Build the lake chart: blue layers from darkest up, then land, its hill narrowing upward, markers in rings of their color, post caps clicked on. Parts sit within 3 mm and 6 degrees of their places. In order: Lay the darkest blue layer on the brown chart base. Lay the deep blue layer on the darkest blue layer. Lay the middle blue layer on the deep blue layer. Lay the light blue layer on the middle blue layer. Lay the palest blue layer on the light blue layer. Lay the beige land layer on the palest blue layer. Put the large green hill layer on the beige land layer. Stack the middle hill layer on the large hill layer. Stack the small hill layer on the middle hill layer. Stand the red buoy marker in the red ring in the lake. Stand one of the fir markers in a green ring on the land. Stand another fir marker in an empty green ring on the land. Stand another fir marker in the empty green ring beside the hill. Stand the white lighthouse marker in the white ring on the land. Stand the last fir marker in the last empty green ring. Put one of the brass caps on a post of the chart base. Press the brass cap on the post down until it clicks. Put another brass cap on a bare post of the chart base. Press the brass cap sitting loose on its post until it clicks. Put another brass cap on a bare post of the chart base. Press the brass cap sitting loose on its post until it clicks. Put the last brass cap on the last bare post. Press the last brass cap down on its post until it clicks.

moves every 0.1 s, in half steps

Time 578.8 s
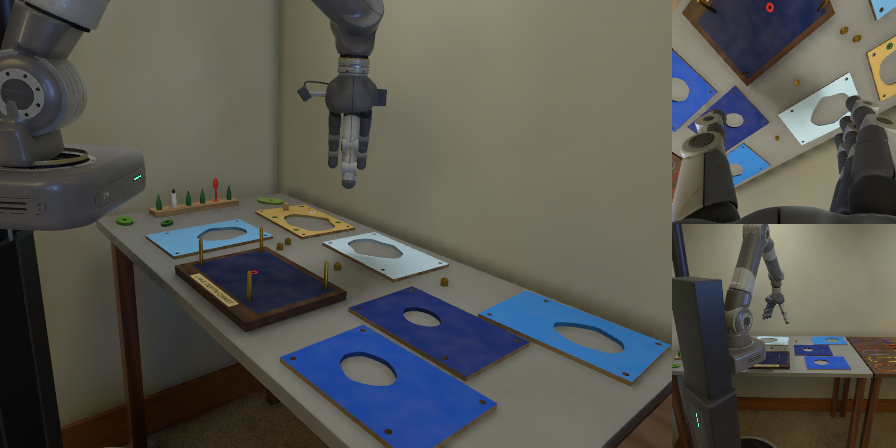C517 R506549494500600500501500600152t500408676i530590678m500590678r470590678e430430455

hold
Ri500503499r500503499
Ri500513494r500513494
Ri500520490r500520490
Ri500528483r500528483
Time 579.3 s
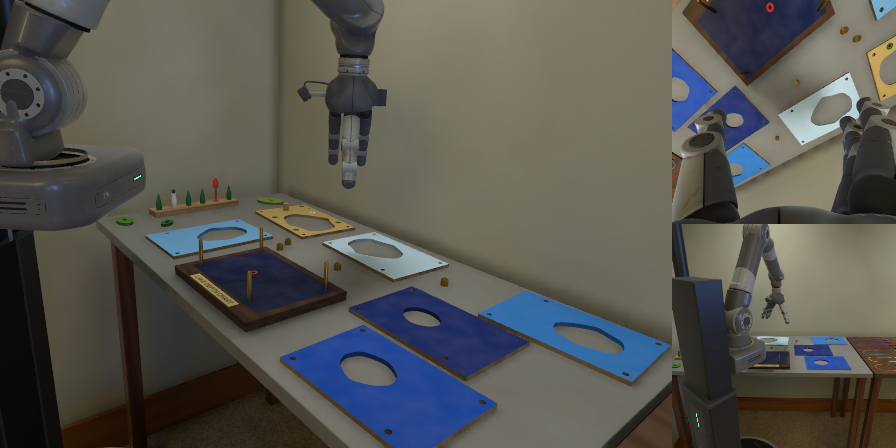C517 R506549494500600500501500600152t500408676i530602673m500590678r470602673e430430455

Ri500521485r500521485
Ri500511491r500511491
Ri500505496r500505496
hold
Rt500501500i500507494m500499500r500507494
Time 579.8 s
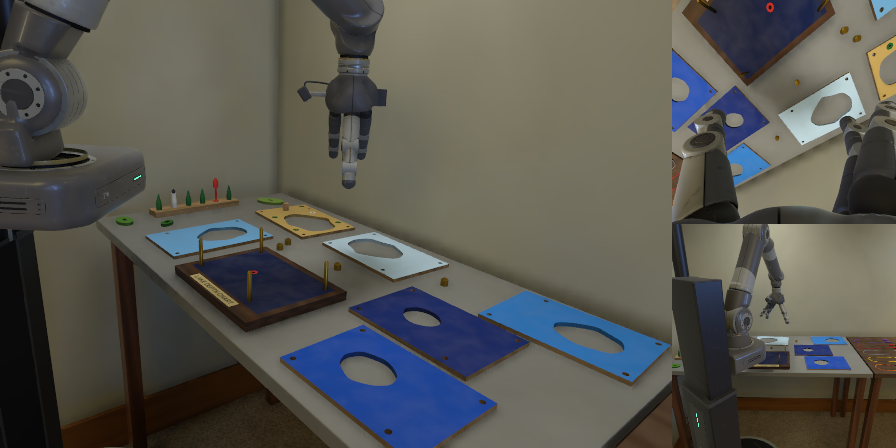C517 R506549494500600500501500600152t500407676i530620661m500590678r470620661e430430455

R501502498500502500500t500509500m500491500
R504504495500506500500t500512500i500503497m500488500r500503497
R509506489500512500500t500511499m500489499
R513510484500518500500t500509499m500490499
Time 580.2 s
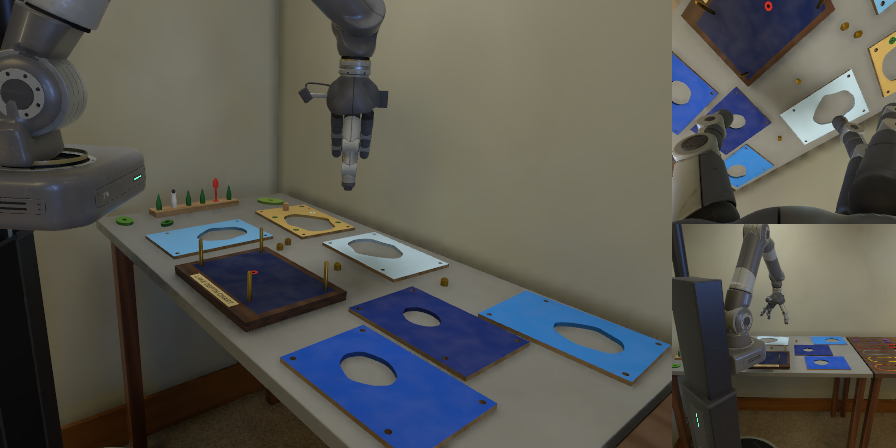C517 R507550493500600500506500600136t500419676i530624657m500578678r470624657e431431455

R518514478503526500500t500507500m500489500
R521518473503532500500t500507500m500488500
R522520469501536498500t500507500m500488500
R522520469501536498500t500507500m500488500
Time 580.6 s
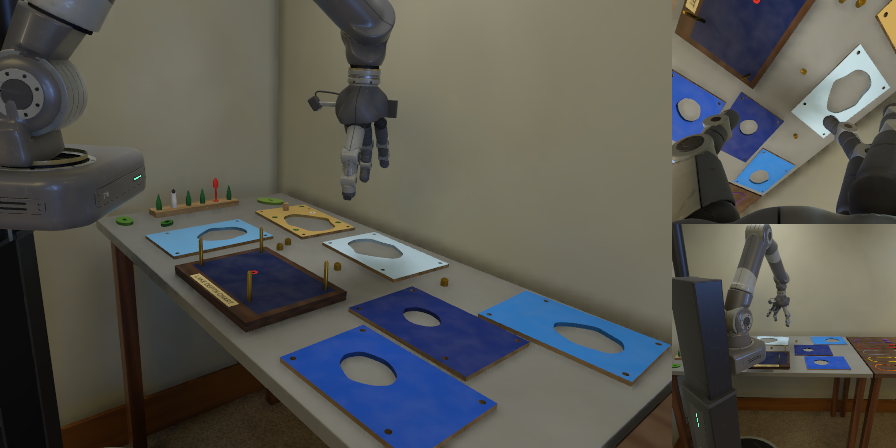C517 R511553488500600501526499597117t500426676i530625657m500566678r470625657e434432454

R521520471501534498500t500508500m500488500
R523520472501534498500t500508499m500488500
R524520470500536500500t500509499m500488497
R523520472501536498500t500509500m500488492
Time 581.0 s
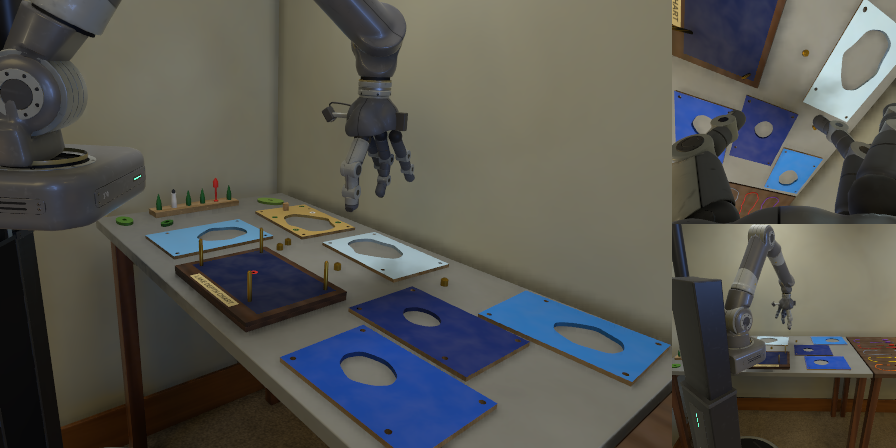C517 R517558481501600502555498584090t500436676i530625657m500549677r470625657e438435454

R523520472501534498500t500509500m500487486
R522518469501534498500t500510500m500489485
R522520469501536498500t500510500m500496493
R522520469501536498500t500510497m500498496
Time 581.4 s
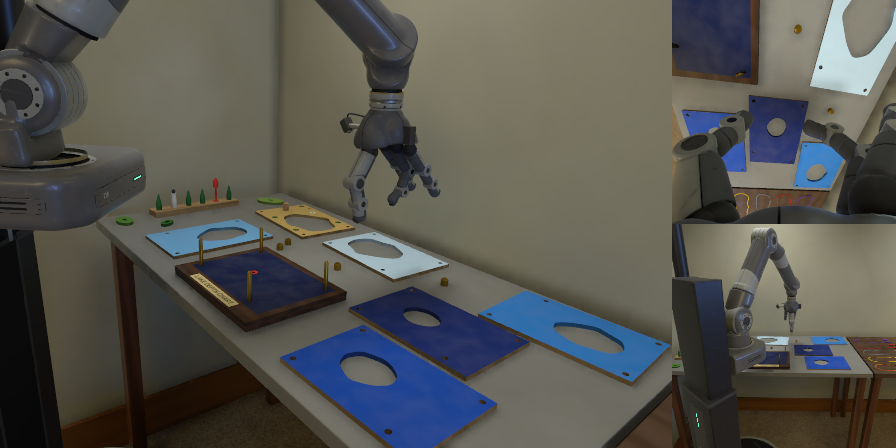C517 R522563474502600502576497565065t500446676i530625657m500534662r470625657e441437454

R521520471501534498500t500512490
R523520472501534498500t500512486
R524520470500536497500t500511487
R524520470500536497500t500508497i500497502m500493497r500497502
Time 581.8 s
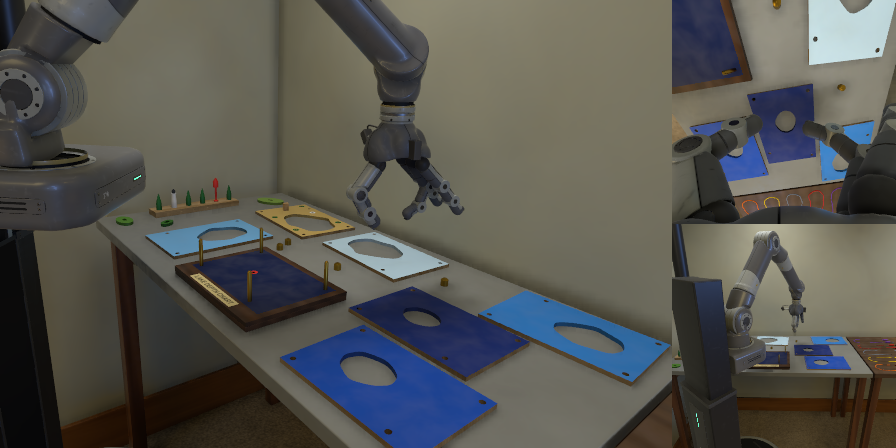C517 R527567468504600502591496542049t500462663i530625657m500534660r470625657e446440454

R523520472501534498500t500497503i500501500m500500499r500501500
R521520471501534498500t500499498i500501499m500501500r500501499
R524520470500536497500t500501498i500501500m500499500r500501500
R524520470500536497500t500505498i500495505m500491497r500495505
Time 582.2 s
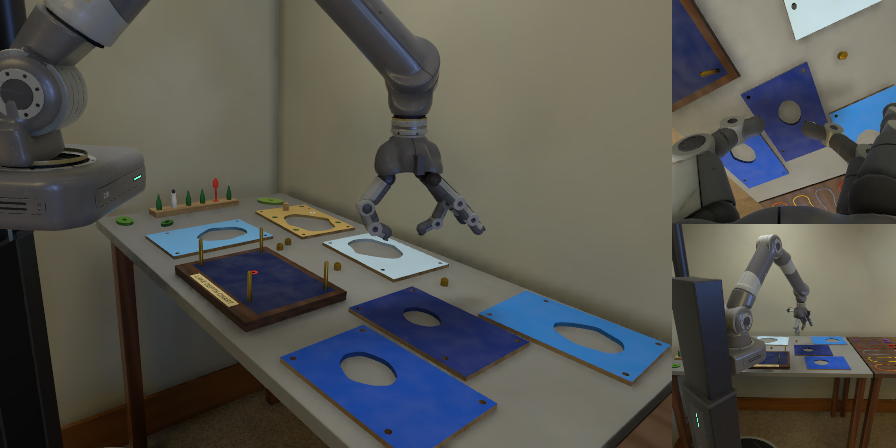C517 R532572461505600501599494515045t500463661i530625657m500532659r470625657e450444454

R523520472500534497500t500501497i500501500m500501501r500501500
R522520469500534497500i500501499r500501499
R521520471500536497500m500506502
R524518470498536499500
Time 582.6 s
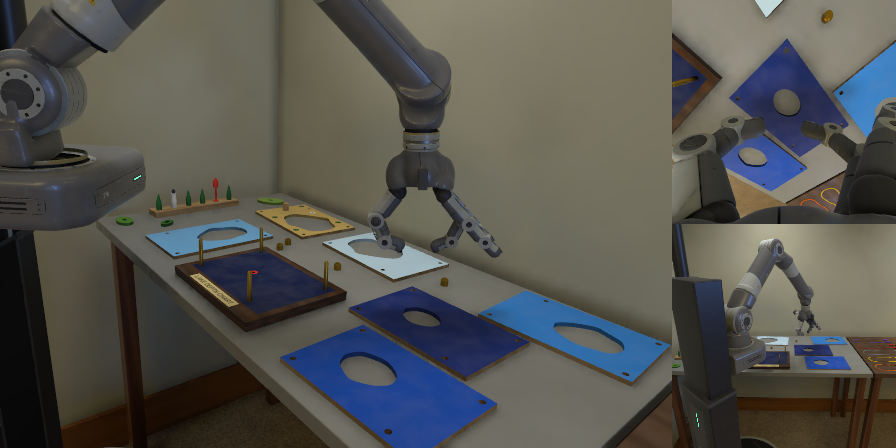C517 R538576455507600499599493487044t500465658i530623659m500532660r470623659e454448455

R523520472498534499500i500502498r500502498
R523520472500534497500i500503497r500503497
R523520472500536497500
R524520470500536497500
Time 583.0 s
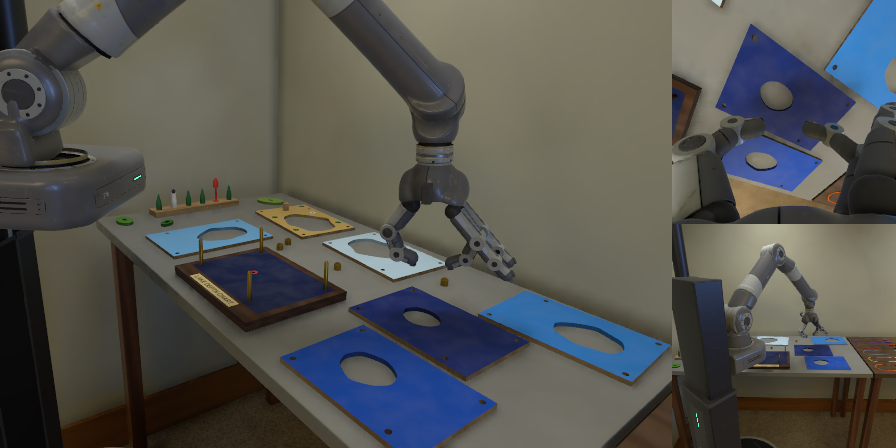C517 R543581448507600497591492460045t500465658i530622659m500533660r470622659e459453457

R524520470498534499500
R524520470498534499500
R523520472500536497500
R523520472500536497500
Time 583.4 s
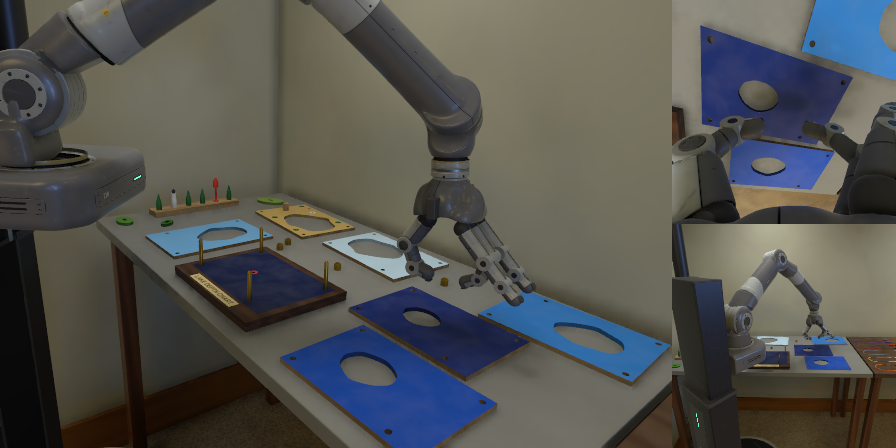C517 R548586442507600494577491437045t500465658i530622659m500533660r470622659e464459458

R516522477498530499500
R509526489498526499500
R504526495498516499500
R501524498498506499500
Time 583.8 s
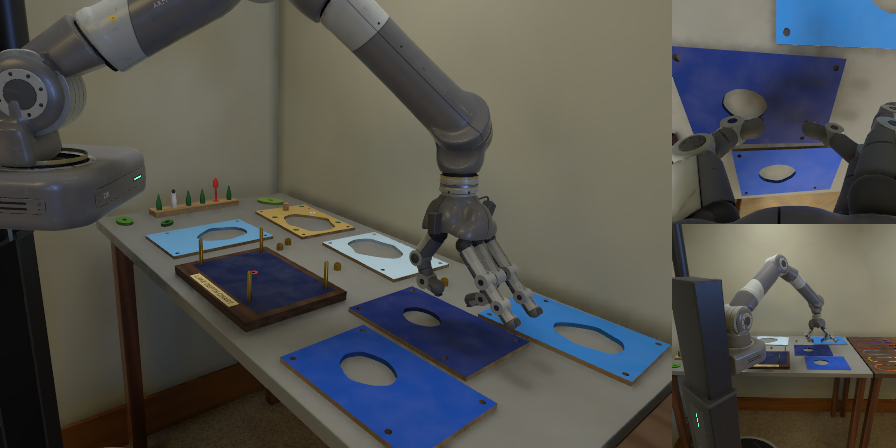C517 R551591438506600492563490423045t500465658i530622659m500533660r470622659e467465459

R500516500
R499508502
hold
hold
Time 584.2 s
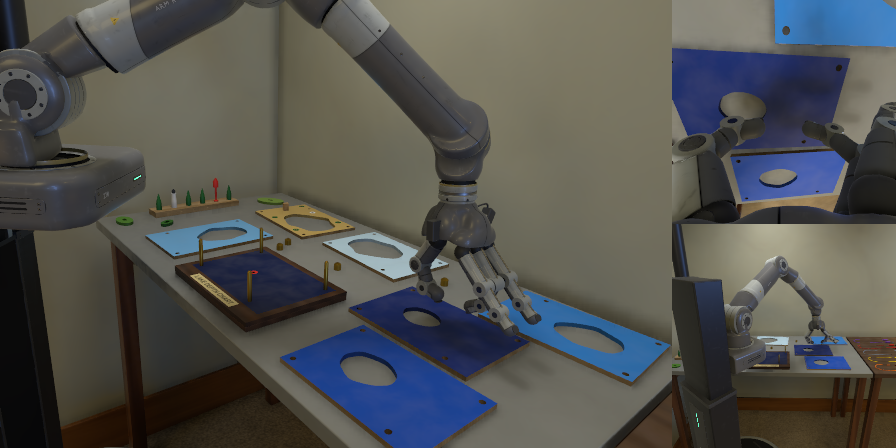C517 R551593438506599492562490422045t500465658i530622659m500533660r470622659e468466460

Ri500504496m500498501r500504496
Ri500497503m500495503r500497503
Rm500504503
Rm500505503
Ri500499501m500512503r500499501
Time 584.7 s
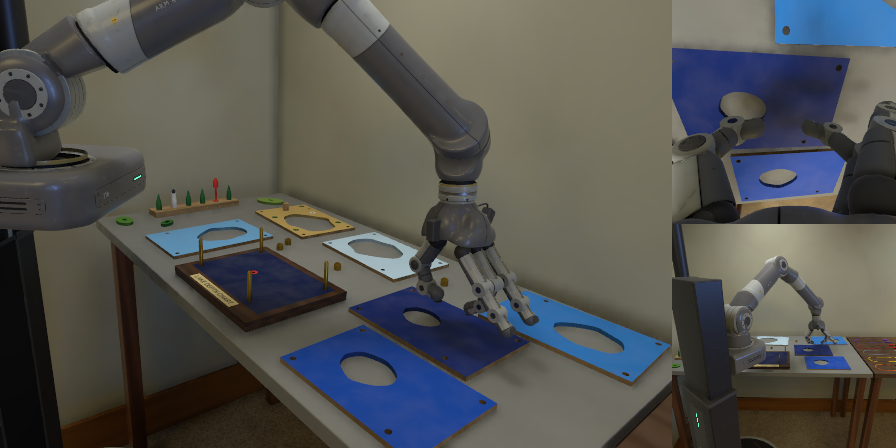C517 R551593438506599492562490423046t500465658i530618663m500534663r470618663e468466460

Rm500512502
Rm500511502
Rm500508502
Rm500505502
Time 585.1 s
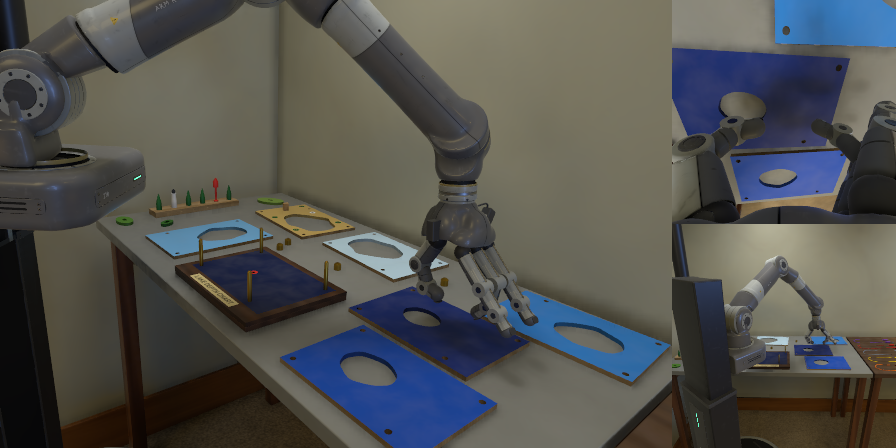C517 R551593438506599492562490423059t500464658i530618663m500547666r470618663e468466460

Rm500504502
Rm500504502
Rm500504502
Rm500504502
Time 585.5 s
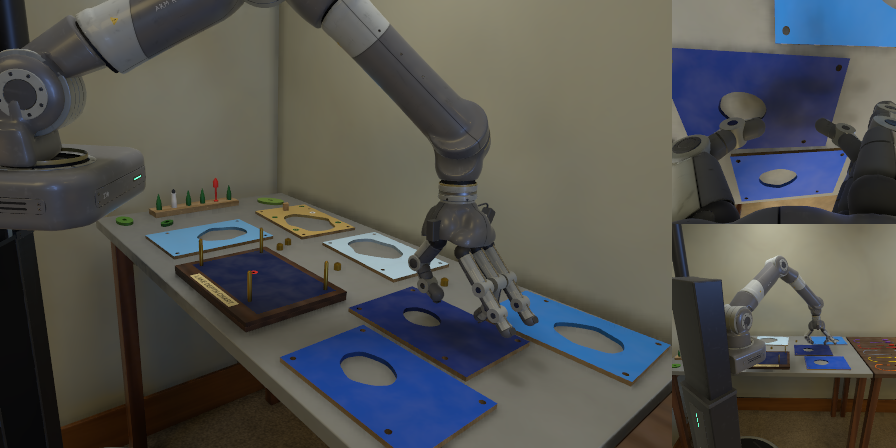C517 R551593438506599492562490423064t500464658i530618663m500552669r470618663e468466459

Ri500501499m500504502r500501499
Ri500499500m500504502r500499500
Ri500500499m500504502r500500499
Ri500503498m500504502r500503498
Rm500504502
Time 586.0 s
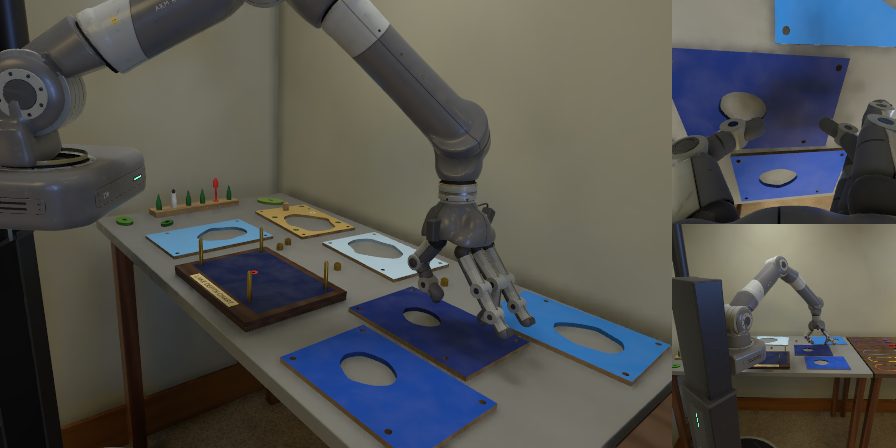C517 R551593438506599492562490423071t500464658i530614666m500559672r470614666e468466459

Rm500505501
Rm500505501
Ri500502498m500505501r500502498
Rm500505501
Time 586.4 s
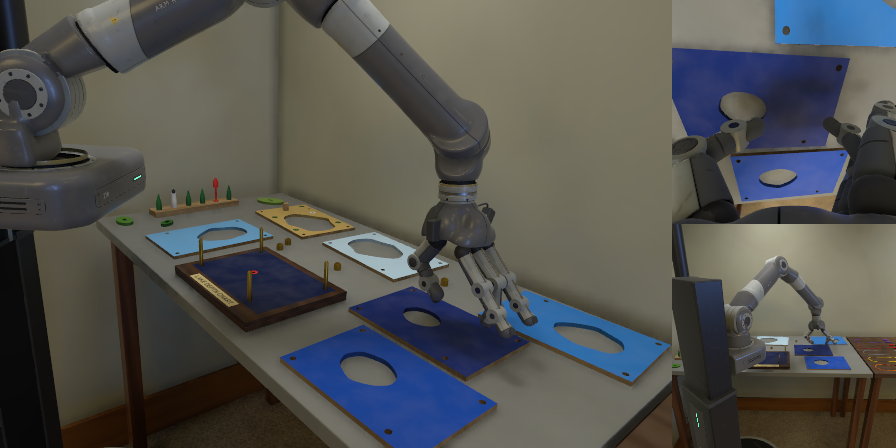C517 R551593438506599492562490423077t500464658i530617664m500565674r470617664e468466460

Rm500505501
Ri500504497m500505501r500504497
Ri500505496m500505501r500505496
Ri500504497m500505501r500504497
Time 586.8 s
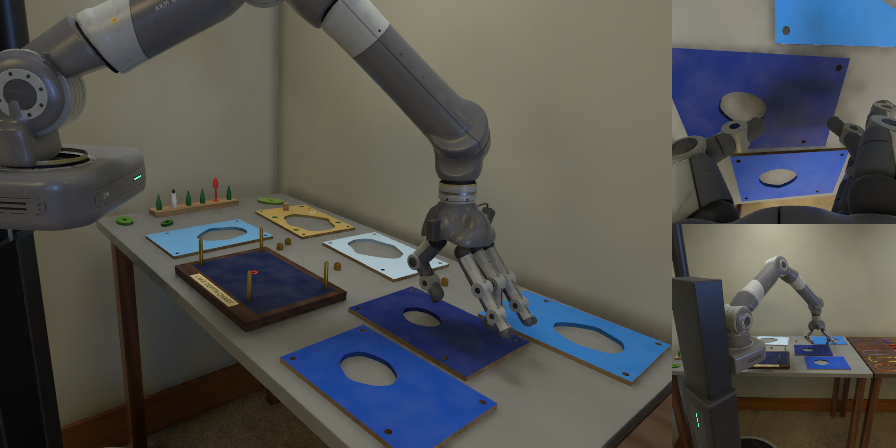C517 R551593438506599492562490423083t500464658i530616665m500571675r470616665e468466459

Ri500501499m500505501r500501499
Rm500505500
Ri500499501m500505500r500499501
Ri500496503m500505500r500496503
Rm500505500
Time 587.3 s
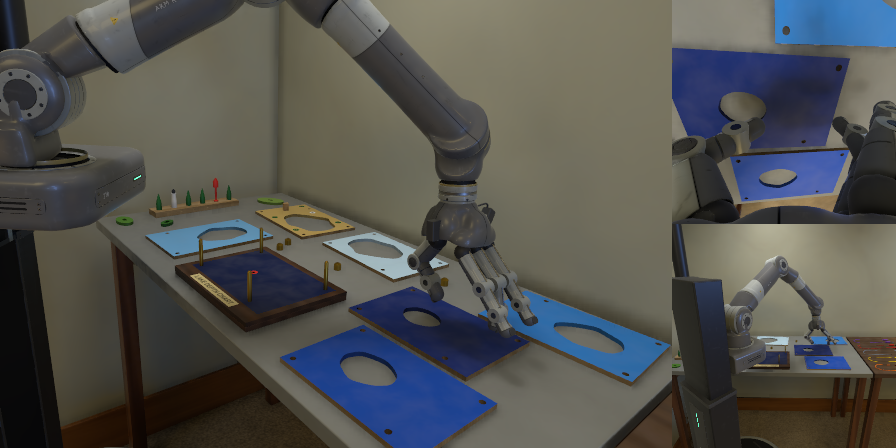C517 R551593438506599492562490423092t500464658i530617664m500579676r470617664e468466460

Ri500498501m500505500r500498501
Ri500498501m500505500r500498501
Ri500498501m500505500r500498501
Ri500497502m500505499r500497502
Rm500505499
Rm500505499
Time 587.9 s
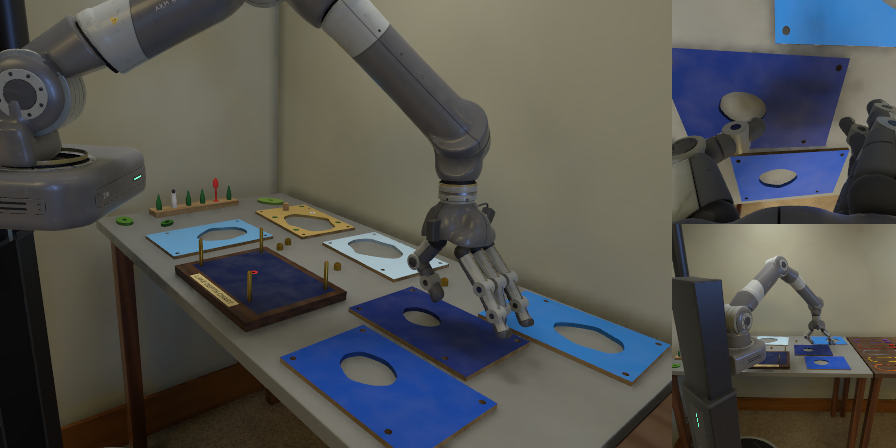C517 R551593438506599492562490423100t500465658i530612667m500588675r470612667e468466460

Rm500505499
Rm500505499
Rm500505499
Rm500505499
Rm500505498
Rm500505498
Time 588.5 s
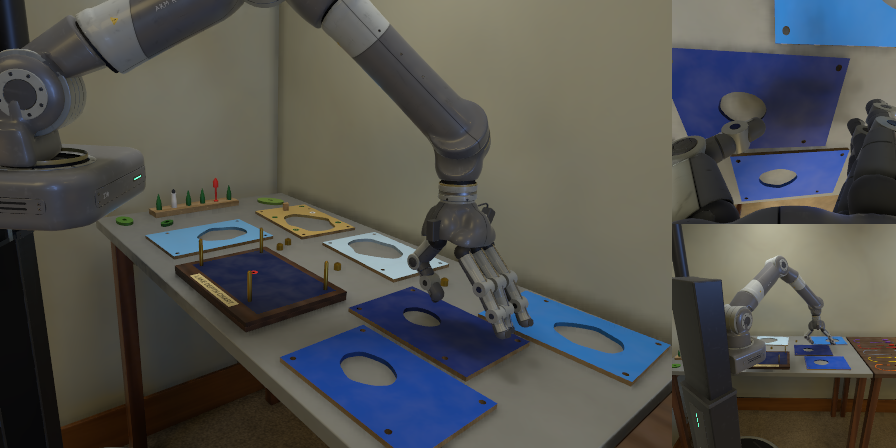C517 R551593438506599492562490423111t500465658i530611668m500600673r470611668e468466460

Rm500505498
hold
Rm500504498
Rm500504498
R500508500m500504498
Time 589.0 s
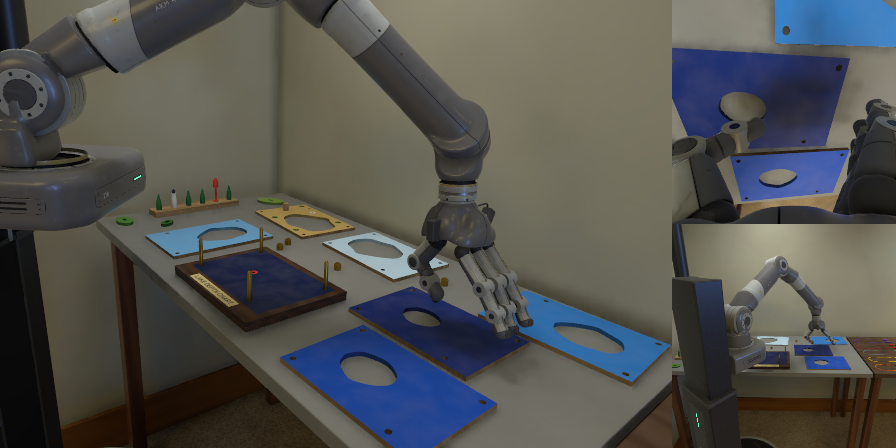C517 R551594438506599492562490423118t500465658i530611668m500606670r470611668e468466460

R499518502m500503499
R499532502m500503499
R499540502m500502499
R499536502
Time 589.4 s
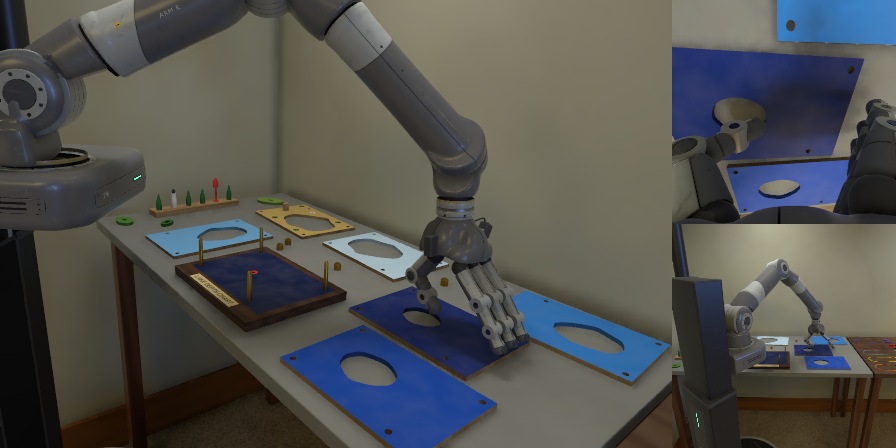C517 R550601439506599492562490423122t500465658i530611668m500610668r470611668e470470460

R500524500
R500516500
R500514500
R503510497502500501500
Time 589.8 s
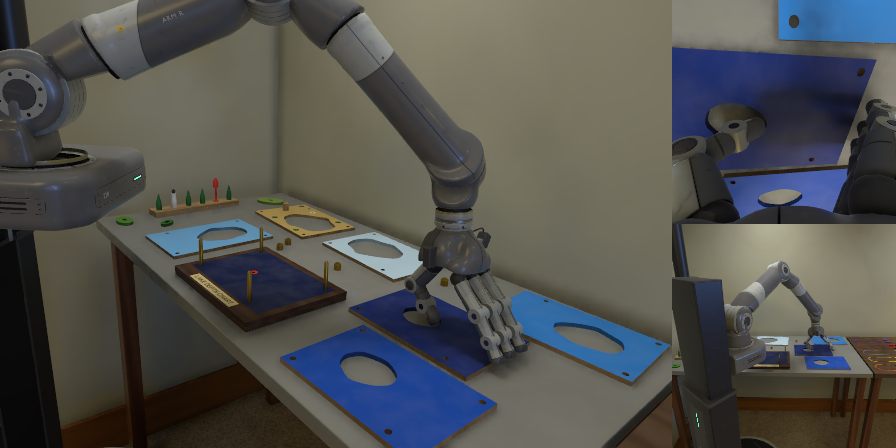C517 R550605439506600492562490422122t500464658i530611668m500610668r470611668e472473460

R505504494503500503500
R505502494505500504500
R502502494505500504500
R503502497506500502500
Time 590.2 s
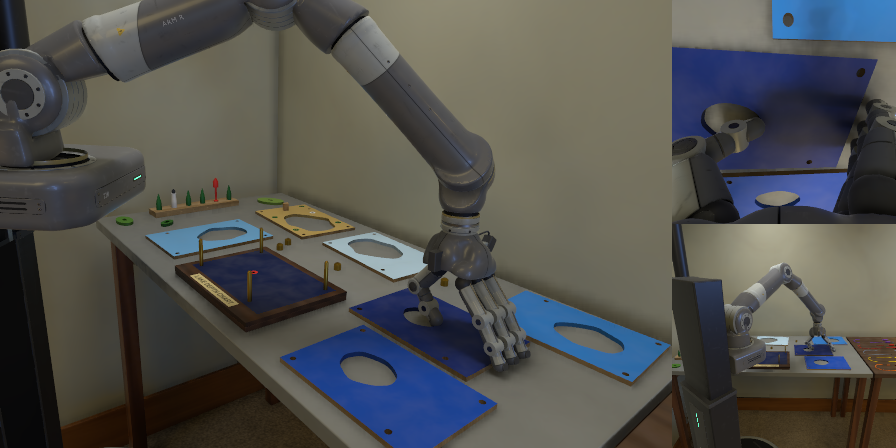C517 R551605437503600495563494422122t500464658i530611668m500610668r470611668e473475457

R501502498
R503500497502500501500
R501500498
hold
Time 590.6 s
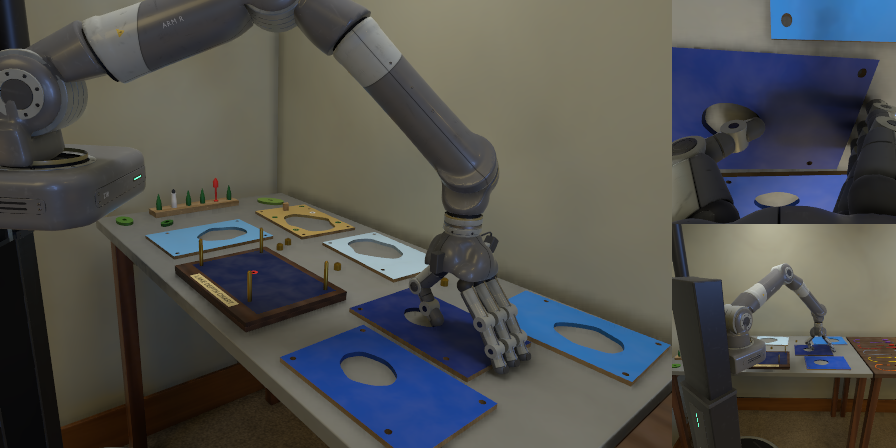C517 R552606437503600497563496422122t500464658i530611668m500610668r470611668e474475455

hold
Ri500494504m500493504r500494504
Ri500486508m500486508r500486508
Ri500490505m500488506r500490505
Ri500492504m500487506r500492504
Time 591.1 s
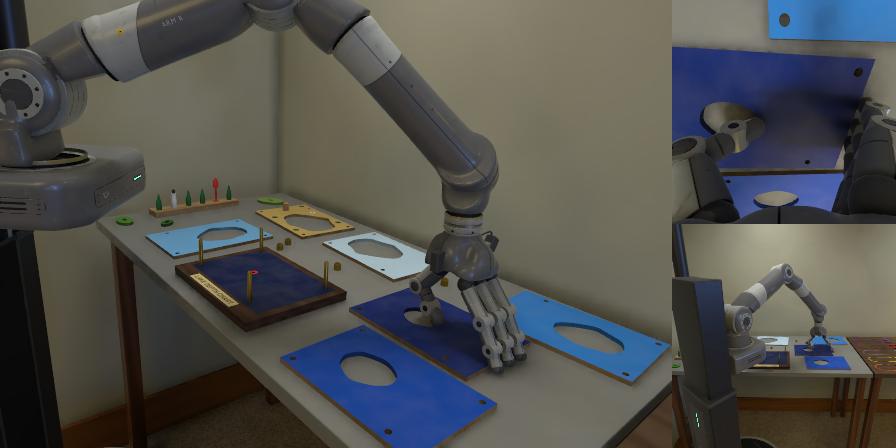C517 R552605437503600496563495422114t500464658i530602673m500601673r470602673e473475455

Ri500492504m500486507r500492504
Ri500488505m500486506r500489505
Rm500486506r500489505
Rt500505499i500490504r500491504
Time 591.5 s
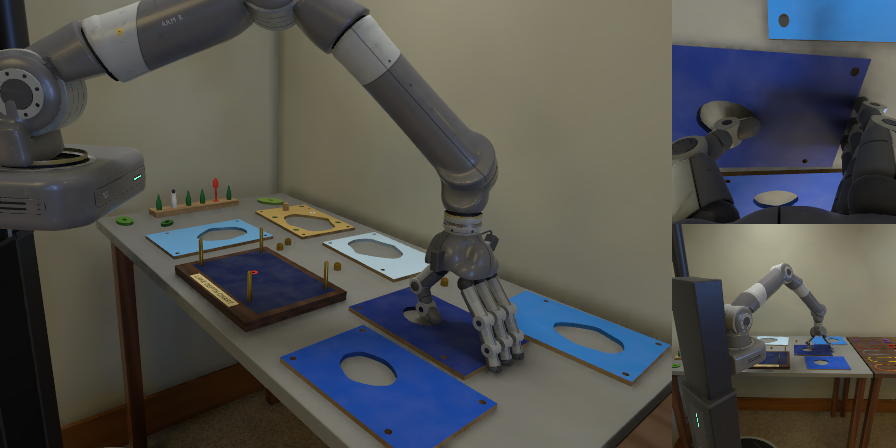C517 R552605437504600496563494422116t500458659i530598675m500597675r470598675e473475455

Rt500508498i500493503m500490504r500494503
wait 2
R499506502
hold
R497504503
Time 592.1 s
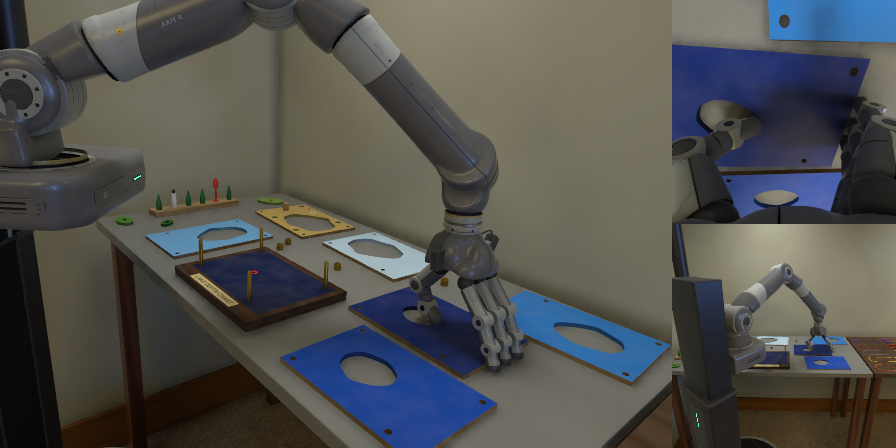C517 R552605437503600496563495422114t500459659i530597675m500597675r470597675e473475455

hold
R499502502
R499500502
hold
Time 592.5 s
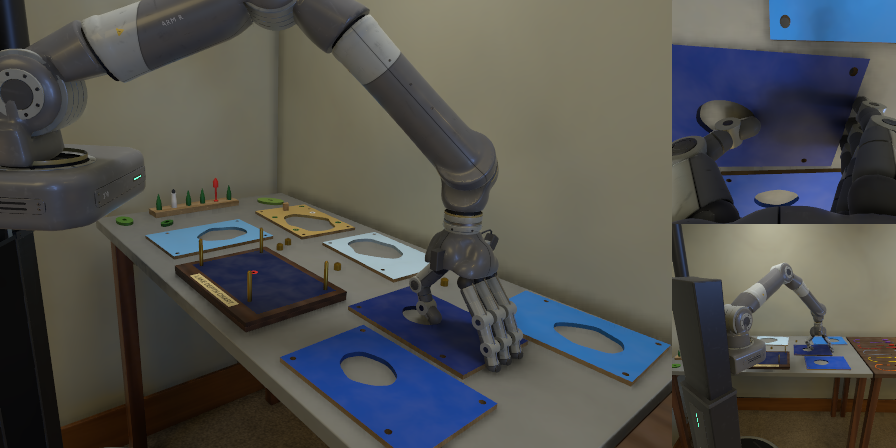C517 R552604437503600496563495422114t500458660i530597675m500596675r470597676e473475456

R499500502
hold
R500498500
hold
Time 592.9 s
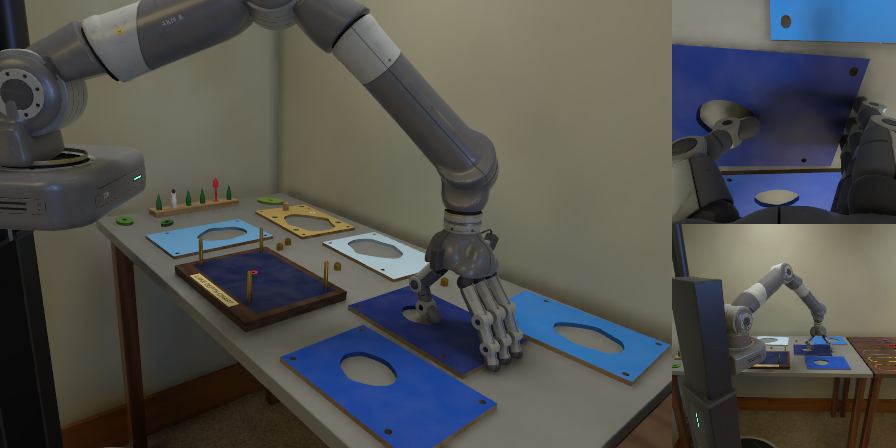C517 R552604437503600496563495422115t500458660i530597675m500596675r470596676e473475456

R500498500
R498496499m500490504
Rm500489504
Rm500489504
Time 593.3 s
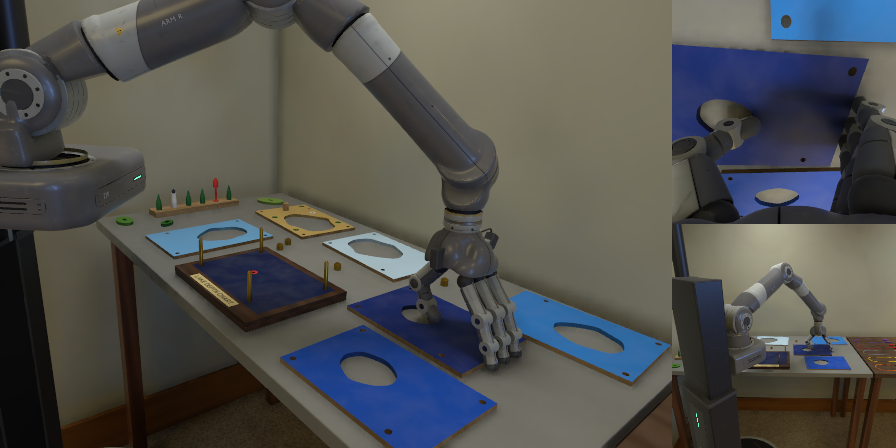C517 R552604437503600496563495422113t500458660i530596675m500595676r470595676e473474455

R500498500
R500496500r500497501
Ri500496502
R500496500
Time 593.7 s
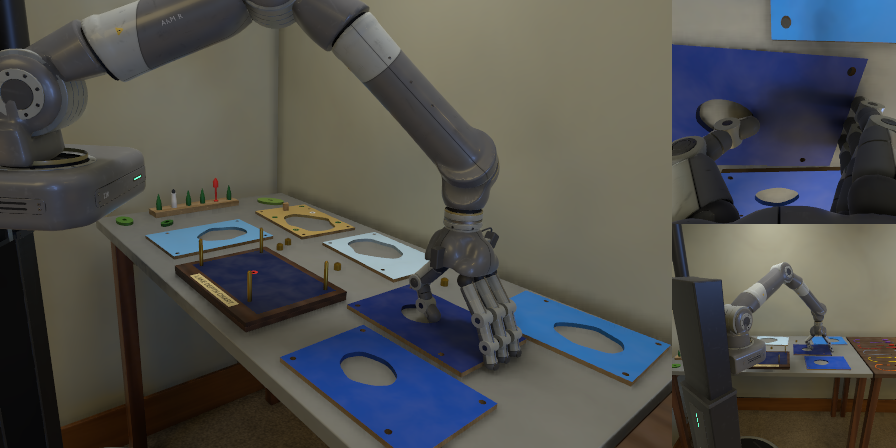C517 R552603437503600497563496422113t500457661i530595676m500594676r470595676e473474455

R500496500
R500496500
R500496500
R500494500
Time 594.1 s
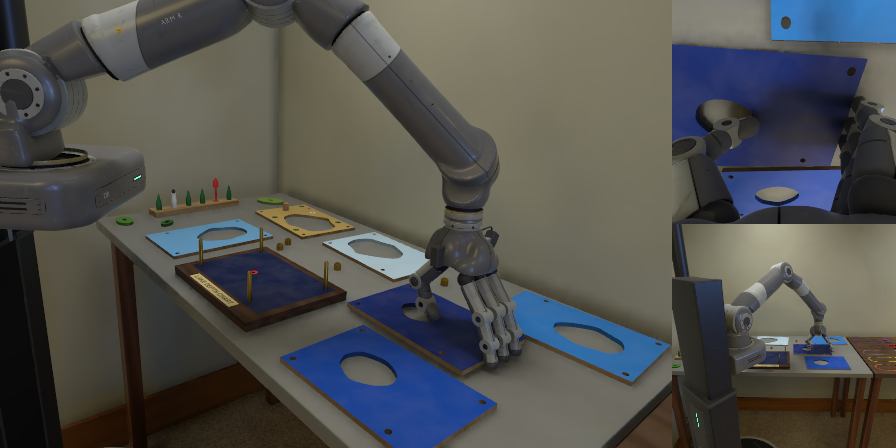C517 R552603437503600497563496422114t500457660i530595676m500594676r470595676e473474455

R500492500
hold
hold
hold
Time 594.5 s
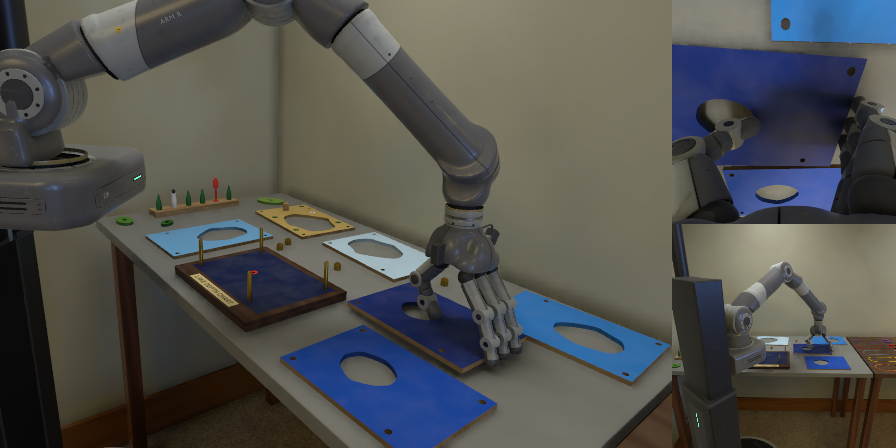C517 R552602437503600497563496422113t500458661i530595676m500594676r470595676e472473455

R500494500
R500480500e499484502
R500464500e499468502
R500452500e497458500
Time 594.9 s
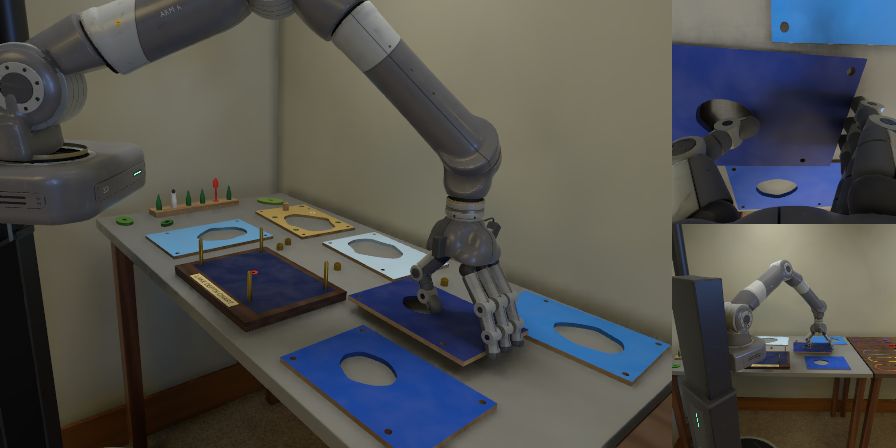C517 R552599437503600496563495422114t500457661i530595676m500594676r470595676e472470456

R497456500e498458499
R499460502502500501500e501460498
R500458500e501460498
R501458498e500460500
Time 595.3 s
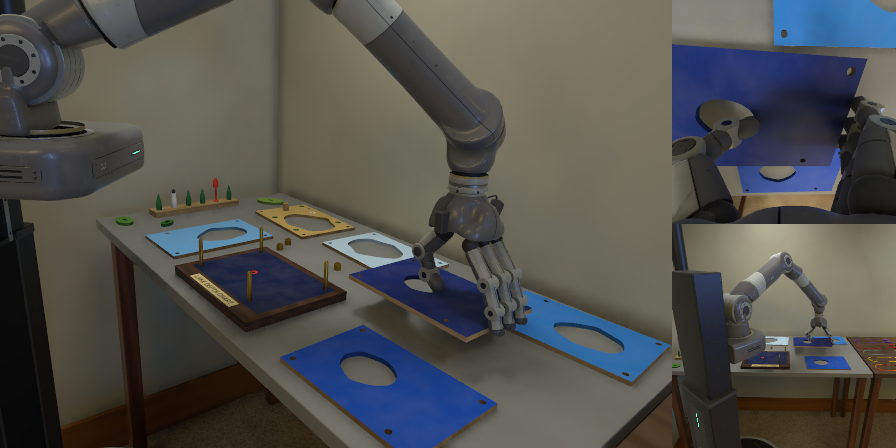C517 R552588437502600497563496422114t500457660i530595676m500594676r470595676e472460456

R500466500e503464500
R499480502e504474498
hold
hold
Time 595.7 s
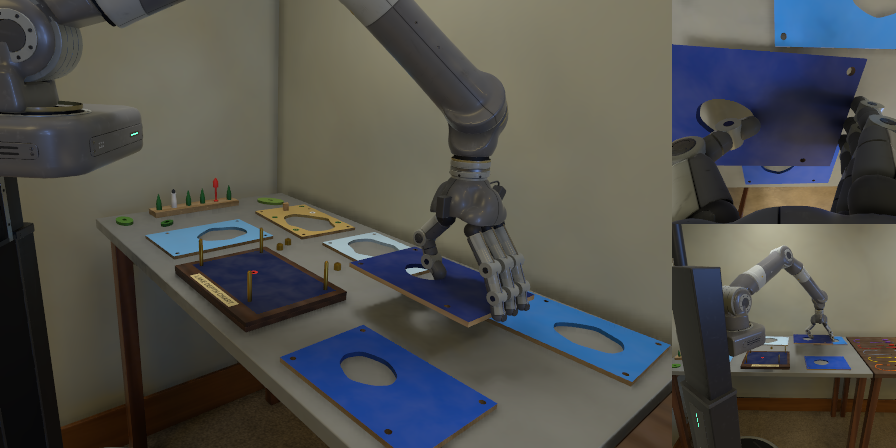C517 R552583437502600497563496422113t500458661i530595676m500594676r470595676e473455456

hold
hold
hold
R498488499
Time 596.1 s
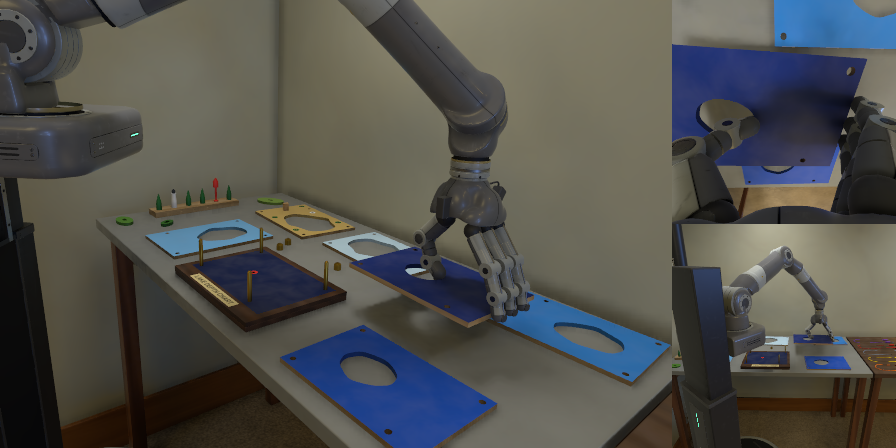C517 R552584437502600497563496422113t500457661i530595676m500594676r470595676e473455456

R493478502
R472476513
R448480523
R427488531
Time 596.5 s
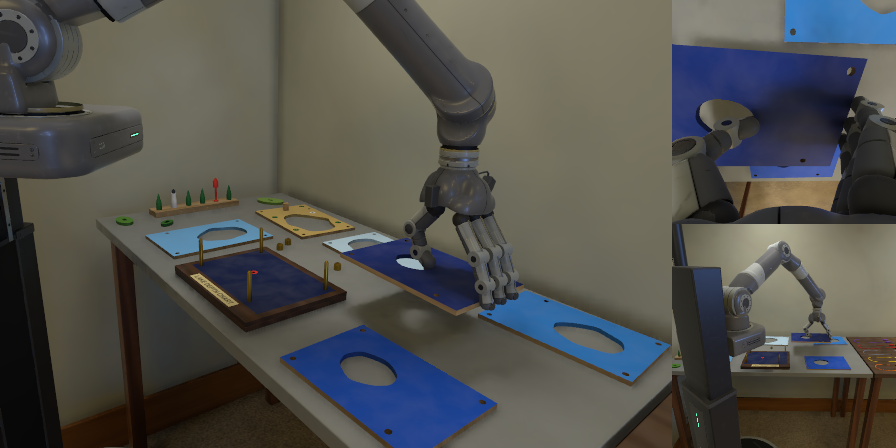C517 R546579440503600497563496422114t500457660i530595676m500594676r470595676e469448457

R410494538
R403498540
R403498540500498500500
R403500540
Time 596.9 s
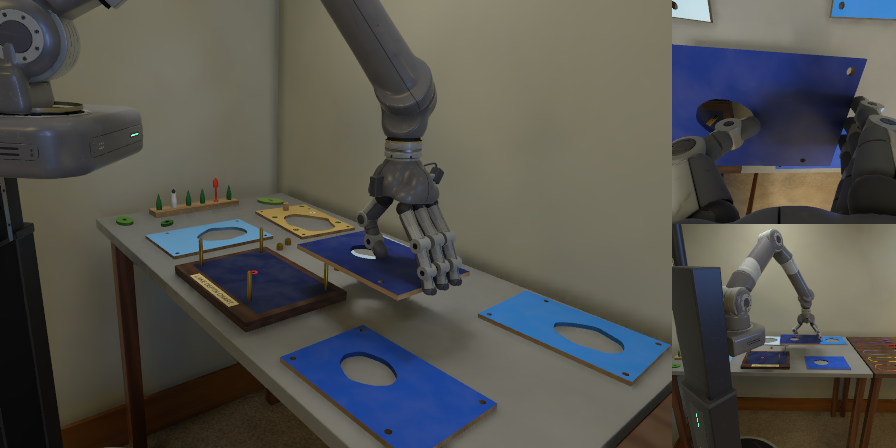C517 R525579449504600497563495423113t500458660i530595676m500594676r470595676e458435462

R403498540
R405498542
R405498542
R403498540
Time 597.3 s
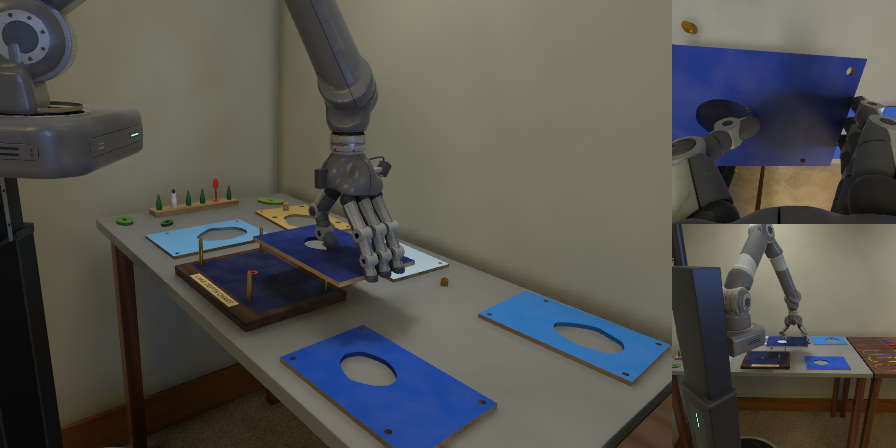C517 R503579458504600497563495423113t500457661i530595676m500594676r470595676e448426467

R405498539
R406500540
R407500539500498500500
R418500534
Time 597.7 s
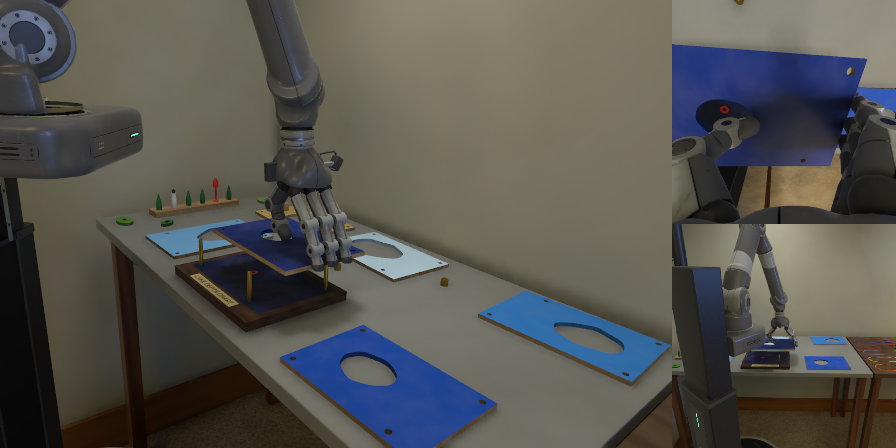C517 R482579467505600496564494423114t500457660i530595676m500594676r470595676e438420471

R435500527
R462508516
R487516507
R497512500
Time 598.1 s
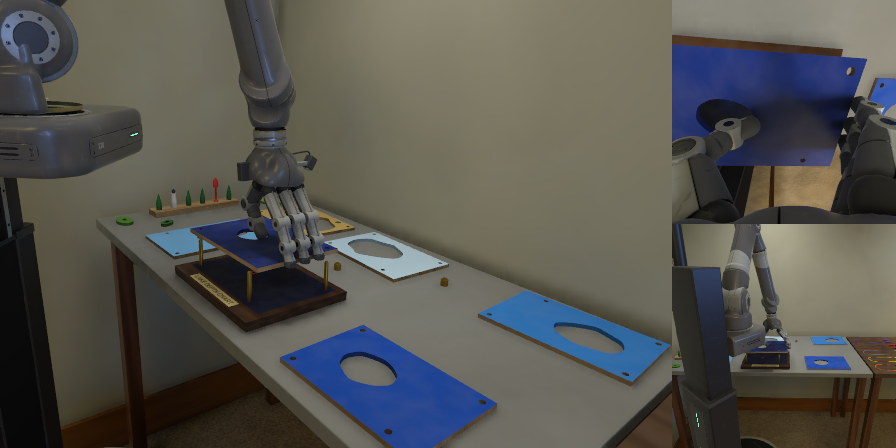C517 R473581471505600496564494423113t500458660i530595676m500594676r470595676e436419474

hold
hold
R500498500
R502500501
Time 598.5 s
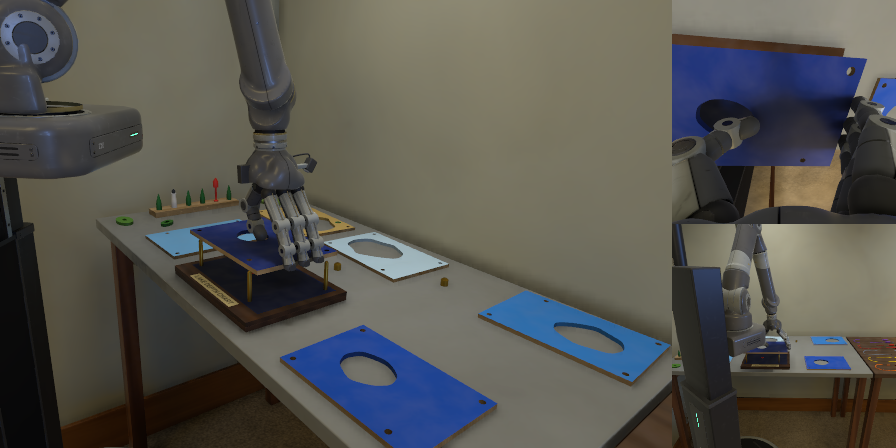C517 R473581470504600497564495423113t500457661i530595676m500594676r470595676e436419473

R500506500502500501500
R500512500
R500514500
R500514500
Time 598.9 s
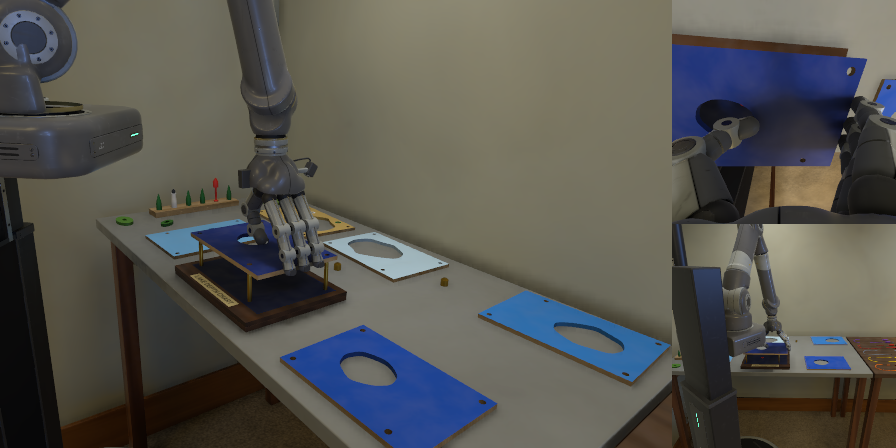C517 R473584471504600497564495423114t500457660i530595676m500594676r470595676e439421473

R500514500
R500516500
R500526500
R500536500
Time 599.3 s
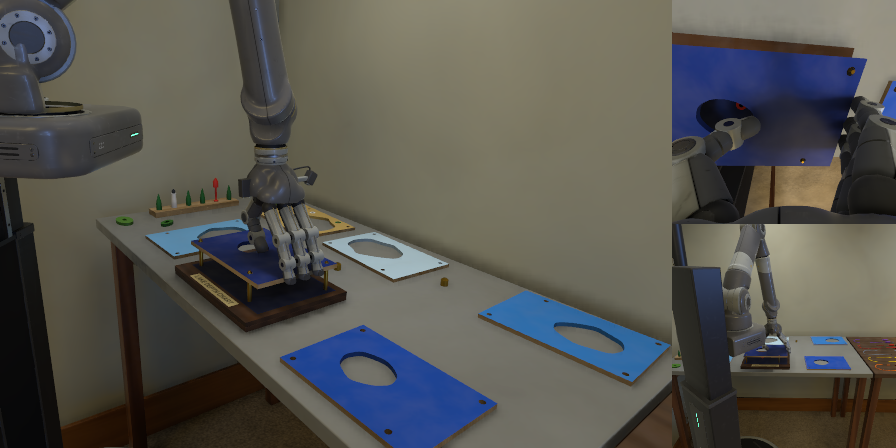C517 R473589471504600497564495423113t500458660i530595676m500594676r470595676e443424473

R500544500
R500544500
R500532500
R500518500
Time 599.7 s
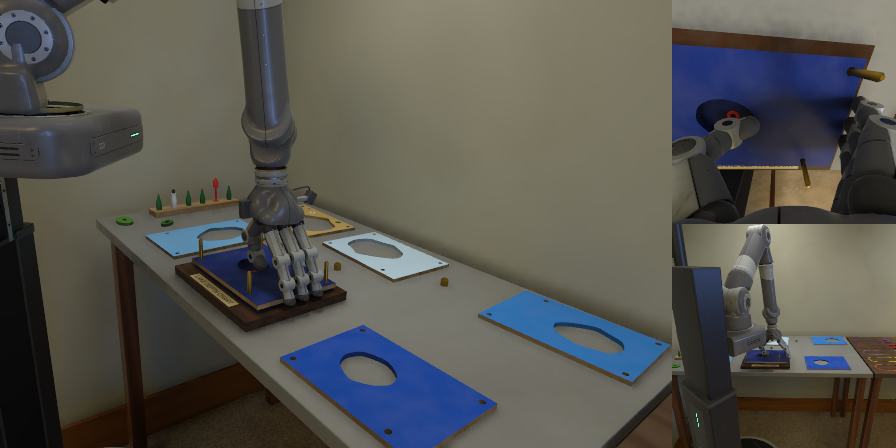C517 R473597471504600497564495423113t500457661i530595676m500594676r470595676e452432473

R500506500
hold
R498500499
hold
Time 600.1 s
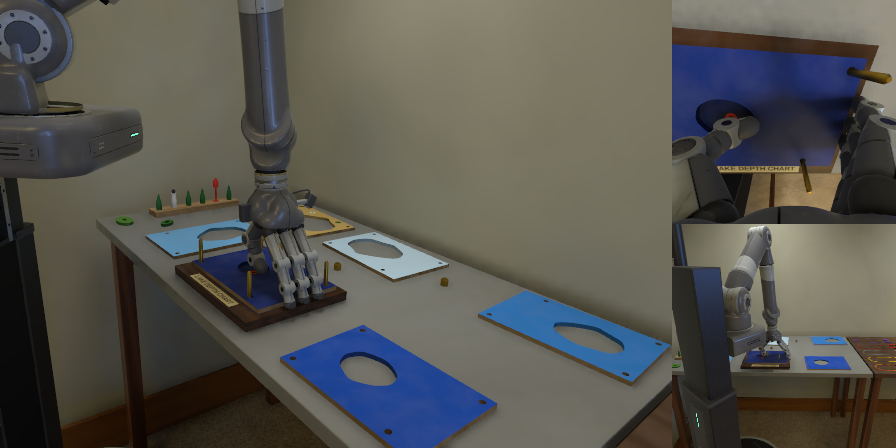C517 R473599471504600497564495423114t500457660i530595676m500594676r470595676e453433473

Rt500500499i500508496m500508496r500508496
R500498500t500499500i500514492m500514493r500514492
Rt500499500i500514492m500514493r500514492
R500500500i500510494m500512493r500510494
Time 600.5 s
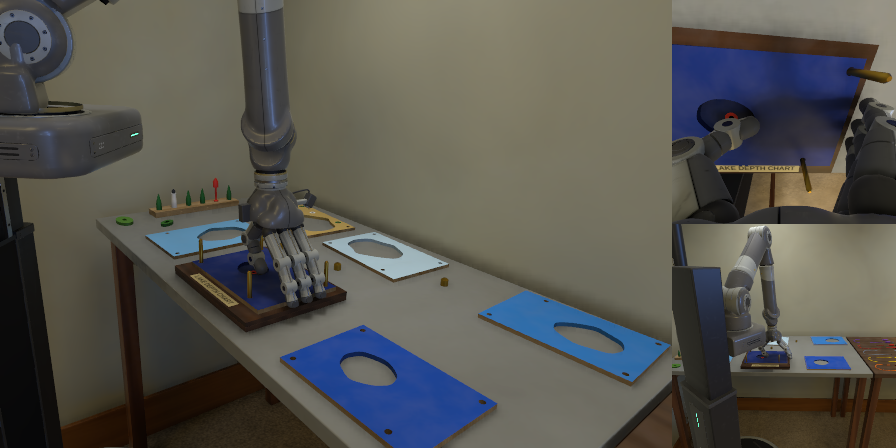C517 R473599471504600497564495423123t500457660i530604671m500603672r470604671e453432473

Ri500503499m500504497r500503499
Ri500499501m500501500r500499501
Rm500498501
Rm500498502
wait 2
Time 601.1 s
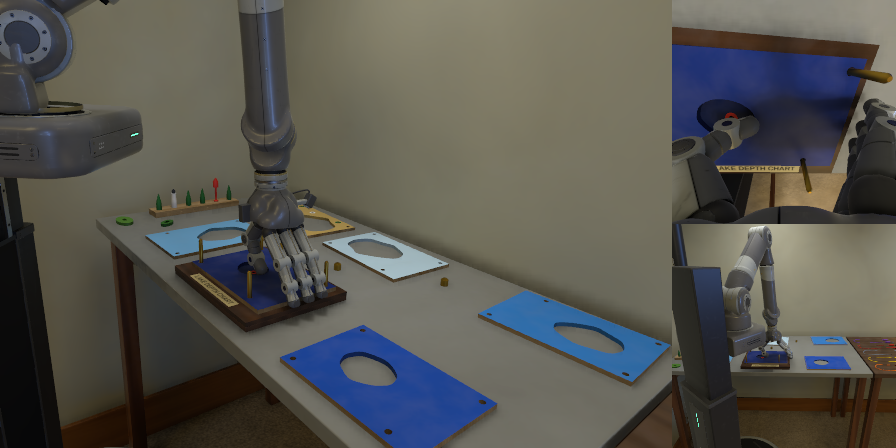C517 R473599471504600497564495423129t500456661i530608669m500609669r470608669e453432472

R500490500
R500478500
R500474500
R500478500
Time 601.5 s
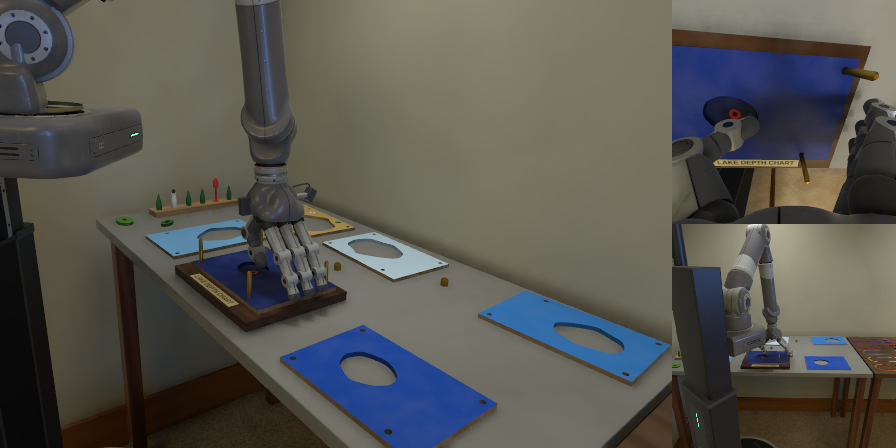C517 R473595471504600497564495423128t500456661i530608669m500608669r470608669e449429473

R500486500
hold
hold
hold
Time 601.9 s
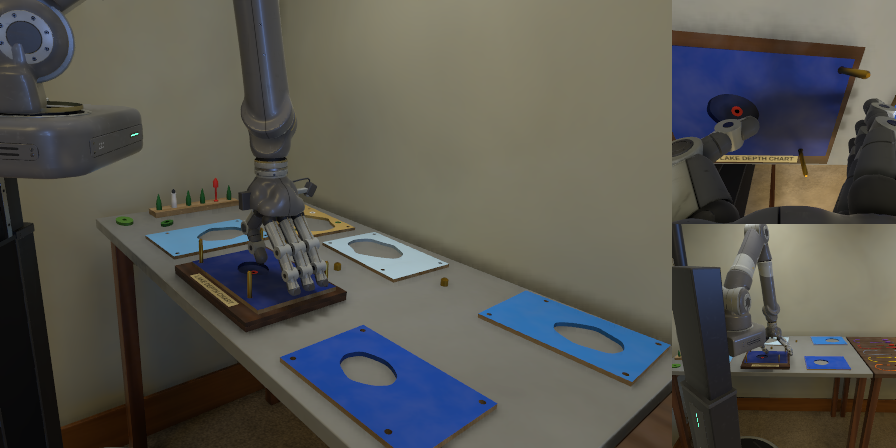C517 R473593471504600497564495423128t500457660i530608669m500608669r470608669e448428473

R505500491t500506499i500516488m500474509r500517488
R512500482m500470509
R523498465498500499500i500513490
R534496451m500486501
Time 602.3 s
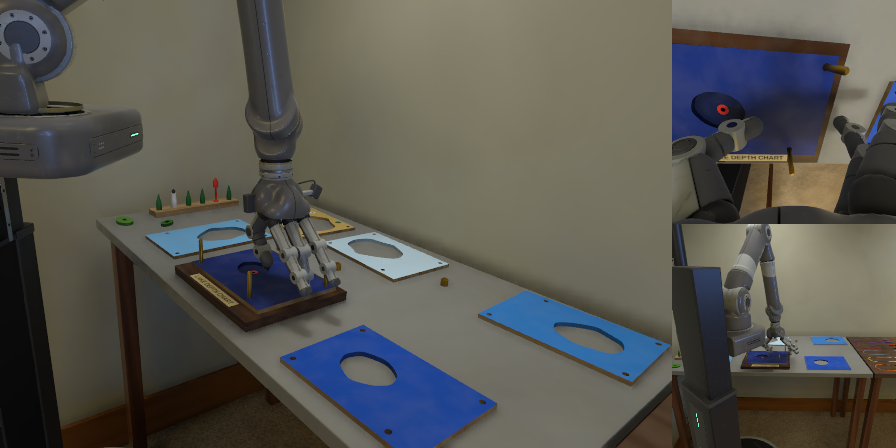C517 R477593465504600496564495423094t500462660i530624658m500579678r470623659e449428470

R544494435498500499500m500488500
R553494425t500500502m500489500
R557494420498500499500t500496507m500488500
R556492417497500497500t500495509m500488500
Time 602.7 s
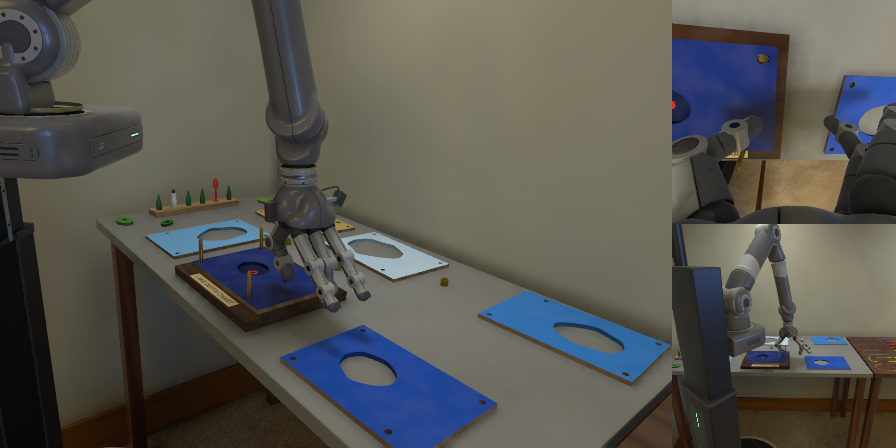C517 R488592448505600496564493423082t500459664i530625657m500565678r470623658e453429460

R556492417497500497500t500495507m500488500
R558492418497500497500m500488500
R558494418495500496500m500488500
R555494419m500488496
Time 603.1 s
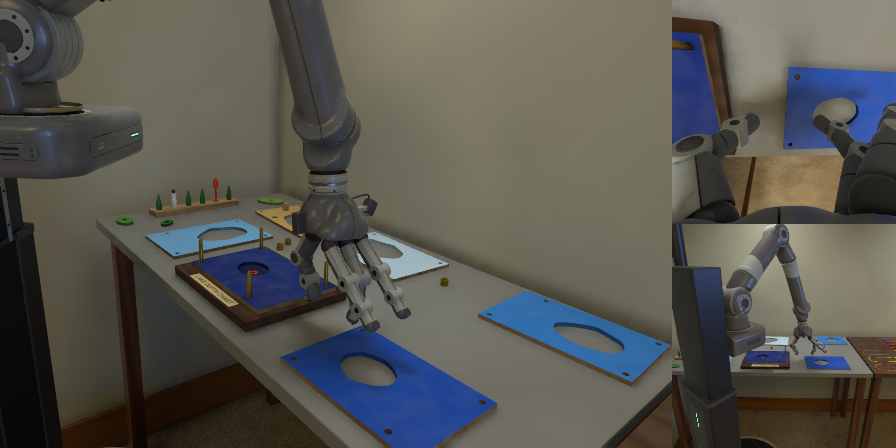C517 R501590430507600493564490424071t500455669i530625657m500550678r470623658e457431450

R555492419497502497500m500488490
R556492417497500497500m500487483
R558494418497500497500t500504499i500499501m500497501r500501499
R557494420495500496500t500512494i500496503m500490501r500498501
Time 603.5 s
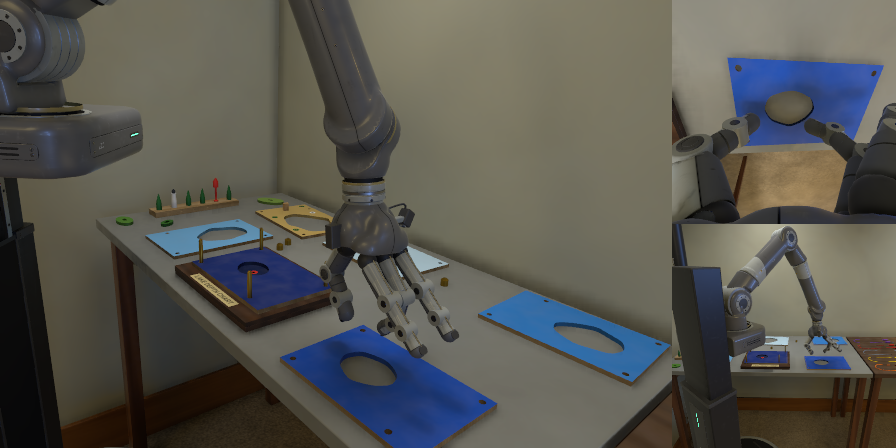C517 R514589411508599491564488424058t500457669i530624657m500538670r470623659e461436441

R557494420t500504494i500500499m500497494r500501498
R554494423497500497500t500501494i500501499m500500493
R542506439t500499495m500503493
R527520460t500500496m500501497
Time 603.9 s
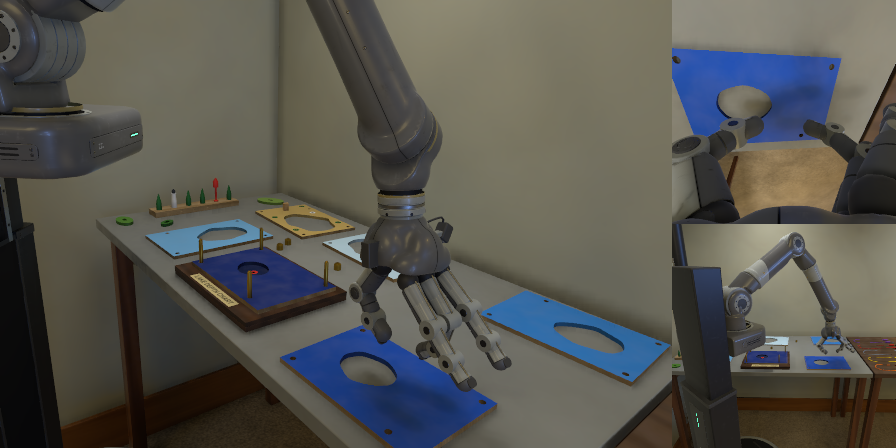C517 R525589396509599490564487424049t500463660i530625657m500535662r470619662e465442433

R512524482498500499500t500501496
R504520495t500501499
Rt500504502i500496503m500491496r500503497
R499502502t500499502i500501500m500500499r500506495
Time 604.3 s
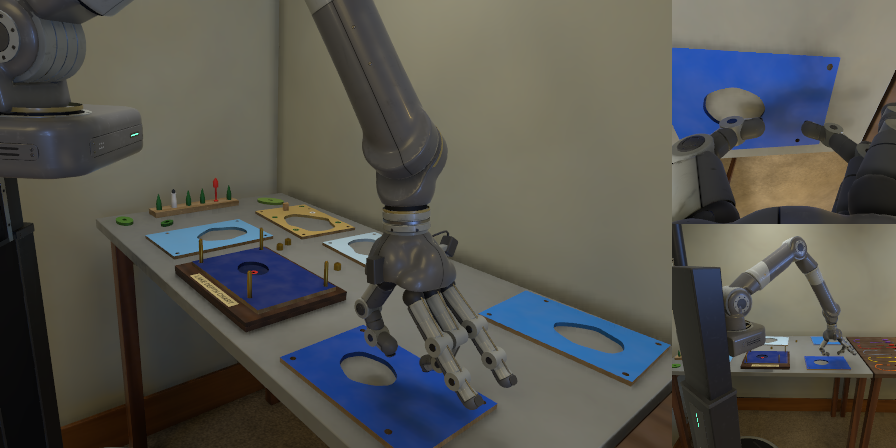C517 R526593395509599489564486424042t500465659i530622659m500530659r470618663e467446431

Rt500500499
Rt500500499r500505496
Rt500500499m500502501r500503497
hold
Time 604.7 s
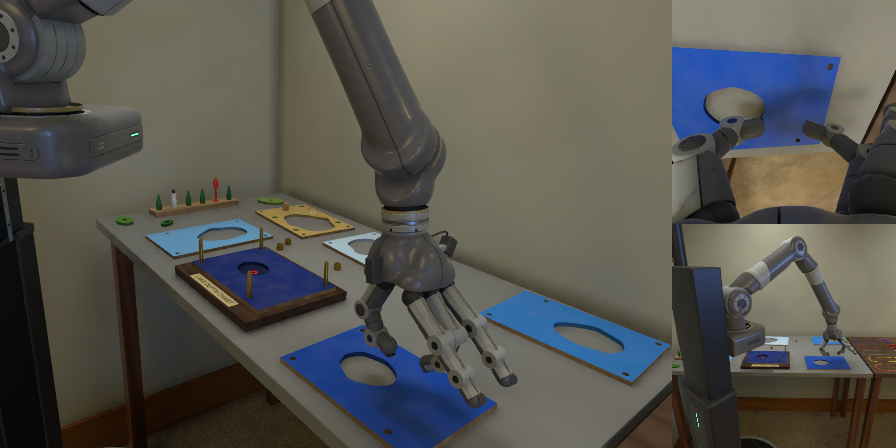C517 R526593395509599489563486424046t500464658i530625657m500534660r470624658e467446431

hold
hold
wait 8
Ri500488509m500495503r500488510
Ri500487510m500503503
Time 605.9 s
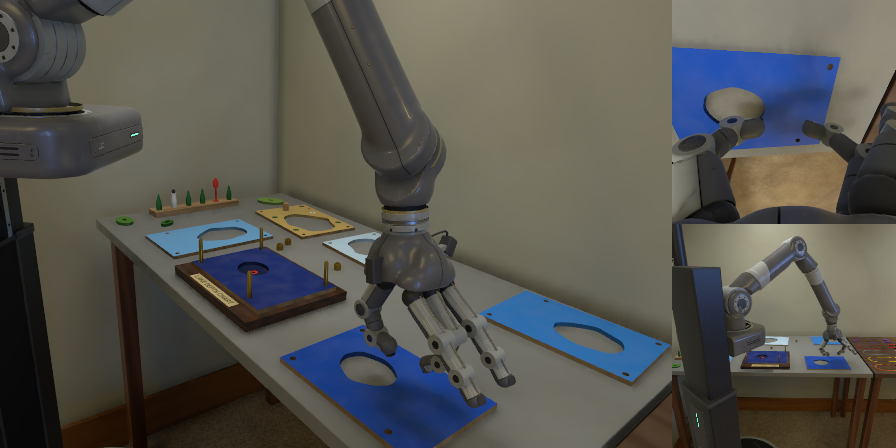C517 R526593395509599489563486424045t500464658i530619661m500532662r470620661e467446431

Ri500487509m500502503r500487510
Ri500488508m500507503r500489508
Ri500490507m500506503r500491506
Ri500491506m500506503
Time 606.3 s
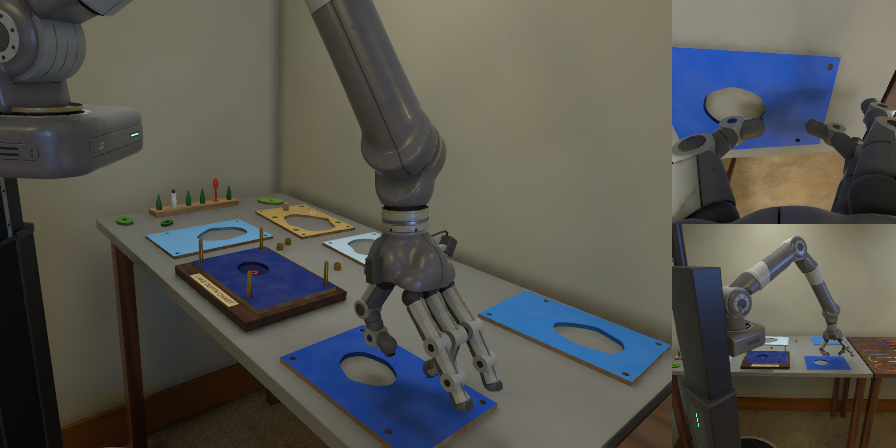C517 R526593395509599489563486424051t500464658i530605671m500539666r470607671e467446431

Rm500505503
Rm500504503r500498501
Rm500504503r500498501
Rm500505502
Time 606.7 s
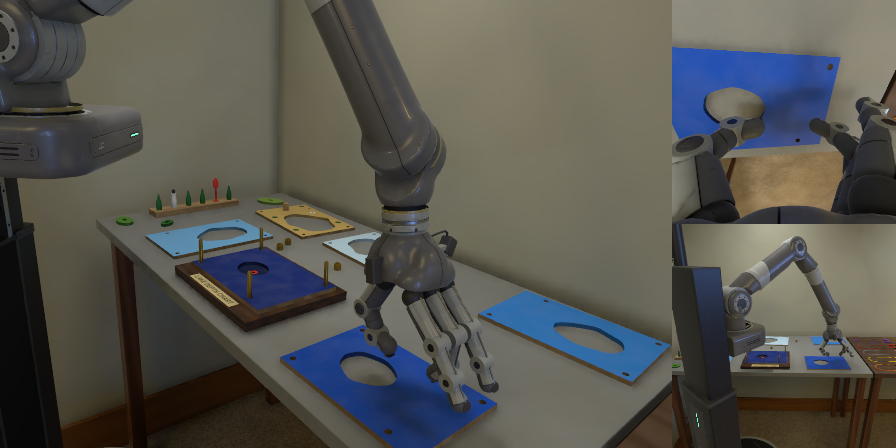C517 R526593395509599489563486424057t500464658i530601674m500545669r470604673e467446431

Rm500505502r500498501
Rm500505502
Rm500504502r500498501
Rm500504502
Rm500504502
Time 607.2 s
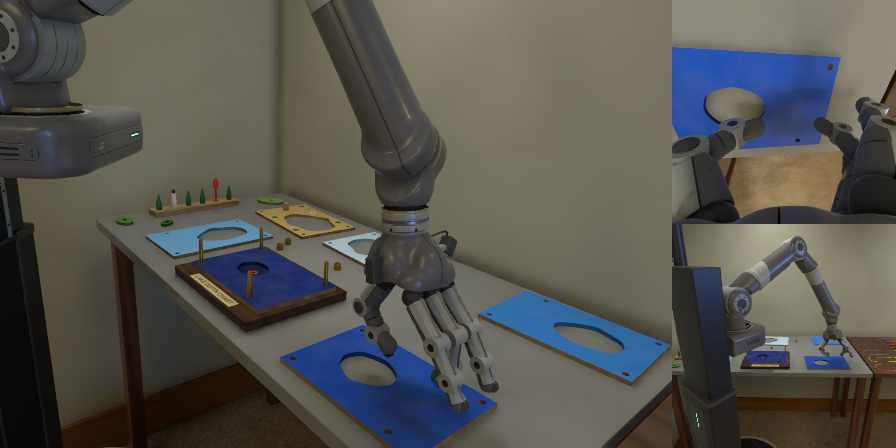C517 R526593395509599489563486424065t500464658i530601674m500553673r470602674e467446431

Rm500504502r500499500
Rm500504502
Rm500504502
Rm500504502
Rm500505501
Rm500505501
Rm500505501
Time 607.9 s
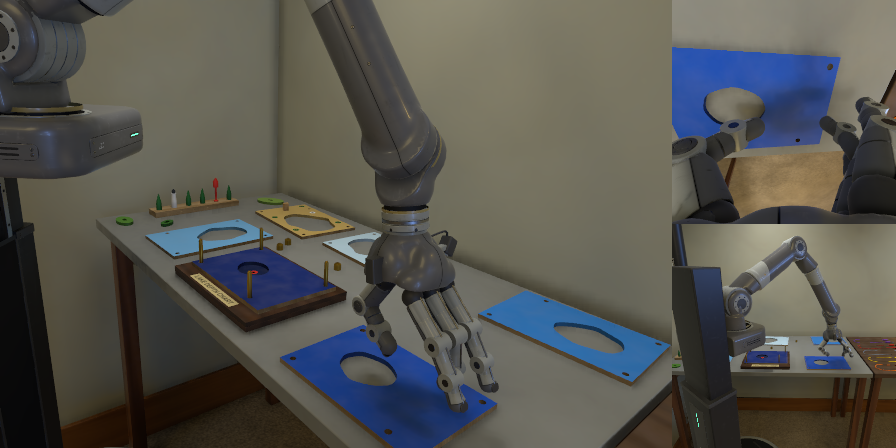C517 R526593395509599489563486424074t500464658i530601674m500561676r470601674e467446431

Rm500505501
Rm500505501
Rm500505501
Rm500505501
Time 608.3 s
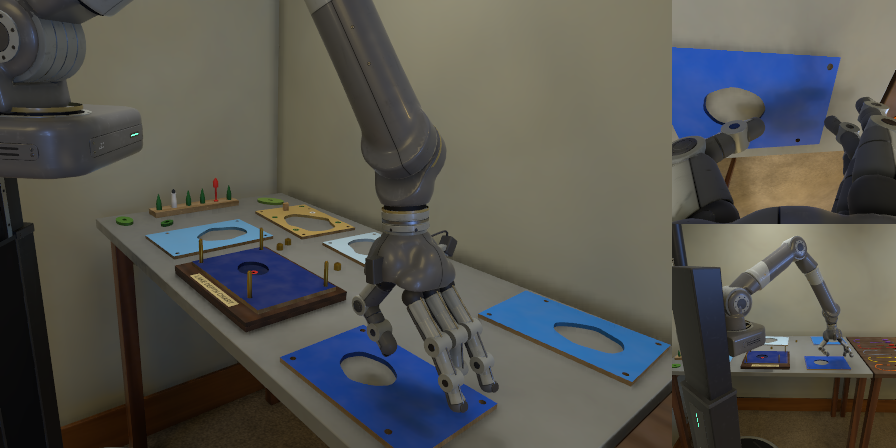C517 R526593395509599489563486424081t500464658i530601674m500568677r470601674e467446431

Rm500505501
Rm500505501
Rm500505500
Rm500505500
Rm500506500
Rm500505500
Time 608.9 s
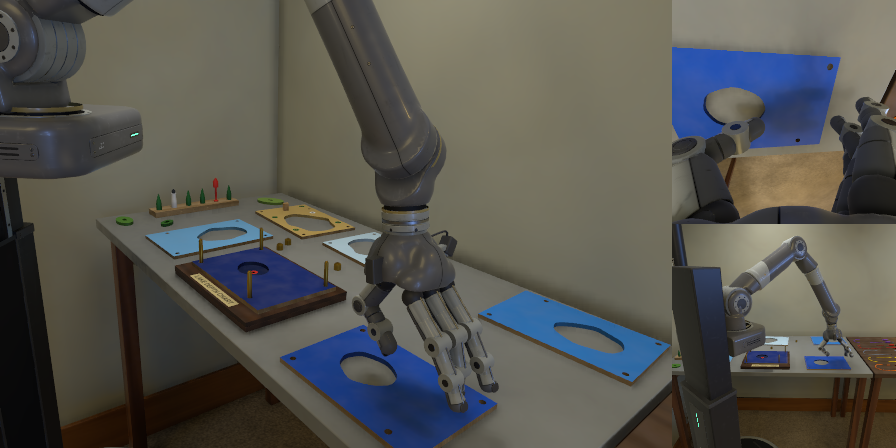C517 R526593395509599489563486424090t500464658i530601674m500578678r470601674e467446431

Rm500505500
Rm500505499
Rm500505499
Rm500505499
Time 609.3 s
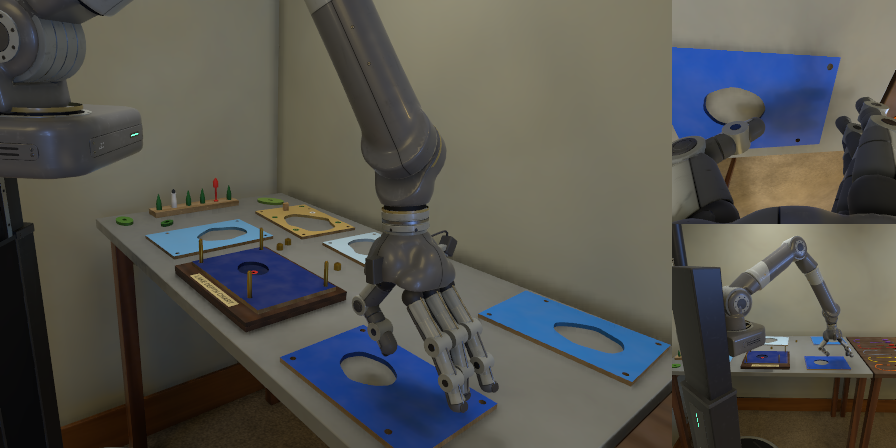C517 R526593395509599489563486424098t500464658i530601674m500586677r470601674e467446431

Rm500504499
Rm500504499
Rm500504499
hold
Rm500503500
Rm500503500
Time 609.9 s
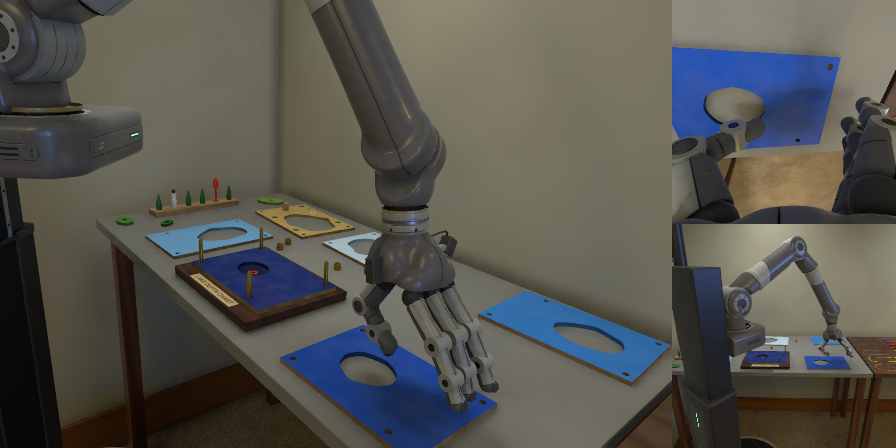C517 R526593395509599489563486424103t500465657i530601674m500591676r470601674e467446431

Rm500504499
Rm500505498
Rm500505498
R500502500m500504499
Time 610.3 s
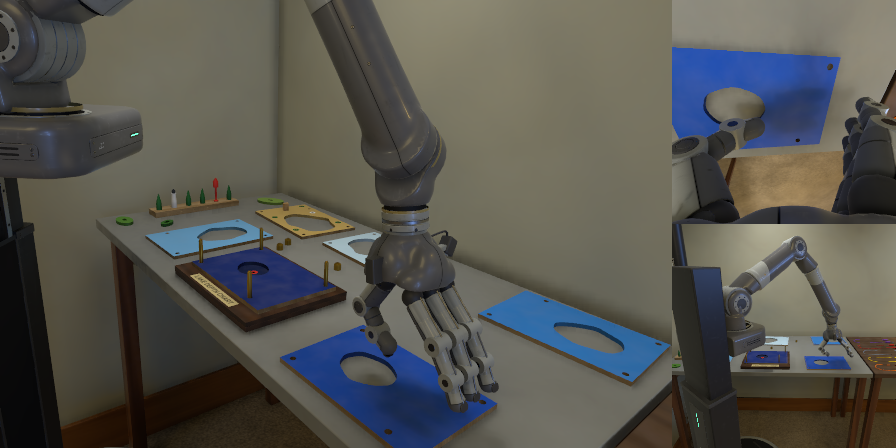C517 R526593395509599489563486424110t500464658i530601674m500597674r470601674e467446431

R502508501m500503499
R502518501m500503499
R502532501
R499540502
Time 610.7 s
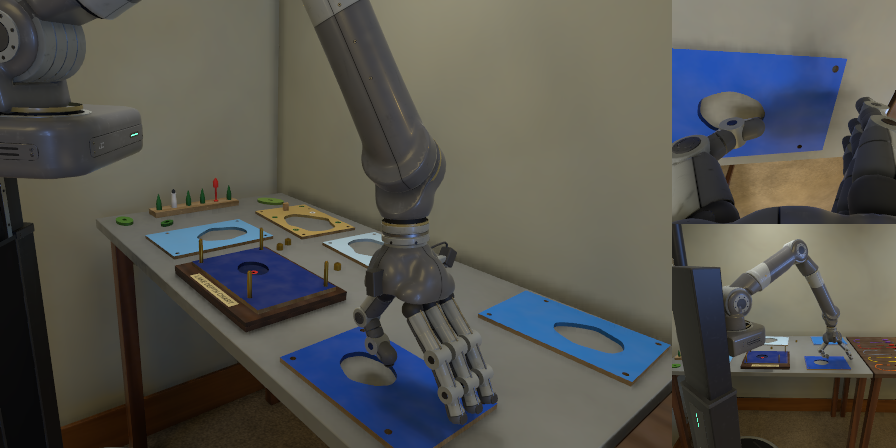C517 R526598395509599489564486424113t500464658i530601674m500601673r470601674e469449431

R499534502
R500524500
R500516500
R498514499
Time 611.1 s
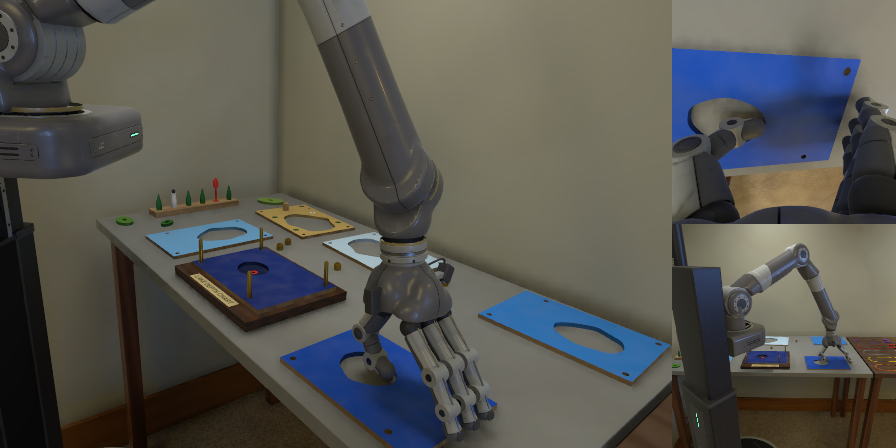C517 R526603395509599489564486424114t500464658i530601674m500601673r470601674e471453430

R503510497502500501500
R504504495
R502502494505500504500
R504502495506500505500
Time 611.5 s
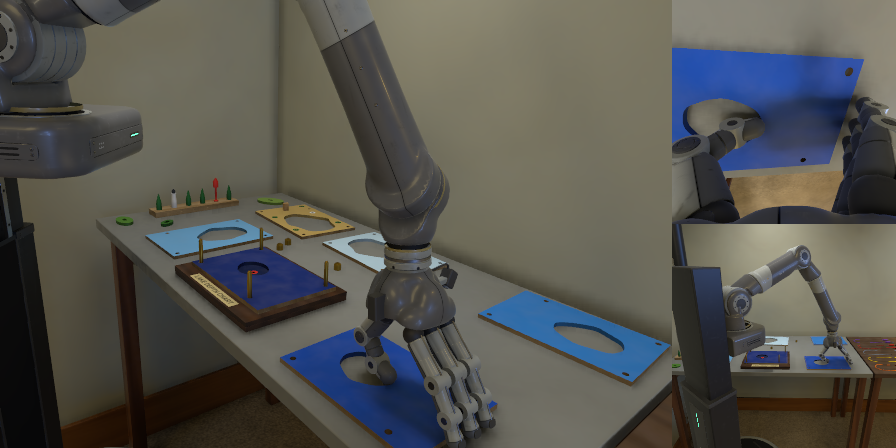C517 R526605394507599491564488424113t500464658i530601674m500601673r470601674e472455428

R504502495505500504500
R503502497503500503500
hold
R500500500502500501500
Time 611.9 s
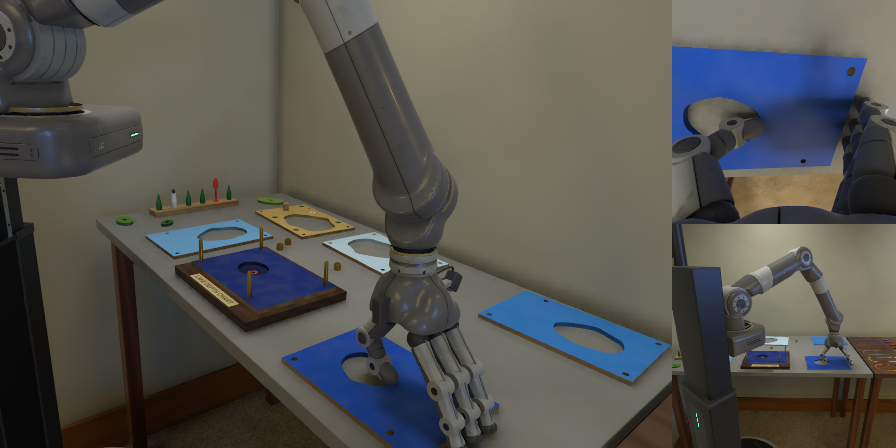C517 R527605394505600494564492424114t500464658i530601674m500601673r470601674e472456426

hold
hold
Ri500494503m500494503r500493503
Ri500496501m500494502r500495502
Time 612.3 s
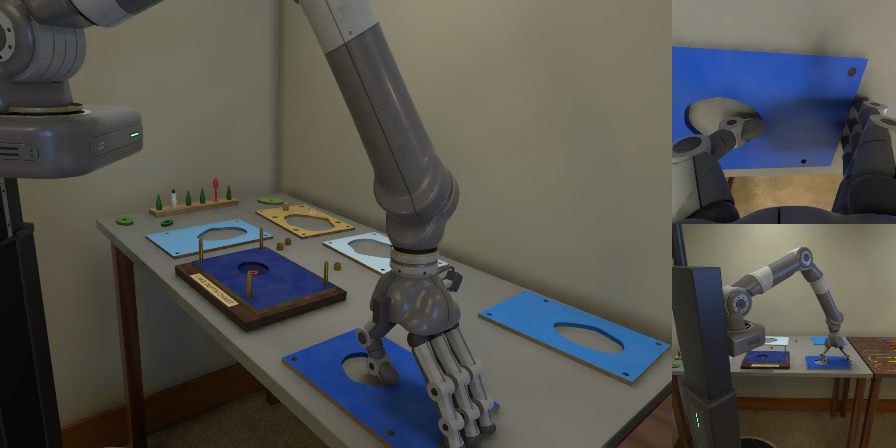C517 R527605394505600494564492424113t500464658i530600674m500600674r470599674e472456426

Ri500491504m500490504r500490504
Ri500490504m500491504r500488505
Ri500489504m500485506r500485506
Ri500488504m500485505r500485505
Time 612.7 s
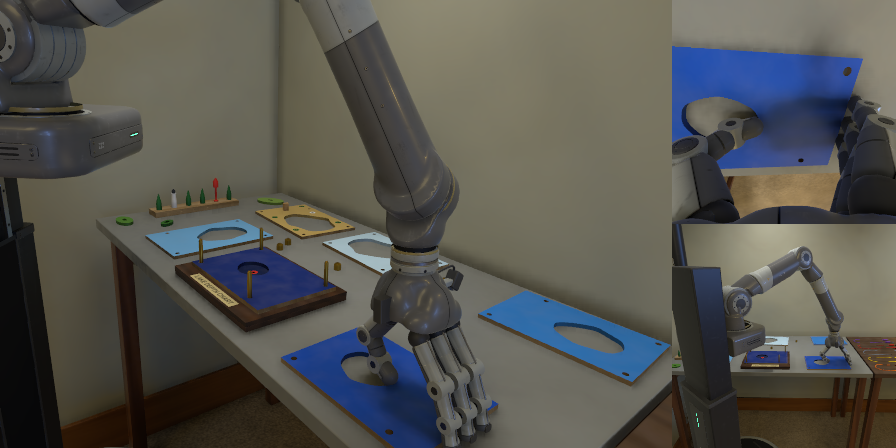C517 R527604393505600493564492424105t500461659i530590678m500590678r470590678e472456426

R499504502i500487504m500485505r500485505
Ri500487504m500486504
Ri500487504m500487504
Rm500489503r500491502
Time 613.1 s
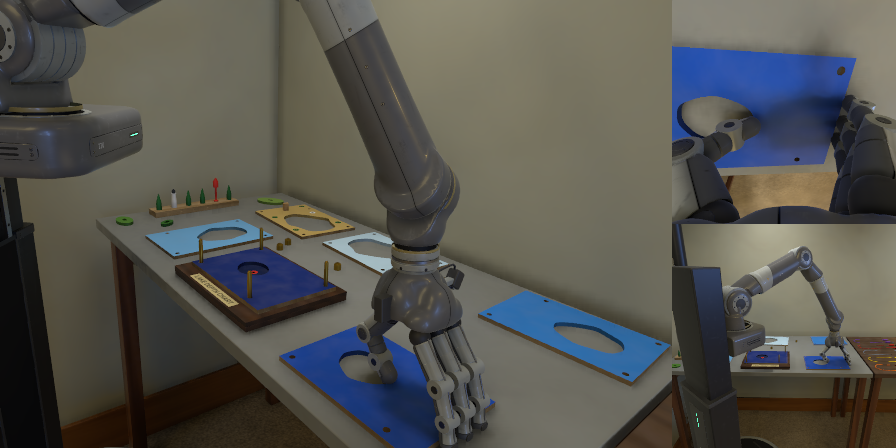C517 R527604393506600493564491424102t500458660i530584680m500584680r470584680e472456426

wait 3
R497506503
hold
R497504503
hold
R496502502
hold
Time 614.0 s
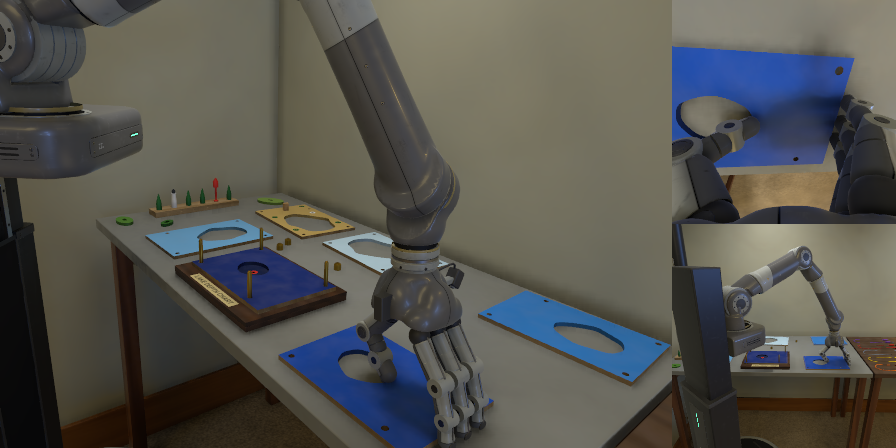C517 R527604393505600493564491424102t500458660i530583680m500583680r470583680e472456426

R499500502
R499500502
R499500502
R499498502m500491502r500493502
Rr500492502
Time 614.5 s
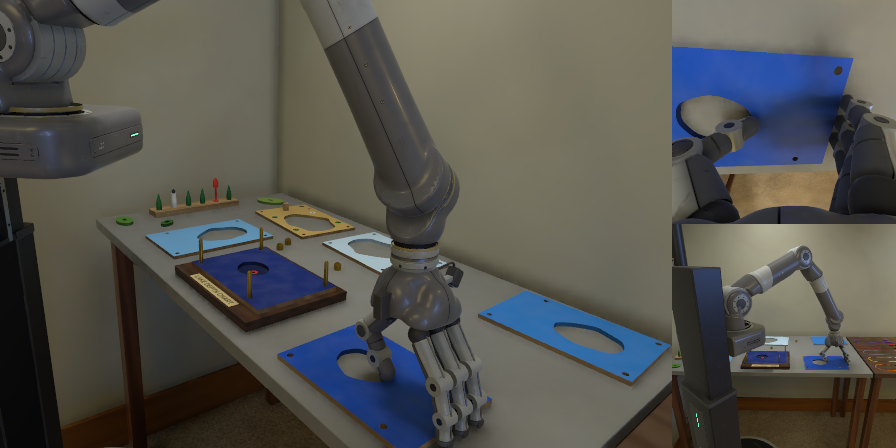C517 R527603394505600494564492424101t500457660i530581681m500581681r470581680e471455426

R500496500m500491502
Ri500494502
R498496499i500494502r500493502
R498494499t500509497i500493502m500492502r500493502
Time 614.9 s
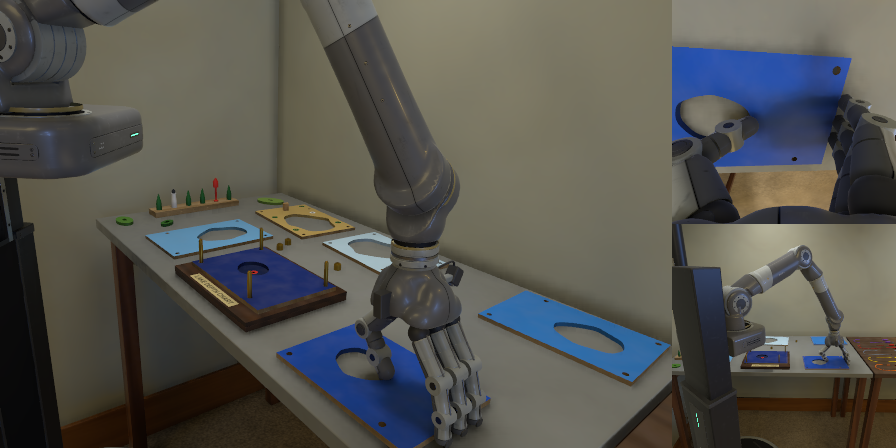C517 R527603394505600494564492424100t500456661i530580681m500580681r470580681e471455426

R500492500
R500490500
R500486500
R500480500
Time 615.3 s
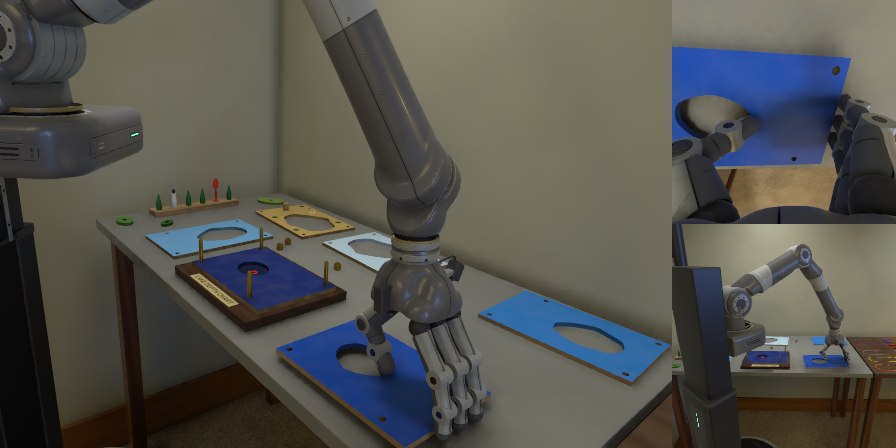C517 R527600394505600494564492424100t500456661i530580682m500579681r470579681e471453426

R500476500
R500476500
R500478500
R500480500
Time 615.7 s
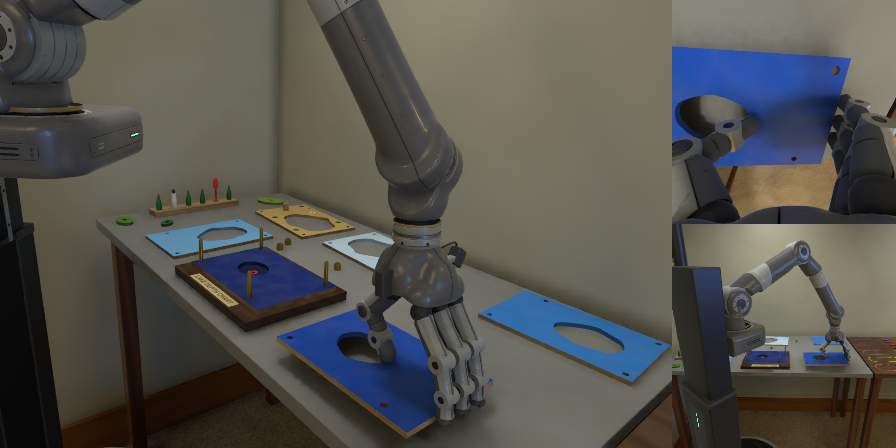C517 R527595394505600494564492424100t500456661i530579682m500579681r470579681e469450427

R500486500
R500492500
hold
hold
R498498499
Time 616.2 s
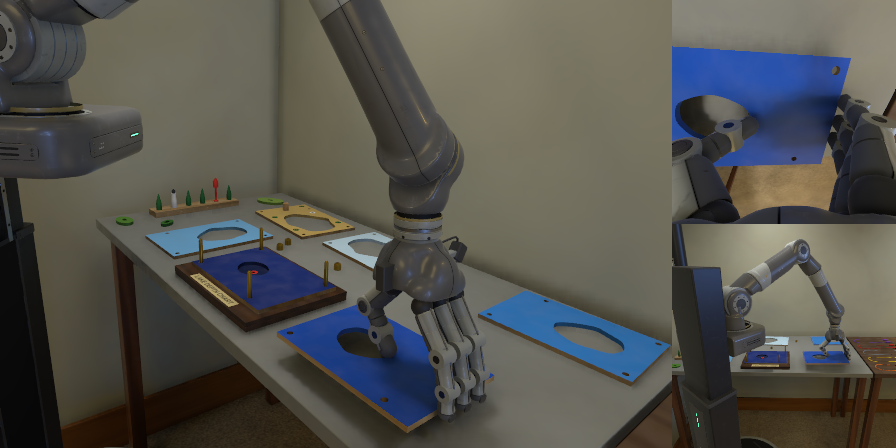C517 R527594394505600494564492424100t500456661i530579682m500579681r470579681e468449428

hold
R500498500
hold
R500492500
R500484500
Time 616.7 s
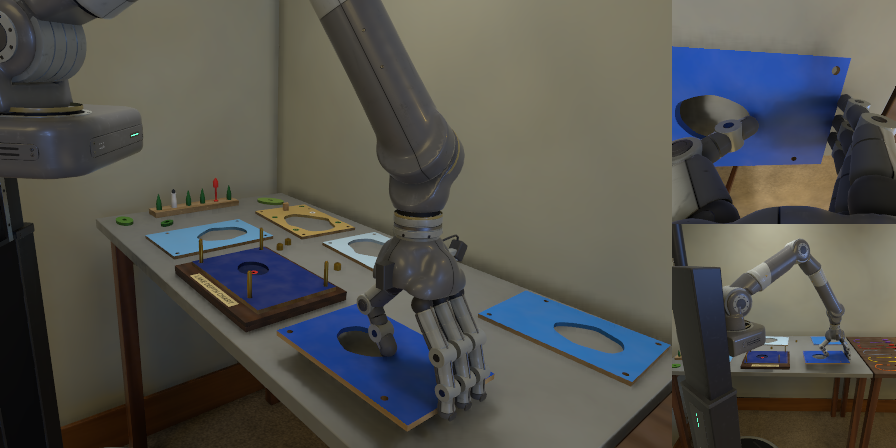C517 R527593394505600494564492424100t500455661i530579682m500579681r470579681e468448428

R496468505
R490450512
R477444532
R461452558
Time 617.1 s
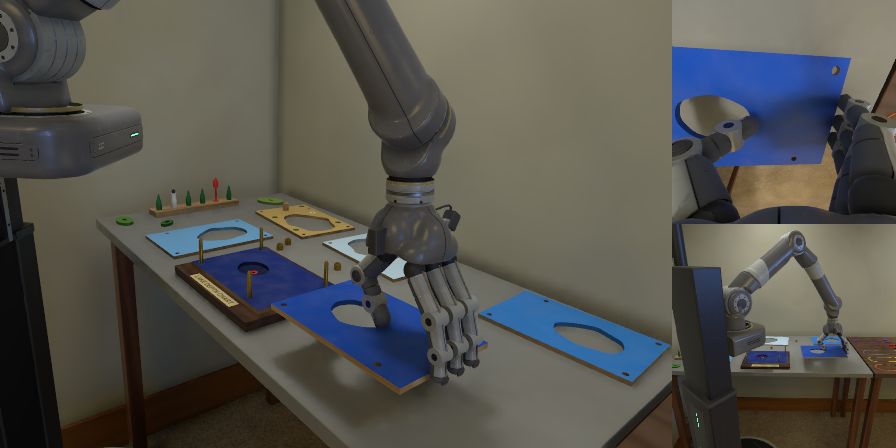C517 R524584397505600494564492424100t500455661i530579682m500579681r470579681e463440431

R450468575
R444484583
R441494583
R441498583502500501500
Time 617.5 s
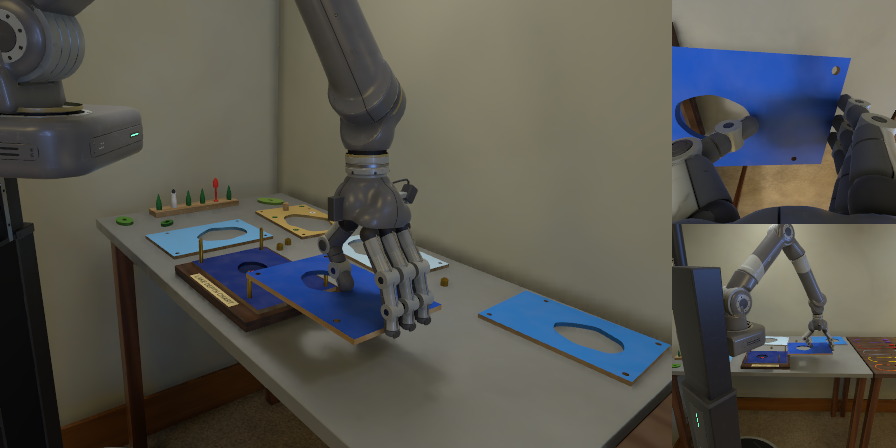C517 R511580417506600494564491424100t500455661i530579682m500579681r470579681e456430442

R442498585
R441496586
R441496586502502501500
R441496583
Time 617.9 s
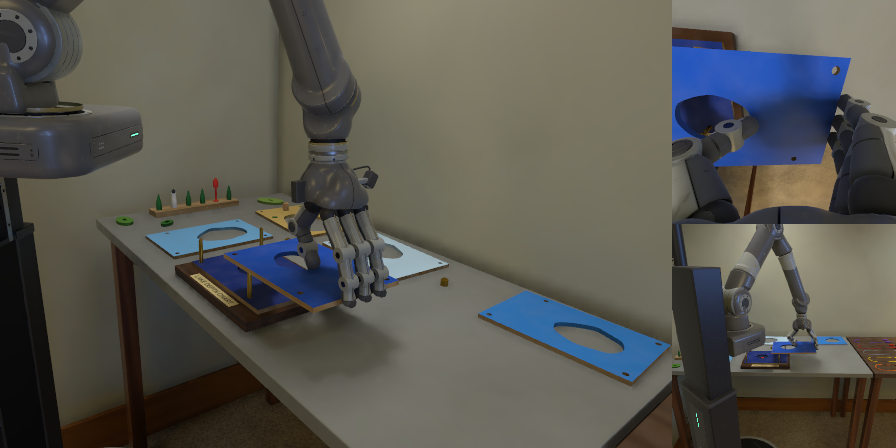C517 R497579436506600494563491423100t500455661i530579682m500579681r470579681e449424452

R441496583
R442496585
R441496586
R441496583
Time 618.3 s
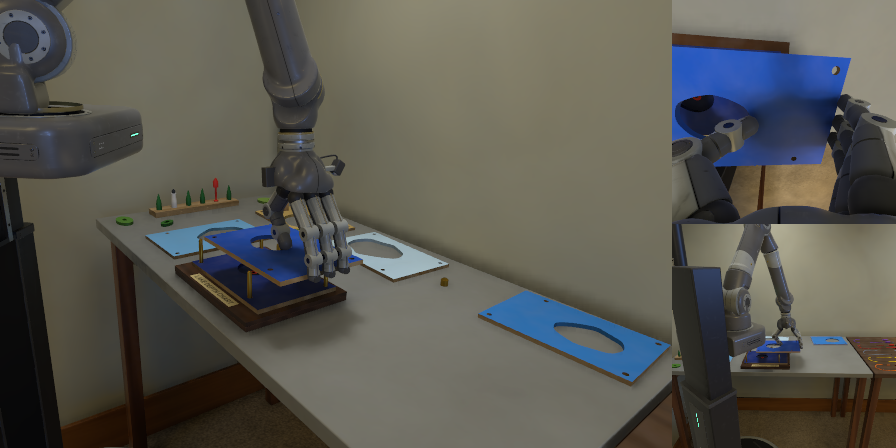C517 R484578455506600494563491423100t500455661i530579682m500579681r470579681e441420464

R446498577503500503500
R455498566
R469504545502500501500
R484512520
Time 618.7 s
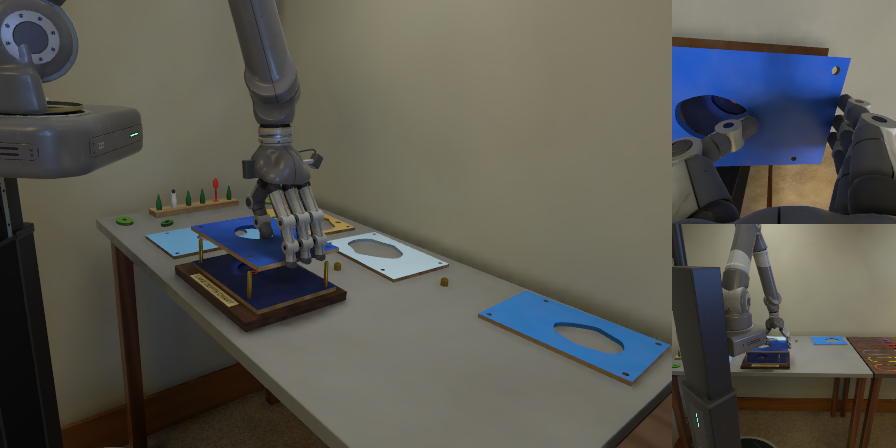C517 R475579468506600494563492423100t500455661i530579682m500579681r470579681e435418473

R495514506
hold
hold
R500498500
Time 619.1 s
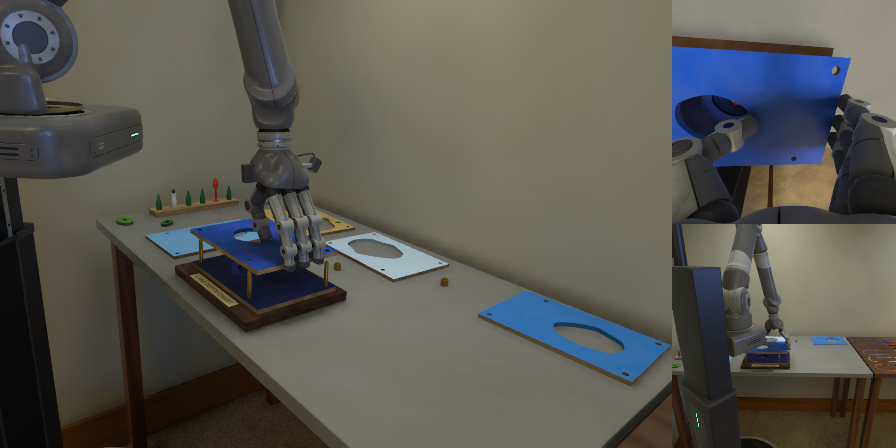C517 R475581468505600495563492423100t500455661i530579682m500579681r470579681e436419473

hold
R500502500
R500508500
R500514500
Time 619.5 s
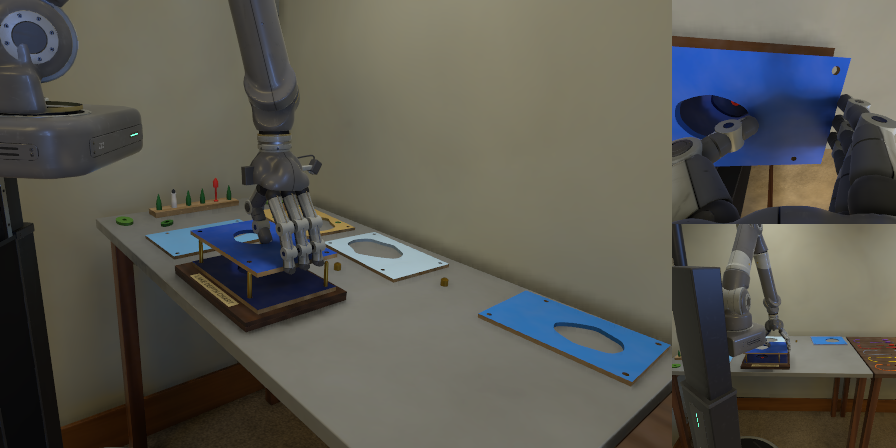C517 R475582468505600495563493423100t500455661i530579682m500579681r470579681e437420473

R501514498
R501512498
R500512500
R499518502
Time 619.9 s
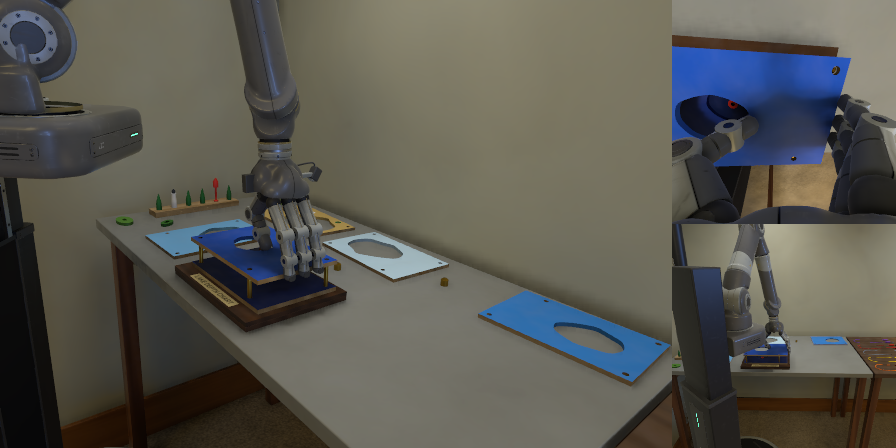C517 R475586468505600495563493423100t500455661i530579682m500579681r470579681e440422473

R500526500
R500534500
R498540499
R498536499
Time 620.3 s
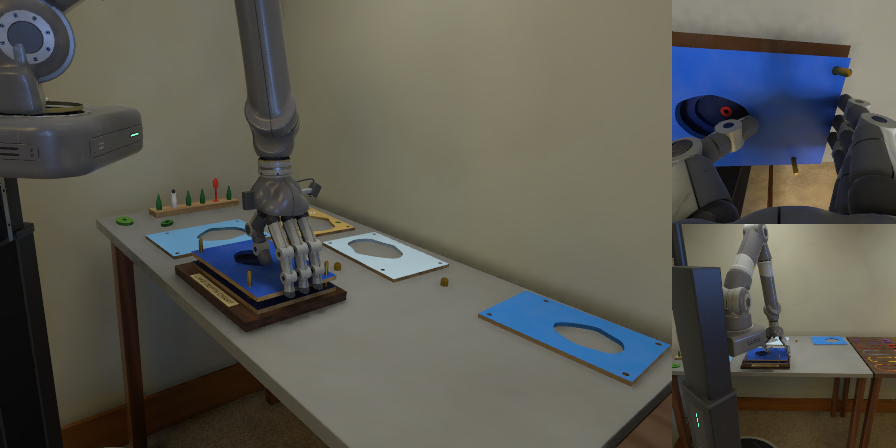C517 R475593468505600494563492423100t500455661i530579682m500579681r470579681e447428474

R500524500
R500510500
hold
R500500500
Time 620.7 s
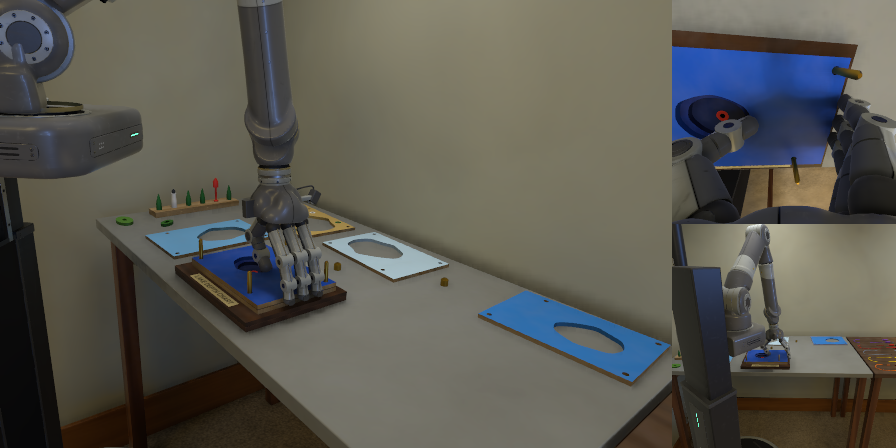C517 R475596468505600495563493423100t500455661i530579682m500579681r470579681e450431474

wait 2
Rt500500501i500504499m500504500r500504500
Rt500500501i500504500
Rt500500499m500504500r500504500
Rt500500499i500504499m500506499r500506499
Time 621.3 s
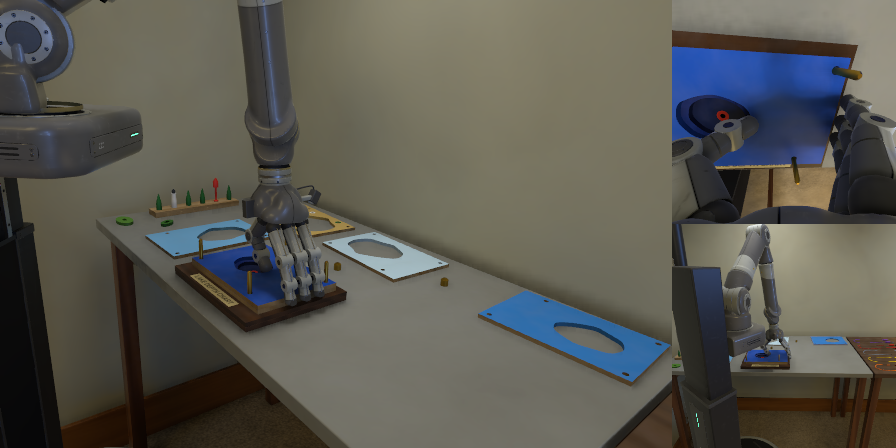C517 R475596468505600495563493423105t500455661i530584681m500584681r470584681e451431473

Ri500506498m500507498r500506498
Ri500506498m500507497r500507497
Ri500505499m500507497r500507497
Ri500504499r500505499
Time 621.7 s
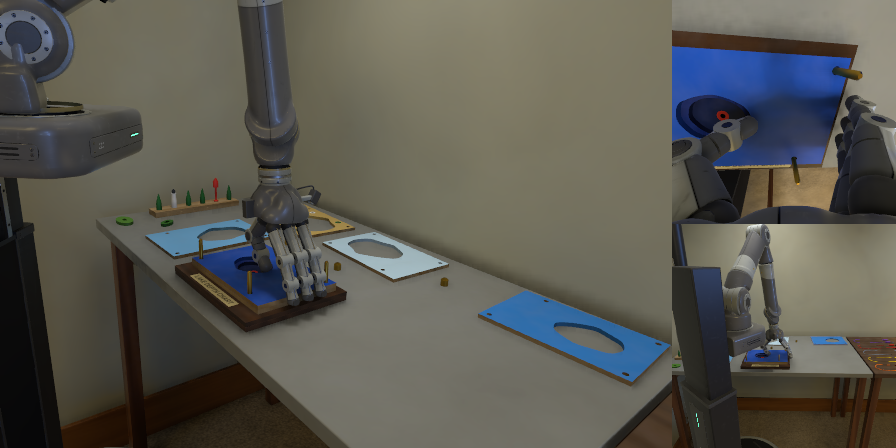C517 R475596468505600495563493423113t500455660i530590679m500591678r470591678e451431473

Rt500501500i500505498m500503499r500503499
Ri500506497m500503499r500504499
Ri500506497
Rm500503499
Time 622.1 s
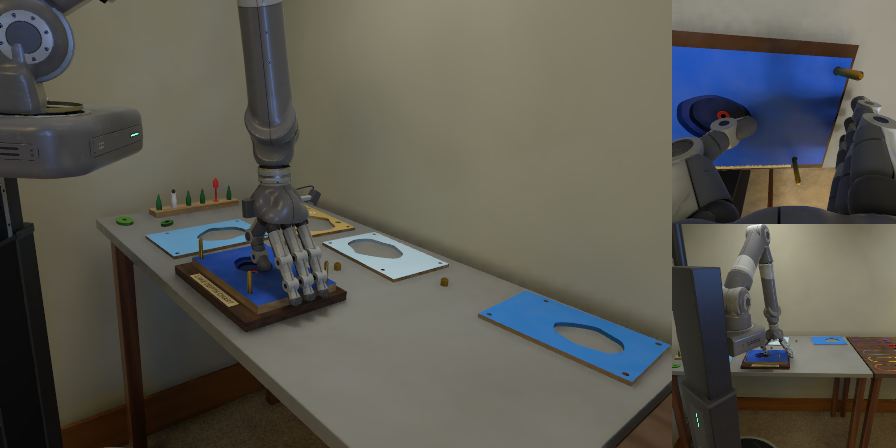C517 R475596468505600495563493423120t500453661i530597676m500597677r470598676e451431473

R501498498r500501499
R501490498t500502500r500503498
R498480499r500505497
R498474499r500506497
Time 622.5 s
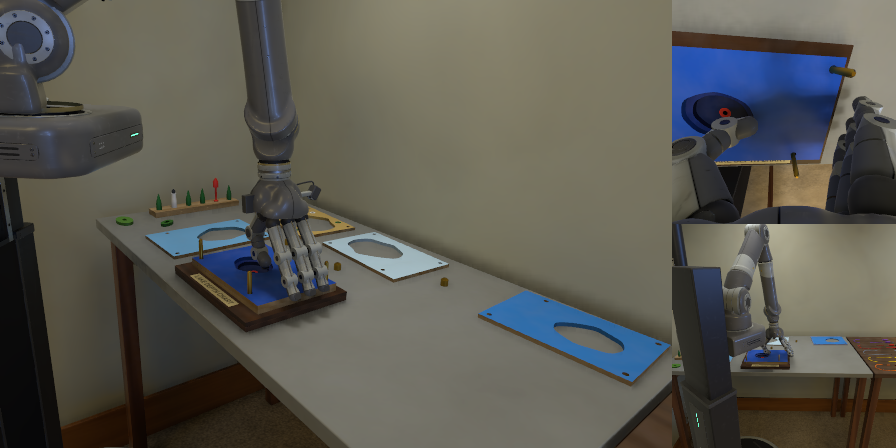C517 R475594468505600495563493423120t500455660i530598676m500598676r470596677e449429473

R500476500i500501499m500501499r500506497
R500486500m500503497r500506497
Ri500502498m500504497r500505497
Ri500501499m500501499r500505497
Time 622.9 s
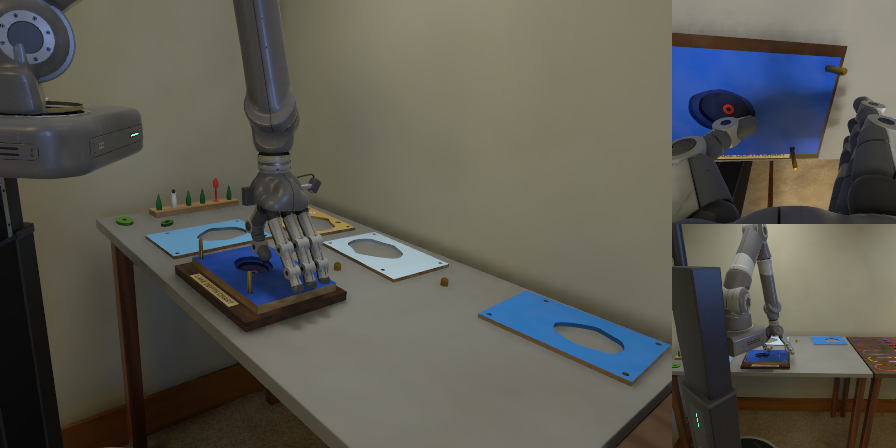C517 R475591468505600495563493423122t500455661i530599675m500601674r470604673e446426473

Rr500505496
R500498500t500503500i500526482m500486504r500520484
R500490500t500508498m500478504r500519485
R500478500t500508498
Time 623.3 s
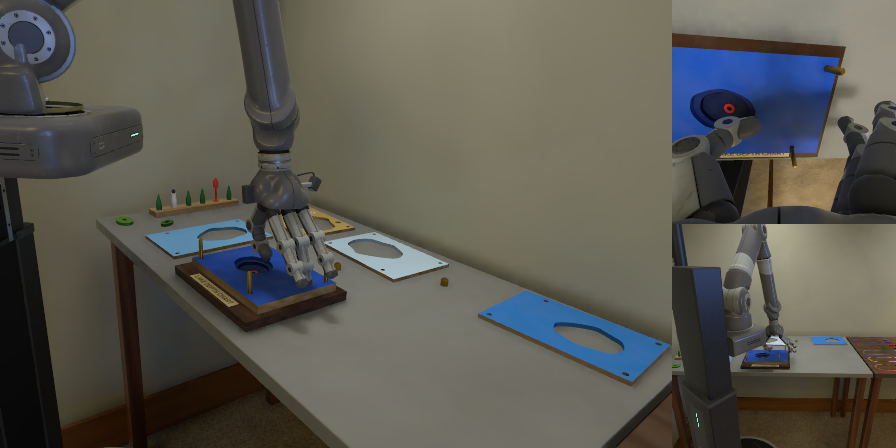C517 R475589468505600495563493423100t500460660i530621660m500583678r470618663e445426473

R500460500m500487501
R500446500m500488500
R500454500m500488500
R500470500m500489500
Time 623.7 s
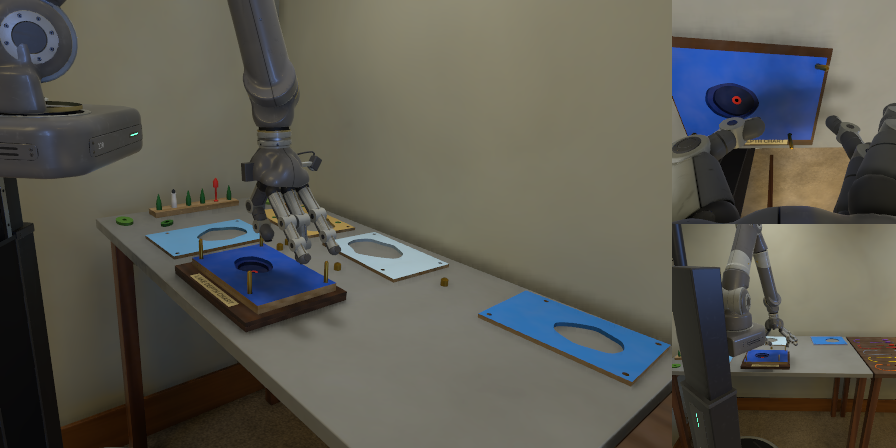C517 R475579468505600495563493423081t500464659i530625657m500568678r470622659e436419473

R500486500m500488500
Rt500496504m500488500
Rt500495505m500488500
Rt500496505m500488500
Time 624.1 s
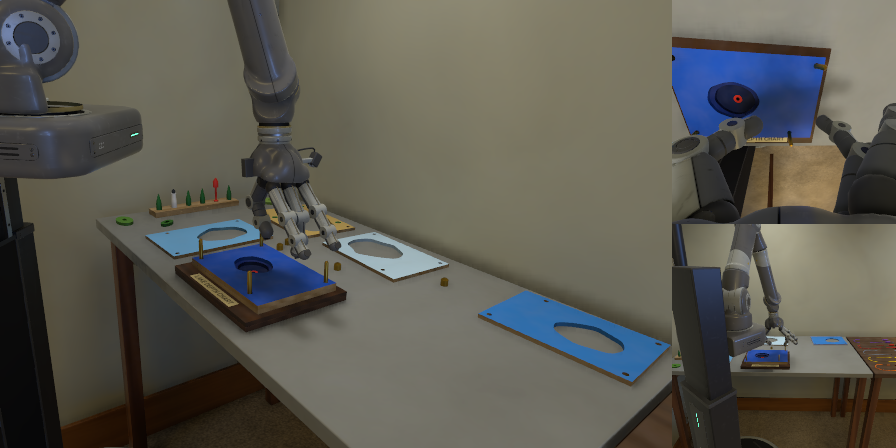C517 R475578468505600495563493423070t500460663i530625657m500554678r470622659e434418473

Rt500497504m500488496
Rt500498503m500488490 B503500504
Rt500499502m500487483 B511500515
Rt500503500i500499501m500497501r500502498 B522501530
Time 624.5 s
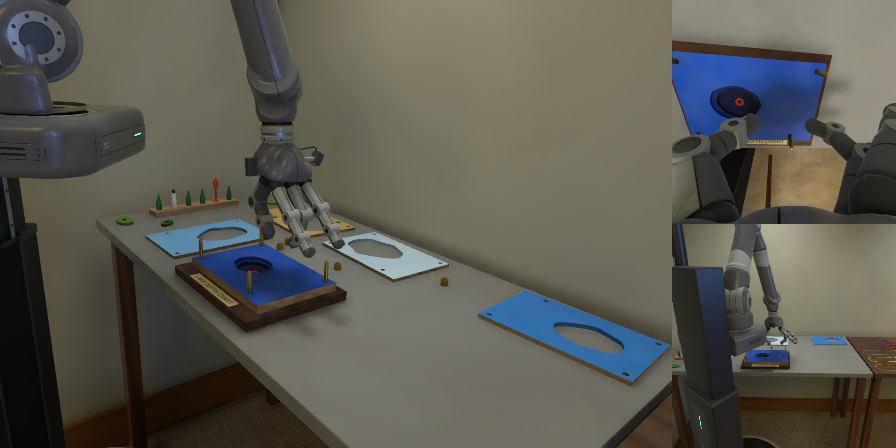C517 R476578470505600495564493424058t500457666i530625657m500538668r470622659e436418474

Rt500511495i500495505m500490502r500499500 B532501544
R503502503t500503495i500499500m500497494r500503497 B540502553
Rt500501495i500501499m500500493r500504496 B546503562
Rt500498496m500503493 B551503568
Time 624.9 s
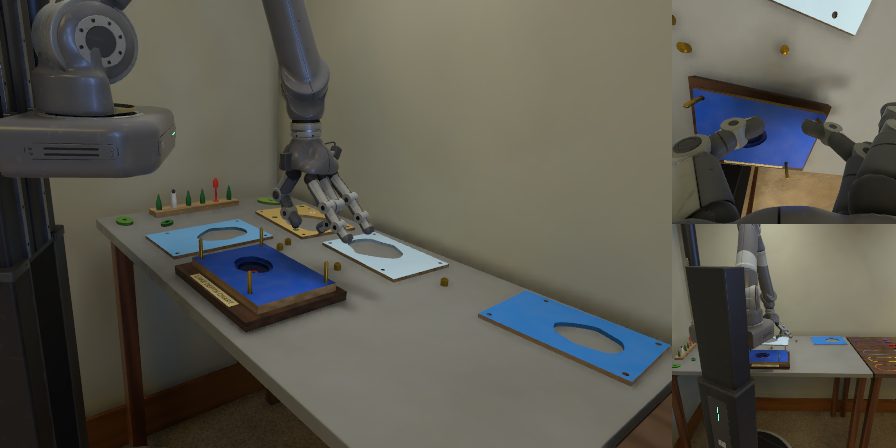C517 R488578488506600496576493435046t500464661i530623658m500533664r470620661e447418485

R499500502t500500497m500501496 B552503569
Rt500501498m500498497 B551503569
Rt500502503i500497502m500492498r500503497 B548503566
Rt500509500i500493506m500484494r500499500 B543503558
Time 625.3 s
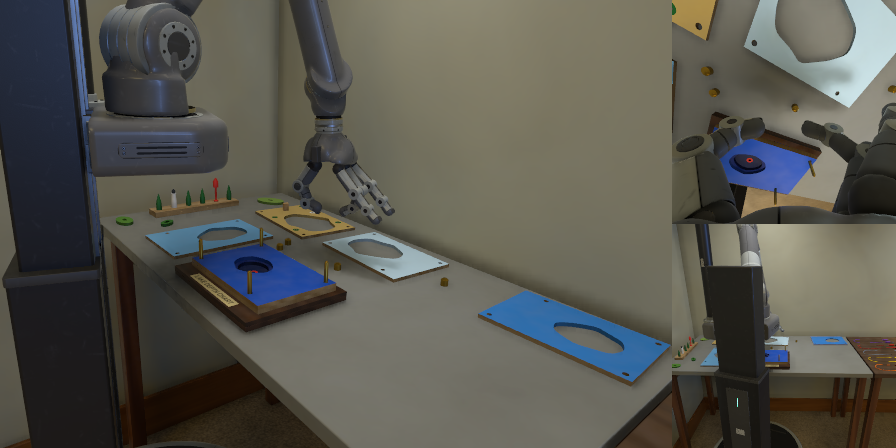C517 R500578517507600497589493455042t500465659i530623659m500530660r470619662e459418503

R500500500t500501501i500501500m500497499r500505496 B536502547
Rt500498499m500506501 B527501534
Rm500510503 B516501521
R500498497i500502498
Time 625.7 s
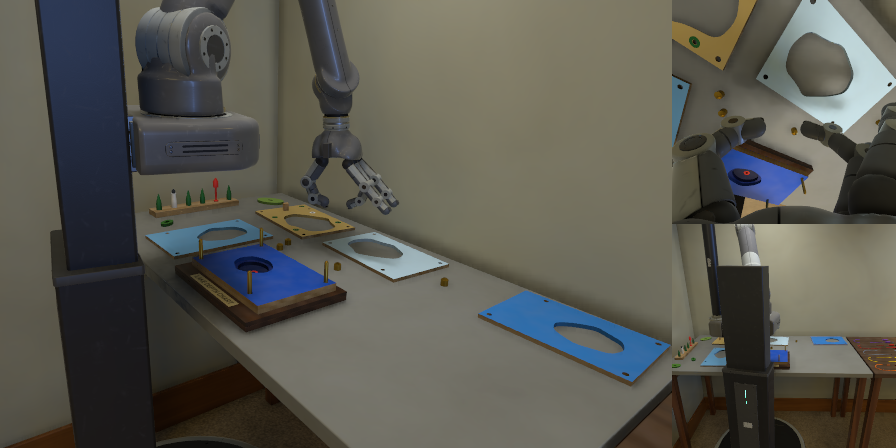C517 R503578530507600498593493464044t500465658i530624658m500532660r470622659e464418513

Rr500503497
hold
hold
Rr500504497
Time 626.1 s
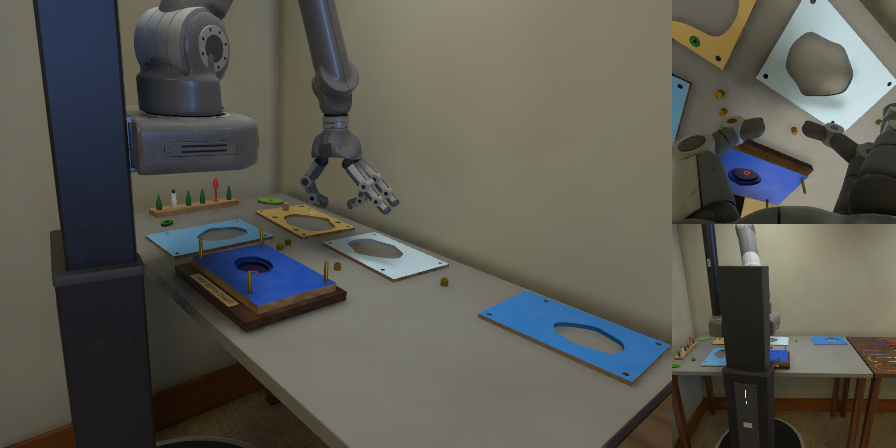C517 R503578529507600498593493463046t500464658i530624657m500533660r470622660e465418513

R504500495500496500500
R510500490500492500500r500502498
R521502483500484500500
R529502477500476500500
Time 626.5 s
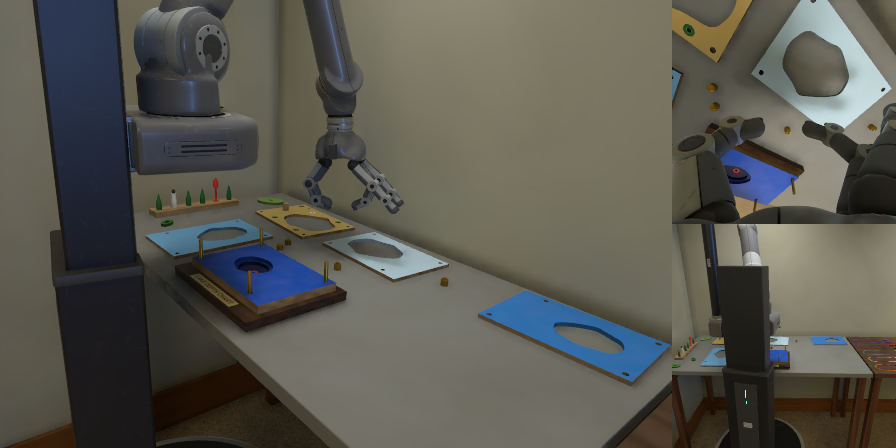C517 R506579527507600499596493473046t500464658i530625657m500533660r470625657e467418512

R537504470500472497500
R543504465500466497500
R544504461500464500500
R547504461501464498500
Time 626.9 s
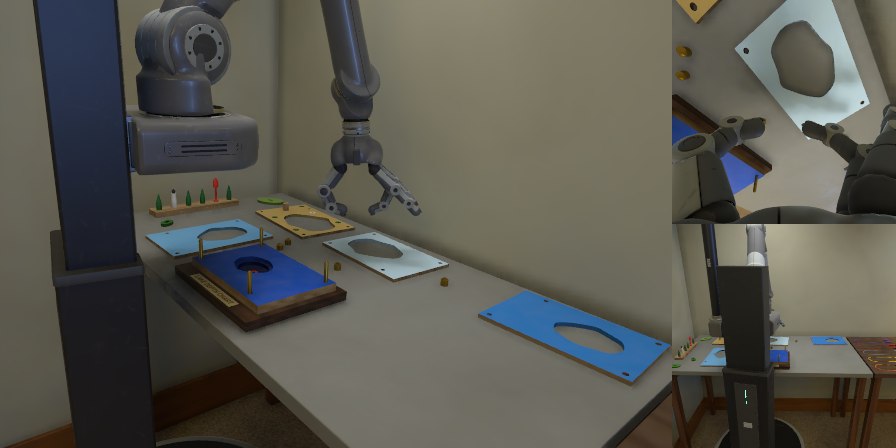C517 R516579519508600501600492499046t500464658i530625657m500533660r470625657e476418504

R547504461500464497500
R544504461498464499500
R544504464501464498500
R546504462501466498500
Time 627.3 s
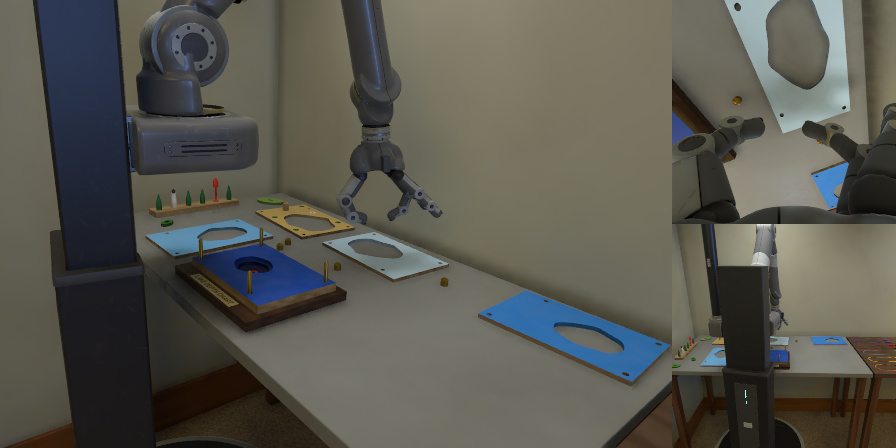C517 R526581510509600503596490527046t500464658i530625657m500533660r470625657e486419494

R547502461500466497500
R544504464501464498500
R544504464501464498500
R547504461501464498500
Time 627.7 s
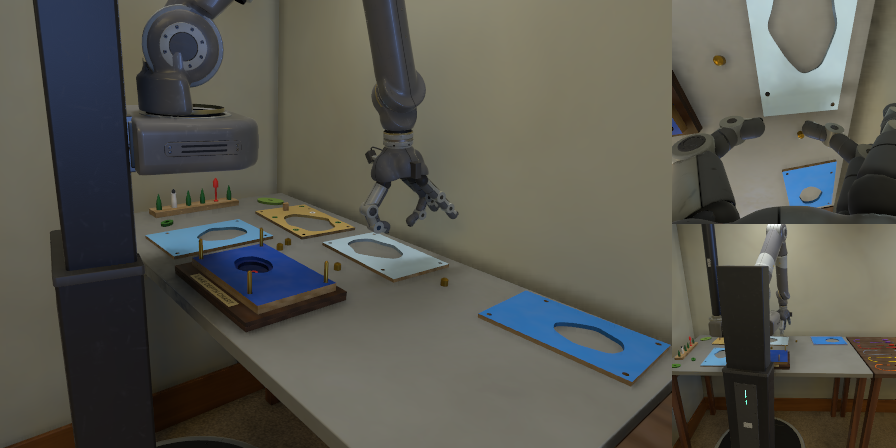C517 R536581502509599506584489553046t500464658i530625657m500533660r470625657e494421482

R546504462501464498500
R544504461501464498500
R546504462501466498500
R546504462501466498500
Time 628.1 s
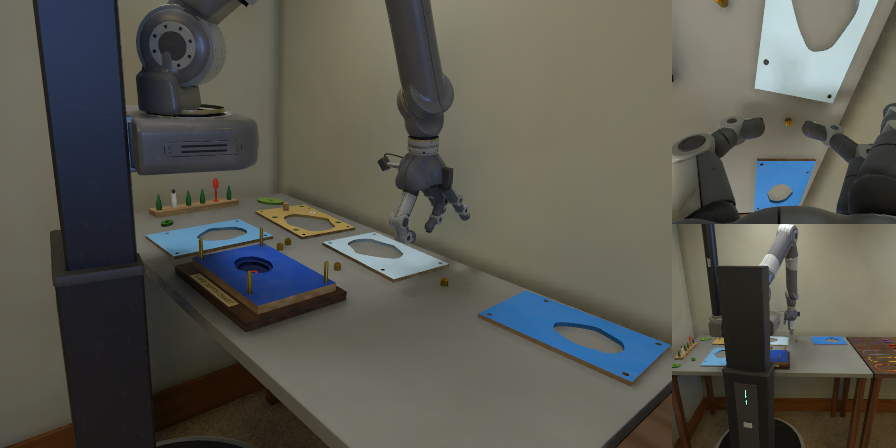C517 R546582494508599509566488574046t500464658i530625657m500533660r470625657e501425468

R546504462501464498500
R546504462501464498500
R546504462501464498500
R546504462501464498500
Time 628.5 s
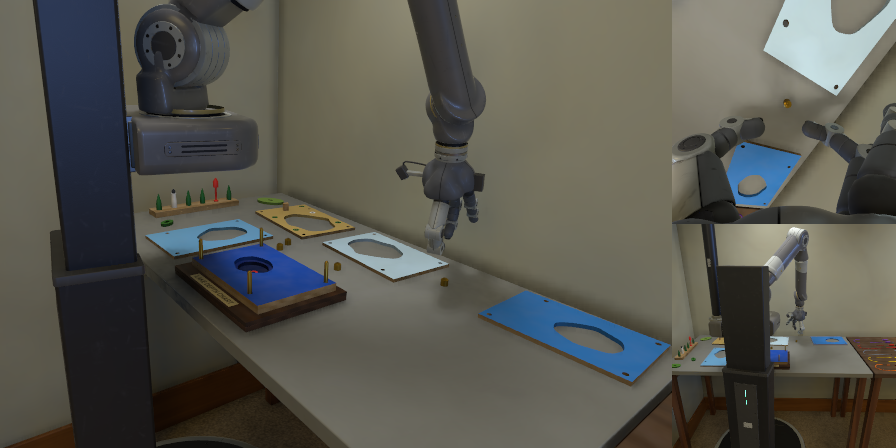C517 R555583486506599512545487588046t500464658i530625657m500533660r470625657e505430454

R546504462503464500500
R546504462503464500500
R546506462501464498500
R544506464501464498500
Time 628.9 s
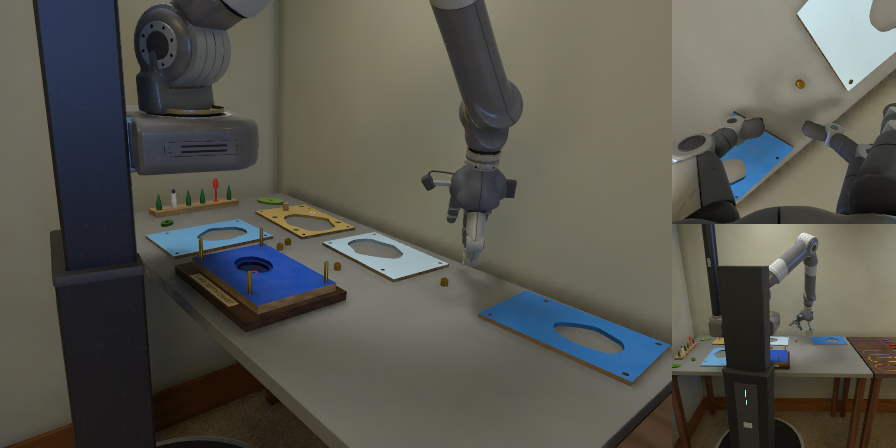C517 R567584477502599515515485598046t500464658i530625657m500533660r470625657e509438442

R544504464500466500500
R546504462500466500500
R547504464503464500500
R547504464503464500500
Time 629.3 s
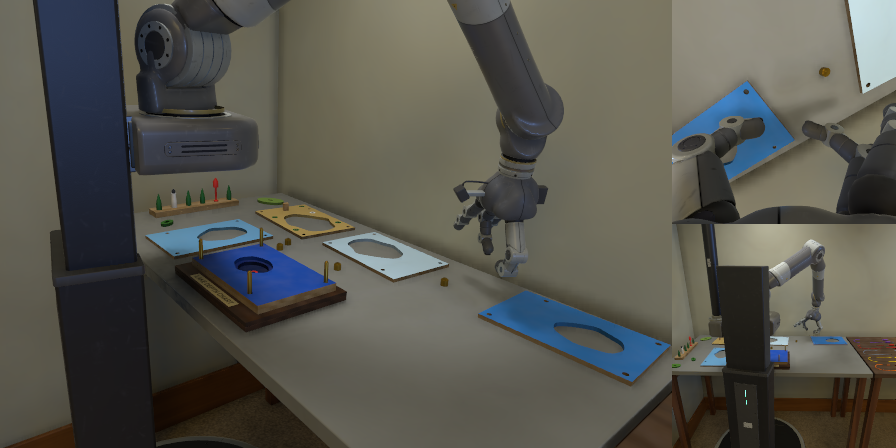C517 R577585468497599516487484598046t500464658i530625657m500533660r470625657e512447433

R546504462501464498500
R546506465501464498500
R547504464500464500500
R546504462500464500500
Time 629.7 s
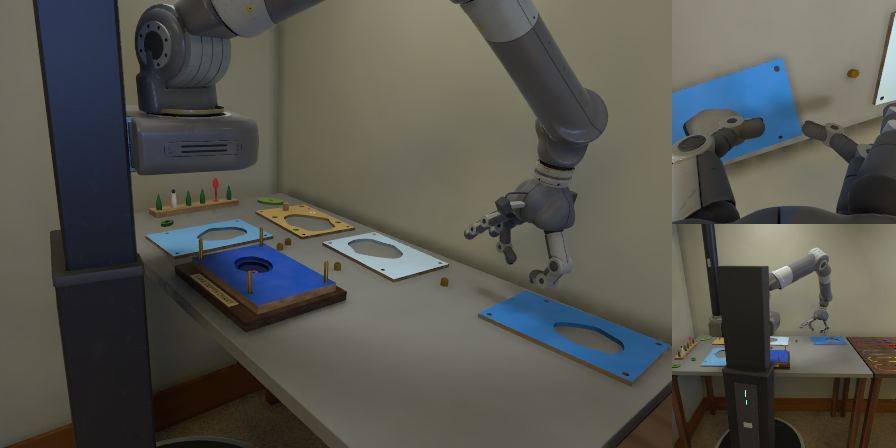C517 R588586460493599516460483590046t500464658i530625657m500533660r470625657e516457428

R546504465502464501500
R543506465502466501500
R533514475500470500500
R520522485500476500500
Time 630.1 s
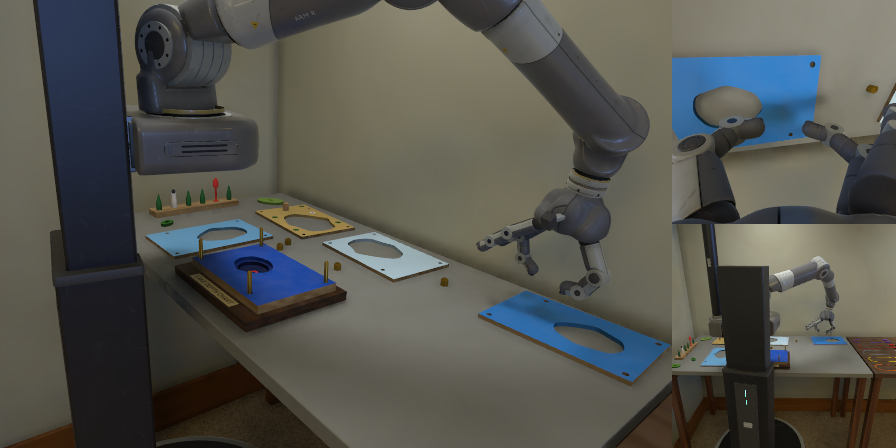C517 R596589454488598515439481577046t500464658i530625657m500533660r470625657e521467428

R509526495498486499500
R504524498
R500514500
hold
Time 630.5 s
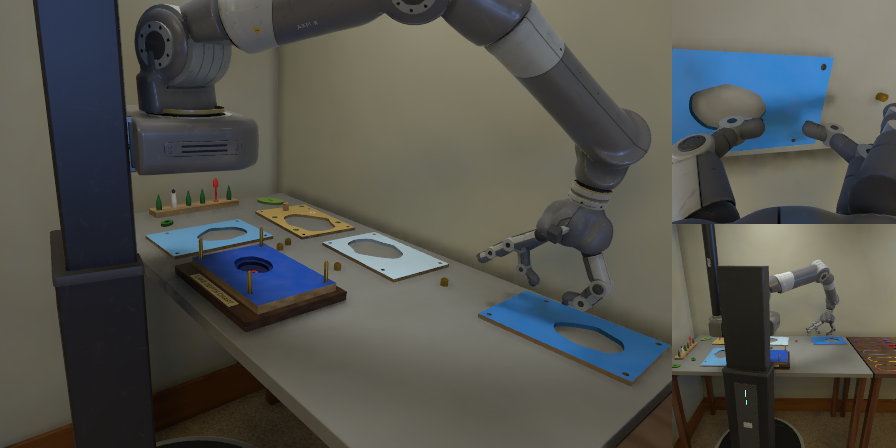C517 R596593453488598514436482575046t500464658i530625657m500533660r470625657e523472429

hold
hold
Ri500489509m500495503r500489509
Ri500487510m500504503r500488510
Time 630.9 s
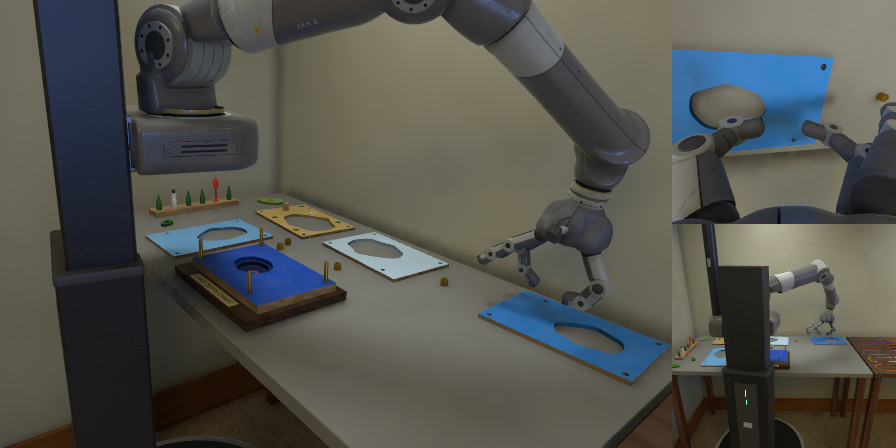C517 R596593453488598513436482575045t500464658i530623658m500533661r470623659e523472429

Ri500487510m500500503r500487510
Ri500487509m500503503r500487509
Ri500486508m500501503r500486508
Ri500486508m500502503r500489507
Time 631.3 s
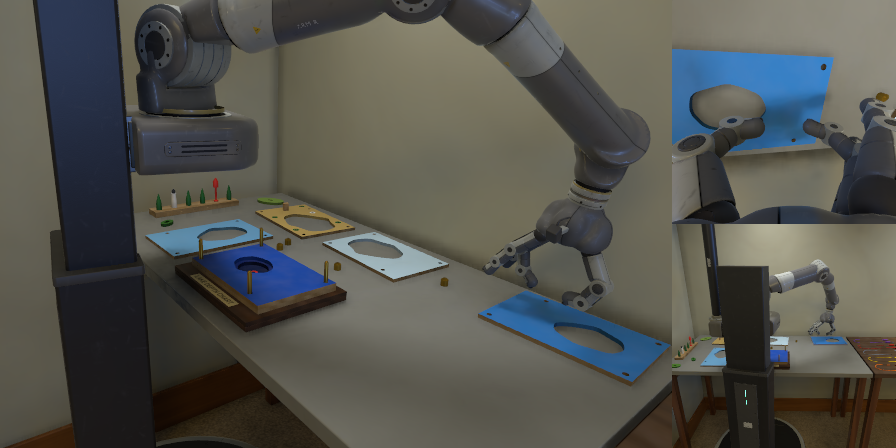C517 R596593453488598513436482575048t500464658i530602672m500535666r470603673e523472429

Ri500488506m500503503r500491505
Ri500491504m500504503r500493503
Ri500495502m500504503r500497501
Rm500504503r500497501
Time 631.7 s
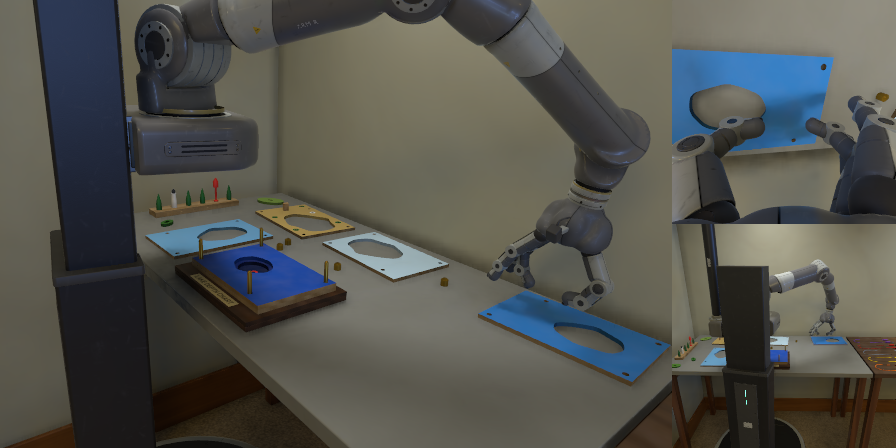C517 R596593453488598513436482575052t500464658i530592677m500540669r470596676e523472429

Rm500504503r500496501
Rm500504502
Rm500504502
Rm500504502
Rm500504502
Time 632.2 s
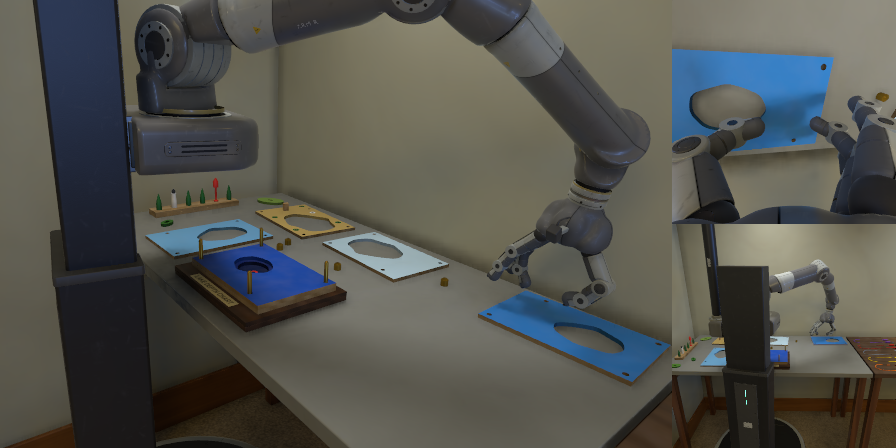C517 R596593453488598513436482575059t500464658i530592677m500547673r470591678e523472429

Rm500504502
Rm500504502
Rm500504502
Rm500504502
Rm500504502
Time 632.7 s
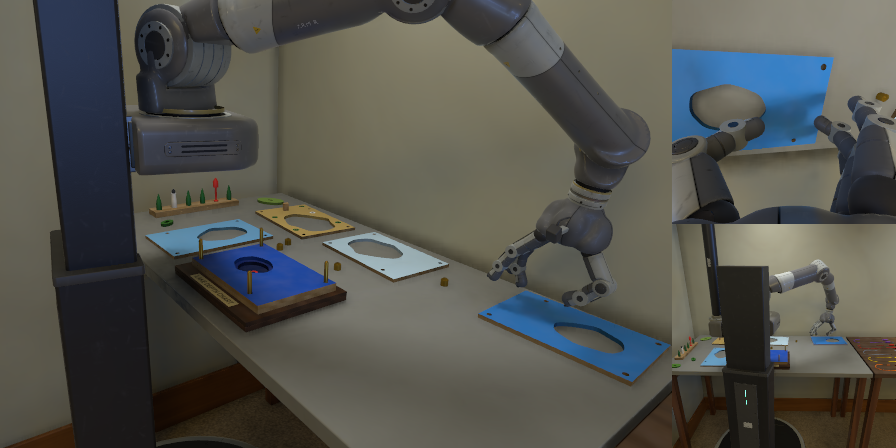C517 R596593453488598513436482575066t500464658i530592677m500553676r470591678e523472429

Rm500505501
Rm500505501
Rm500505501
Rm500504501
Rm500504501
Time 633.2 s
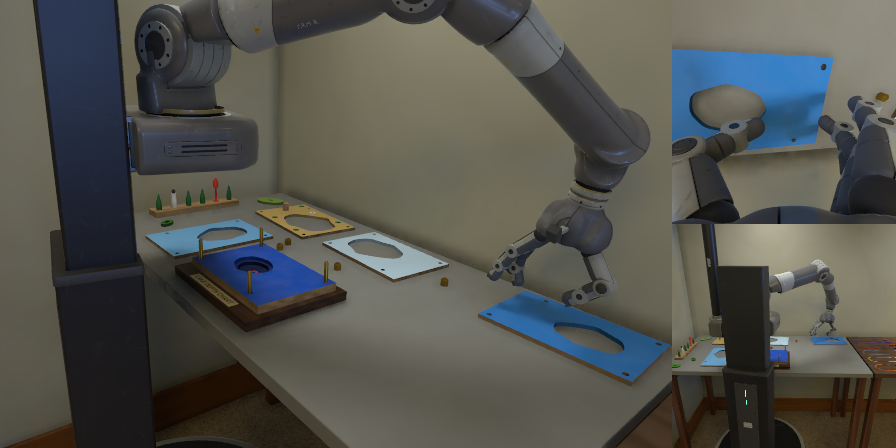C517 R596593453488598513436482575073t500464658i530592677m500560678r470591678e523472429

Rm500504501
Rm500504501
Rm500504501
Rm500504501
Rm500504501
Rm500505500
Rm500505500
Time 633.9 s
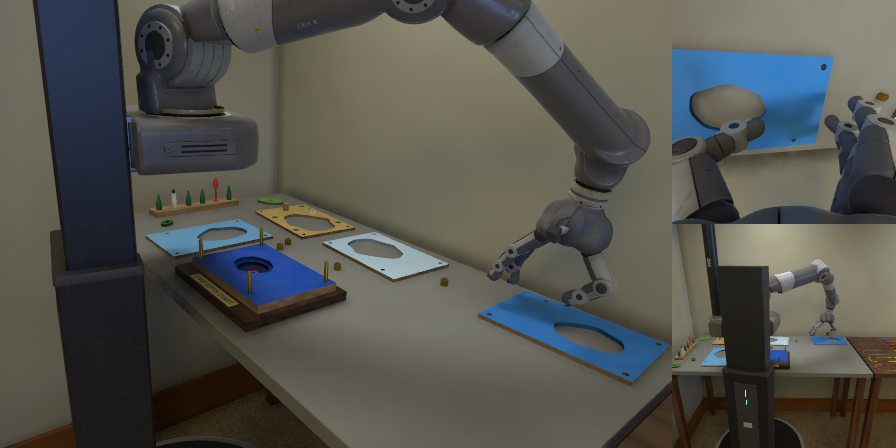C517 R596593453488598513436482575082t500464658i530592677m500569680r470591678e523472429

Rm500505500
Rm500504500
Rm500504500
Rm500504500
Rm500504500
Rm500504500
Rm500504500
Rm500504500
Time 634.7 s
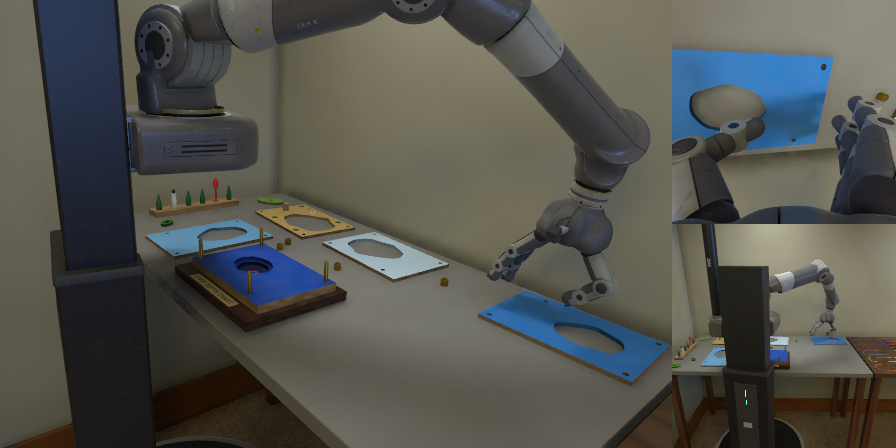C517 R596593453488598513436482575093t500464658i530592677m500580680r470591678e523472429

Rm500505499
Rm500505499
R499508502m500505499
R497518503m500504499
R496532502500498500500m500504499
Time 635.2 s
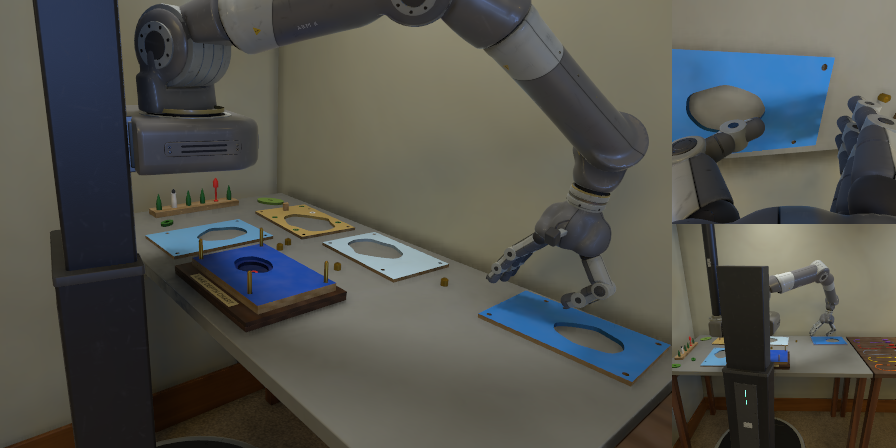C517 R596595453488598514436482575100t500464658i530592677m500587679r470591678e523473429

R497540500m500504499
R500534500m500504499
R502522501
R500516500
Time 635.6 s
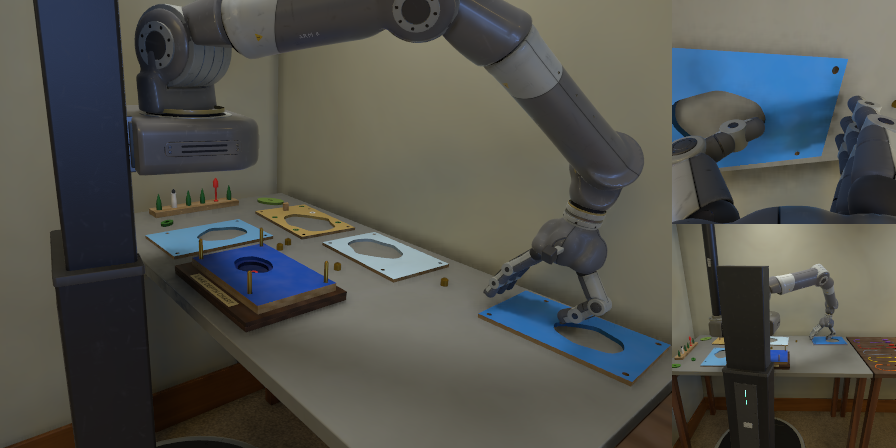C517 R596602453488598513436482574104t500464658i530592677m500591678r470591678e524478429

R499514502
R497510503
R496506505498500496500
R495502506497500495500
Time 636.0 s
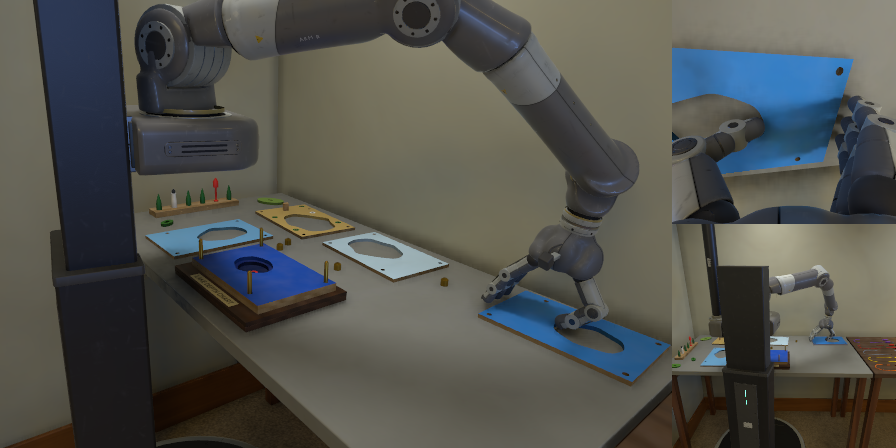C517 R596604454489599513435483574104t500464658i530592677m500592677r470591678e525478430

R496500505494500495500
R496502505494500495500
R497502503495500496500
hold
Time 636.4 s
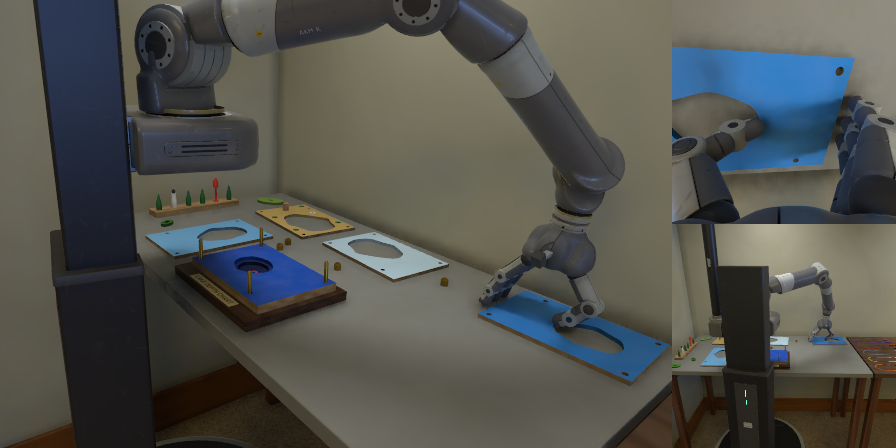C517 R595605455493599509435489575104t500464658i530592677m500592677r470591678e524475431

hold
hold
Ri500500499m500498500r500499500
Ri500487504m500487504r500487504
Ri500487505m500487504
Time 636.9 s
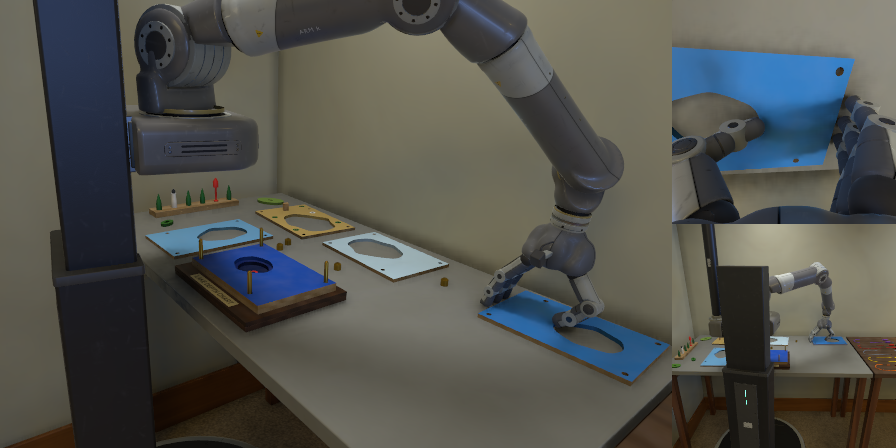C517 R595605455493599509435489575098t500464658i530586679m500585679r470585679e524475431

Ri500486504m500487504r500488504
Ri500487503m500485504r500486504
Ri500486503m500485504r500485504
Ri500485503m500485503r500485503
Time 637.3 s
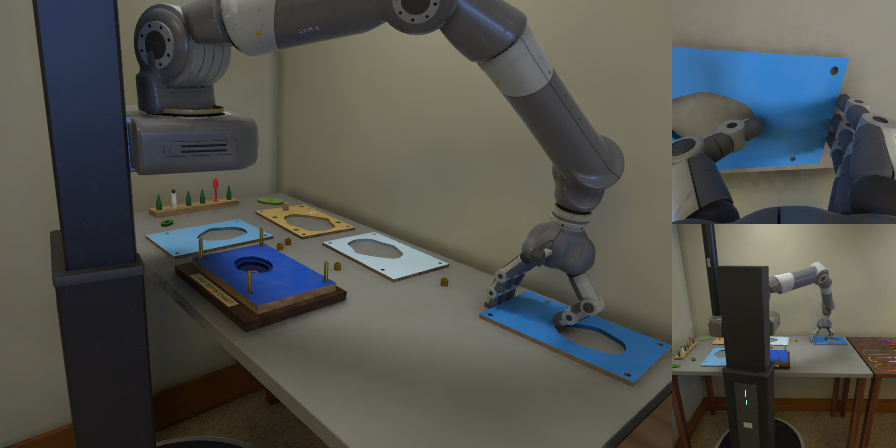C517 R595604455492599509435488575092t500461659i530576682m500576682r470576682e524475431

R500506497i500485503m500486503
Rt500504499i500486502
Ri500487502m500490502r500492502
hold
hold
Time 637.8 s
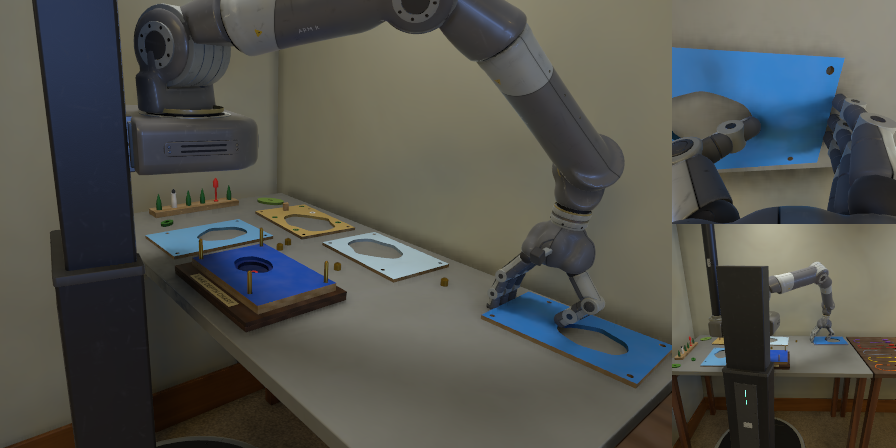C517 R595604455492599509435488575091t500459659i530573683m500573683r470573683e524475431

hold
R500506497
hold
R500504497
hold
R501504498
R501502498
hold
R500500497
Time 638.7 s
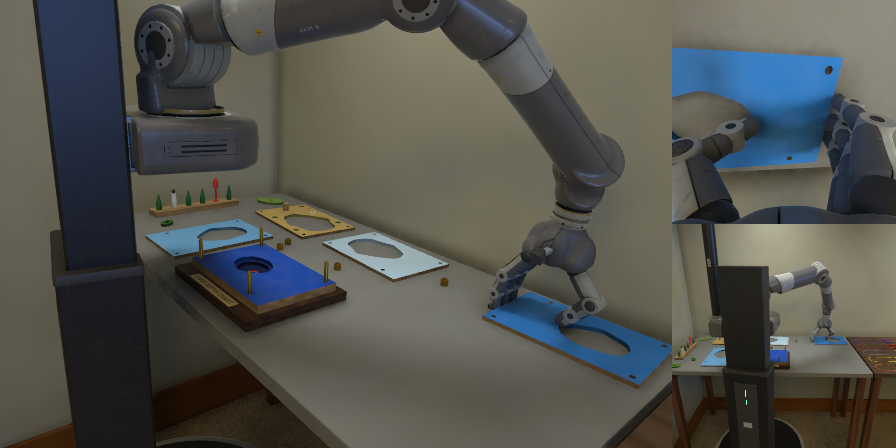C517 R595603455492599509435488575090t500458660i530571683m500571683r470572684e524474431

hold
R500498500r500494501
R500498500i500490501m500491501r500493501
R500498500r500492501
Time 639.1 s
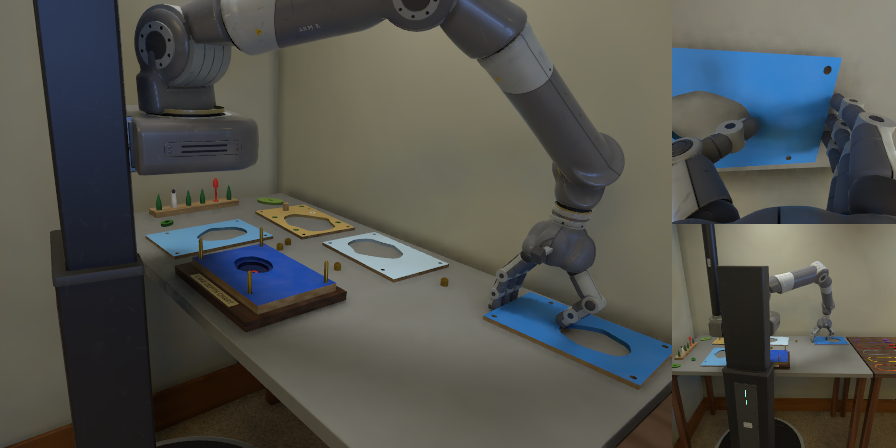C517 R595603455493599509435488575090t500457660i530569683m500570684r470570684e524474431

R500496500i500490501m500491502r500492501
R500496500m500492501r500492501
R500494500t500509497i500490501m500492501
R500492500
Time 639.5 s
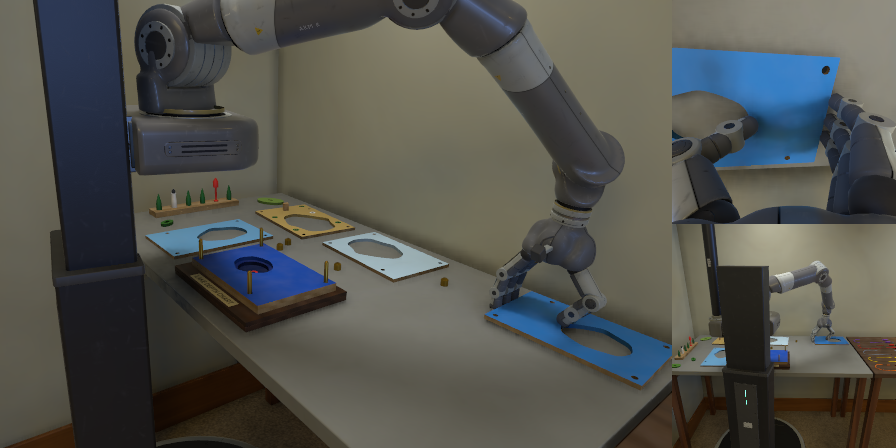C517 R595602455493599509435489575089t500455661i530567683m500568684r470568684e524473431

R500490500
R500486500
R500482500
R500478500
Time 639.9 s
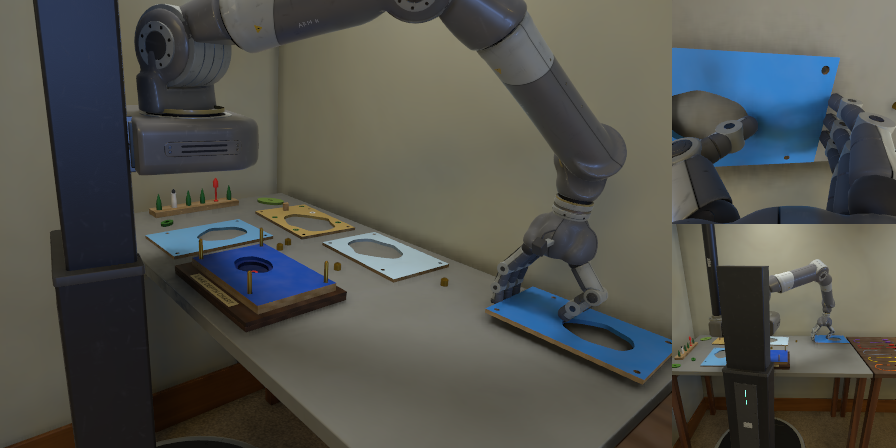C517 R595599455492599509435488575089t500455661i530567683m500567684r470567684e523471431

R500478500e495490493
R500476500
R500474500
R500476500
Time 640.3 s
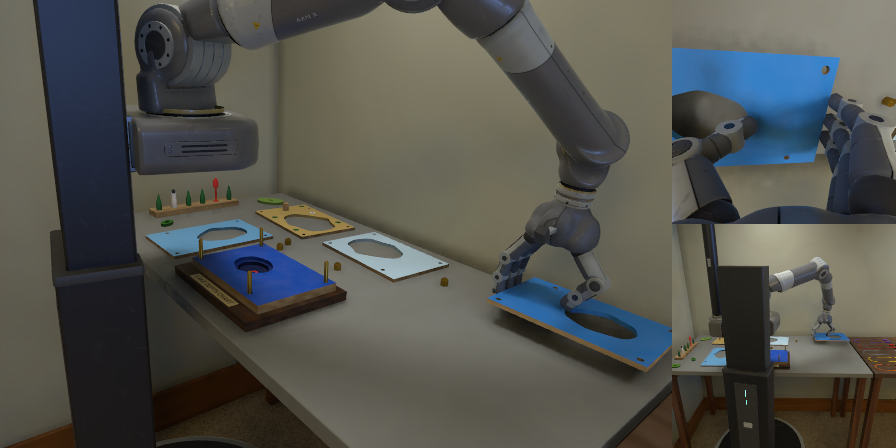C517 R595594455493599509435488575089t500455661i530567683m500567684r470567684e522468430

R500480500
R500486500
R500490500
hold
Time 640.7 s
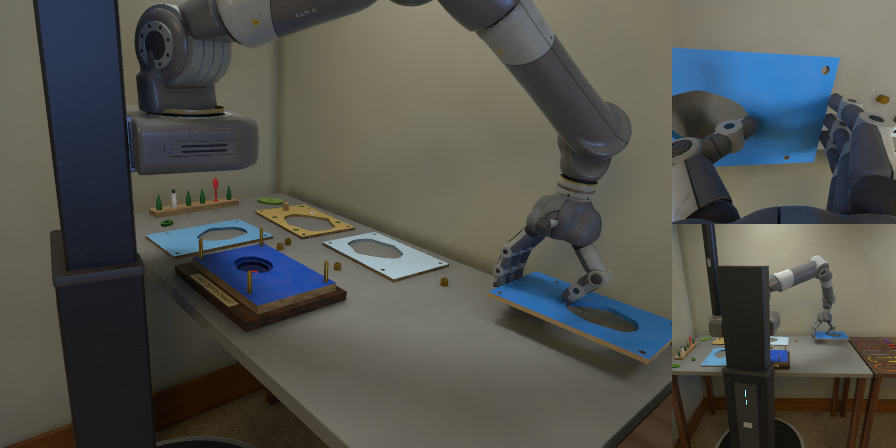C517 R595591455492599509435488575089t500455661i530567683m500567684r470567684e521466430

hold
hold
R502498501 B497500499
B488500497
R498498499 B476500497
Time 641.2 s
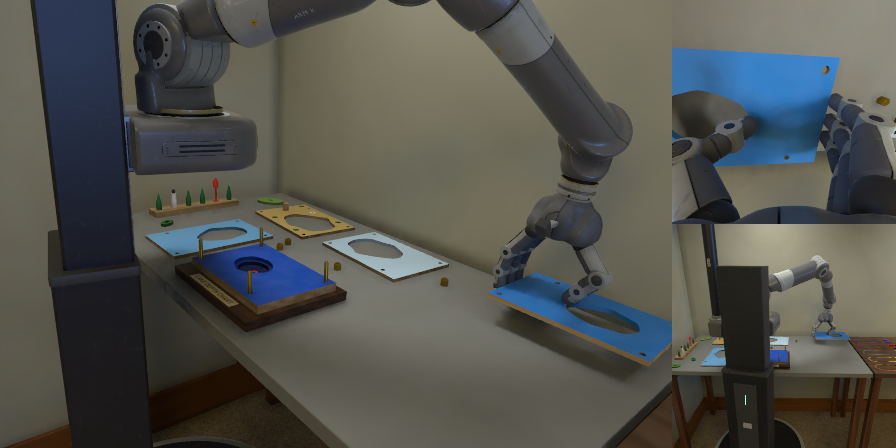C517 R593592452492599509436488576089t500455661i530567683m500567684r470567684e519466427

B464500500
B454499501
B446499499
B441499495
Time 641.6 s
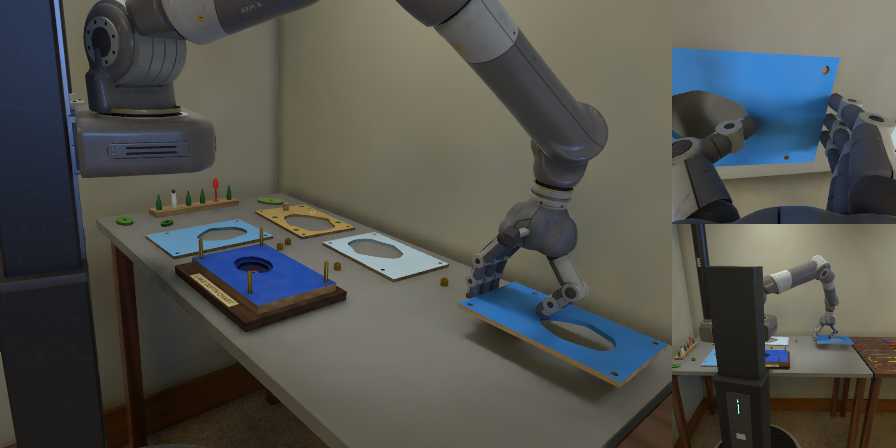C517 R575591439492599509438488577089t500455661i530567683m500567684r470567684e501466416

B439499493
B439499492
B441499491
B445499491
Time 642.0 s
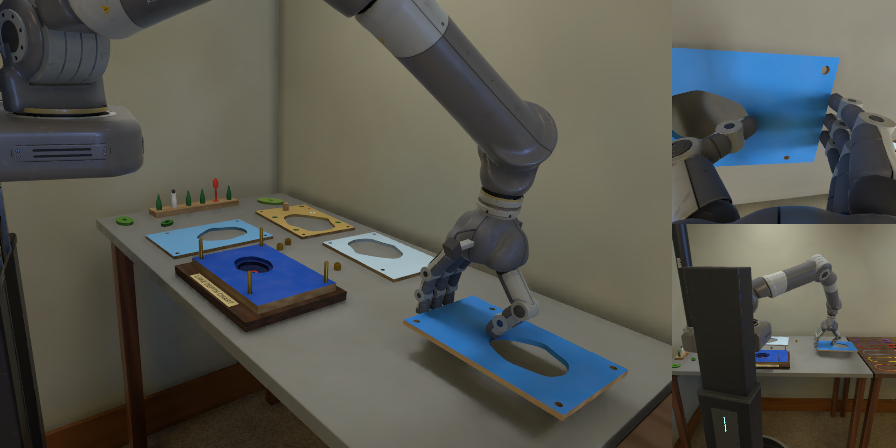C517 R550591422493599509440488579089t500455661i530567683m500567684r470567684e475466402

B453499492
B463499492
B474499493
B486499496
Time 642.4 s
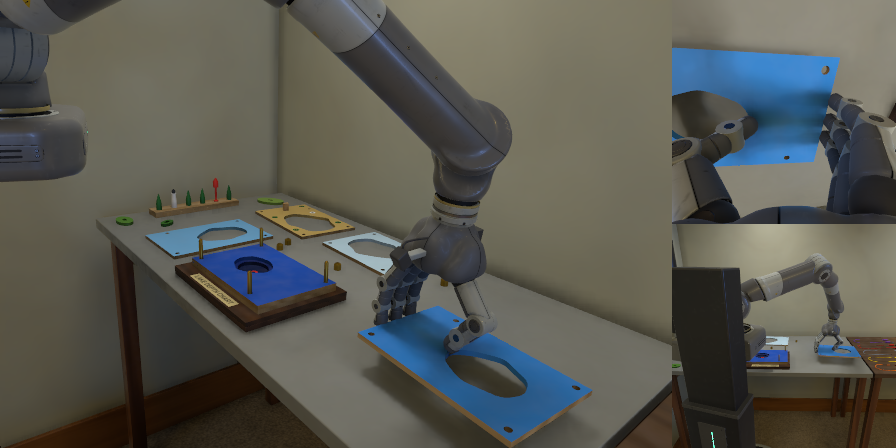C517 R534591411493599510442488580089t500455661i530567683m500567684r470567684e459466392

hold
hold
hold
hold
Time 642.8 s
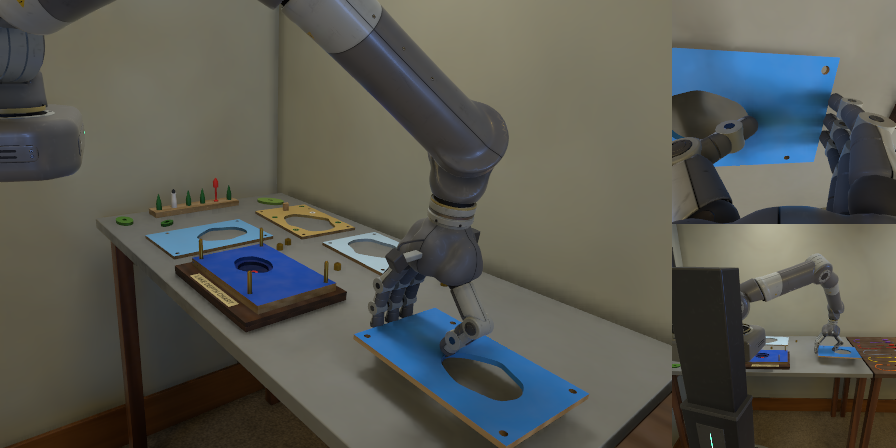C517 R534591411493599510442488580089t500455661i530567683m500567684r470567684e458466392

hold
hold
hold
hold
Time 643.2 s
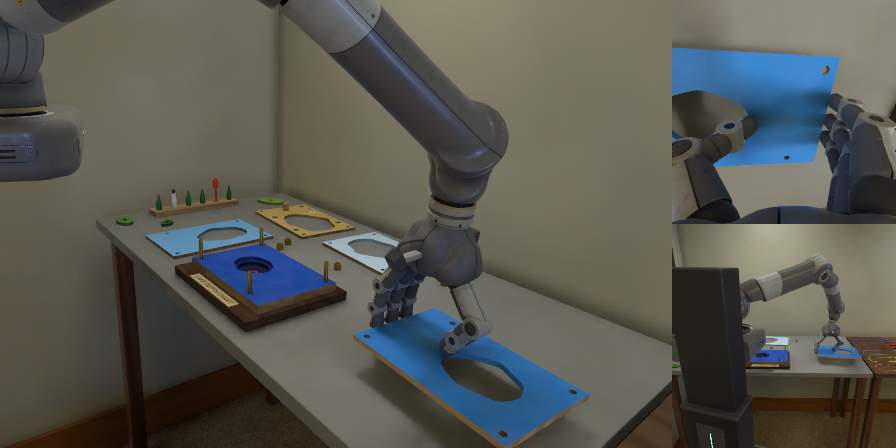C517 R534591410493599510442488580089t500455661i530567683m500567684r470567684e458466392

R500494500500504500500 B500500500
R500490500500508500500
R499484502498516499500
R496478502498522499500
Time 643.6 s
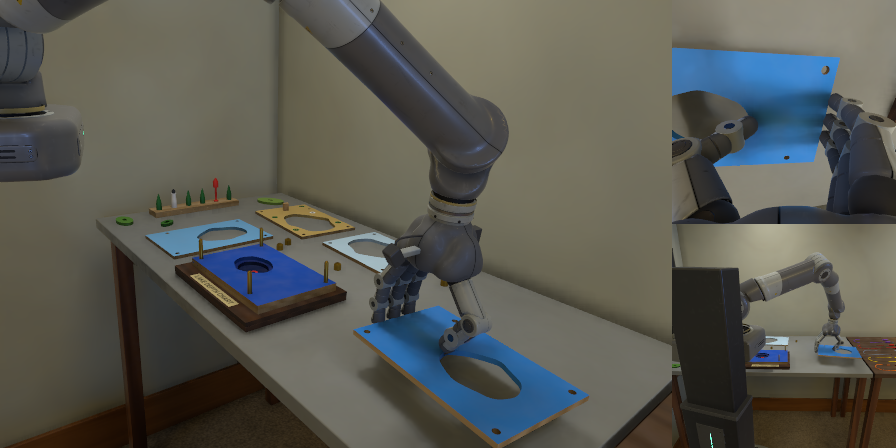C517 R534589411494599510448488584089t500455661i530567683m500567684r470567684e457464392

R492472507500528500500
R490470510500534500500
R482474516500536500500
R479478519498536499500
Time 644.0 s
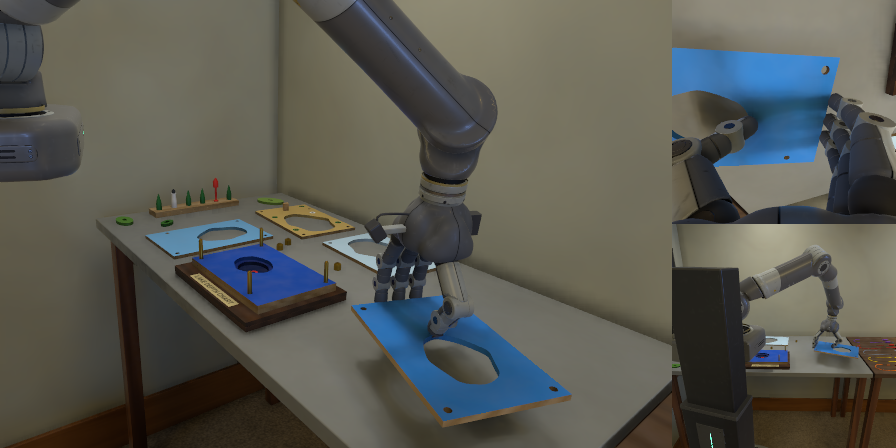C517 R531584413497599511470488595089t500455661i530567683m500567684r470567684e454457393

R477486522498534499500
R474492526500534500500
R473496524500536500500
R473496524500536500500
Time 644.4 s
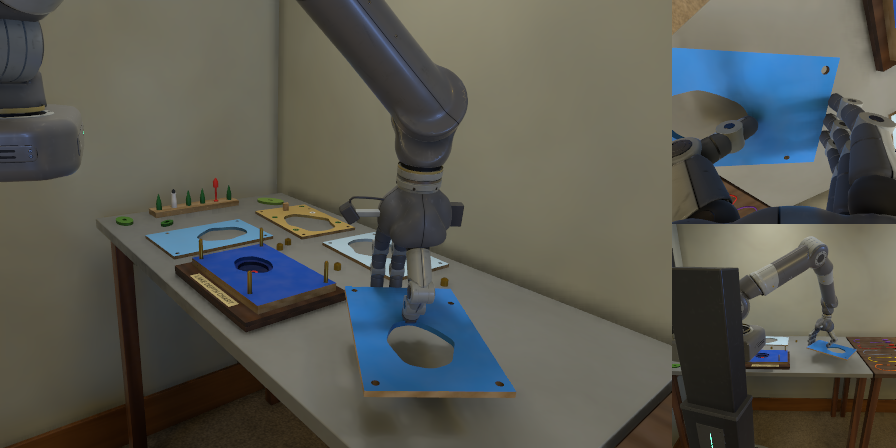C517 R526582418500599511498489599089t500455661i530567683m500567684r470567684e451449396

R474496526500534500500
R474496526500534500500
R474496526499536502500
R474496526499536502500
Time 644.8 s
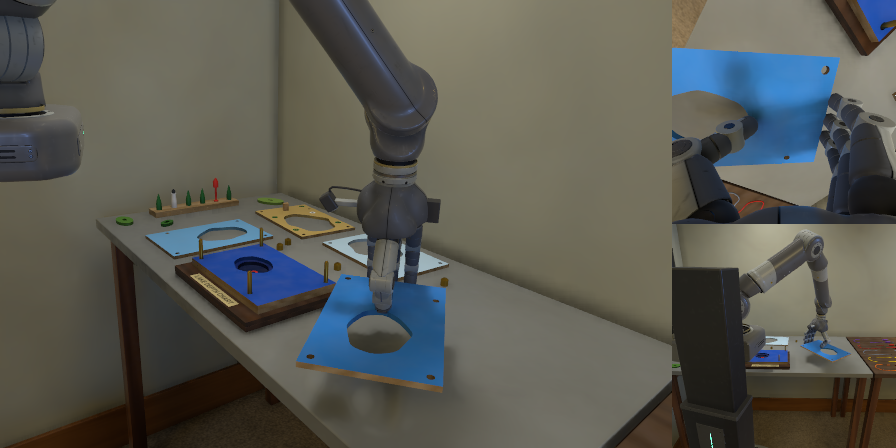C517 R520581424503599511526489596089t500455661i530567683m500567684r470567684e449443401

R474496526500536500500
R473496524498536499500
R473496524499534502500
R474496526499534502500
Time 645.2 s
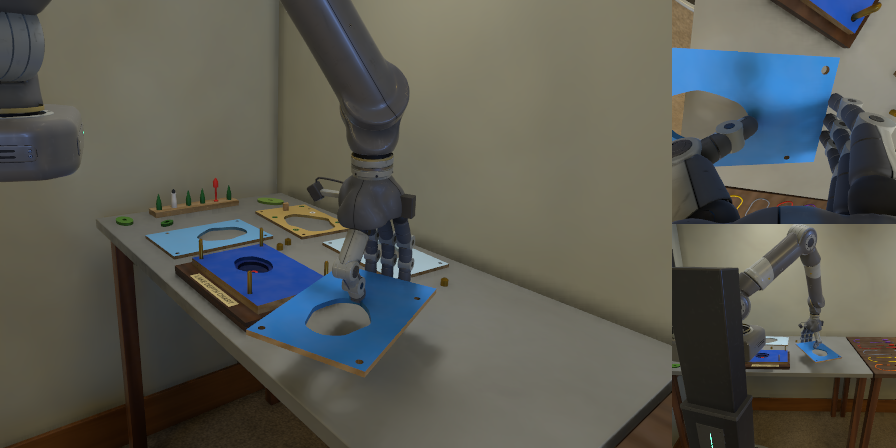C517 R515581429506599509548489587089t500455661i530567683m500567684r470567684e447437408

R474496526499536502500
R474496526500536500500
R474496526498534499500
R474498526499534502500
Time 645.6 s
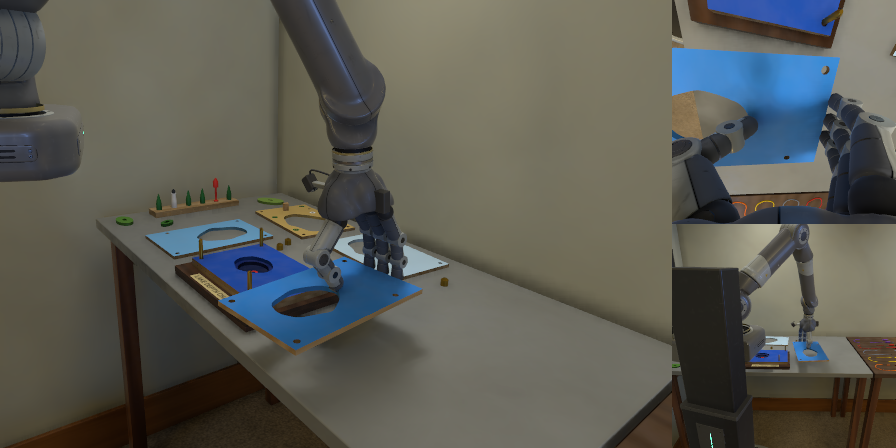C517 R509580435509599507573489568089t500455661i530567683m500567684r470567684e446432416

R474498526499536502500
R474496526499536502500
R473496524499536502500
R474496526499536502500
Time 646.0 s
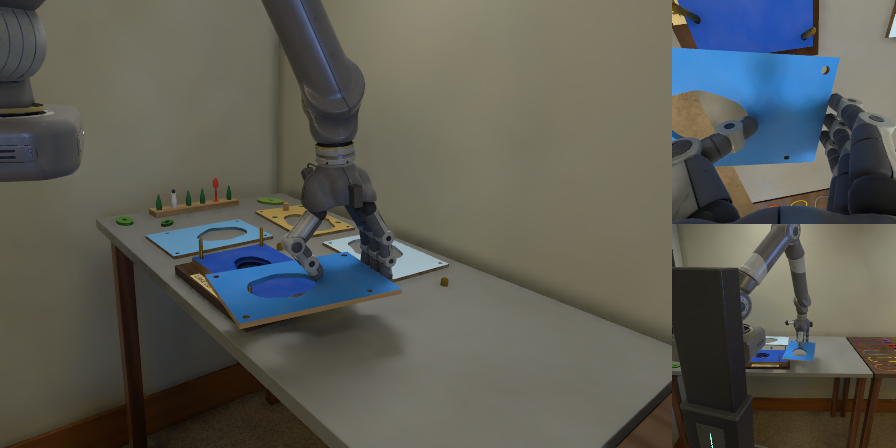C517 R503580440510599504589489544089t500455661i530567683m500567684r470567684e444428426

R474498526499534502500
R474496526500534500500
R473496527500536500500
R474496526499536502500
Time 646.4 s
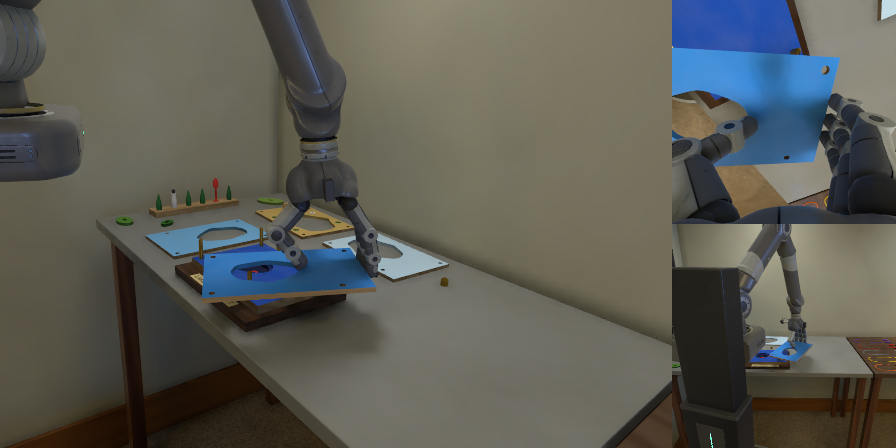C517 R497579446511599502598489517089t500455661i530567683m500567684r470567684e441425436

R474498526499534502500
R474498526499534502500
R474496526499536502500
R474496526499536502500
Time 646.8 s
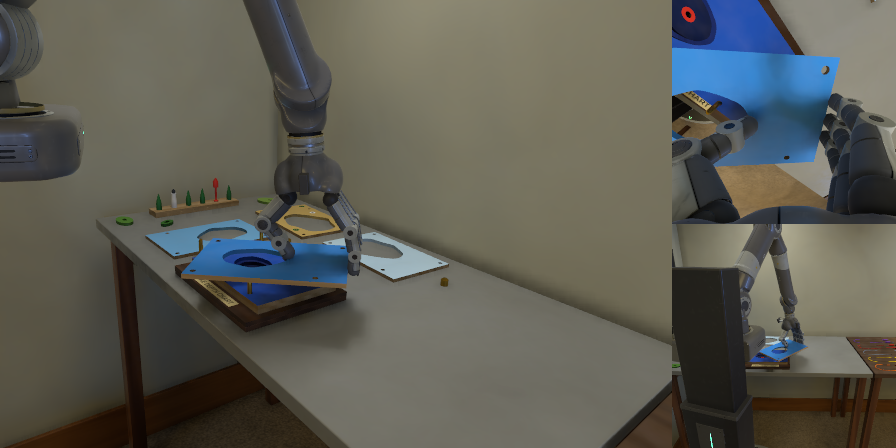C517 R492579451510599498599490493089t500455661i530567683m500567684r470567684e438423447

R474498526499534502500
R476498524500534500500
R476496524500536500500
R474496526499536502500
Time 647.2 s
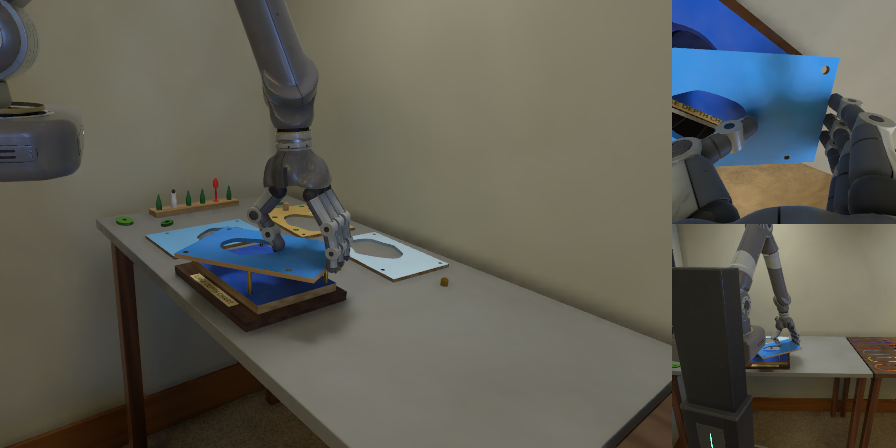C517 R486578457510599495592489462089t500455661i530567683m500567684r470567684e434422456

R474498526500536503500
R474498526502534501500
R476496524500534500500
R476498524499534502500
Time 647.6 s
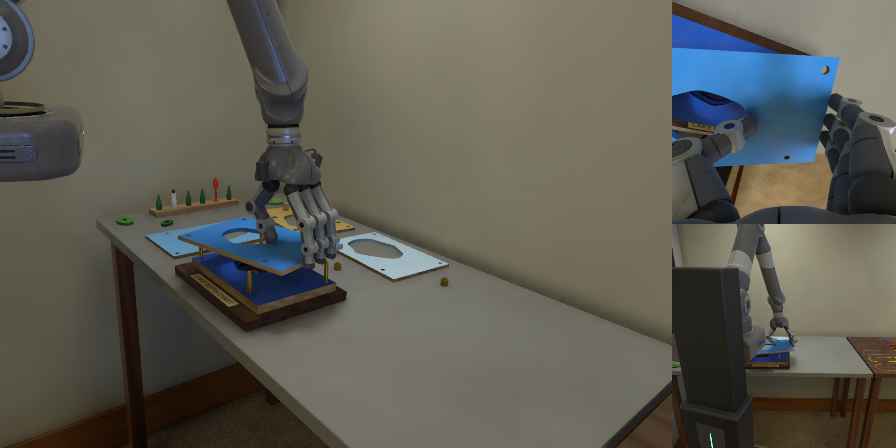C517 R480578463508599493578490438089t500455661i530567683m500567684r470567684e429421464

R481504521499530502500
R488510511502524501500
R495510503502518501500
R499506502500510500500
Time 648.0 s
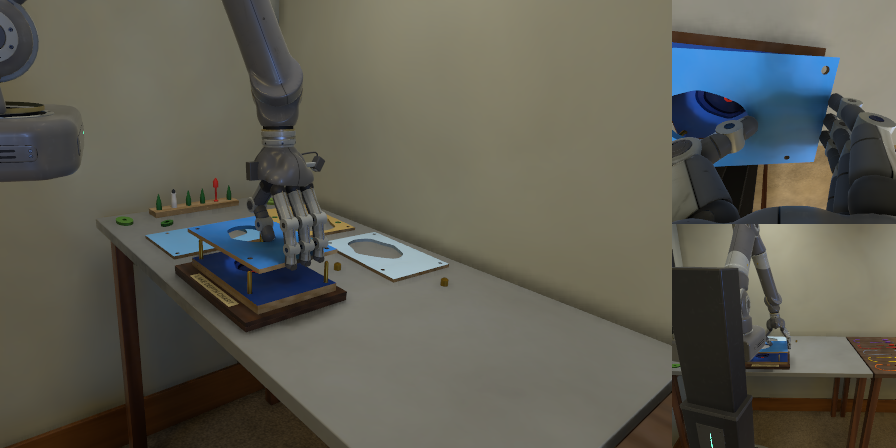C517 R477580466505599492564490424089t500455661i530567683m500567684r470567684e428423469

R500502503500504500500
hold
hold
R500506497502500501500
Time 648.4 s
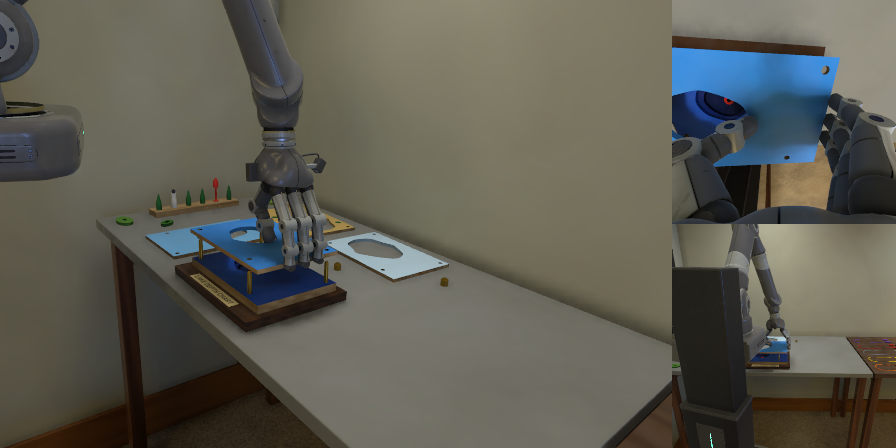C517 R477580466505599491563490423089t500455661i530567683m500567684r470567684e428423470

R500512497
R501514498502500501500
R500512500
R500512500
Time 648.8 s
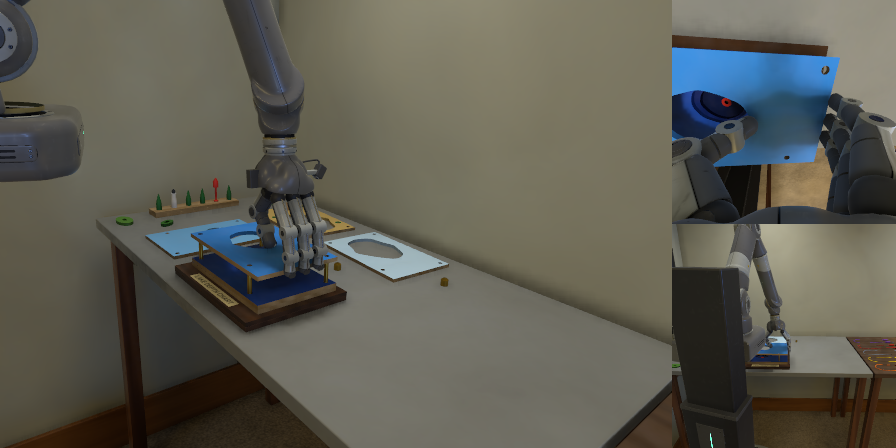C517 R477583466505600492563491423089t500455661i530567683m500567684r470567684e431425470

R500514500
R500518500
R498522499
R498530499
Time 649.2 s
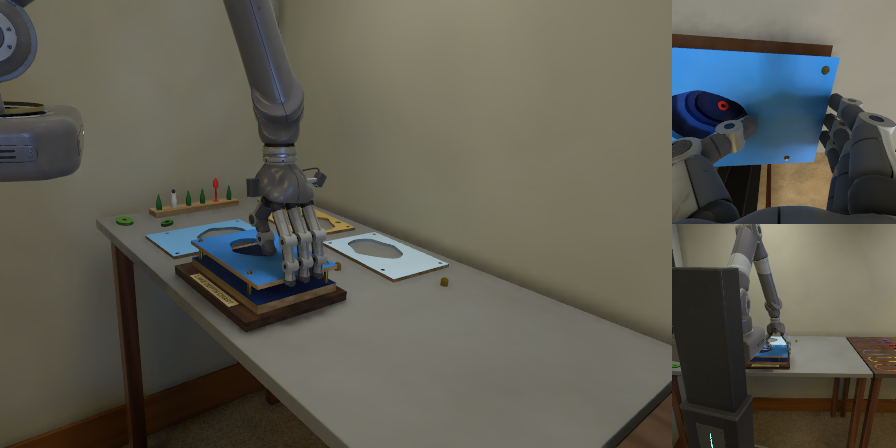C517 R477587466505600492563491423089t500455661i530567683m500567684r470567684e434428471

R500534500
R500526500
R500516500
hold
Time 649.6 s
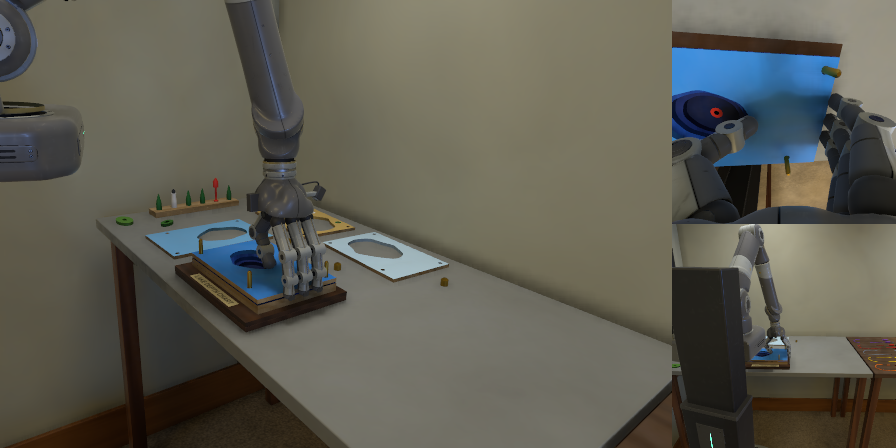C517 R477594466505600492563491423089t500455661i530567683m500567684r470567684e438432472

hold
hold
Rt500501500i500506500m500505500r500505500
Rt500500499i500499502m500498502r500498502
Rt500499500i500496502m500494503r500494502
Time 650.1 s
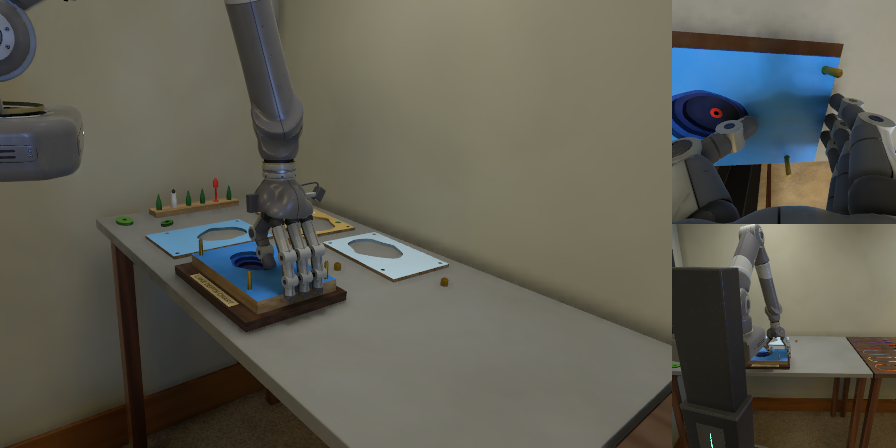C517 R477594466505600492563491423091t500455661i530569683m500569684r470569684e439432472

R500500500t500499500i500501501m500499501r500500501
Rt500501500i500505500m500504500r500504500
Ri500507499m500509498r500506499
Rt500501500i500507499m500509498r500507499
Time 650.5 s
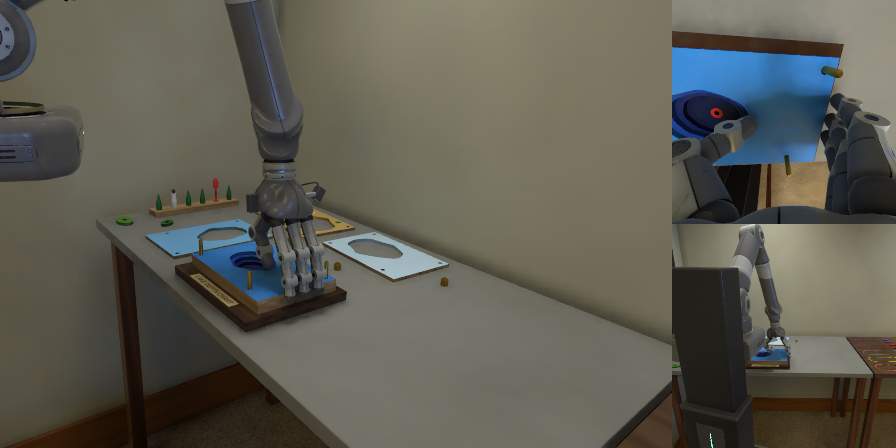C517 R477594466505600492563491423094t500454661i530572684m500571685r470571685e439432472

Ri500507499m500507498r500507499
Ri500506499m500505499r500506499
Ri500506499r500506499
Ri500506498m500502500r500506498
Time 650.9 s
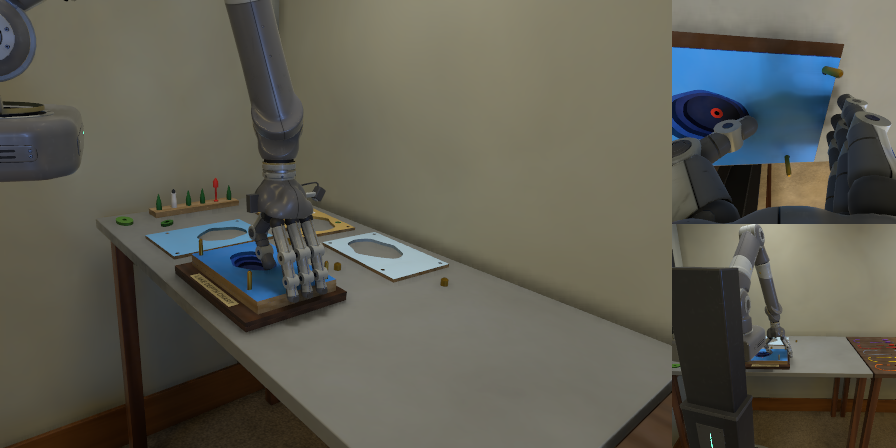C517 R477594466505600492563491423102t500454661i530582683m500579683r470581684e439432471

Ri500506498m500503499r500505498
Rm500503499
R501490498m500503499
R501480498m500502500r500501500
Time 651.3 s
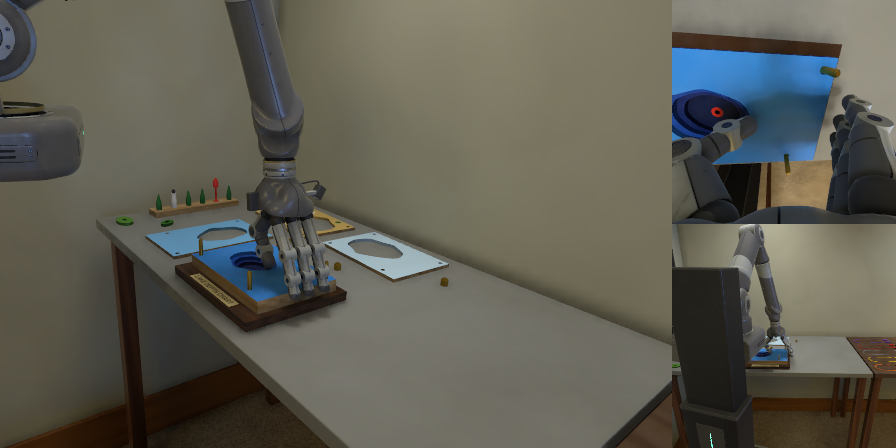C517 R477592465505600492563491423105t500455661i530586681m500583682r470584682e438432471

R498474499m500504499r500502499
R499476502i500503498m500504498r500503498
R499486502i500505497m500506497r500506497
R500496500i500505497r500505497
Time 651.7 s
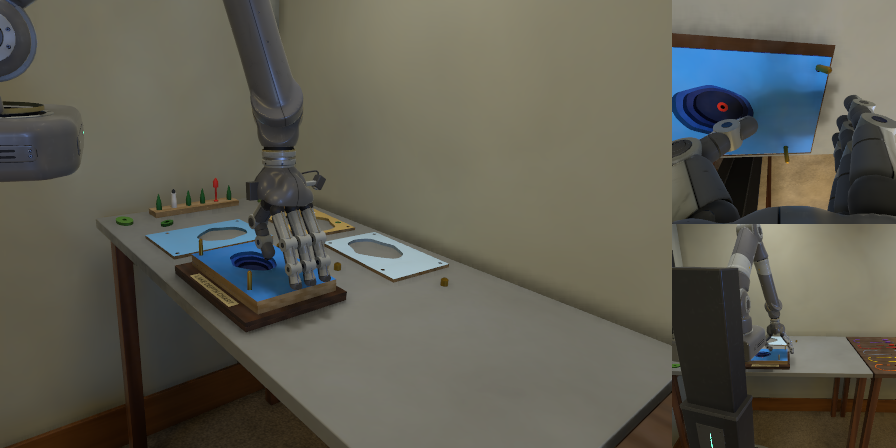C517 R477588466505600492563491423110t500455661i530589679m500588680r470589680e435428471

Ri500502498m500505497
Ri500500499m500504497r500502498
Rt500503502i500534479m500497499r500535478
R500498500500496500500t500510500m500488500
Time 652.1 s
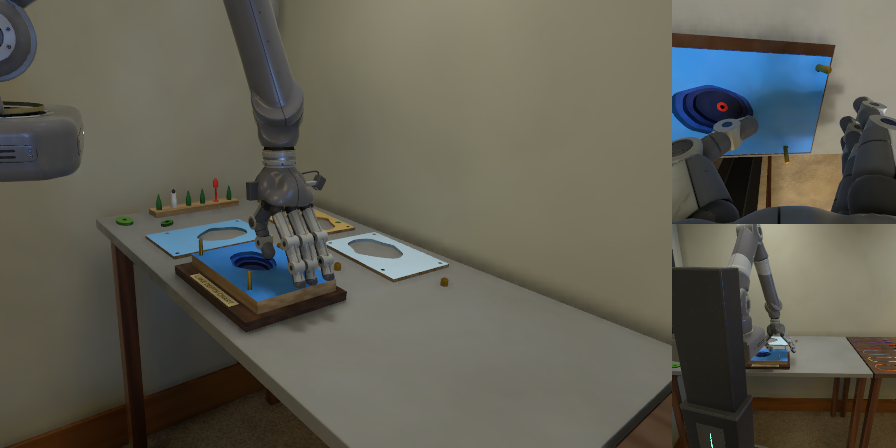C517 R477588466505600492563491423109t500456661i530609669m500588678r470609669e435428471

R500494500500492500500t500514497m500488500
R500488500500486500500m500489500
R497482500498478499500m500489500
R495476503498470499500t500498500i500501499m500489500
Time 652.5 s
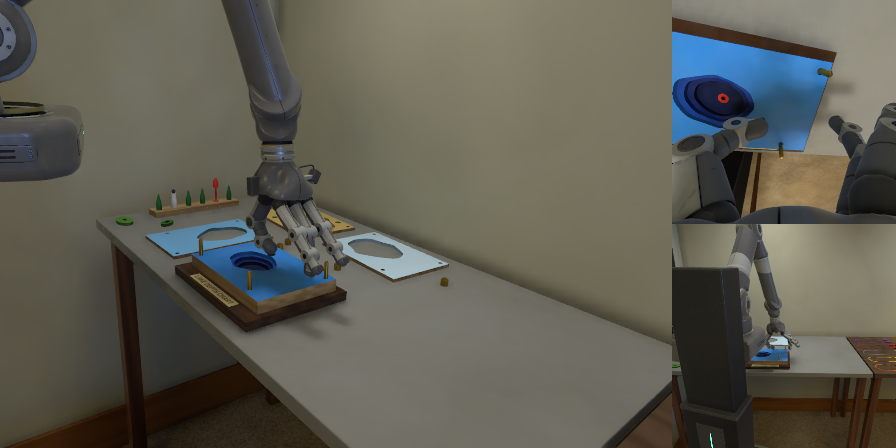C517 R477585466506599492573490432080t500468658i530624658m500572678r470624657e433426469

R494474508500466500500m500489500
R491478511500464500500m500489500
R487482513500464500500t500498500m500489500
R483486517500466500500t500502500m500489500
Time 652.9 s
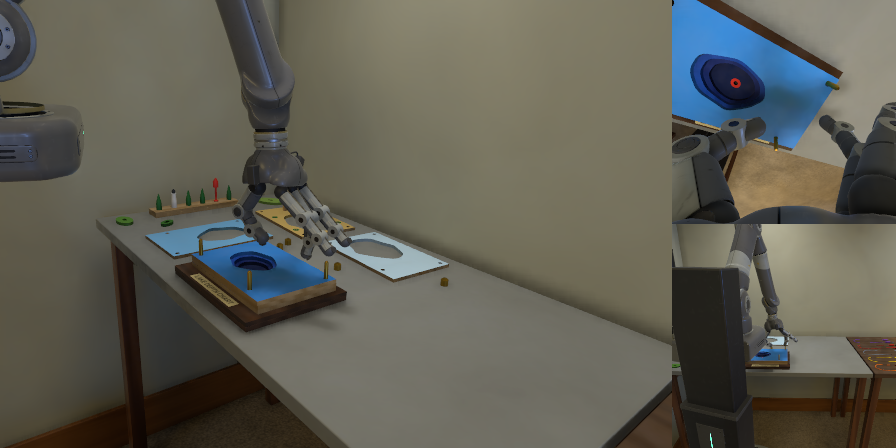C517 R475580469509599494589490455070t500465659i530623658m500559678r470624657e429422466

R481490521498466499500t500504500m500489500
R481494521498464499500t500498504m500488498
R482498522500464500500t500492507m500488493
R481500521500464500500t500491507m500488487
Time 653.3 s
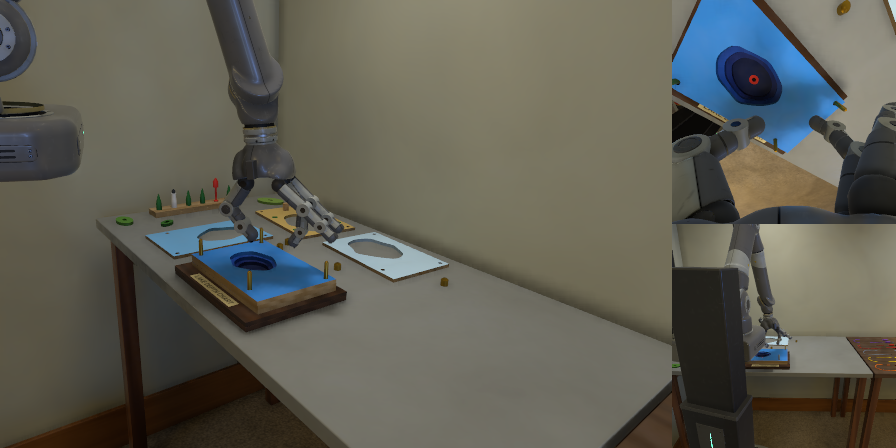C517 R470579473511599496598489482058t500462664i530623659m500543674r470624657e426420465

R481500521500464500500m500488484
R480500522501464498500m500489489
R481500521501466498500t500501500m500500501
R481500521500466500500t500509495i500499501m500493500r500496504
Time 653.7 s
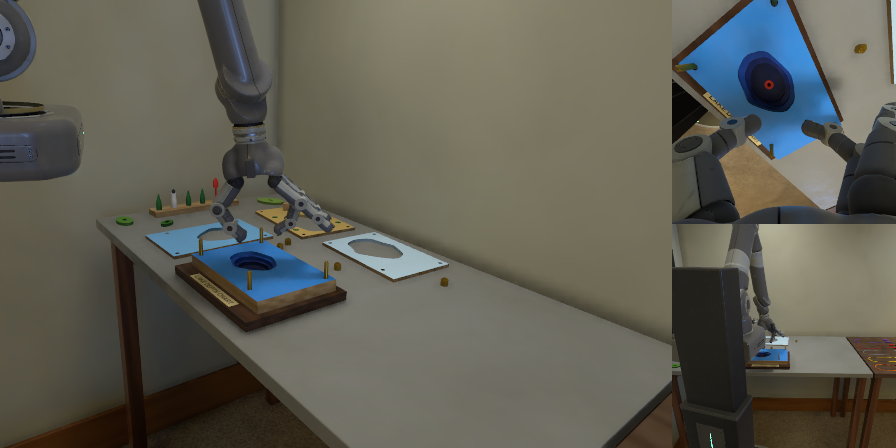C517 R466579478512599500599488510051t500459666i530623659m500534664r470624657e425418465

R481500521500464500500t500504494i500502498m500498498r500500499
R481500521502464501500t500508493i500502498m500499496r500501499
R481500521502466501500t500501496m500499498
R481500521501466498500t500501498
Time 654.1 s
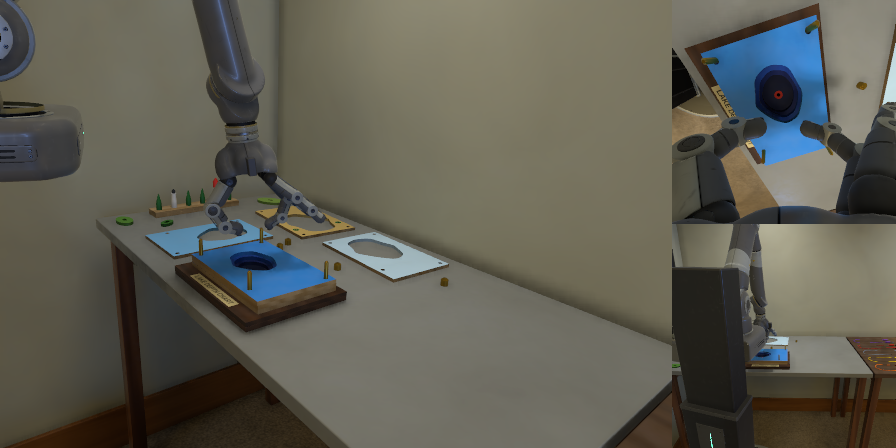C517 R462579483512599503592488537041t500466658i530622659m500530660r470625657e424418463

R481500521501464498500
R481500521500464500500t500501500
R482500519500464500500t500503500
R482500522500464500500t500506499i500501499m500493498r500497502
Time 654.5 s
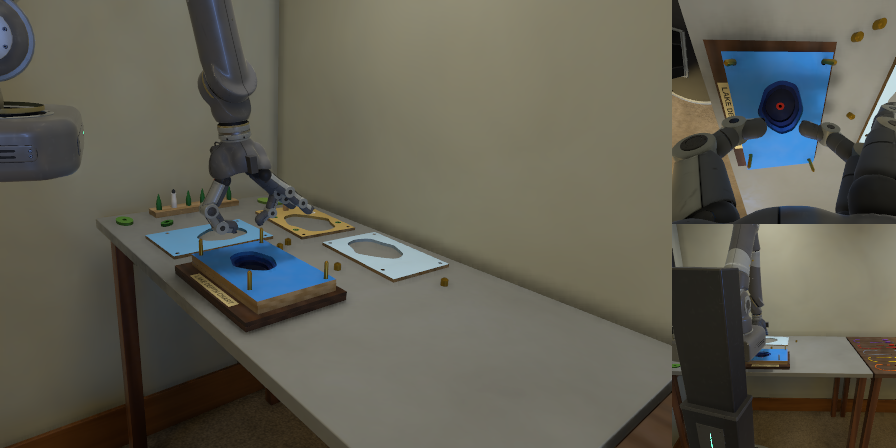C517 R457579488511599507578487561038t500467658i530622659m500529660r470625657e424417463

R482500522502464501500t500510497i500497502m500487494r500493506
R481500521502464501500t500501500i500503497m500501500r500501500
R482500519501466498500
R481500521501466498500i500508492
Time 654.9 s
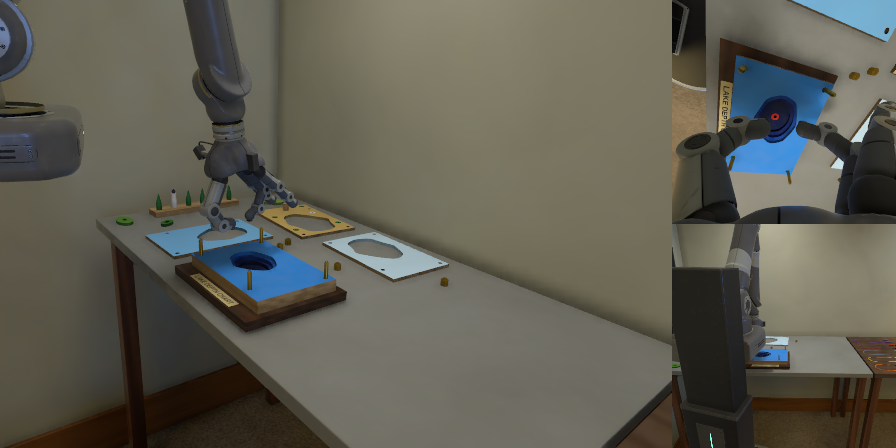C517 R454579492509599510561487578031t500471657i530620661m500525659r470623658e425417462

R480500522502464501500i500505496
R482500519502464501500i500505496
R484500520502464501500
R480500522500464500500i500501499
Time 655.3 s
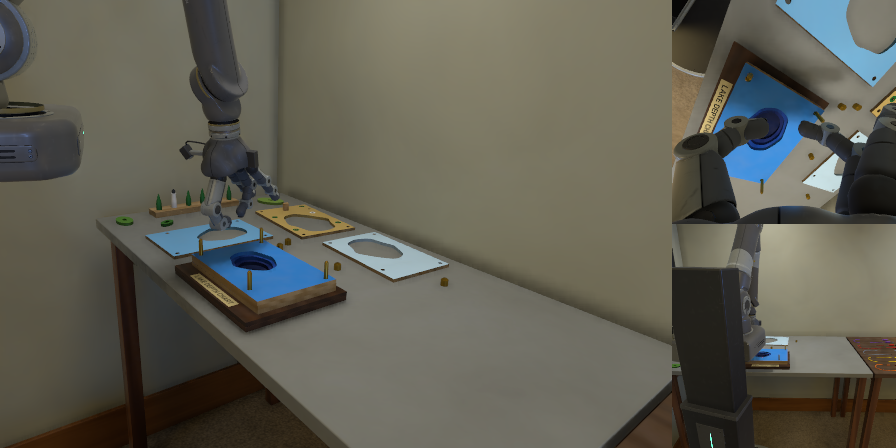C517 R449579497505599513533486593036t500469657i530624658m500528660r470624657e427418459

R482500522501466498500i500501499
R481500521502466501500
R481500521502464501500i500502498
R484500520502464501500e521508483
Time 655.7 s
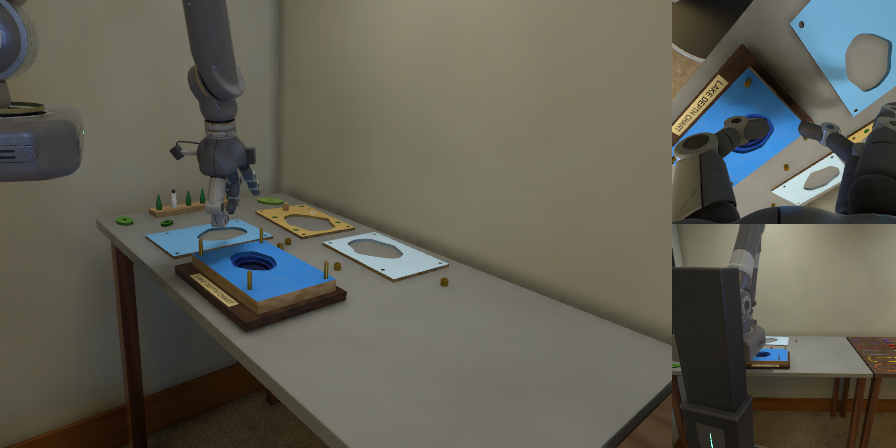C517 R445579502502599515506485599036t500469658i530623659m500528660r470624657e429419458

R482500522502464501500e521510483
R482500522502464501500e518510487
R481500521500464500500e519512489
R482500522500466500500i500503497
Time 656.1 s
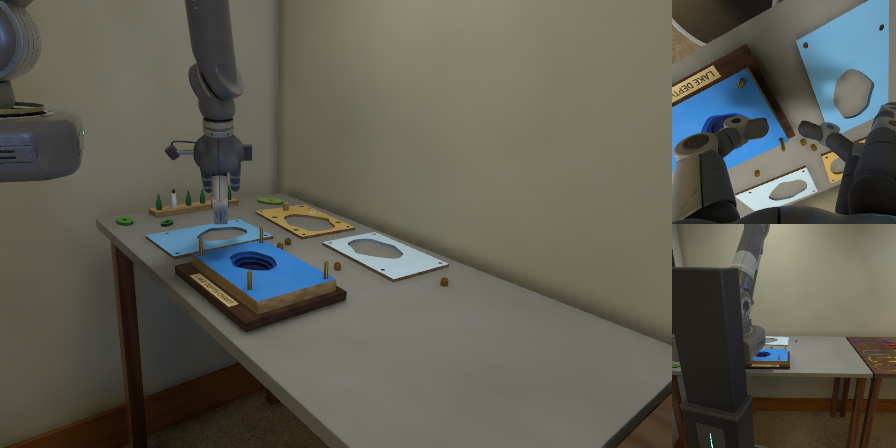C517 R441579506498599515481485597036t500469658i530623659m500528660r470624657e433421455

R482500522502466501500
R481500521502464501500
R481500521502464501500
R482500522502466501500
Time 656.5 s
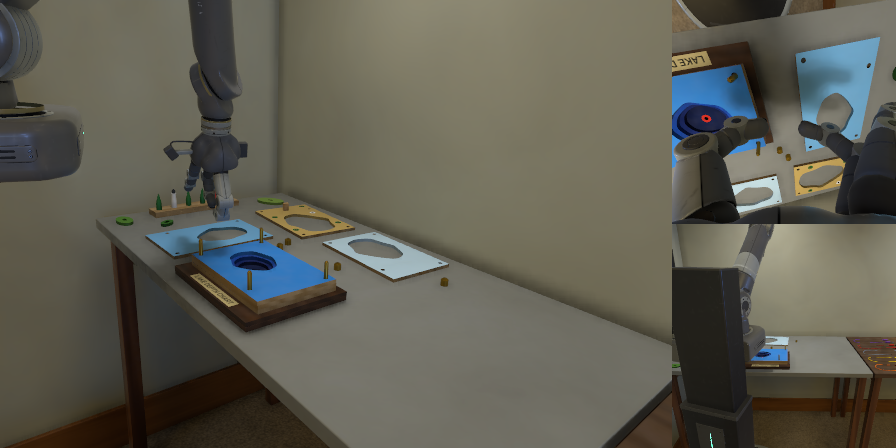C517 R436579512493599514452484586036t500469658i530622659m500528660r470624657e437424454

R482500522502464501500
R481502521502464501500
R482500522500464500500
R481500523500464500500
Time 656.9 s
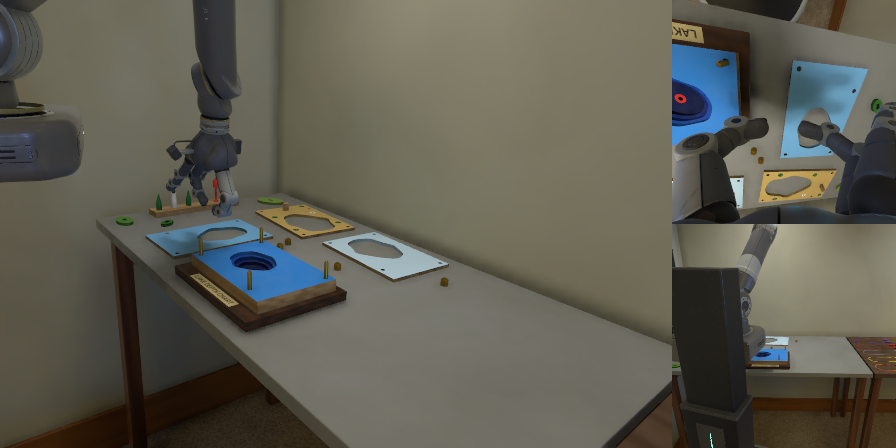C517 R433579516489599512432484572036t500469658i530622659m500528660r470624657e442428454

R482500522502466501500
R481500521502466501500
R482500522502464501500
R481500523500464500500
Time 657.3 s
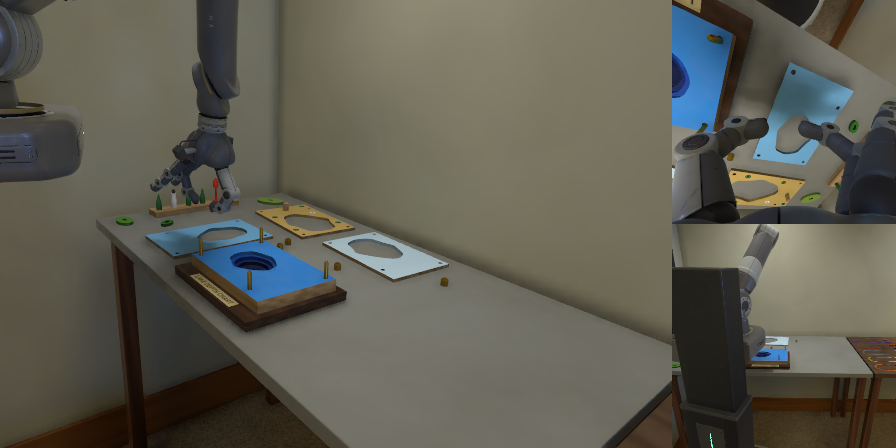C517 R428579522485598509413483547036t500469658i530622659m500528660r470624657e445432455

R481500523500464500500
R481500521499464502500
R482500522500466503500
R481500523502466501500
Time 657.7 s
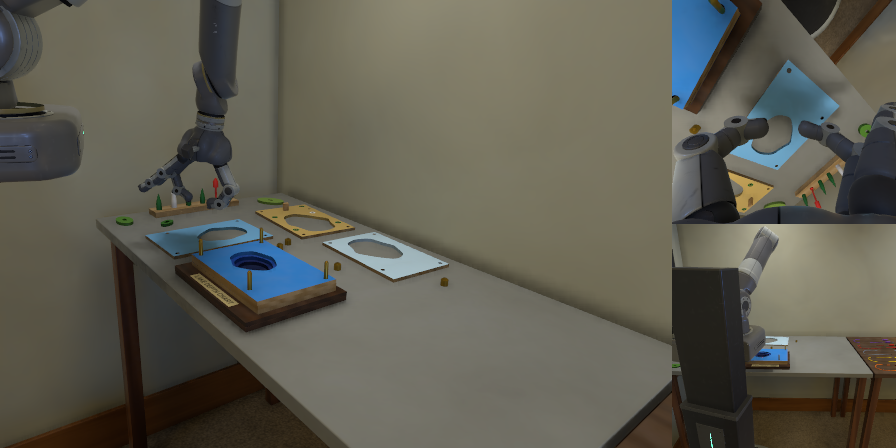C517 R424579526482598504404482522036t500469658i530622659m500528660r470624657e448437459

R481500523500464500500
R480500522500464500500
R482500522500464500500
R482500522499464502500
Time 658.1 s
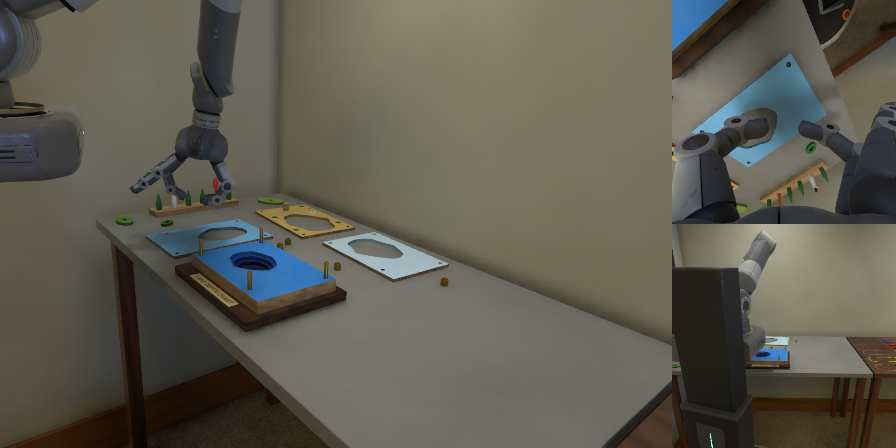C517 R420579531482598500402482497036t500469658i530622659m500528660r470624657e450441464

R481502523499466502500
R481508521500466500500
R485514519500464500500
R490520512499464502500
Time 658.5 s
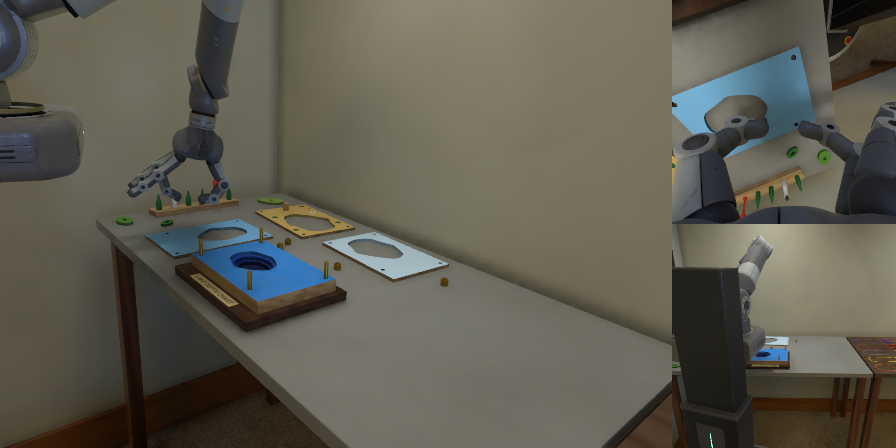C517 R416582536482598493408481466036t500469658i530622659m500528660r470624657e450446471

R494524508502464501500
R497528503502464501500
R499528502500466500500
R500526500498472499500
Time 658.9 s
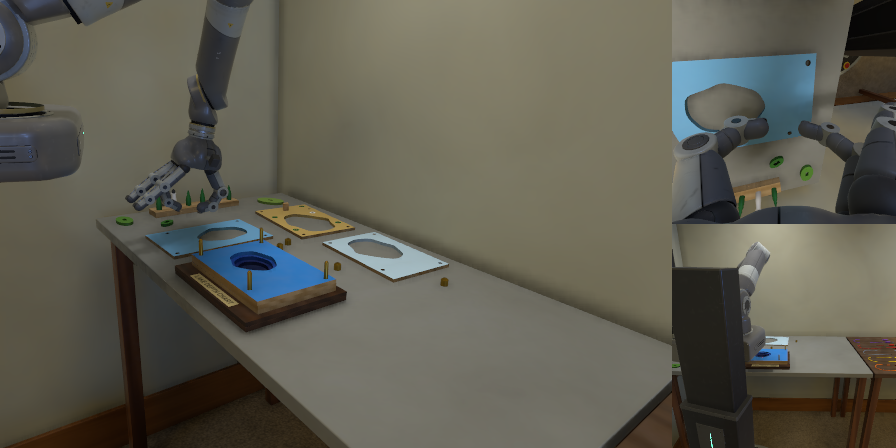C517 R415588536484598489420480443036t500469658i530622659m500528660r470624657e451452476

R500522500500478500500
R498522499500486500500
R498520499e507518508
R500512500
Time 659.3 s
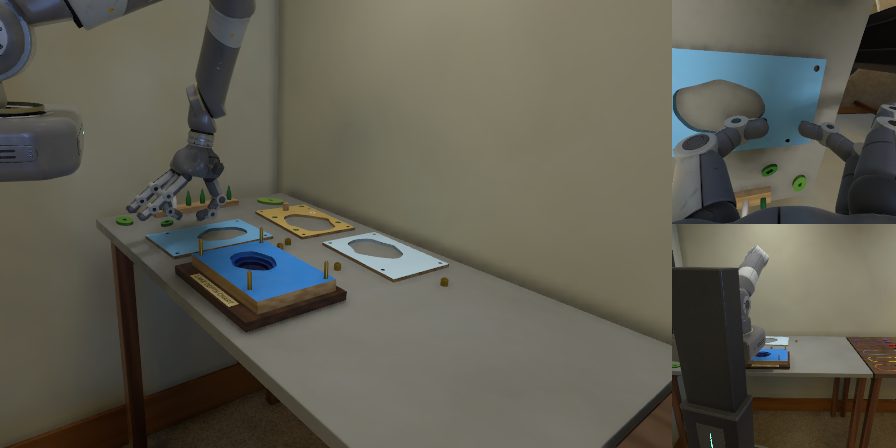C517 R415592536485598487426480436036t500469658i530622659m500528660r470624657e452456479

hold
hold
hold
Ri500501499m500494502r500494505
Ri500493506m500502503r500487510
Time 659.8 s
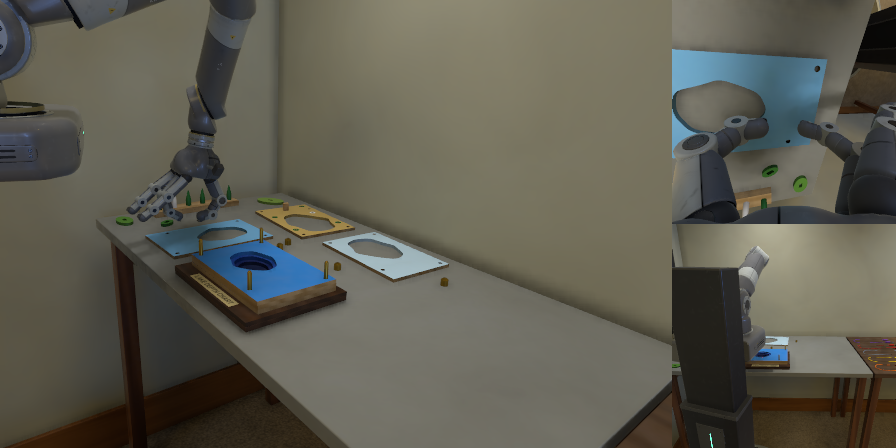C517 R415593536485598487425480436034t500469658i530622660m500526661r470621660e452456479

Ri500489509m500510503r500487510
Ri500490508m500511503r500487509
Ri500493505m500508503r500486508
Rm500504503r500486508
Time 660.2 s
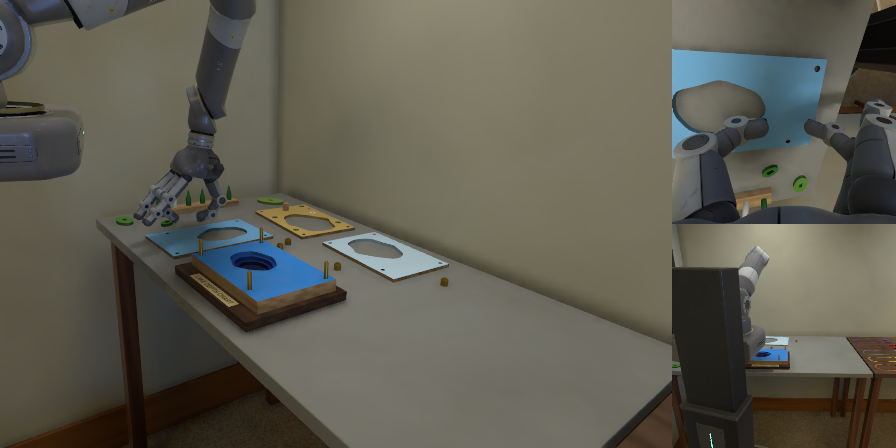C517 R415593536485598487425480437045t500469658i530609670m500537665r470604672e452456479

Rm500503503r500488506
Ri500503498m500503503r500490504
Rm500503503
Ri500503498m500504502r500494502
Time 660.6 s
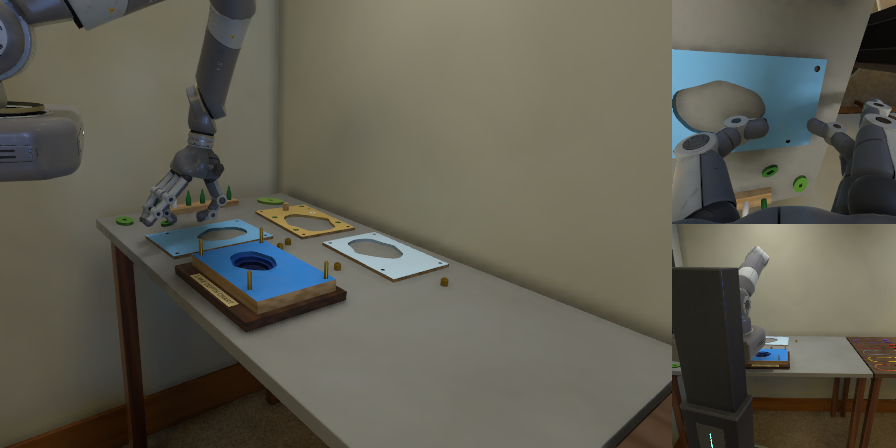C517 R415593536485598487425480437049t500469658i530609669m500541669r470592677e452456479

Rm500504502r500494502
Ri500499500m500504502
Ri500504497m500504502
Ri500496502m500504502
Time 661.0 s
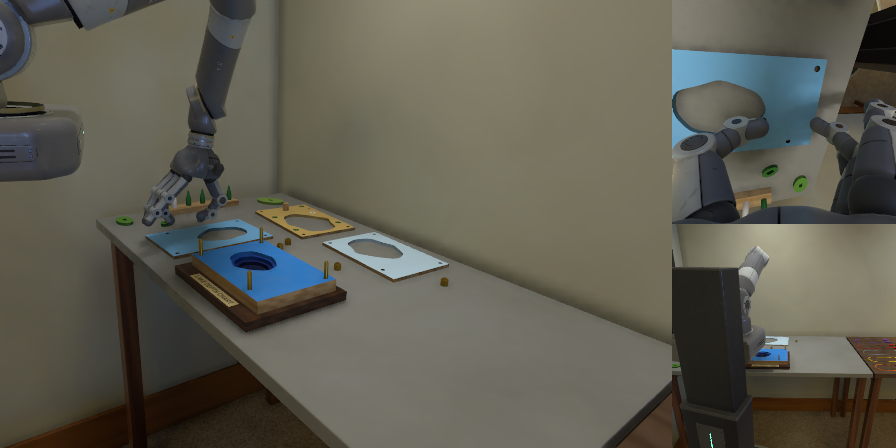C517 R415593536485598487425480437054t500469658i530611668m500546671r470587678e452456479

Ri500493504m500504502
Rm500504502
Ri500493504m500504502
Ri500494503m500504502
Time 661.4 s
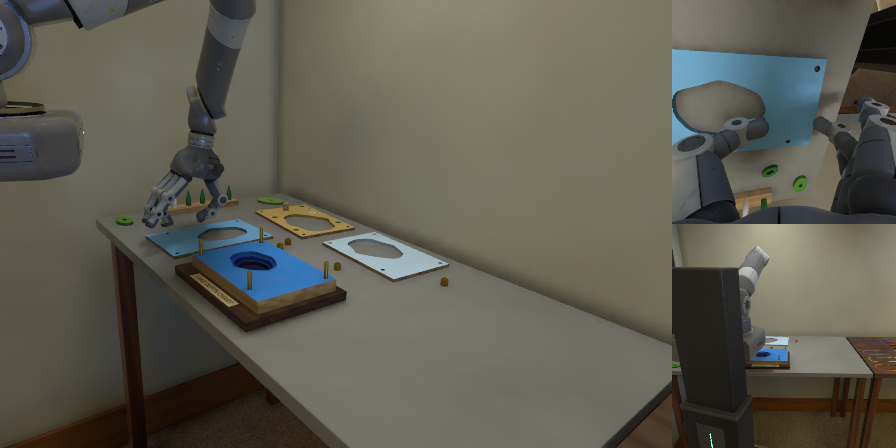C517 R415593536485598487425480437059t500469658i530602674m500551674r470587678e452456479

Rm500504502
Ri500497501m500504502
Ri500497501m500504502
Ri500496501m500504502
Ri500496501m500505501
Ri500496501m500505501
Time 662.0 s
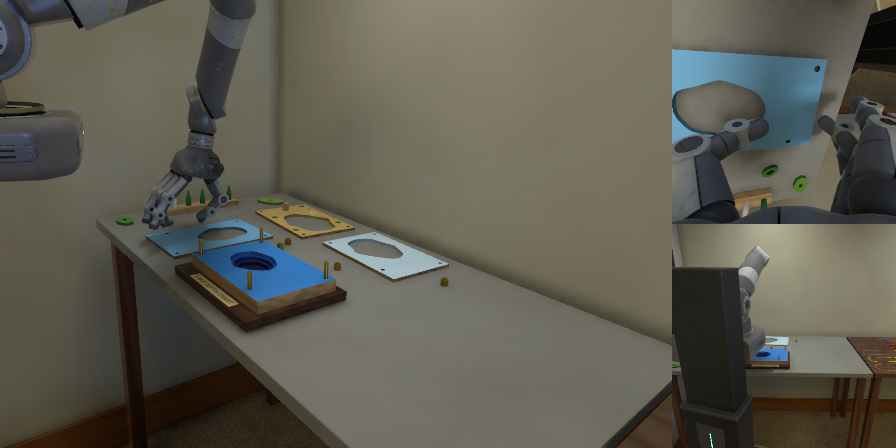C517 R415593536485598487425480437067t500469658i530594676m500559677r470587678e452456479

Ri500495501m500505501
Ri500495501m500505501
Ri500495501m500505501
Rm500505501
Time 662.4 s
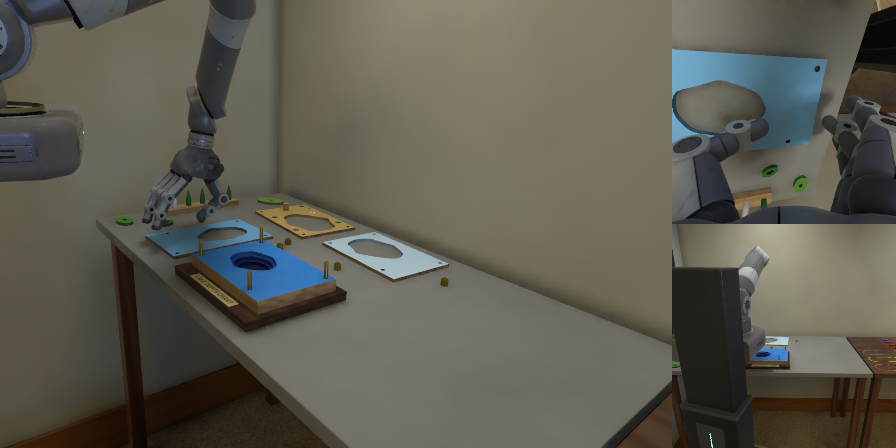C517 R415593536485598487425480437073t500469658i530588678m500565678r470587678e452456479

Rm500505501
Rm500505500
Rm500505500
Rm500505500
Rm500504500
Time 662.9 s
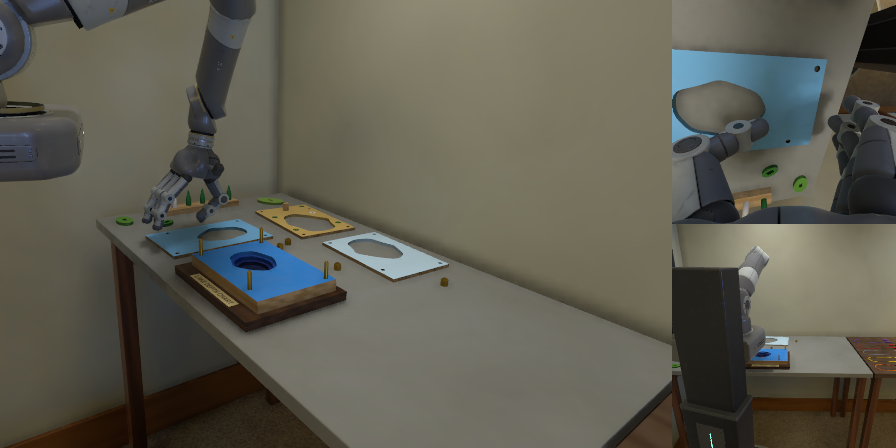C517 R415593536485598487425480437082t500469658i530586678m500574679r470587678e452456479

Rm500504500
Rm500504500
Rm500504500
R500502500m500504500
R500508503m500504500
R499516504m500504500
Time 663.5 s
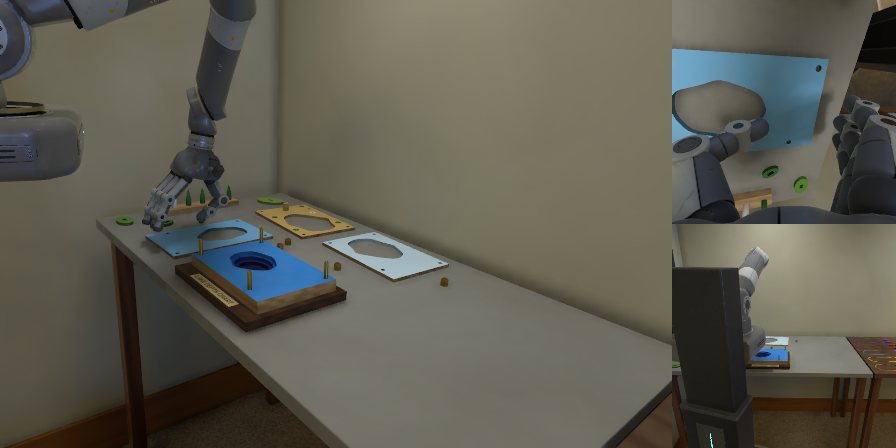C517 R415594537485598487425480437089t500469657i530586678m500582679r470587678e453457480

R500530503m500505499
R502540501m500504499
R500536500
R500524500
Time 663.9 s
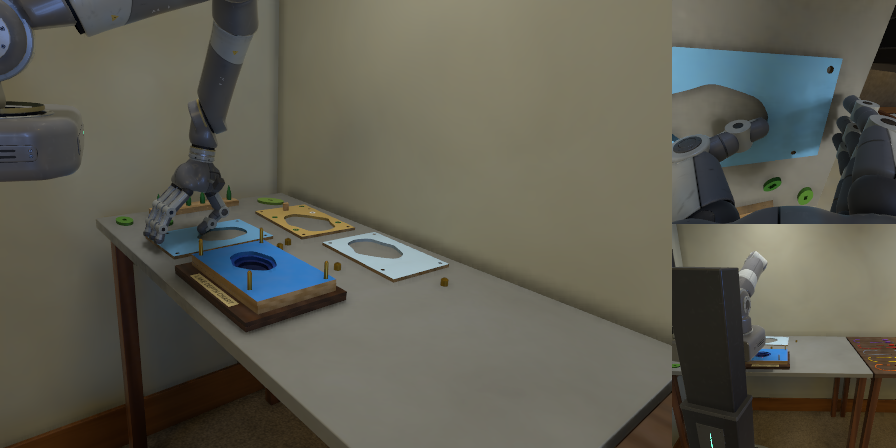C517 R415601537485598487425480437093t500469657i530586678m500586678r470587678e453462483

R500516500m500501500
R500512500
R497510497501502498500
R494506495503502497500
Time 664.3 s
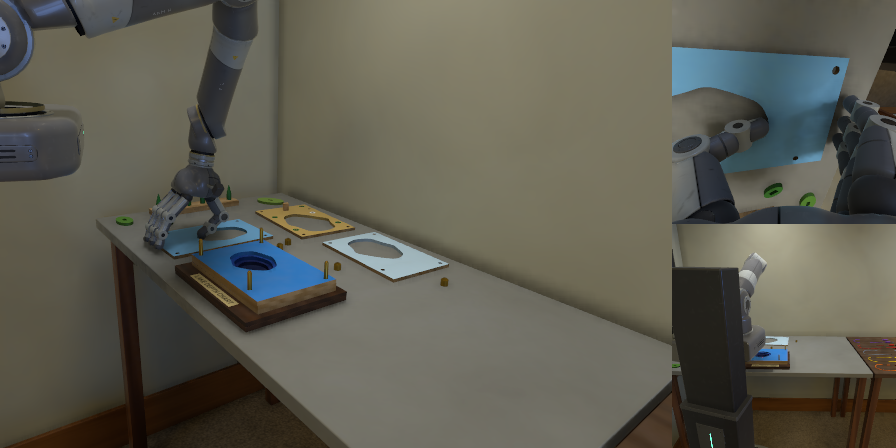C517 R415604537485598488425481437094t500469657i530586678m500587678r470587678e453464484

R494502495504500495500
R495502496505500494500
R495502496505500494500
R497500497504500495500
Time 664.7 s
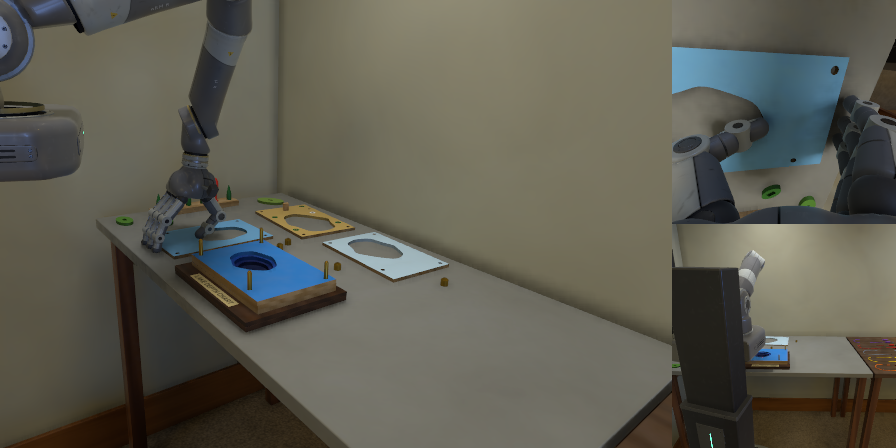C517 R414605536490599491424486436094t500469658i530586678m500587678r470587678e451461485

hold
hold
hold
Ri500493501m500495501r500496500
Ri500485504m500485504r500485504
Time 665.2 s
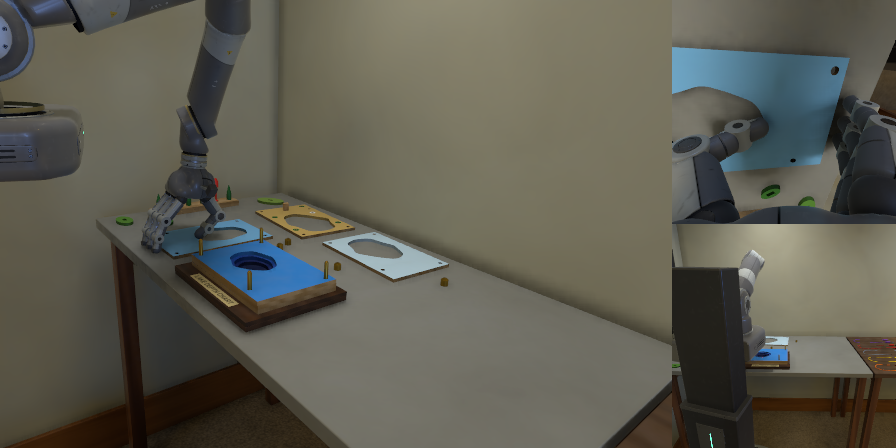C517 R414605536490599491424487436093t500469658i530585678m500586678r470586679e451461486

Ri500485504m500485504r500485504
Ri500485503m500485503r500485503
Ri500485503m500485503r500485503
Ri500485502m500485503r500485503
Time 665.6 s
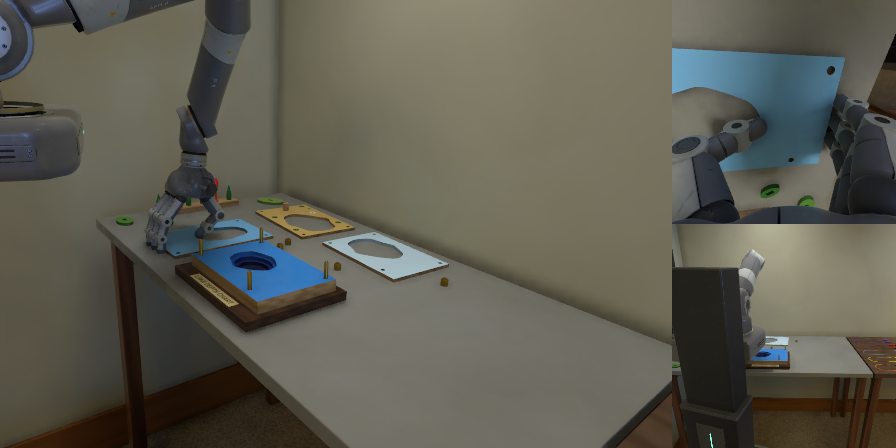C517 R413604536490599491424486436083t500466659i530573681m500573681r470573682e451460485

Ri500485502m500485502r500485502
Ri500485502m500485502r500485502
Ri500485502
Rt500506499i500485501r500488502
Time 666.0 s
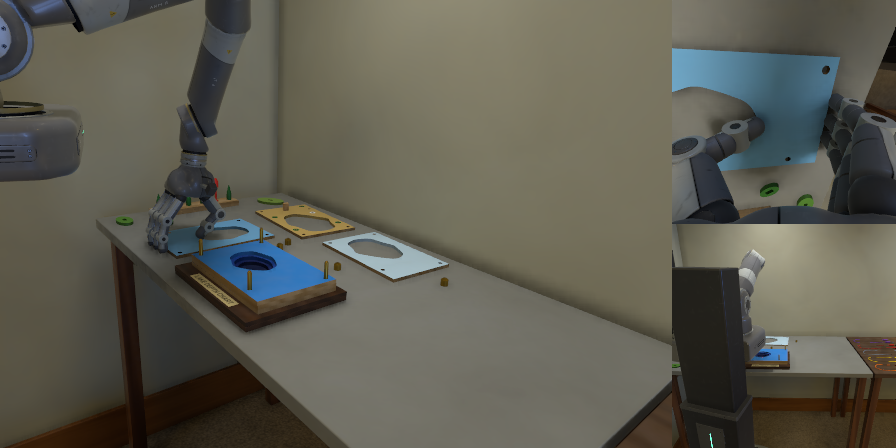C517 R413604536489599491424486436081t500463659i530567682m500568683r470568683e451460485

hold
hold
hold
R503506500
R503506500501500498500
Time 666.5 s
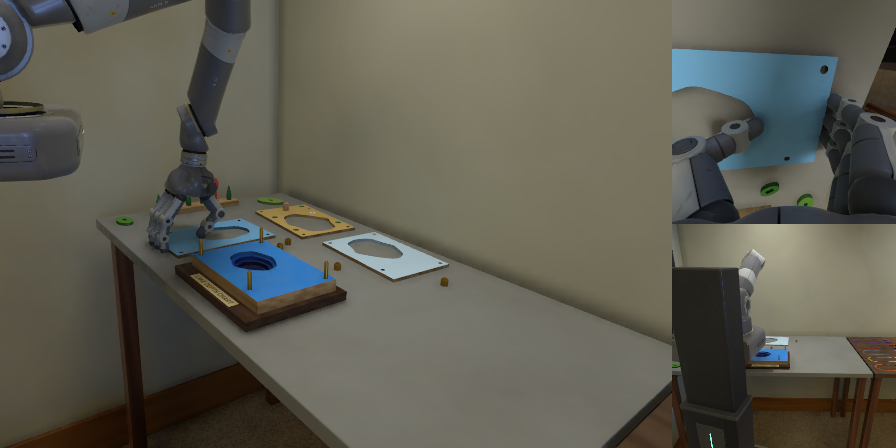C517 R413603536489599491424486436080t500463660i530565682m500566683r470567683e451460485

hold
R503504500
hold
R502502501
hold
R502500501
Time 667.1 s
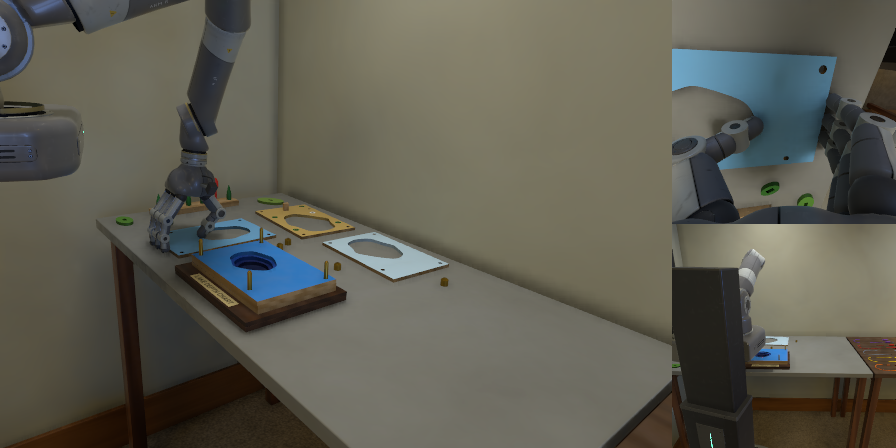C517 R414603536490599491424487436080t500462660i530564682m500565683r470565684e451460485

hold
R500498500
R500498500
R500498500i500489501m500491501r500491501
R500496500i500489501m500490501r500490501
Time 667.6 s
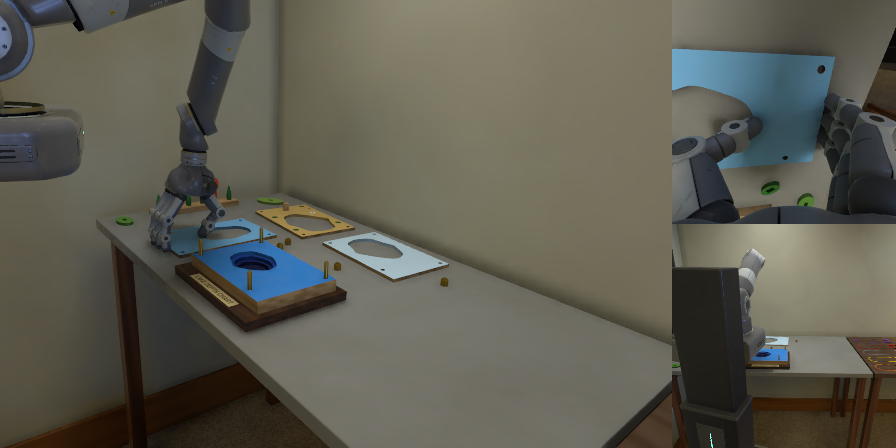C517 R414603536490599492424487436079t500461661i530562683m500563683r470563684e451459485

R500496500i500488501m500489501r500489501
R500494500
R500492500t500511496m500489500r500490501
R500490500i500489500r500490501
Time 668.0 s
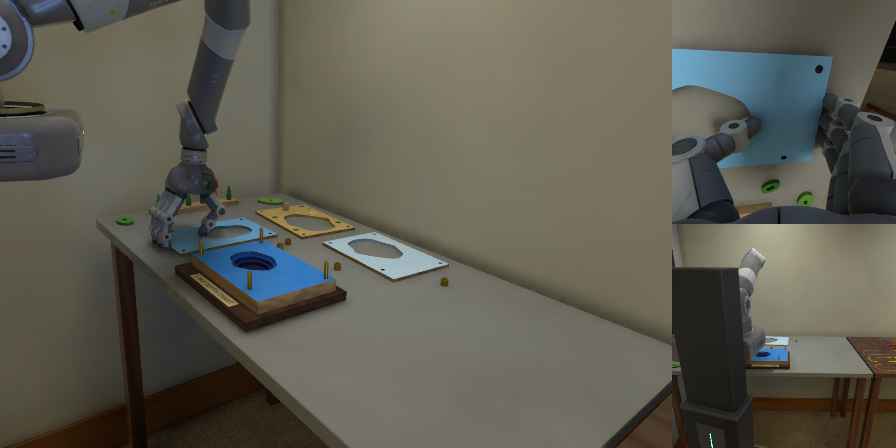C517 R414602536490599491424487436078t500459662i530560683m500561684r470561684e450458484

R500488500
R500482500
R500478500
R501476498501500498500
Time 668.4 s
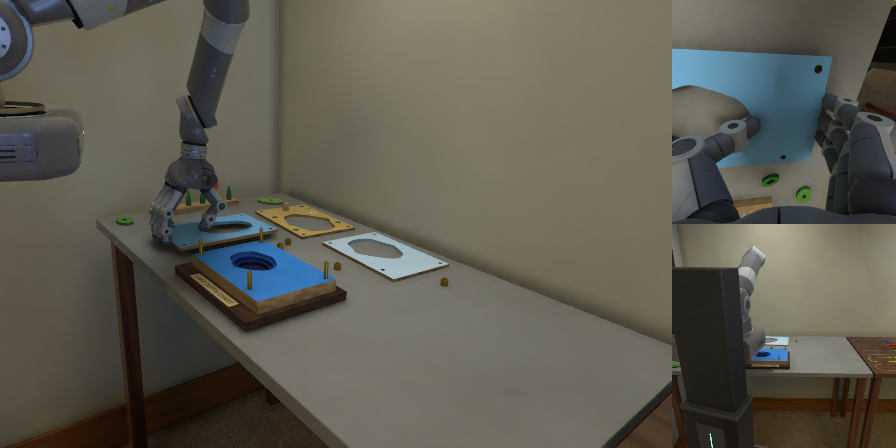C517 R414598536490599491424487436078t500458662i530559683m500560684r470560685e450456483

R500478500
R500480500
R500486500
R500492500
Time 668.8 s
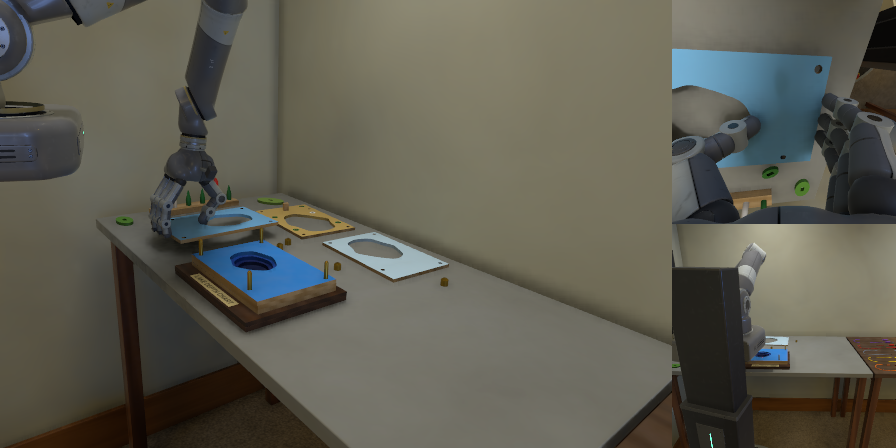C517 R414594536490599492424487436078t500458662i530559683m500560684r470560685e449453481

R500496500
hold
hold
R500496500500504500500
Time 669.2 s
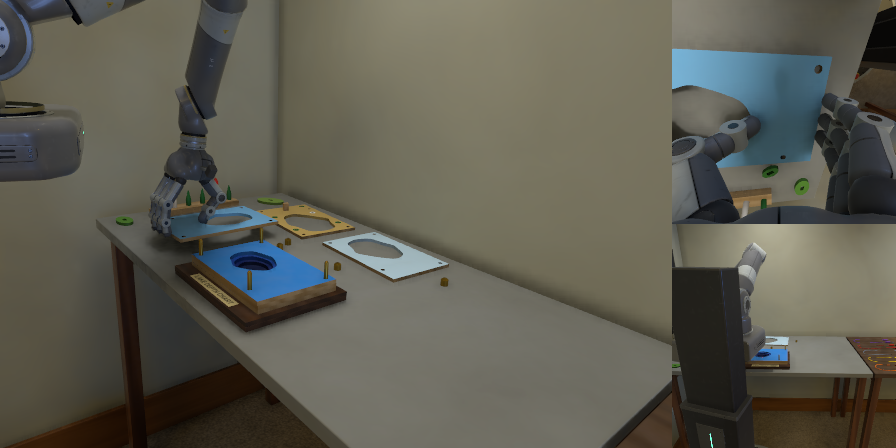C517 R414594536490599492424487437078t500458662i530559683m500560684r470560685e449453481

R500492500500508500500
R501486498501514498500
R500480497501522498500
R501474498500528500500
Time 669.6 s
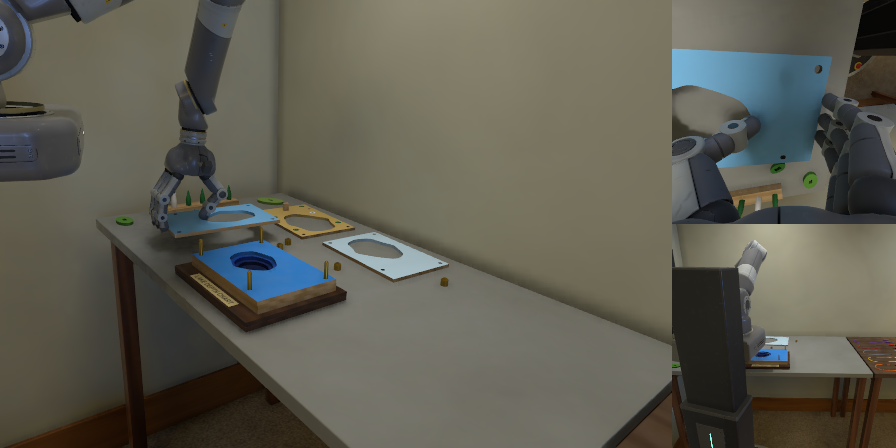C517 R414591536490599493417487445078t500458662i530559683m500560684r470560685e449450479

R503472497500532500500e502482476
R505472494500536500500e501480473
R506472492502536501500
R508472491503536500500
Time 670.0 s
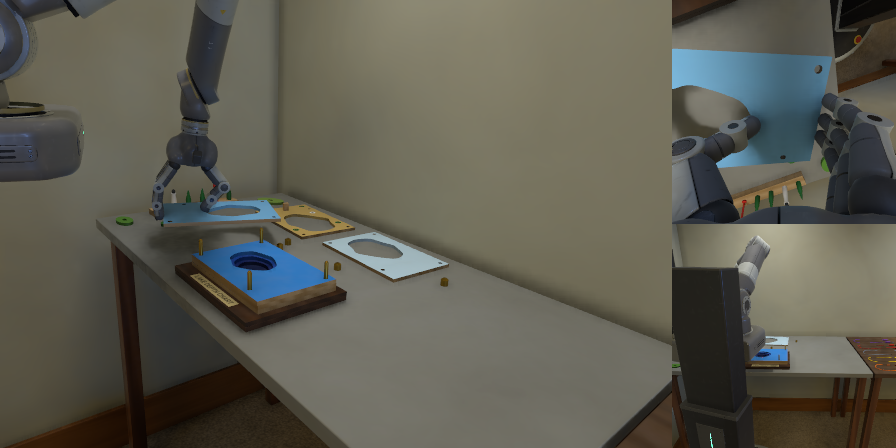C517 R415584535487599497405487473078t500458662i530559683m500560684r470560685e449445473

R510474490501534498500
R511476486500534500500
R514478486500536500500
R514480483500536500500
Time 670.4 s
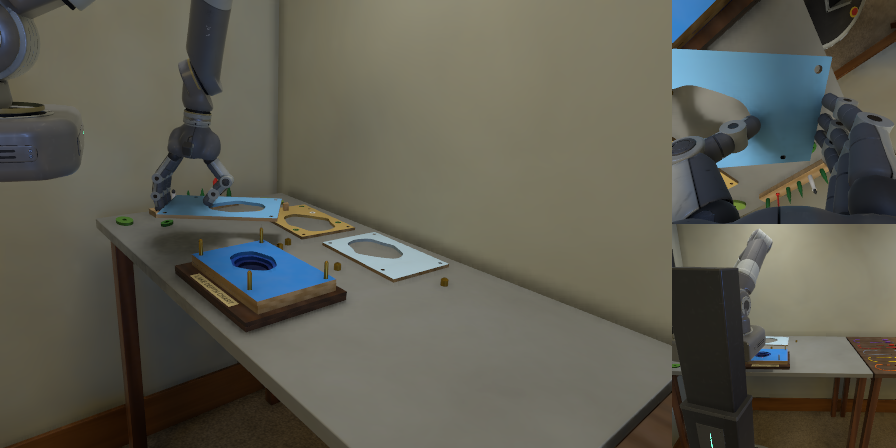C517 R418579532487599501401487500078t500458662i530559683m500560684r470560685e447439467

R515482481500534500500
R518486478500534500500
R518490478500534500500
R519492479498536499500
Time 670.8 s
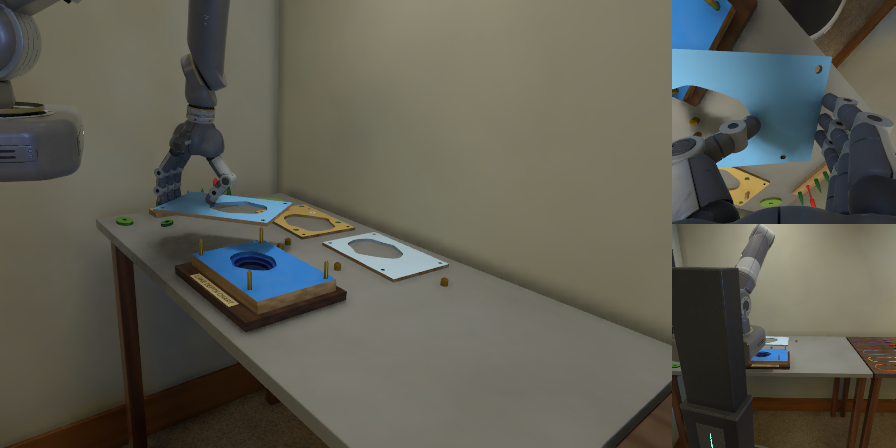C517 R421576527488599504405487527078t500458662i530559683m500560684r470560685e445434462

R519494479498536499500
R520496478500534500500
R519496477500534500500
R519498477500536500500
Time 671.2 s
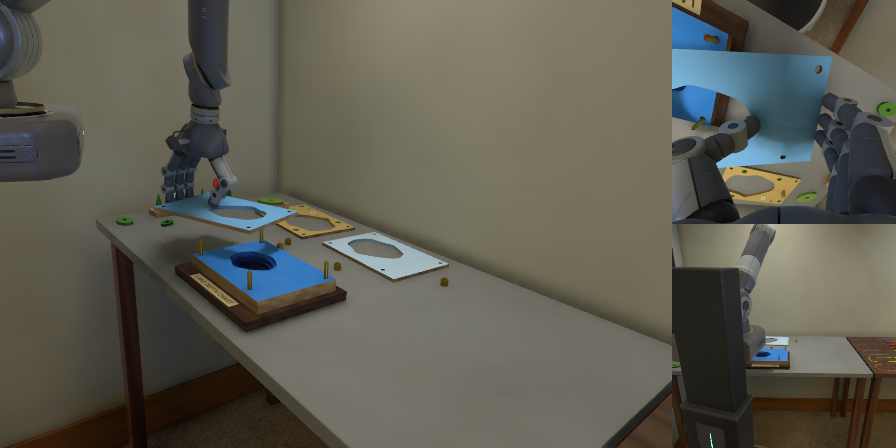C517 R426576522489599507416487553078t500458662i530559683m500560684r470560685e442430458

R519500477498536499500
R519500477498534499500
R520498478500534497500
R520498478501536498500
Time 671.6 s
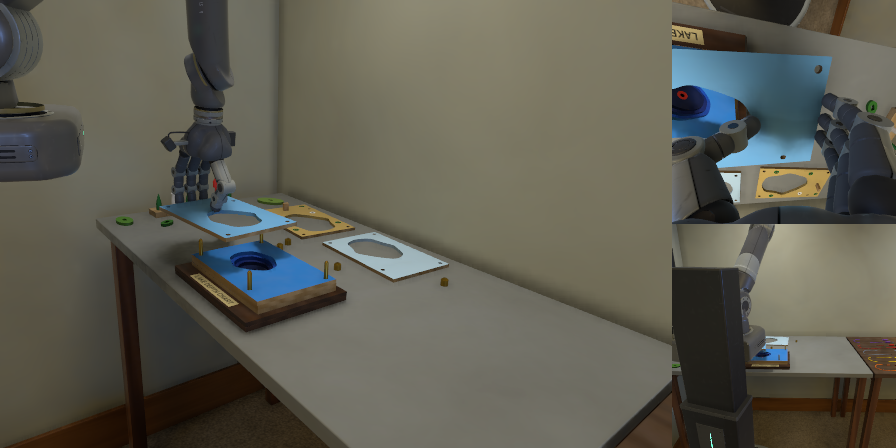C517 R430576517492599510434487574078t500458662i530559683m500560684r470560685e439426455

R518498478500536500500
R519498479498534499500
R519500477498534499500
R519498477500536500500
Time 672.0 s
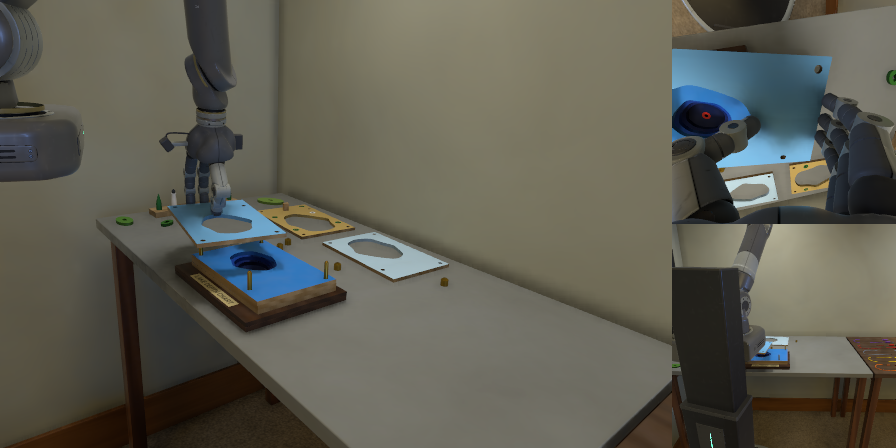C517 R434576513495599512457487589078t500458662i530559683m500560684r470560685e435422454

R519498477500536500500
R520500478498534499500
R518500478498534499500
R518498478498536499500
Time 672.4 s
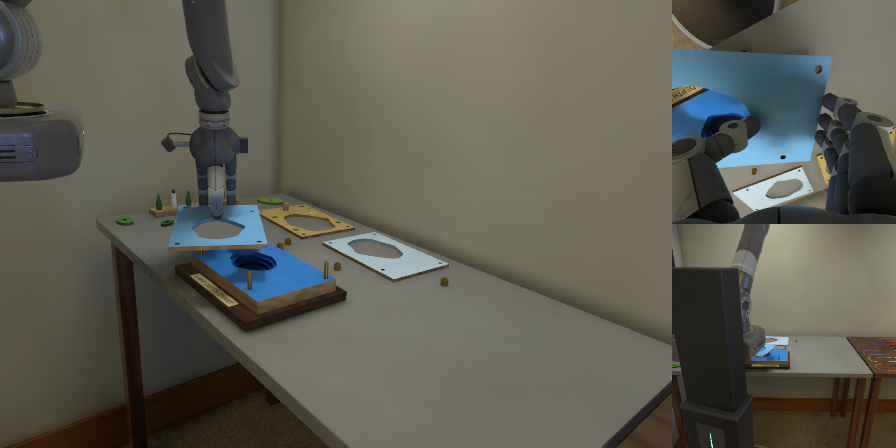C517 R439576508498599513483487598078t500458662i530559683m500560684r470560685e432420454

R520498478498536499500
R519498479500534500500
R518498478500534500500
R519498477498536499500
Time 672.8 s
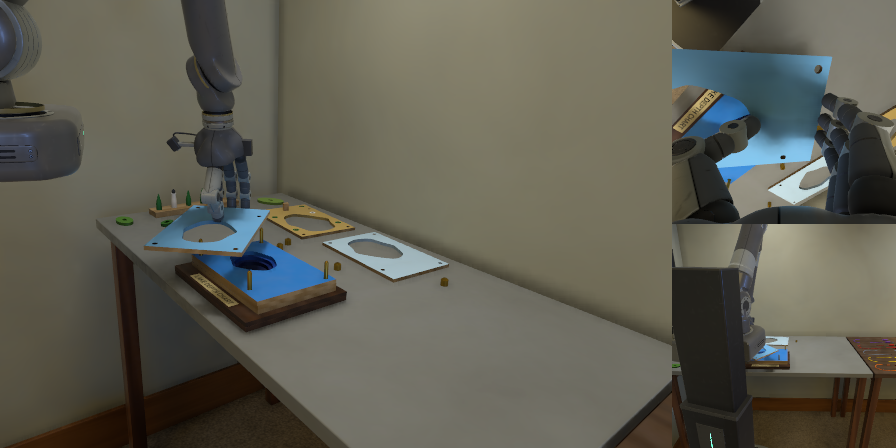C517 R443576503501599513507487599078t500458662i530559683m500560684r470560685e429418454

R518500478498536499500
R519500479500536500500
R520498478500534500500
R519498477498534499500
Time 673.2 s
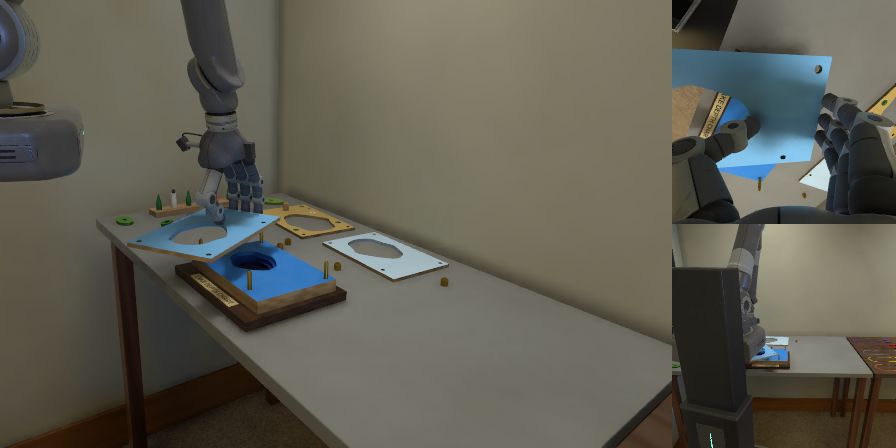C517 R448576498506599512538487592078t500458662i530559683m500560684r470560685e426416455

R518498478497536500500
R518498481497536500500
R520500478500534500500
R519500477500534500500
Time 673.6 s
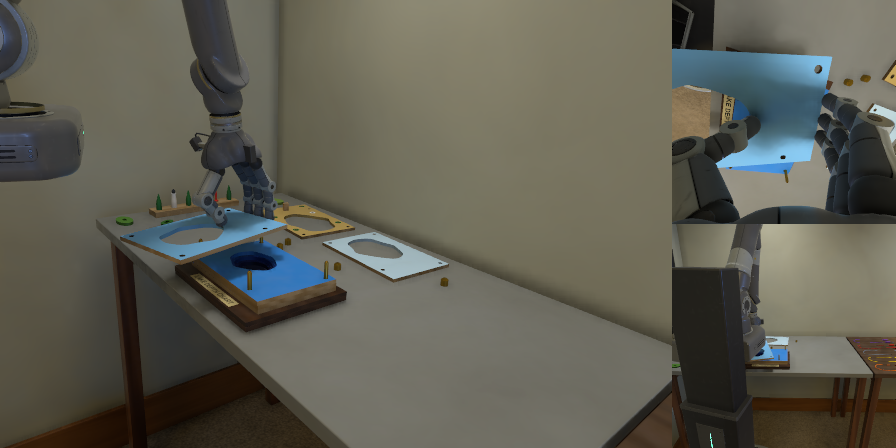C517 R452576494508599510559487580078t500458662i530559683m500560684r470560685e424416456

R518498478498536499500
R519498479498536499500
R519498479500534500500
R520498478500534500500
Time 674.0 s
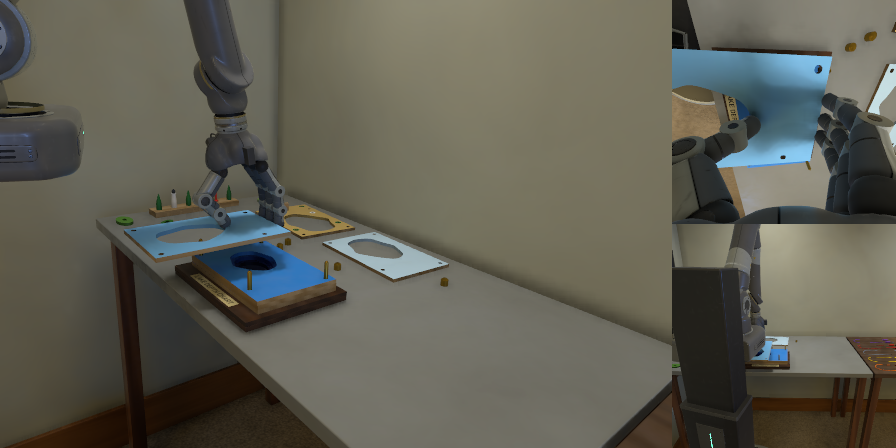C517 R457576488511599507581487557078t500458662i530559683m500560684r470560685e423415458

R520500478499536502500
R518500481499536502500
R519498479498536499500
R519498477498534499500
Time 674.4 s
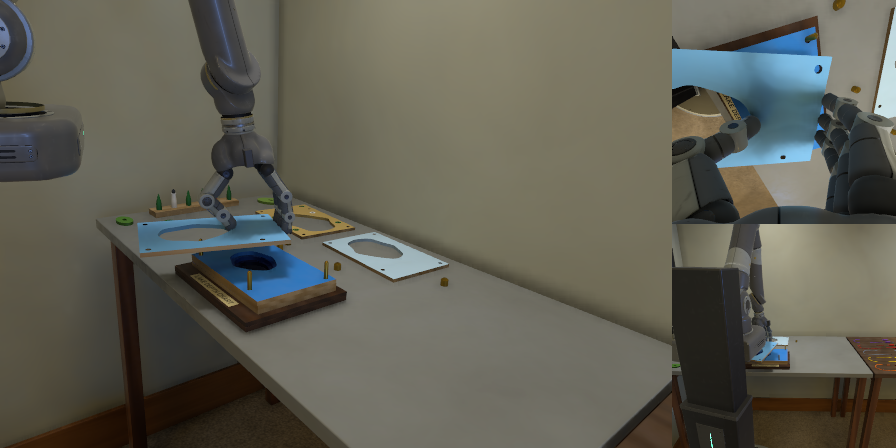C517 R460576484512599504593487536078t500458662i530559683m500560684r470560685e422415459

R518498478500534500500
R520500478500536500500
R519500479499536502500
R519498479499534502500e507504498
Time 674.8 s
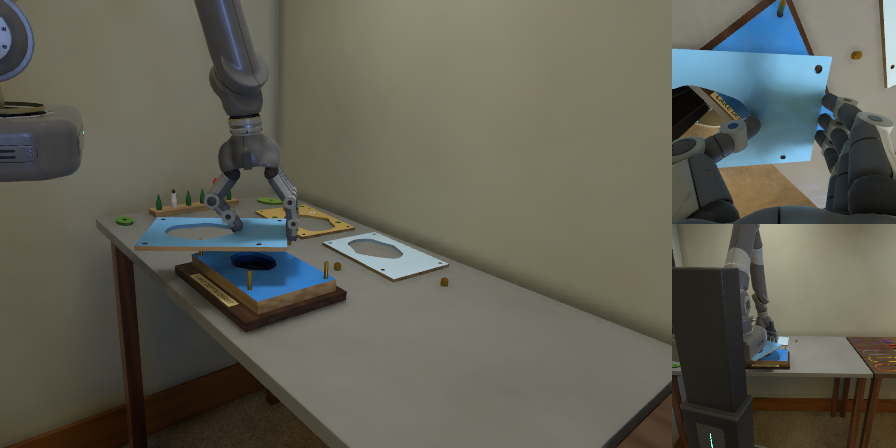C517 R465576478513599500599487505078t500458662i530559683m500560684r470560685e423416461

R519498479500534500500e507502498
R520500478500536500500e505504504
R519500479500536500500e503504505
R519498479500534500500e505504504
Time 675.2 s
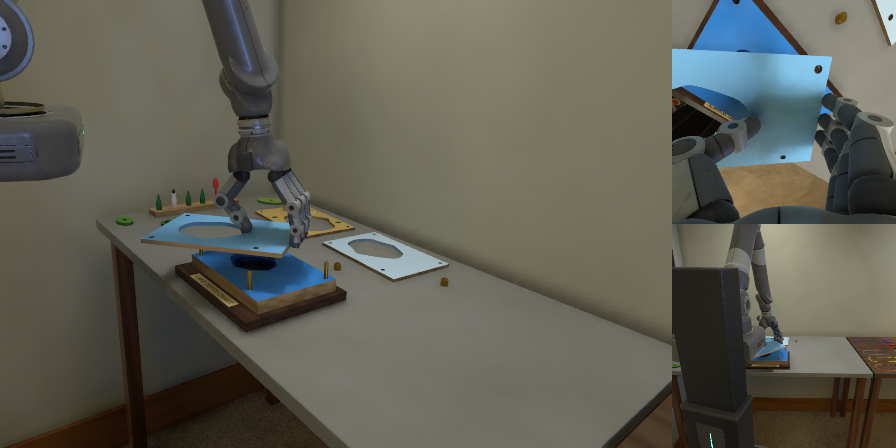C517 R470576474512599497597487478078t500458662i530559683m500560684r470560685e424417461

R519498479499534502500e506504505
R520500478499536502500e506506505
R519500479500536500500e505506504
R519498479500536500500e505506504
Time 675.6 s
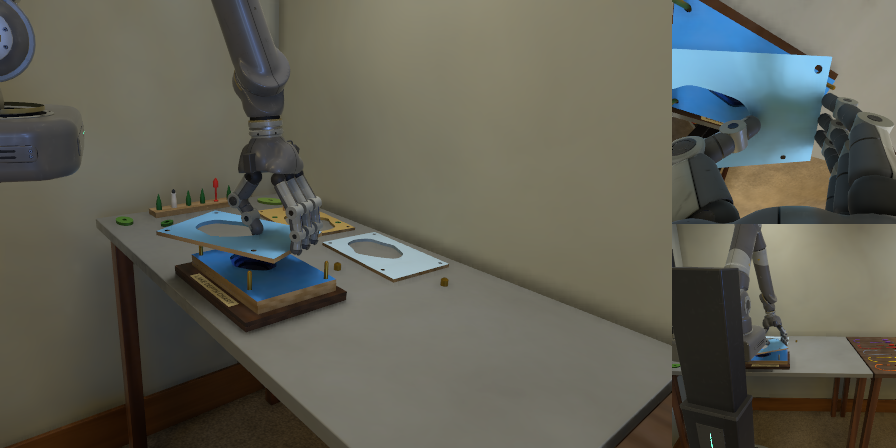C517 R474576469511599494588487455078t500458662i530559683m500560684r470560685e425418462

R518498478500534500500e509506505
R519504479500534500500e512508507
R517510483500534500500e515512510
R510514490500530500500e513514513
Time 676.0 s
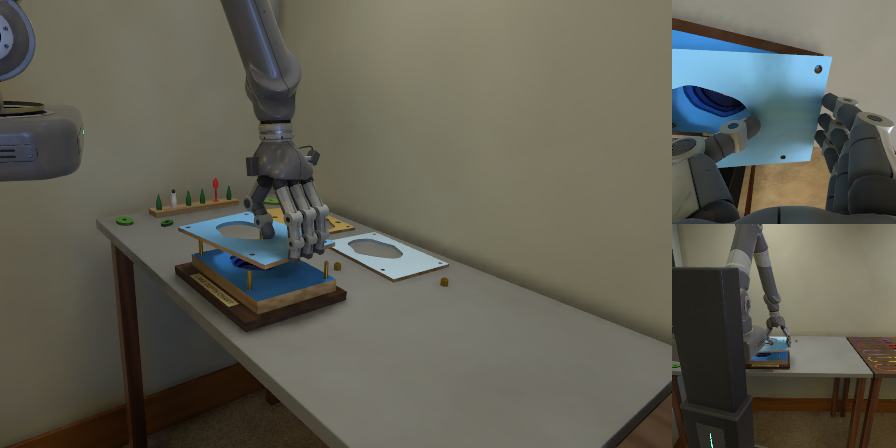C517 R478577465509599491571487430078t500458662i530559683m500560684r470560685e428420463

R503514497500524500500e512514514
R500512500500516500500e507510511
R500508500500510500500e505508507
Re503504503
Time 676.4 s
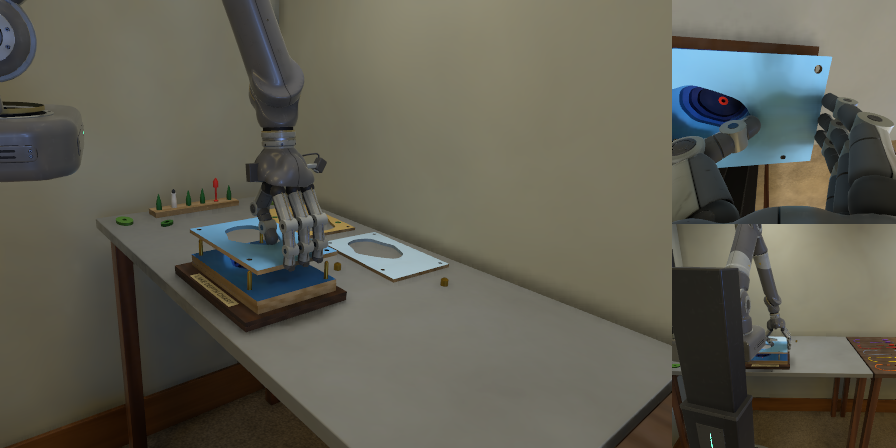C517 R478580464507599490562487422078t500458662i530559683m500560684r470560685e430422466

hold
hold
hold
R500506500
R500512500
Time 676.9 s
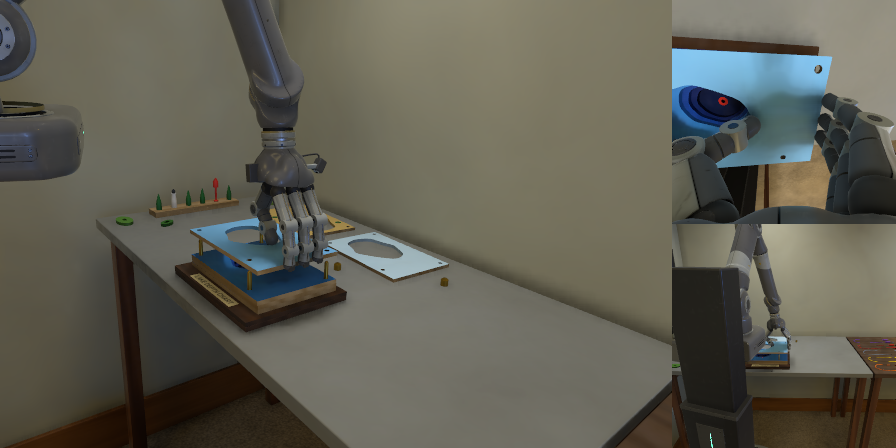C517 R478580464508599490562487423078t500458662i530559683m500560684r470560685e430423467

R500516500
R499516502
R499514502
R500514500
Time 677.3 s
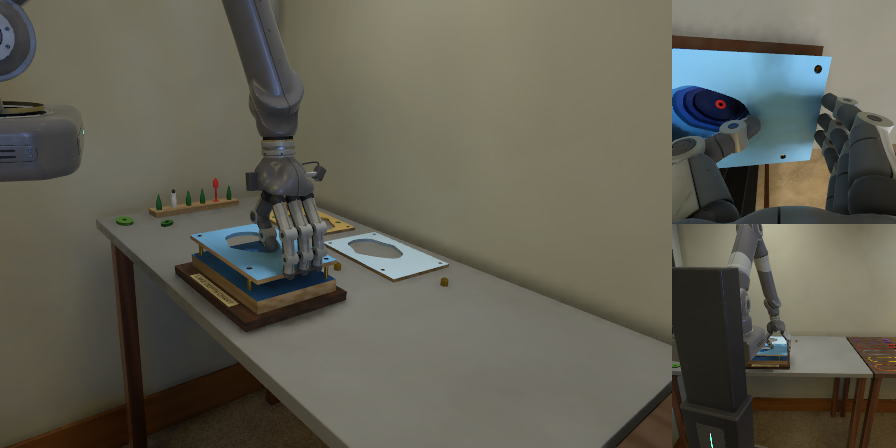C517 R478584465508599490562487423070t500462661i530555683m500556684r470557685e433425468

R498526499
R498536499
R500530500
R500518500
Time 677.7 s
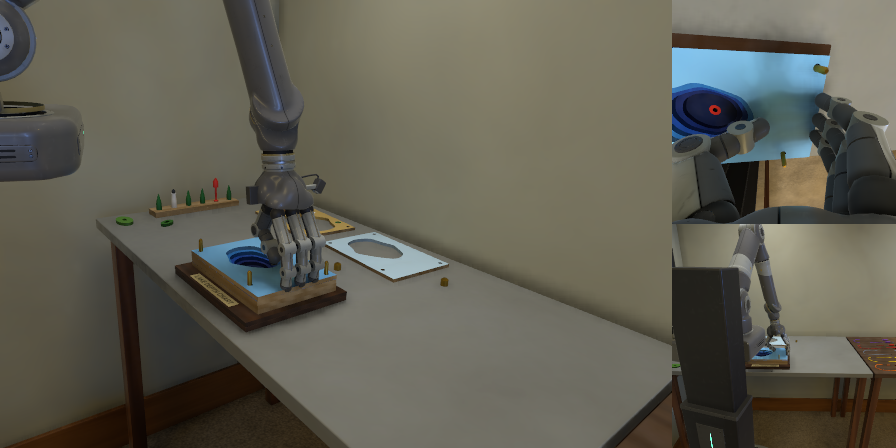C517 R478590464507599489562487423057t500470658i530550683m500551684r470552685e436429470

R500514500501500498500i500497500m500497500r500499500
R500512500i500494500m500494500
Ri500492500m500492500
Ri500491500m500491500
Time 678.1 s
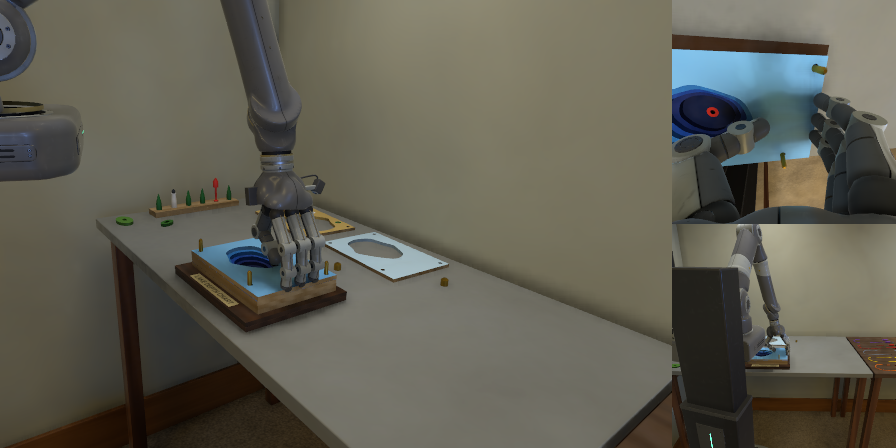C517 R478590464509599488561485422056t500470658i530548683m500550684r470551685e436430472

R497510500m500491500
R496504502i500492499m500491500
R496500502
R497500500i500492499m500493500r500499500
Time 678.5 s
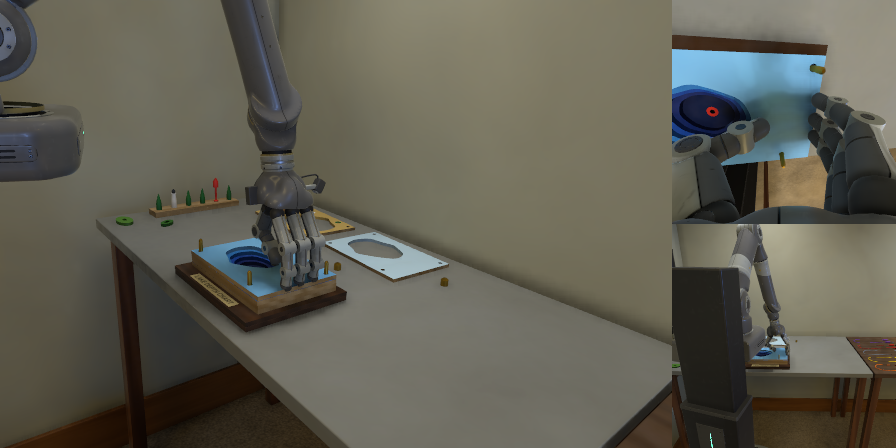C517 R478590464509599488561485422051t500470658i530545683m500545684r470550685e435430472

Ri500491499m500492500r500496500
Ri500490499m500491499r500493500
Ri500489499m500490499r500492500
R496502505i500489499r500492500
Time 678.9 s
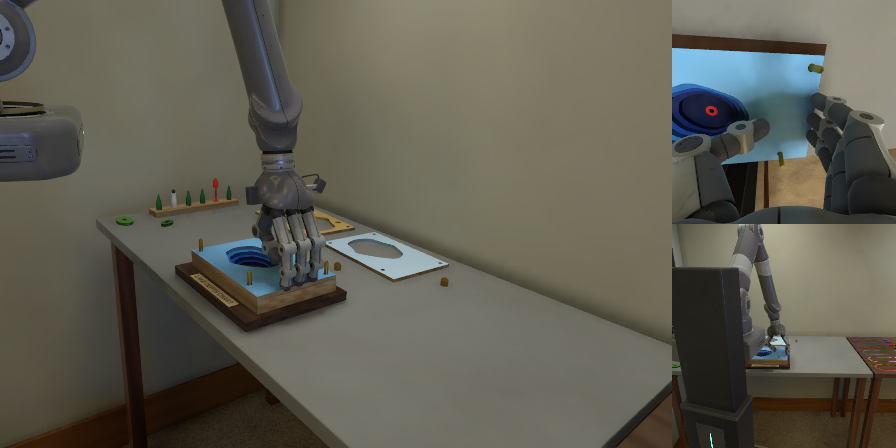C517 R479590464509599489561486422049t500470658i530543683m500543684r470546685e436429470

Ri500489498
Ri500513500m500513500r500513500
Ri500515500m500515500r500515500
Ri500515500m500515500r500515499
R500502500502500501500i500514499m500515499r500515498
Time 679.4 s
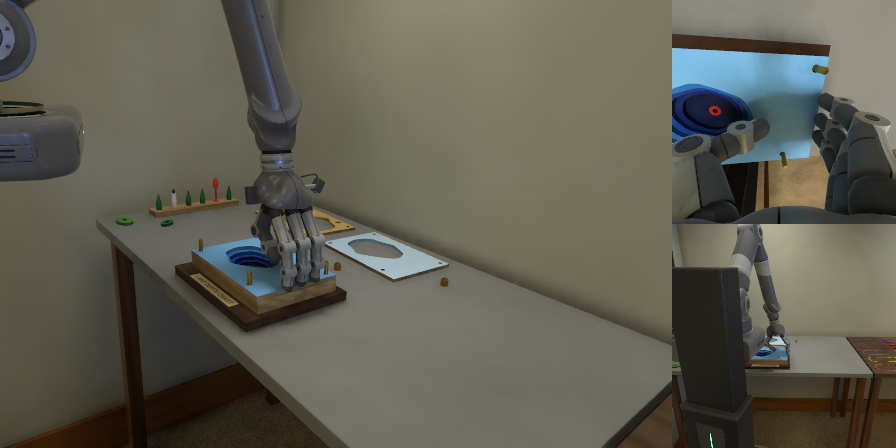C517 R478590465508599489562486423062t500470658i530556683m500555684r470558685e436429470

Ri500508499r500508499
Ri500505498m500506497r500505497
Ri500504497m500506497r500506497
Ri500504497m500505497
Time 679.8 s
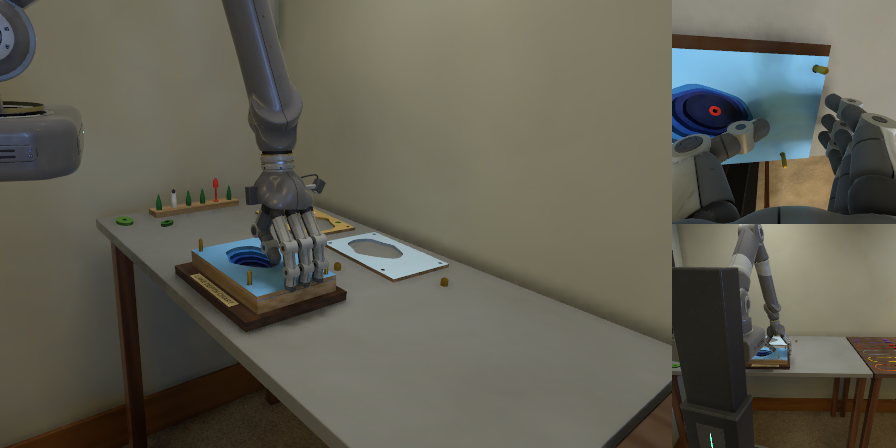C517 R478590465508599489562487422071t500470658i530563682m500564682r470566683e436429470

Ri500502498m500503498r500503497
Ri500499498m500500498r500501498
Rm500499499r500500498
Rm500497499r500497499
Rm500497499
R500498500r500496499
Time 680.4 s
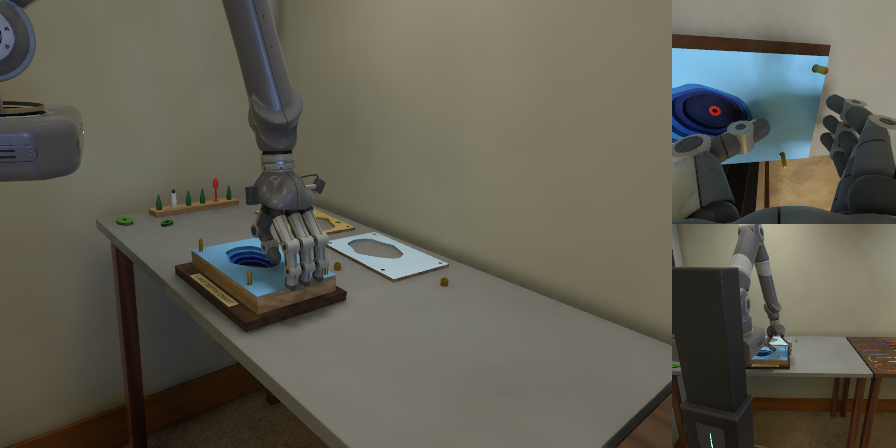C517 R478590465508599490562487422072t500471658i530564678m500566679r470568679e436429470

R500490500
R498480499
R498474499
R500476500
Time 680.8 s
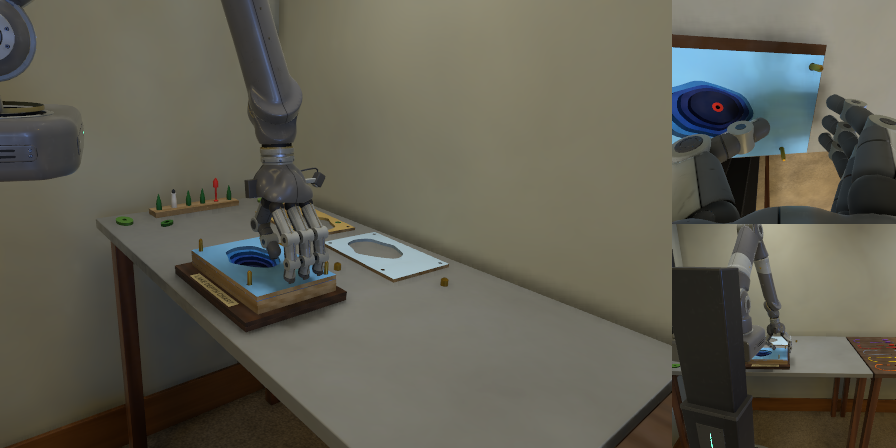C517 R478587464508599490562487422071t500470658i530564678m500564678r470565678e434426469

R502486501
hold
hold
hold
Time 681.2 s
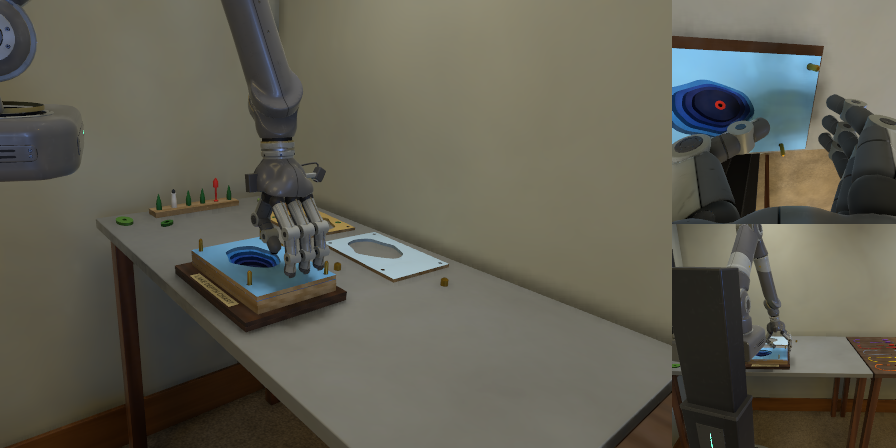C517 R478584465508599490562487422071t500470658i530564678m500564678r470565678e432425468

R500492500t500494505i500530496m500496500r500529496
R503480503t500495503i500561479m500488500r500560479
R517472514t500498499m500488500
R536472529m500488500
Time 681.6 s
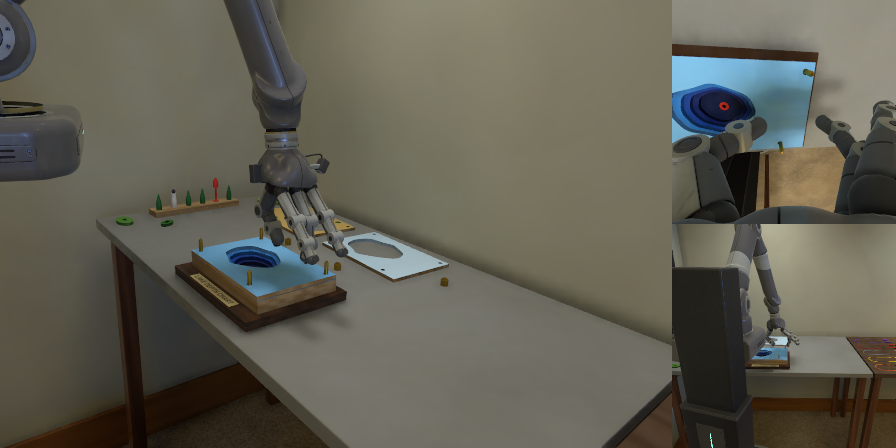C517 R480580466508599490562487422065t500467660i530617663m500555678r470617664e430423468

R555484547497502500500m500488495
R569496561497502497500m500488490e516528531
R573500566t500499503m500487484
R574500565498500499500t500492510m500489487
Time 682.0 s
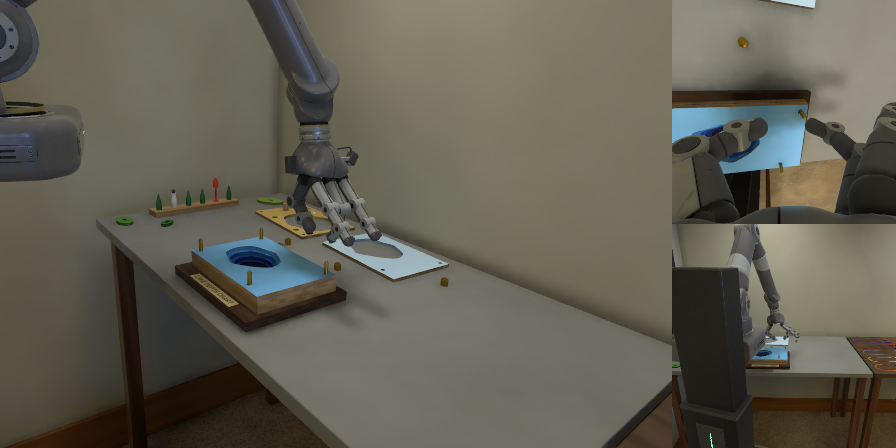C517 R496578480509599488561485422046t500467659i530624658m500536665r470624657e433428473

R575500566497500497500t500489511m500489492
R576502569497502497500t500490508m500490497
R576500569498502496500m500489499
R577500564t500502498i500501499m500497499
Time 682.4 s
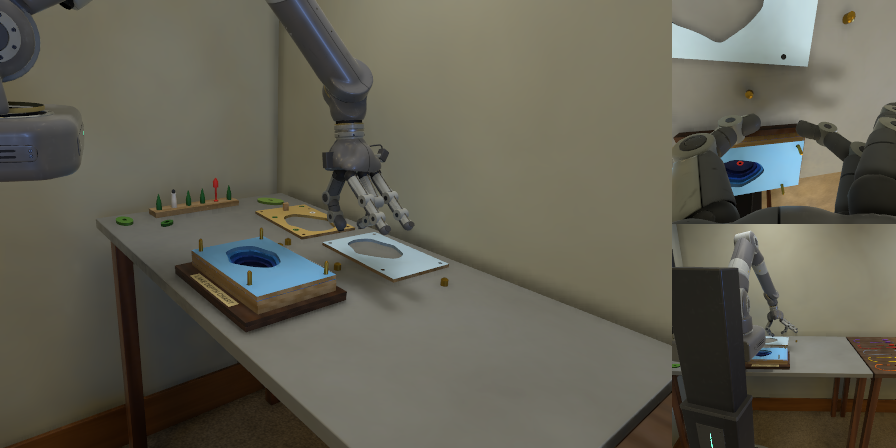C517 R513578495510598485560482422044t500457668i530624658m500524660r470624657e438439482

R575500563498502496500t500513489i500498501m500492496r500497502
R575500566t500511491i500501499m500495500r500500499
R576500569498500496500t500512493m500497501r500501499
R575502563498500496500t500508498m500499502
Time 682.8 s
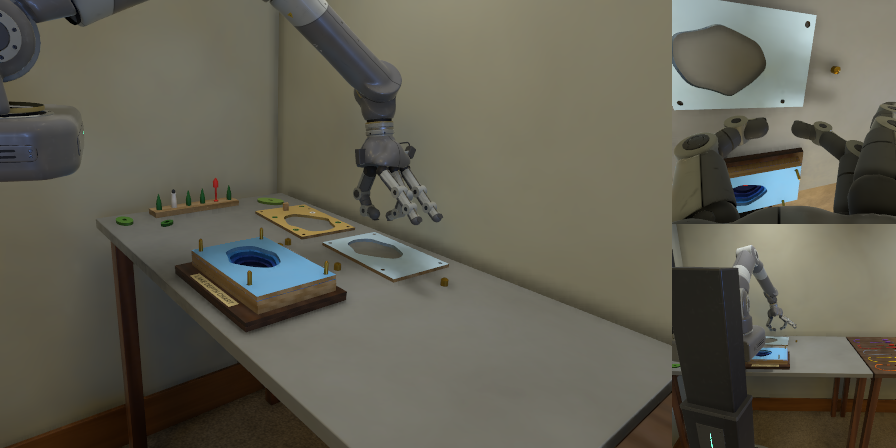C517 R530579510511598483558480421027t500470658i530622660m500520659r470624657e445454489

R566518558
R556536548500500497500t500504500
R534554528t500504500
R512558510500500497500t500504500
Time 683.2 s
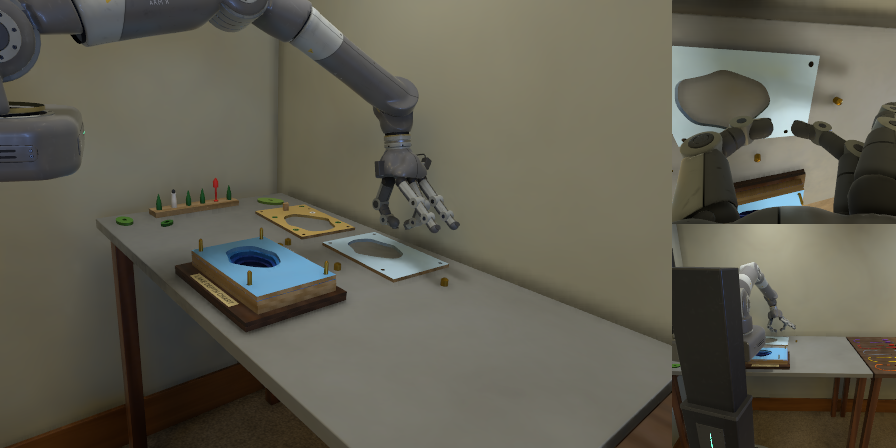C517 R539588518512598482558478421021t500475658i530623659m500519660r470625657e451474492

R503544500t500502499m500497499
R498526499t500506497i500499501m500490495r500495504
R498512499t500501499i500502498m500498499r500499500
R500504500t500501501m500503502r500501499
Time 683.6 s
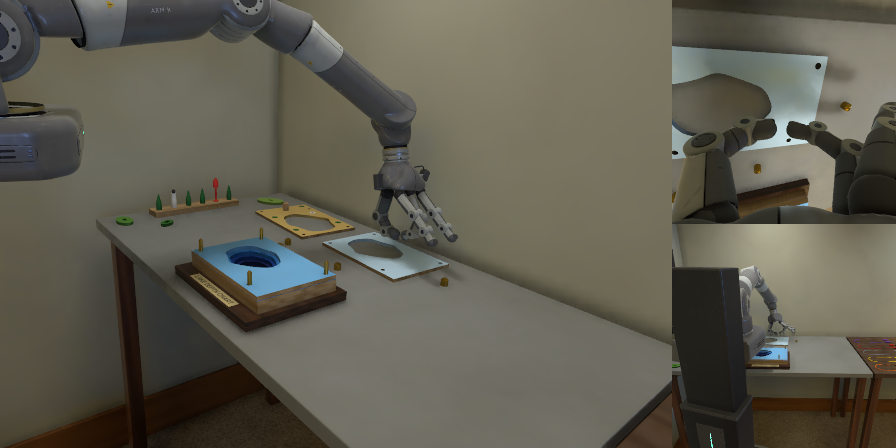C517 R539593518513598482558478421011t500479657i530622659m500513657r470621659e452479493

Rt500500501m500506503
Ri500503497
hold
Ri500504496
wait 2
Ri500498502m500495502r500488510
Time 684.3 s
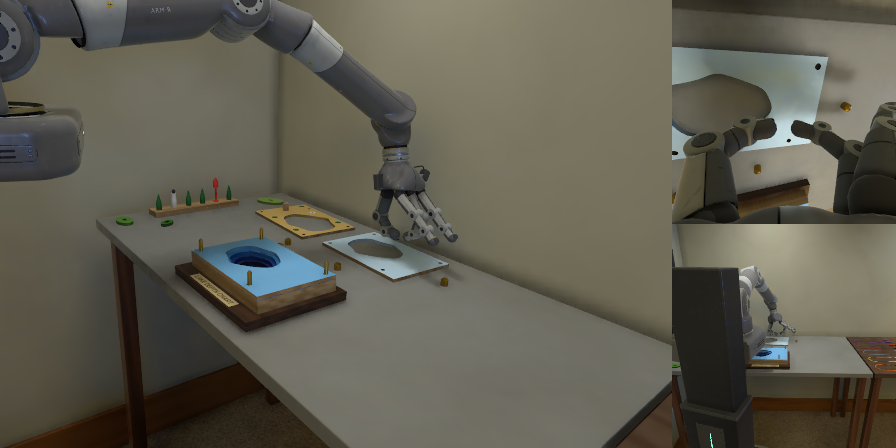C517 R539593518513598482558478421017t500479658i530622659m500519660r470625657e452479493

Ri500489509m500512504
Rm500512504r500487510
Ri500491507m500512504r500487509
Rm500512503r500488507
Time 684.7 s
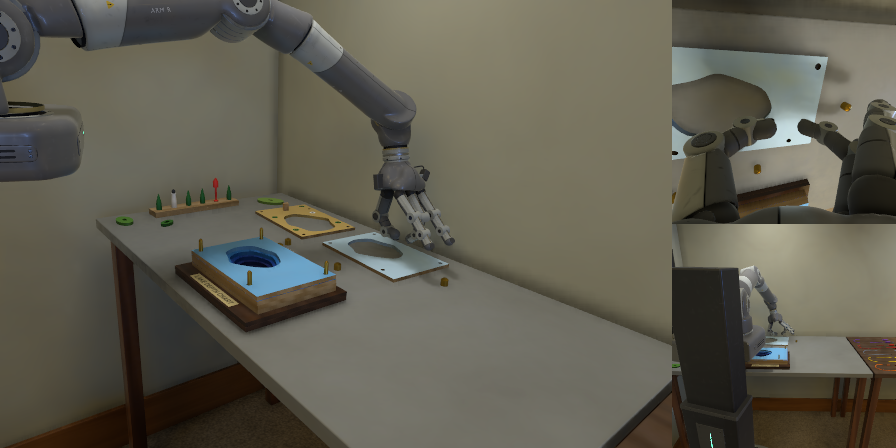C517 R539593518513598482558478421027t500479658i530612668m500529665r470610669e452479493

Ri500497502m500511503r500491505
Rm500510503r500494503
Ri500501500m500507503r500493503
Rm500505502
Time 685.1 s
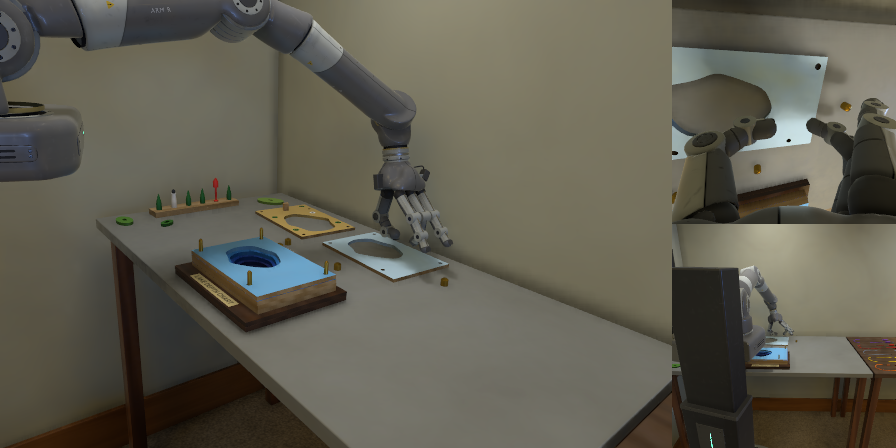C517 R539593518513598482558478421039t500479657i530608671m500541669r470599674e452479493

Ri500501499m500505502r500494502
Ri500496502m500504502r500495502
Ri500494504m500504502r500495502
Ri500497501m500504502r500495501
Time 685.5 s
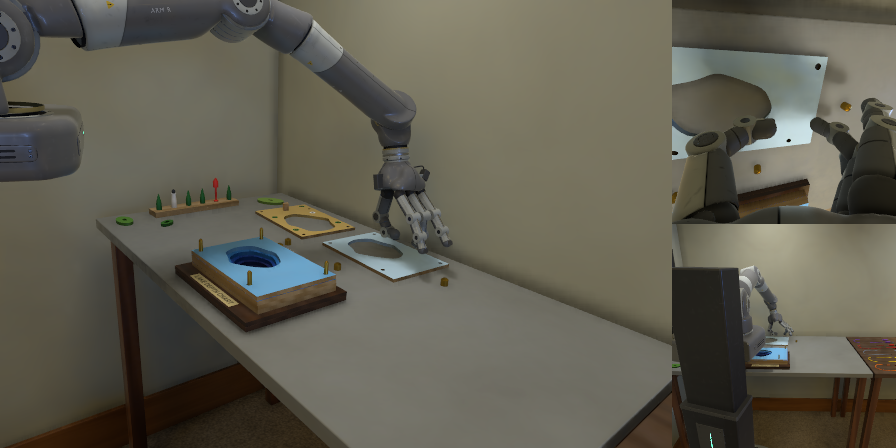C517 R539593518513598482558478421044t500479658i530606672m500546671r470593677e452479493

Ri500495502m500504502r500496501
Rm500504502r500496501
Ri500493503m500504502
Ri500493503m500504502
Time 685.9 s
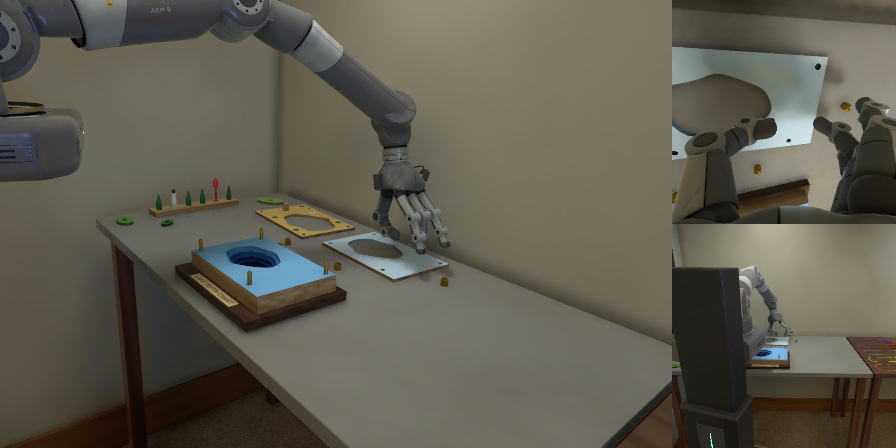C517 R539593518513598482558478421049t500479658i530600674m500551674r470588678e452479493

Ri500493503m500504502
Ri500494502m500504502
Ri500495502m500504502
Ri500495501m500505502
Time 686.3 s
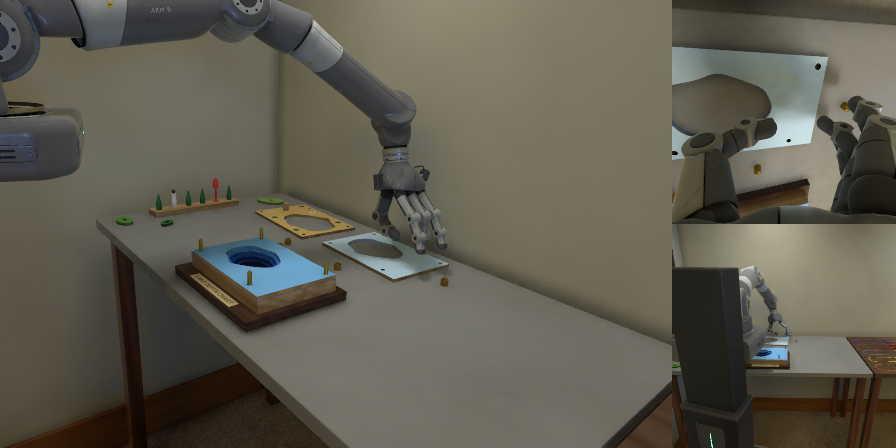C517 R539593518513598482558478421055t500479658i530592677m500557676r470587678e452479493

Ri500495501m500505501
Rm500505501
Rm500505501
Rm500505501
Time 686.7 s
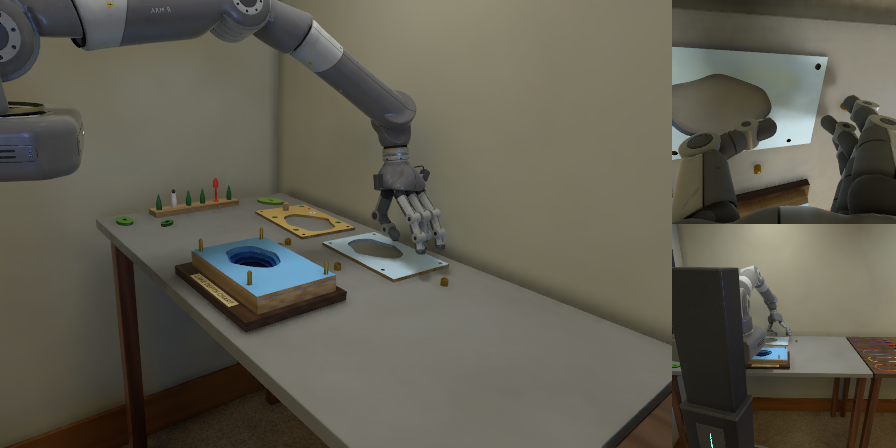C517 R539593518513598482558478421061t500479658i530587678m500563678r470587678e452479493

Rm500505501
Rm500505501
Rm500505501
Rm500505500
Rm500506500
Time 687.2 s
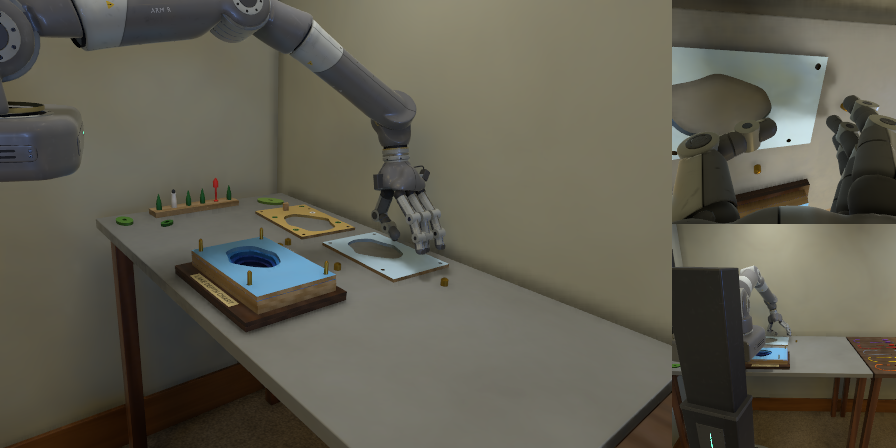C517 R539593518513598482558478421069t500479658i530587678m500572679r470587678e452479493

Rm500506500
Rm500505500
Rm500505499
Rm500505499
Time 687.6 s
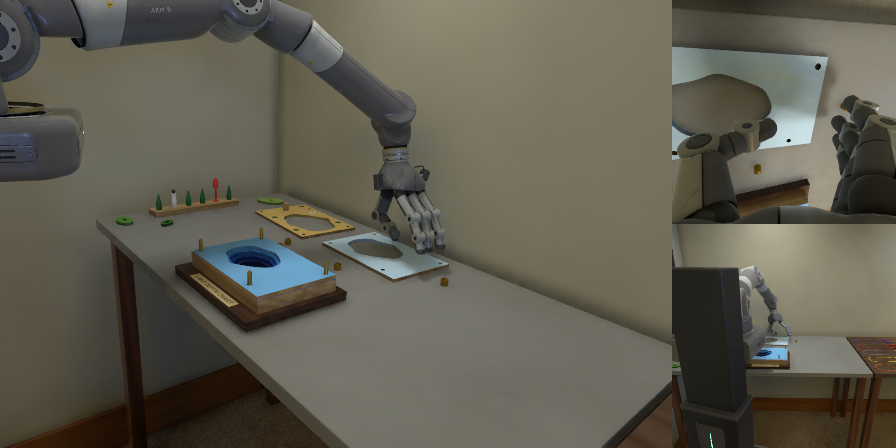C517 R539593518513598482558478421076t500479657i530587678m500579679r470587678e452479493

Rm500505500
R500508500m500504500
R502518501m500504500
R502530501m500503499
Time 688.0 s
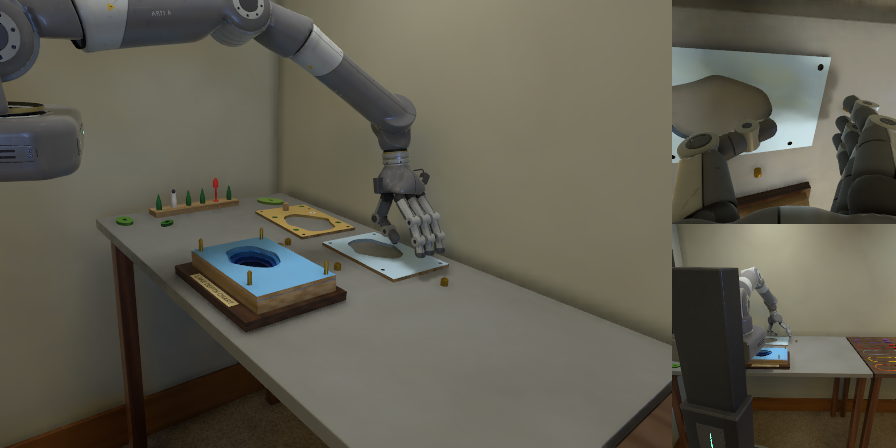C517 R540596519513598482558478421083t500479657i530587678m500585678r470587678e453481493

R500538500
R498536499m500501500
R500524500
R500516500
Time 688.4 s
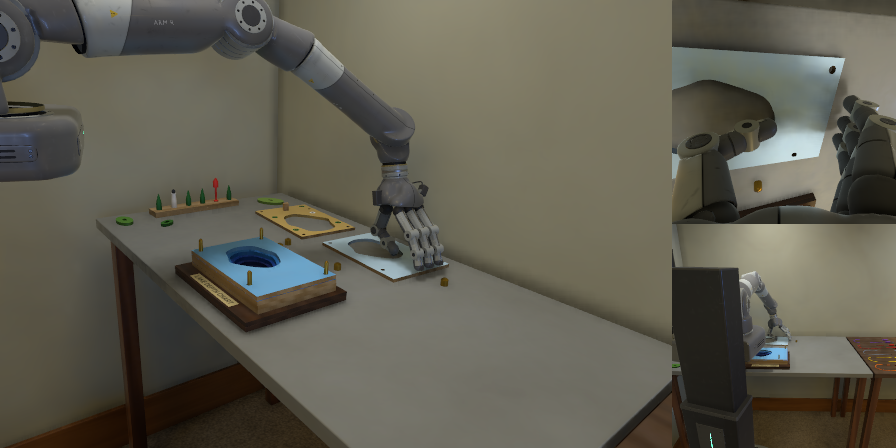C517 R540603519513598482558478421084t500479657i530587678m500587678r470587678e453486493

R500514500502500501500
R503510497503500503500
R505506494503500503500
R504502495506500502500
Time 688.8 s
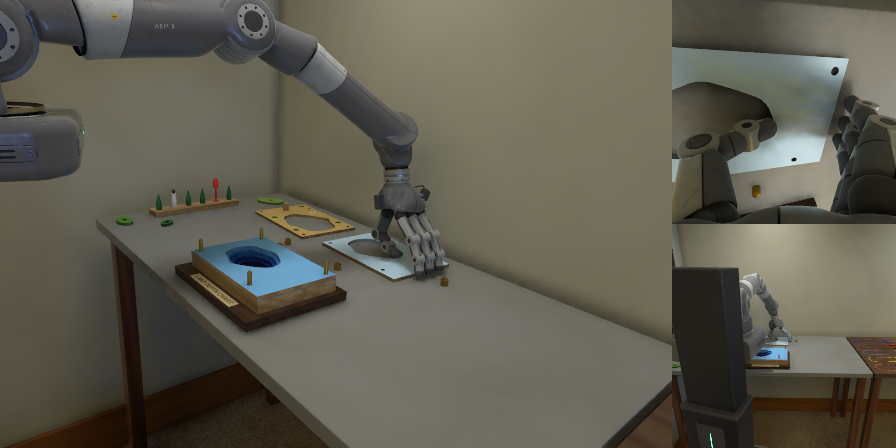C517 R540605518511598484558481421084t500479657i530587678m500586678r470587678e455488492

R503500497509500505500
R504500495508500506500
R504500495505500504500
hold
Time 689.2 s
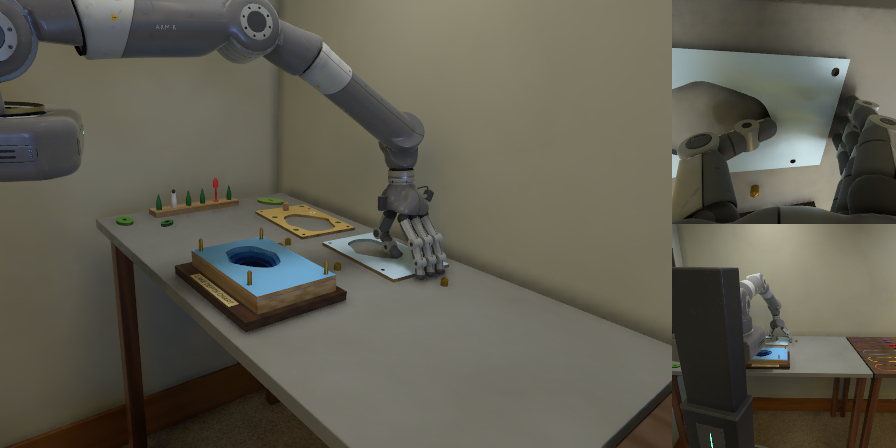C517 R541605517508599489559486420084t500479658i530587678m500586678r470587678e457488488

hold
hold
Ri500498500m500498499r500499499
Ri500487504m500487503r500489503
Ri500485504m500485504r500485504
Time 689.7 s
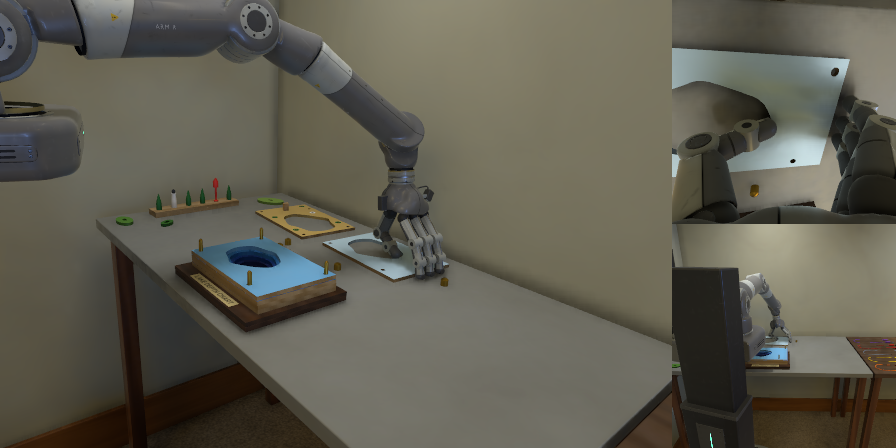C517 R541605517508599489559486420080t500479658i530583679m500582679r470584679e457488488

Ri500485504m500485503r500485504
Ri500485503m500485503r500485503
R497504500502500501500i500485503m500485502r500485503
Ri500485502m500485502r500485502
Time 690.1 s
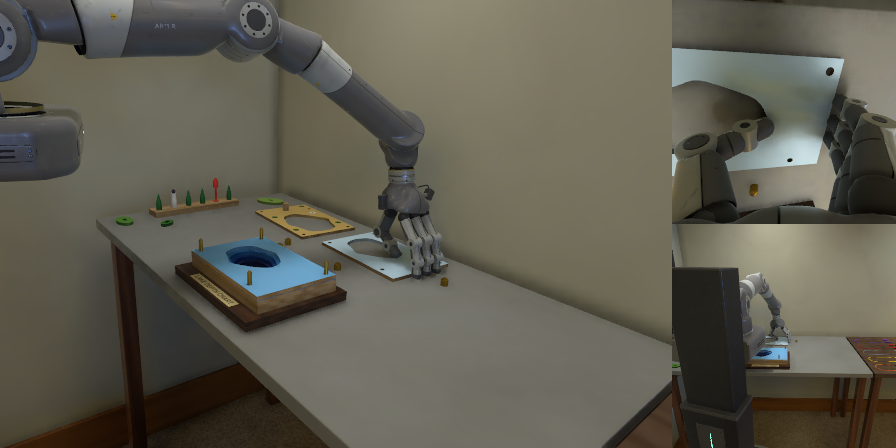C517 R541604517508599489558486420073t500475659i530573682m500572681r470572682e457487488

Ri500485502m500485502r500485502
Ri500485502m500485502r500485502
Ri500485502m500485502r500485502
hold
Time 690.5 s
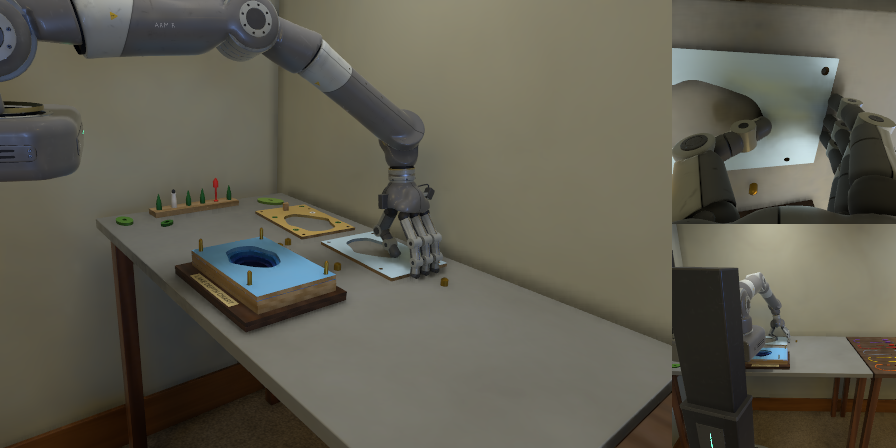C517 R541604517509599489558486420071t500472660i530567683m500566683r470567683e457487488

R496510502
hold
R496510502
R496508502
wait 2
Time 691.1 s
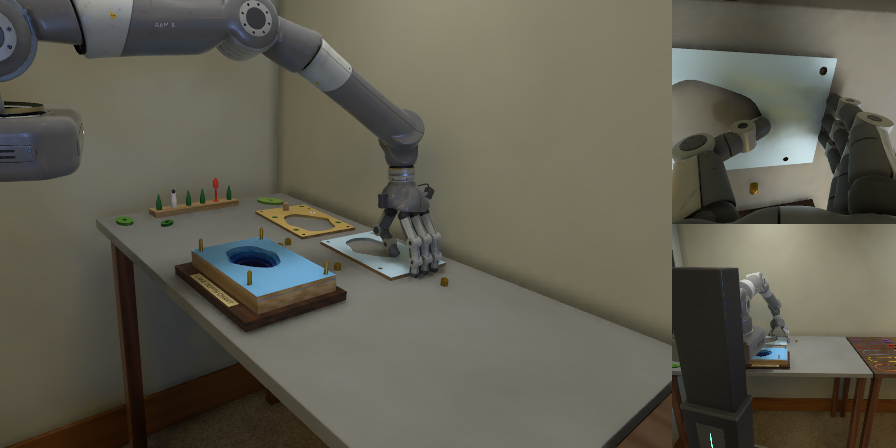C517 R541603517509599488559486420070t500471661i530565684m500565683r470565684e457487488

R497506500
R497504500
hold
R497502500
hold
R499502502
R499500502
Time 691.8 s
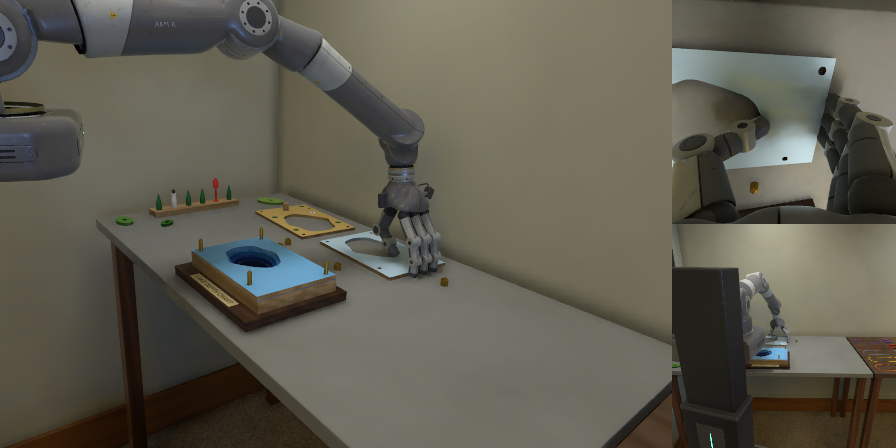C517 R541603517508599489559486420070t500470661i530564684m500564683r470564684e457487488

hold
R499498502
R500496500
R500496500
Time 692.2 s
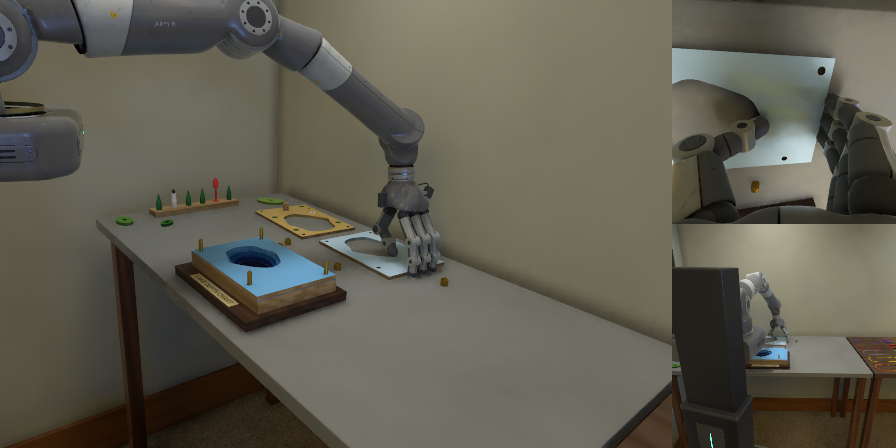C517 R540603517508599489559486420070t500469662i530563684m500563683r470563684e457486488

R501494498
R500492500
R500490500
R500486500
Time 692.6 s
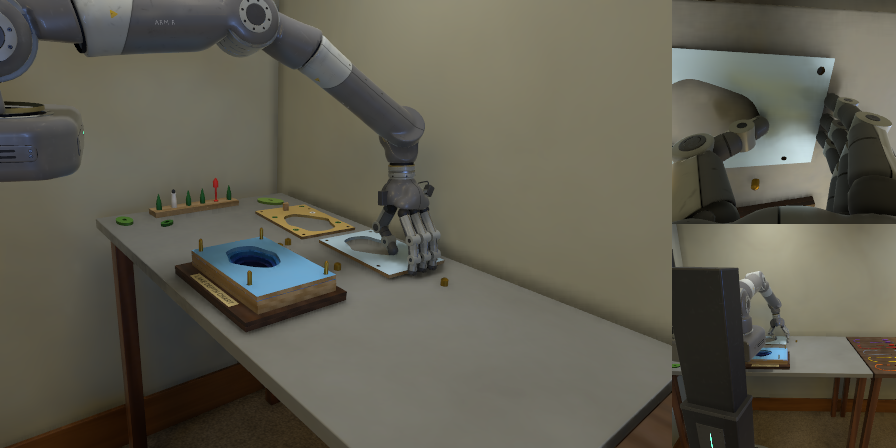C517 R540602517508599489559487420070t500469662i530562684m500562683r470562684e457485488

R500482500
R500478500
R498476499
R500476500
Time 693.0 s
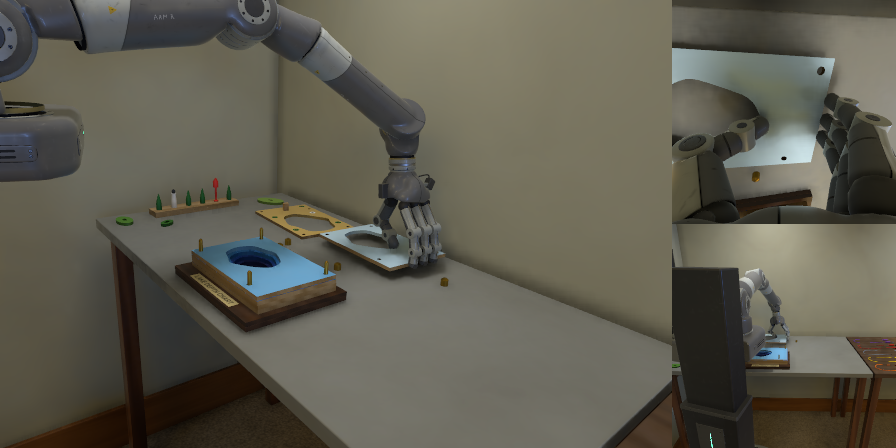C517 R540597517508599489559486420070t500469662i530562684m500562683r470562684e456482488

R500480500
R498486499
R500490500
hold
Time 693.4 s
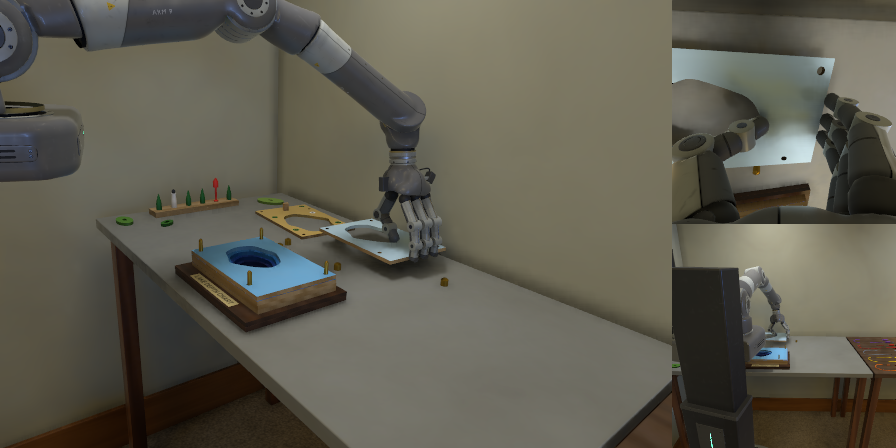C517 R541594517508599489559486420070t500469662i530562684m500562683r470562684e456479488

hold
hold
R498488499
R497474497
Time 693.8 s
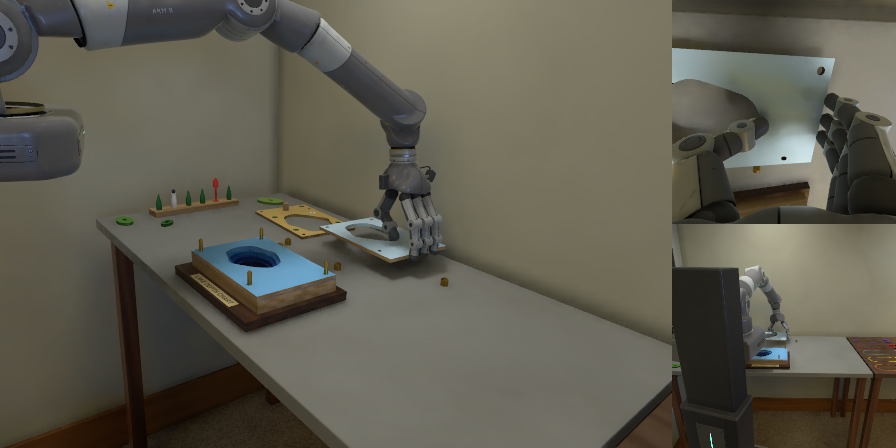C517 R540593517508599489559486420070t500469662i530562684m500562683r470562684e455479488

R491456492
R480444484
R459446467
R441460452500498503500e471404479
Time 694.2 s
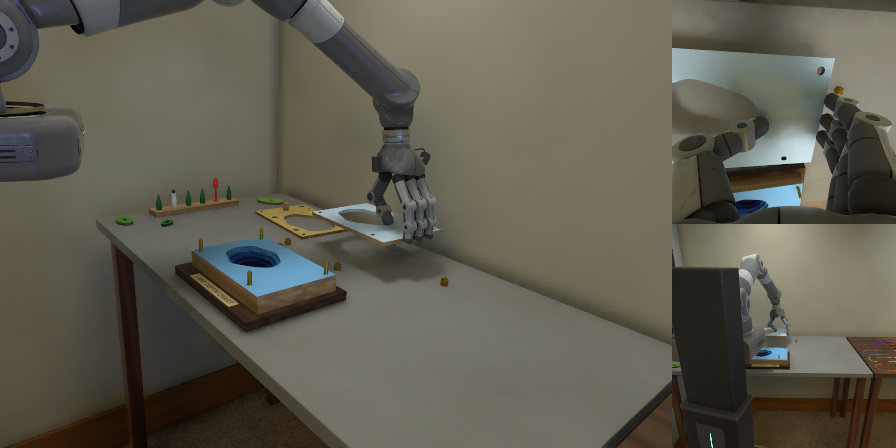C517 R534582512508599489559486420070t500469662i530562684m500562683r470562684e451464487

R427476441e470408473
R422490435499498502500e467418474
R419496432
R417496434500498503500
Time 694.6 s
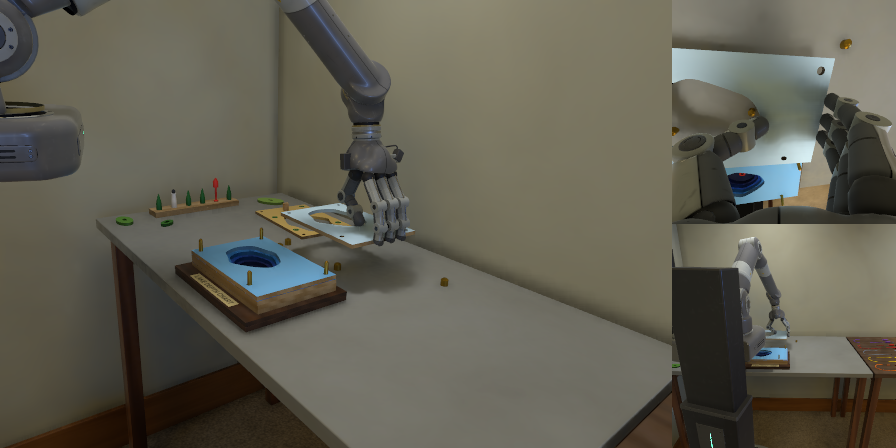C517 R517579497508599489560486421070t500469662i530562684m500562683r470562684e444445481

R419496432
R419496432500498503500
R419496432
R417496431499498502500
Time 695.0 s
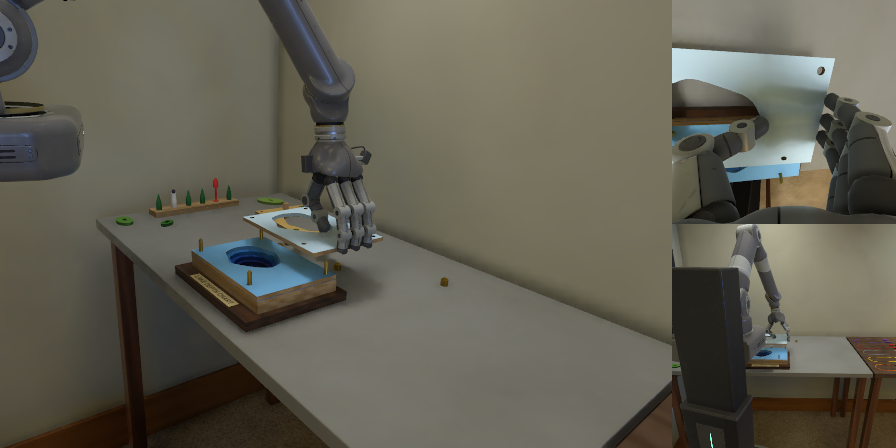C517 R498579482508599490562487422070t500469662i530562684m500562683r470562684e436432474

R419496432
R419494435502498501500
R430496441
R440498450499500502500
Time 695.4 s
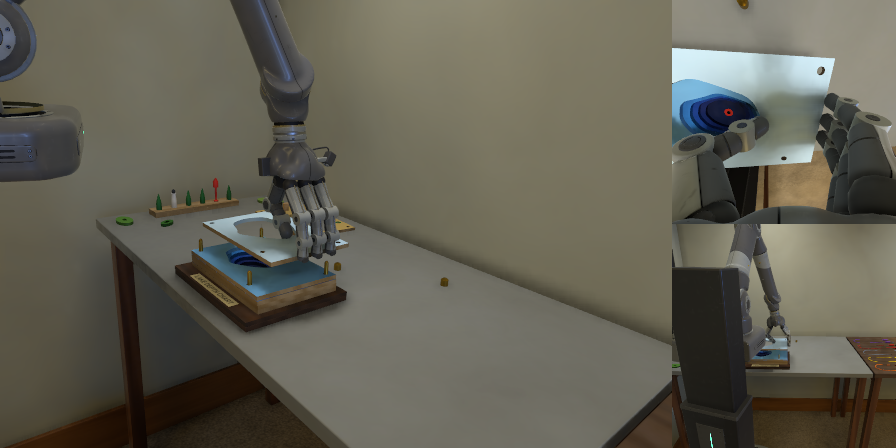C517 R481578468509599491563487423070t500469662i530562684m500562683r470562684e430423467

R463506470
R484514487
R495514496
R498506499
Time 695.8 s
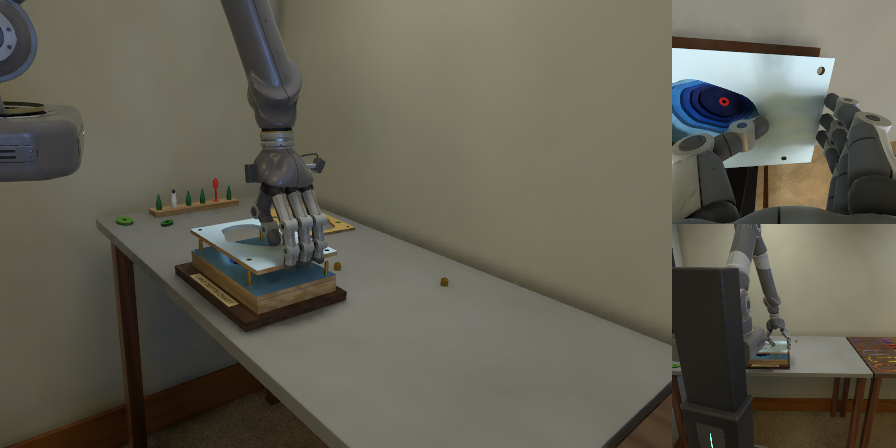C517 R478580465508599490562487423070t500469662i530562684m500562683r470562684e429422467

hold
hold
R503506500
R503512500502500501500
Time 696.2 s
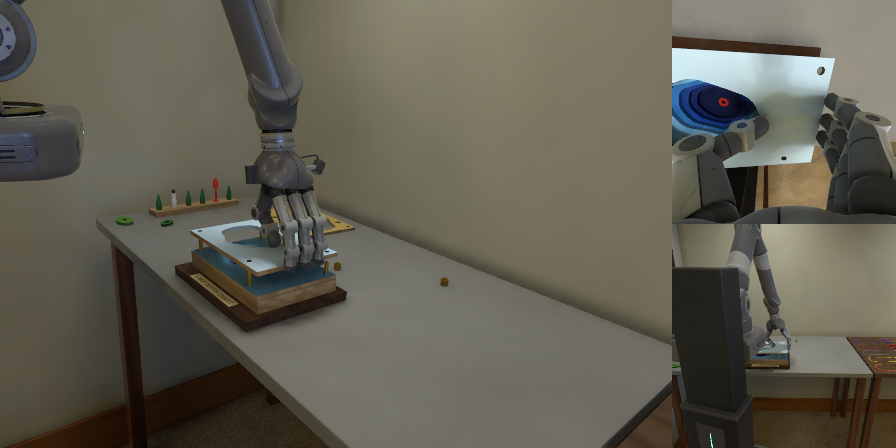C517 R478581465508599490563487423070t500469662i530562684m500562683r470562684e430423467

R500514500
R500512500
R500512500
R500514500
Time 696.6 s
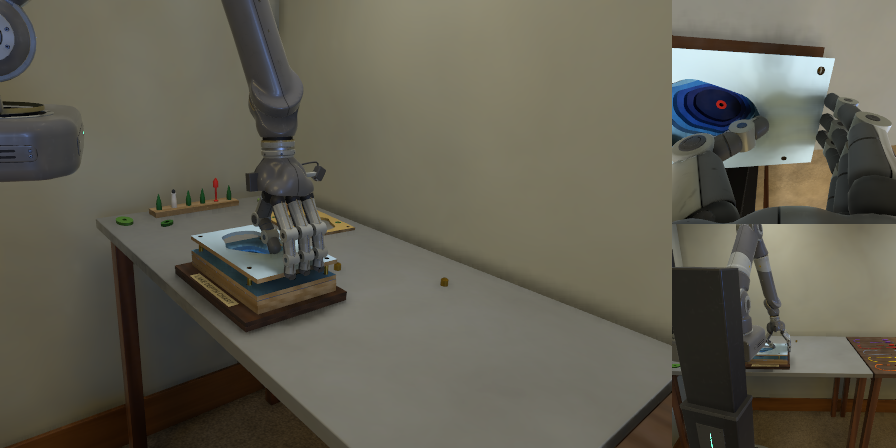C517 R478584465508599490563487423070t500469662i530562684m500562683r470562684e432425468

R500520500
R499524502
R499520502
R500514500
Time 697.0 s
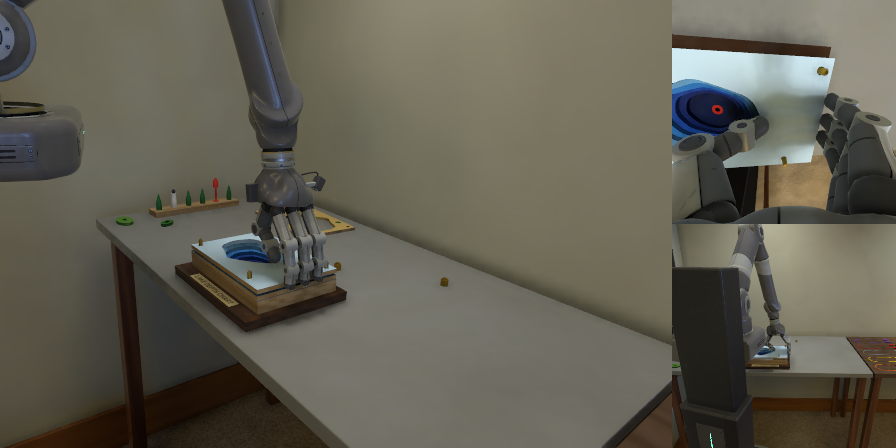C517 R478589465508599490563487423070t500469662i530562684m500562683r470562684e436428469

hold
hold
hold
hold
Rt500501500i500507500m500507500r500507500
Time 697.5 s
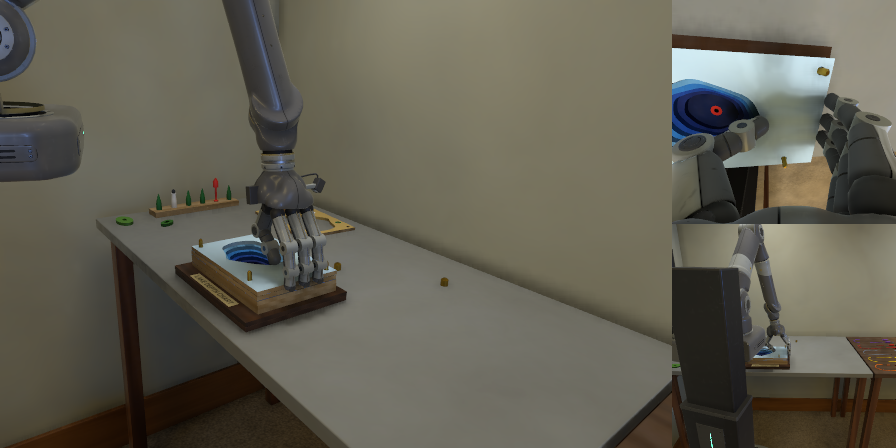C517 R478590465508599490563487423070t500469662i530562684m500562683r470562684e436429470

Rt500501500i500509499m500509499r500509499
Rt500499500i500511498m500511498r500511498
R498500499t500499500i500508499m500508499r500508499
Ri500504500m500504500r500504500
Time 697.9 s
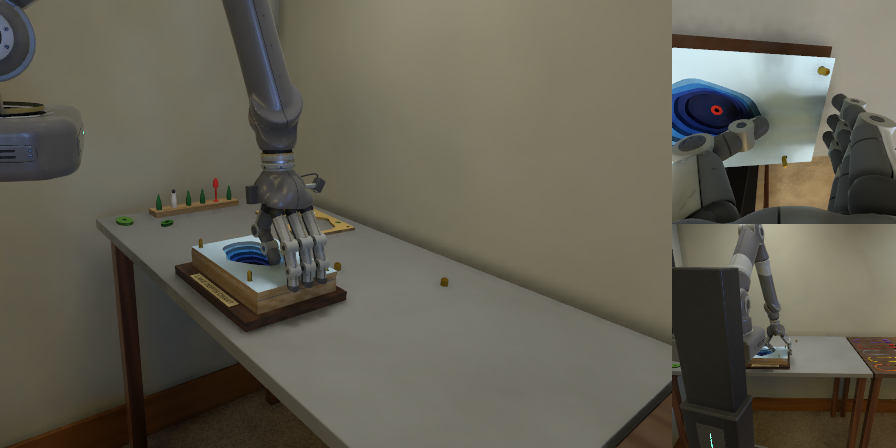C517 R478590465508599490563488423083t500469662i530575683m500575682r470575683e436429469

Ri500502500m500502501r500502501
Ri500503500m500502500r500502500
Rm500503500r500504500
Ri500503500m500504499r500505499
Ri500503500m500504500
Rm500503500
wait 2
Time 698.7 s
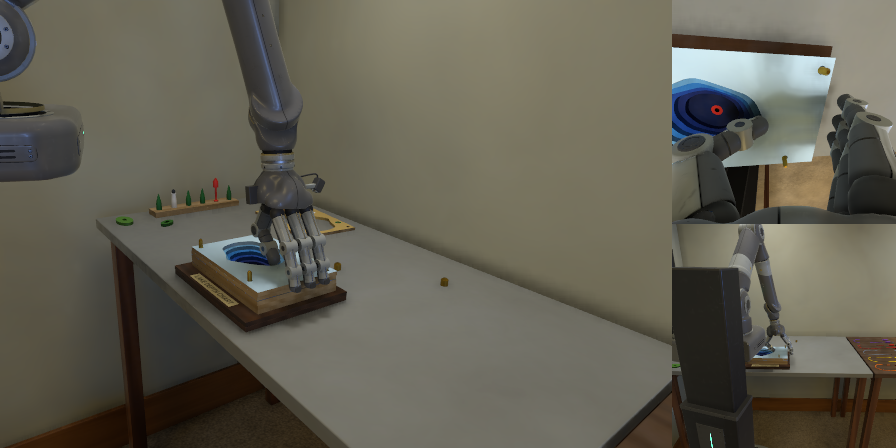C517 R478590465508599490562488423089t500468662i530581683m500581682r470580682e436429469

R501490498
R501480498t500501500
R500474500i500501499m500500499r500501499
R499478502i500506497m500505497r500504497
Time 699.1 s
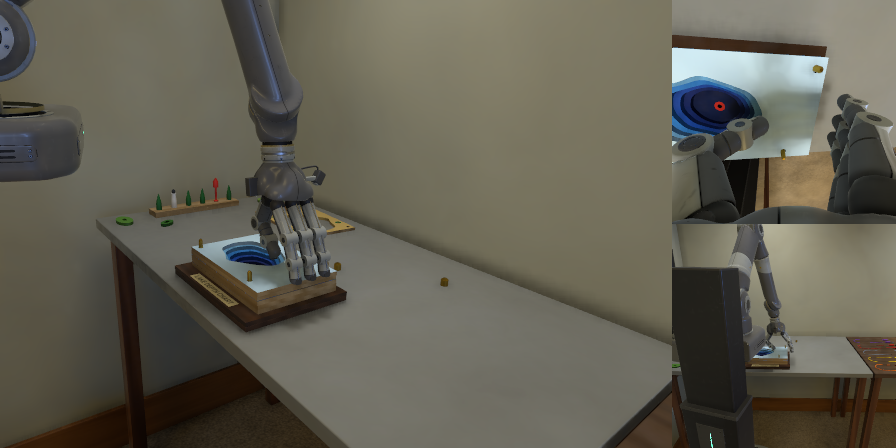C517 R478585465508599490562488423088t500469662i530581682m500580682r470580682e434426468

R499486502r500505497
R500496500i500505497m500505497r500505497
Ri500505497m500503498r500502498
Ri500504497m500501498
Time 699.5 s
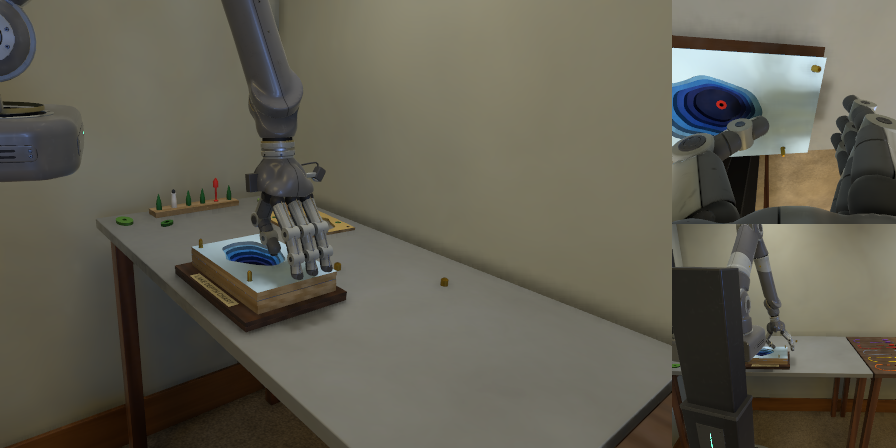C517 R478584465508599490563488423094t500469662i530588679m500586679r470585679e433425468

Rt500496502i500535480m500498499r500531485
R500494500500496500500t500494500i500537479m500496500r500540478
R500486503500490500500t500494498m500495500
R498478512498484499500m500495500
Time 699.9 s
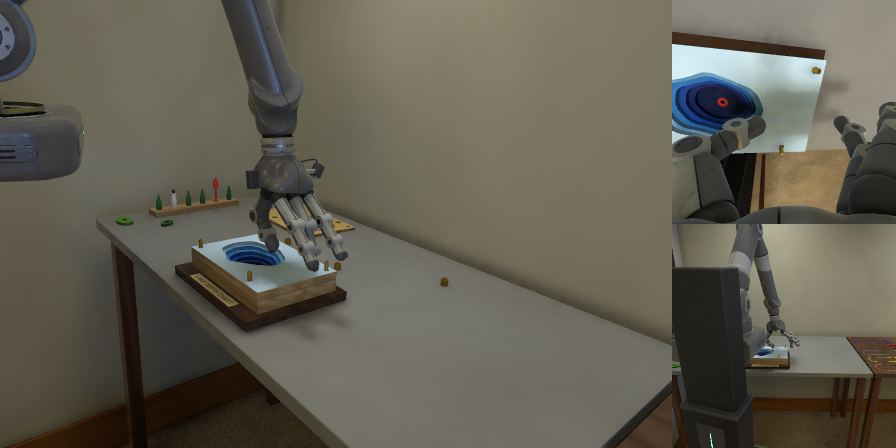C517 R478582465508599491567487426093t500464661i530623658m500581678r470622659e432424467

R498472522498478499500t500498498m500496500
R497480539500470500500m500496500
R497492554500466500500t500499499m500496500
R497498562498464499500t500497505m500496500
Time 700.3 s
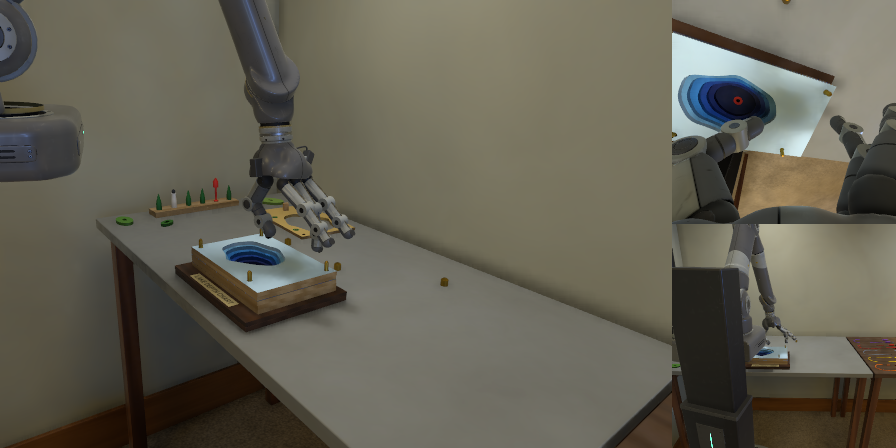C517 R477579475511599492582486444090t500462660i530624657m500575678r470624657e427422468

R495500563498464499500t500494509m500496500
R495500560498464499500m500496500
R496500559500464500500m500496500
R497500562501464498500m500496500
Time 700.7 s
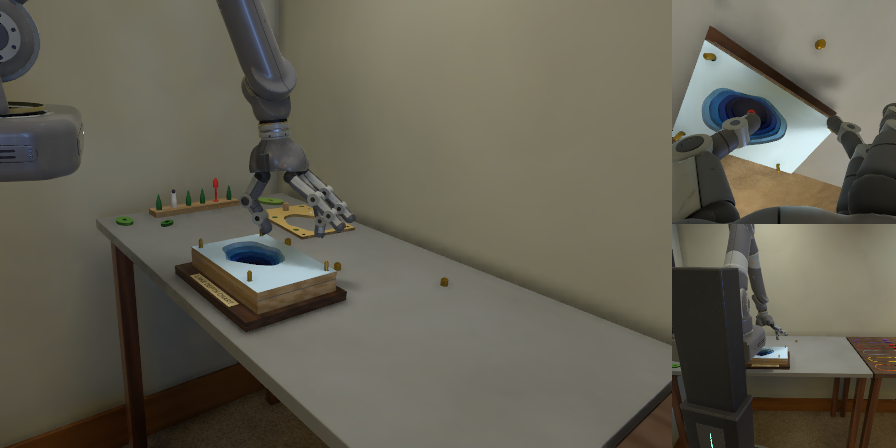C517 R477579489514599495594485470091t500456669i530624657m500571678r470624657e425423473

R497500562501464498500t500499501m500495500
R497500562500464500500m500495500e502506507
R498500560501464498500m500495500e505506507
R496500559501464498500m500495500e504506508
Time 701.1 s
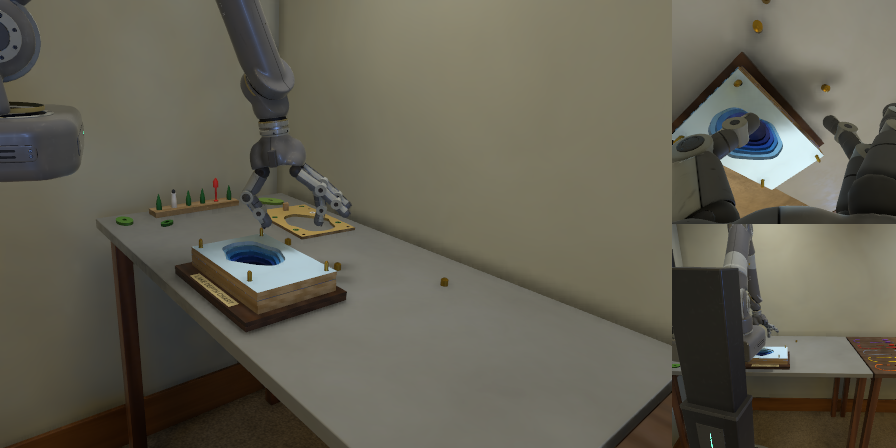C517 R476579501515599499599485494087t500455670i530624657m500566678r470624657e425424475

R497500562501464498500m500495500e505508509
R497500562501466498500m500495500e507510508
R498498560501464498500m500495500
R496500559501464498500m500495500
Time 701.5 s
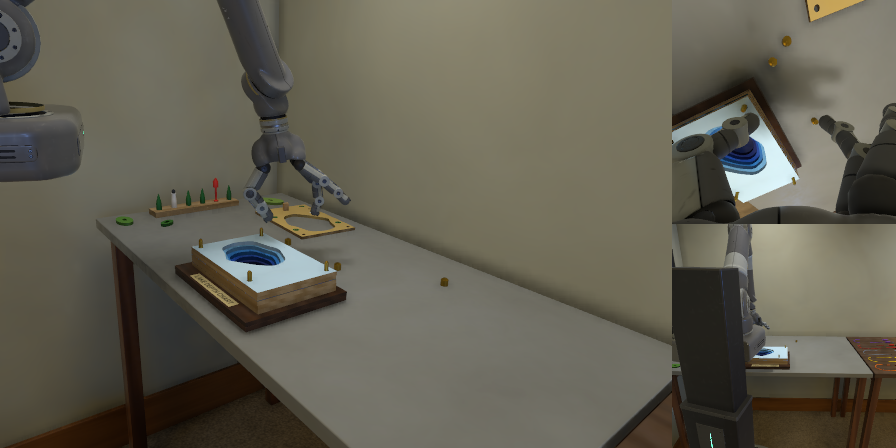C517 R475579517516599504595483525081t500455670i530624657m500559678r470624657e427426477

R496500559501464498500m500495500
R497500562501464498500m500495500
R498500560501464498500m500495500
R498500560501464498500m500495500
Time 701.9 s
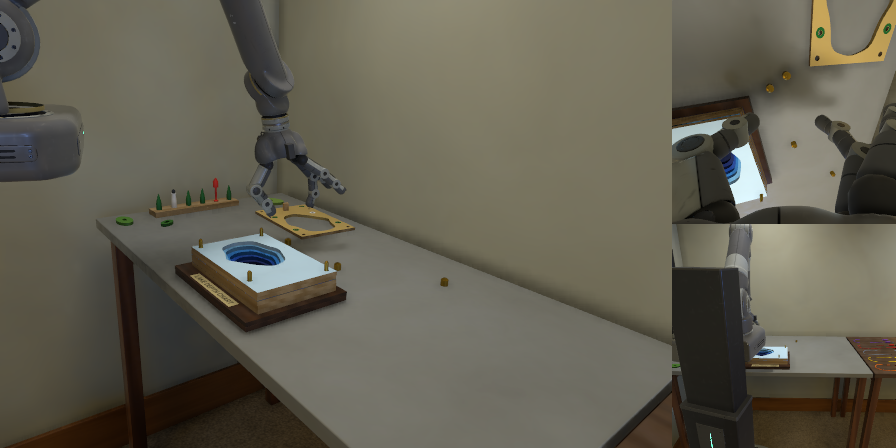C517 R474579531515598509584482551075t500455670i530624657m500553678r470624657e429429479

R498498560501464498500m500495500
R498500560501464498500m500495500
R498500560503464500500m500495499
R497500562503464500500m500495497
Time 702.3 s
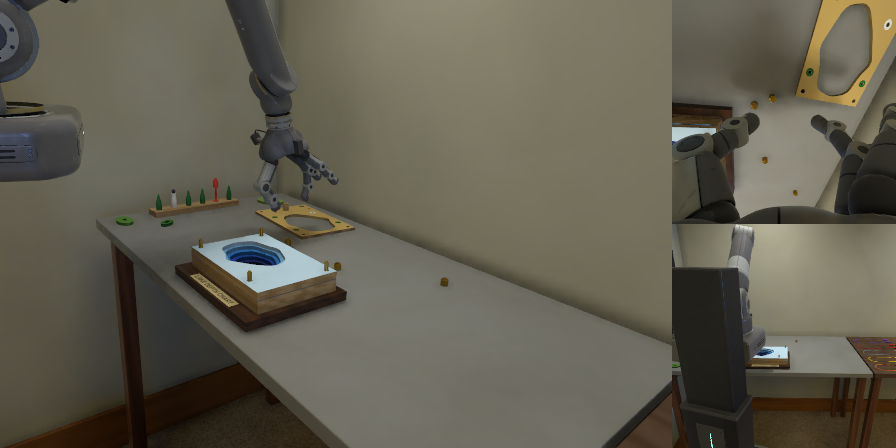C517 R474579543513598513569481570070t500455670i530624657m500548678r470624657e433433481

R498500560501466498500m500495495
R498500560501464498500m500494492
R497500562502464501500m500495492
R498500560502464501500m500496492
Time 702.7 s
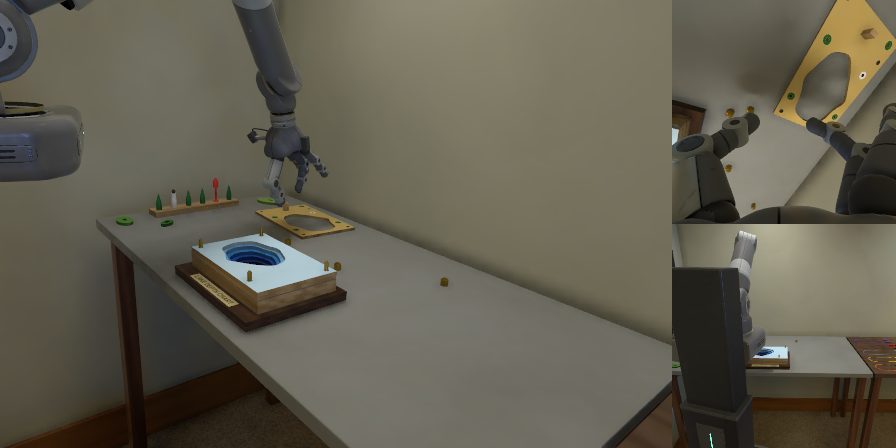C517 R473579558509598517543481588061t500455670i530624657m500539668r470624657e438440483

R498500560503464500500m500496492
R498500560503464500500m500496493
R498498560503464500500m500495495
R498498560503464500500m500495498
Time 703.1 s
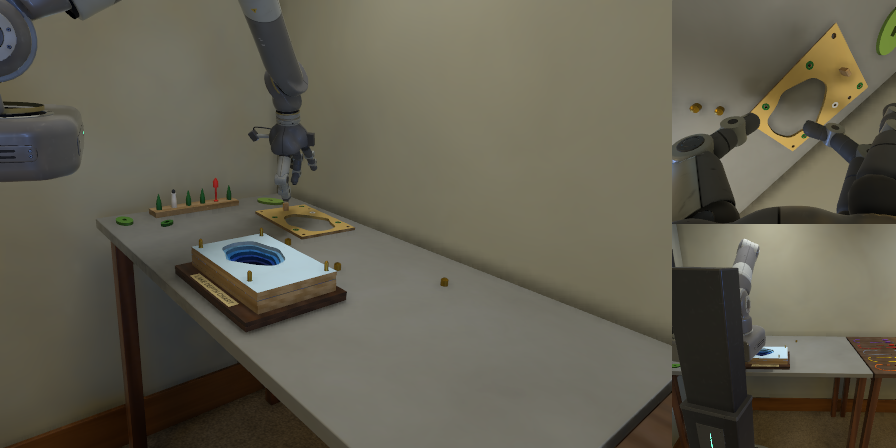C517 R473579572503598520516480597055t500456669i530624657m500534660r470624657e443448485

R497500562503464500500m500496499
R497500562503466500500m500495500
R498500563503464500500m500495500
R500500561503464500500m500495500
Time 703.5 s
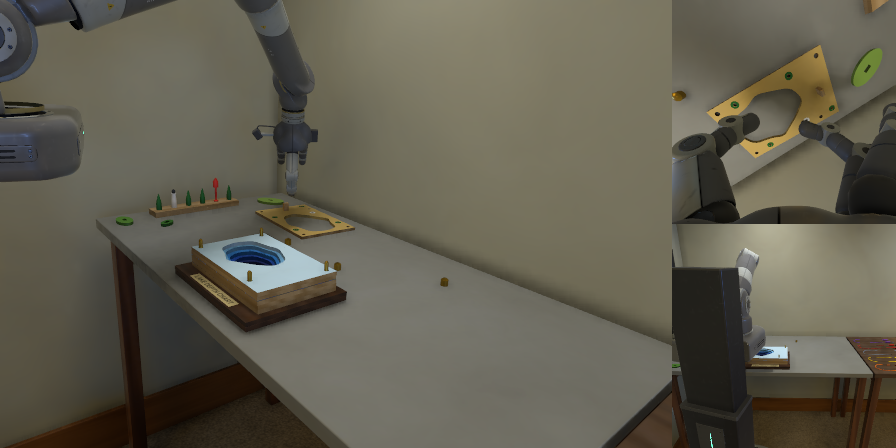C517 R472579586497598521489479597049t500455669i530624657m500528660r470624657e446458490

R498502560503464500500m500495500
R497504562503464500500m500495500
R498508557503464500500m500495500
R499526543503464500500m500495500
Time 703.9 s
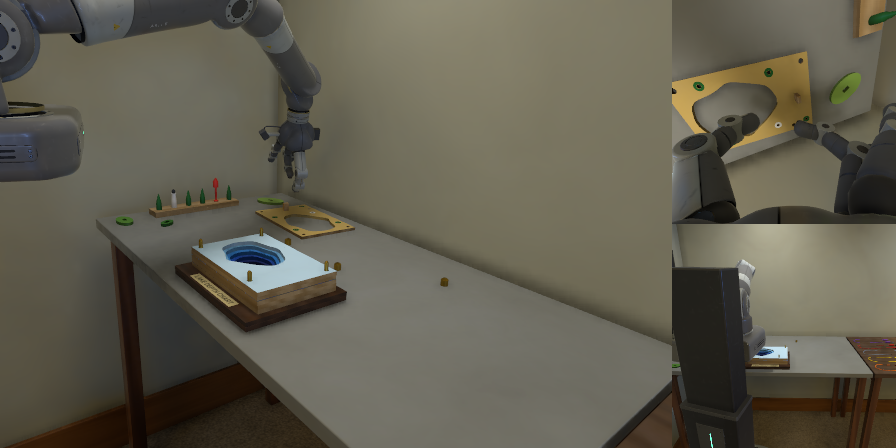C517 R471580599491597521462477590043t500455669i530624657m500522660r470624657e446472498

R500546526502466501500m500495500
R501550511502470501500m500495500
R502544504501476498500m500495500
R500534500501486498500m500495500
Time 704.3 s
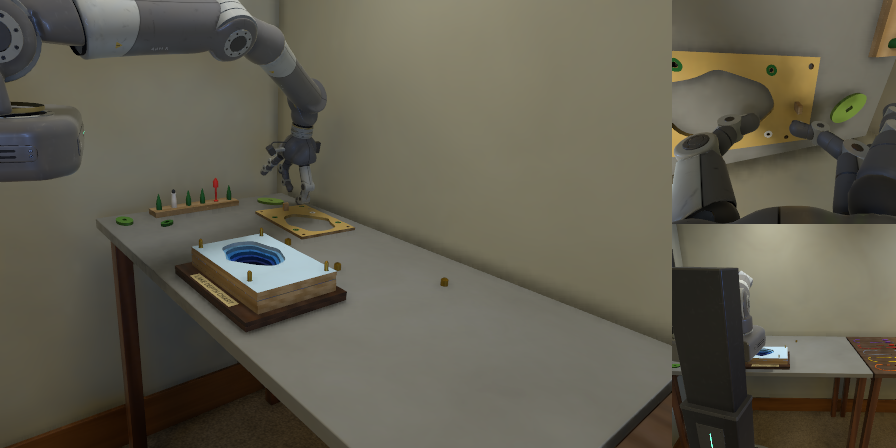C517 R471591601486597519444477580038t500455669i530624657m500516660r470624657e444486503

R500526500t500502500m500499500
R503514500t500511493i500498502m500495497r500498502
Rt500510488i500501500m500498500r500501500
R498498499t500509490
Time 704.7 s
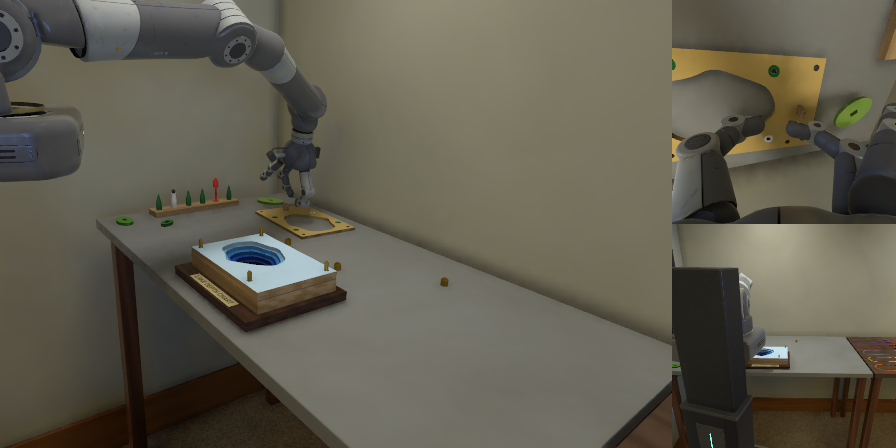C517 R471593601486597519443477579025t500465662i530625657m500513659r470625657e444489504

hold
Rt500503498
Rt500507499
Rt500508499
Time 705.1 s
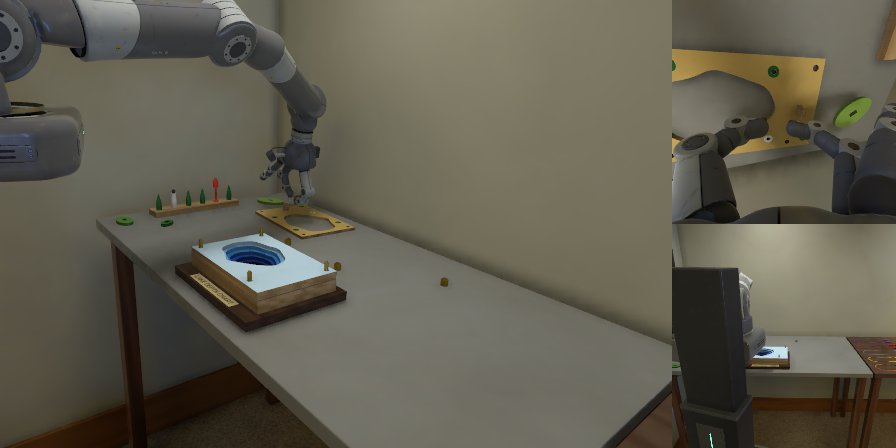C517 R471593601487597519444477579019t500470658i530624658m500513660r470625657e444489504

Rt500508499
Rt500507500
Rt500506500
Rt500506500
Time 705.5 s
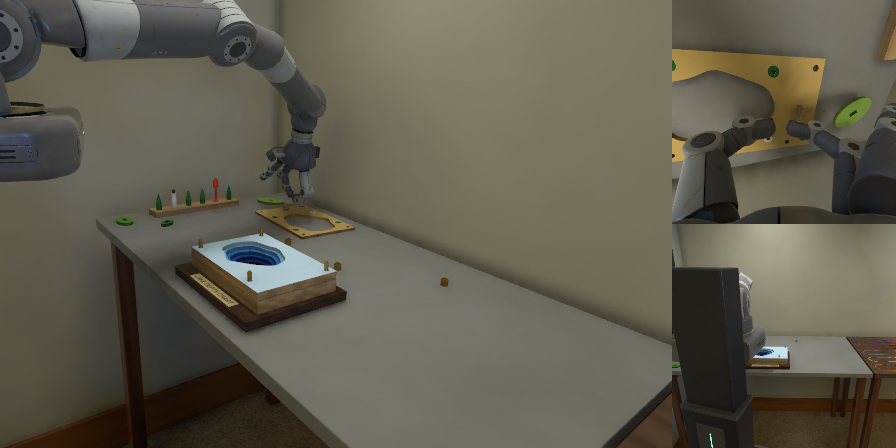C517 R471593601487597519444477579012t500478658i530624658m500513660r470625657e444489504

Rt500506500
Rt500505500
Rt500501499m500498499
Rt500505497i500498502m500491496r500497503
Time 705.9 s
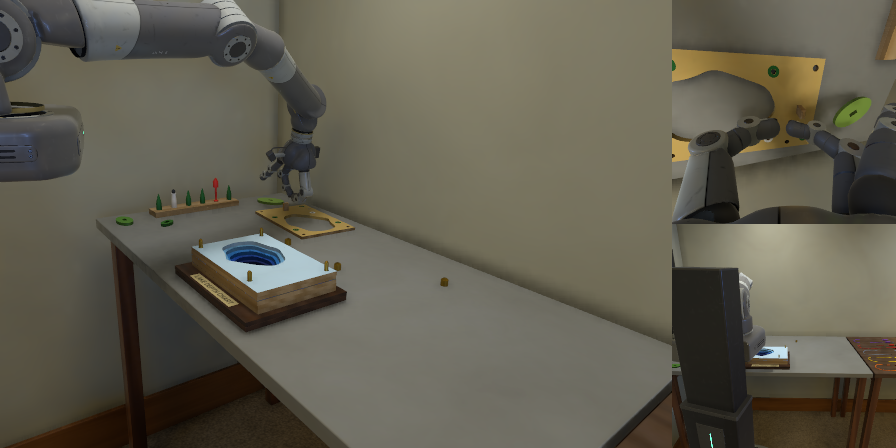C517 R471593601487597519444477579006t500483658i530624658m500512659r470625657e444489504

Rt500502499i500500499m500497499r500499501
Rt500505498i500498502m500494497r500497503
Rt500501501i500503497m500505502r500501499
hold
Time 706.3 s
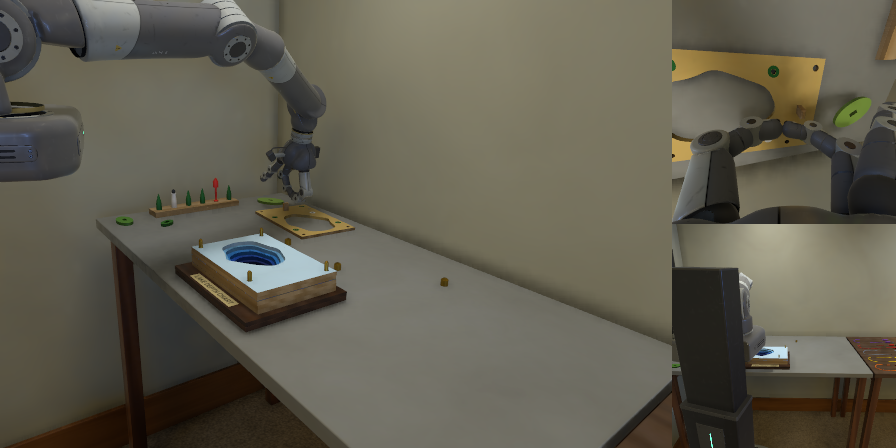C517 R471593601487597519444477579000t500486657i530622660m500509658r470623658e444489504

Ri500504496
Ri500504496
Rm500501501
Ri500505496m500497501
Ri500497503m500501503r500490508
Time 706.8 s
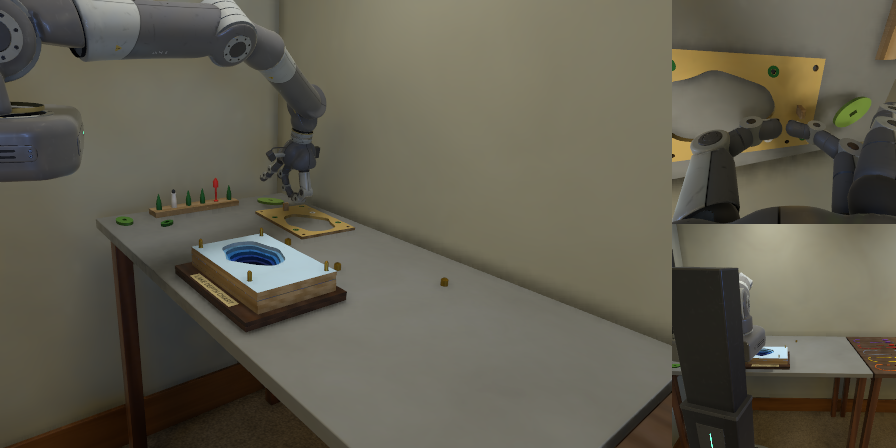C517 R471593601487597519444477579003t500485658i530622659m500512660r470624657e444489504

Ri500488510m500511505r500488510
Rm500512505r500487510
Ri500488508m500512505r500487509
Ri500493505m500512504r500492505
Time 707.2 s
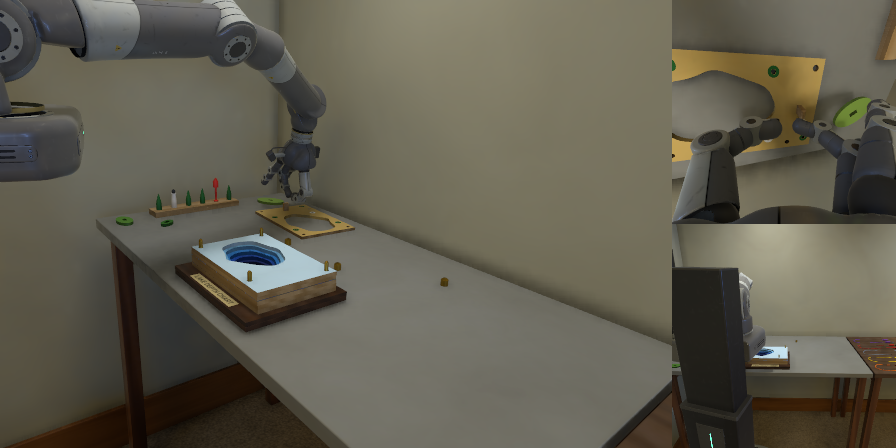C517 R471593601487597519444477579014t500485658i530610668m500523666r470610669e444489504

Ri500494504m500512503r500493504
Ri500495503m500513503r500495503
Ri500499500m500513503r500495503
Ri500499500m500513502r500496502
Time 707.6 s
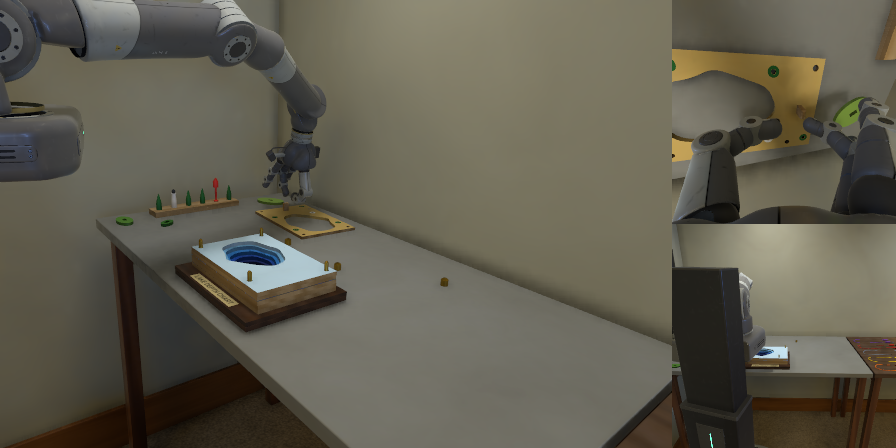C517 R471593601487597519444477579027t500485657i530604673m500536670r470603673e444489504

Ri500498501m500511502
Ri500495502m500508502r500498500
Ri500495502m500506502r500498501
Ri500496502m500505502r500497501
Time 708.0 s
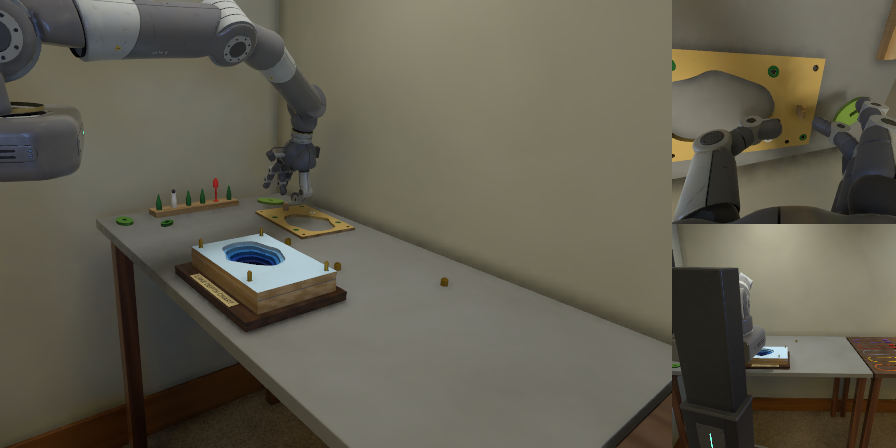C517 R471593601487597519444477579041t500485657i530600674m500549673r470599675e444489504

Ri500495502m500505502r500496501
Ri500495502m500505502
Rm500505501r500496501
Ri500496501m500505501r500495501
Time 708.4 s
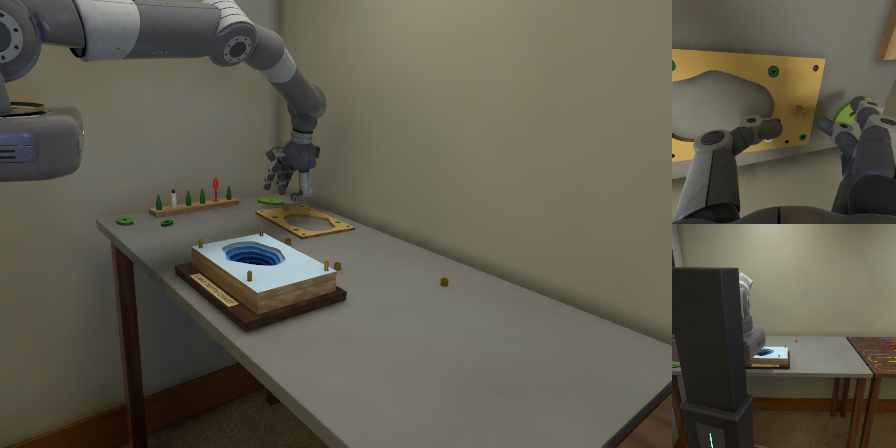C517 R471593601487597519444477579047t500486658i530595676m500555675r470594676e444489504

Ri500496501m500505501r500494502
Ri500496501r500494501
Ri500496501m500504502r500495501
Ri500496501m500504501r500496501
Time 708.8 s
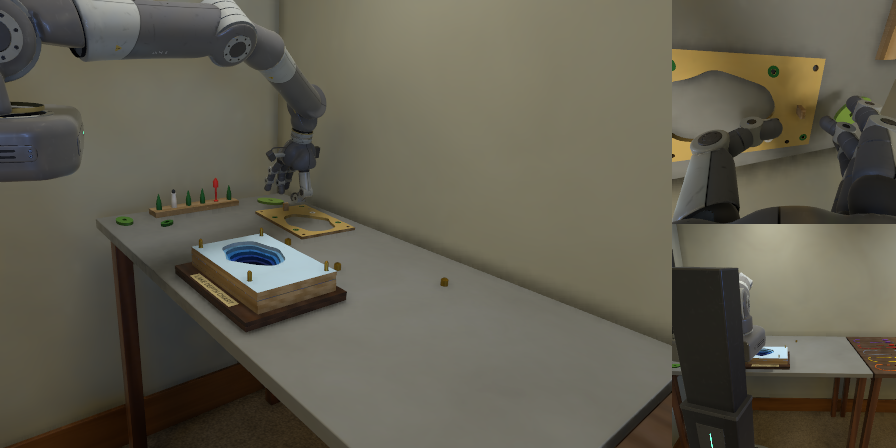C517 R471593601487597519444477579052t500486658i530590677m500561677r470586678e444489504

Ri500496501m500504501
Ri500496500m500505501
Ri500497500
Rm500505501
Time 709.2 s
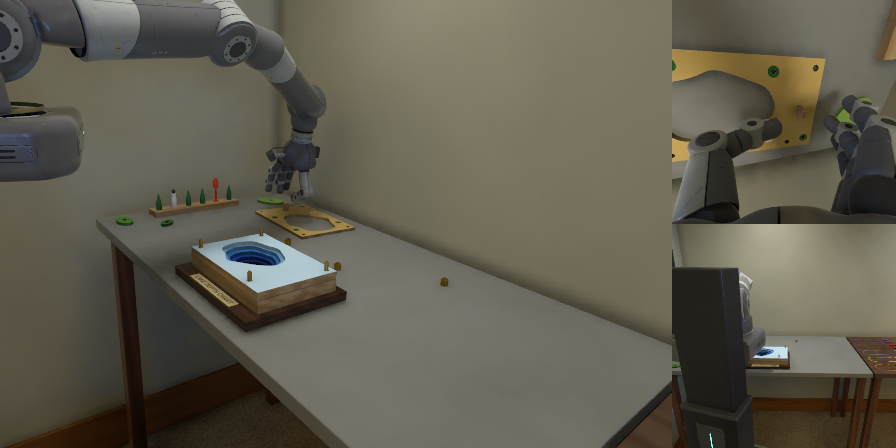C517 R471593601487597519444477579057t500486658i530585678m500566678r470585678e444489504

Rm500505501
Rm500505501
Rm500505500
Rm500506500
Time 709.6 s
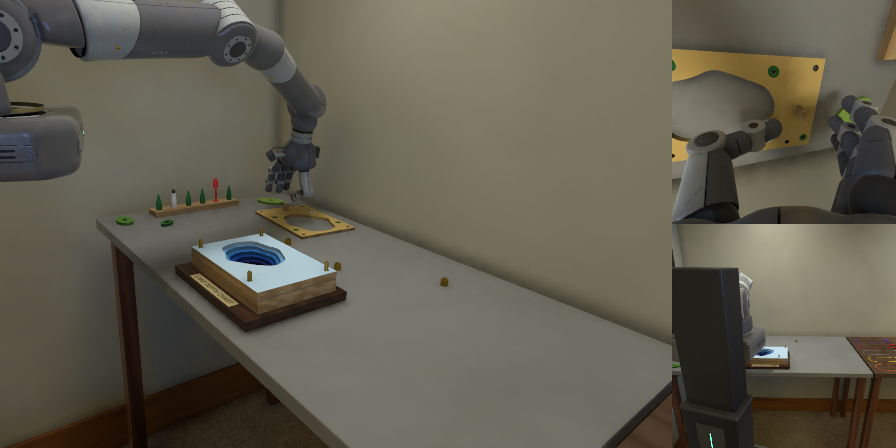C517 R471593601487597519444477579065t500486658i530584678m500574679r470584678e444489504

Rm500506500
R500506500m500505500
R502514501m500505499
R502526501m500505499
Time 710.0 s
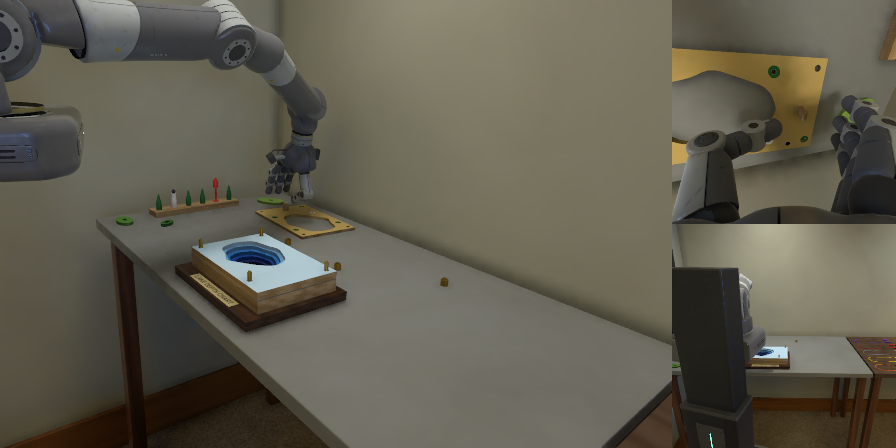C517 R471595601486597519443477579071t500486658i530584678m500580679r470584678e444490504

R502538501
R500538500m500503500
R500528500
R500518500
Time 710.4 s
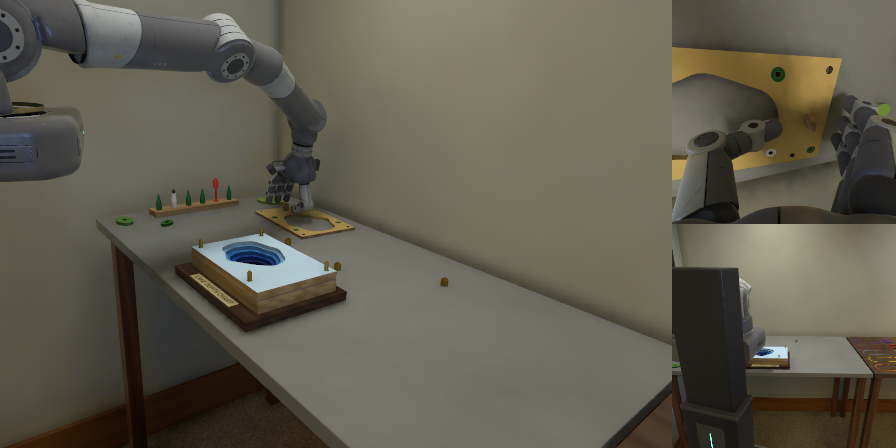C517 R471603601486597519444477579076t500486657i530584678m500585678r470584678e443496505

R500514500
R499510502498500499500
R496508505497500497500
R495504506495500496500
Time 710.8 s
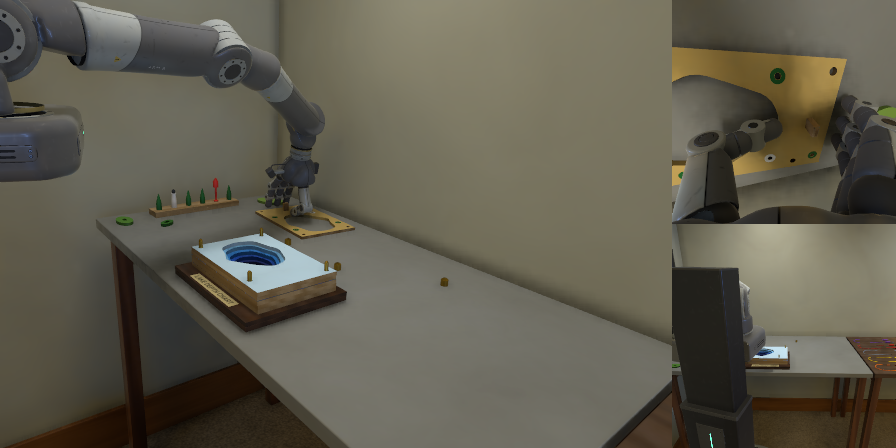C517 R471605602488598517443479580076t500486657i530584678m500585678r470584678e442499507

R496502505494500495500
R499500504492500494500
R499500504492502494500
hold
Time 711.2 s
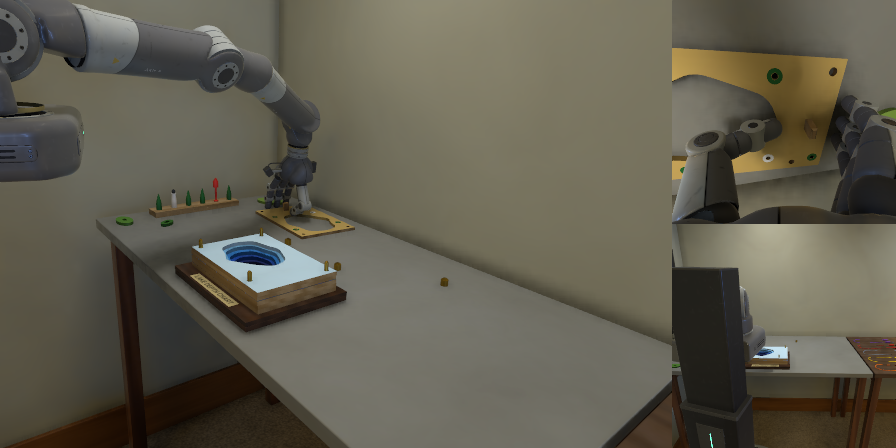C517 R470605603492599512443485581076t500486658i530584678m500585678r470584678e437502511

R498500499498500499500
hold
hold
Ri500498500m500498500r500498500
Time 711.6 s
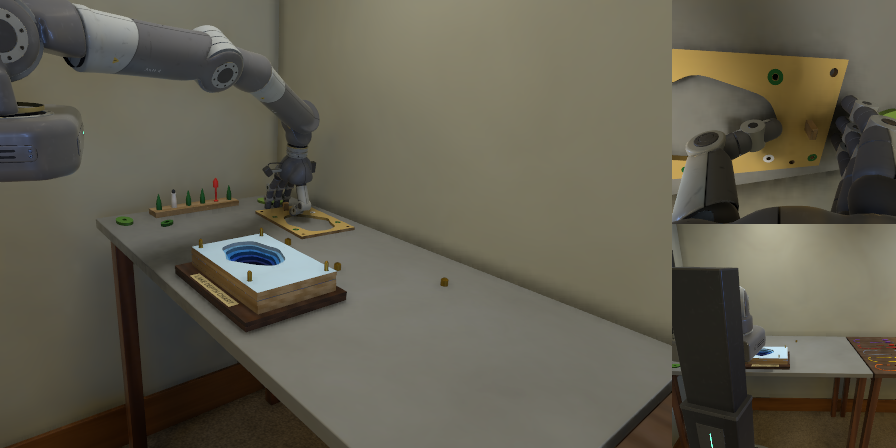C517 R470605603492599512443486581076t500486658i530584678m500585678r470584678e437501511

Ri500490502m500491502r500492502
Ri500485504m500485504r500485504
Ri500485503m500485503r500485503
Ri500485503m500485503r500485503
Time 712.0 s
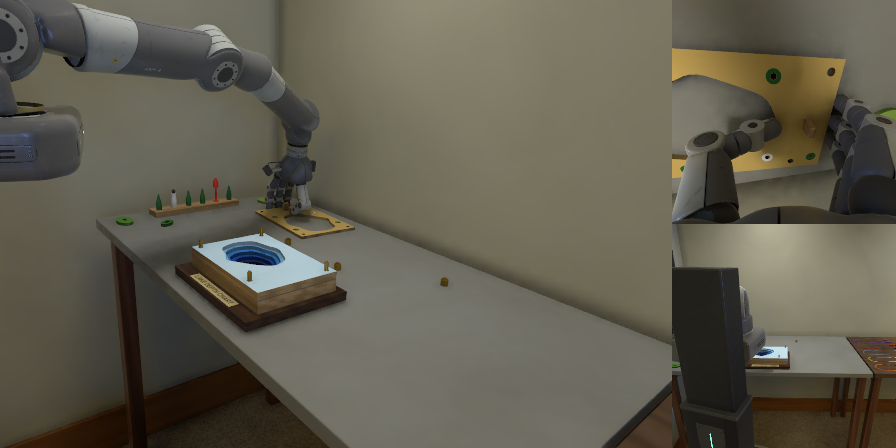C517 R470605603492599513443485581065t500484658i530573681m500573681r470573681e437501511

Ri500485502m500485502r500485502
Ri500485502m500485502r500485502
Ri500485502m500485502r500485502
Ri500485501m500485501r500485501
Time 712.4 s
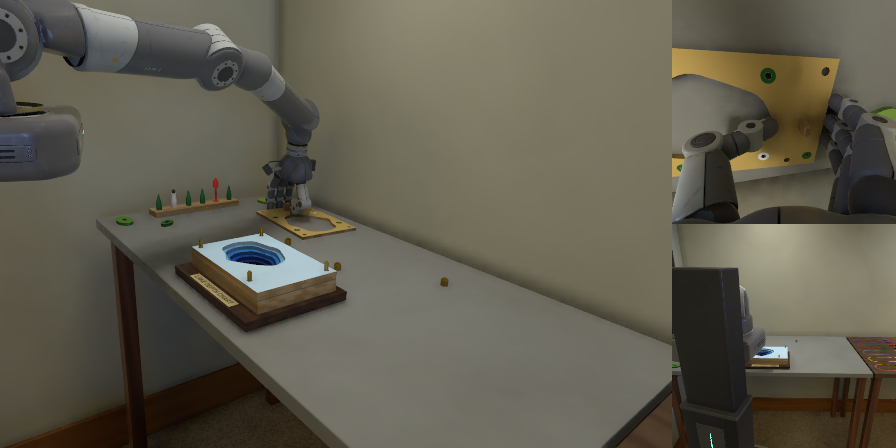C517 R470604603491599513443485581063t500480660i530566682m500566682r470566682e437501511

Ri500485501m500485501r500485501
hold
hold
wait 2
R501510496
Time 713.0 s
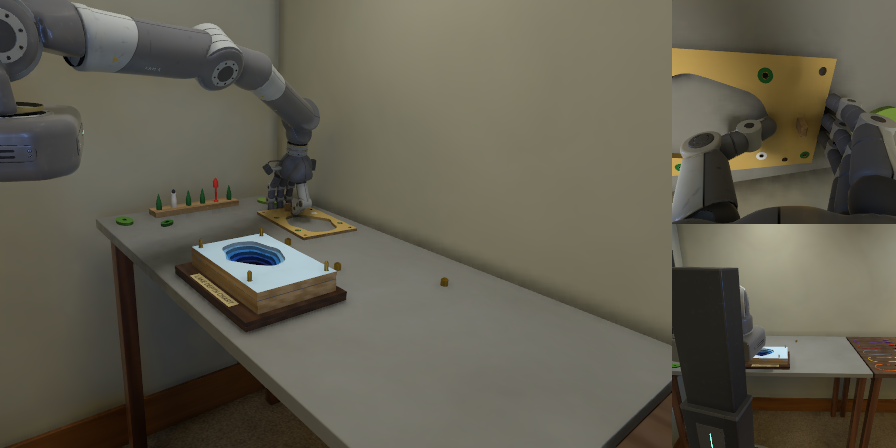C517 R470604603492599513443485581062t500478661i530564682m500563682r470563683e437501511

R501508496
hold
R500506497
hold
R500504497
hold
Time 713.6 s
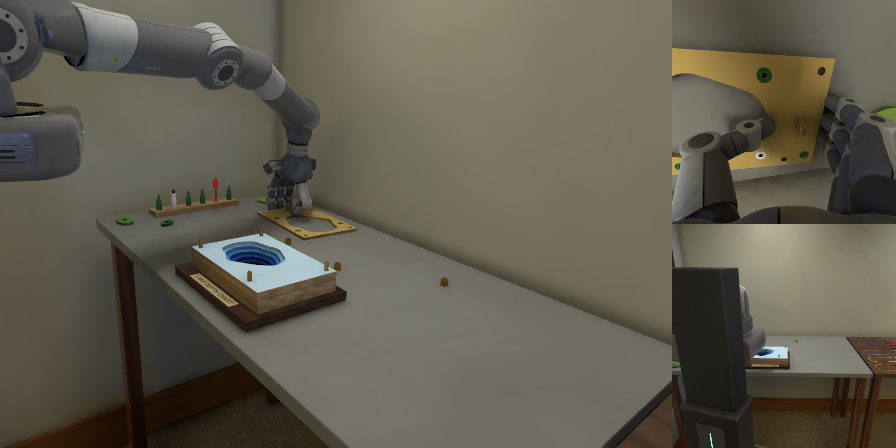C517 R470604603492599512443485581061t500477661i530562682m500562682r470562683e437500511

R500502497
hold
R501502498
R501500498
hold
R500498500
R500496500
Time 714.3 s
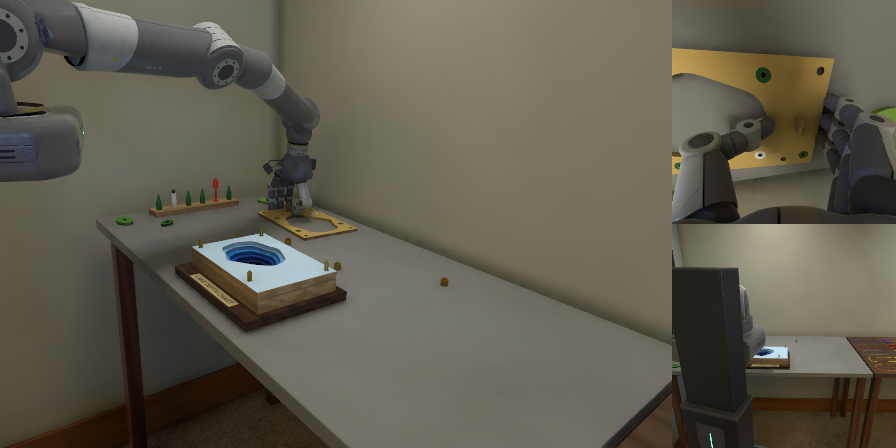C517 R470603603492599512443485581061t500477662i530561682m500561683r470561683e437500511

R500494500
R500492500
R500490500
R500486500
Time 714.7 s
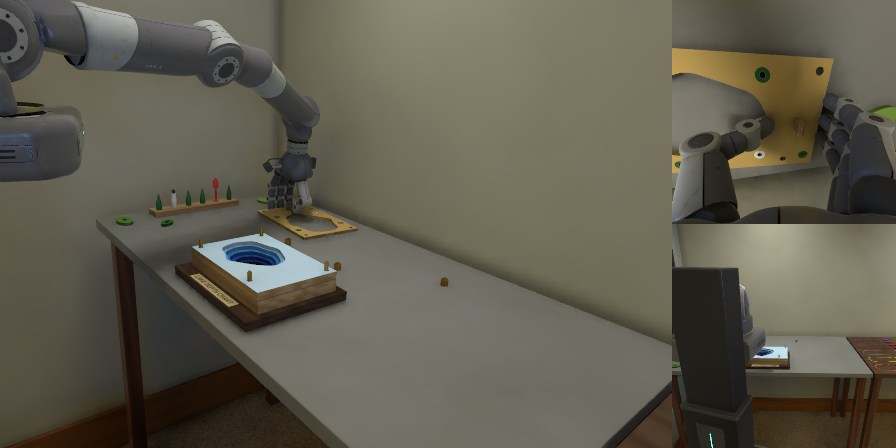C517 R470602603492599512443485581061t500476662i530560682m500560683r470560683e437499511

R501482498
R500478497
R498474499
R500476500
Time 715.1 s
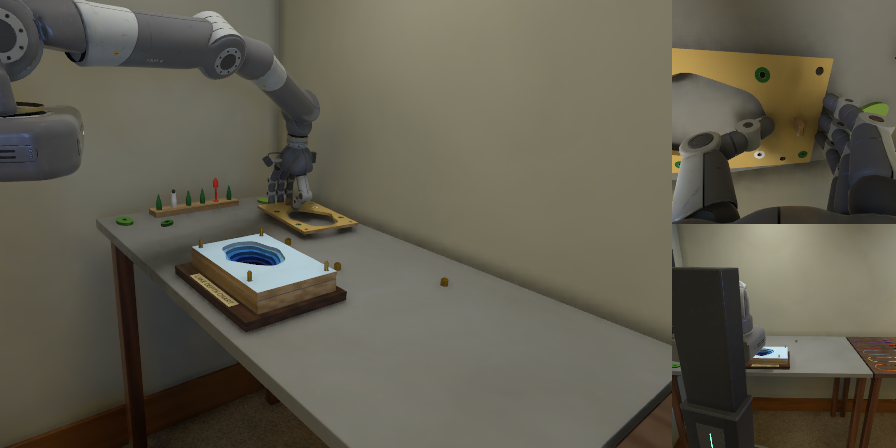C517 R470597603492599512443485581061t500476662i530560682m500560683r470560683e438494510

R500482500
R500486500
R500488500
hold
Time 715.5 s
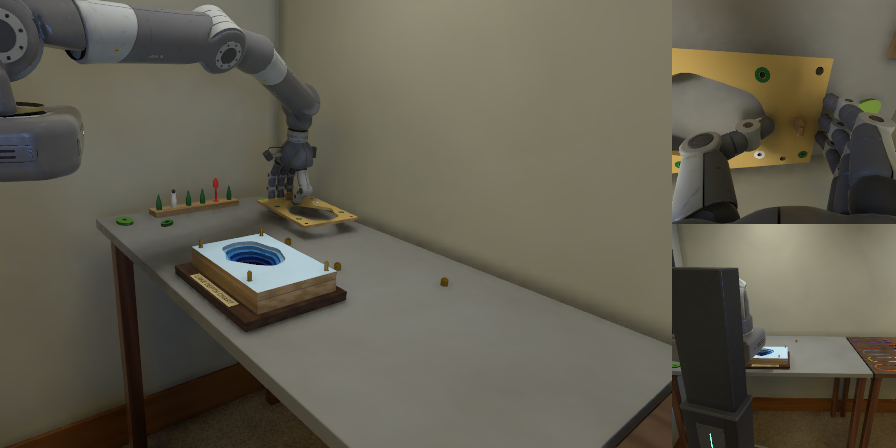C517 R470594603492599512443485581061t500476662i530560682m500560683r470560683e438492510

hold
hold
R498494499500504500500
R500486497500508500500
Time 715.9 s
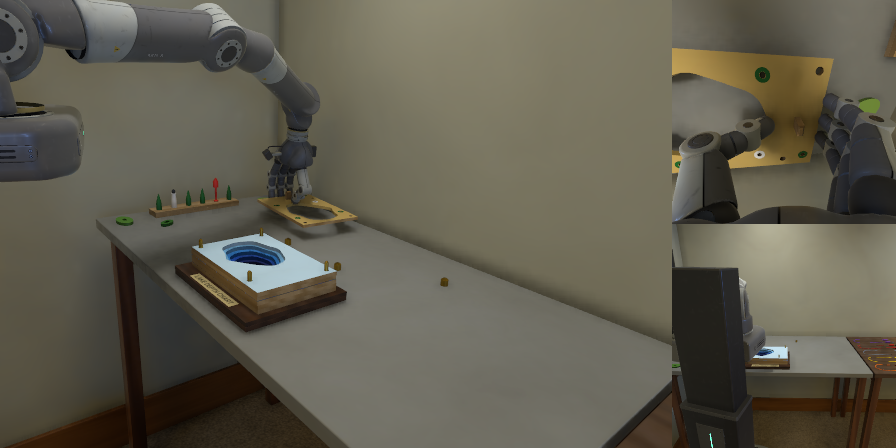C517 R470593603492599512445485582061t500476662i530560682m500560683r470560683e438492509

R501472496498514499500e510474485
R501462493498522499500e511460483
R501454480500528500500e512434479
R501452467500534500500e516422467
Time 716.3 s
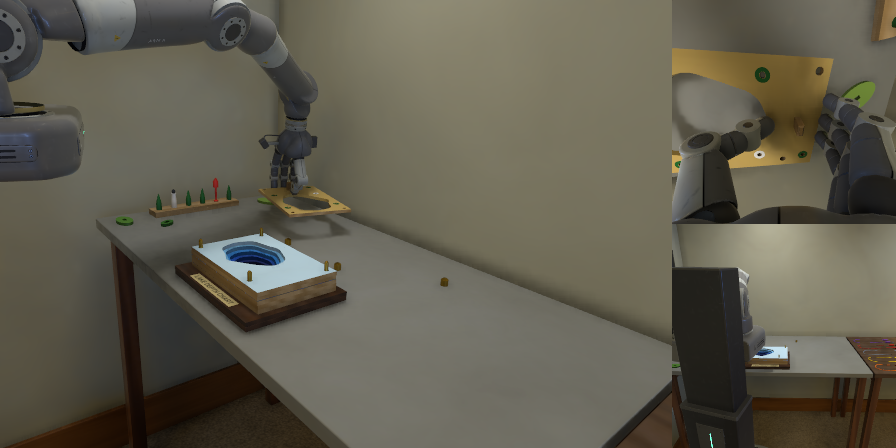C517 R470585600495599514461485591061t500476662i530560682m500560683r470560683e441482506

R501462454500536500500e519424461
R504476444499536502500
R504486441499536502500
R503494438499536502500
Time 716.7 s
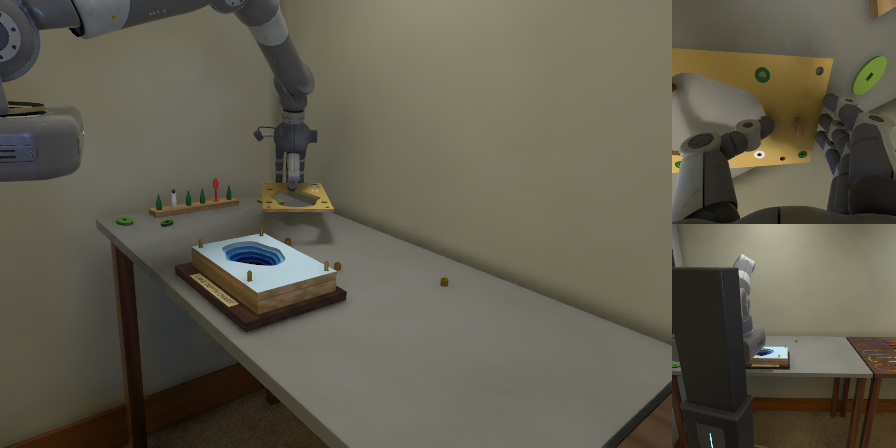C517 R471580588498599515488485598061t500476662i530560682m500560683r470560683e444466497

R500498439500534500500
R502498437498534499500
R503496438497536500500
R502496440499536502500
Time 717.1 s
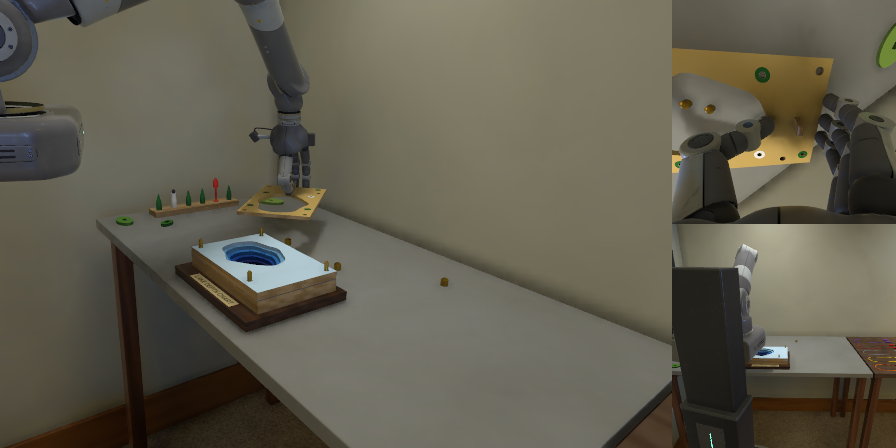C517 R472580574503599515516485598061t500476662i530560682m500560683r470560683e444454489

R502498440499536502500
R503498438497536500500
R503496438497534500500
R502498440499534502500
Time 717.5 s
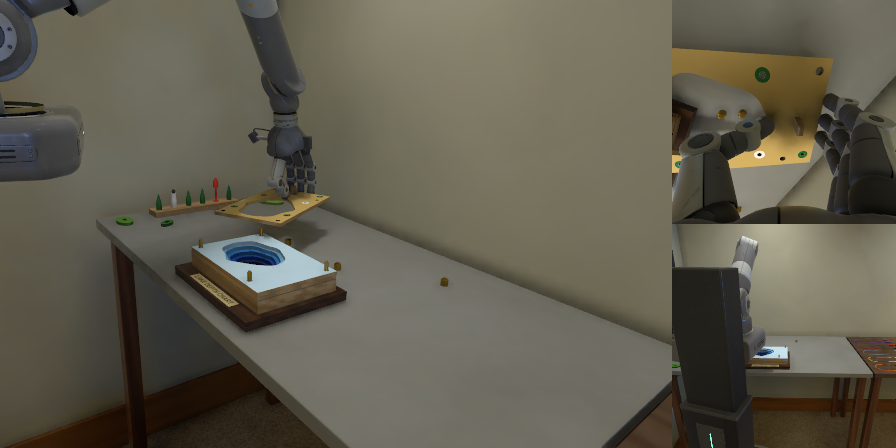C517 R473580560506599513542485590061t500476663i530560682m500560683r470560683e441445485

R503498438499536502500
R503498438497536500500
R502496440498534499500
R502498440498534499500
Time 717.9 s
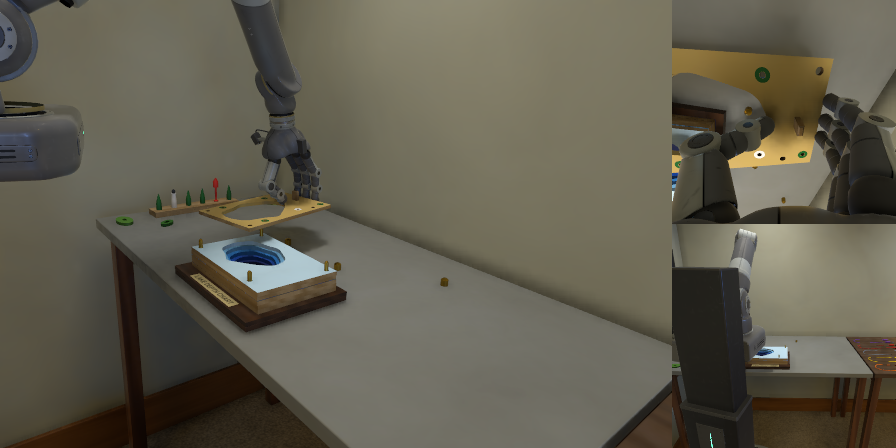C517 R473579547510599511565485574061t500476663i530560682m500560683r470560683e437438481

R503498438497536500500
R502498440499536502500
R502498440499536502500
R503498438499536502500
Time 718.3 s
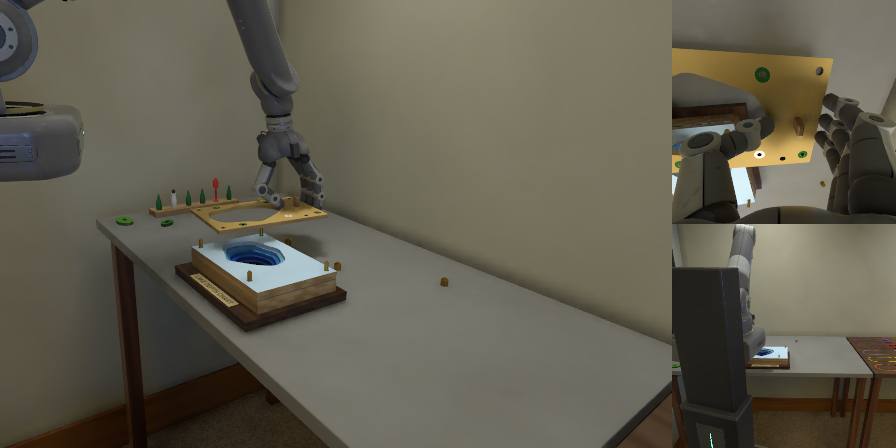C517 R474579533512599507584486553061t500476663i530560682m500560683r470560683e433432479

R502498440498534499500
R502498440498534499500
R502498440499536502500
R505496440499536502500
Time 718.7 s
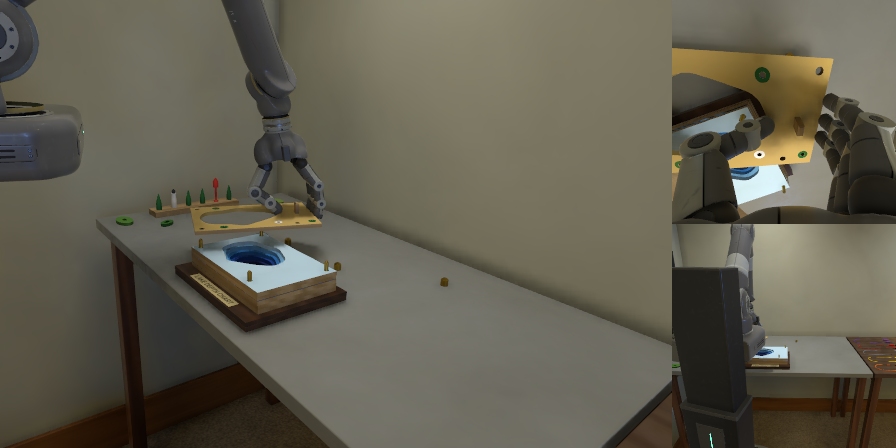C517 R475579519514599504595486528061t500476663i530560682m500560683r470560683e430428477

R503498438499536502500
R502498440500536500500
R503498438498536499500
R503498438497536500500
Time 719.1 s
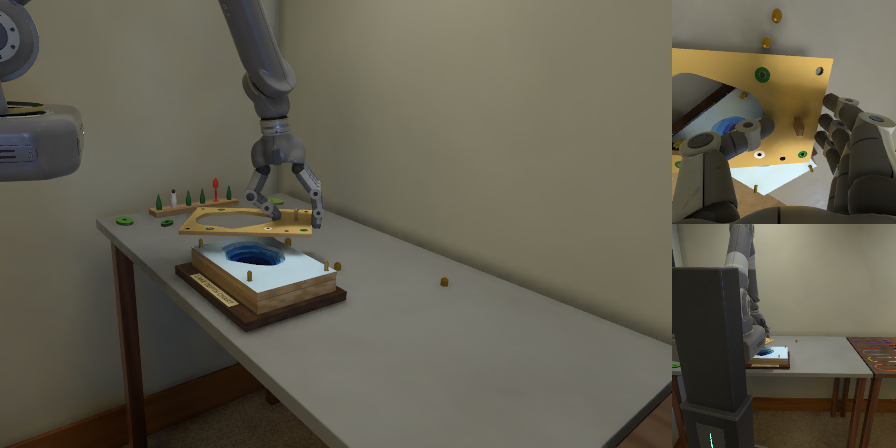C517 R476579505515599499599485500061t500476663i530560682m500560683r470560683e427425475

R504498441499534502500
R504498441500534500500
R503498438500536500500
R503498438499536502500
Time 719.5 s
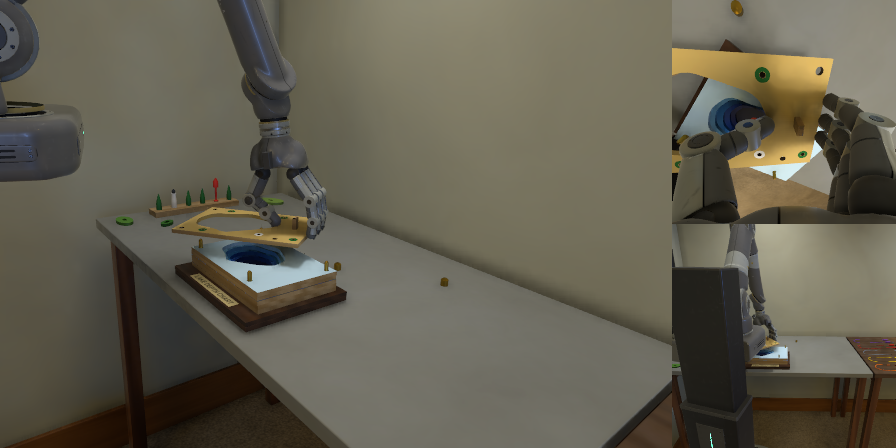C517 R476578492514599496595486473061t500476663i530560682m500560683r470560683e426423472

R504498441499536502500e505494478
R505498440500536500500e505494478
R503498438500536500500
R502496440500534500500
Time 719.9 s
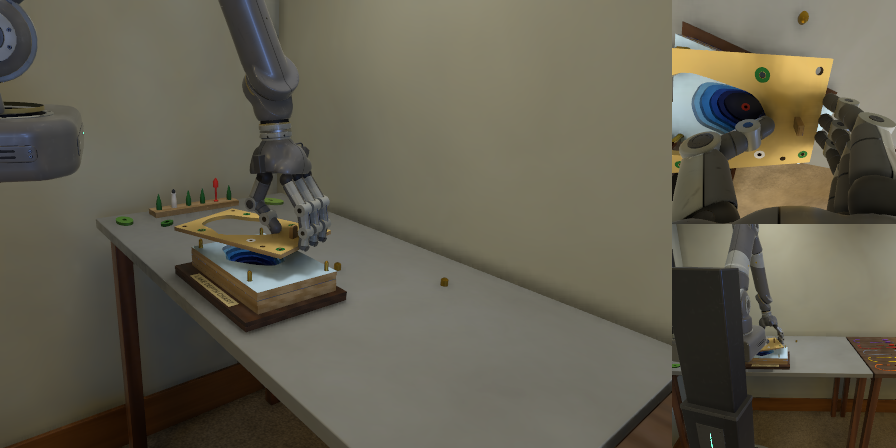C517 R477578478512599492584486447061t500476663i530560682m500560683r470560683e427422468

R504498441499534502500
R504498441499534502500
R504502450500532500500
R503506461500526500500
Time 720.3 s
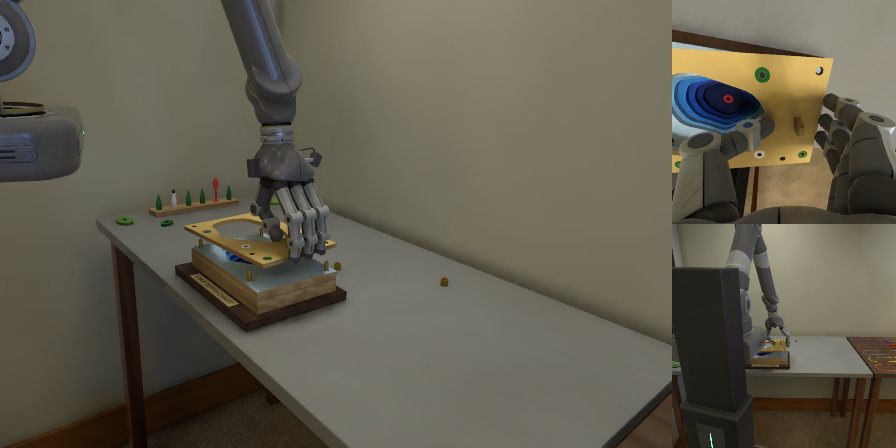C517 R478578466509599490568486428061t500476663i530560682m500560683r470560683e428421465

R501510480500516500500
R499510494500510500500
R500506500
R500502500
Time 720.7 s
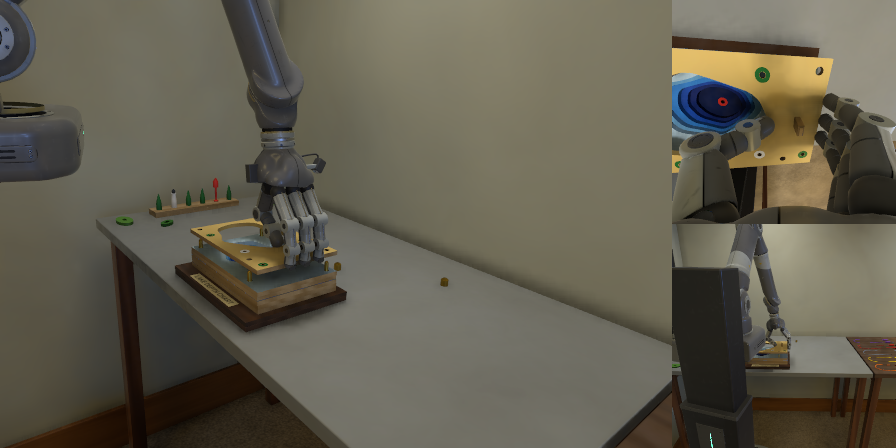C517 R478580465509599489563486423061t500476663i530560682m500560683r470560683e430423466

hold
hold
R500504500
R500510500
R500514500
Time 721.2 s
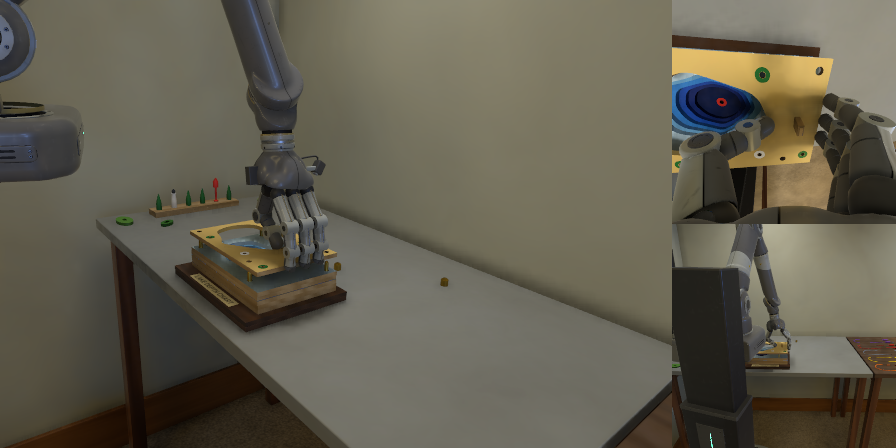C517 R478582465509599489563486424061t500476663i530560682m500560683r470560683e431423466

R500512500
R500512500
R500512500
R500514500
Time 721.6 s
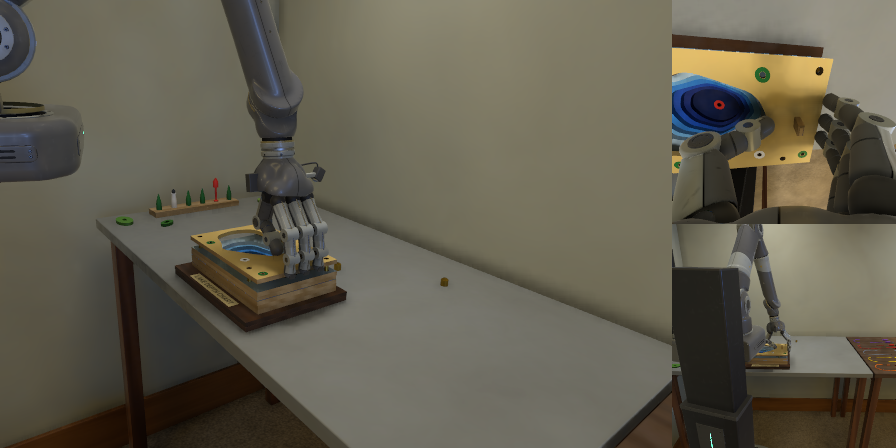C517 R478585465509599489563486424061t500476662i530560682m500560683r470560683e433425467

R500514500
R501514498i500495500m500495500r500495500
R503512497i500495500m500494500r500494500
Ri500493500m500492500r500492500
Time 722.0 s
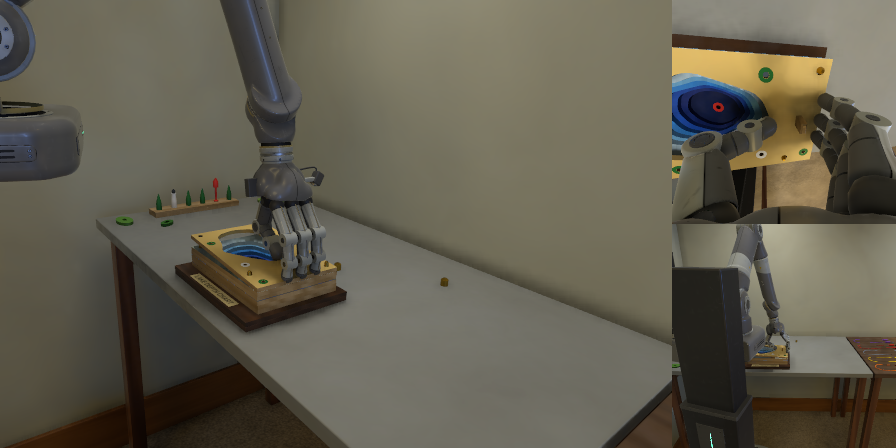C517 R478587465509599488563485424051t500478661i530553683m500553683r470553683e434427469

R503510497i500492500m500491500
Ri500491500m500492500
Ri500491500m500493500r500494500
Ri500493500m500495500r500495500
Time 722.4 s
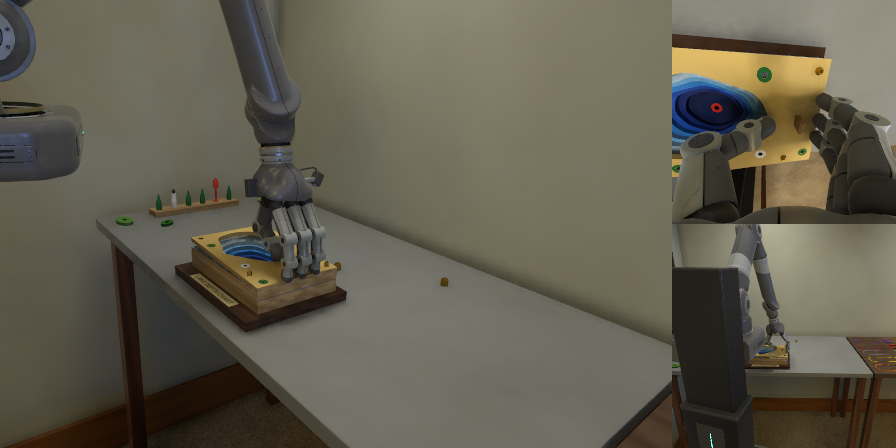C517 R478587465510599488563484424051t500477662i530551682m500551683r470552683e433427470

R500504497
R500498497
R500498497i500494500m500495500r500495500
Ri500495500m500496500r500496500
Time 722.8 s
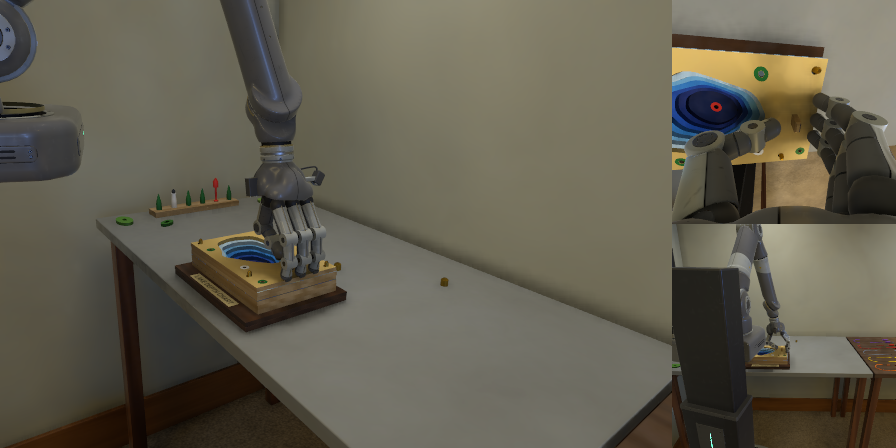C517 R478586464509599488563485424040t500484658i530546683m500547683r470548683e433427469

Ri500494500m500495500r500495500
Ri500492499m500494500r500494500
Ri500491499m500494500r500494500
R497502503i500490499m500494500r500494500
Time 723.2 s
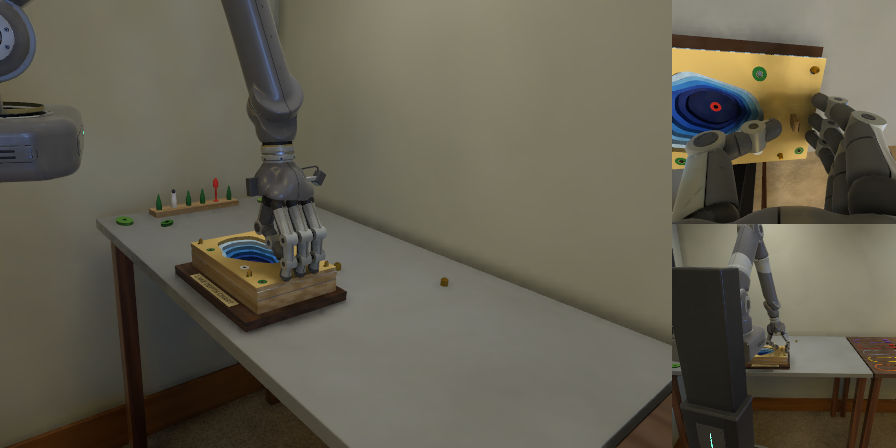C517 R479586464509599488563485423036t500485658i530545682m500544683r470544683e434426468

Ri500513500m500513500r500513500
Ri500515500m500515500r500515500
Ri500515500m500515500r500515500
R500502500502500501500i500515499m500515499r500515499
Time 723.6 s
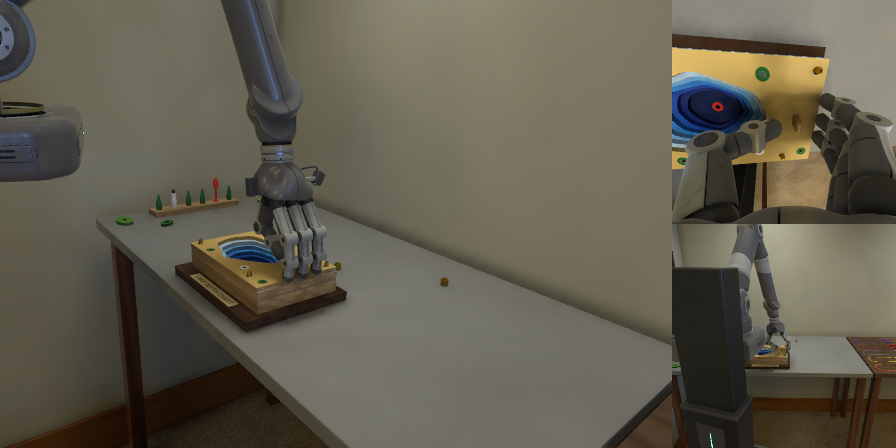C517 R478586465509599489563486424049t500485658i530557683m500557683r470557683e434427468

Ri500510498m500510498r500509498
Ri500506497m500506497r500506497
Ri500504497m500505497r500505497
Ri500502498m500503498r500504497
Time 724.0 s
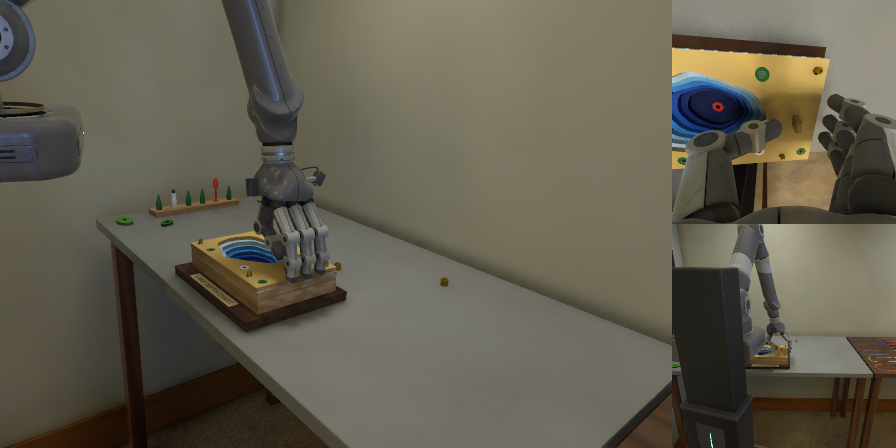C517 R478586465508599489563486423058t500485658i530567680m500567680r470566680e434427468

Ri500500498m500500498r500501498
Rr500499499
hold
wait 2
R500492500
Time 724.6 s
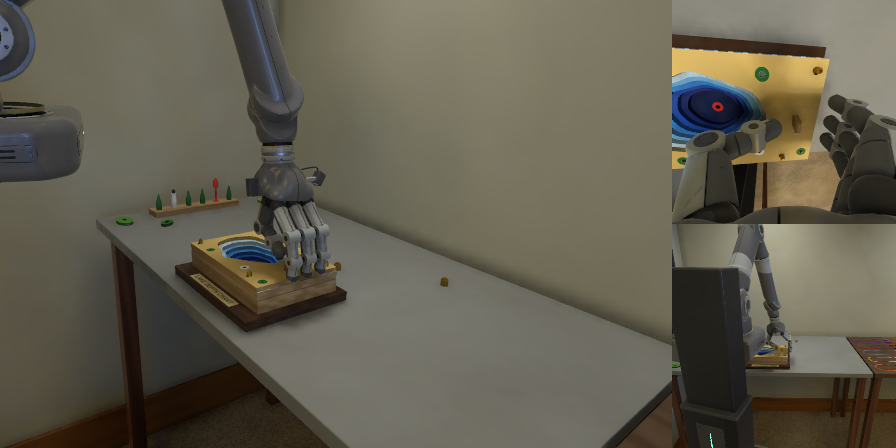C517 R478586465508599489563486423058t500485658i530566678m500567678r470567679e434427468

R500482500
R498466499
R498458499
R500464500
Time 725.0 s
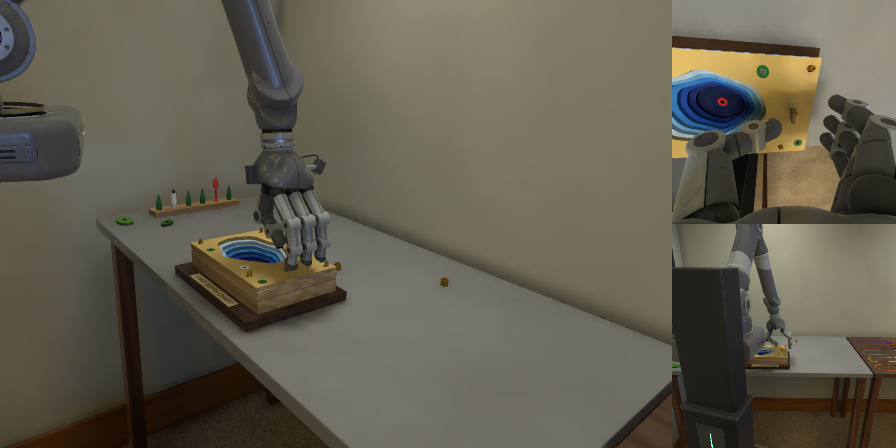C517 R478579465509599489563486423058t500485658i530566678m500567678r470567679e430422465

R500476500
hold
R500498500
hold
hold
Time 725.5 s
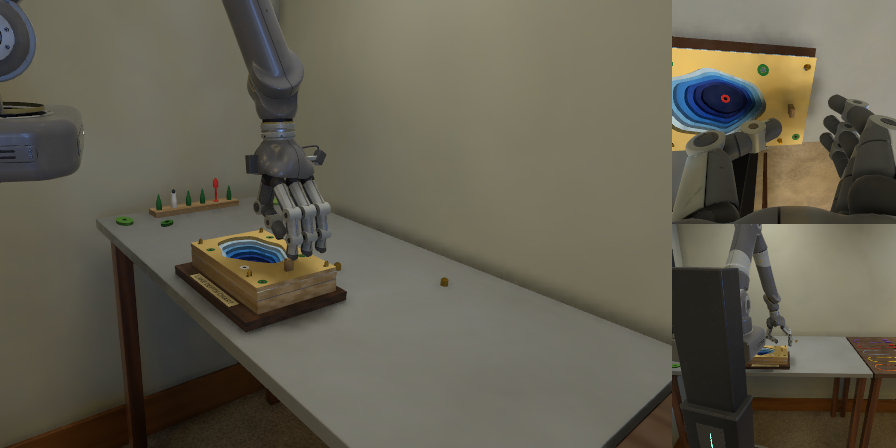C517 R478576465508599489563486423058t500485658i530566678m500567678r470567679e427420464

R500496500t500480506i500555481m500493500r500555481
R500490500t500475505i500558479m500489500r500558478
R500488500m500489500
R500490500m500489500
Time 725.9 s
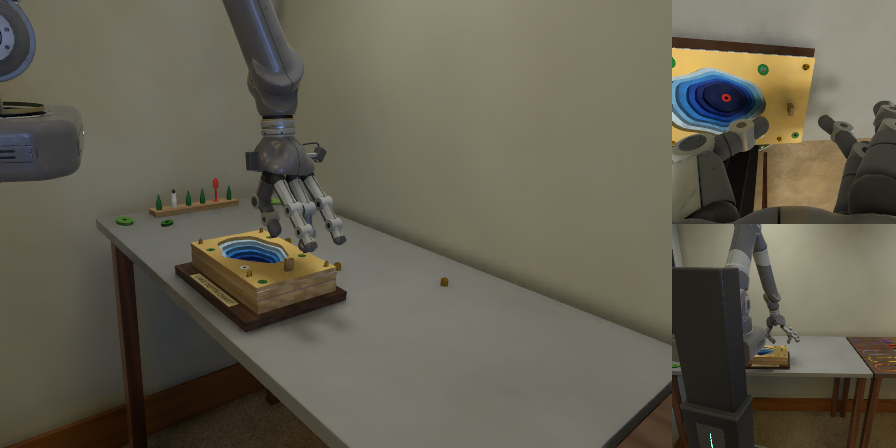C517 R478575465508599489563486423067t500468662i530617663m500559678r470618663e426419464

R500494500m500489499r500503497
Rt500498499m500488494
Rt500496504m500488488
Rt500497506m500494498
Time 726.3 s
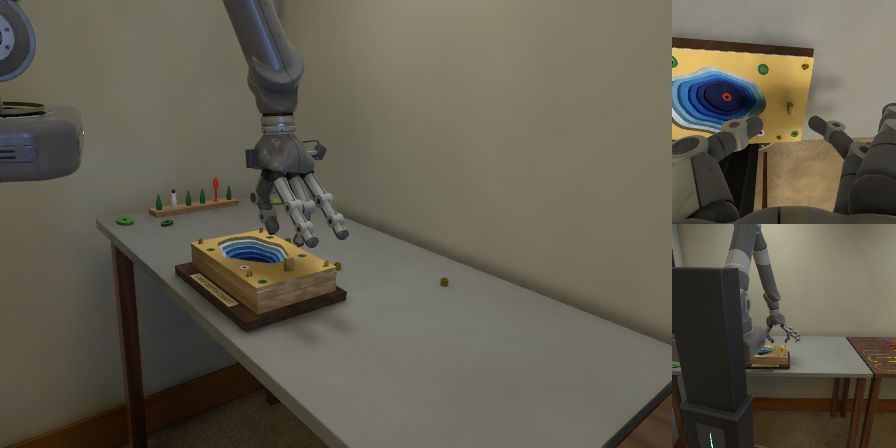C517 R478574465508599489563486423058t500460663i530624657m500542672r470621660e426419463

Rt500505501i500496503m500489500r500501499
Rt500502497i500501499m500497493r500503497 B500500503
Rt500501495m500499493 B500500509
Rm500502493 B500500518
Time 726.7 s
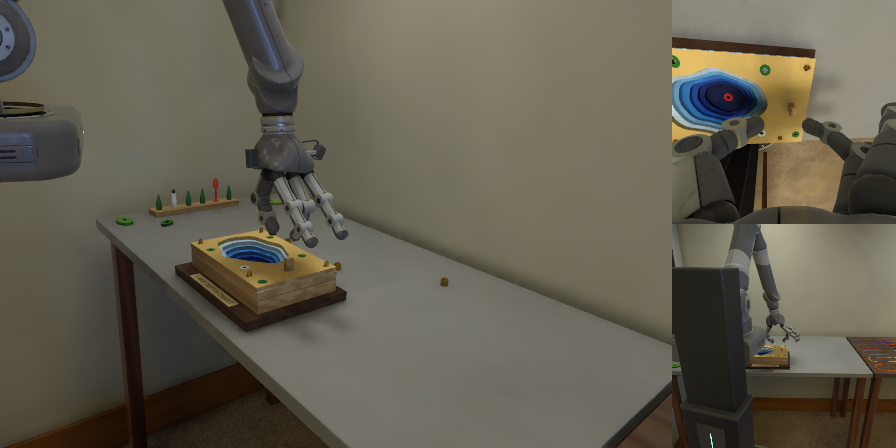C517 R478574466508599489564486424050t500462663i530624657m500535666r470620661e425419464

Rt500503500i500498502m500495500r500503497 B500500528
Rt500510498i500493506m500485497r500499501 B500500537
R499498502t500499501i500501500m500501500r500504496 B500500545
Rt500500501i500498501m500498497r500503497 B500500552
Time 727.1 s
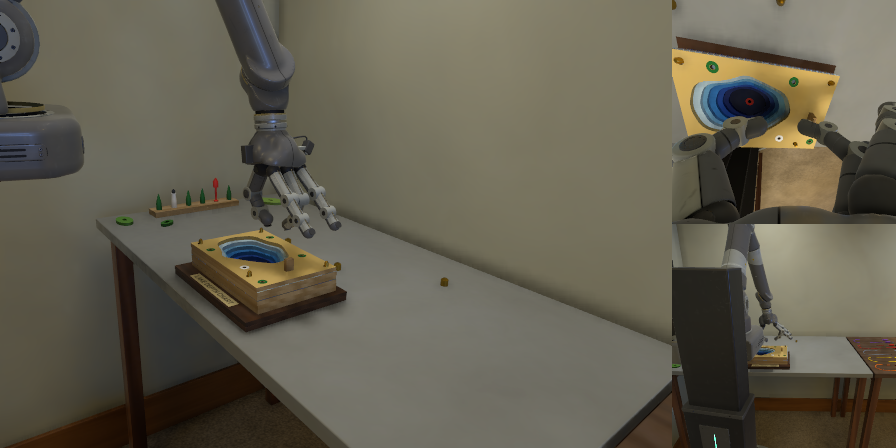C517 R473574478510599490572486431037t500467660i530621660m500528664r470619662e421419471

Rt500497499i500504497m500506496r500505496 B500500558
Rt500496500m500506500 B500500564
Rm500506501 B500500569
R499500502r500505496 B500500573
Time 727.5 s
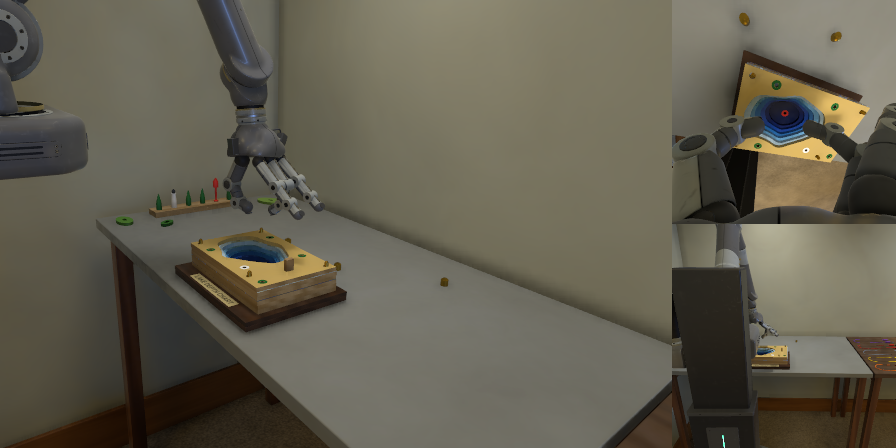C517 R461574499511599492584486447049t500463661i530624657m500535663r470622660e412419481

B500500576
Rr500502498 B500500578
Ri500501499 B500500579
B500500579
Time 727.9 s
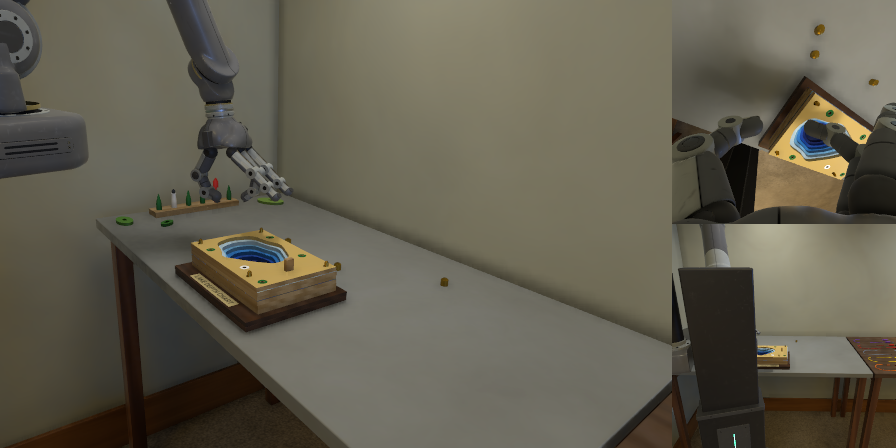C517 R444574518513599495593486466052t500461661i530624658m500536663r470625657e397419492

B500500578
B500500575
Ri500502498 B500500572
B500500567
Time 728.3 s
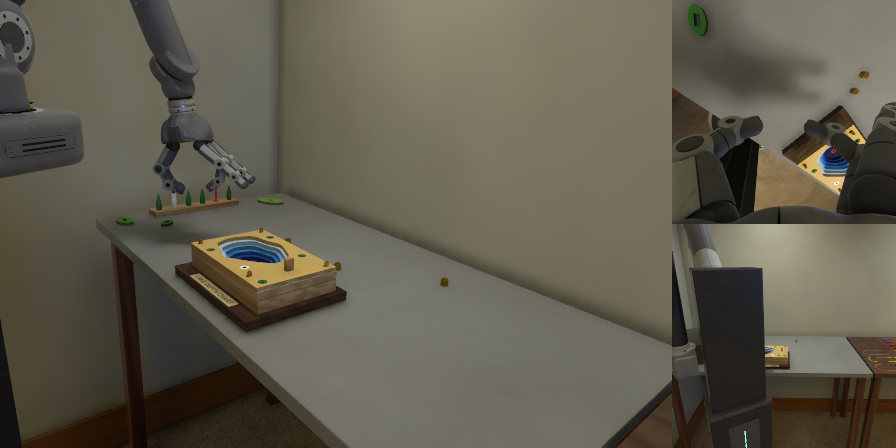C517 R417574537514599498599486491052t500461661i530623658m500536663r470625657e382419498

B500500562
B500500556
B500500549
R501500498 B500500541
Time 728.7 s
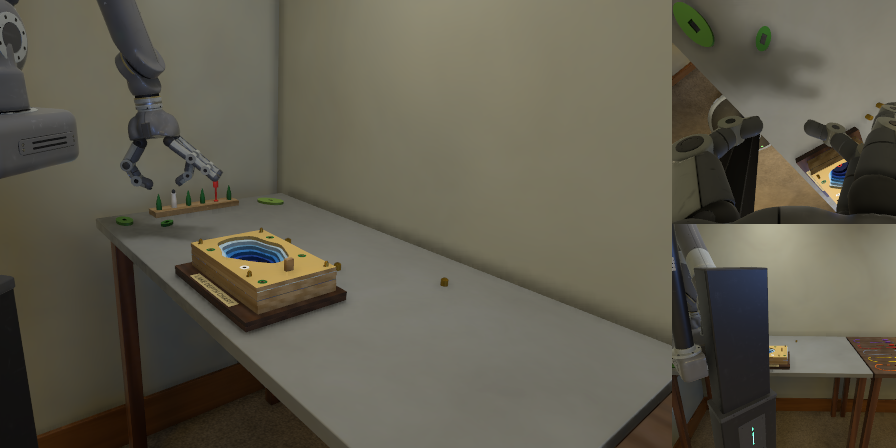C517 R397574545514599501599486509052t500461661i530623659m500536663r470625657e369419500

B500500533
R503500500 B500500524
B500500515
B501500506
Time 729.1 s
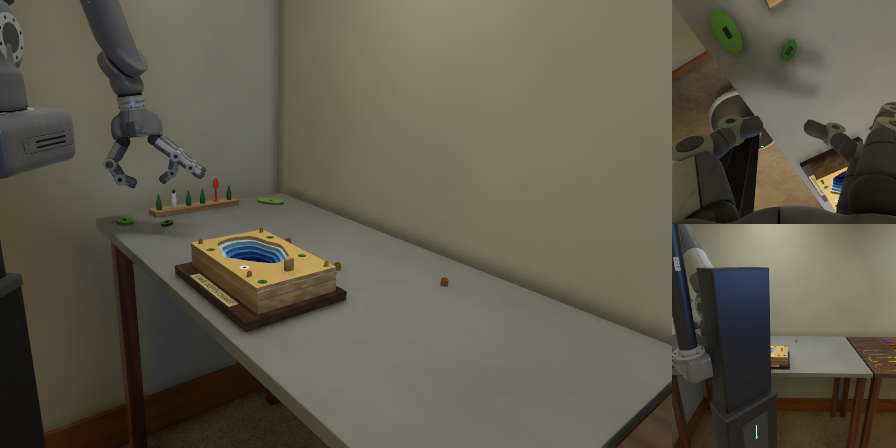C517 R388574547514599502598486517052t500461661i530623659m500536663r470625657e364419501

B508500501
B523500499
R502502504 B538500499
B546500499
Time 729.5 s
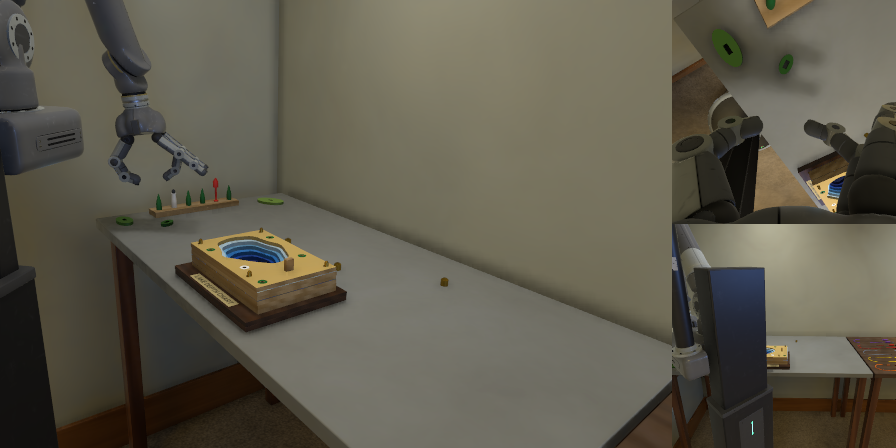C517 R389574556514599502598486517052t500461661i530623659m500536663r470625657e365419510

B547500500
B541500500
B528500500
B512500500
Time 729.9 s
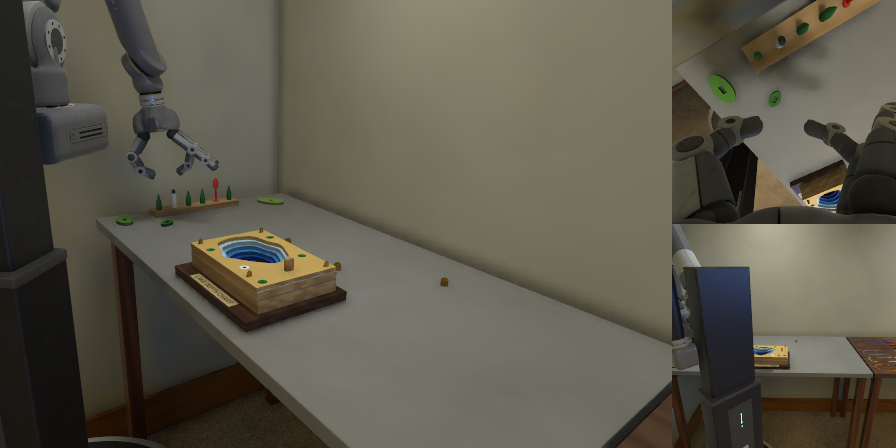C517 R391574575514599501598486517052t500461661i530623659m500536663r470625657e366419527

hold
hold
hold
hold
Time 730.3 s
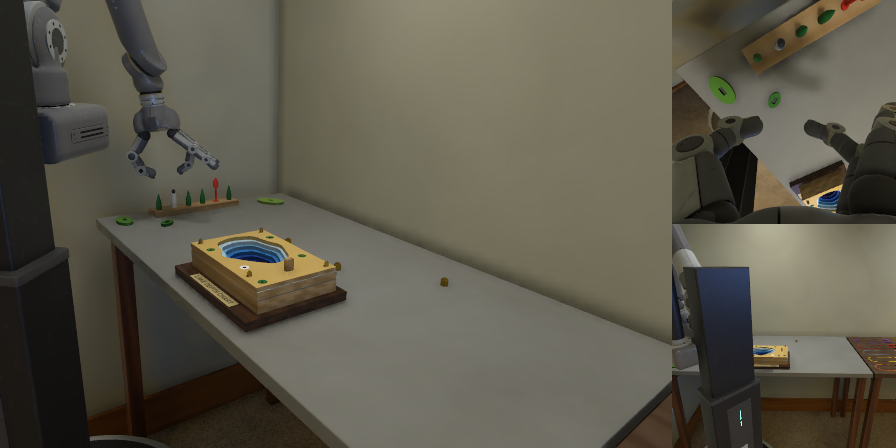C517 R391574574514599502598486517052t500461661i530623659m500536663r470625657e366419528

hold
hold
R505500504500504500500
R510502510500508500500
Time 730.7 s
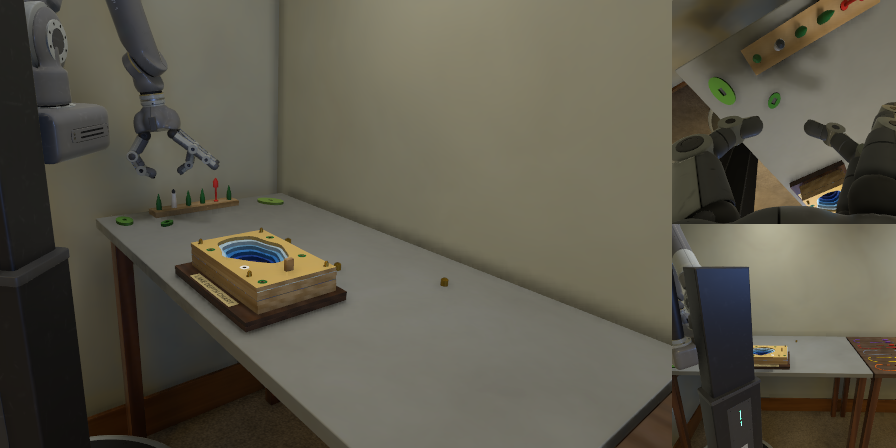C517 R392574575514599502598486516052t500461661i530623659m500536663r470625657e367419528

R518504519500514500500
R526504528500522503500
R535506536500530503500
R541508541500534503500
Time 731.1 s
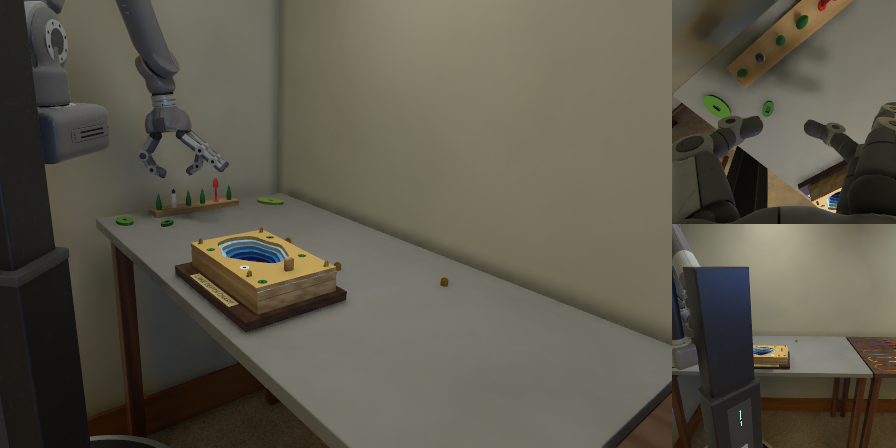C517 R397575581512599500599488499052t500461661i530623659m500536663r470625657e369422532

R543508542500534503500
R543508545502534501500
R543508545502536501500
R542508544502536501500
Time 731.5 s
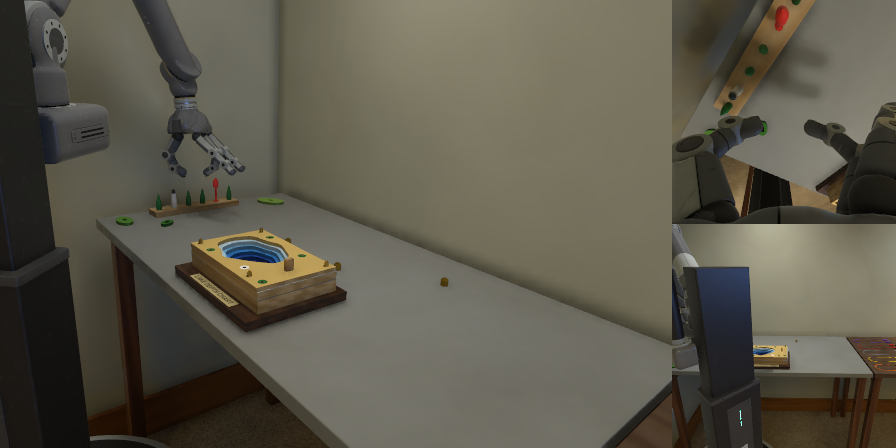C517 R407577590510599497595489472052t500461661i530623659m500536663r470625657e373429540

R543508542502536501500
R543508542502536501500
R542508544502534501500
R542508544502534501500
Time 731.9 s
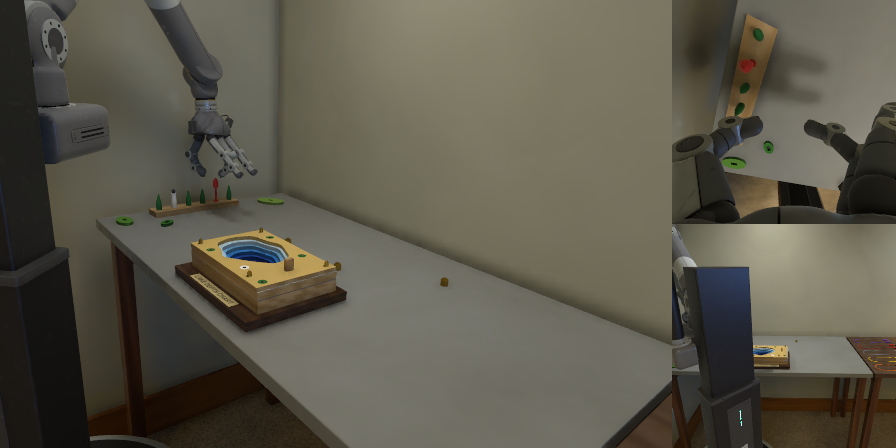C517 R416579600508600494584491447052t500461661i530623659m500536663r470625657e376437547

R542508544502536501500
R545506544503536500500
R543508542504536501500
R542508544503534503500
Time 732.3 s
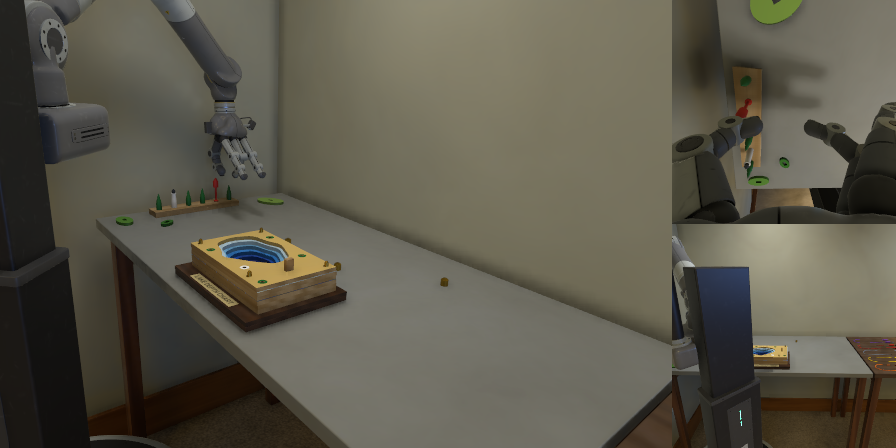C517 R424580609505600494568492427052t500461661i530623659m500536663r470625657e380446553

R543508542502534501500
R543508542503536500500
R542508544503536500500
R542508544504534501500
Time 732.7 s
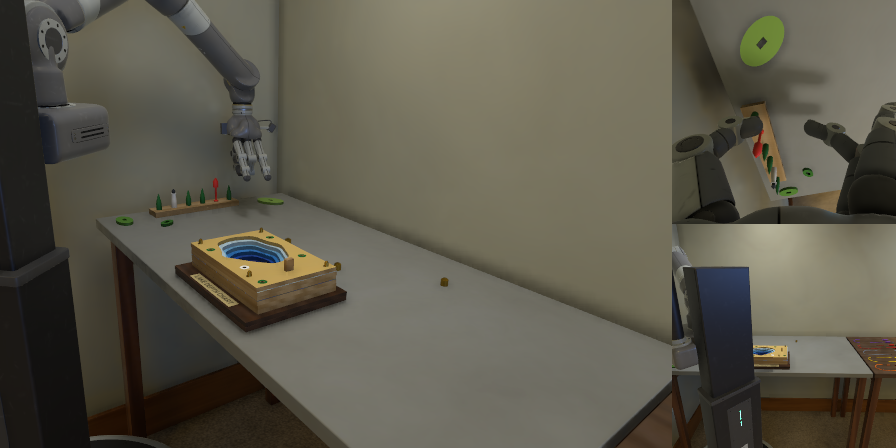C517 R435582620502600494542493410052t500461661i530623659m500536663r470625657e385458558

R545508544504534501500
R543508542503536500500
R542508544503536500500
R542510544504534498500
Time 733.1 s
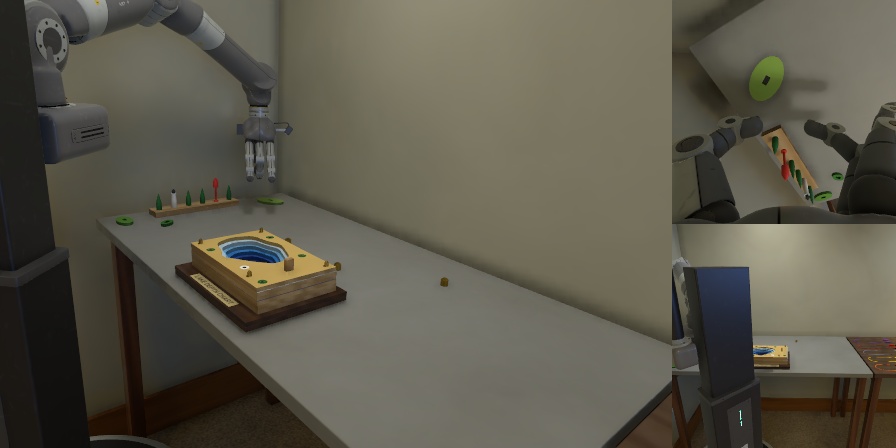C517 R444584630500600495516495401052t500461661i530623659m500536663r470625657e392472561

R541516538504534498500
R533526532504534501500
R519536518503530500500
R505540507503524500500
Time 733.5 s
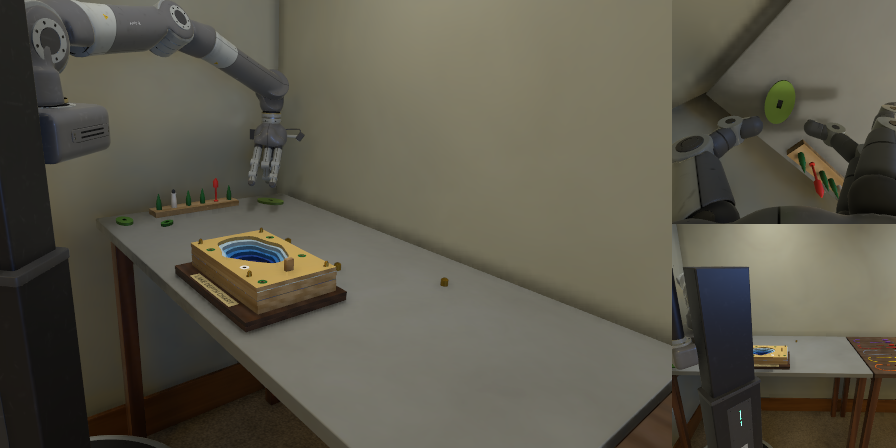C517 R451590636499600496490496401052t500461661i530623659m500536663r470625657e399487562

R499534502503512500500
R500524500
R500514500501500498500
hold
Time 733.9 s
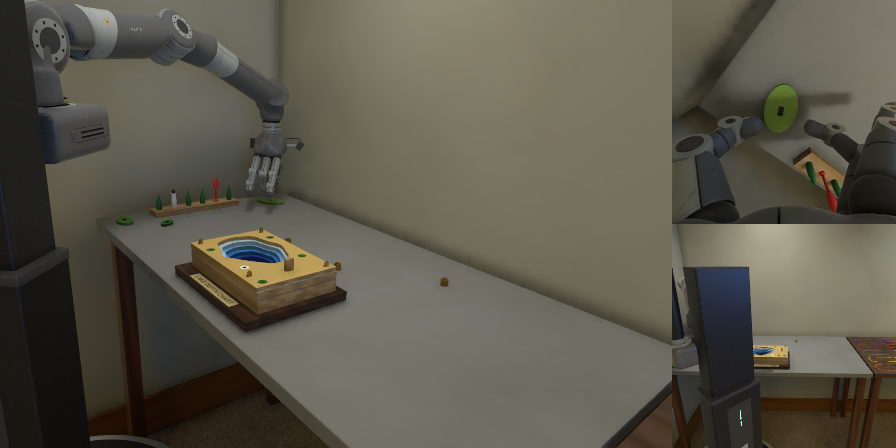C517 R451596636500600497484497401052t500461661i530623659m500536663r470625657e399491562

hold
hold
R502506501
R500514503
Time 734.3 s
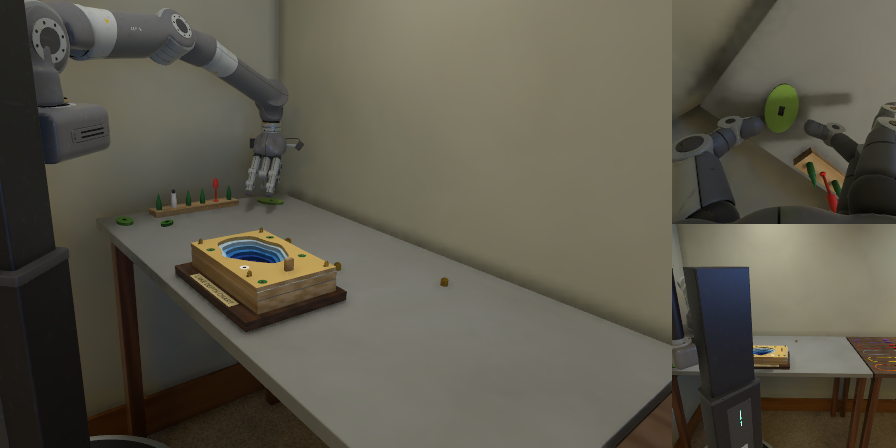C517 R451596637500600498484498401052t500461661i530623659m500536663r470625657e399491562

R500526503
R500534500
R500532500
R500524500
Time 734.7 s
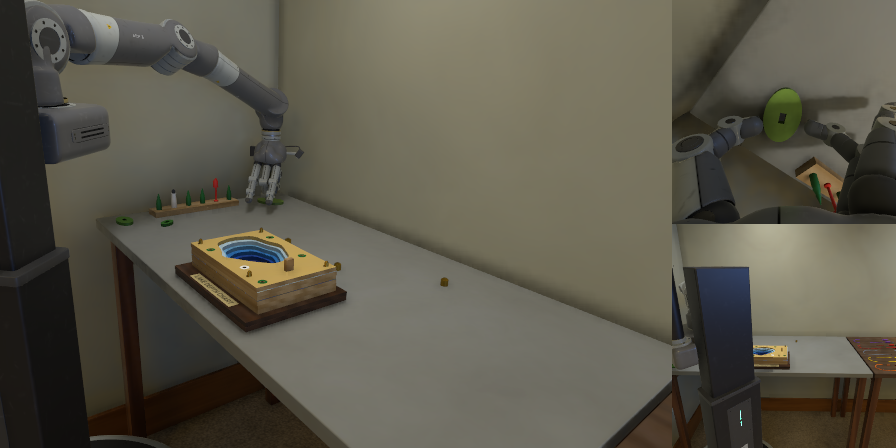C517 R451602637500600497484497401052t500461661i530623659m500536663r470625657e400497562

R500518500
R500514500
hold
hold
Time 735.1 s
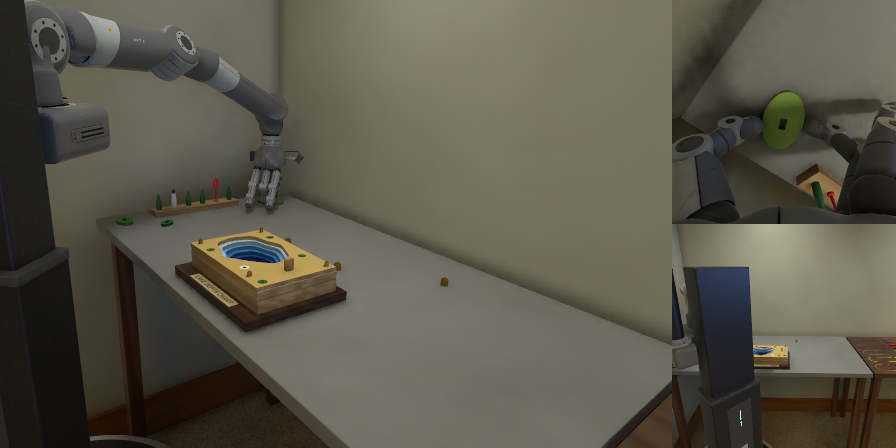C517 R451605637500600497484497401052t500461661i530623659m500536663r470625657e401499562

hold
hold
Rt500505497i500502498m500496497
R500500500m500495497
hold
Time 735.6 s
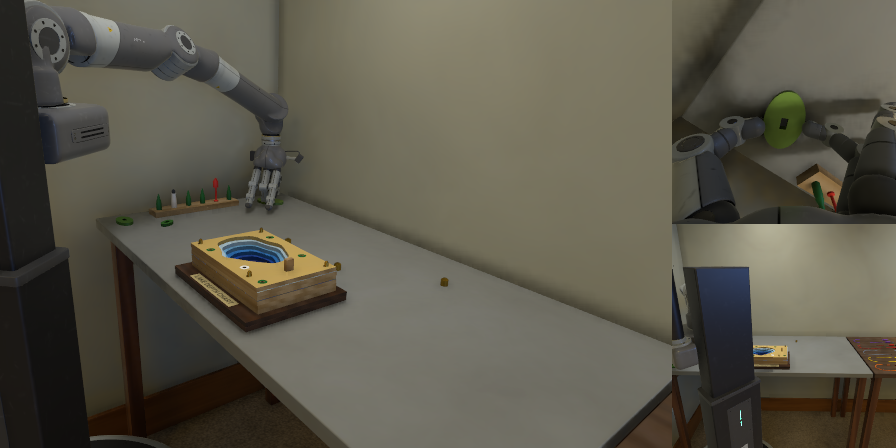C517 R451605637500600498484498401046t500464659i530622659m500533661r470625657e401499562

Rt500503499m500495500
Rt500498501m500497499
Rt500502501i500500499m500492497r500495504
Rt500506499i500496503m500487494r500493506
Rt500509498i500493506m500486494r500493506
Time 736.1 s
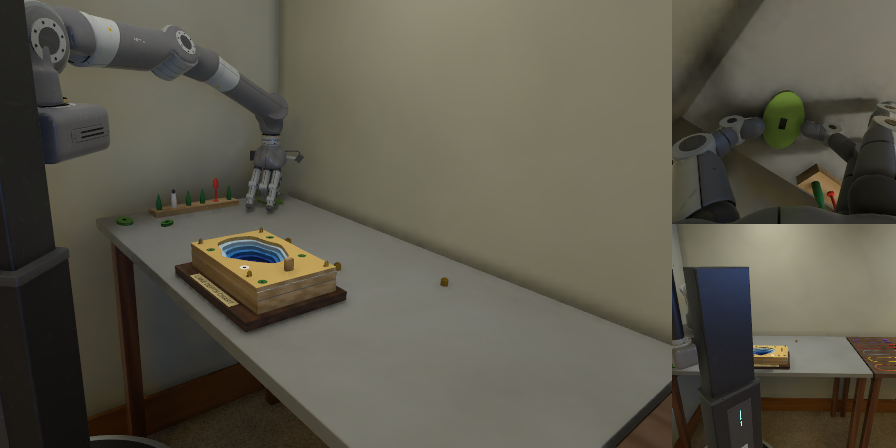C517 R451605637500600498484498401044t500464659i530618663m500531660r470621660e401499562

Rt500510496i500494505m500485494r500492506
Ri500495503r500492506
Ri500496503r500492506
Ri500498502r500492505
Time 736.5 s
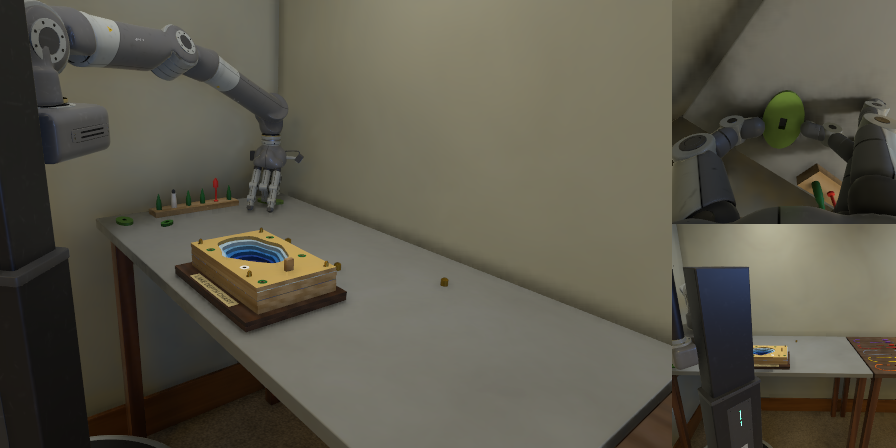C517 R451605637500600498484498401044t500464659i530608670m500531660r470612667e401499562

Rr500492505
Rr500493504
R500496500i500497502r500492504
R500488500
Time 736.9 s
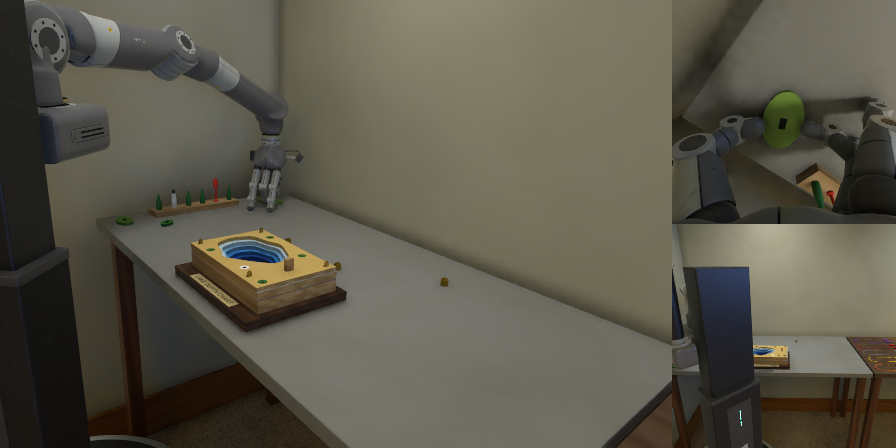C517 R451605637500600497484497401044t500464659i530608670m500531660r470604672e401499562

R500474500i500496502r500493503
R500462497500498500500i500499501m500485495r500494503
R503448484500494500500i500499500r500495502
R506446464500492500500i500498501
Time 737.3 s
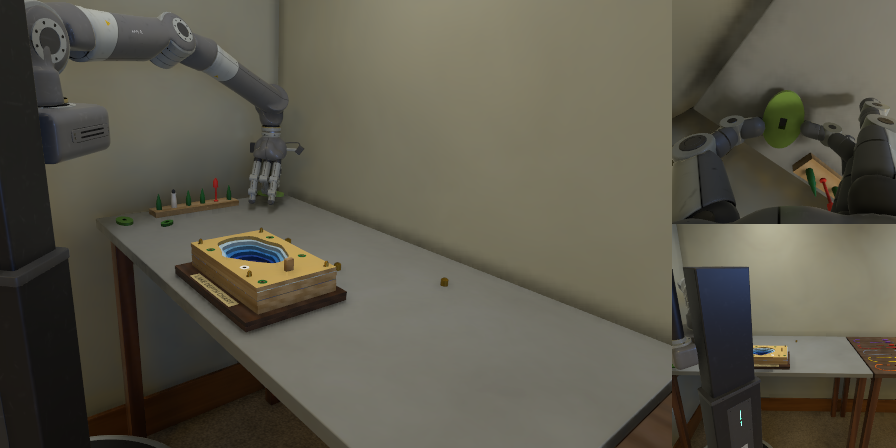C517 R452597635500600498487498401044t500464659i530605672m500531660r470596676e399490562

R510460439500492500500i500499500
R514480416499490502500i500497501e497410482
R515490404499488502500
R517490399500486500500i500495502
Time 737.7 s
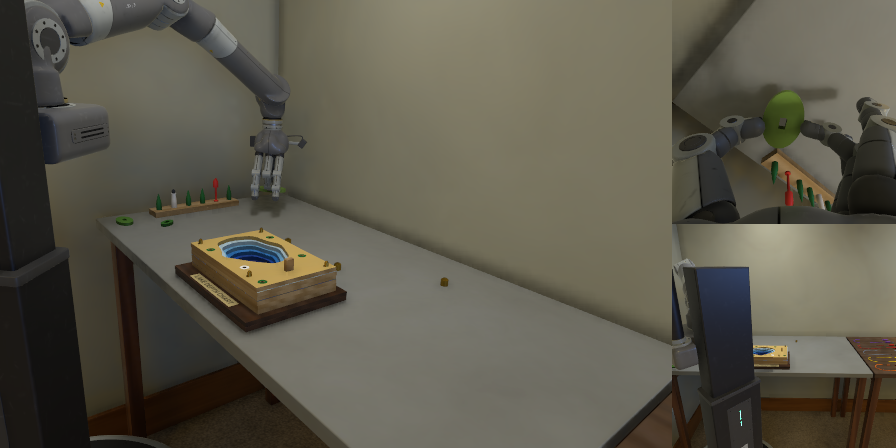C517 R455591618500600498495498400044t500464659i530601673m500531661r470594676e397469559

R516490394498486499500i500495502
R516490394497486500500i500495502
R517490396497484500500
R520490395497482500500
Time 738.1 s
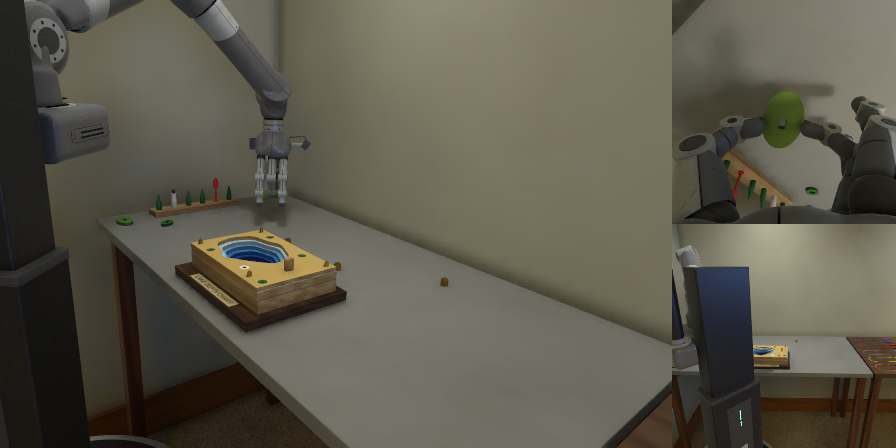C517 R458589595501600498507498400044t500464659i530596676m500531661r470594676e400453551

R517490396499482502500
R517490396499482502500
R517490396497482500500e532456451
R517490396497482500500
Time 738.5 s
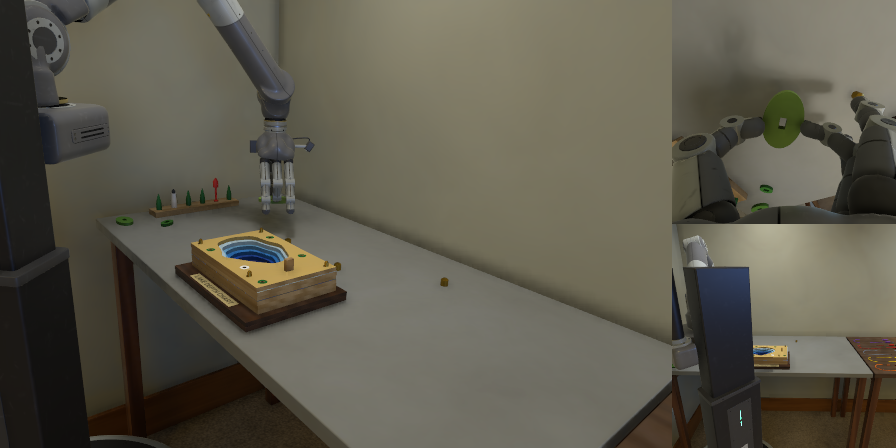C517 R462587572501600498521498402044t500464659i530595676m500531661r470594676e406442541

R517490396499482502500
R517490396499480502500
R517492396500480500500
R519490397500480500500
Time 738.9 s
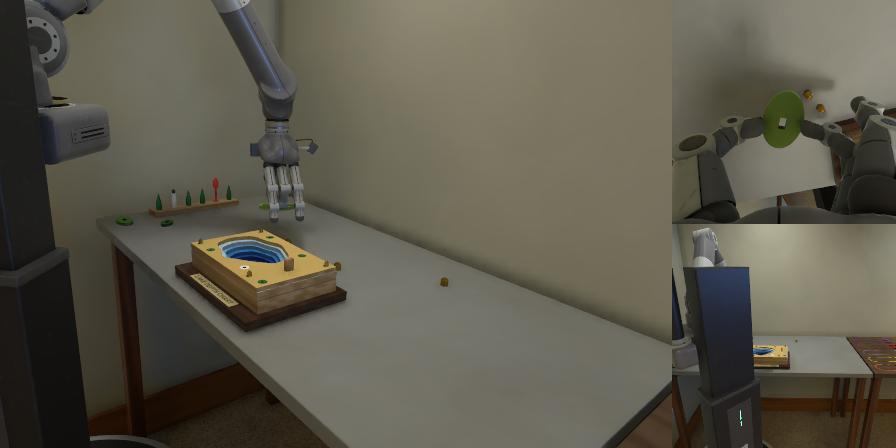C517 R466585551501600498534498406044t500464659i530595676m500531661r470594676e413434528

R517490396497482500500
R517490396497482500500
R517490396499482502500
R517490396499482502500
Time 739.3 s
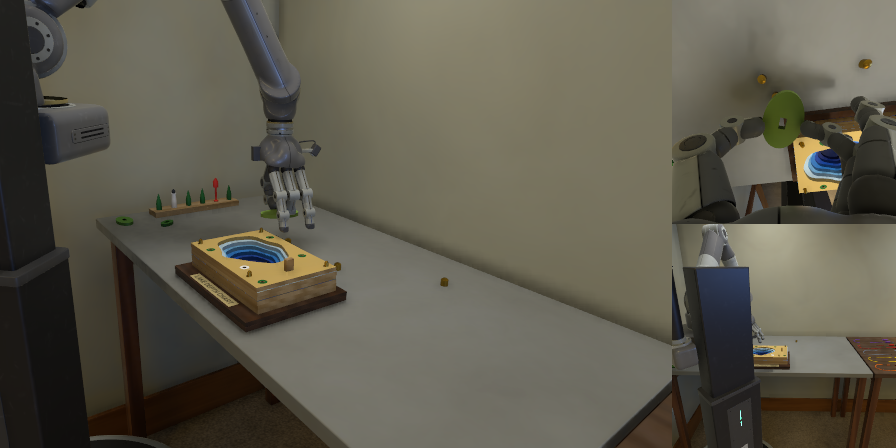C517 R470582525501600498550498413044t500464659i530595676m500531661r470594676e420429515

R519490397500482500500
R517492396500484500500e526484426
R517490396500484500500e523486426
R517490396499484502500e520488431
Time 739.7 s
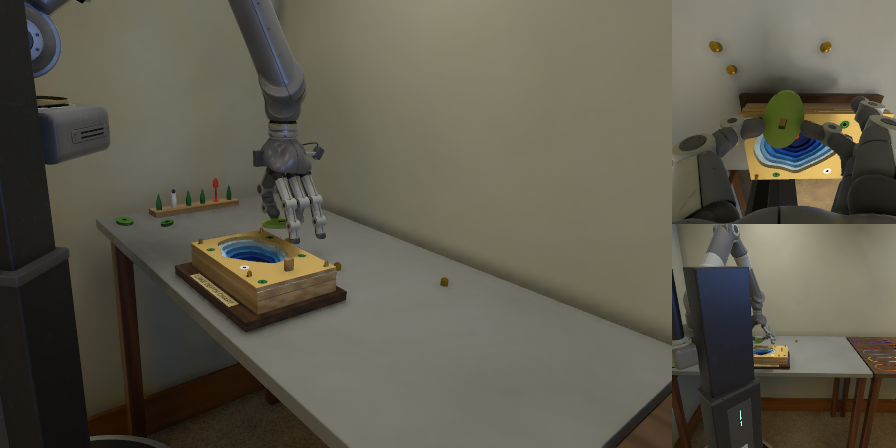C517 R474581504501600498560498420044t500464659i530595676m500531661r470594676e425425498

R519490397497484500500
R517490396498486499500
R516490397500488500500
R516490397500488500500
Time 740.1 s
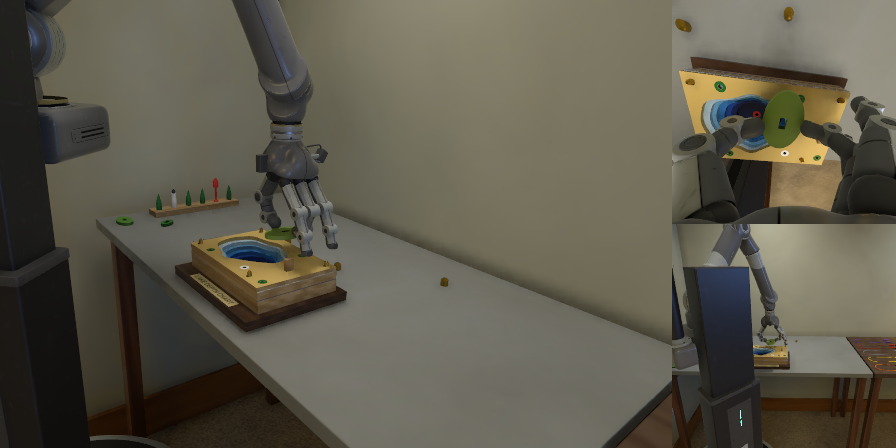C517 R478578478502600498570498428044t500464659i530595676m500531661r470594676e428423483

R516492407500490500500
R514494422500494500500
R510502449498496499500
R503512477
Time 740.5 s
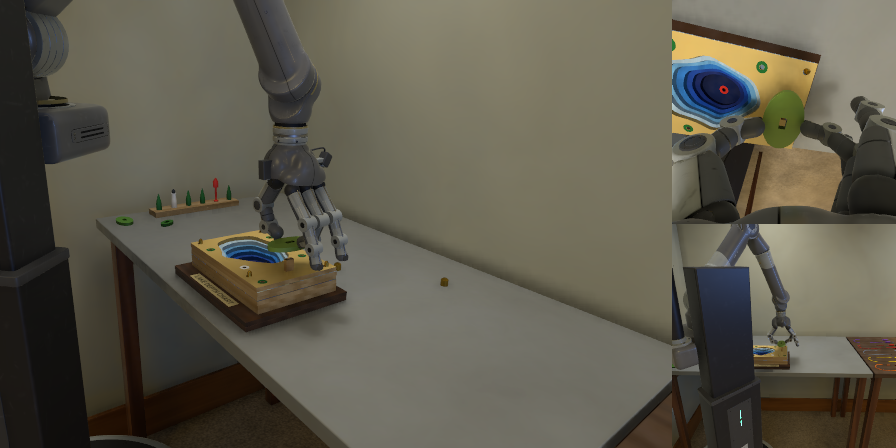C517 R481577461502600499574498433044t500464659i530595676m500531661r470594676e430423472

R501514496499498502500
hold
hold
hold
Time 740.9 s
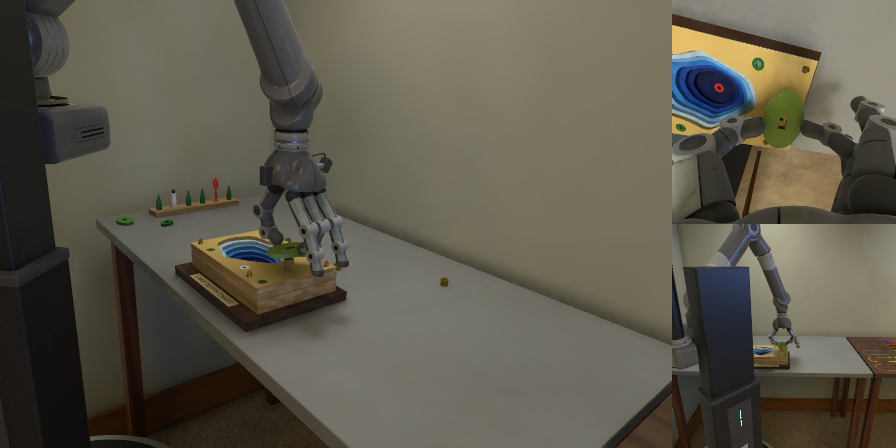C517 R481579460501600498575498433044t500464659i530595676m500531661r470594676e431425472

R497506500498502499500
R497512500
R499514502500502500500
R500516500
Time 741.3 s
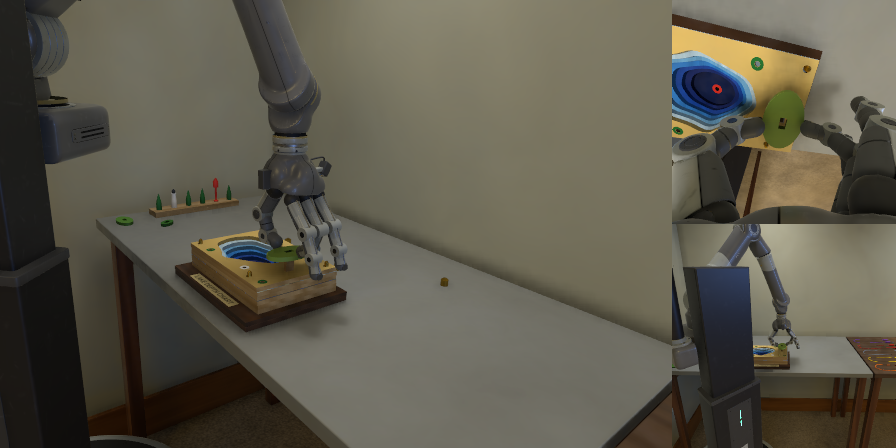C517 R481581460502600498574497432044t500464659i530595676m500531661r470594676e433426473

R500522500
R500526500
R500524500
R500518500
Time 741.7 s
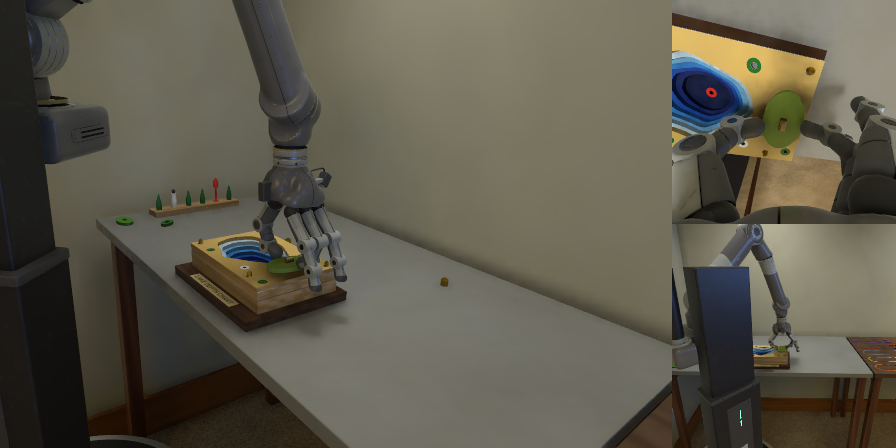C517 R481587460501600498574497432044t500464659i530595676m500531661r470594676e436429472

R500508500
hold
hold
Rt500505498m500493498
Rt500501500m500499500
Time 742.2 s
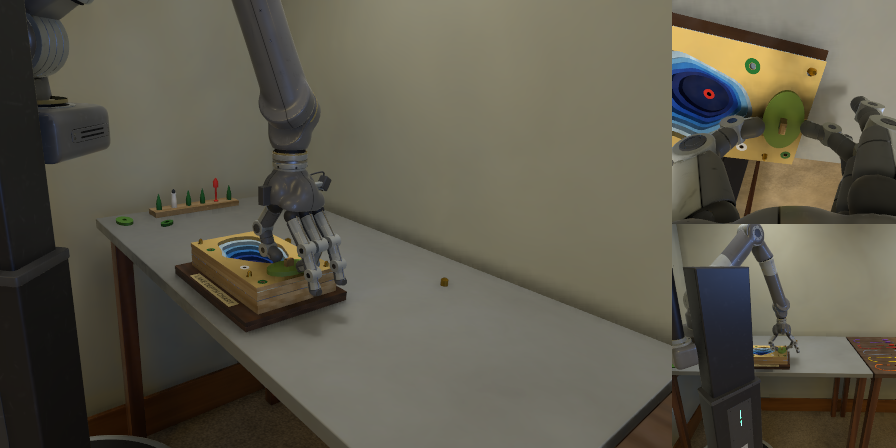C517 R481588460502600498574497432044t500464659i530595676m500531661r470594676e437430472

Rt500499502m500502500
Rt500497505m500503500
Rt500498503i500502499m500504500r500502499
Rt500499501i500511494m500504502r500511494
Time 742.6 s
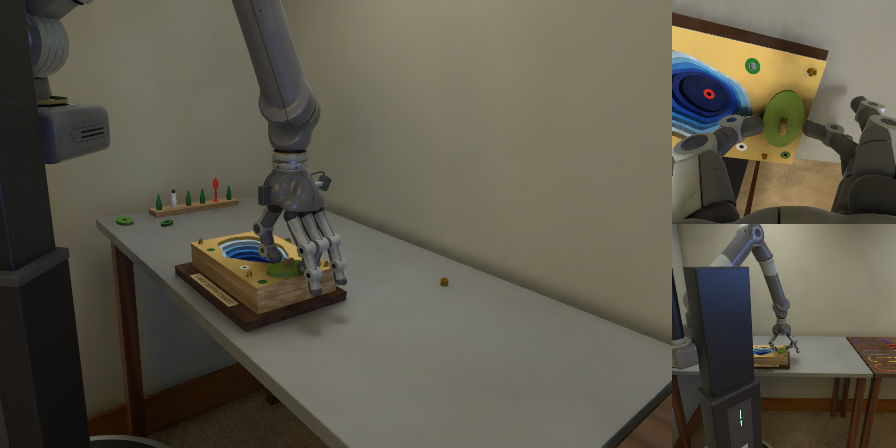C517 R481588460502600498574497432049t500462663i530596675m500534661r470595676e437430472

Rt500501498i500515492r500516491
Rt500501497i500519488r500519489
R500498500t500500498i500517489r500516490
R500492500r500513491
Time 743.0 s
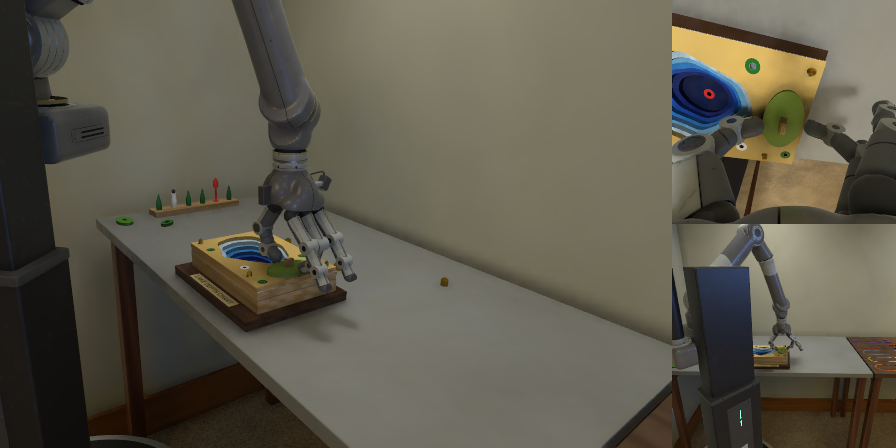C517 R481587460502600498574497432050t500462661i530619662m500536663r470617663e437430472

R498486499i500508494r500509493
R498482499
R500484500i500503498r500503497
R500490500
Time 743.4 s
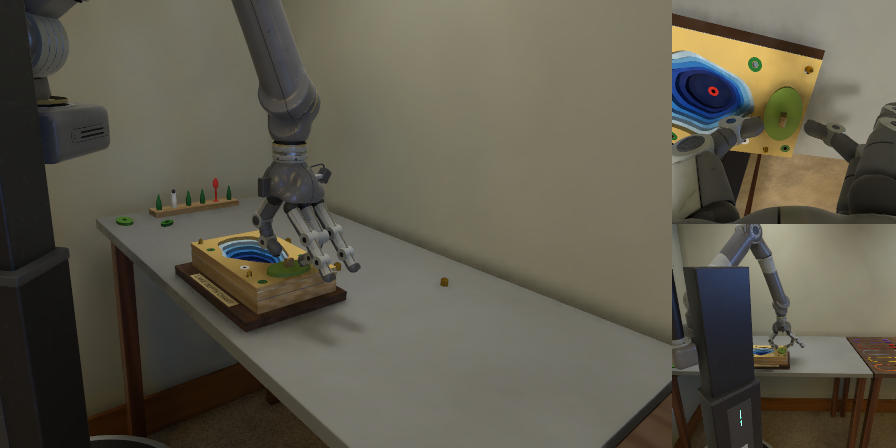C517 R481584460502600498574497432050t500462660i530624658m500536663r470624658e435428472

R500496500
Ri500501499
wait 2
R499492502500496500500t500505498m500495498
R499484502500494500500
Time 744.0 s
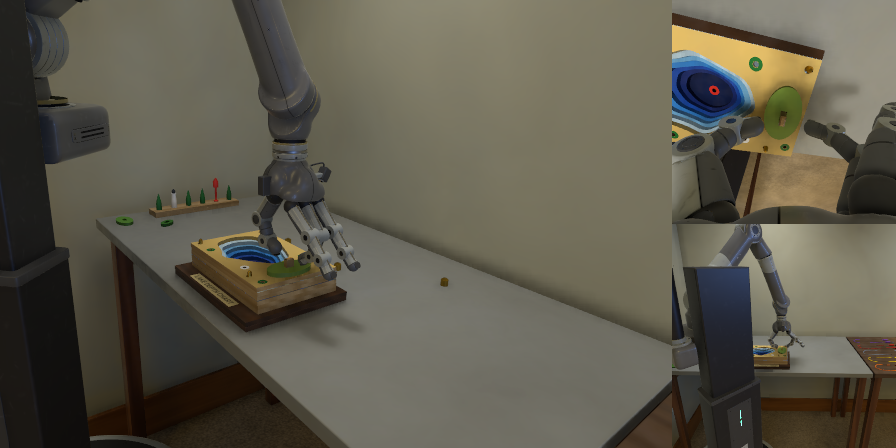C517 R481583460502600498574497433049t500463660i530623659m500535662r470624657e434427472

R499478504500486500500t500500499m500501500
R495476509500478500500t500503499i500500499m500494497r500498502
R488484524500470500500t500500499i500502498m500498499r500501500
R483496537500466500500t500501499i500502498m500495497r500499501
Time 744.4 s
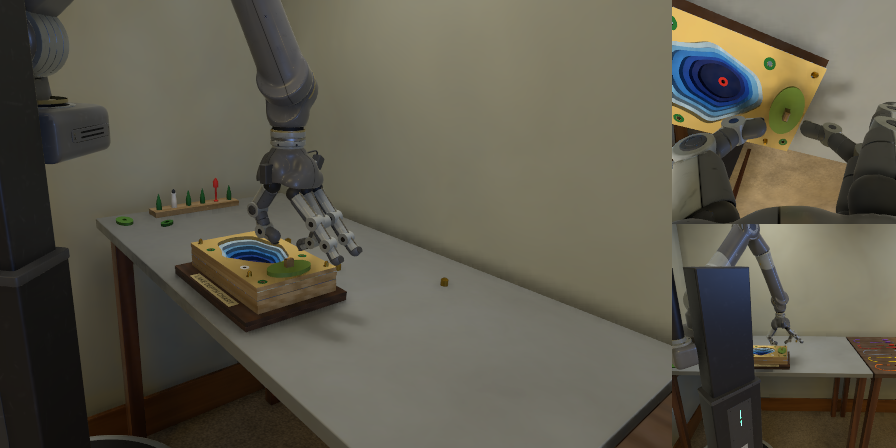C517 R480579462502600498582497443042t500466658i530621660m500531660r470624658e430423472

R482502545500464500500m500501500r500501499
R481502546502464501500i500505496
R481502546500464500500m500502501r500501499
R481504543500464500500i500503497
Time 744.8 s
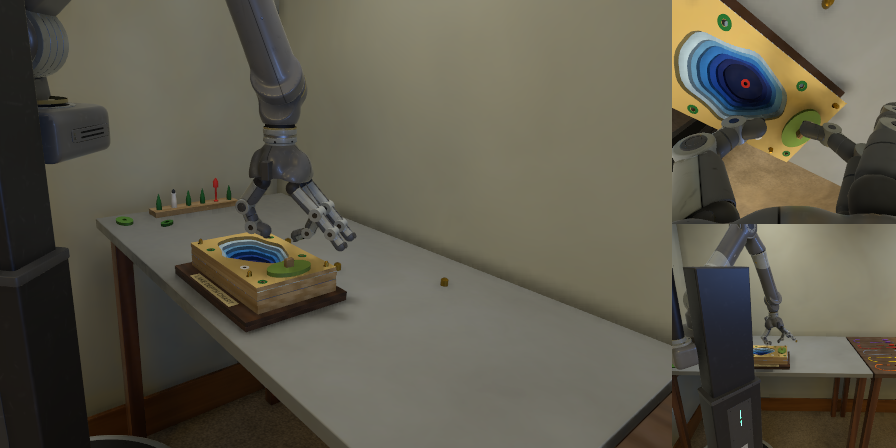C517 R476579473503600499596497472041t500466657i530624658m500530660r470625657e428422475

R479504545500464500500
R481504543500466500500
R479502545502466501500
R481502546502464501500
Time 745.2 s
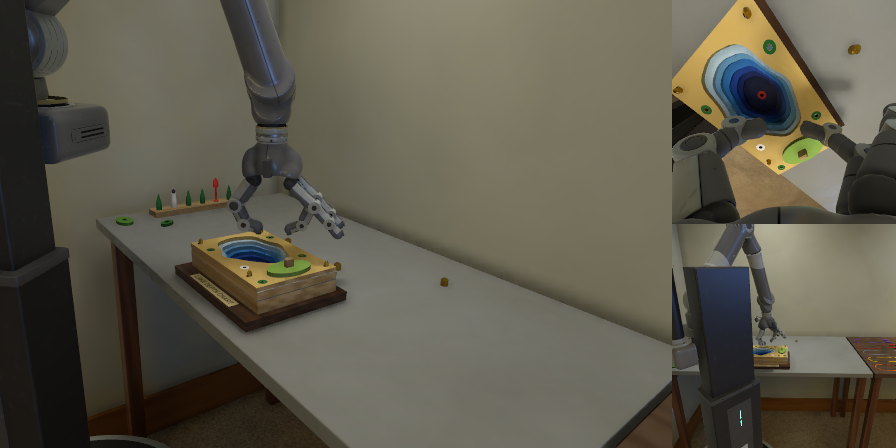C517 R471580483503600500600497499041t500466657i530625657m500531660r470625657e427421478

R481504546500464500500
R481504543500464500500
R481502543500464500500
R481502543500464500500
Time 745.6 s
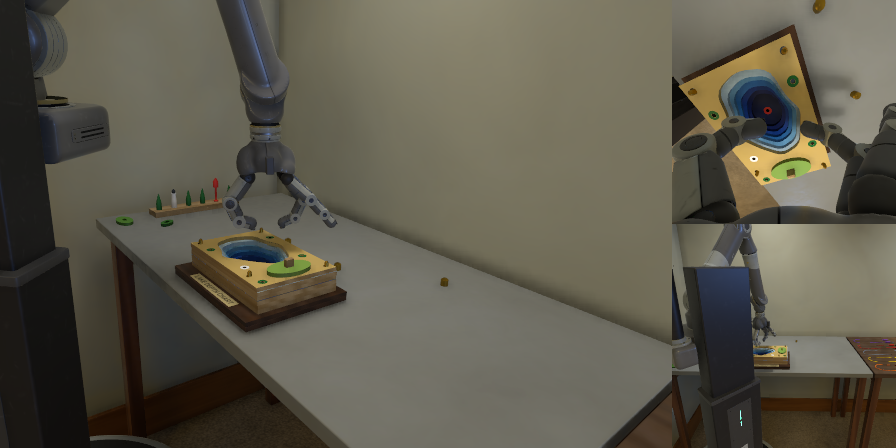C517 R467581493503600500596497528041t500466657i530625657m500531660r470625657e426421481

R481502543500464500500
R481502546500464500500
R481502546500466500500
R479504545502466501500e502504507
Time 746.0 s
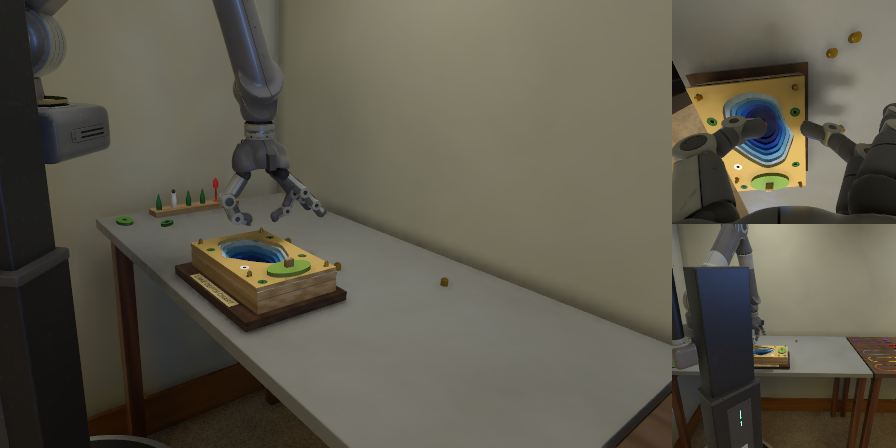C517 R462581503503600501585497553041t500466657i530625657m500531660r470625657e425421486

R481504543502464501500e503504505
R479502542500464500500e500502513
R478502544500464500500e499502517
R476504545500464500500
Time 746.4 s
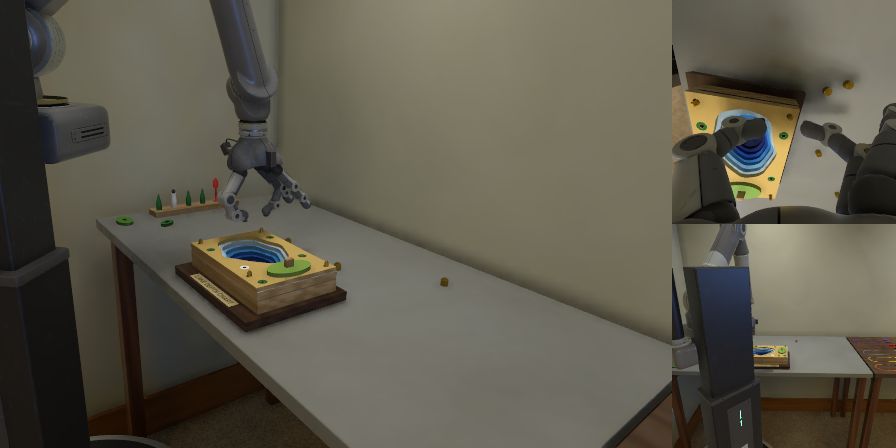C517 R457582513502600502566497575041t500466657i530625657m500531660r470625657e425422489

R476504542500464500500
R475504541500464500500
R473502540500464500500
R471502539502464501500
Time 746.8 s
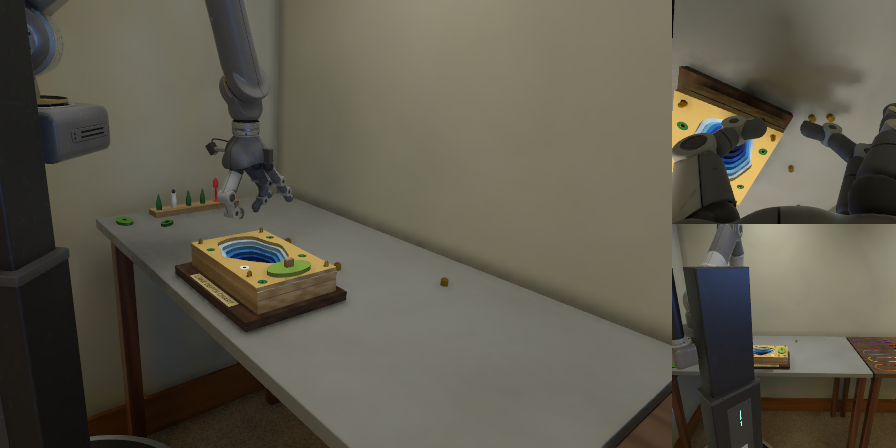C517 R452583523502600502542498591041t500466657i530625657m500531660r470625657e424422494

R471504539502466501500
R471504539500466500500
R470504537500464500500
R466502536500464500500
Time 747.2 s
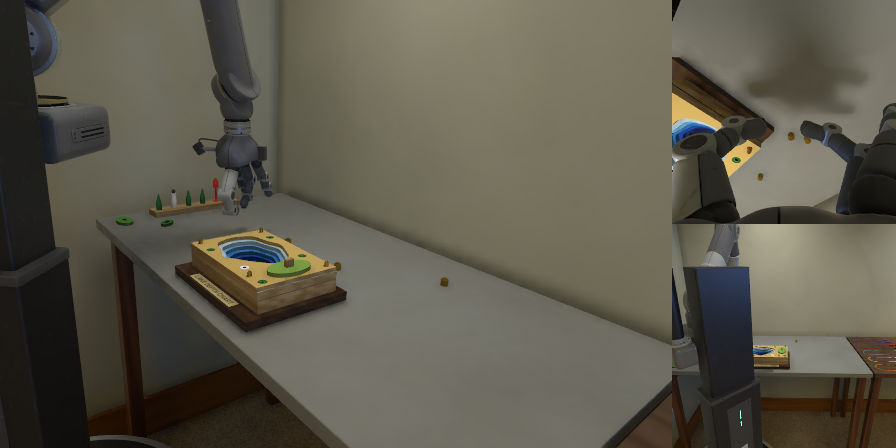C517 R445584531501600502516498599041t500466657i530625657m500531660r470625657e424423498

R465502534500464500500
R465504534500464500500
R464504532500464500500
R464504532500464500500
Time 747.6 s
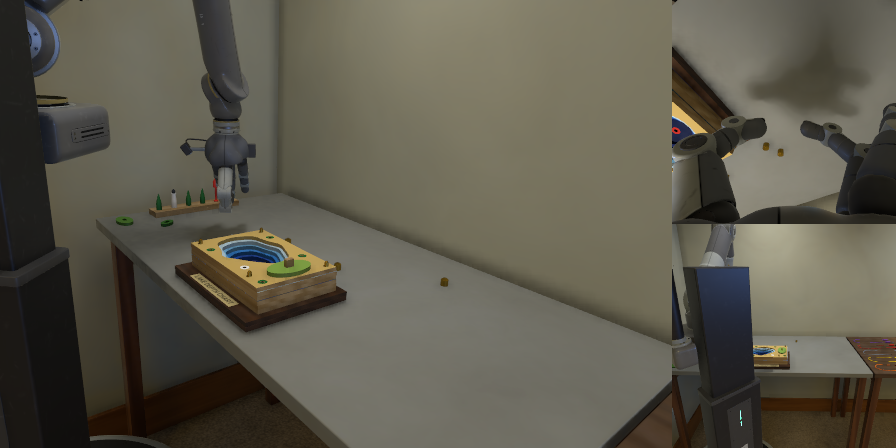C517 R437584539500600502487498599041t500466657i530625657m500531660r470625657e422424503

R462504531500464500500
R461504530500464500500
R460502527502464501500
R459502526502466501500
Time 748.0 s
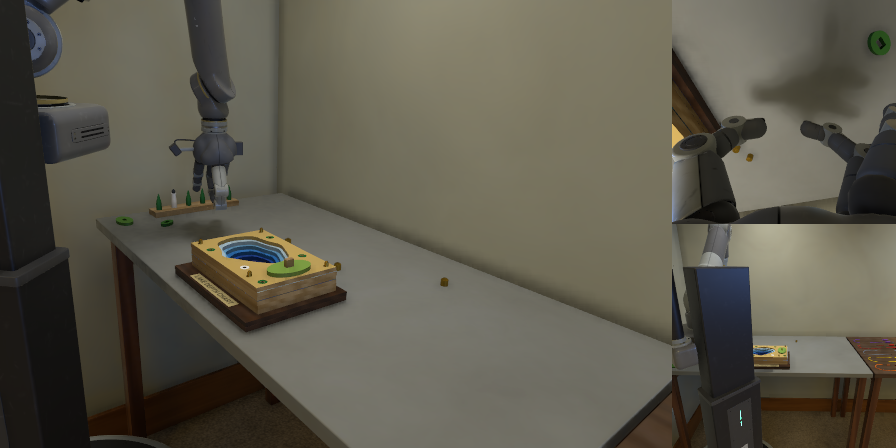C517 R428585546499600502460498591041t500466657i530625657m500531660r470625657e420424507

R459504526500466500500
R459504526500464500500
R457502525500464500500
R455502521500464500500
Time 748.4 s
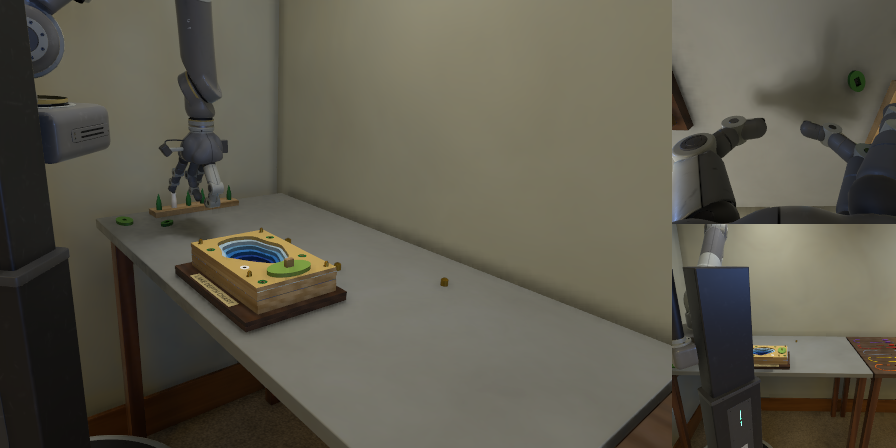C517 R419586551499600502436498577041t500466657i530625657m500531660r470625657e417425512

R457504519500464500500
R457504519500464500500
R455504518499464502500e496508515
R453502516499464502500e496508515
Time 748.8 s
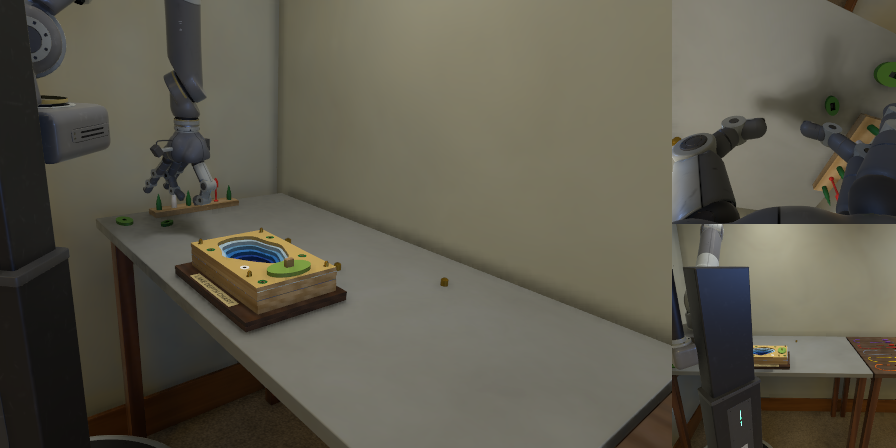C517 R409587555498600501417498556041t500466657i530625657m500531660r470625657e415426517

R455502518500464500500e491504518
R453504516500466500500
R453504514502466501500
R453502514502464501500
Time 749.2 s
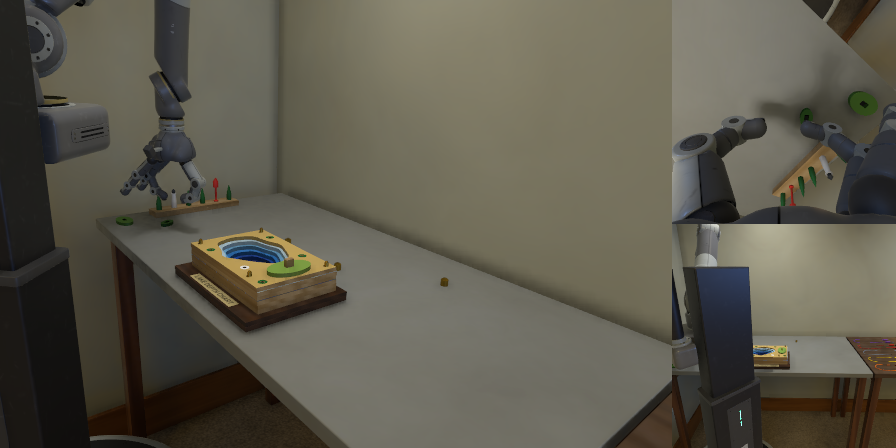C517 R398587559498600501405498531041t500466657i530625657m500531660r470625657e412427521

R453502514500464500500
R452504515500464500500
R453504516500464500500
R455502515500464500500
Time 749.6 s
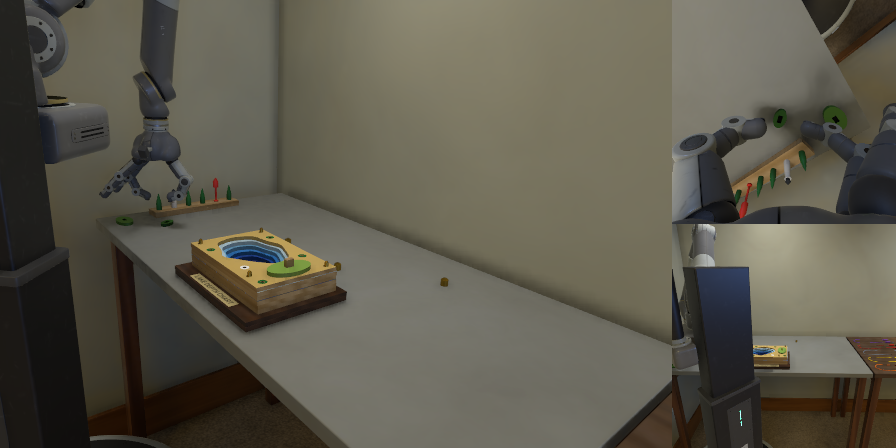C517 R388588562498600500400498502041t500466657i530625657m500531660r470625657e408429526

R453502514500464500500
R453504514500464500500
R455504515500464500500
R455502515500464500500
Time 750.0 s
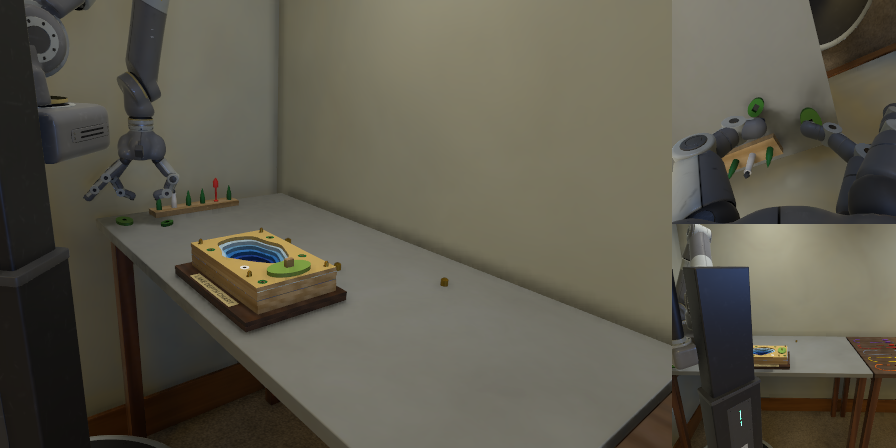C517 R378589565498600499403498474041t500466657i530625657m500531660r470625657e405431531

R453502514500466500500
R453504514500466500500
R452504515502464501500
R456504513500464500500
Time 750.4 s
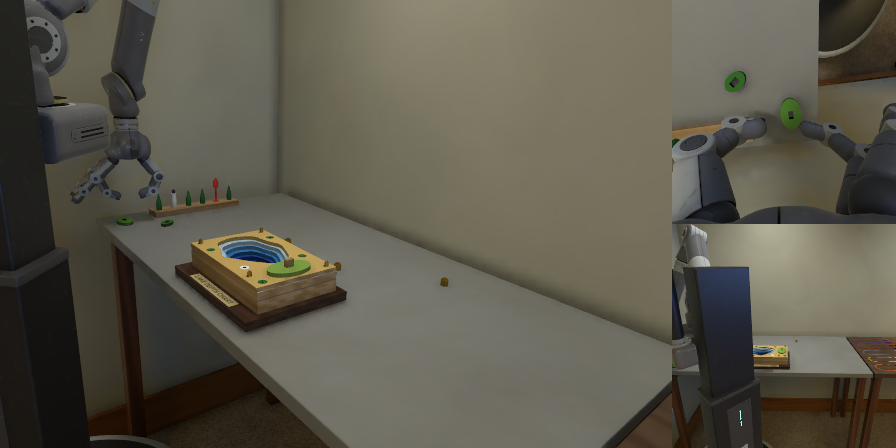C517 R367590569498600499414498448041t500466657i530625657m500531660r470625657e401433536

R470512509500470500500
R482522506500478500500
R493526502499488502500
R497522500e504520514
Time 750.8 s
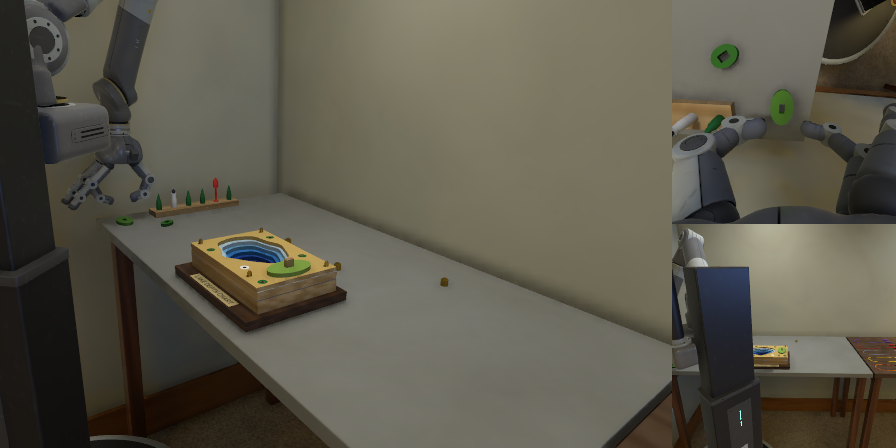C517 R362593570499600498425498434041t500466657i530625657m500531660r470625657e399438541

R502512501502500501500e503510505
Re502502501
hold
hold
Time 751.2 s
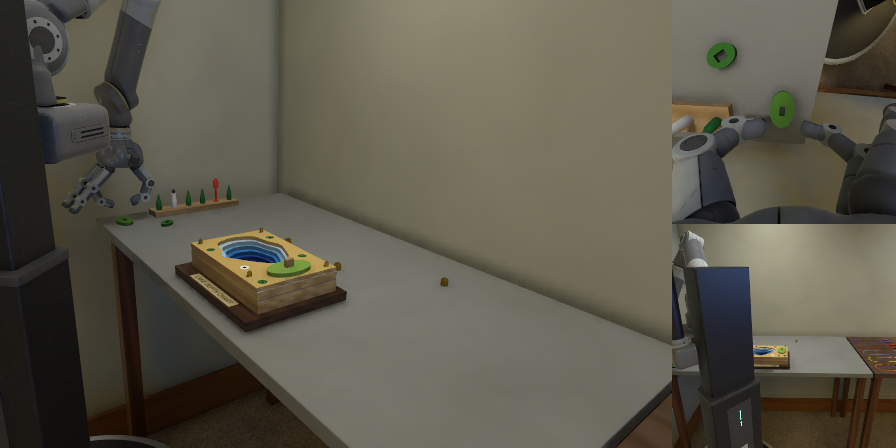C517 R362595570498600498425498434041t500466657i530625657m500531660r470625657e400439541

R500506500
R499514502500502500500
R499526502500504500500
R500534500500506500500
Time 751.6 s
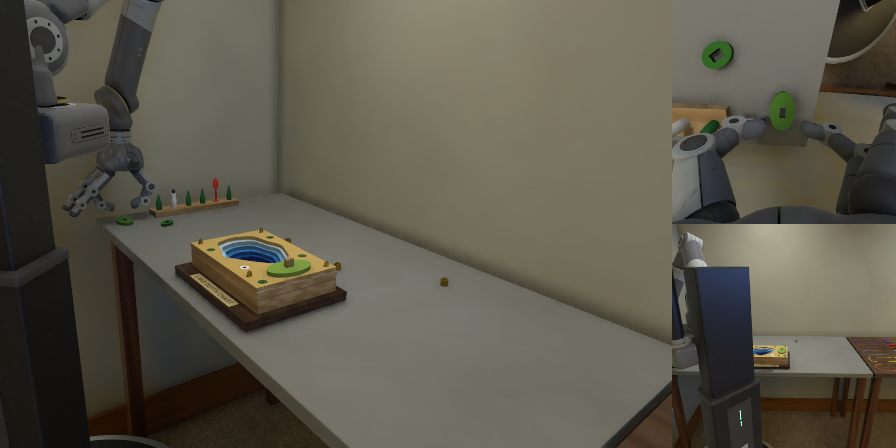C517 R362599570498600498424498435041t500466657i530625657m500531660r470625657e399441544

R500532497
R500524500
R500516500
R502512501
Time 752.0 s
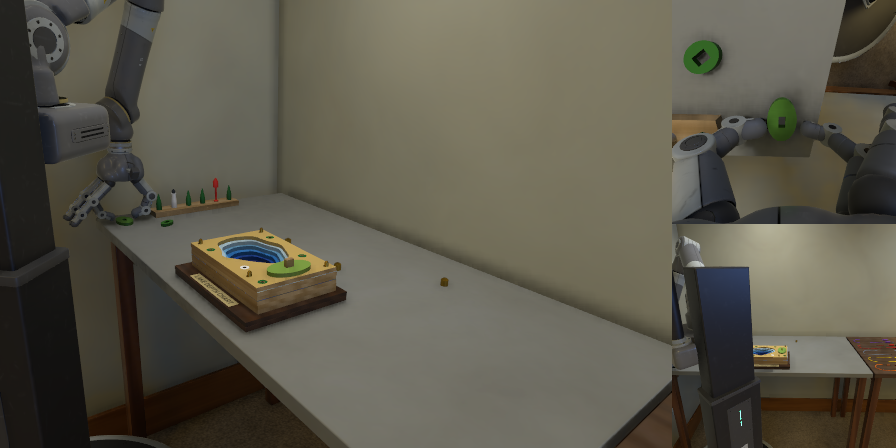C517 R362604570498600498423497436041t500466657i530625657m500531660r470625657e397445547

hold
hold
hold
Rt500506500m500495500
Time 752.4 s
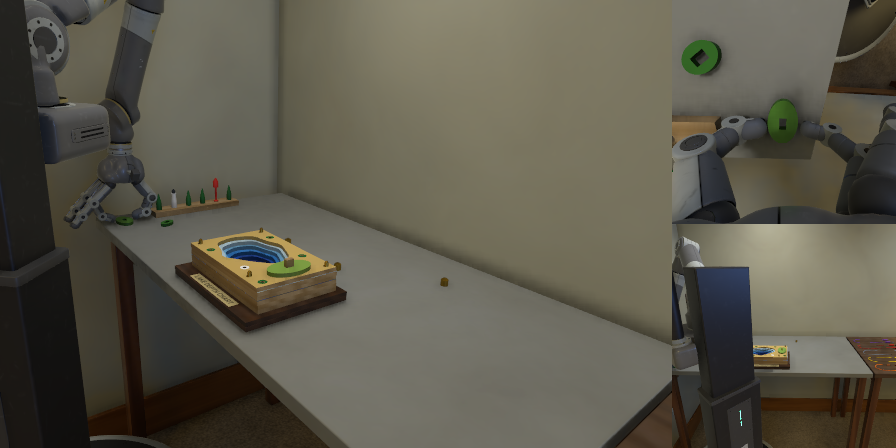C517 R362605570498600498423497436041t500466657i530625657m500531660r470625657e397446548

hold
Rm500495500
Rt500503500m500495500
Rt500498500m500499500
Rt500501499i500498502m500495498r500498502
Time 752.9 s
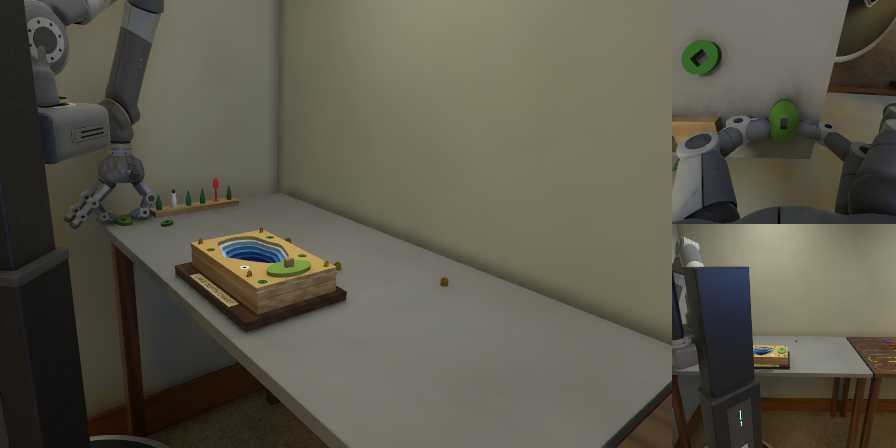C517 R362605570498600498423497436032t500471658i530625657m500526660r470624657e397446548

R500502500t500504498i500493506m500491496r500493506
Rt500507497i500493506m500488495r500493506
Ri500492506r500492506
Rt500508497i500492506r500492506
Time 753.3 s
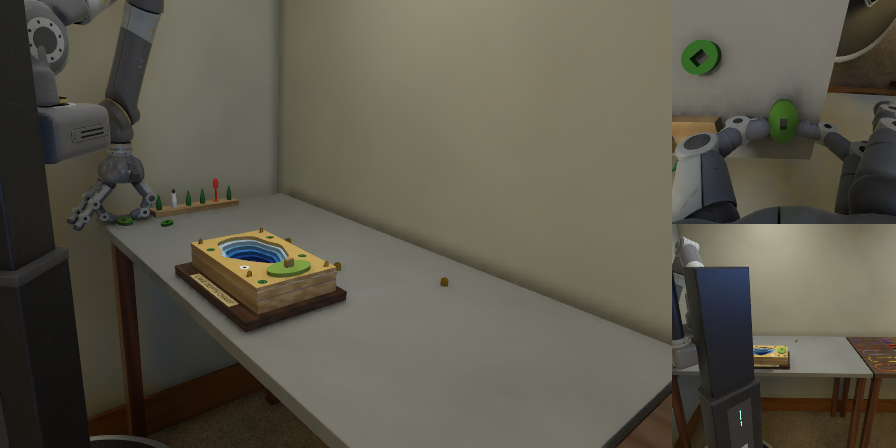C517 R362605570498600499423498436032t500471658i530616664m500526660r470616664e397446548

Ri500492506m500487495r500492506
Ri500492505r500492505
Ri500492505r500492505
R500498500i500492505r500492505
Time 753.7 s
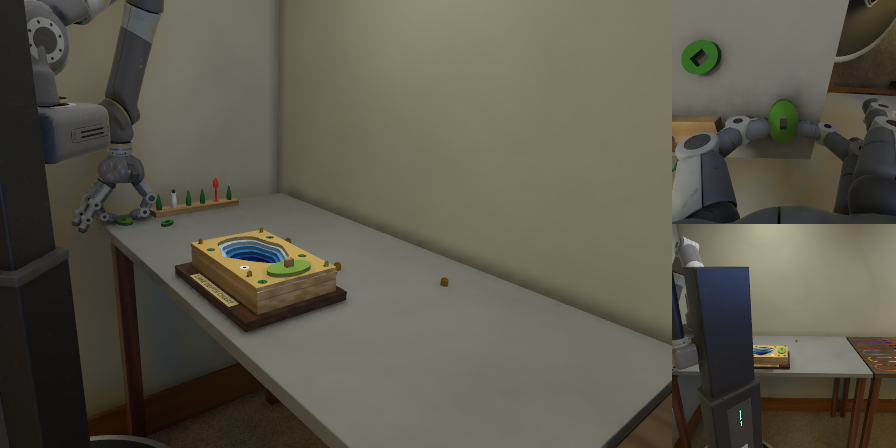C517 R362605570498600499423498436031t500471658i530607670m500525660r470607670e397446548

R500492500i500492505r500492505
R500482500i500492504r500492504
R500472500500502500500
R508458499500508500500
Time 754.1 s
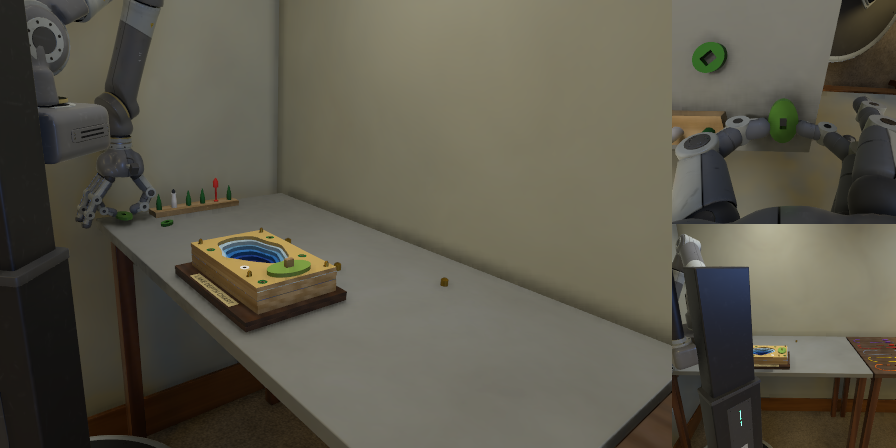C517 R362600570498600499422498438031t500471658i530598675m500525660r470597675e397443546

R521446493500516500500i500496501r500497501
R545450485500520500500
R573470476500524500500
R593488470500526500500e553482450
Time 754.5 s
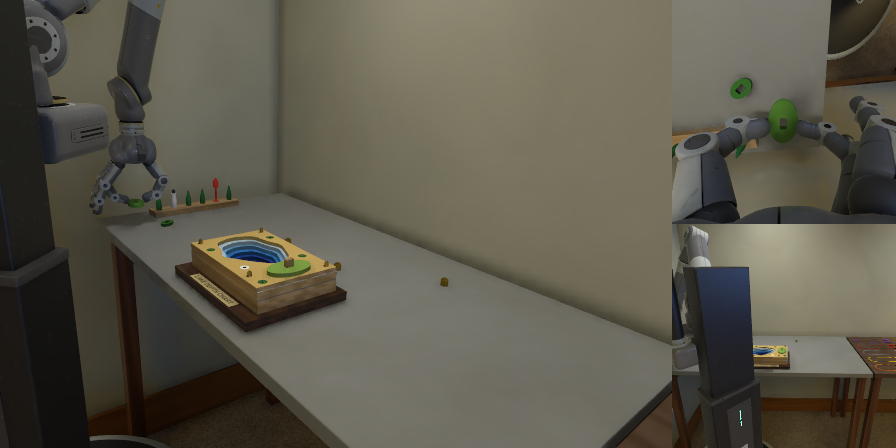C517 R372592567498600499414498449031t500471658i530594676m500525660r470595676e404434535

R599492469500526500500
R599492469497526500500
R598490468498524499500
R599490469500524500500
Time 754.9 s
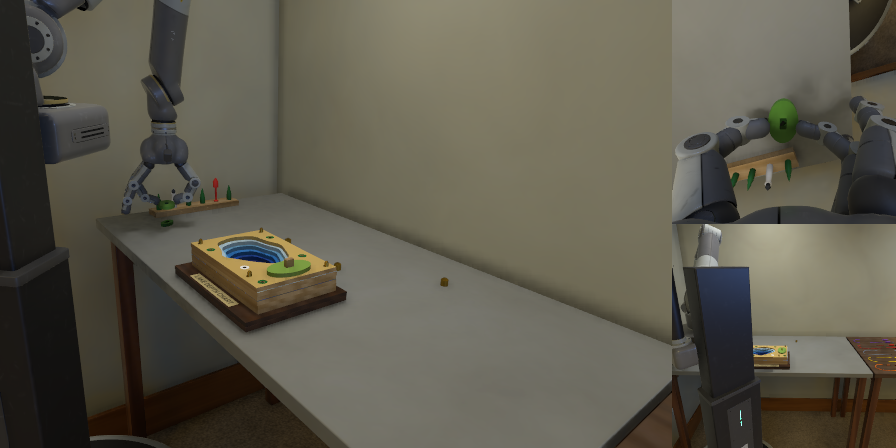C517 R397589559498600499405498469031t500471658i530594676m500525660r470595676e415431523

R598490468500526500500
R596490467500526500500
R594490463500524500500
R592490456498524499500
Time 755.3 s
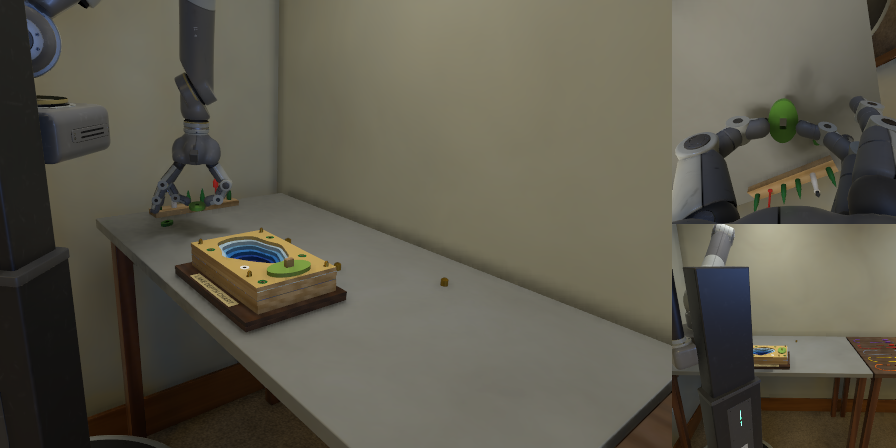C517 R418587551497600500401497489031t500471658i530594676m500525660r470595676e425430509

R589490451498526499500
R585490445501526498500
R583490441501526498500
R578490435498526499500
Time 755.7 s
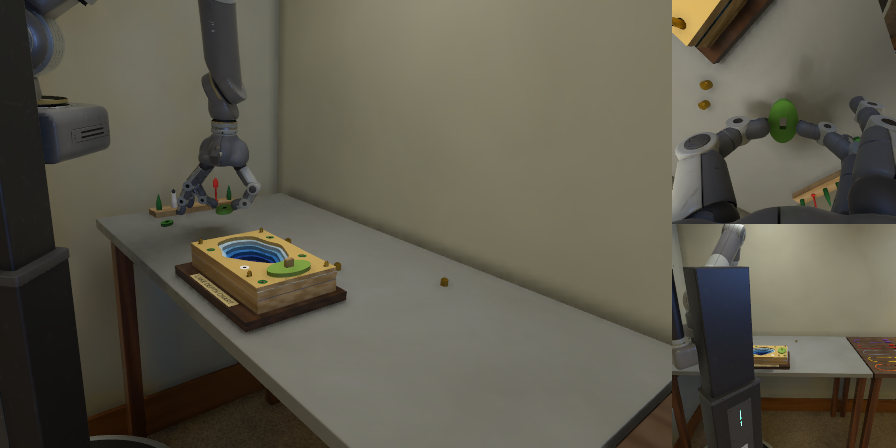C517 R437585539498600501400497509031t500471658i530594676m500525660r470595676e431428495

R573490428498526499500
R569490424500526500500
R564490420500526500500e509496428
R559490417498524499500
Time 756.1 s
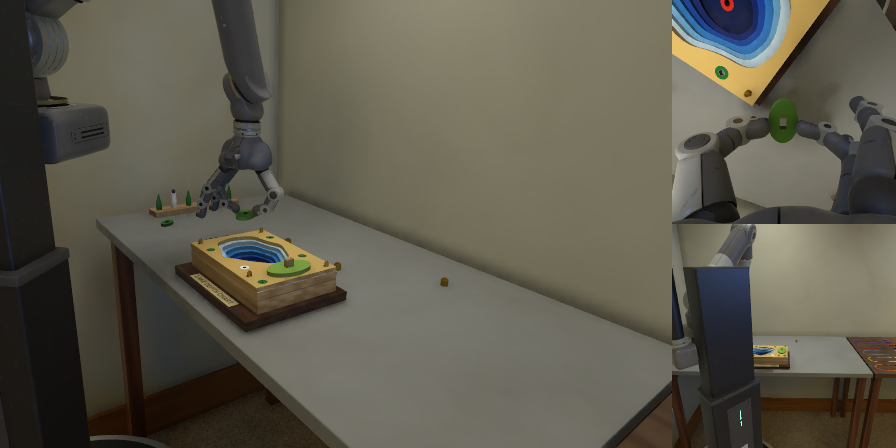C517 R452583521498600501404497529031t500471658i530594676m500525660r470595676e433427480

R553490415498524499500
R547490412500526500500
R544490407500526500500
R542492406498526499500
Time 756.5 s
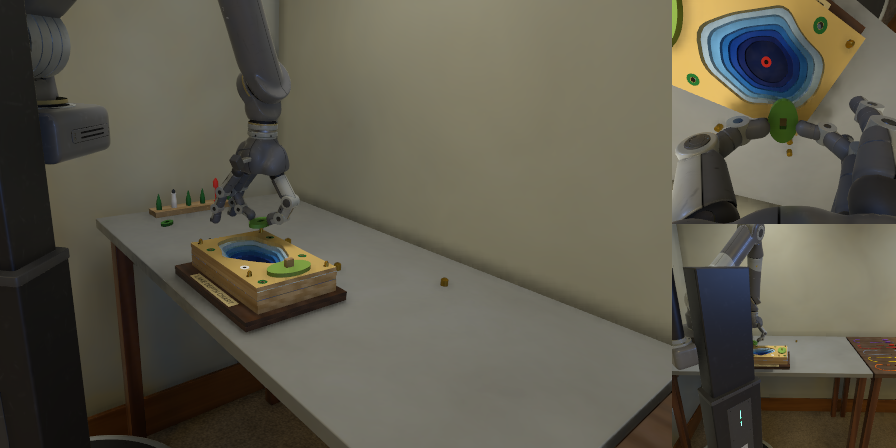C517 R462581504498600501411497545031t500471658i530594676m500525660r470595676e432426465

R541492407498526499500
R538492408500526500500e485492467
R540490406500524500500e486490486
R541490407498524499500e489492491
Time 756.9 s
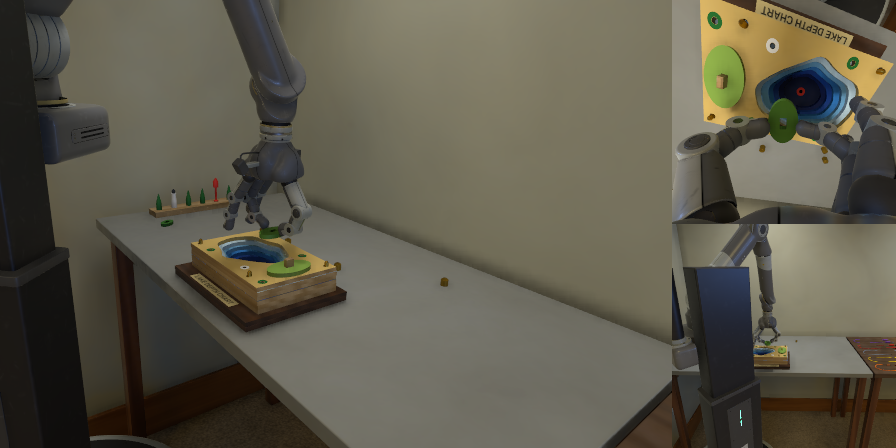C517 R472579480498600502423497563031t500471658i530594676m500525660r470595676e429424457

R541490407498526499500e493496492
R538492415498524499500e498500496
R530494427499520502500e503502500
R520502449499514502500e509506505
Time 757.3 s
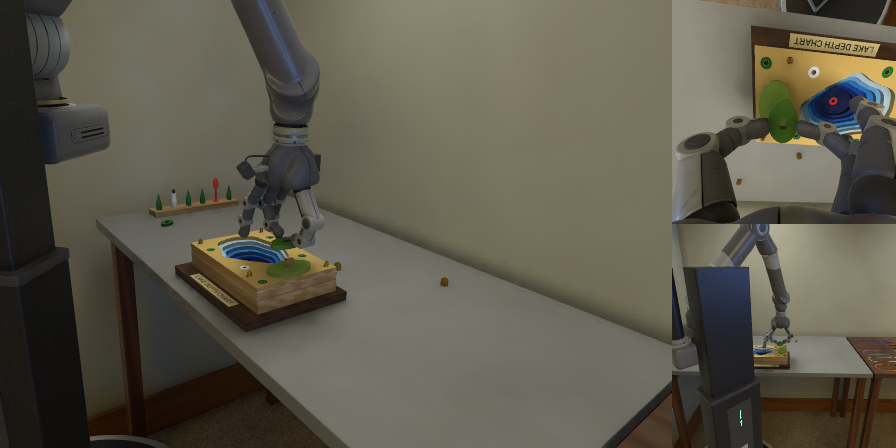C517 R480577462498600502435497576031t500471658i530594676m500525660r470595676e429424455

R510512478498508499500e512508510
R502514494498506499500e510508510
R500506500e505504507
Re502500504
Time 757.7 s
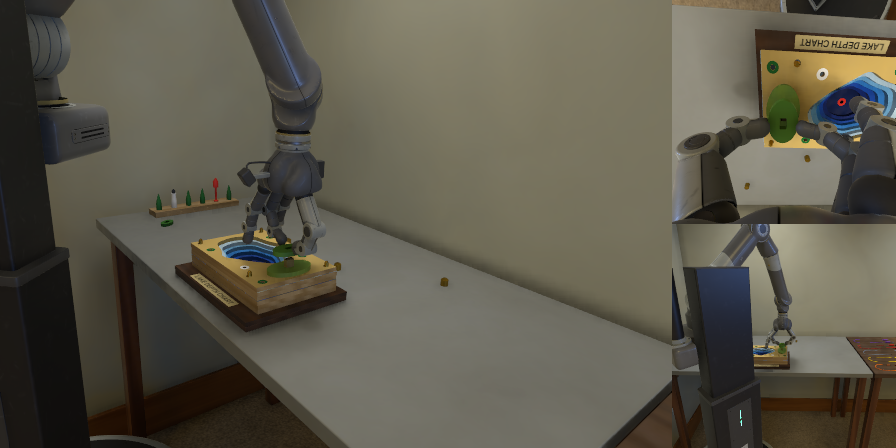C517 R481579461498600502437498578031t500471658i530594676m500525660r470595676e431426456

hold
hold
R499506502
R499512502501500498500
R500514500
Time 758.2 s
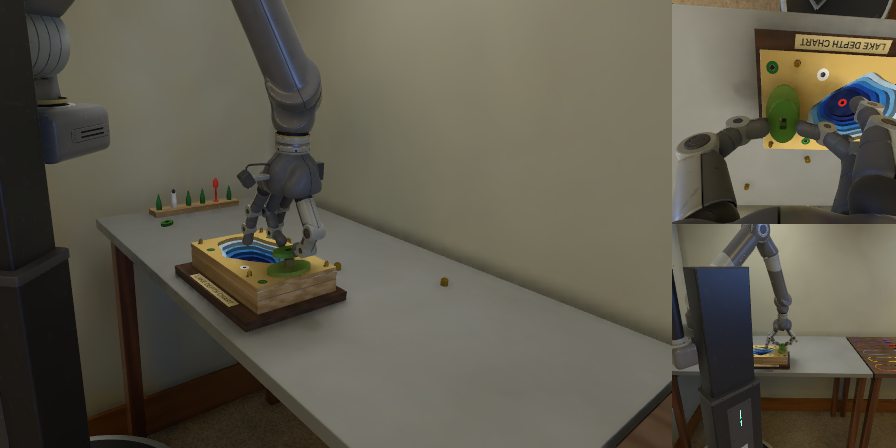C517 R481580461499600502437498578031t500471658i530594676m500525660r470595676e431426456

R500514500
R500514500
R500516500
R500516500
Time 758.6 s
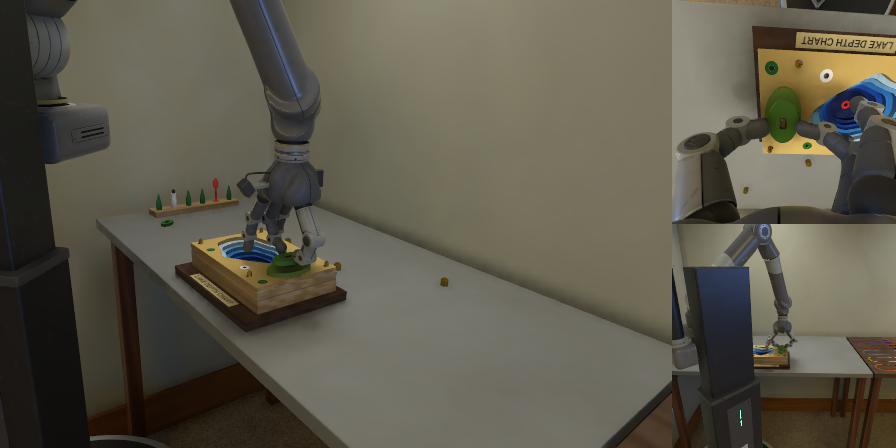C517 R481583461499600502437498578031t500471658i530594676m500525660r470595676e434428456

R500514500
hold
hold
hold
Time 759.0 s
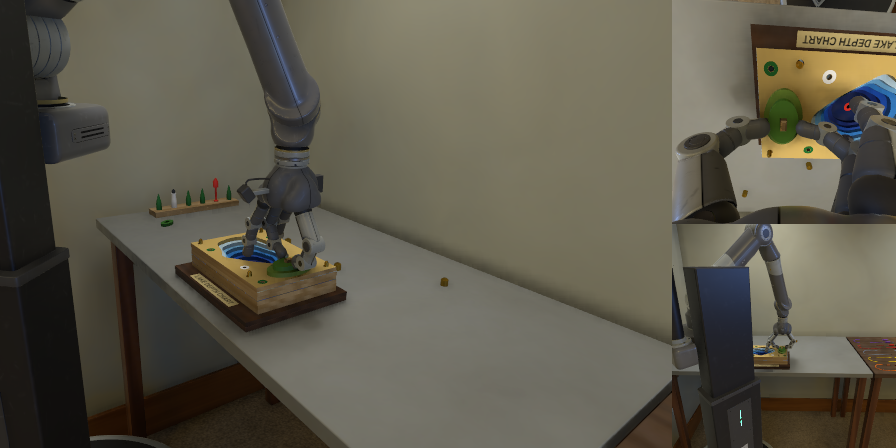C517 R481586461499600502437498578031t500471658i530594676m500525660r470595676e435429456

R500500500t500504498m500494497
Rt500501500m500499500
Rt500498500m500502500
Rt500497500m500503500
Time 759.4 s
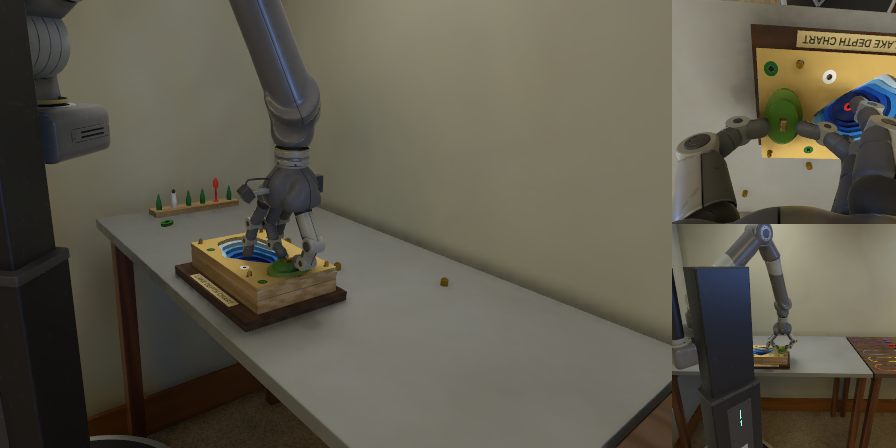C517 R481586461499600502437498578032t500470658i530594676m500525661r470595676e435429456

Rt500496500m500504500
Rt500498500i500514493r500514493
Ri500517491r500517491
Ri500521488r500516490
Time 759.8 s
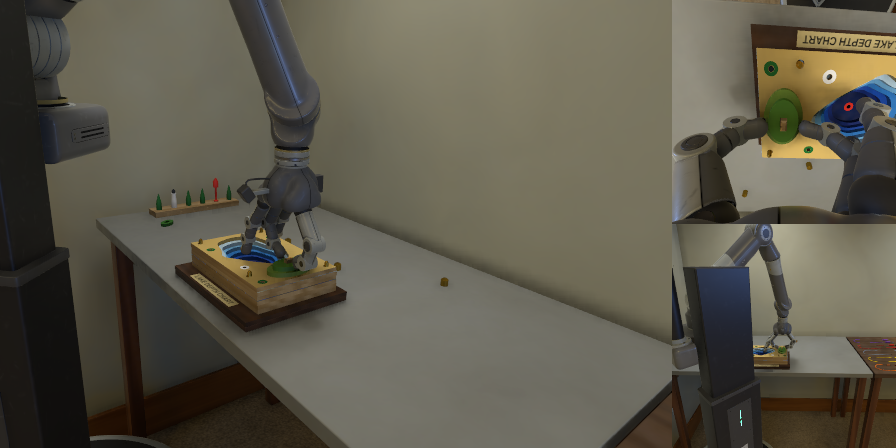C517 R481586461499600502437498578038t500468658i530601673m500529661r470602673e435429456

R500496500t500501500i500514490r500516489
R500492500i500512491r500513490
R500486500i500509493r500509493
R500484500r500503497
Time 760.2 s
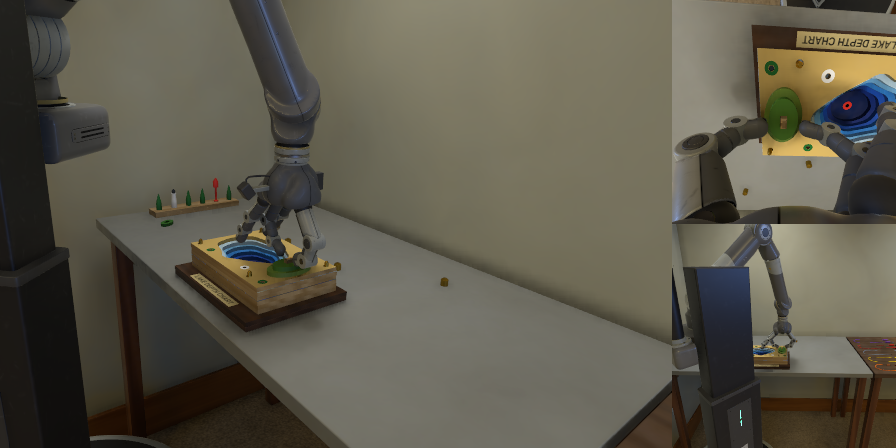C517 R481584461499600502437498578038t500468658i530622659m500529661r470621660e434428456

R499486502r500505496
R499490502
R500494500r500503497
hold
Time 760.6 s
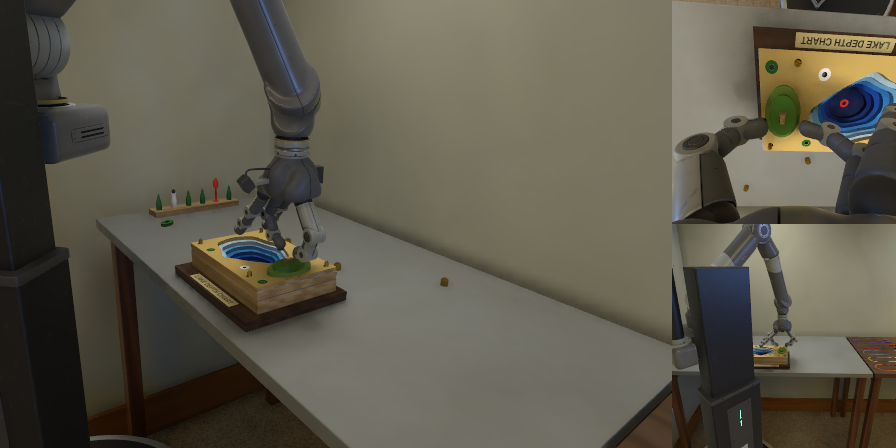C517 R481582461499600502437498578038t500468658i530625657m500529661r470625657e432427456

hold
R500498500
hold
R500494500t500505500m500495499
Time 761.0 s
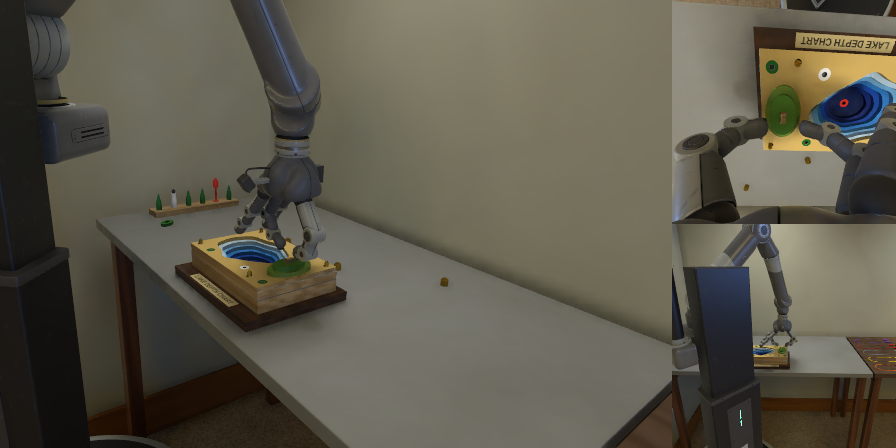C517 R481581461499600502437498578037t500468658i530625657m500529661r470625657e432427456

R500486500
R490480510t500501500m500499499
R475480528500496500500t500503499i500499501m500495498r500497502
R460488550500494500500t500501500i500500499m500498500r500501500
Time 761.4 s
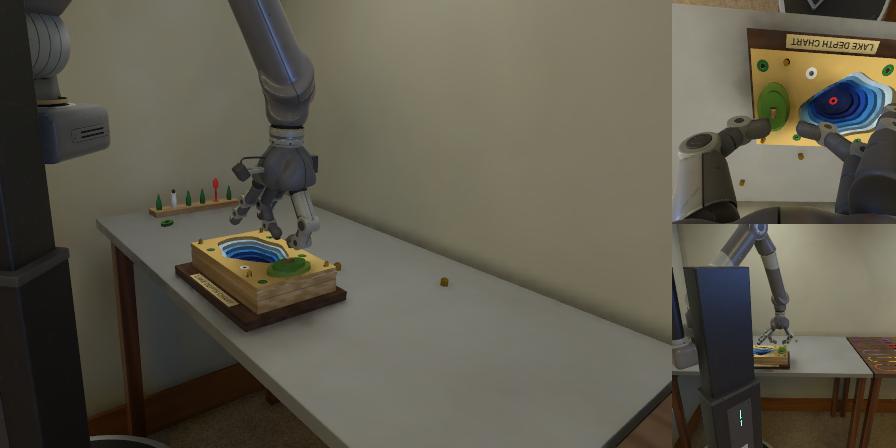C517 R477577465499600502436498577029t500472658i530624657m500524659r470623658e429423458

R445500569500492500500t500501499i500499500m500496499r500500501
R436508580500490500500t500505498i500497503m500491497r500496504
R432510581502488501500t500501500i500503497m500499500r500499500
R432510581502488501500t500500501m500503502r500501499
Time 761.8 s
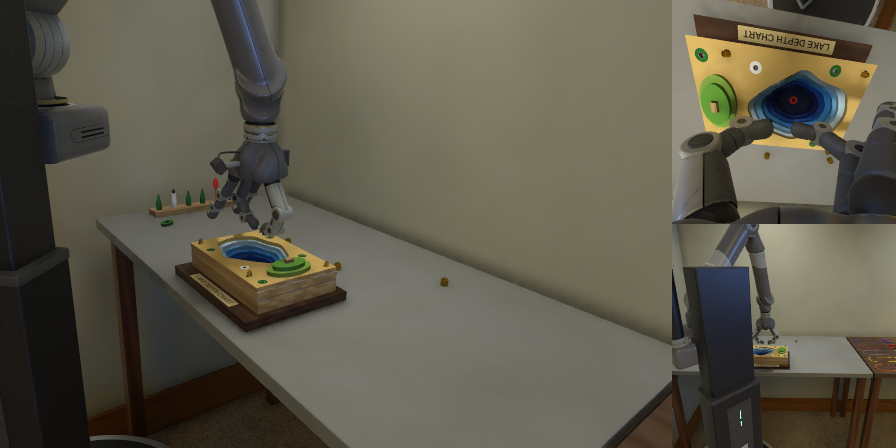C517 R463579483499600502430498571021t500475657i530621660m500519658r470620661e425420468

R433510580500488500500i500504496
R432510581500486500500r500503497
R432510581502484501500r500504496
R433510580500486503500r500504496
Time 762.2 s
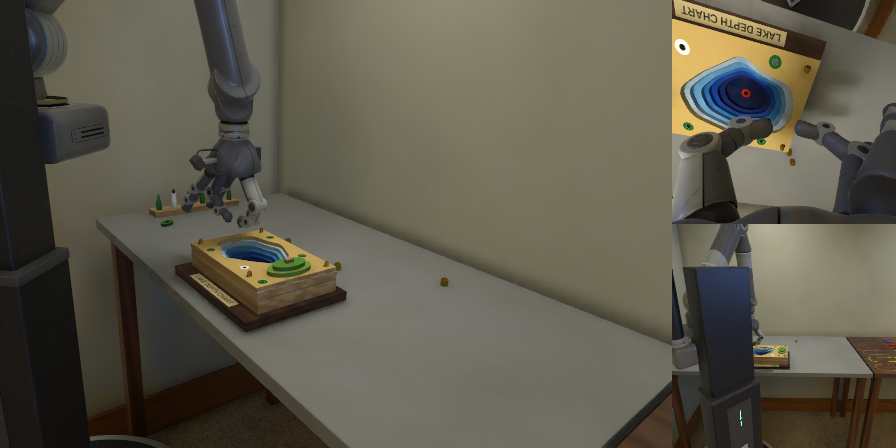C517 R448581501499600502423498563026t500474658i530624657m500523660r470620661e423418481

R433510580499486502500r500505496
R432510581500484500500
R434510583502484501500
R433510580502484501500r500501499
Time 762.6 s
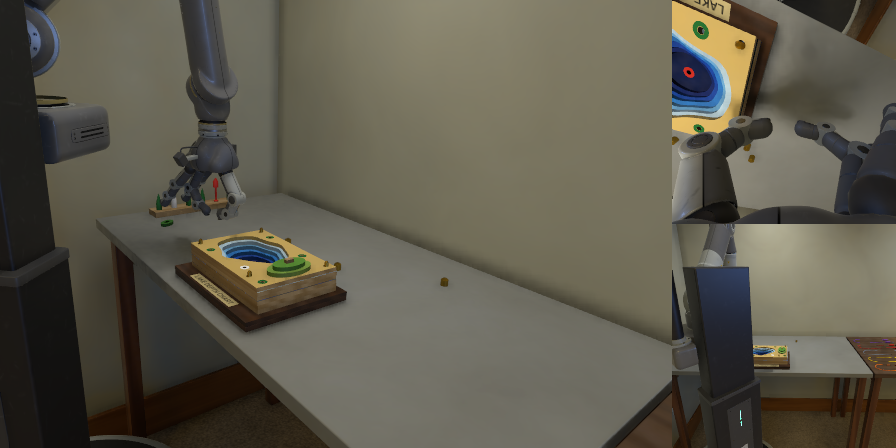C517 R434583517498600501417498555026t500474658i530624657m500523660r470625657e418419497

R433510580500484500500
R432510581500486500500
R434508583502486501500
R433508580502484501500
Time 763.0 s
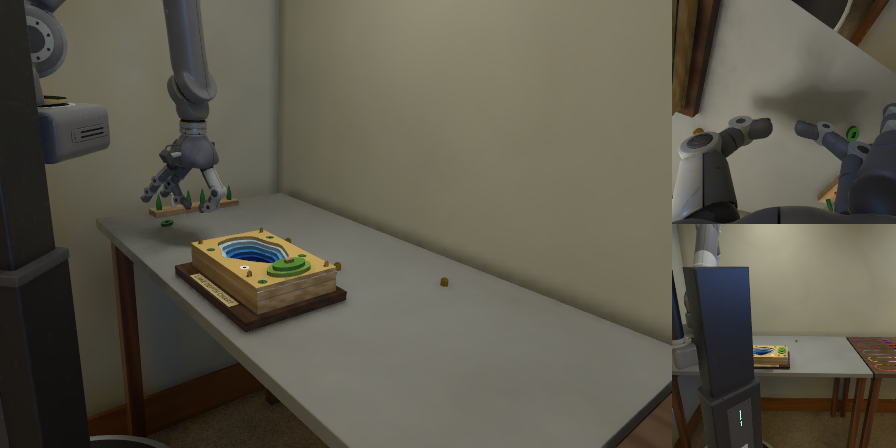C517 R418586537498600501410498544027t500474658i530624657m500523660r470625657e409420513

R433510580502486501500
R434510583502488501500
R432510581500488500500
R433510580500488500500
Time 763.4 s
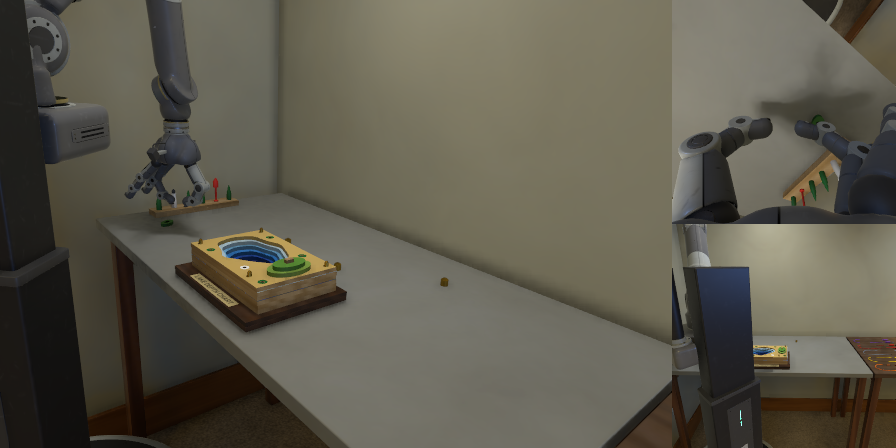C517 R402588555498600500406498535027t500474658i530624657m500523660r470625657e398424526

R433510580502490501500e450518547
R444514570502492501500e458522543
R457522553500492500500
R474526533
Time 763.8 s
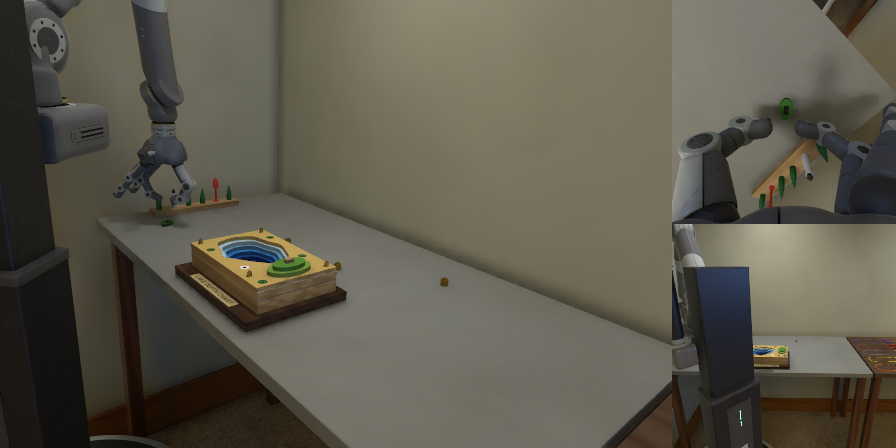C517 R391592569498600500404498529027t500474658i530624657m500524660r470625657e389429536

R490526512
R499518502
hold
hold
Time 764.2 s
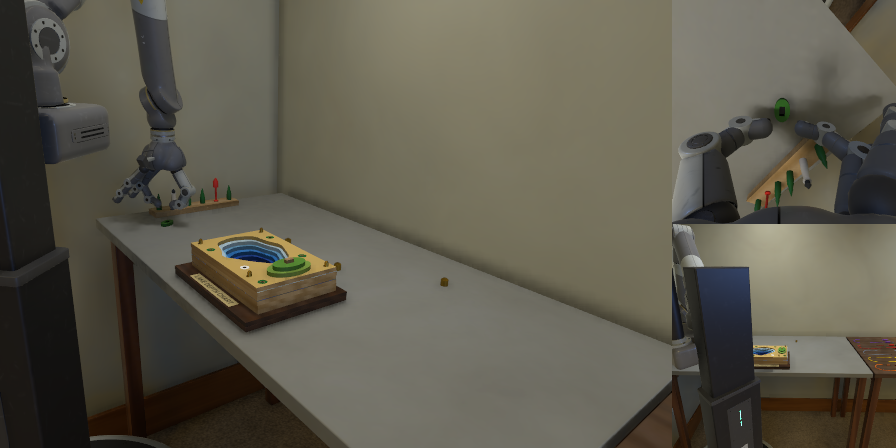C517 R390595570498600500404498529027t500474658i530624657m500524660r470625657e388432540

hold
R501506498
R501514498500498500500
R500526500
R502534501500496500500
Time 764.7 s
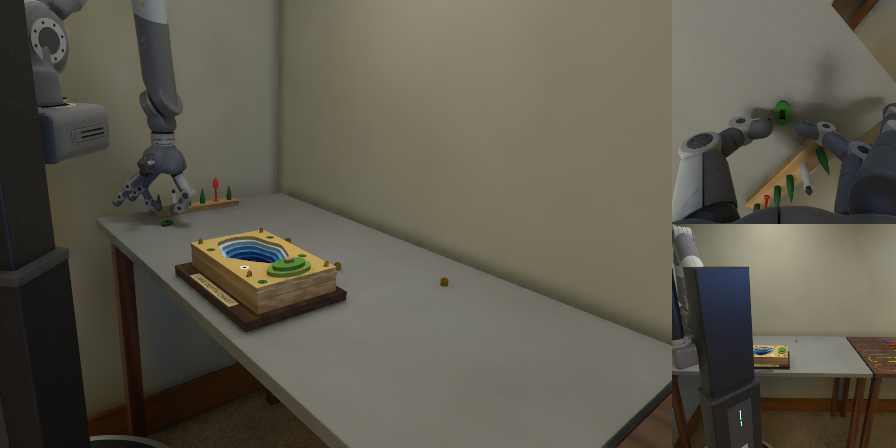C517 R390599570498600500404498528027t500474658i530624657m500524660r470625657e389435542

R502532501
R500524500
R500518497
R500512500
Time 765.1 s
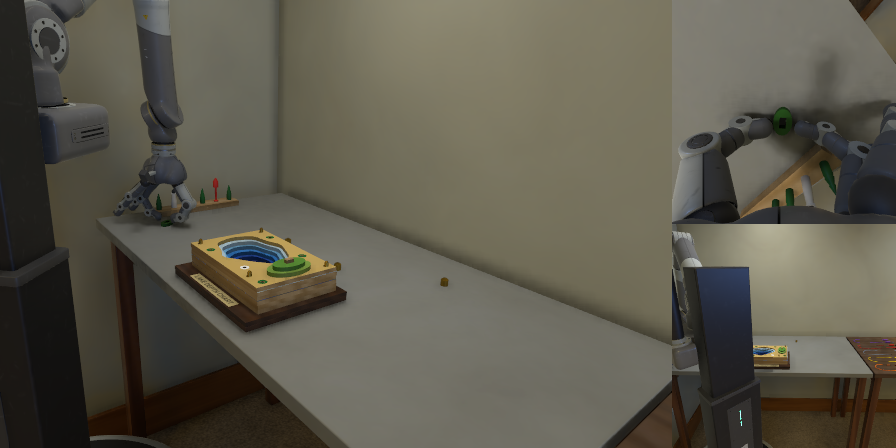C517 R390605570498600500404498527027t500474658i530624657m500524660r470625657e390439546

R500506500
R500502500
hold
hold
Rt500505500m500495500
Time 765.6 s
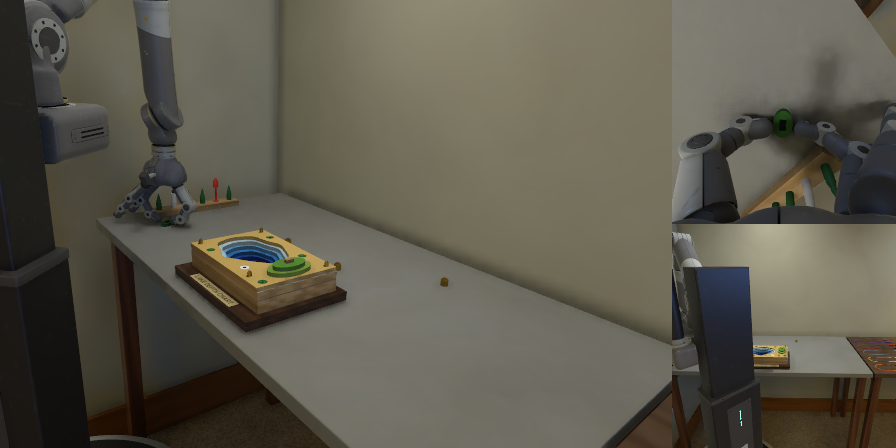C517 R390605570498600500404498527027t500474658i530624657m500524660r470625657e390440546

hold
Rt500505500m500495500
Rt500504500m500495500
Rt500499500m500499500
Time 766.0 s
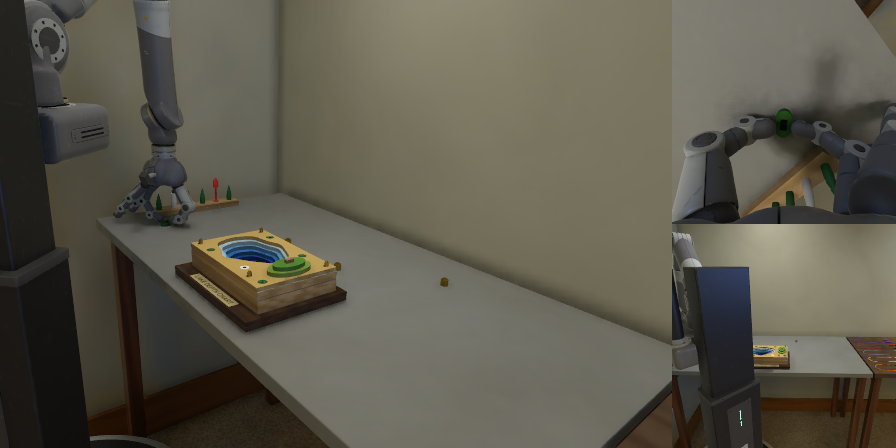C517 R390605570498600500404498527018t500478658i530624657m500519661r470625657e390440546

Rt500501498i500498502m500495497r500498502
Rt500504497i500493506m500490495r500494505
Rt500506496i500493506m500489494r500493506
Ri500492506r500492506
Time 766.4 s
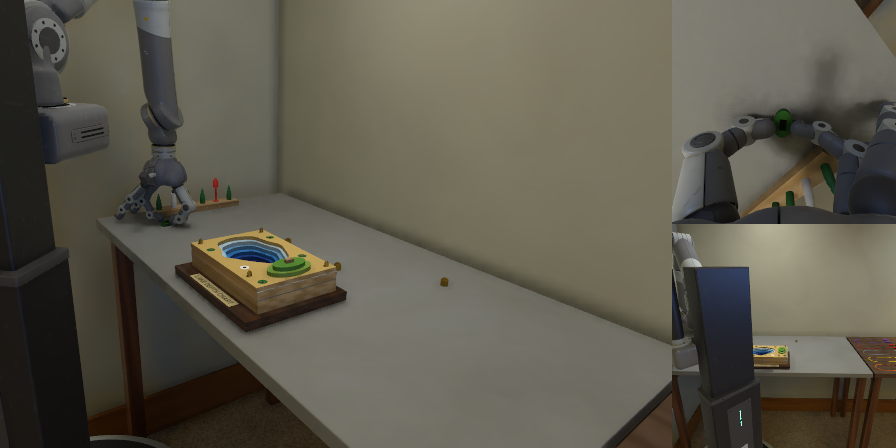C517 R390605570498600500404498527018t500477658i530619661m500518660r470620661e390440546

Rt500508496i500492506m500488494r500492506
Ri500492506r500492506
Ri500492505r500492505
Ri500492505r500492505
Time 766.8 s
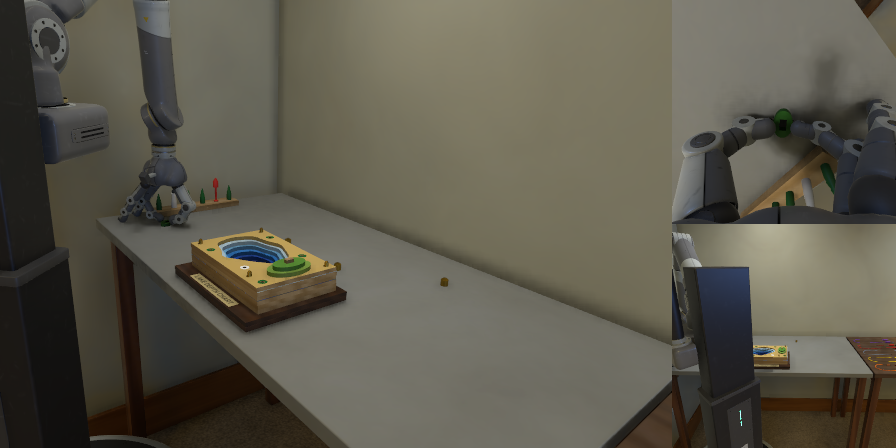C517 R390605570498600500404498527018t500477658i530611667m500519660r470612667e390440546

R500496500i500492505r500492505
R501492498i500492505r500492505
R501484498i500492505r500492504
R500472500500502500500
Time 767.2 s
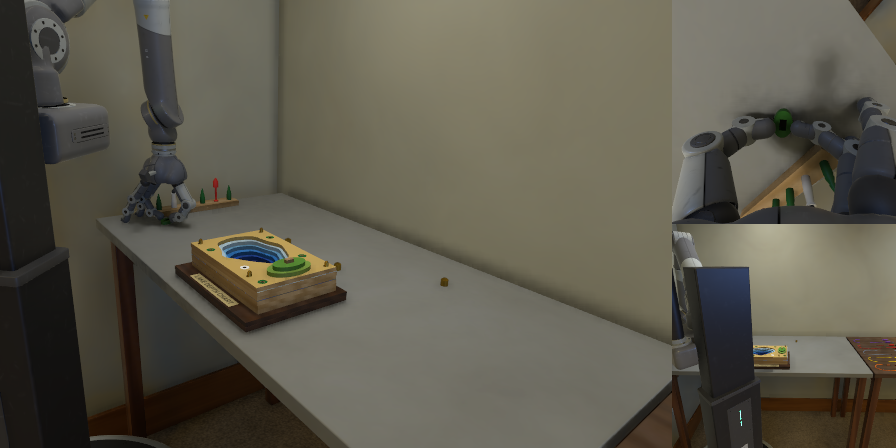C517 R391603570498600500404498527018t500477658i530601674m500518660r470601674e390438545

R509466489r500496502
R526466467500504500500i500499500r500495502
R545472447500506500500
R558480431500508500500
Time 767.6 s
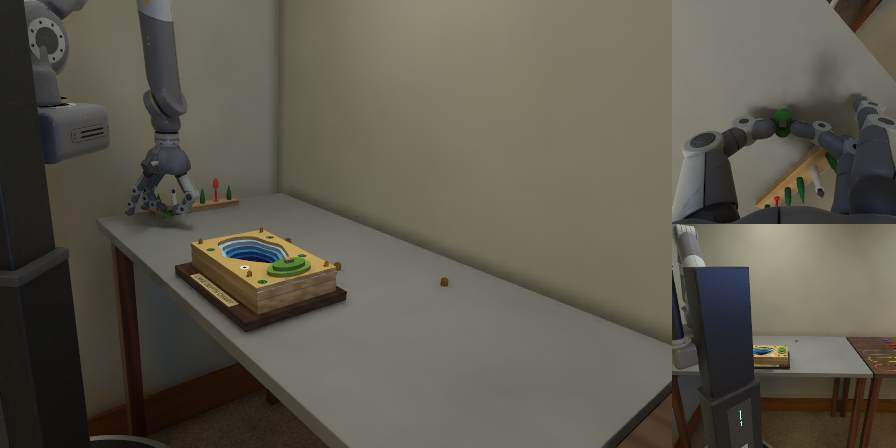C517 R396596563498600501405498530018t500477658i530598675m500518660r470595676e394431537

R563484422500512500500i500498501
R564486420500512500500
R565486422500512500500
R565486422500512500500
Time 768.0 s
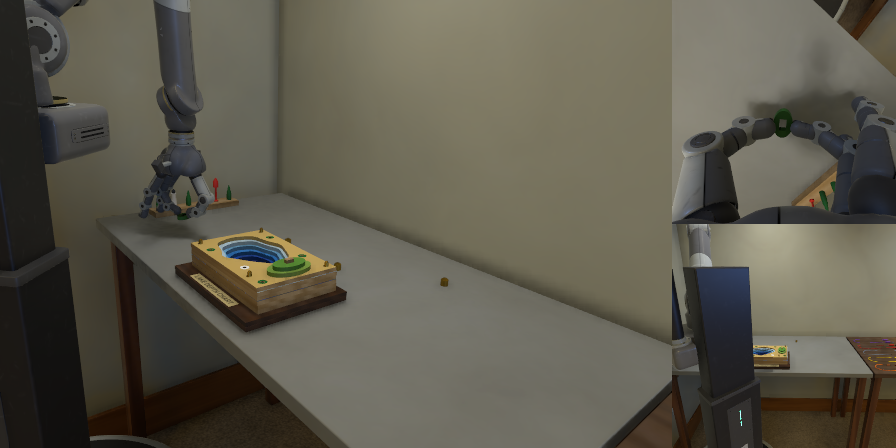C517 R410593546498600501408497538018t500477658i530596676m500518660r470594676e405427526

R565484422498514499500
R565486419498514499500
R564486420499514502500
R565486422499516502500
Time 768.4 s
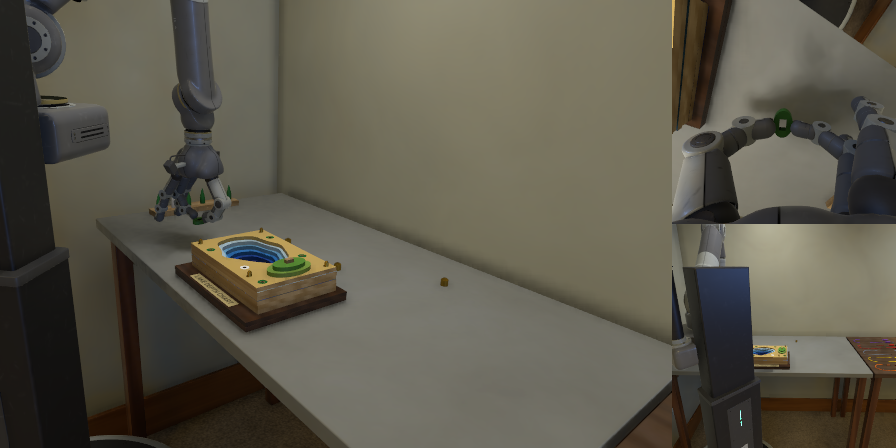C517 R425589528498600502412497548018t500477658i530596676m500518660r470594676e416423510

R567484420498516499500
R565484422498516499500
R563486422498516499500
R564486420500514500500
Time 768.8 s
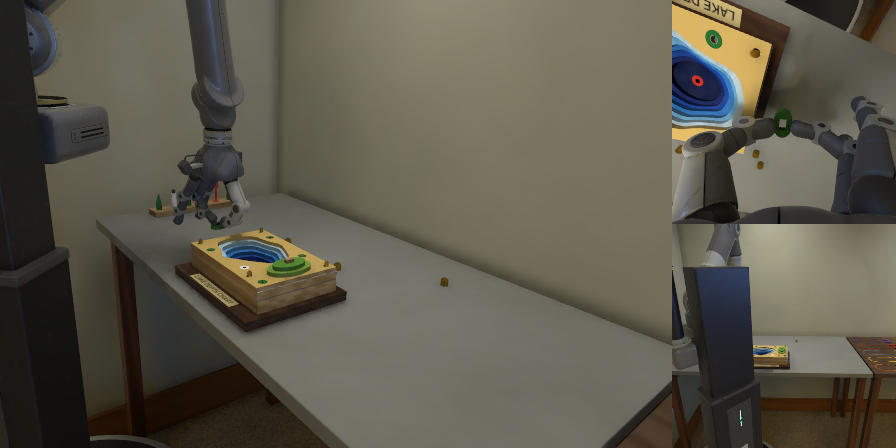C517 R440586510498600501419498558018t500477658i530596676m500518660r470594676e423421493

R565484422500514500500
R565484422498516499500e509496438
R565486422498516499500e507498444
R565486422498514499500e506502441
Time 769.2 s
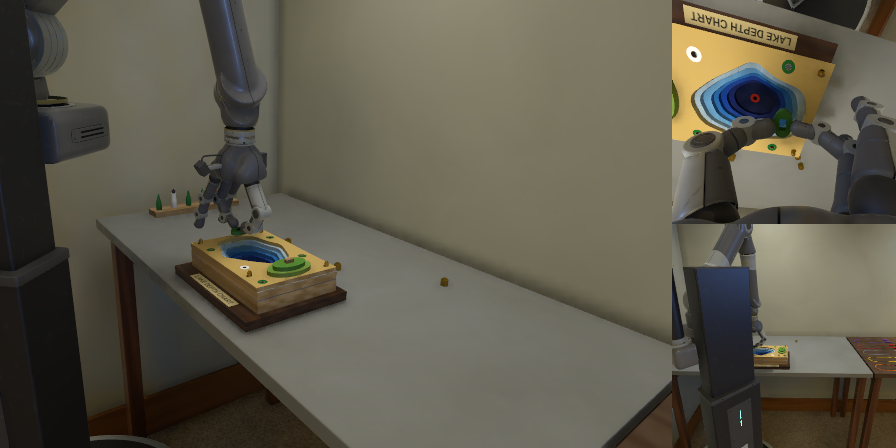C517 R452583495498600502425498566018t500477658i530596676m500518660r470594676e426420476

R564486420500512500500e505504440
R564484420500512500500
R564484423498512499500
R564486423498510499500
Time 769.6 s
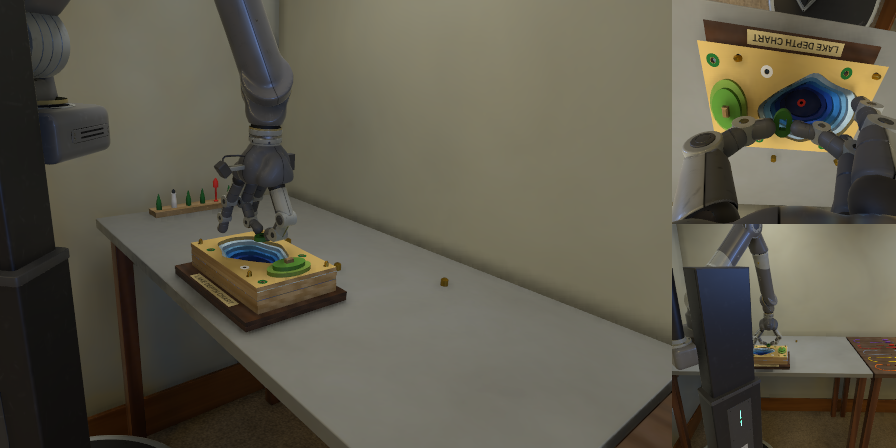C517 R469579475498600502433497574018t500477658i530596676m500518660r470594676e427422463

R559488430500508500500
R550490438500506500500
R535498456498504499500
R516510480498504499500
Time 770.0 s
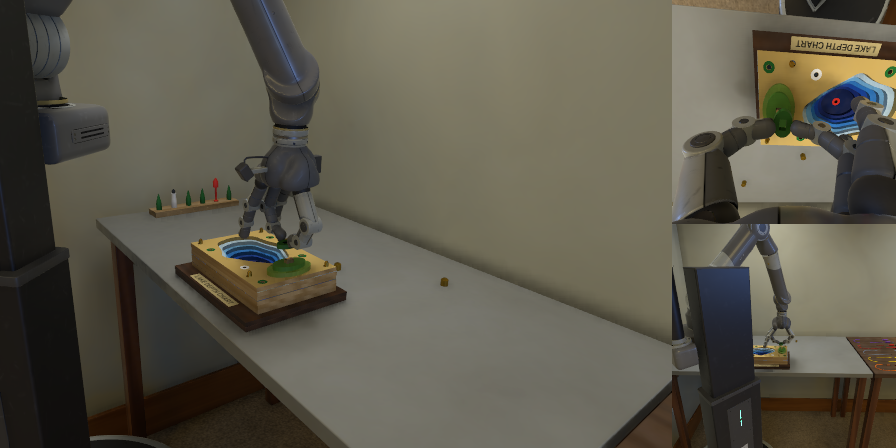C517 R480578461498600502436497577018t500477658i530596676m500518660r470594676e429424455

R505514497
hold
hold
hold
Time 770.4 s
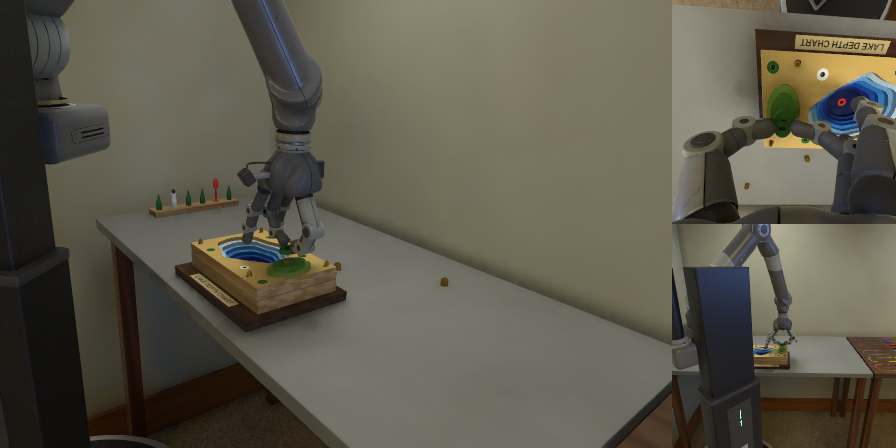C517 R481579461498600502437498578018t500477658i530596676m500518660r470594676e430426455

hold
R498504499500498500500
R498506499498496499500
R499508502498494499500
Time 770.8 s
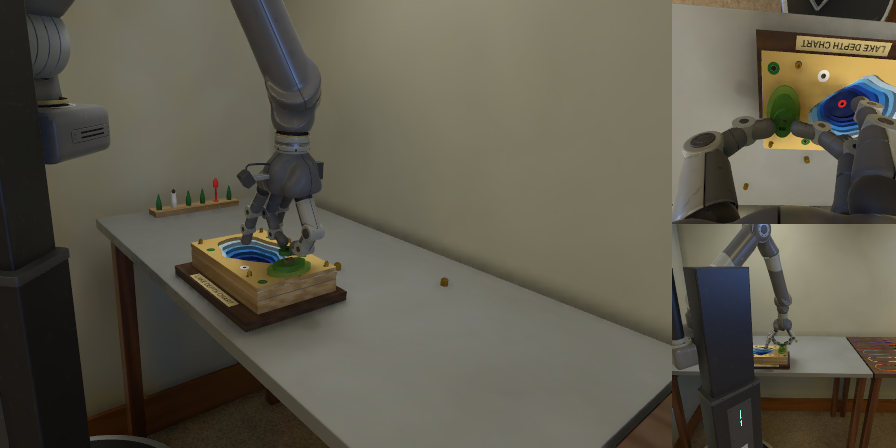C517 R480580460499600501436498577018t500477658i530596676m500518660r470594676e431426455

R499510502
R500512500
R500512500
R500512500
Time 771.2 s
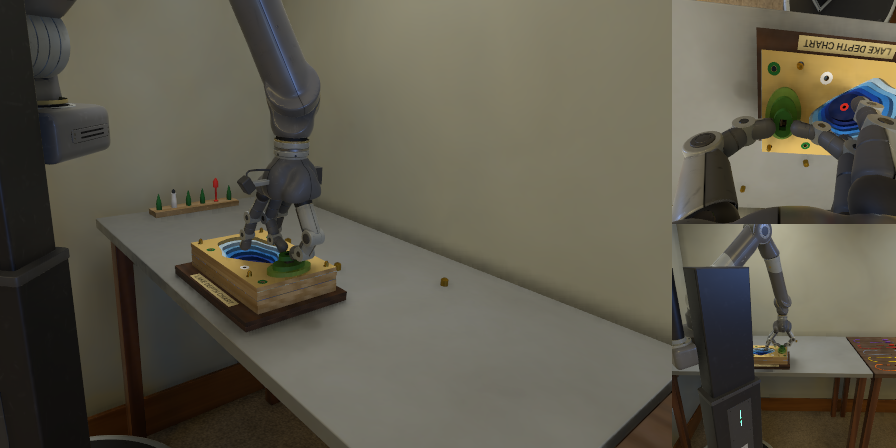C517 R480582460499600501435499576018t500477658i530596676m500518660r470594676e432427455

R500510500
R500506500
hold
hold
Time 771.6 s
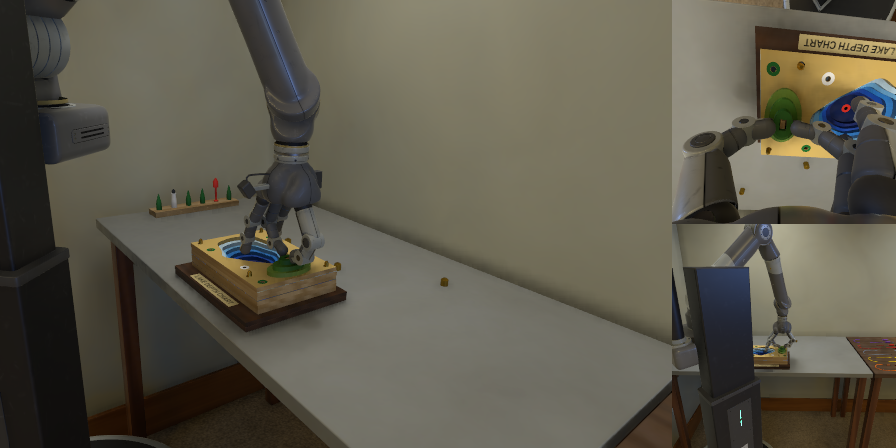C517 R480584461499600501435499576018t500477658i530596676m500518660r470594676e433428455

Rt500506497i500499500m500491496
Rt500502499m500497499
Rt500499500i500501500m500501500
Rt500498500i500501500m500502500
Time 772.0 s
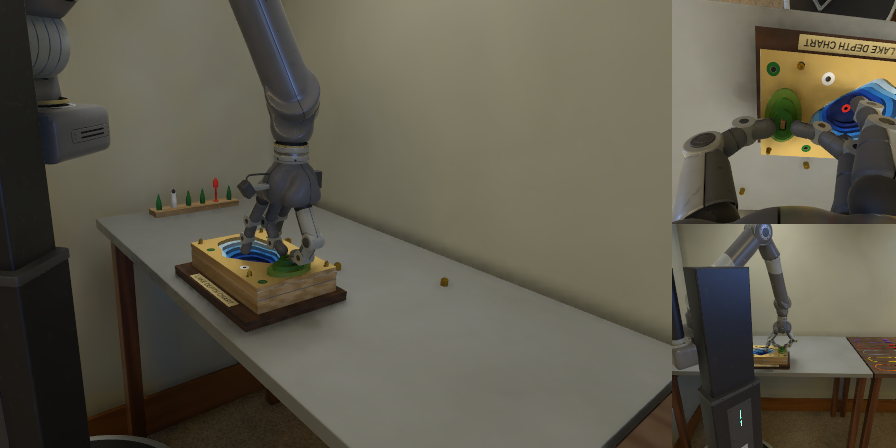C517 R480584461499600501435499576018t500477658i530596676m500519660r470594676e433428455

Rt500497500m500503500
Rt500498500i500509495m500503500r500510495
Ri500516491r500519489
Ri500520487r500520488
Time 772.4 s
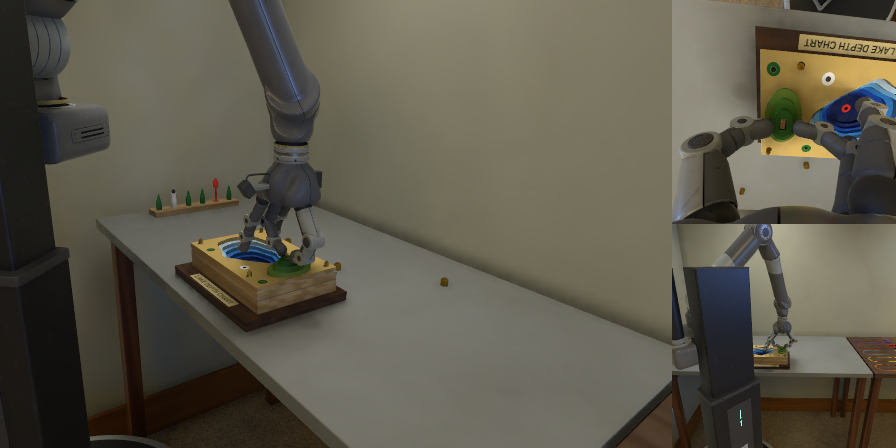C517 R480584461499600501435499576023t500475658i530604672m500522660r470603672e433428455

R500498500i500518487m500501500r500519488
R500494500r500513491
R500488500i500508494r500508494
R500484500r500504497
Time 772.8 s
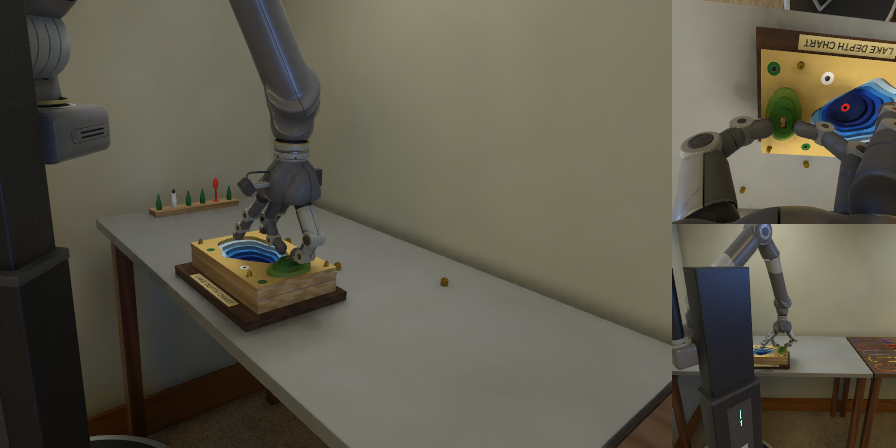C517 R480583460499600501435499576024t500475658i530623659m500522660r470623659e433427455

R499484502i500502498
R499488502
R500492500i500503497r500502498
Rr500502498
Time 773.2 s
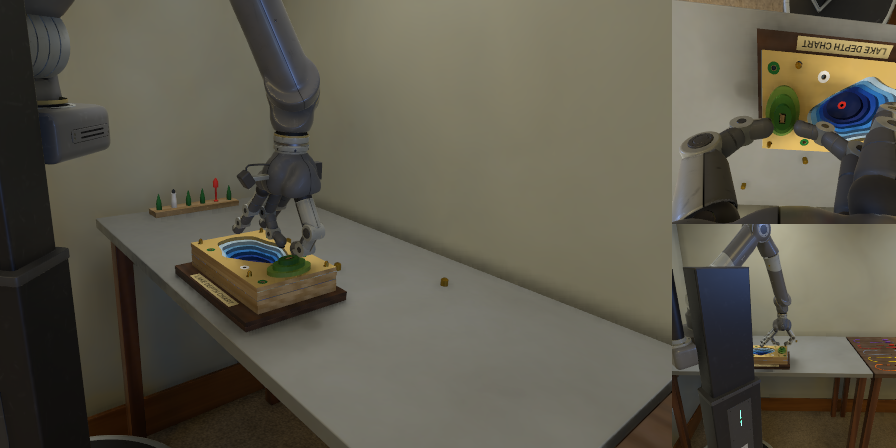C517 R480580461499600501435499576025t500475658i530622660m500523660r470623659e431426455

hold
hold
R500488500t500502500m500499500r500503497
R497478503
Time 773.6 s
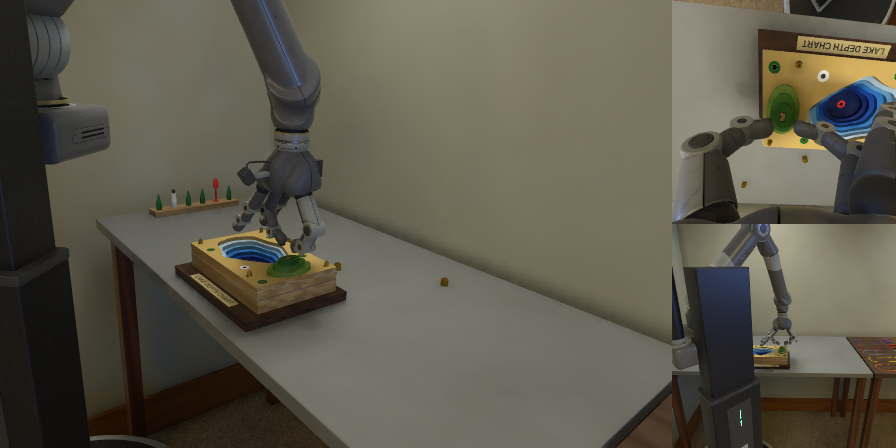C517 R480578461499600501435499576023t500475658i530622659m500522660r470623659e430425455

R489476520500504500500
R482478542500508500500
R473488568500512500500
R464496586502514501500
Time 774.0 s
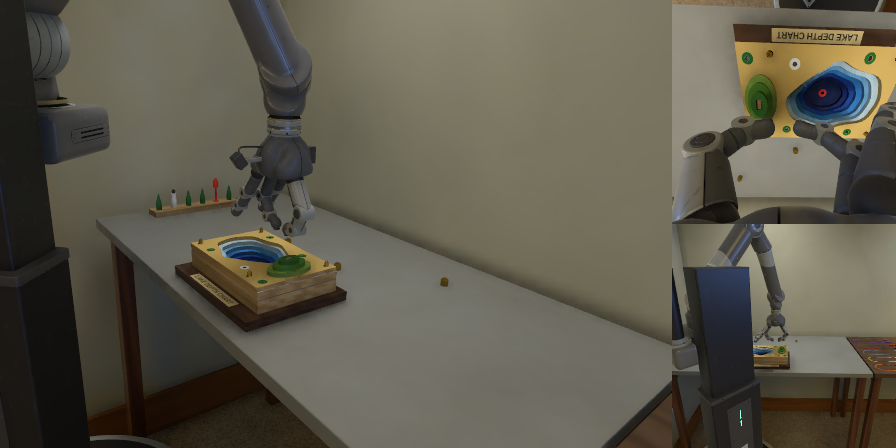C517 R475575472499600501440499580022t500476658i530622659m500522660r470622659e426421461

R458500594500514503500
R459500595502516501500
R459500595502518501500
R460500594502520501500
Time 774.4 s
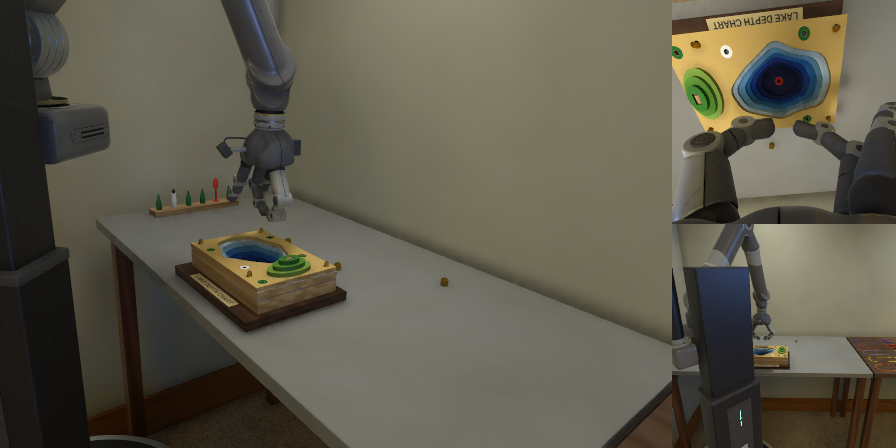C517 R466575494499600502452498588022t500477658i530622659m500522660r470622659e424419474

R460502594502522501500
R459502595502522501500
R459500595503522500500
R458500594503522500500
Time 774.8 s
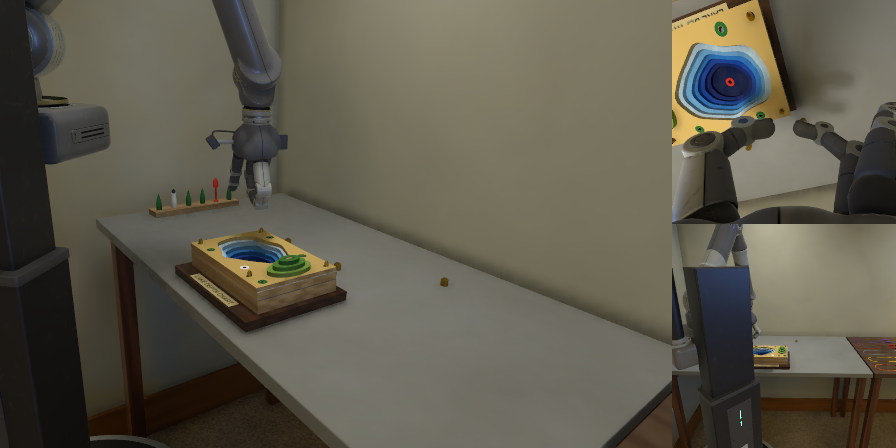C517 R457575515499600503468497595022t500477658i530622659m500522660r470622659e420418488

R458500594502524501500
R460500594502524501500
R460500594503524500500
R459500595503524500500
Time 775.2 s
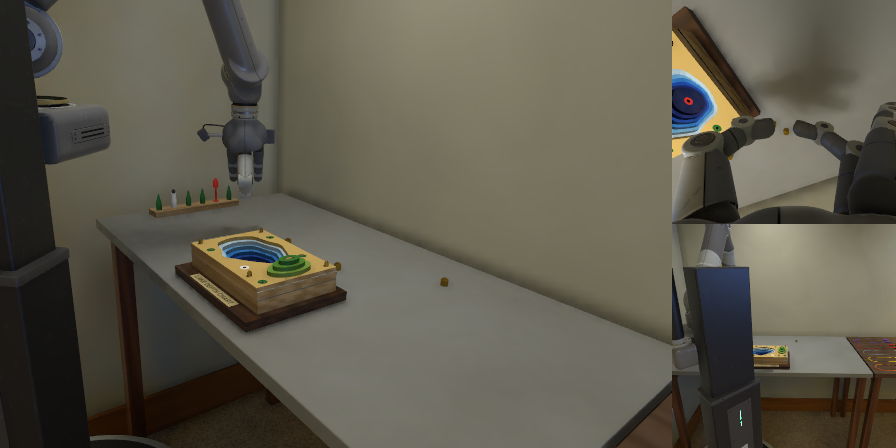C517 R448575536500600504487496599022t500477658i530622659m500522660r470622659e414418501

R459500595503524500500
R459500595502524501500
R460500594503524500500
R460500594503524500500
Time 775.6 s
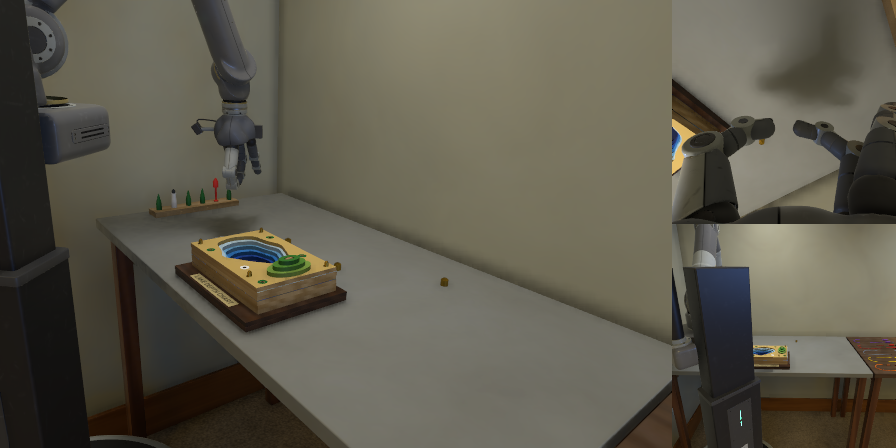C517 R440575555500600505504495600022t500477658i530622659m500522660r470622659e407420514

R459500593503524500500
R459500595503522500500
R460502594503522500500
R459500595503522500500
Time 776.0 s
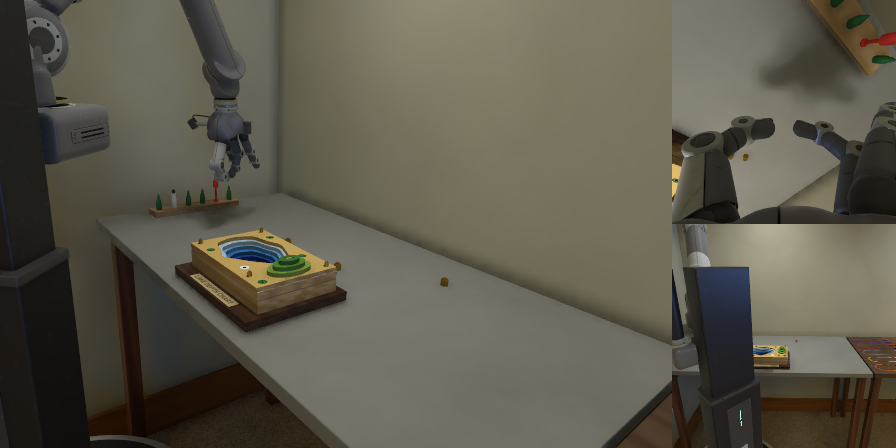C517 R430575579501600506524494597022t500477658i530622659m500522660r470622659e399424526

R459500593503520500500
R458500594503518500500
R460500594501518498500
R460500594501516498500
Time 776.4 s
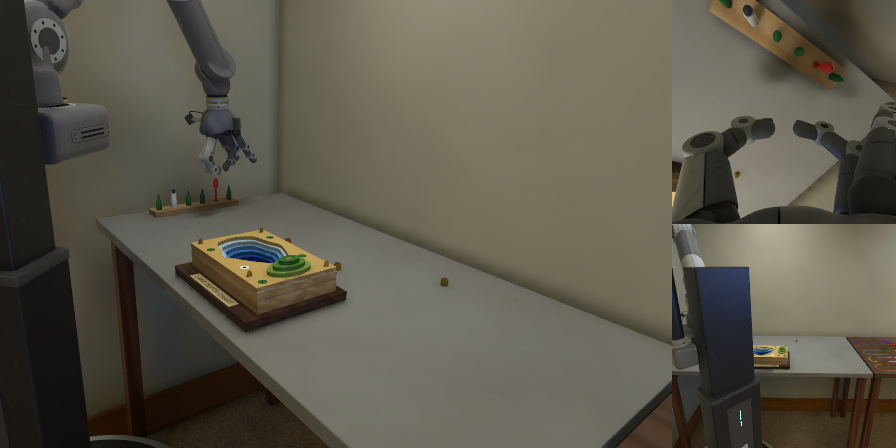C517 R421575600503600506538493592022t500477658i530622659m500522660r470622659e390430537

R459500595503514500500
R463502591503514500500
R469512570503510500500
R480522548501506498500
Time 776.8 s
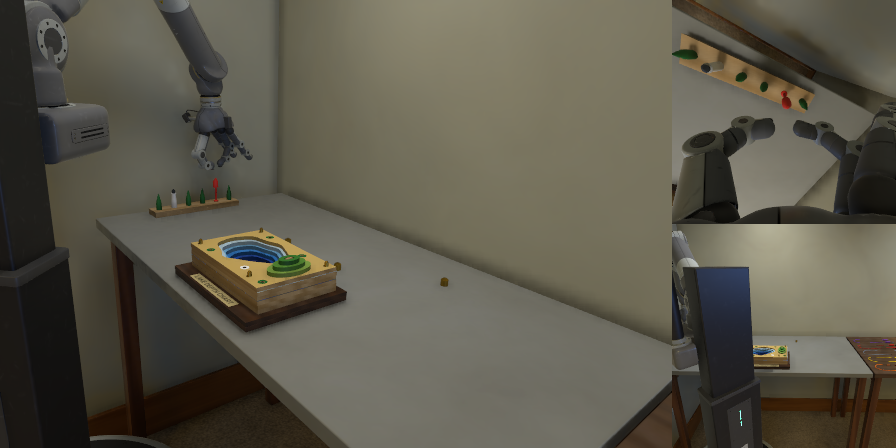C517 R413577618504600507547493588022t500477658i530622659m500522660r470622659e383439547

R491524524
R498522506
R500512500502500501500
hold
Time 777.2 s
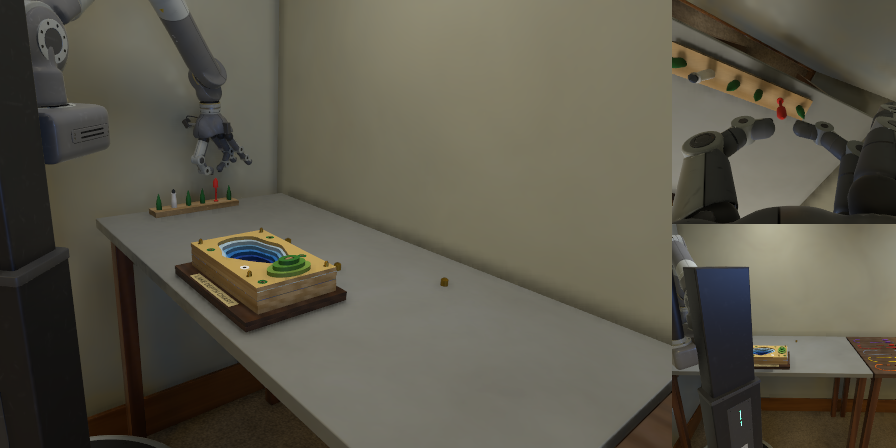C517 R412581620504600507548492588022t500477658i530622659m500522660r470622659e382443550

hold
hold
R501506498
R501514498
R501526498
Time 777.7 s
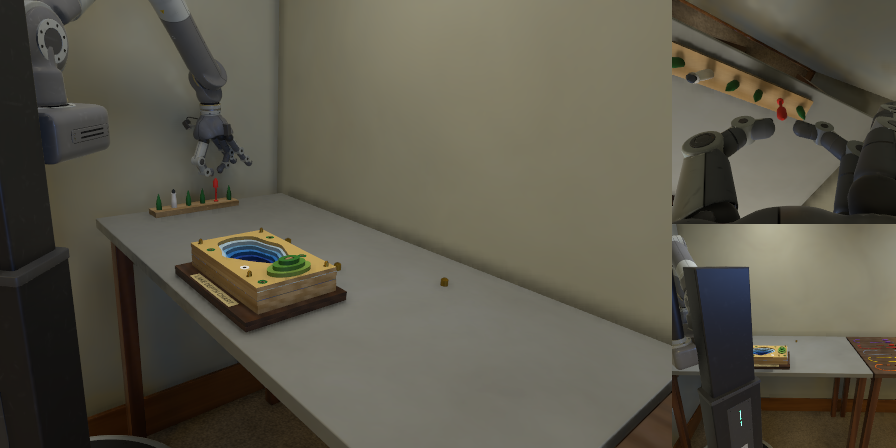C517 R412583620504600507547492588022t500477658i530622659m500522660r470622659e382444550

R501536498
R501534498
R500526500
R500518500
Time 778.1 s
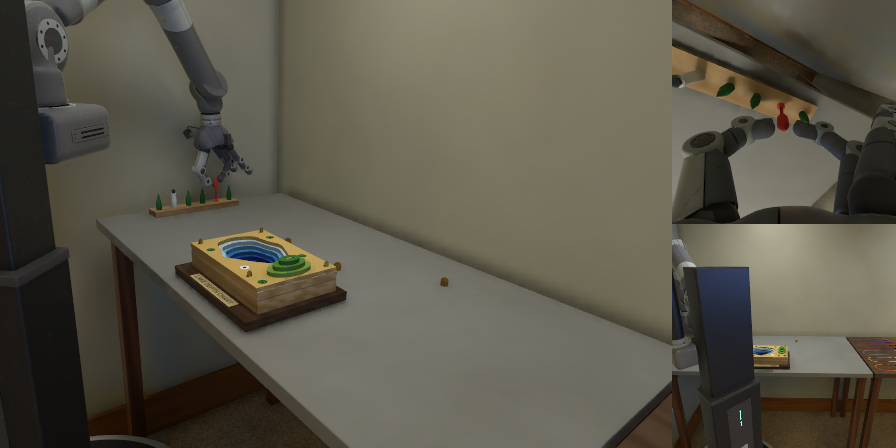C517 R413589620504600507547492588022t500477658i530622659m500522660r470622659e383448553

R500514500
hold
hold
hold
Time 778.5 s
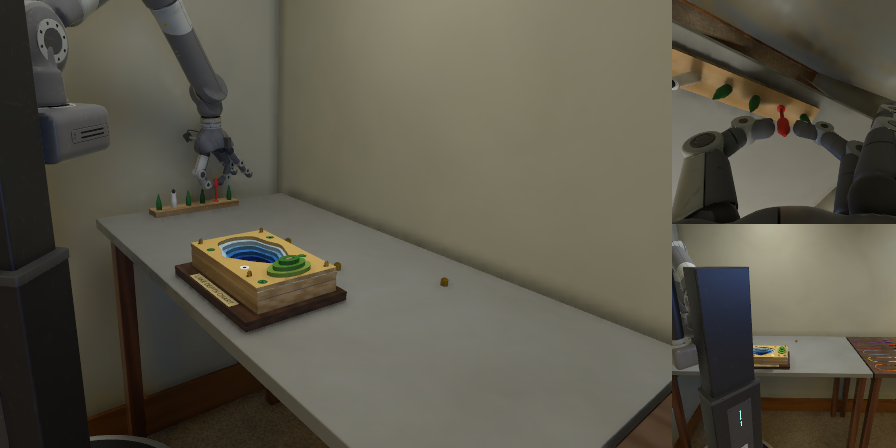C517 R413591620504600507547492588022t500477658i530622659m500522660r470622659e384449554

hold
Rt500503500i500503497m500496500r500502498
Rt500504500m500495500
Rt500504500m500495500
Rt500504500i500503497m500495500
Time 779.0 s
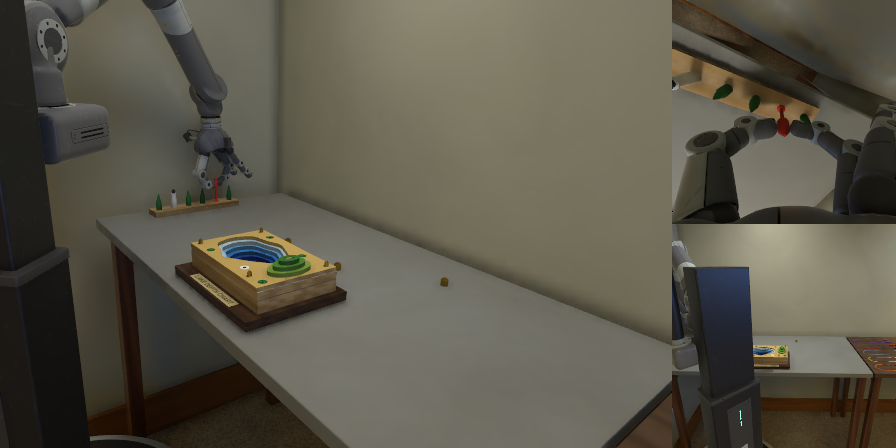C517 R413591620504600507547492588014t500480658i530622660m500517660r470621660e384449554

Rm500495500
Rt500501498i500502498m500495497r500502498
Rt500504497i500499501m500490494r500499501
Rt500507495i500495504m500486491r500495504
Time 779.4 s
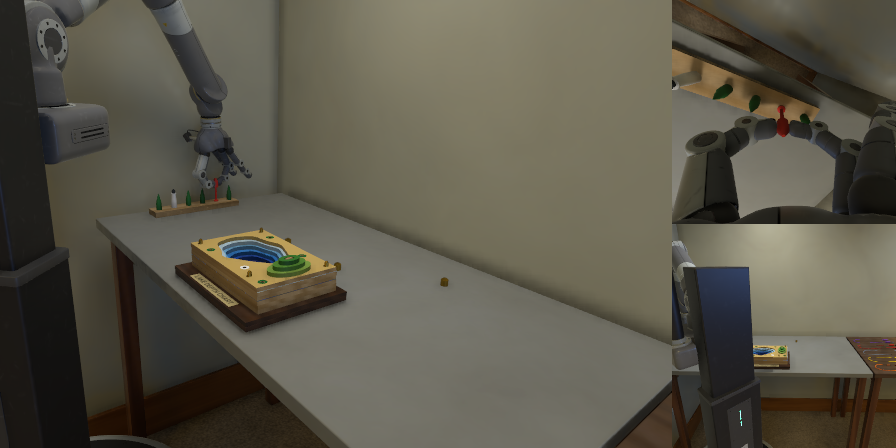C517 R413591620504600507547492588011t500480657i530620662m500515659r470620661e384449554

Ri500493506m500488493r500492506
Rt500509496i500492506m500487494r500492506
Ri500493505r500492506
Ri500495503r500492505
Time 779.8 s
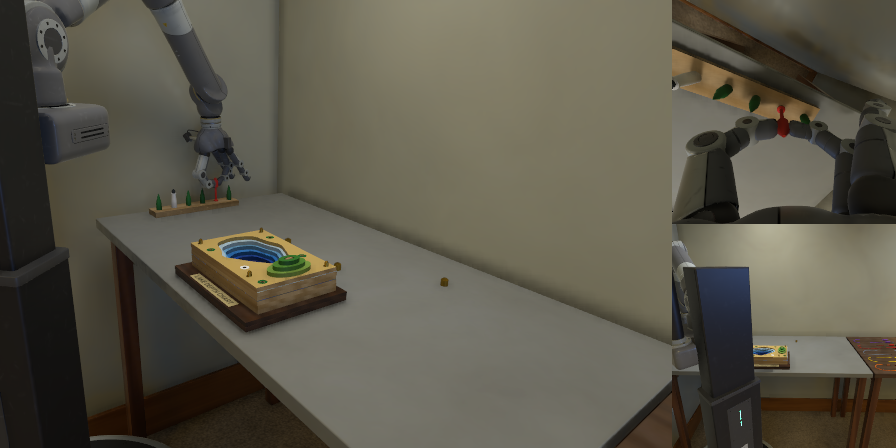C517 R413591620504600507547492588010t500481657i530608670m500515659r470611668e384449554

Rt500508496i500499501r500495503
hold
R500494500i500503498r500496502
R500486500r500495503
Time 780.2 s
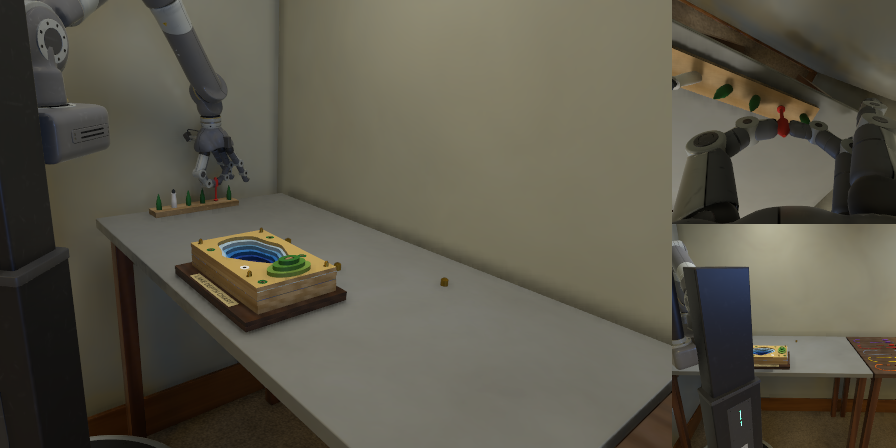C517 R413590620504600507547492588010t500481657i530606672m500515660r470605672e384449553

R500474500
R500462500500502500500r500495502
R501442498
R502424491500504500500
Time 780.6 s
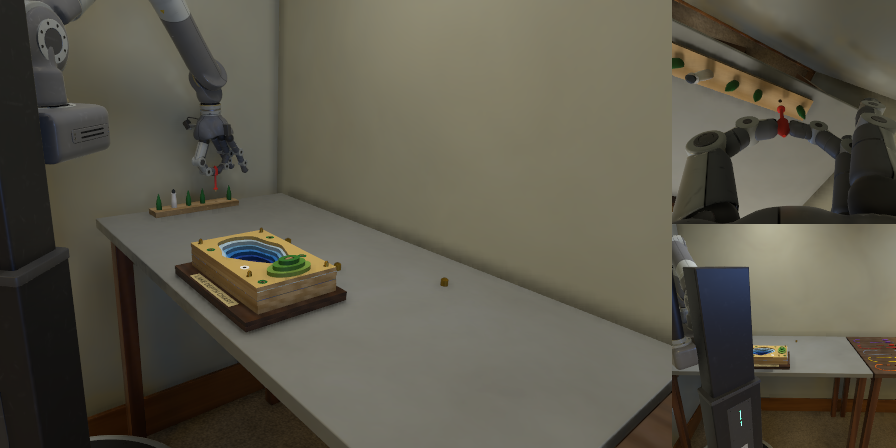C517 R413580619504600507549492587010t500481657i530605672m500515660r470599675e382443550

R513428464500504500500r500496502
R523444434498506499500
R530470414498506499500
R535492405499506502500
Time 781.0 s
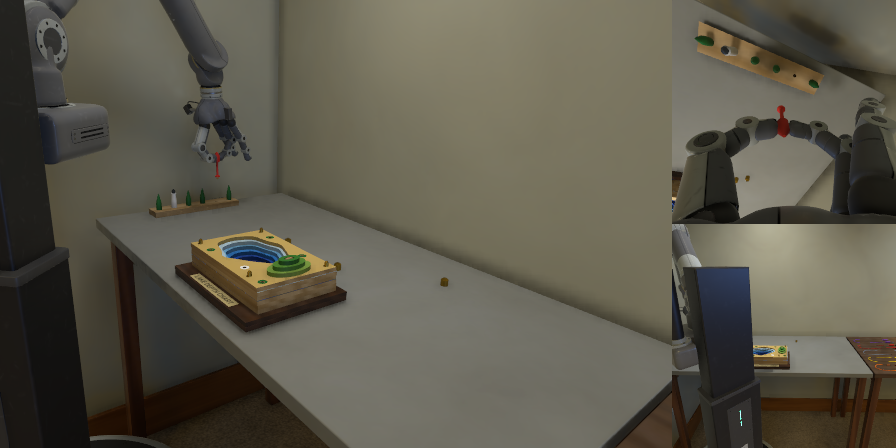C517 R418570604505600507552491585010t500481657i530605672m500515660r470595676e382430540

R537502399499508502500
R537500399499508502500
R535500400497508500500
R535500402498508499500
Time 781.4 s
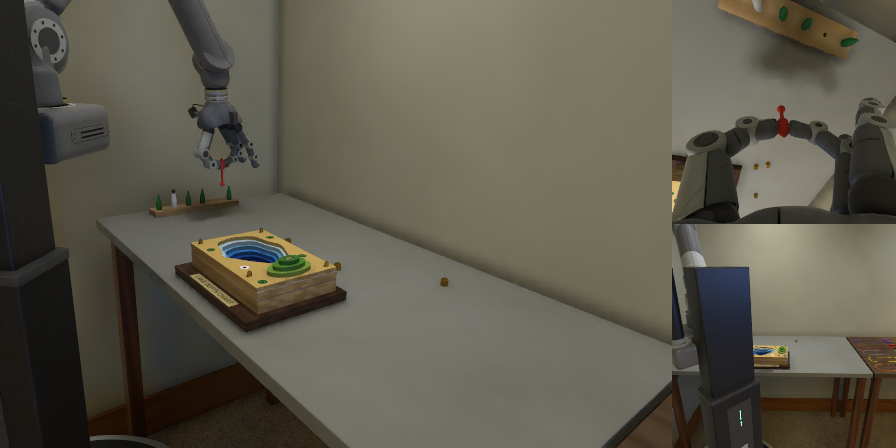C517 R426570581505600507557492581010t500481657i530605672m500515660r470595676e388423530

R535500402498508499500
R536500401497508500500
R537500399499510502500
R536500401500510500500
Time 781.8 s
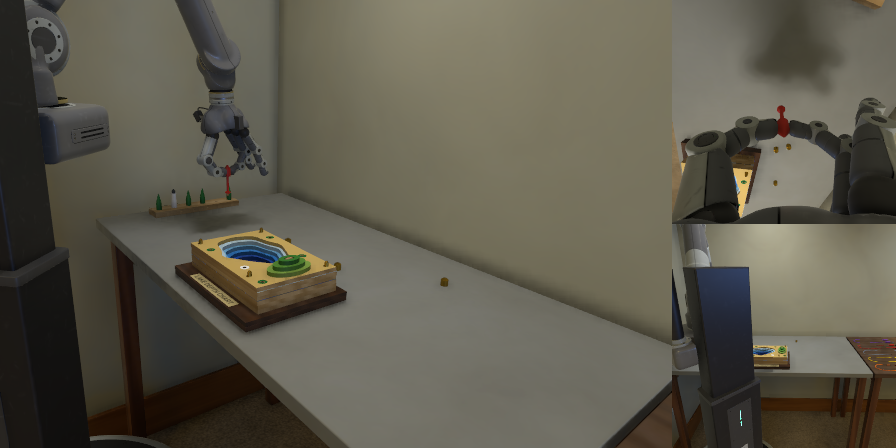C517 R434570559505600507563492577010t500481657i530605672m500515660r470595676e393417519

R535500400498508499500
R533500401497508500500
R536500401497510500500
R538500402498510499500
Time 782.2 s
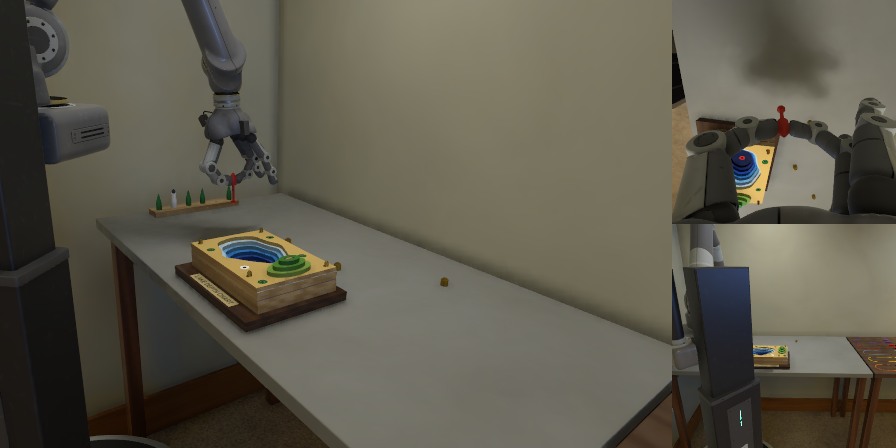C517 R442570537506600505568492573010t500481657i530605672m500515660r470595676e399414509

R536500401500508500500
R535500400499508502500
R536500401497510500500
R536500404498508499500
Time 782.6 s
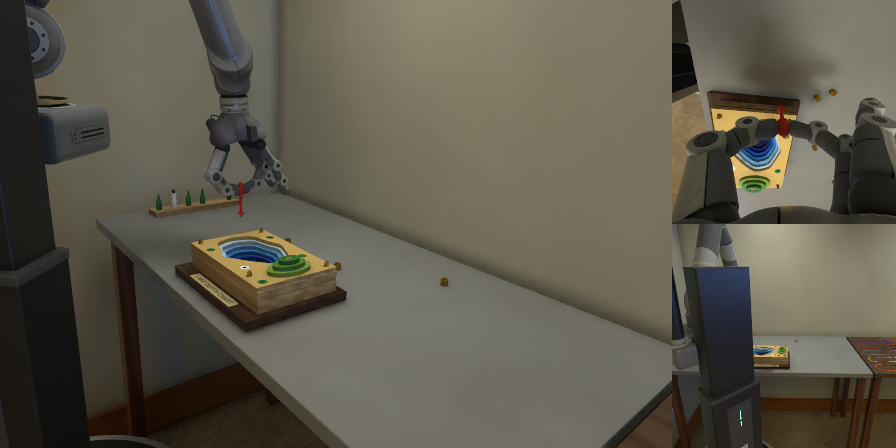C517 R451570515506600505573492568010t500481657i530605672m500515660r470595676e405412497

R535500400498506499500
R536500398498506499500
R536500401500508500500
R534506407499506502500
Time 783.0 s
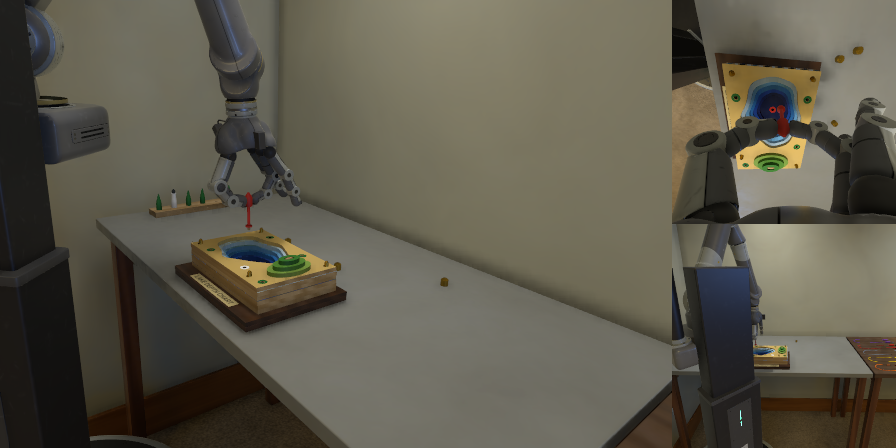C517 R457570495506600505576492565010t500481657i530605672m500515660r470595676e410412485

R524526432497504500500
R513544462498504499500
R507542485
R503528497
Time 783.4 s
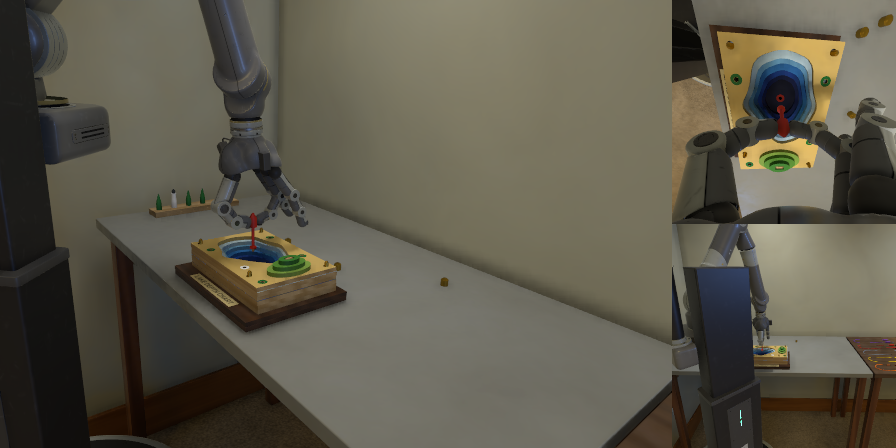C517 R461578484506600504577493563010t500481657i530605672m500515660r470595676e420417480

R499512502
hold
hold
hold
R501506498
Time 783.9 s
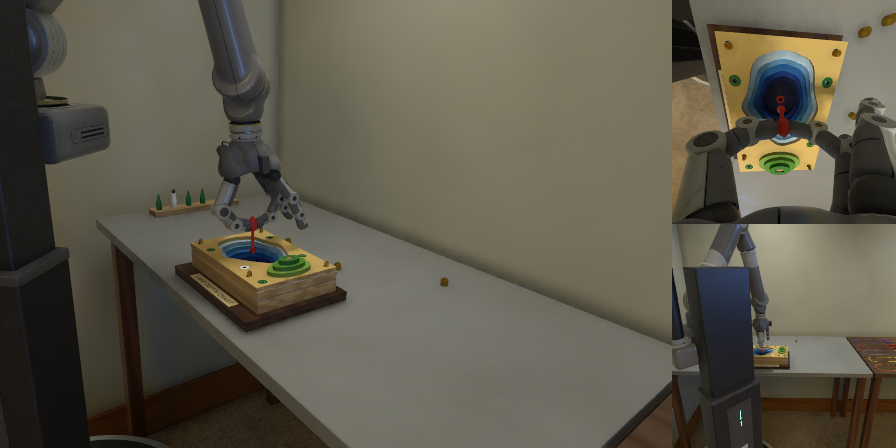C517 R461579485507600504577492563010t500481657i530605672m500515660r470595676e421418480

R503516500
R502528501
R499534502
R498530499
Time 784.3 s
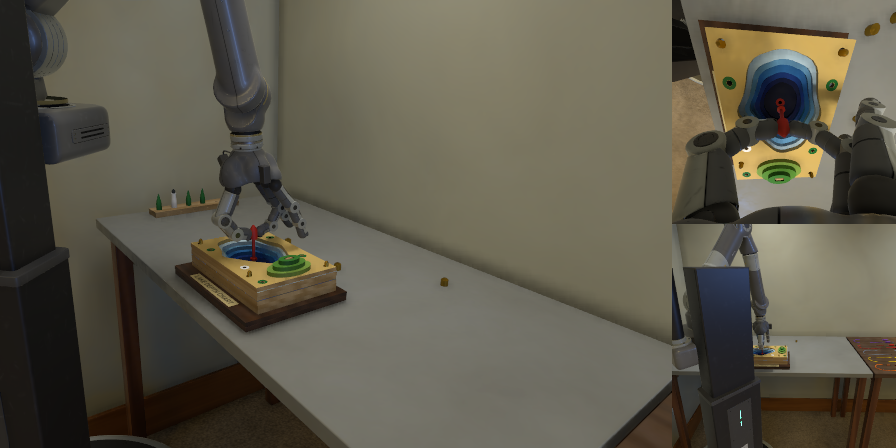C517 R461584485506600504577493563010t500481657i530605672m500515660r470595676e427421480

R498520499
hold
hold
R500500500
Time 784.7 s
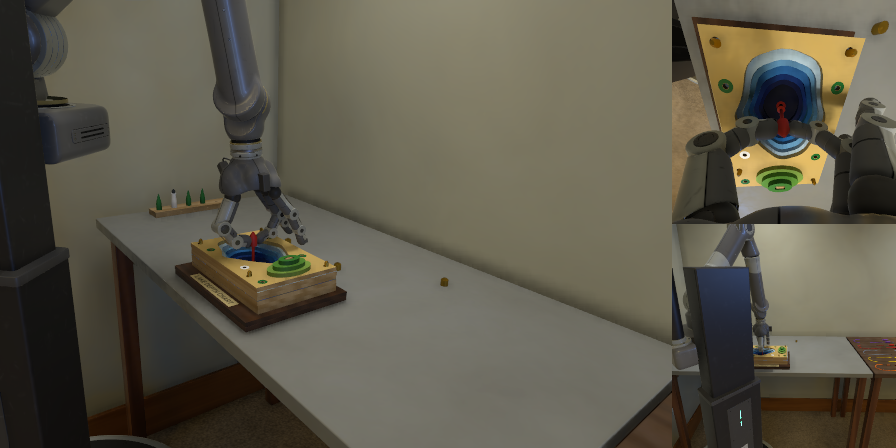C517 R461587485507600504577492563010t500481657i530605672m500515660r470595676e429423479

hold
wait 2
R500502500
R500506500
R500508500
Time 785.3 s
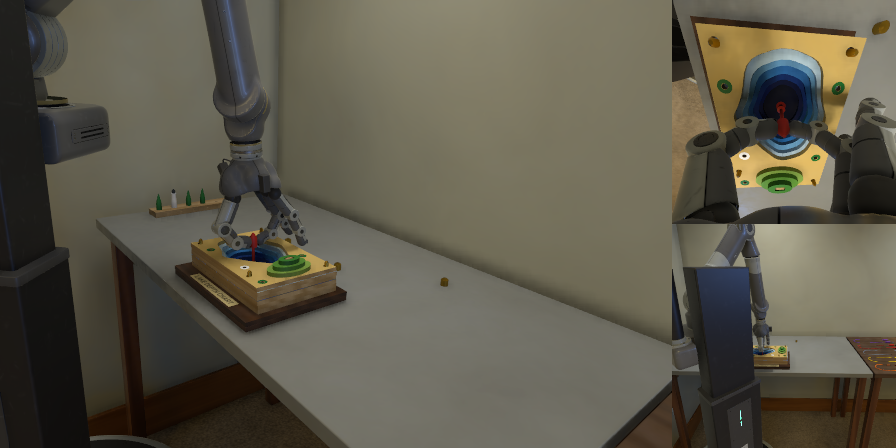C517 R461588485507600504577492563010t500481657i530605672m500515660r470595676e430424479

R500506500
R499504502
R499504502
R500504500
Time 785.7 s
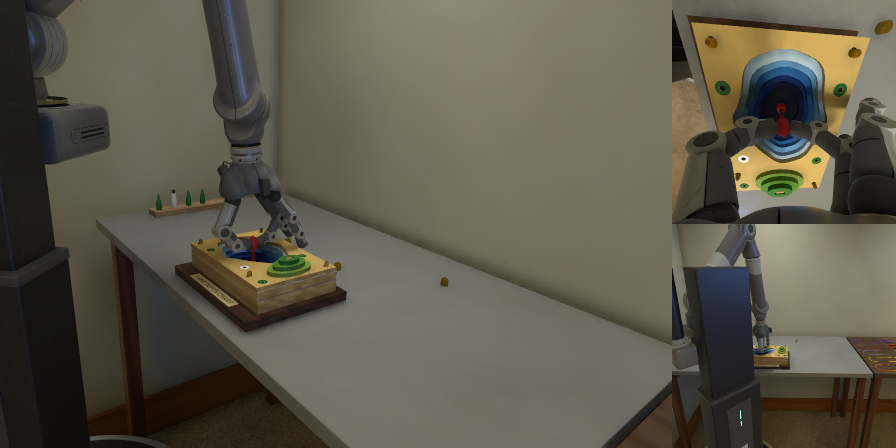C517 R461589485507600504577492563010t500481657i530605672m500515660r470595676e431425479

hold
hold
hold
R500504500
R500506500
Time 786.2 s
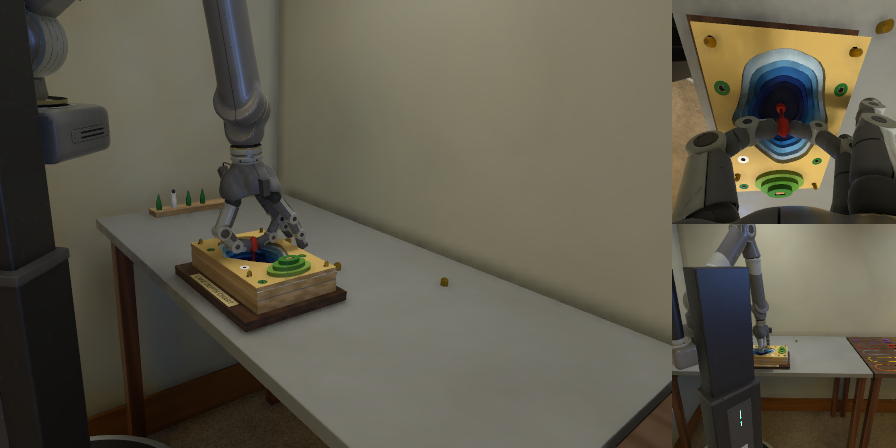C517 R461590485507600504577492563010t500481657i530605672m500515660r470595676e431425479

R500508500
R500508500
R500506500
hold
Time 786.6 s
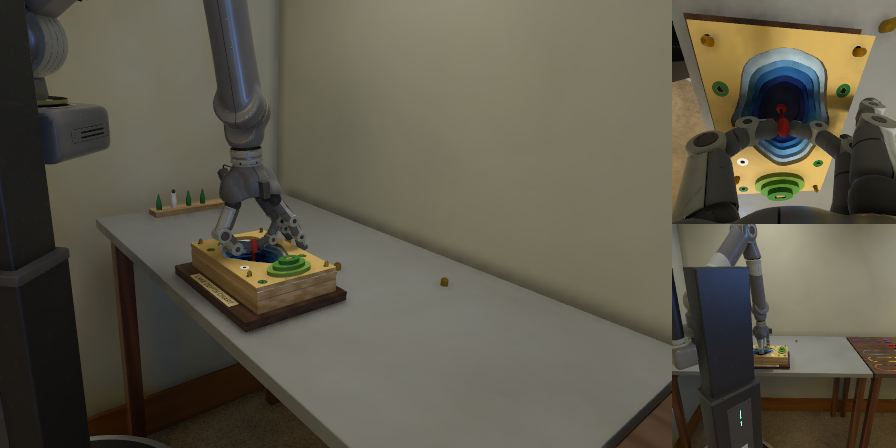C517 R461591485507600504577492563010t500481657i530605672m500515659r470595676e432426478

hold
Rt500506498i500502499m500489495
Rt500502499i500501500m500496498
Rt500499500m500501500
Rt500498500m500502500
Rt500497500m500503500
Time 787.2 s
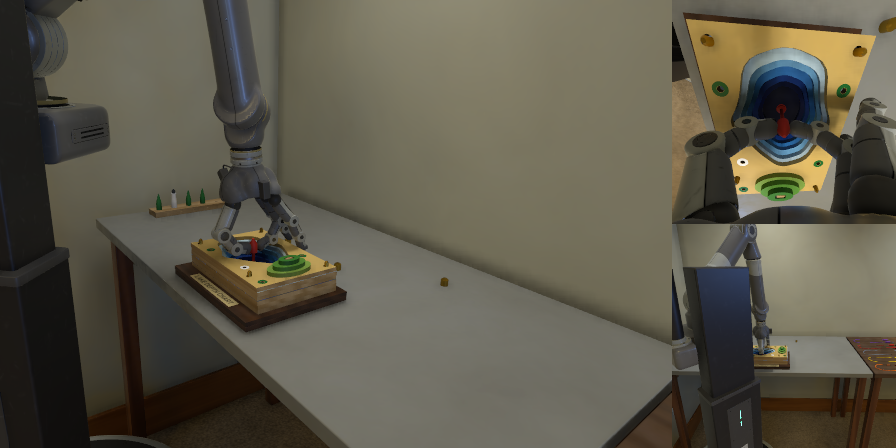C517 R461591485507600504577492563013t500480657i530606672m500516660r470595676e432426478

Rt500496500m500503500
Rt500496500m500503500
Rt500498500i500507495m500503500r500510495
Rr500517491
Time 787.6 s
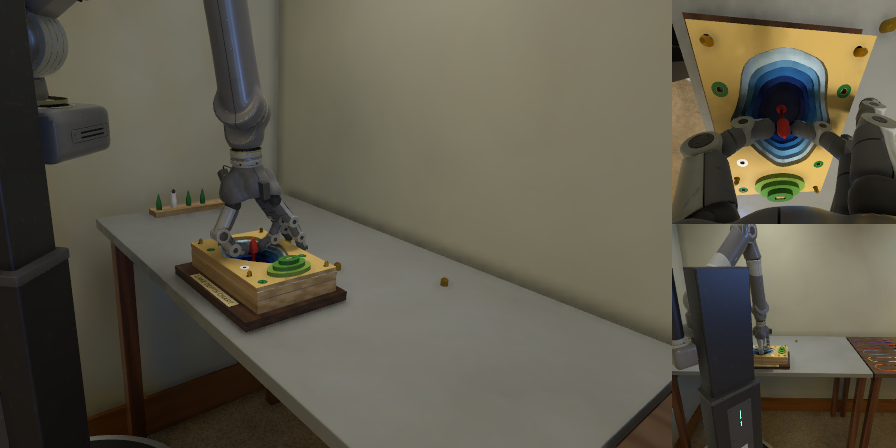C517 R461591485507600504577492563020t500476657i530606672m500520660r470597676e432426478

Rt500500501i500513490r500522486
Ri500511492r500518487
hold
Ri500513489r500507494
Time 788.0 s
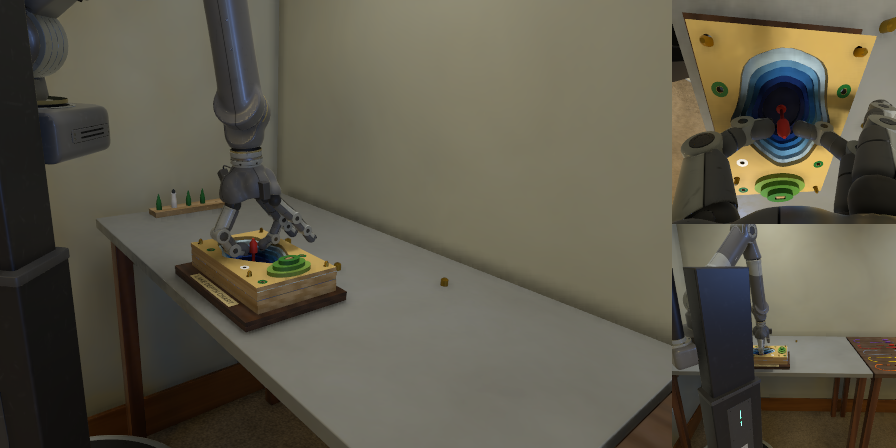C517 R461591485507600504577492563022t500476658i530615665m500521660r470620661e433426478

Ri500509492r500504496
Ri500505496r500503497
Ri500505495
R500490500t500502499i500504497m500497499r500500501
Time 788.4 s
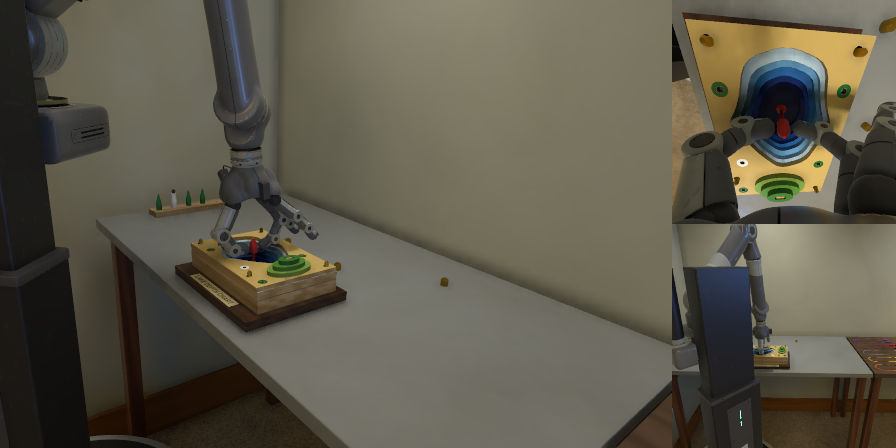C517 R461591485507600504577492563022t500476658i530622660m500521660r470624657e432426478

R499476502t500503500i500503497m500498500r500501500
R499454502500502500500t500503499i500499500m500496499r500498502
R498440506t500501500i500501499m500499500r500500499
R488452537499506502500t500501499i500500501m500497499r500499500
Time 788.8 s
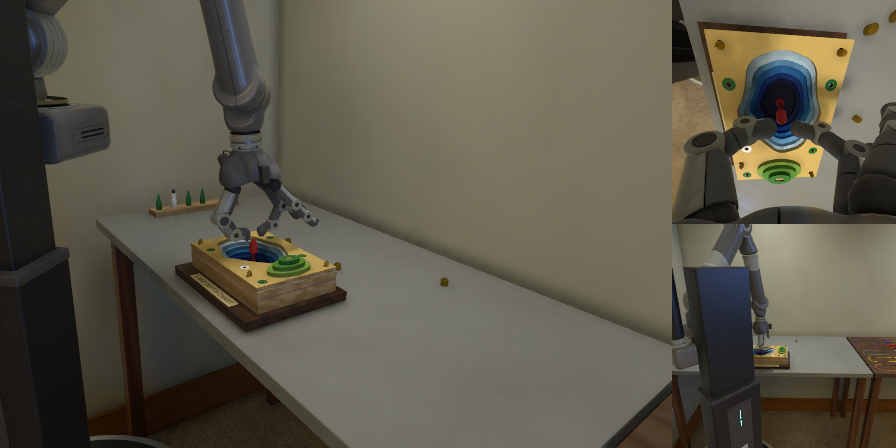C517 R461582485507600504578492562016t500479657i530623658m500518659r470621660e424419480

R480474573500512503500t500500501i500502499m500501501r500505496
R474492597499514502500r500505496
R471500603499514502500
R469504603499516502500e465508588
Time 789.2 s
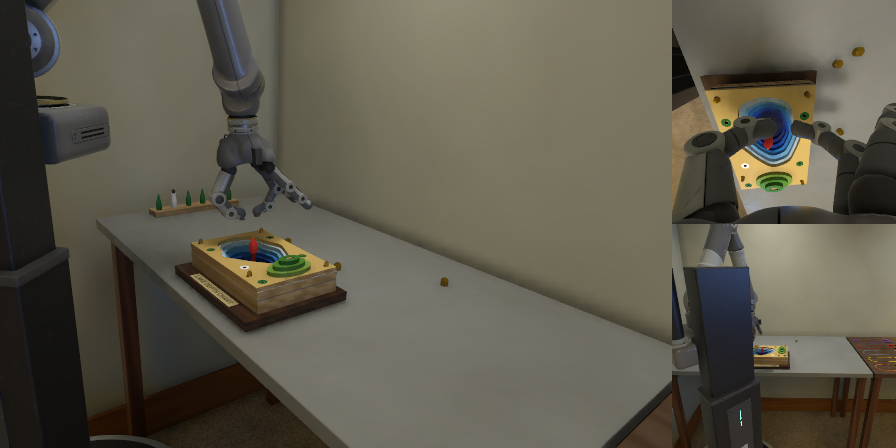C517 R456578505506600503584493554017t500479658i530625657m500519660r470624658e416417496

R471504603500518500500e462510585
R471502603500518500500e459510580
R470502601500518503500e455514575
R470504604502520501500
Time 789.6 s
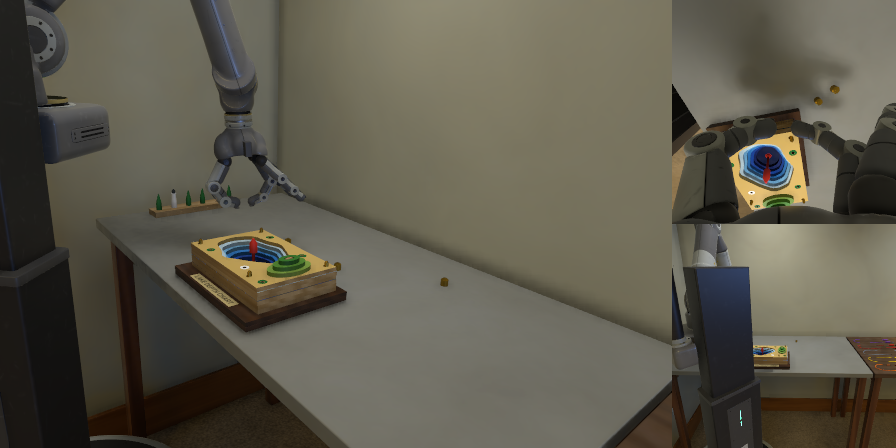C517 R449579527505600502591495541017t500479658i530625657m500519660r470625657e406420514

R470504604500522500500
R470502601500522500500
R470502601502520501500
R471502603500522503500
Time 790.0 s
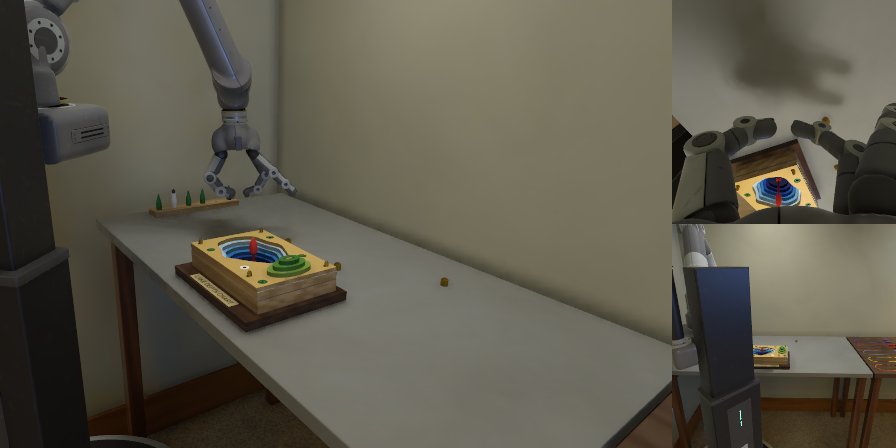C517 R443580550505600501597495525017t500479658i530625657m500519660r470625657e394425529

R471504603500522503500
R471504603500522500500
R471502600500522500500
R471502600502520501500
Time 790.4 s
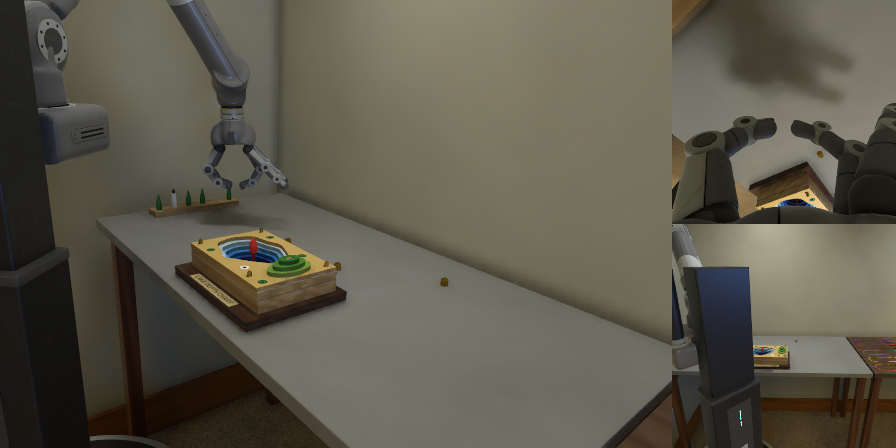C517 R436580573504600499600496507017t500479658i530625657m500519660r470625657e383433541

R471504603502520501500
R473504601502520501500
R470502601502518501500
R471502600503516500500
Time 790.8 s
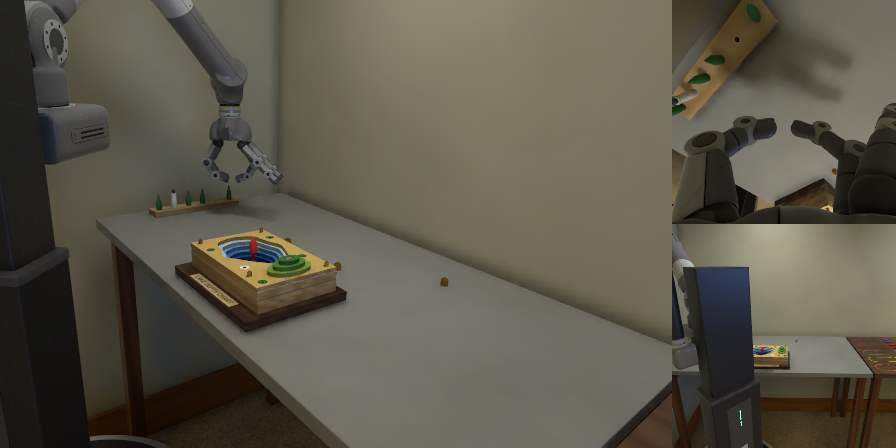C517 R429581596502600499600498492017t500479658i530625657m500519660r470625657e375442551

R473504601503516500500
R471504603502516501500
R474504597502514501500
R479512578502510501500
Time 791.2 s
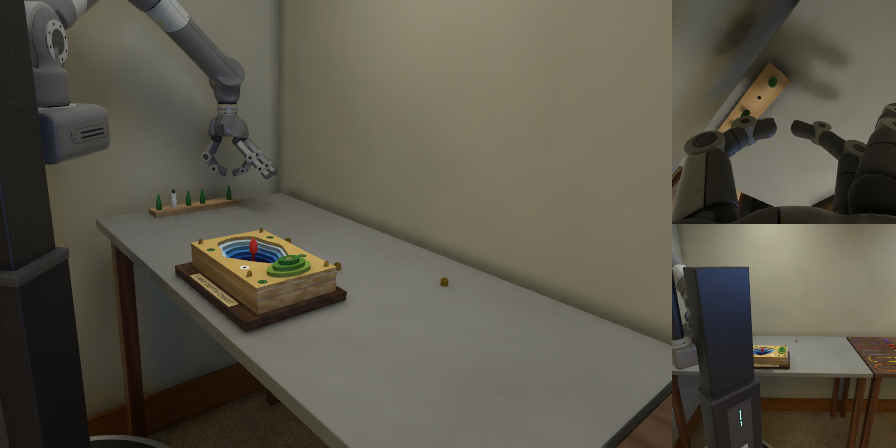C517 R423582619502600499598498480017t500479658i530625657m500519660r470625657e370455558

R485522554503506500500
R493526528
R498522509
R501512498
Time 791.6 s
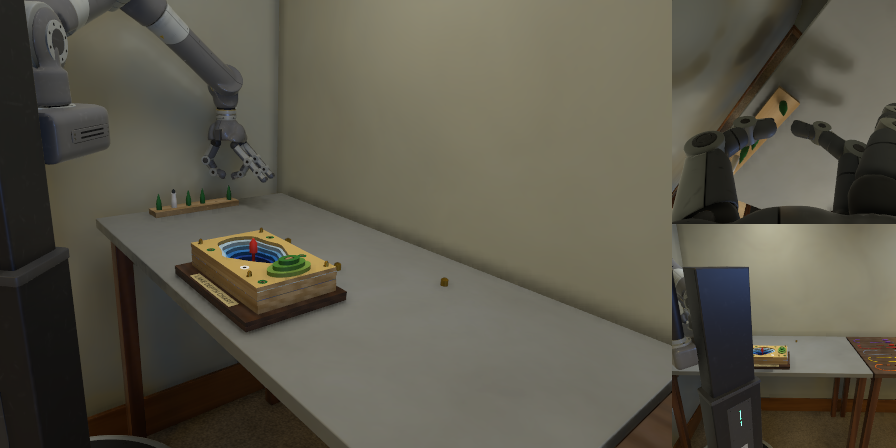C517 R421587626502600499597498477017t500479658i530625657m500519660r470625657e370462561

hold
hold
R500500500
hold
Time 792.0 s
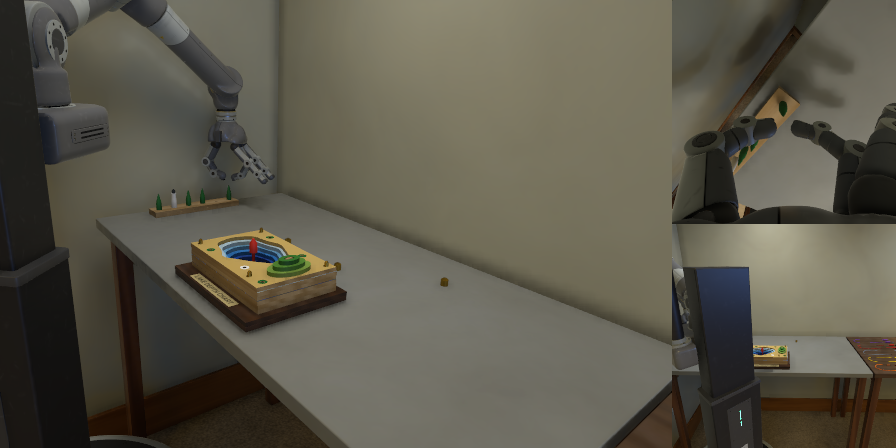C517 R421587626502600500597498477017t500479658i530625657m500519660r470625657e370462561

R502506501
R502514501
R500526500
R500534500
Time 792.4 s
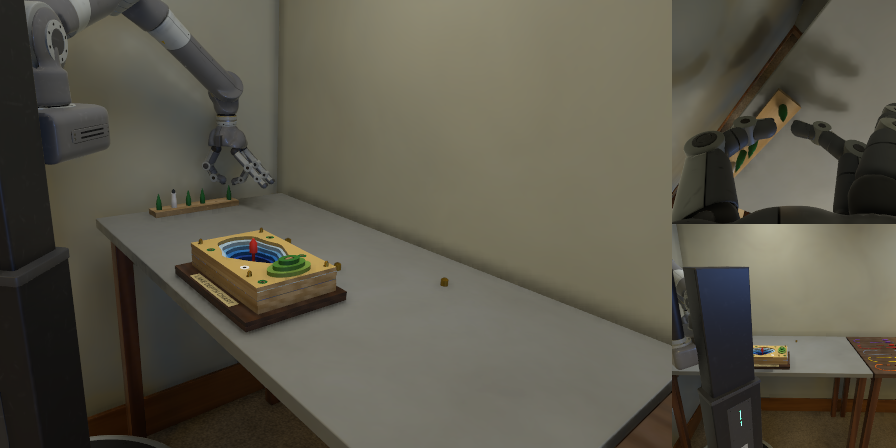C517 R421592626502600500597498477017t500479658i530625657m500519660r470625657e370465562

R500530500
R500524500
R500518500
R500514500
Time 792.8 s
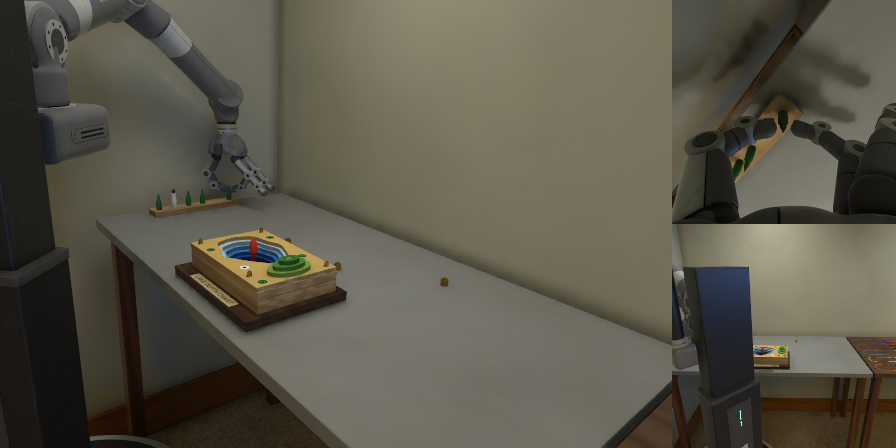C517 R421597626502600500597498477017t500479658i530625657m500519660r470625657e371468564

hold
hold
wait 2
Rt500505500m500496500
Rm500495500
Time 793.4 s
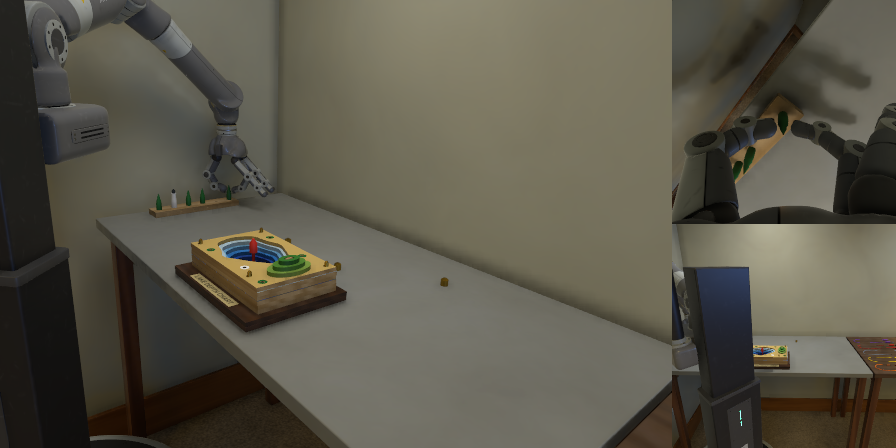C517 R421597626502600500597498477016t500479658i530625657m500518660r470625657e371469564

Rt500505500m500495500
Rt500504500m500495500
Rt500504500m500495500
Rt500500499m500497499
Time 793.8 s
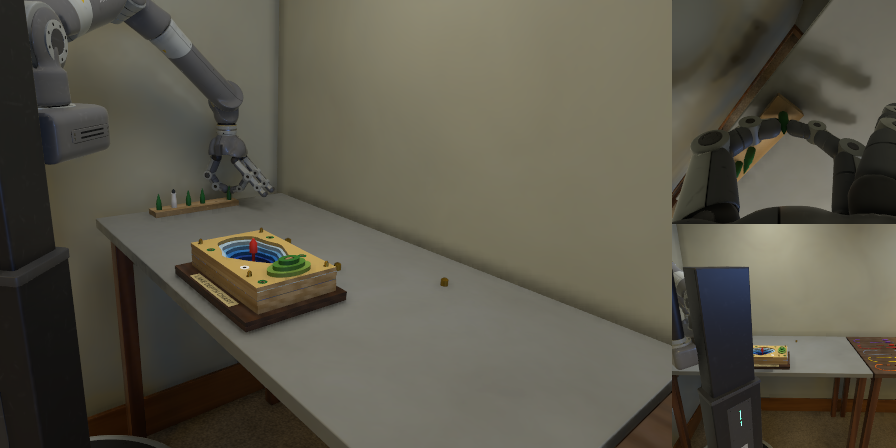C517 R421597626502600500597498477006t500484659i530625657m500513661r470625657e371469564

Rt500503496i500497503m500493495r500497503
Rt500506495i500493506m500488492r500493506
Rt500508495i500491508m500487492r500492506
Rt500509496i500492506m500487493r500492506
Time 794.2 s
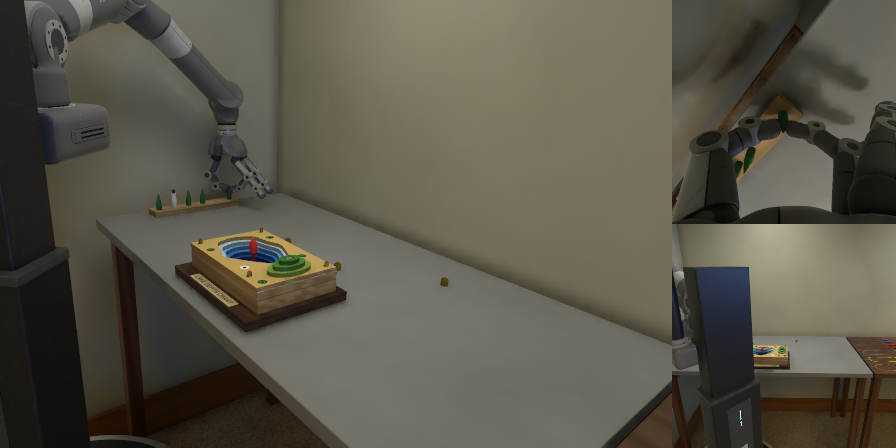C517 R421597626502600500597498477004t500484657i530618663m500512659r470617663e371469564

Rt500508496i500492506r500492506
Ri500494505r500492505
Rr500492505
R500500500i500499500r500492505
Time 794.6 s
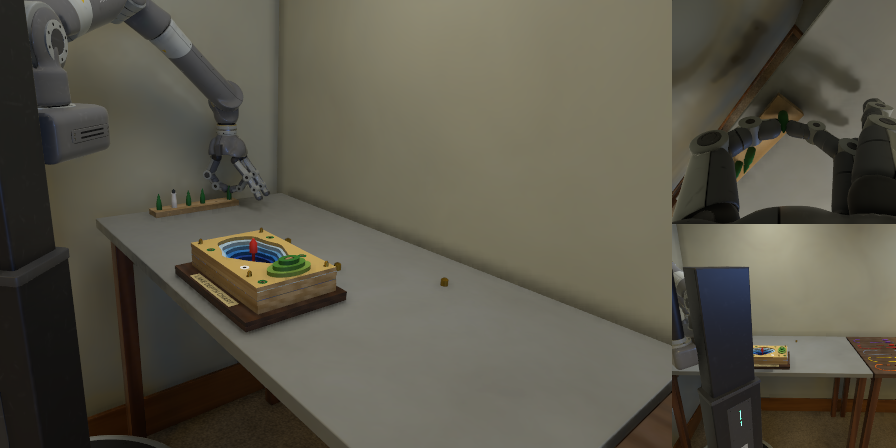C517 R421597626502600500597498477004t500484657i530608670m500512659r470608669e371469564

R500494500i500498501r500492505
R500488500i500495503r500492505
R500476500i500494503r500493504
R501468496
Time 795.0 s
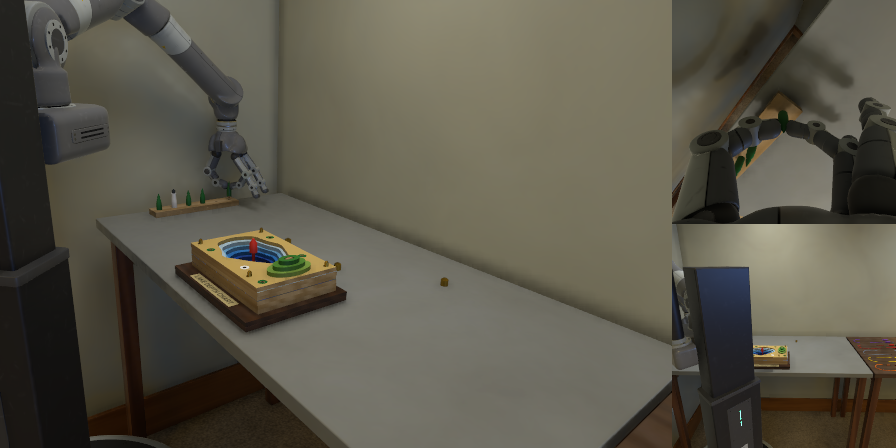C517 R421594626502600500597498477004t500484657i530604672m500512660r470600674e371467563

R510466472i500496502
R521470445i500495502
R530476424
R534484409i500496502r500499500
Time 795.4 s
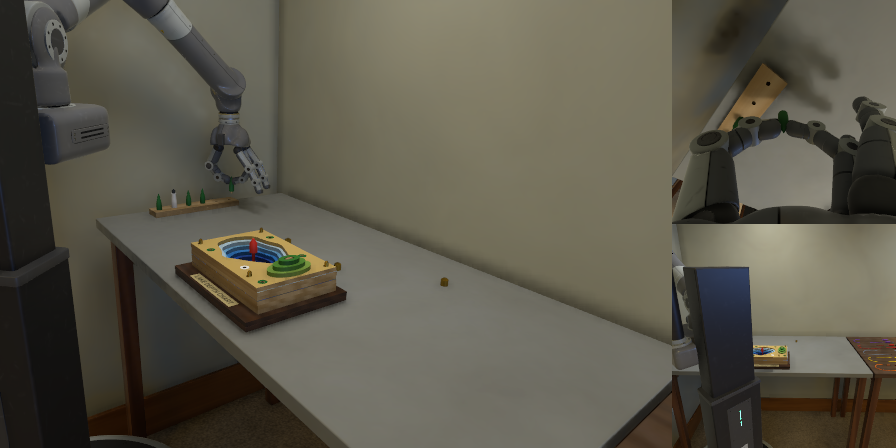C517 R426588613502600501597498477004t500484657i530597675m500512660r470598676e372456559

R536486404i500497501
R536486404
R536486404r500498501
R536486404e523460472
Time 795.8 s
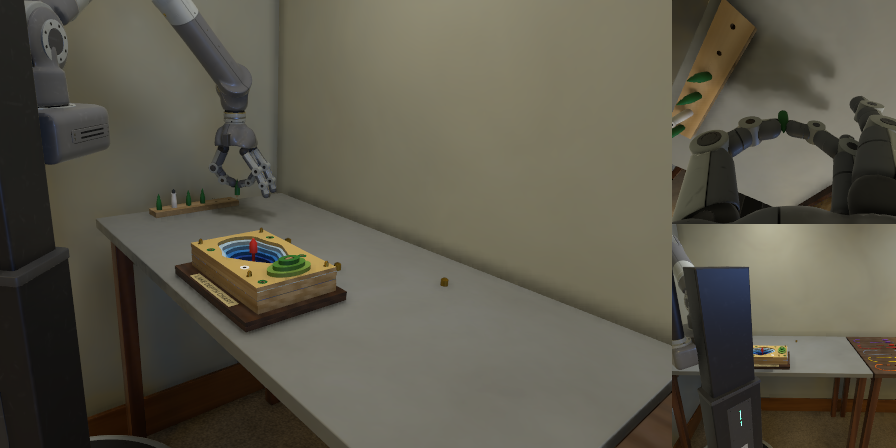C517 R434584591502600501597498477004t500484657i530594676m500512660r470596676e378444551

R536486404e524464470
R534488404e531464468
R536488404e535466466
R536486404e537468463
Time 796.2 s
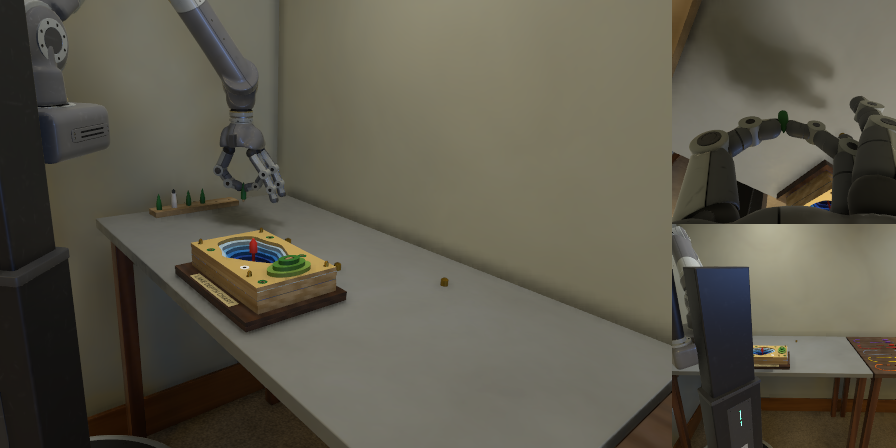C517 R442582570502600501597498477004t500484657i530595676m500512660r470595677e385436544

R536488404e537470460
R536486404e538472459
R536486404e538474459
R536486404e538476459
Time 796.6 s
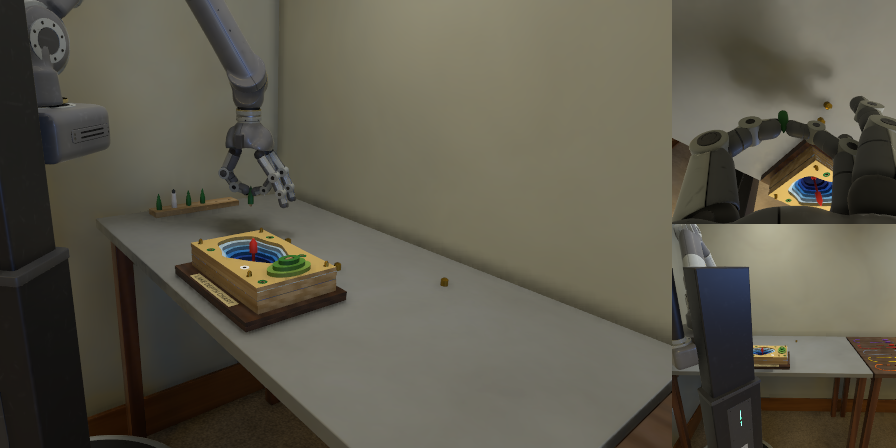C517 R450579551502600501597498477004t500484657i530595676m500512660r470595677e394429534

R535488405e538478456
R535488405
R536486404
R536486404
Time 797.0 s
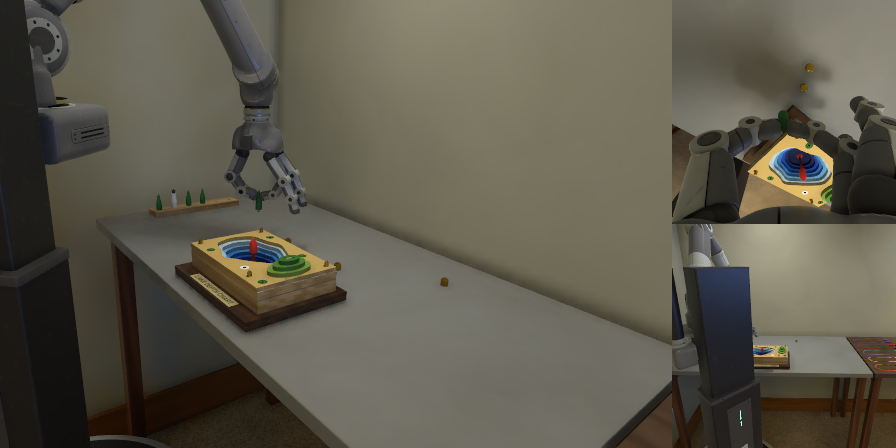C517 R459576526502600501597498477004t500484657i530595676m500512660r470595677e403424523

R538486405
R534488407
R530490419
R524494435
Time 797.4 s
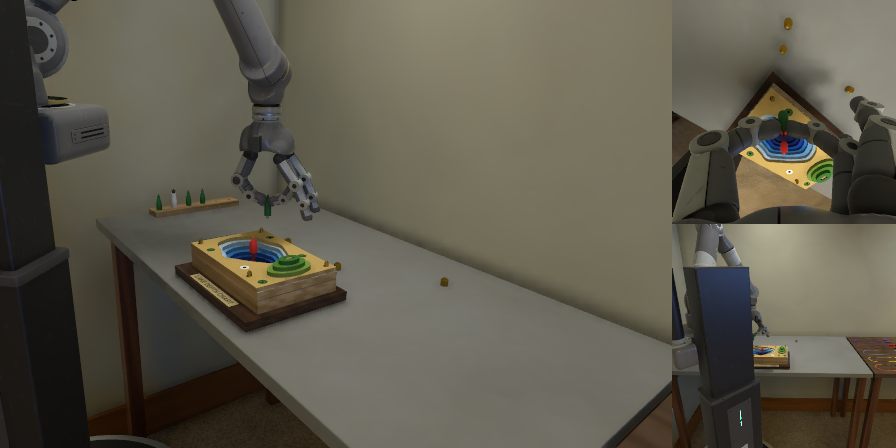C517 R465573509502600501597498477004t500484657i530595676m500512660r470595677e410421513

R514504463
R506514487
R501512498
R500504500
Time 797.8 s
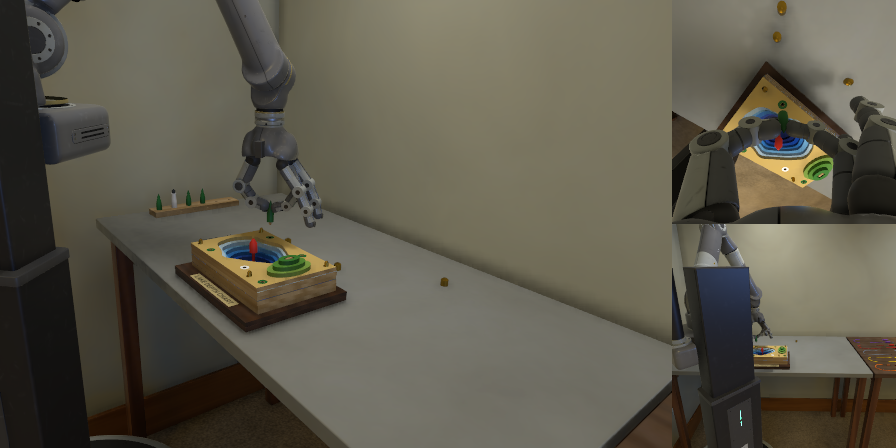C517 R467575504502600500597498477004t500484657i530595676m500512660r470595677e414422511

hold
hold
R500504503
R500512503
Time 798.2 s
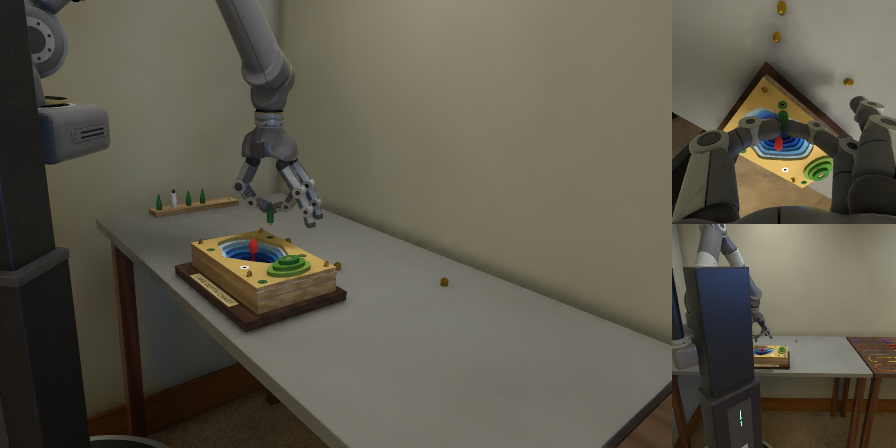C517 R467576504502600500597498477004t500484657i530595676m500512660r470595677e414423511

R499520502
R499524502
R500520500
R500514500
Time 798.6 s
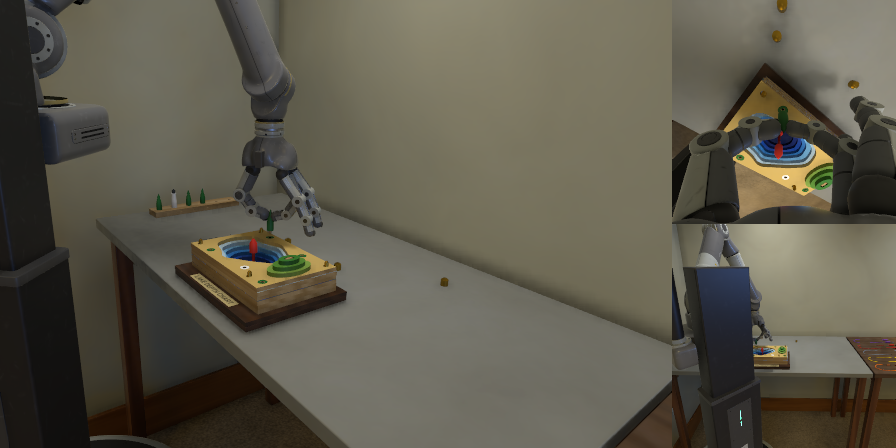C517 R467580504502600500597498477004t500484657i530595676m500512660r470595677e417425512

hold
hold
hold
R500504500
R500508500
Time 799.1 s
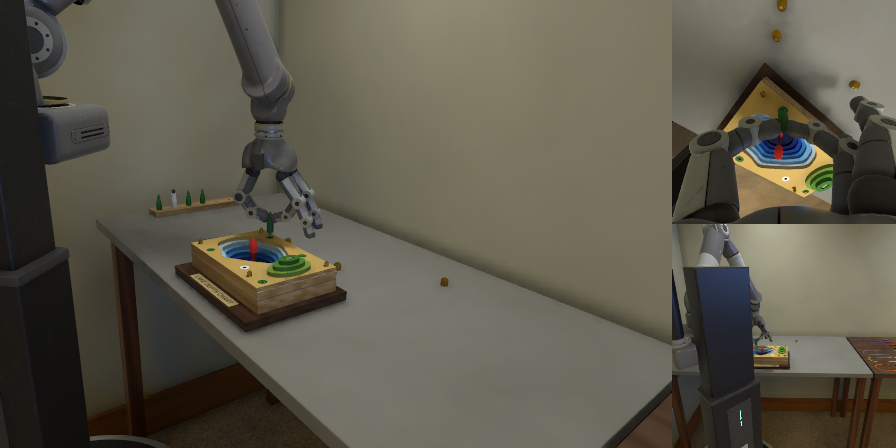C517 R467581504502600500597498477004t500484657i530595676m500512660r470595677e418426512

R499508502
R499506502
R498506499
hold
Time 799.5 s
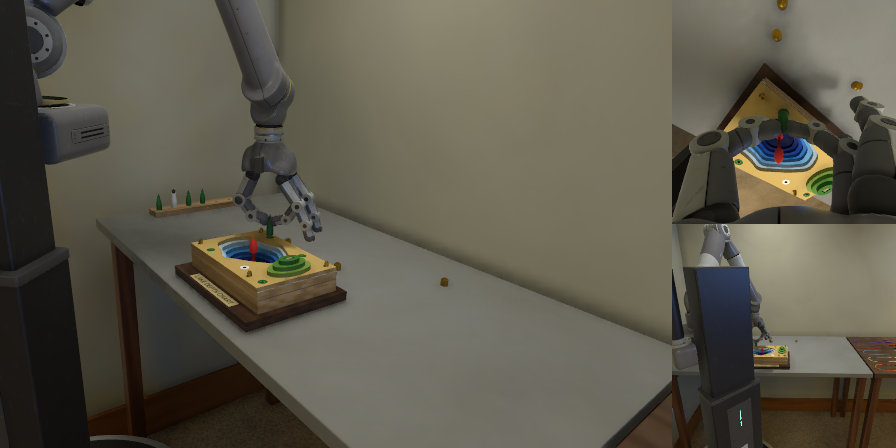C517 R467583504502600500597498477004t500484657i530595676m500512660r470595677e419427512

R500502500
R500502500
hold
hold
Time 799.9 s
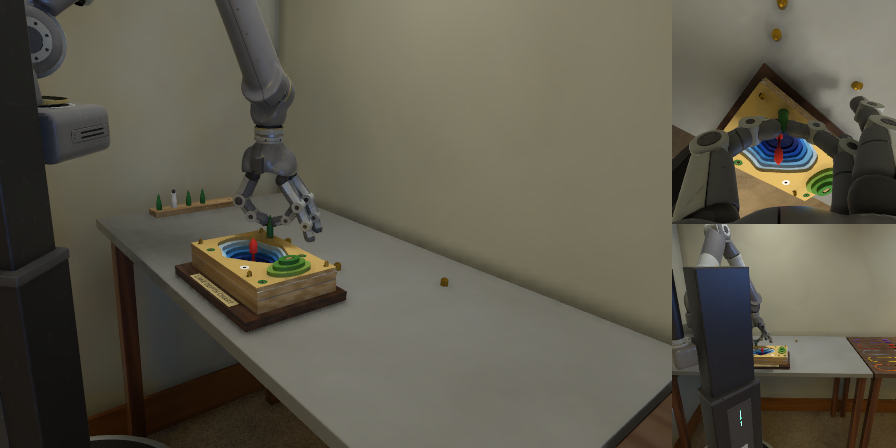C517 R467583504502600500597498477004t500484657i530595676m500512660r470595677e420427512

R500506500
R500508500
R500510500
R498510499
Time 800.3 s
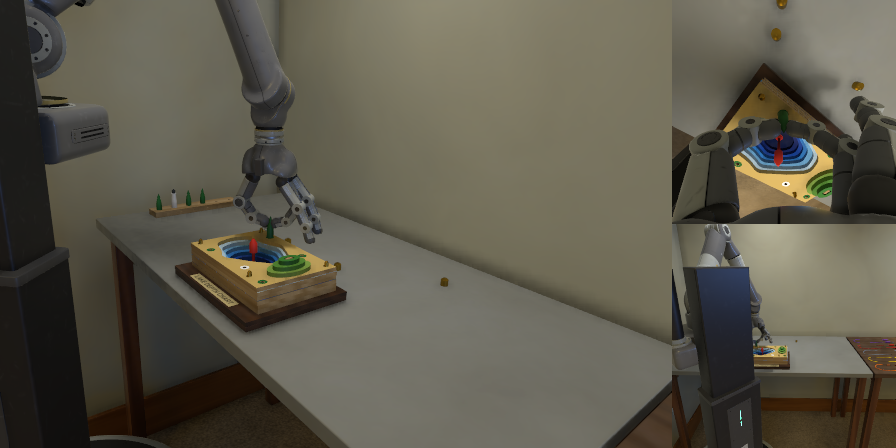C517 R467584504502600500597498477004t500484657i530595676m500512660r470595677e420427512

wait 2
Rt500506497m500489494
Rt500502499m500496498
Rt500499500m500501500
Rt500498500m500502500
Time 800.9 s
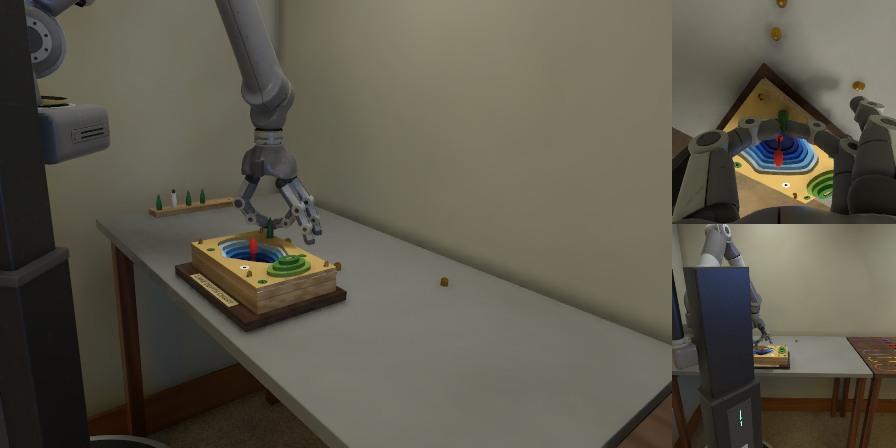C517 R467585504502600500597498477006t500484657i530595676m500513659r470595677e421428512

Rt500496500m500503500
Rt500495500m500504500
Rm500504500
Rt500498500i500509496r500509496
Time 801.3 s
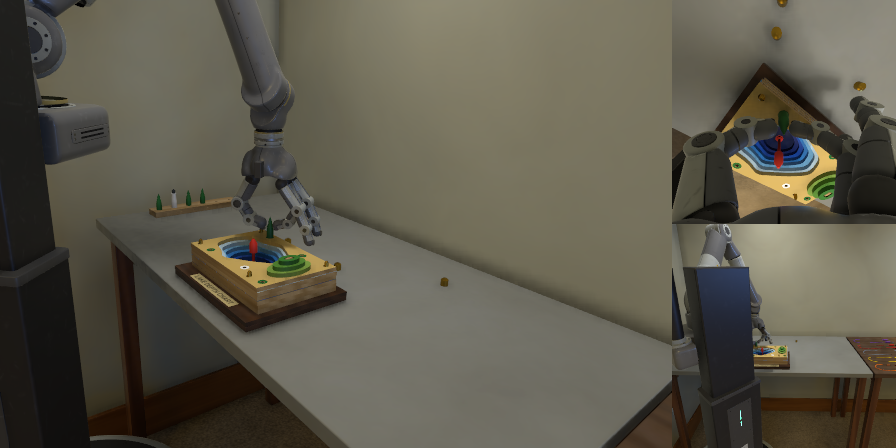C517 R467585504502600500597498477015t500479657i530595676m500517659r470595677e421428512

Ri500519490r500517491
Ri500520488m500501501r500521487
Rt500500501i500516489r500517488
Ri500512490r500511492
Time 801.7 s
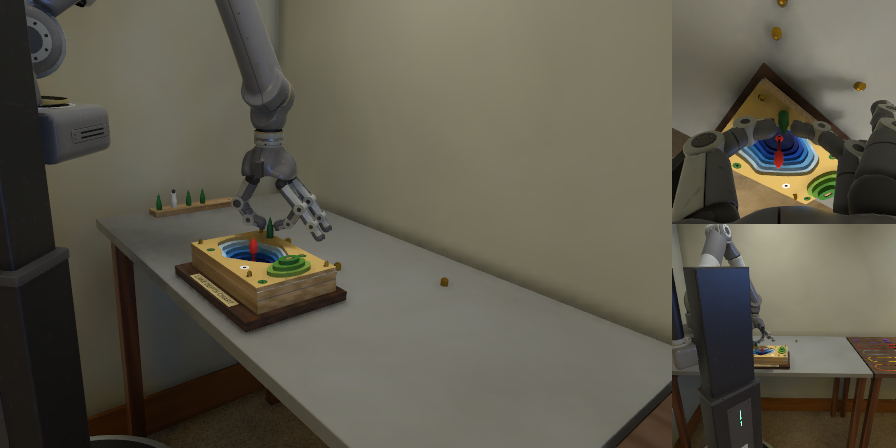C517 R467585504502600500597498477016t500479658i530617663m500518660r470617663e421428512

Ri500509493r500509493
hold
Ri500503498r500503497
Rr500502498
R500490500r500503497
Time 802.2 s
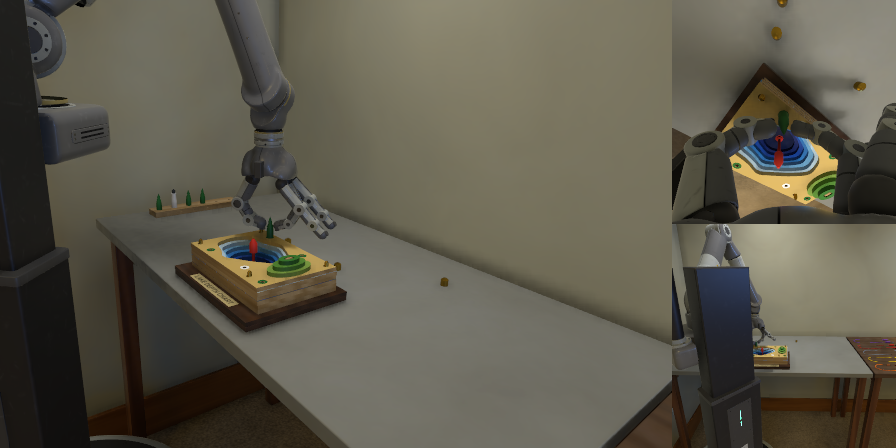C517 R467585504502600500597498477016t500479658i530625657m500519660r470622660e421428512

R500478500
R499458502
R498444506r500504496
R482454532
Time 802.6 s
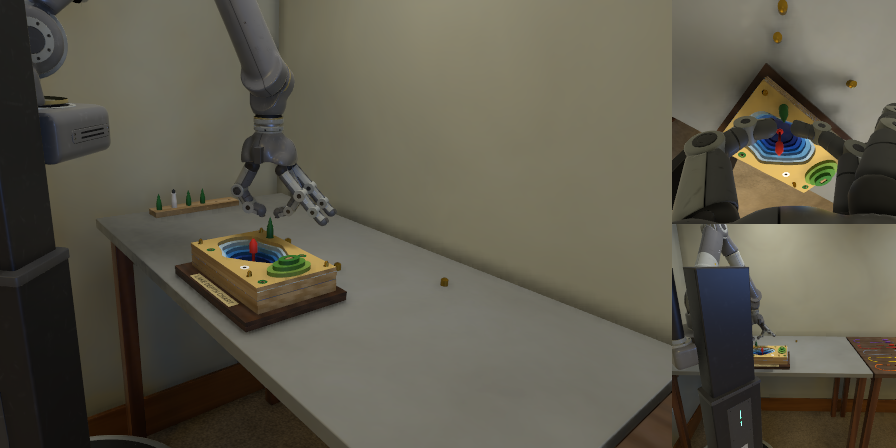C517 R467578504502600500597498477016t500479658i530625657m500519660r470622660e414423511

R464472561
R453490580r500504496
R451500586
R450502588
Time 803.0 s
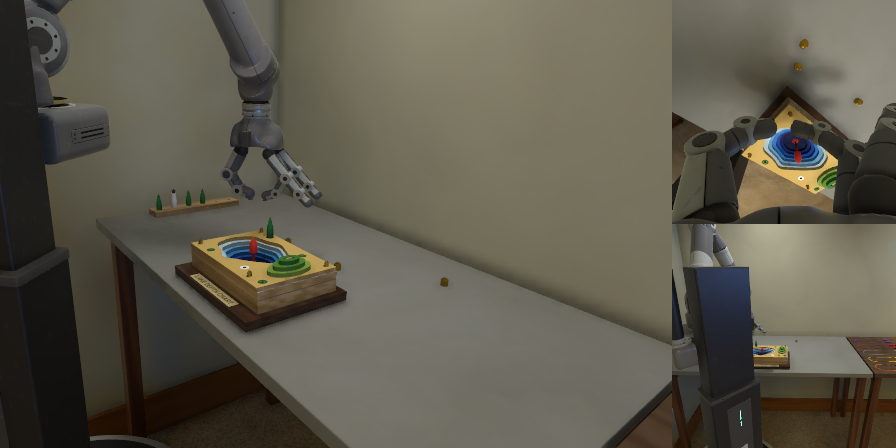C517 R457573521502600500597498477016t500479658i530625657m500519660r470622659e403420518

R450502588
R447504588
R447504588
R450502588
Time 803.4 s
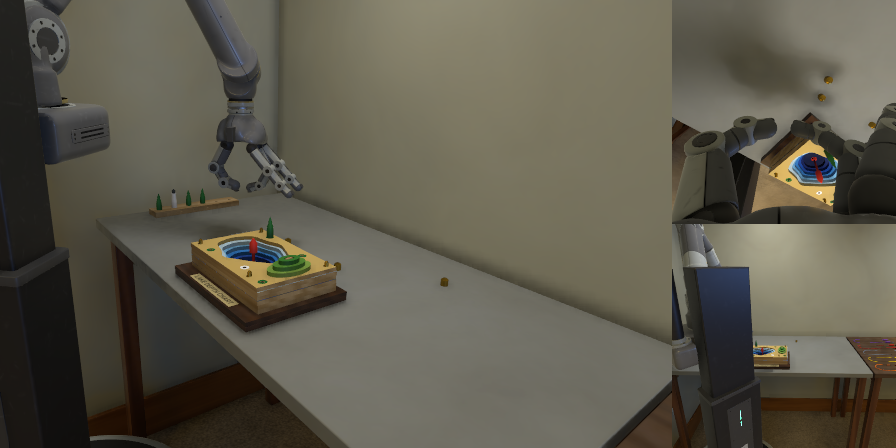C517 R447573538502600500597498477016t500479658i530625657m500519660r470622659e391422527

R450502588
R448502587
R448502587
R450502588
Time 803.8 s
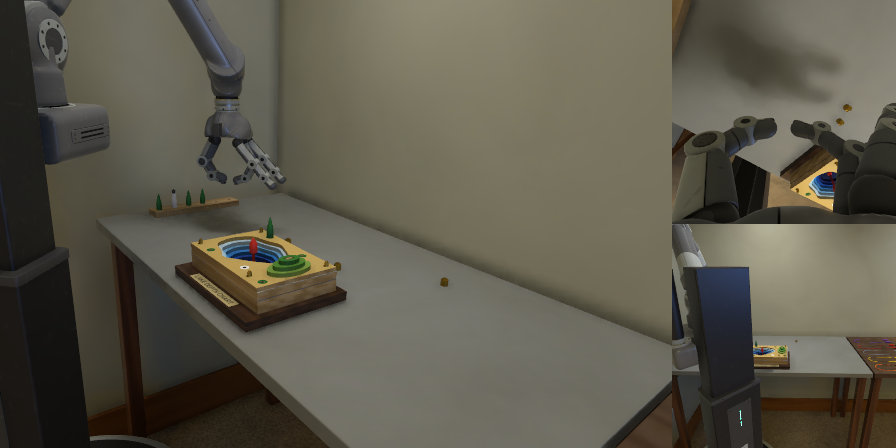C517 R434574560502600500597498477016t500479658i530625657m500519660r470622659e380425534

R450504588
R450504588
R448502587
R448502587
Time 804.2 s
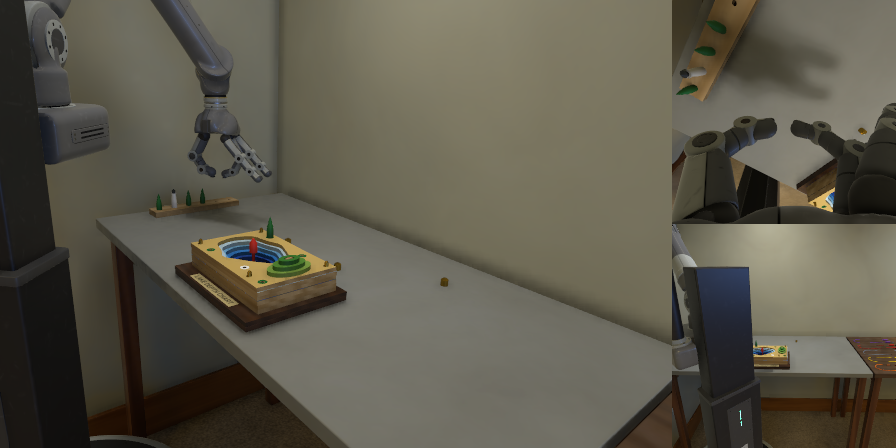C517 R423575580502600500597498477016t500479658i530625657m500519660r470622659e370430541

R450502588
R450502588500500500500
R450502588
R451504586
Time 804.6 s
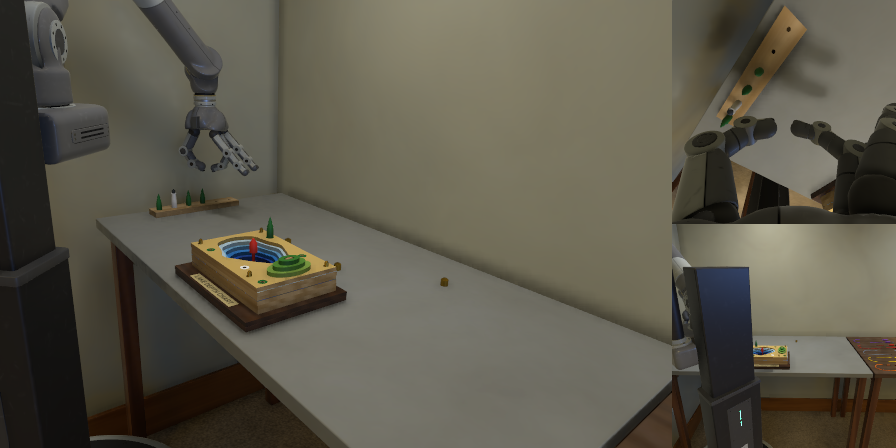C517 R411575600502600499597498477016t500479658i530625657m500519660r470622659e361438547

R455510579
R470532553
R487550523
R496544505
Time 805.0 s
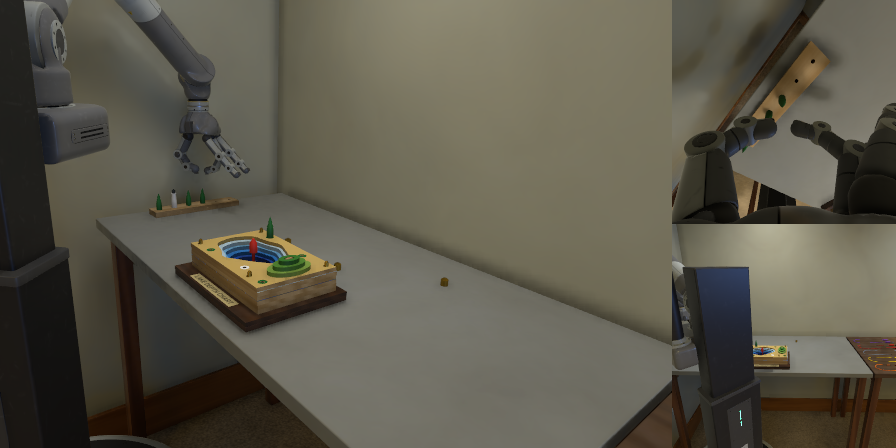C517 R404582612502600499597498477016t500479658i530625657m500519660r470622659e358447553

R500528500
R501512498
hold
hold
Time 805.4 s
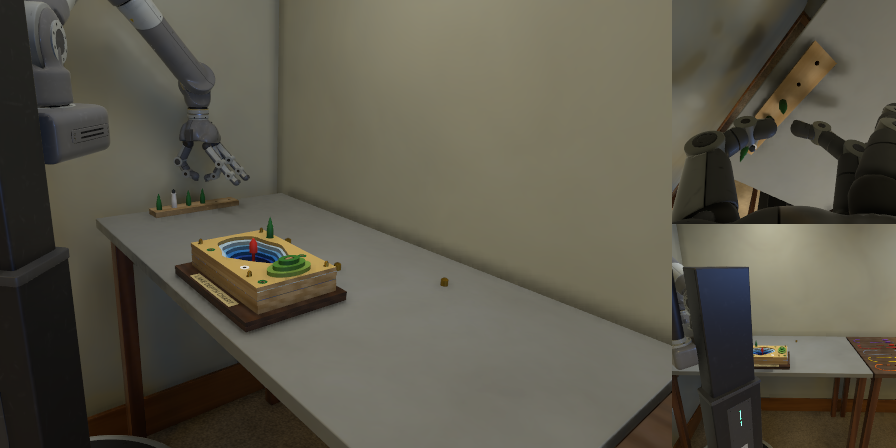C517 R404585612502600499597498477016t500479658i530625657m500519660r470622659e359449555

R502508501
R502516501
R502530501
R500540500
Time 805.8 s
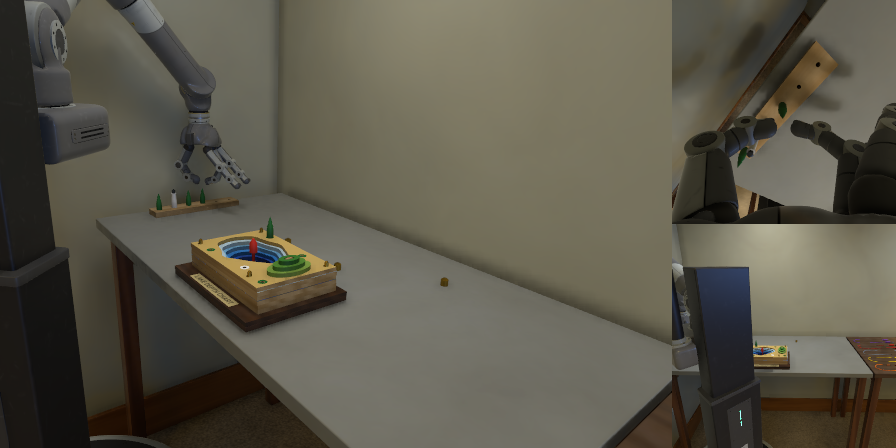C517 R404589612502600499597498477016t500479658i530625657m500519660r470622659e359451556

R500540500
R500530500
R500520500
R500514500
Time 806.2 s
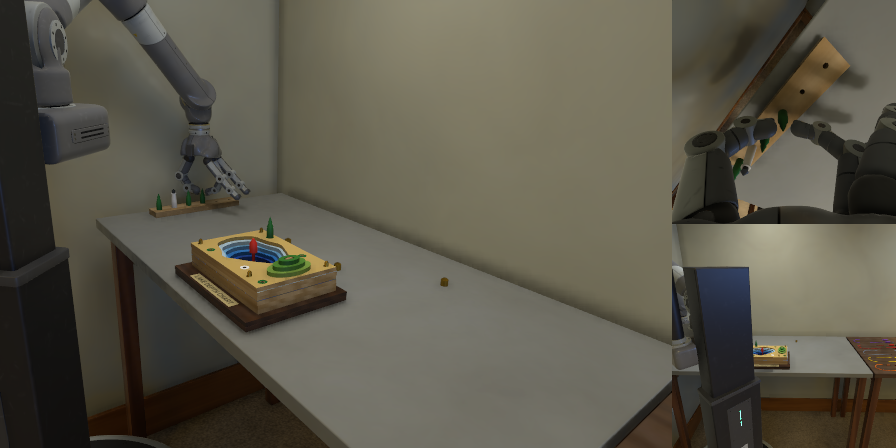C517 R404596612502600499597498477016t500479658i530625657m500519660r470622659e360456559

hold
hold
hold
Rt500504500m500496500r500503497
Rt500505500m500495500
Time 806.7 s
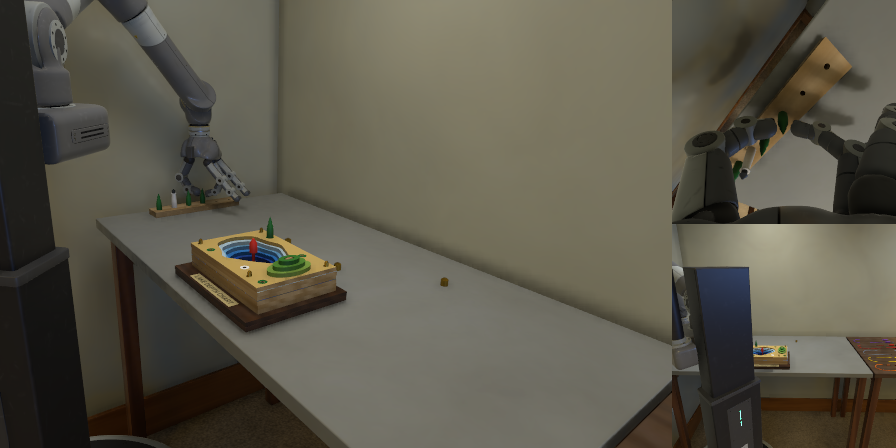C517 R404597612502600500597498477015t500480658i530625657m500518660r470622660e361457559

Rt500505500m500495500
Rt500504500m500495500
Rt500504500m500495500
Rt500500499m500497498r500503497
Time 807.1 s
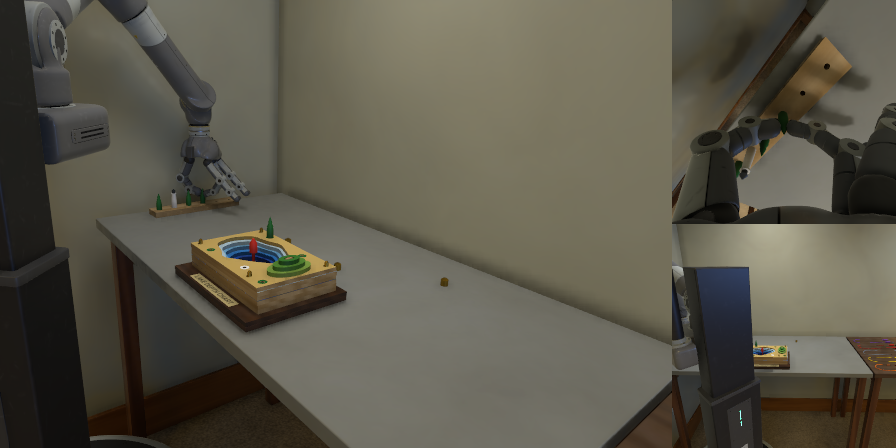C517 R404597612502600500597498477006t500484658i530625657m500513661r470621660e361457559

Rt500503497i500497503m500492495r500499500
Rt500507494i500493506m500487491r500496503
Ri500491508r500494505
Rt500509495i500492506m500486492r500495504
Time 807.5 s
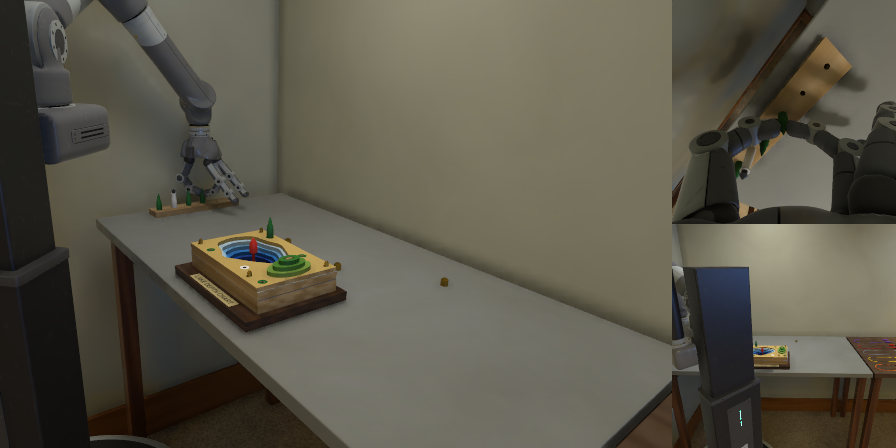C517 R404597612502600499597498477005t500484658i530620661m500512660r470615665e361457559

Ri500492506r500496503
Ri500494504
Ri500498501r500497502
hold
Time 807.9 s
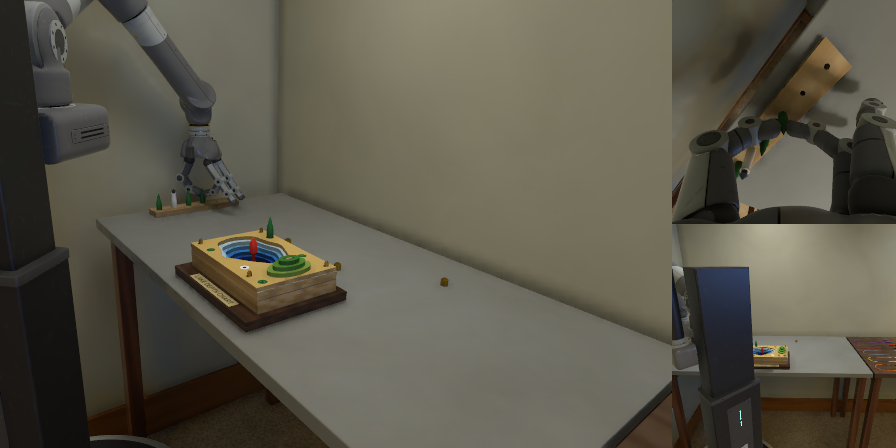C517 R404597612502600500597498477005t500484658i530606672m500512660r470610669e361457559

R500494500
R500486500
R500476500i500504497r500498501
R500464500e489478488
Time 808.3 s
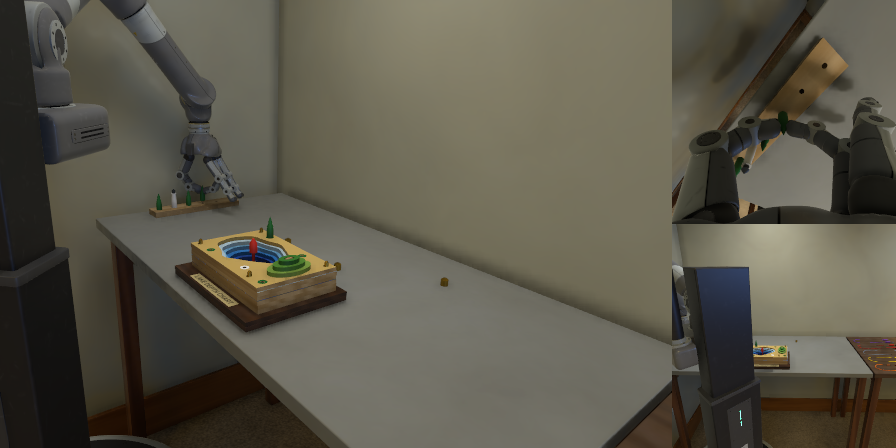C517 R404594612502600500597498477005t500484658i530603673m500512660r470608670e360455558

R500444500e487468482
R500424497r500497502e487456474
R505410491
R513408480
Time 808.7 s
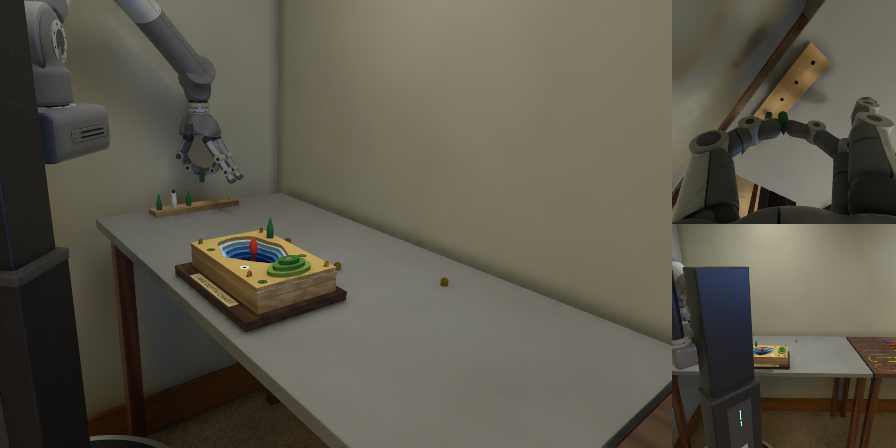C517 R405578611502600500597498477005t500484658i530601674m500512660r470605672e357445552

R528428456
R542452431
R554478417
R556494411
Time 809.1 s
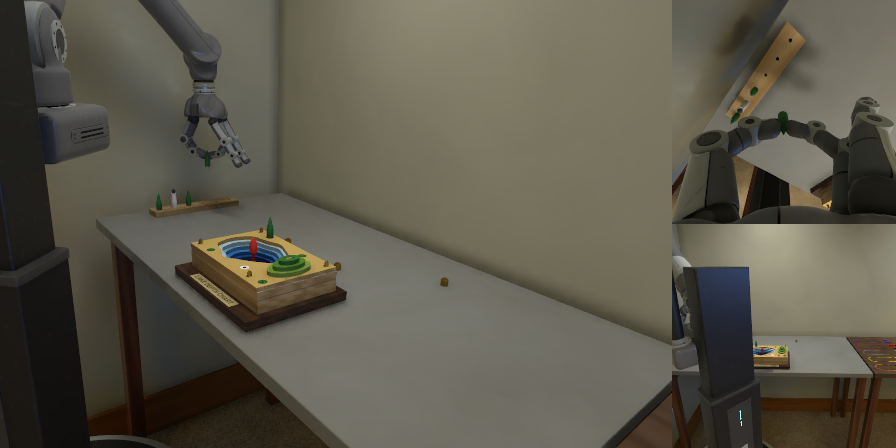C517 R413567598502600500597498477005t500484658i530601674m500512660r470604673e361433543

R553500412
R553500412
R554500410
R555500413
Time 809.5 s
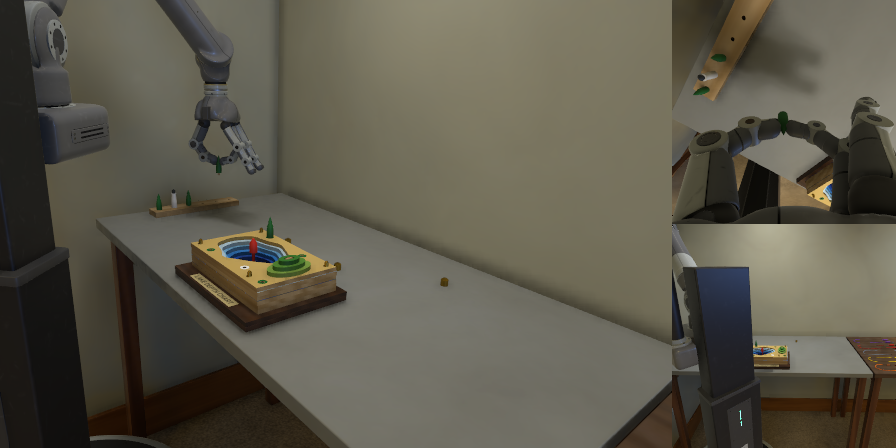C517 R425567578502600500597498477005t500484658i530601674m500512660r470604673e370426537

R555500413
R553500412
R554500410
R554500410
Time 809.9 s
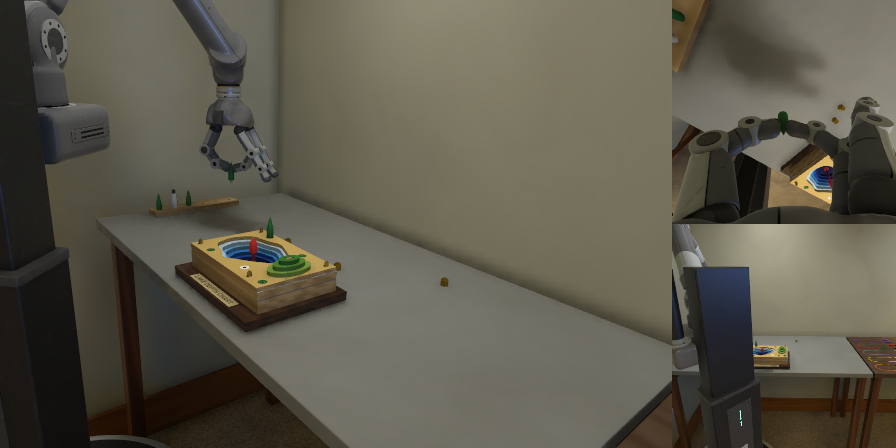C517 R438567558502600500597498477005t500484658i530601674m500512660r470604673e380421530

R555500413
R555500413
R553500412
R554500410
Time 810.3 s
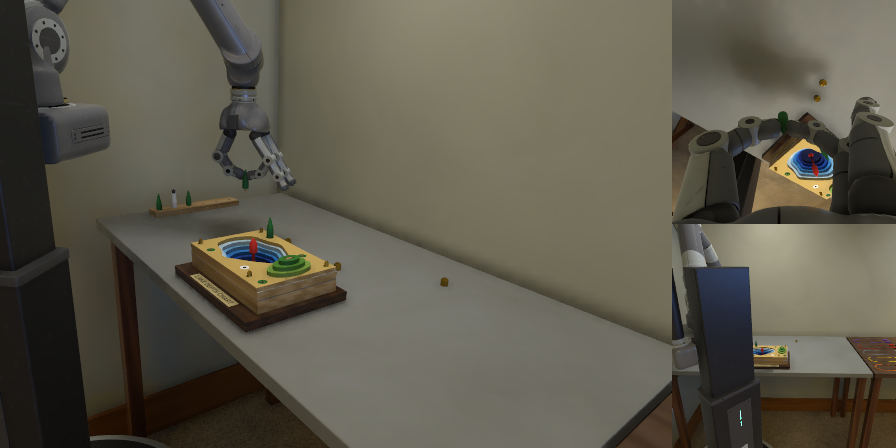C517 R450567538502600500597498477005t500484658i530601674m500512660r470604673e390419523

R554500410
R555500413
R555500413
R555498413
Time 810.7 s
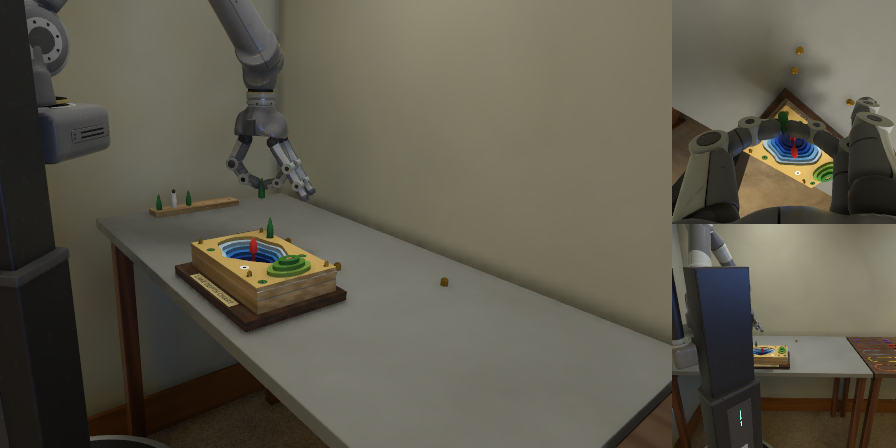C517 R462567518502600500597498477005t500484658i530601674m500512660r470604673e401419516

R553498412
R553500412
R554500410
R555500413
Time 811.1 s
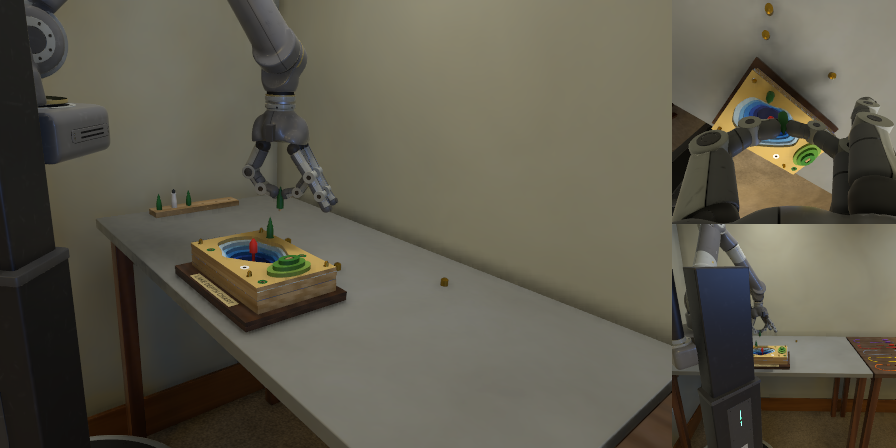C517 R474567498502600500597498477005t500484658i530601674m500512660r470604673e412420508

R555500413
R549504416
R536522439
R523538465
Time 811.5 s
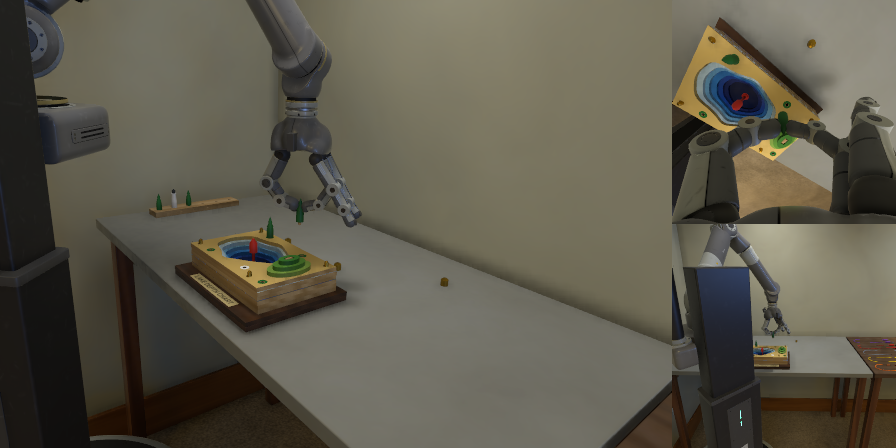C517 R485569481501600500597499477005t500484658i530601674m500512660r470604673e423424501

R510538485
R501526496
R498512499
hold
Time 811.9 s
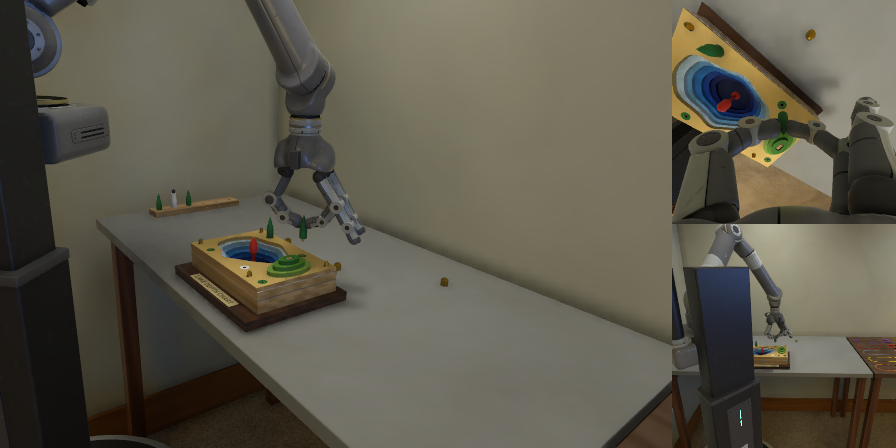C517 R486575479502600500597498477005t500484658i530601674m500512660r470604673e428428501

hold
R499504502
R497510503
R497520503
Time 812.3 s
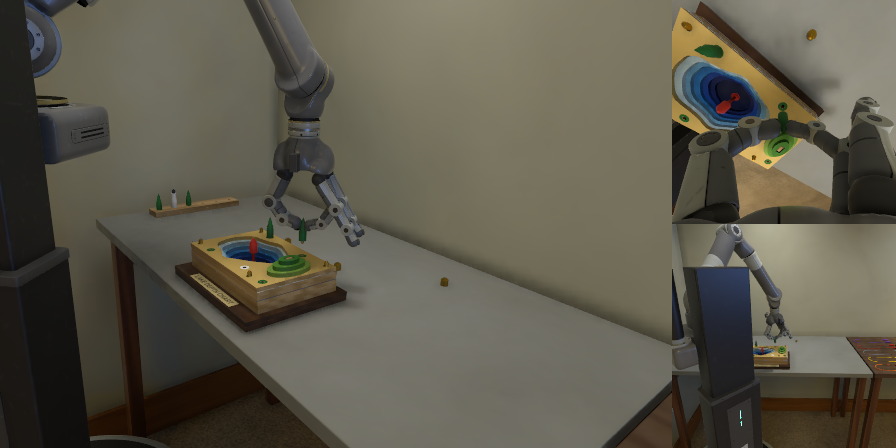C517 R486576479502600500597498477005t500484658i530601674m500512660r470604673e429428501

R499526502
R499522502
R500514500
hold
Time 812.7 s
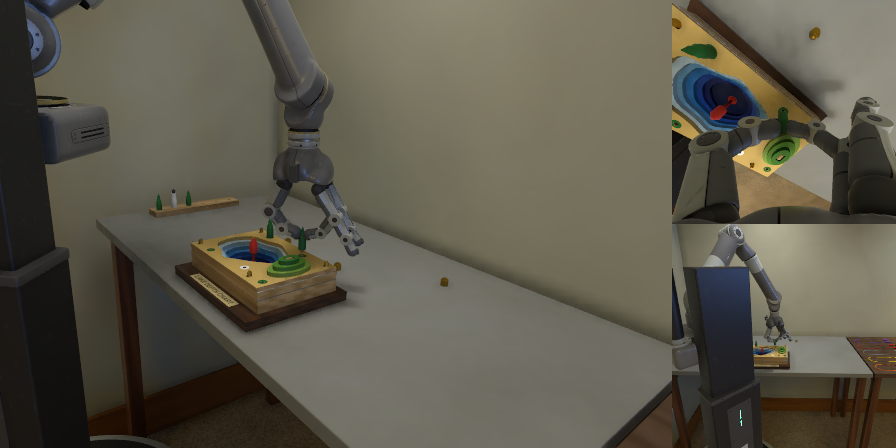C517 R486581479502600499597498477005t500484658i530601674m500512660r470604673e431431501

hold
hold
R500504500
R502508501
R502508501
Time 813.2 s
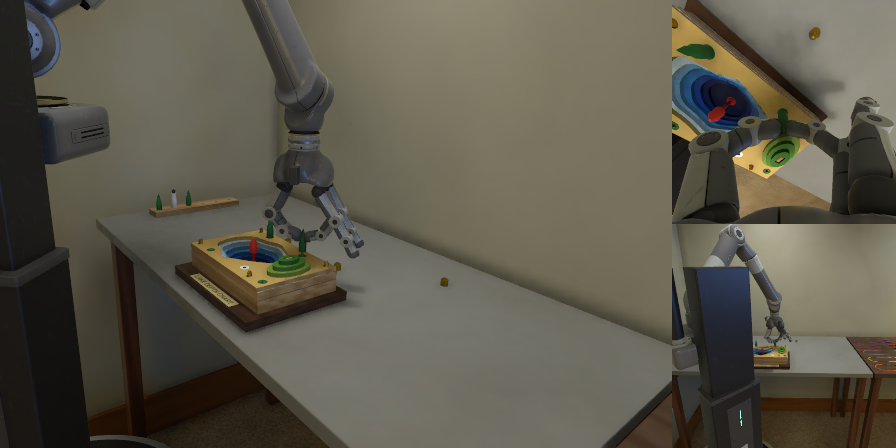C517 R486582479502600500597498477005t500484658i530601674m500512660r470604673e432432501

R500506500
R498504499
R500504500
hold
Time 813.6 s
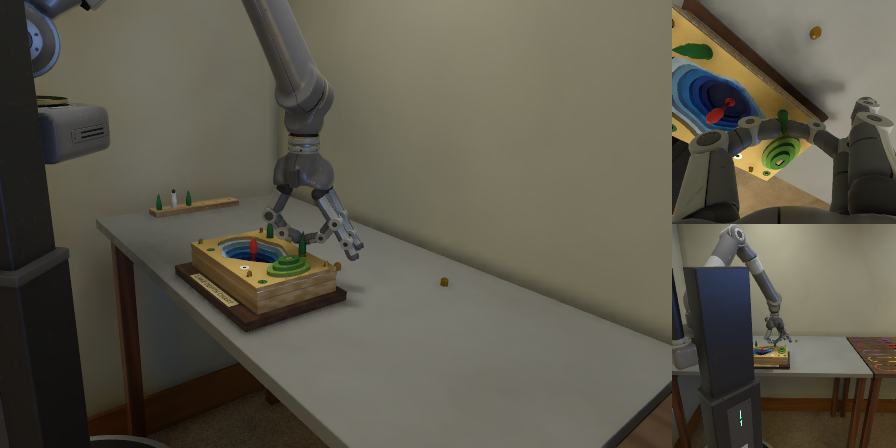C517 R486583479502600500597498477005t500484658i530601674m500512660r470604673e433432501

hold
hold
R500504500
R500506500
R500508500
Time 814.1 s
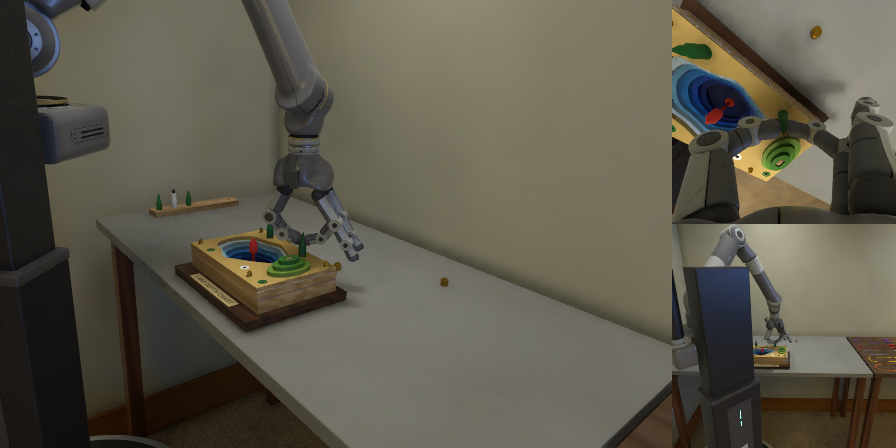C517 R486584479502600500597498477005t500484658i530601674m500512660r470604673e433433501

R500510500
hold
hold
Rt500506497i500505497m500489495r500501499
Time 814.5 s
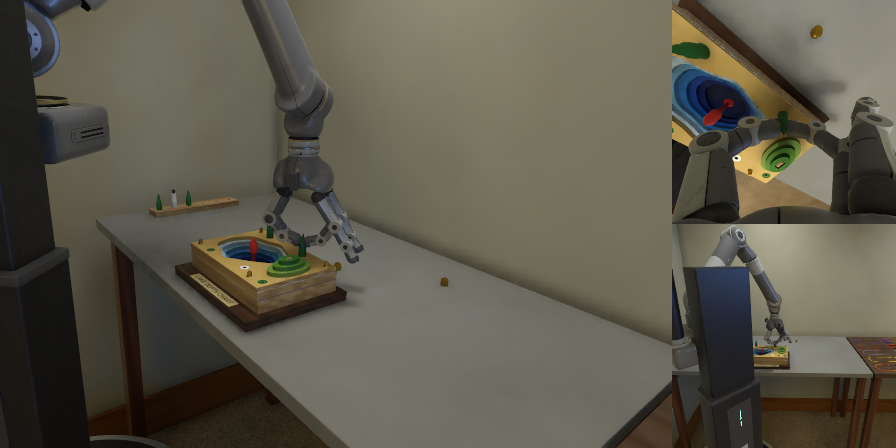C517 R486584479502600499597498477005t500484657i530601674m500512660r470604673e434433501

Rt500502499i500502499m500496498r500501500
Rt500499500i500501500m500501500r500501500
Rt500498500i500499500m500502500
Rt500496500m500504500r500498501
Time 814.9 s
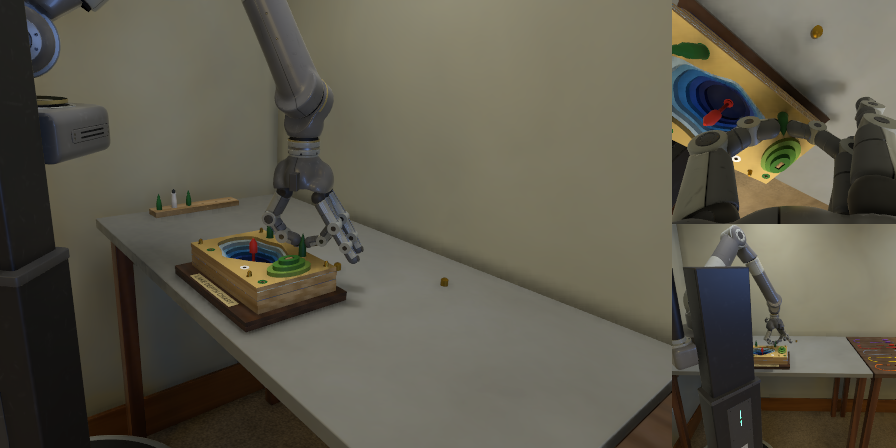C517 R486585479502600499597498477008t500483657i530601674m500514660r470604673e434433501

Rt500495500i500498501m500504500r500499500
Ri500501500m500504500r500505496
Rt500498500i500511494r500510493
Ri500518488r500520486
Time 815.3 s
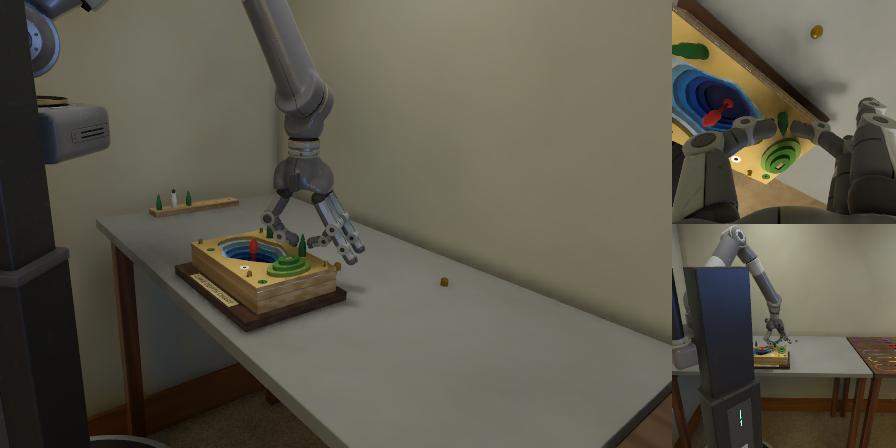C517 R486585479502600500597498477016t500479657i530604673m500518660r470601675e434433501

Ri500513491m500501500r500517488
Ri500507495
Ri500505496r500514488
Ri500505495
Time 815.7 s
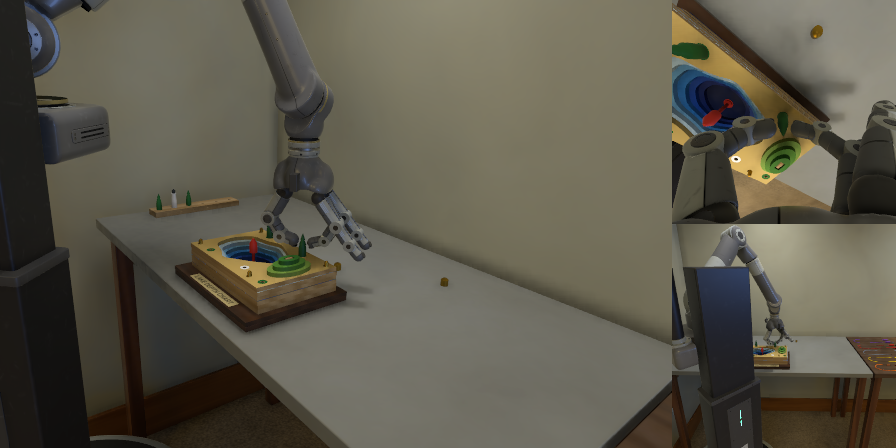C517 R486585479502600500597498477017t500478657i530617664m500519660r470616664e434433501

R500498500
R500490500i500505496r500509492
R500478500r500505496
R500456500i500505496r500505496e472476509
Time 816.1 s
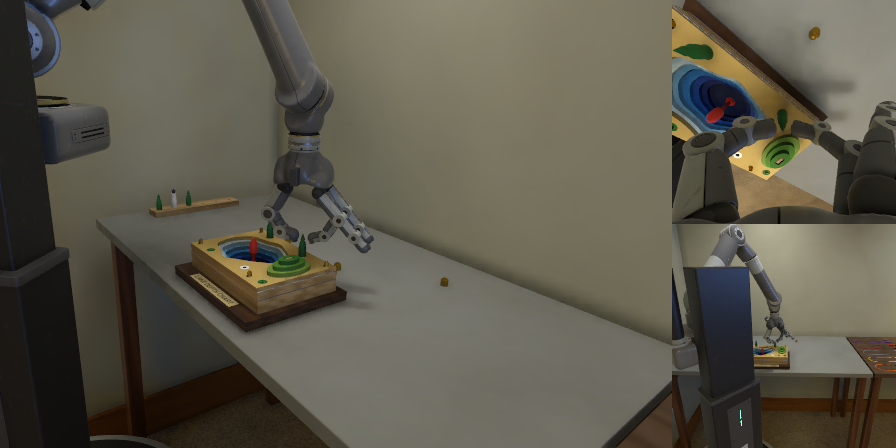C517 R486581479502600500597498477017t500478657i530620661m500519660r470624658e432432501

R495442506i500505496r500502498e460468511
R477454532i500504496e454468519
R455478559e451474530
R445494579i500504497r500502498e452480538
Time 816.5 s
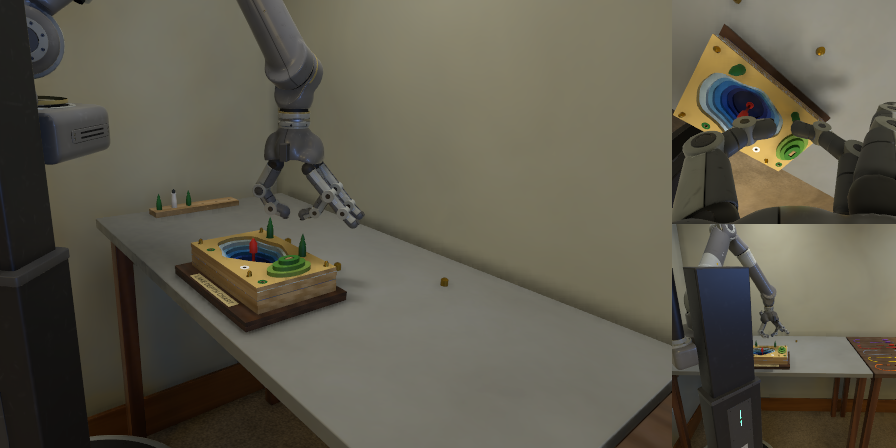C517 R479573488503600500597497477017t500478657i530621660m500519660r470623659e422425505

R441502583i500505496e453486539
R441504583500500500500i500503497r500503497e453488539
R441506583
R440506585
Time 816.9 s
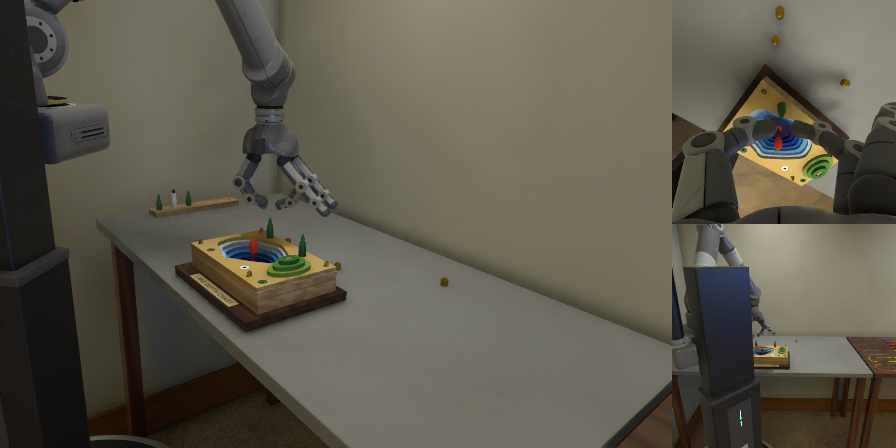C517 R466574507503600499597497476017t500478657i530622659m500519660r470622659e412422513

R438506584i500503497
R440504585
R440504585
R441506583
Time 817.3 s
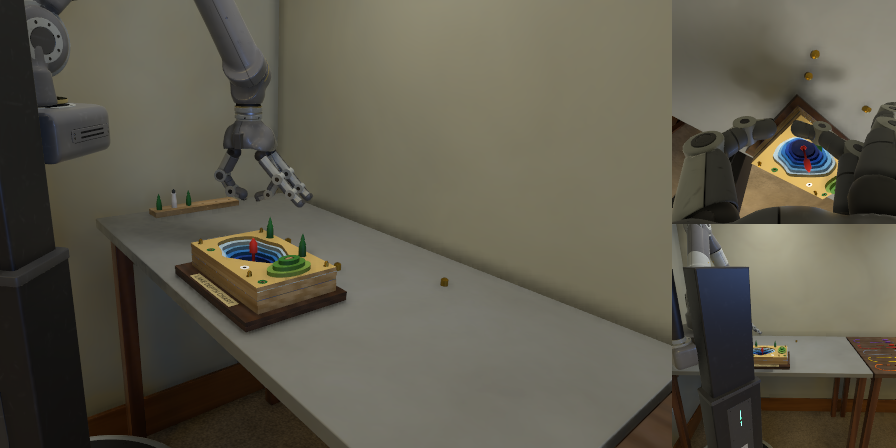C517 R454575524503600499597497476017t500478657i530622659m500519660r470622659e400422522

R441506583
R441506583
R441504583
R440504585
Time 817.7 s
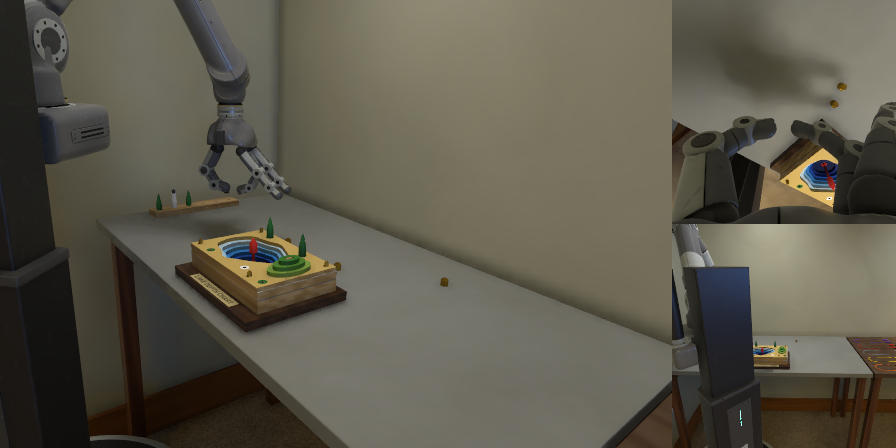C517 R439576545503600499597497477017t500478657i530622659m500519660r470622659e388423530

R440506585
R439506582
R441504583
R440504585
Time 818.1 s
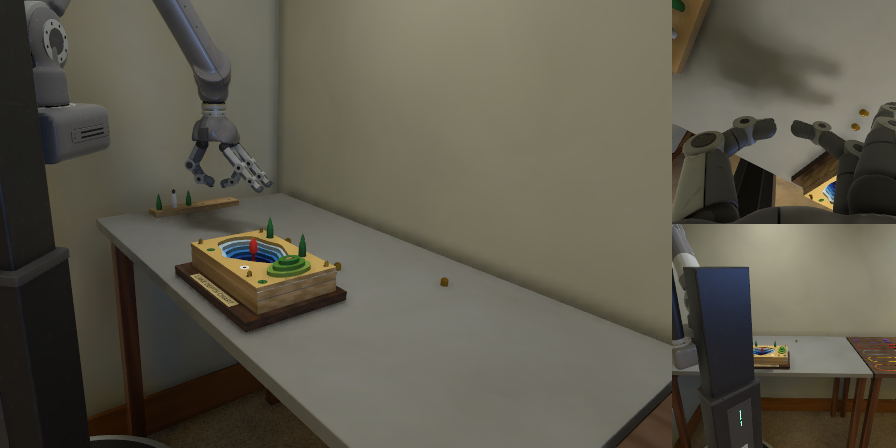C517 R425577564503600499597497476017t500478657i530622659m500519660r470622659e376427537

R440504585
R441506583
R441506583502500501500
R441504583
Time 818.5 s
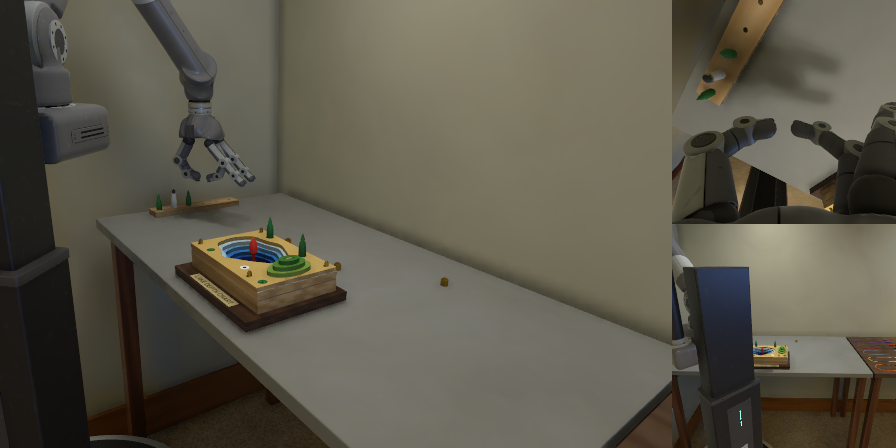C517 R413579580502600499597498476017t500478657i530622659m500519660r470622659e364432543

R441504583
R441506583
R443508580
R454514563
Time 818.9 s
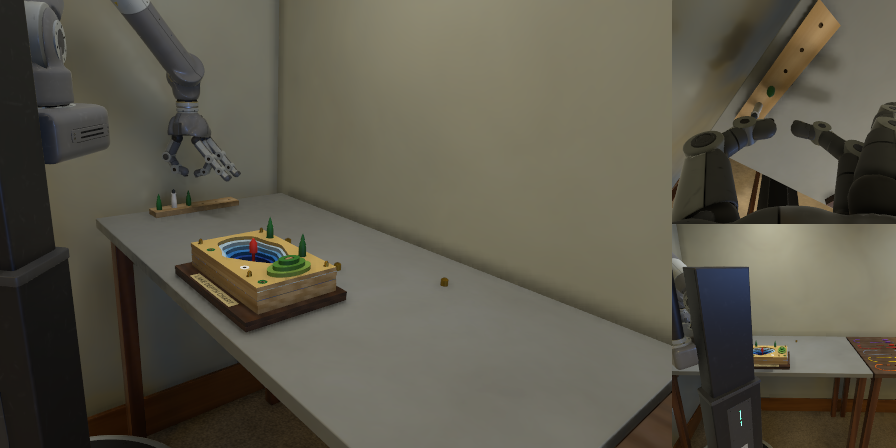C517 R399580601502600499597498477017t500478657i530622659m500519660r470622659e354439548

R469522542
R487526520
R498522506
R500512500
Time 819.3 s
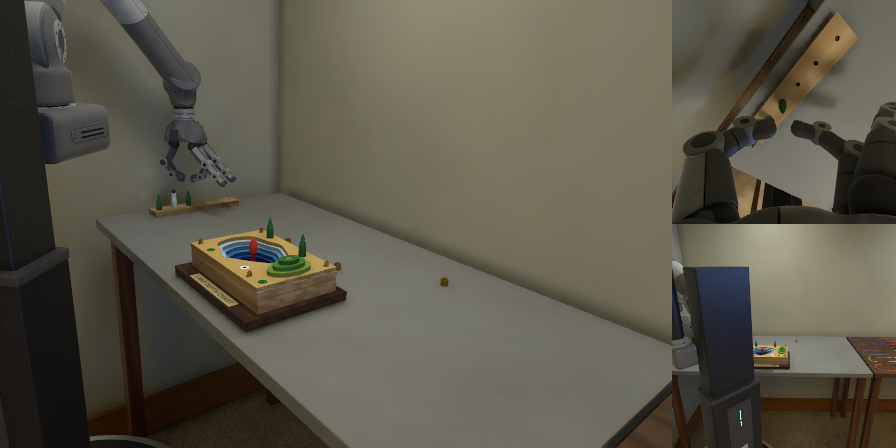C517 R396585605502600499597498476017t500478657i530622659m500519660r470622659e352445551

hold
hold
hold
R502508501
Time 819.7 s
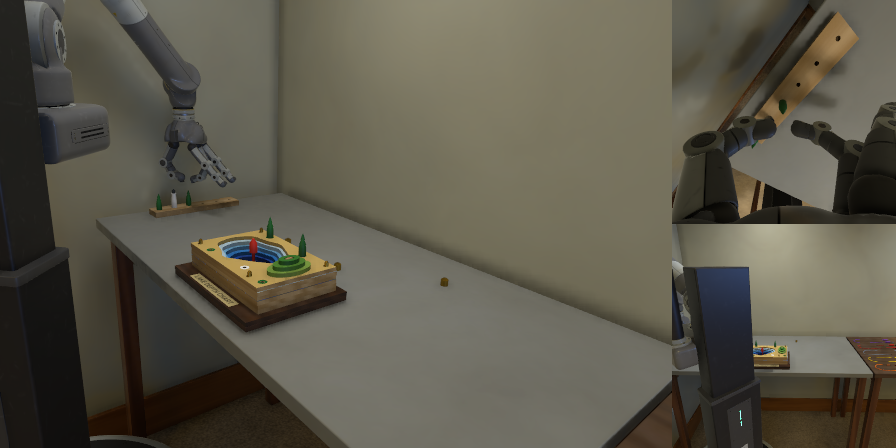C517 R396586605502600500597498477017t500478657i530622659m500519660r470622659e352445551

R502518501
R500530500
R500540500
R500538500
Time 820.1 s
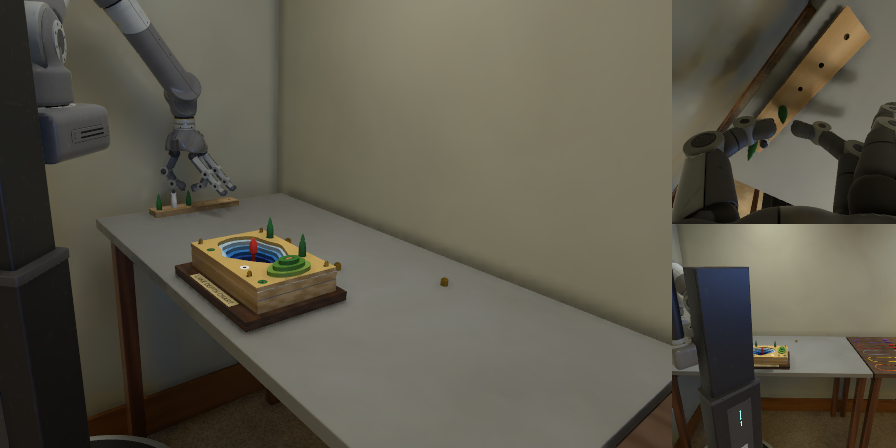C517 R396593605502600499597498477017t500478657i530622659m500519660r470622659e353449554

R500530500
R500520500
R501514498
R501508498
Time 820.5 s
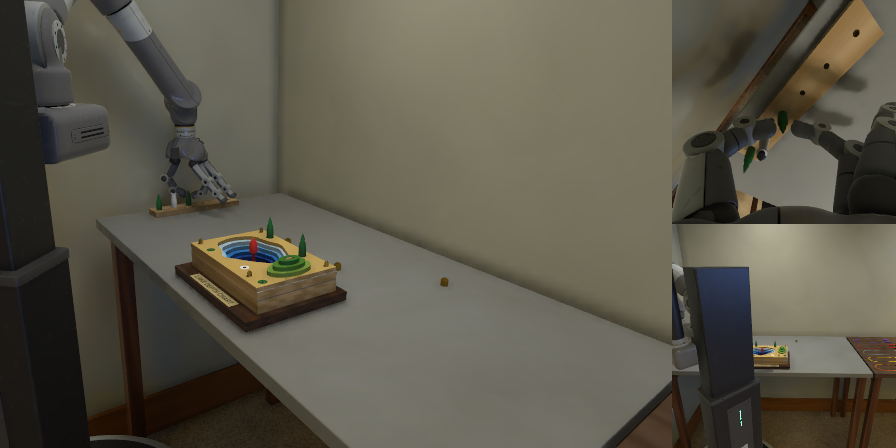C517 R396597605502600500597498477017t500478657i530622659m500519660r470622659e354452556

R500502500
hold
hold
Rt500505500i500502498m500495500r500502498
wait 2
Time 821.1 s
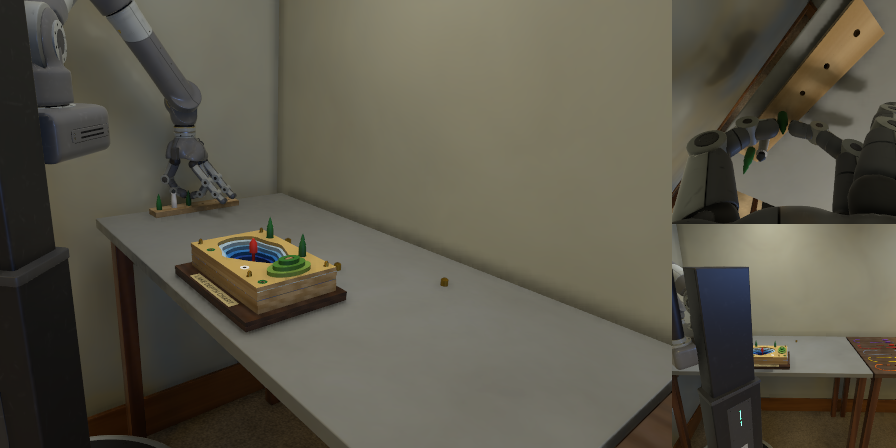C517 R396597605502600500597498477011t500481657i530622660m500516660r470622660e354452556

Rt500504500m500495500
Rm500495500
Rt500499500m500499500
Rt500501498i500502498m500496497r500502498
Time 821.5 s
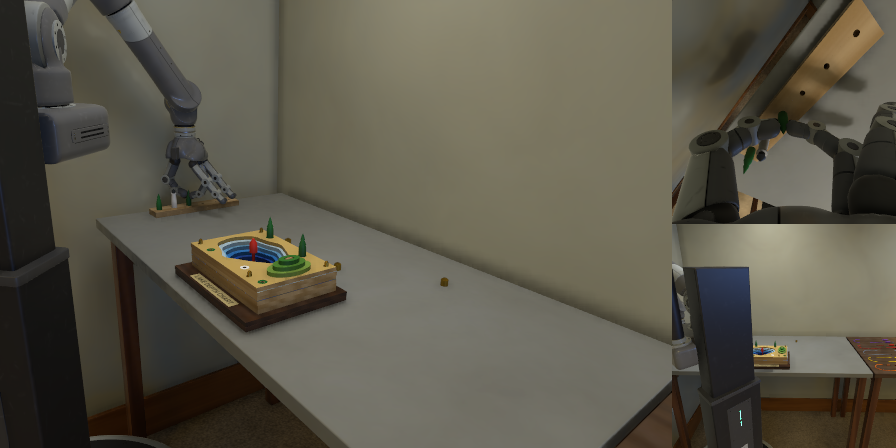C517 R396597605502600500597498477006t500483658i530621660m500513661r470621660e354452556

Rt500505497i500498502m500491494r500498502
Rt500508495i500494505m500487492r500494505
Ri500492506m500488493r500492506
Rt500509496i500492506m500487494r500492506
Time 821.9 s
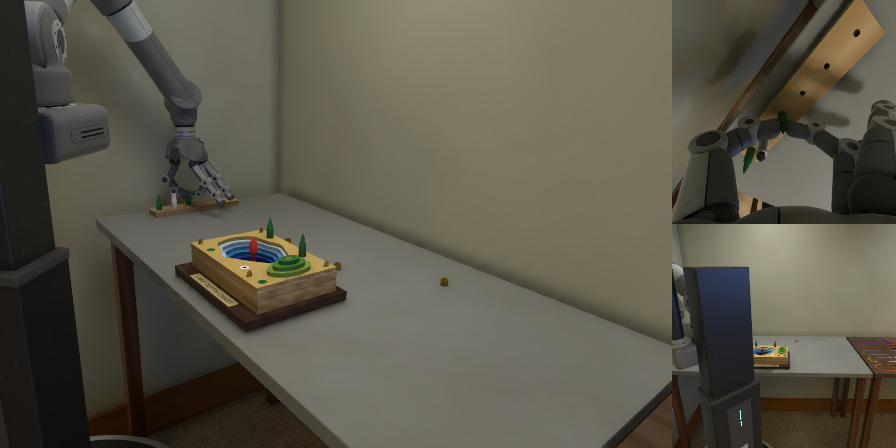C517 R396597605502600500597498477005t500484657i530614666m500512659r470614666e354452556

Ri500493505r500494505
Ri500493505r500493504
Rm500487493r500496503
hold
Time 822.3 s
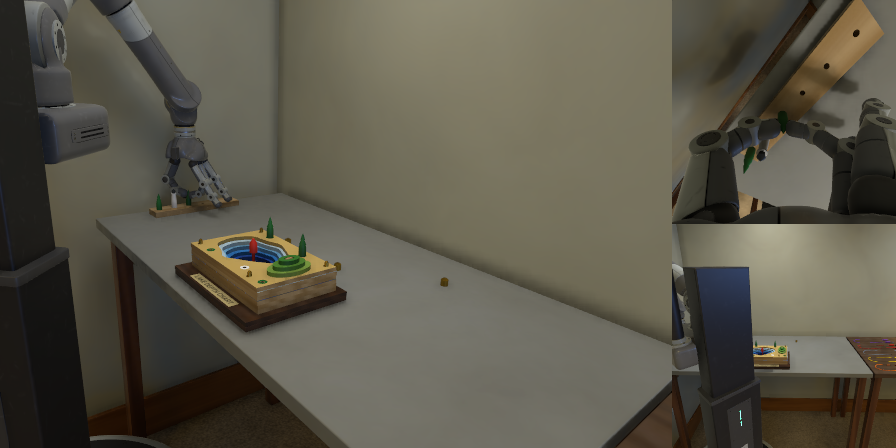C517 R396597605502600500597498477004t500484658i530607671m500512660r470605672e354452556

R500498500i500500499
R500492500
R500482500i500501499
R500470500i500494503
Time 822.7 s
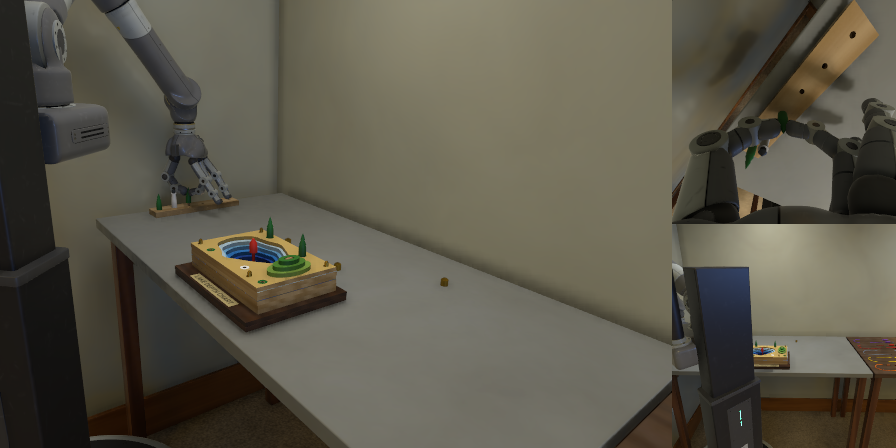C517 R396594605502600500597498477004t500484658i530607670m500512660r470608671e354451555

R500454500
R503434500
R506420489i500495503
R511412473i500495502
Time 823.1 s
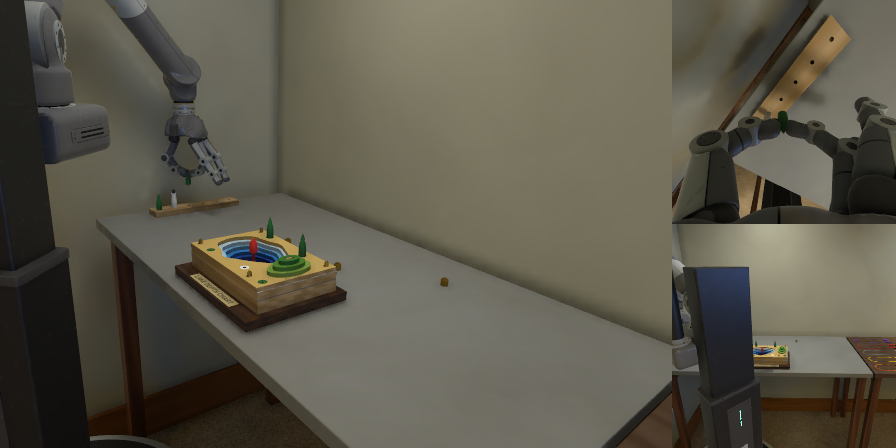C517 R397579603502600500597498477004t500484658i530599675m500512660r470608671e352442549

R523430449
R536464424
R544488410i500498501
R547498407e527468473
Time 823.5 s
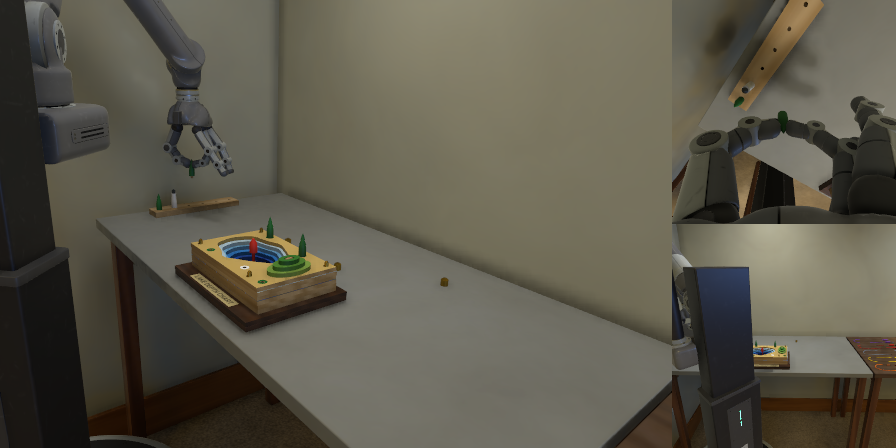C517 R404571589502600500597498477004t500484658i530596676m500512660r470608671e356430540

R545500405
R542500406
R545500405
R545500405
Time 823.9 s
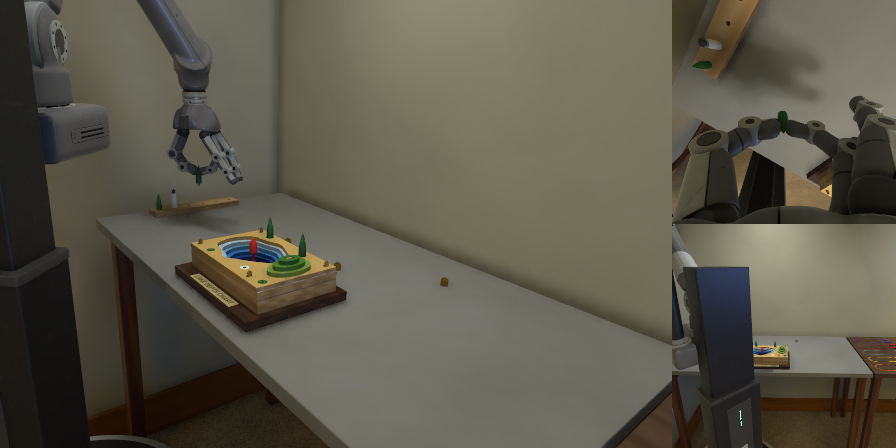C517 R414571568502600500597498477004t500484658i530594677m500512660r470608671e364423533

R544500407
R544500407
R545500405
R545500405
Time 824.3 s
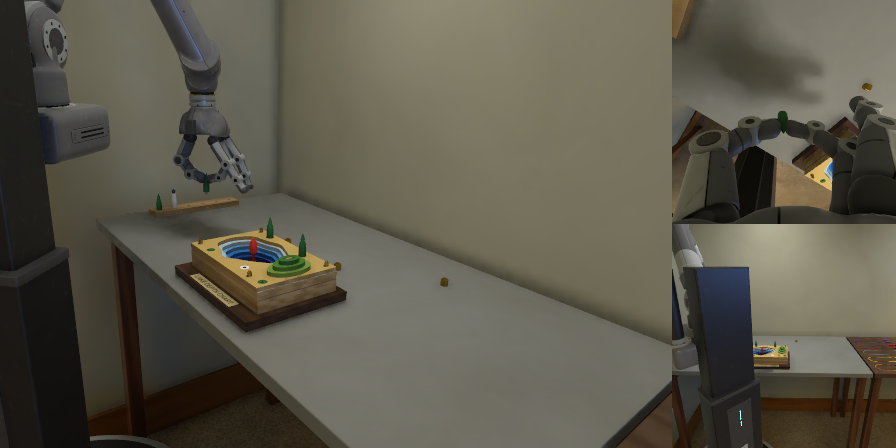C517 R425571544502600500597498477004t500484658i530594677m500512660r470608671e375418526

R545500405
R544500407
R544500407
R542500406
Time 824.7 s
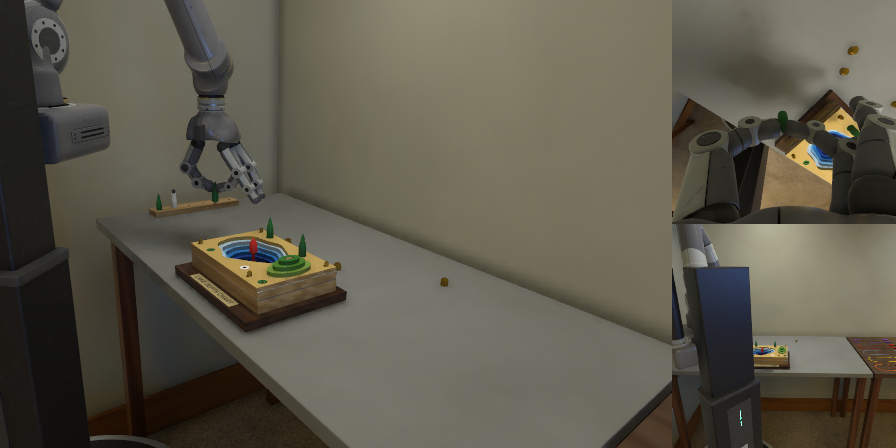C517 R435571523502600500597498477004t500484658i530594677m500512660r470608671e387415517

R545500405
R545500405
R544500407
R544500407
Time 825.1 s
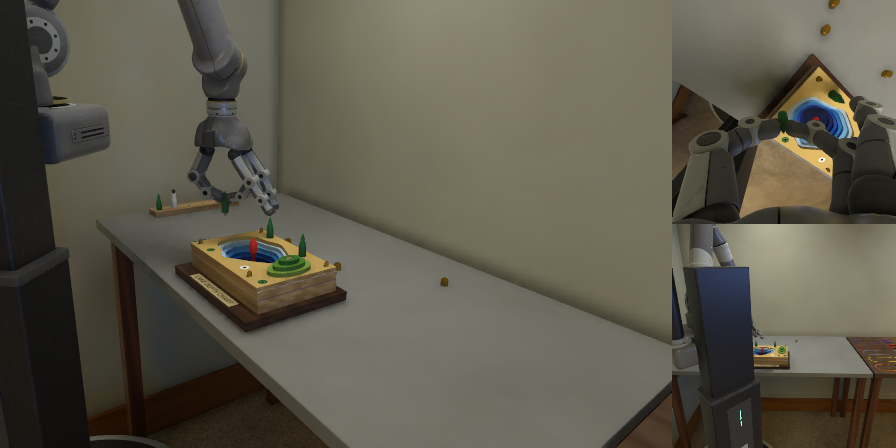C517 R445571502502600500597498477004t500484658i530594677m500512660r470608671e399413508

R545500405
R545500405
R544500407
R544500407
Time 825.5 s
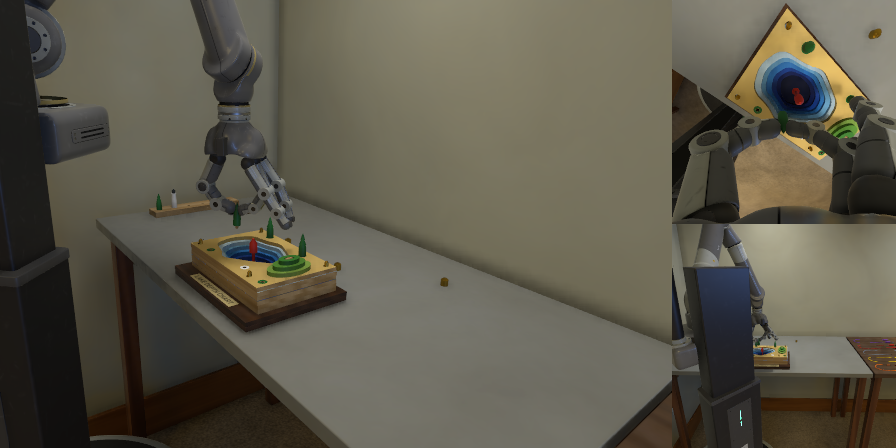C517 R455571481502600500597498477004t500484658i530594677m500512660r470608671e409414498

R545500405
R545500405
R542500406
R541500407
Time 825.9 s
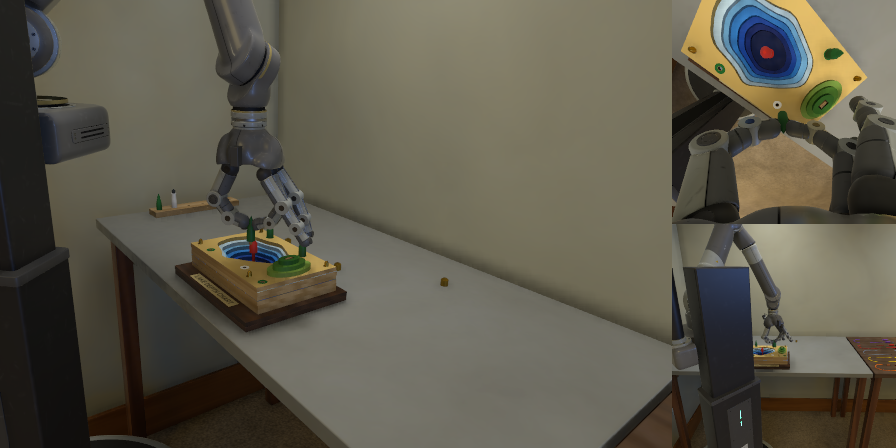C517 R465571459502600500597498477004t500484658i530594677m500512660r470608671e419417489

R539502416
R534506429
R522512454
R511518480500500497500
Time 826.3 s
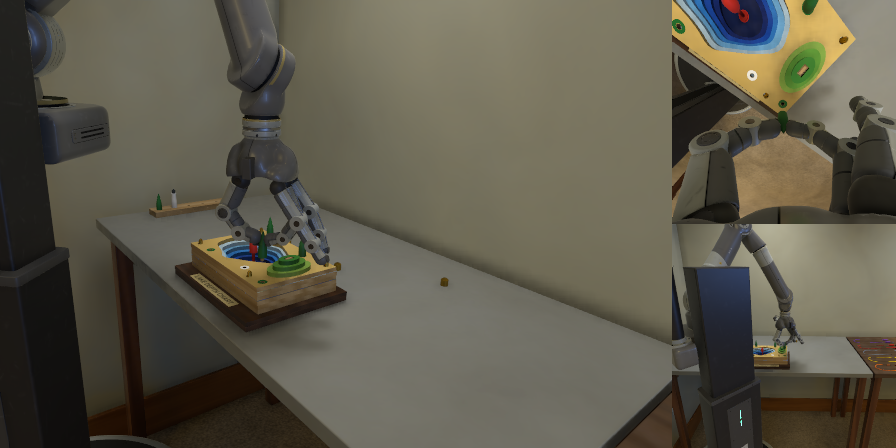C517 R471573446502600500597498477004t500484658i530594677m500512660r470608671e427422481

R503516497
hold
R499502502
hold
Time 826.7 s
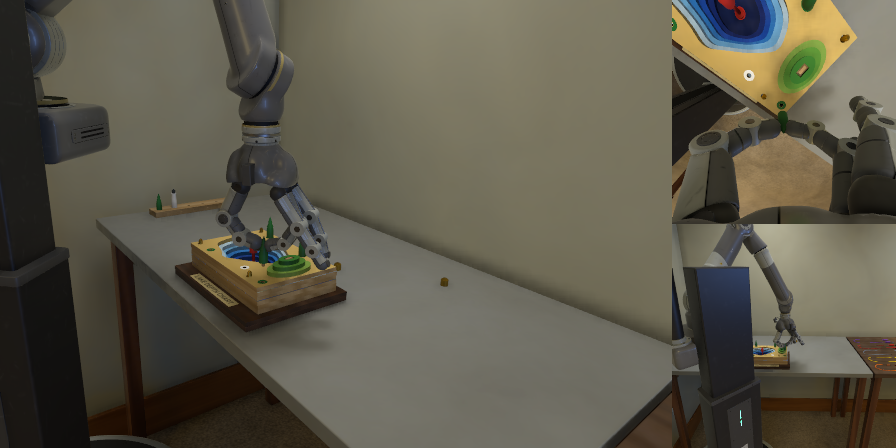C517 R471575446503600500597497477004t500484658i530594677m500512660r470608671e428423480

hold
R497504500
R497510500
R499520502
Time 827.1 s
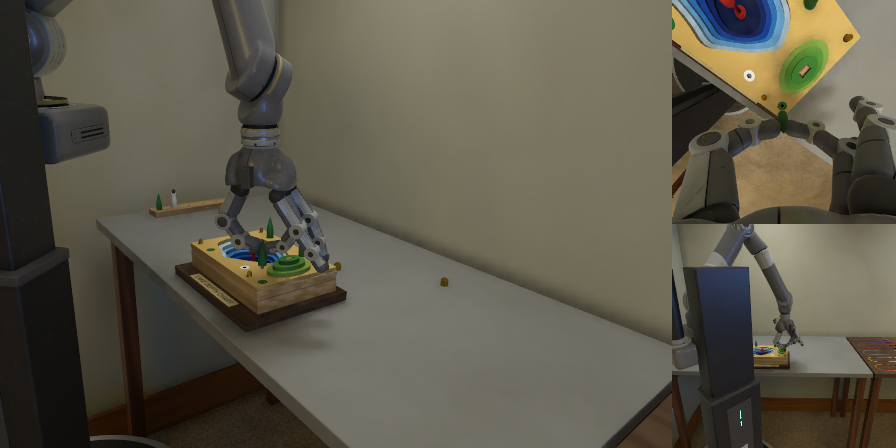C517 R471577446503600500597497477004t500484658i530594677m500512660r470608671e429423480

R499524502
R499522502
R500514500
hold
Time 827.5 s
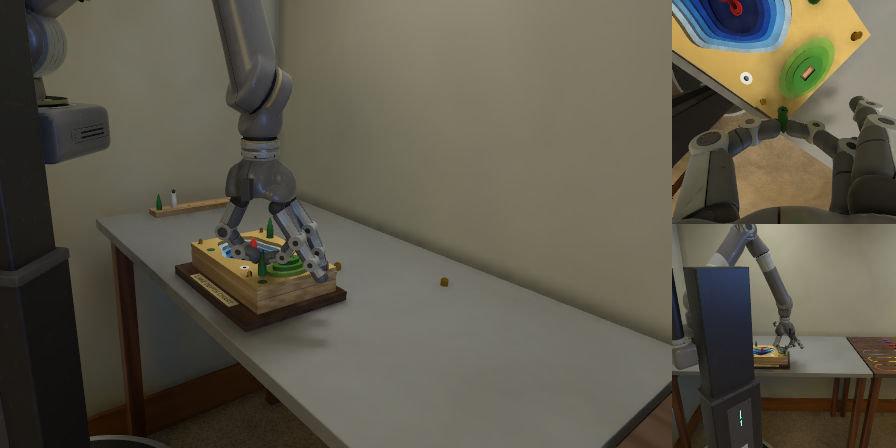C517 R471581446503600500597497477004t500484658i530594677m500512660r470608671e432426478

hold
hold
R499504502
R500508503
R500508503
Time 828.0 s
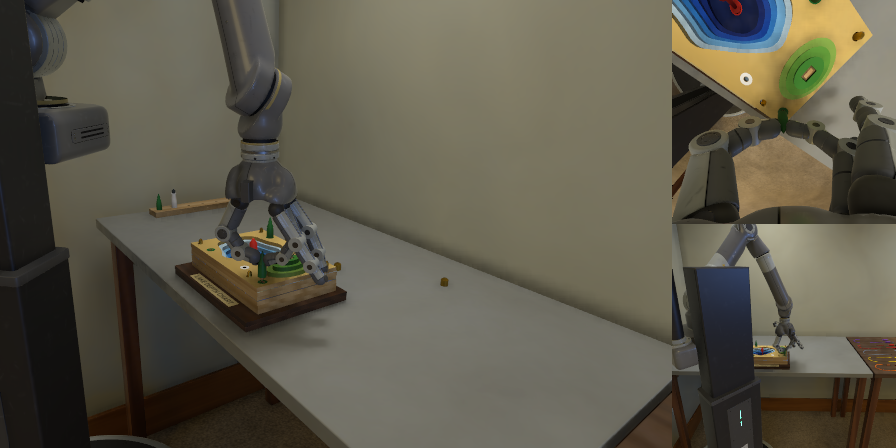C517 R471582447503600500597497477004t500484658i530594677m500512660r470608671e433426478

R500506500
R498504499
R500504500
hold
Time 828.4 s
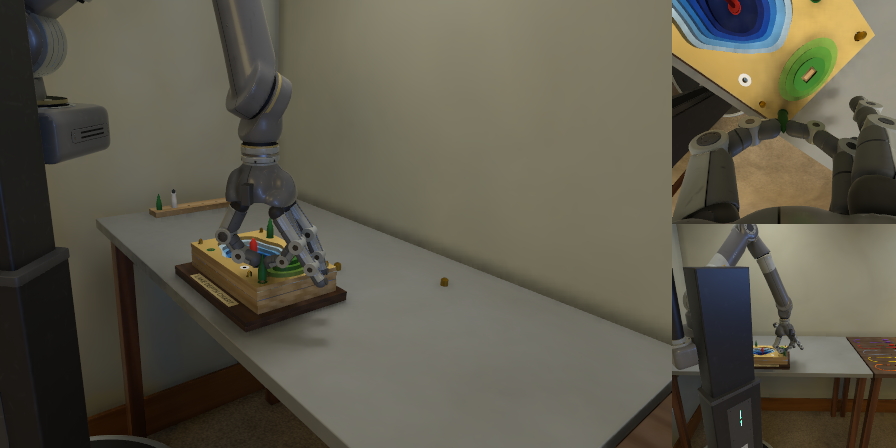C517 R471583447503600500597497477004t500484658i530594677m500512660r470608671e433427478

hold
R500506500
R498508499
R500510500
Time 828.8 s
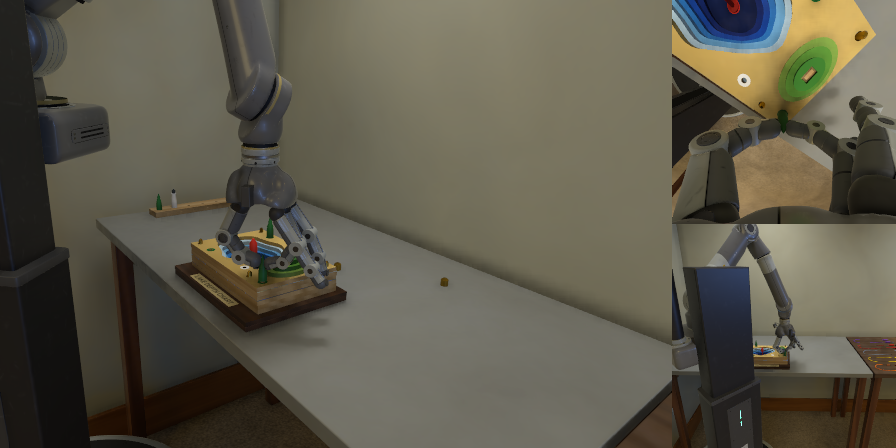C517 R471583447503600500597497477004t500484658i530594677m500512660r470608671e434427477

R499510502
R499508502
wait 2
Rt500504497m500493497
Rt500501500m500499500
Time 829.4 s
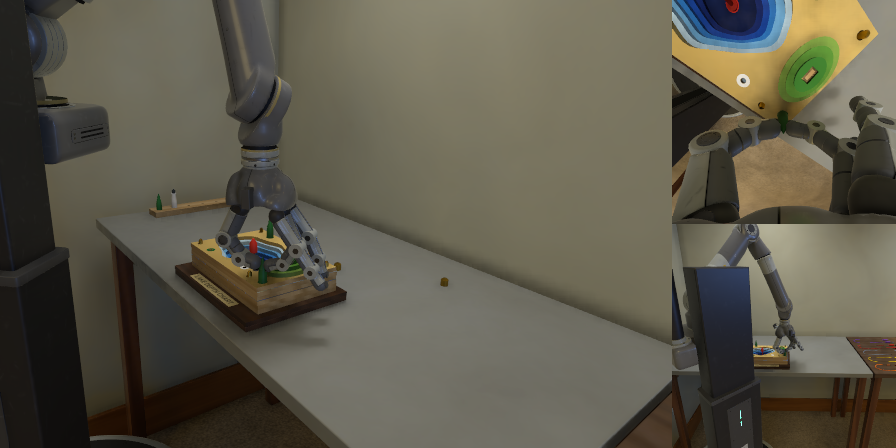C517 R471584447503600500597497477005t500484657i530594677m500512660r470608671e434428477

Rt500498500m500501500
Rt500497500m500503500
Rt500495500m500504500
Rt500495500i500509496m500506500r500505497
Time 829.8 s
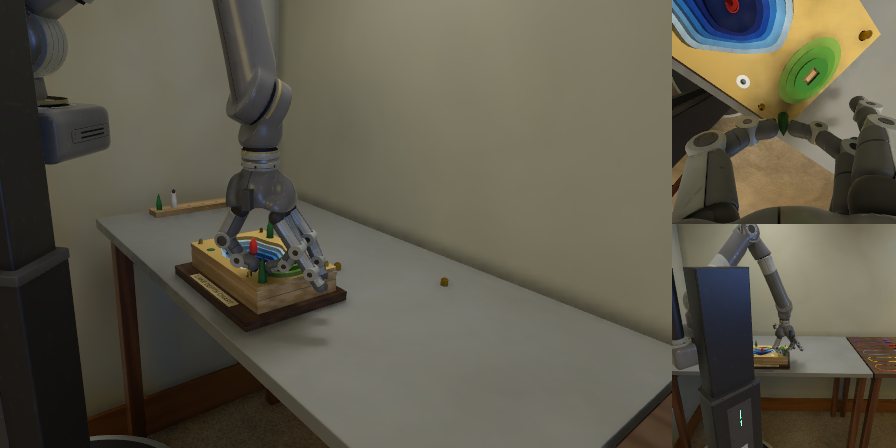C517 R471585447503600500597497477012t500480658i530594677m500515660r470608671e435428477

Rt500497500i500517491r500511492
Rt500499500i500521487
Ri500519487m500501500r500506495
Ri500514489r500505495
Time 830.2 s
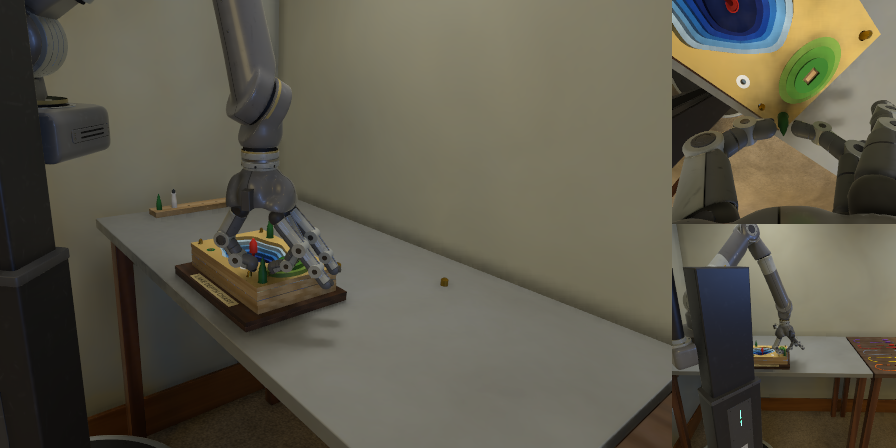C517 R471585447503600500597497477017t500478657i530618663m500519660r470617664e435428477

Ri500508493r500507494
Ri500504496r500508494
Ri500503498
hold
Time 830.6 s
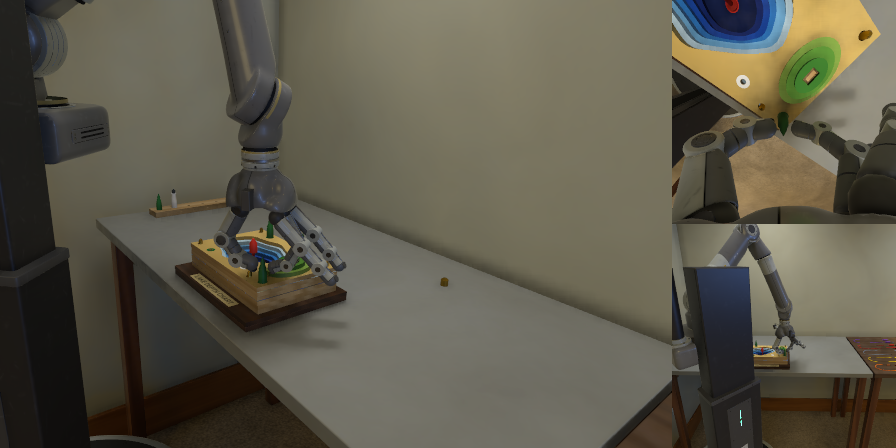C517 R471585447503600500597497477017t500478657i530625657m500519660r470624658e435428477

hold
R500490500t500497500m500503500
R500476500
R498454499
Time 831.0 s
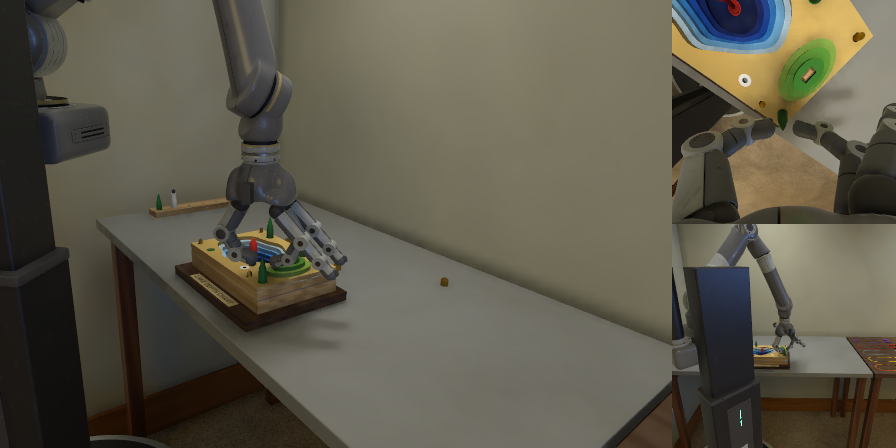C517 R471582447503600500597497477021t500477658i530625657m500521660r470623658e433426478

R498440506
R496454543
R495478580
R494496603
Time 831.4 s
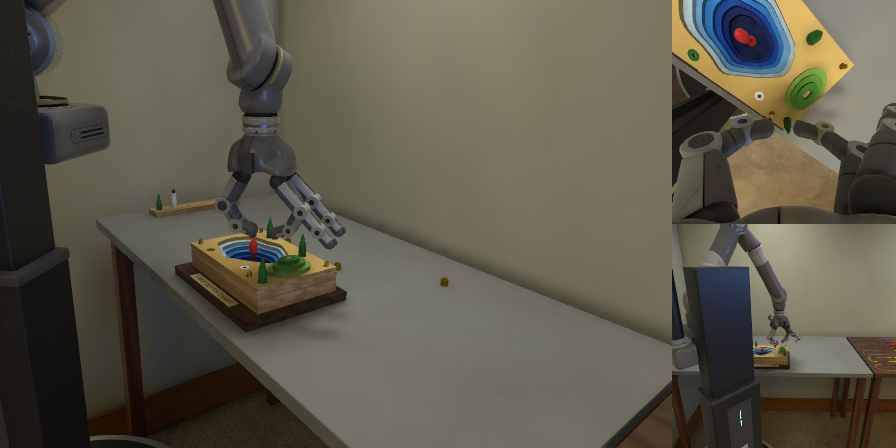C517 R470573459503600500597497477023t500476658i530625657m500522660r470623658e424420485

R493504607
R493506605e479502565
R493506605e476504565
R492504606
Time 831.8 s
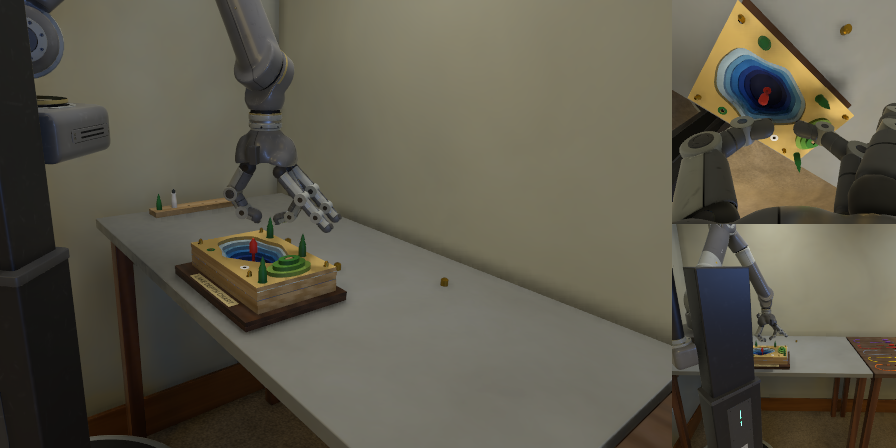C517 R469574483503600500597497477023t500476658i530625657m500522660r470623658e419421500

R492504606
R489504604
R486504604
R481504603501500498500
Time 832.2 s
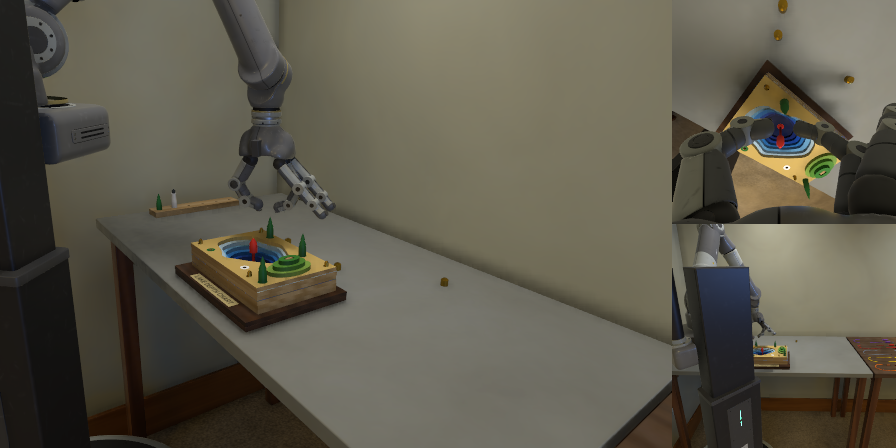C517 R466575506503600500597497477023t500476658i530625657m500522660r470623658e412422513

R476504604
R468506600
R464506599500500500500
R458504597
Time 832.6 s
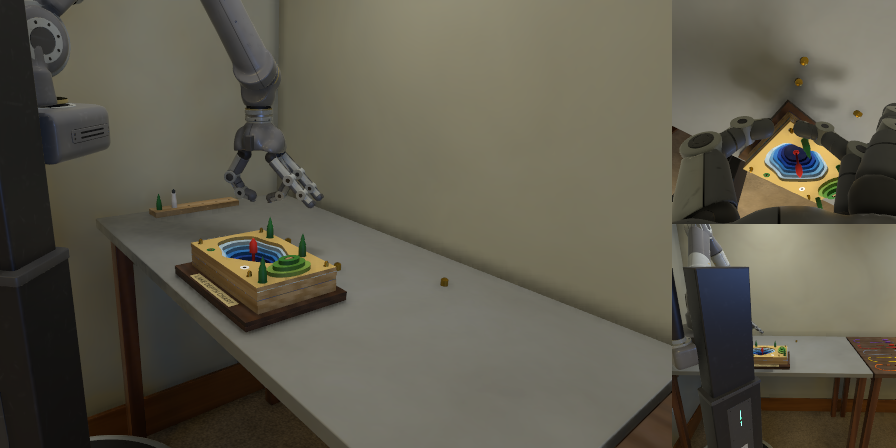C517 R458576529503600499597496476023t500476658i530625657m500522660r470623658e402424524

R450504594
R444504589
R438504586
R434504583
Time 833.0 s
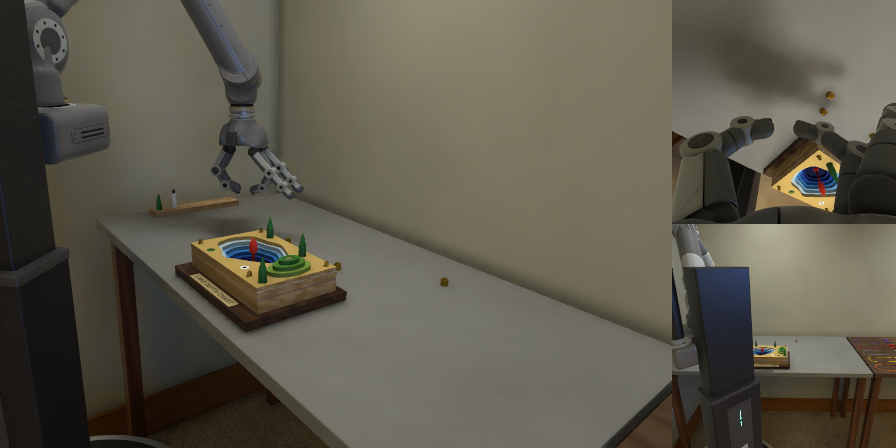C517 R447577546503600499597496476023t500476658i530625657m500522660r470623658e390426533

R432504579
R427504575
R422504571500500500500
R418504567
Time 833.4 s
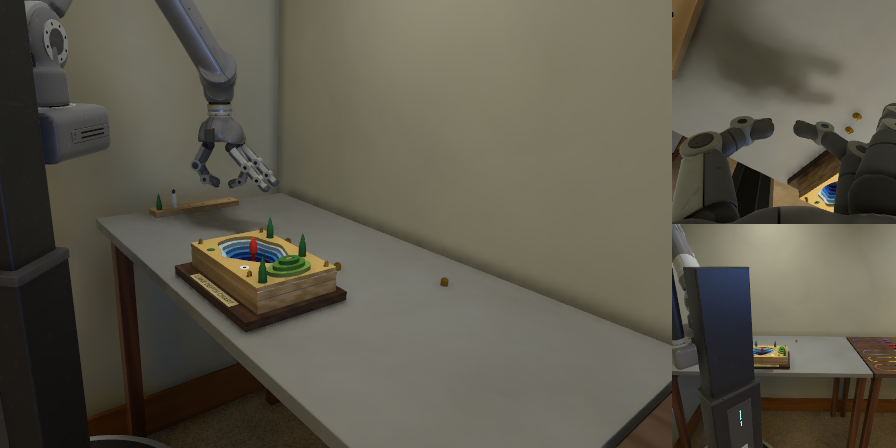C517 R428578565504600499597496476023t500476658i530625657m500522660r470623658e376428539

R418504567
R419504566
R417506564
R416504566
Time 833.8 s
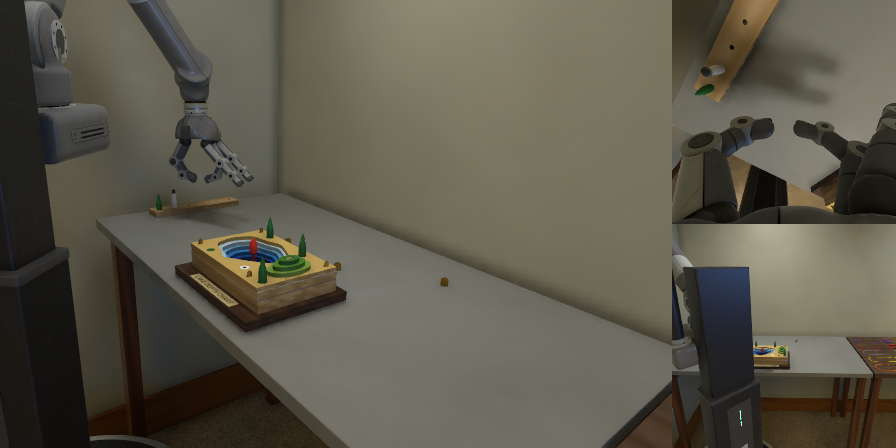C517 R410579580504600499597496476023t500476658i530625657m500522660r470623658e361431542

R416504566e429524512
R419504566500500500500e433526510
R421506563
R439514551
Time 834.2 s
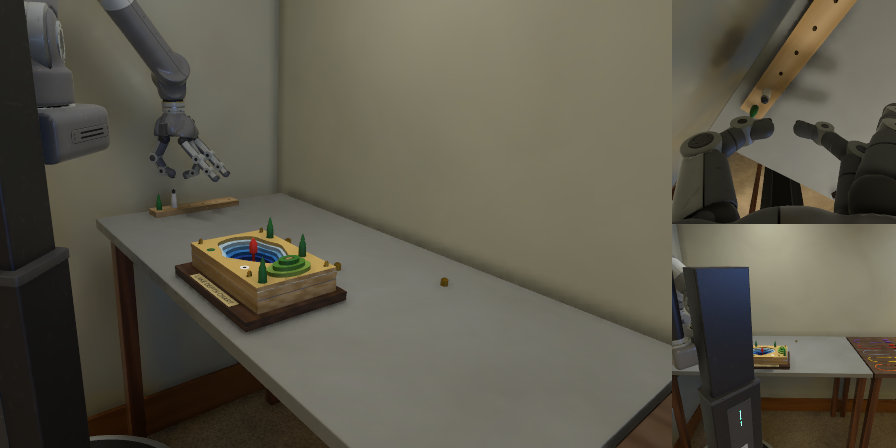C517 R392580594504600499597496476023t500476658i530625657m500522660r470623658e347437544

R456522536
R478526518
R493522505
R501514498
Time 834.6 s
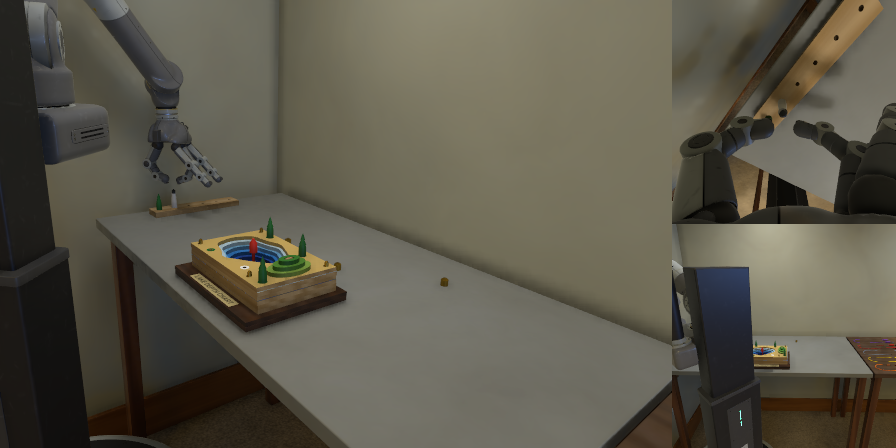C517 R387585598504600499597496476023t500476658i530625657m500522660r470623658e343442547

hold
hold
hold
R502506501
R502516501
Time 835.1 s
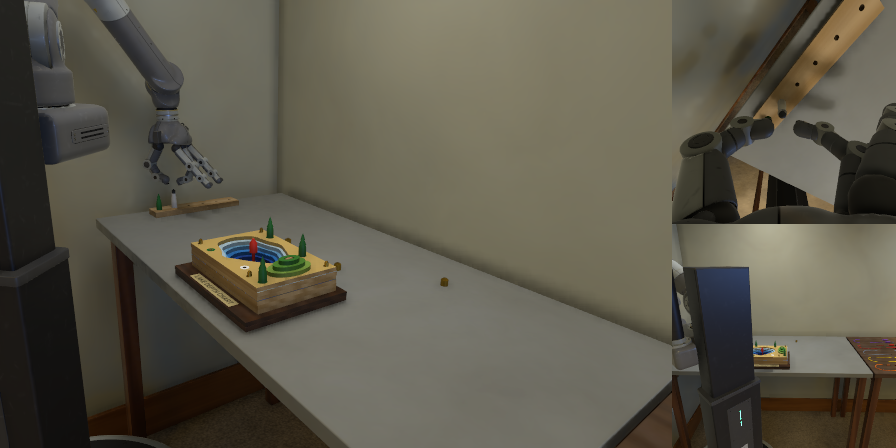C517 R388586598504600499597496476023t500476658i530625657m500522660r470623658e344443548

R500532500
R500544500
R500542500
R500534500
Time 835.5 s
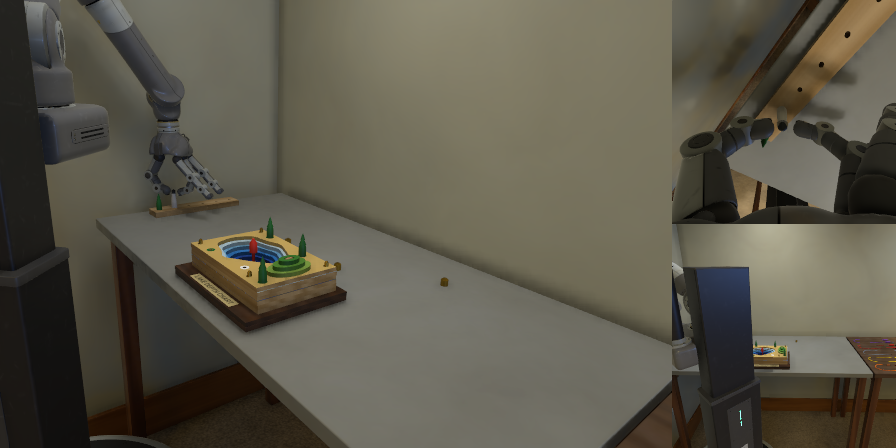C517 R388595598504600499597496476023t500476658i530625657m500522660r470623658e345448552

R500522500
R500514500
R500508500
hold
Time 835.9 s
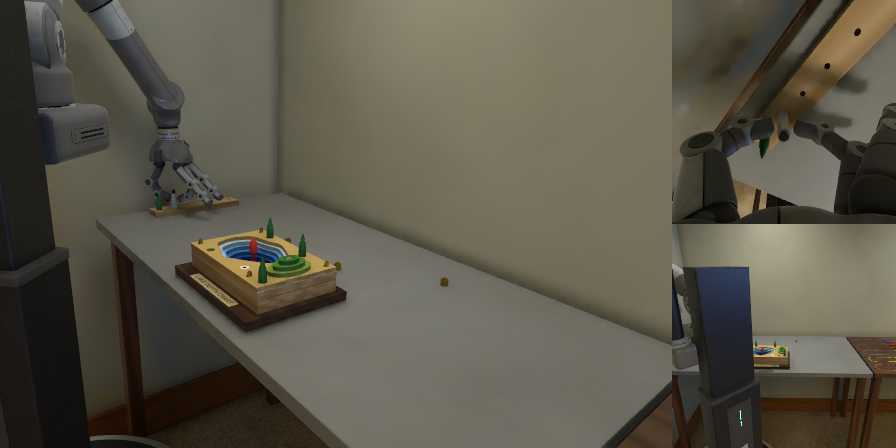C517 R388598598504600499597496476023t500476658i530625657m500522660r470623658e346450553

hold
hold
Rt500506500m500495500
hold
Rm500495500
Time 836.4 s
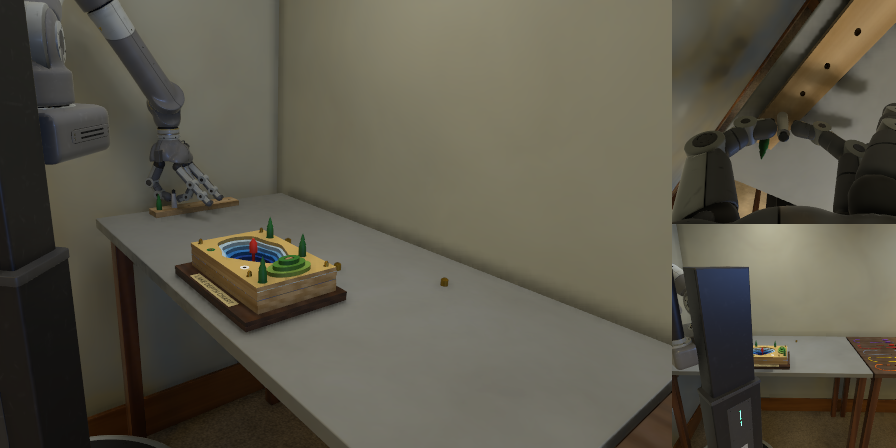C517 R388598598504600499597496476015t500480658i530625657m500518660r470623658e346450553

Rt500504500m500495500
Rm500495500
Rt500503500m500495500
Rt500500499m500498499
Rt500503497i500497503m500493495r500498501
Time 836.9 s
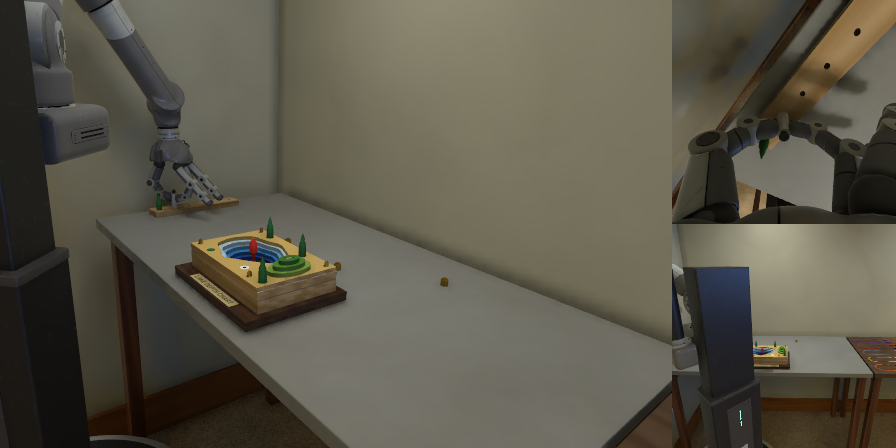C517 R388598598504600499597496476009t500482658i530625657m500514661r470623658e346450553

Rt500506495i500493506m500488492r500494505
Rt500507496i500492506m500488493r500491507
Rt500508497i500492506m500487494r500493505
Ri500492506r500495503
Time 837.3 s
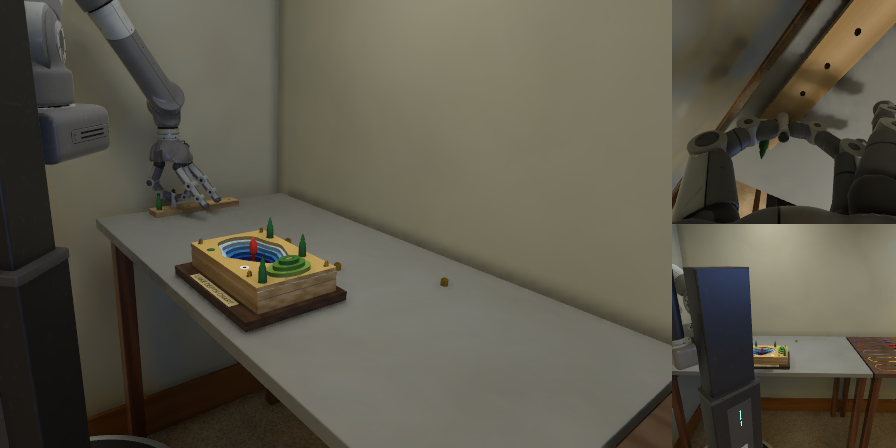C517 R388598598504600499597496476007t500483657i530616664m500513659r470610669e346450553

Ri500492505r500499501
Rt500508496i500492505r500501499
Ri500492505
R500496500i500492505
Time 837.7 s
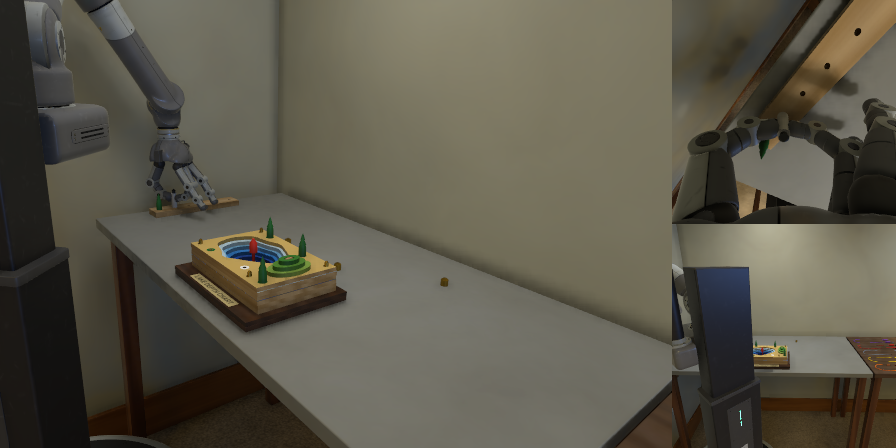C517 R388598598504600499597496476007t500483657i530607670m500513659r470604672e346450553

R500490500i500492505
R500482500
R500472500
R501454498500502500500
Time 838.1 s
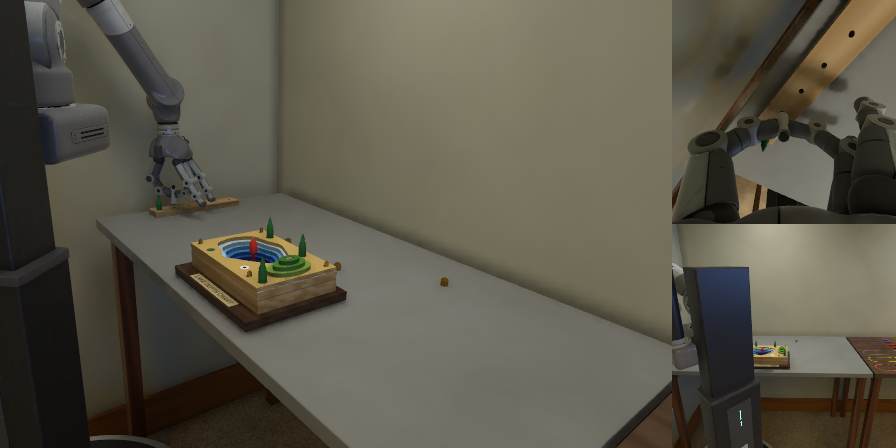C517 R388594598504600499597496476007t500483657i530599675m500513659r470603674e345448551

R501434498500506500500
R507426485500508500500
R523432459498510499500
R536452436498512499500
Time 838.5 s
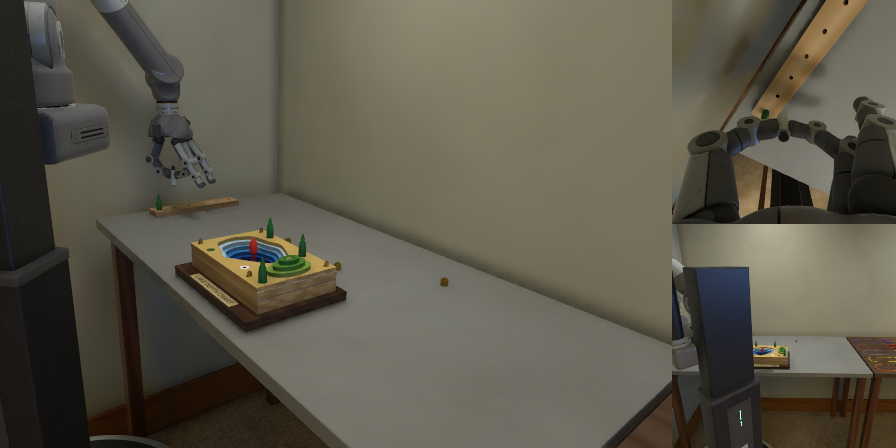C517 R390579594504600499595496471007t500483657i530599675m500513659r470603674e344437543

R545478418500514500500
R549494411499516502500
R550498409497516500500
R548500408498516499500
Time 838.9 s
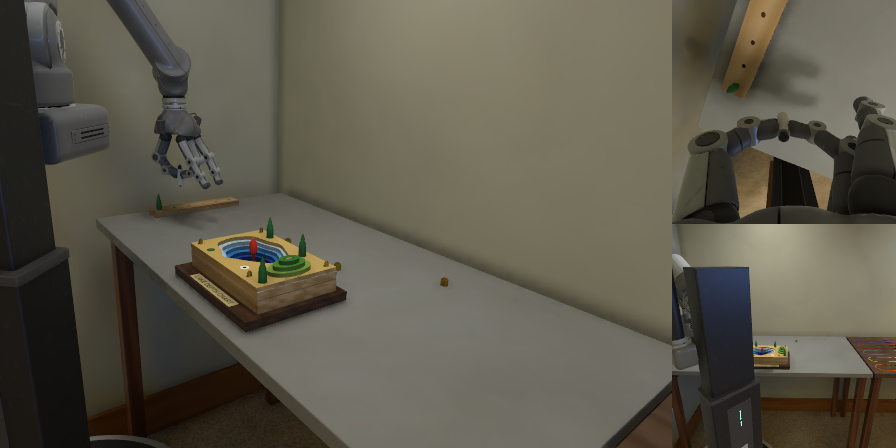C517 R400576574504600499591496460007t500483657i530599675m500513659r470603674e351428537

R548500408500516500500
R548498408500518500500
R550498409497520500500
R547498410497518500500
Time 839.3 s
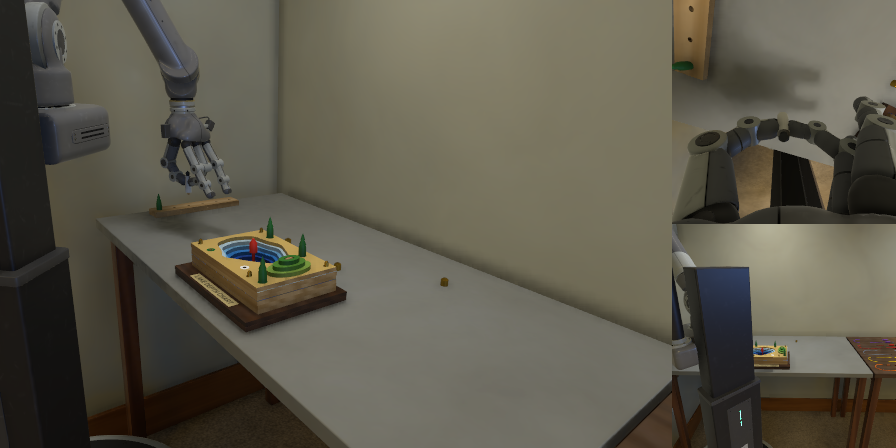C517 R411576554503600498585496447007t500483657i530599675m500513659r470603674e362423533

R547498410498518499500
R548498408500520500500
R548498408500520500500
R549498411498520499500
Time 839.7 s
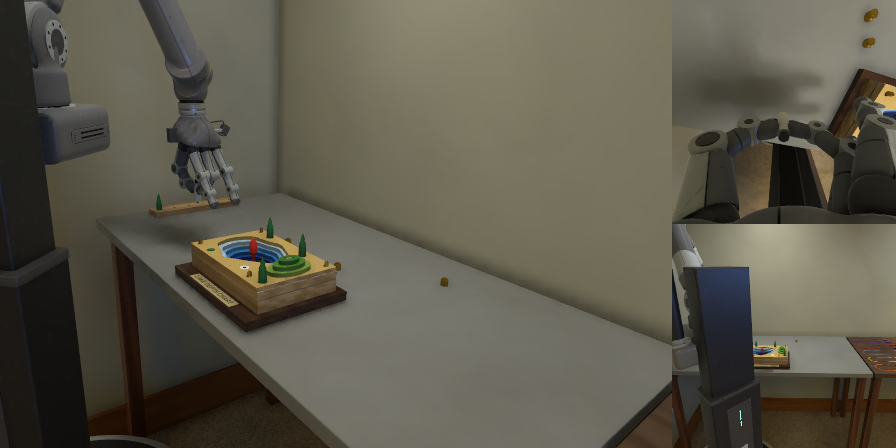C517 R422575533503600498576497435007t500483657i530599675m500513659r470603674e375419527

R547500410497520500500
R547500410497520500500
R550498409498518499500
R550498409500518500500e557500477
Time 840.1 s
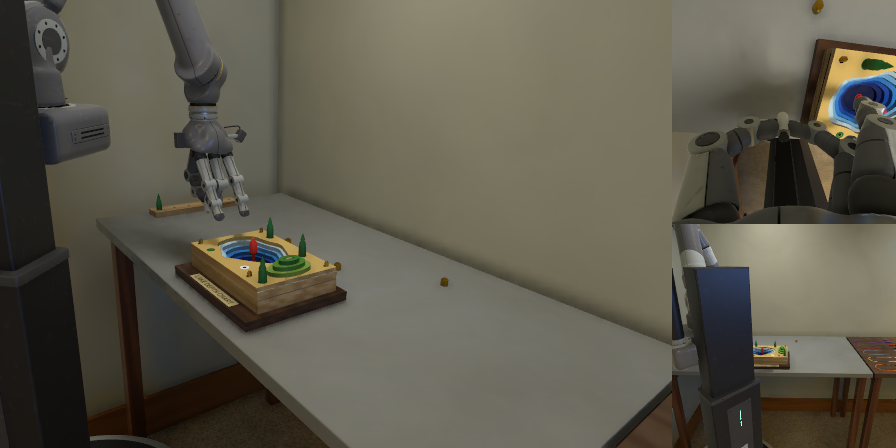C517 R433575513503600497566496425007t500483657i530599675m500513659r470603674e388417522

R548498408500518500500e559502478
R547498410498518499500
R549498411498518499500
R550498409498516499500
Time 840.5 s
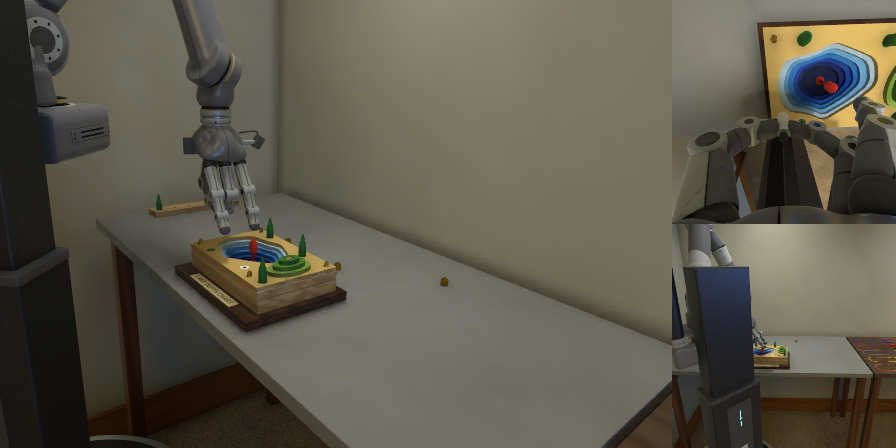C517 R442575495502600497556496417007t500483657i530599675m500513659r470603674e401418516

R548498408498514499500
R547498410500514500500
R549498411500512500500
R545498418498510499500
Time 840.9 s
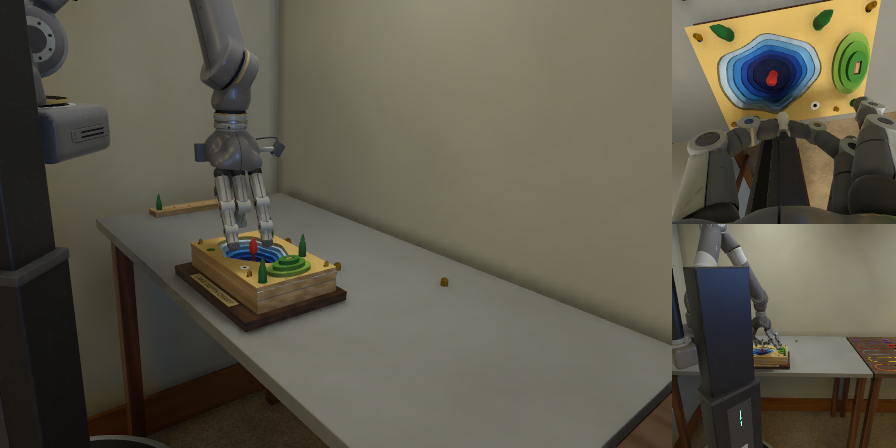C517 R455574472502600497545497411007t500483657i530599675m500513659r470603674e414421508

R538500430498508499500
R526504452498506499500
R510514478
R502514494500502500500
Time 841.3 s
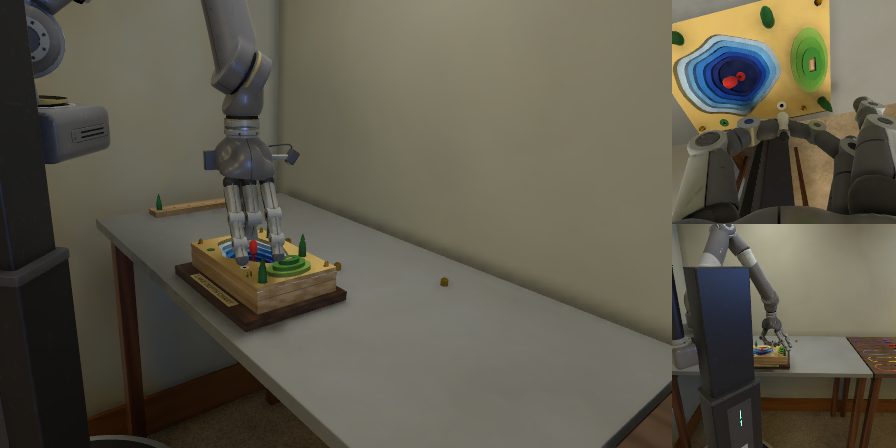C517 R461576461502600497541496409007t500483657i530599675m500513659r470603674e422424504

hold
R500500500
R500500500498500499500
hold
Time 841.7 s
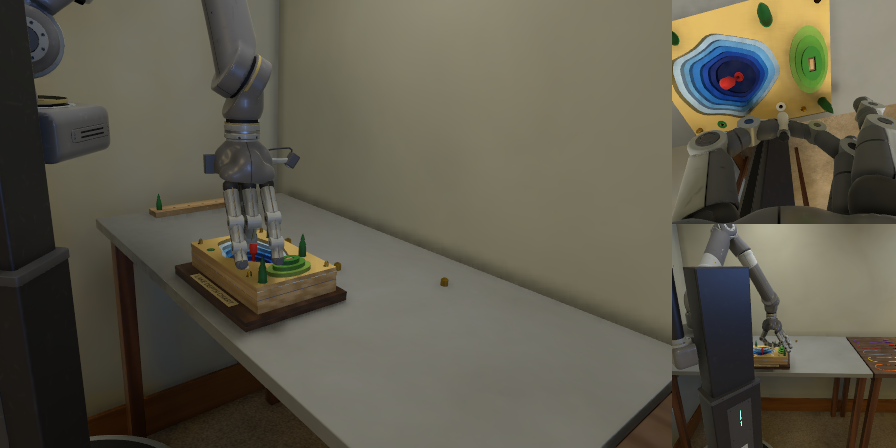C517 R461577461502600497541496409007t500483657i530599675m500513659r470603674e423425504

hold
R499504502
R497510503
R499520502
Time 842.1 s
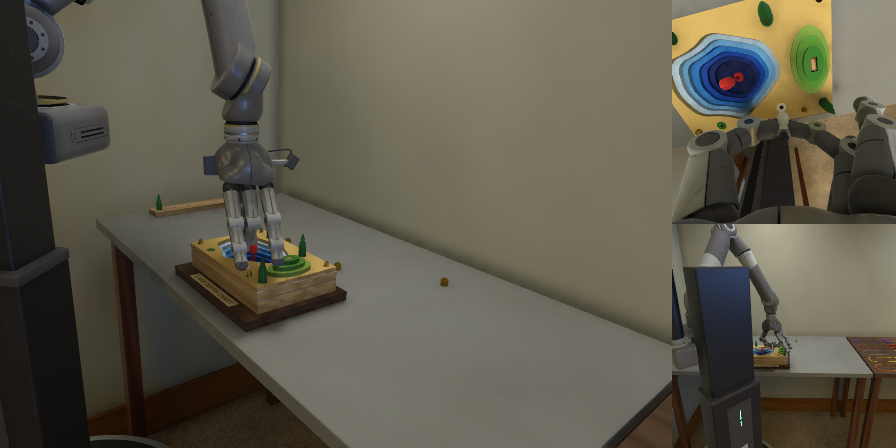C517 R461577461502600496541496409007t500483657i530599675m500513659r470603674e424425504

R500526500
R500522500
R499514502
R499506502500500500500
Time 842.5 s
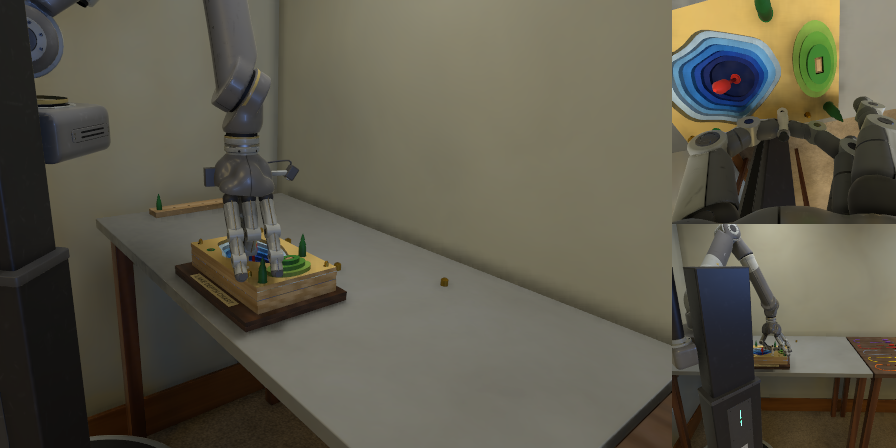C517 R460583461502600496541496409007t500483657i530599675m500513659r470603674e427428503

hold
hold
R500502500
R500506500
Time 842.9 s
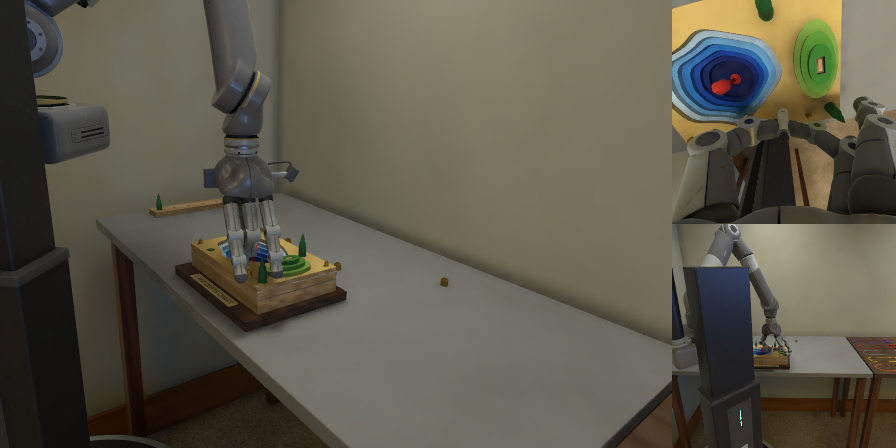C517 R460583461502600496540496409007t500483657i530599675m500513659r470603674e428428503

R501506498
R501506498
R500506500
R499504502
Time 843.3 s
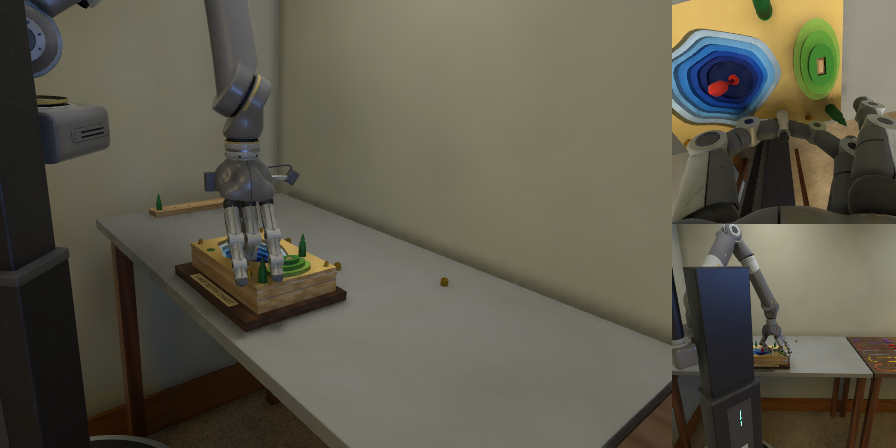C517 R461584461502600496540496409007t500483657i530599675m500513659r470602674e429429502

hold
hold
R500504500
R500508500
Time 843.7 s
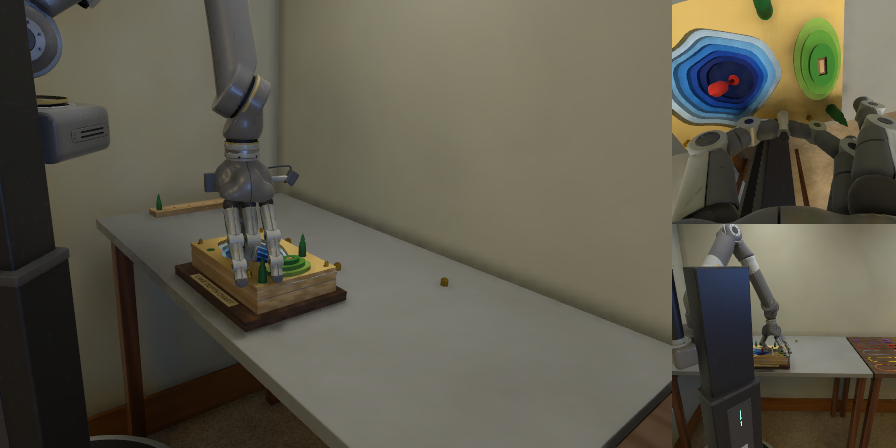C517 R461585461502600496540496409007t500483657i530599675m500513659r470602674e429429502

R500510500
R500508500
R500506500
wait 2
Rt500504499m500493497r500503498
Rt500501500m500499500r500501500
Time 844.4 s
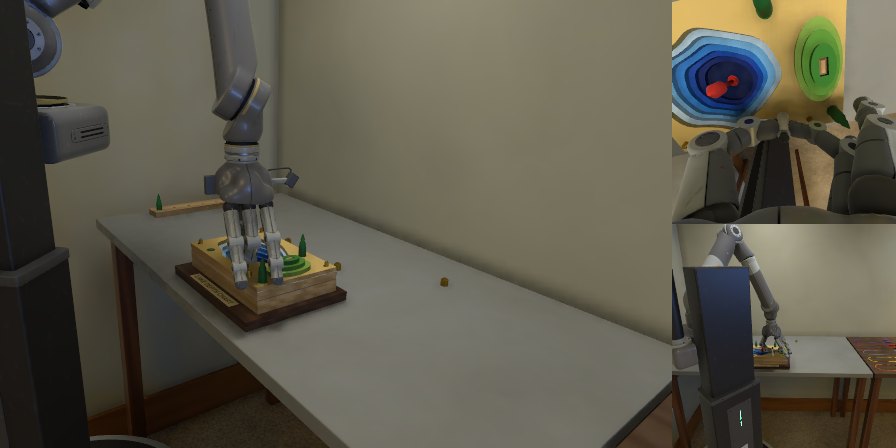C517 R461586461502600496540496409007t500483657i530599675m500513659r470602674e430430502

Rt500498500m500501500
Rt500497500m500502500
Rt500496500m500503500
Rt500493500i500507496m500507500r500506496
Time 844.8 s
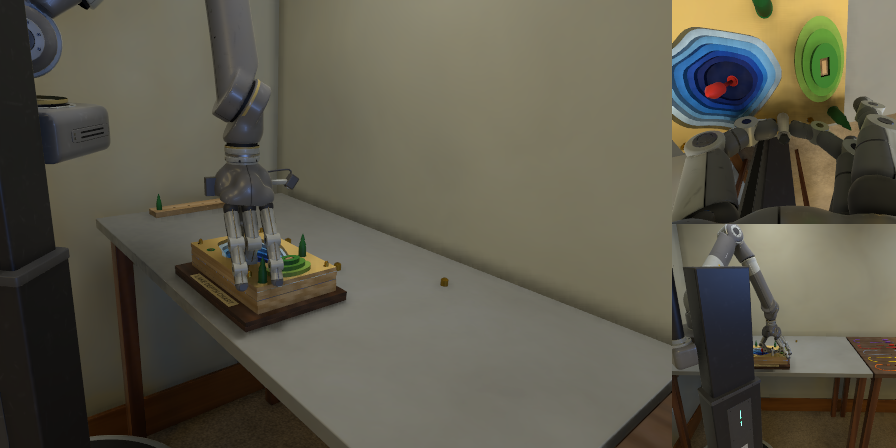C517 R461586461502600496540496409014t500480657i530599675m500517660r470603673e430430502

Ri500515491r500513491
Rt500497500i500520487
Rt500499501i500517488r500512491
Rt500500501r500511491
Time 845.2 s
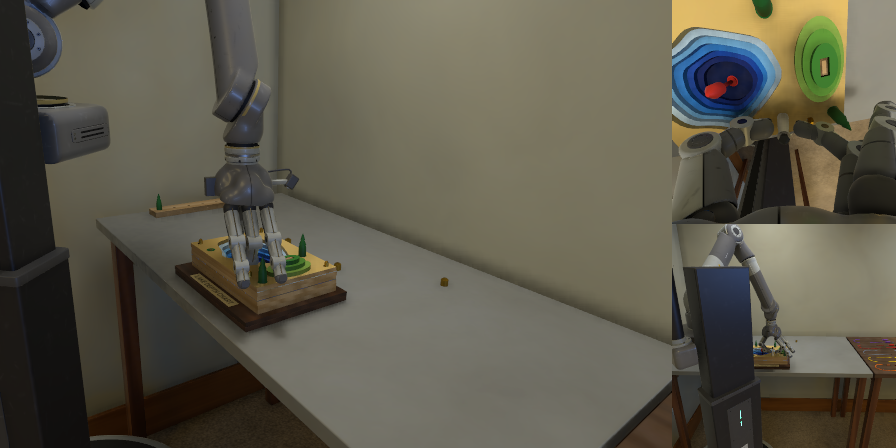C517 R461586461502600496540496409023t500475657i530620662m500522660r470617663e430430502

Ri500506495
Ri500504496
Rr500503498
Ri500502498
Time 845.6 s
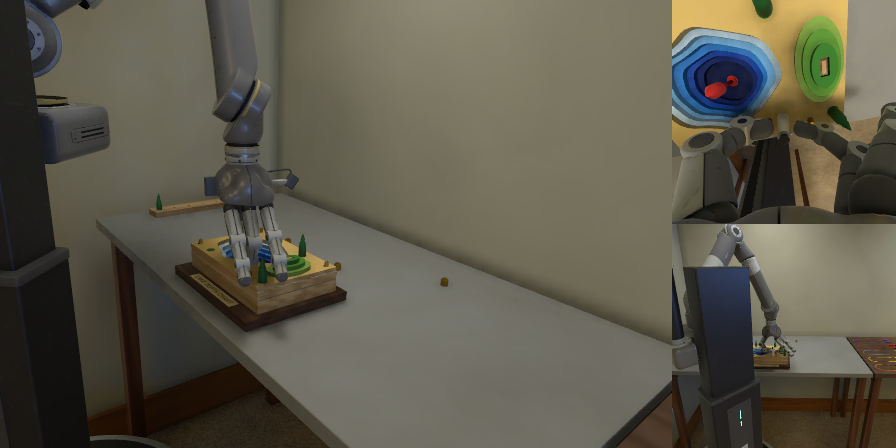C517 R461586461502600496540496409023t500475658i530623658m500522660r470625657e430430502

hold
R500494500t500501500m500499500
R500486500t500505498i500496503m500493497r500498501
R500468500t500502499i500499500m500498499r500501499
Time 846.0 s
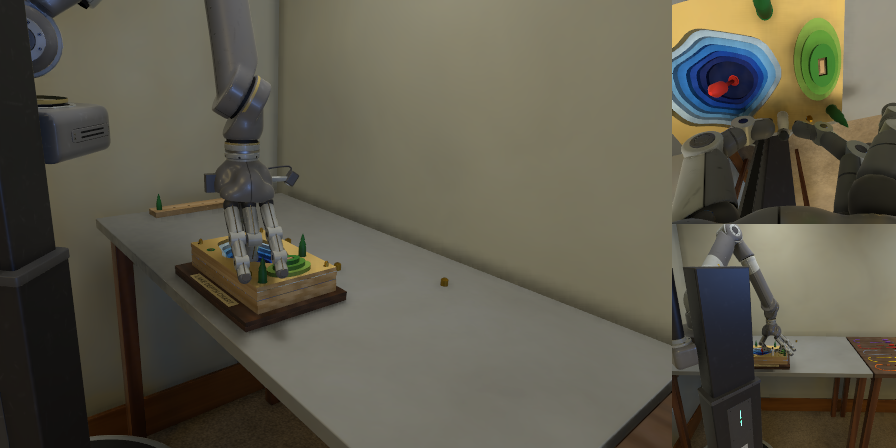C517 R461584461502600496540496409018t500478657i530622659m500519658r470621660e429430502

R500446500t500505498i500496503m500493497r500499501
R497434510t500499500i500503498m500500501r500504496
R495432529t500503499i500499502m500495499r500501499
R492450555499502502500t500499501i500502499m500501502r500503497
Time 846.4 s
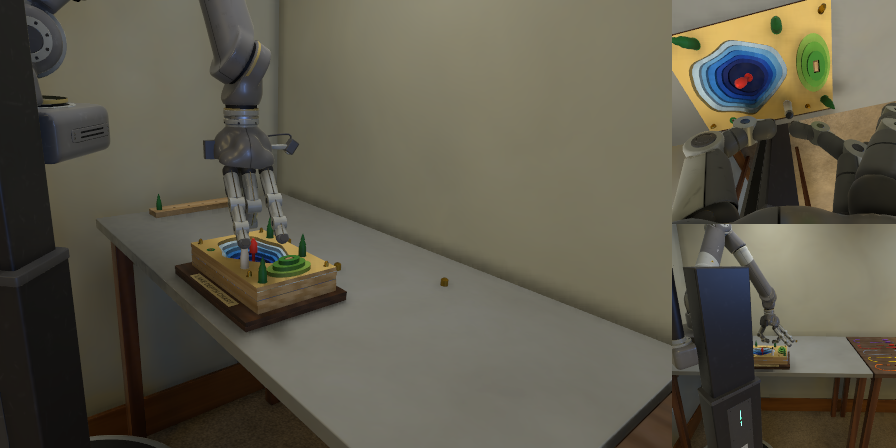C517 R460571464502600496540496409014t500479657i530624658m500516658r470620661e417421506

R489478584499504502500t500500501i500501499m500503502r500505496
R488496601
R486502604502504501500
R484502603502504501500
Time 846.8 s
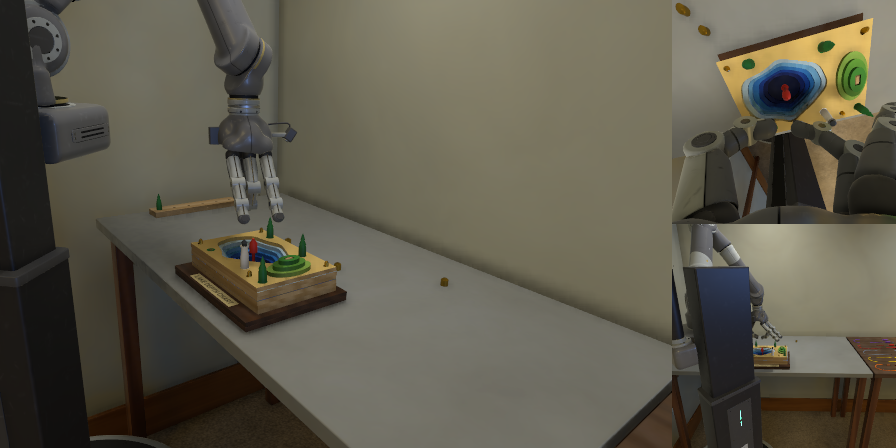C517 R457568488501600496537496407017t500479657i530623659m500519660r470625657e404421517

R485500601502504501500
R484500603502504501500
R483500601500504500500
R477500599501504498500
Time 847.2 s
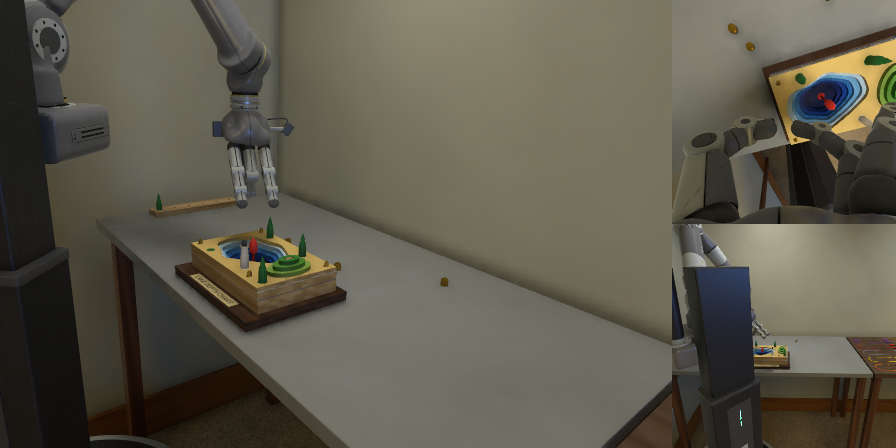C517 R453568511501600496534495406017t500479657i530623659m500519660r470625657e392423528

R472500598503504500500
R465500595502506501500
R460500594502506501500
R452500592503504500500
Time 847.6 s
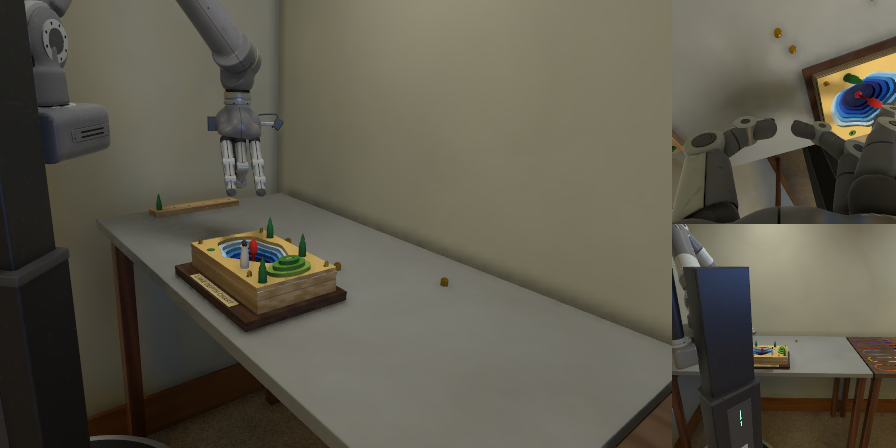C517 R445568532501600496530496405017t500479657i530623659m500519660r470625657e379426536

R447500588503504500500
R441500583502504501500
R436500580502504501500
R430500574502506501500
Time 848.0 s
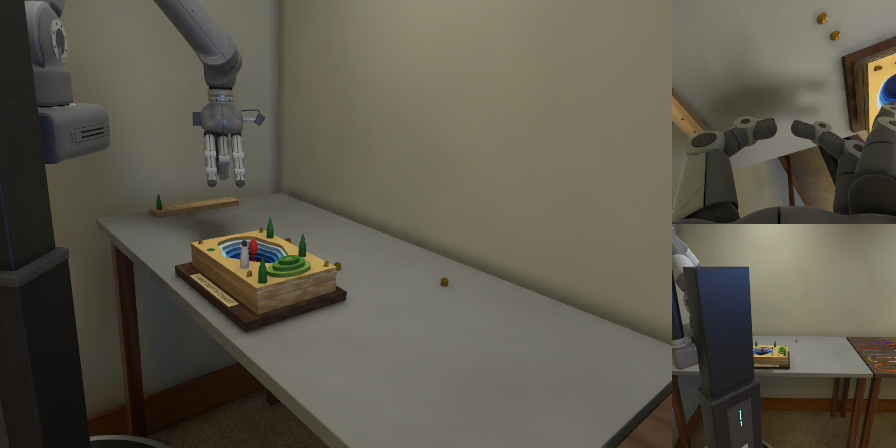C517 R431568551501600497526497404017t500479657i530623659m500519660r470625657e365428539

R424500569502506501500
R422500568501504498500
R420500564500504500500
R418500560502504501500
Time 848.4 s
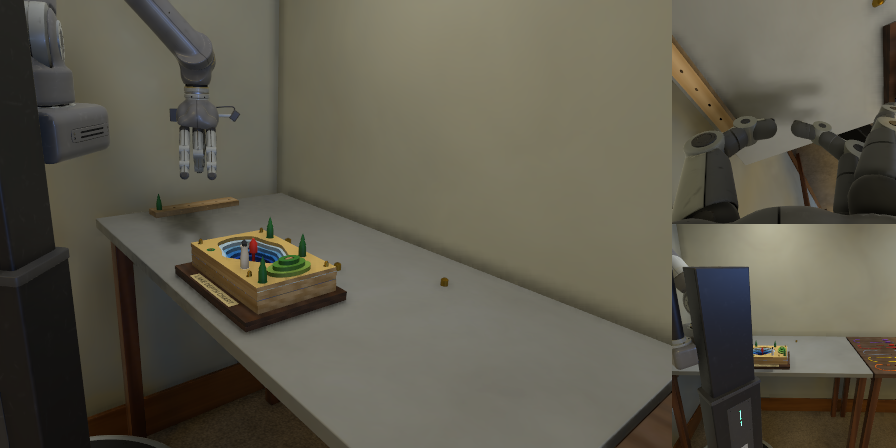C517 R413568565501600497522497403017t500479657i530623659m500519660r470625657e349431539

R418500560502504501500
R417500562502504501500
R417500562502504501500
R418500560502504501500
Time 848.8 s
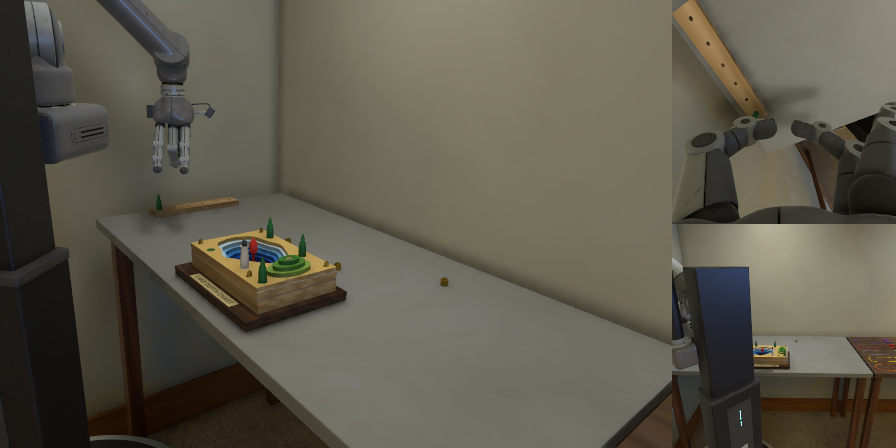C517 R396568578501600497519497402017t500479657i530623659m500519660r470625657e335434537

R418502560502504501500
R427520552
R445550540500502500500
R467568525e476554530
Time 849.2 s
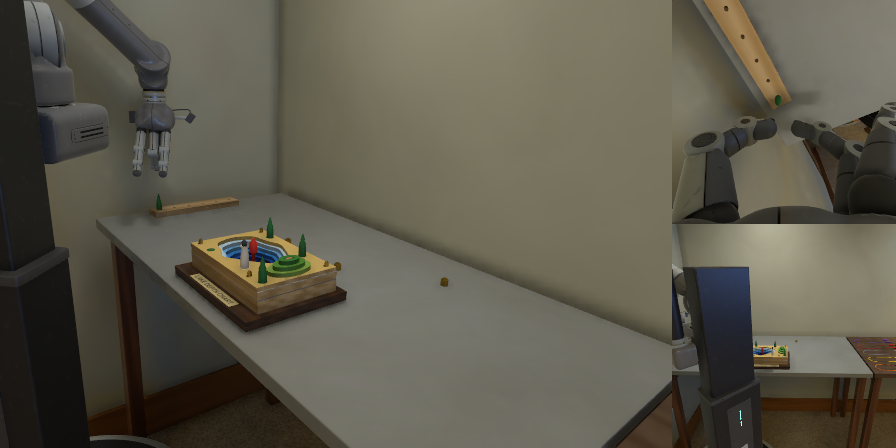C517 R380576590501600497517497401017t500479657i530623659m500519660r470625657e325441538

R487572510502502501500
R497558500
R504538498
R503520500
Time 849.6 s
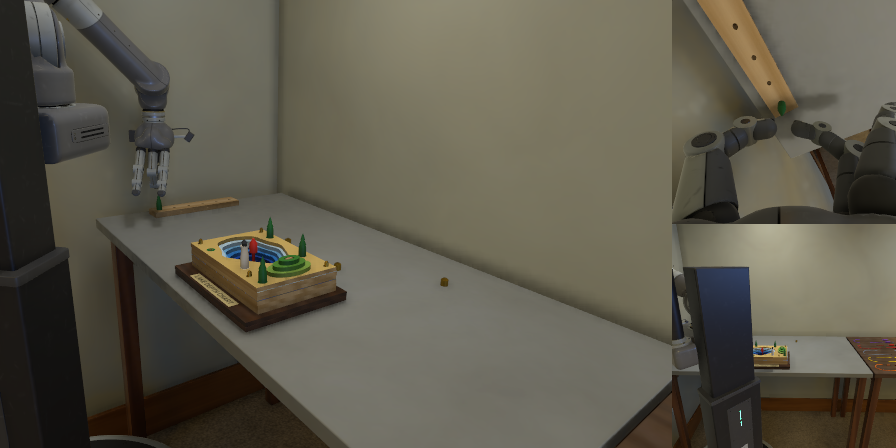C517 R379586590500600498516498401017t500479657i530623659m500519660r470625657e324450544

hold
hold
hold
R501500498
hold
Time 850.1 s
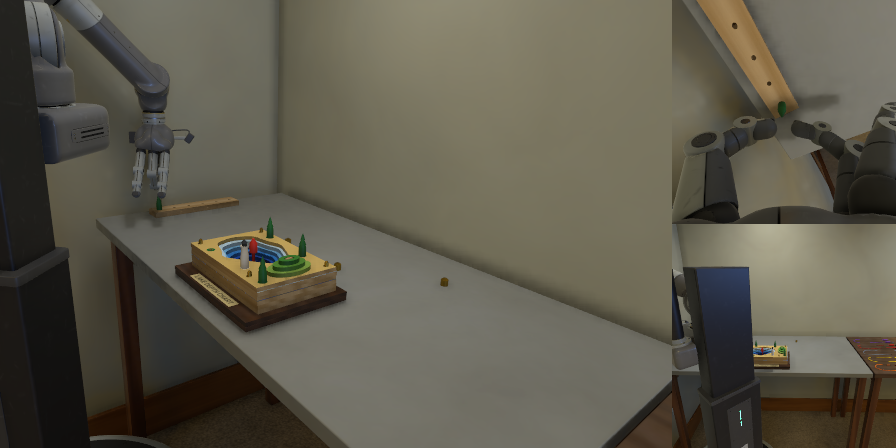C517 R379587590500600498516498401017t500479657i530623659m500519660r470625657e325450545

R500506500
R500514500
R502526501
R502532501
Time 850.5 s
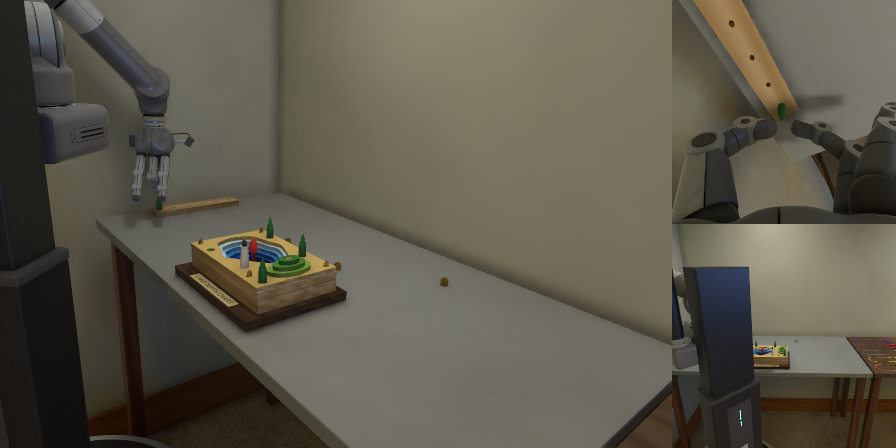C517 R379591590500600498516498401017t500479657i530623659m500519660r470625657e325452546

R500532500
R499526502
R500518500
R500512500
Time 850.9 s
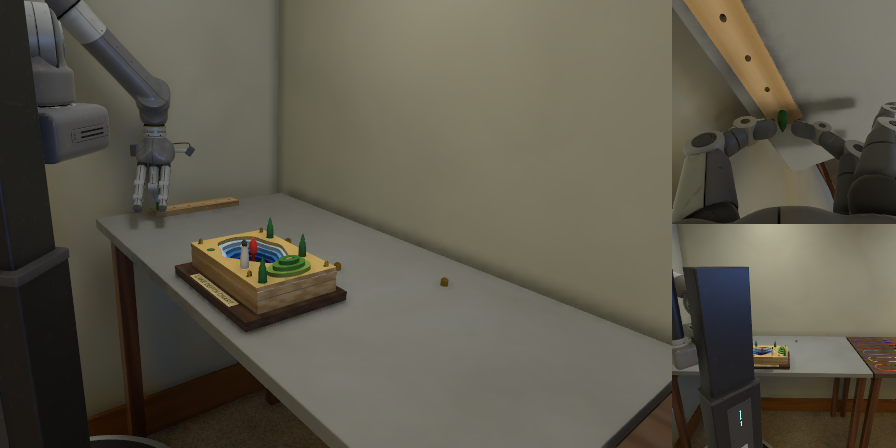C517 R379597590500600498516498401017t500479657i530623659m500519660r470625657e325456549

R500506500
hold
hold
Rt500504500m500496500
Rt500505500m500495500
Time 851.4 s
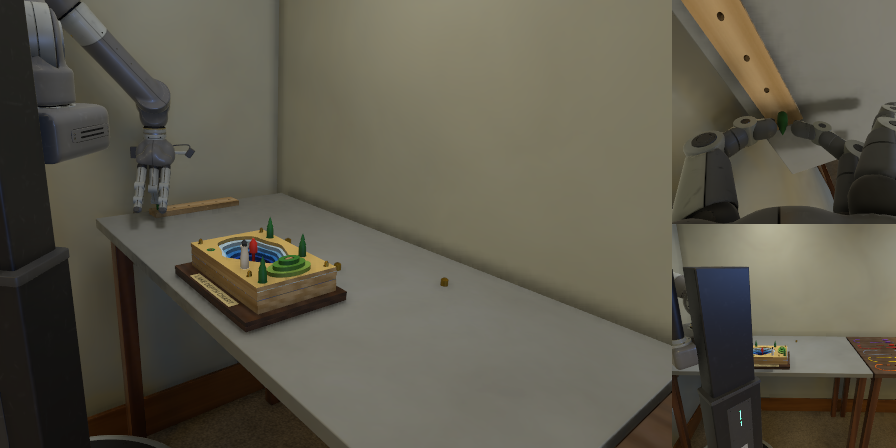C517 R379597590500600498516498401017t500479657i530623659m500519660r470625657e326457549

Rm500495500
Rt500504500m500495500
Rm500495500
Rt500499500i500502498m500498499r500499501
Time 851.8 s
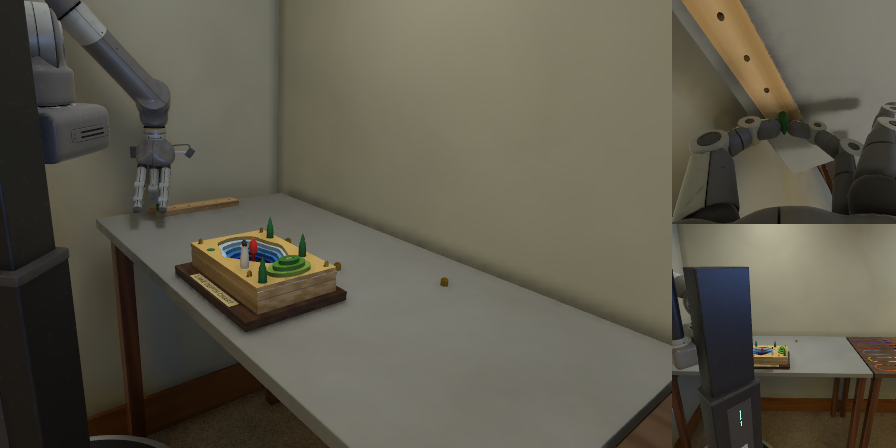C517 R379597590500600498516498401006t500484658i530623659m500513661r470625657e326457549

Rt500503498i500499501m500493496r500496504
Rt500506496i500495504m500489493r500493506
Rt500508495i500492507m500488492r500491507
Rt500509495i500491507m500487493r500490508
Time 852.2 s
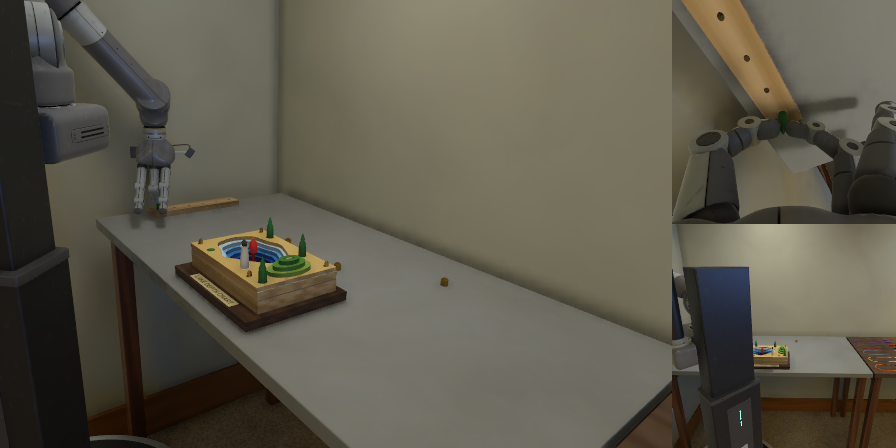C517 R379597590500600498516498401005t500484657i530619662m500512659r470619662e326457549

Ri500492506r500494505
Ri500492505r500497502
Ri500494504r500498501
R500500500i500495503r500498501
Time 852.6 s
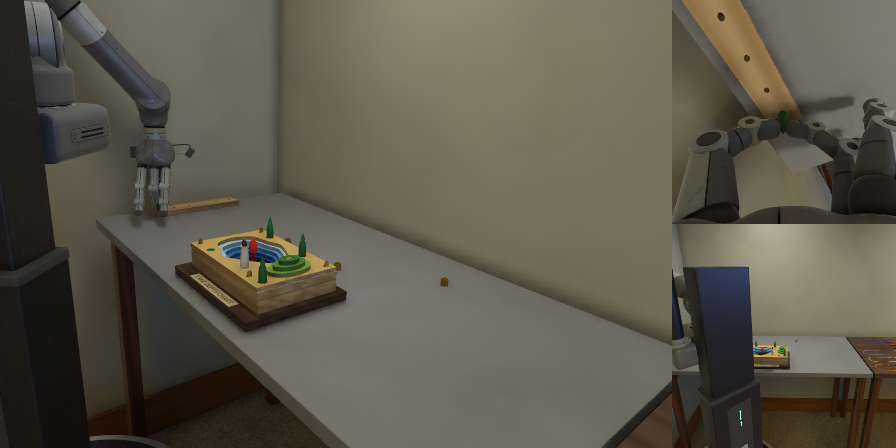C517 R379597590500600498516498401004t500484657i530608670m500512659r470609669e325457549

R500496500i500494503r500496502
R500490500r500495503
R500484500i500495502r500494503
R500480500i500495503r500495503
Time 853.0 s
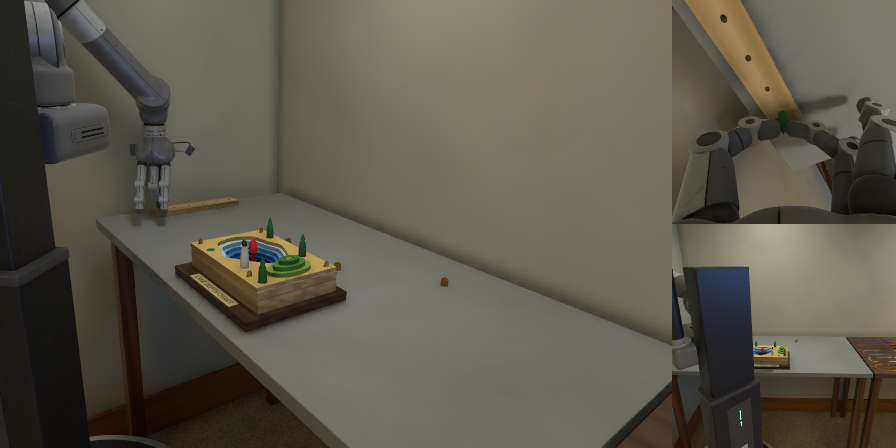C517 R379595590500600498516498401004t500484657i530601673m500512659r470604672e325455548

R500470500i500494503r500496502
R500464500r500496502
R500470500
R501482498
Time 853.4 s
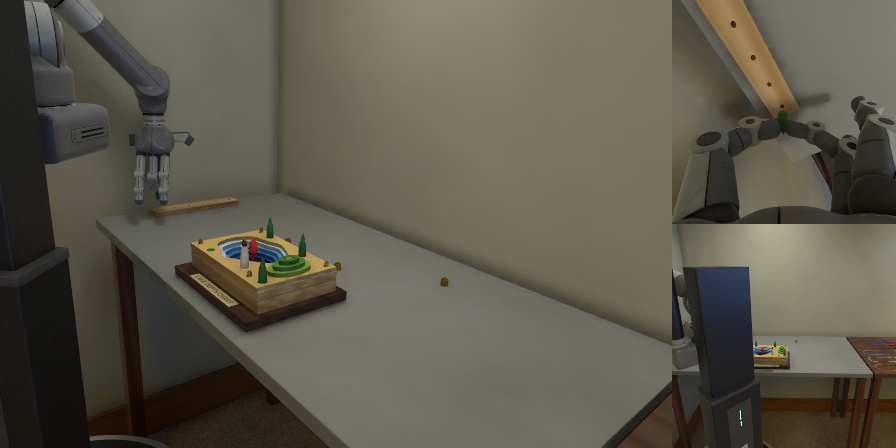C517 R379589590500600498516498401004t500484657i530596676m500512659r470599675e325451545

R502490501i500499500r500498501
hold
hold
hold
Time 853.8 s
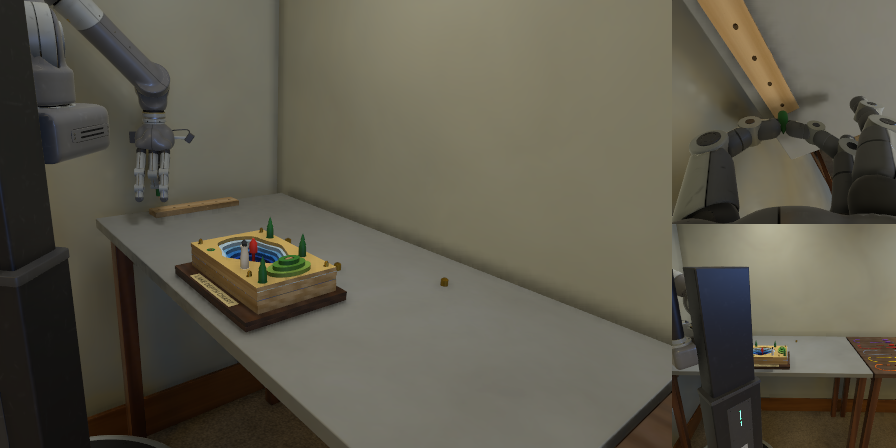C517 R379587591500600498516498401004t500484657i530595676m500512659r470597676e325450545

B496500500
B485500500
B469500500
B456500500
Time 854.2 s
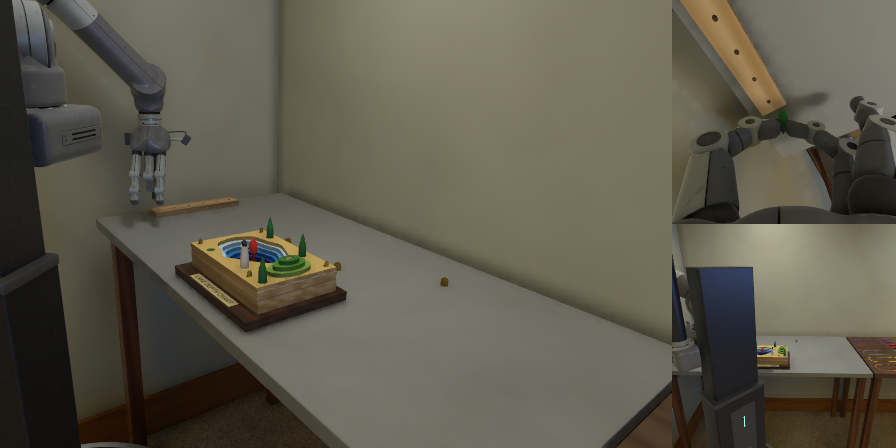C517 R378588581500600497516497401004t500484657i530595676m500512659r470597676e324450538

R499498494 B449500500
B448500500
B453500500
B463500500
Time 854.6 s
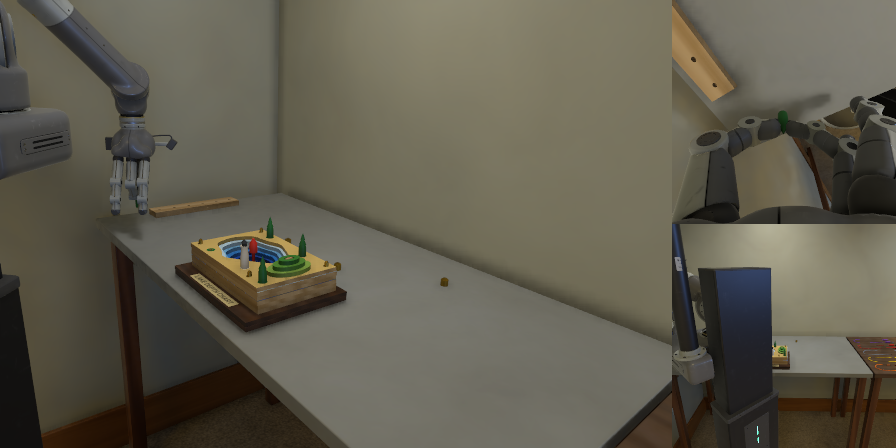C517 R376587559500600498516498401004t500484657i530595676m500512659r470597676e322450516

B477500500
B492500503
B502500514
B505500532
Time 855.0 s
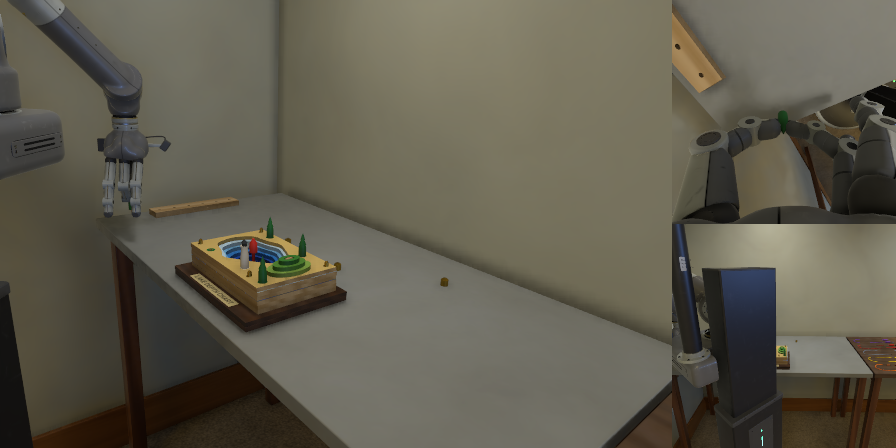C517 R372588557500600498519498402004t500484657i530595676m500512659r470597676e320450509

R497498500 B505500546
R497498497 B504500549
R498500499 B504500542
B503500526
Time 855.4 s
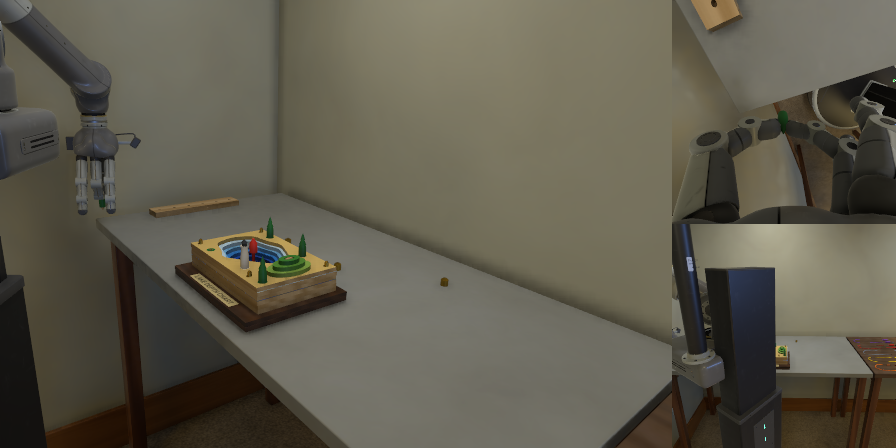C517 R353587558501600498532498405004t500484657i530595676m500512659r470597676e308450505

hold
R504500501
hold
hold
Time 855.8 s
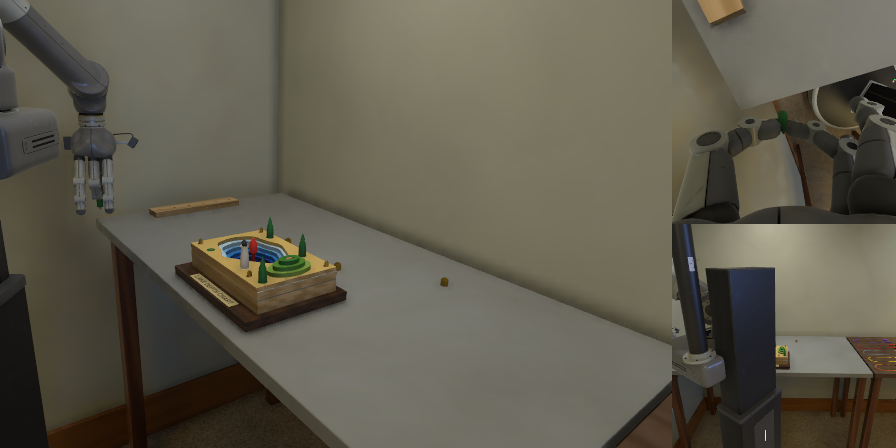C517 R353587559501600498533498405004t500484657i530595676m500512659r470597676e307450504

hold
hold
R508498493
R517498485
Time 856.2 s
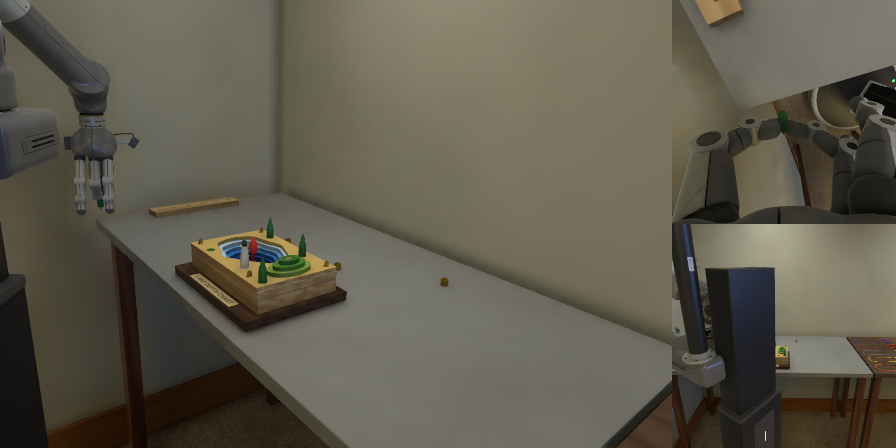C517 R353587558501600498532498405004t500484657i530595676m500512659r470597676e307450504

R531494474
R544492461500502500500t500509495m500488494r500499500
R559490450
R569488440500504500500
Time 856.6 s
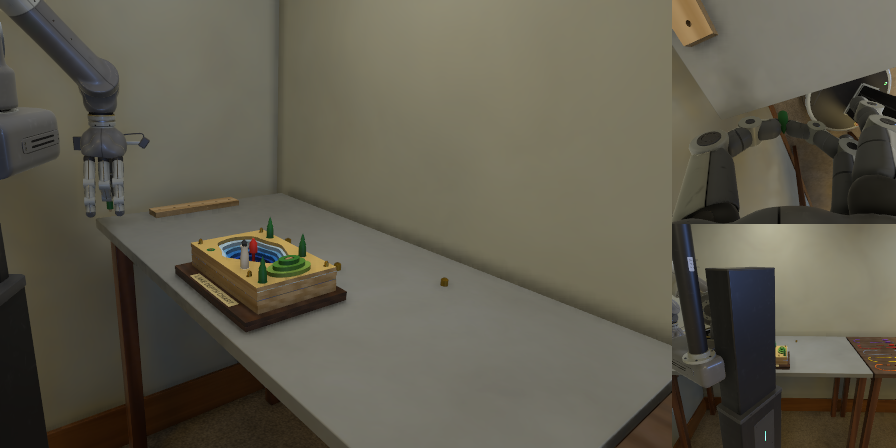C517 R365585548501600498531498405004t500484657i530595676m500512660r470596676e312445505

R574486436r500498500
R575486435498504499500
R574488434498504499500
R574488434498504499500
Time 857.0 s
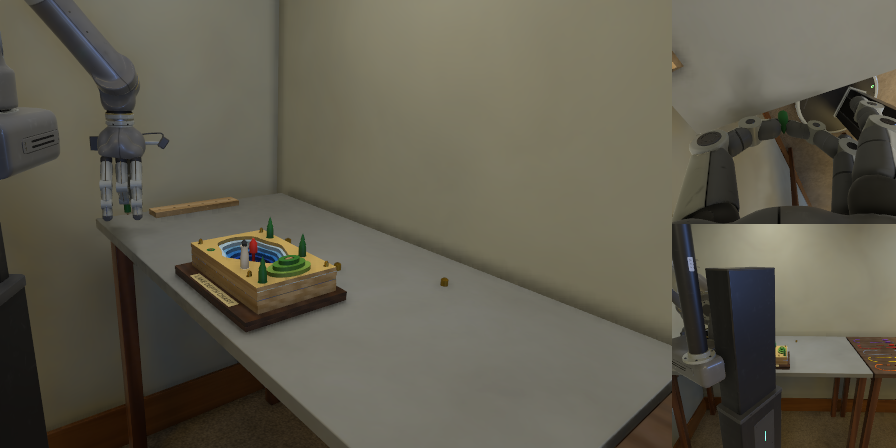C517 R381583533501600498528498404004t500484657i530595676m500512660r470594676e323438506

R575486435500506500500
R575486435499506502500
R575488435497506500500
R574488434498506499500
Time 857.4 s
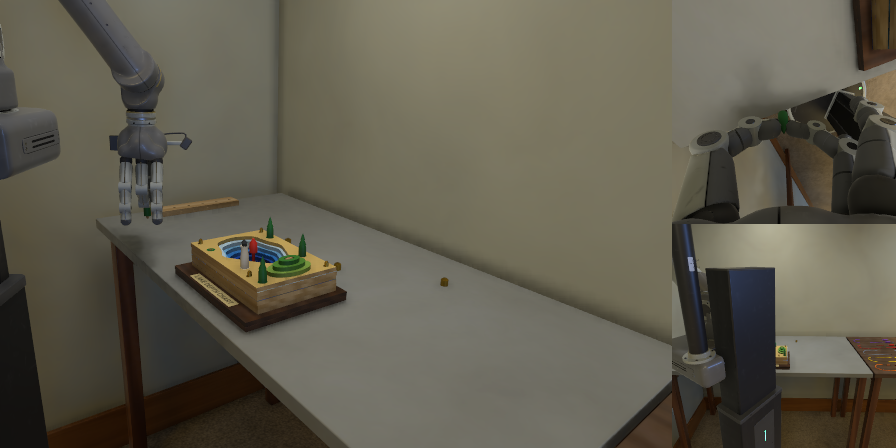C517 R398580519500600498524498403004t500484657i530595676m500512660r470594676e337433507

R574488434
R575488435498504499500
R575486435498506499500
R574486434500506500500
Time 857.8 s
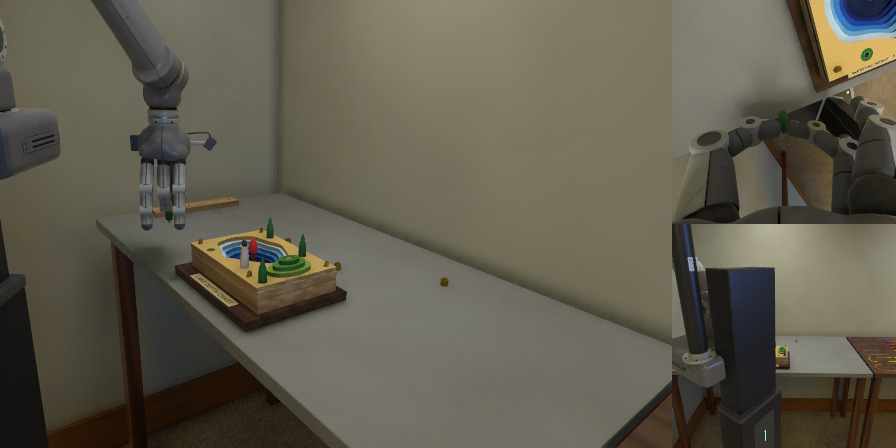C517 R415577504500600498520498402004t500484657i530595676m500512660r470594676e353430508

R574488434500504500500
R574488436498504499500
R573488438498504499500
R570488438498504499500
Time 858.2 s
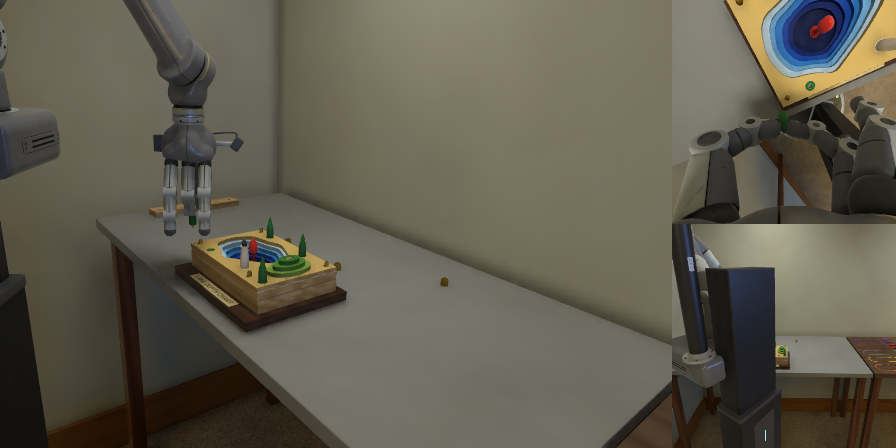C517 R431574490500600498517498402004t500484657i530595676m500512660r470594676e369428507

R564490443
R551494456500502500500
R527504476
R509514492
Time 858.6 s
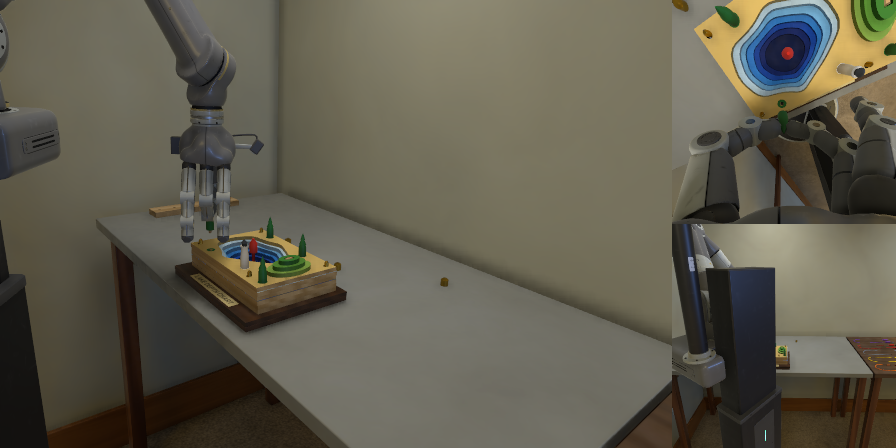C517 R440573482500600498516498401004t500484657i530595676m500512660r470594676e380429505

hold
R500502500
R500500500
hold
hold
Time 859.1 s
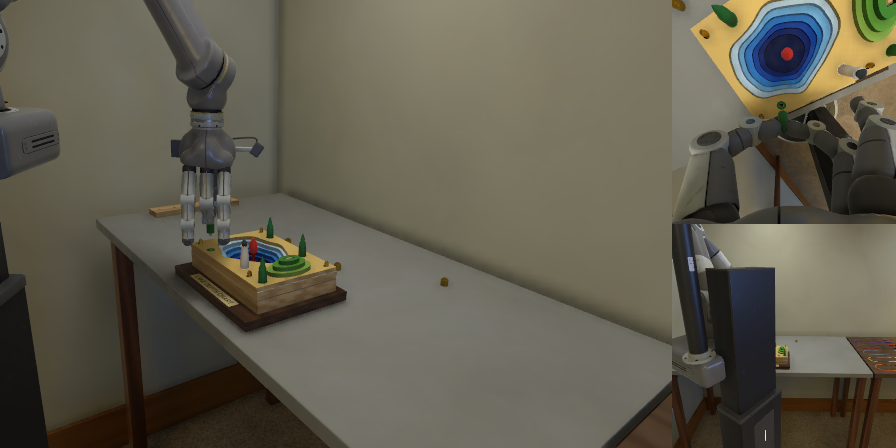C517 R441575481500600498516498401004t500484657i530595676m500512660r470594676e381430506

R499504502
R499510502
R499520502
R499526502
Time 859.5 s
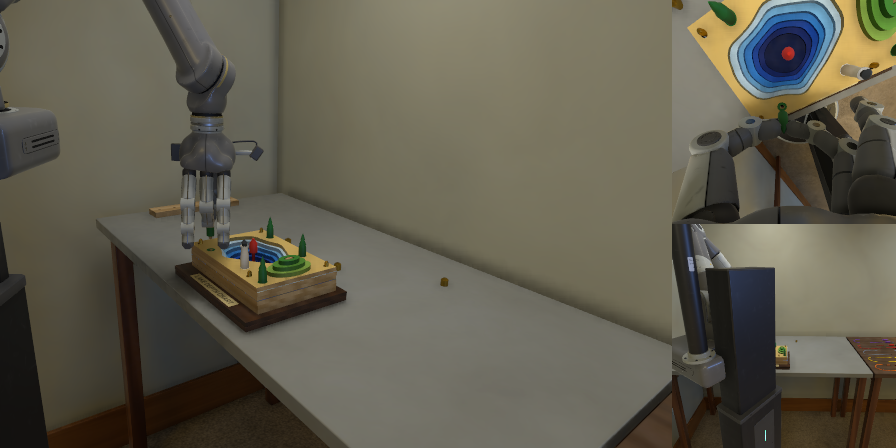C517 R440577482500600498516498401004t500484657i530595676m500512660r470594676e383432507

R500522500
R500514500
hold
hold
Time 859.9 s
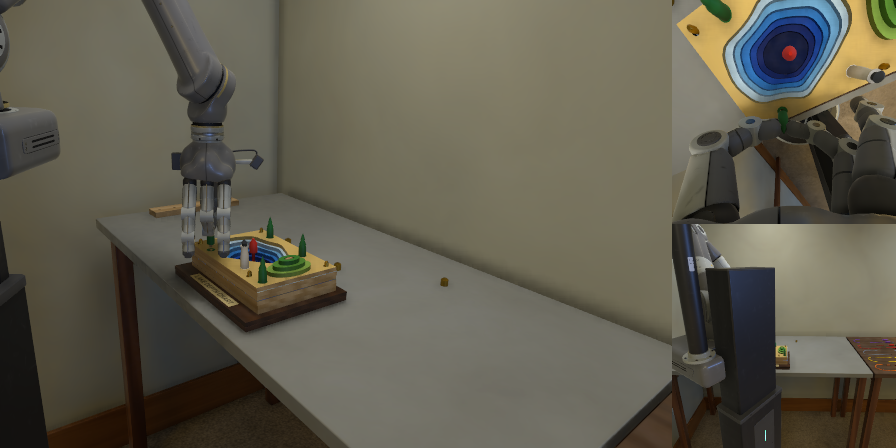C517 R440581482500600498516498401004t500484657i530595676m500512660r470594676e385434508

hold
R500504500
R500506500
R500506500
R500506500
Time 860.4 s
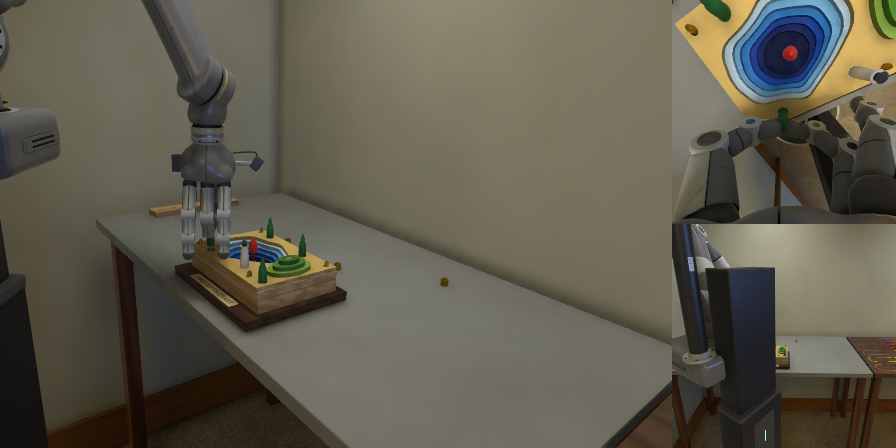C517 R440582482500600498516498401004t500484657i530595676m500512660r470594676e385434509

R500506500
R500504500
R500504500
hold
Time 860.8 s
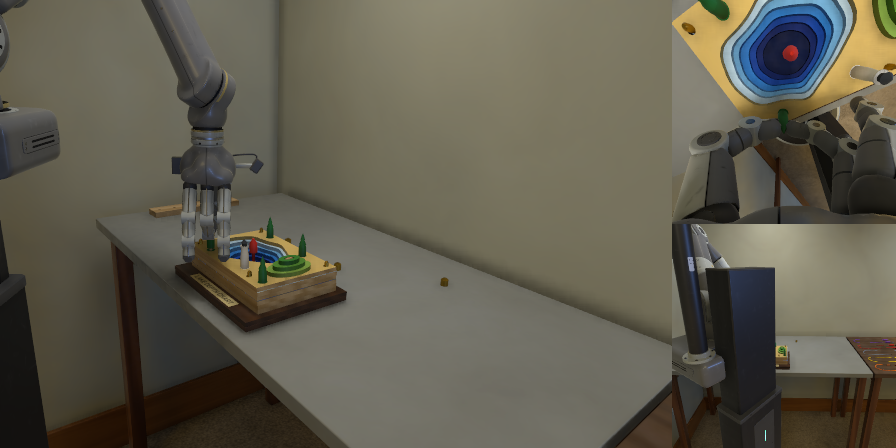C517 R440583482500600498516498401004t500484657i530595676m500512660r470594676e386435509

R500502500
hold
hold
R500504500
R500508500
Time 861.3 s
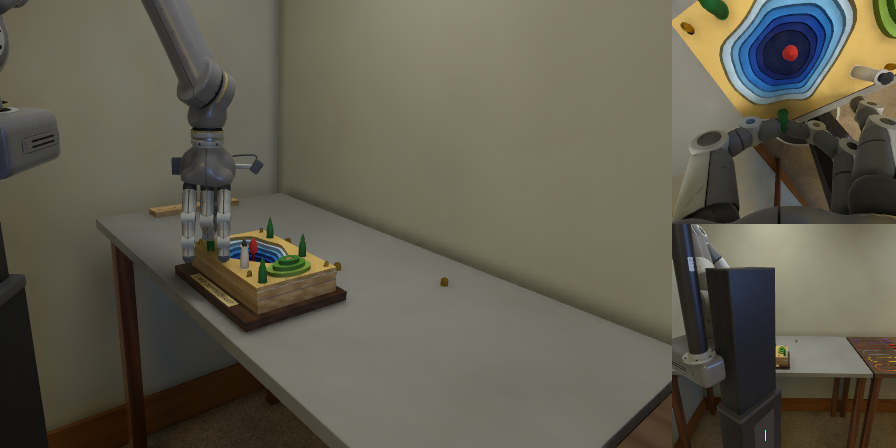C517 R440583482500600498516498401004t500485657i530595676m500512660r470594676e386435509

R500510500
R499510502
hold
hold
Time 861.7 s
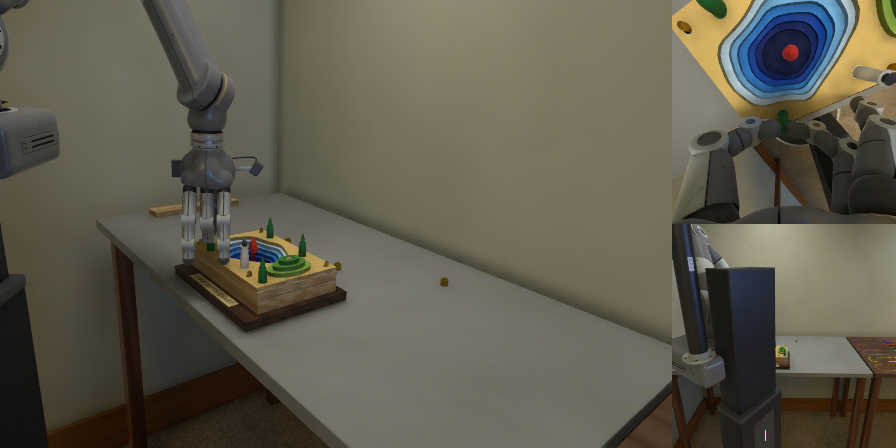C517 R440584482500600498516498401004t500484657i530595676m500512659r470594676e387436510

R500506500t500507496m500491497
Rt500502499m500497499
Rt500499500m500501500
Rt500498500m500502500
Rt500496500m500503500
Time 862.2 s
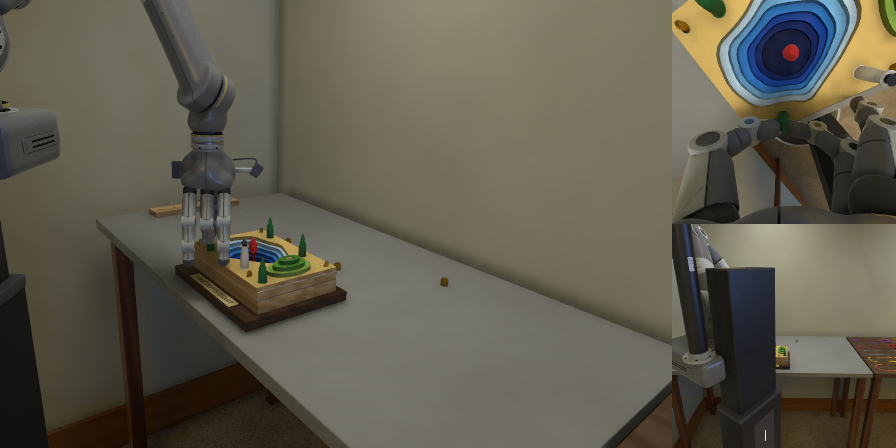C517 R440585482500600498516498401008t500483657i530595676m500514660r470594676e387436510

Rt500495500m500504500
Ri500504498m500504500r500504498
Rt500498500i500512494r500512494
Ri500520489r500516491
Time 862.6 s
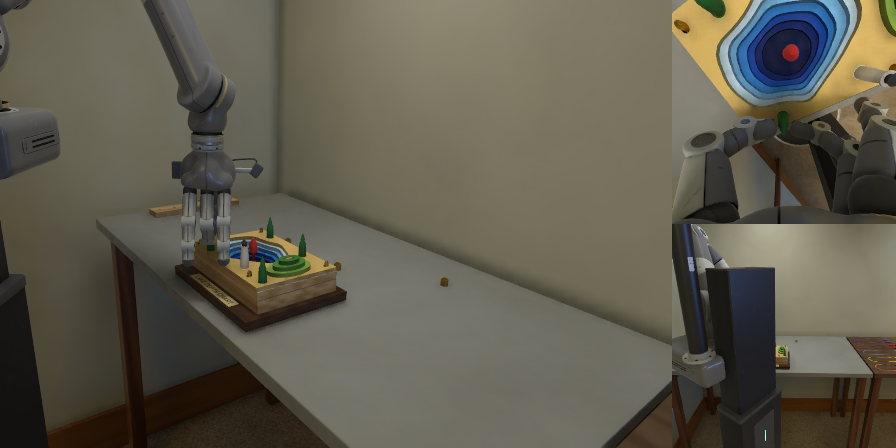C517 R440585482500600498516498401016t500479657i530602673m500518660r470601672e387437510

Ri500520488r500520488
Rt500500501i500516489
Ri500510492r500510493
Ri500506495r500508494
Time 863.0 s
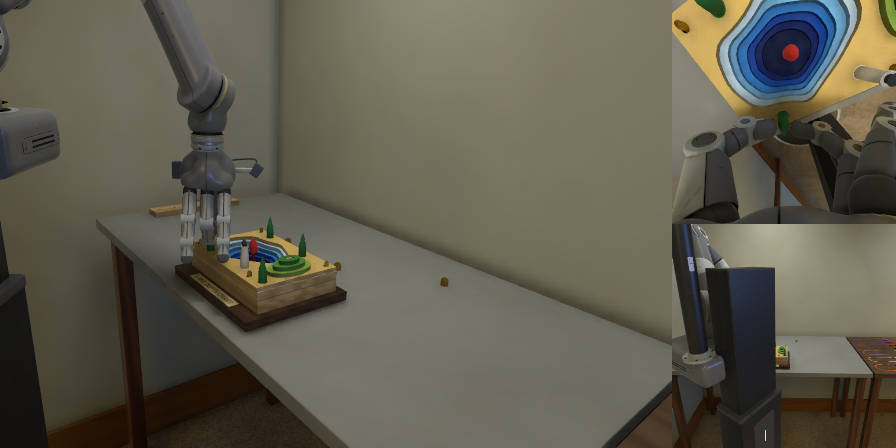C517 R440585482500600498516498401016t500479658i530622660m500518660r470619662e387437510

Rr500507495
Ri500502498
R500498500
R500492500i500502498
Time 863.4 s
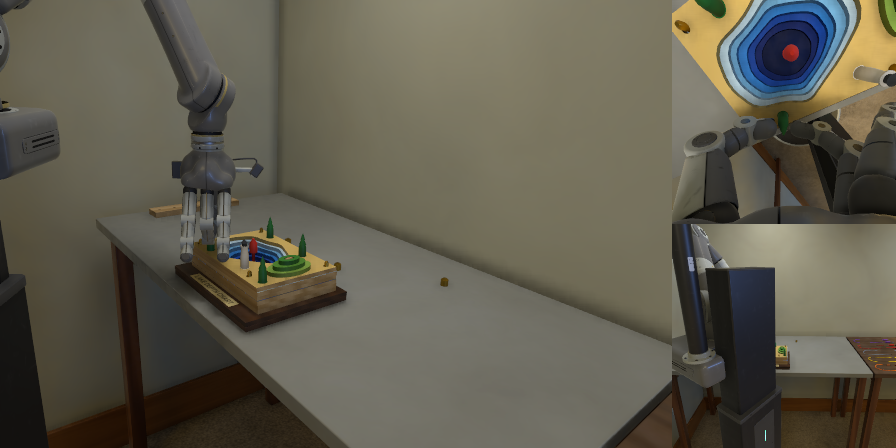C517 R440585482500600498516498401016t500479658i530622659m500518660r470624658e387436510

R500480500i500503497r500501499
R500462500
R502450504500496500500
R513458526500486500500
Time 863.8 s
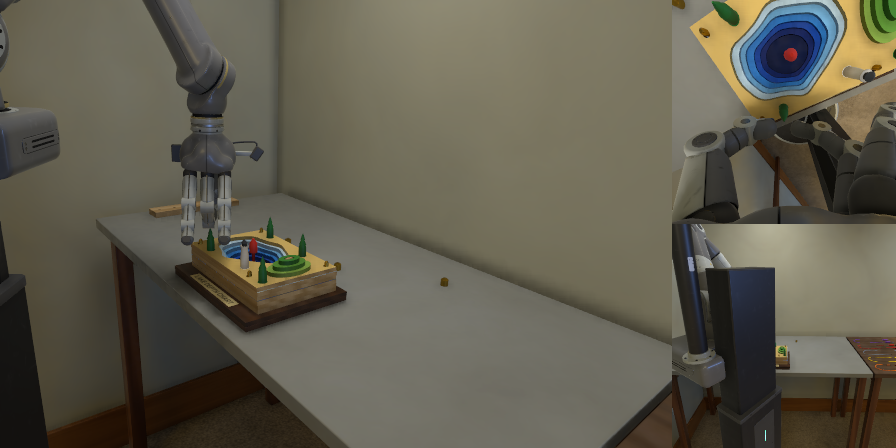C517 R441576483500600498519498402016t500479658i530622659m500518660r470623658e382431507

R530472549500476500500i500504496
R543492571499470502500
R548508577499468502500
R550512581500470500500
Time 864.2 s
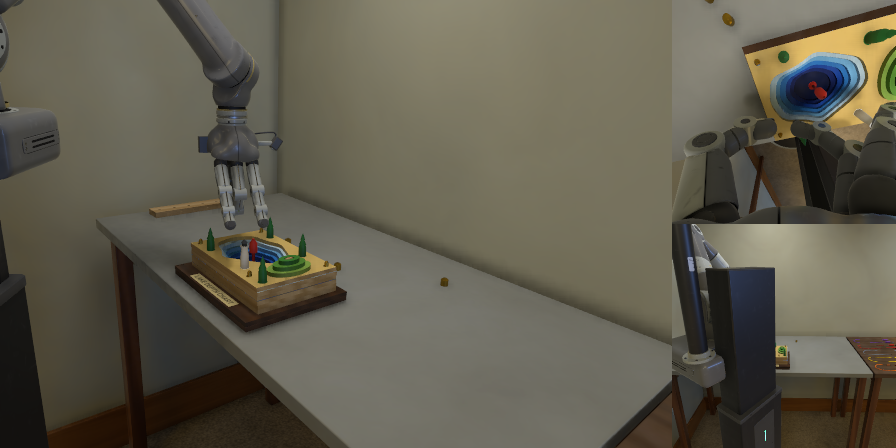C517 R449574496500600497538497408016t500479658i530622659m500518660r470623658e381434509

R549512583501470498500
R549512583501470498500
R550512581503470500500
R550510581503470500500
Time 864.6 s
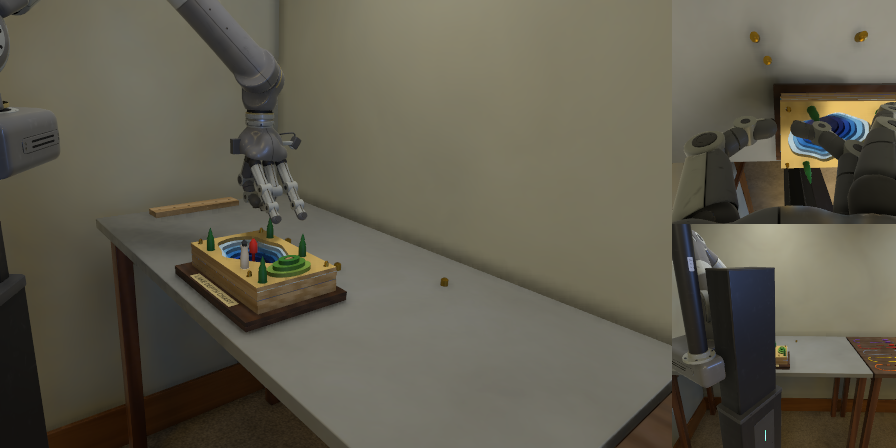C517 R460577515501600498559498419016t500479658i530622659m500518660r470623658e386442514

R550514579501470498500
R540530568501470498500
R530548552503472500500
R519558528503476500500e527544514
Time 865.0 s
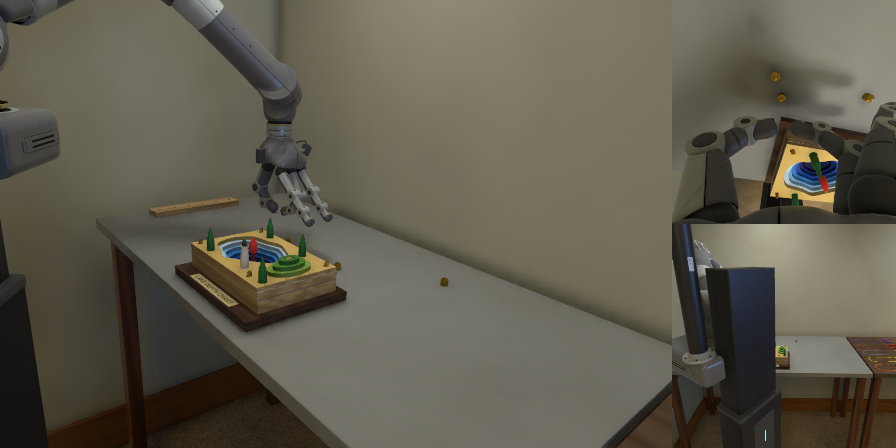C517 R470586531501600498577498437016t500479658i530622659m500518660r470623658e393452518

R507556508501482498500e520536511
R497542500501490498500
R500526497
R500512497
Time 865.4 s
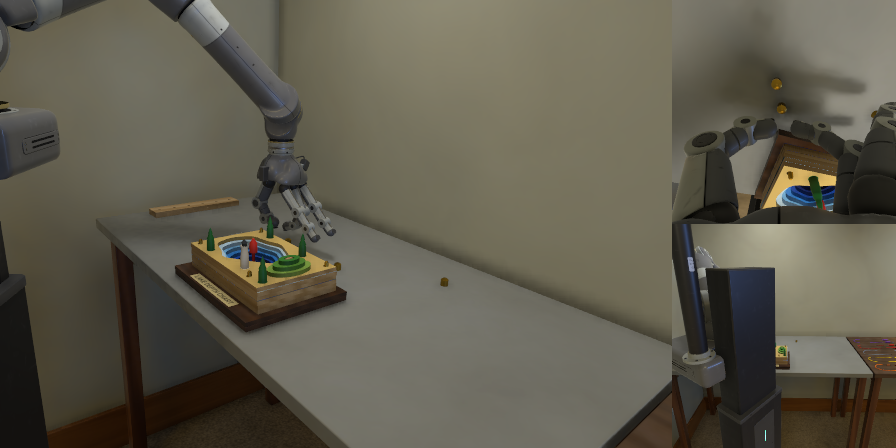C517 R470594531501600498581498442016t500479658i530622659m500518660r470623658e397458520

hold
hold
hold
hold
R499506502
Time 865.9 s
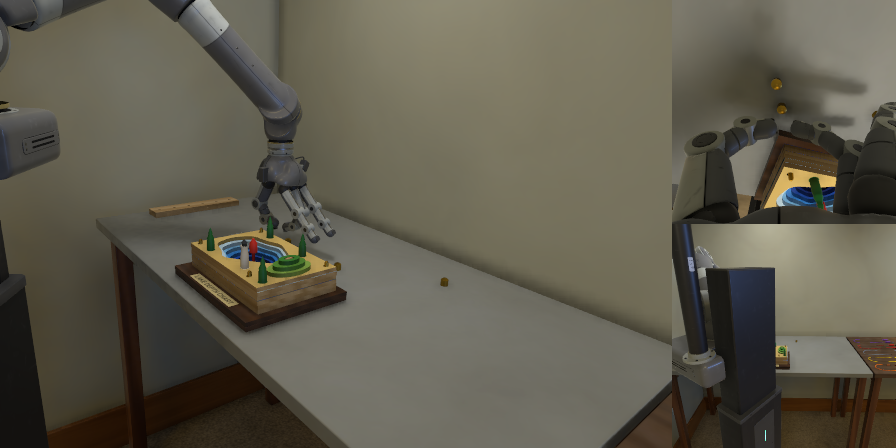C517 R470594531502600499581498442016t500479658i530622659m500518660r470623658e397458520

R499514502
R499526502
R500534500
R500532500
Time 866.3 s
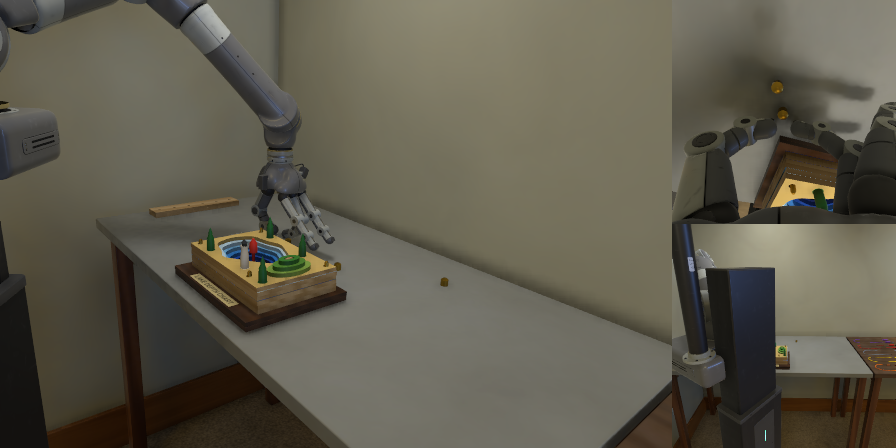C517 R470599531501600498581498442016t500479658i530622659m500518660r470623658e398462521

R500524500
R500518500
R500512500
R500506500
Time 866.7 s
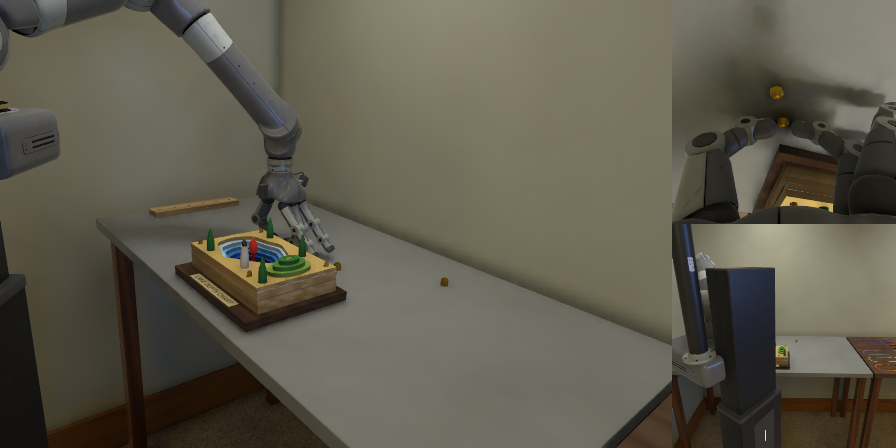C517 R470604532501600499581498442016t500479658i530622659m500518660r470623658e400465522

hold
hold
Rt500504500i500502498m500496501
R500500500t500505500
Rt500505500m500495500
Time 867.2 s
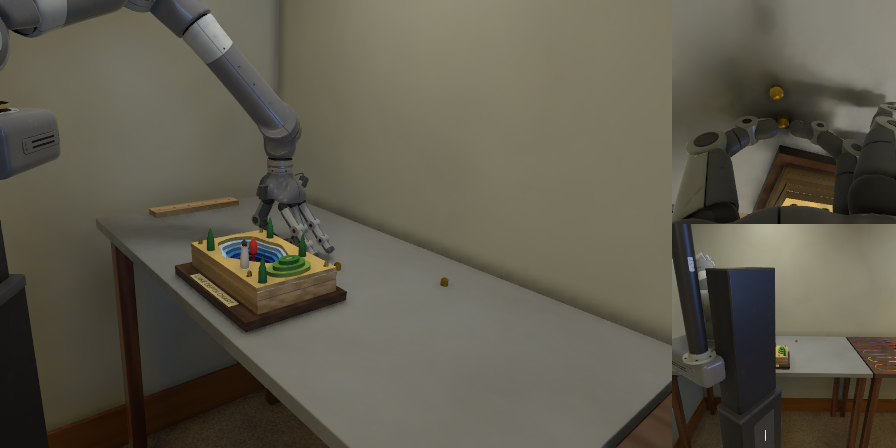C517 R470604532502600499581498442013t500480658i530622660m500517660r470623658e400465522

Rt500504500i500503497m500494500
Rt500499500m500499500
Rt500502498i500502498m500494497r500500499
Rt500506496i500499501m500489493r500496503
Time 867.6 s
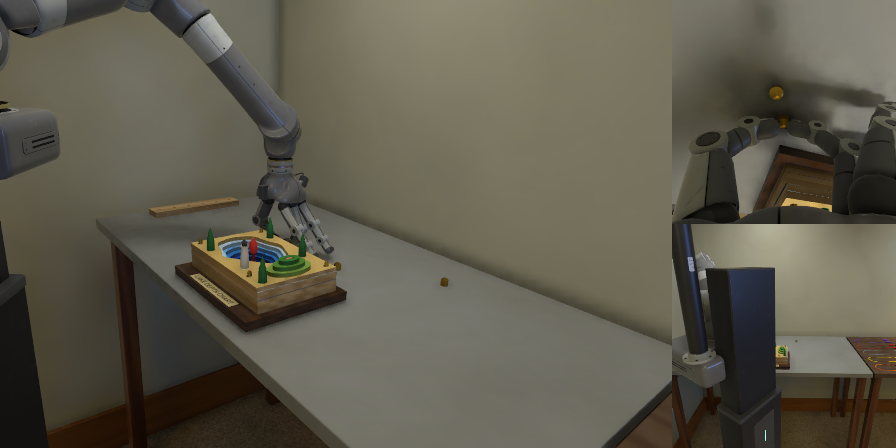C517 R470604532502600499581498442008t500482658i530620661m500514661r470621660e400465522

Rt500508495i500495504m500486491r500493506
Ri500493505r500493505
Rt500510494i500492506m500485491r500494504
Ri500492505r500495503
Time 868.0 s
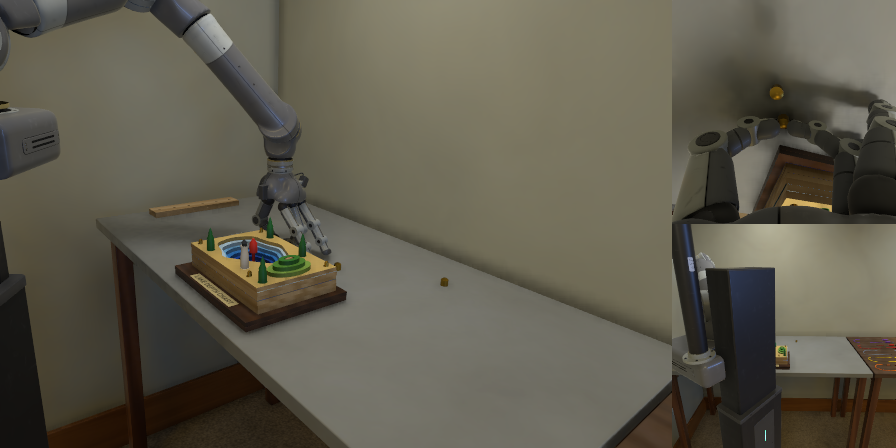C517 R470604532502600499581498442008t500483658i530612667m500514661r470611668e400465522

Ri500492505r500492505
Ri500494504r500492505
Ri500493504r500492505
R500494500
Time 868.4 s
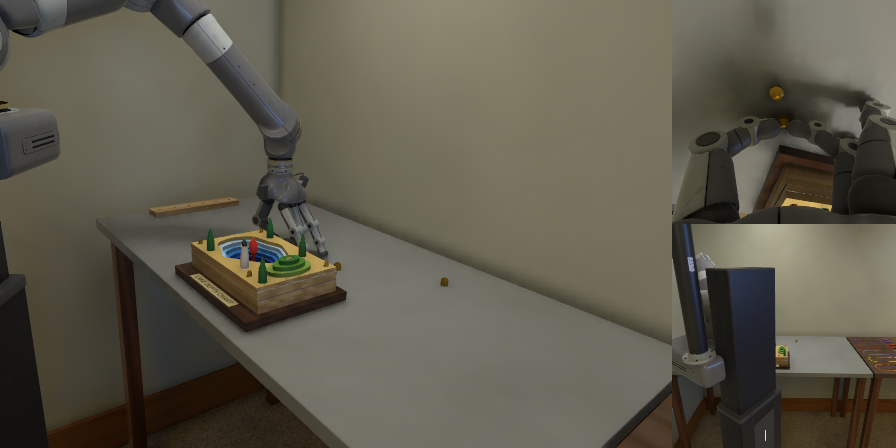C517 R470604532502600499581498442008t500483658i530603673m500514661r470603673e400465522

R500486500
R500474500i500497501r500498501
R500460500500498500500
R500438500500496500500i500497501
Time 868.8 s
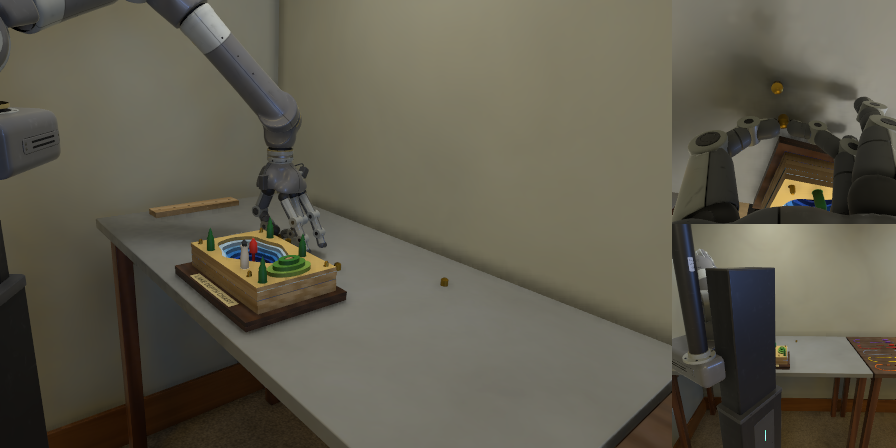C517 R470597531502600499582498443008t500483658i530599674m500514661r470600674e398461521

R498420499500492500500i500496502r500499500
R490408490500488500500
R480408477499486502500i500497501r500498501
R462430454499484502500r500497501
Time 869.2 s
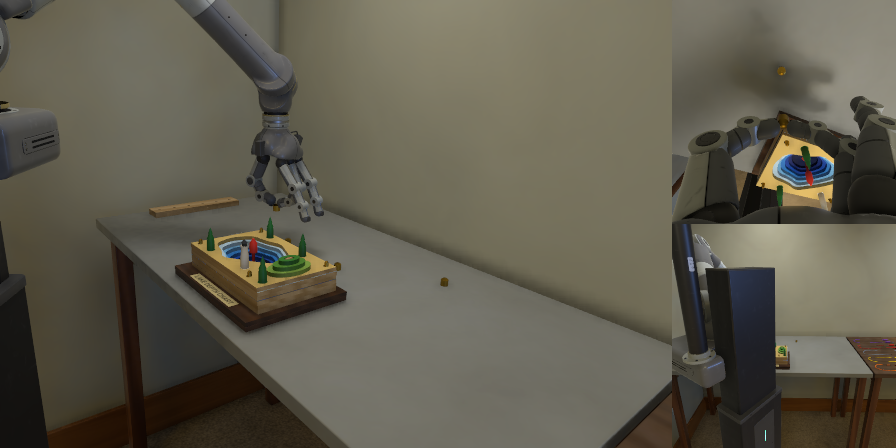C517 R467577528502600499587498450008t500483658i530595676m500514661r470599675e392446515

R445458435499482502500
R433482423499482502500
R429496420497482500500r500498501
R429502420497482500500
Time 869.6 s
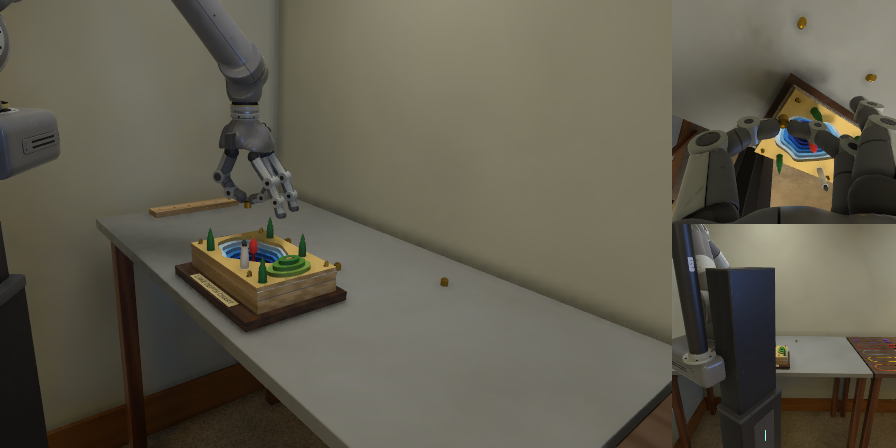C517 R452573511503600499593497463008t500483658i530594676m500514661r470595676e386431505

R429500420499482502500
R431500419499484502500
R433504423499486502500e493464458
R450520441499490502500
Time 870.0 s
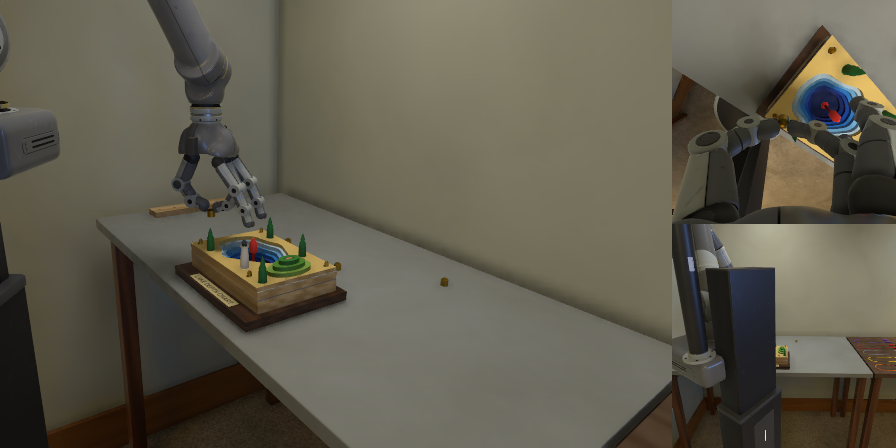C517 R437574494503600500597497475008t500483658i530594676m500514661r470594677e384421494

R469534462499492502500
R484536482
R494526495500498500500
R498514499
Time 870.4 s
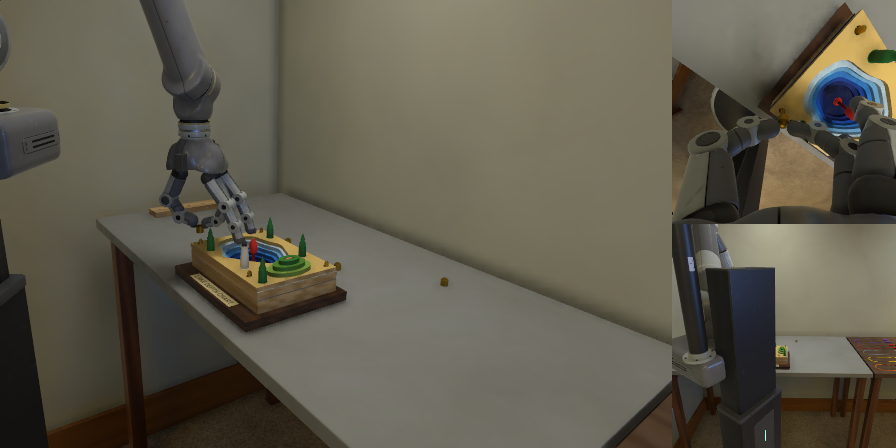C517 R434581490502600499597497478008t500483658i530594676m500514661r470594677e390422493

hold
R502500501
hold
hold
hold
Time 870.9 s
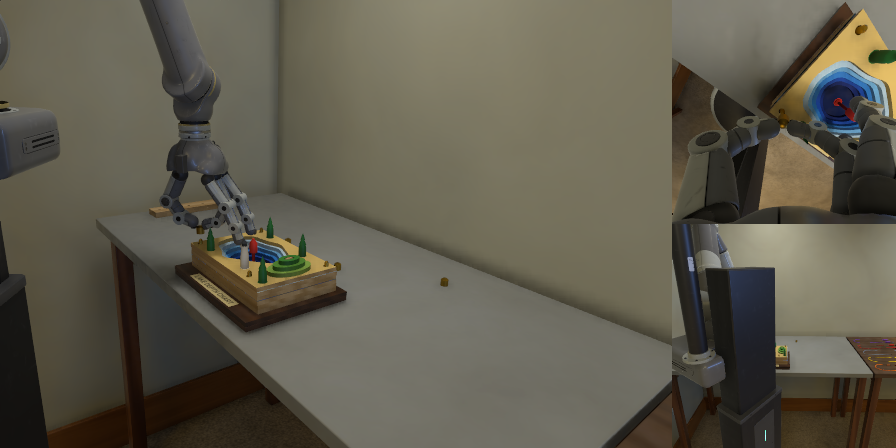C517 R434581490502600499597497478008t500483658i530594676m500514661r470594677e391422493

R500504500
R499510502
R499512502
R500510500
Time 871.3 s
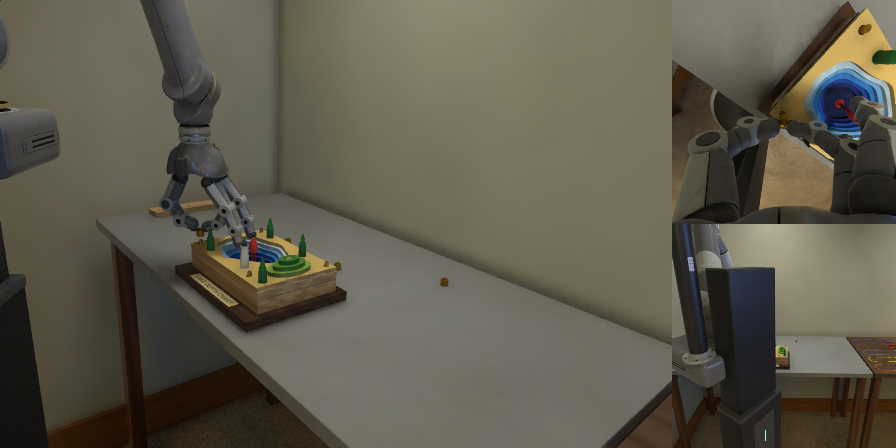C517 R434583490502600499597497478008t500483658i530594676m500514661r470594677e392423493

R500510500
R500510500
R500510500
R500510500
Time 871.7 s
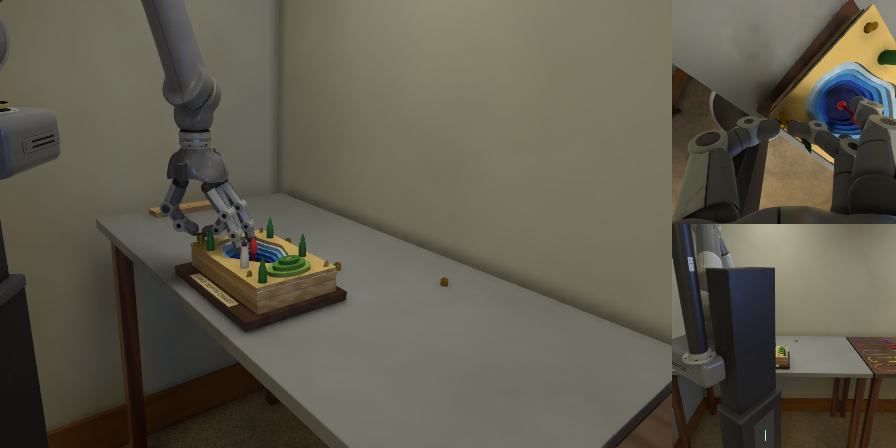C517 R434585490502600499597498478008t500483658i530594676m500514661r470594677e395425494

R500506500
R500502500
hold
hold
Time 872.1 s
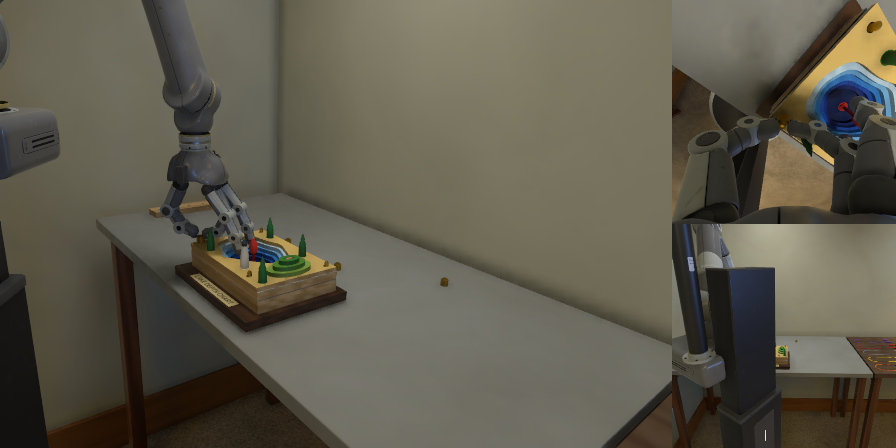C517 R434586490502600499597497478008t500483658i530594676m500514661r470594677e396425494

Rt500505497m500492496
Rt500501500m500499500
Rt500498500m500502500
Rt500497500m500503500
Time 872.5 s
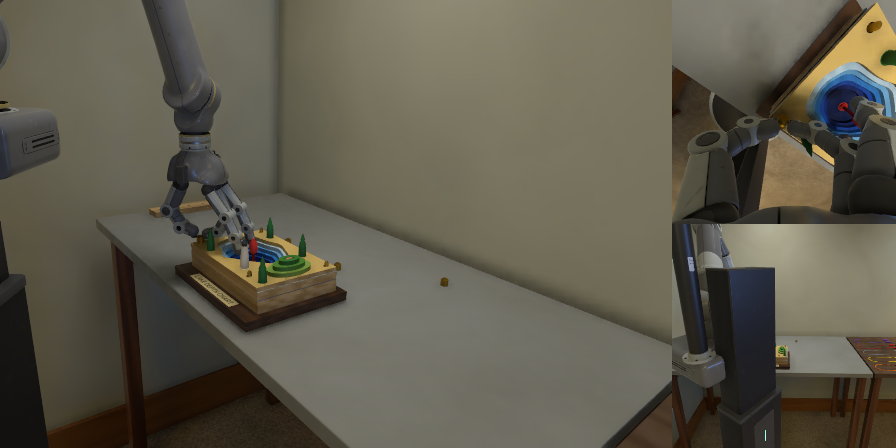C517 R434586490502600499597498478009t500482658i530594676m500515661r470594677e396425494

hold
Rt500499500i500514493m500502500r500514493
Ri500520489r500519489
Ri500520488r500522486
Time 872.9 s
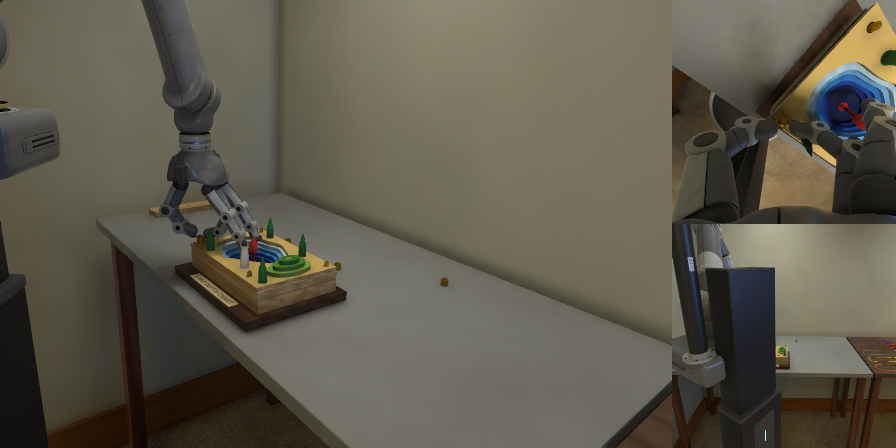C517 R434586490502600500597498478013t500480658i530609669m500517661r470609669e396425494

R500494500498500499500i500516489r500515489
R500484500498500496500i500511491r500512491
R498484499499500494500i500507494m500500499r500507494
R498492499
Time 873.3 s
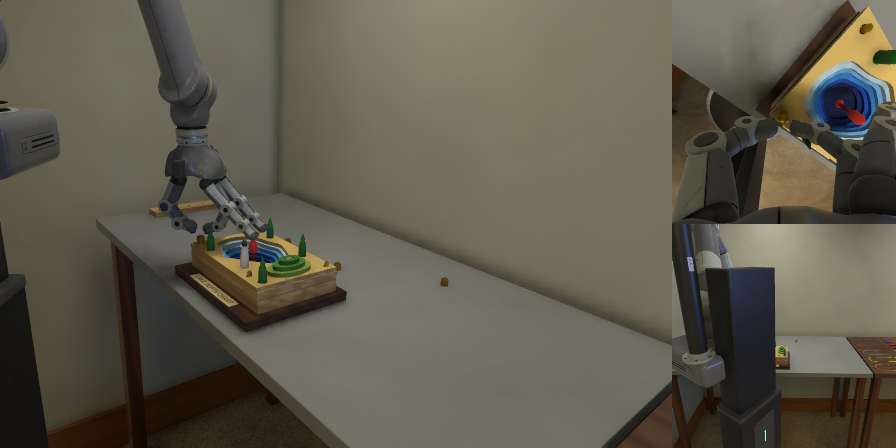C517 R434584490505600499597495478013t500480658i530620661m500517661r470624658e392423493

Ri500503497r500501499
hold
Rr500503497
Rt500505499i500505495m500495500r500503497
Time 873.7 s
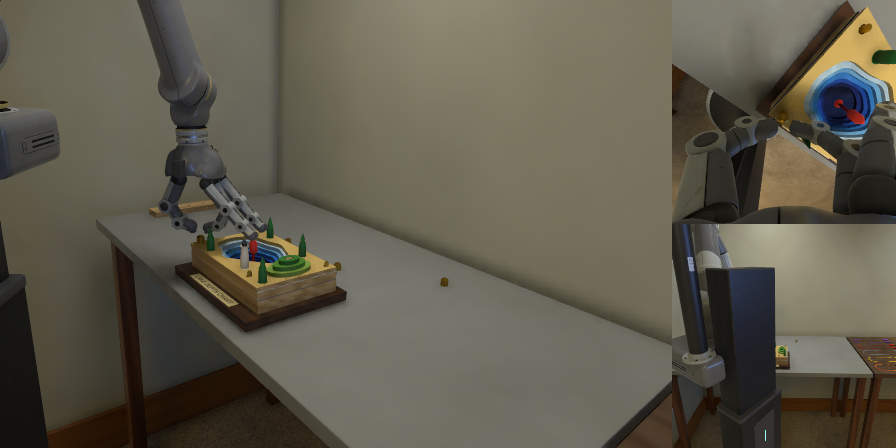C517 R434584490505600499597495478013t500480658i530619662m500517660r470621660e392423493

hold
Rt500505500m500495500
Rt500504500m500495500
Rt500503500m500495500
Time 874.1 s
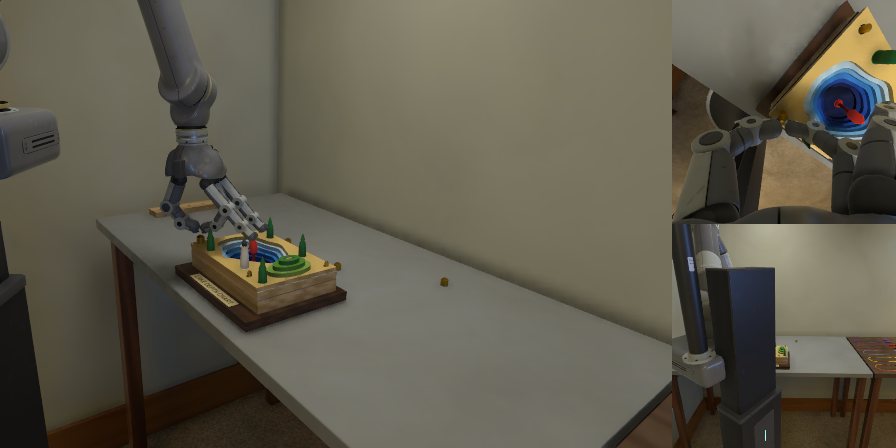C517 R434584490505600499597495478001t500486658i530619662m500510660r470621660e392423493

Rt500504500m500495500
R500504500t500504500m500497500
R500510500t500501500m500499500
R500518500t500501499i500504497m500496498r500502498
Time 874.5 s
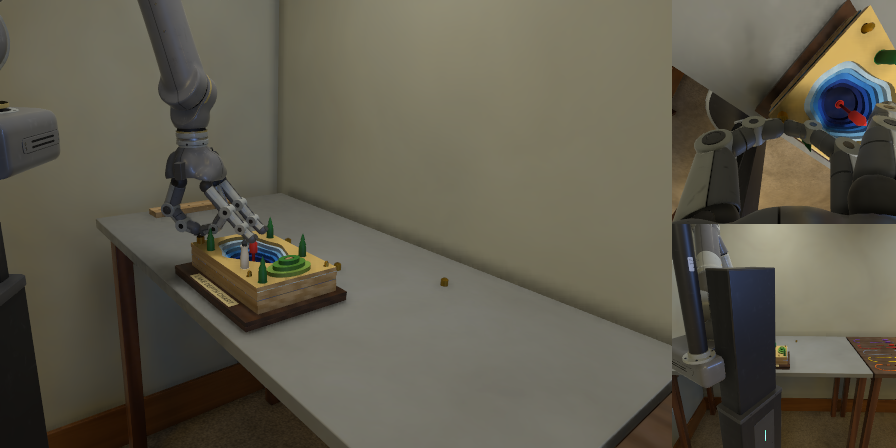C517 R434585490505600499597495478000t500488658i530619662m500508661r470621660e393424494

R500522500i500501499r500499500
R500528500t500503499m500493497r500499501
R499534502t500508497i500497502m500485493r500499501
R499536502t500513495i500492506m500478489r500498502
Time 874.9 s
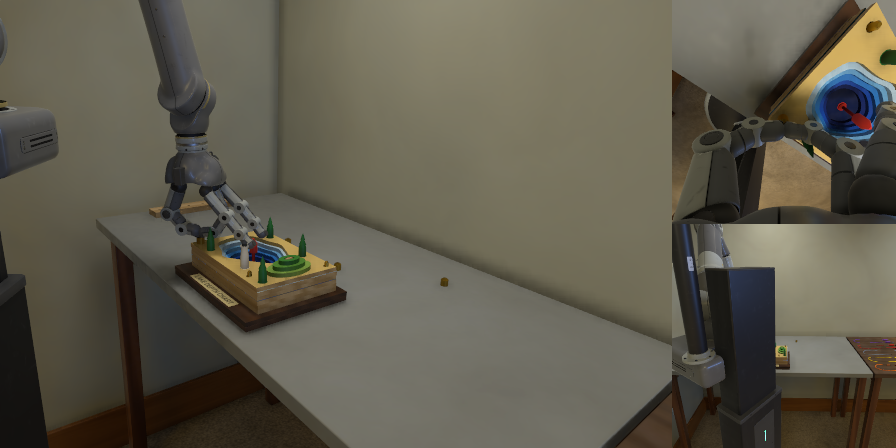C517 R434587490506600499597494478000t500489653i530619662m500508656r470618663e397425493

R500534500i500492506r500494504
Rt500511498i500492506r500493505
Ri500492505r500493505
Ri500492505r500492505
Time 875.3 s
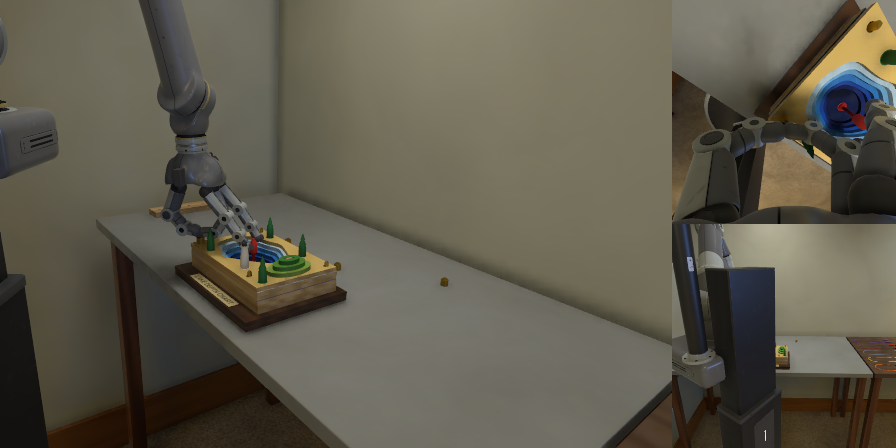C517 R434587490506600500597494478000t500490652i530608669m500508655r470610669e397425493

R500526500t500509498i500496502m500481493r500495503
R500516500t500501502i500507496m500492499r500506496
R500496500t500492505i500516489m500506504r500516488
R500466500499504502500t500489505i500515489m500512505r500516488
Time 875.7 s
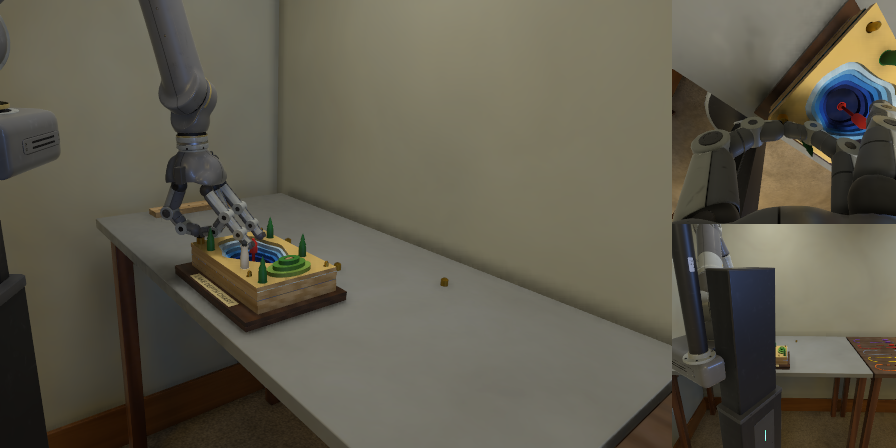C517 R434586490505600499597495477000t500486655i530617664m500510657r470616665e395425493

R515444504500512500500i500511491
R539440509500520500500t500494502m500507502r500508493
R567458513499528502500r500504496
R590482519499530502500
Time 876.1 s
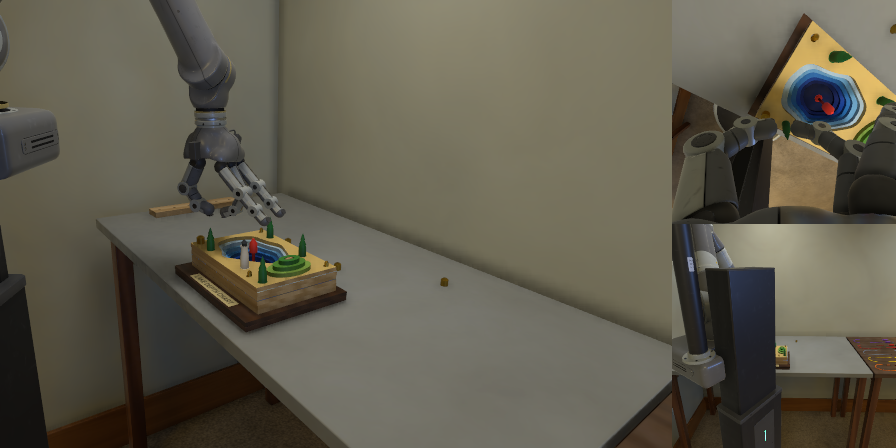C517 R445575492504600498592495461016t500479657i530624658m500519660r470622659e386423496

R602496520499530502500r500502498
R605500520500530500500r500503497
R605500520501530498500
R603500521503530500500r500505496
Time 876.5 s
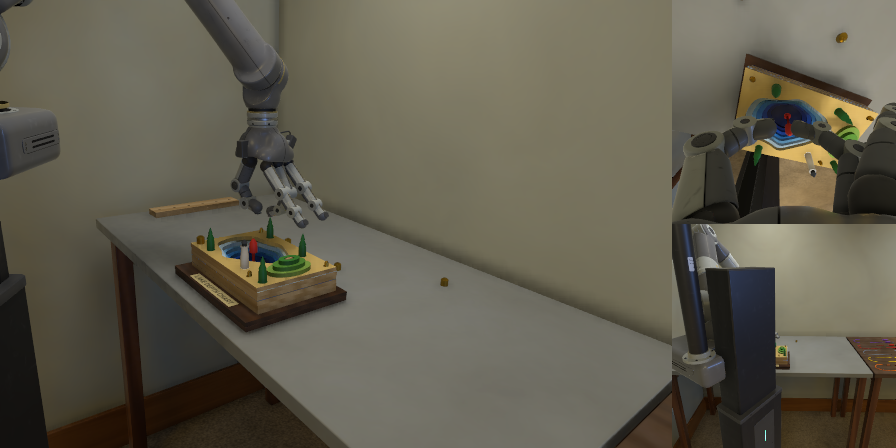C517 R468575497503600497580496441017t500478658i530624658m500519660r470621660e395434504

R602500520502530501500
R602500520500530500500r500503497
R602502520501530498500
R602502520501530498500
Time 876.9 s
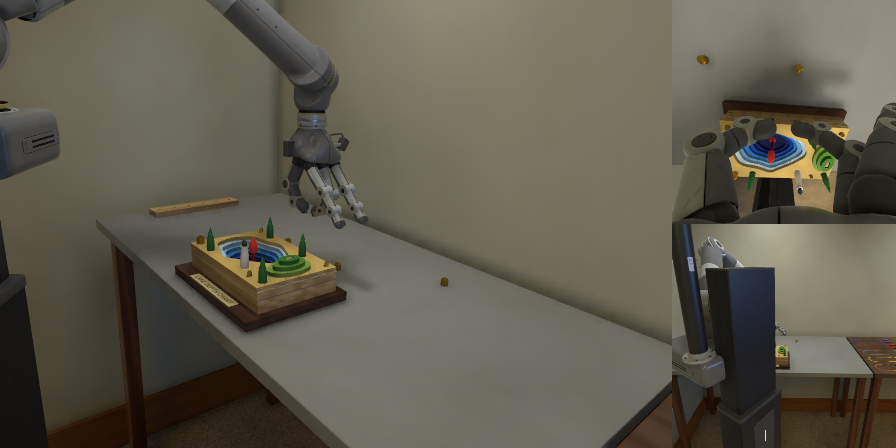C517 R491575502501600497564497423017t500478658i530624658m500519660r470625657e407448509

R591518517501530498500
R571550514503528497500
R544570509504526498500
R517572504503522500500
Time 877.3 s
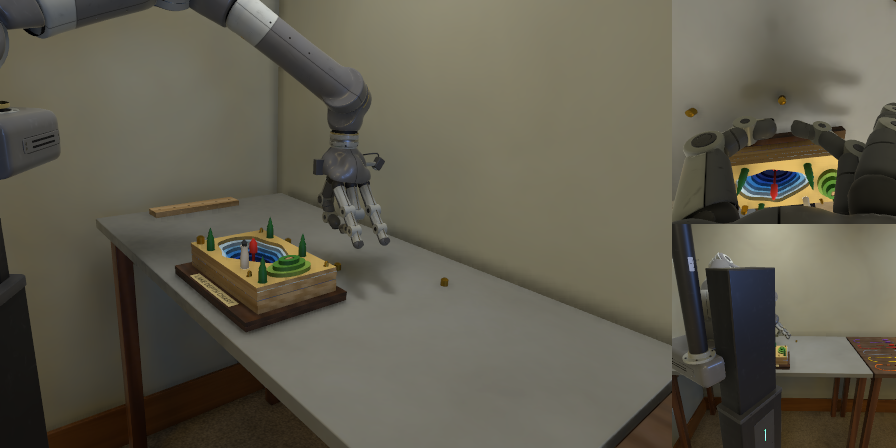C517 R504586504500600498546498411017t500478658i530624658m500519660r470625657e419464509

R502558501501514498500
R497540500501506496500
R497520500e497512507
R498508499501500498500e498508506
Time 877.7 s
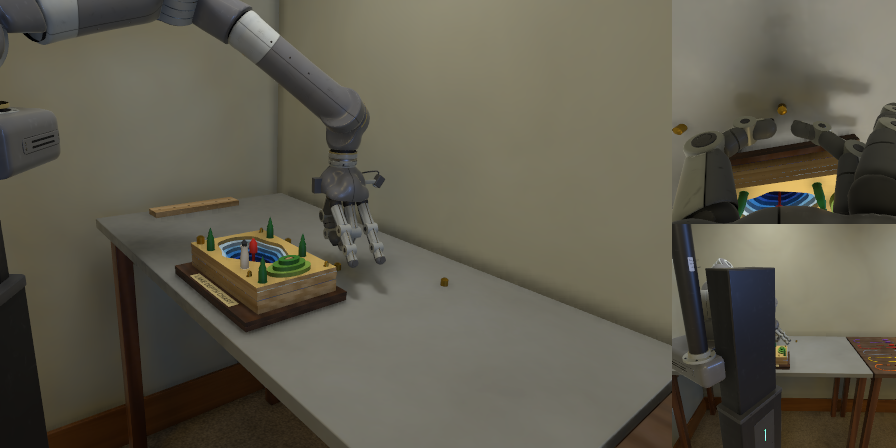C517 R504594504501600498542498409017t500478658i530624658m500519660r470625657e421471511

hold
hold
hold
R499506502
R499514502
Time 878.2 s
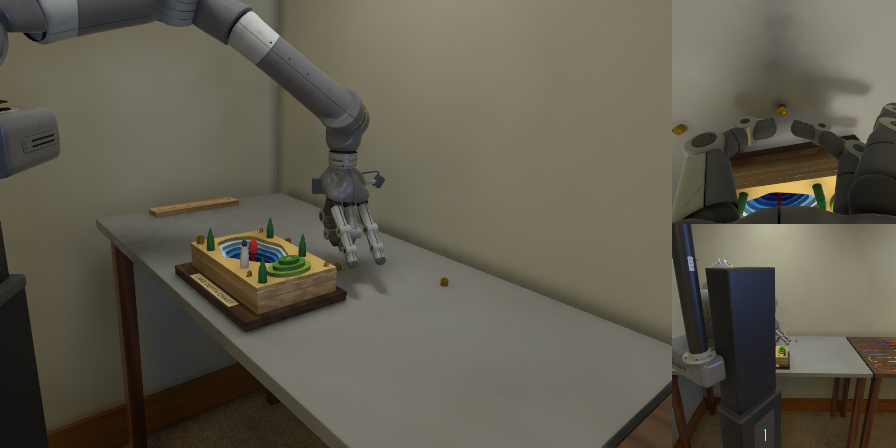C517 R504594505501600498542498409017t500478658i530624658m500519660r470625657e420472511

R498526499
R498534499
R500532500
R500524500
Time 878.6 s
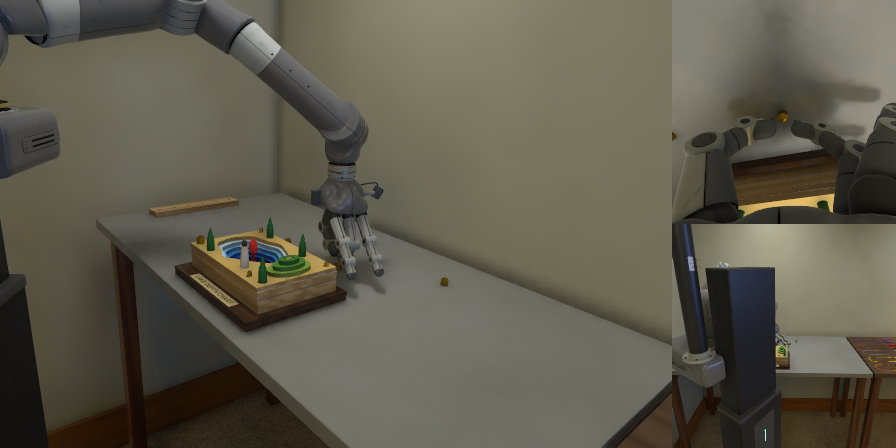C517 R504601505501600498542498409017t500478658i530624658m500519660r470625657e422476511

R498518499
R500514500
hold
hold
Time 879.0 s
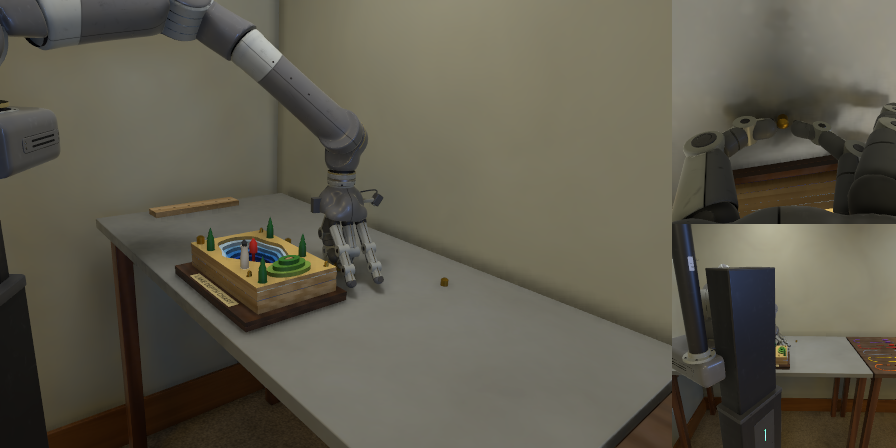C517 R504604504501600498542498409017t500478658i530624658m500519660r470625657e423478511

hold
hold
Rt500505500m500495500
hold
Rt500505500m500495500
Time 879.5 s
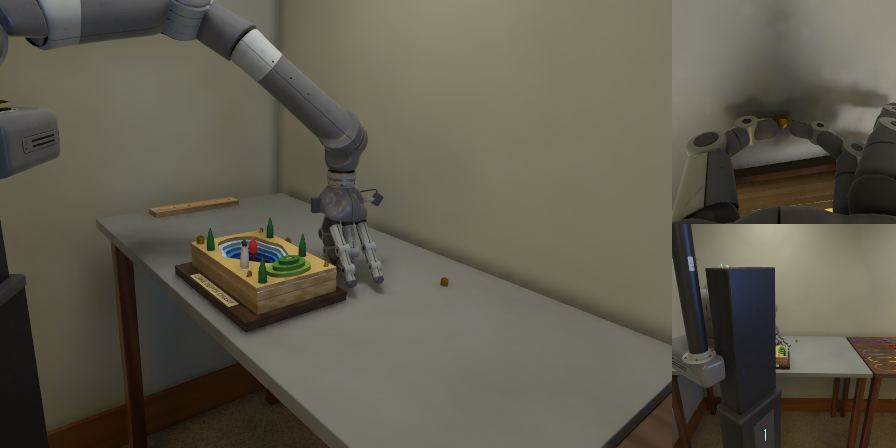C517 R504604504501600498542498409011t500481658i530624658m500516660r470625657e423478511

Rt500504500m500495500
Rt500499500m500499500
Rt500502498i500499500m500494497r500497502
Rt500505496i500496504m500489493r500493506
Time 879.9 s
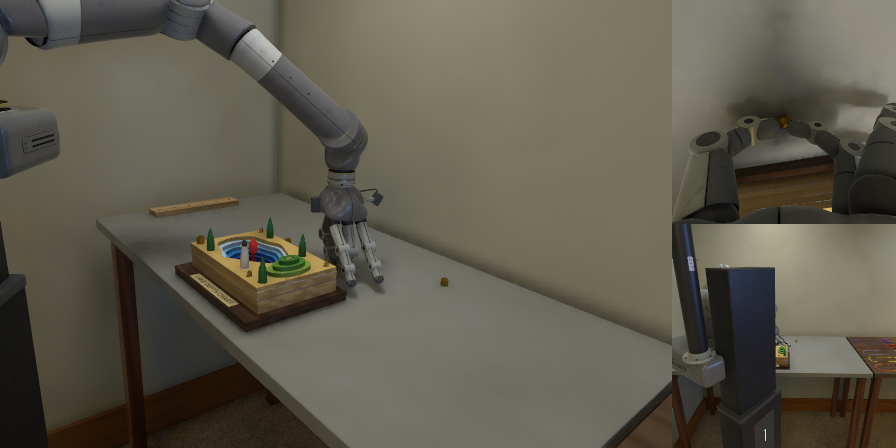C517 R504604504501600498542498409008t500482658i530623659m500514661r470624657e423478511

Rt500508495i500492506m500486491r500493506
Ri500492506r500492506
Rt500509495i500492506m500485492r500492506
Ri500492505r500492506
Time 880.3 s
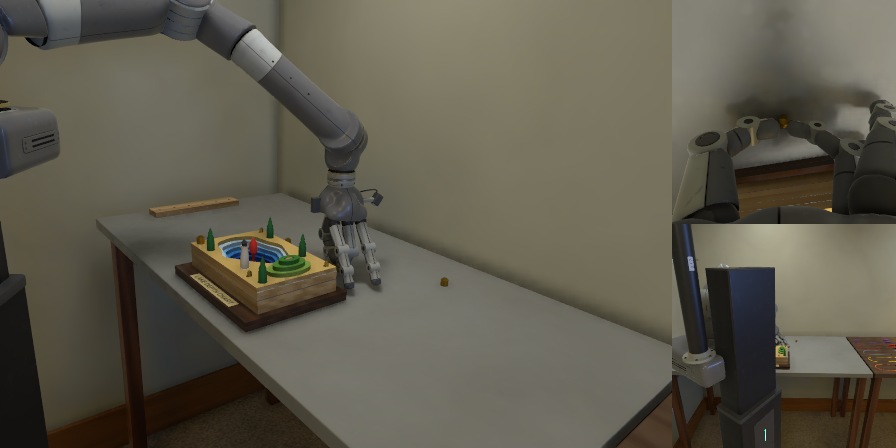C517 R504604504501600498542498409008t500482658i530613666m500514660r470614665e423478511

Ri500492505r500492505
Ri500492505r500492505
R500498500i500492505r500492505
R500492500i500493504r500492505
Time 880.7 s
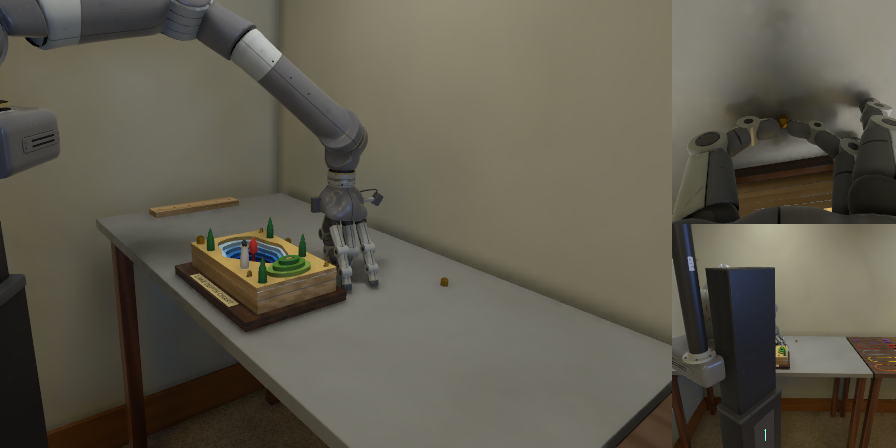C517 R504604504501600498542498409008t500482658i530603673m500514660r470605671e423478511

R500482500i500496502r500492504
R499470502500502500500
R499454502500506500500i500498501
R498436499499508502500i500498501r500497501
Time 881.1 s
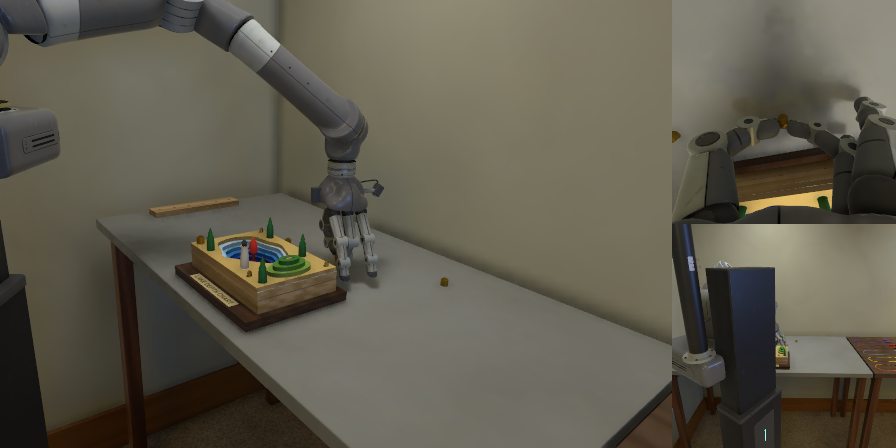C517 R504597505501600498540498408008t500482658i530599675m500514660r470597675e421473511

R500418497499512502500
R497406495500518500500
R487406482500522500500
R472418462499524502500
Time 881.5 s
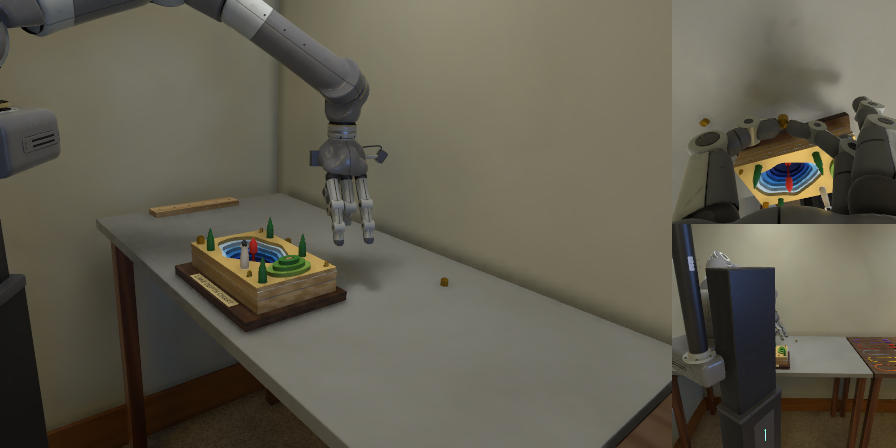C517 R503580504501600498530498405008t500482658i530598675m500514660r470595676e415461511

R457442445499526502500
R445470428499528502500
R439488420499528502500e473466496
R440496418500528500500e477474497
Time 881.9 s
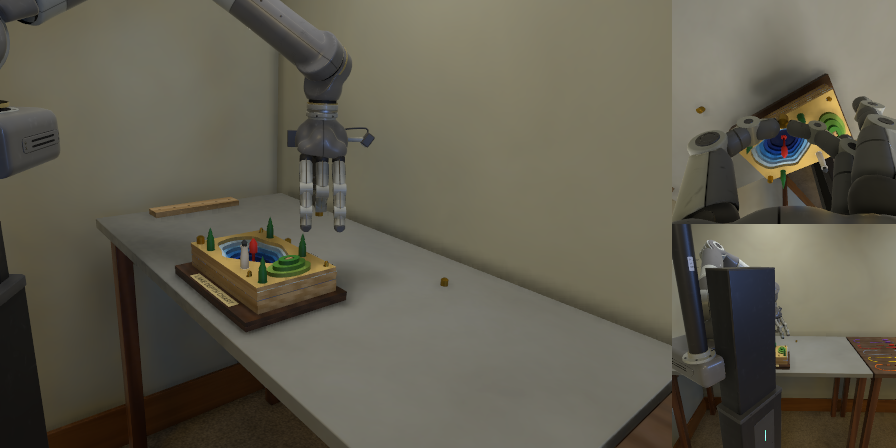C517 R491569488501600498507498400008t500482658i530598675m500514660r470595676e408450510

R437500419500528500500
R437500419499528502500
R438500417499528502500
R438502417499526502500
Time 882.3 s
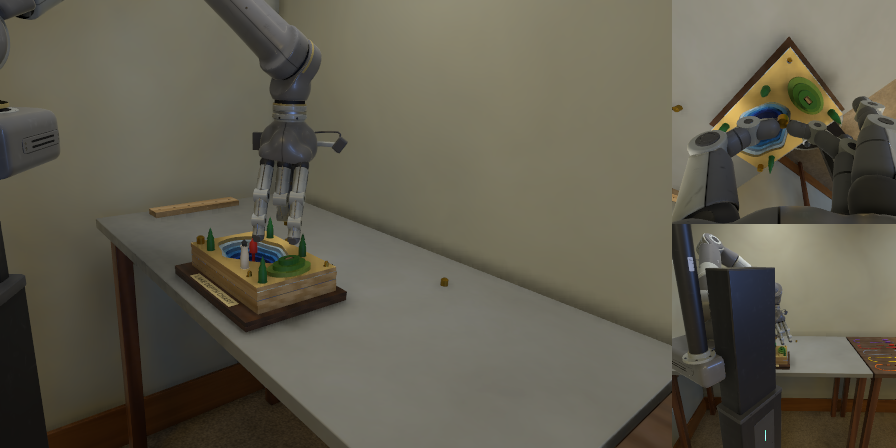C517 R477569469501600498485498401008t500482658i530598675m500514660r470595676e404444507

R440504421499524502500
R442512422499522502500
R455530441499518502500
R477550468499514502500
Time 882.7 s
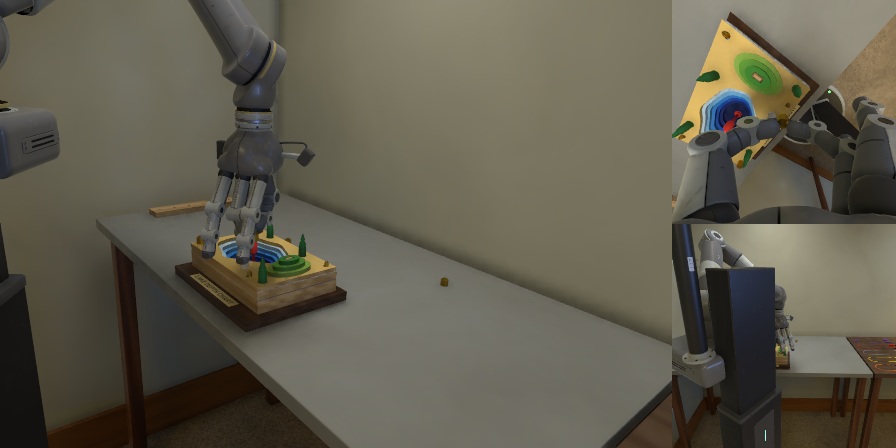C517 R465572453500600499468499405008t500482658i530598675m500514660r470595676e406441504

R493552489499508502500
R498538499500504500500
R500520500500502500500
hold
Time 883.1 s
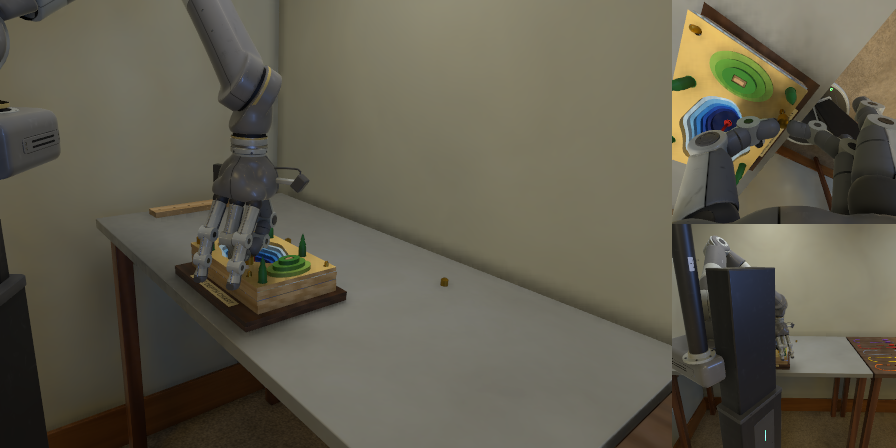C517 R464581452499600498464498407008t500482658i530598675m500514660r470595676e411447505

hold
hold
hold
R499506502
R499510502
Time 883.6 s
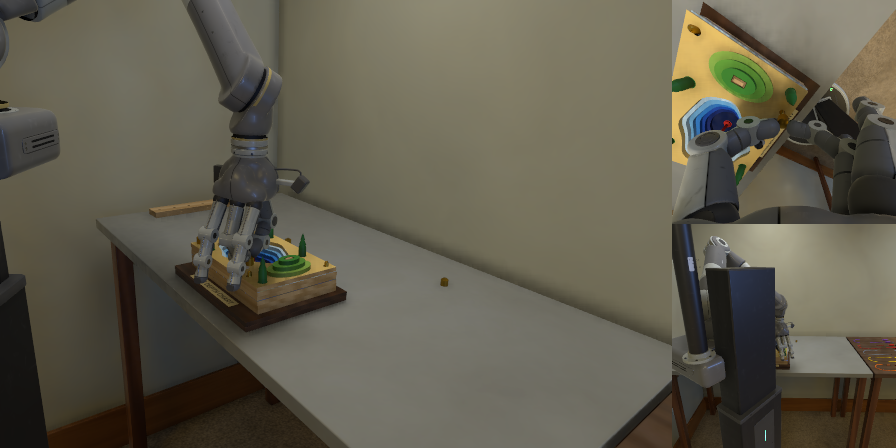C517 R464582452499600498464498407008t500482658i530598675m500514660r470595676e411447505

R500510500
R501510498
R500512500
R502512501
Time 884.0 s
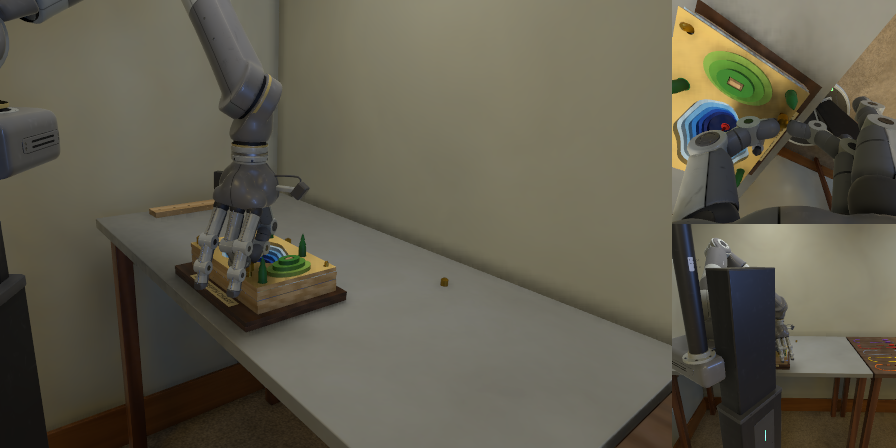C517 R464584452499600498464498407008t500482658i530598675m500514660r470595676e413449505

R500510500
R500510500
hold
R500502500
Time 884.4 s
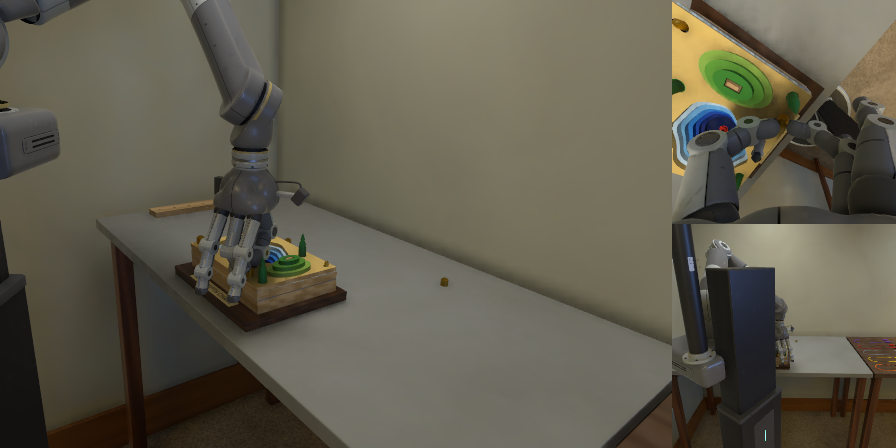C517 R464586452499600498464498407008t500482658i530598675m500513660r470595676e414450505

hold
hold
Rt500507496i500499500m500489494
Rt500502499m500496498
Rt500499500i500501500m500501500
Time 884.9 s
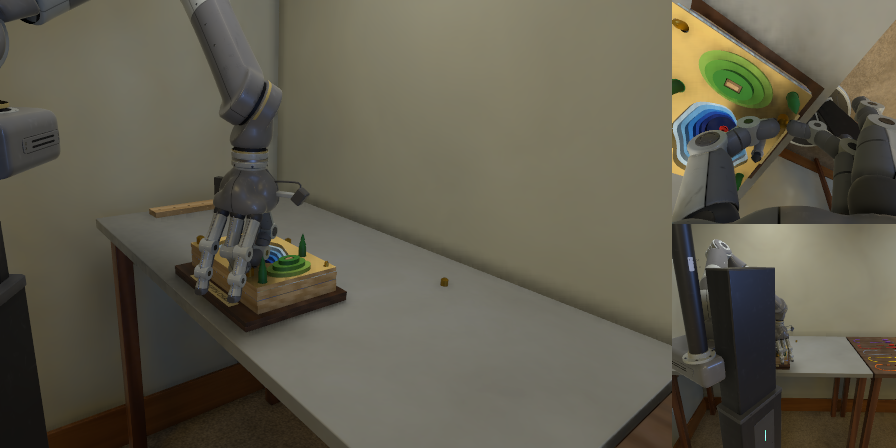C517 R464586452499600498464498407008t500482658i530597676m500513660r470595676e414450505

Rt500498500i500501500m500502500
Rt500497500m500503500
Rt500498500i500508495m500503500r500510495
Ri500515491r500519489
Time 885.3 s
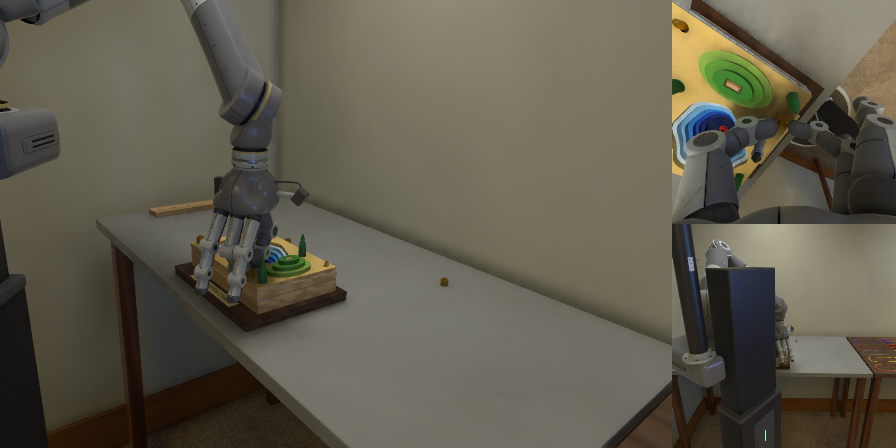C517 R464586452499600498464498407013t500480658i530599675m500516661r470597675e414450505

Rt500501500i500520487r500520488
R500498500i500516489r500518488
R500490500497500500500i500512491r500512491
R500482500493500502500i500507494r500508494
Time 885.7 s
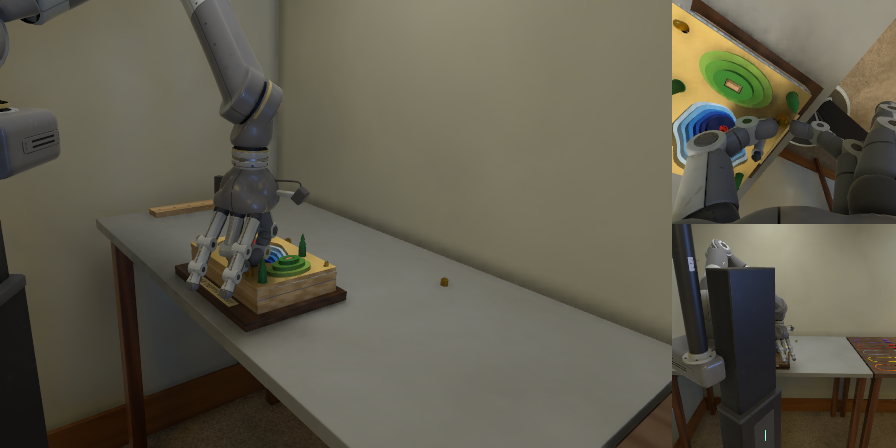C517 R464586452499600498464498407013t500481658i530619662m500517661r470618662e413450506

R499486502r500504496
Ri500503497r500502498
hold
Ri500503497
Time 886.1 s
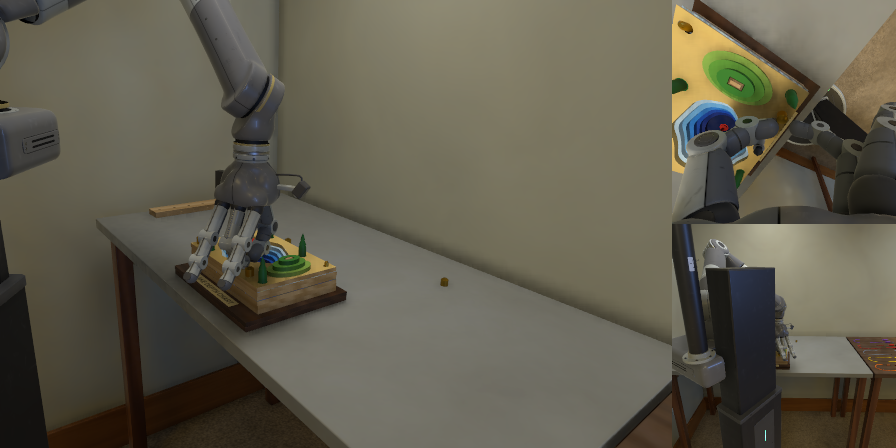C517 R464584452498600495464495407013t500481658i530622659m500517661r470620661e411450507

Rt500504500i500503497m500495500
Rt500505500i500503497m500494500
Rt500505500
Rt500504500m500494500
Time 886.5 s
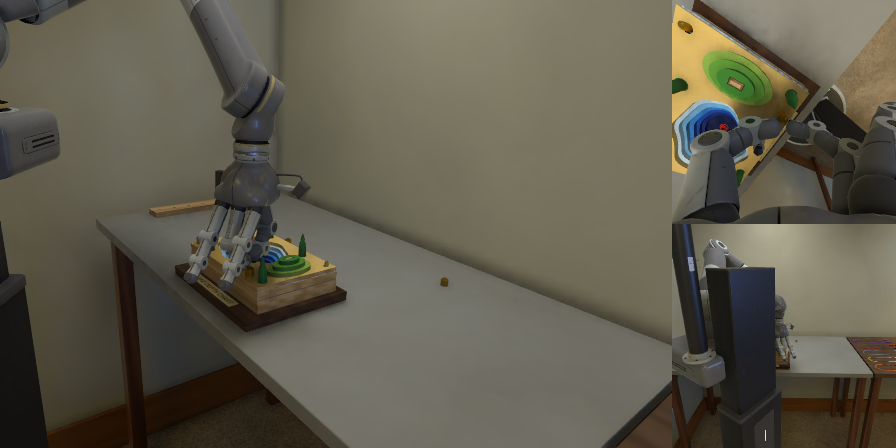C517 R464584452498600495464495407004t500485658i530621660m500512661r470620661e411450507

Rt500504500m500495500
Rt500504500
Rt500505499
R500506500t500503497i500503498m500493496r500504497
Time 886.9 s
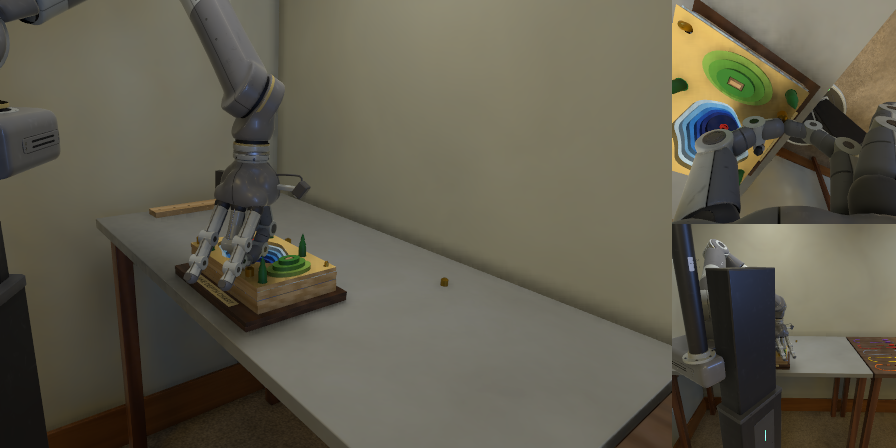C517 R464584452498600495464495407000t500489659i530621660m500509661r470620661e411450507

R500514500t500501498i500498501m500495497r500499501
R500522500i500497503r500498502
R500526500i500494505r500496503
R497532500t500506498i500493505m500489495
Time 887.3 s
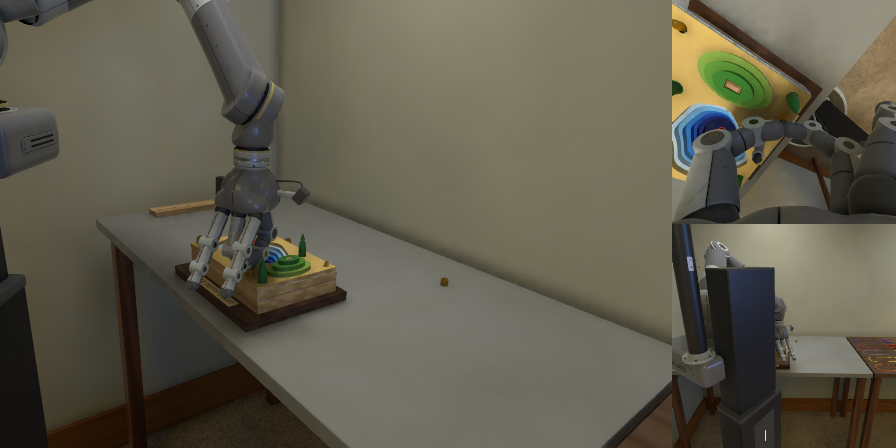C517 R464587452499600495464495407000t500489655i530617663m500507657r470618663e413452507

R497538500499500502500t500511496m500482491r500497503
R497536500t500513495i500493505m500478489r500492506
Ri500492505
Ri500492505
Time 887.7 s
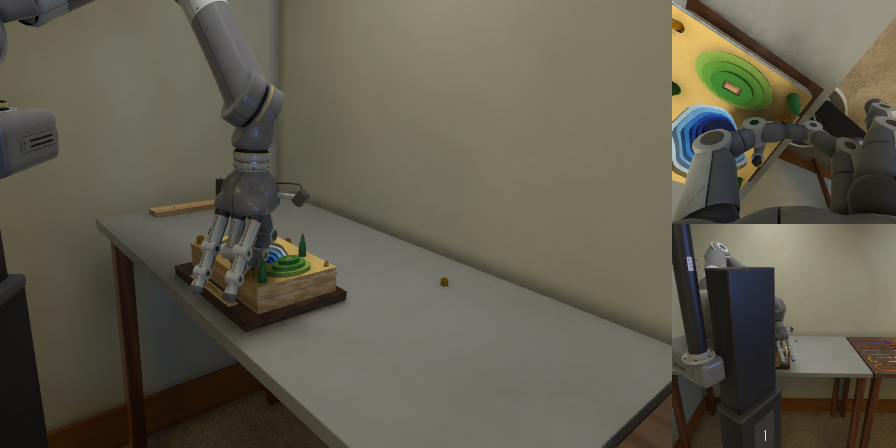C517 R464587452499600495464495407000t500490652i530608670m500508655r470608670e413453507

Rt500511498i500492505
Rt500511497i500493504m500478491r500503498
R498522499t500506500i500501499m500486496r500505496
R498508499t500496504i500514490m500500502r500513490
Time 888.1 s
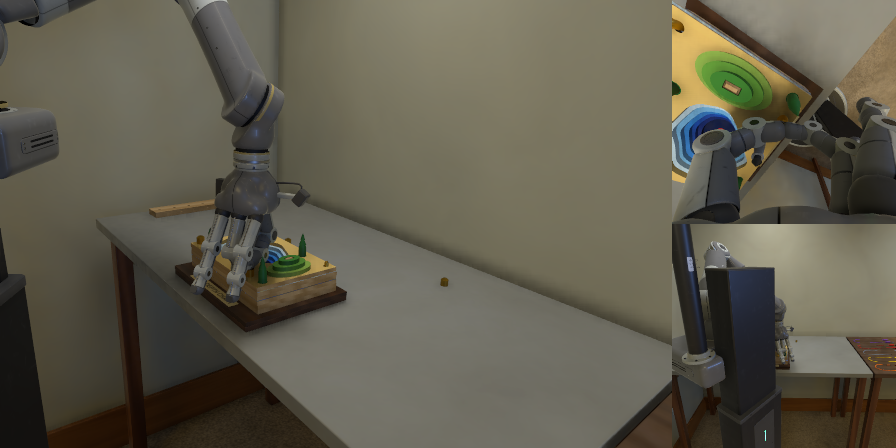C517 R464587452498600495464495407000t500490653i530603672m500507656r470607671e413453507

R497482500t500490505i500516489m500511504r500511492
R499450502500498500500t500489504i500516489m500512504r500518485
R500424513500492500500i500510493r500514489
R502420532500488500500t500496501i500507494r500509492
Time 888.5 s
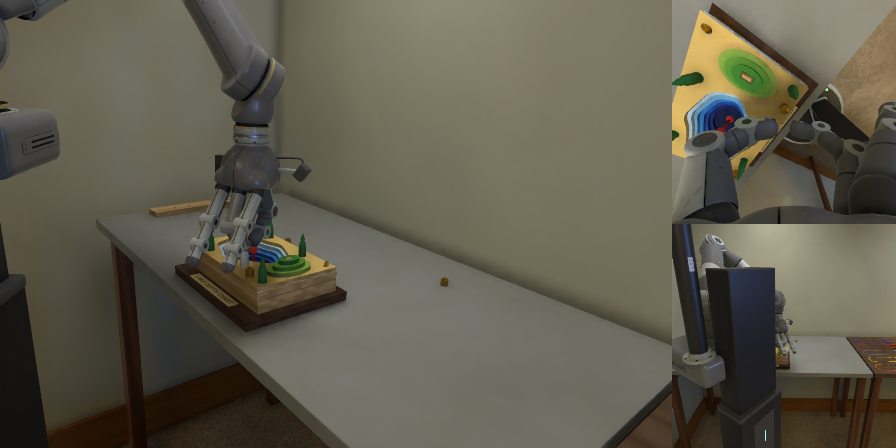C517 R464575454499600495468495405015t500480657i530622659m500518660r470622659e407445507

R507448565500484500500
R512482594502482501500r500501499
R512498607502480501500
R510502606500478500500
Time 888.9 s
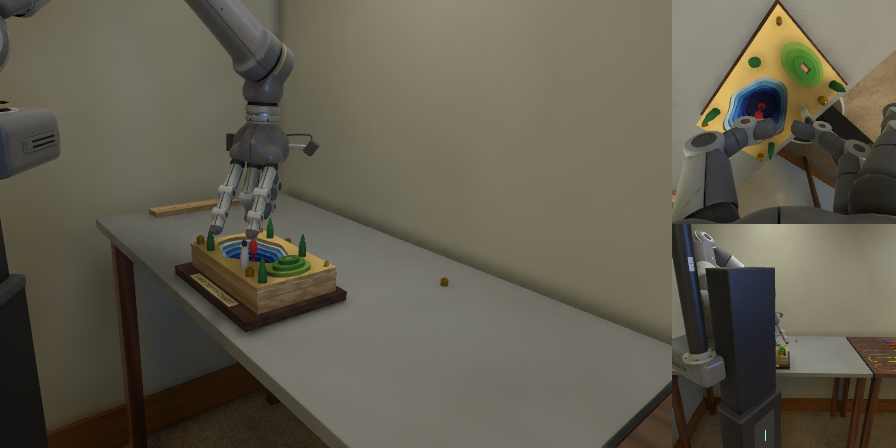C517 R466570472499600495480495402016t500479657i530624657m500519660r470625657e396442511

R511500604500476500500
R510500606502474501500
R513500605503476500500
R513500605503476500500
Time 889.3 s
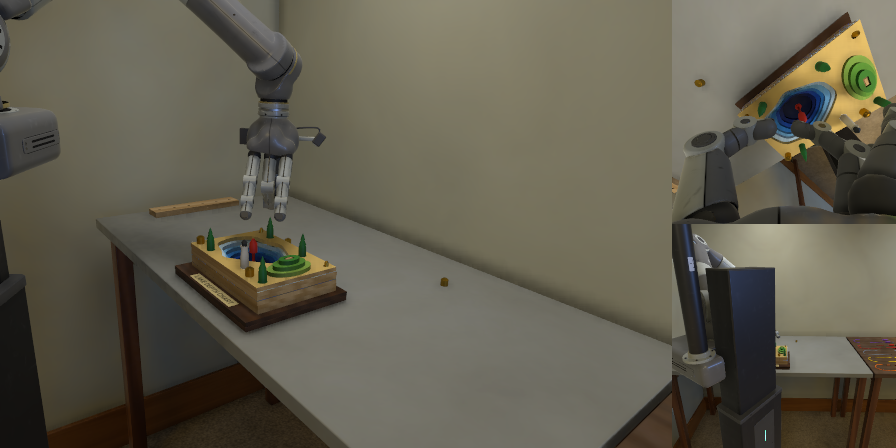C517 R469570498500600495501495400017t500479658i530624657m500519660r470624657e389445516

R510502606503474500500
R511502604503474500500e485522519
R511500604503476500500
R511500604503476500500
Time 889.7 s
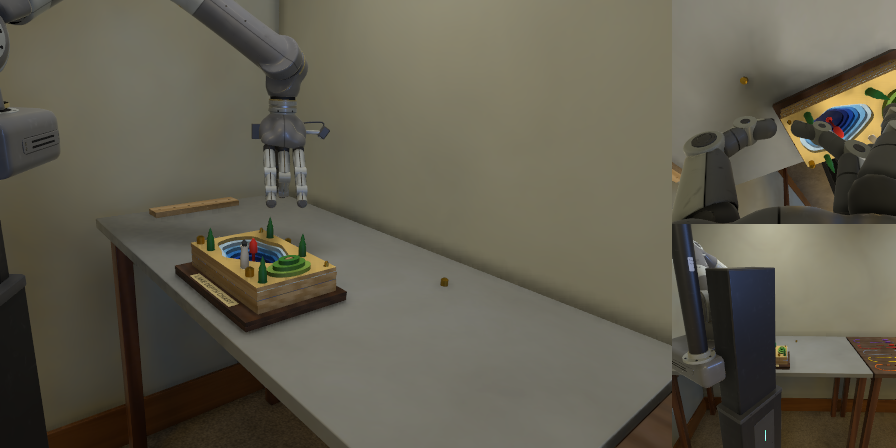C517 R472570522500600496520496402017t500479658i530624657m500519660r470624657e386450520

R511508601503478500500
R512522594503480500500
R509552569503482500500
R503580538503484500500
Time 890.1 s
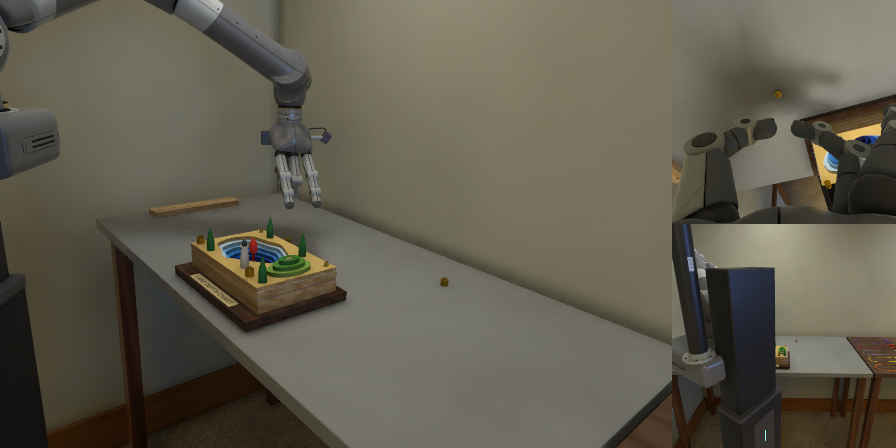C517 R473579540500600497535497406017t500479658i530624657m500519660r470624657e389459524

R502586514503488500500
R502574501503492500500
R500552497501496498500
R500530497
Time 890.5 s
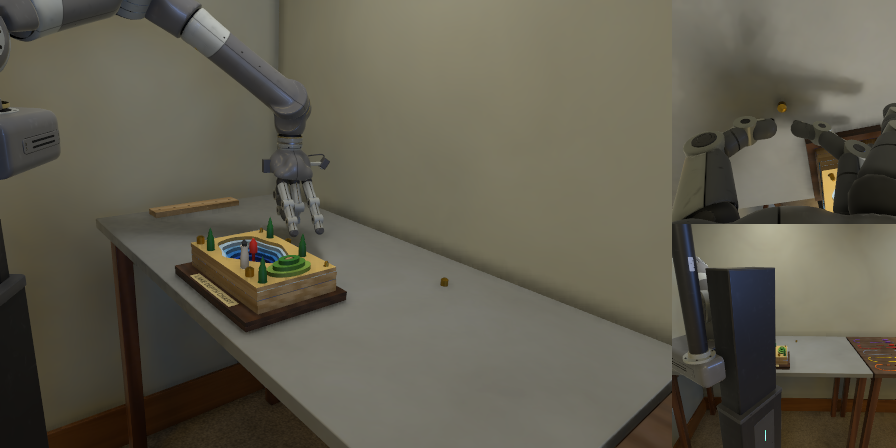C517 R474593541500600498540498409017t500479658i530624657m500519660r470624657e393468526

R500512500
R501504498
hold
hold
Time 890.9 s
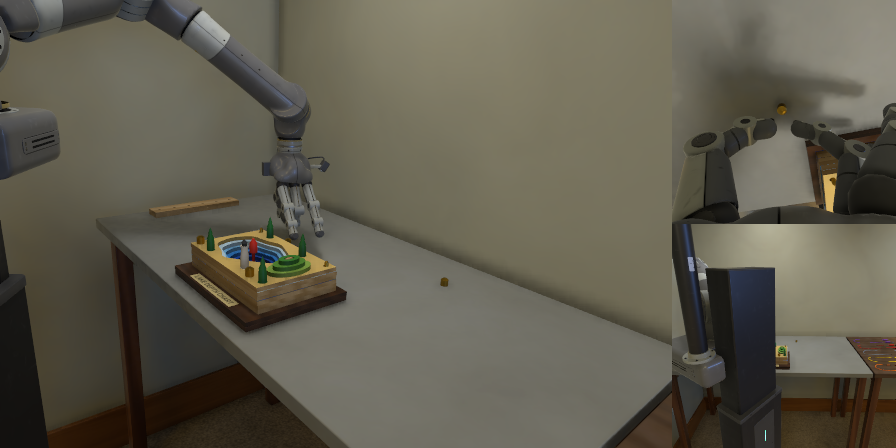C517 R474594541501600498540498408017t500479658i530624657m500519660r470624657e393469526

R498506499
R497514500
R499526502
R500534500
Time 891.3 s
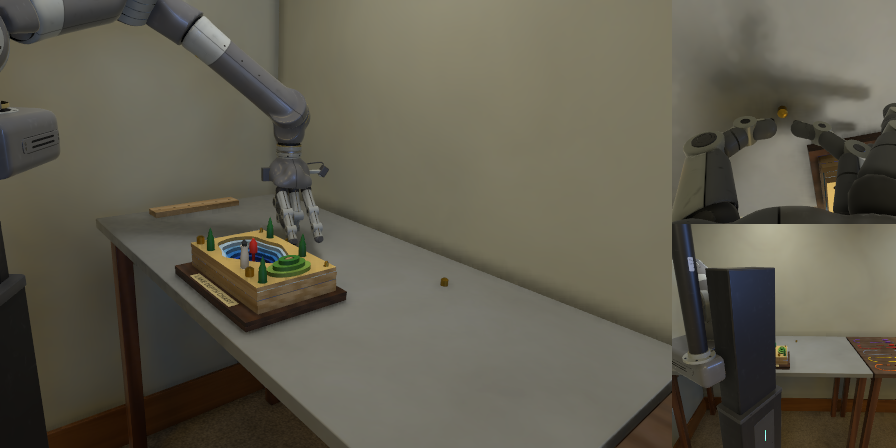C517 R473598541501600498540498408017t500479658i530624657m500519660r470624657e394471526

R500532500
R500524500
R500518500
R500514500
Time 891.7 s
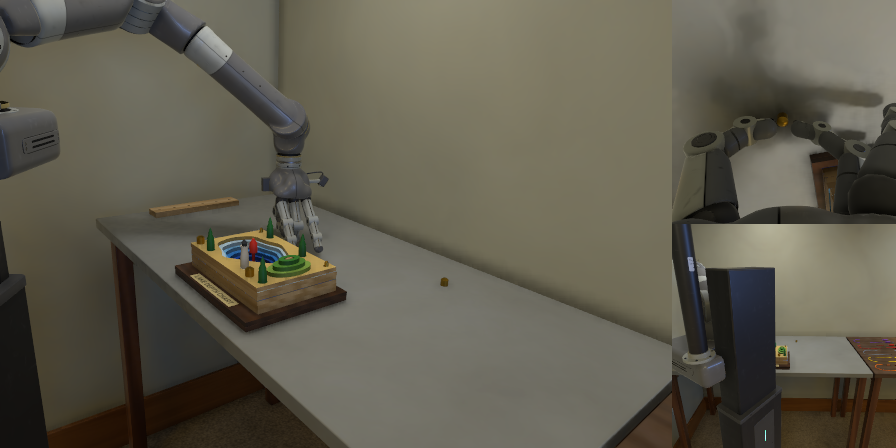C517 R474603541501600498540498408017t500479658i530624657m500519660r470624657e395475527

hold
hold
hold
R500500500t500505500m500495500
hold
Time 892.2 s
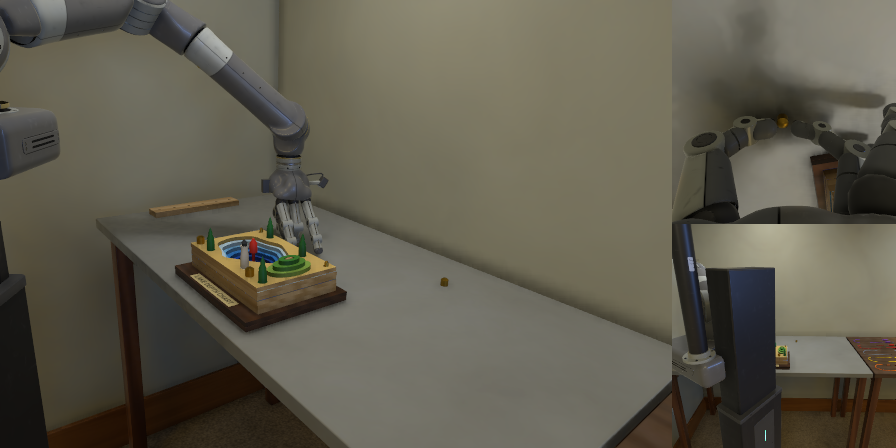C517 R474604541501600498540498408015t500480658i530624657m500518660r470624657e395476527

Rt500505500m500495500
Rt500504500m500495500
Rt500500499m500498499
Rt500503497i500497503m500492495r500495504
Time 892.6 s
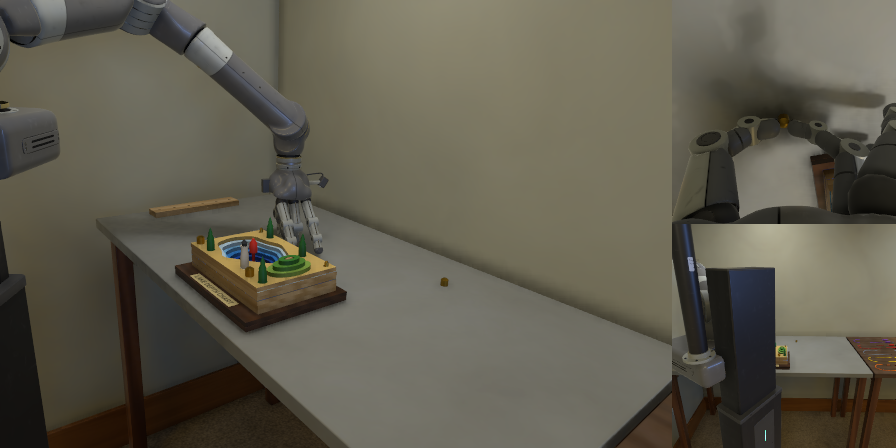C517 R474604541501600498540498408008t500483658i530624657m500514660r470624657e395476527

Rt500506495i500494505m500487492r500493506
Rt500508495i500493506m500486492r500492506
Rt500509495i500492506m500486492r500492506
Ri500492506r500492506
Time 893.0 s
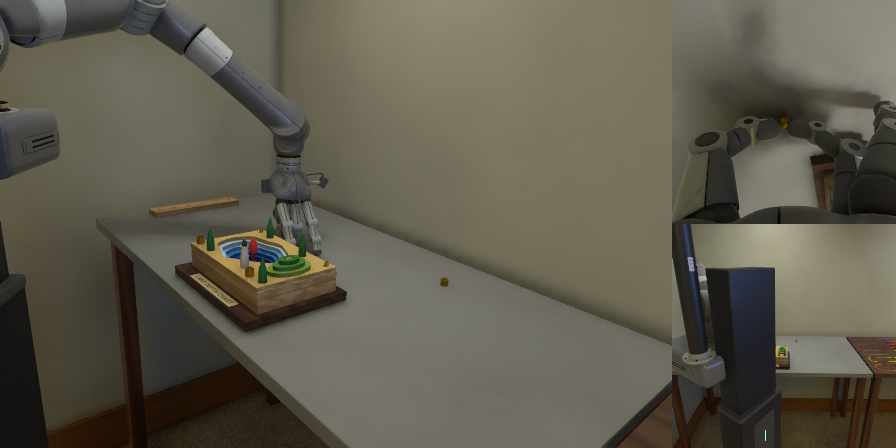C517 R474604541501600498540498408008t500482658i530616664m500514660r470615665e395476527

Ri500492506r500492505
Ri500492505r500492505
Ri500492505r500492505
R500496500i500492505r500492505
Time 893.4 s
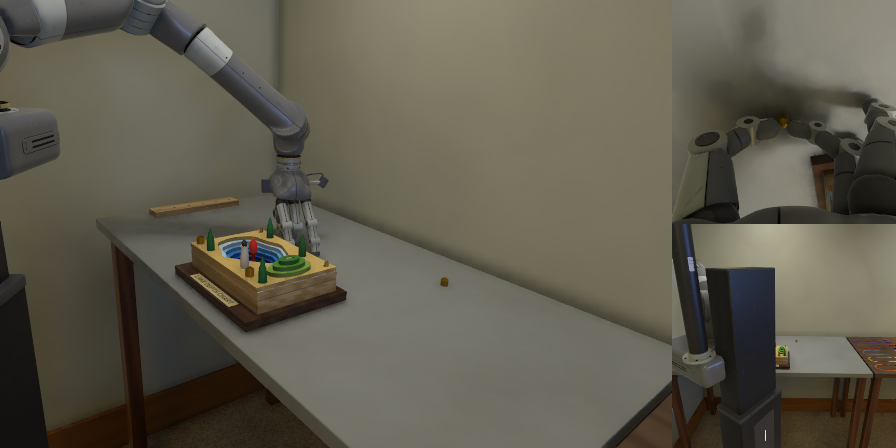C517 R474604541501600498540498408008t500482658i530606670m500514660r470605671e395476527

R500492500i500492505r500492505
R500482500i500492504r500493504
R500472500
R499454502500502500500i500495502
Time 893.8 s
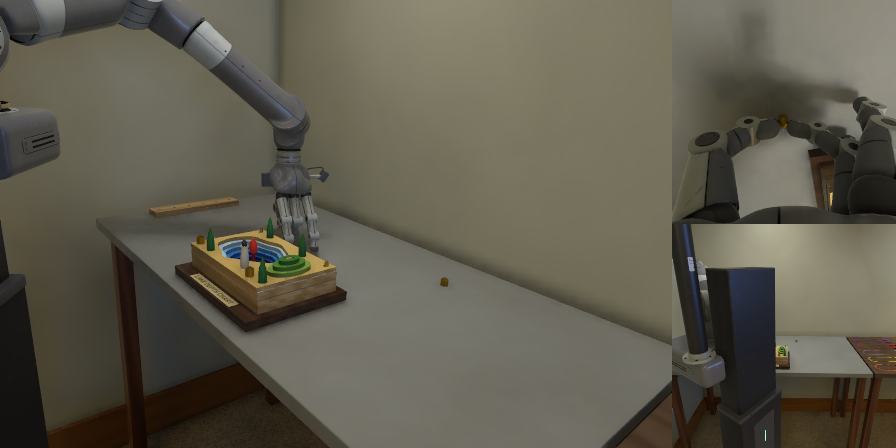C517 R474599541501600498540498408008t500482658i530597675m500514660r470597676e394473527

R499434502500508500500e480464497
R500416497500512500500e477456494
R497406495499516502500e475450490
R492408481499518502500e473444486
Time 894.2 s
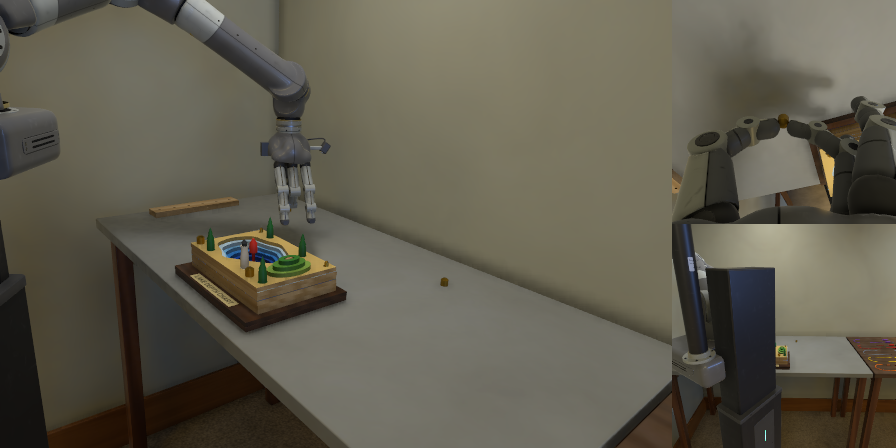C517 R473580540501600498530498405008t500482658i530596676m500514660r470597676e389463525

R483418458499520502500e470440483
R471440433499520502500e468444482
R465468416499520502500
R463494409499520502500
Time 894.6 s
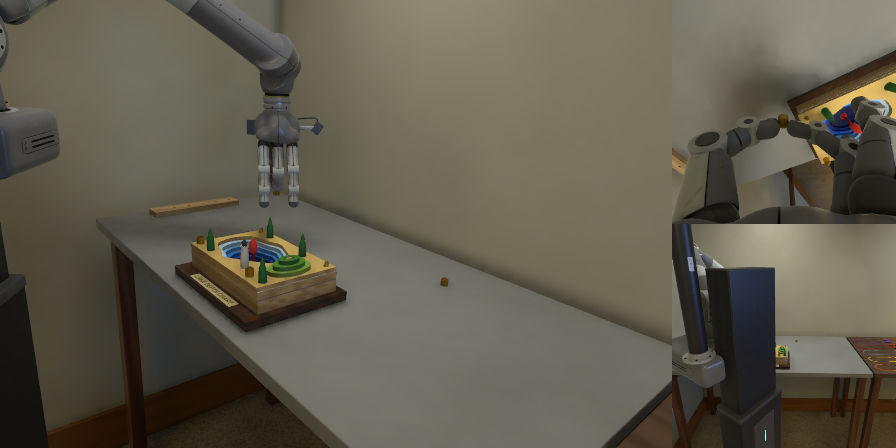C517 R467569524500600498515498401008t500482658i530596676m500514660r470597676e382450521

R463512412499520502500
R471530431497516500500
R485550465497510500500
R496554489497508500500
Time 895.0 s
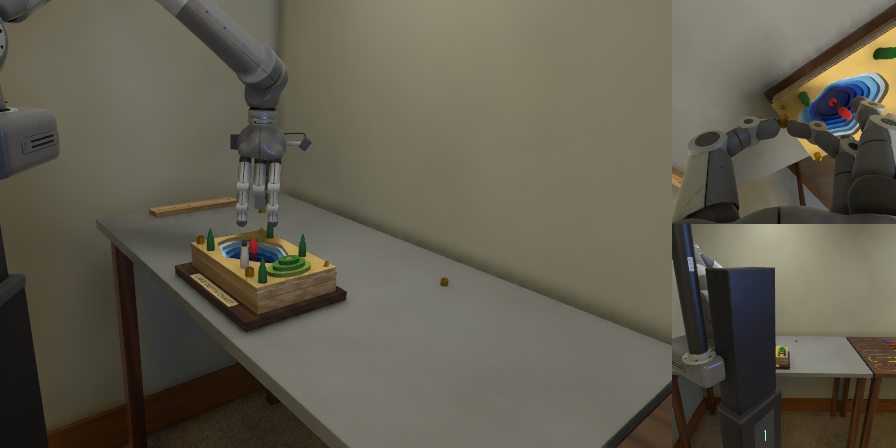C517 R461577512500600497504497400008t500482658i530596676m500514660r470597676e382449520

R500538497
R498520499500502500500
hold
hold
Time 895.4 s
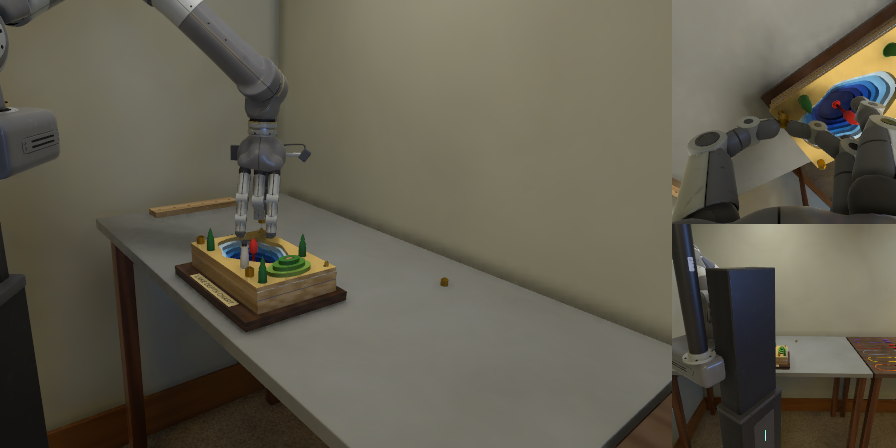C517 R461581512500600497502497400008t500482658i530596676m500514660r470597676e383452522

hold
hold
R499504502
R499510504
R500510503
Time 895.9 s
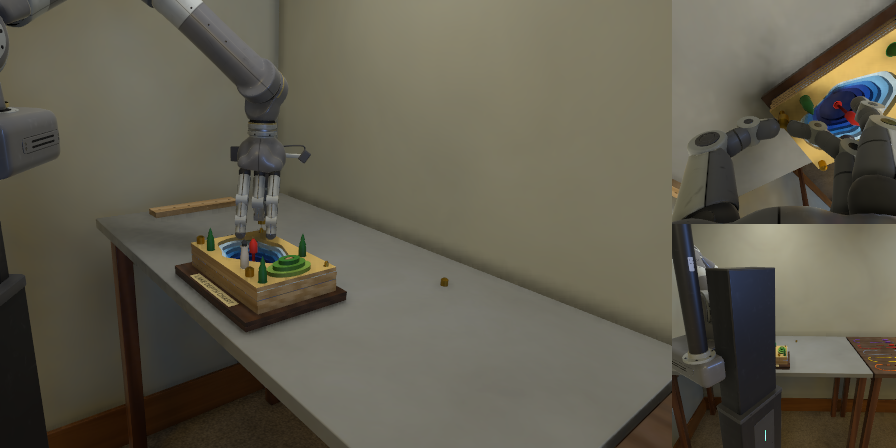C517 R461582513500600497502497400008t500482658i530596676m500514660r470597676e383453522

R500510500
R498510499501500498500
R500510500
R500510500
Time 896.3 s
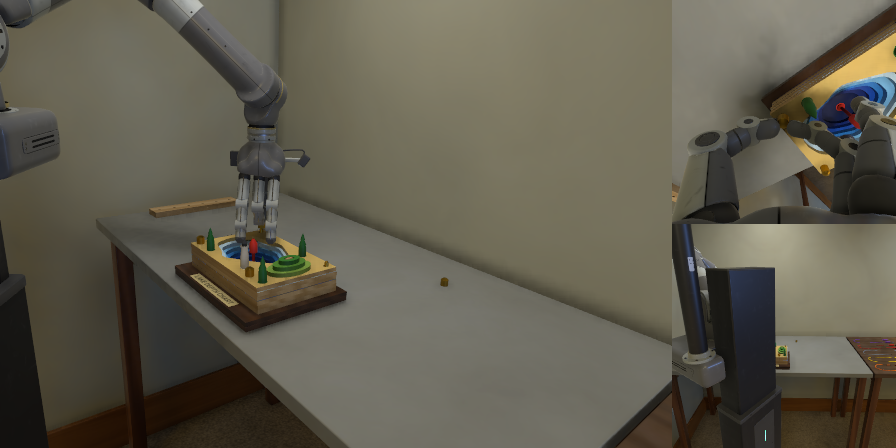C517 R461584513500600498502498400008t500482658i530596676m500514660r470597676e384454523

R500510500
R500506500
hold
hold
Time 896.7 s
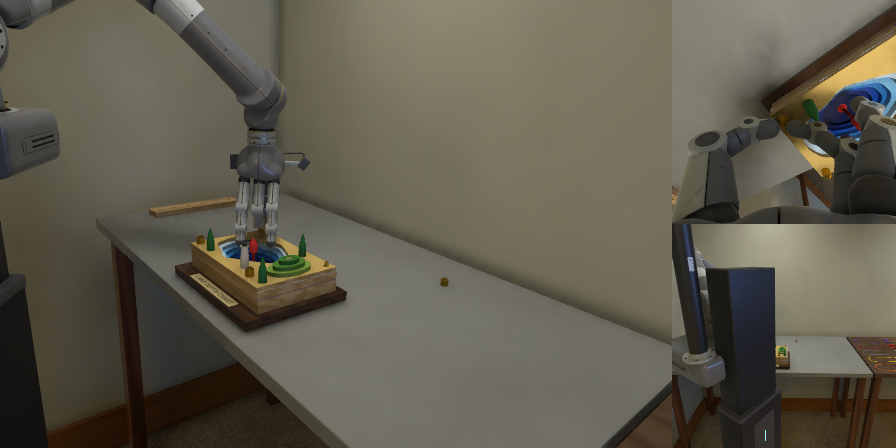C517 R461586513500600498502498400008t500482658i530596676m500514660r470597676e384455523

Rt500505498m500493497
Rt500501500m500499500
Rt500498500m500501500
Rt500497500m500502500
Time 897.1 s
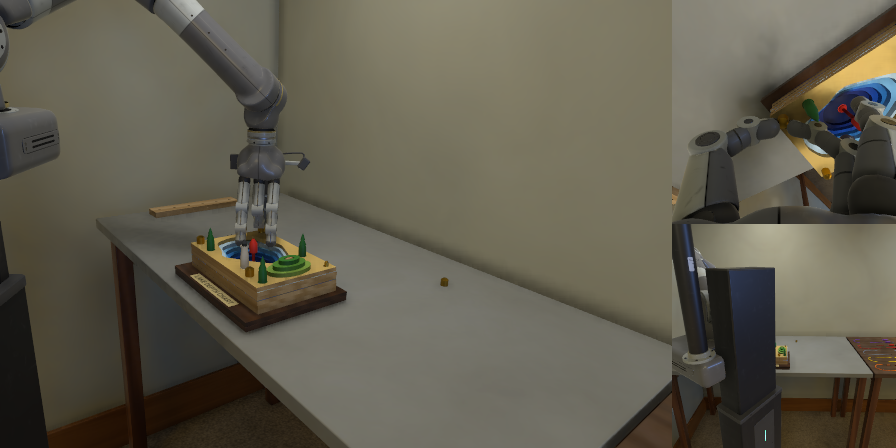C517 R461586513500600498502498400009t500482658i530596676m500514660r470597676e384455523

hold
Rt500499500i500512494m500502500r500511494
R500494500497500500500i500520489r500517490
R500484500494500501500t500501500i500520488m500501500r500520487
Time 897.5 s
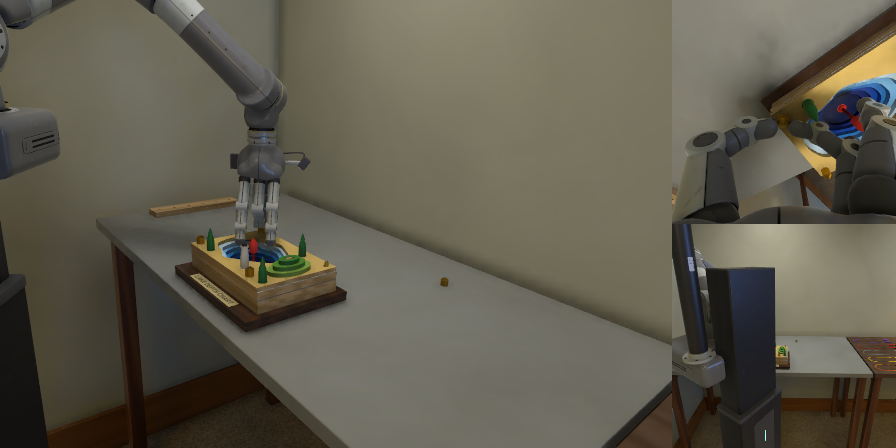C517 R461586513500600497502497400013t500480658i530602673m500516660r470603673e384455523

R500482500494500501500i500515489r500516488
Ri500510492r500511491
Ri500507494r500507494
hold
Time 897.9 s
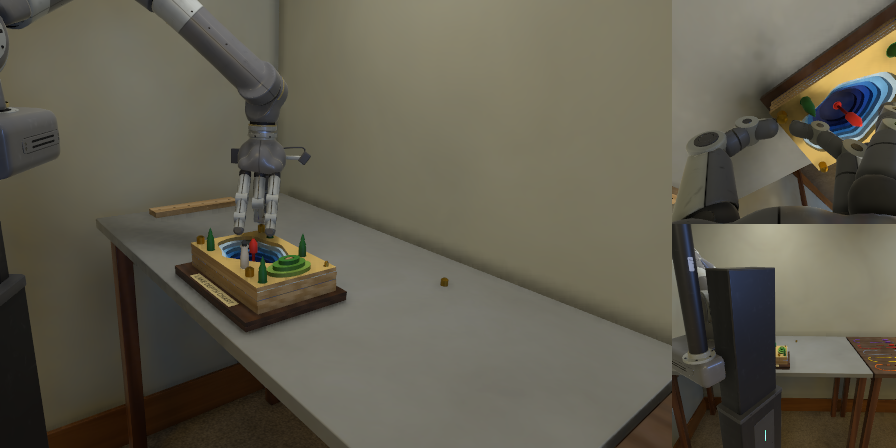C517 R461583513500600494502494400013t500481658i530622659m500517660r470622659e382455524

Ri500502498
Rt500505500i500502499m500495500r500501499
hold
Rt500505500m500495500
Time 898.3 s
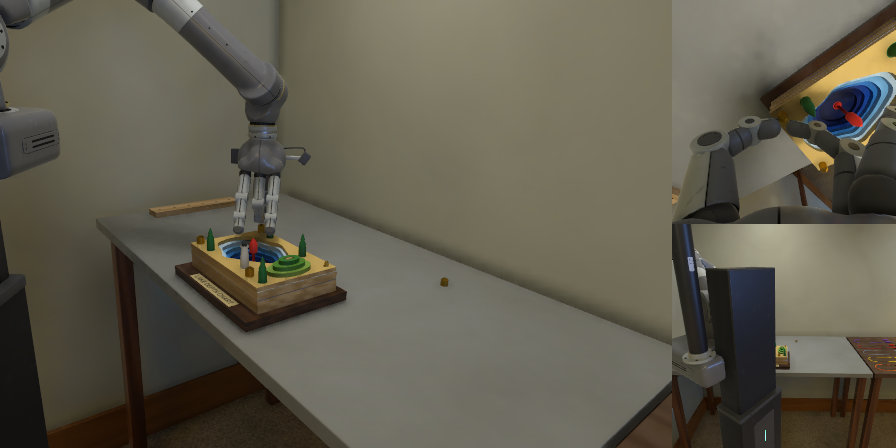C517 R461583513500600494502494400005t500484658i530625657m500513660r470624657e382455524

Rt500504500m500495500
Rt500504500m500495500
Rt500504500m500496500
R500504500t500500499m500499499
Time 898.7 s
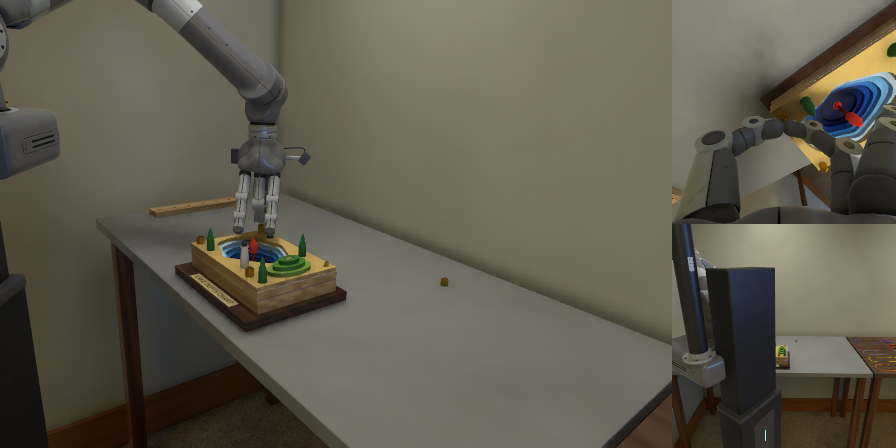C517 R461583513500600494502494400000t500488659i530623658m500509661r470624657e382455524

R500510500t500504497i500499500m500493496r500498502
R500518500t500502498i500495504m500496498r500493506
R500524500i500495504r500493506
R500526500r500492506
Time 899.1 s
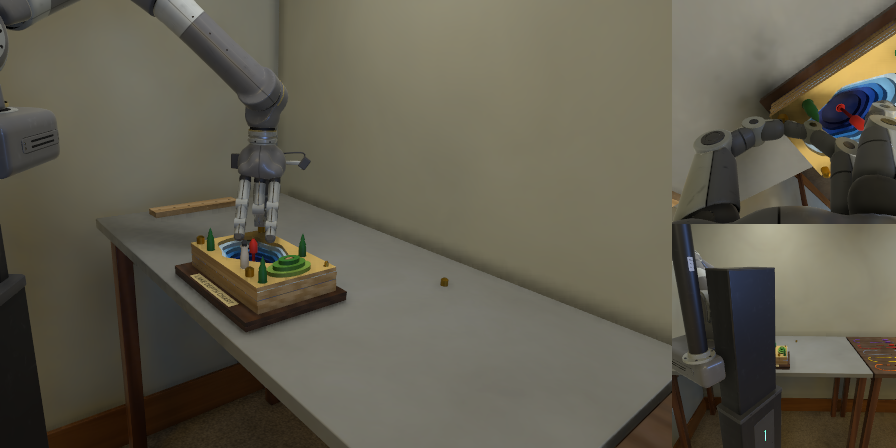C517 R461586513500600495502495400000t500489656i530615665m500508658r470618662e383457524

R498534499t500506498m500489495r500494504
R500536500t500510496i500501499m500482491r500493505
Rt500512495i500499501m500478489r500492505
Rt500512496i500497502r500492505
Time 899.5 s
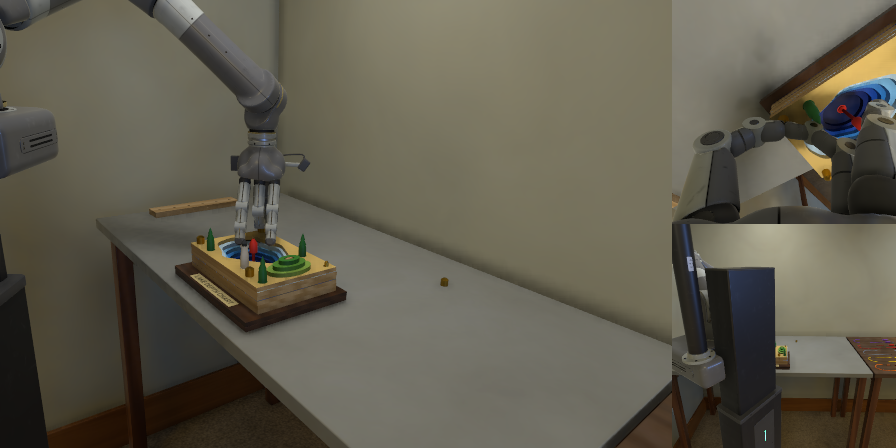C517 R461587513501600495502495400000t500490653i530612668m500508656r470611667e384457524

Ri500498502r500492505
Ri500497502r500492505
R500526500t500509498i500499500m500481493r500496502
R500516500t500501502i500505496m500493499r500508495
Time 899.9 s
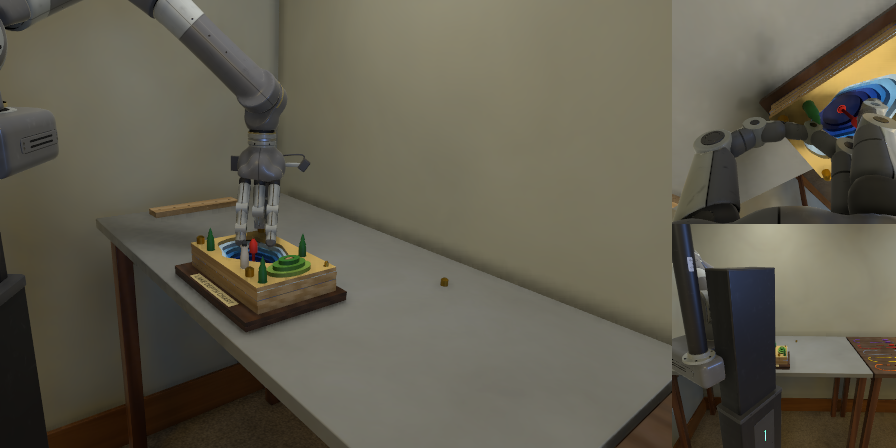C517 R461587513501600495502495400000t500490653i530607671m500508656r470602673e384457524

R500496500t500492504i500512491m500506503r500518488
R500470500t500489505m500512505r500519487
R500444497t500490503m500511503r500513490
R498430499r500507494
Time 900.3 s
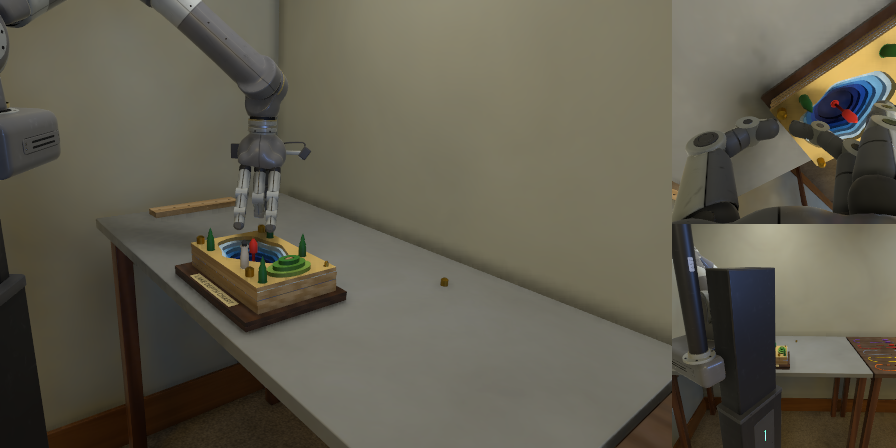C517 R461578512500600495502494400014t500481657i530617664m500518660r470622659e382453523

R500442500i500505496r500504497
R502464501i500505496
R500480500i500505496
R500492500i500505495
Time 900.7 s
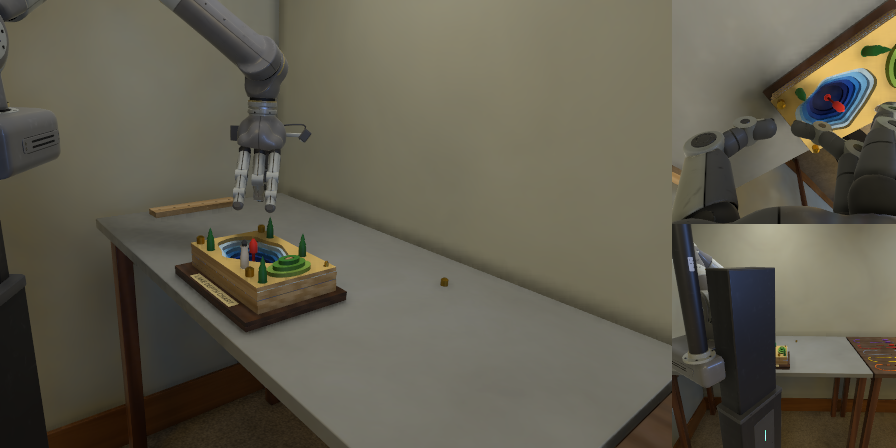C517 R461571512500600494502494400017t500479658i530621660m500519660r470625657e379447520

hold
Ri500504496
Ri500503497
Ri500503497 B501500497
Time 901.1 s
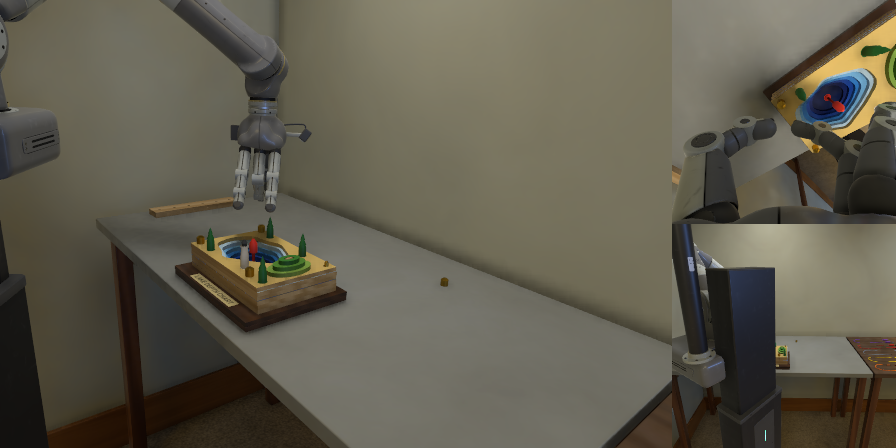C517 R461571513500600494502494400017t500478658i530621661m500519660r470625657e379447520

B506500487
Ri500503497 B512500472
R502502501i500503497 B518499459
Ri500503497 B523499448
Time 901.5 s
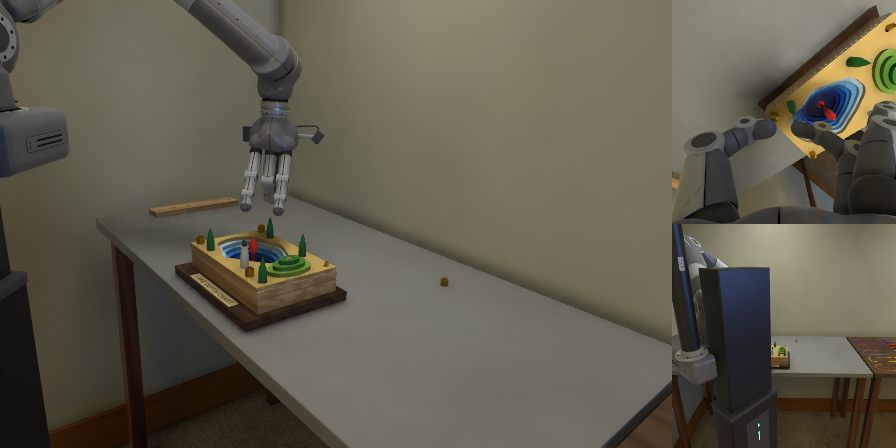C517 R468571509500600494494494400017t500478658i530618663m500519660r470625657e386447523

R501500498i500506494 B527499441
R501500498 B530498434
B531498430
B531498431
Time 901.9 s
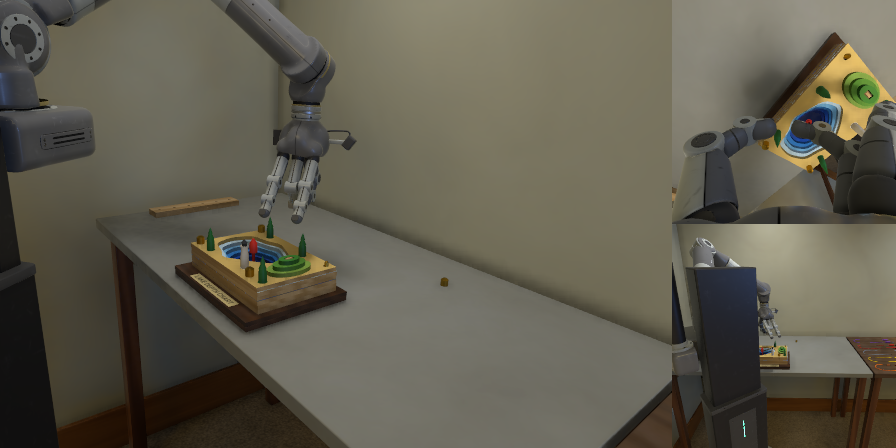C517 R486571497498600495471494404017t500478658i530619662m500519660r470625657e407447529

B530498435
B527499440
B522499449
B517499459
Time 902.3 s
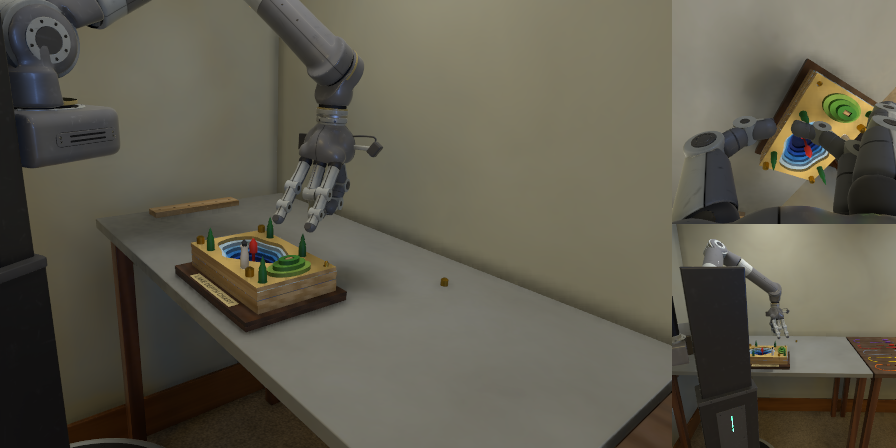C517 R497571486497600495455494411017t500478658i530619662m500519660r470625657e426447531

B512499472
R499500502 B506500487
R499500504
hold
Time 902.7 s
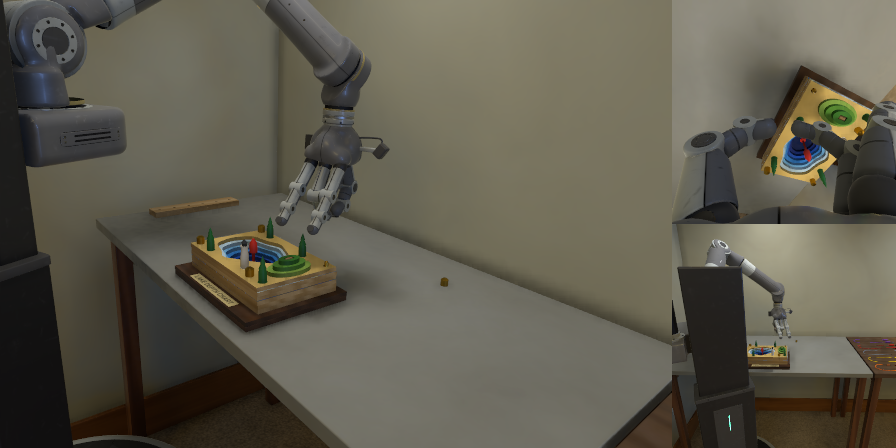C517 R499571484497600495452494412017t500478658i530619662m500519660r470625657e431448531

hold
R500500500
hold
hold
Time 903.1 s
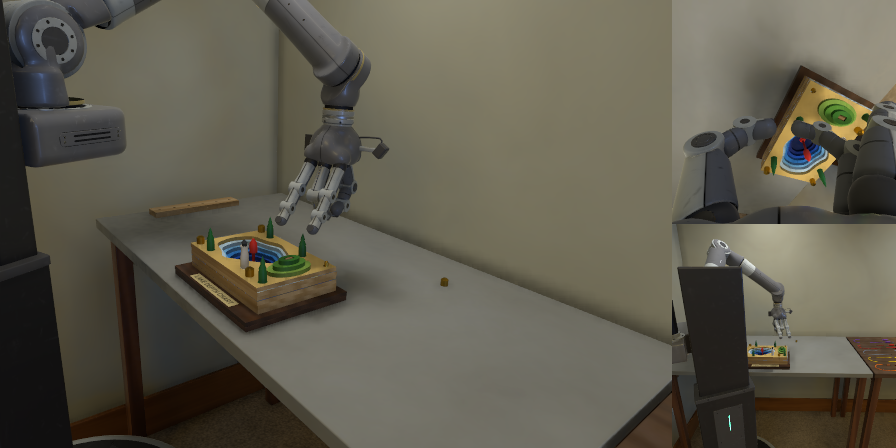C517 R499571483497600495452494412017t500478658i530619662m500519660r470625657e431447531

R510502500
R523506503500498500500
R542514505500496500500
R562520506500494500500
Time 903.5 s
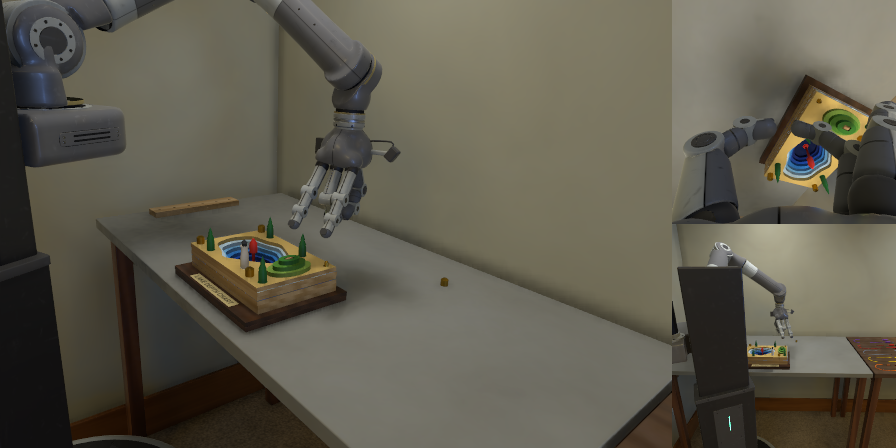C517 R506573484497600495454494411017t500478658i530619662m500519660r470625657e434451530

R582524507501492498500
R593526508501488498500
R598528509504486498500
R601528509504486498500
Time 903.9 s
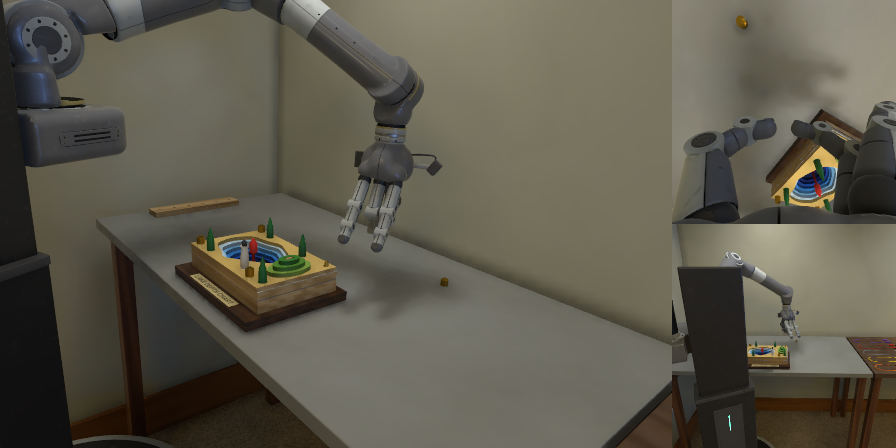C517 R527579486497600496462495408017t500478658i530619662m500519660r470625657e446462525

R602528510503486497500
R601528509503484497500
R595526510503486497500
R591524509503490497500
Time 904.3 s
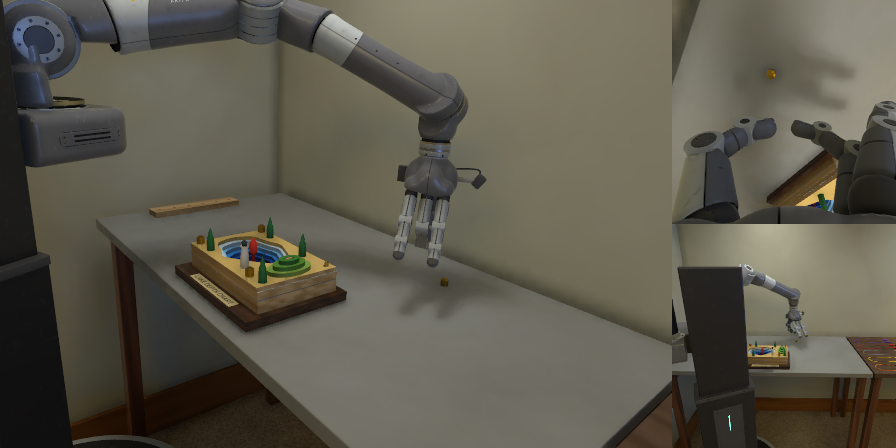C517 R546584488498600497471496404017t500478658i530619662m500519660r470625657e459478514

R576528507503492497500
R557536505503494497500
R533534504503496497500
R513526503
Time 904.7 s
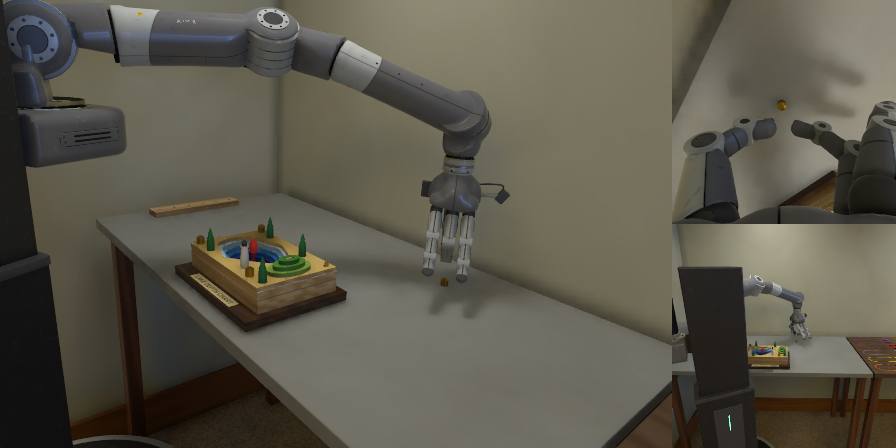C517 R559592489498600498476497403017t500478658i530619662m500519660r470625657e466492502

R503514503
R500506500
hold
hold
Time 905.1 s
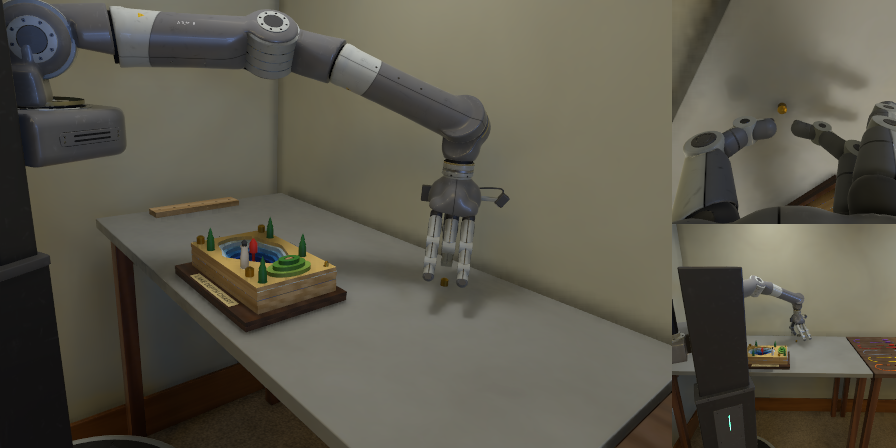C517 R559594489499600498476498403017t500478658i530619662m500519660r470625657e466493502

hold
hold
R500506500
R500514500
R502526501
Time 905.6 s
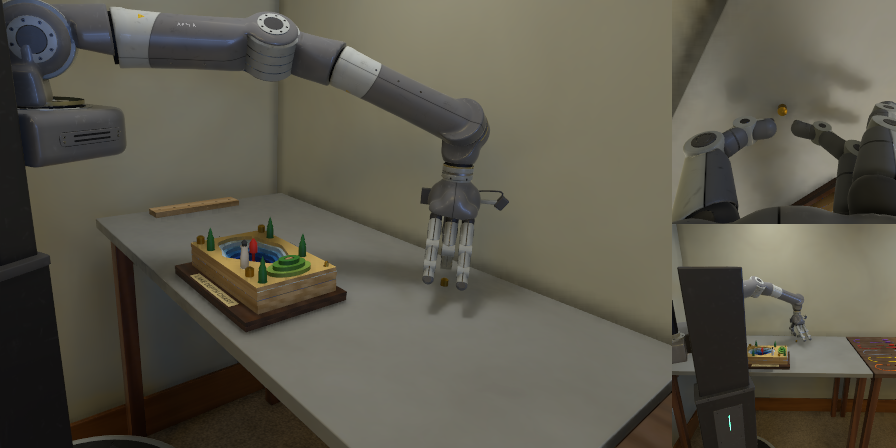C517 R559596490499600498476498403017t500478658i530619662m500519660r470625657e467494502

R502534501
R498532499
R500524500
R500518500
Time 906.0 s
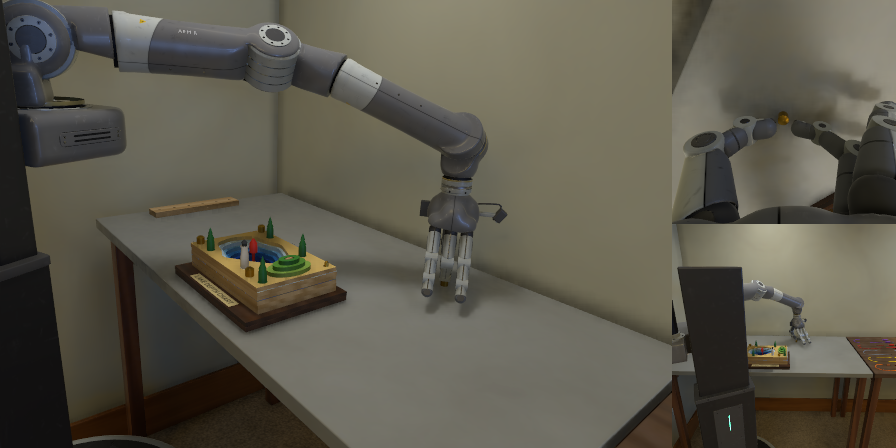C517 R559602490499600498476498403017t500478658i530619662m500519660r470625657e467499500

R500514500
R500506500
hold
hold
hold
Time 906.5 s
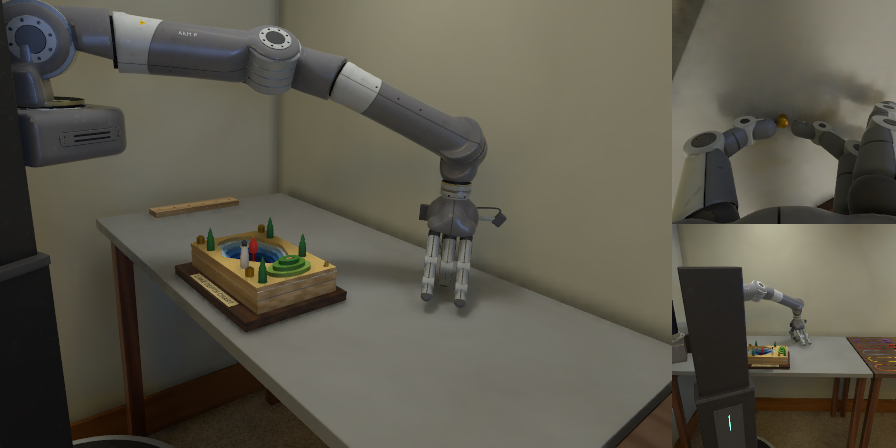C517 R559604489499600498476498403017t500478658i530619662m500519660r470625657e467501500

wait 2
Rt500505500m500495500
hold
Rm500495500
R500500500t500504500m500495500
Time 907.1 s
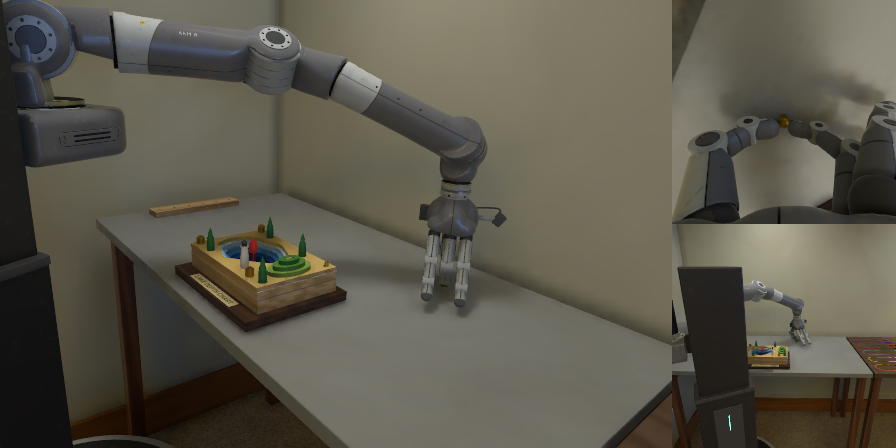C517 R559604490499600498476498403009t500482658i530619662m500515660r470625657e467500500

Rm500495500
Rt500501498i500505496m500495497r500499501
Rt500504496i500501499m500490493r500495504
Rt500507494i500497503m500486490r500492507
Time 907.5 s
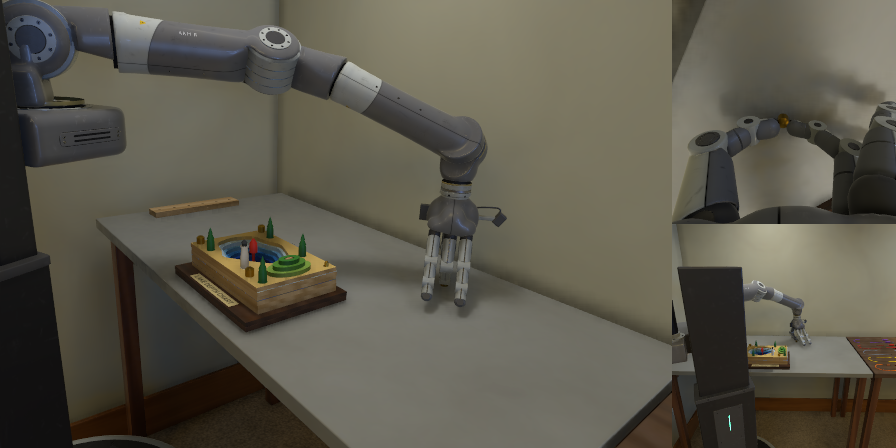C517 R559604489499600498476498403008t500482658i530620661m500514660r470623658e467501500

Rt500508495i500493506m500486492r500493506
Rt500510495i500493505r500492506
Ri500493505r500491506
Rr500493505
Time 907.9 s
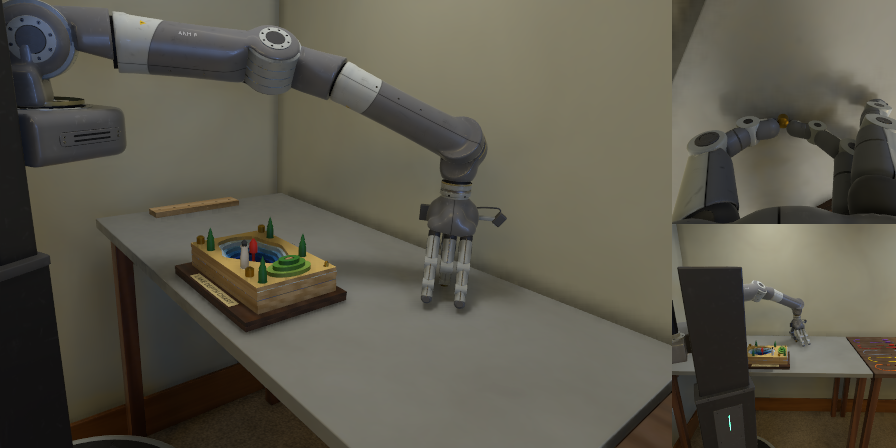C517 R559604490499600498476498403008t500482658i530609670m500514660r470612667e467501499

Rt500509495r500492505
R500498500i500501499m500485492r500492505
R500492500
R500482500r500495503
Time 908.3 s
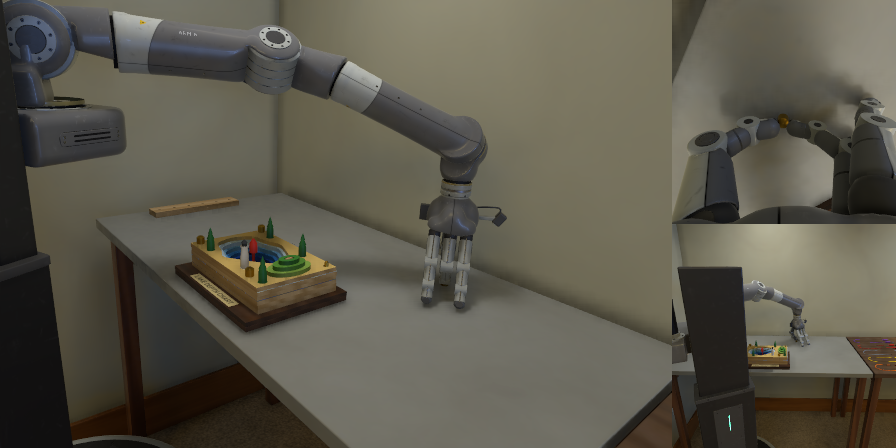C517 R559603489499600498476498403008t500482658i530604673m500514660r470604672e467500500

R500474500
R488468496
R470462489
R450462483e474432551
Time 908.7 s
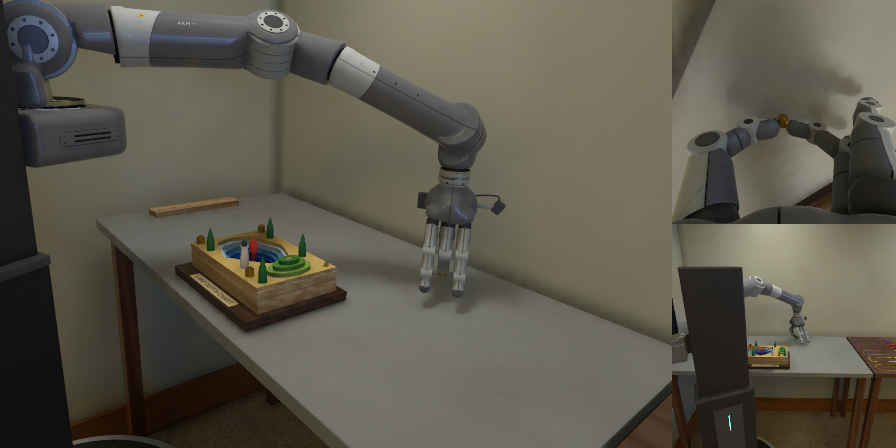C517 R556596488499600498476498403008t500482658i530603673m500513661r470601674e465491504

R432470476
R423476471
R415476468
R410476469
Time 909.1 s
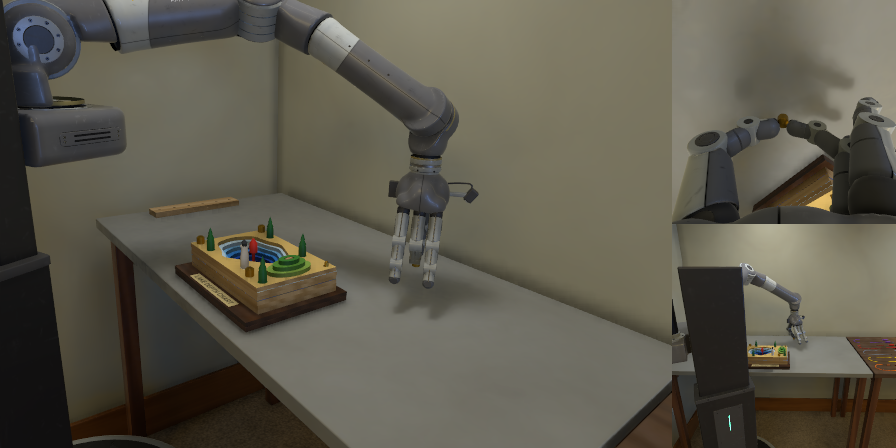C517 R540590482500600499476499403008t500482658i530603673m500513661r470601674e458474514

R410474469
R409474466
R409474466
R411474467
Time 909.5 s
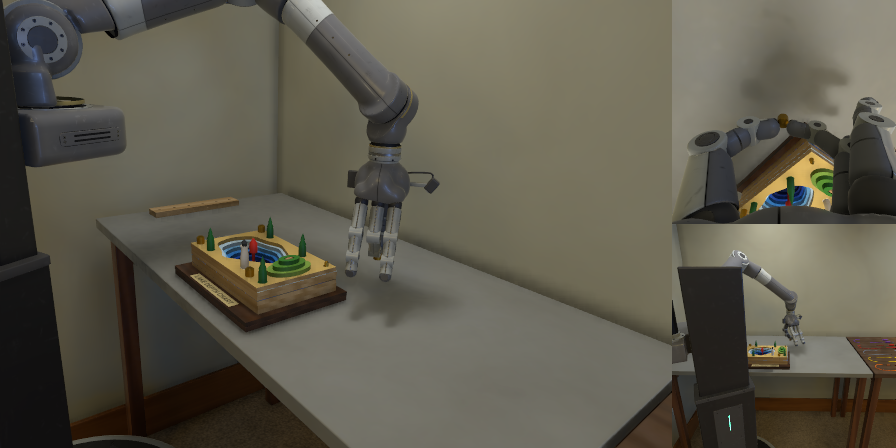C517 R519585475500600499476499403008t500482658i530603673m500513661r470601674e450458518

R413474468
R417476469
R430480472
R448490479
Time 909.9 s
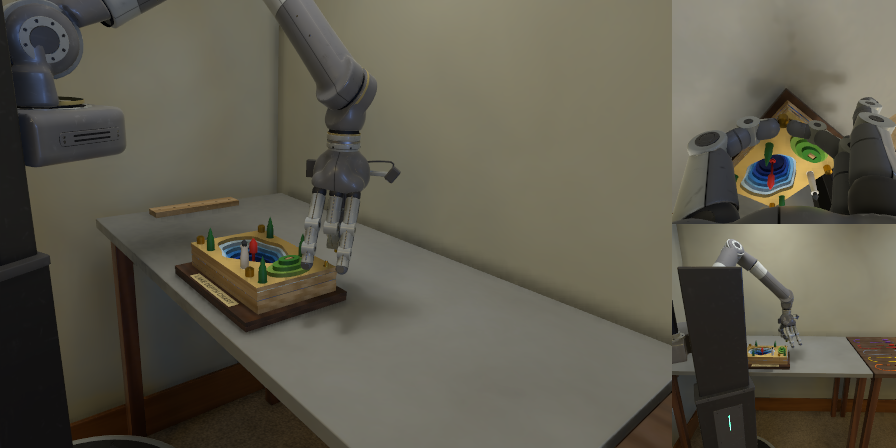C517 R501579468500600498476498403008t500482658i530603673m500513661r470601674e443446517

R472504490
R491512495
R498510499497500503500
hold
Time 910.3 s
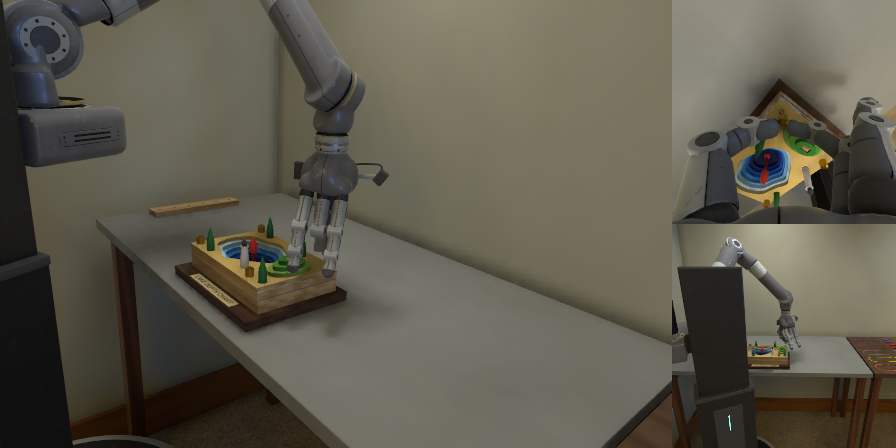C517 R497581467499600498476497403008t500482658i530603673m500513661r470601674e442446517

hold
hold
R503504500
R503510500
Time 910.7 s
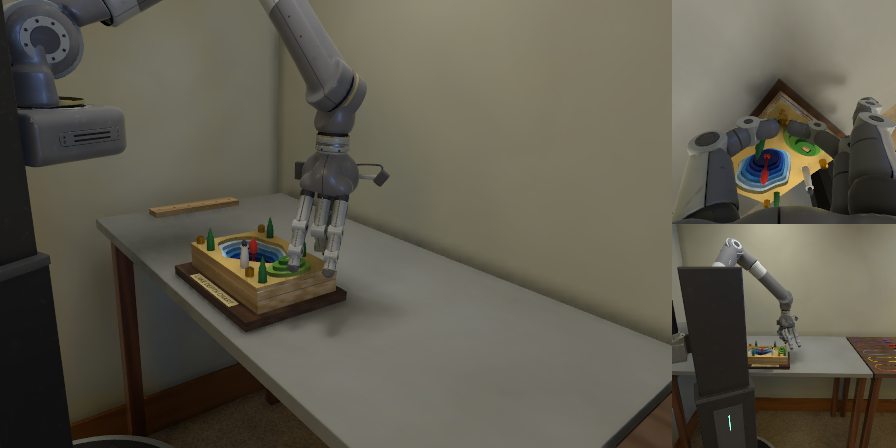C517 R497581467499600497476497403008t500482658i530603673m500513661r470601674e443446517

R500512500
R500510500
R500510500
R500510500
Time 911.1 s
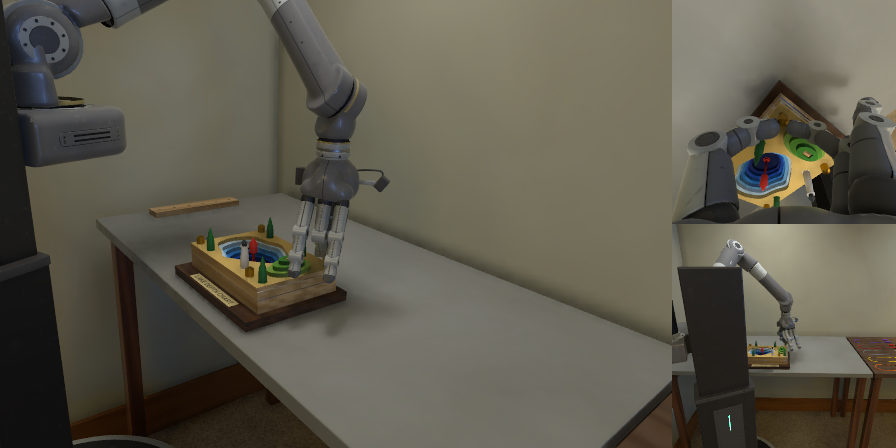C517 R498583467499600497476497403008t500482658i530603673m500513661r470601674e444448517

R500510500e503508505
R500510500e502508504
Re502504501
hold
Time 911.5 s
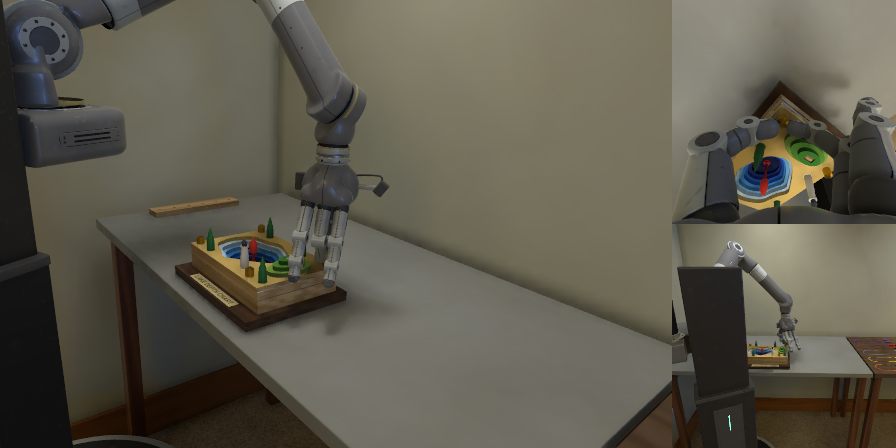C517 R498586467499600497476497403008t500482658i530603673m500514661r470601674e444449517

hold
hold
Rt500505498i500503498m500492496r500499500
Rt500499500i500501500m500499500r500501500
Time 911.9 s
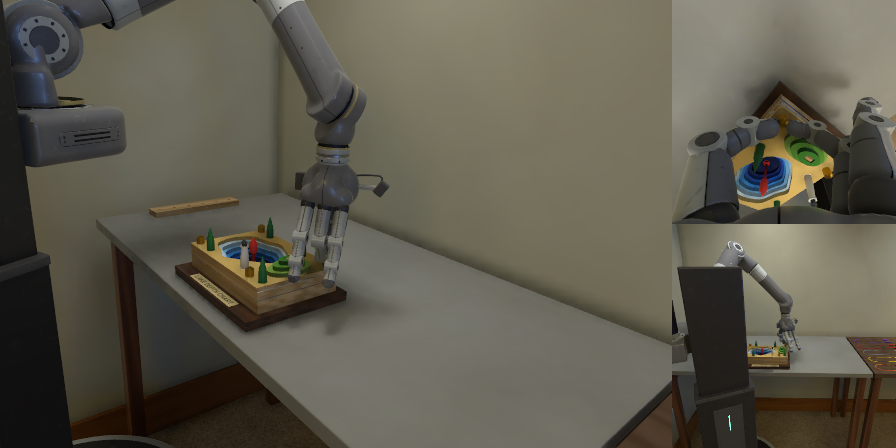C517 R498586467499600497476497403008t500482658i530603673m500513661r470600674e444449517

Rt500498500m500502500r500501500
Rt500497500m500503500
Rt500498500i500505497m500505500r500504497
Rt500499500i500513491m500503500r500513491
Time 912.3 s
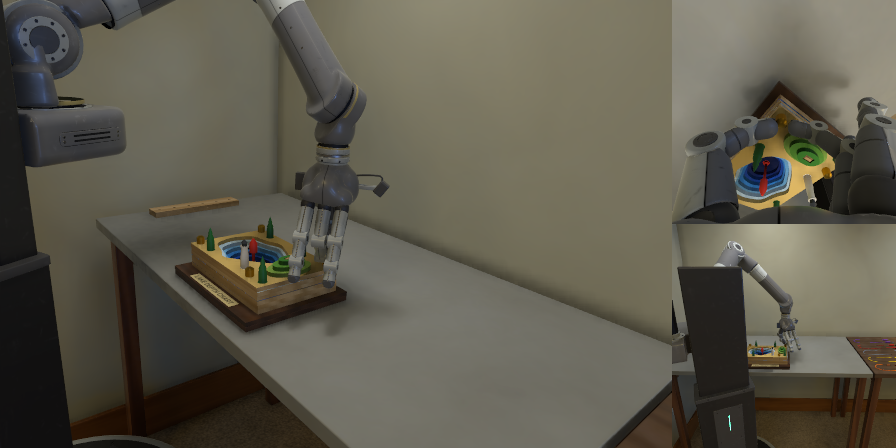C517 R498586467499600497476497403013t500480658i530604673m500516661r470602674e444449517

Rt500501500r500515490
Ri500513489m500500499r500516488
R500494500498500499500i500511491r500511491
R500486500496500499500r500505496
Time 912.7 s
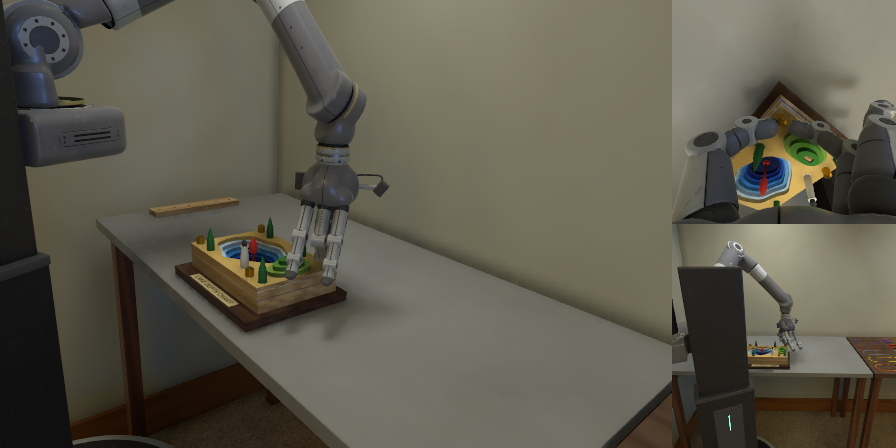C517 R498585467499600497476497403013t500481658i530616665m500517660r470619662e444449518

R499484502494500501500i500508493r500505496
Ri500508493r500505496
Ri500505496r500503497
R501500498i500505496
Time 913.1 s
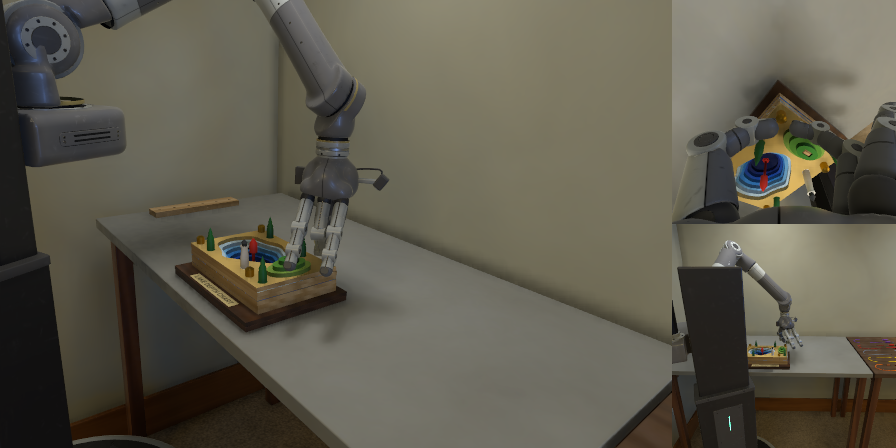C517 R497583467499600494476494403013t500481658i530622660m500517660r470623659e442449520

hold
Rt500505500i500501499m500495500
hold
Rt500505500m500495500
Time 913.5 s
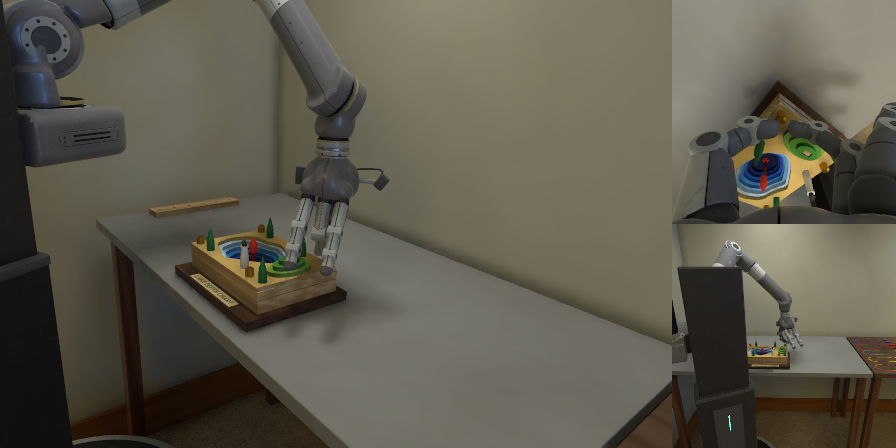C517 R498583467499600494476494403007t500484658i530623658m500514660r470624657e442449519

Rt500504500m500495500
Rt500504500m500495500
Rt500504500m500495500
R500504500t500504500
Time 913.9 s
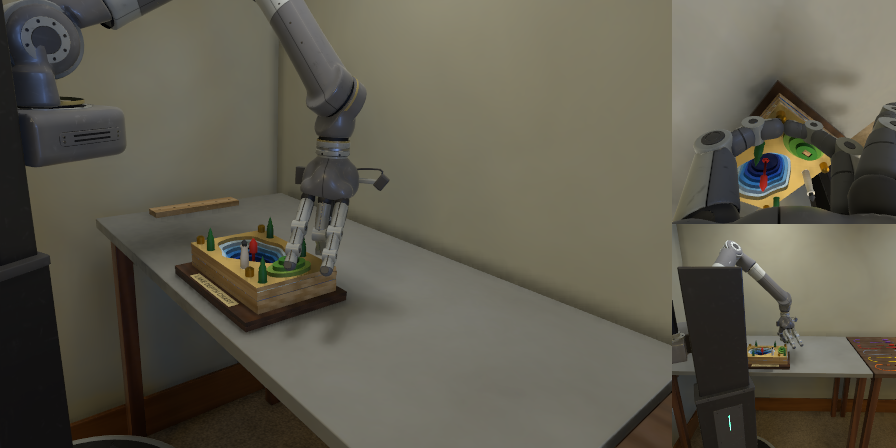C517 R498583467499600494476494403000t500488658i530623658m500509660r470624657e442449519

R500510500t500503498i500500499m500494497r500498502
R500518500t500502498i500496504m500496498r500493506
R500524500i500495504r500493506
R498526499m500496498r500493506
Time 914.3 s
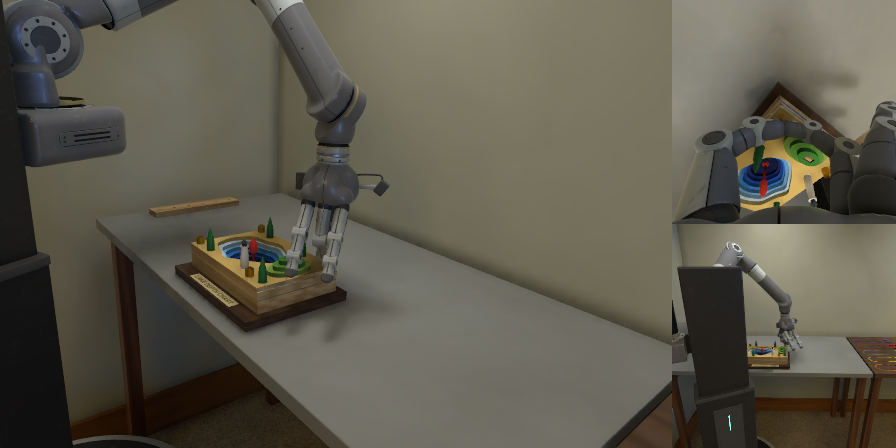C517 R498586467499600494476494403000t500489657i530619662m500508659r470619662e444450519

R497534500t500506498m500489495r500495504
R497536500t500511495i500495504m500481490r500495504
Rt500513495i500492506m500478488r500495504
Rm500478490r500494504
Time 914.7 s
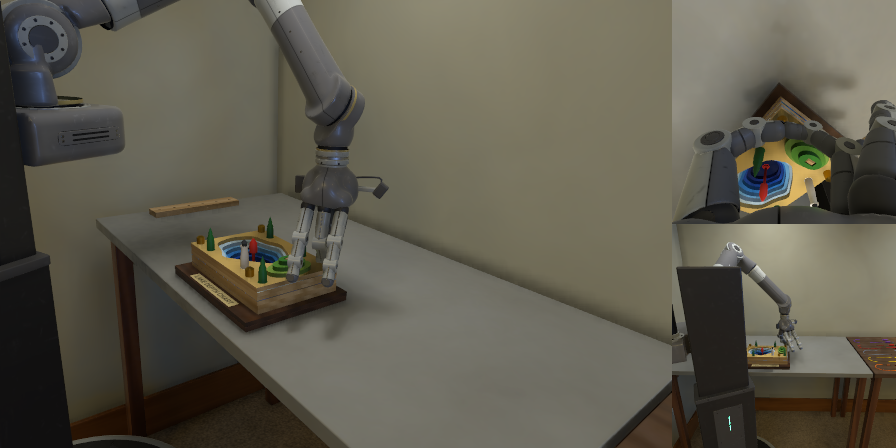C517 R498587467500600495476495403000t500490653i530614666m500507656r470614666e445451519

Ri500493505
Ri500494504r500497502
R497526497t500509498i500497502m500483492r500501500
R497516497t500495503i500507495m500499500r500507495
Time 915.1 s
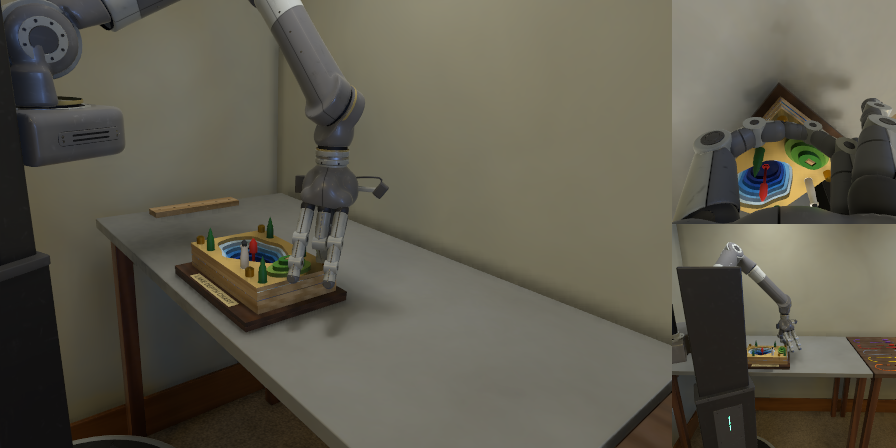C517 R498587467500600495476495403000t500490653i530607671m500507656r470610669e444451519

R498496499t500481505i500511492m500520504r500513490
R498466499t500475504i500511492m500526504
R493432502t500480502i500510492m500524503r500510492
R483410505t500486502i500509493
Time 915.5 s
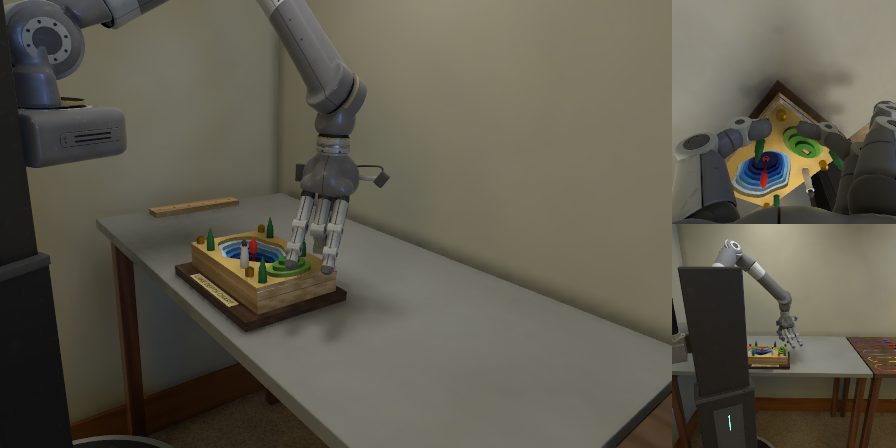C517 R497579467499600494476494403036t500470657i530619662m500529660r470621660e440446519

R467412512t500493501r500504497
R445426520
R433442526
R436456523
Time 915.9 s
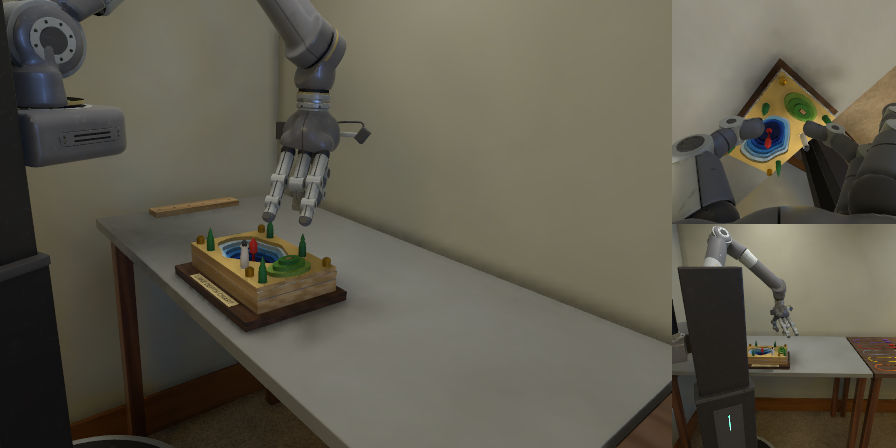C517 R487562471500600494476494403048t500463658i530624657m500534660r470624658e425432521

R451472517
R468484511
R482490506
hold
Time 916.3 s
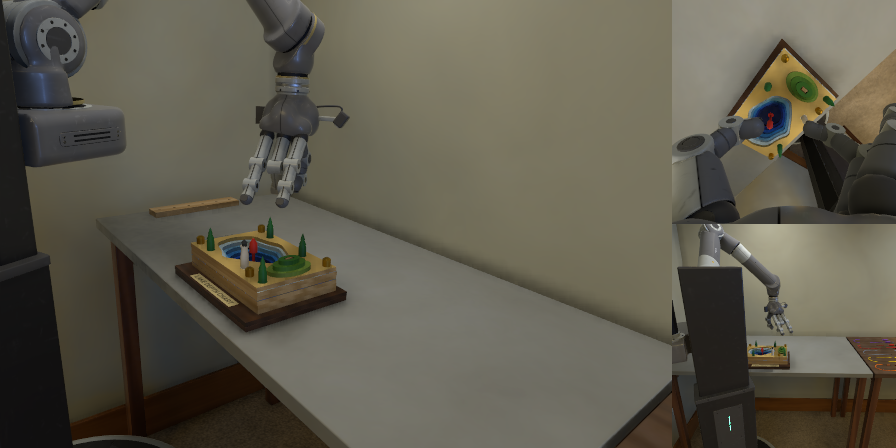C517 R479558474499600494476494403048t500463658i530625657m500534660r470624658e416426521

hold
hold
hold
hold
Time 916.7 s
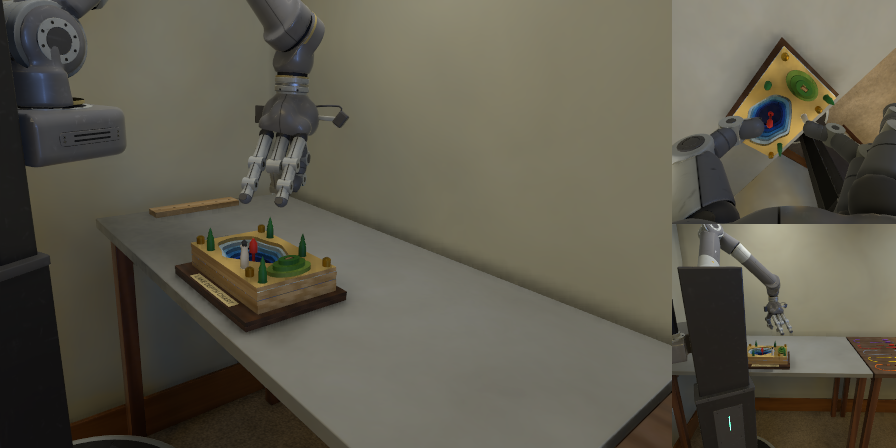C517 R479558474499600494476494403048t500463658i530625657m500534660r470624658e416426522

hold
hold
hold
hold
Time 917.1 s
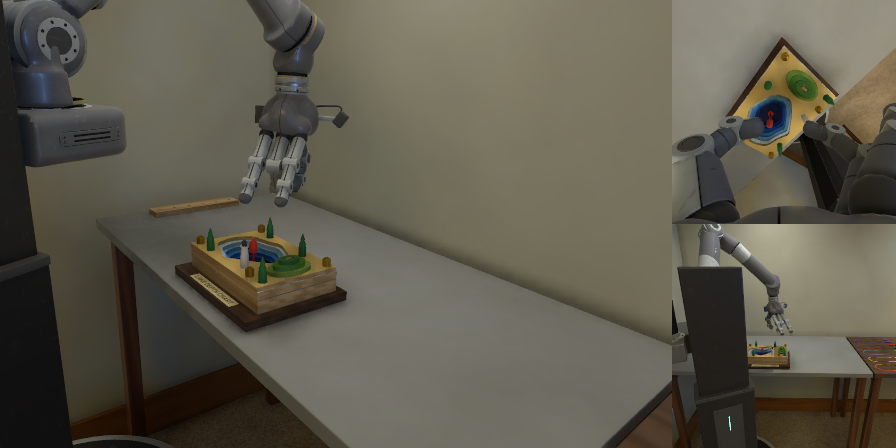C517 R479558474499600494476494403048t500463658i530625657m500534660r470624658e416426522

hold
hold
hold
hold
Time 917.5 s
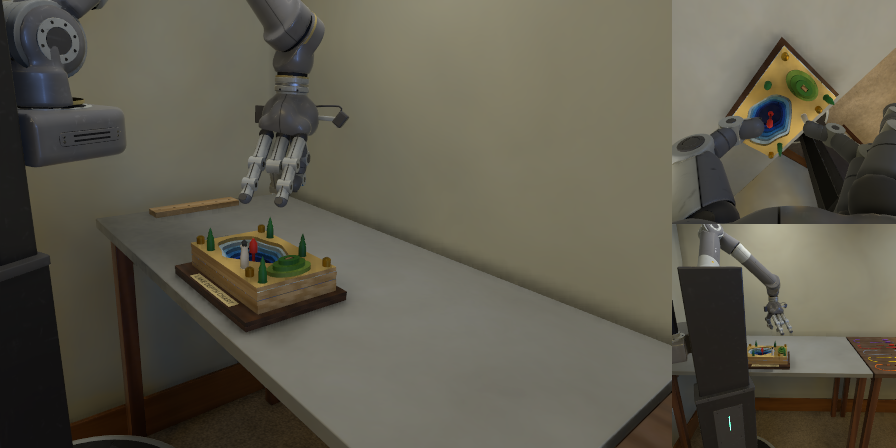C517 R479558474499600494476494403048t500463658i530625657m500534660r470624658e416426522

done
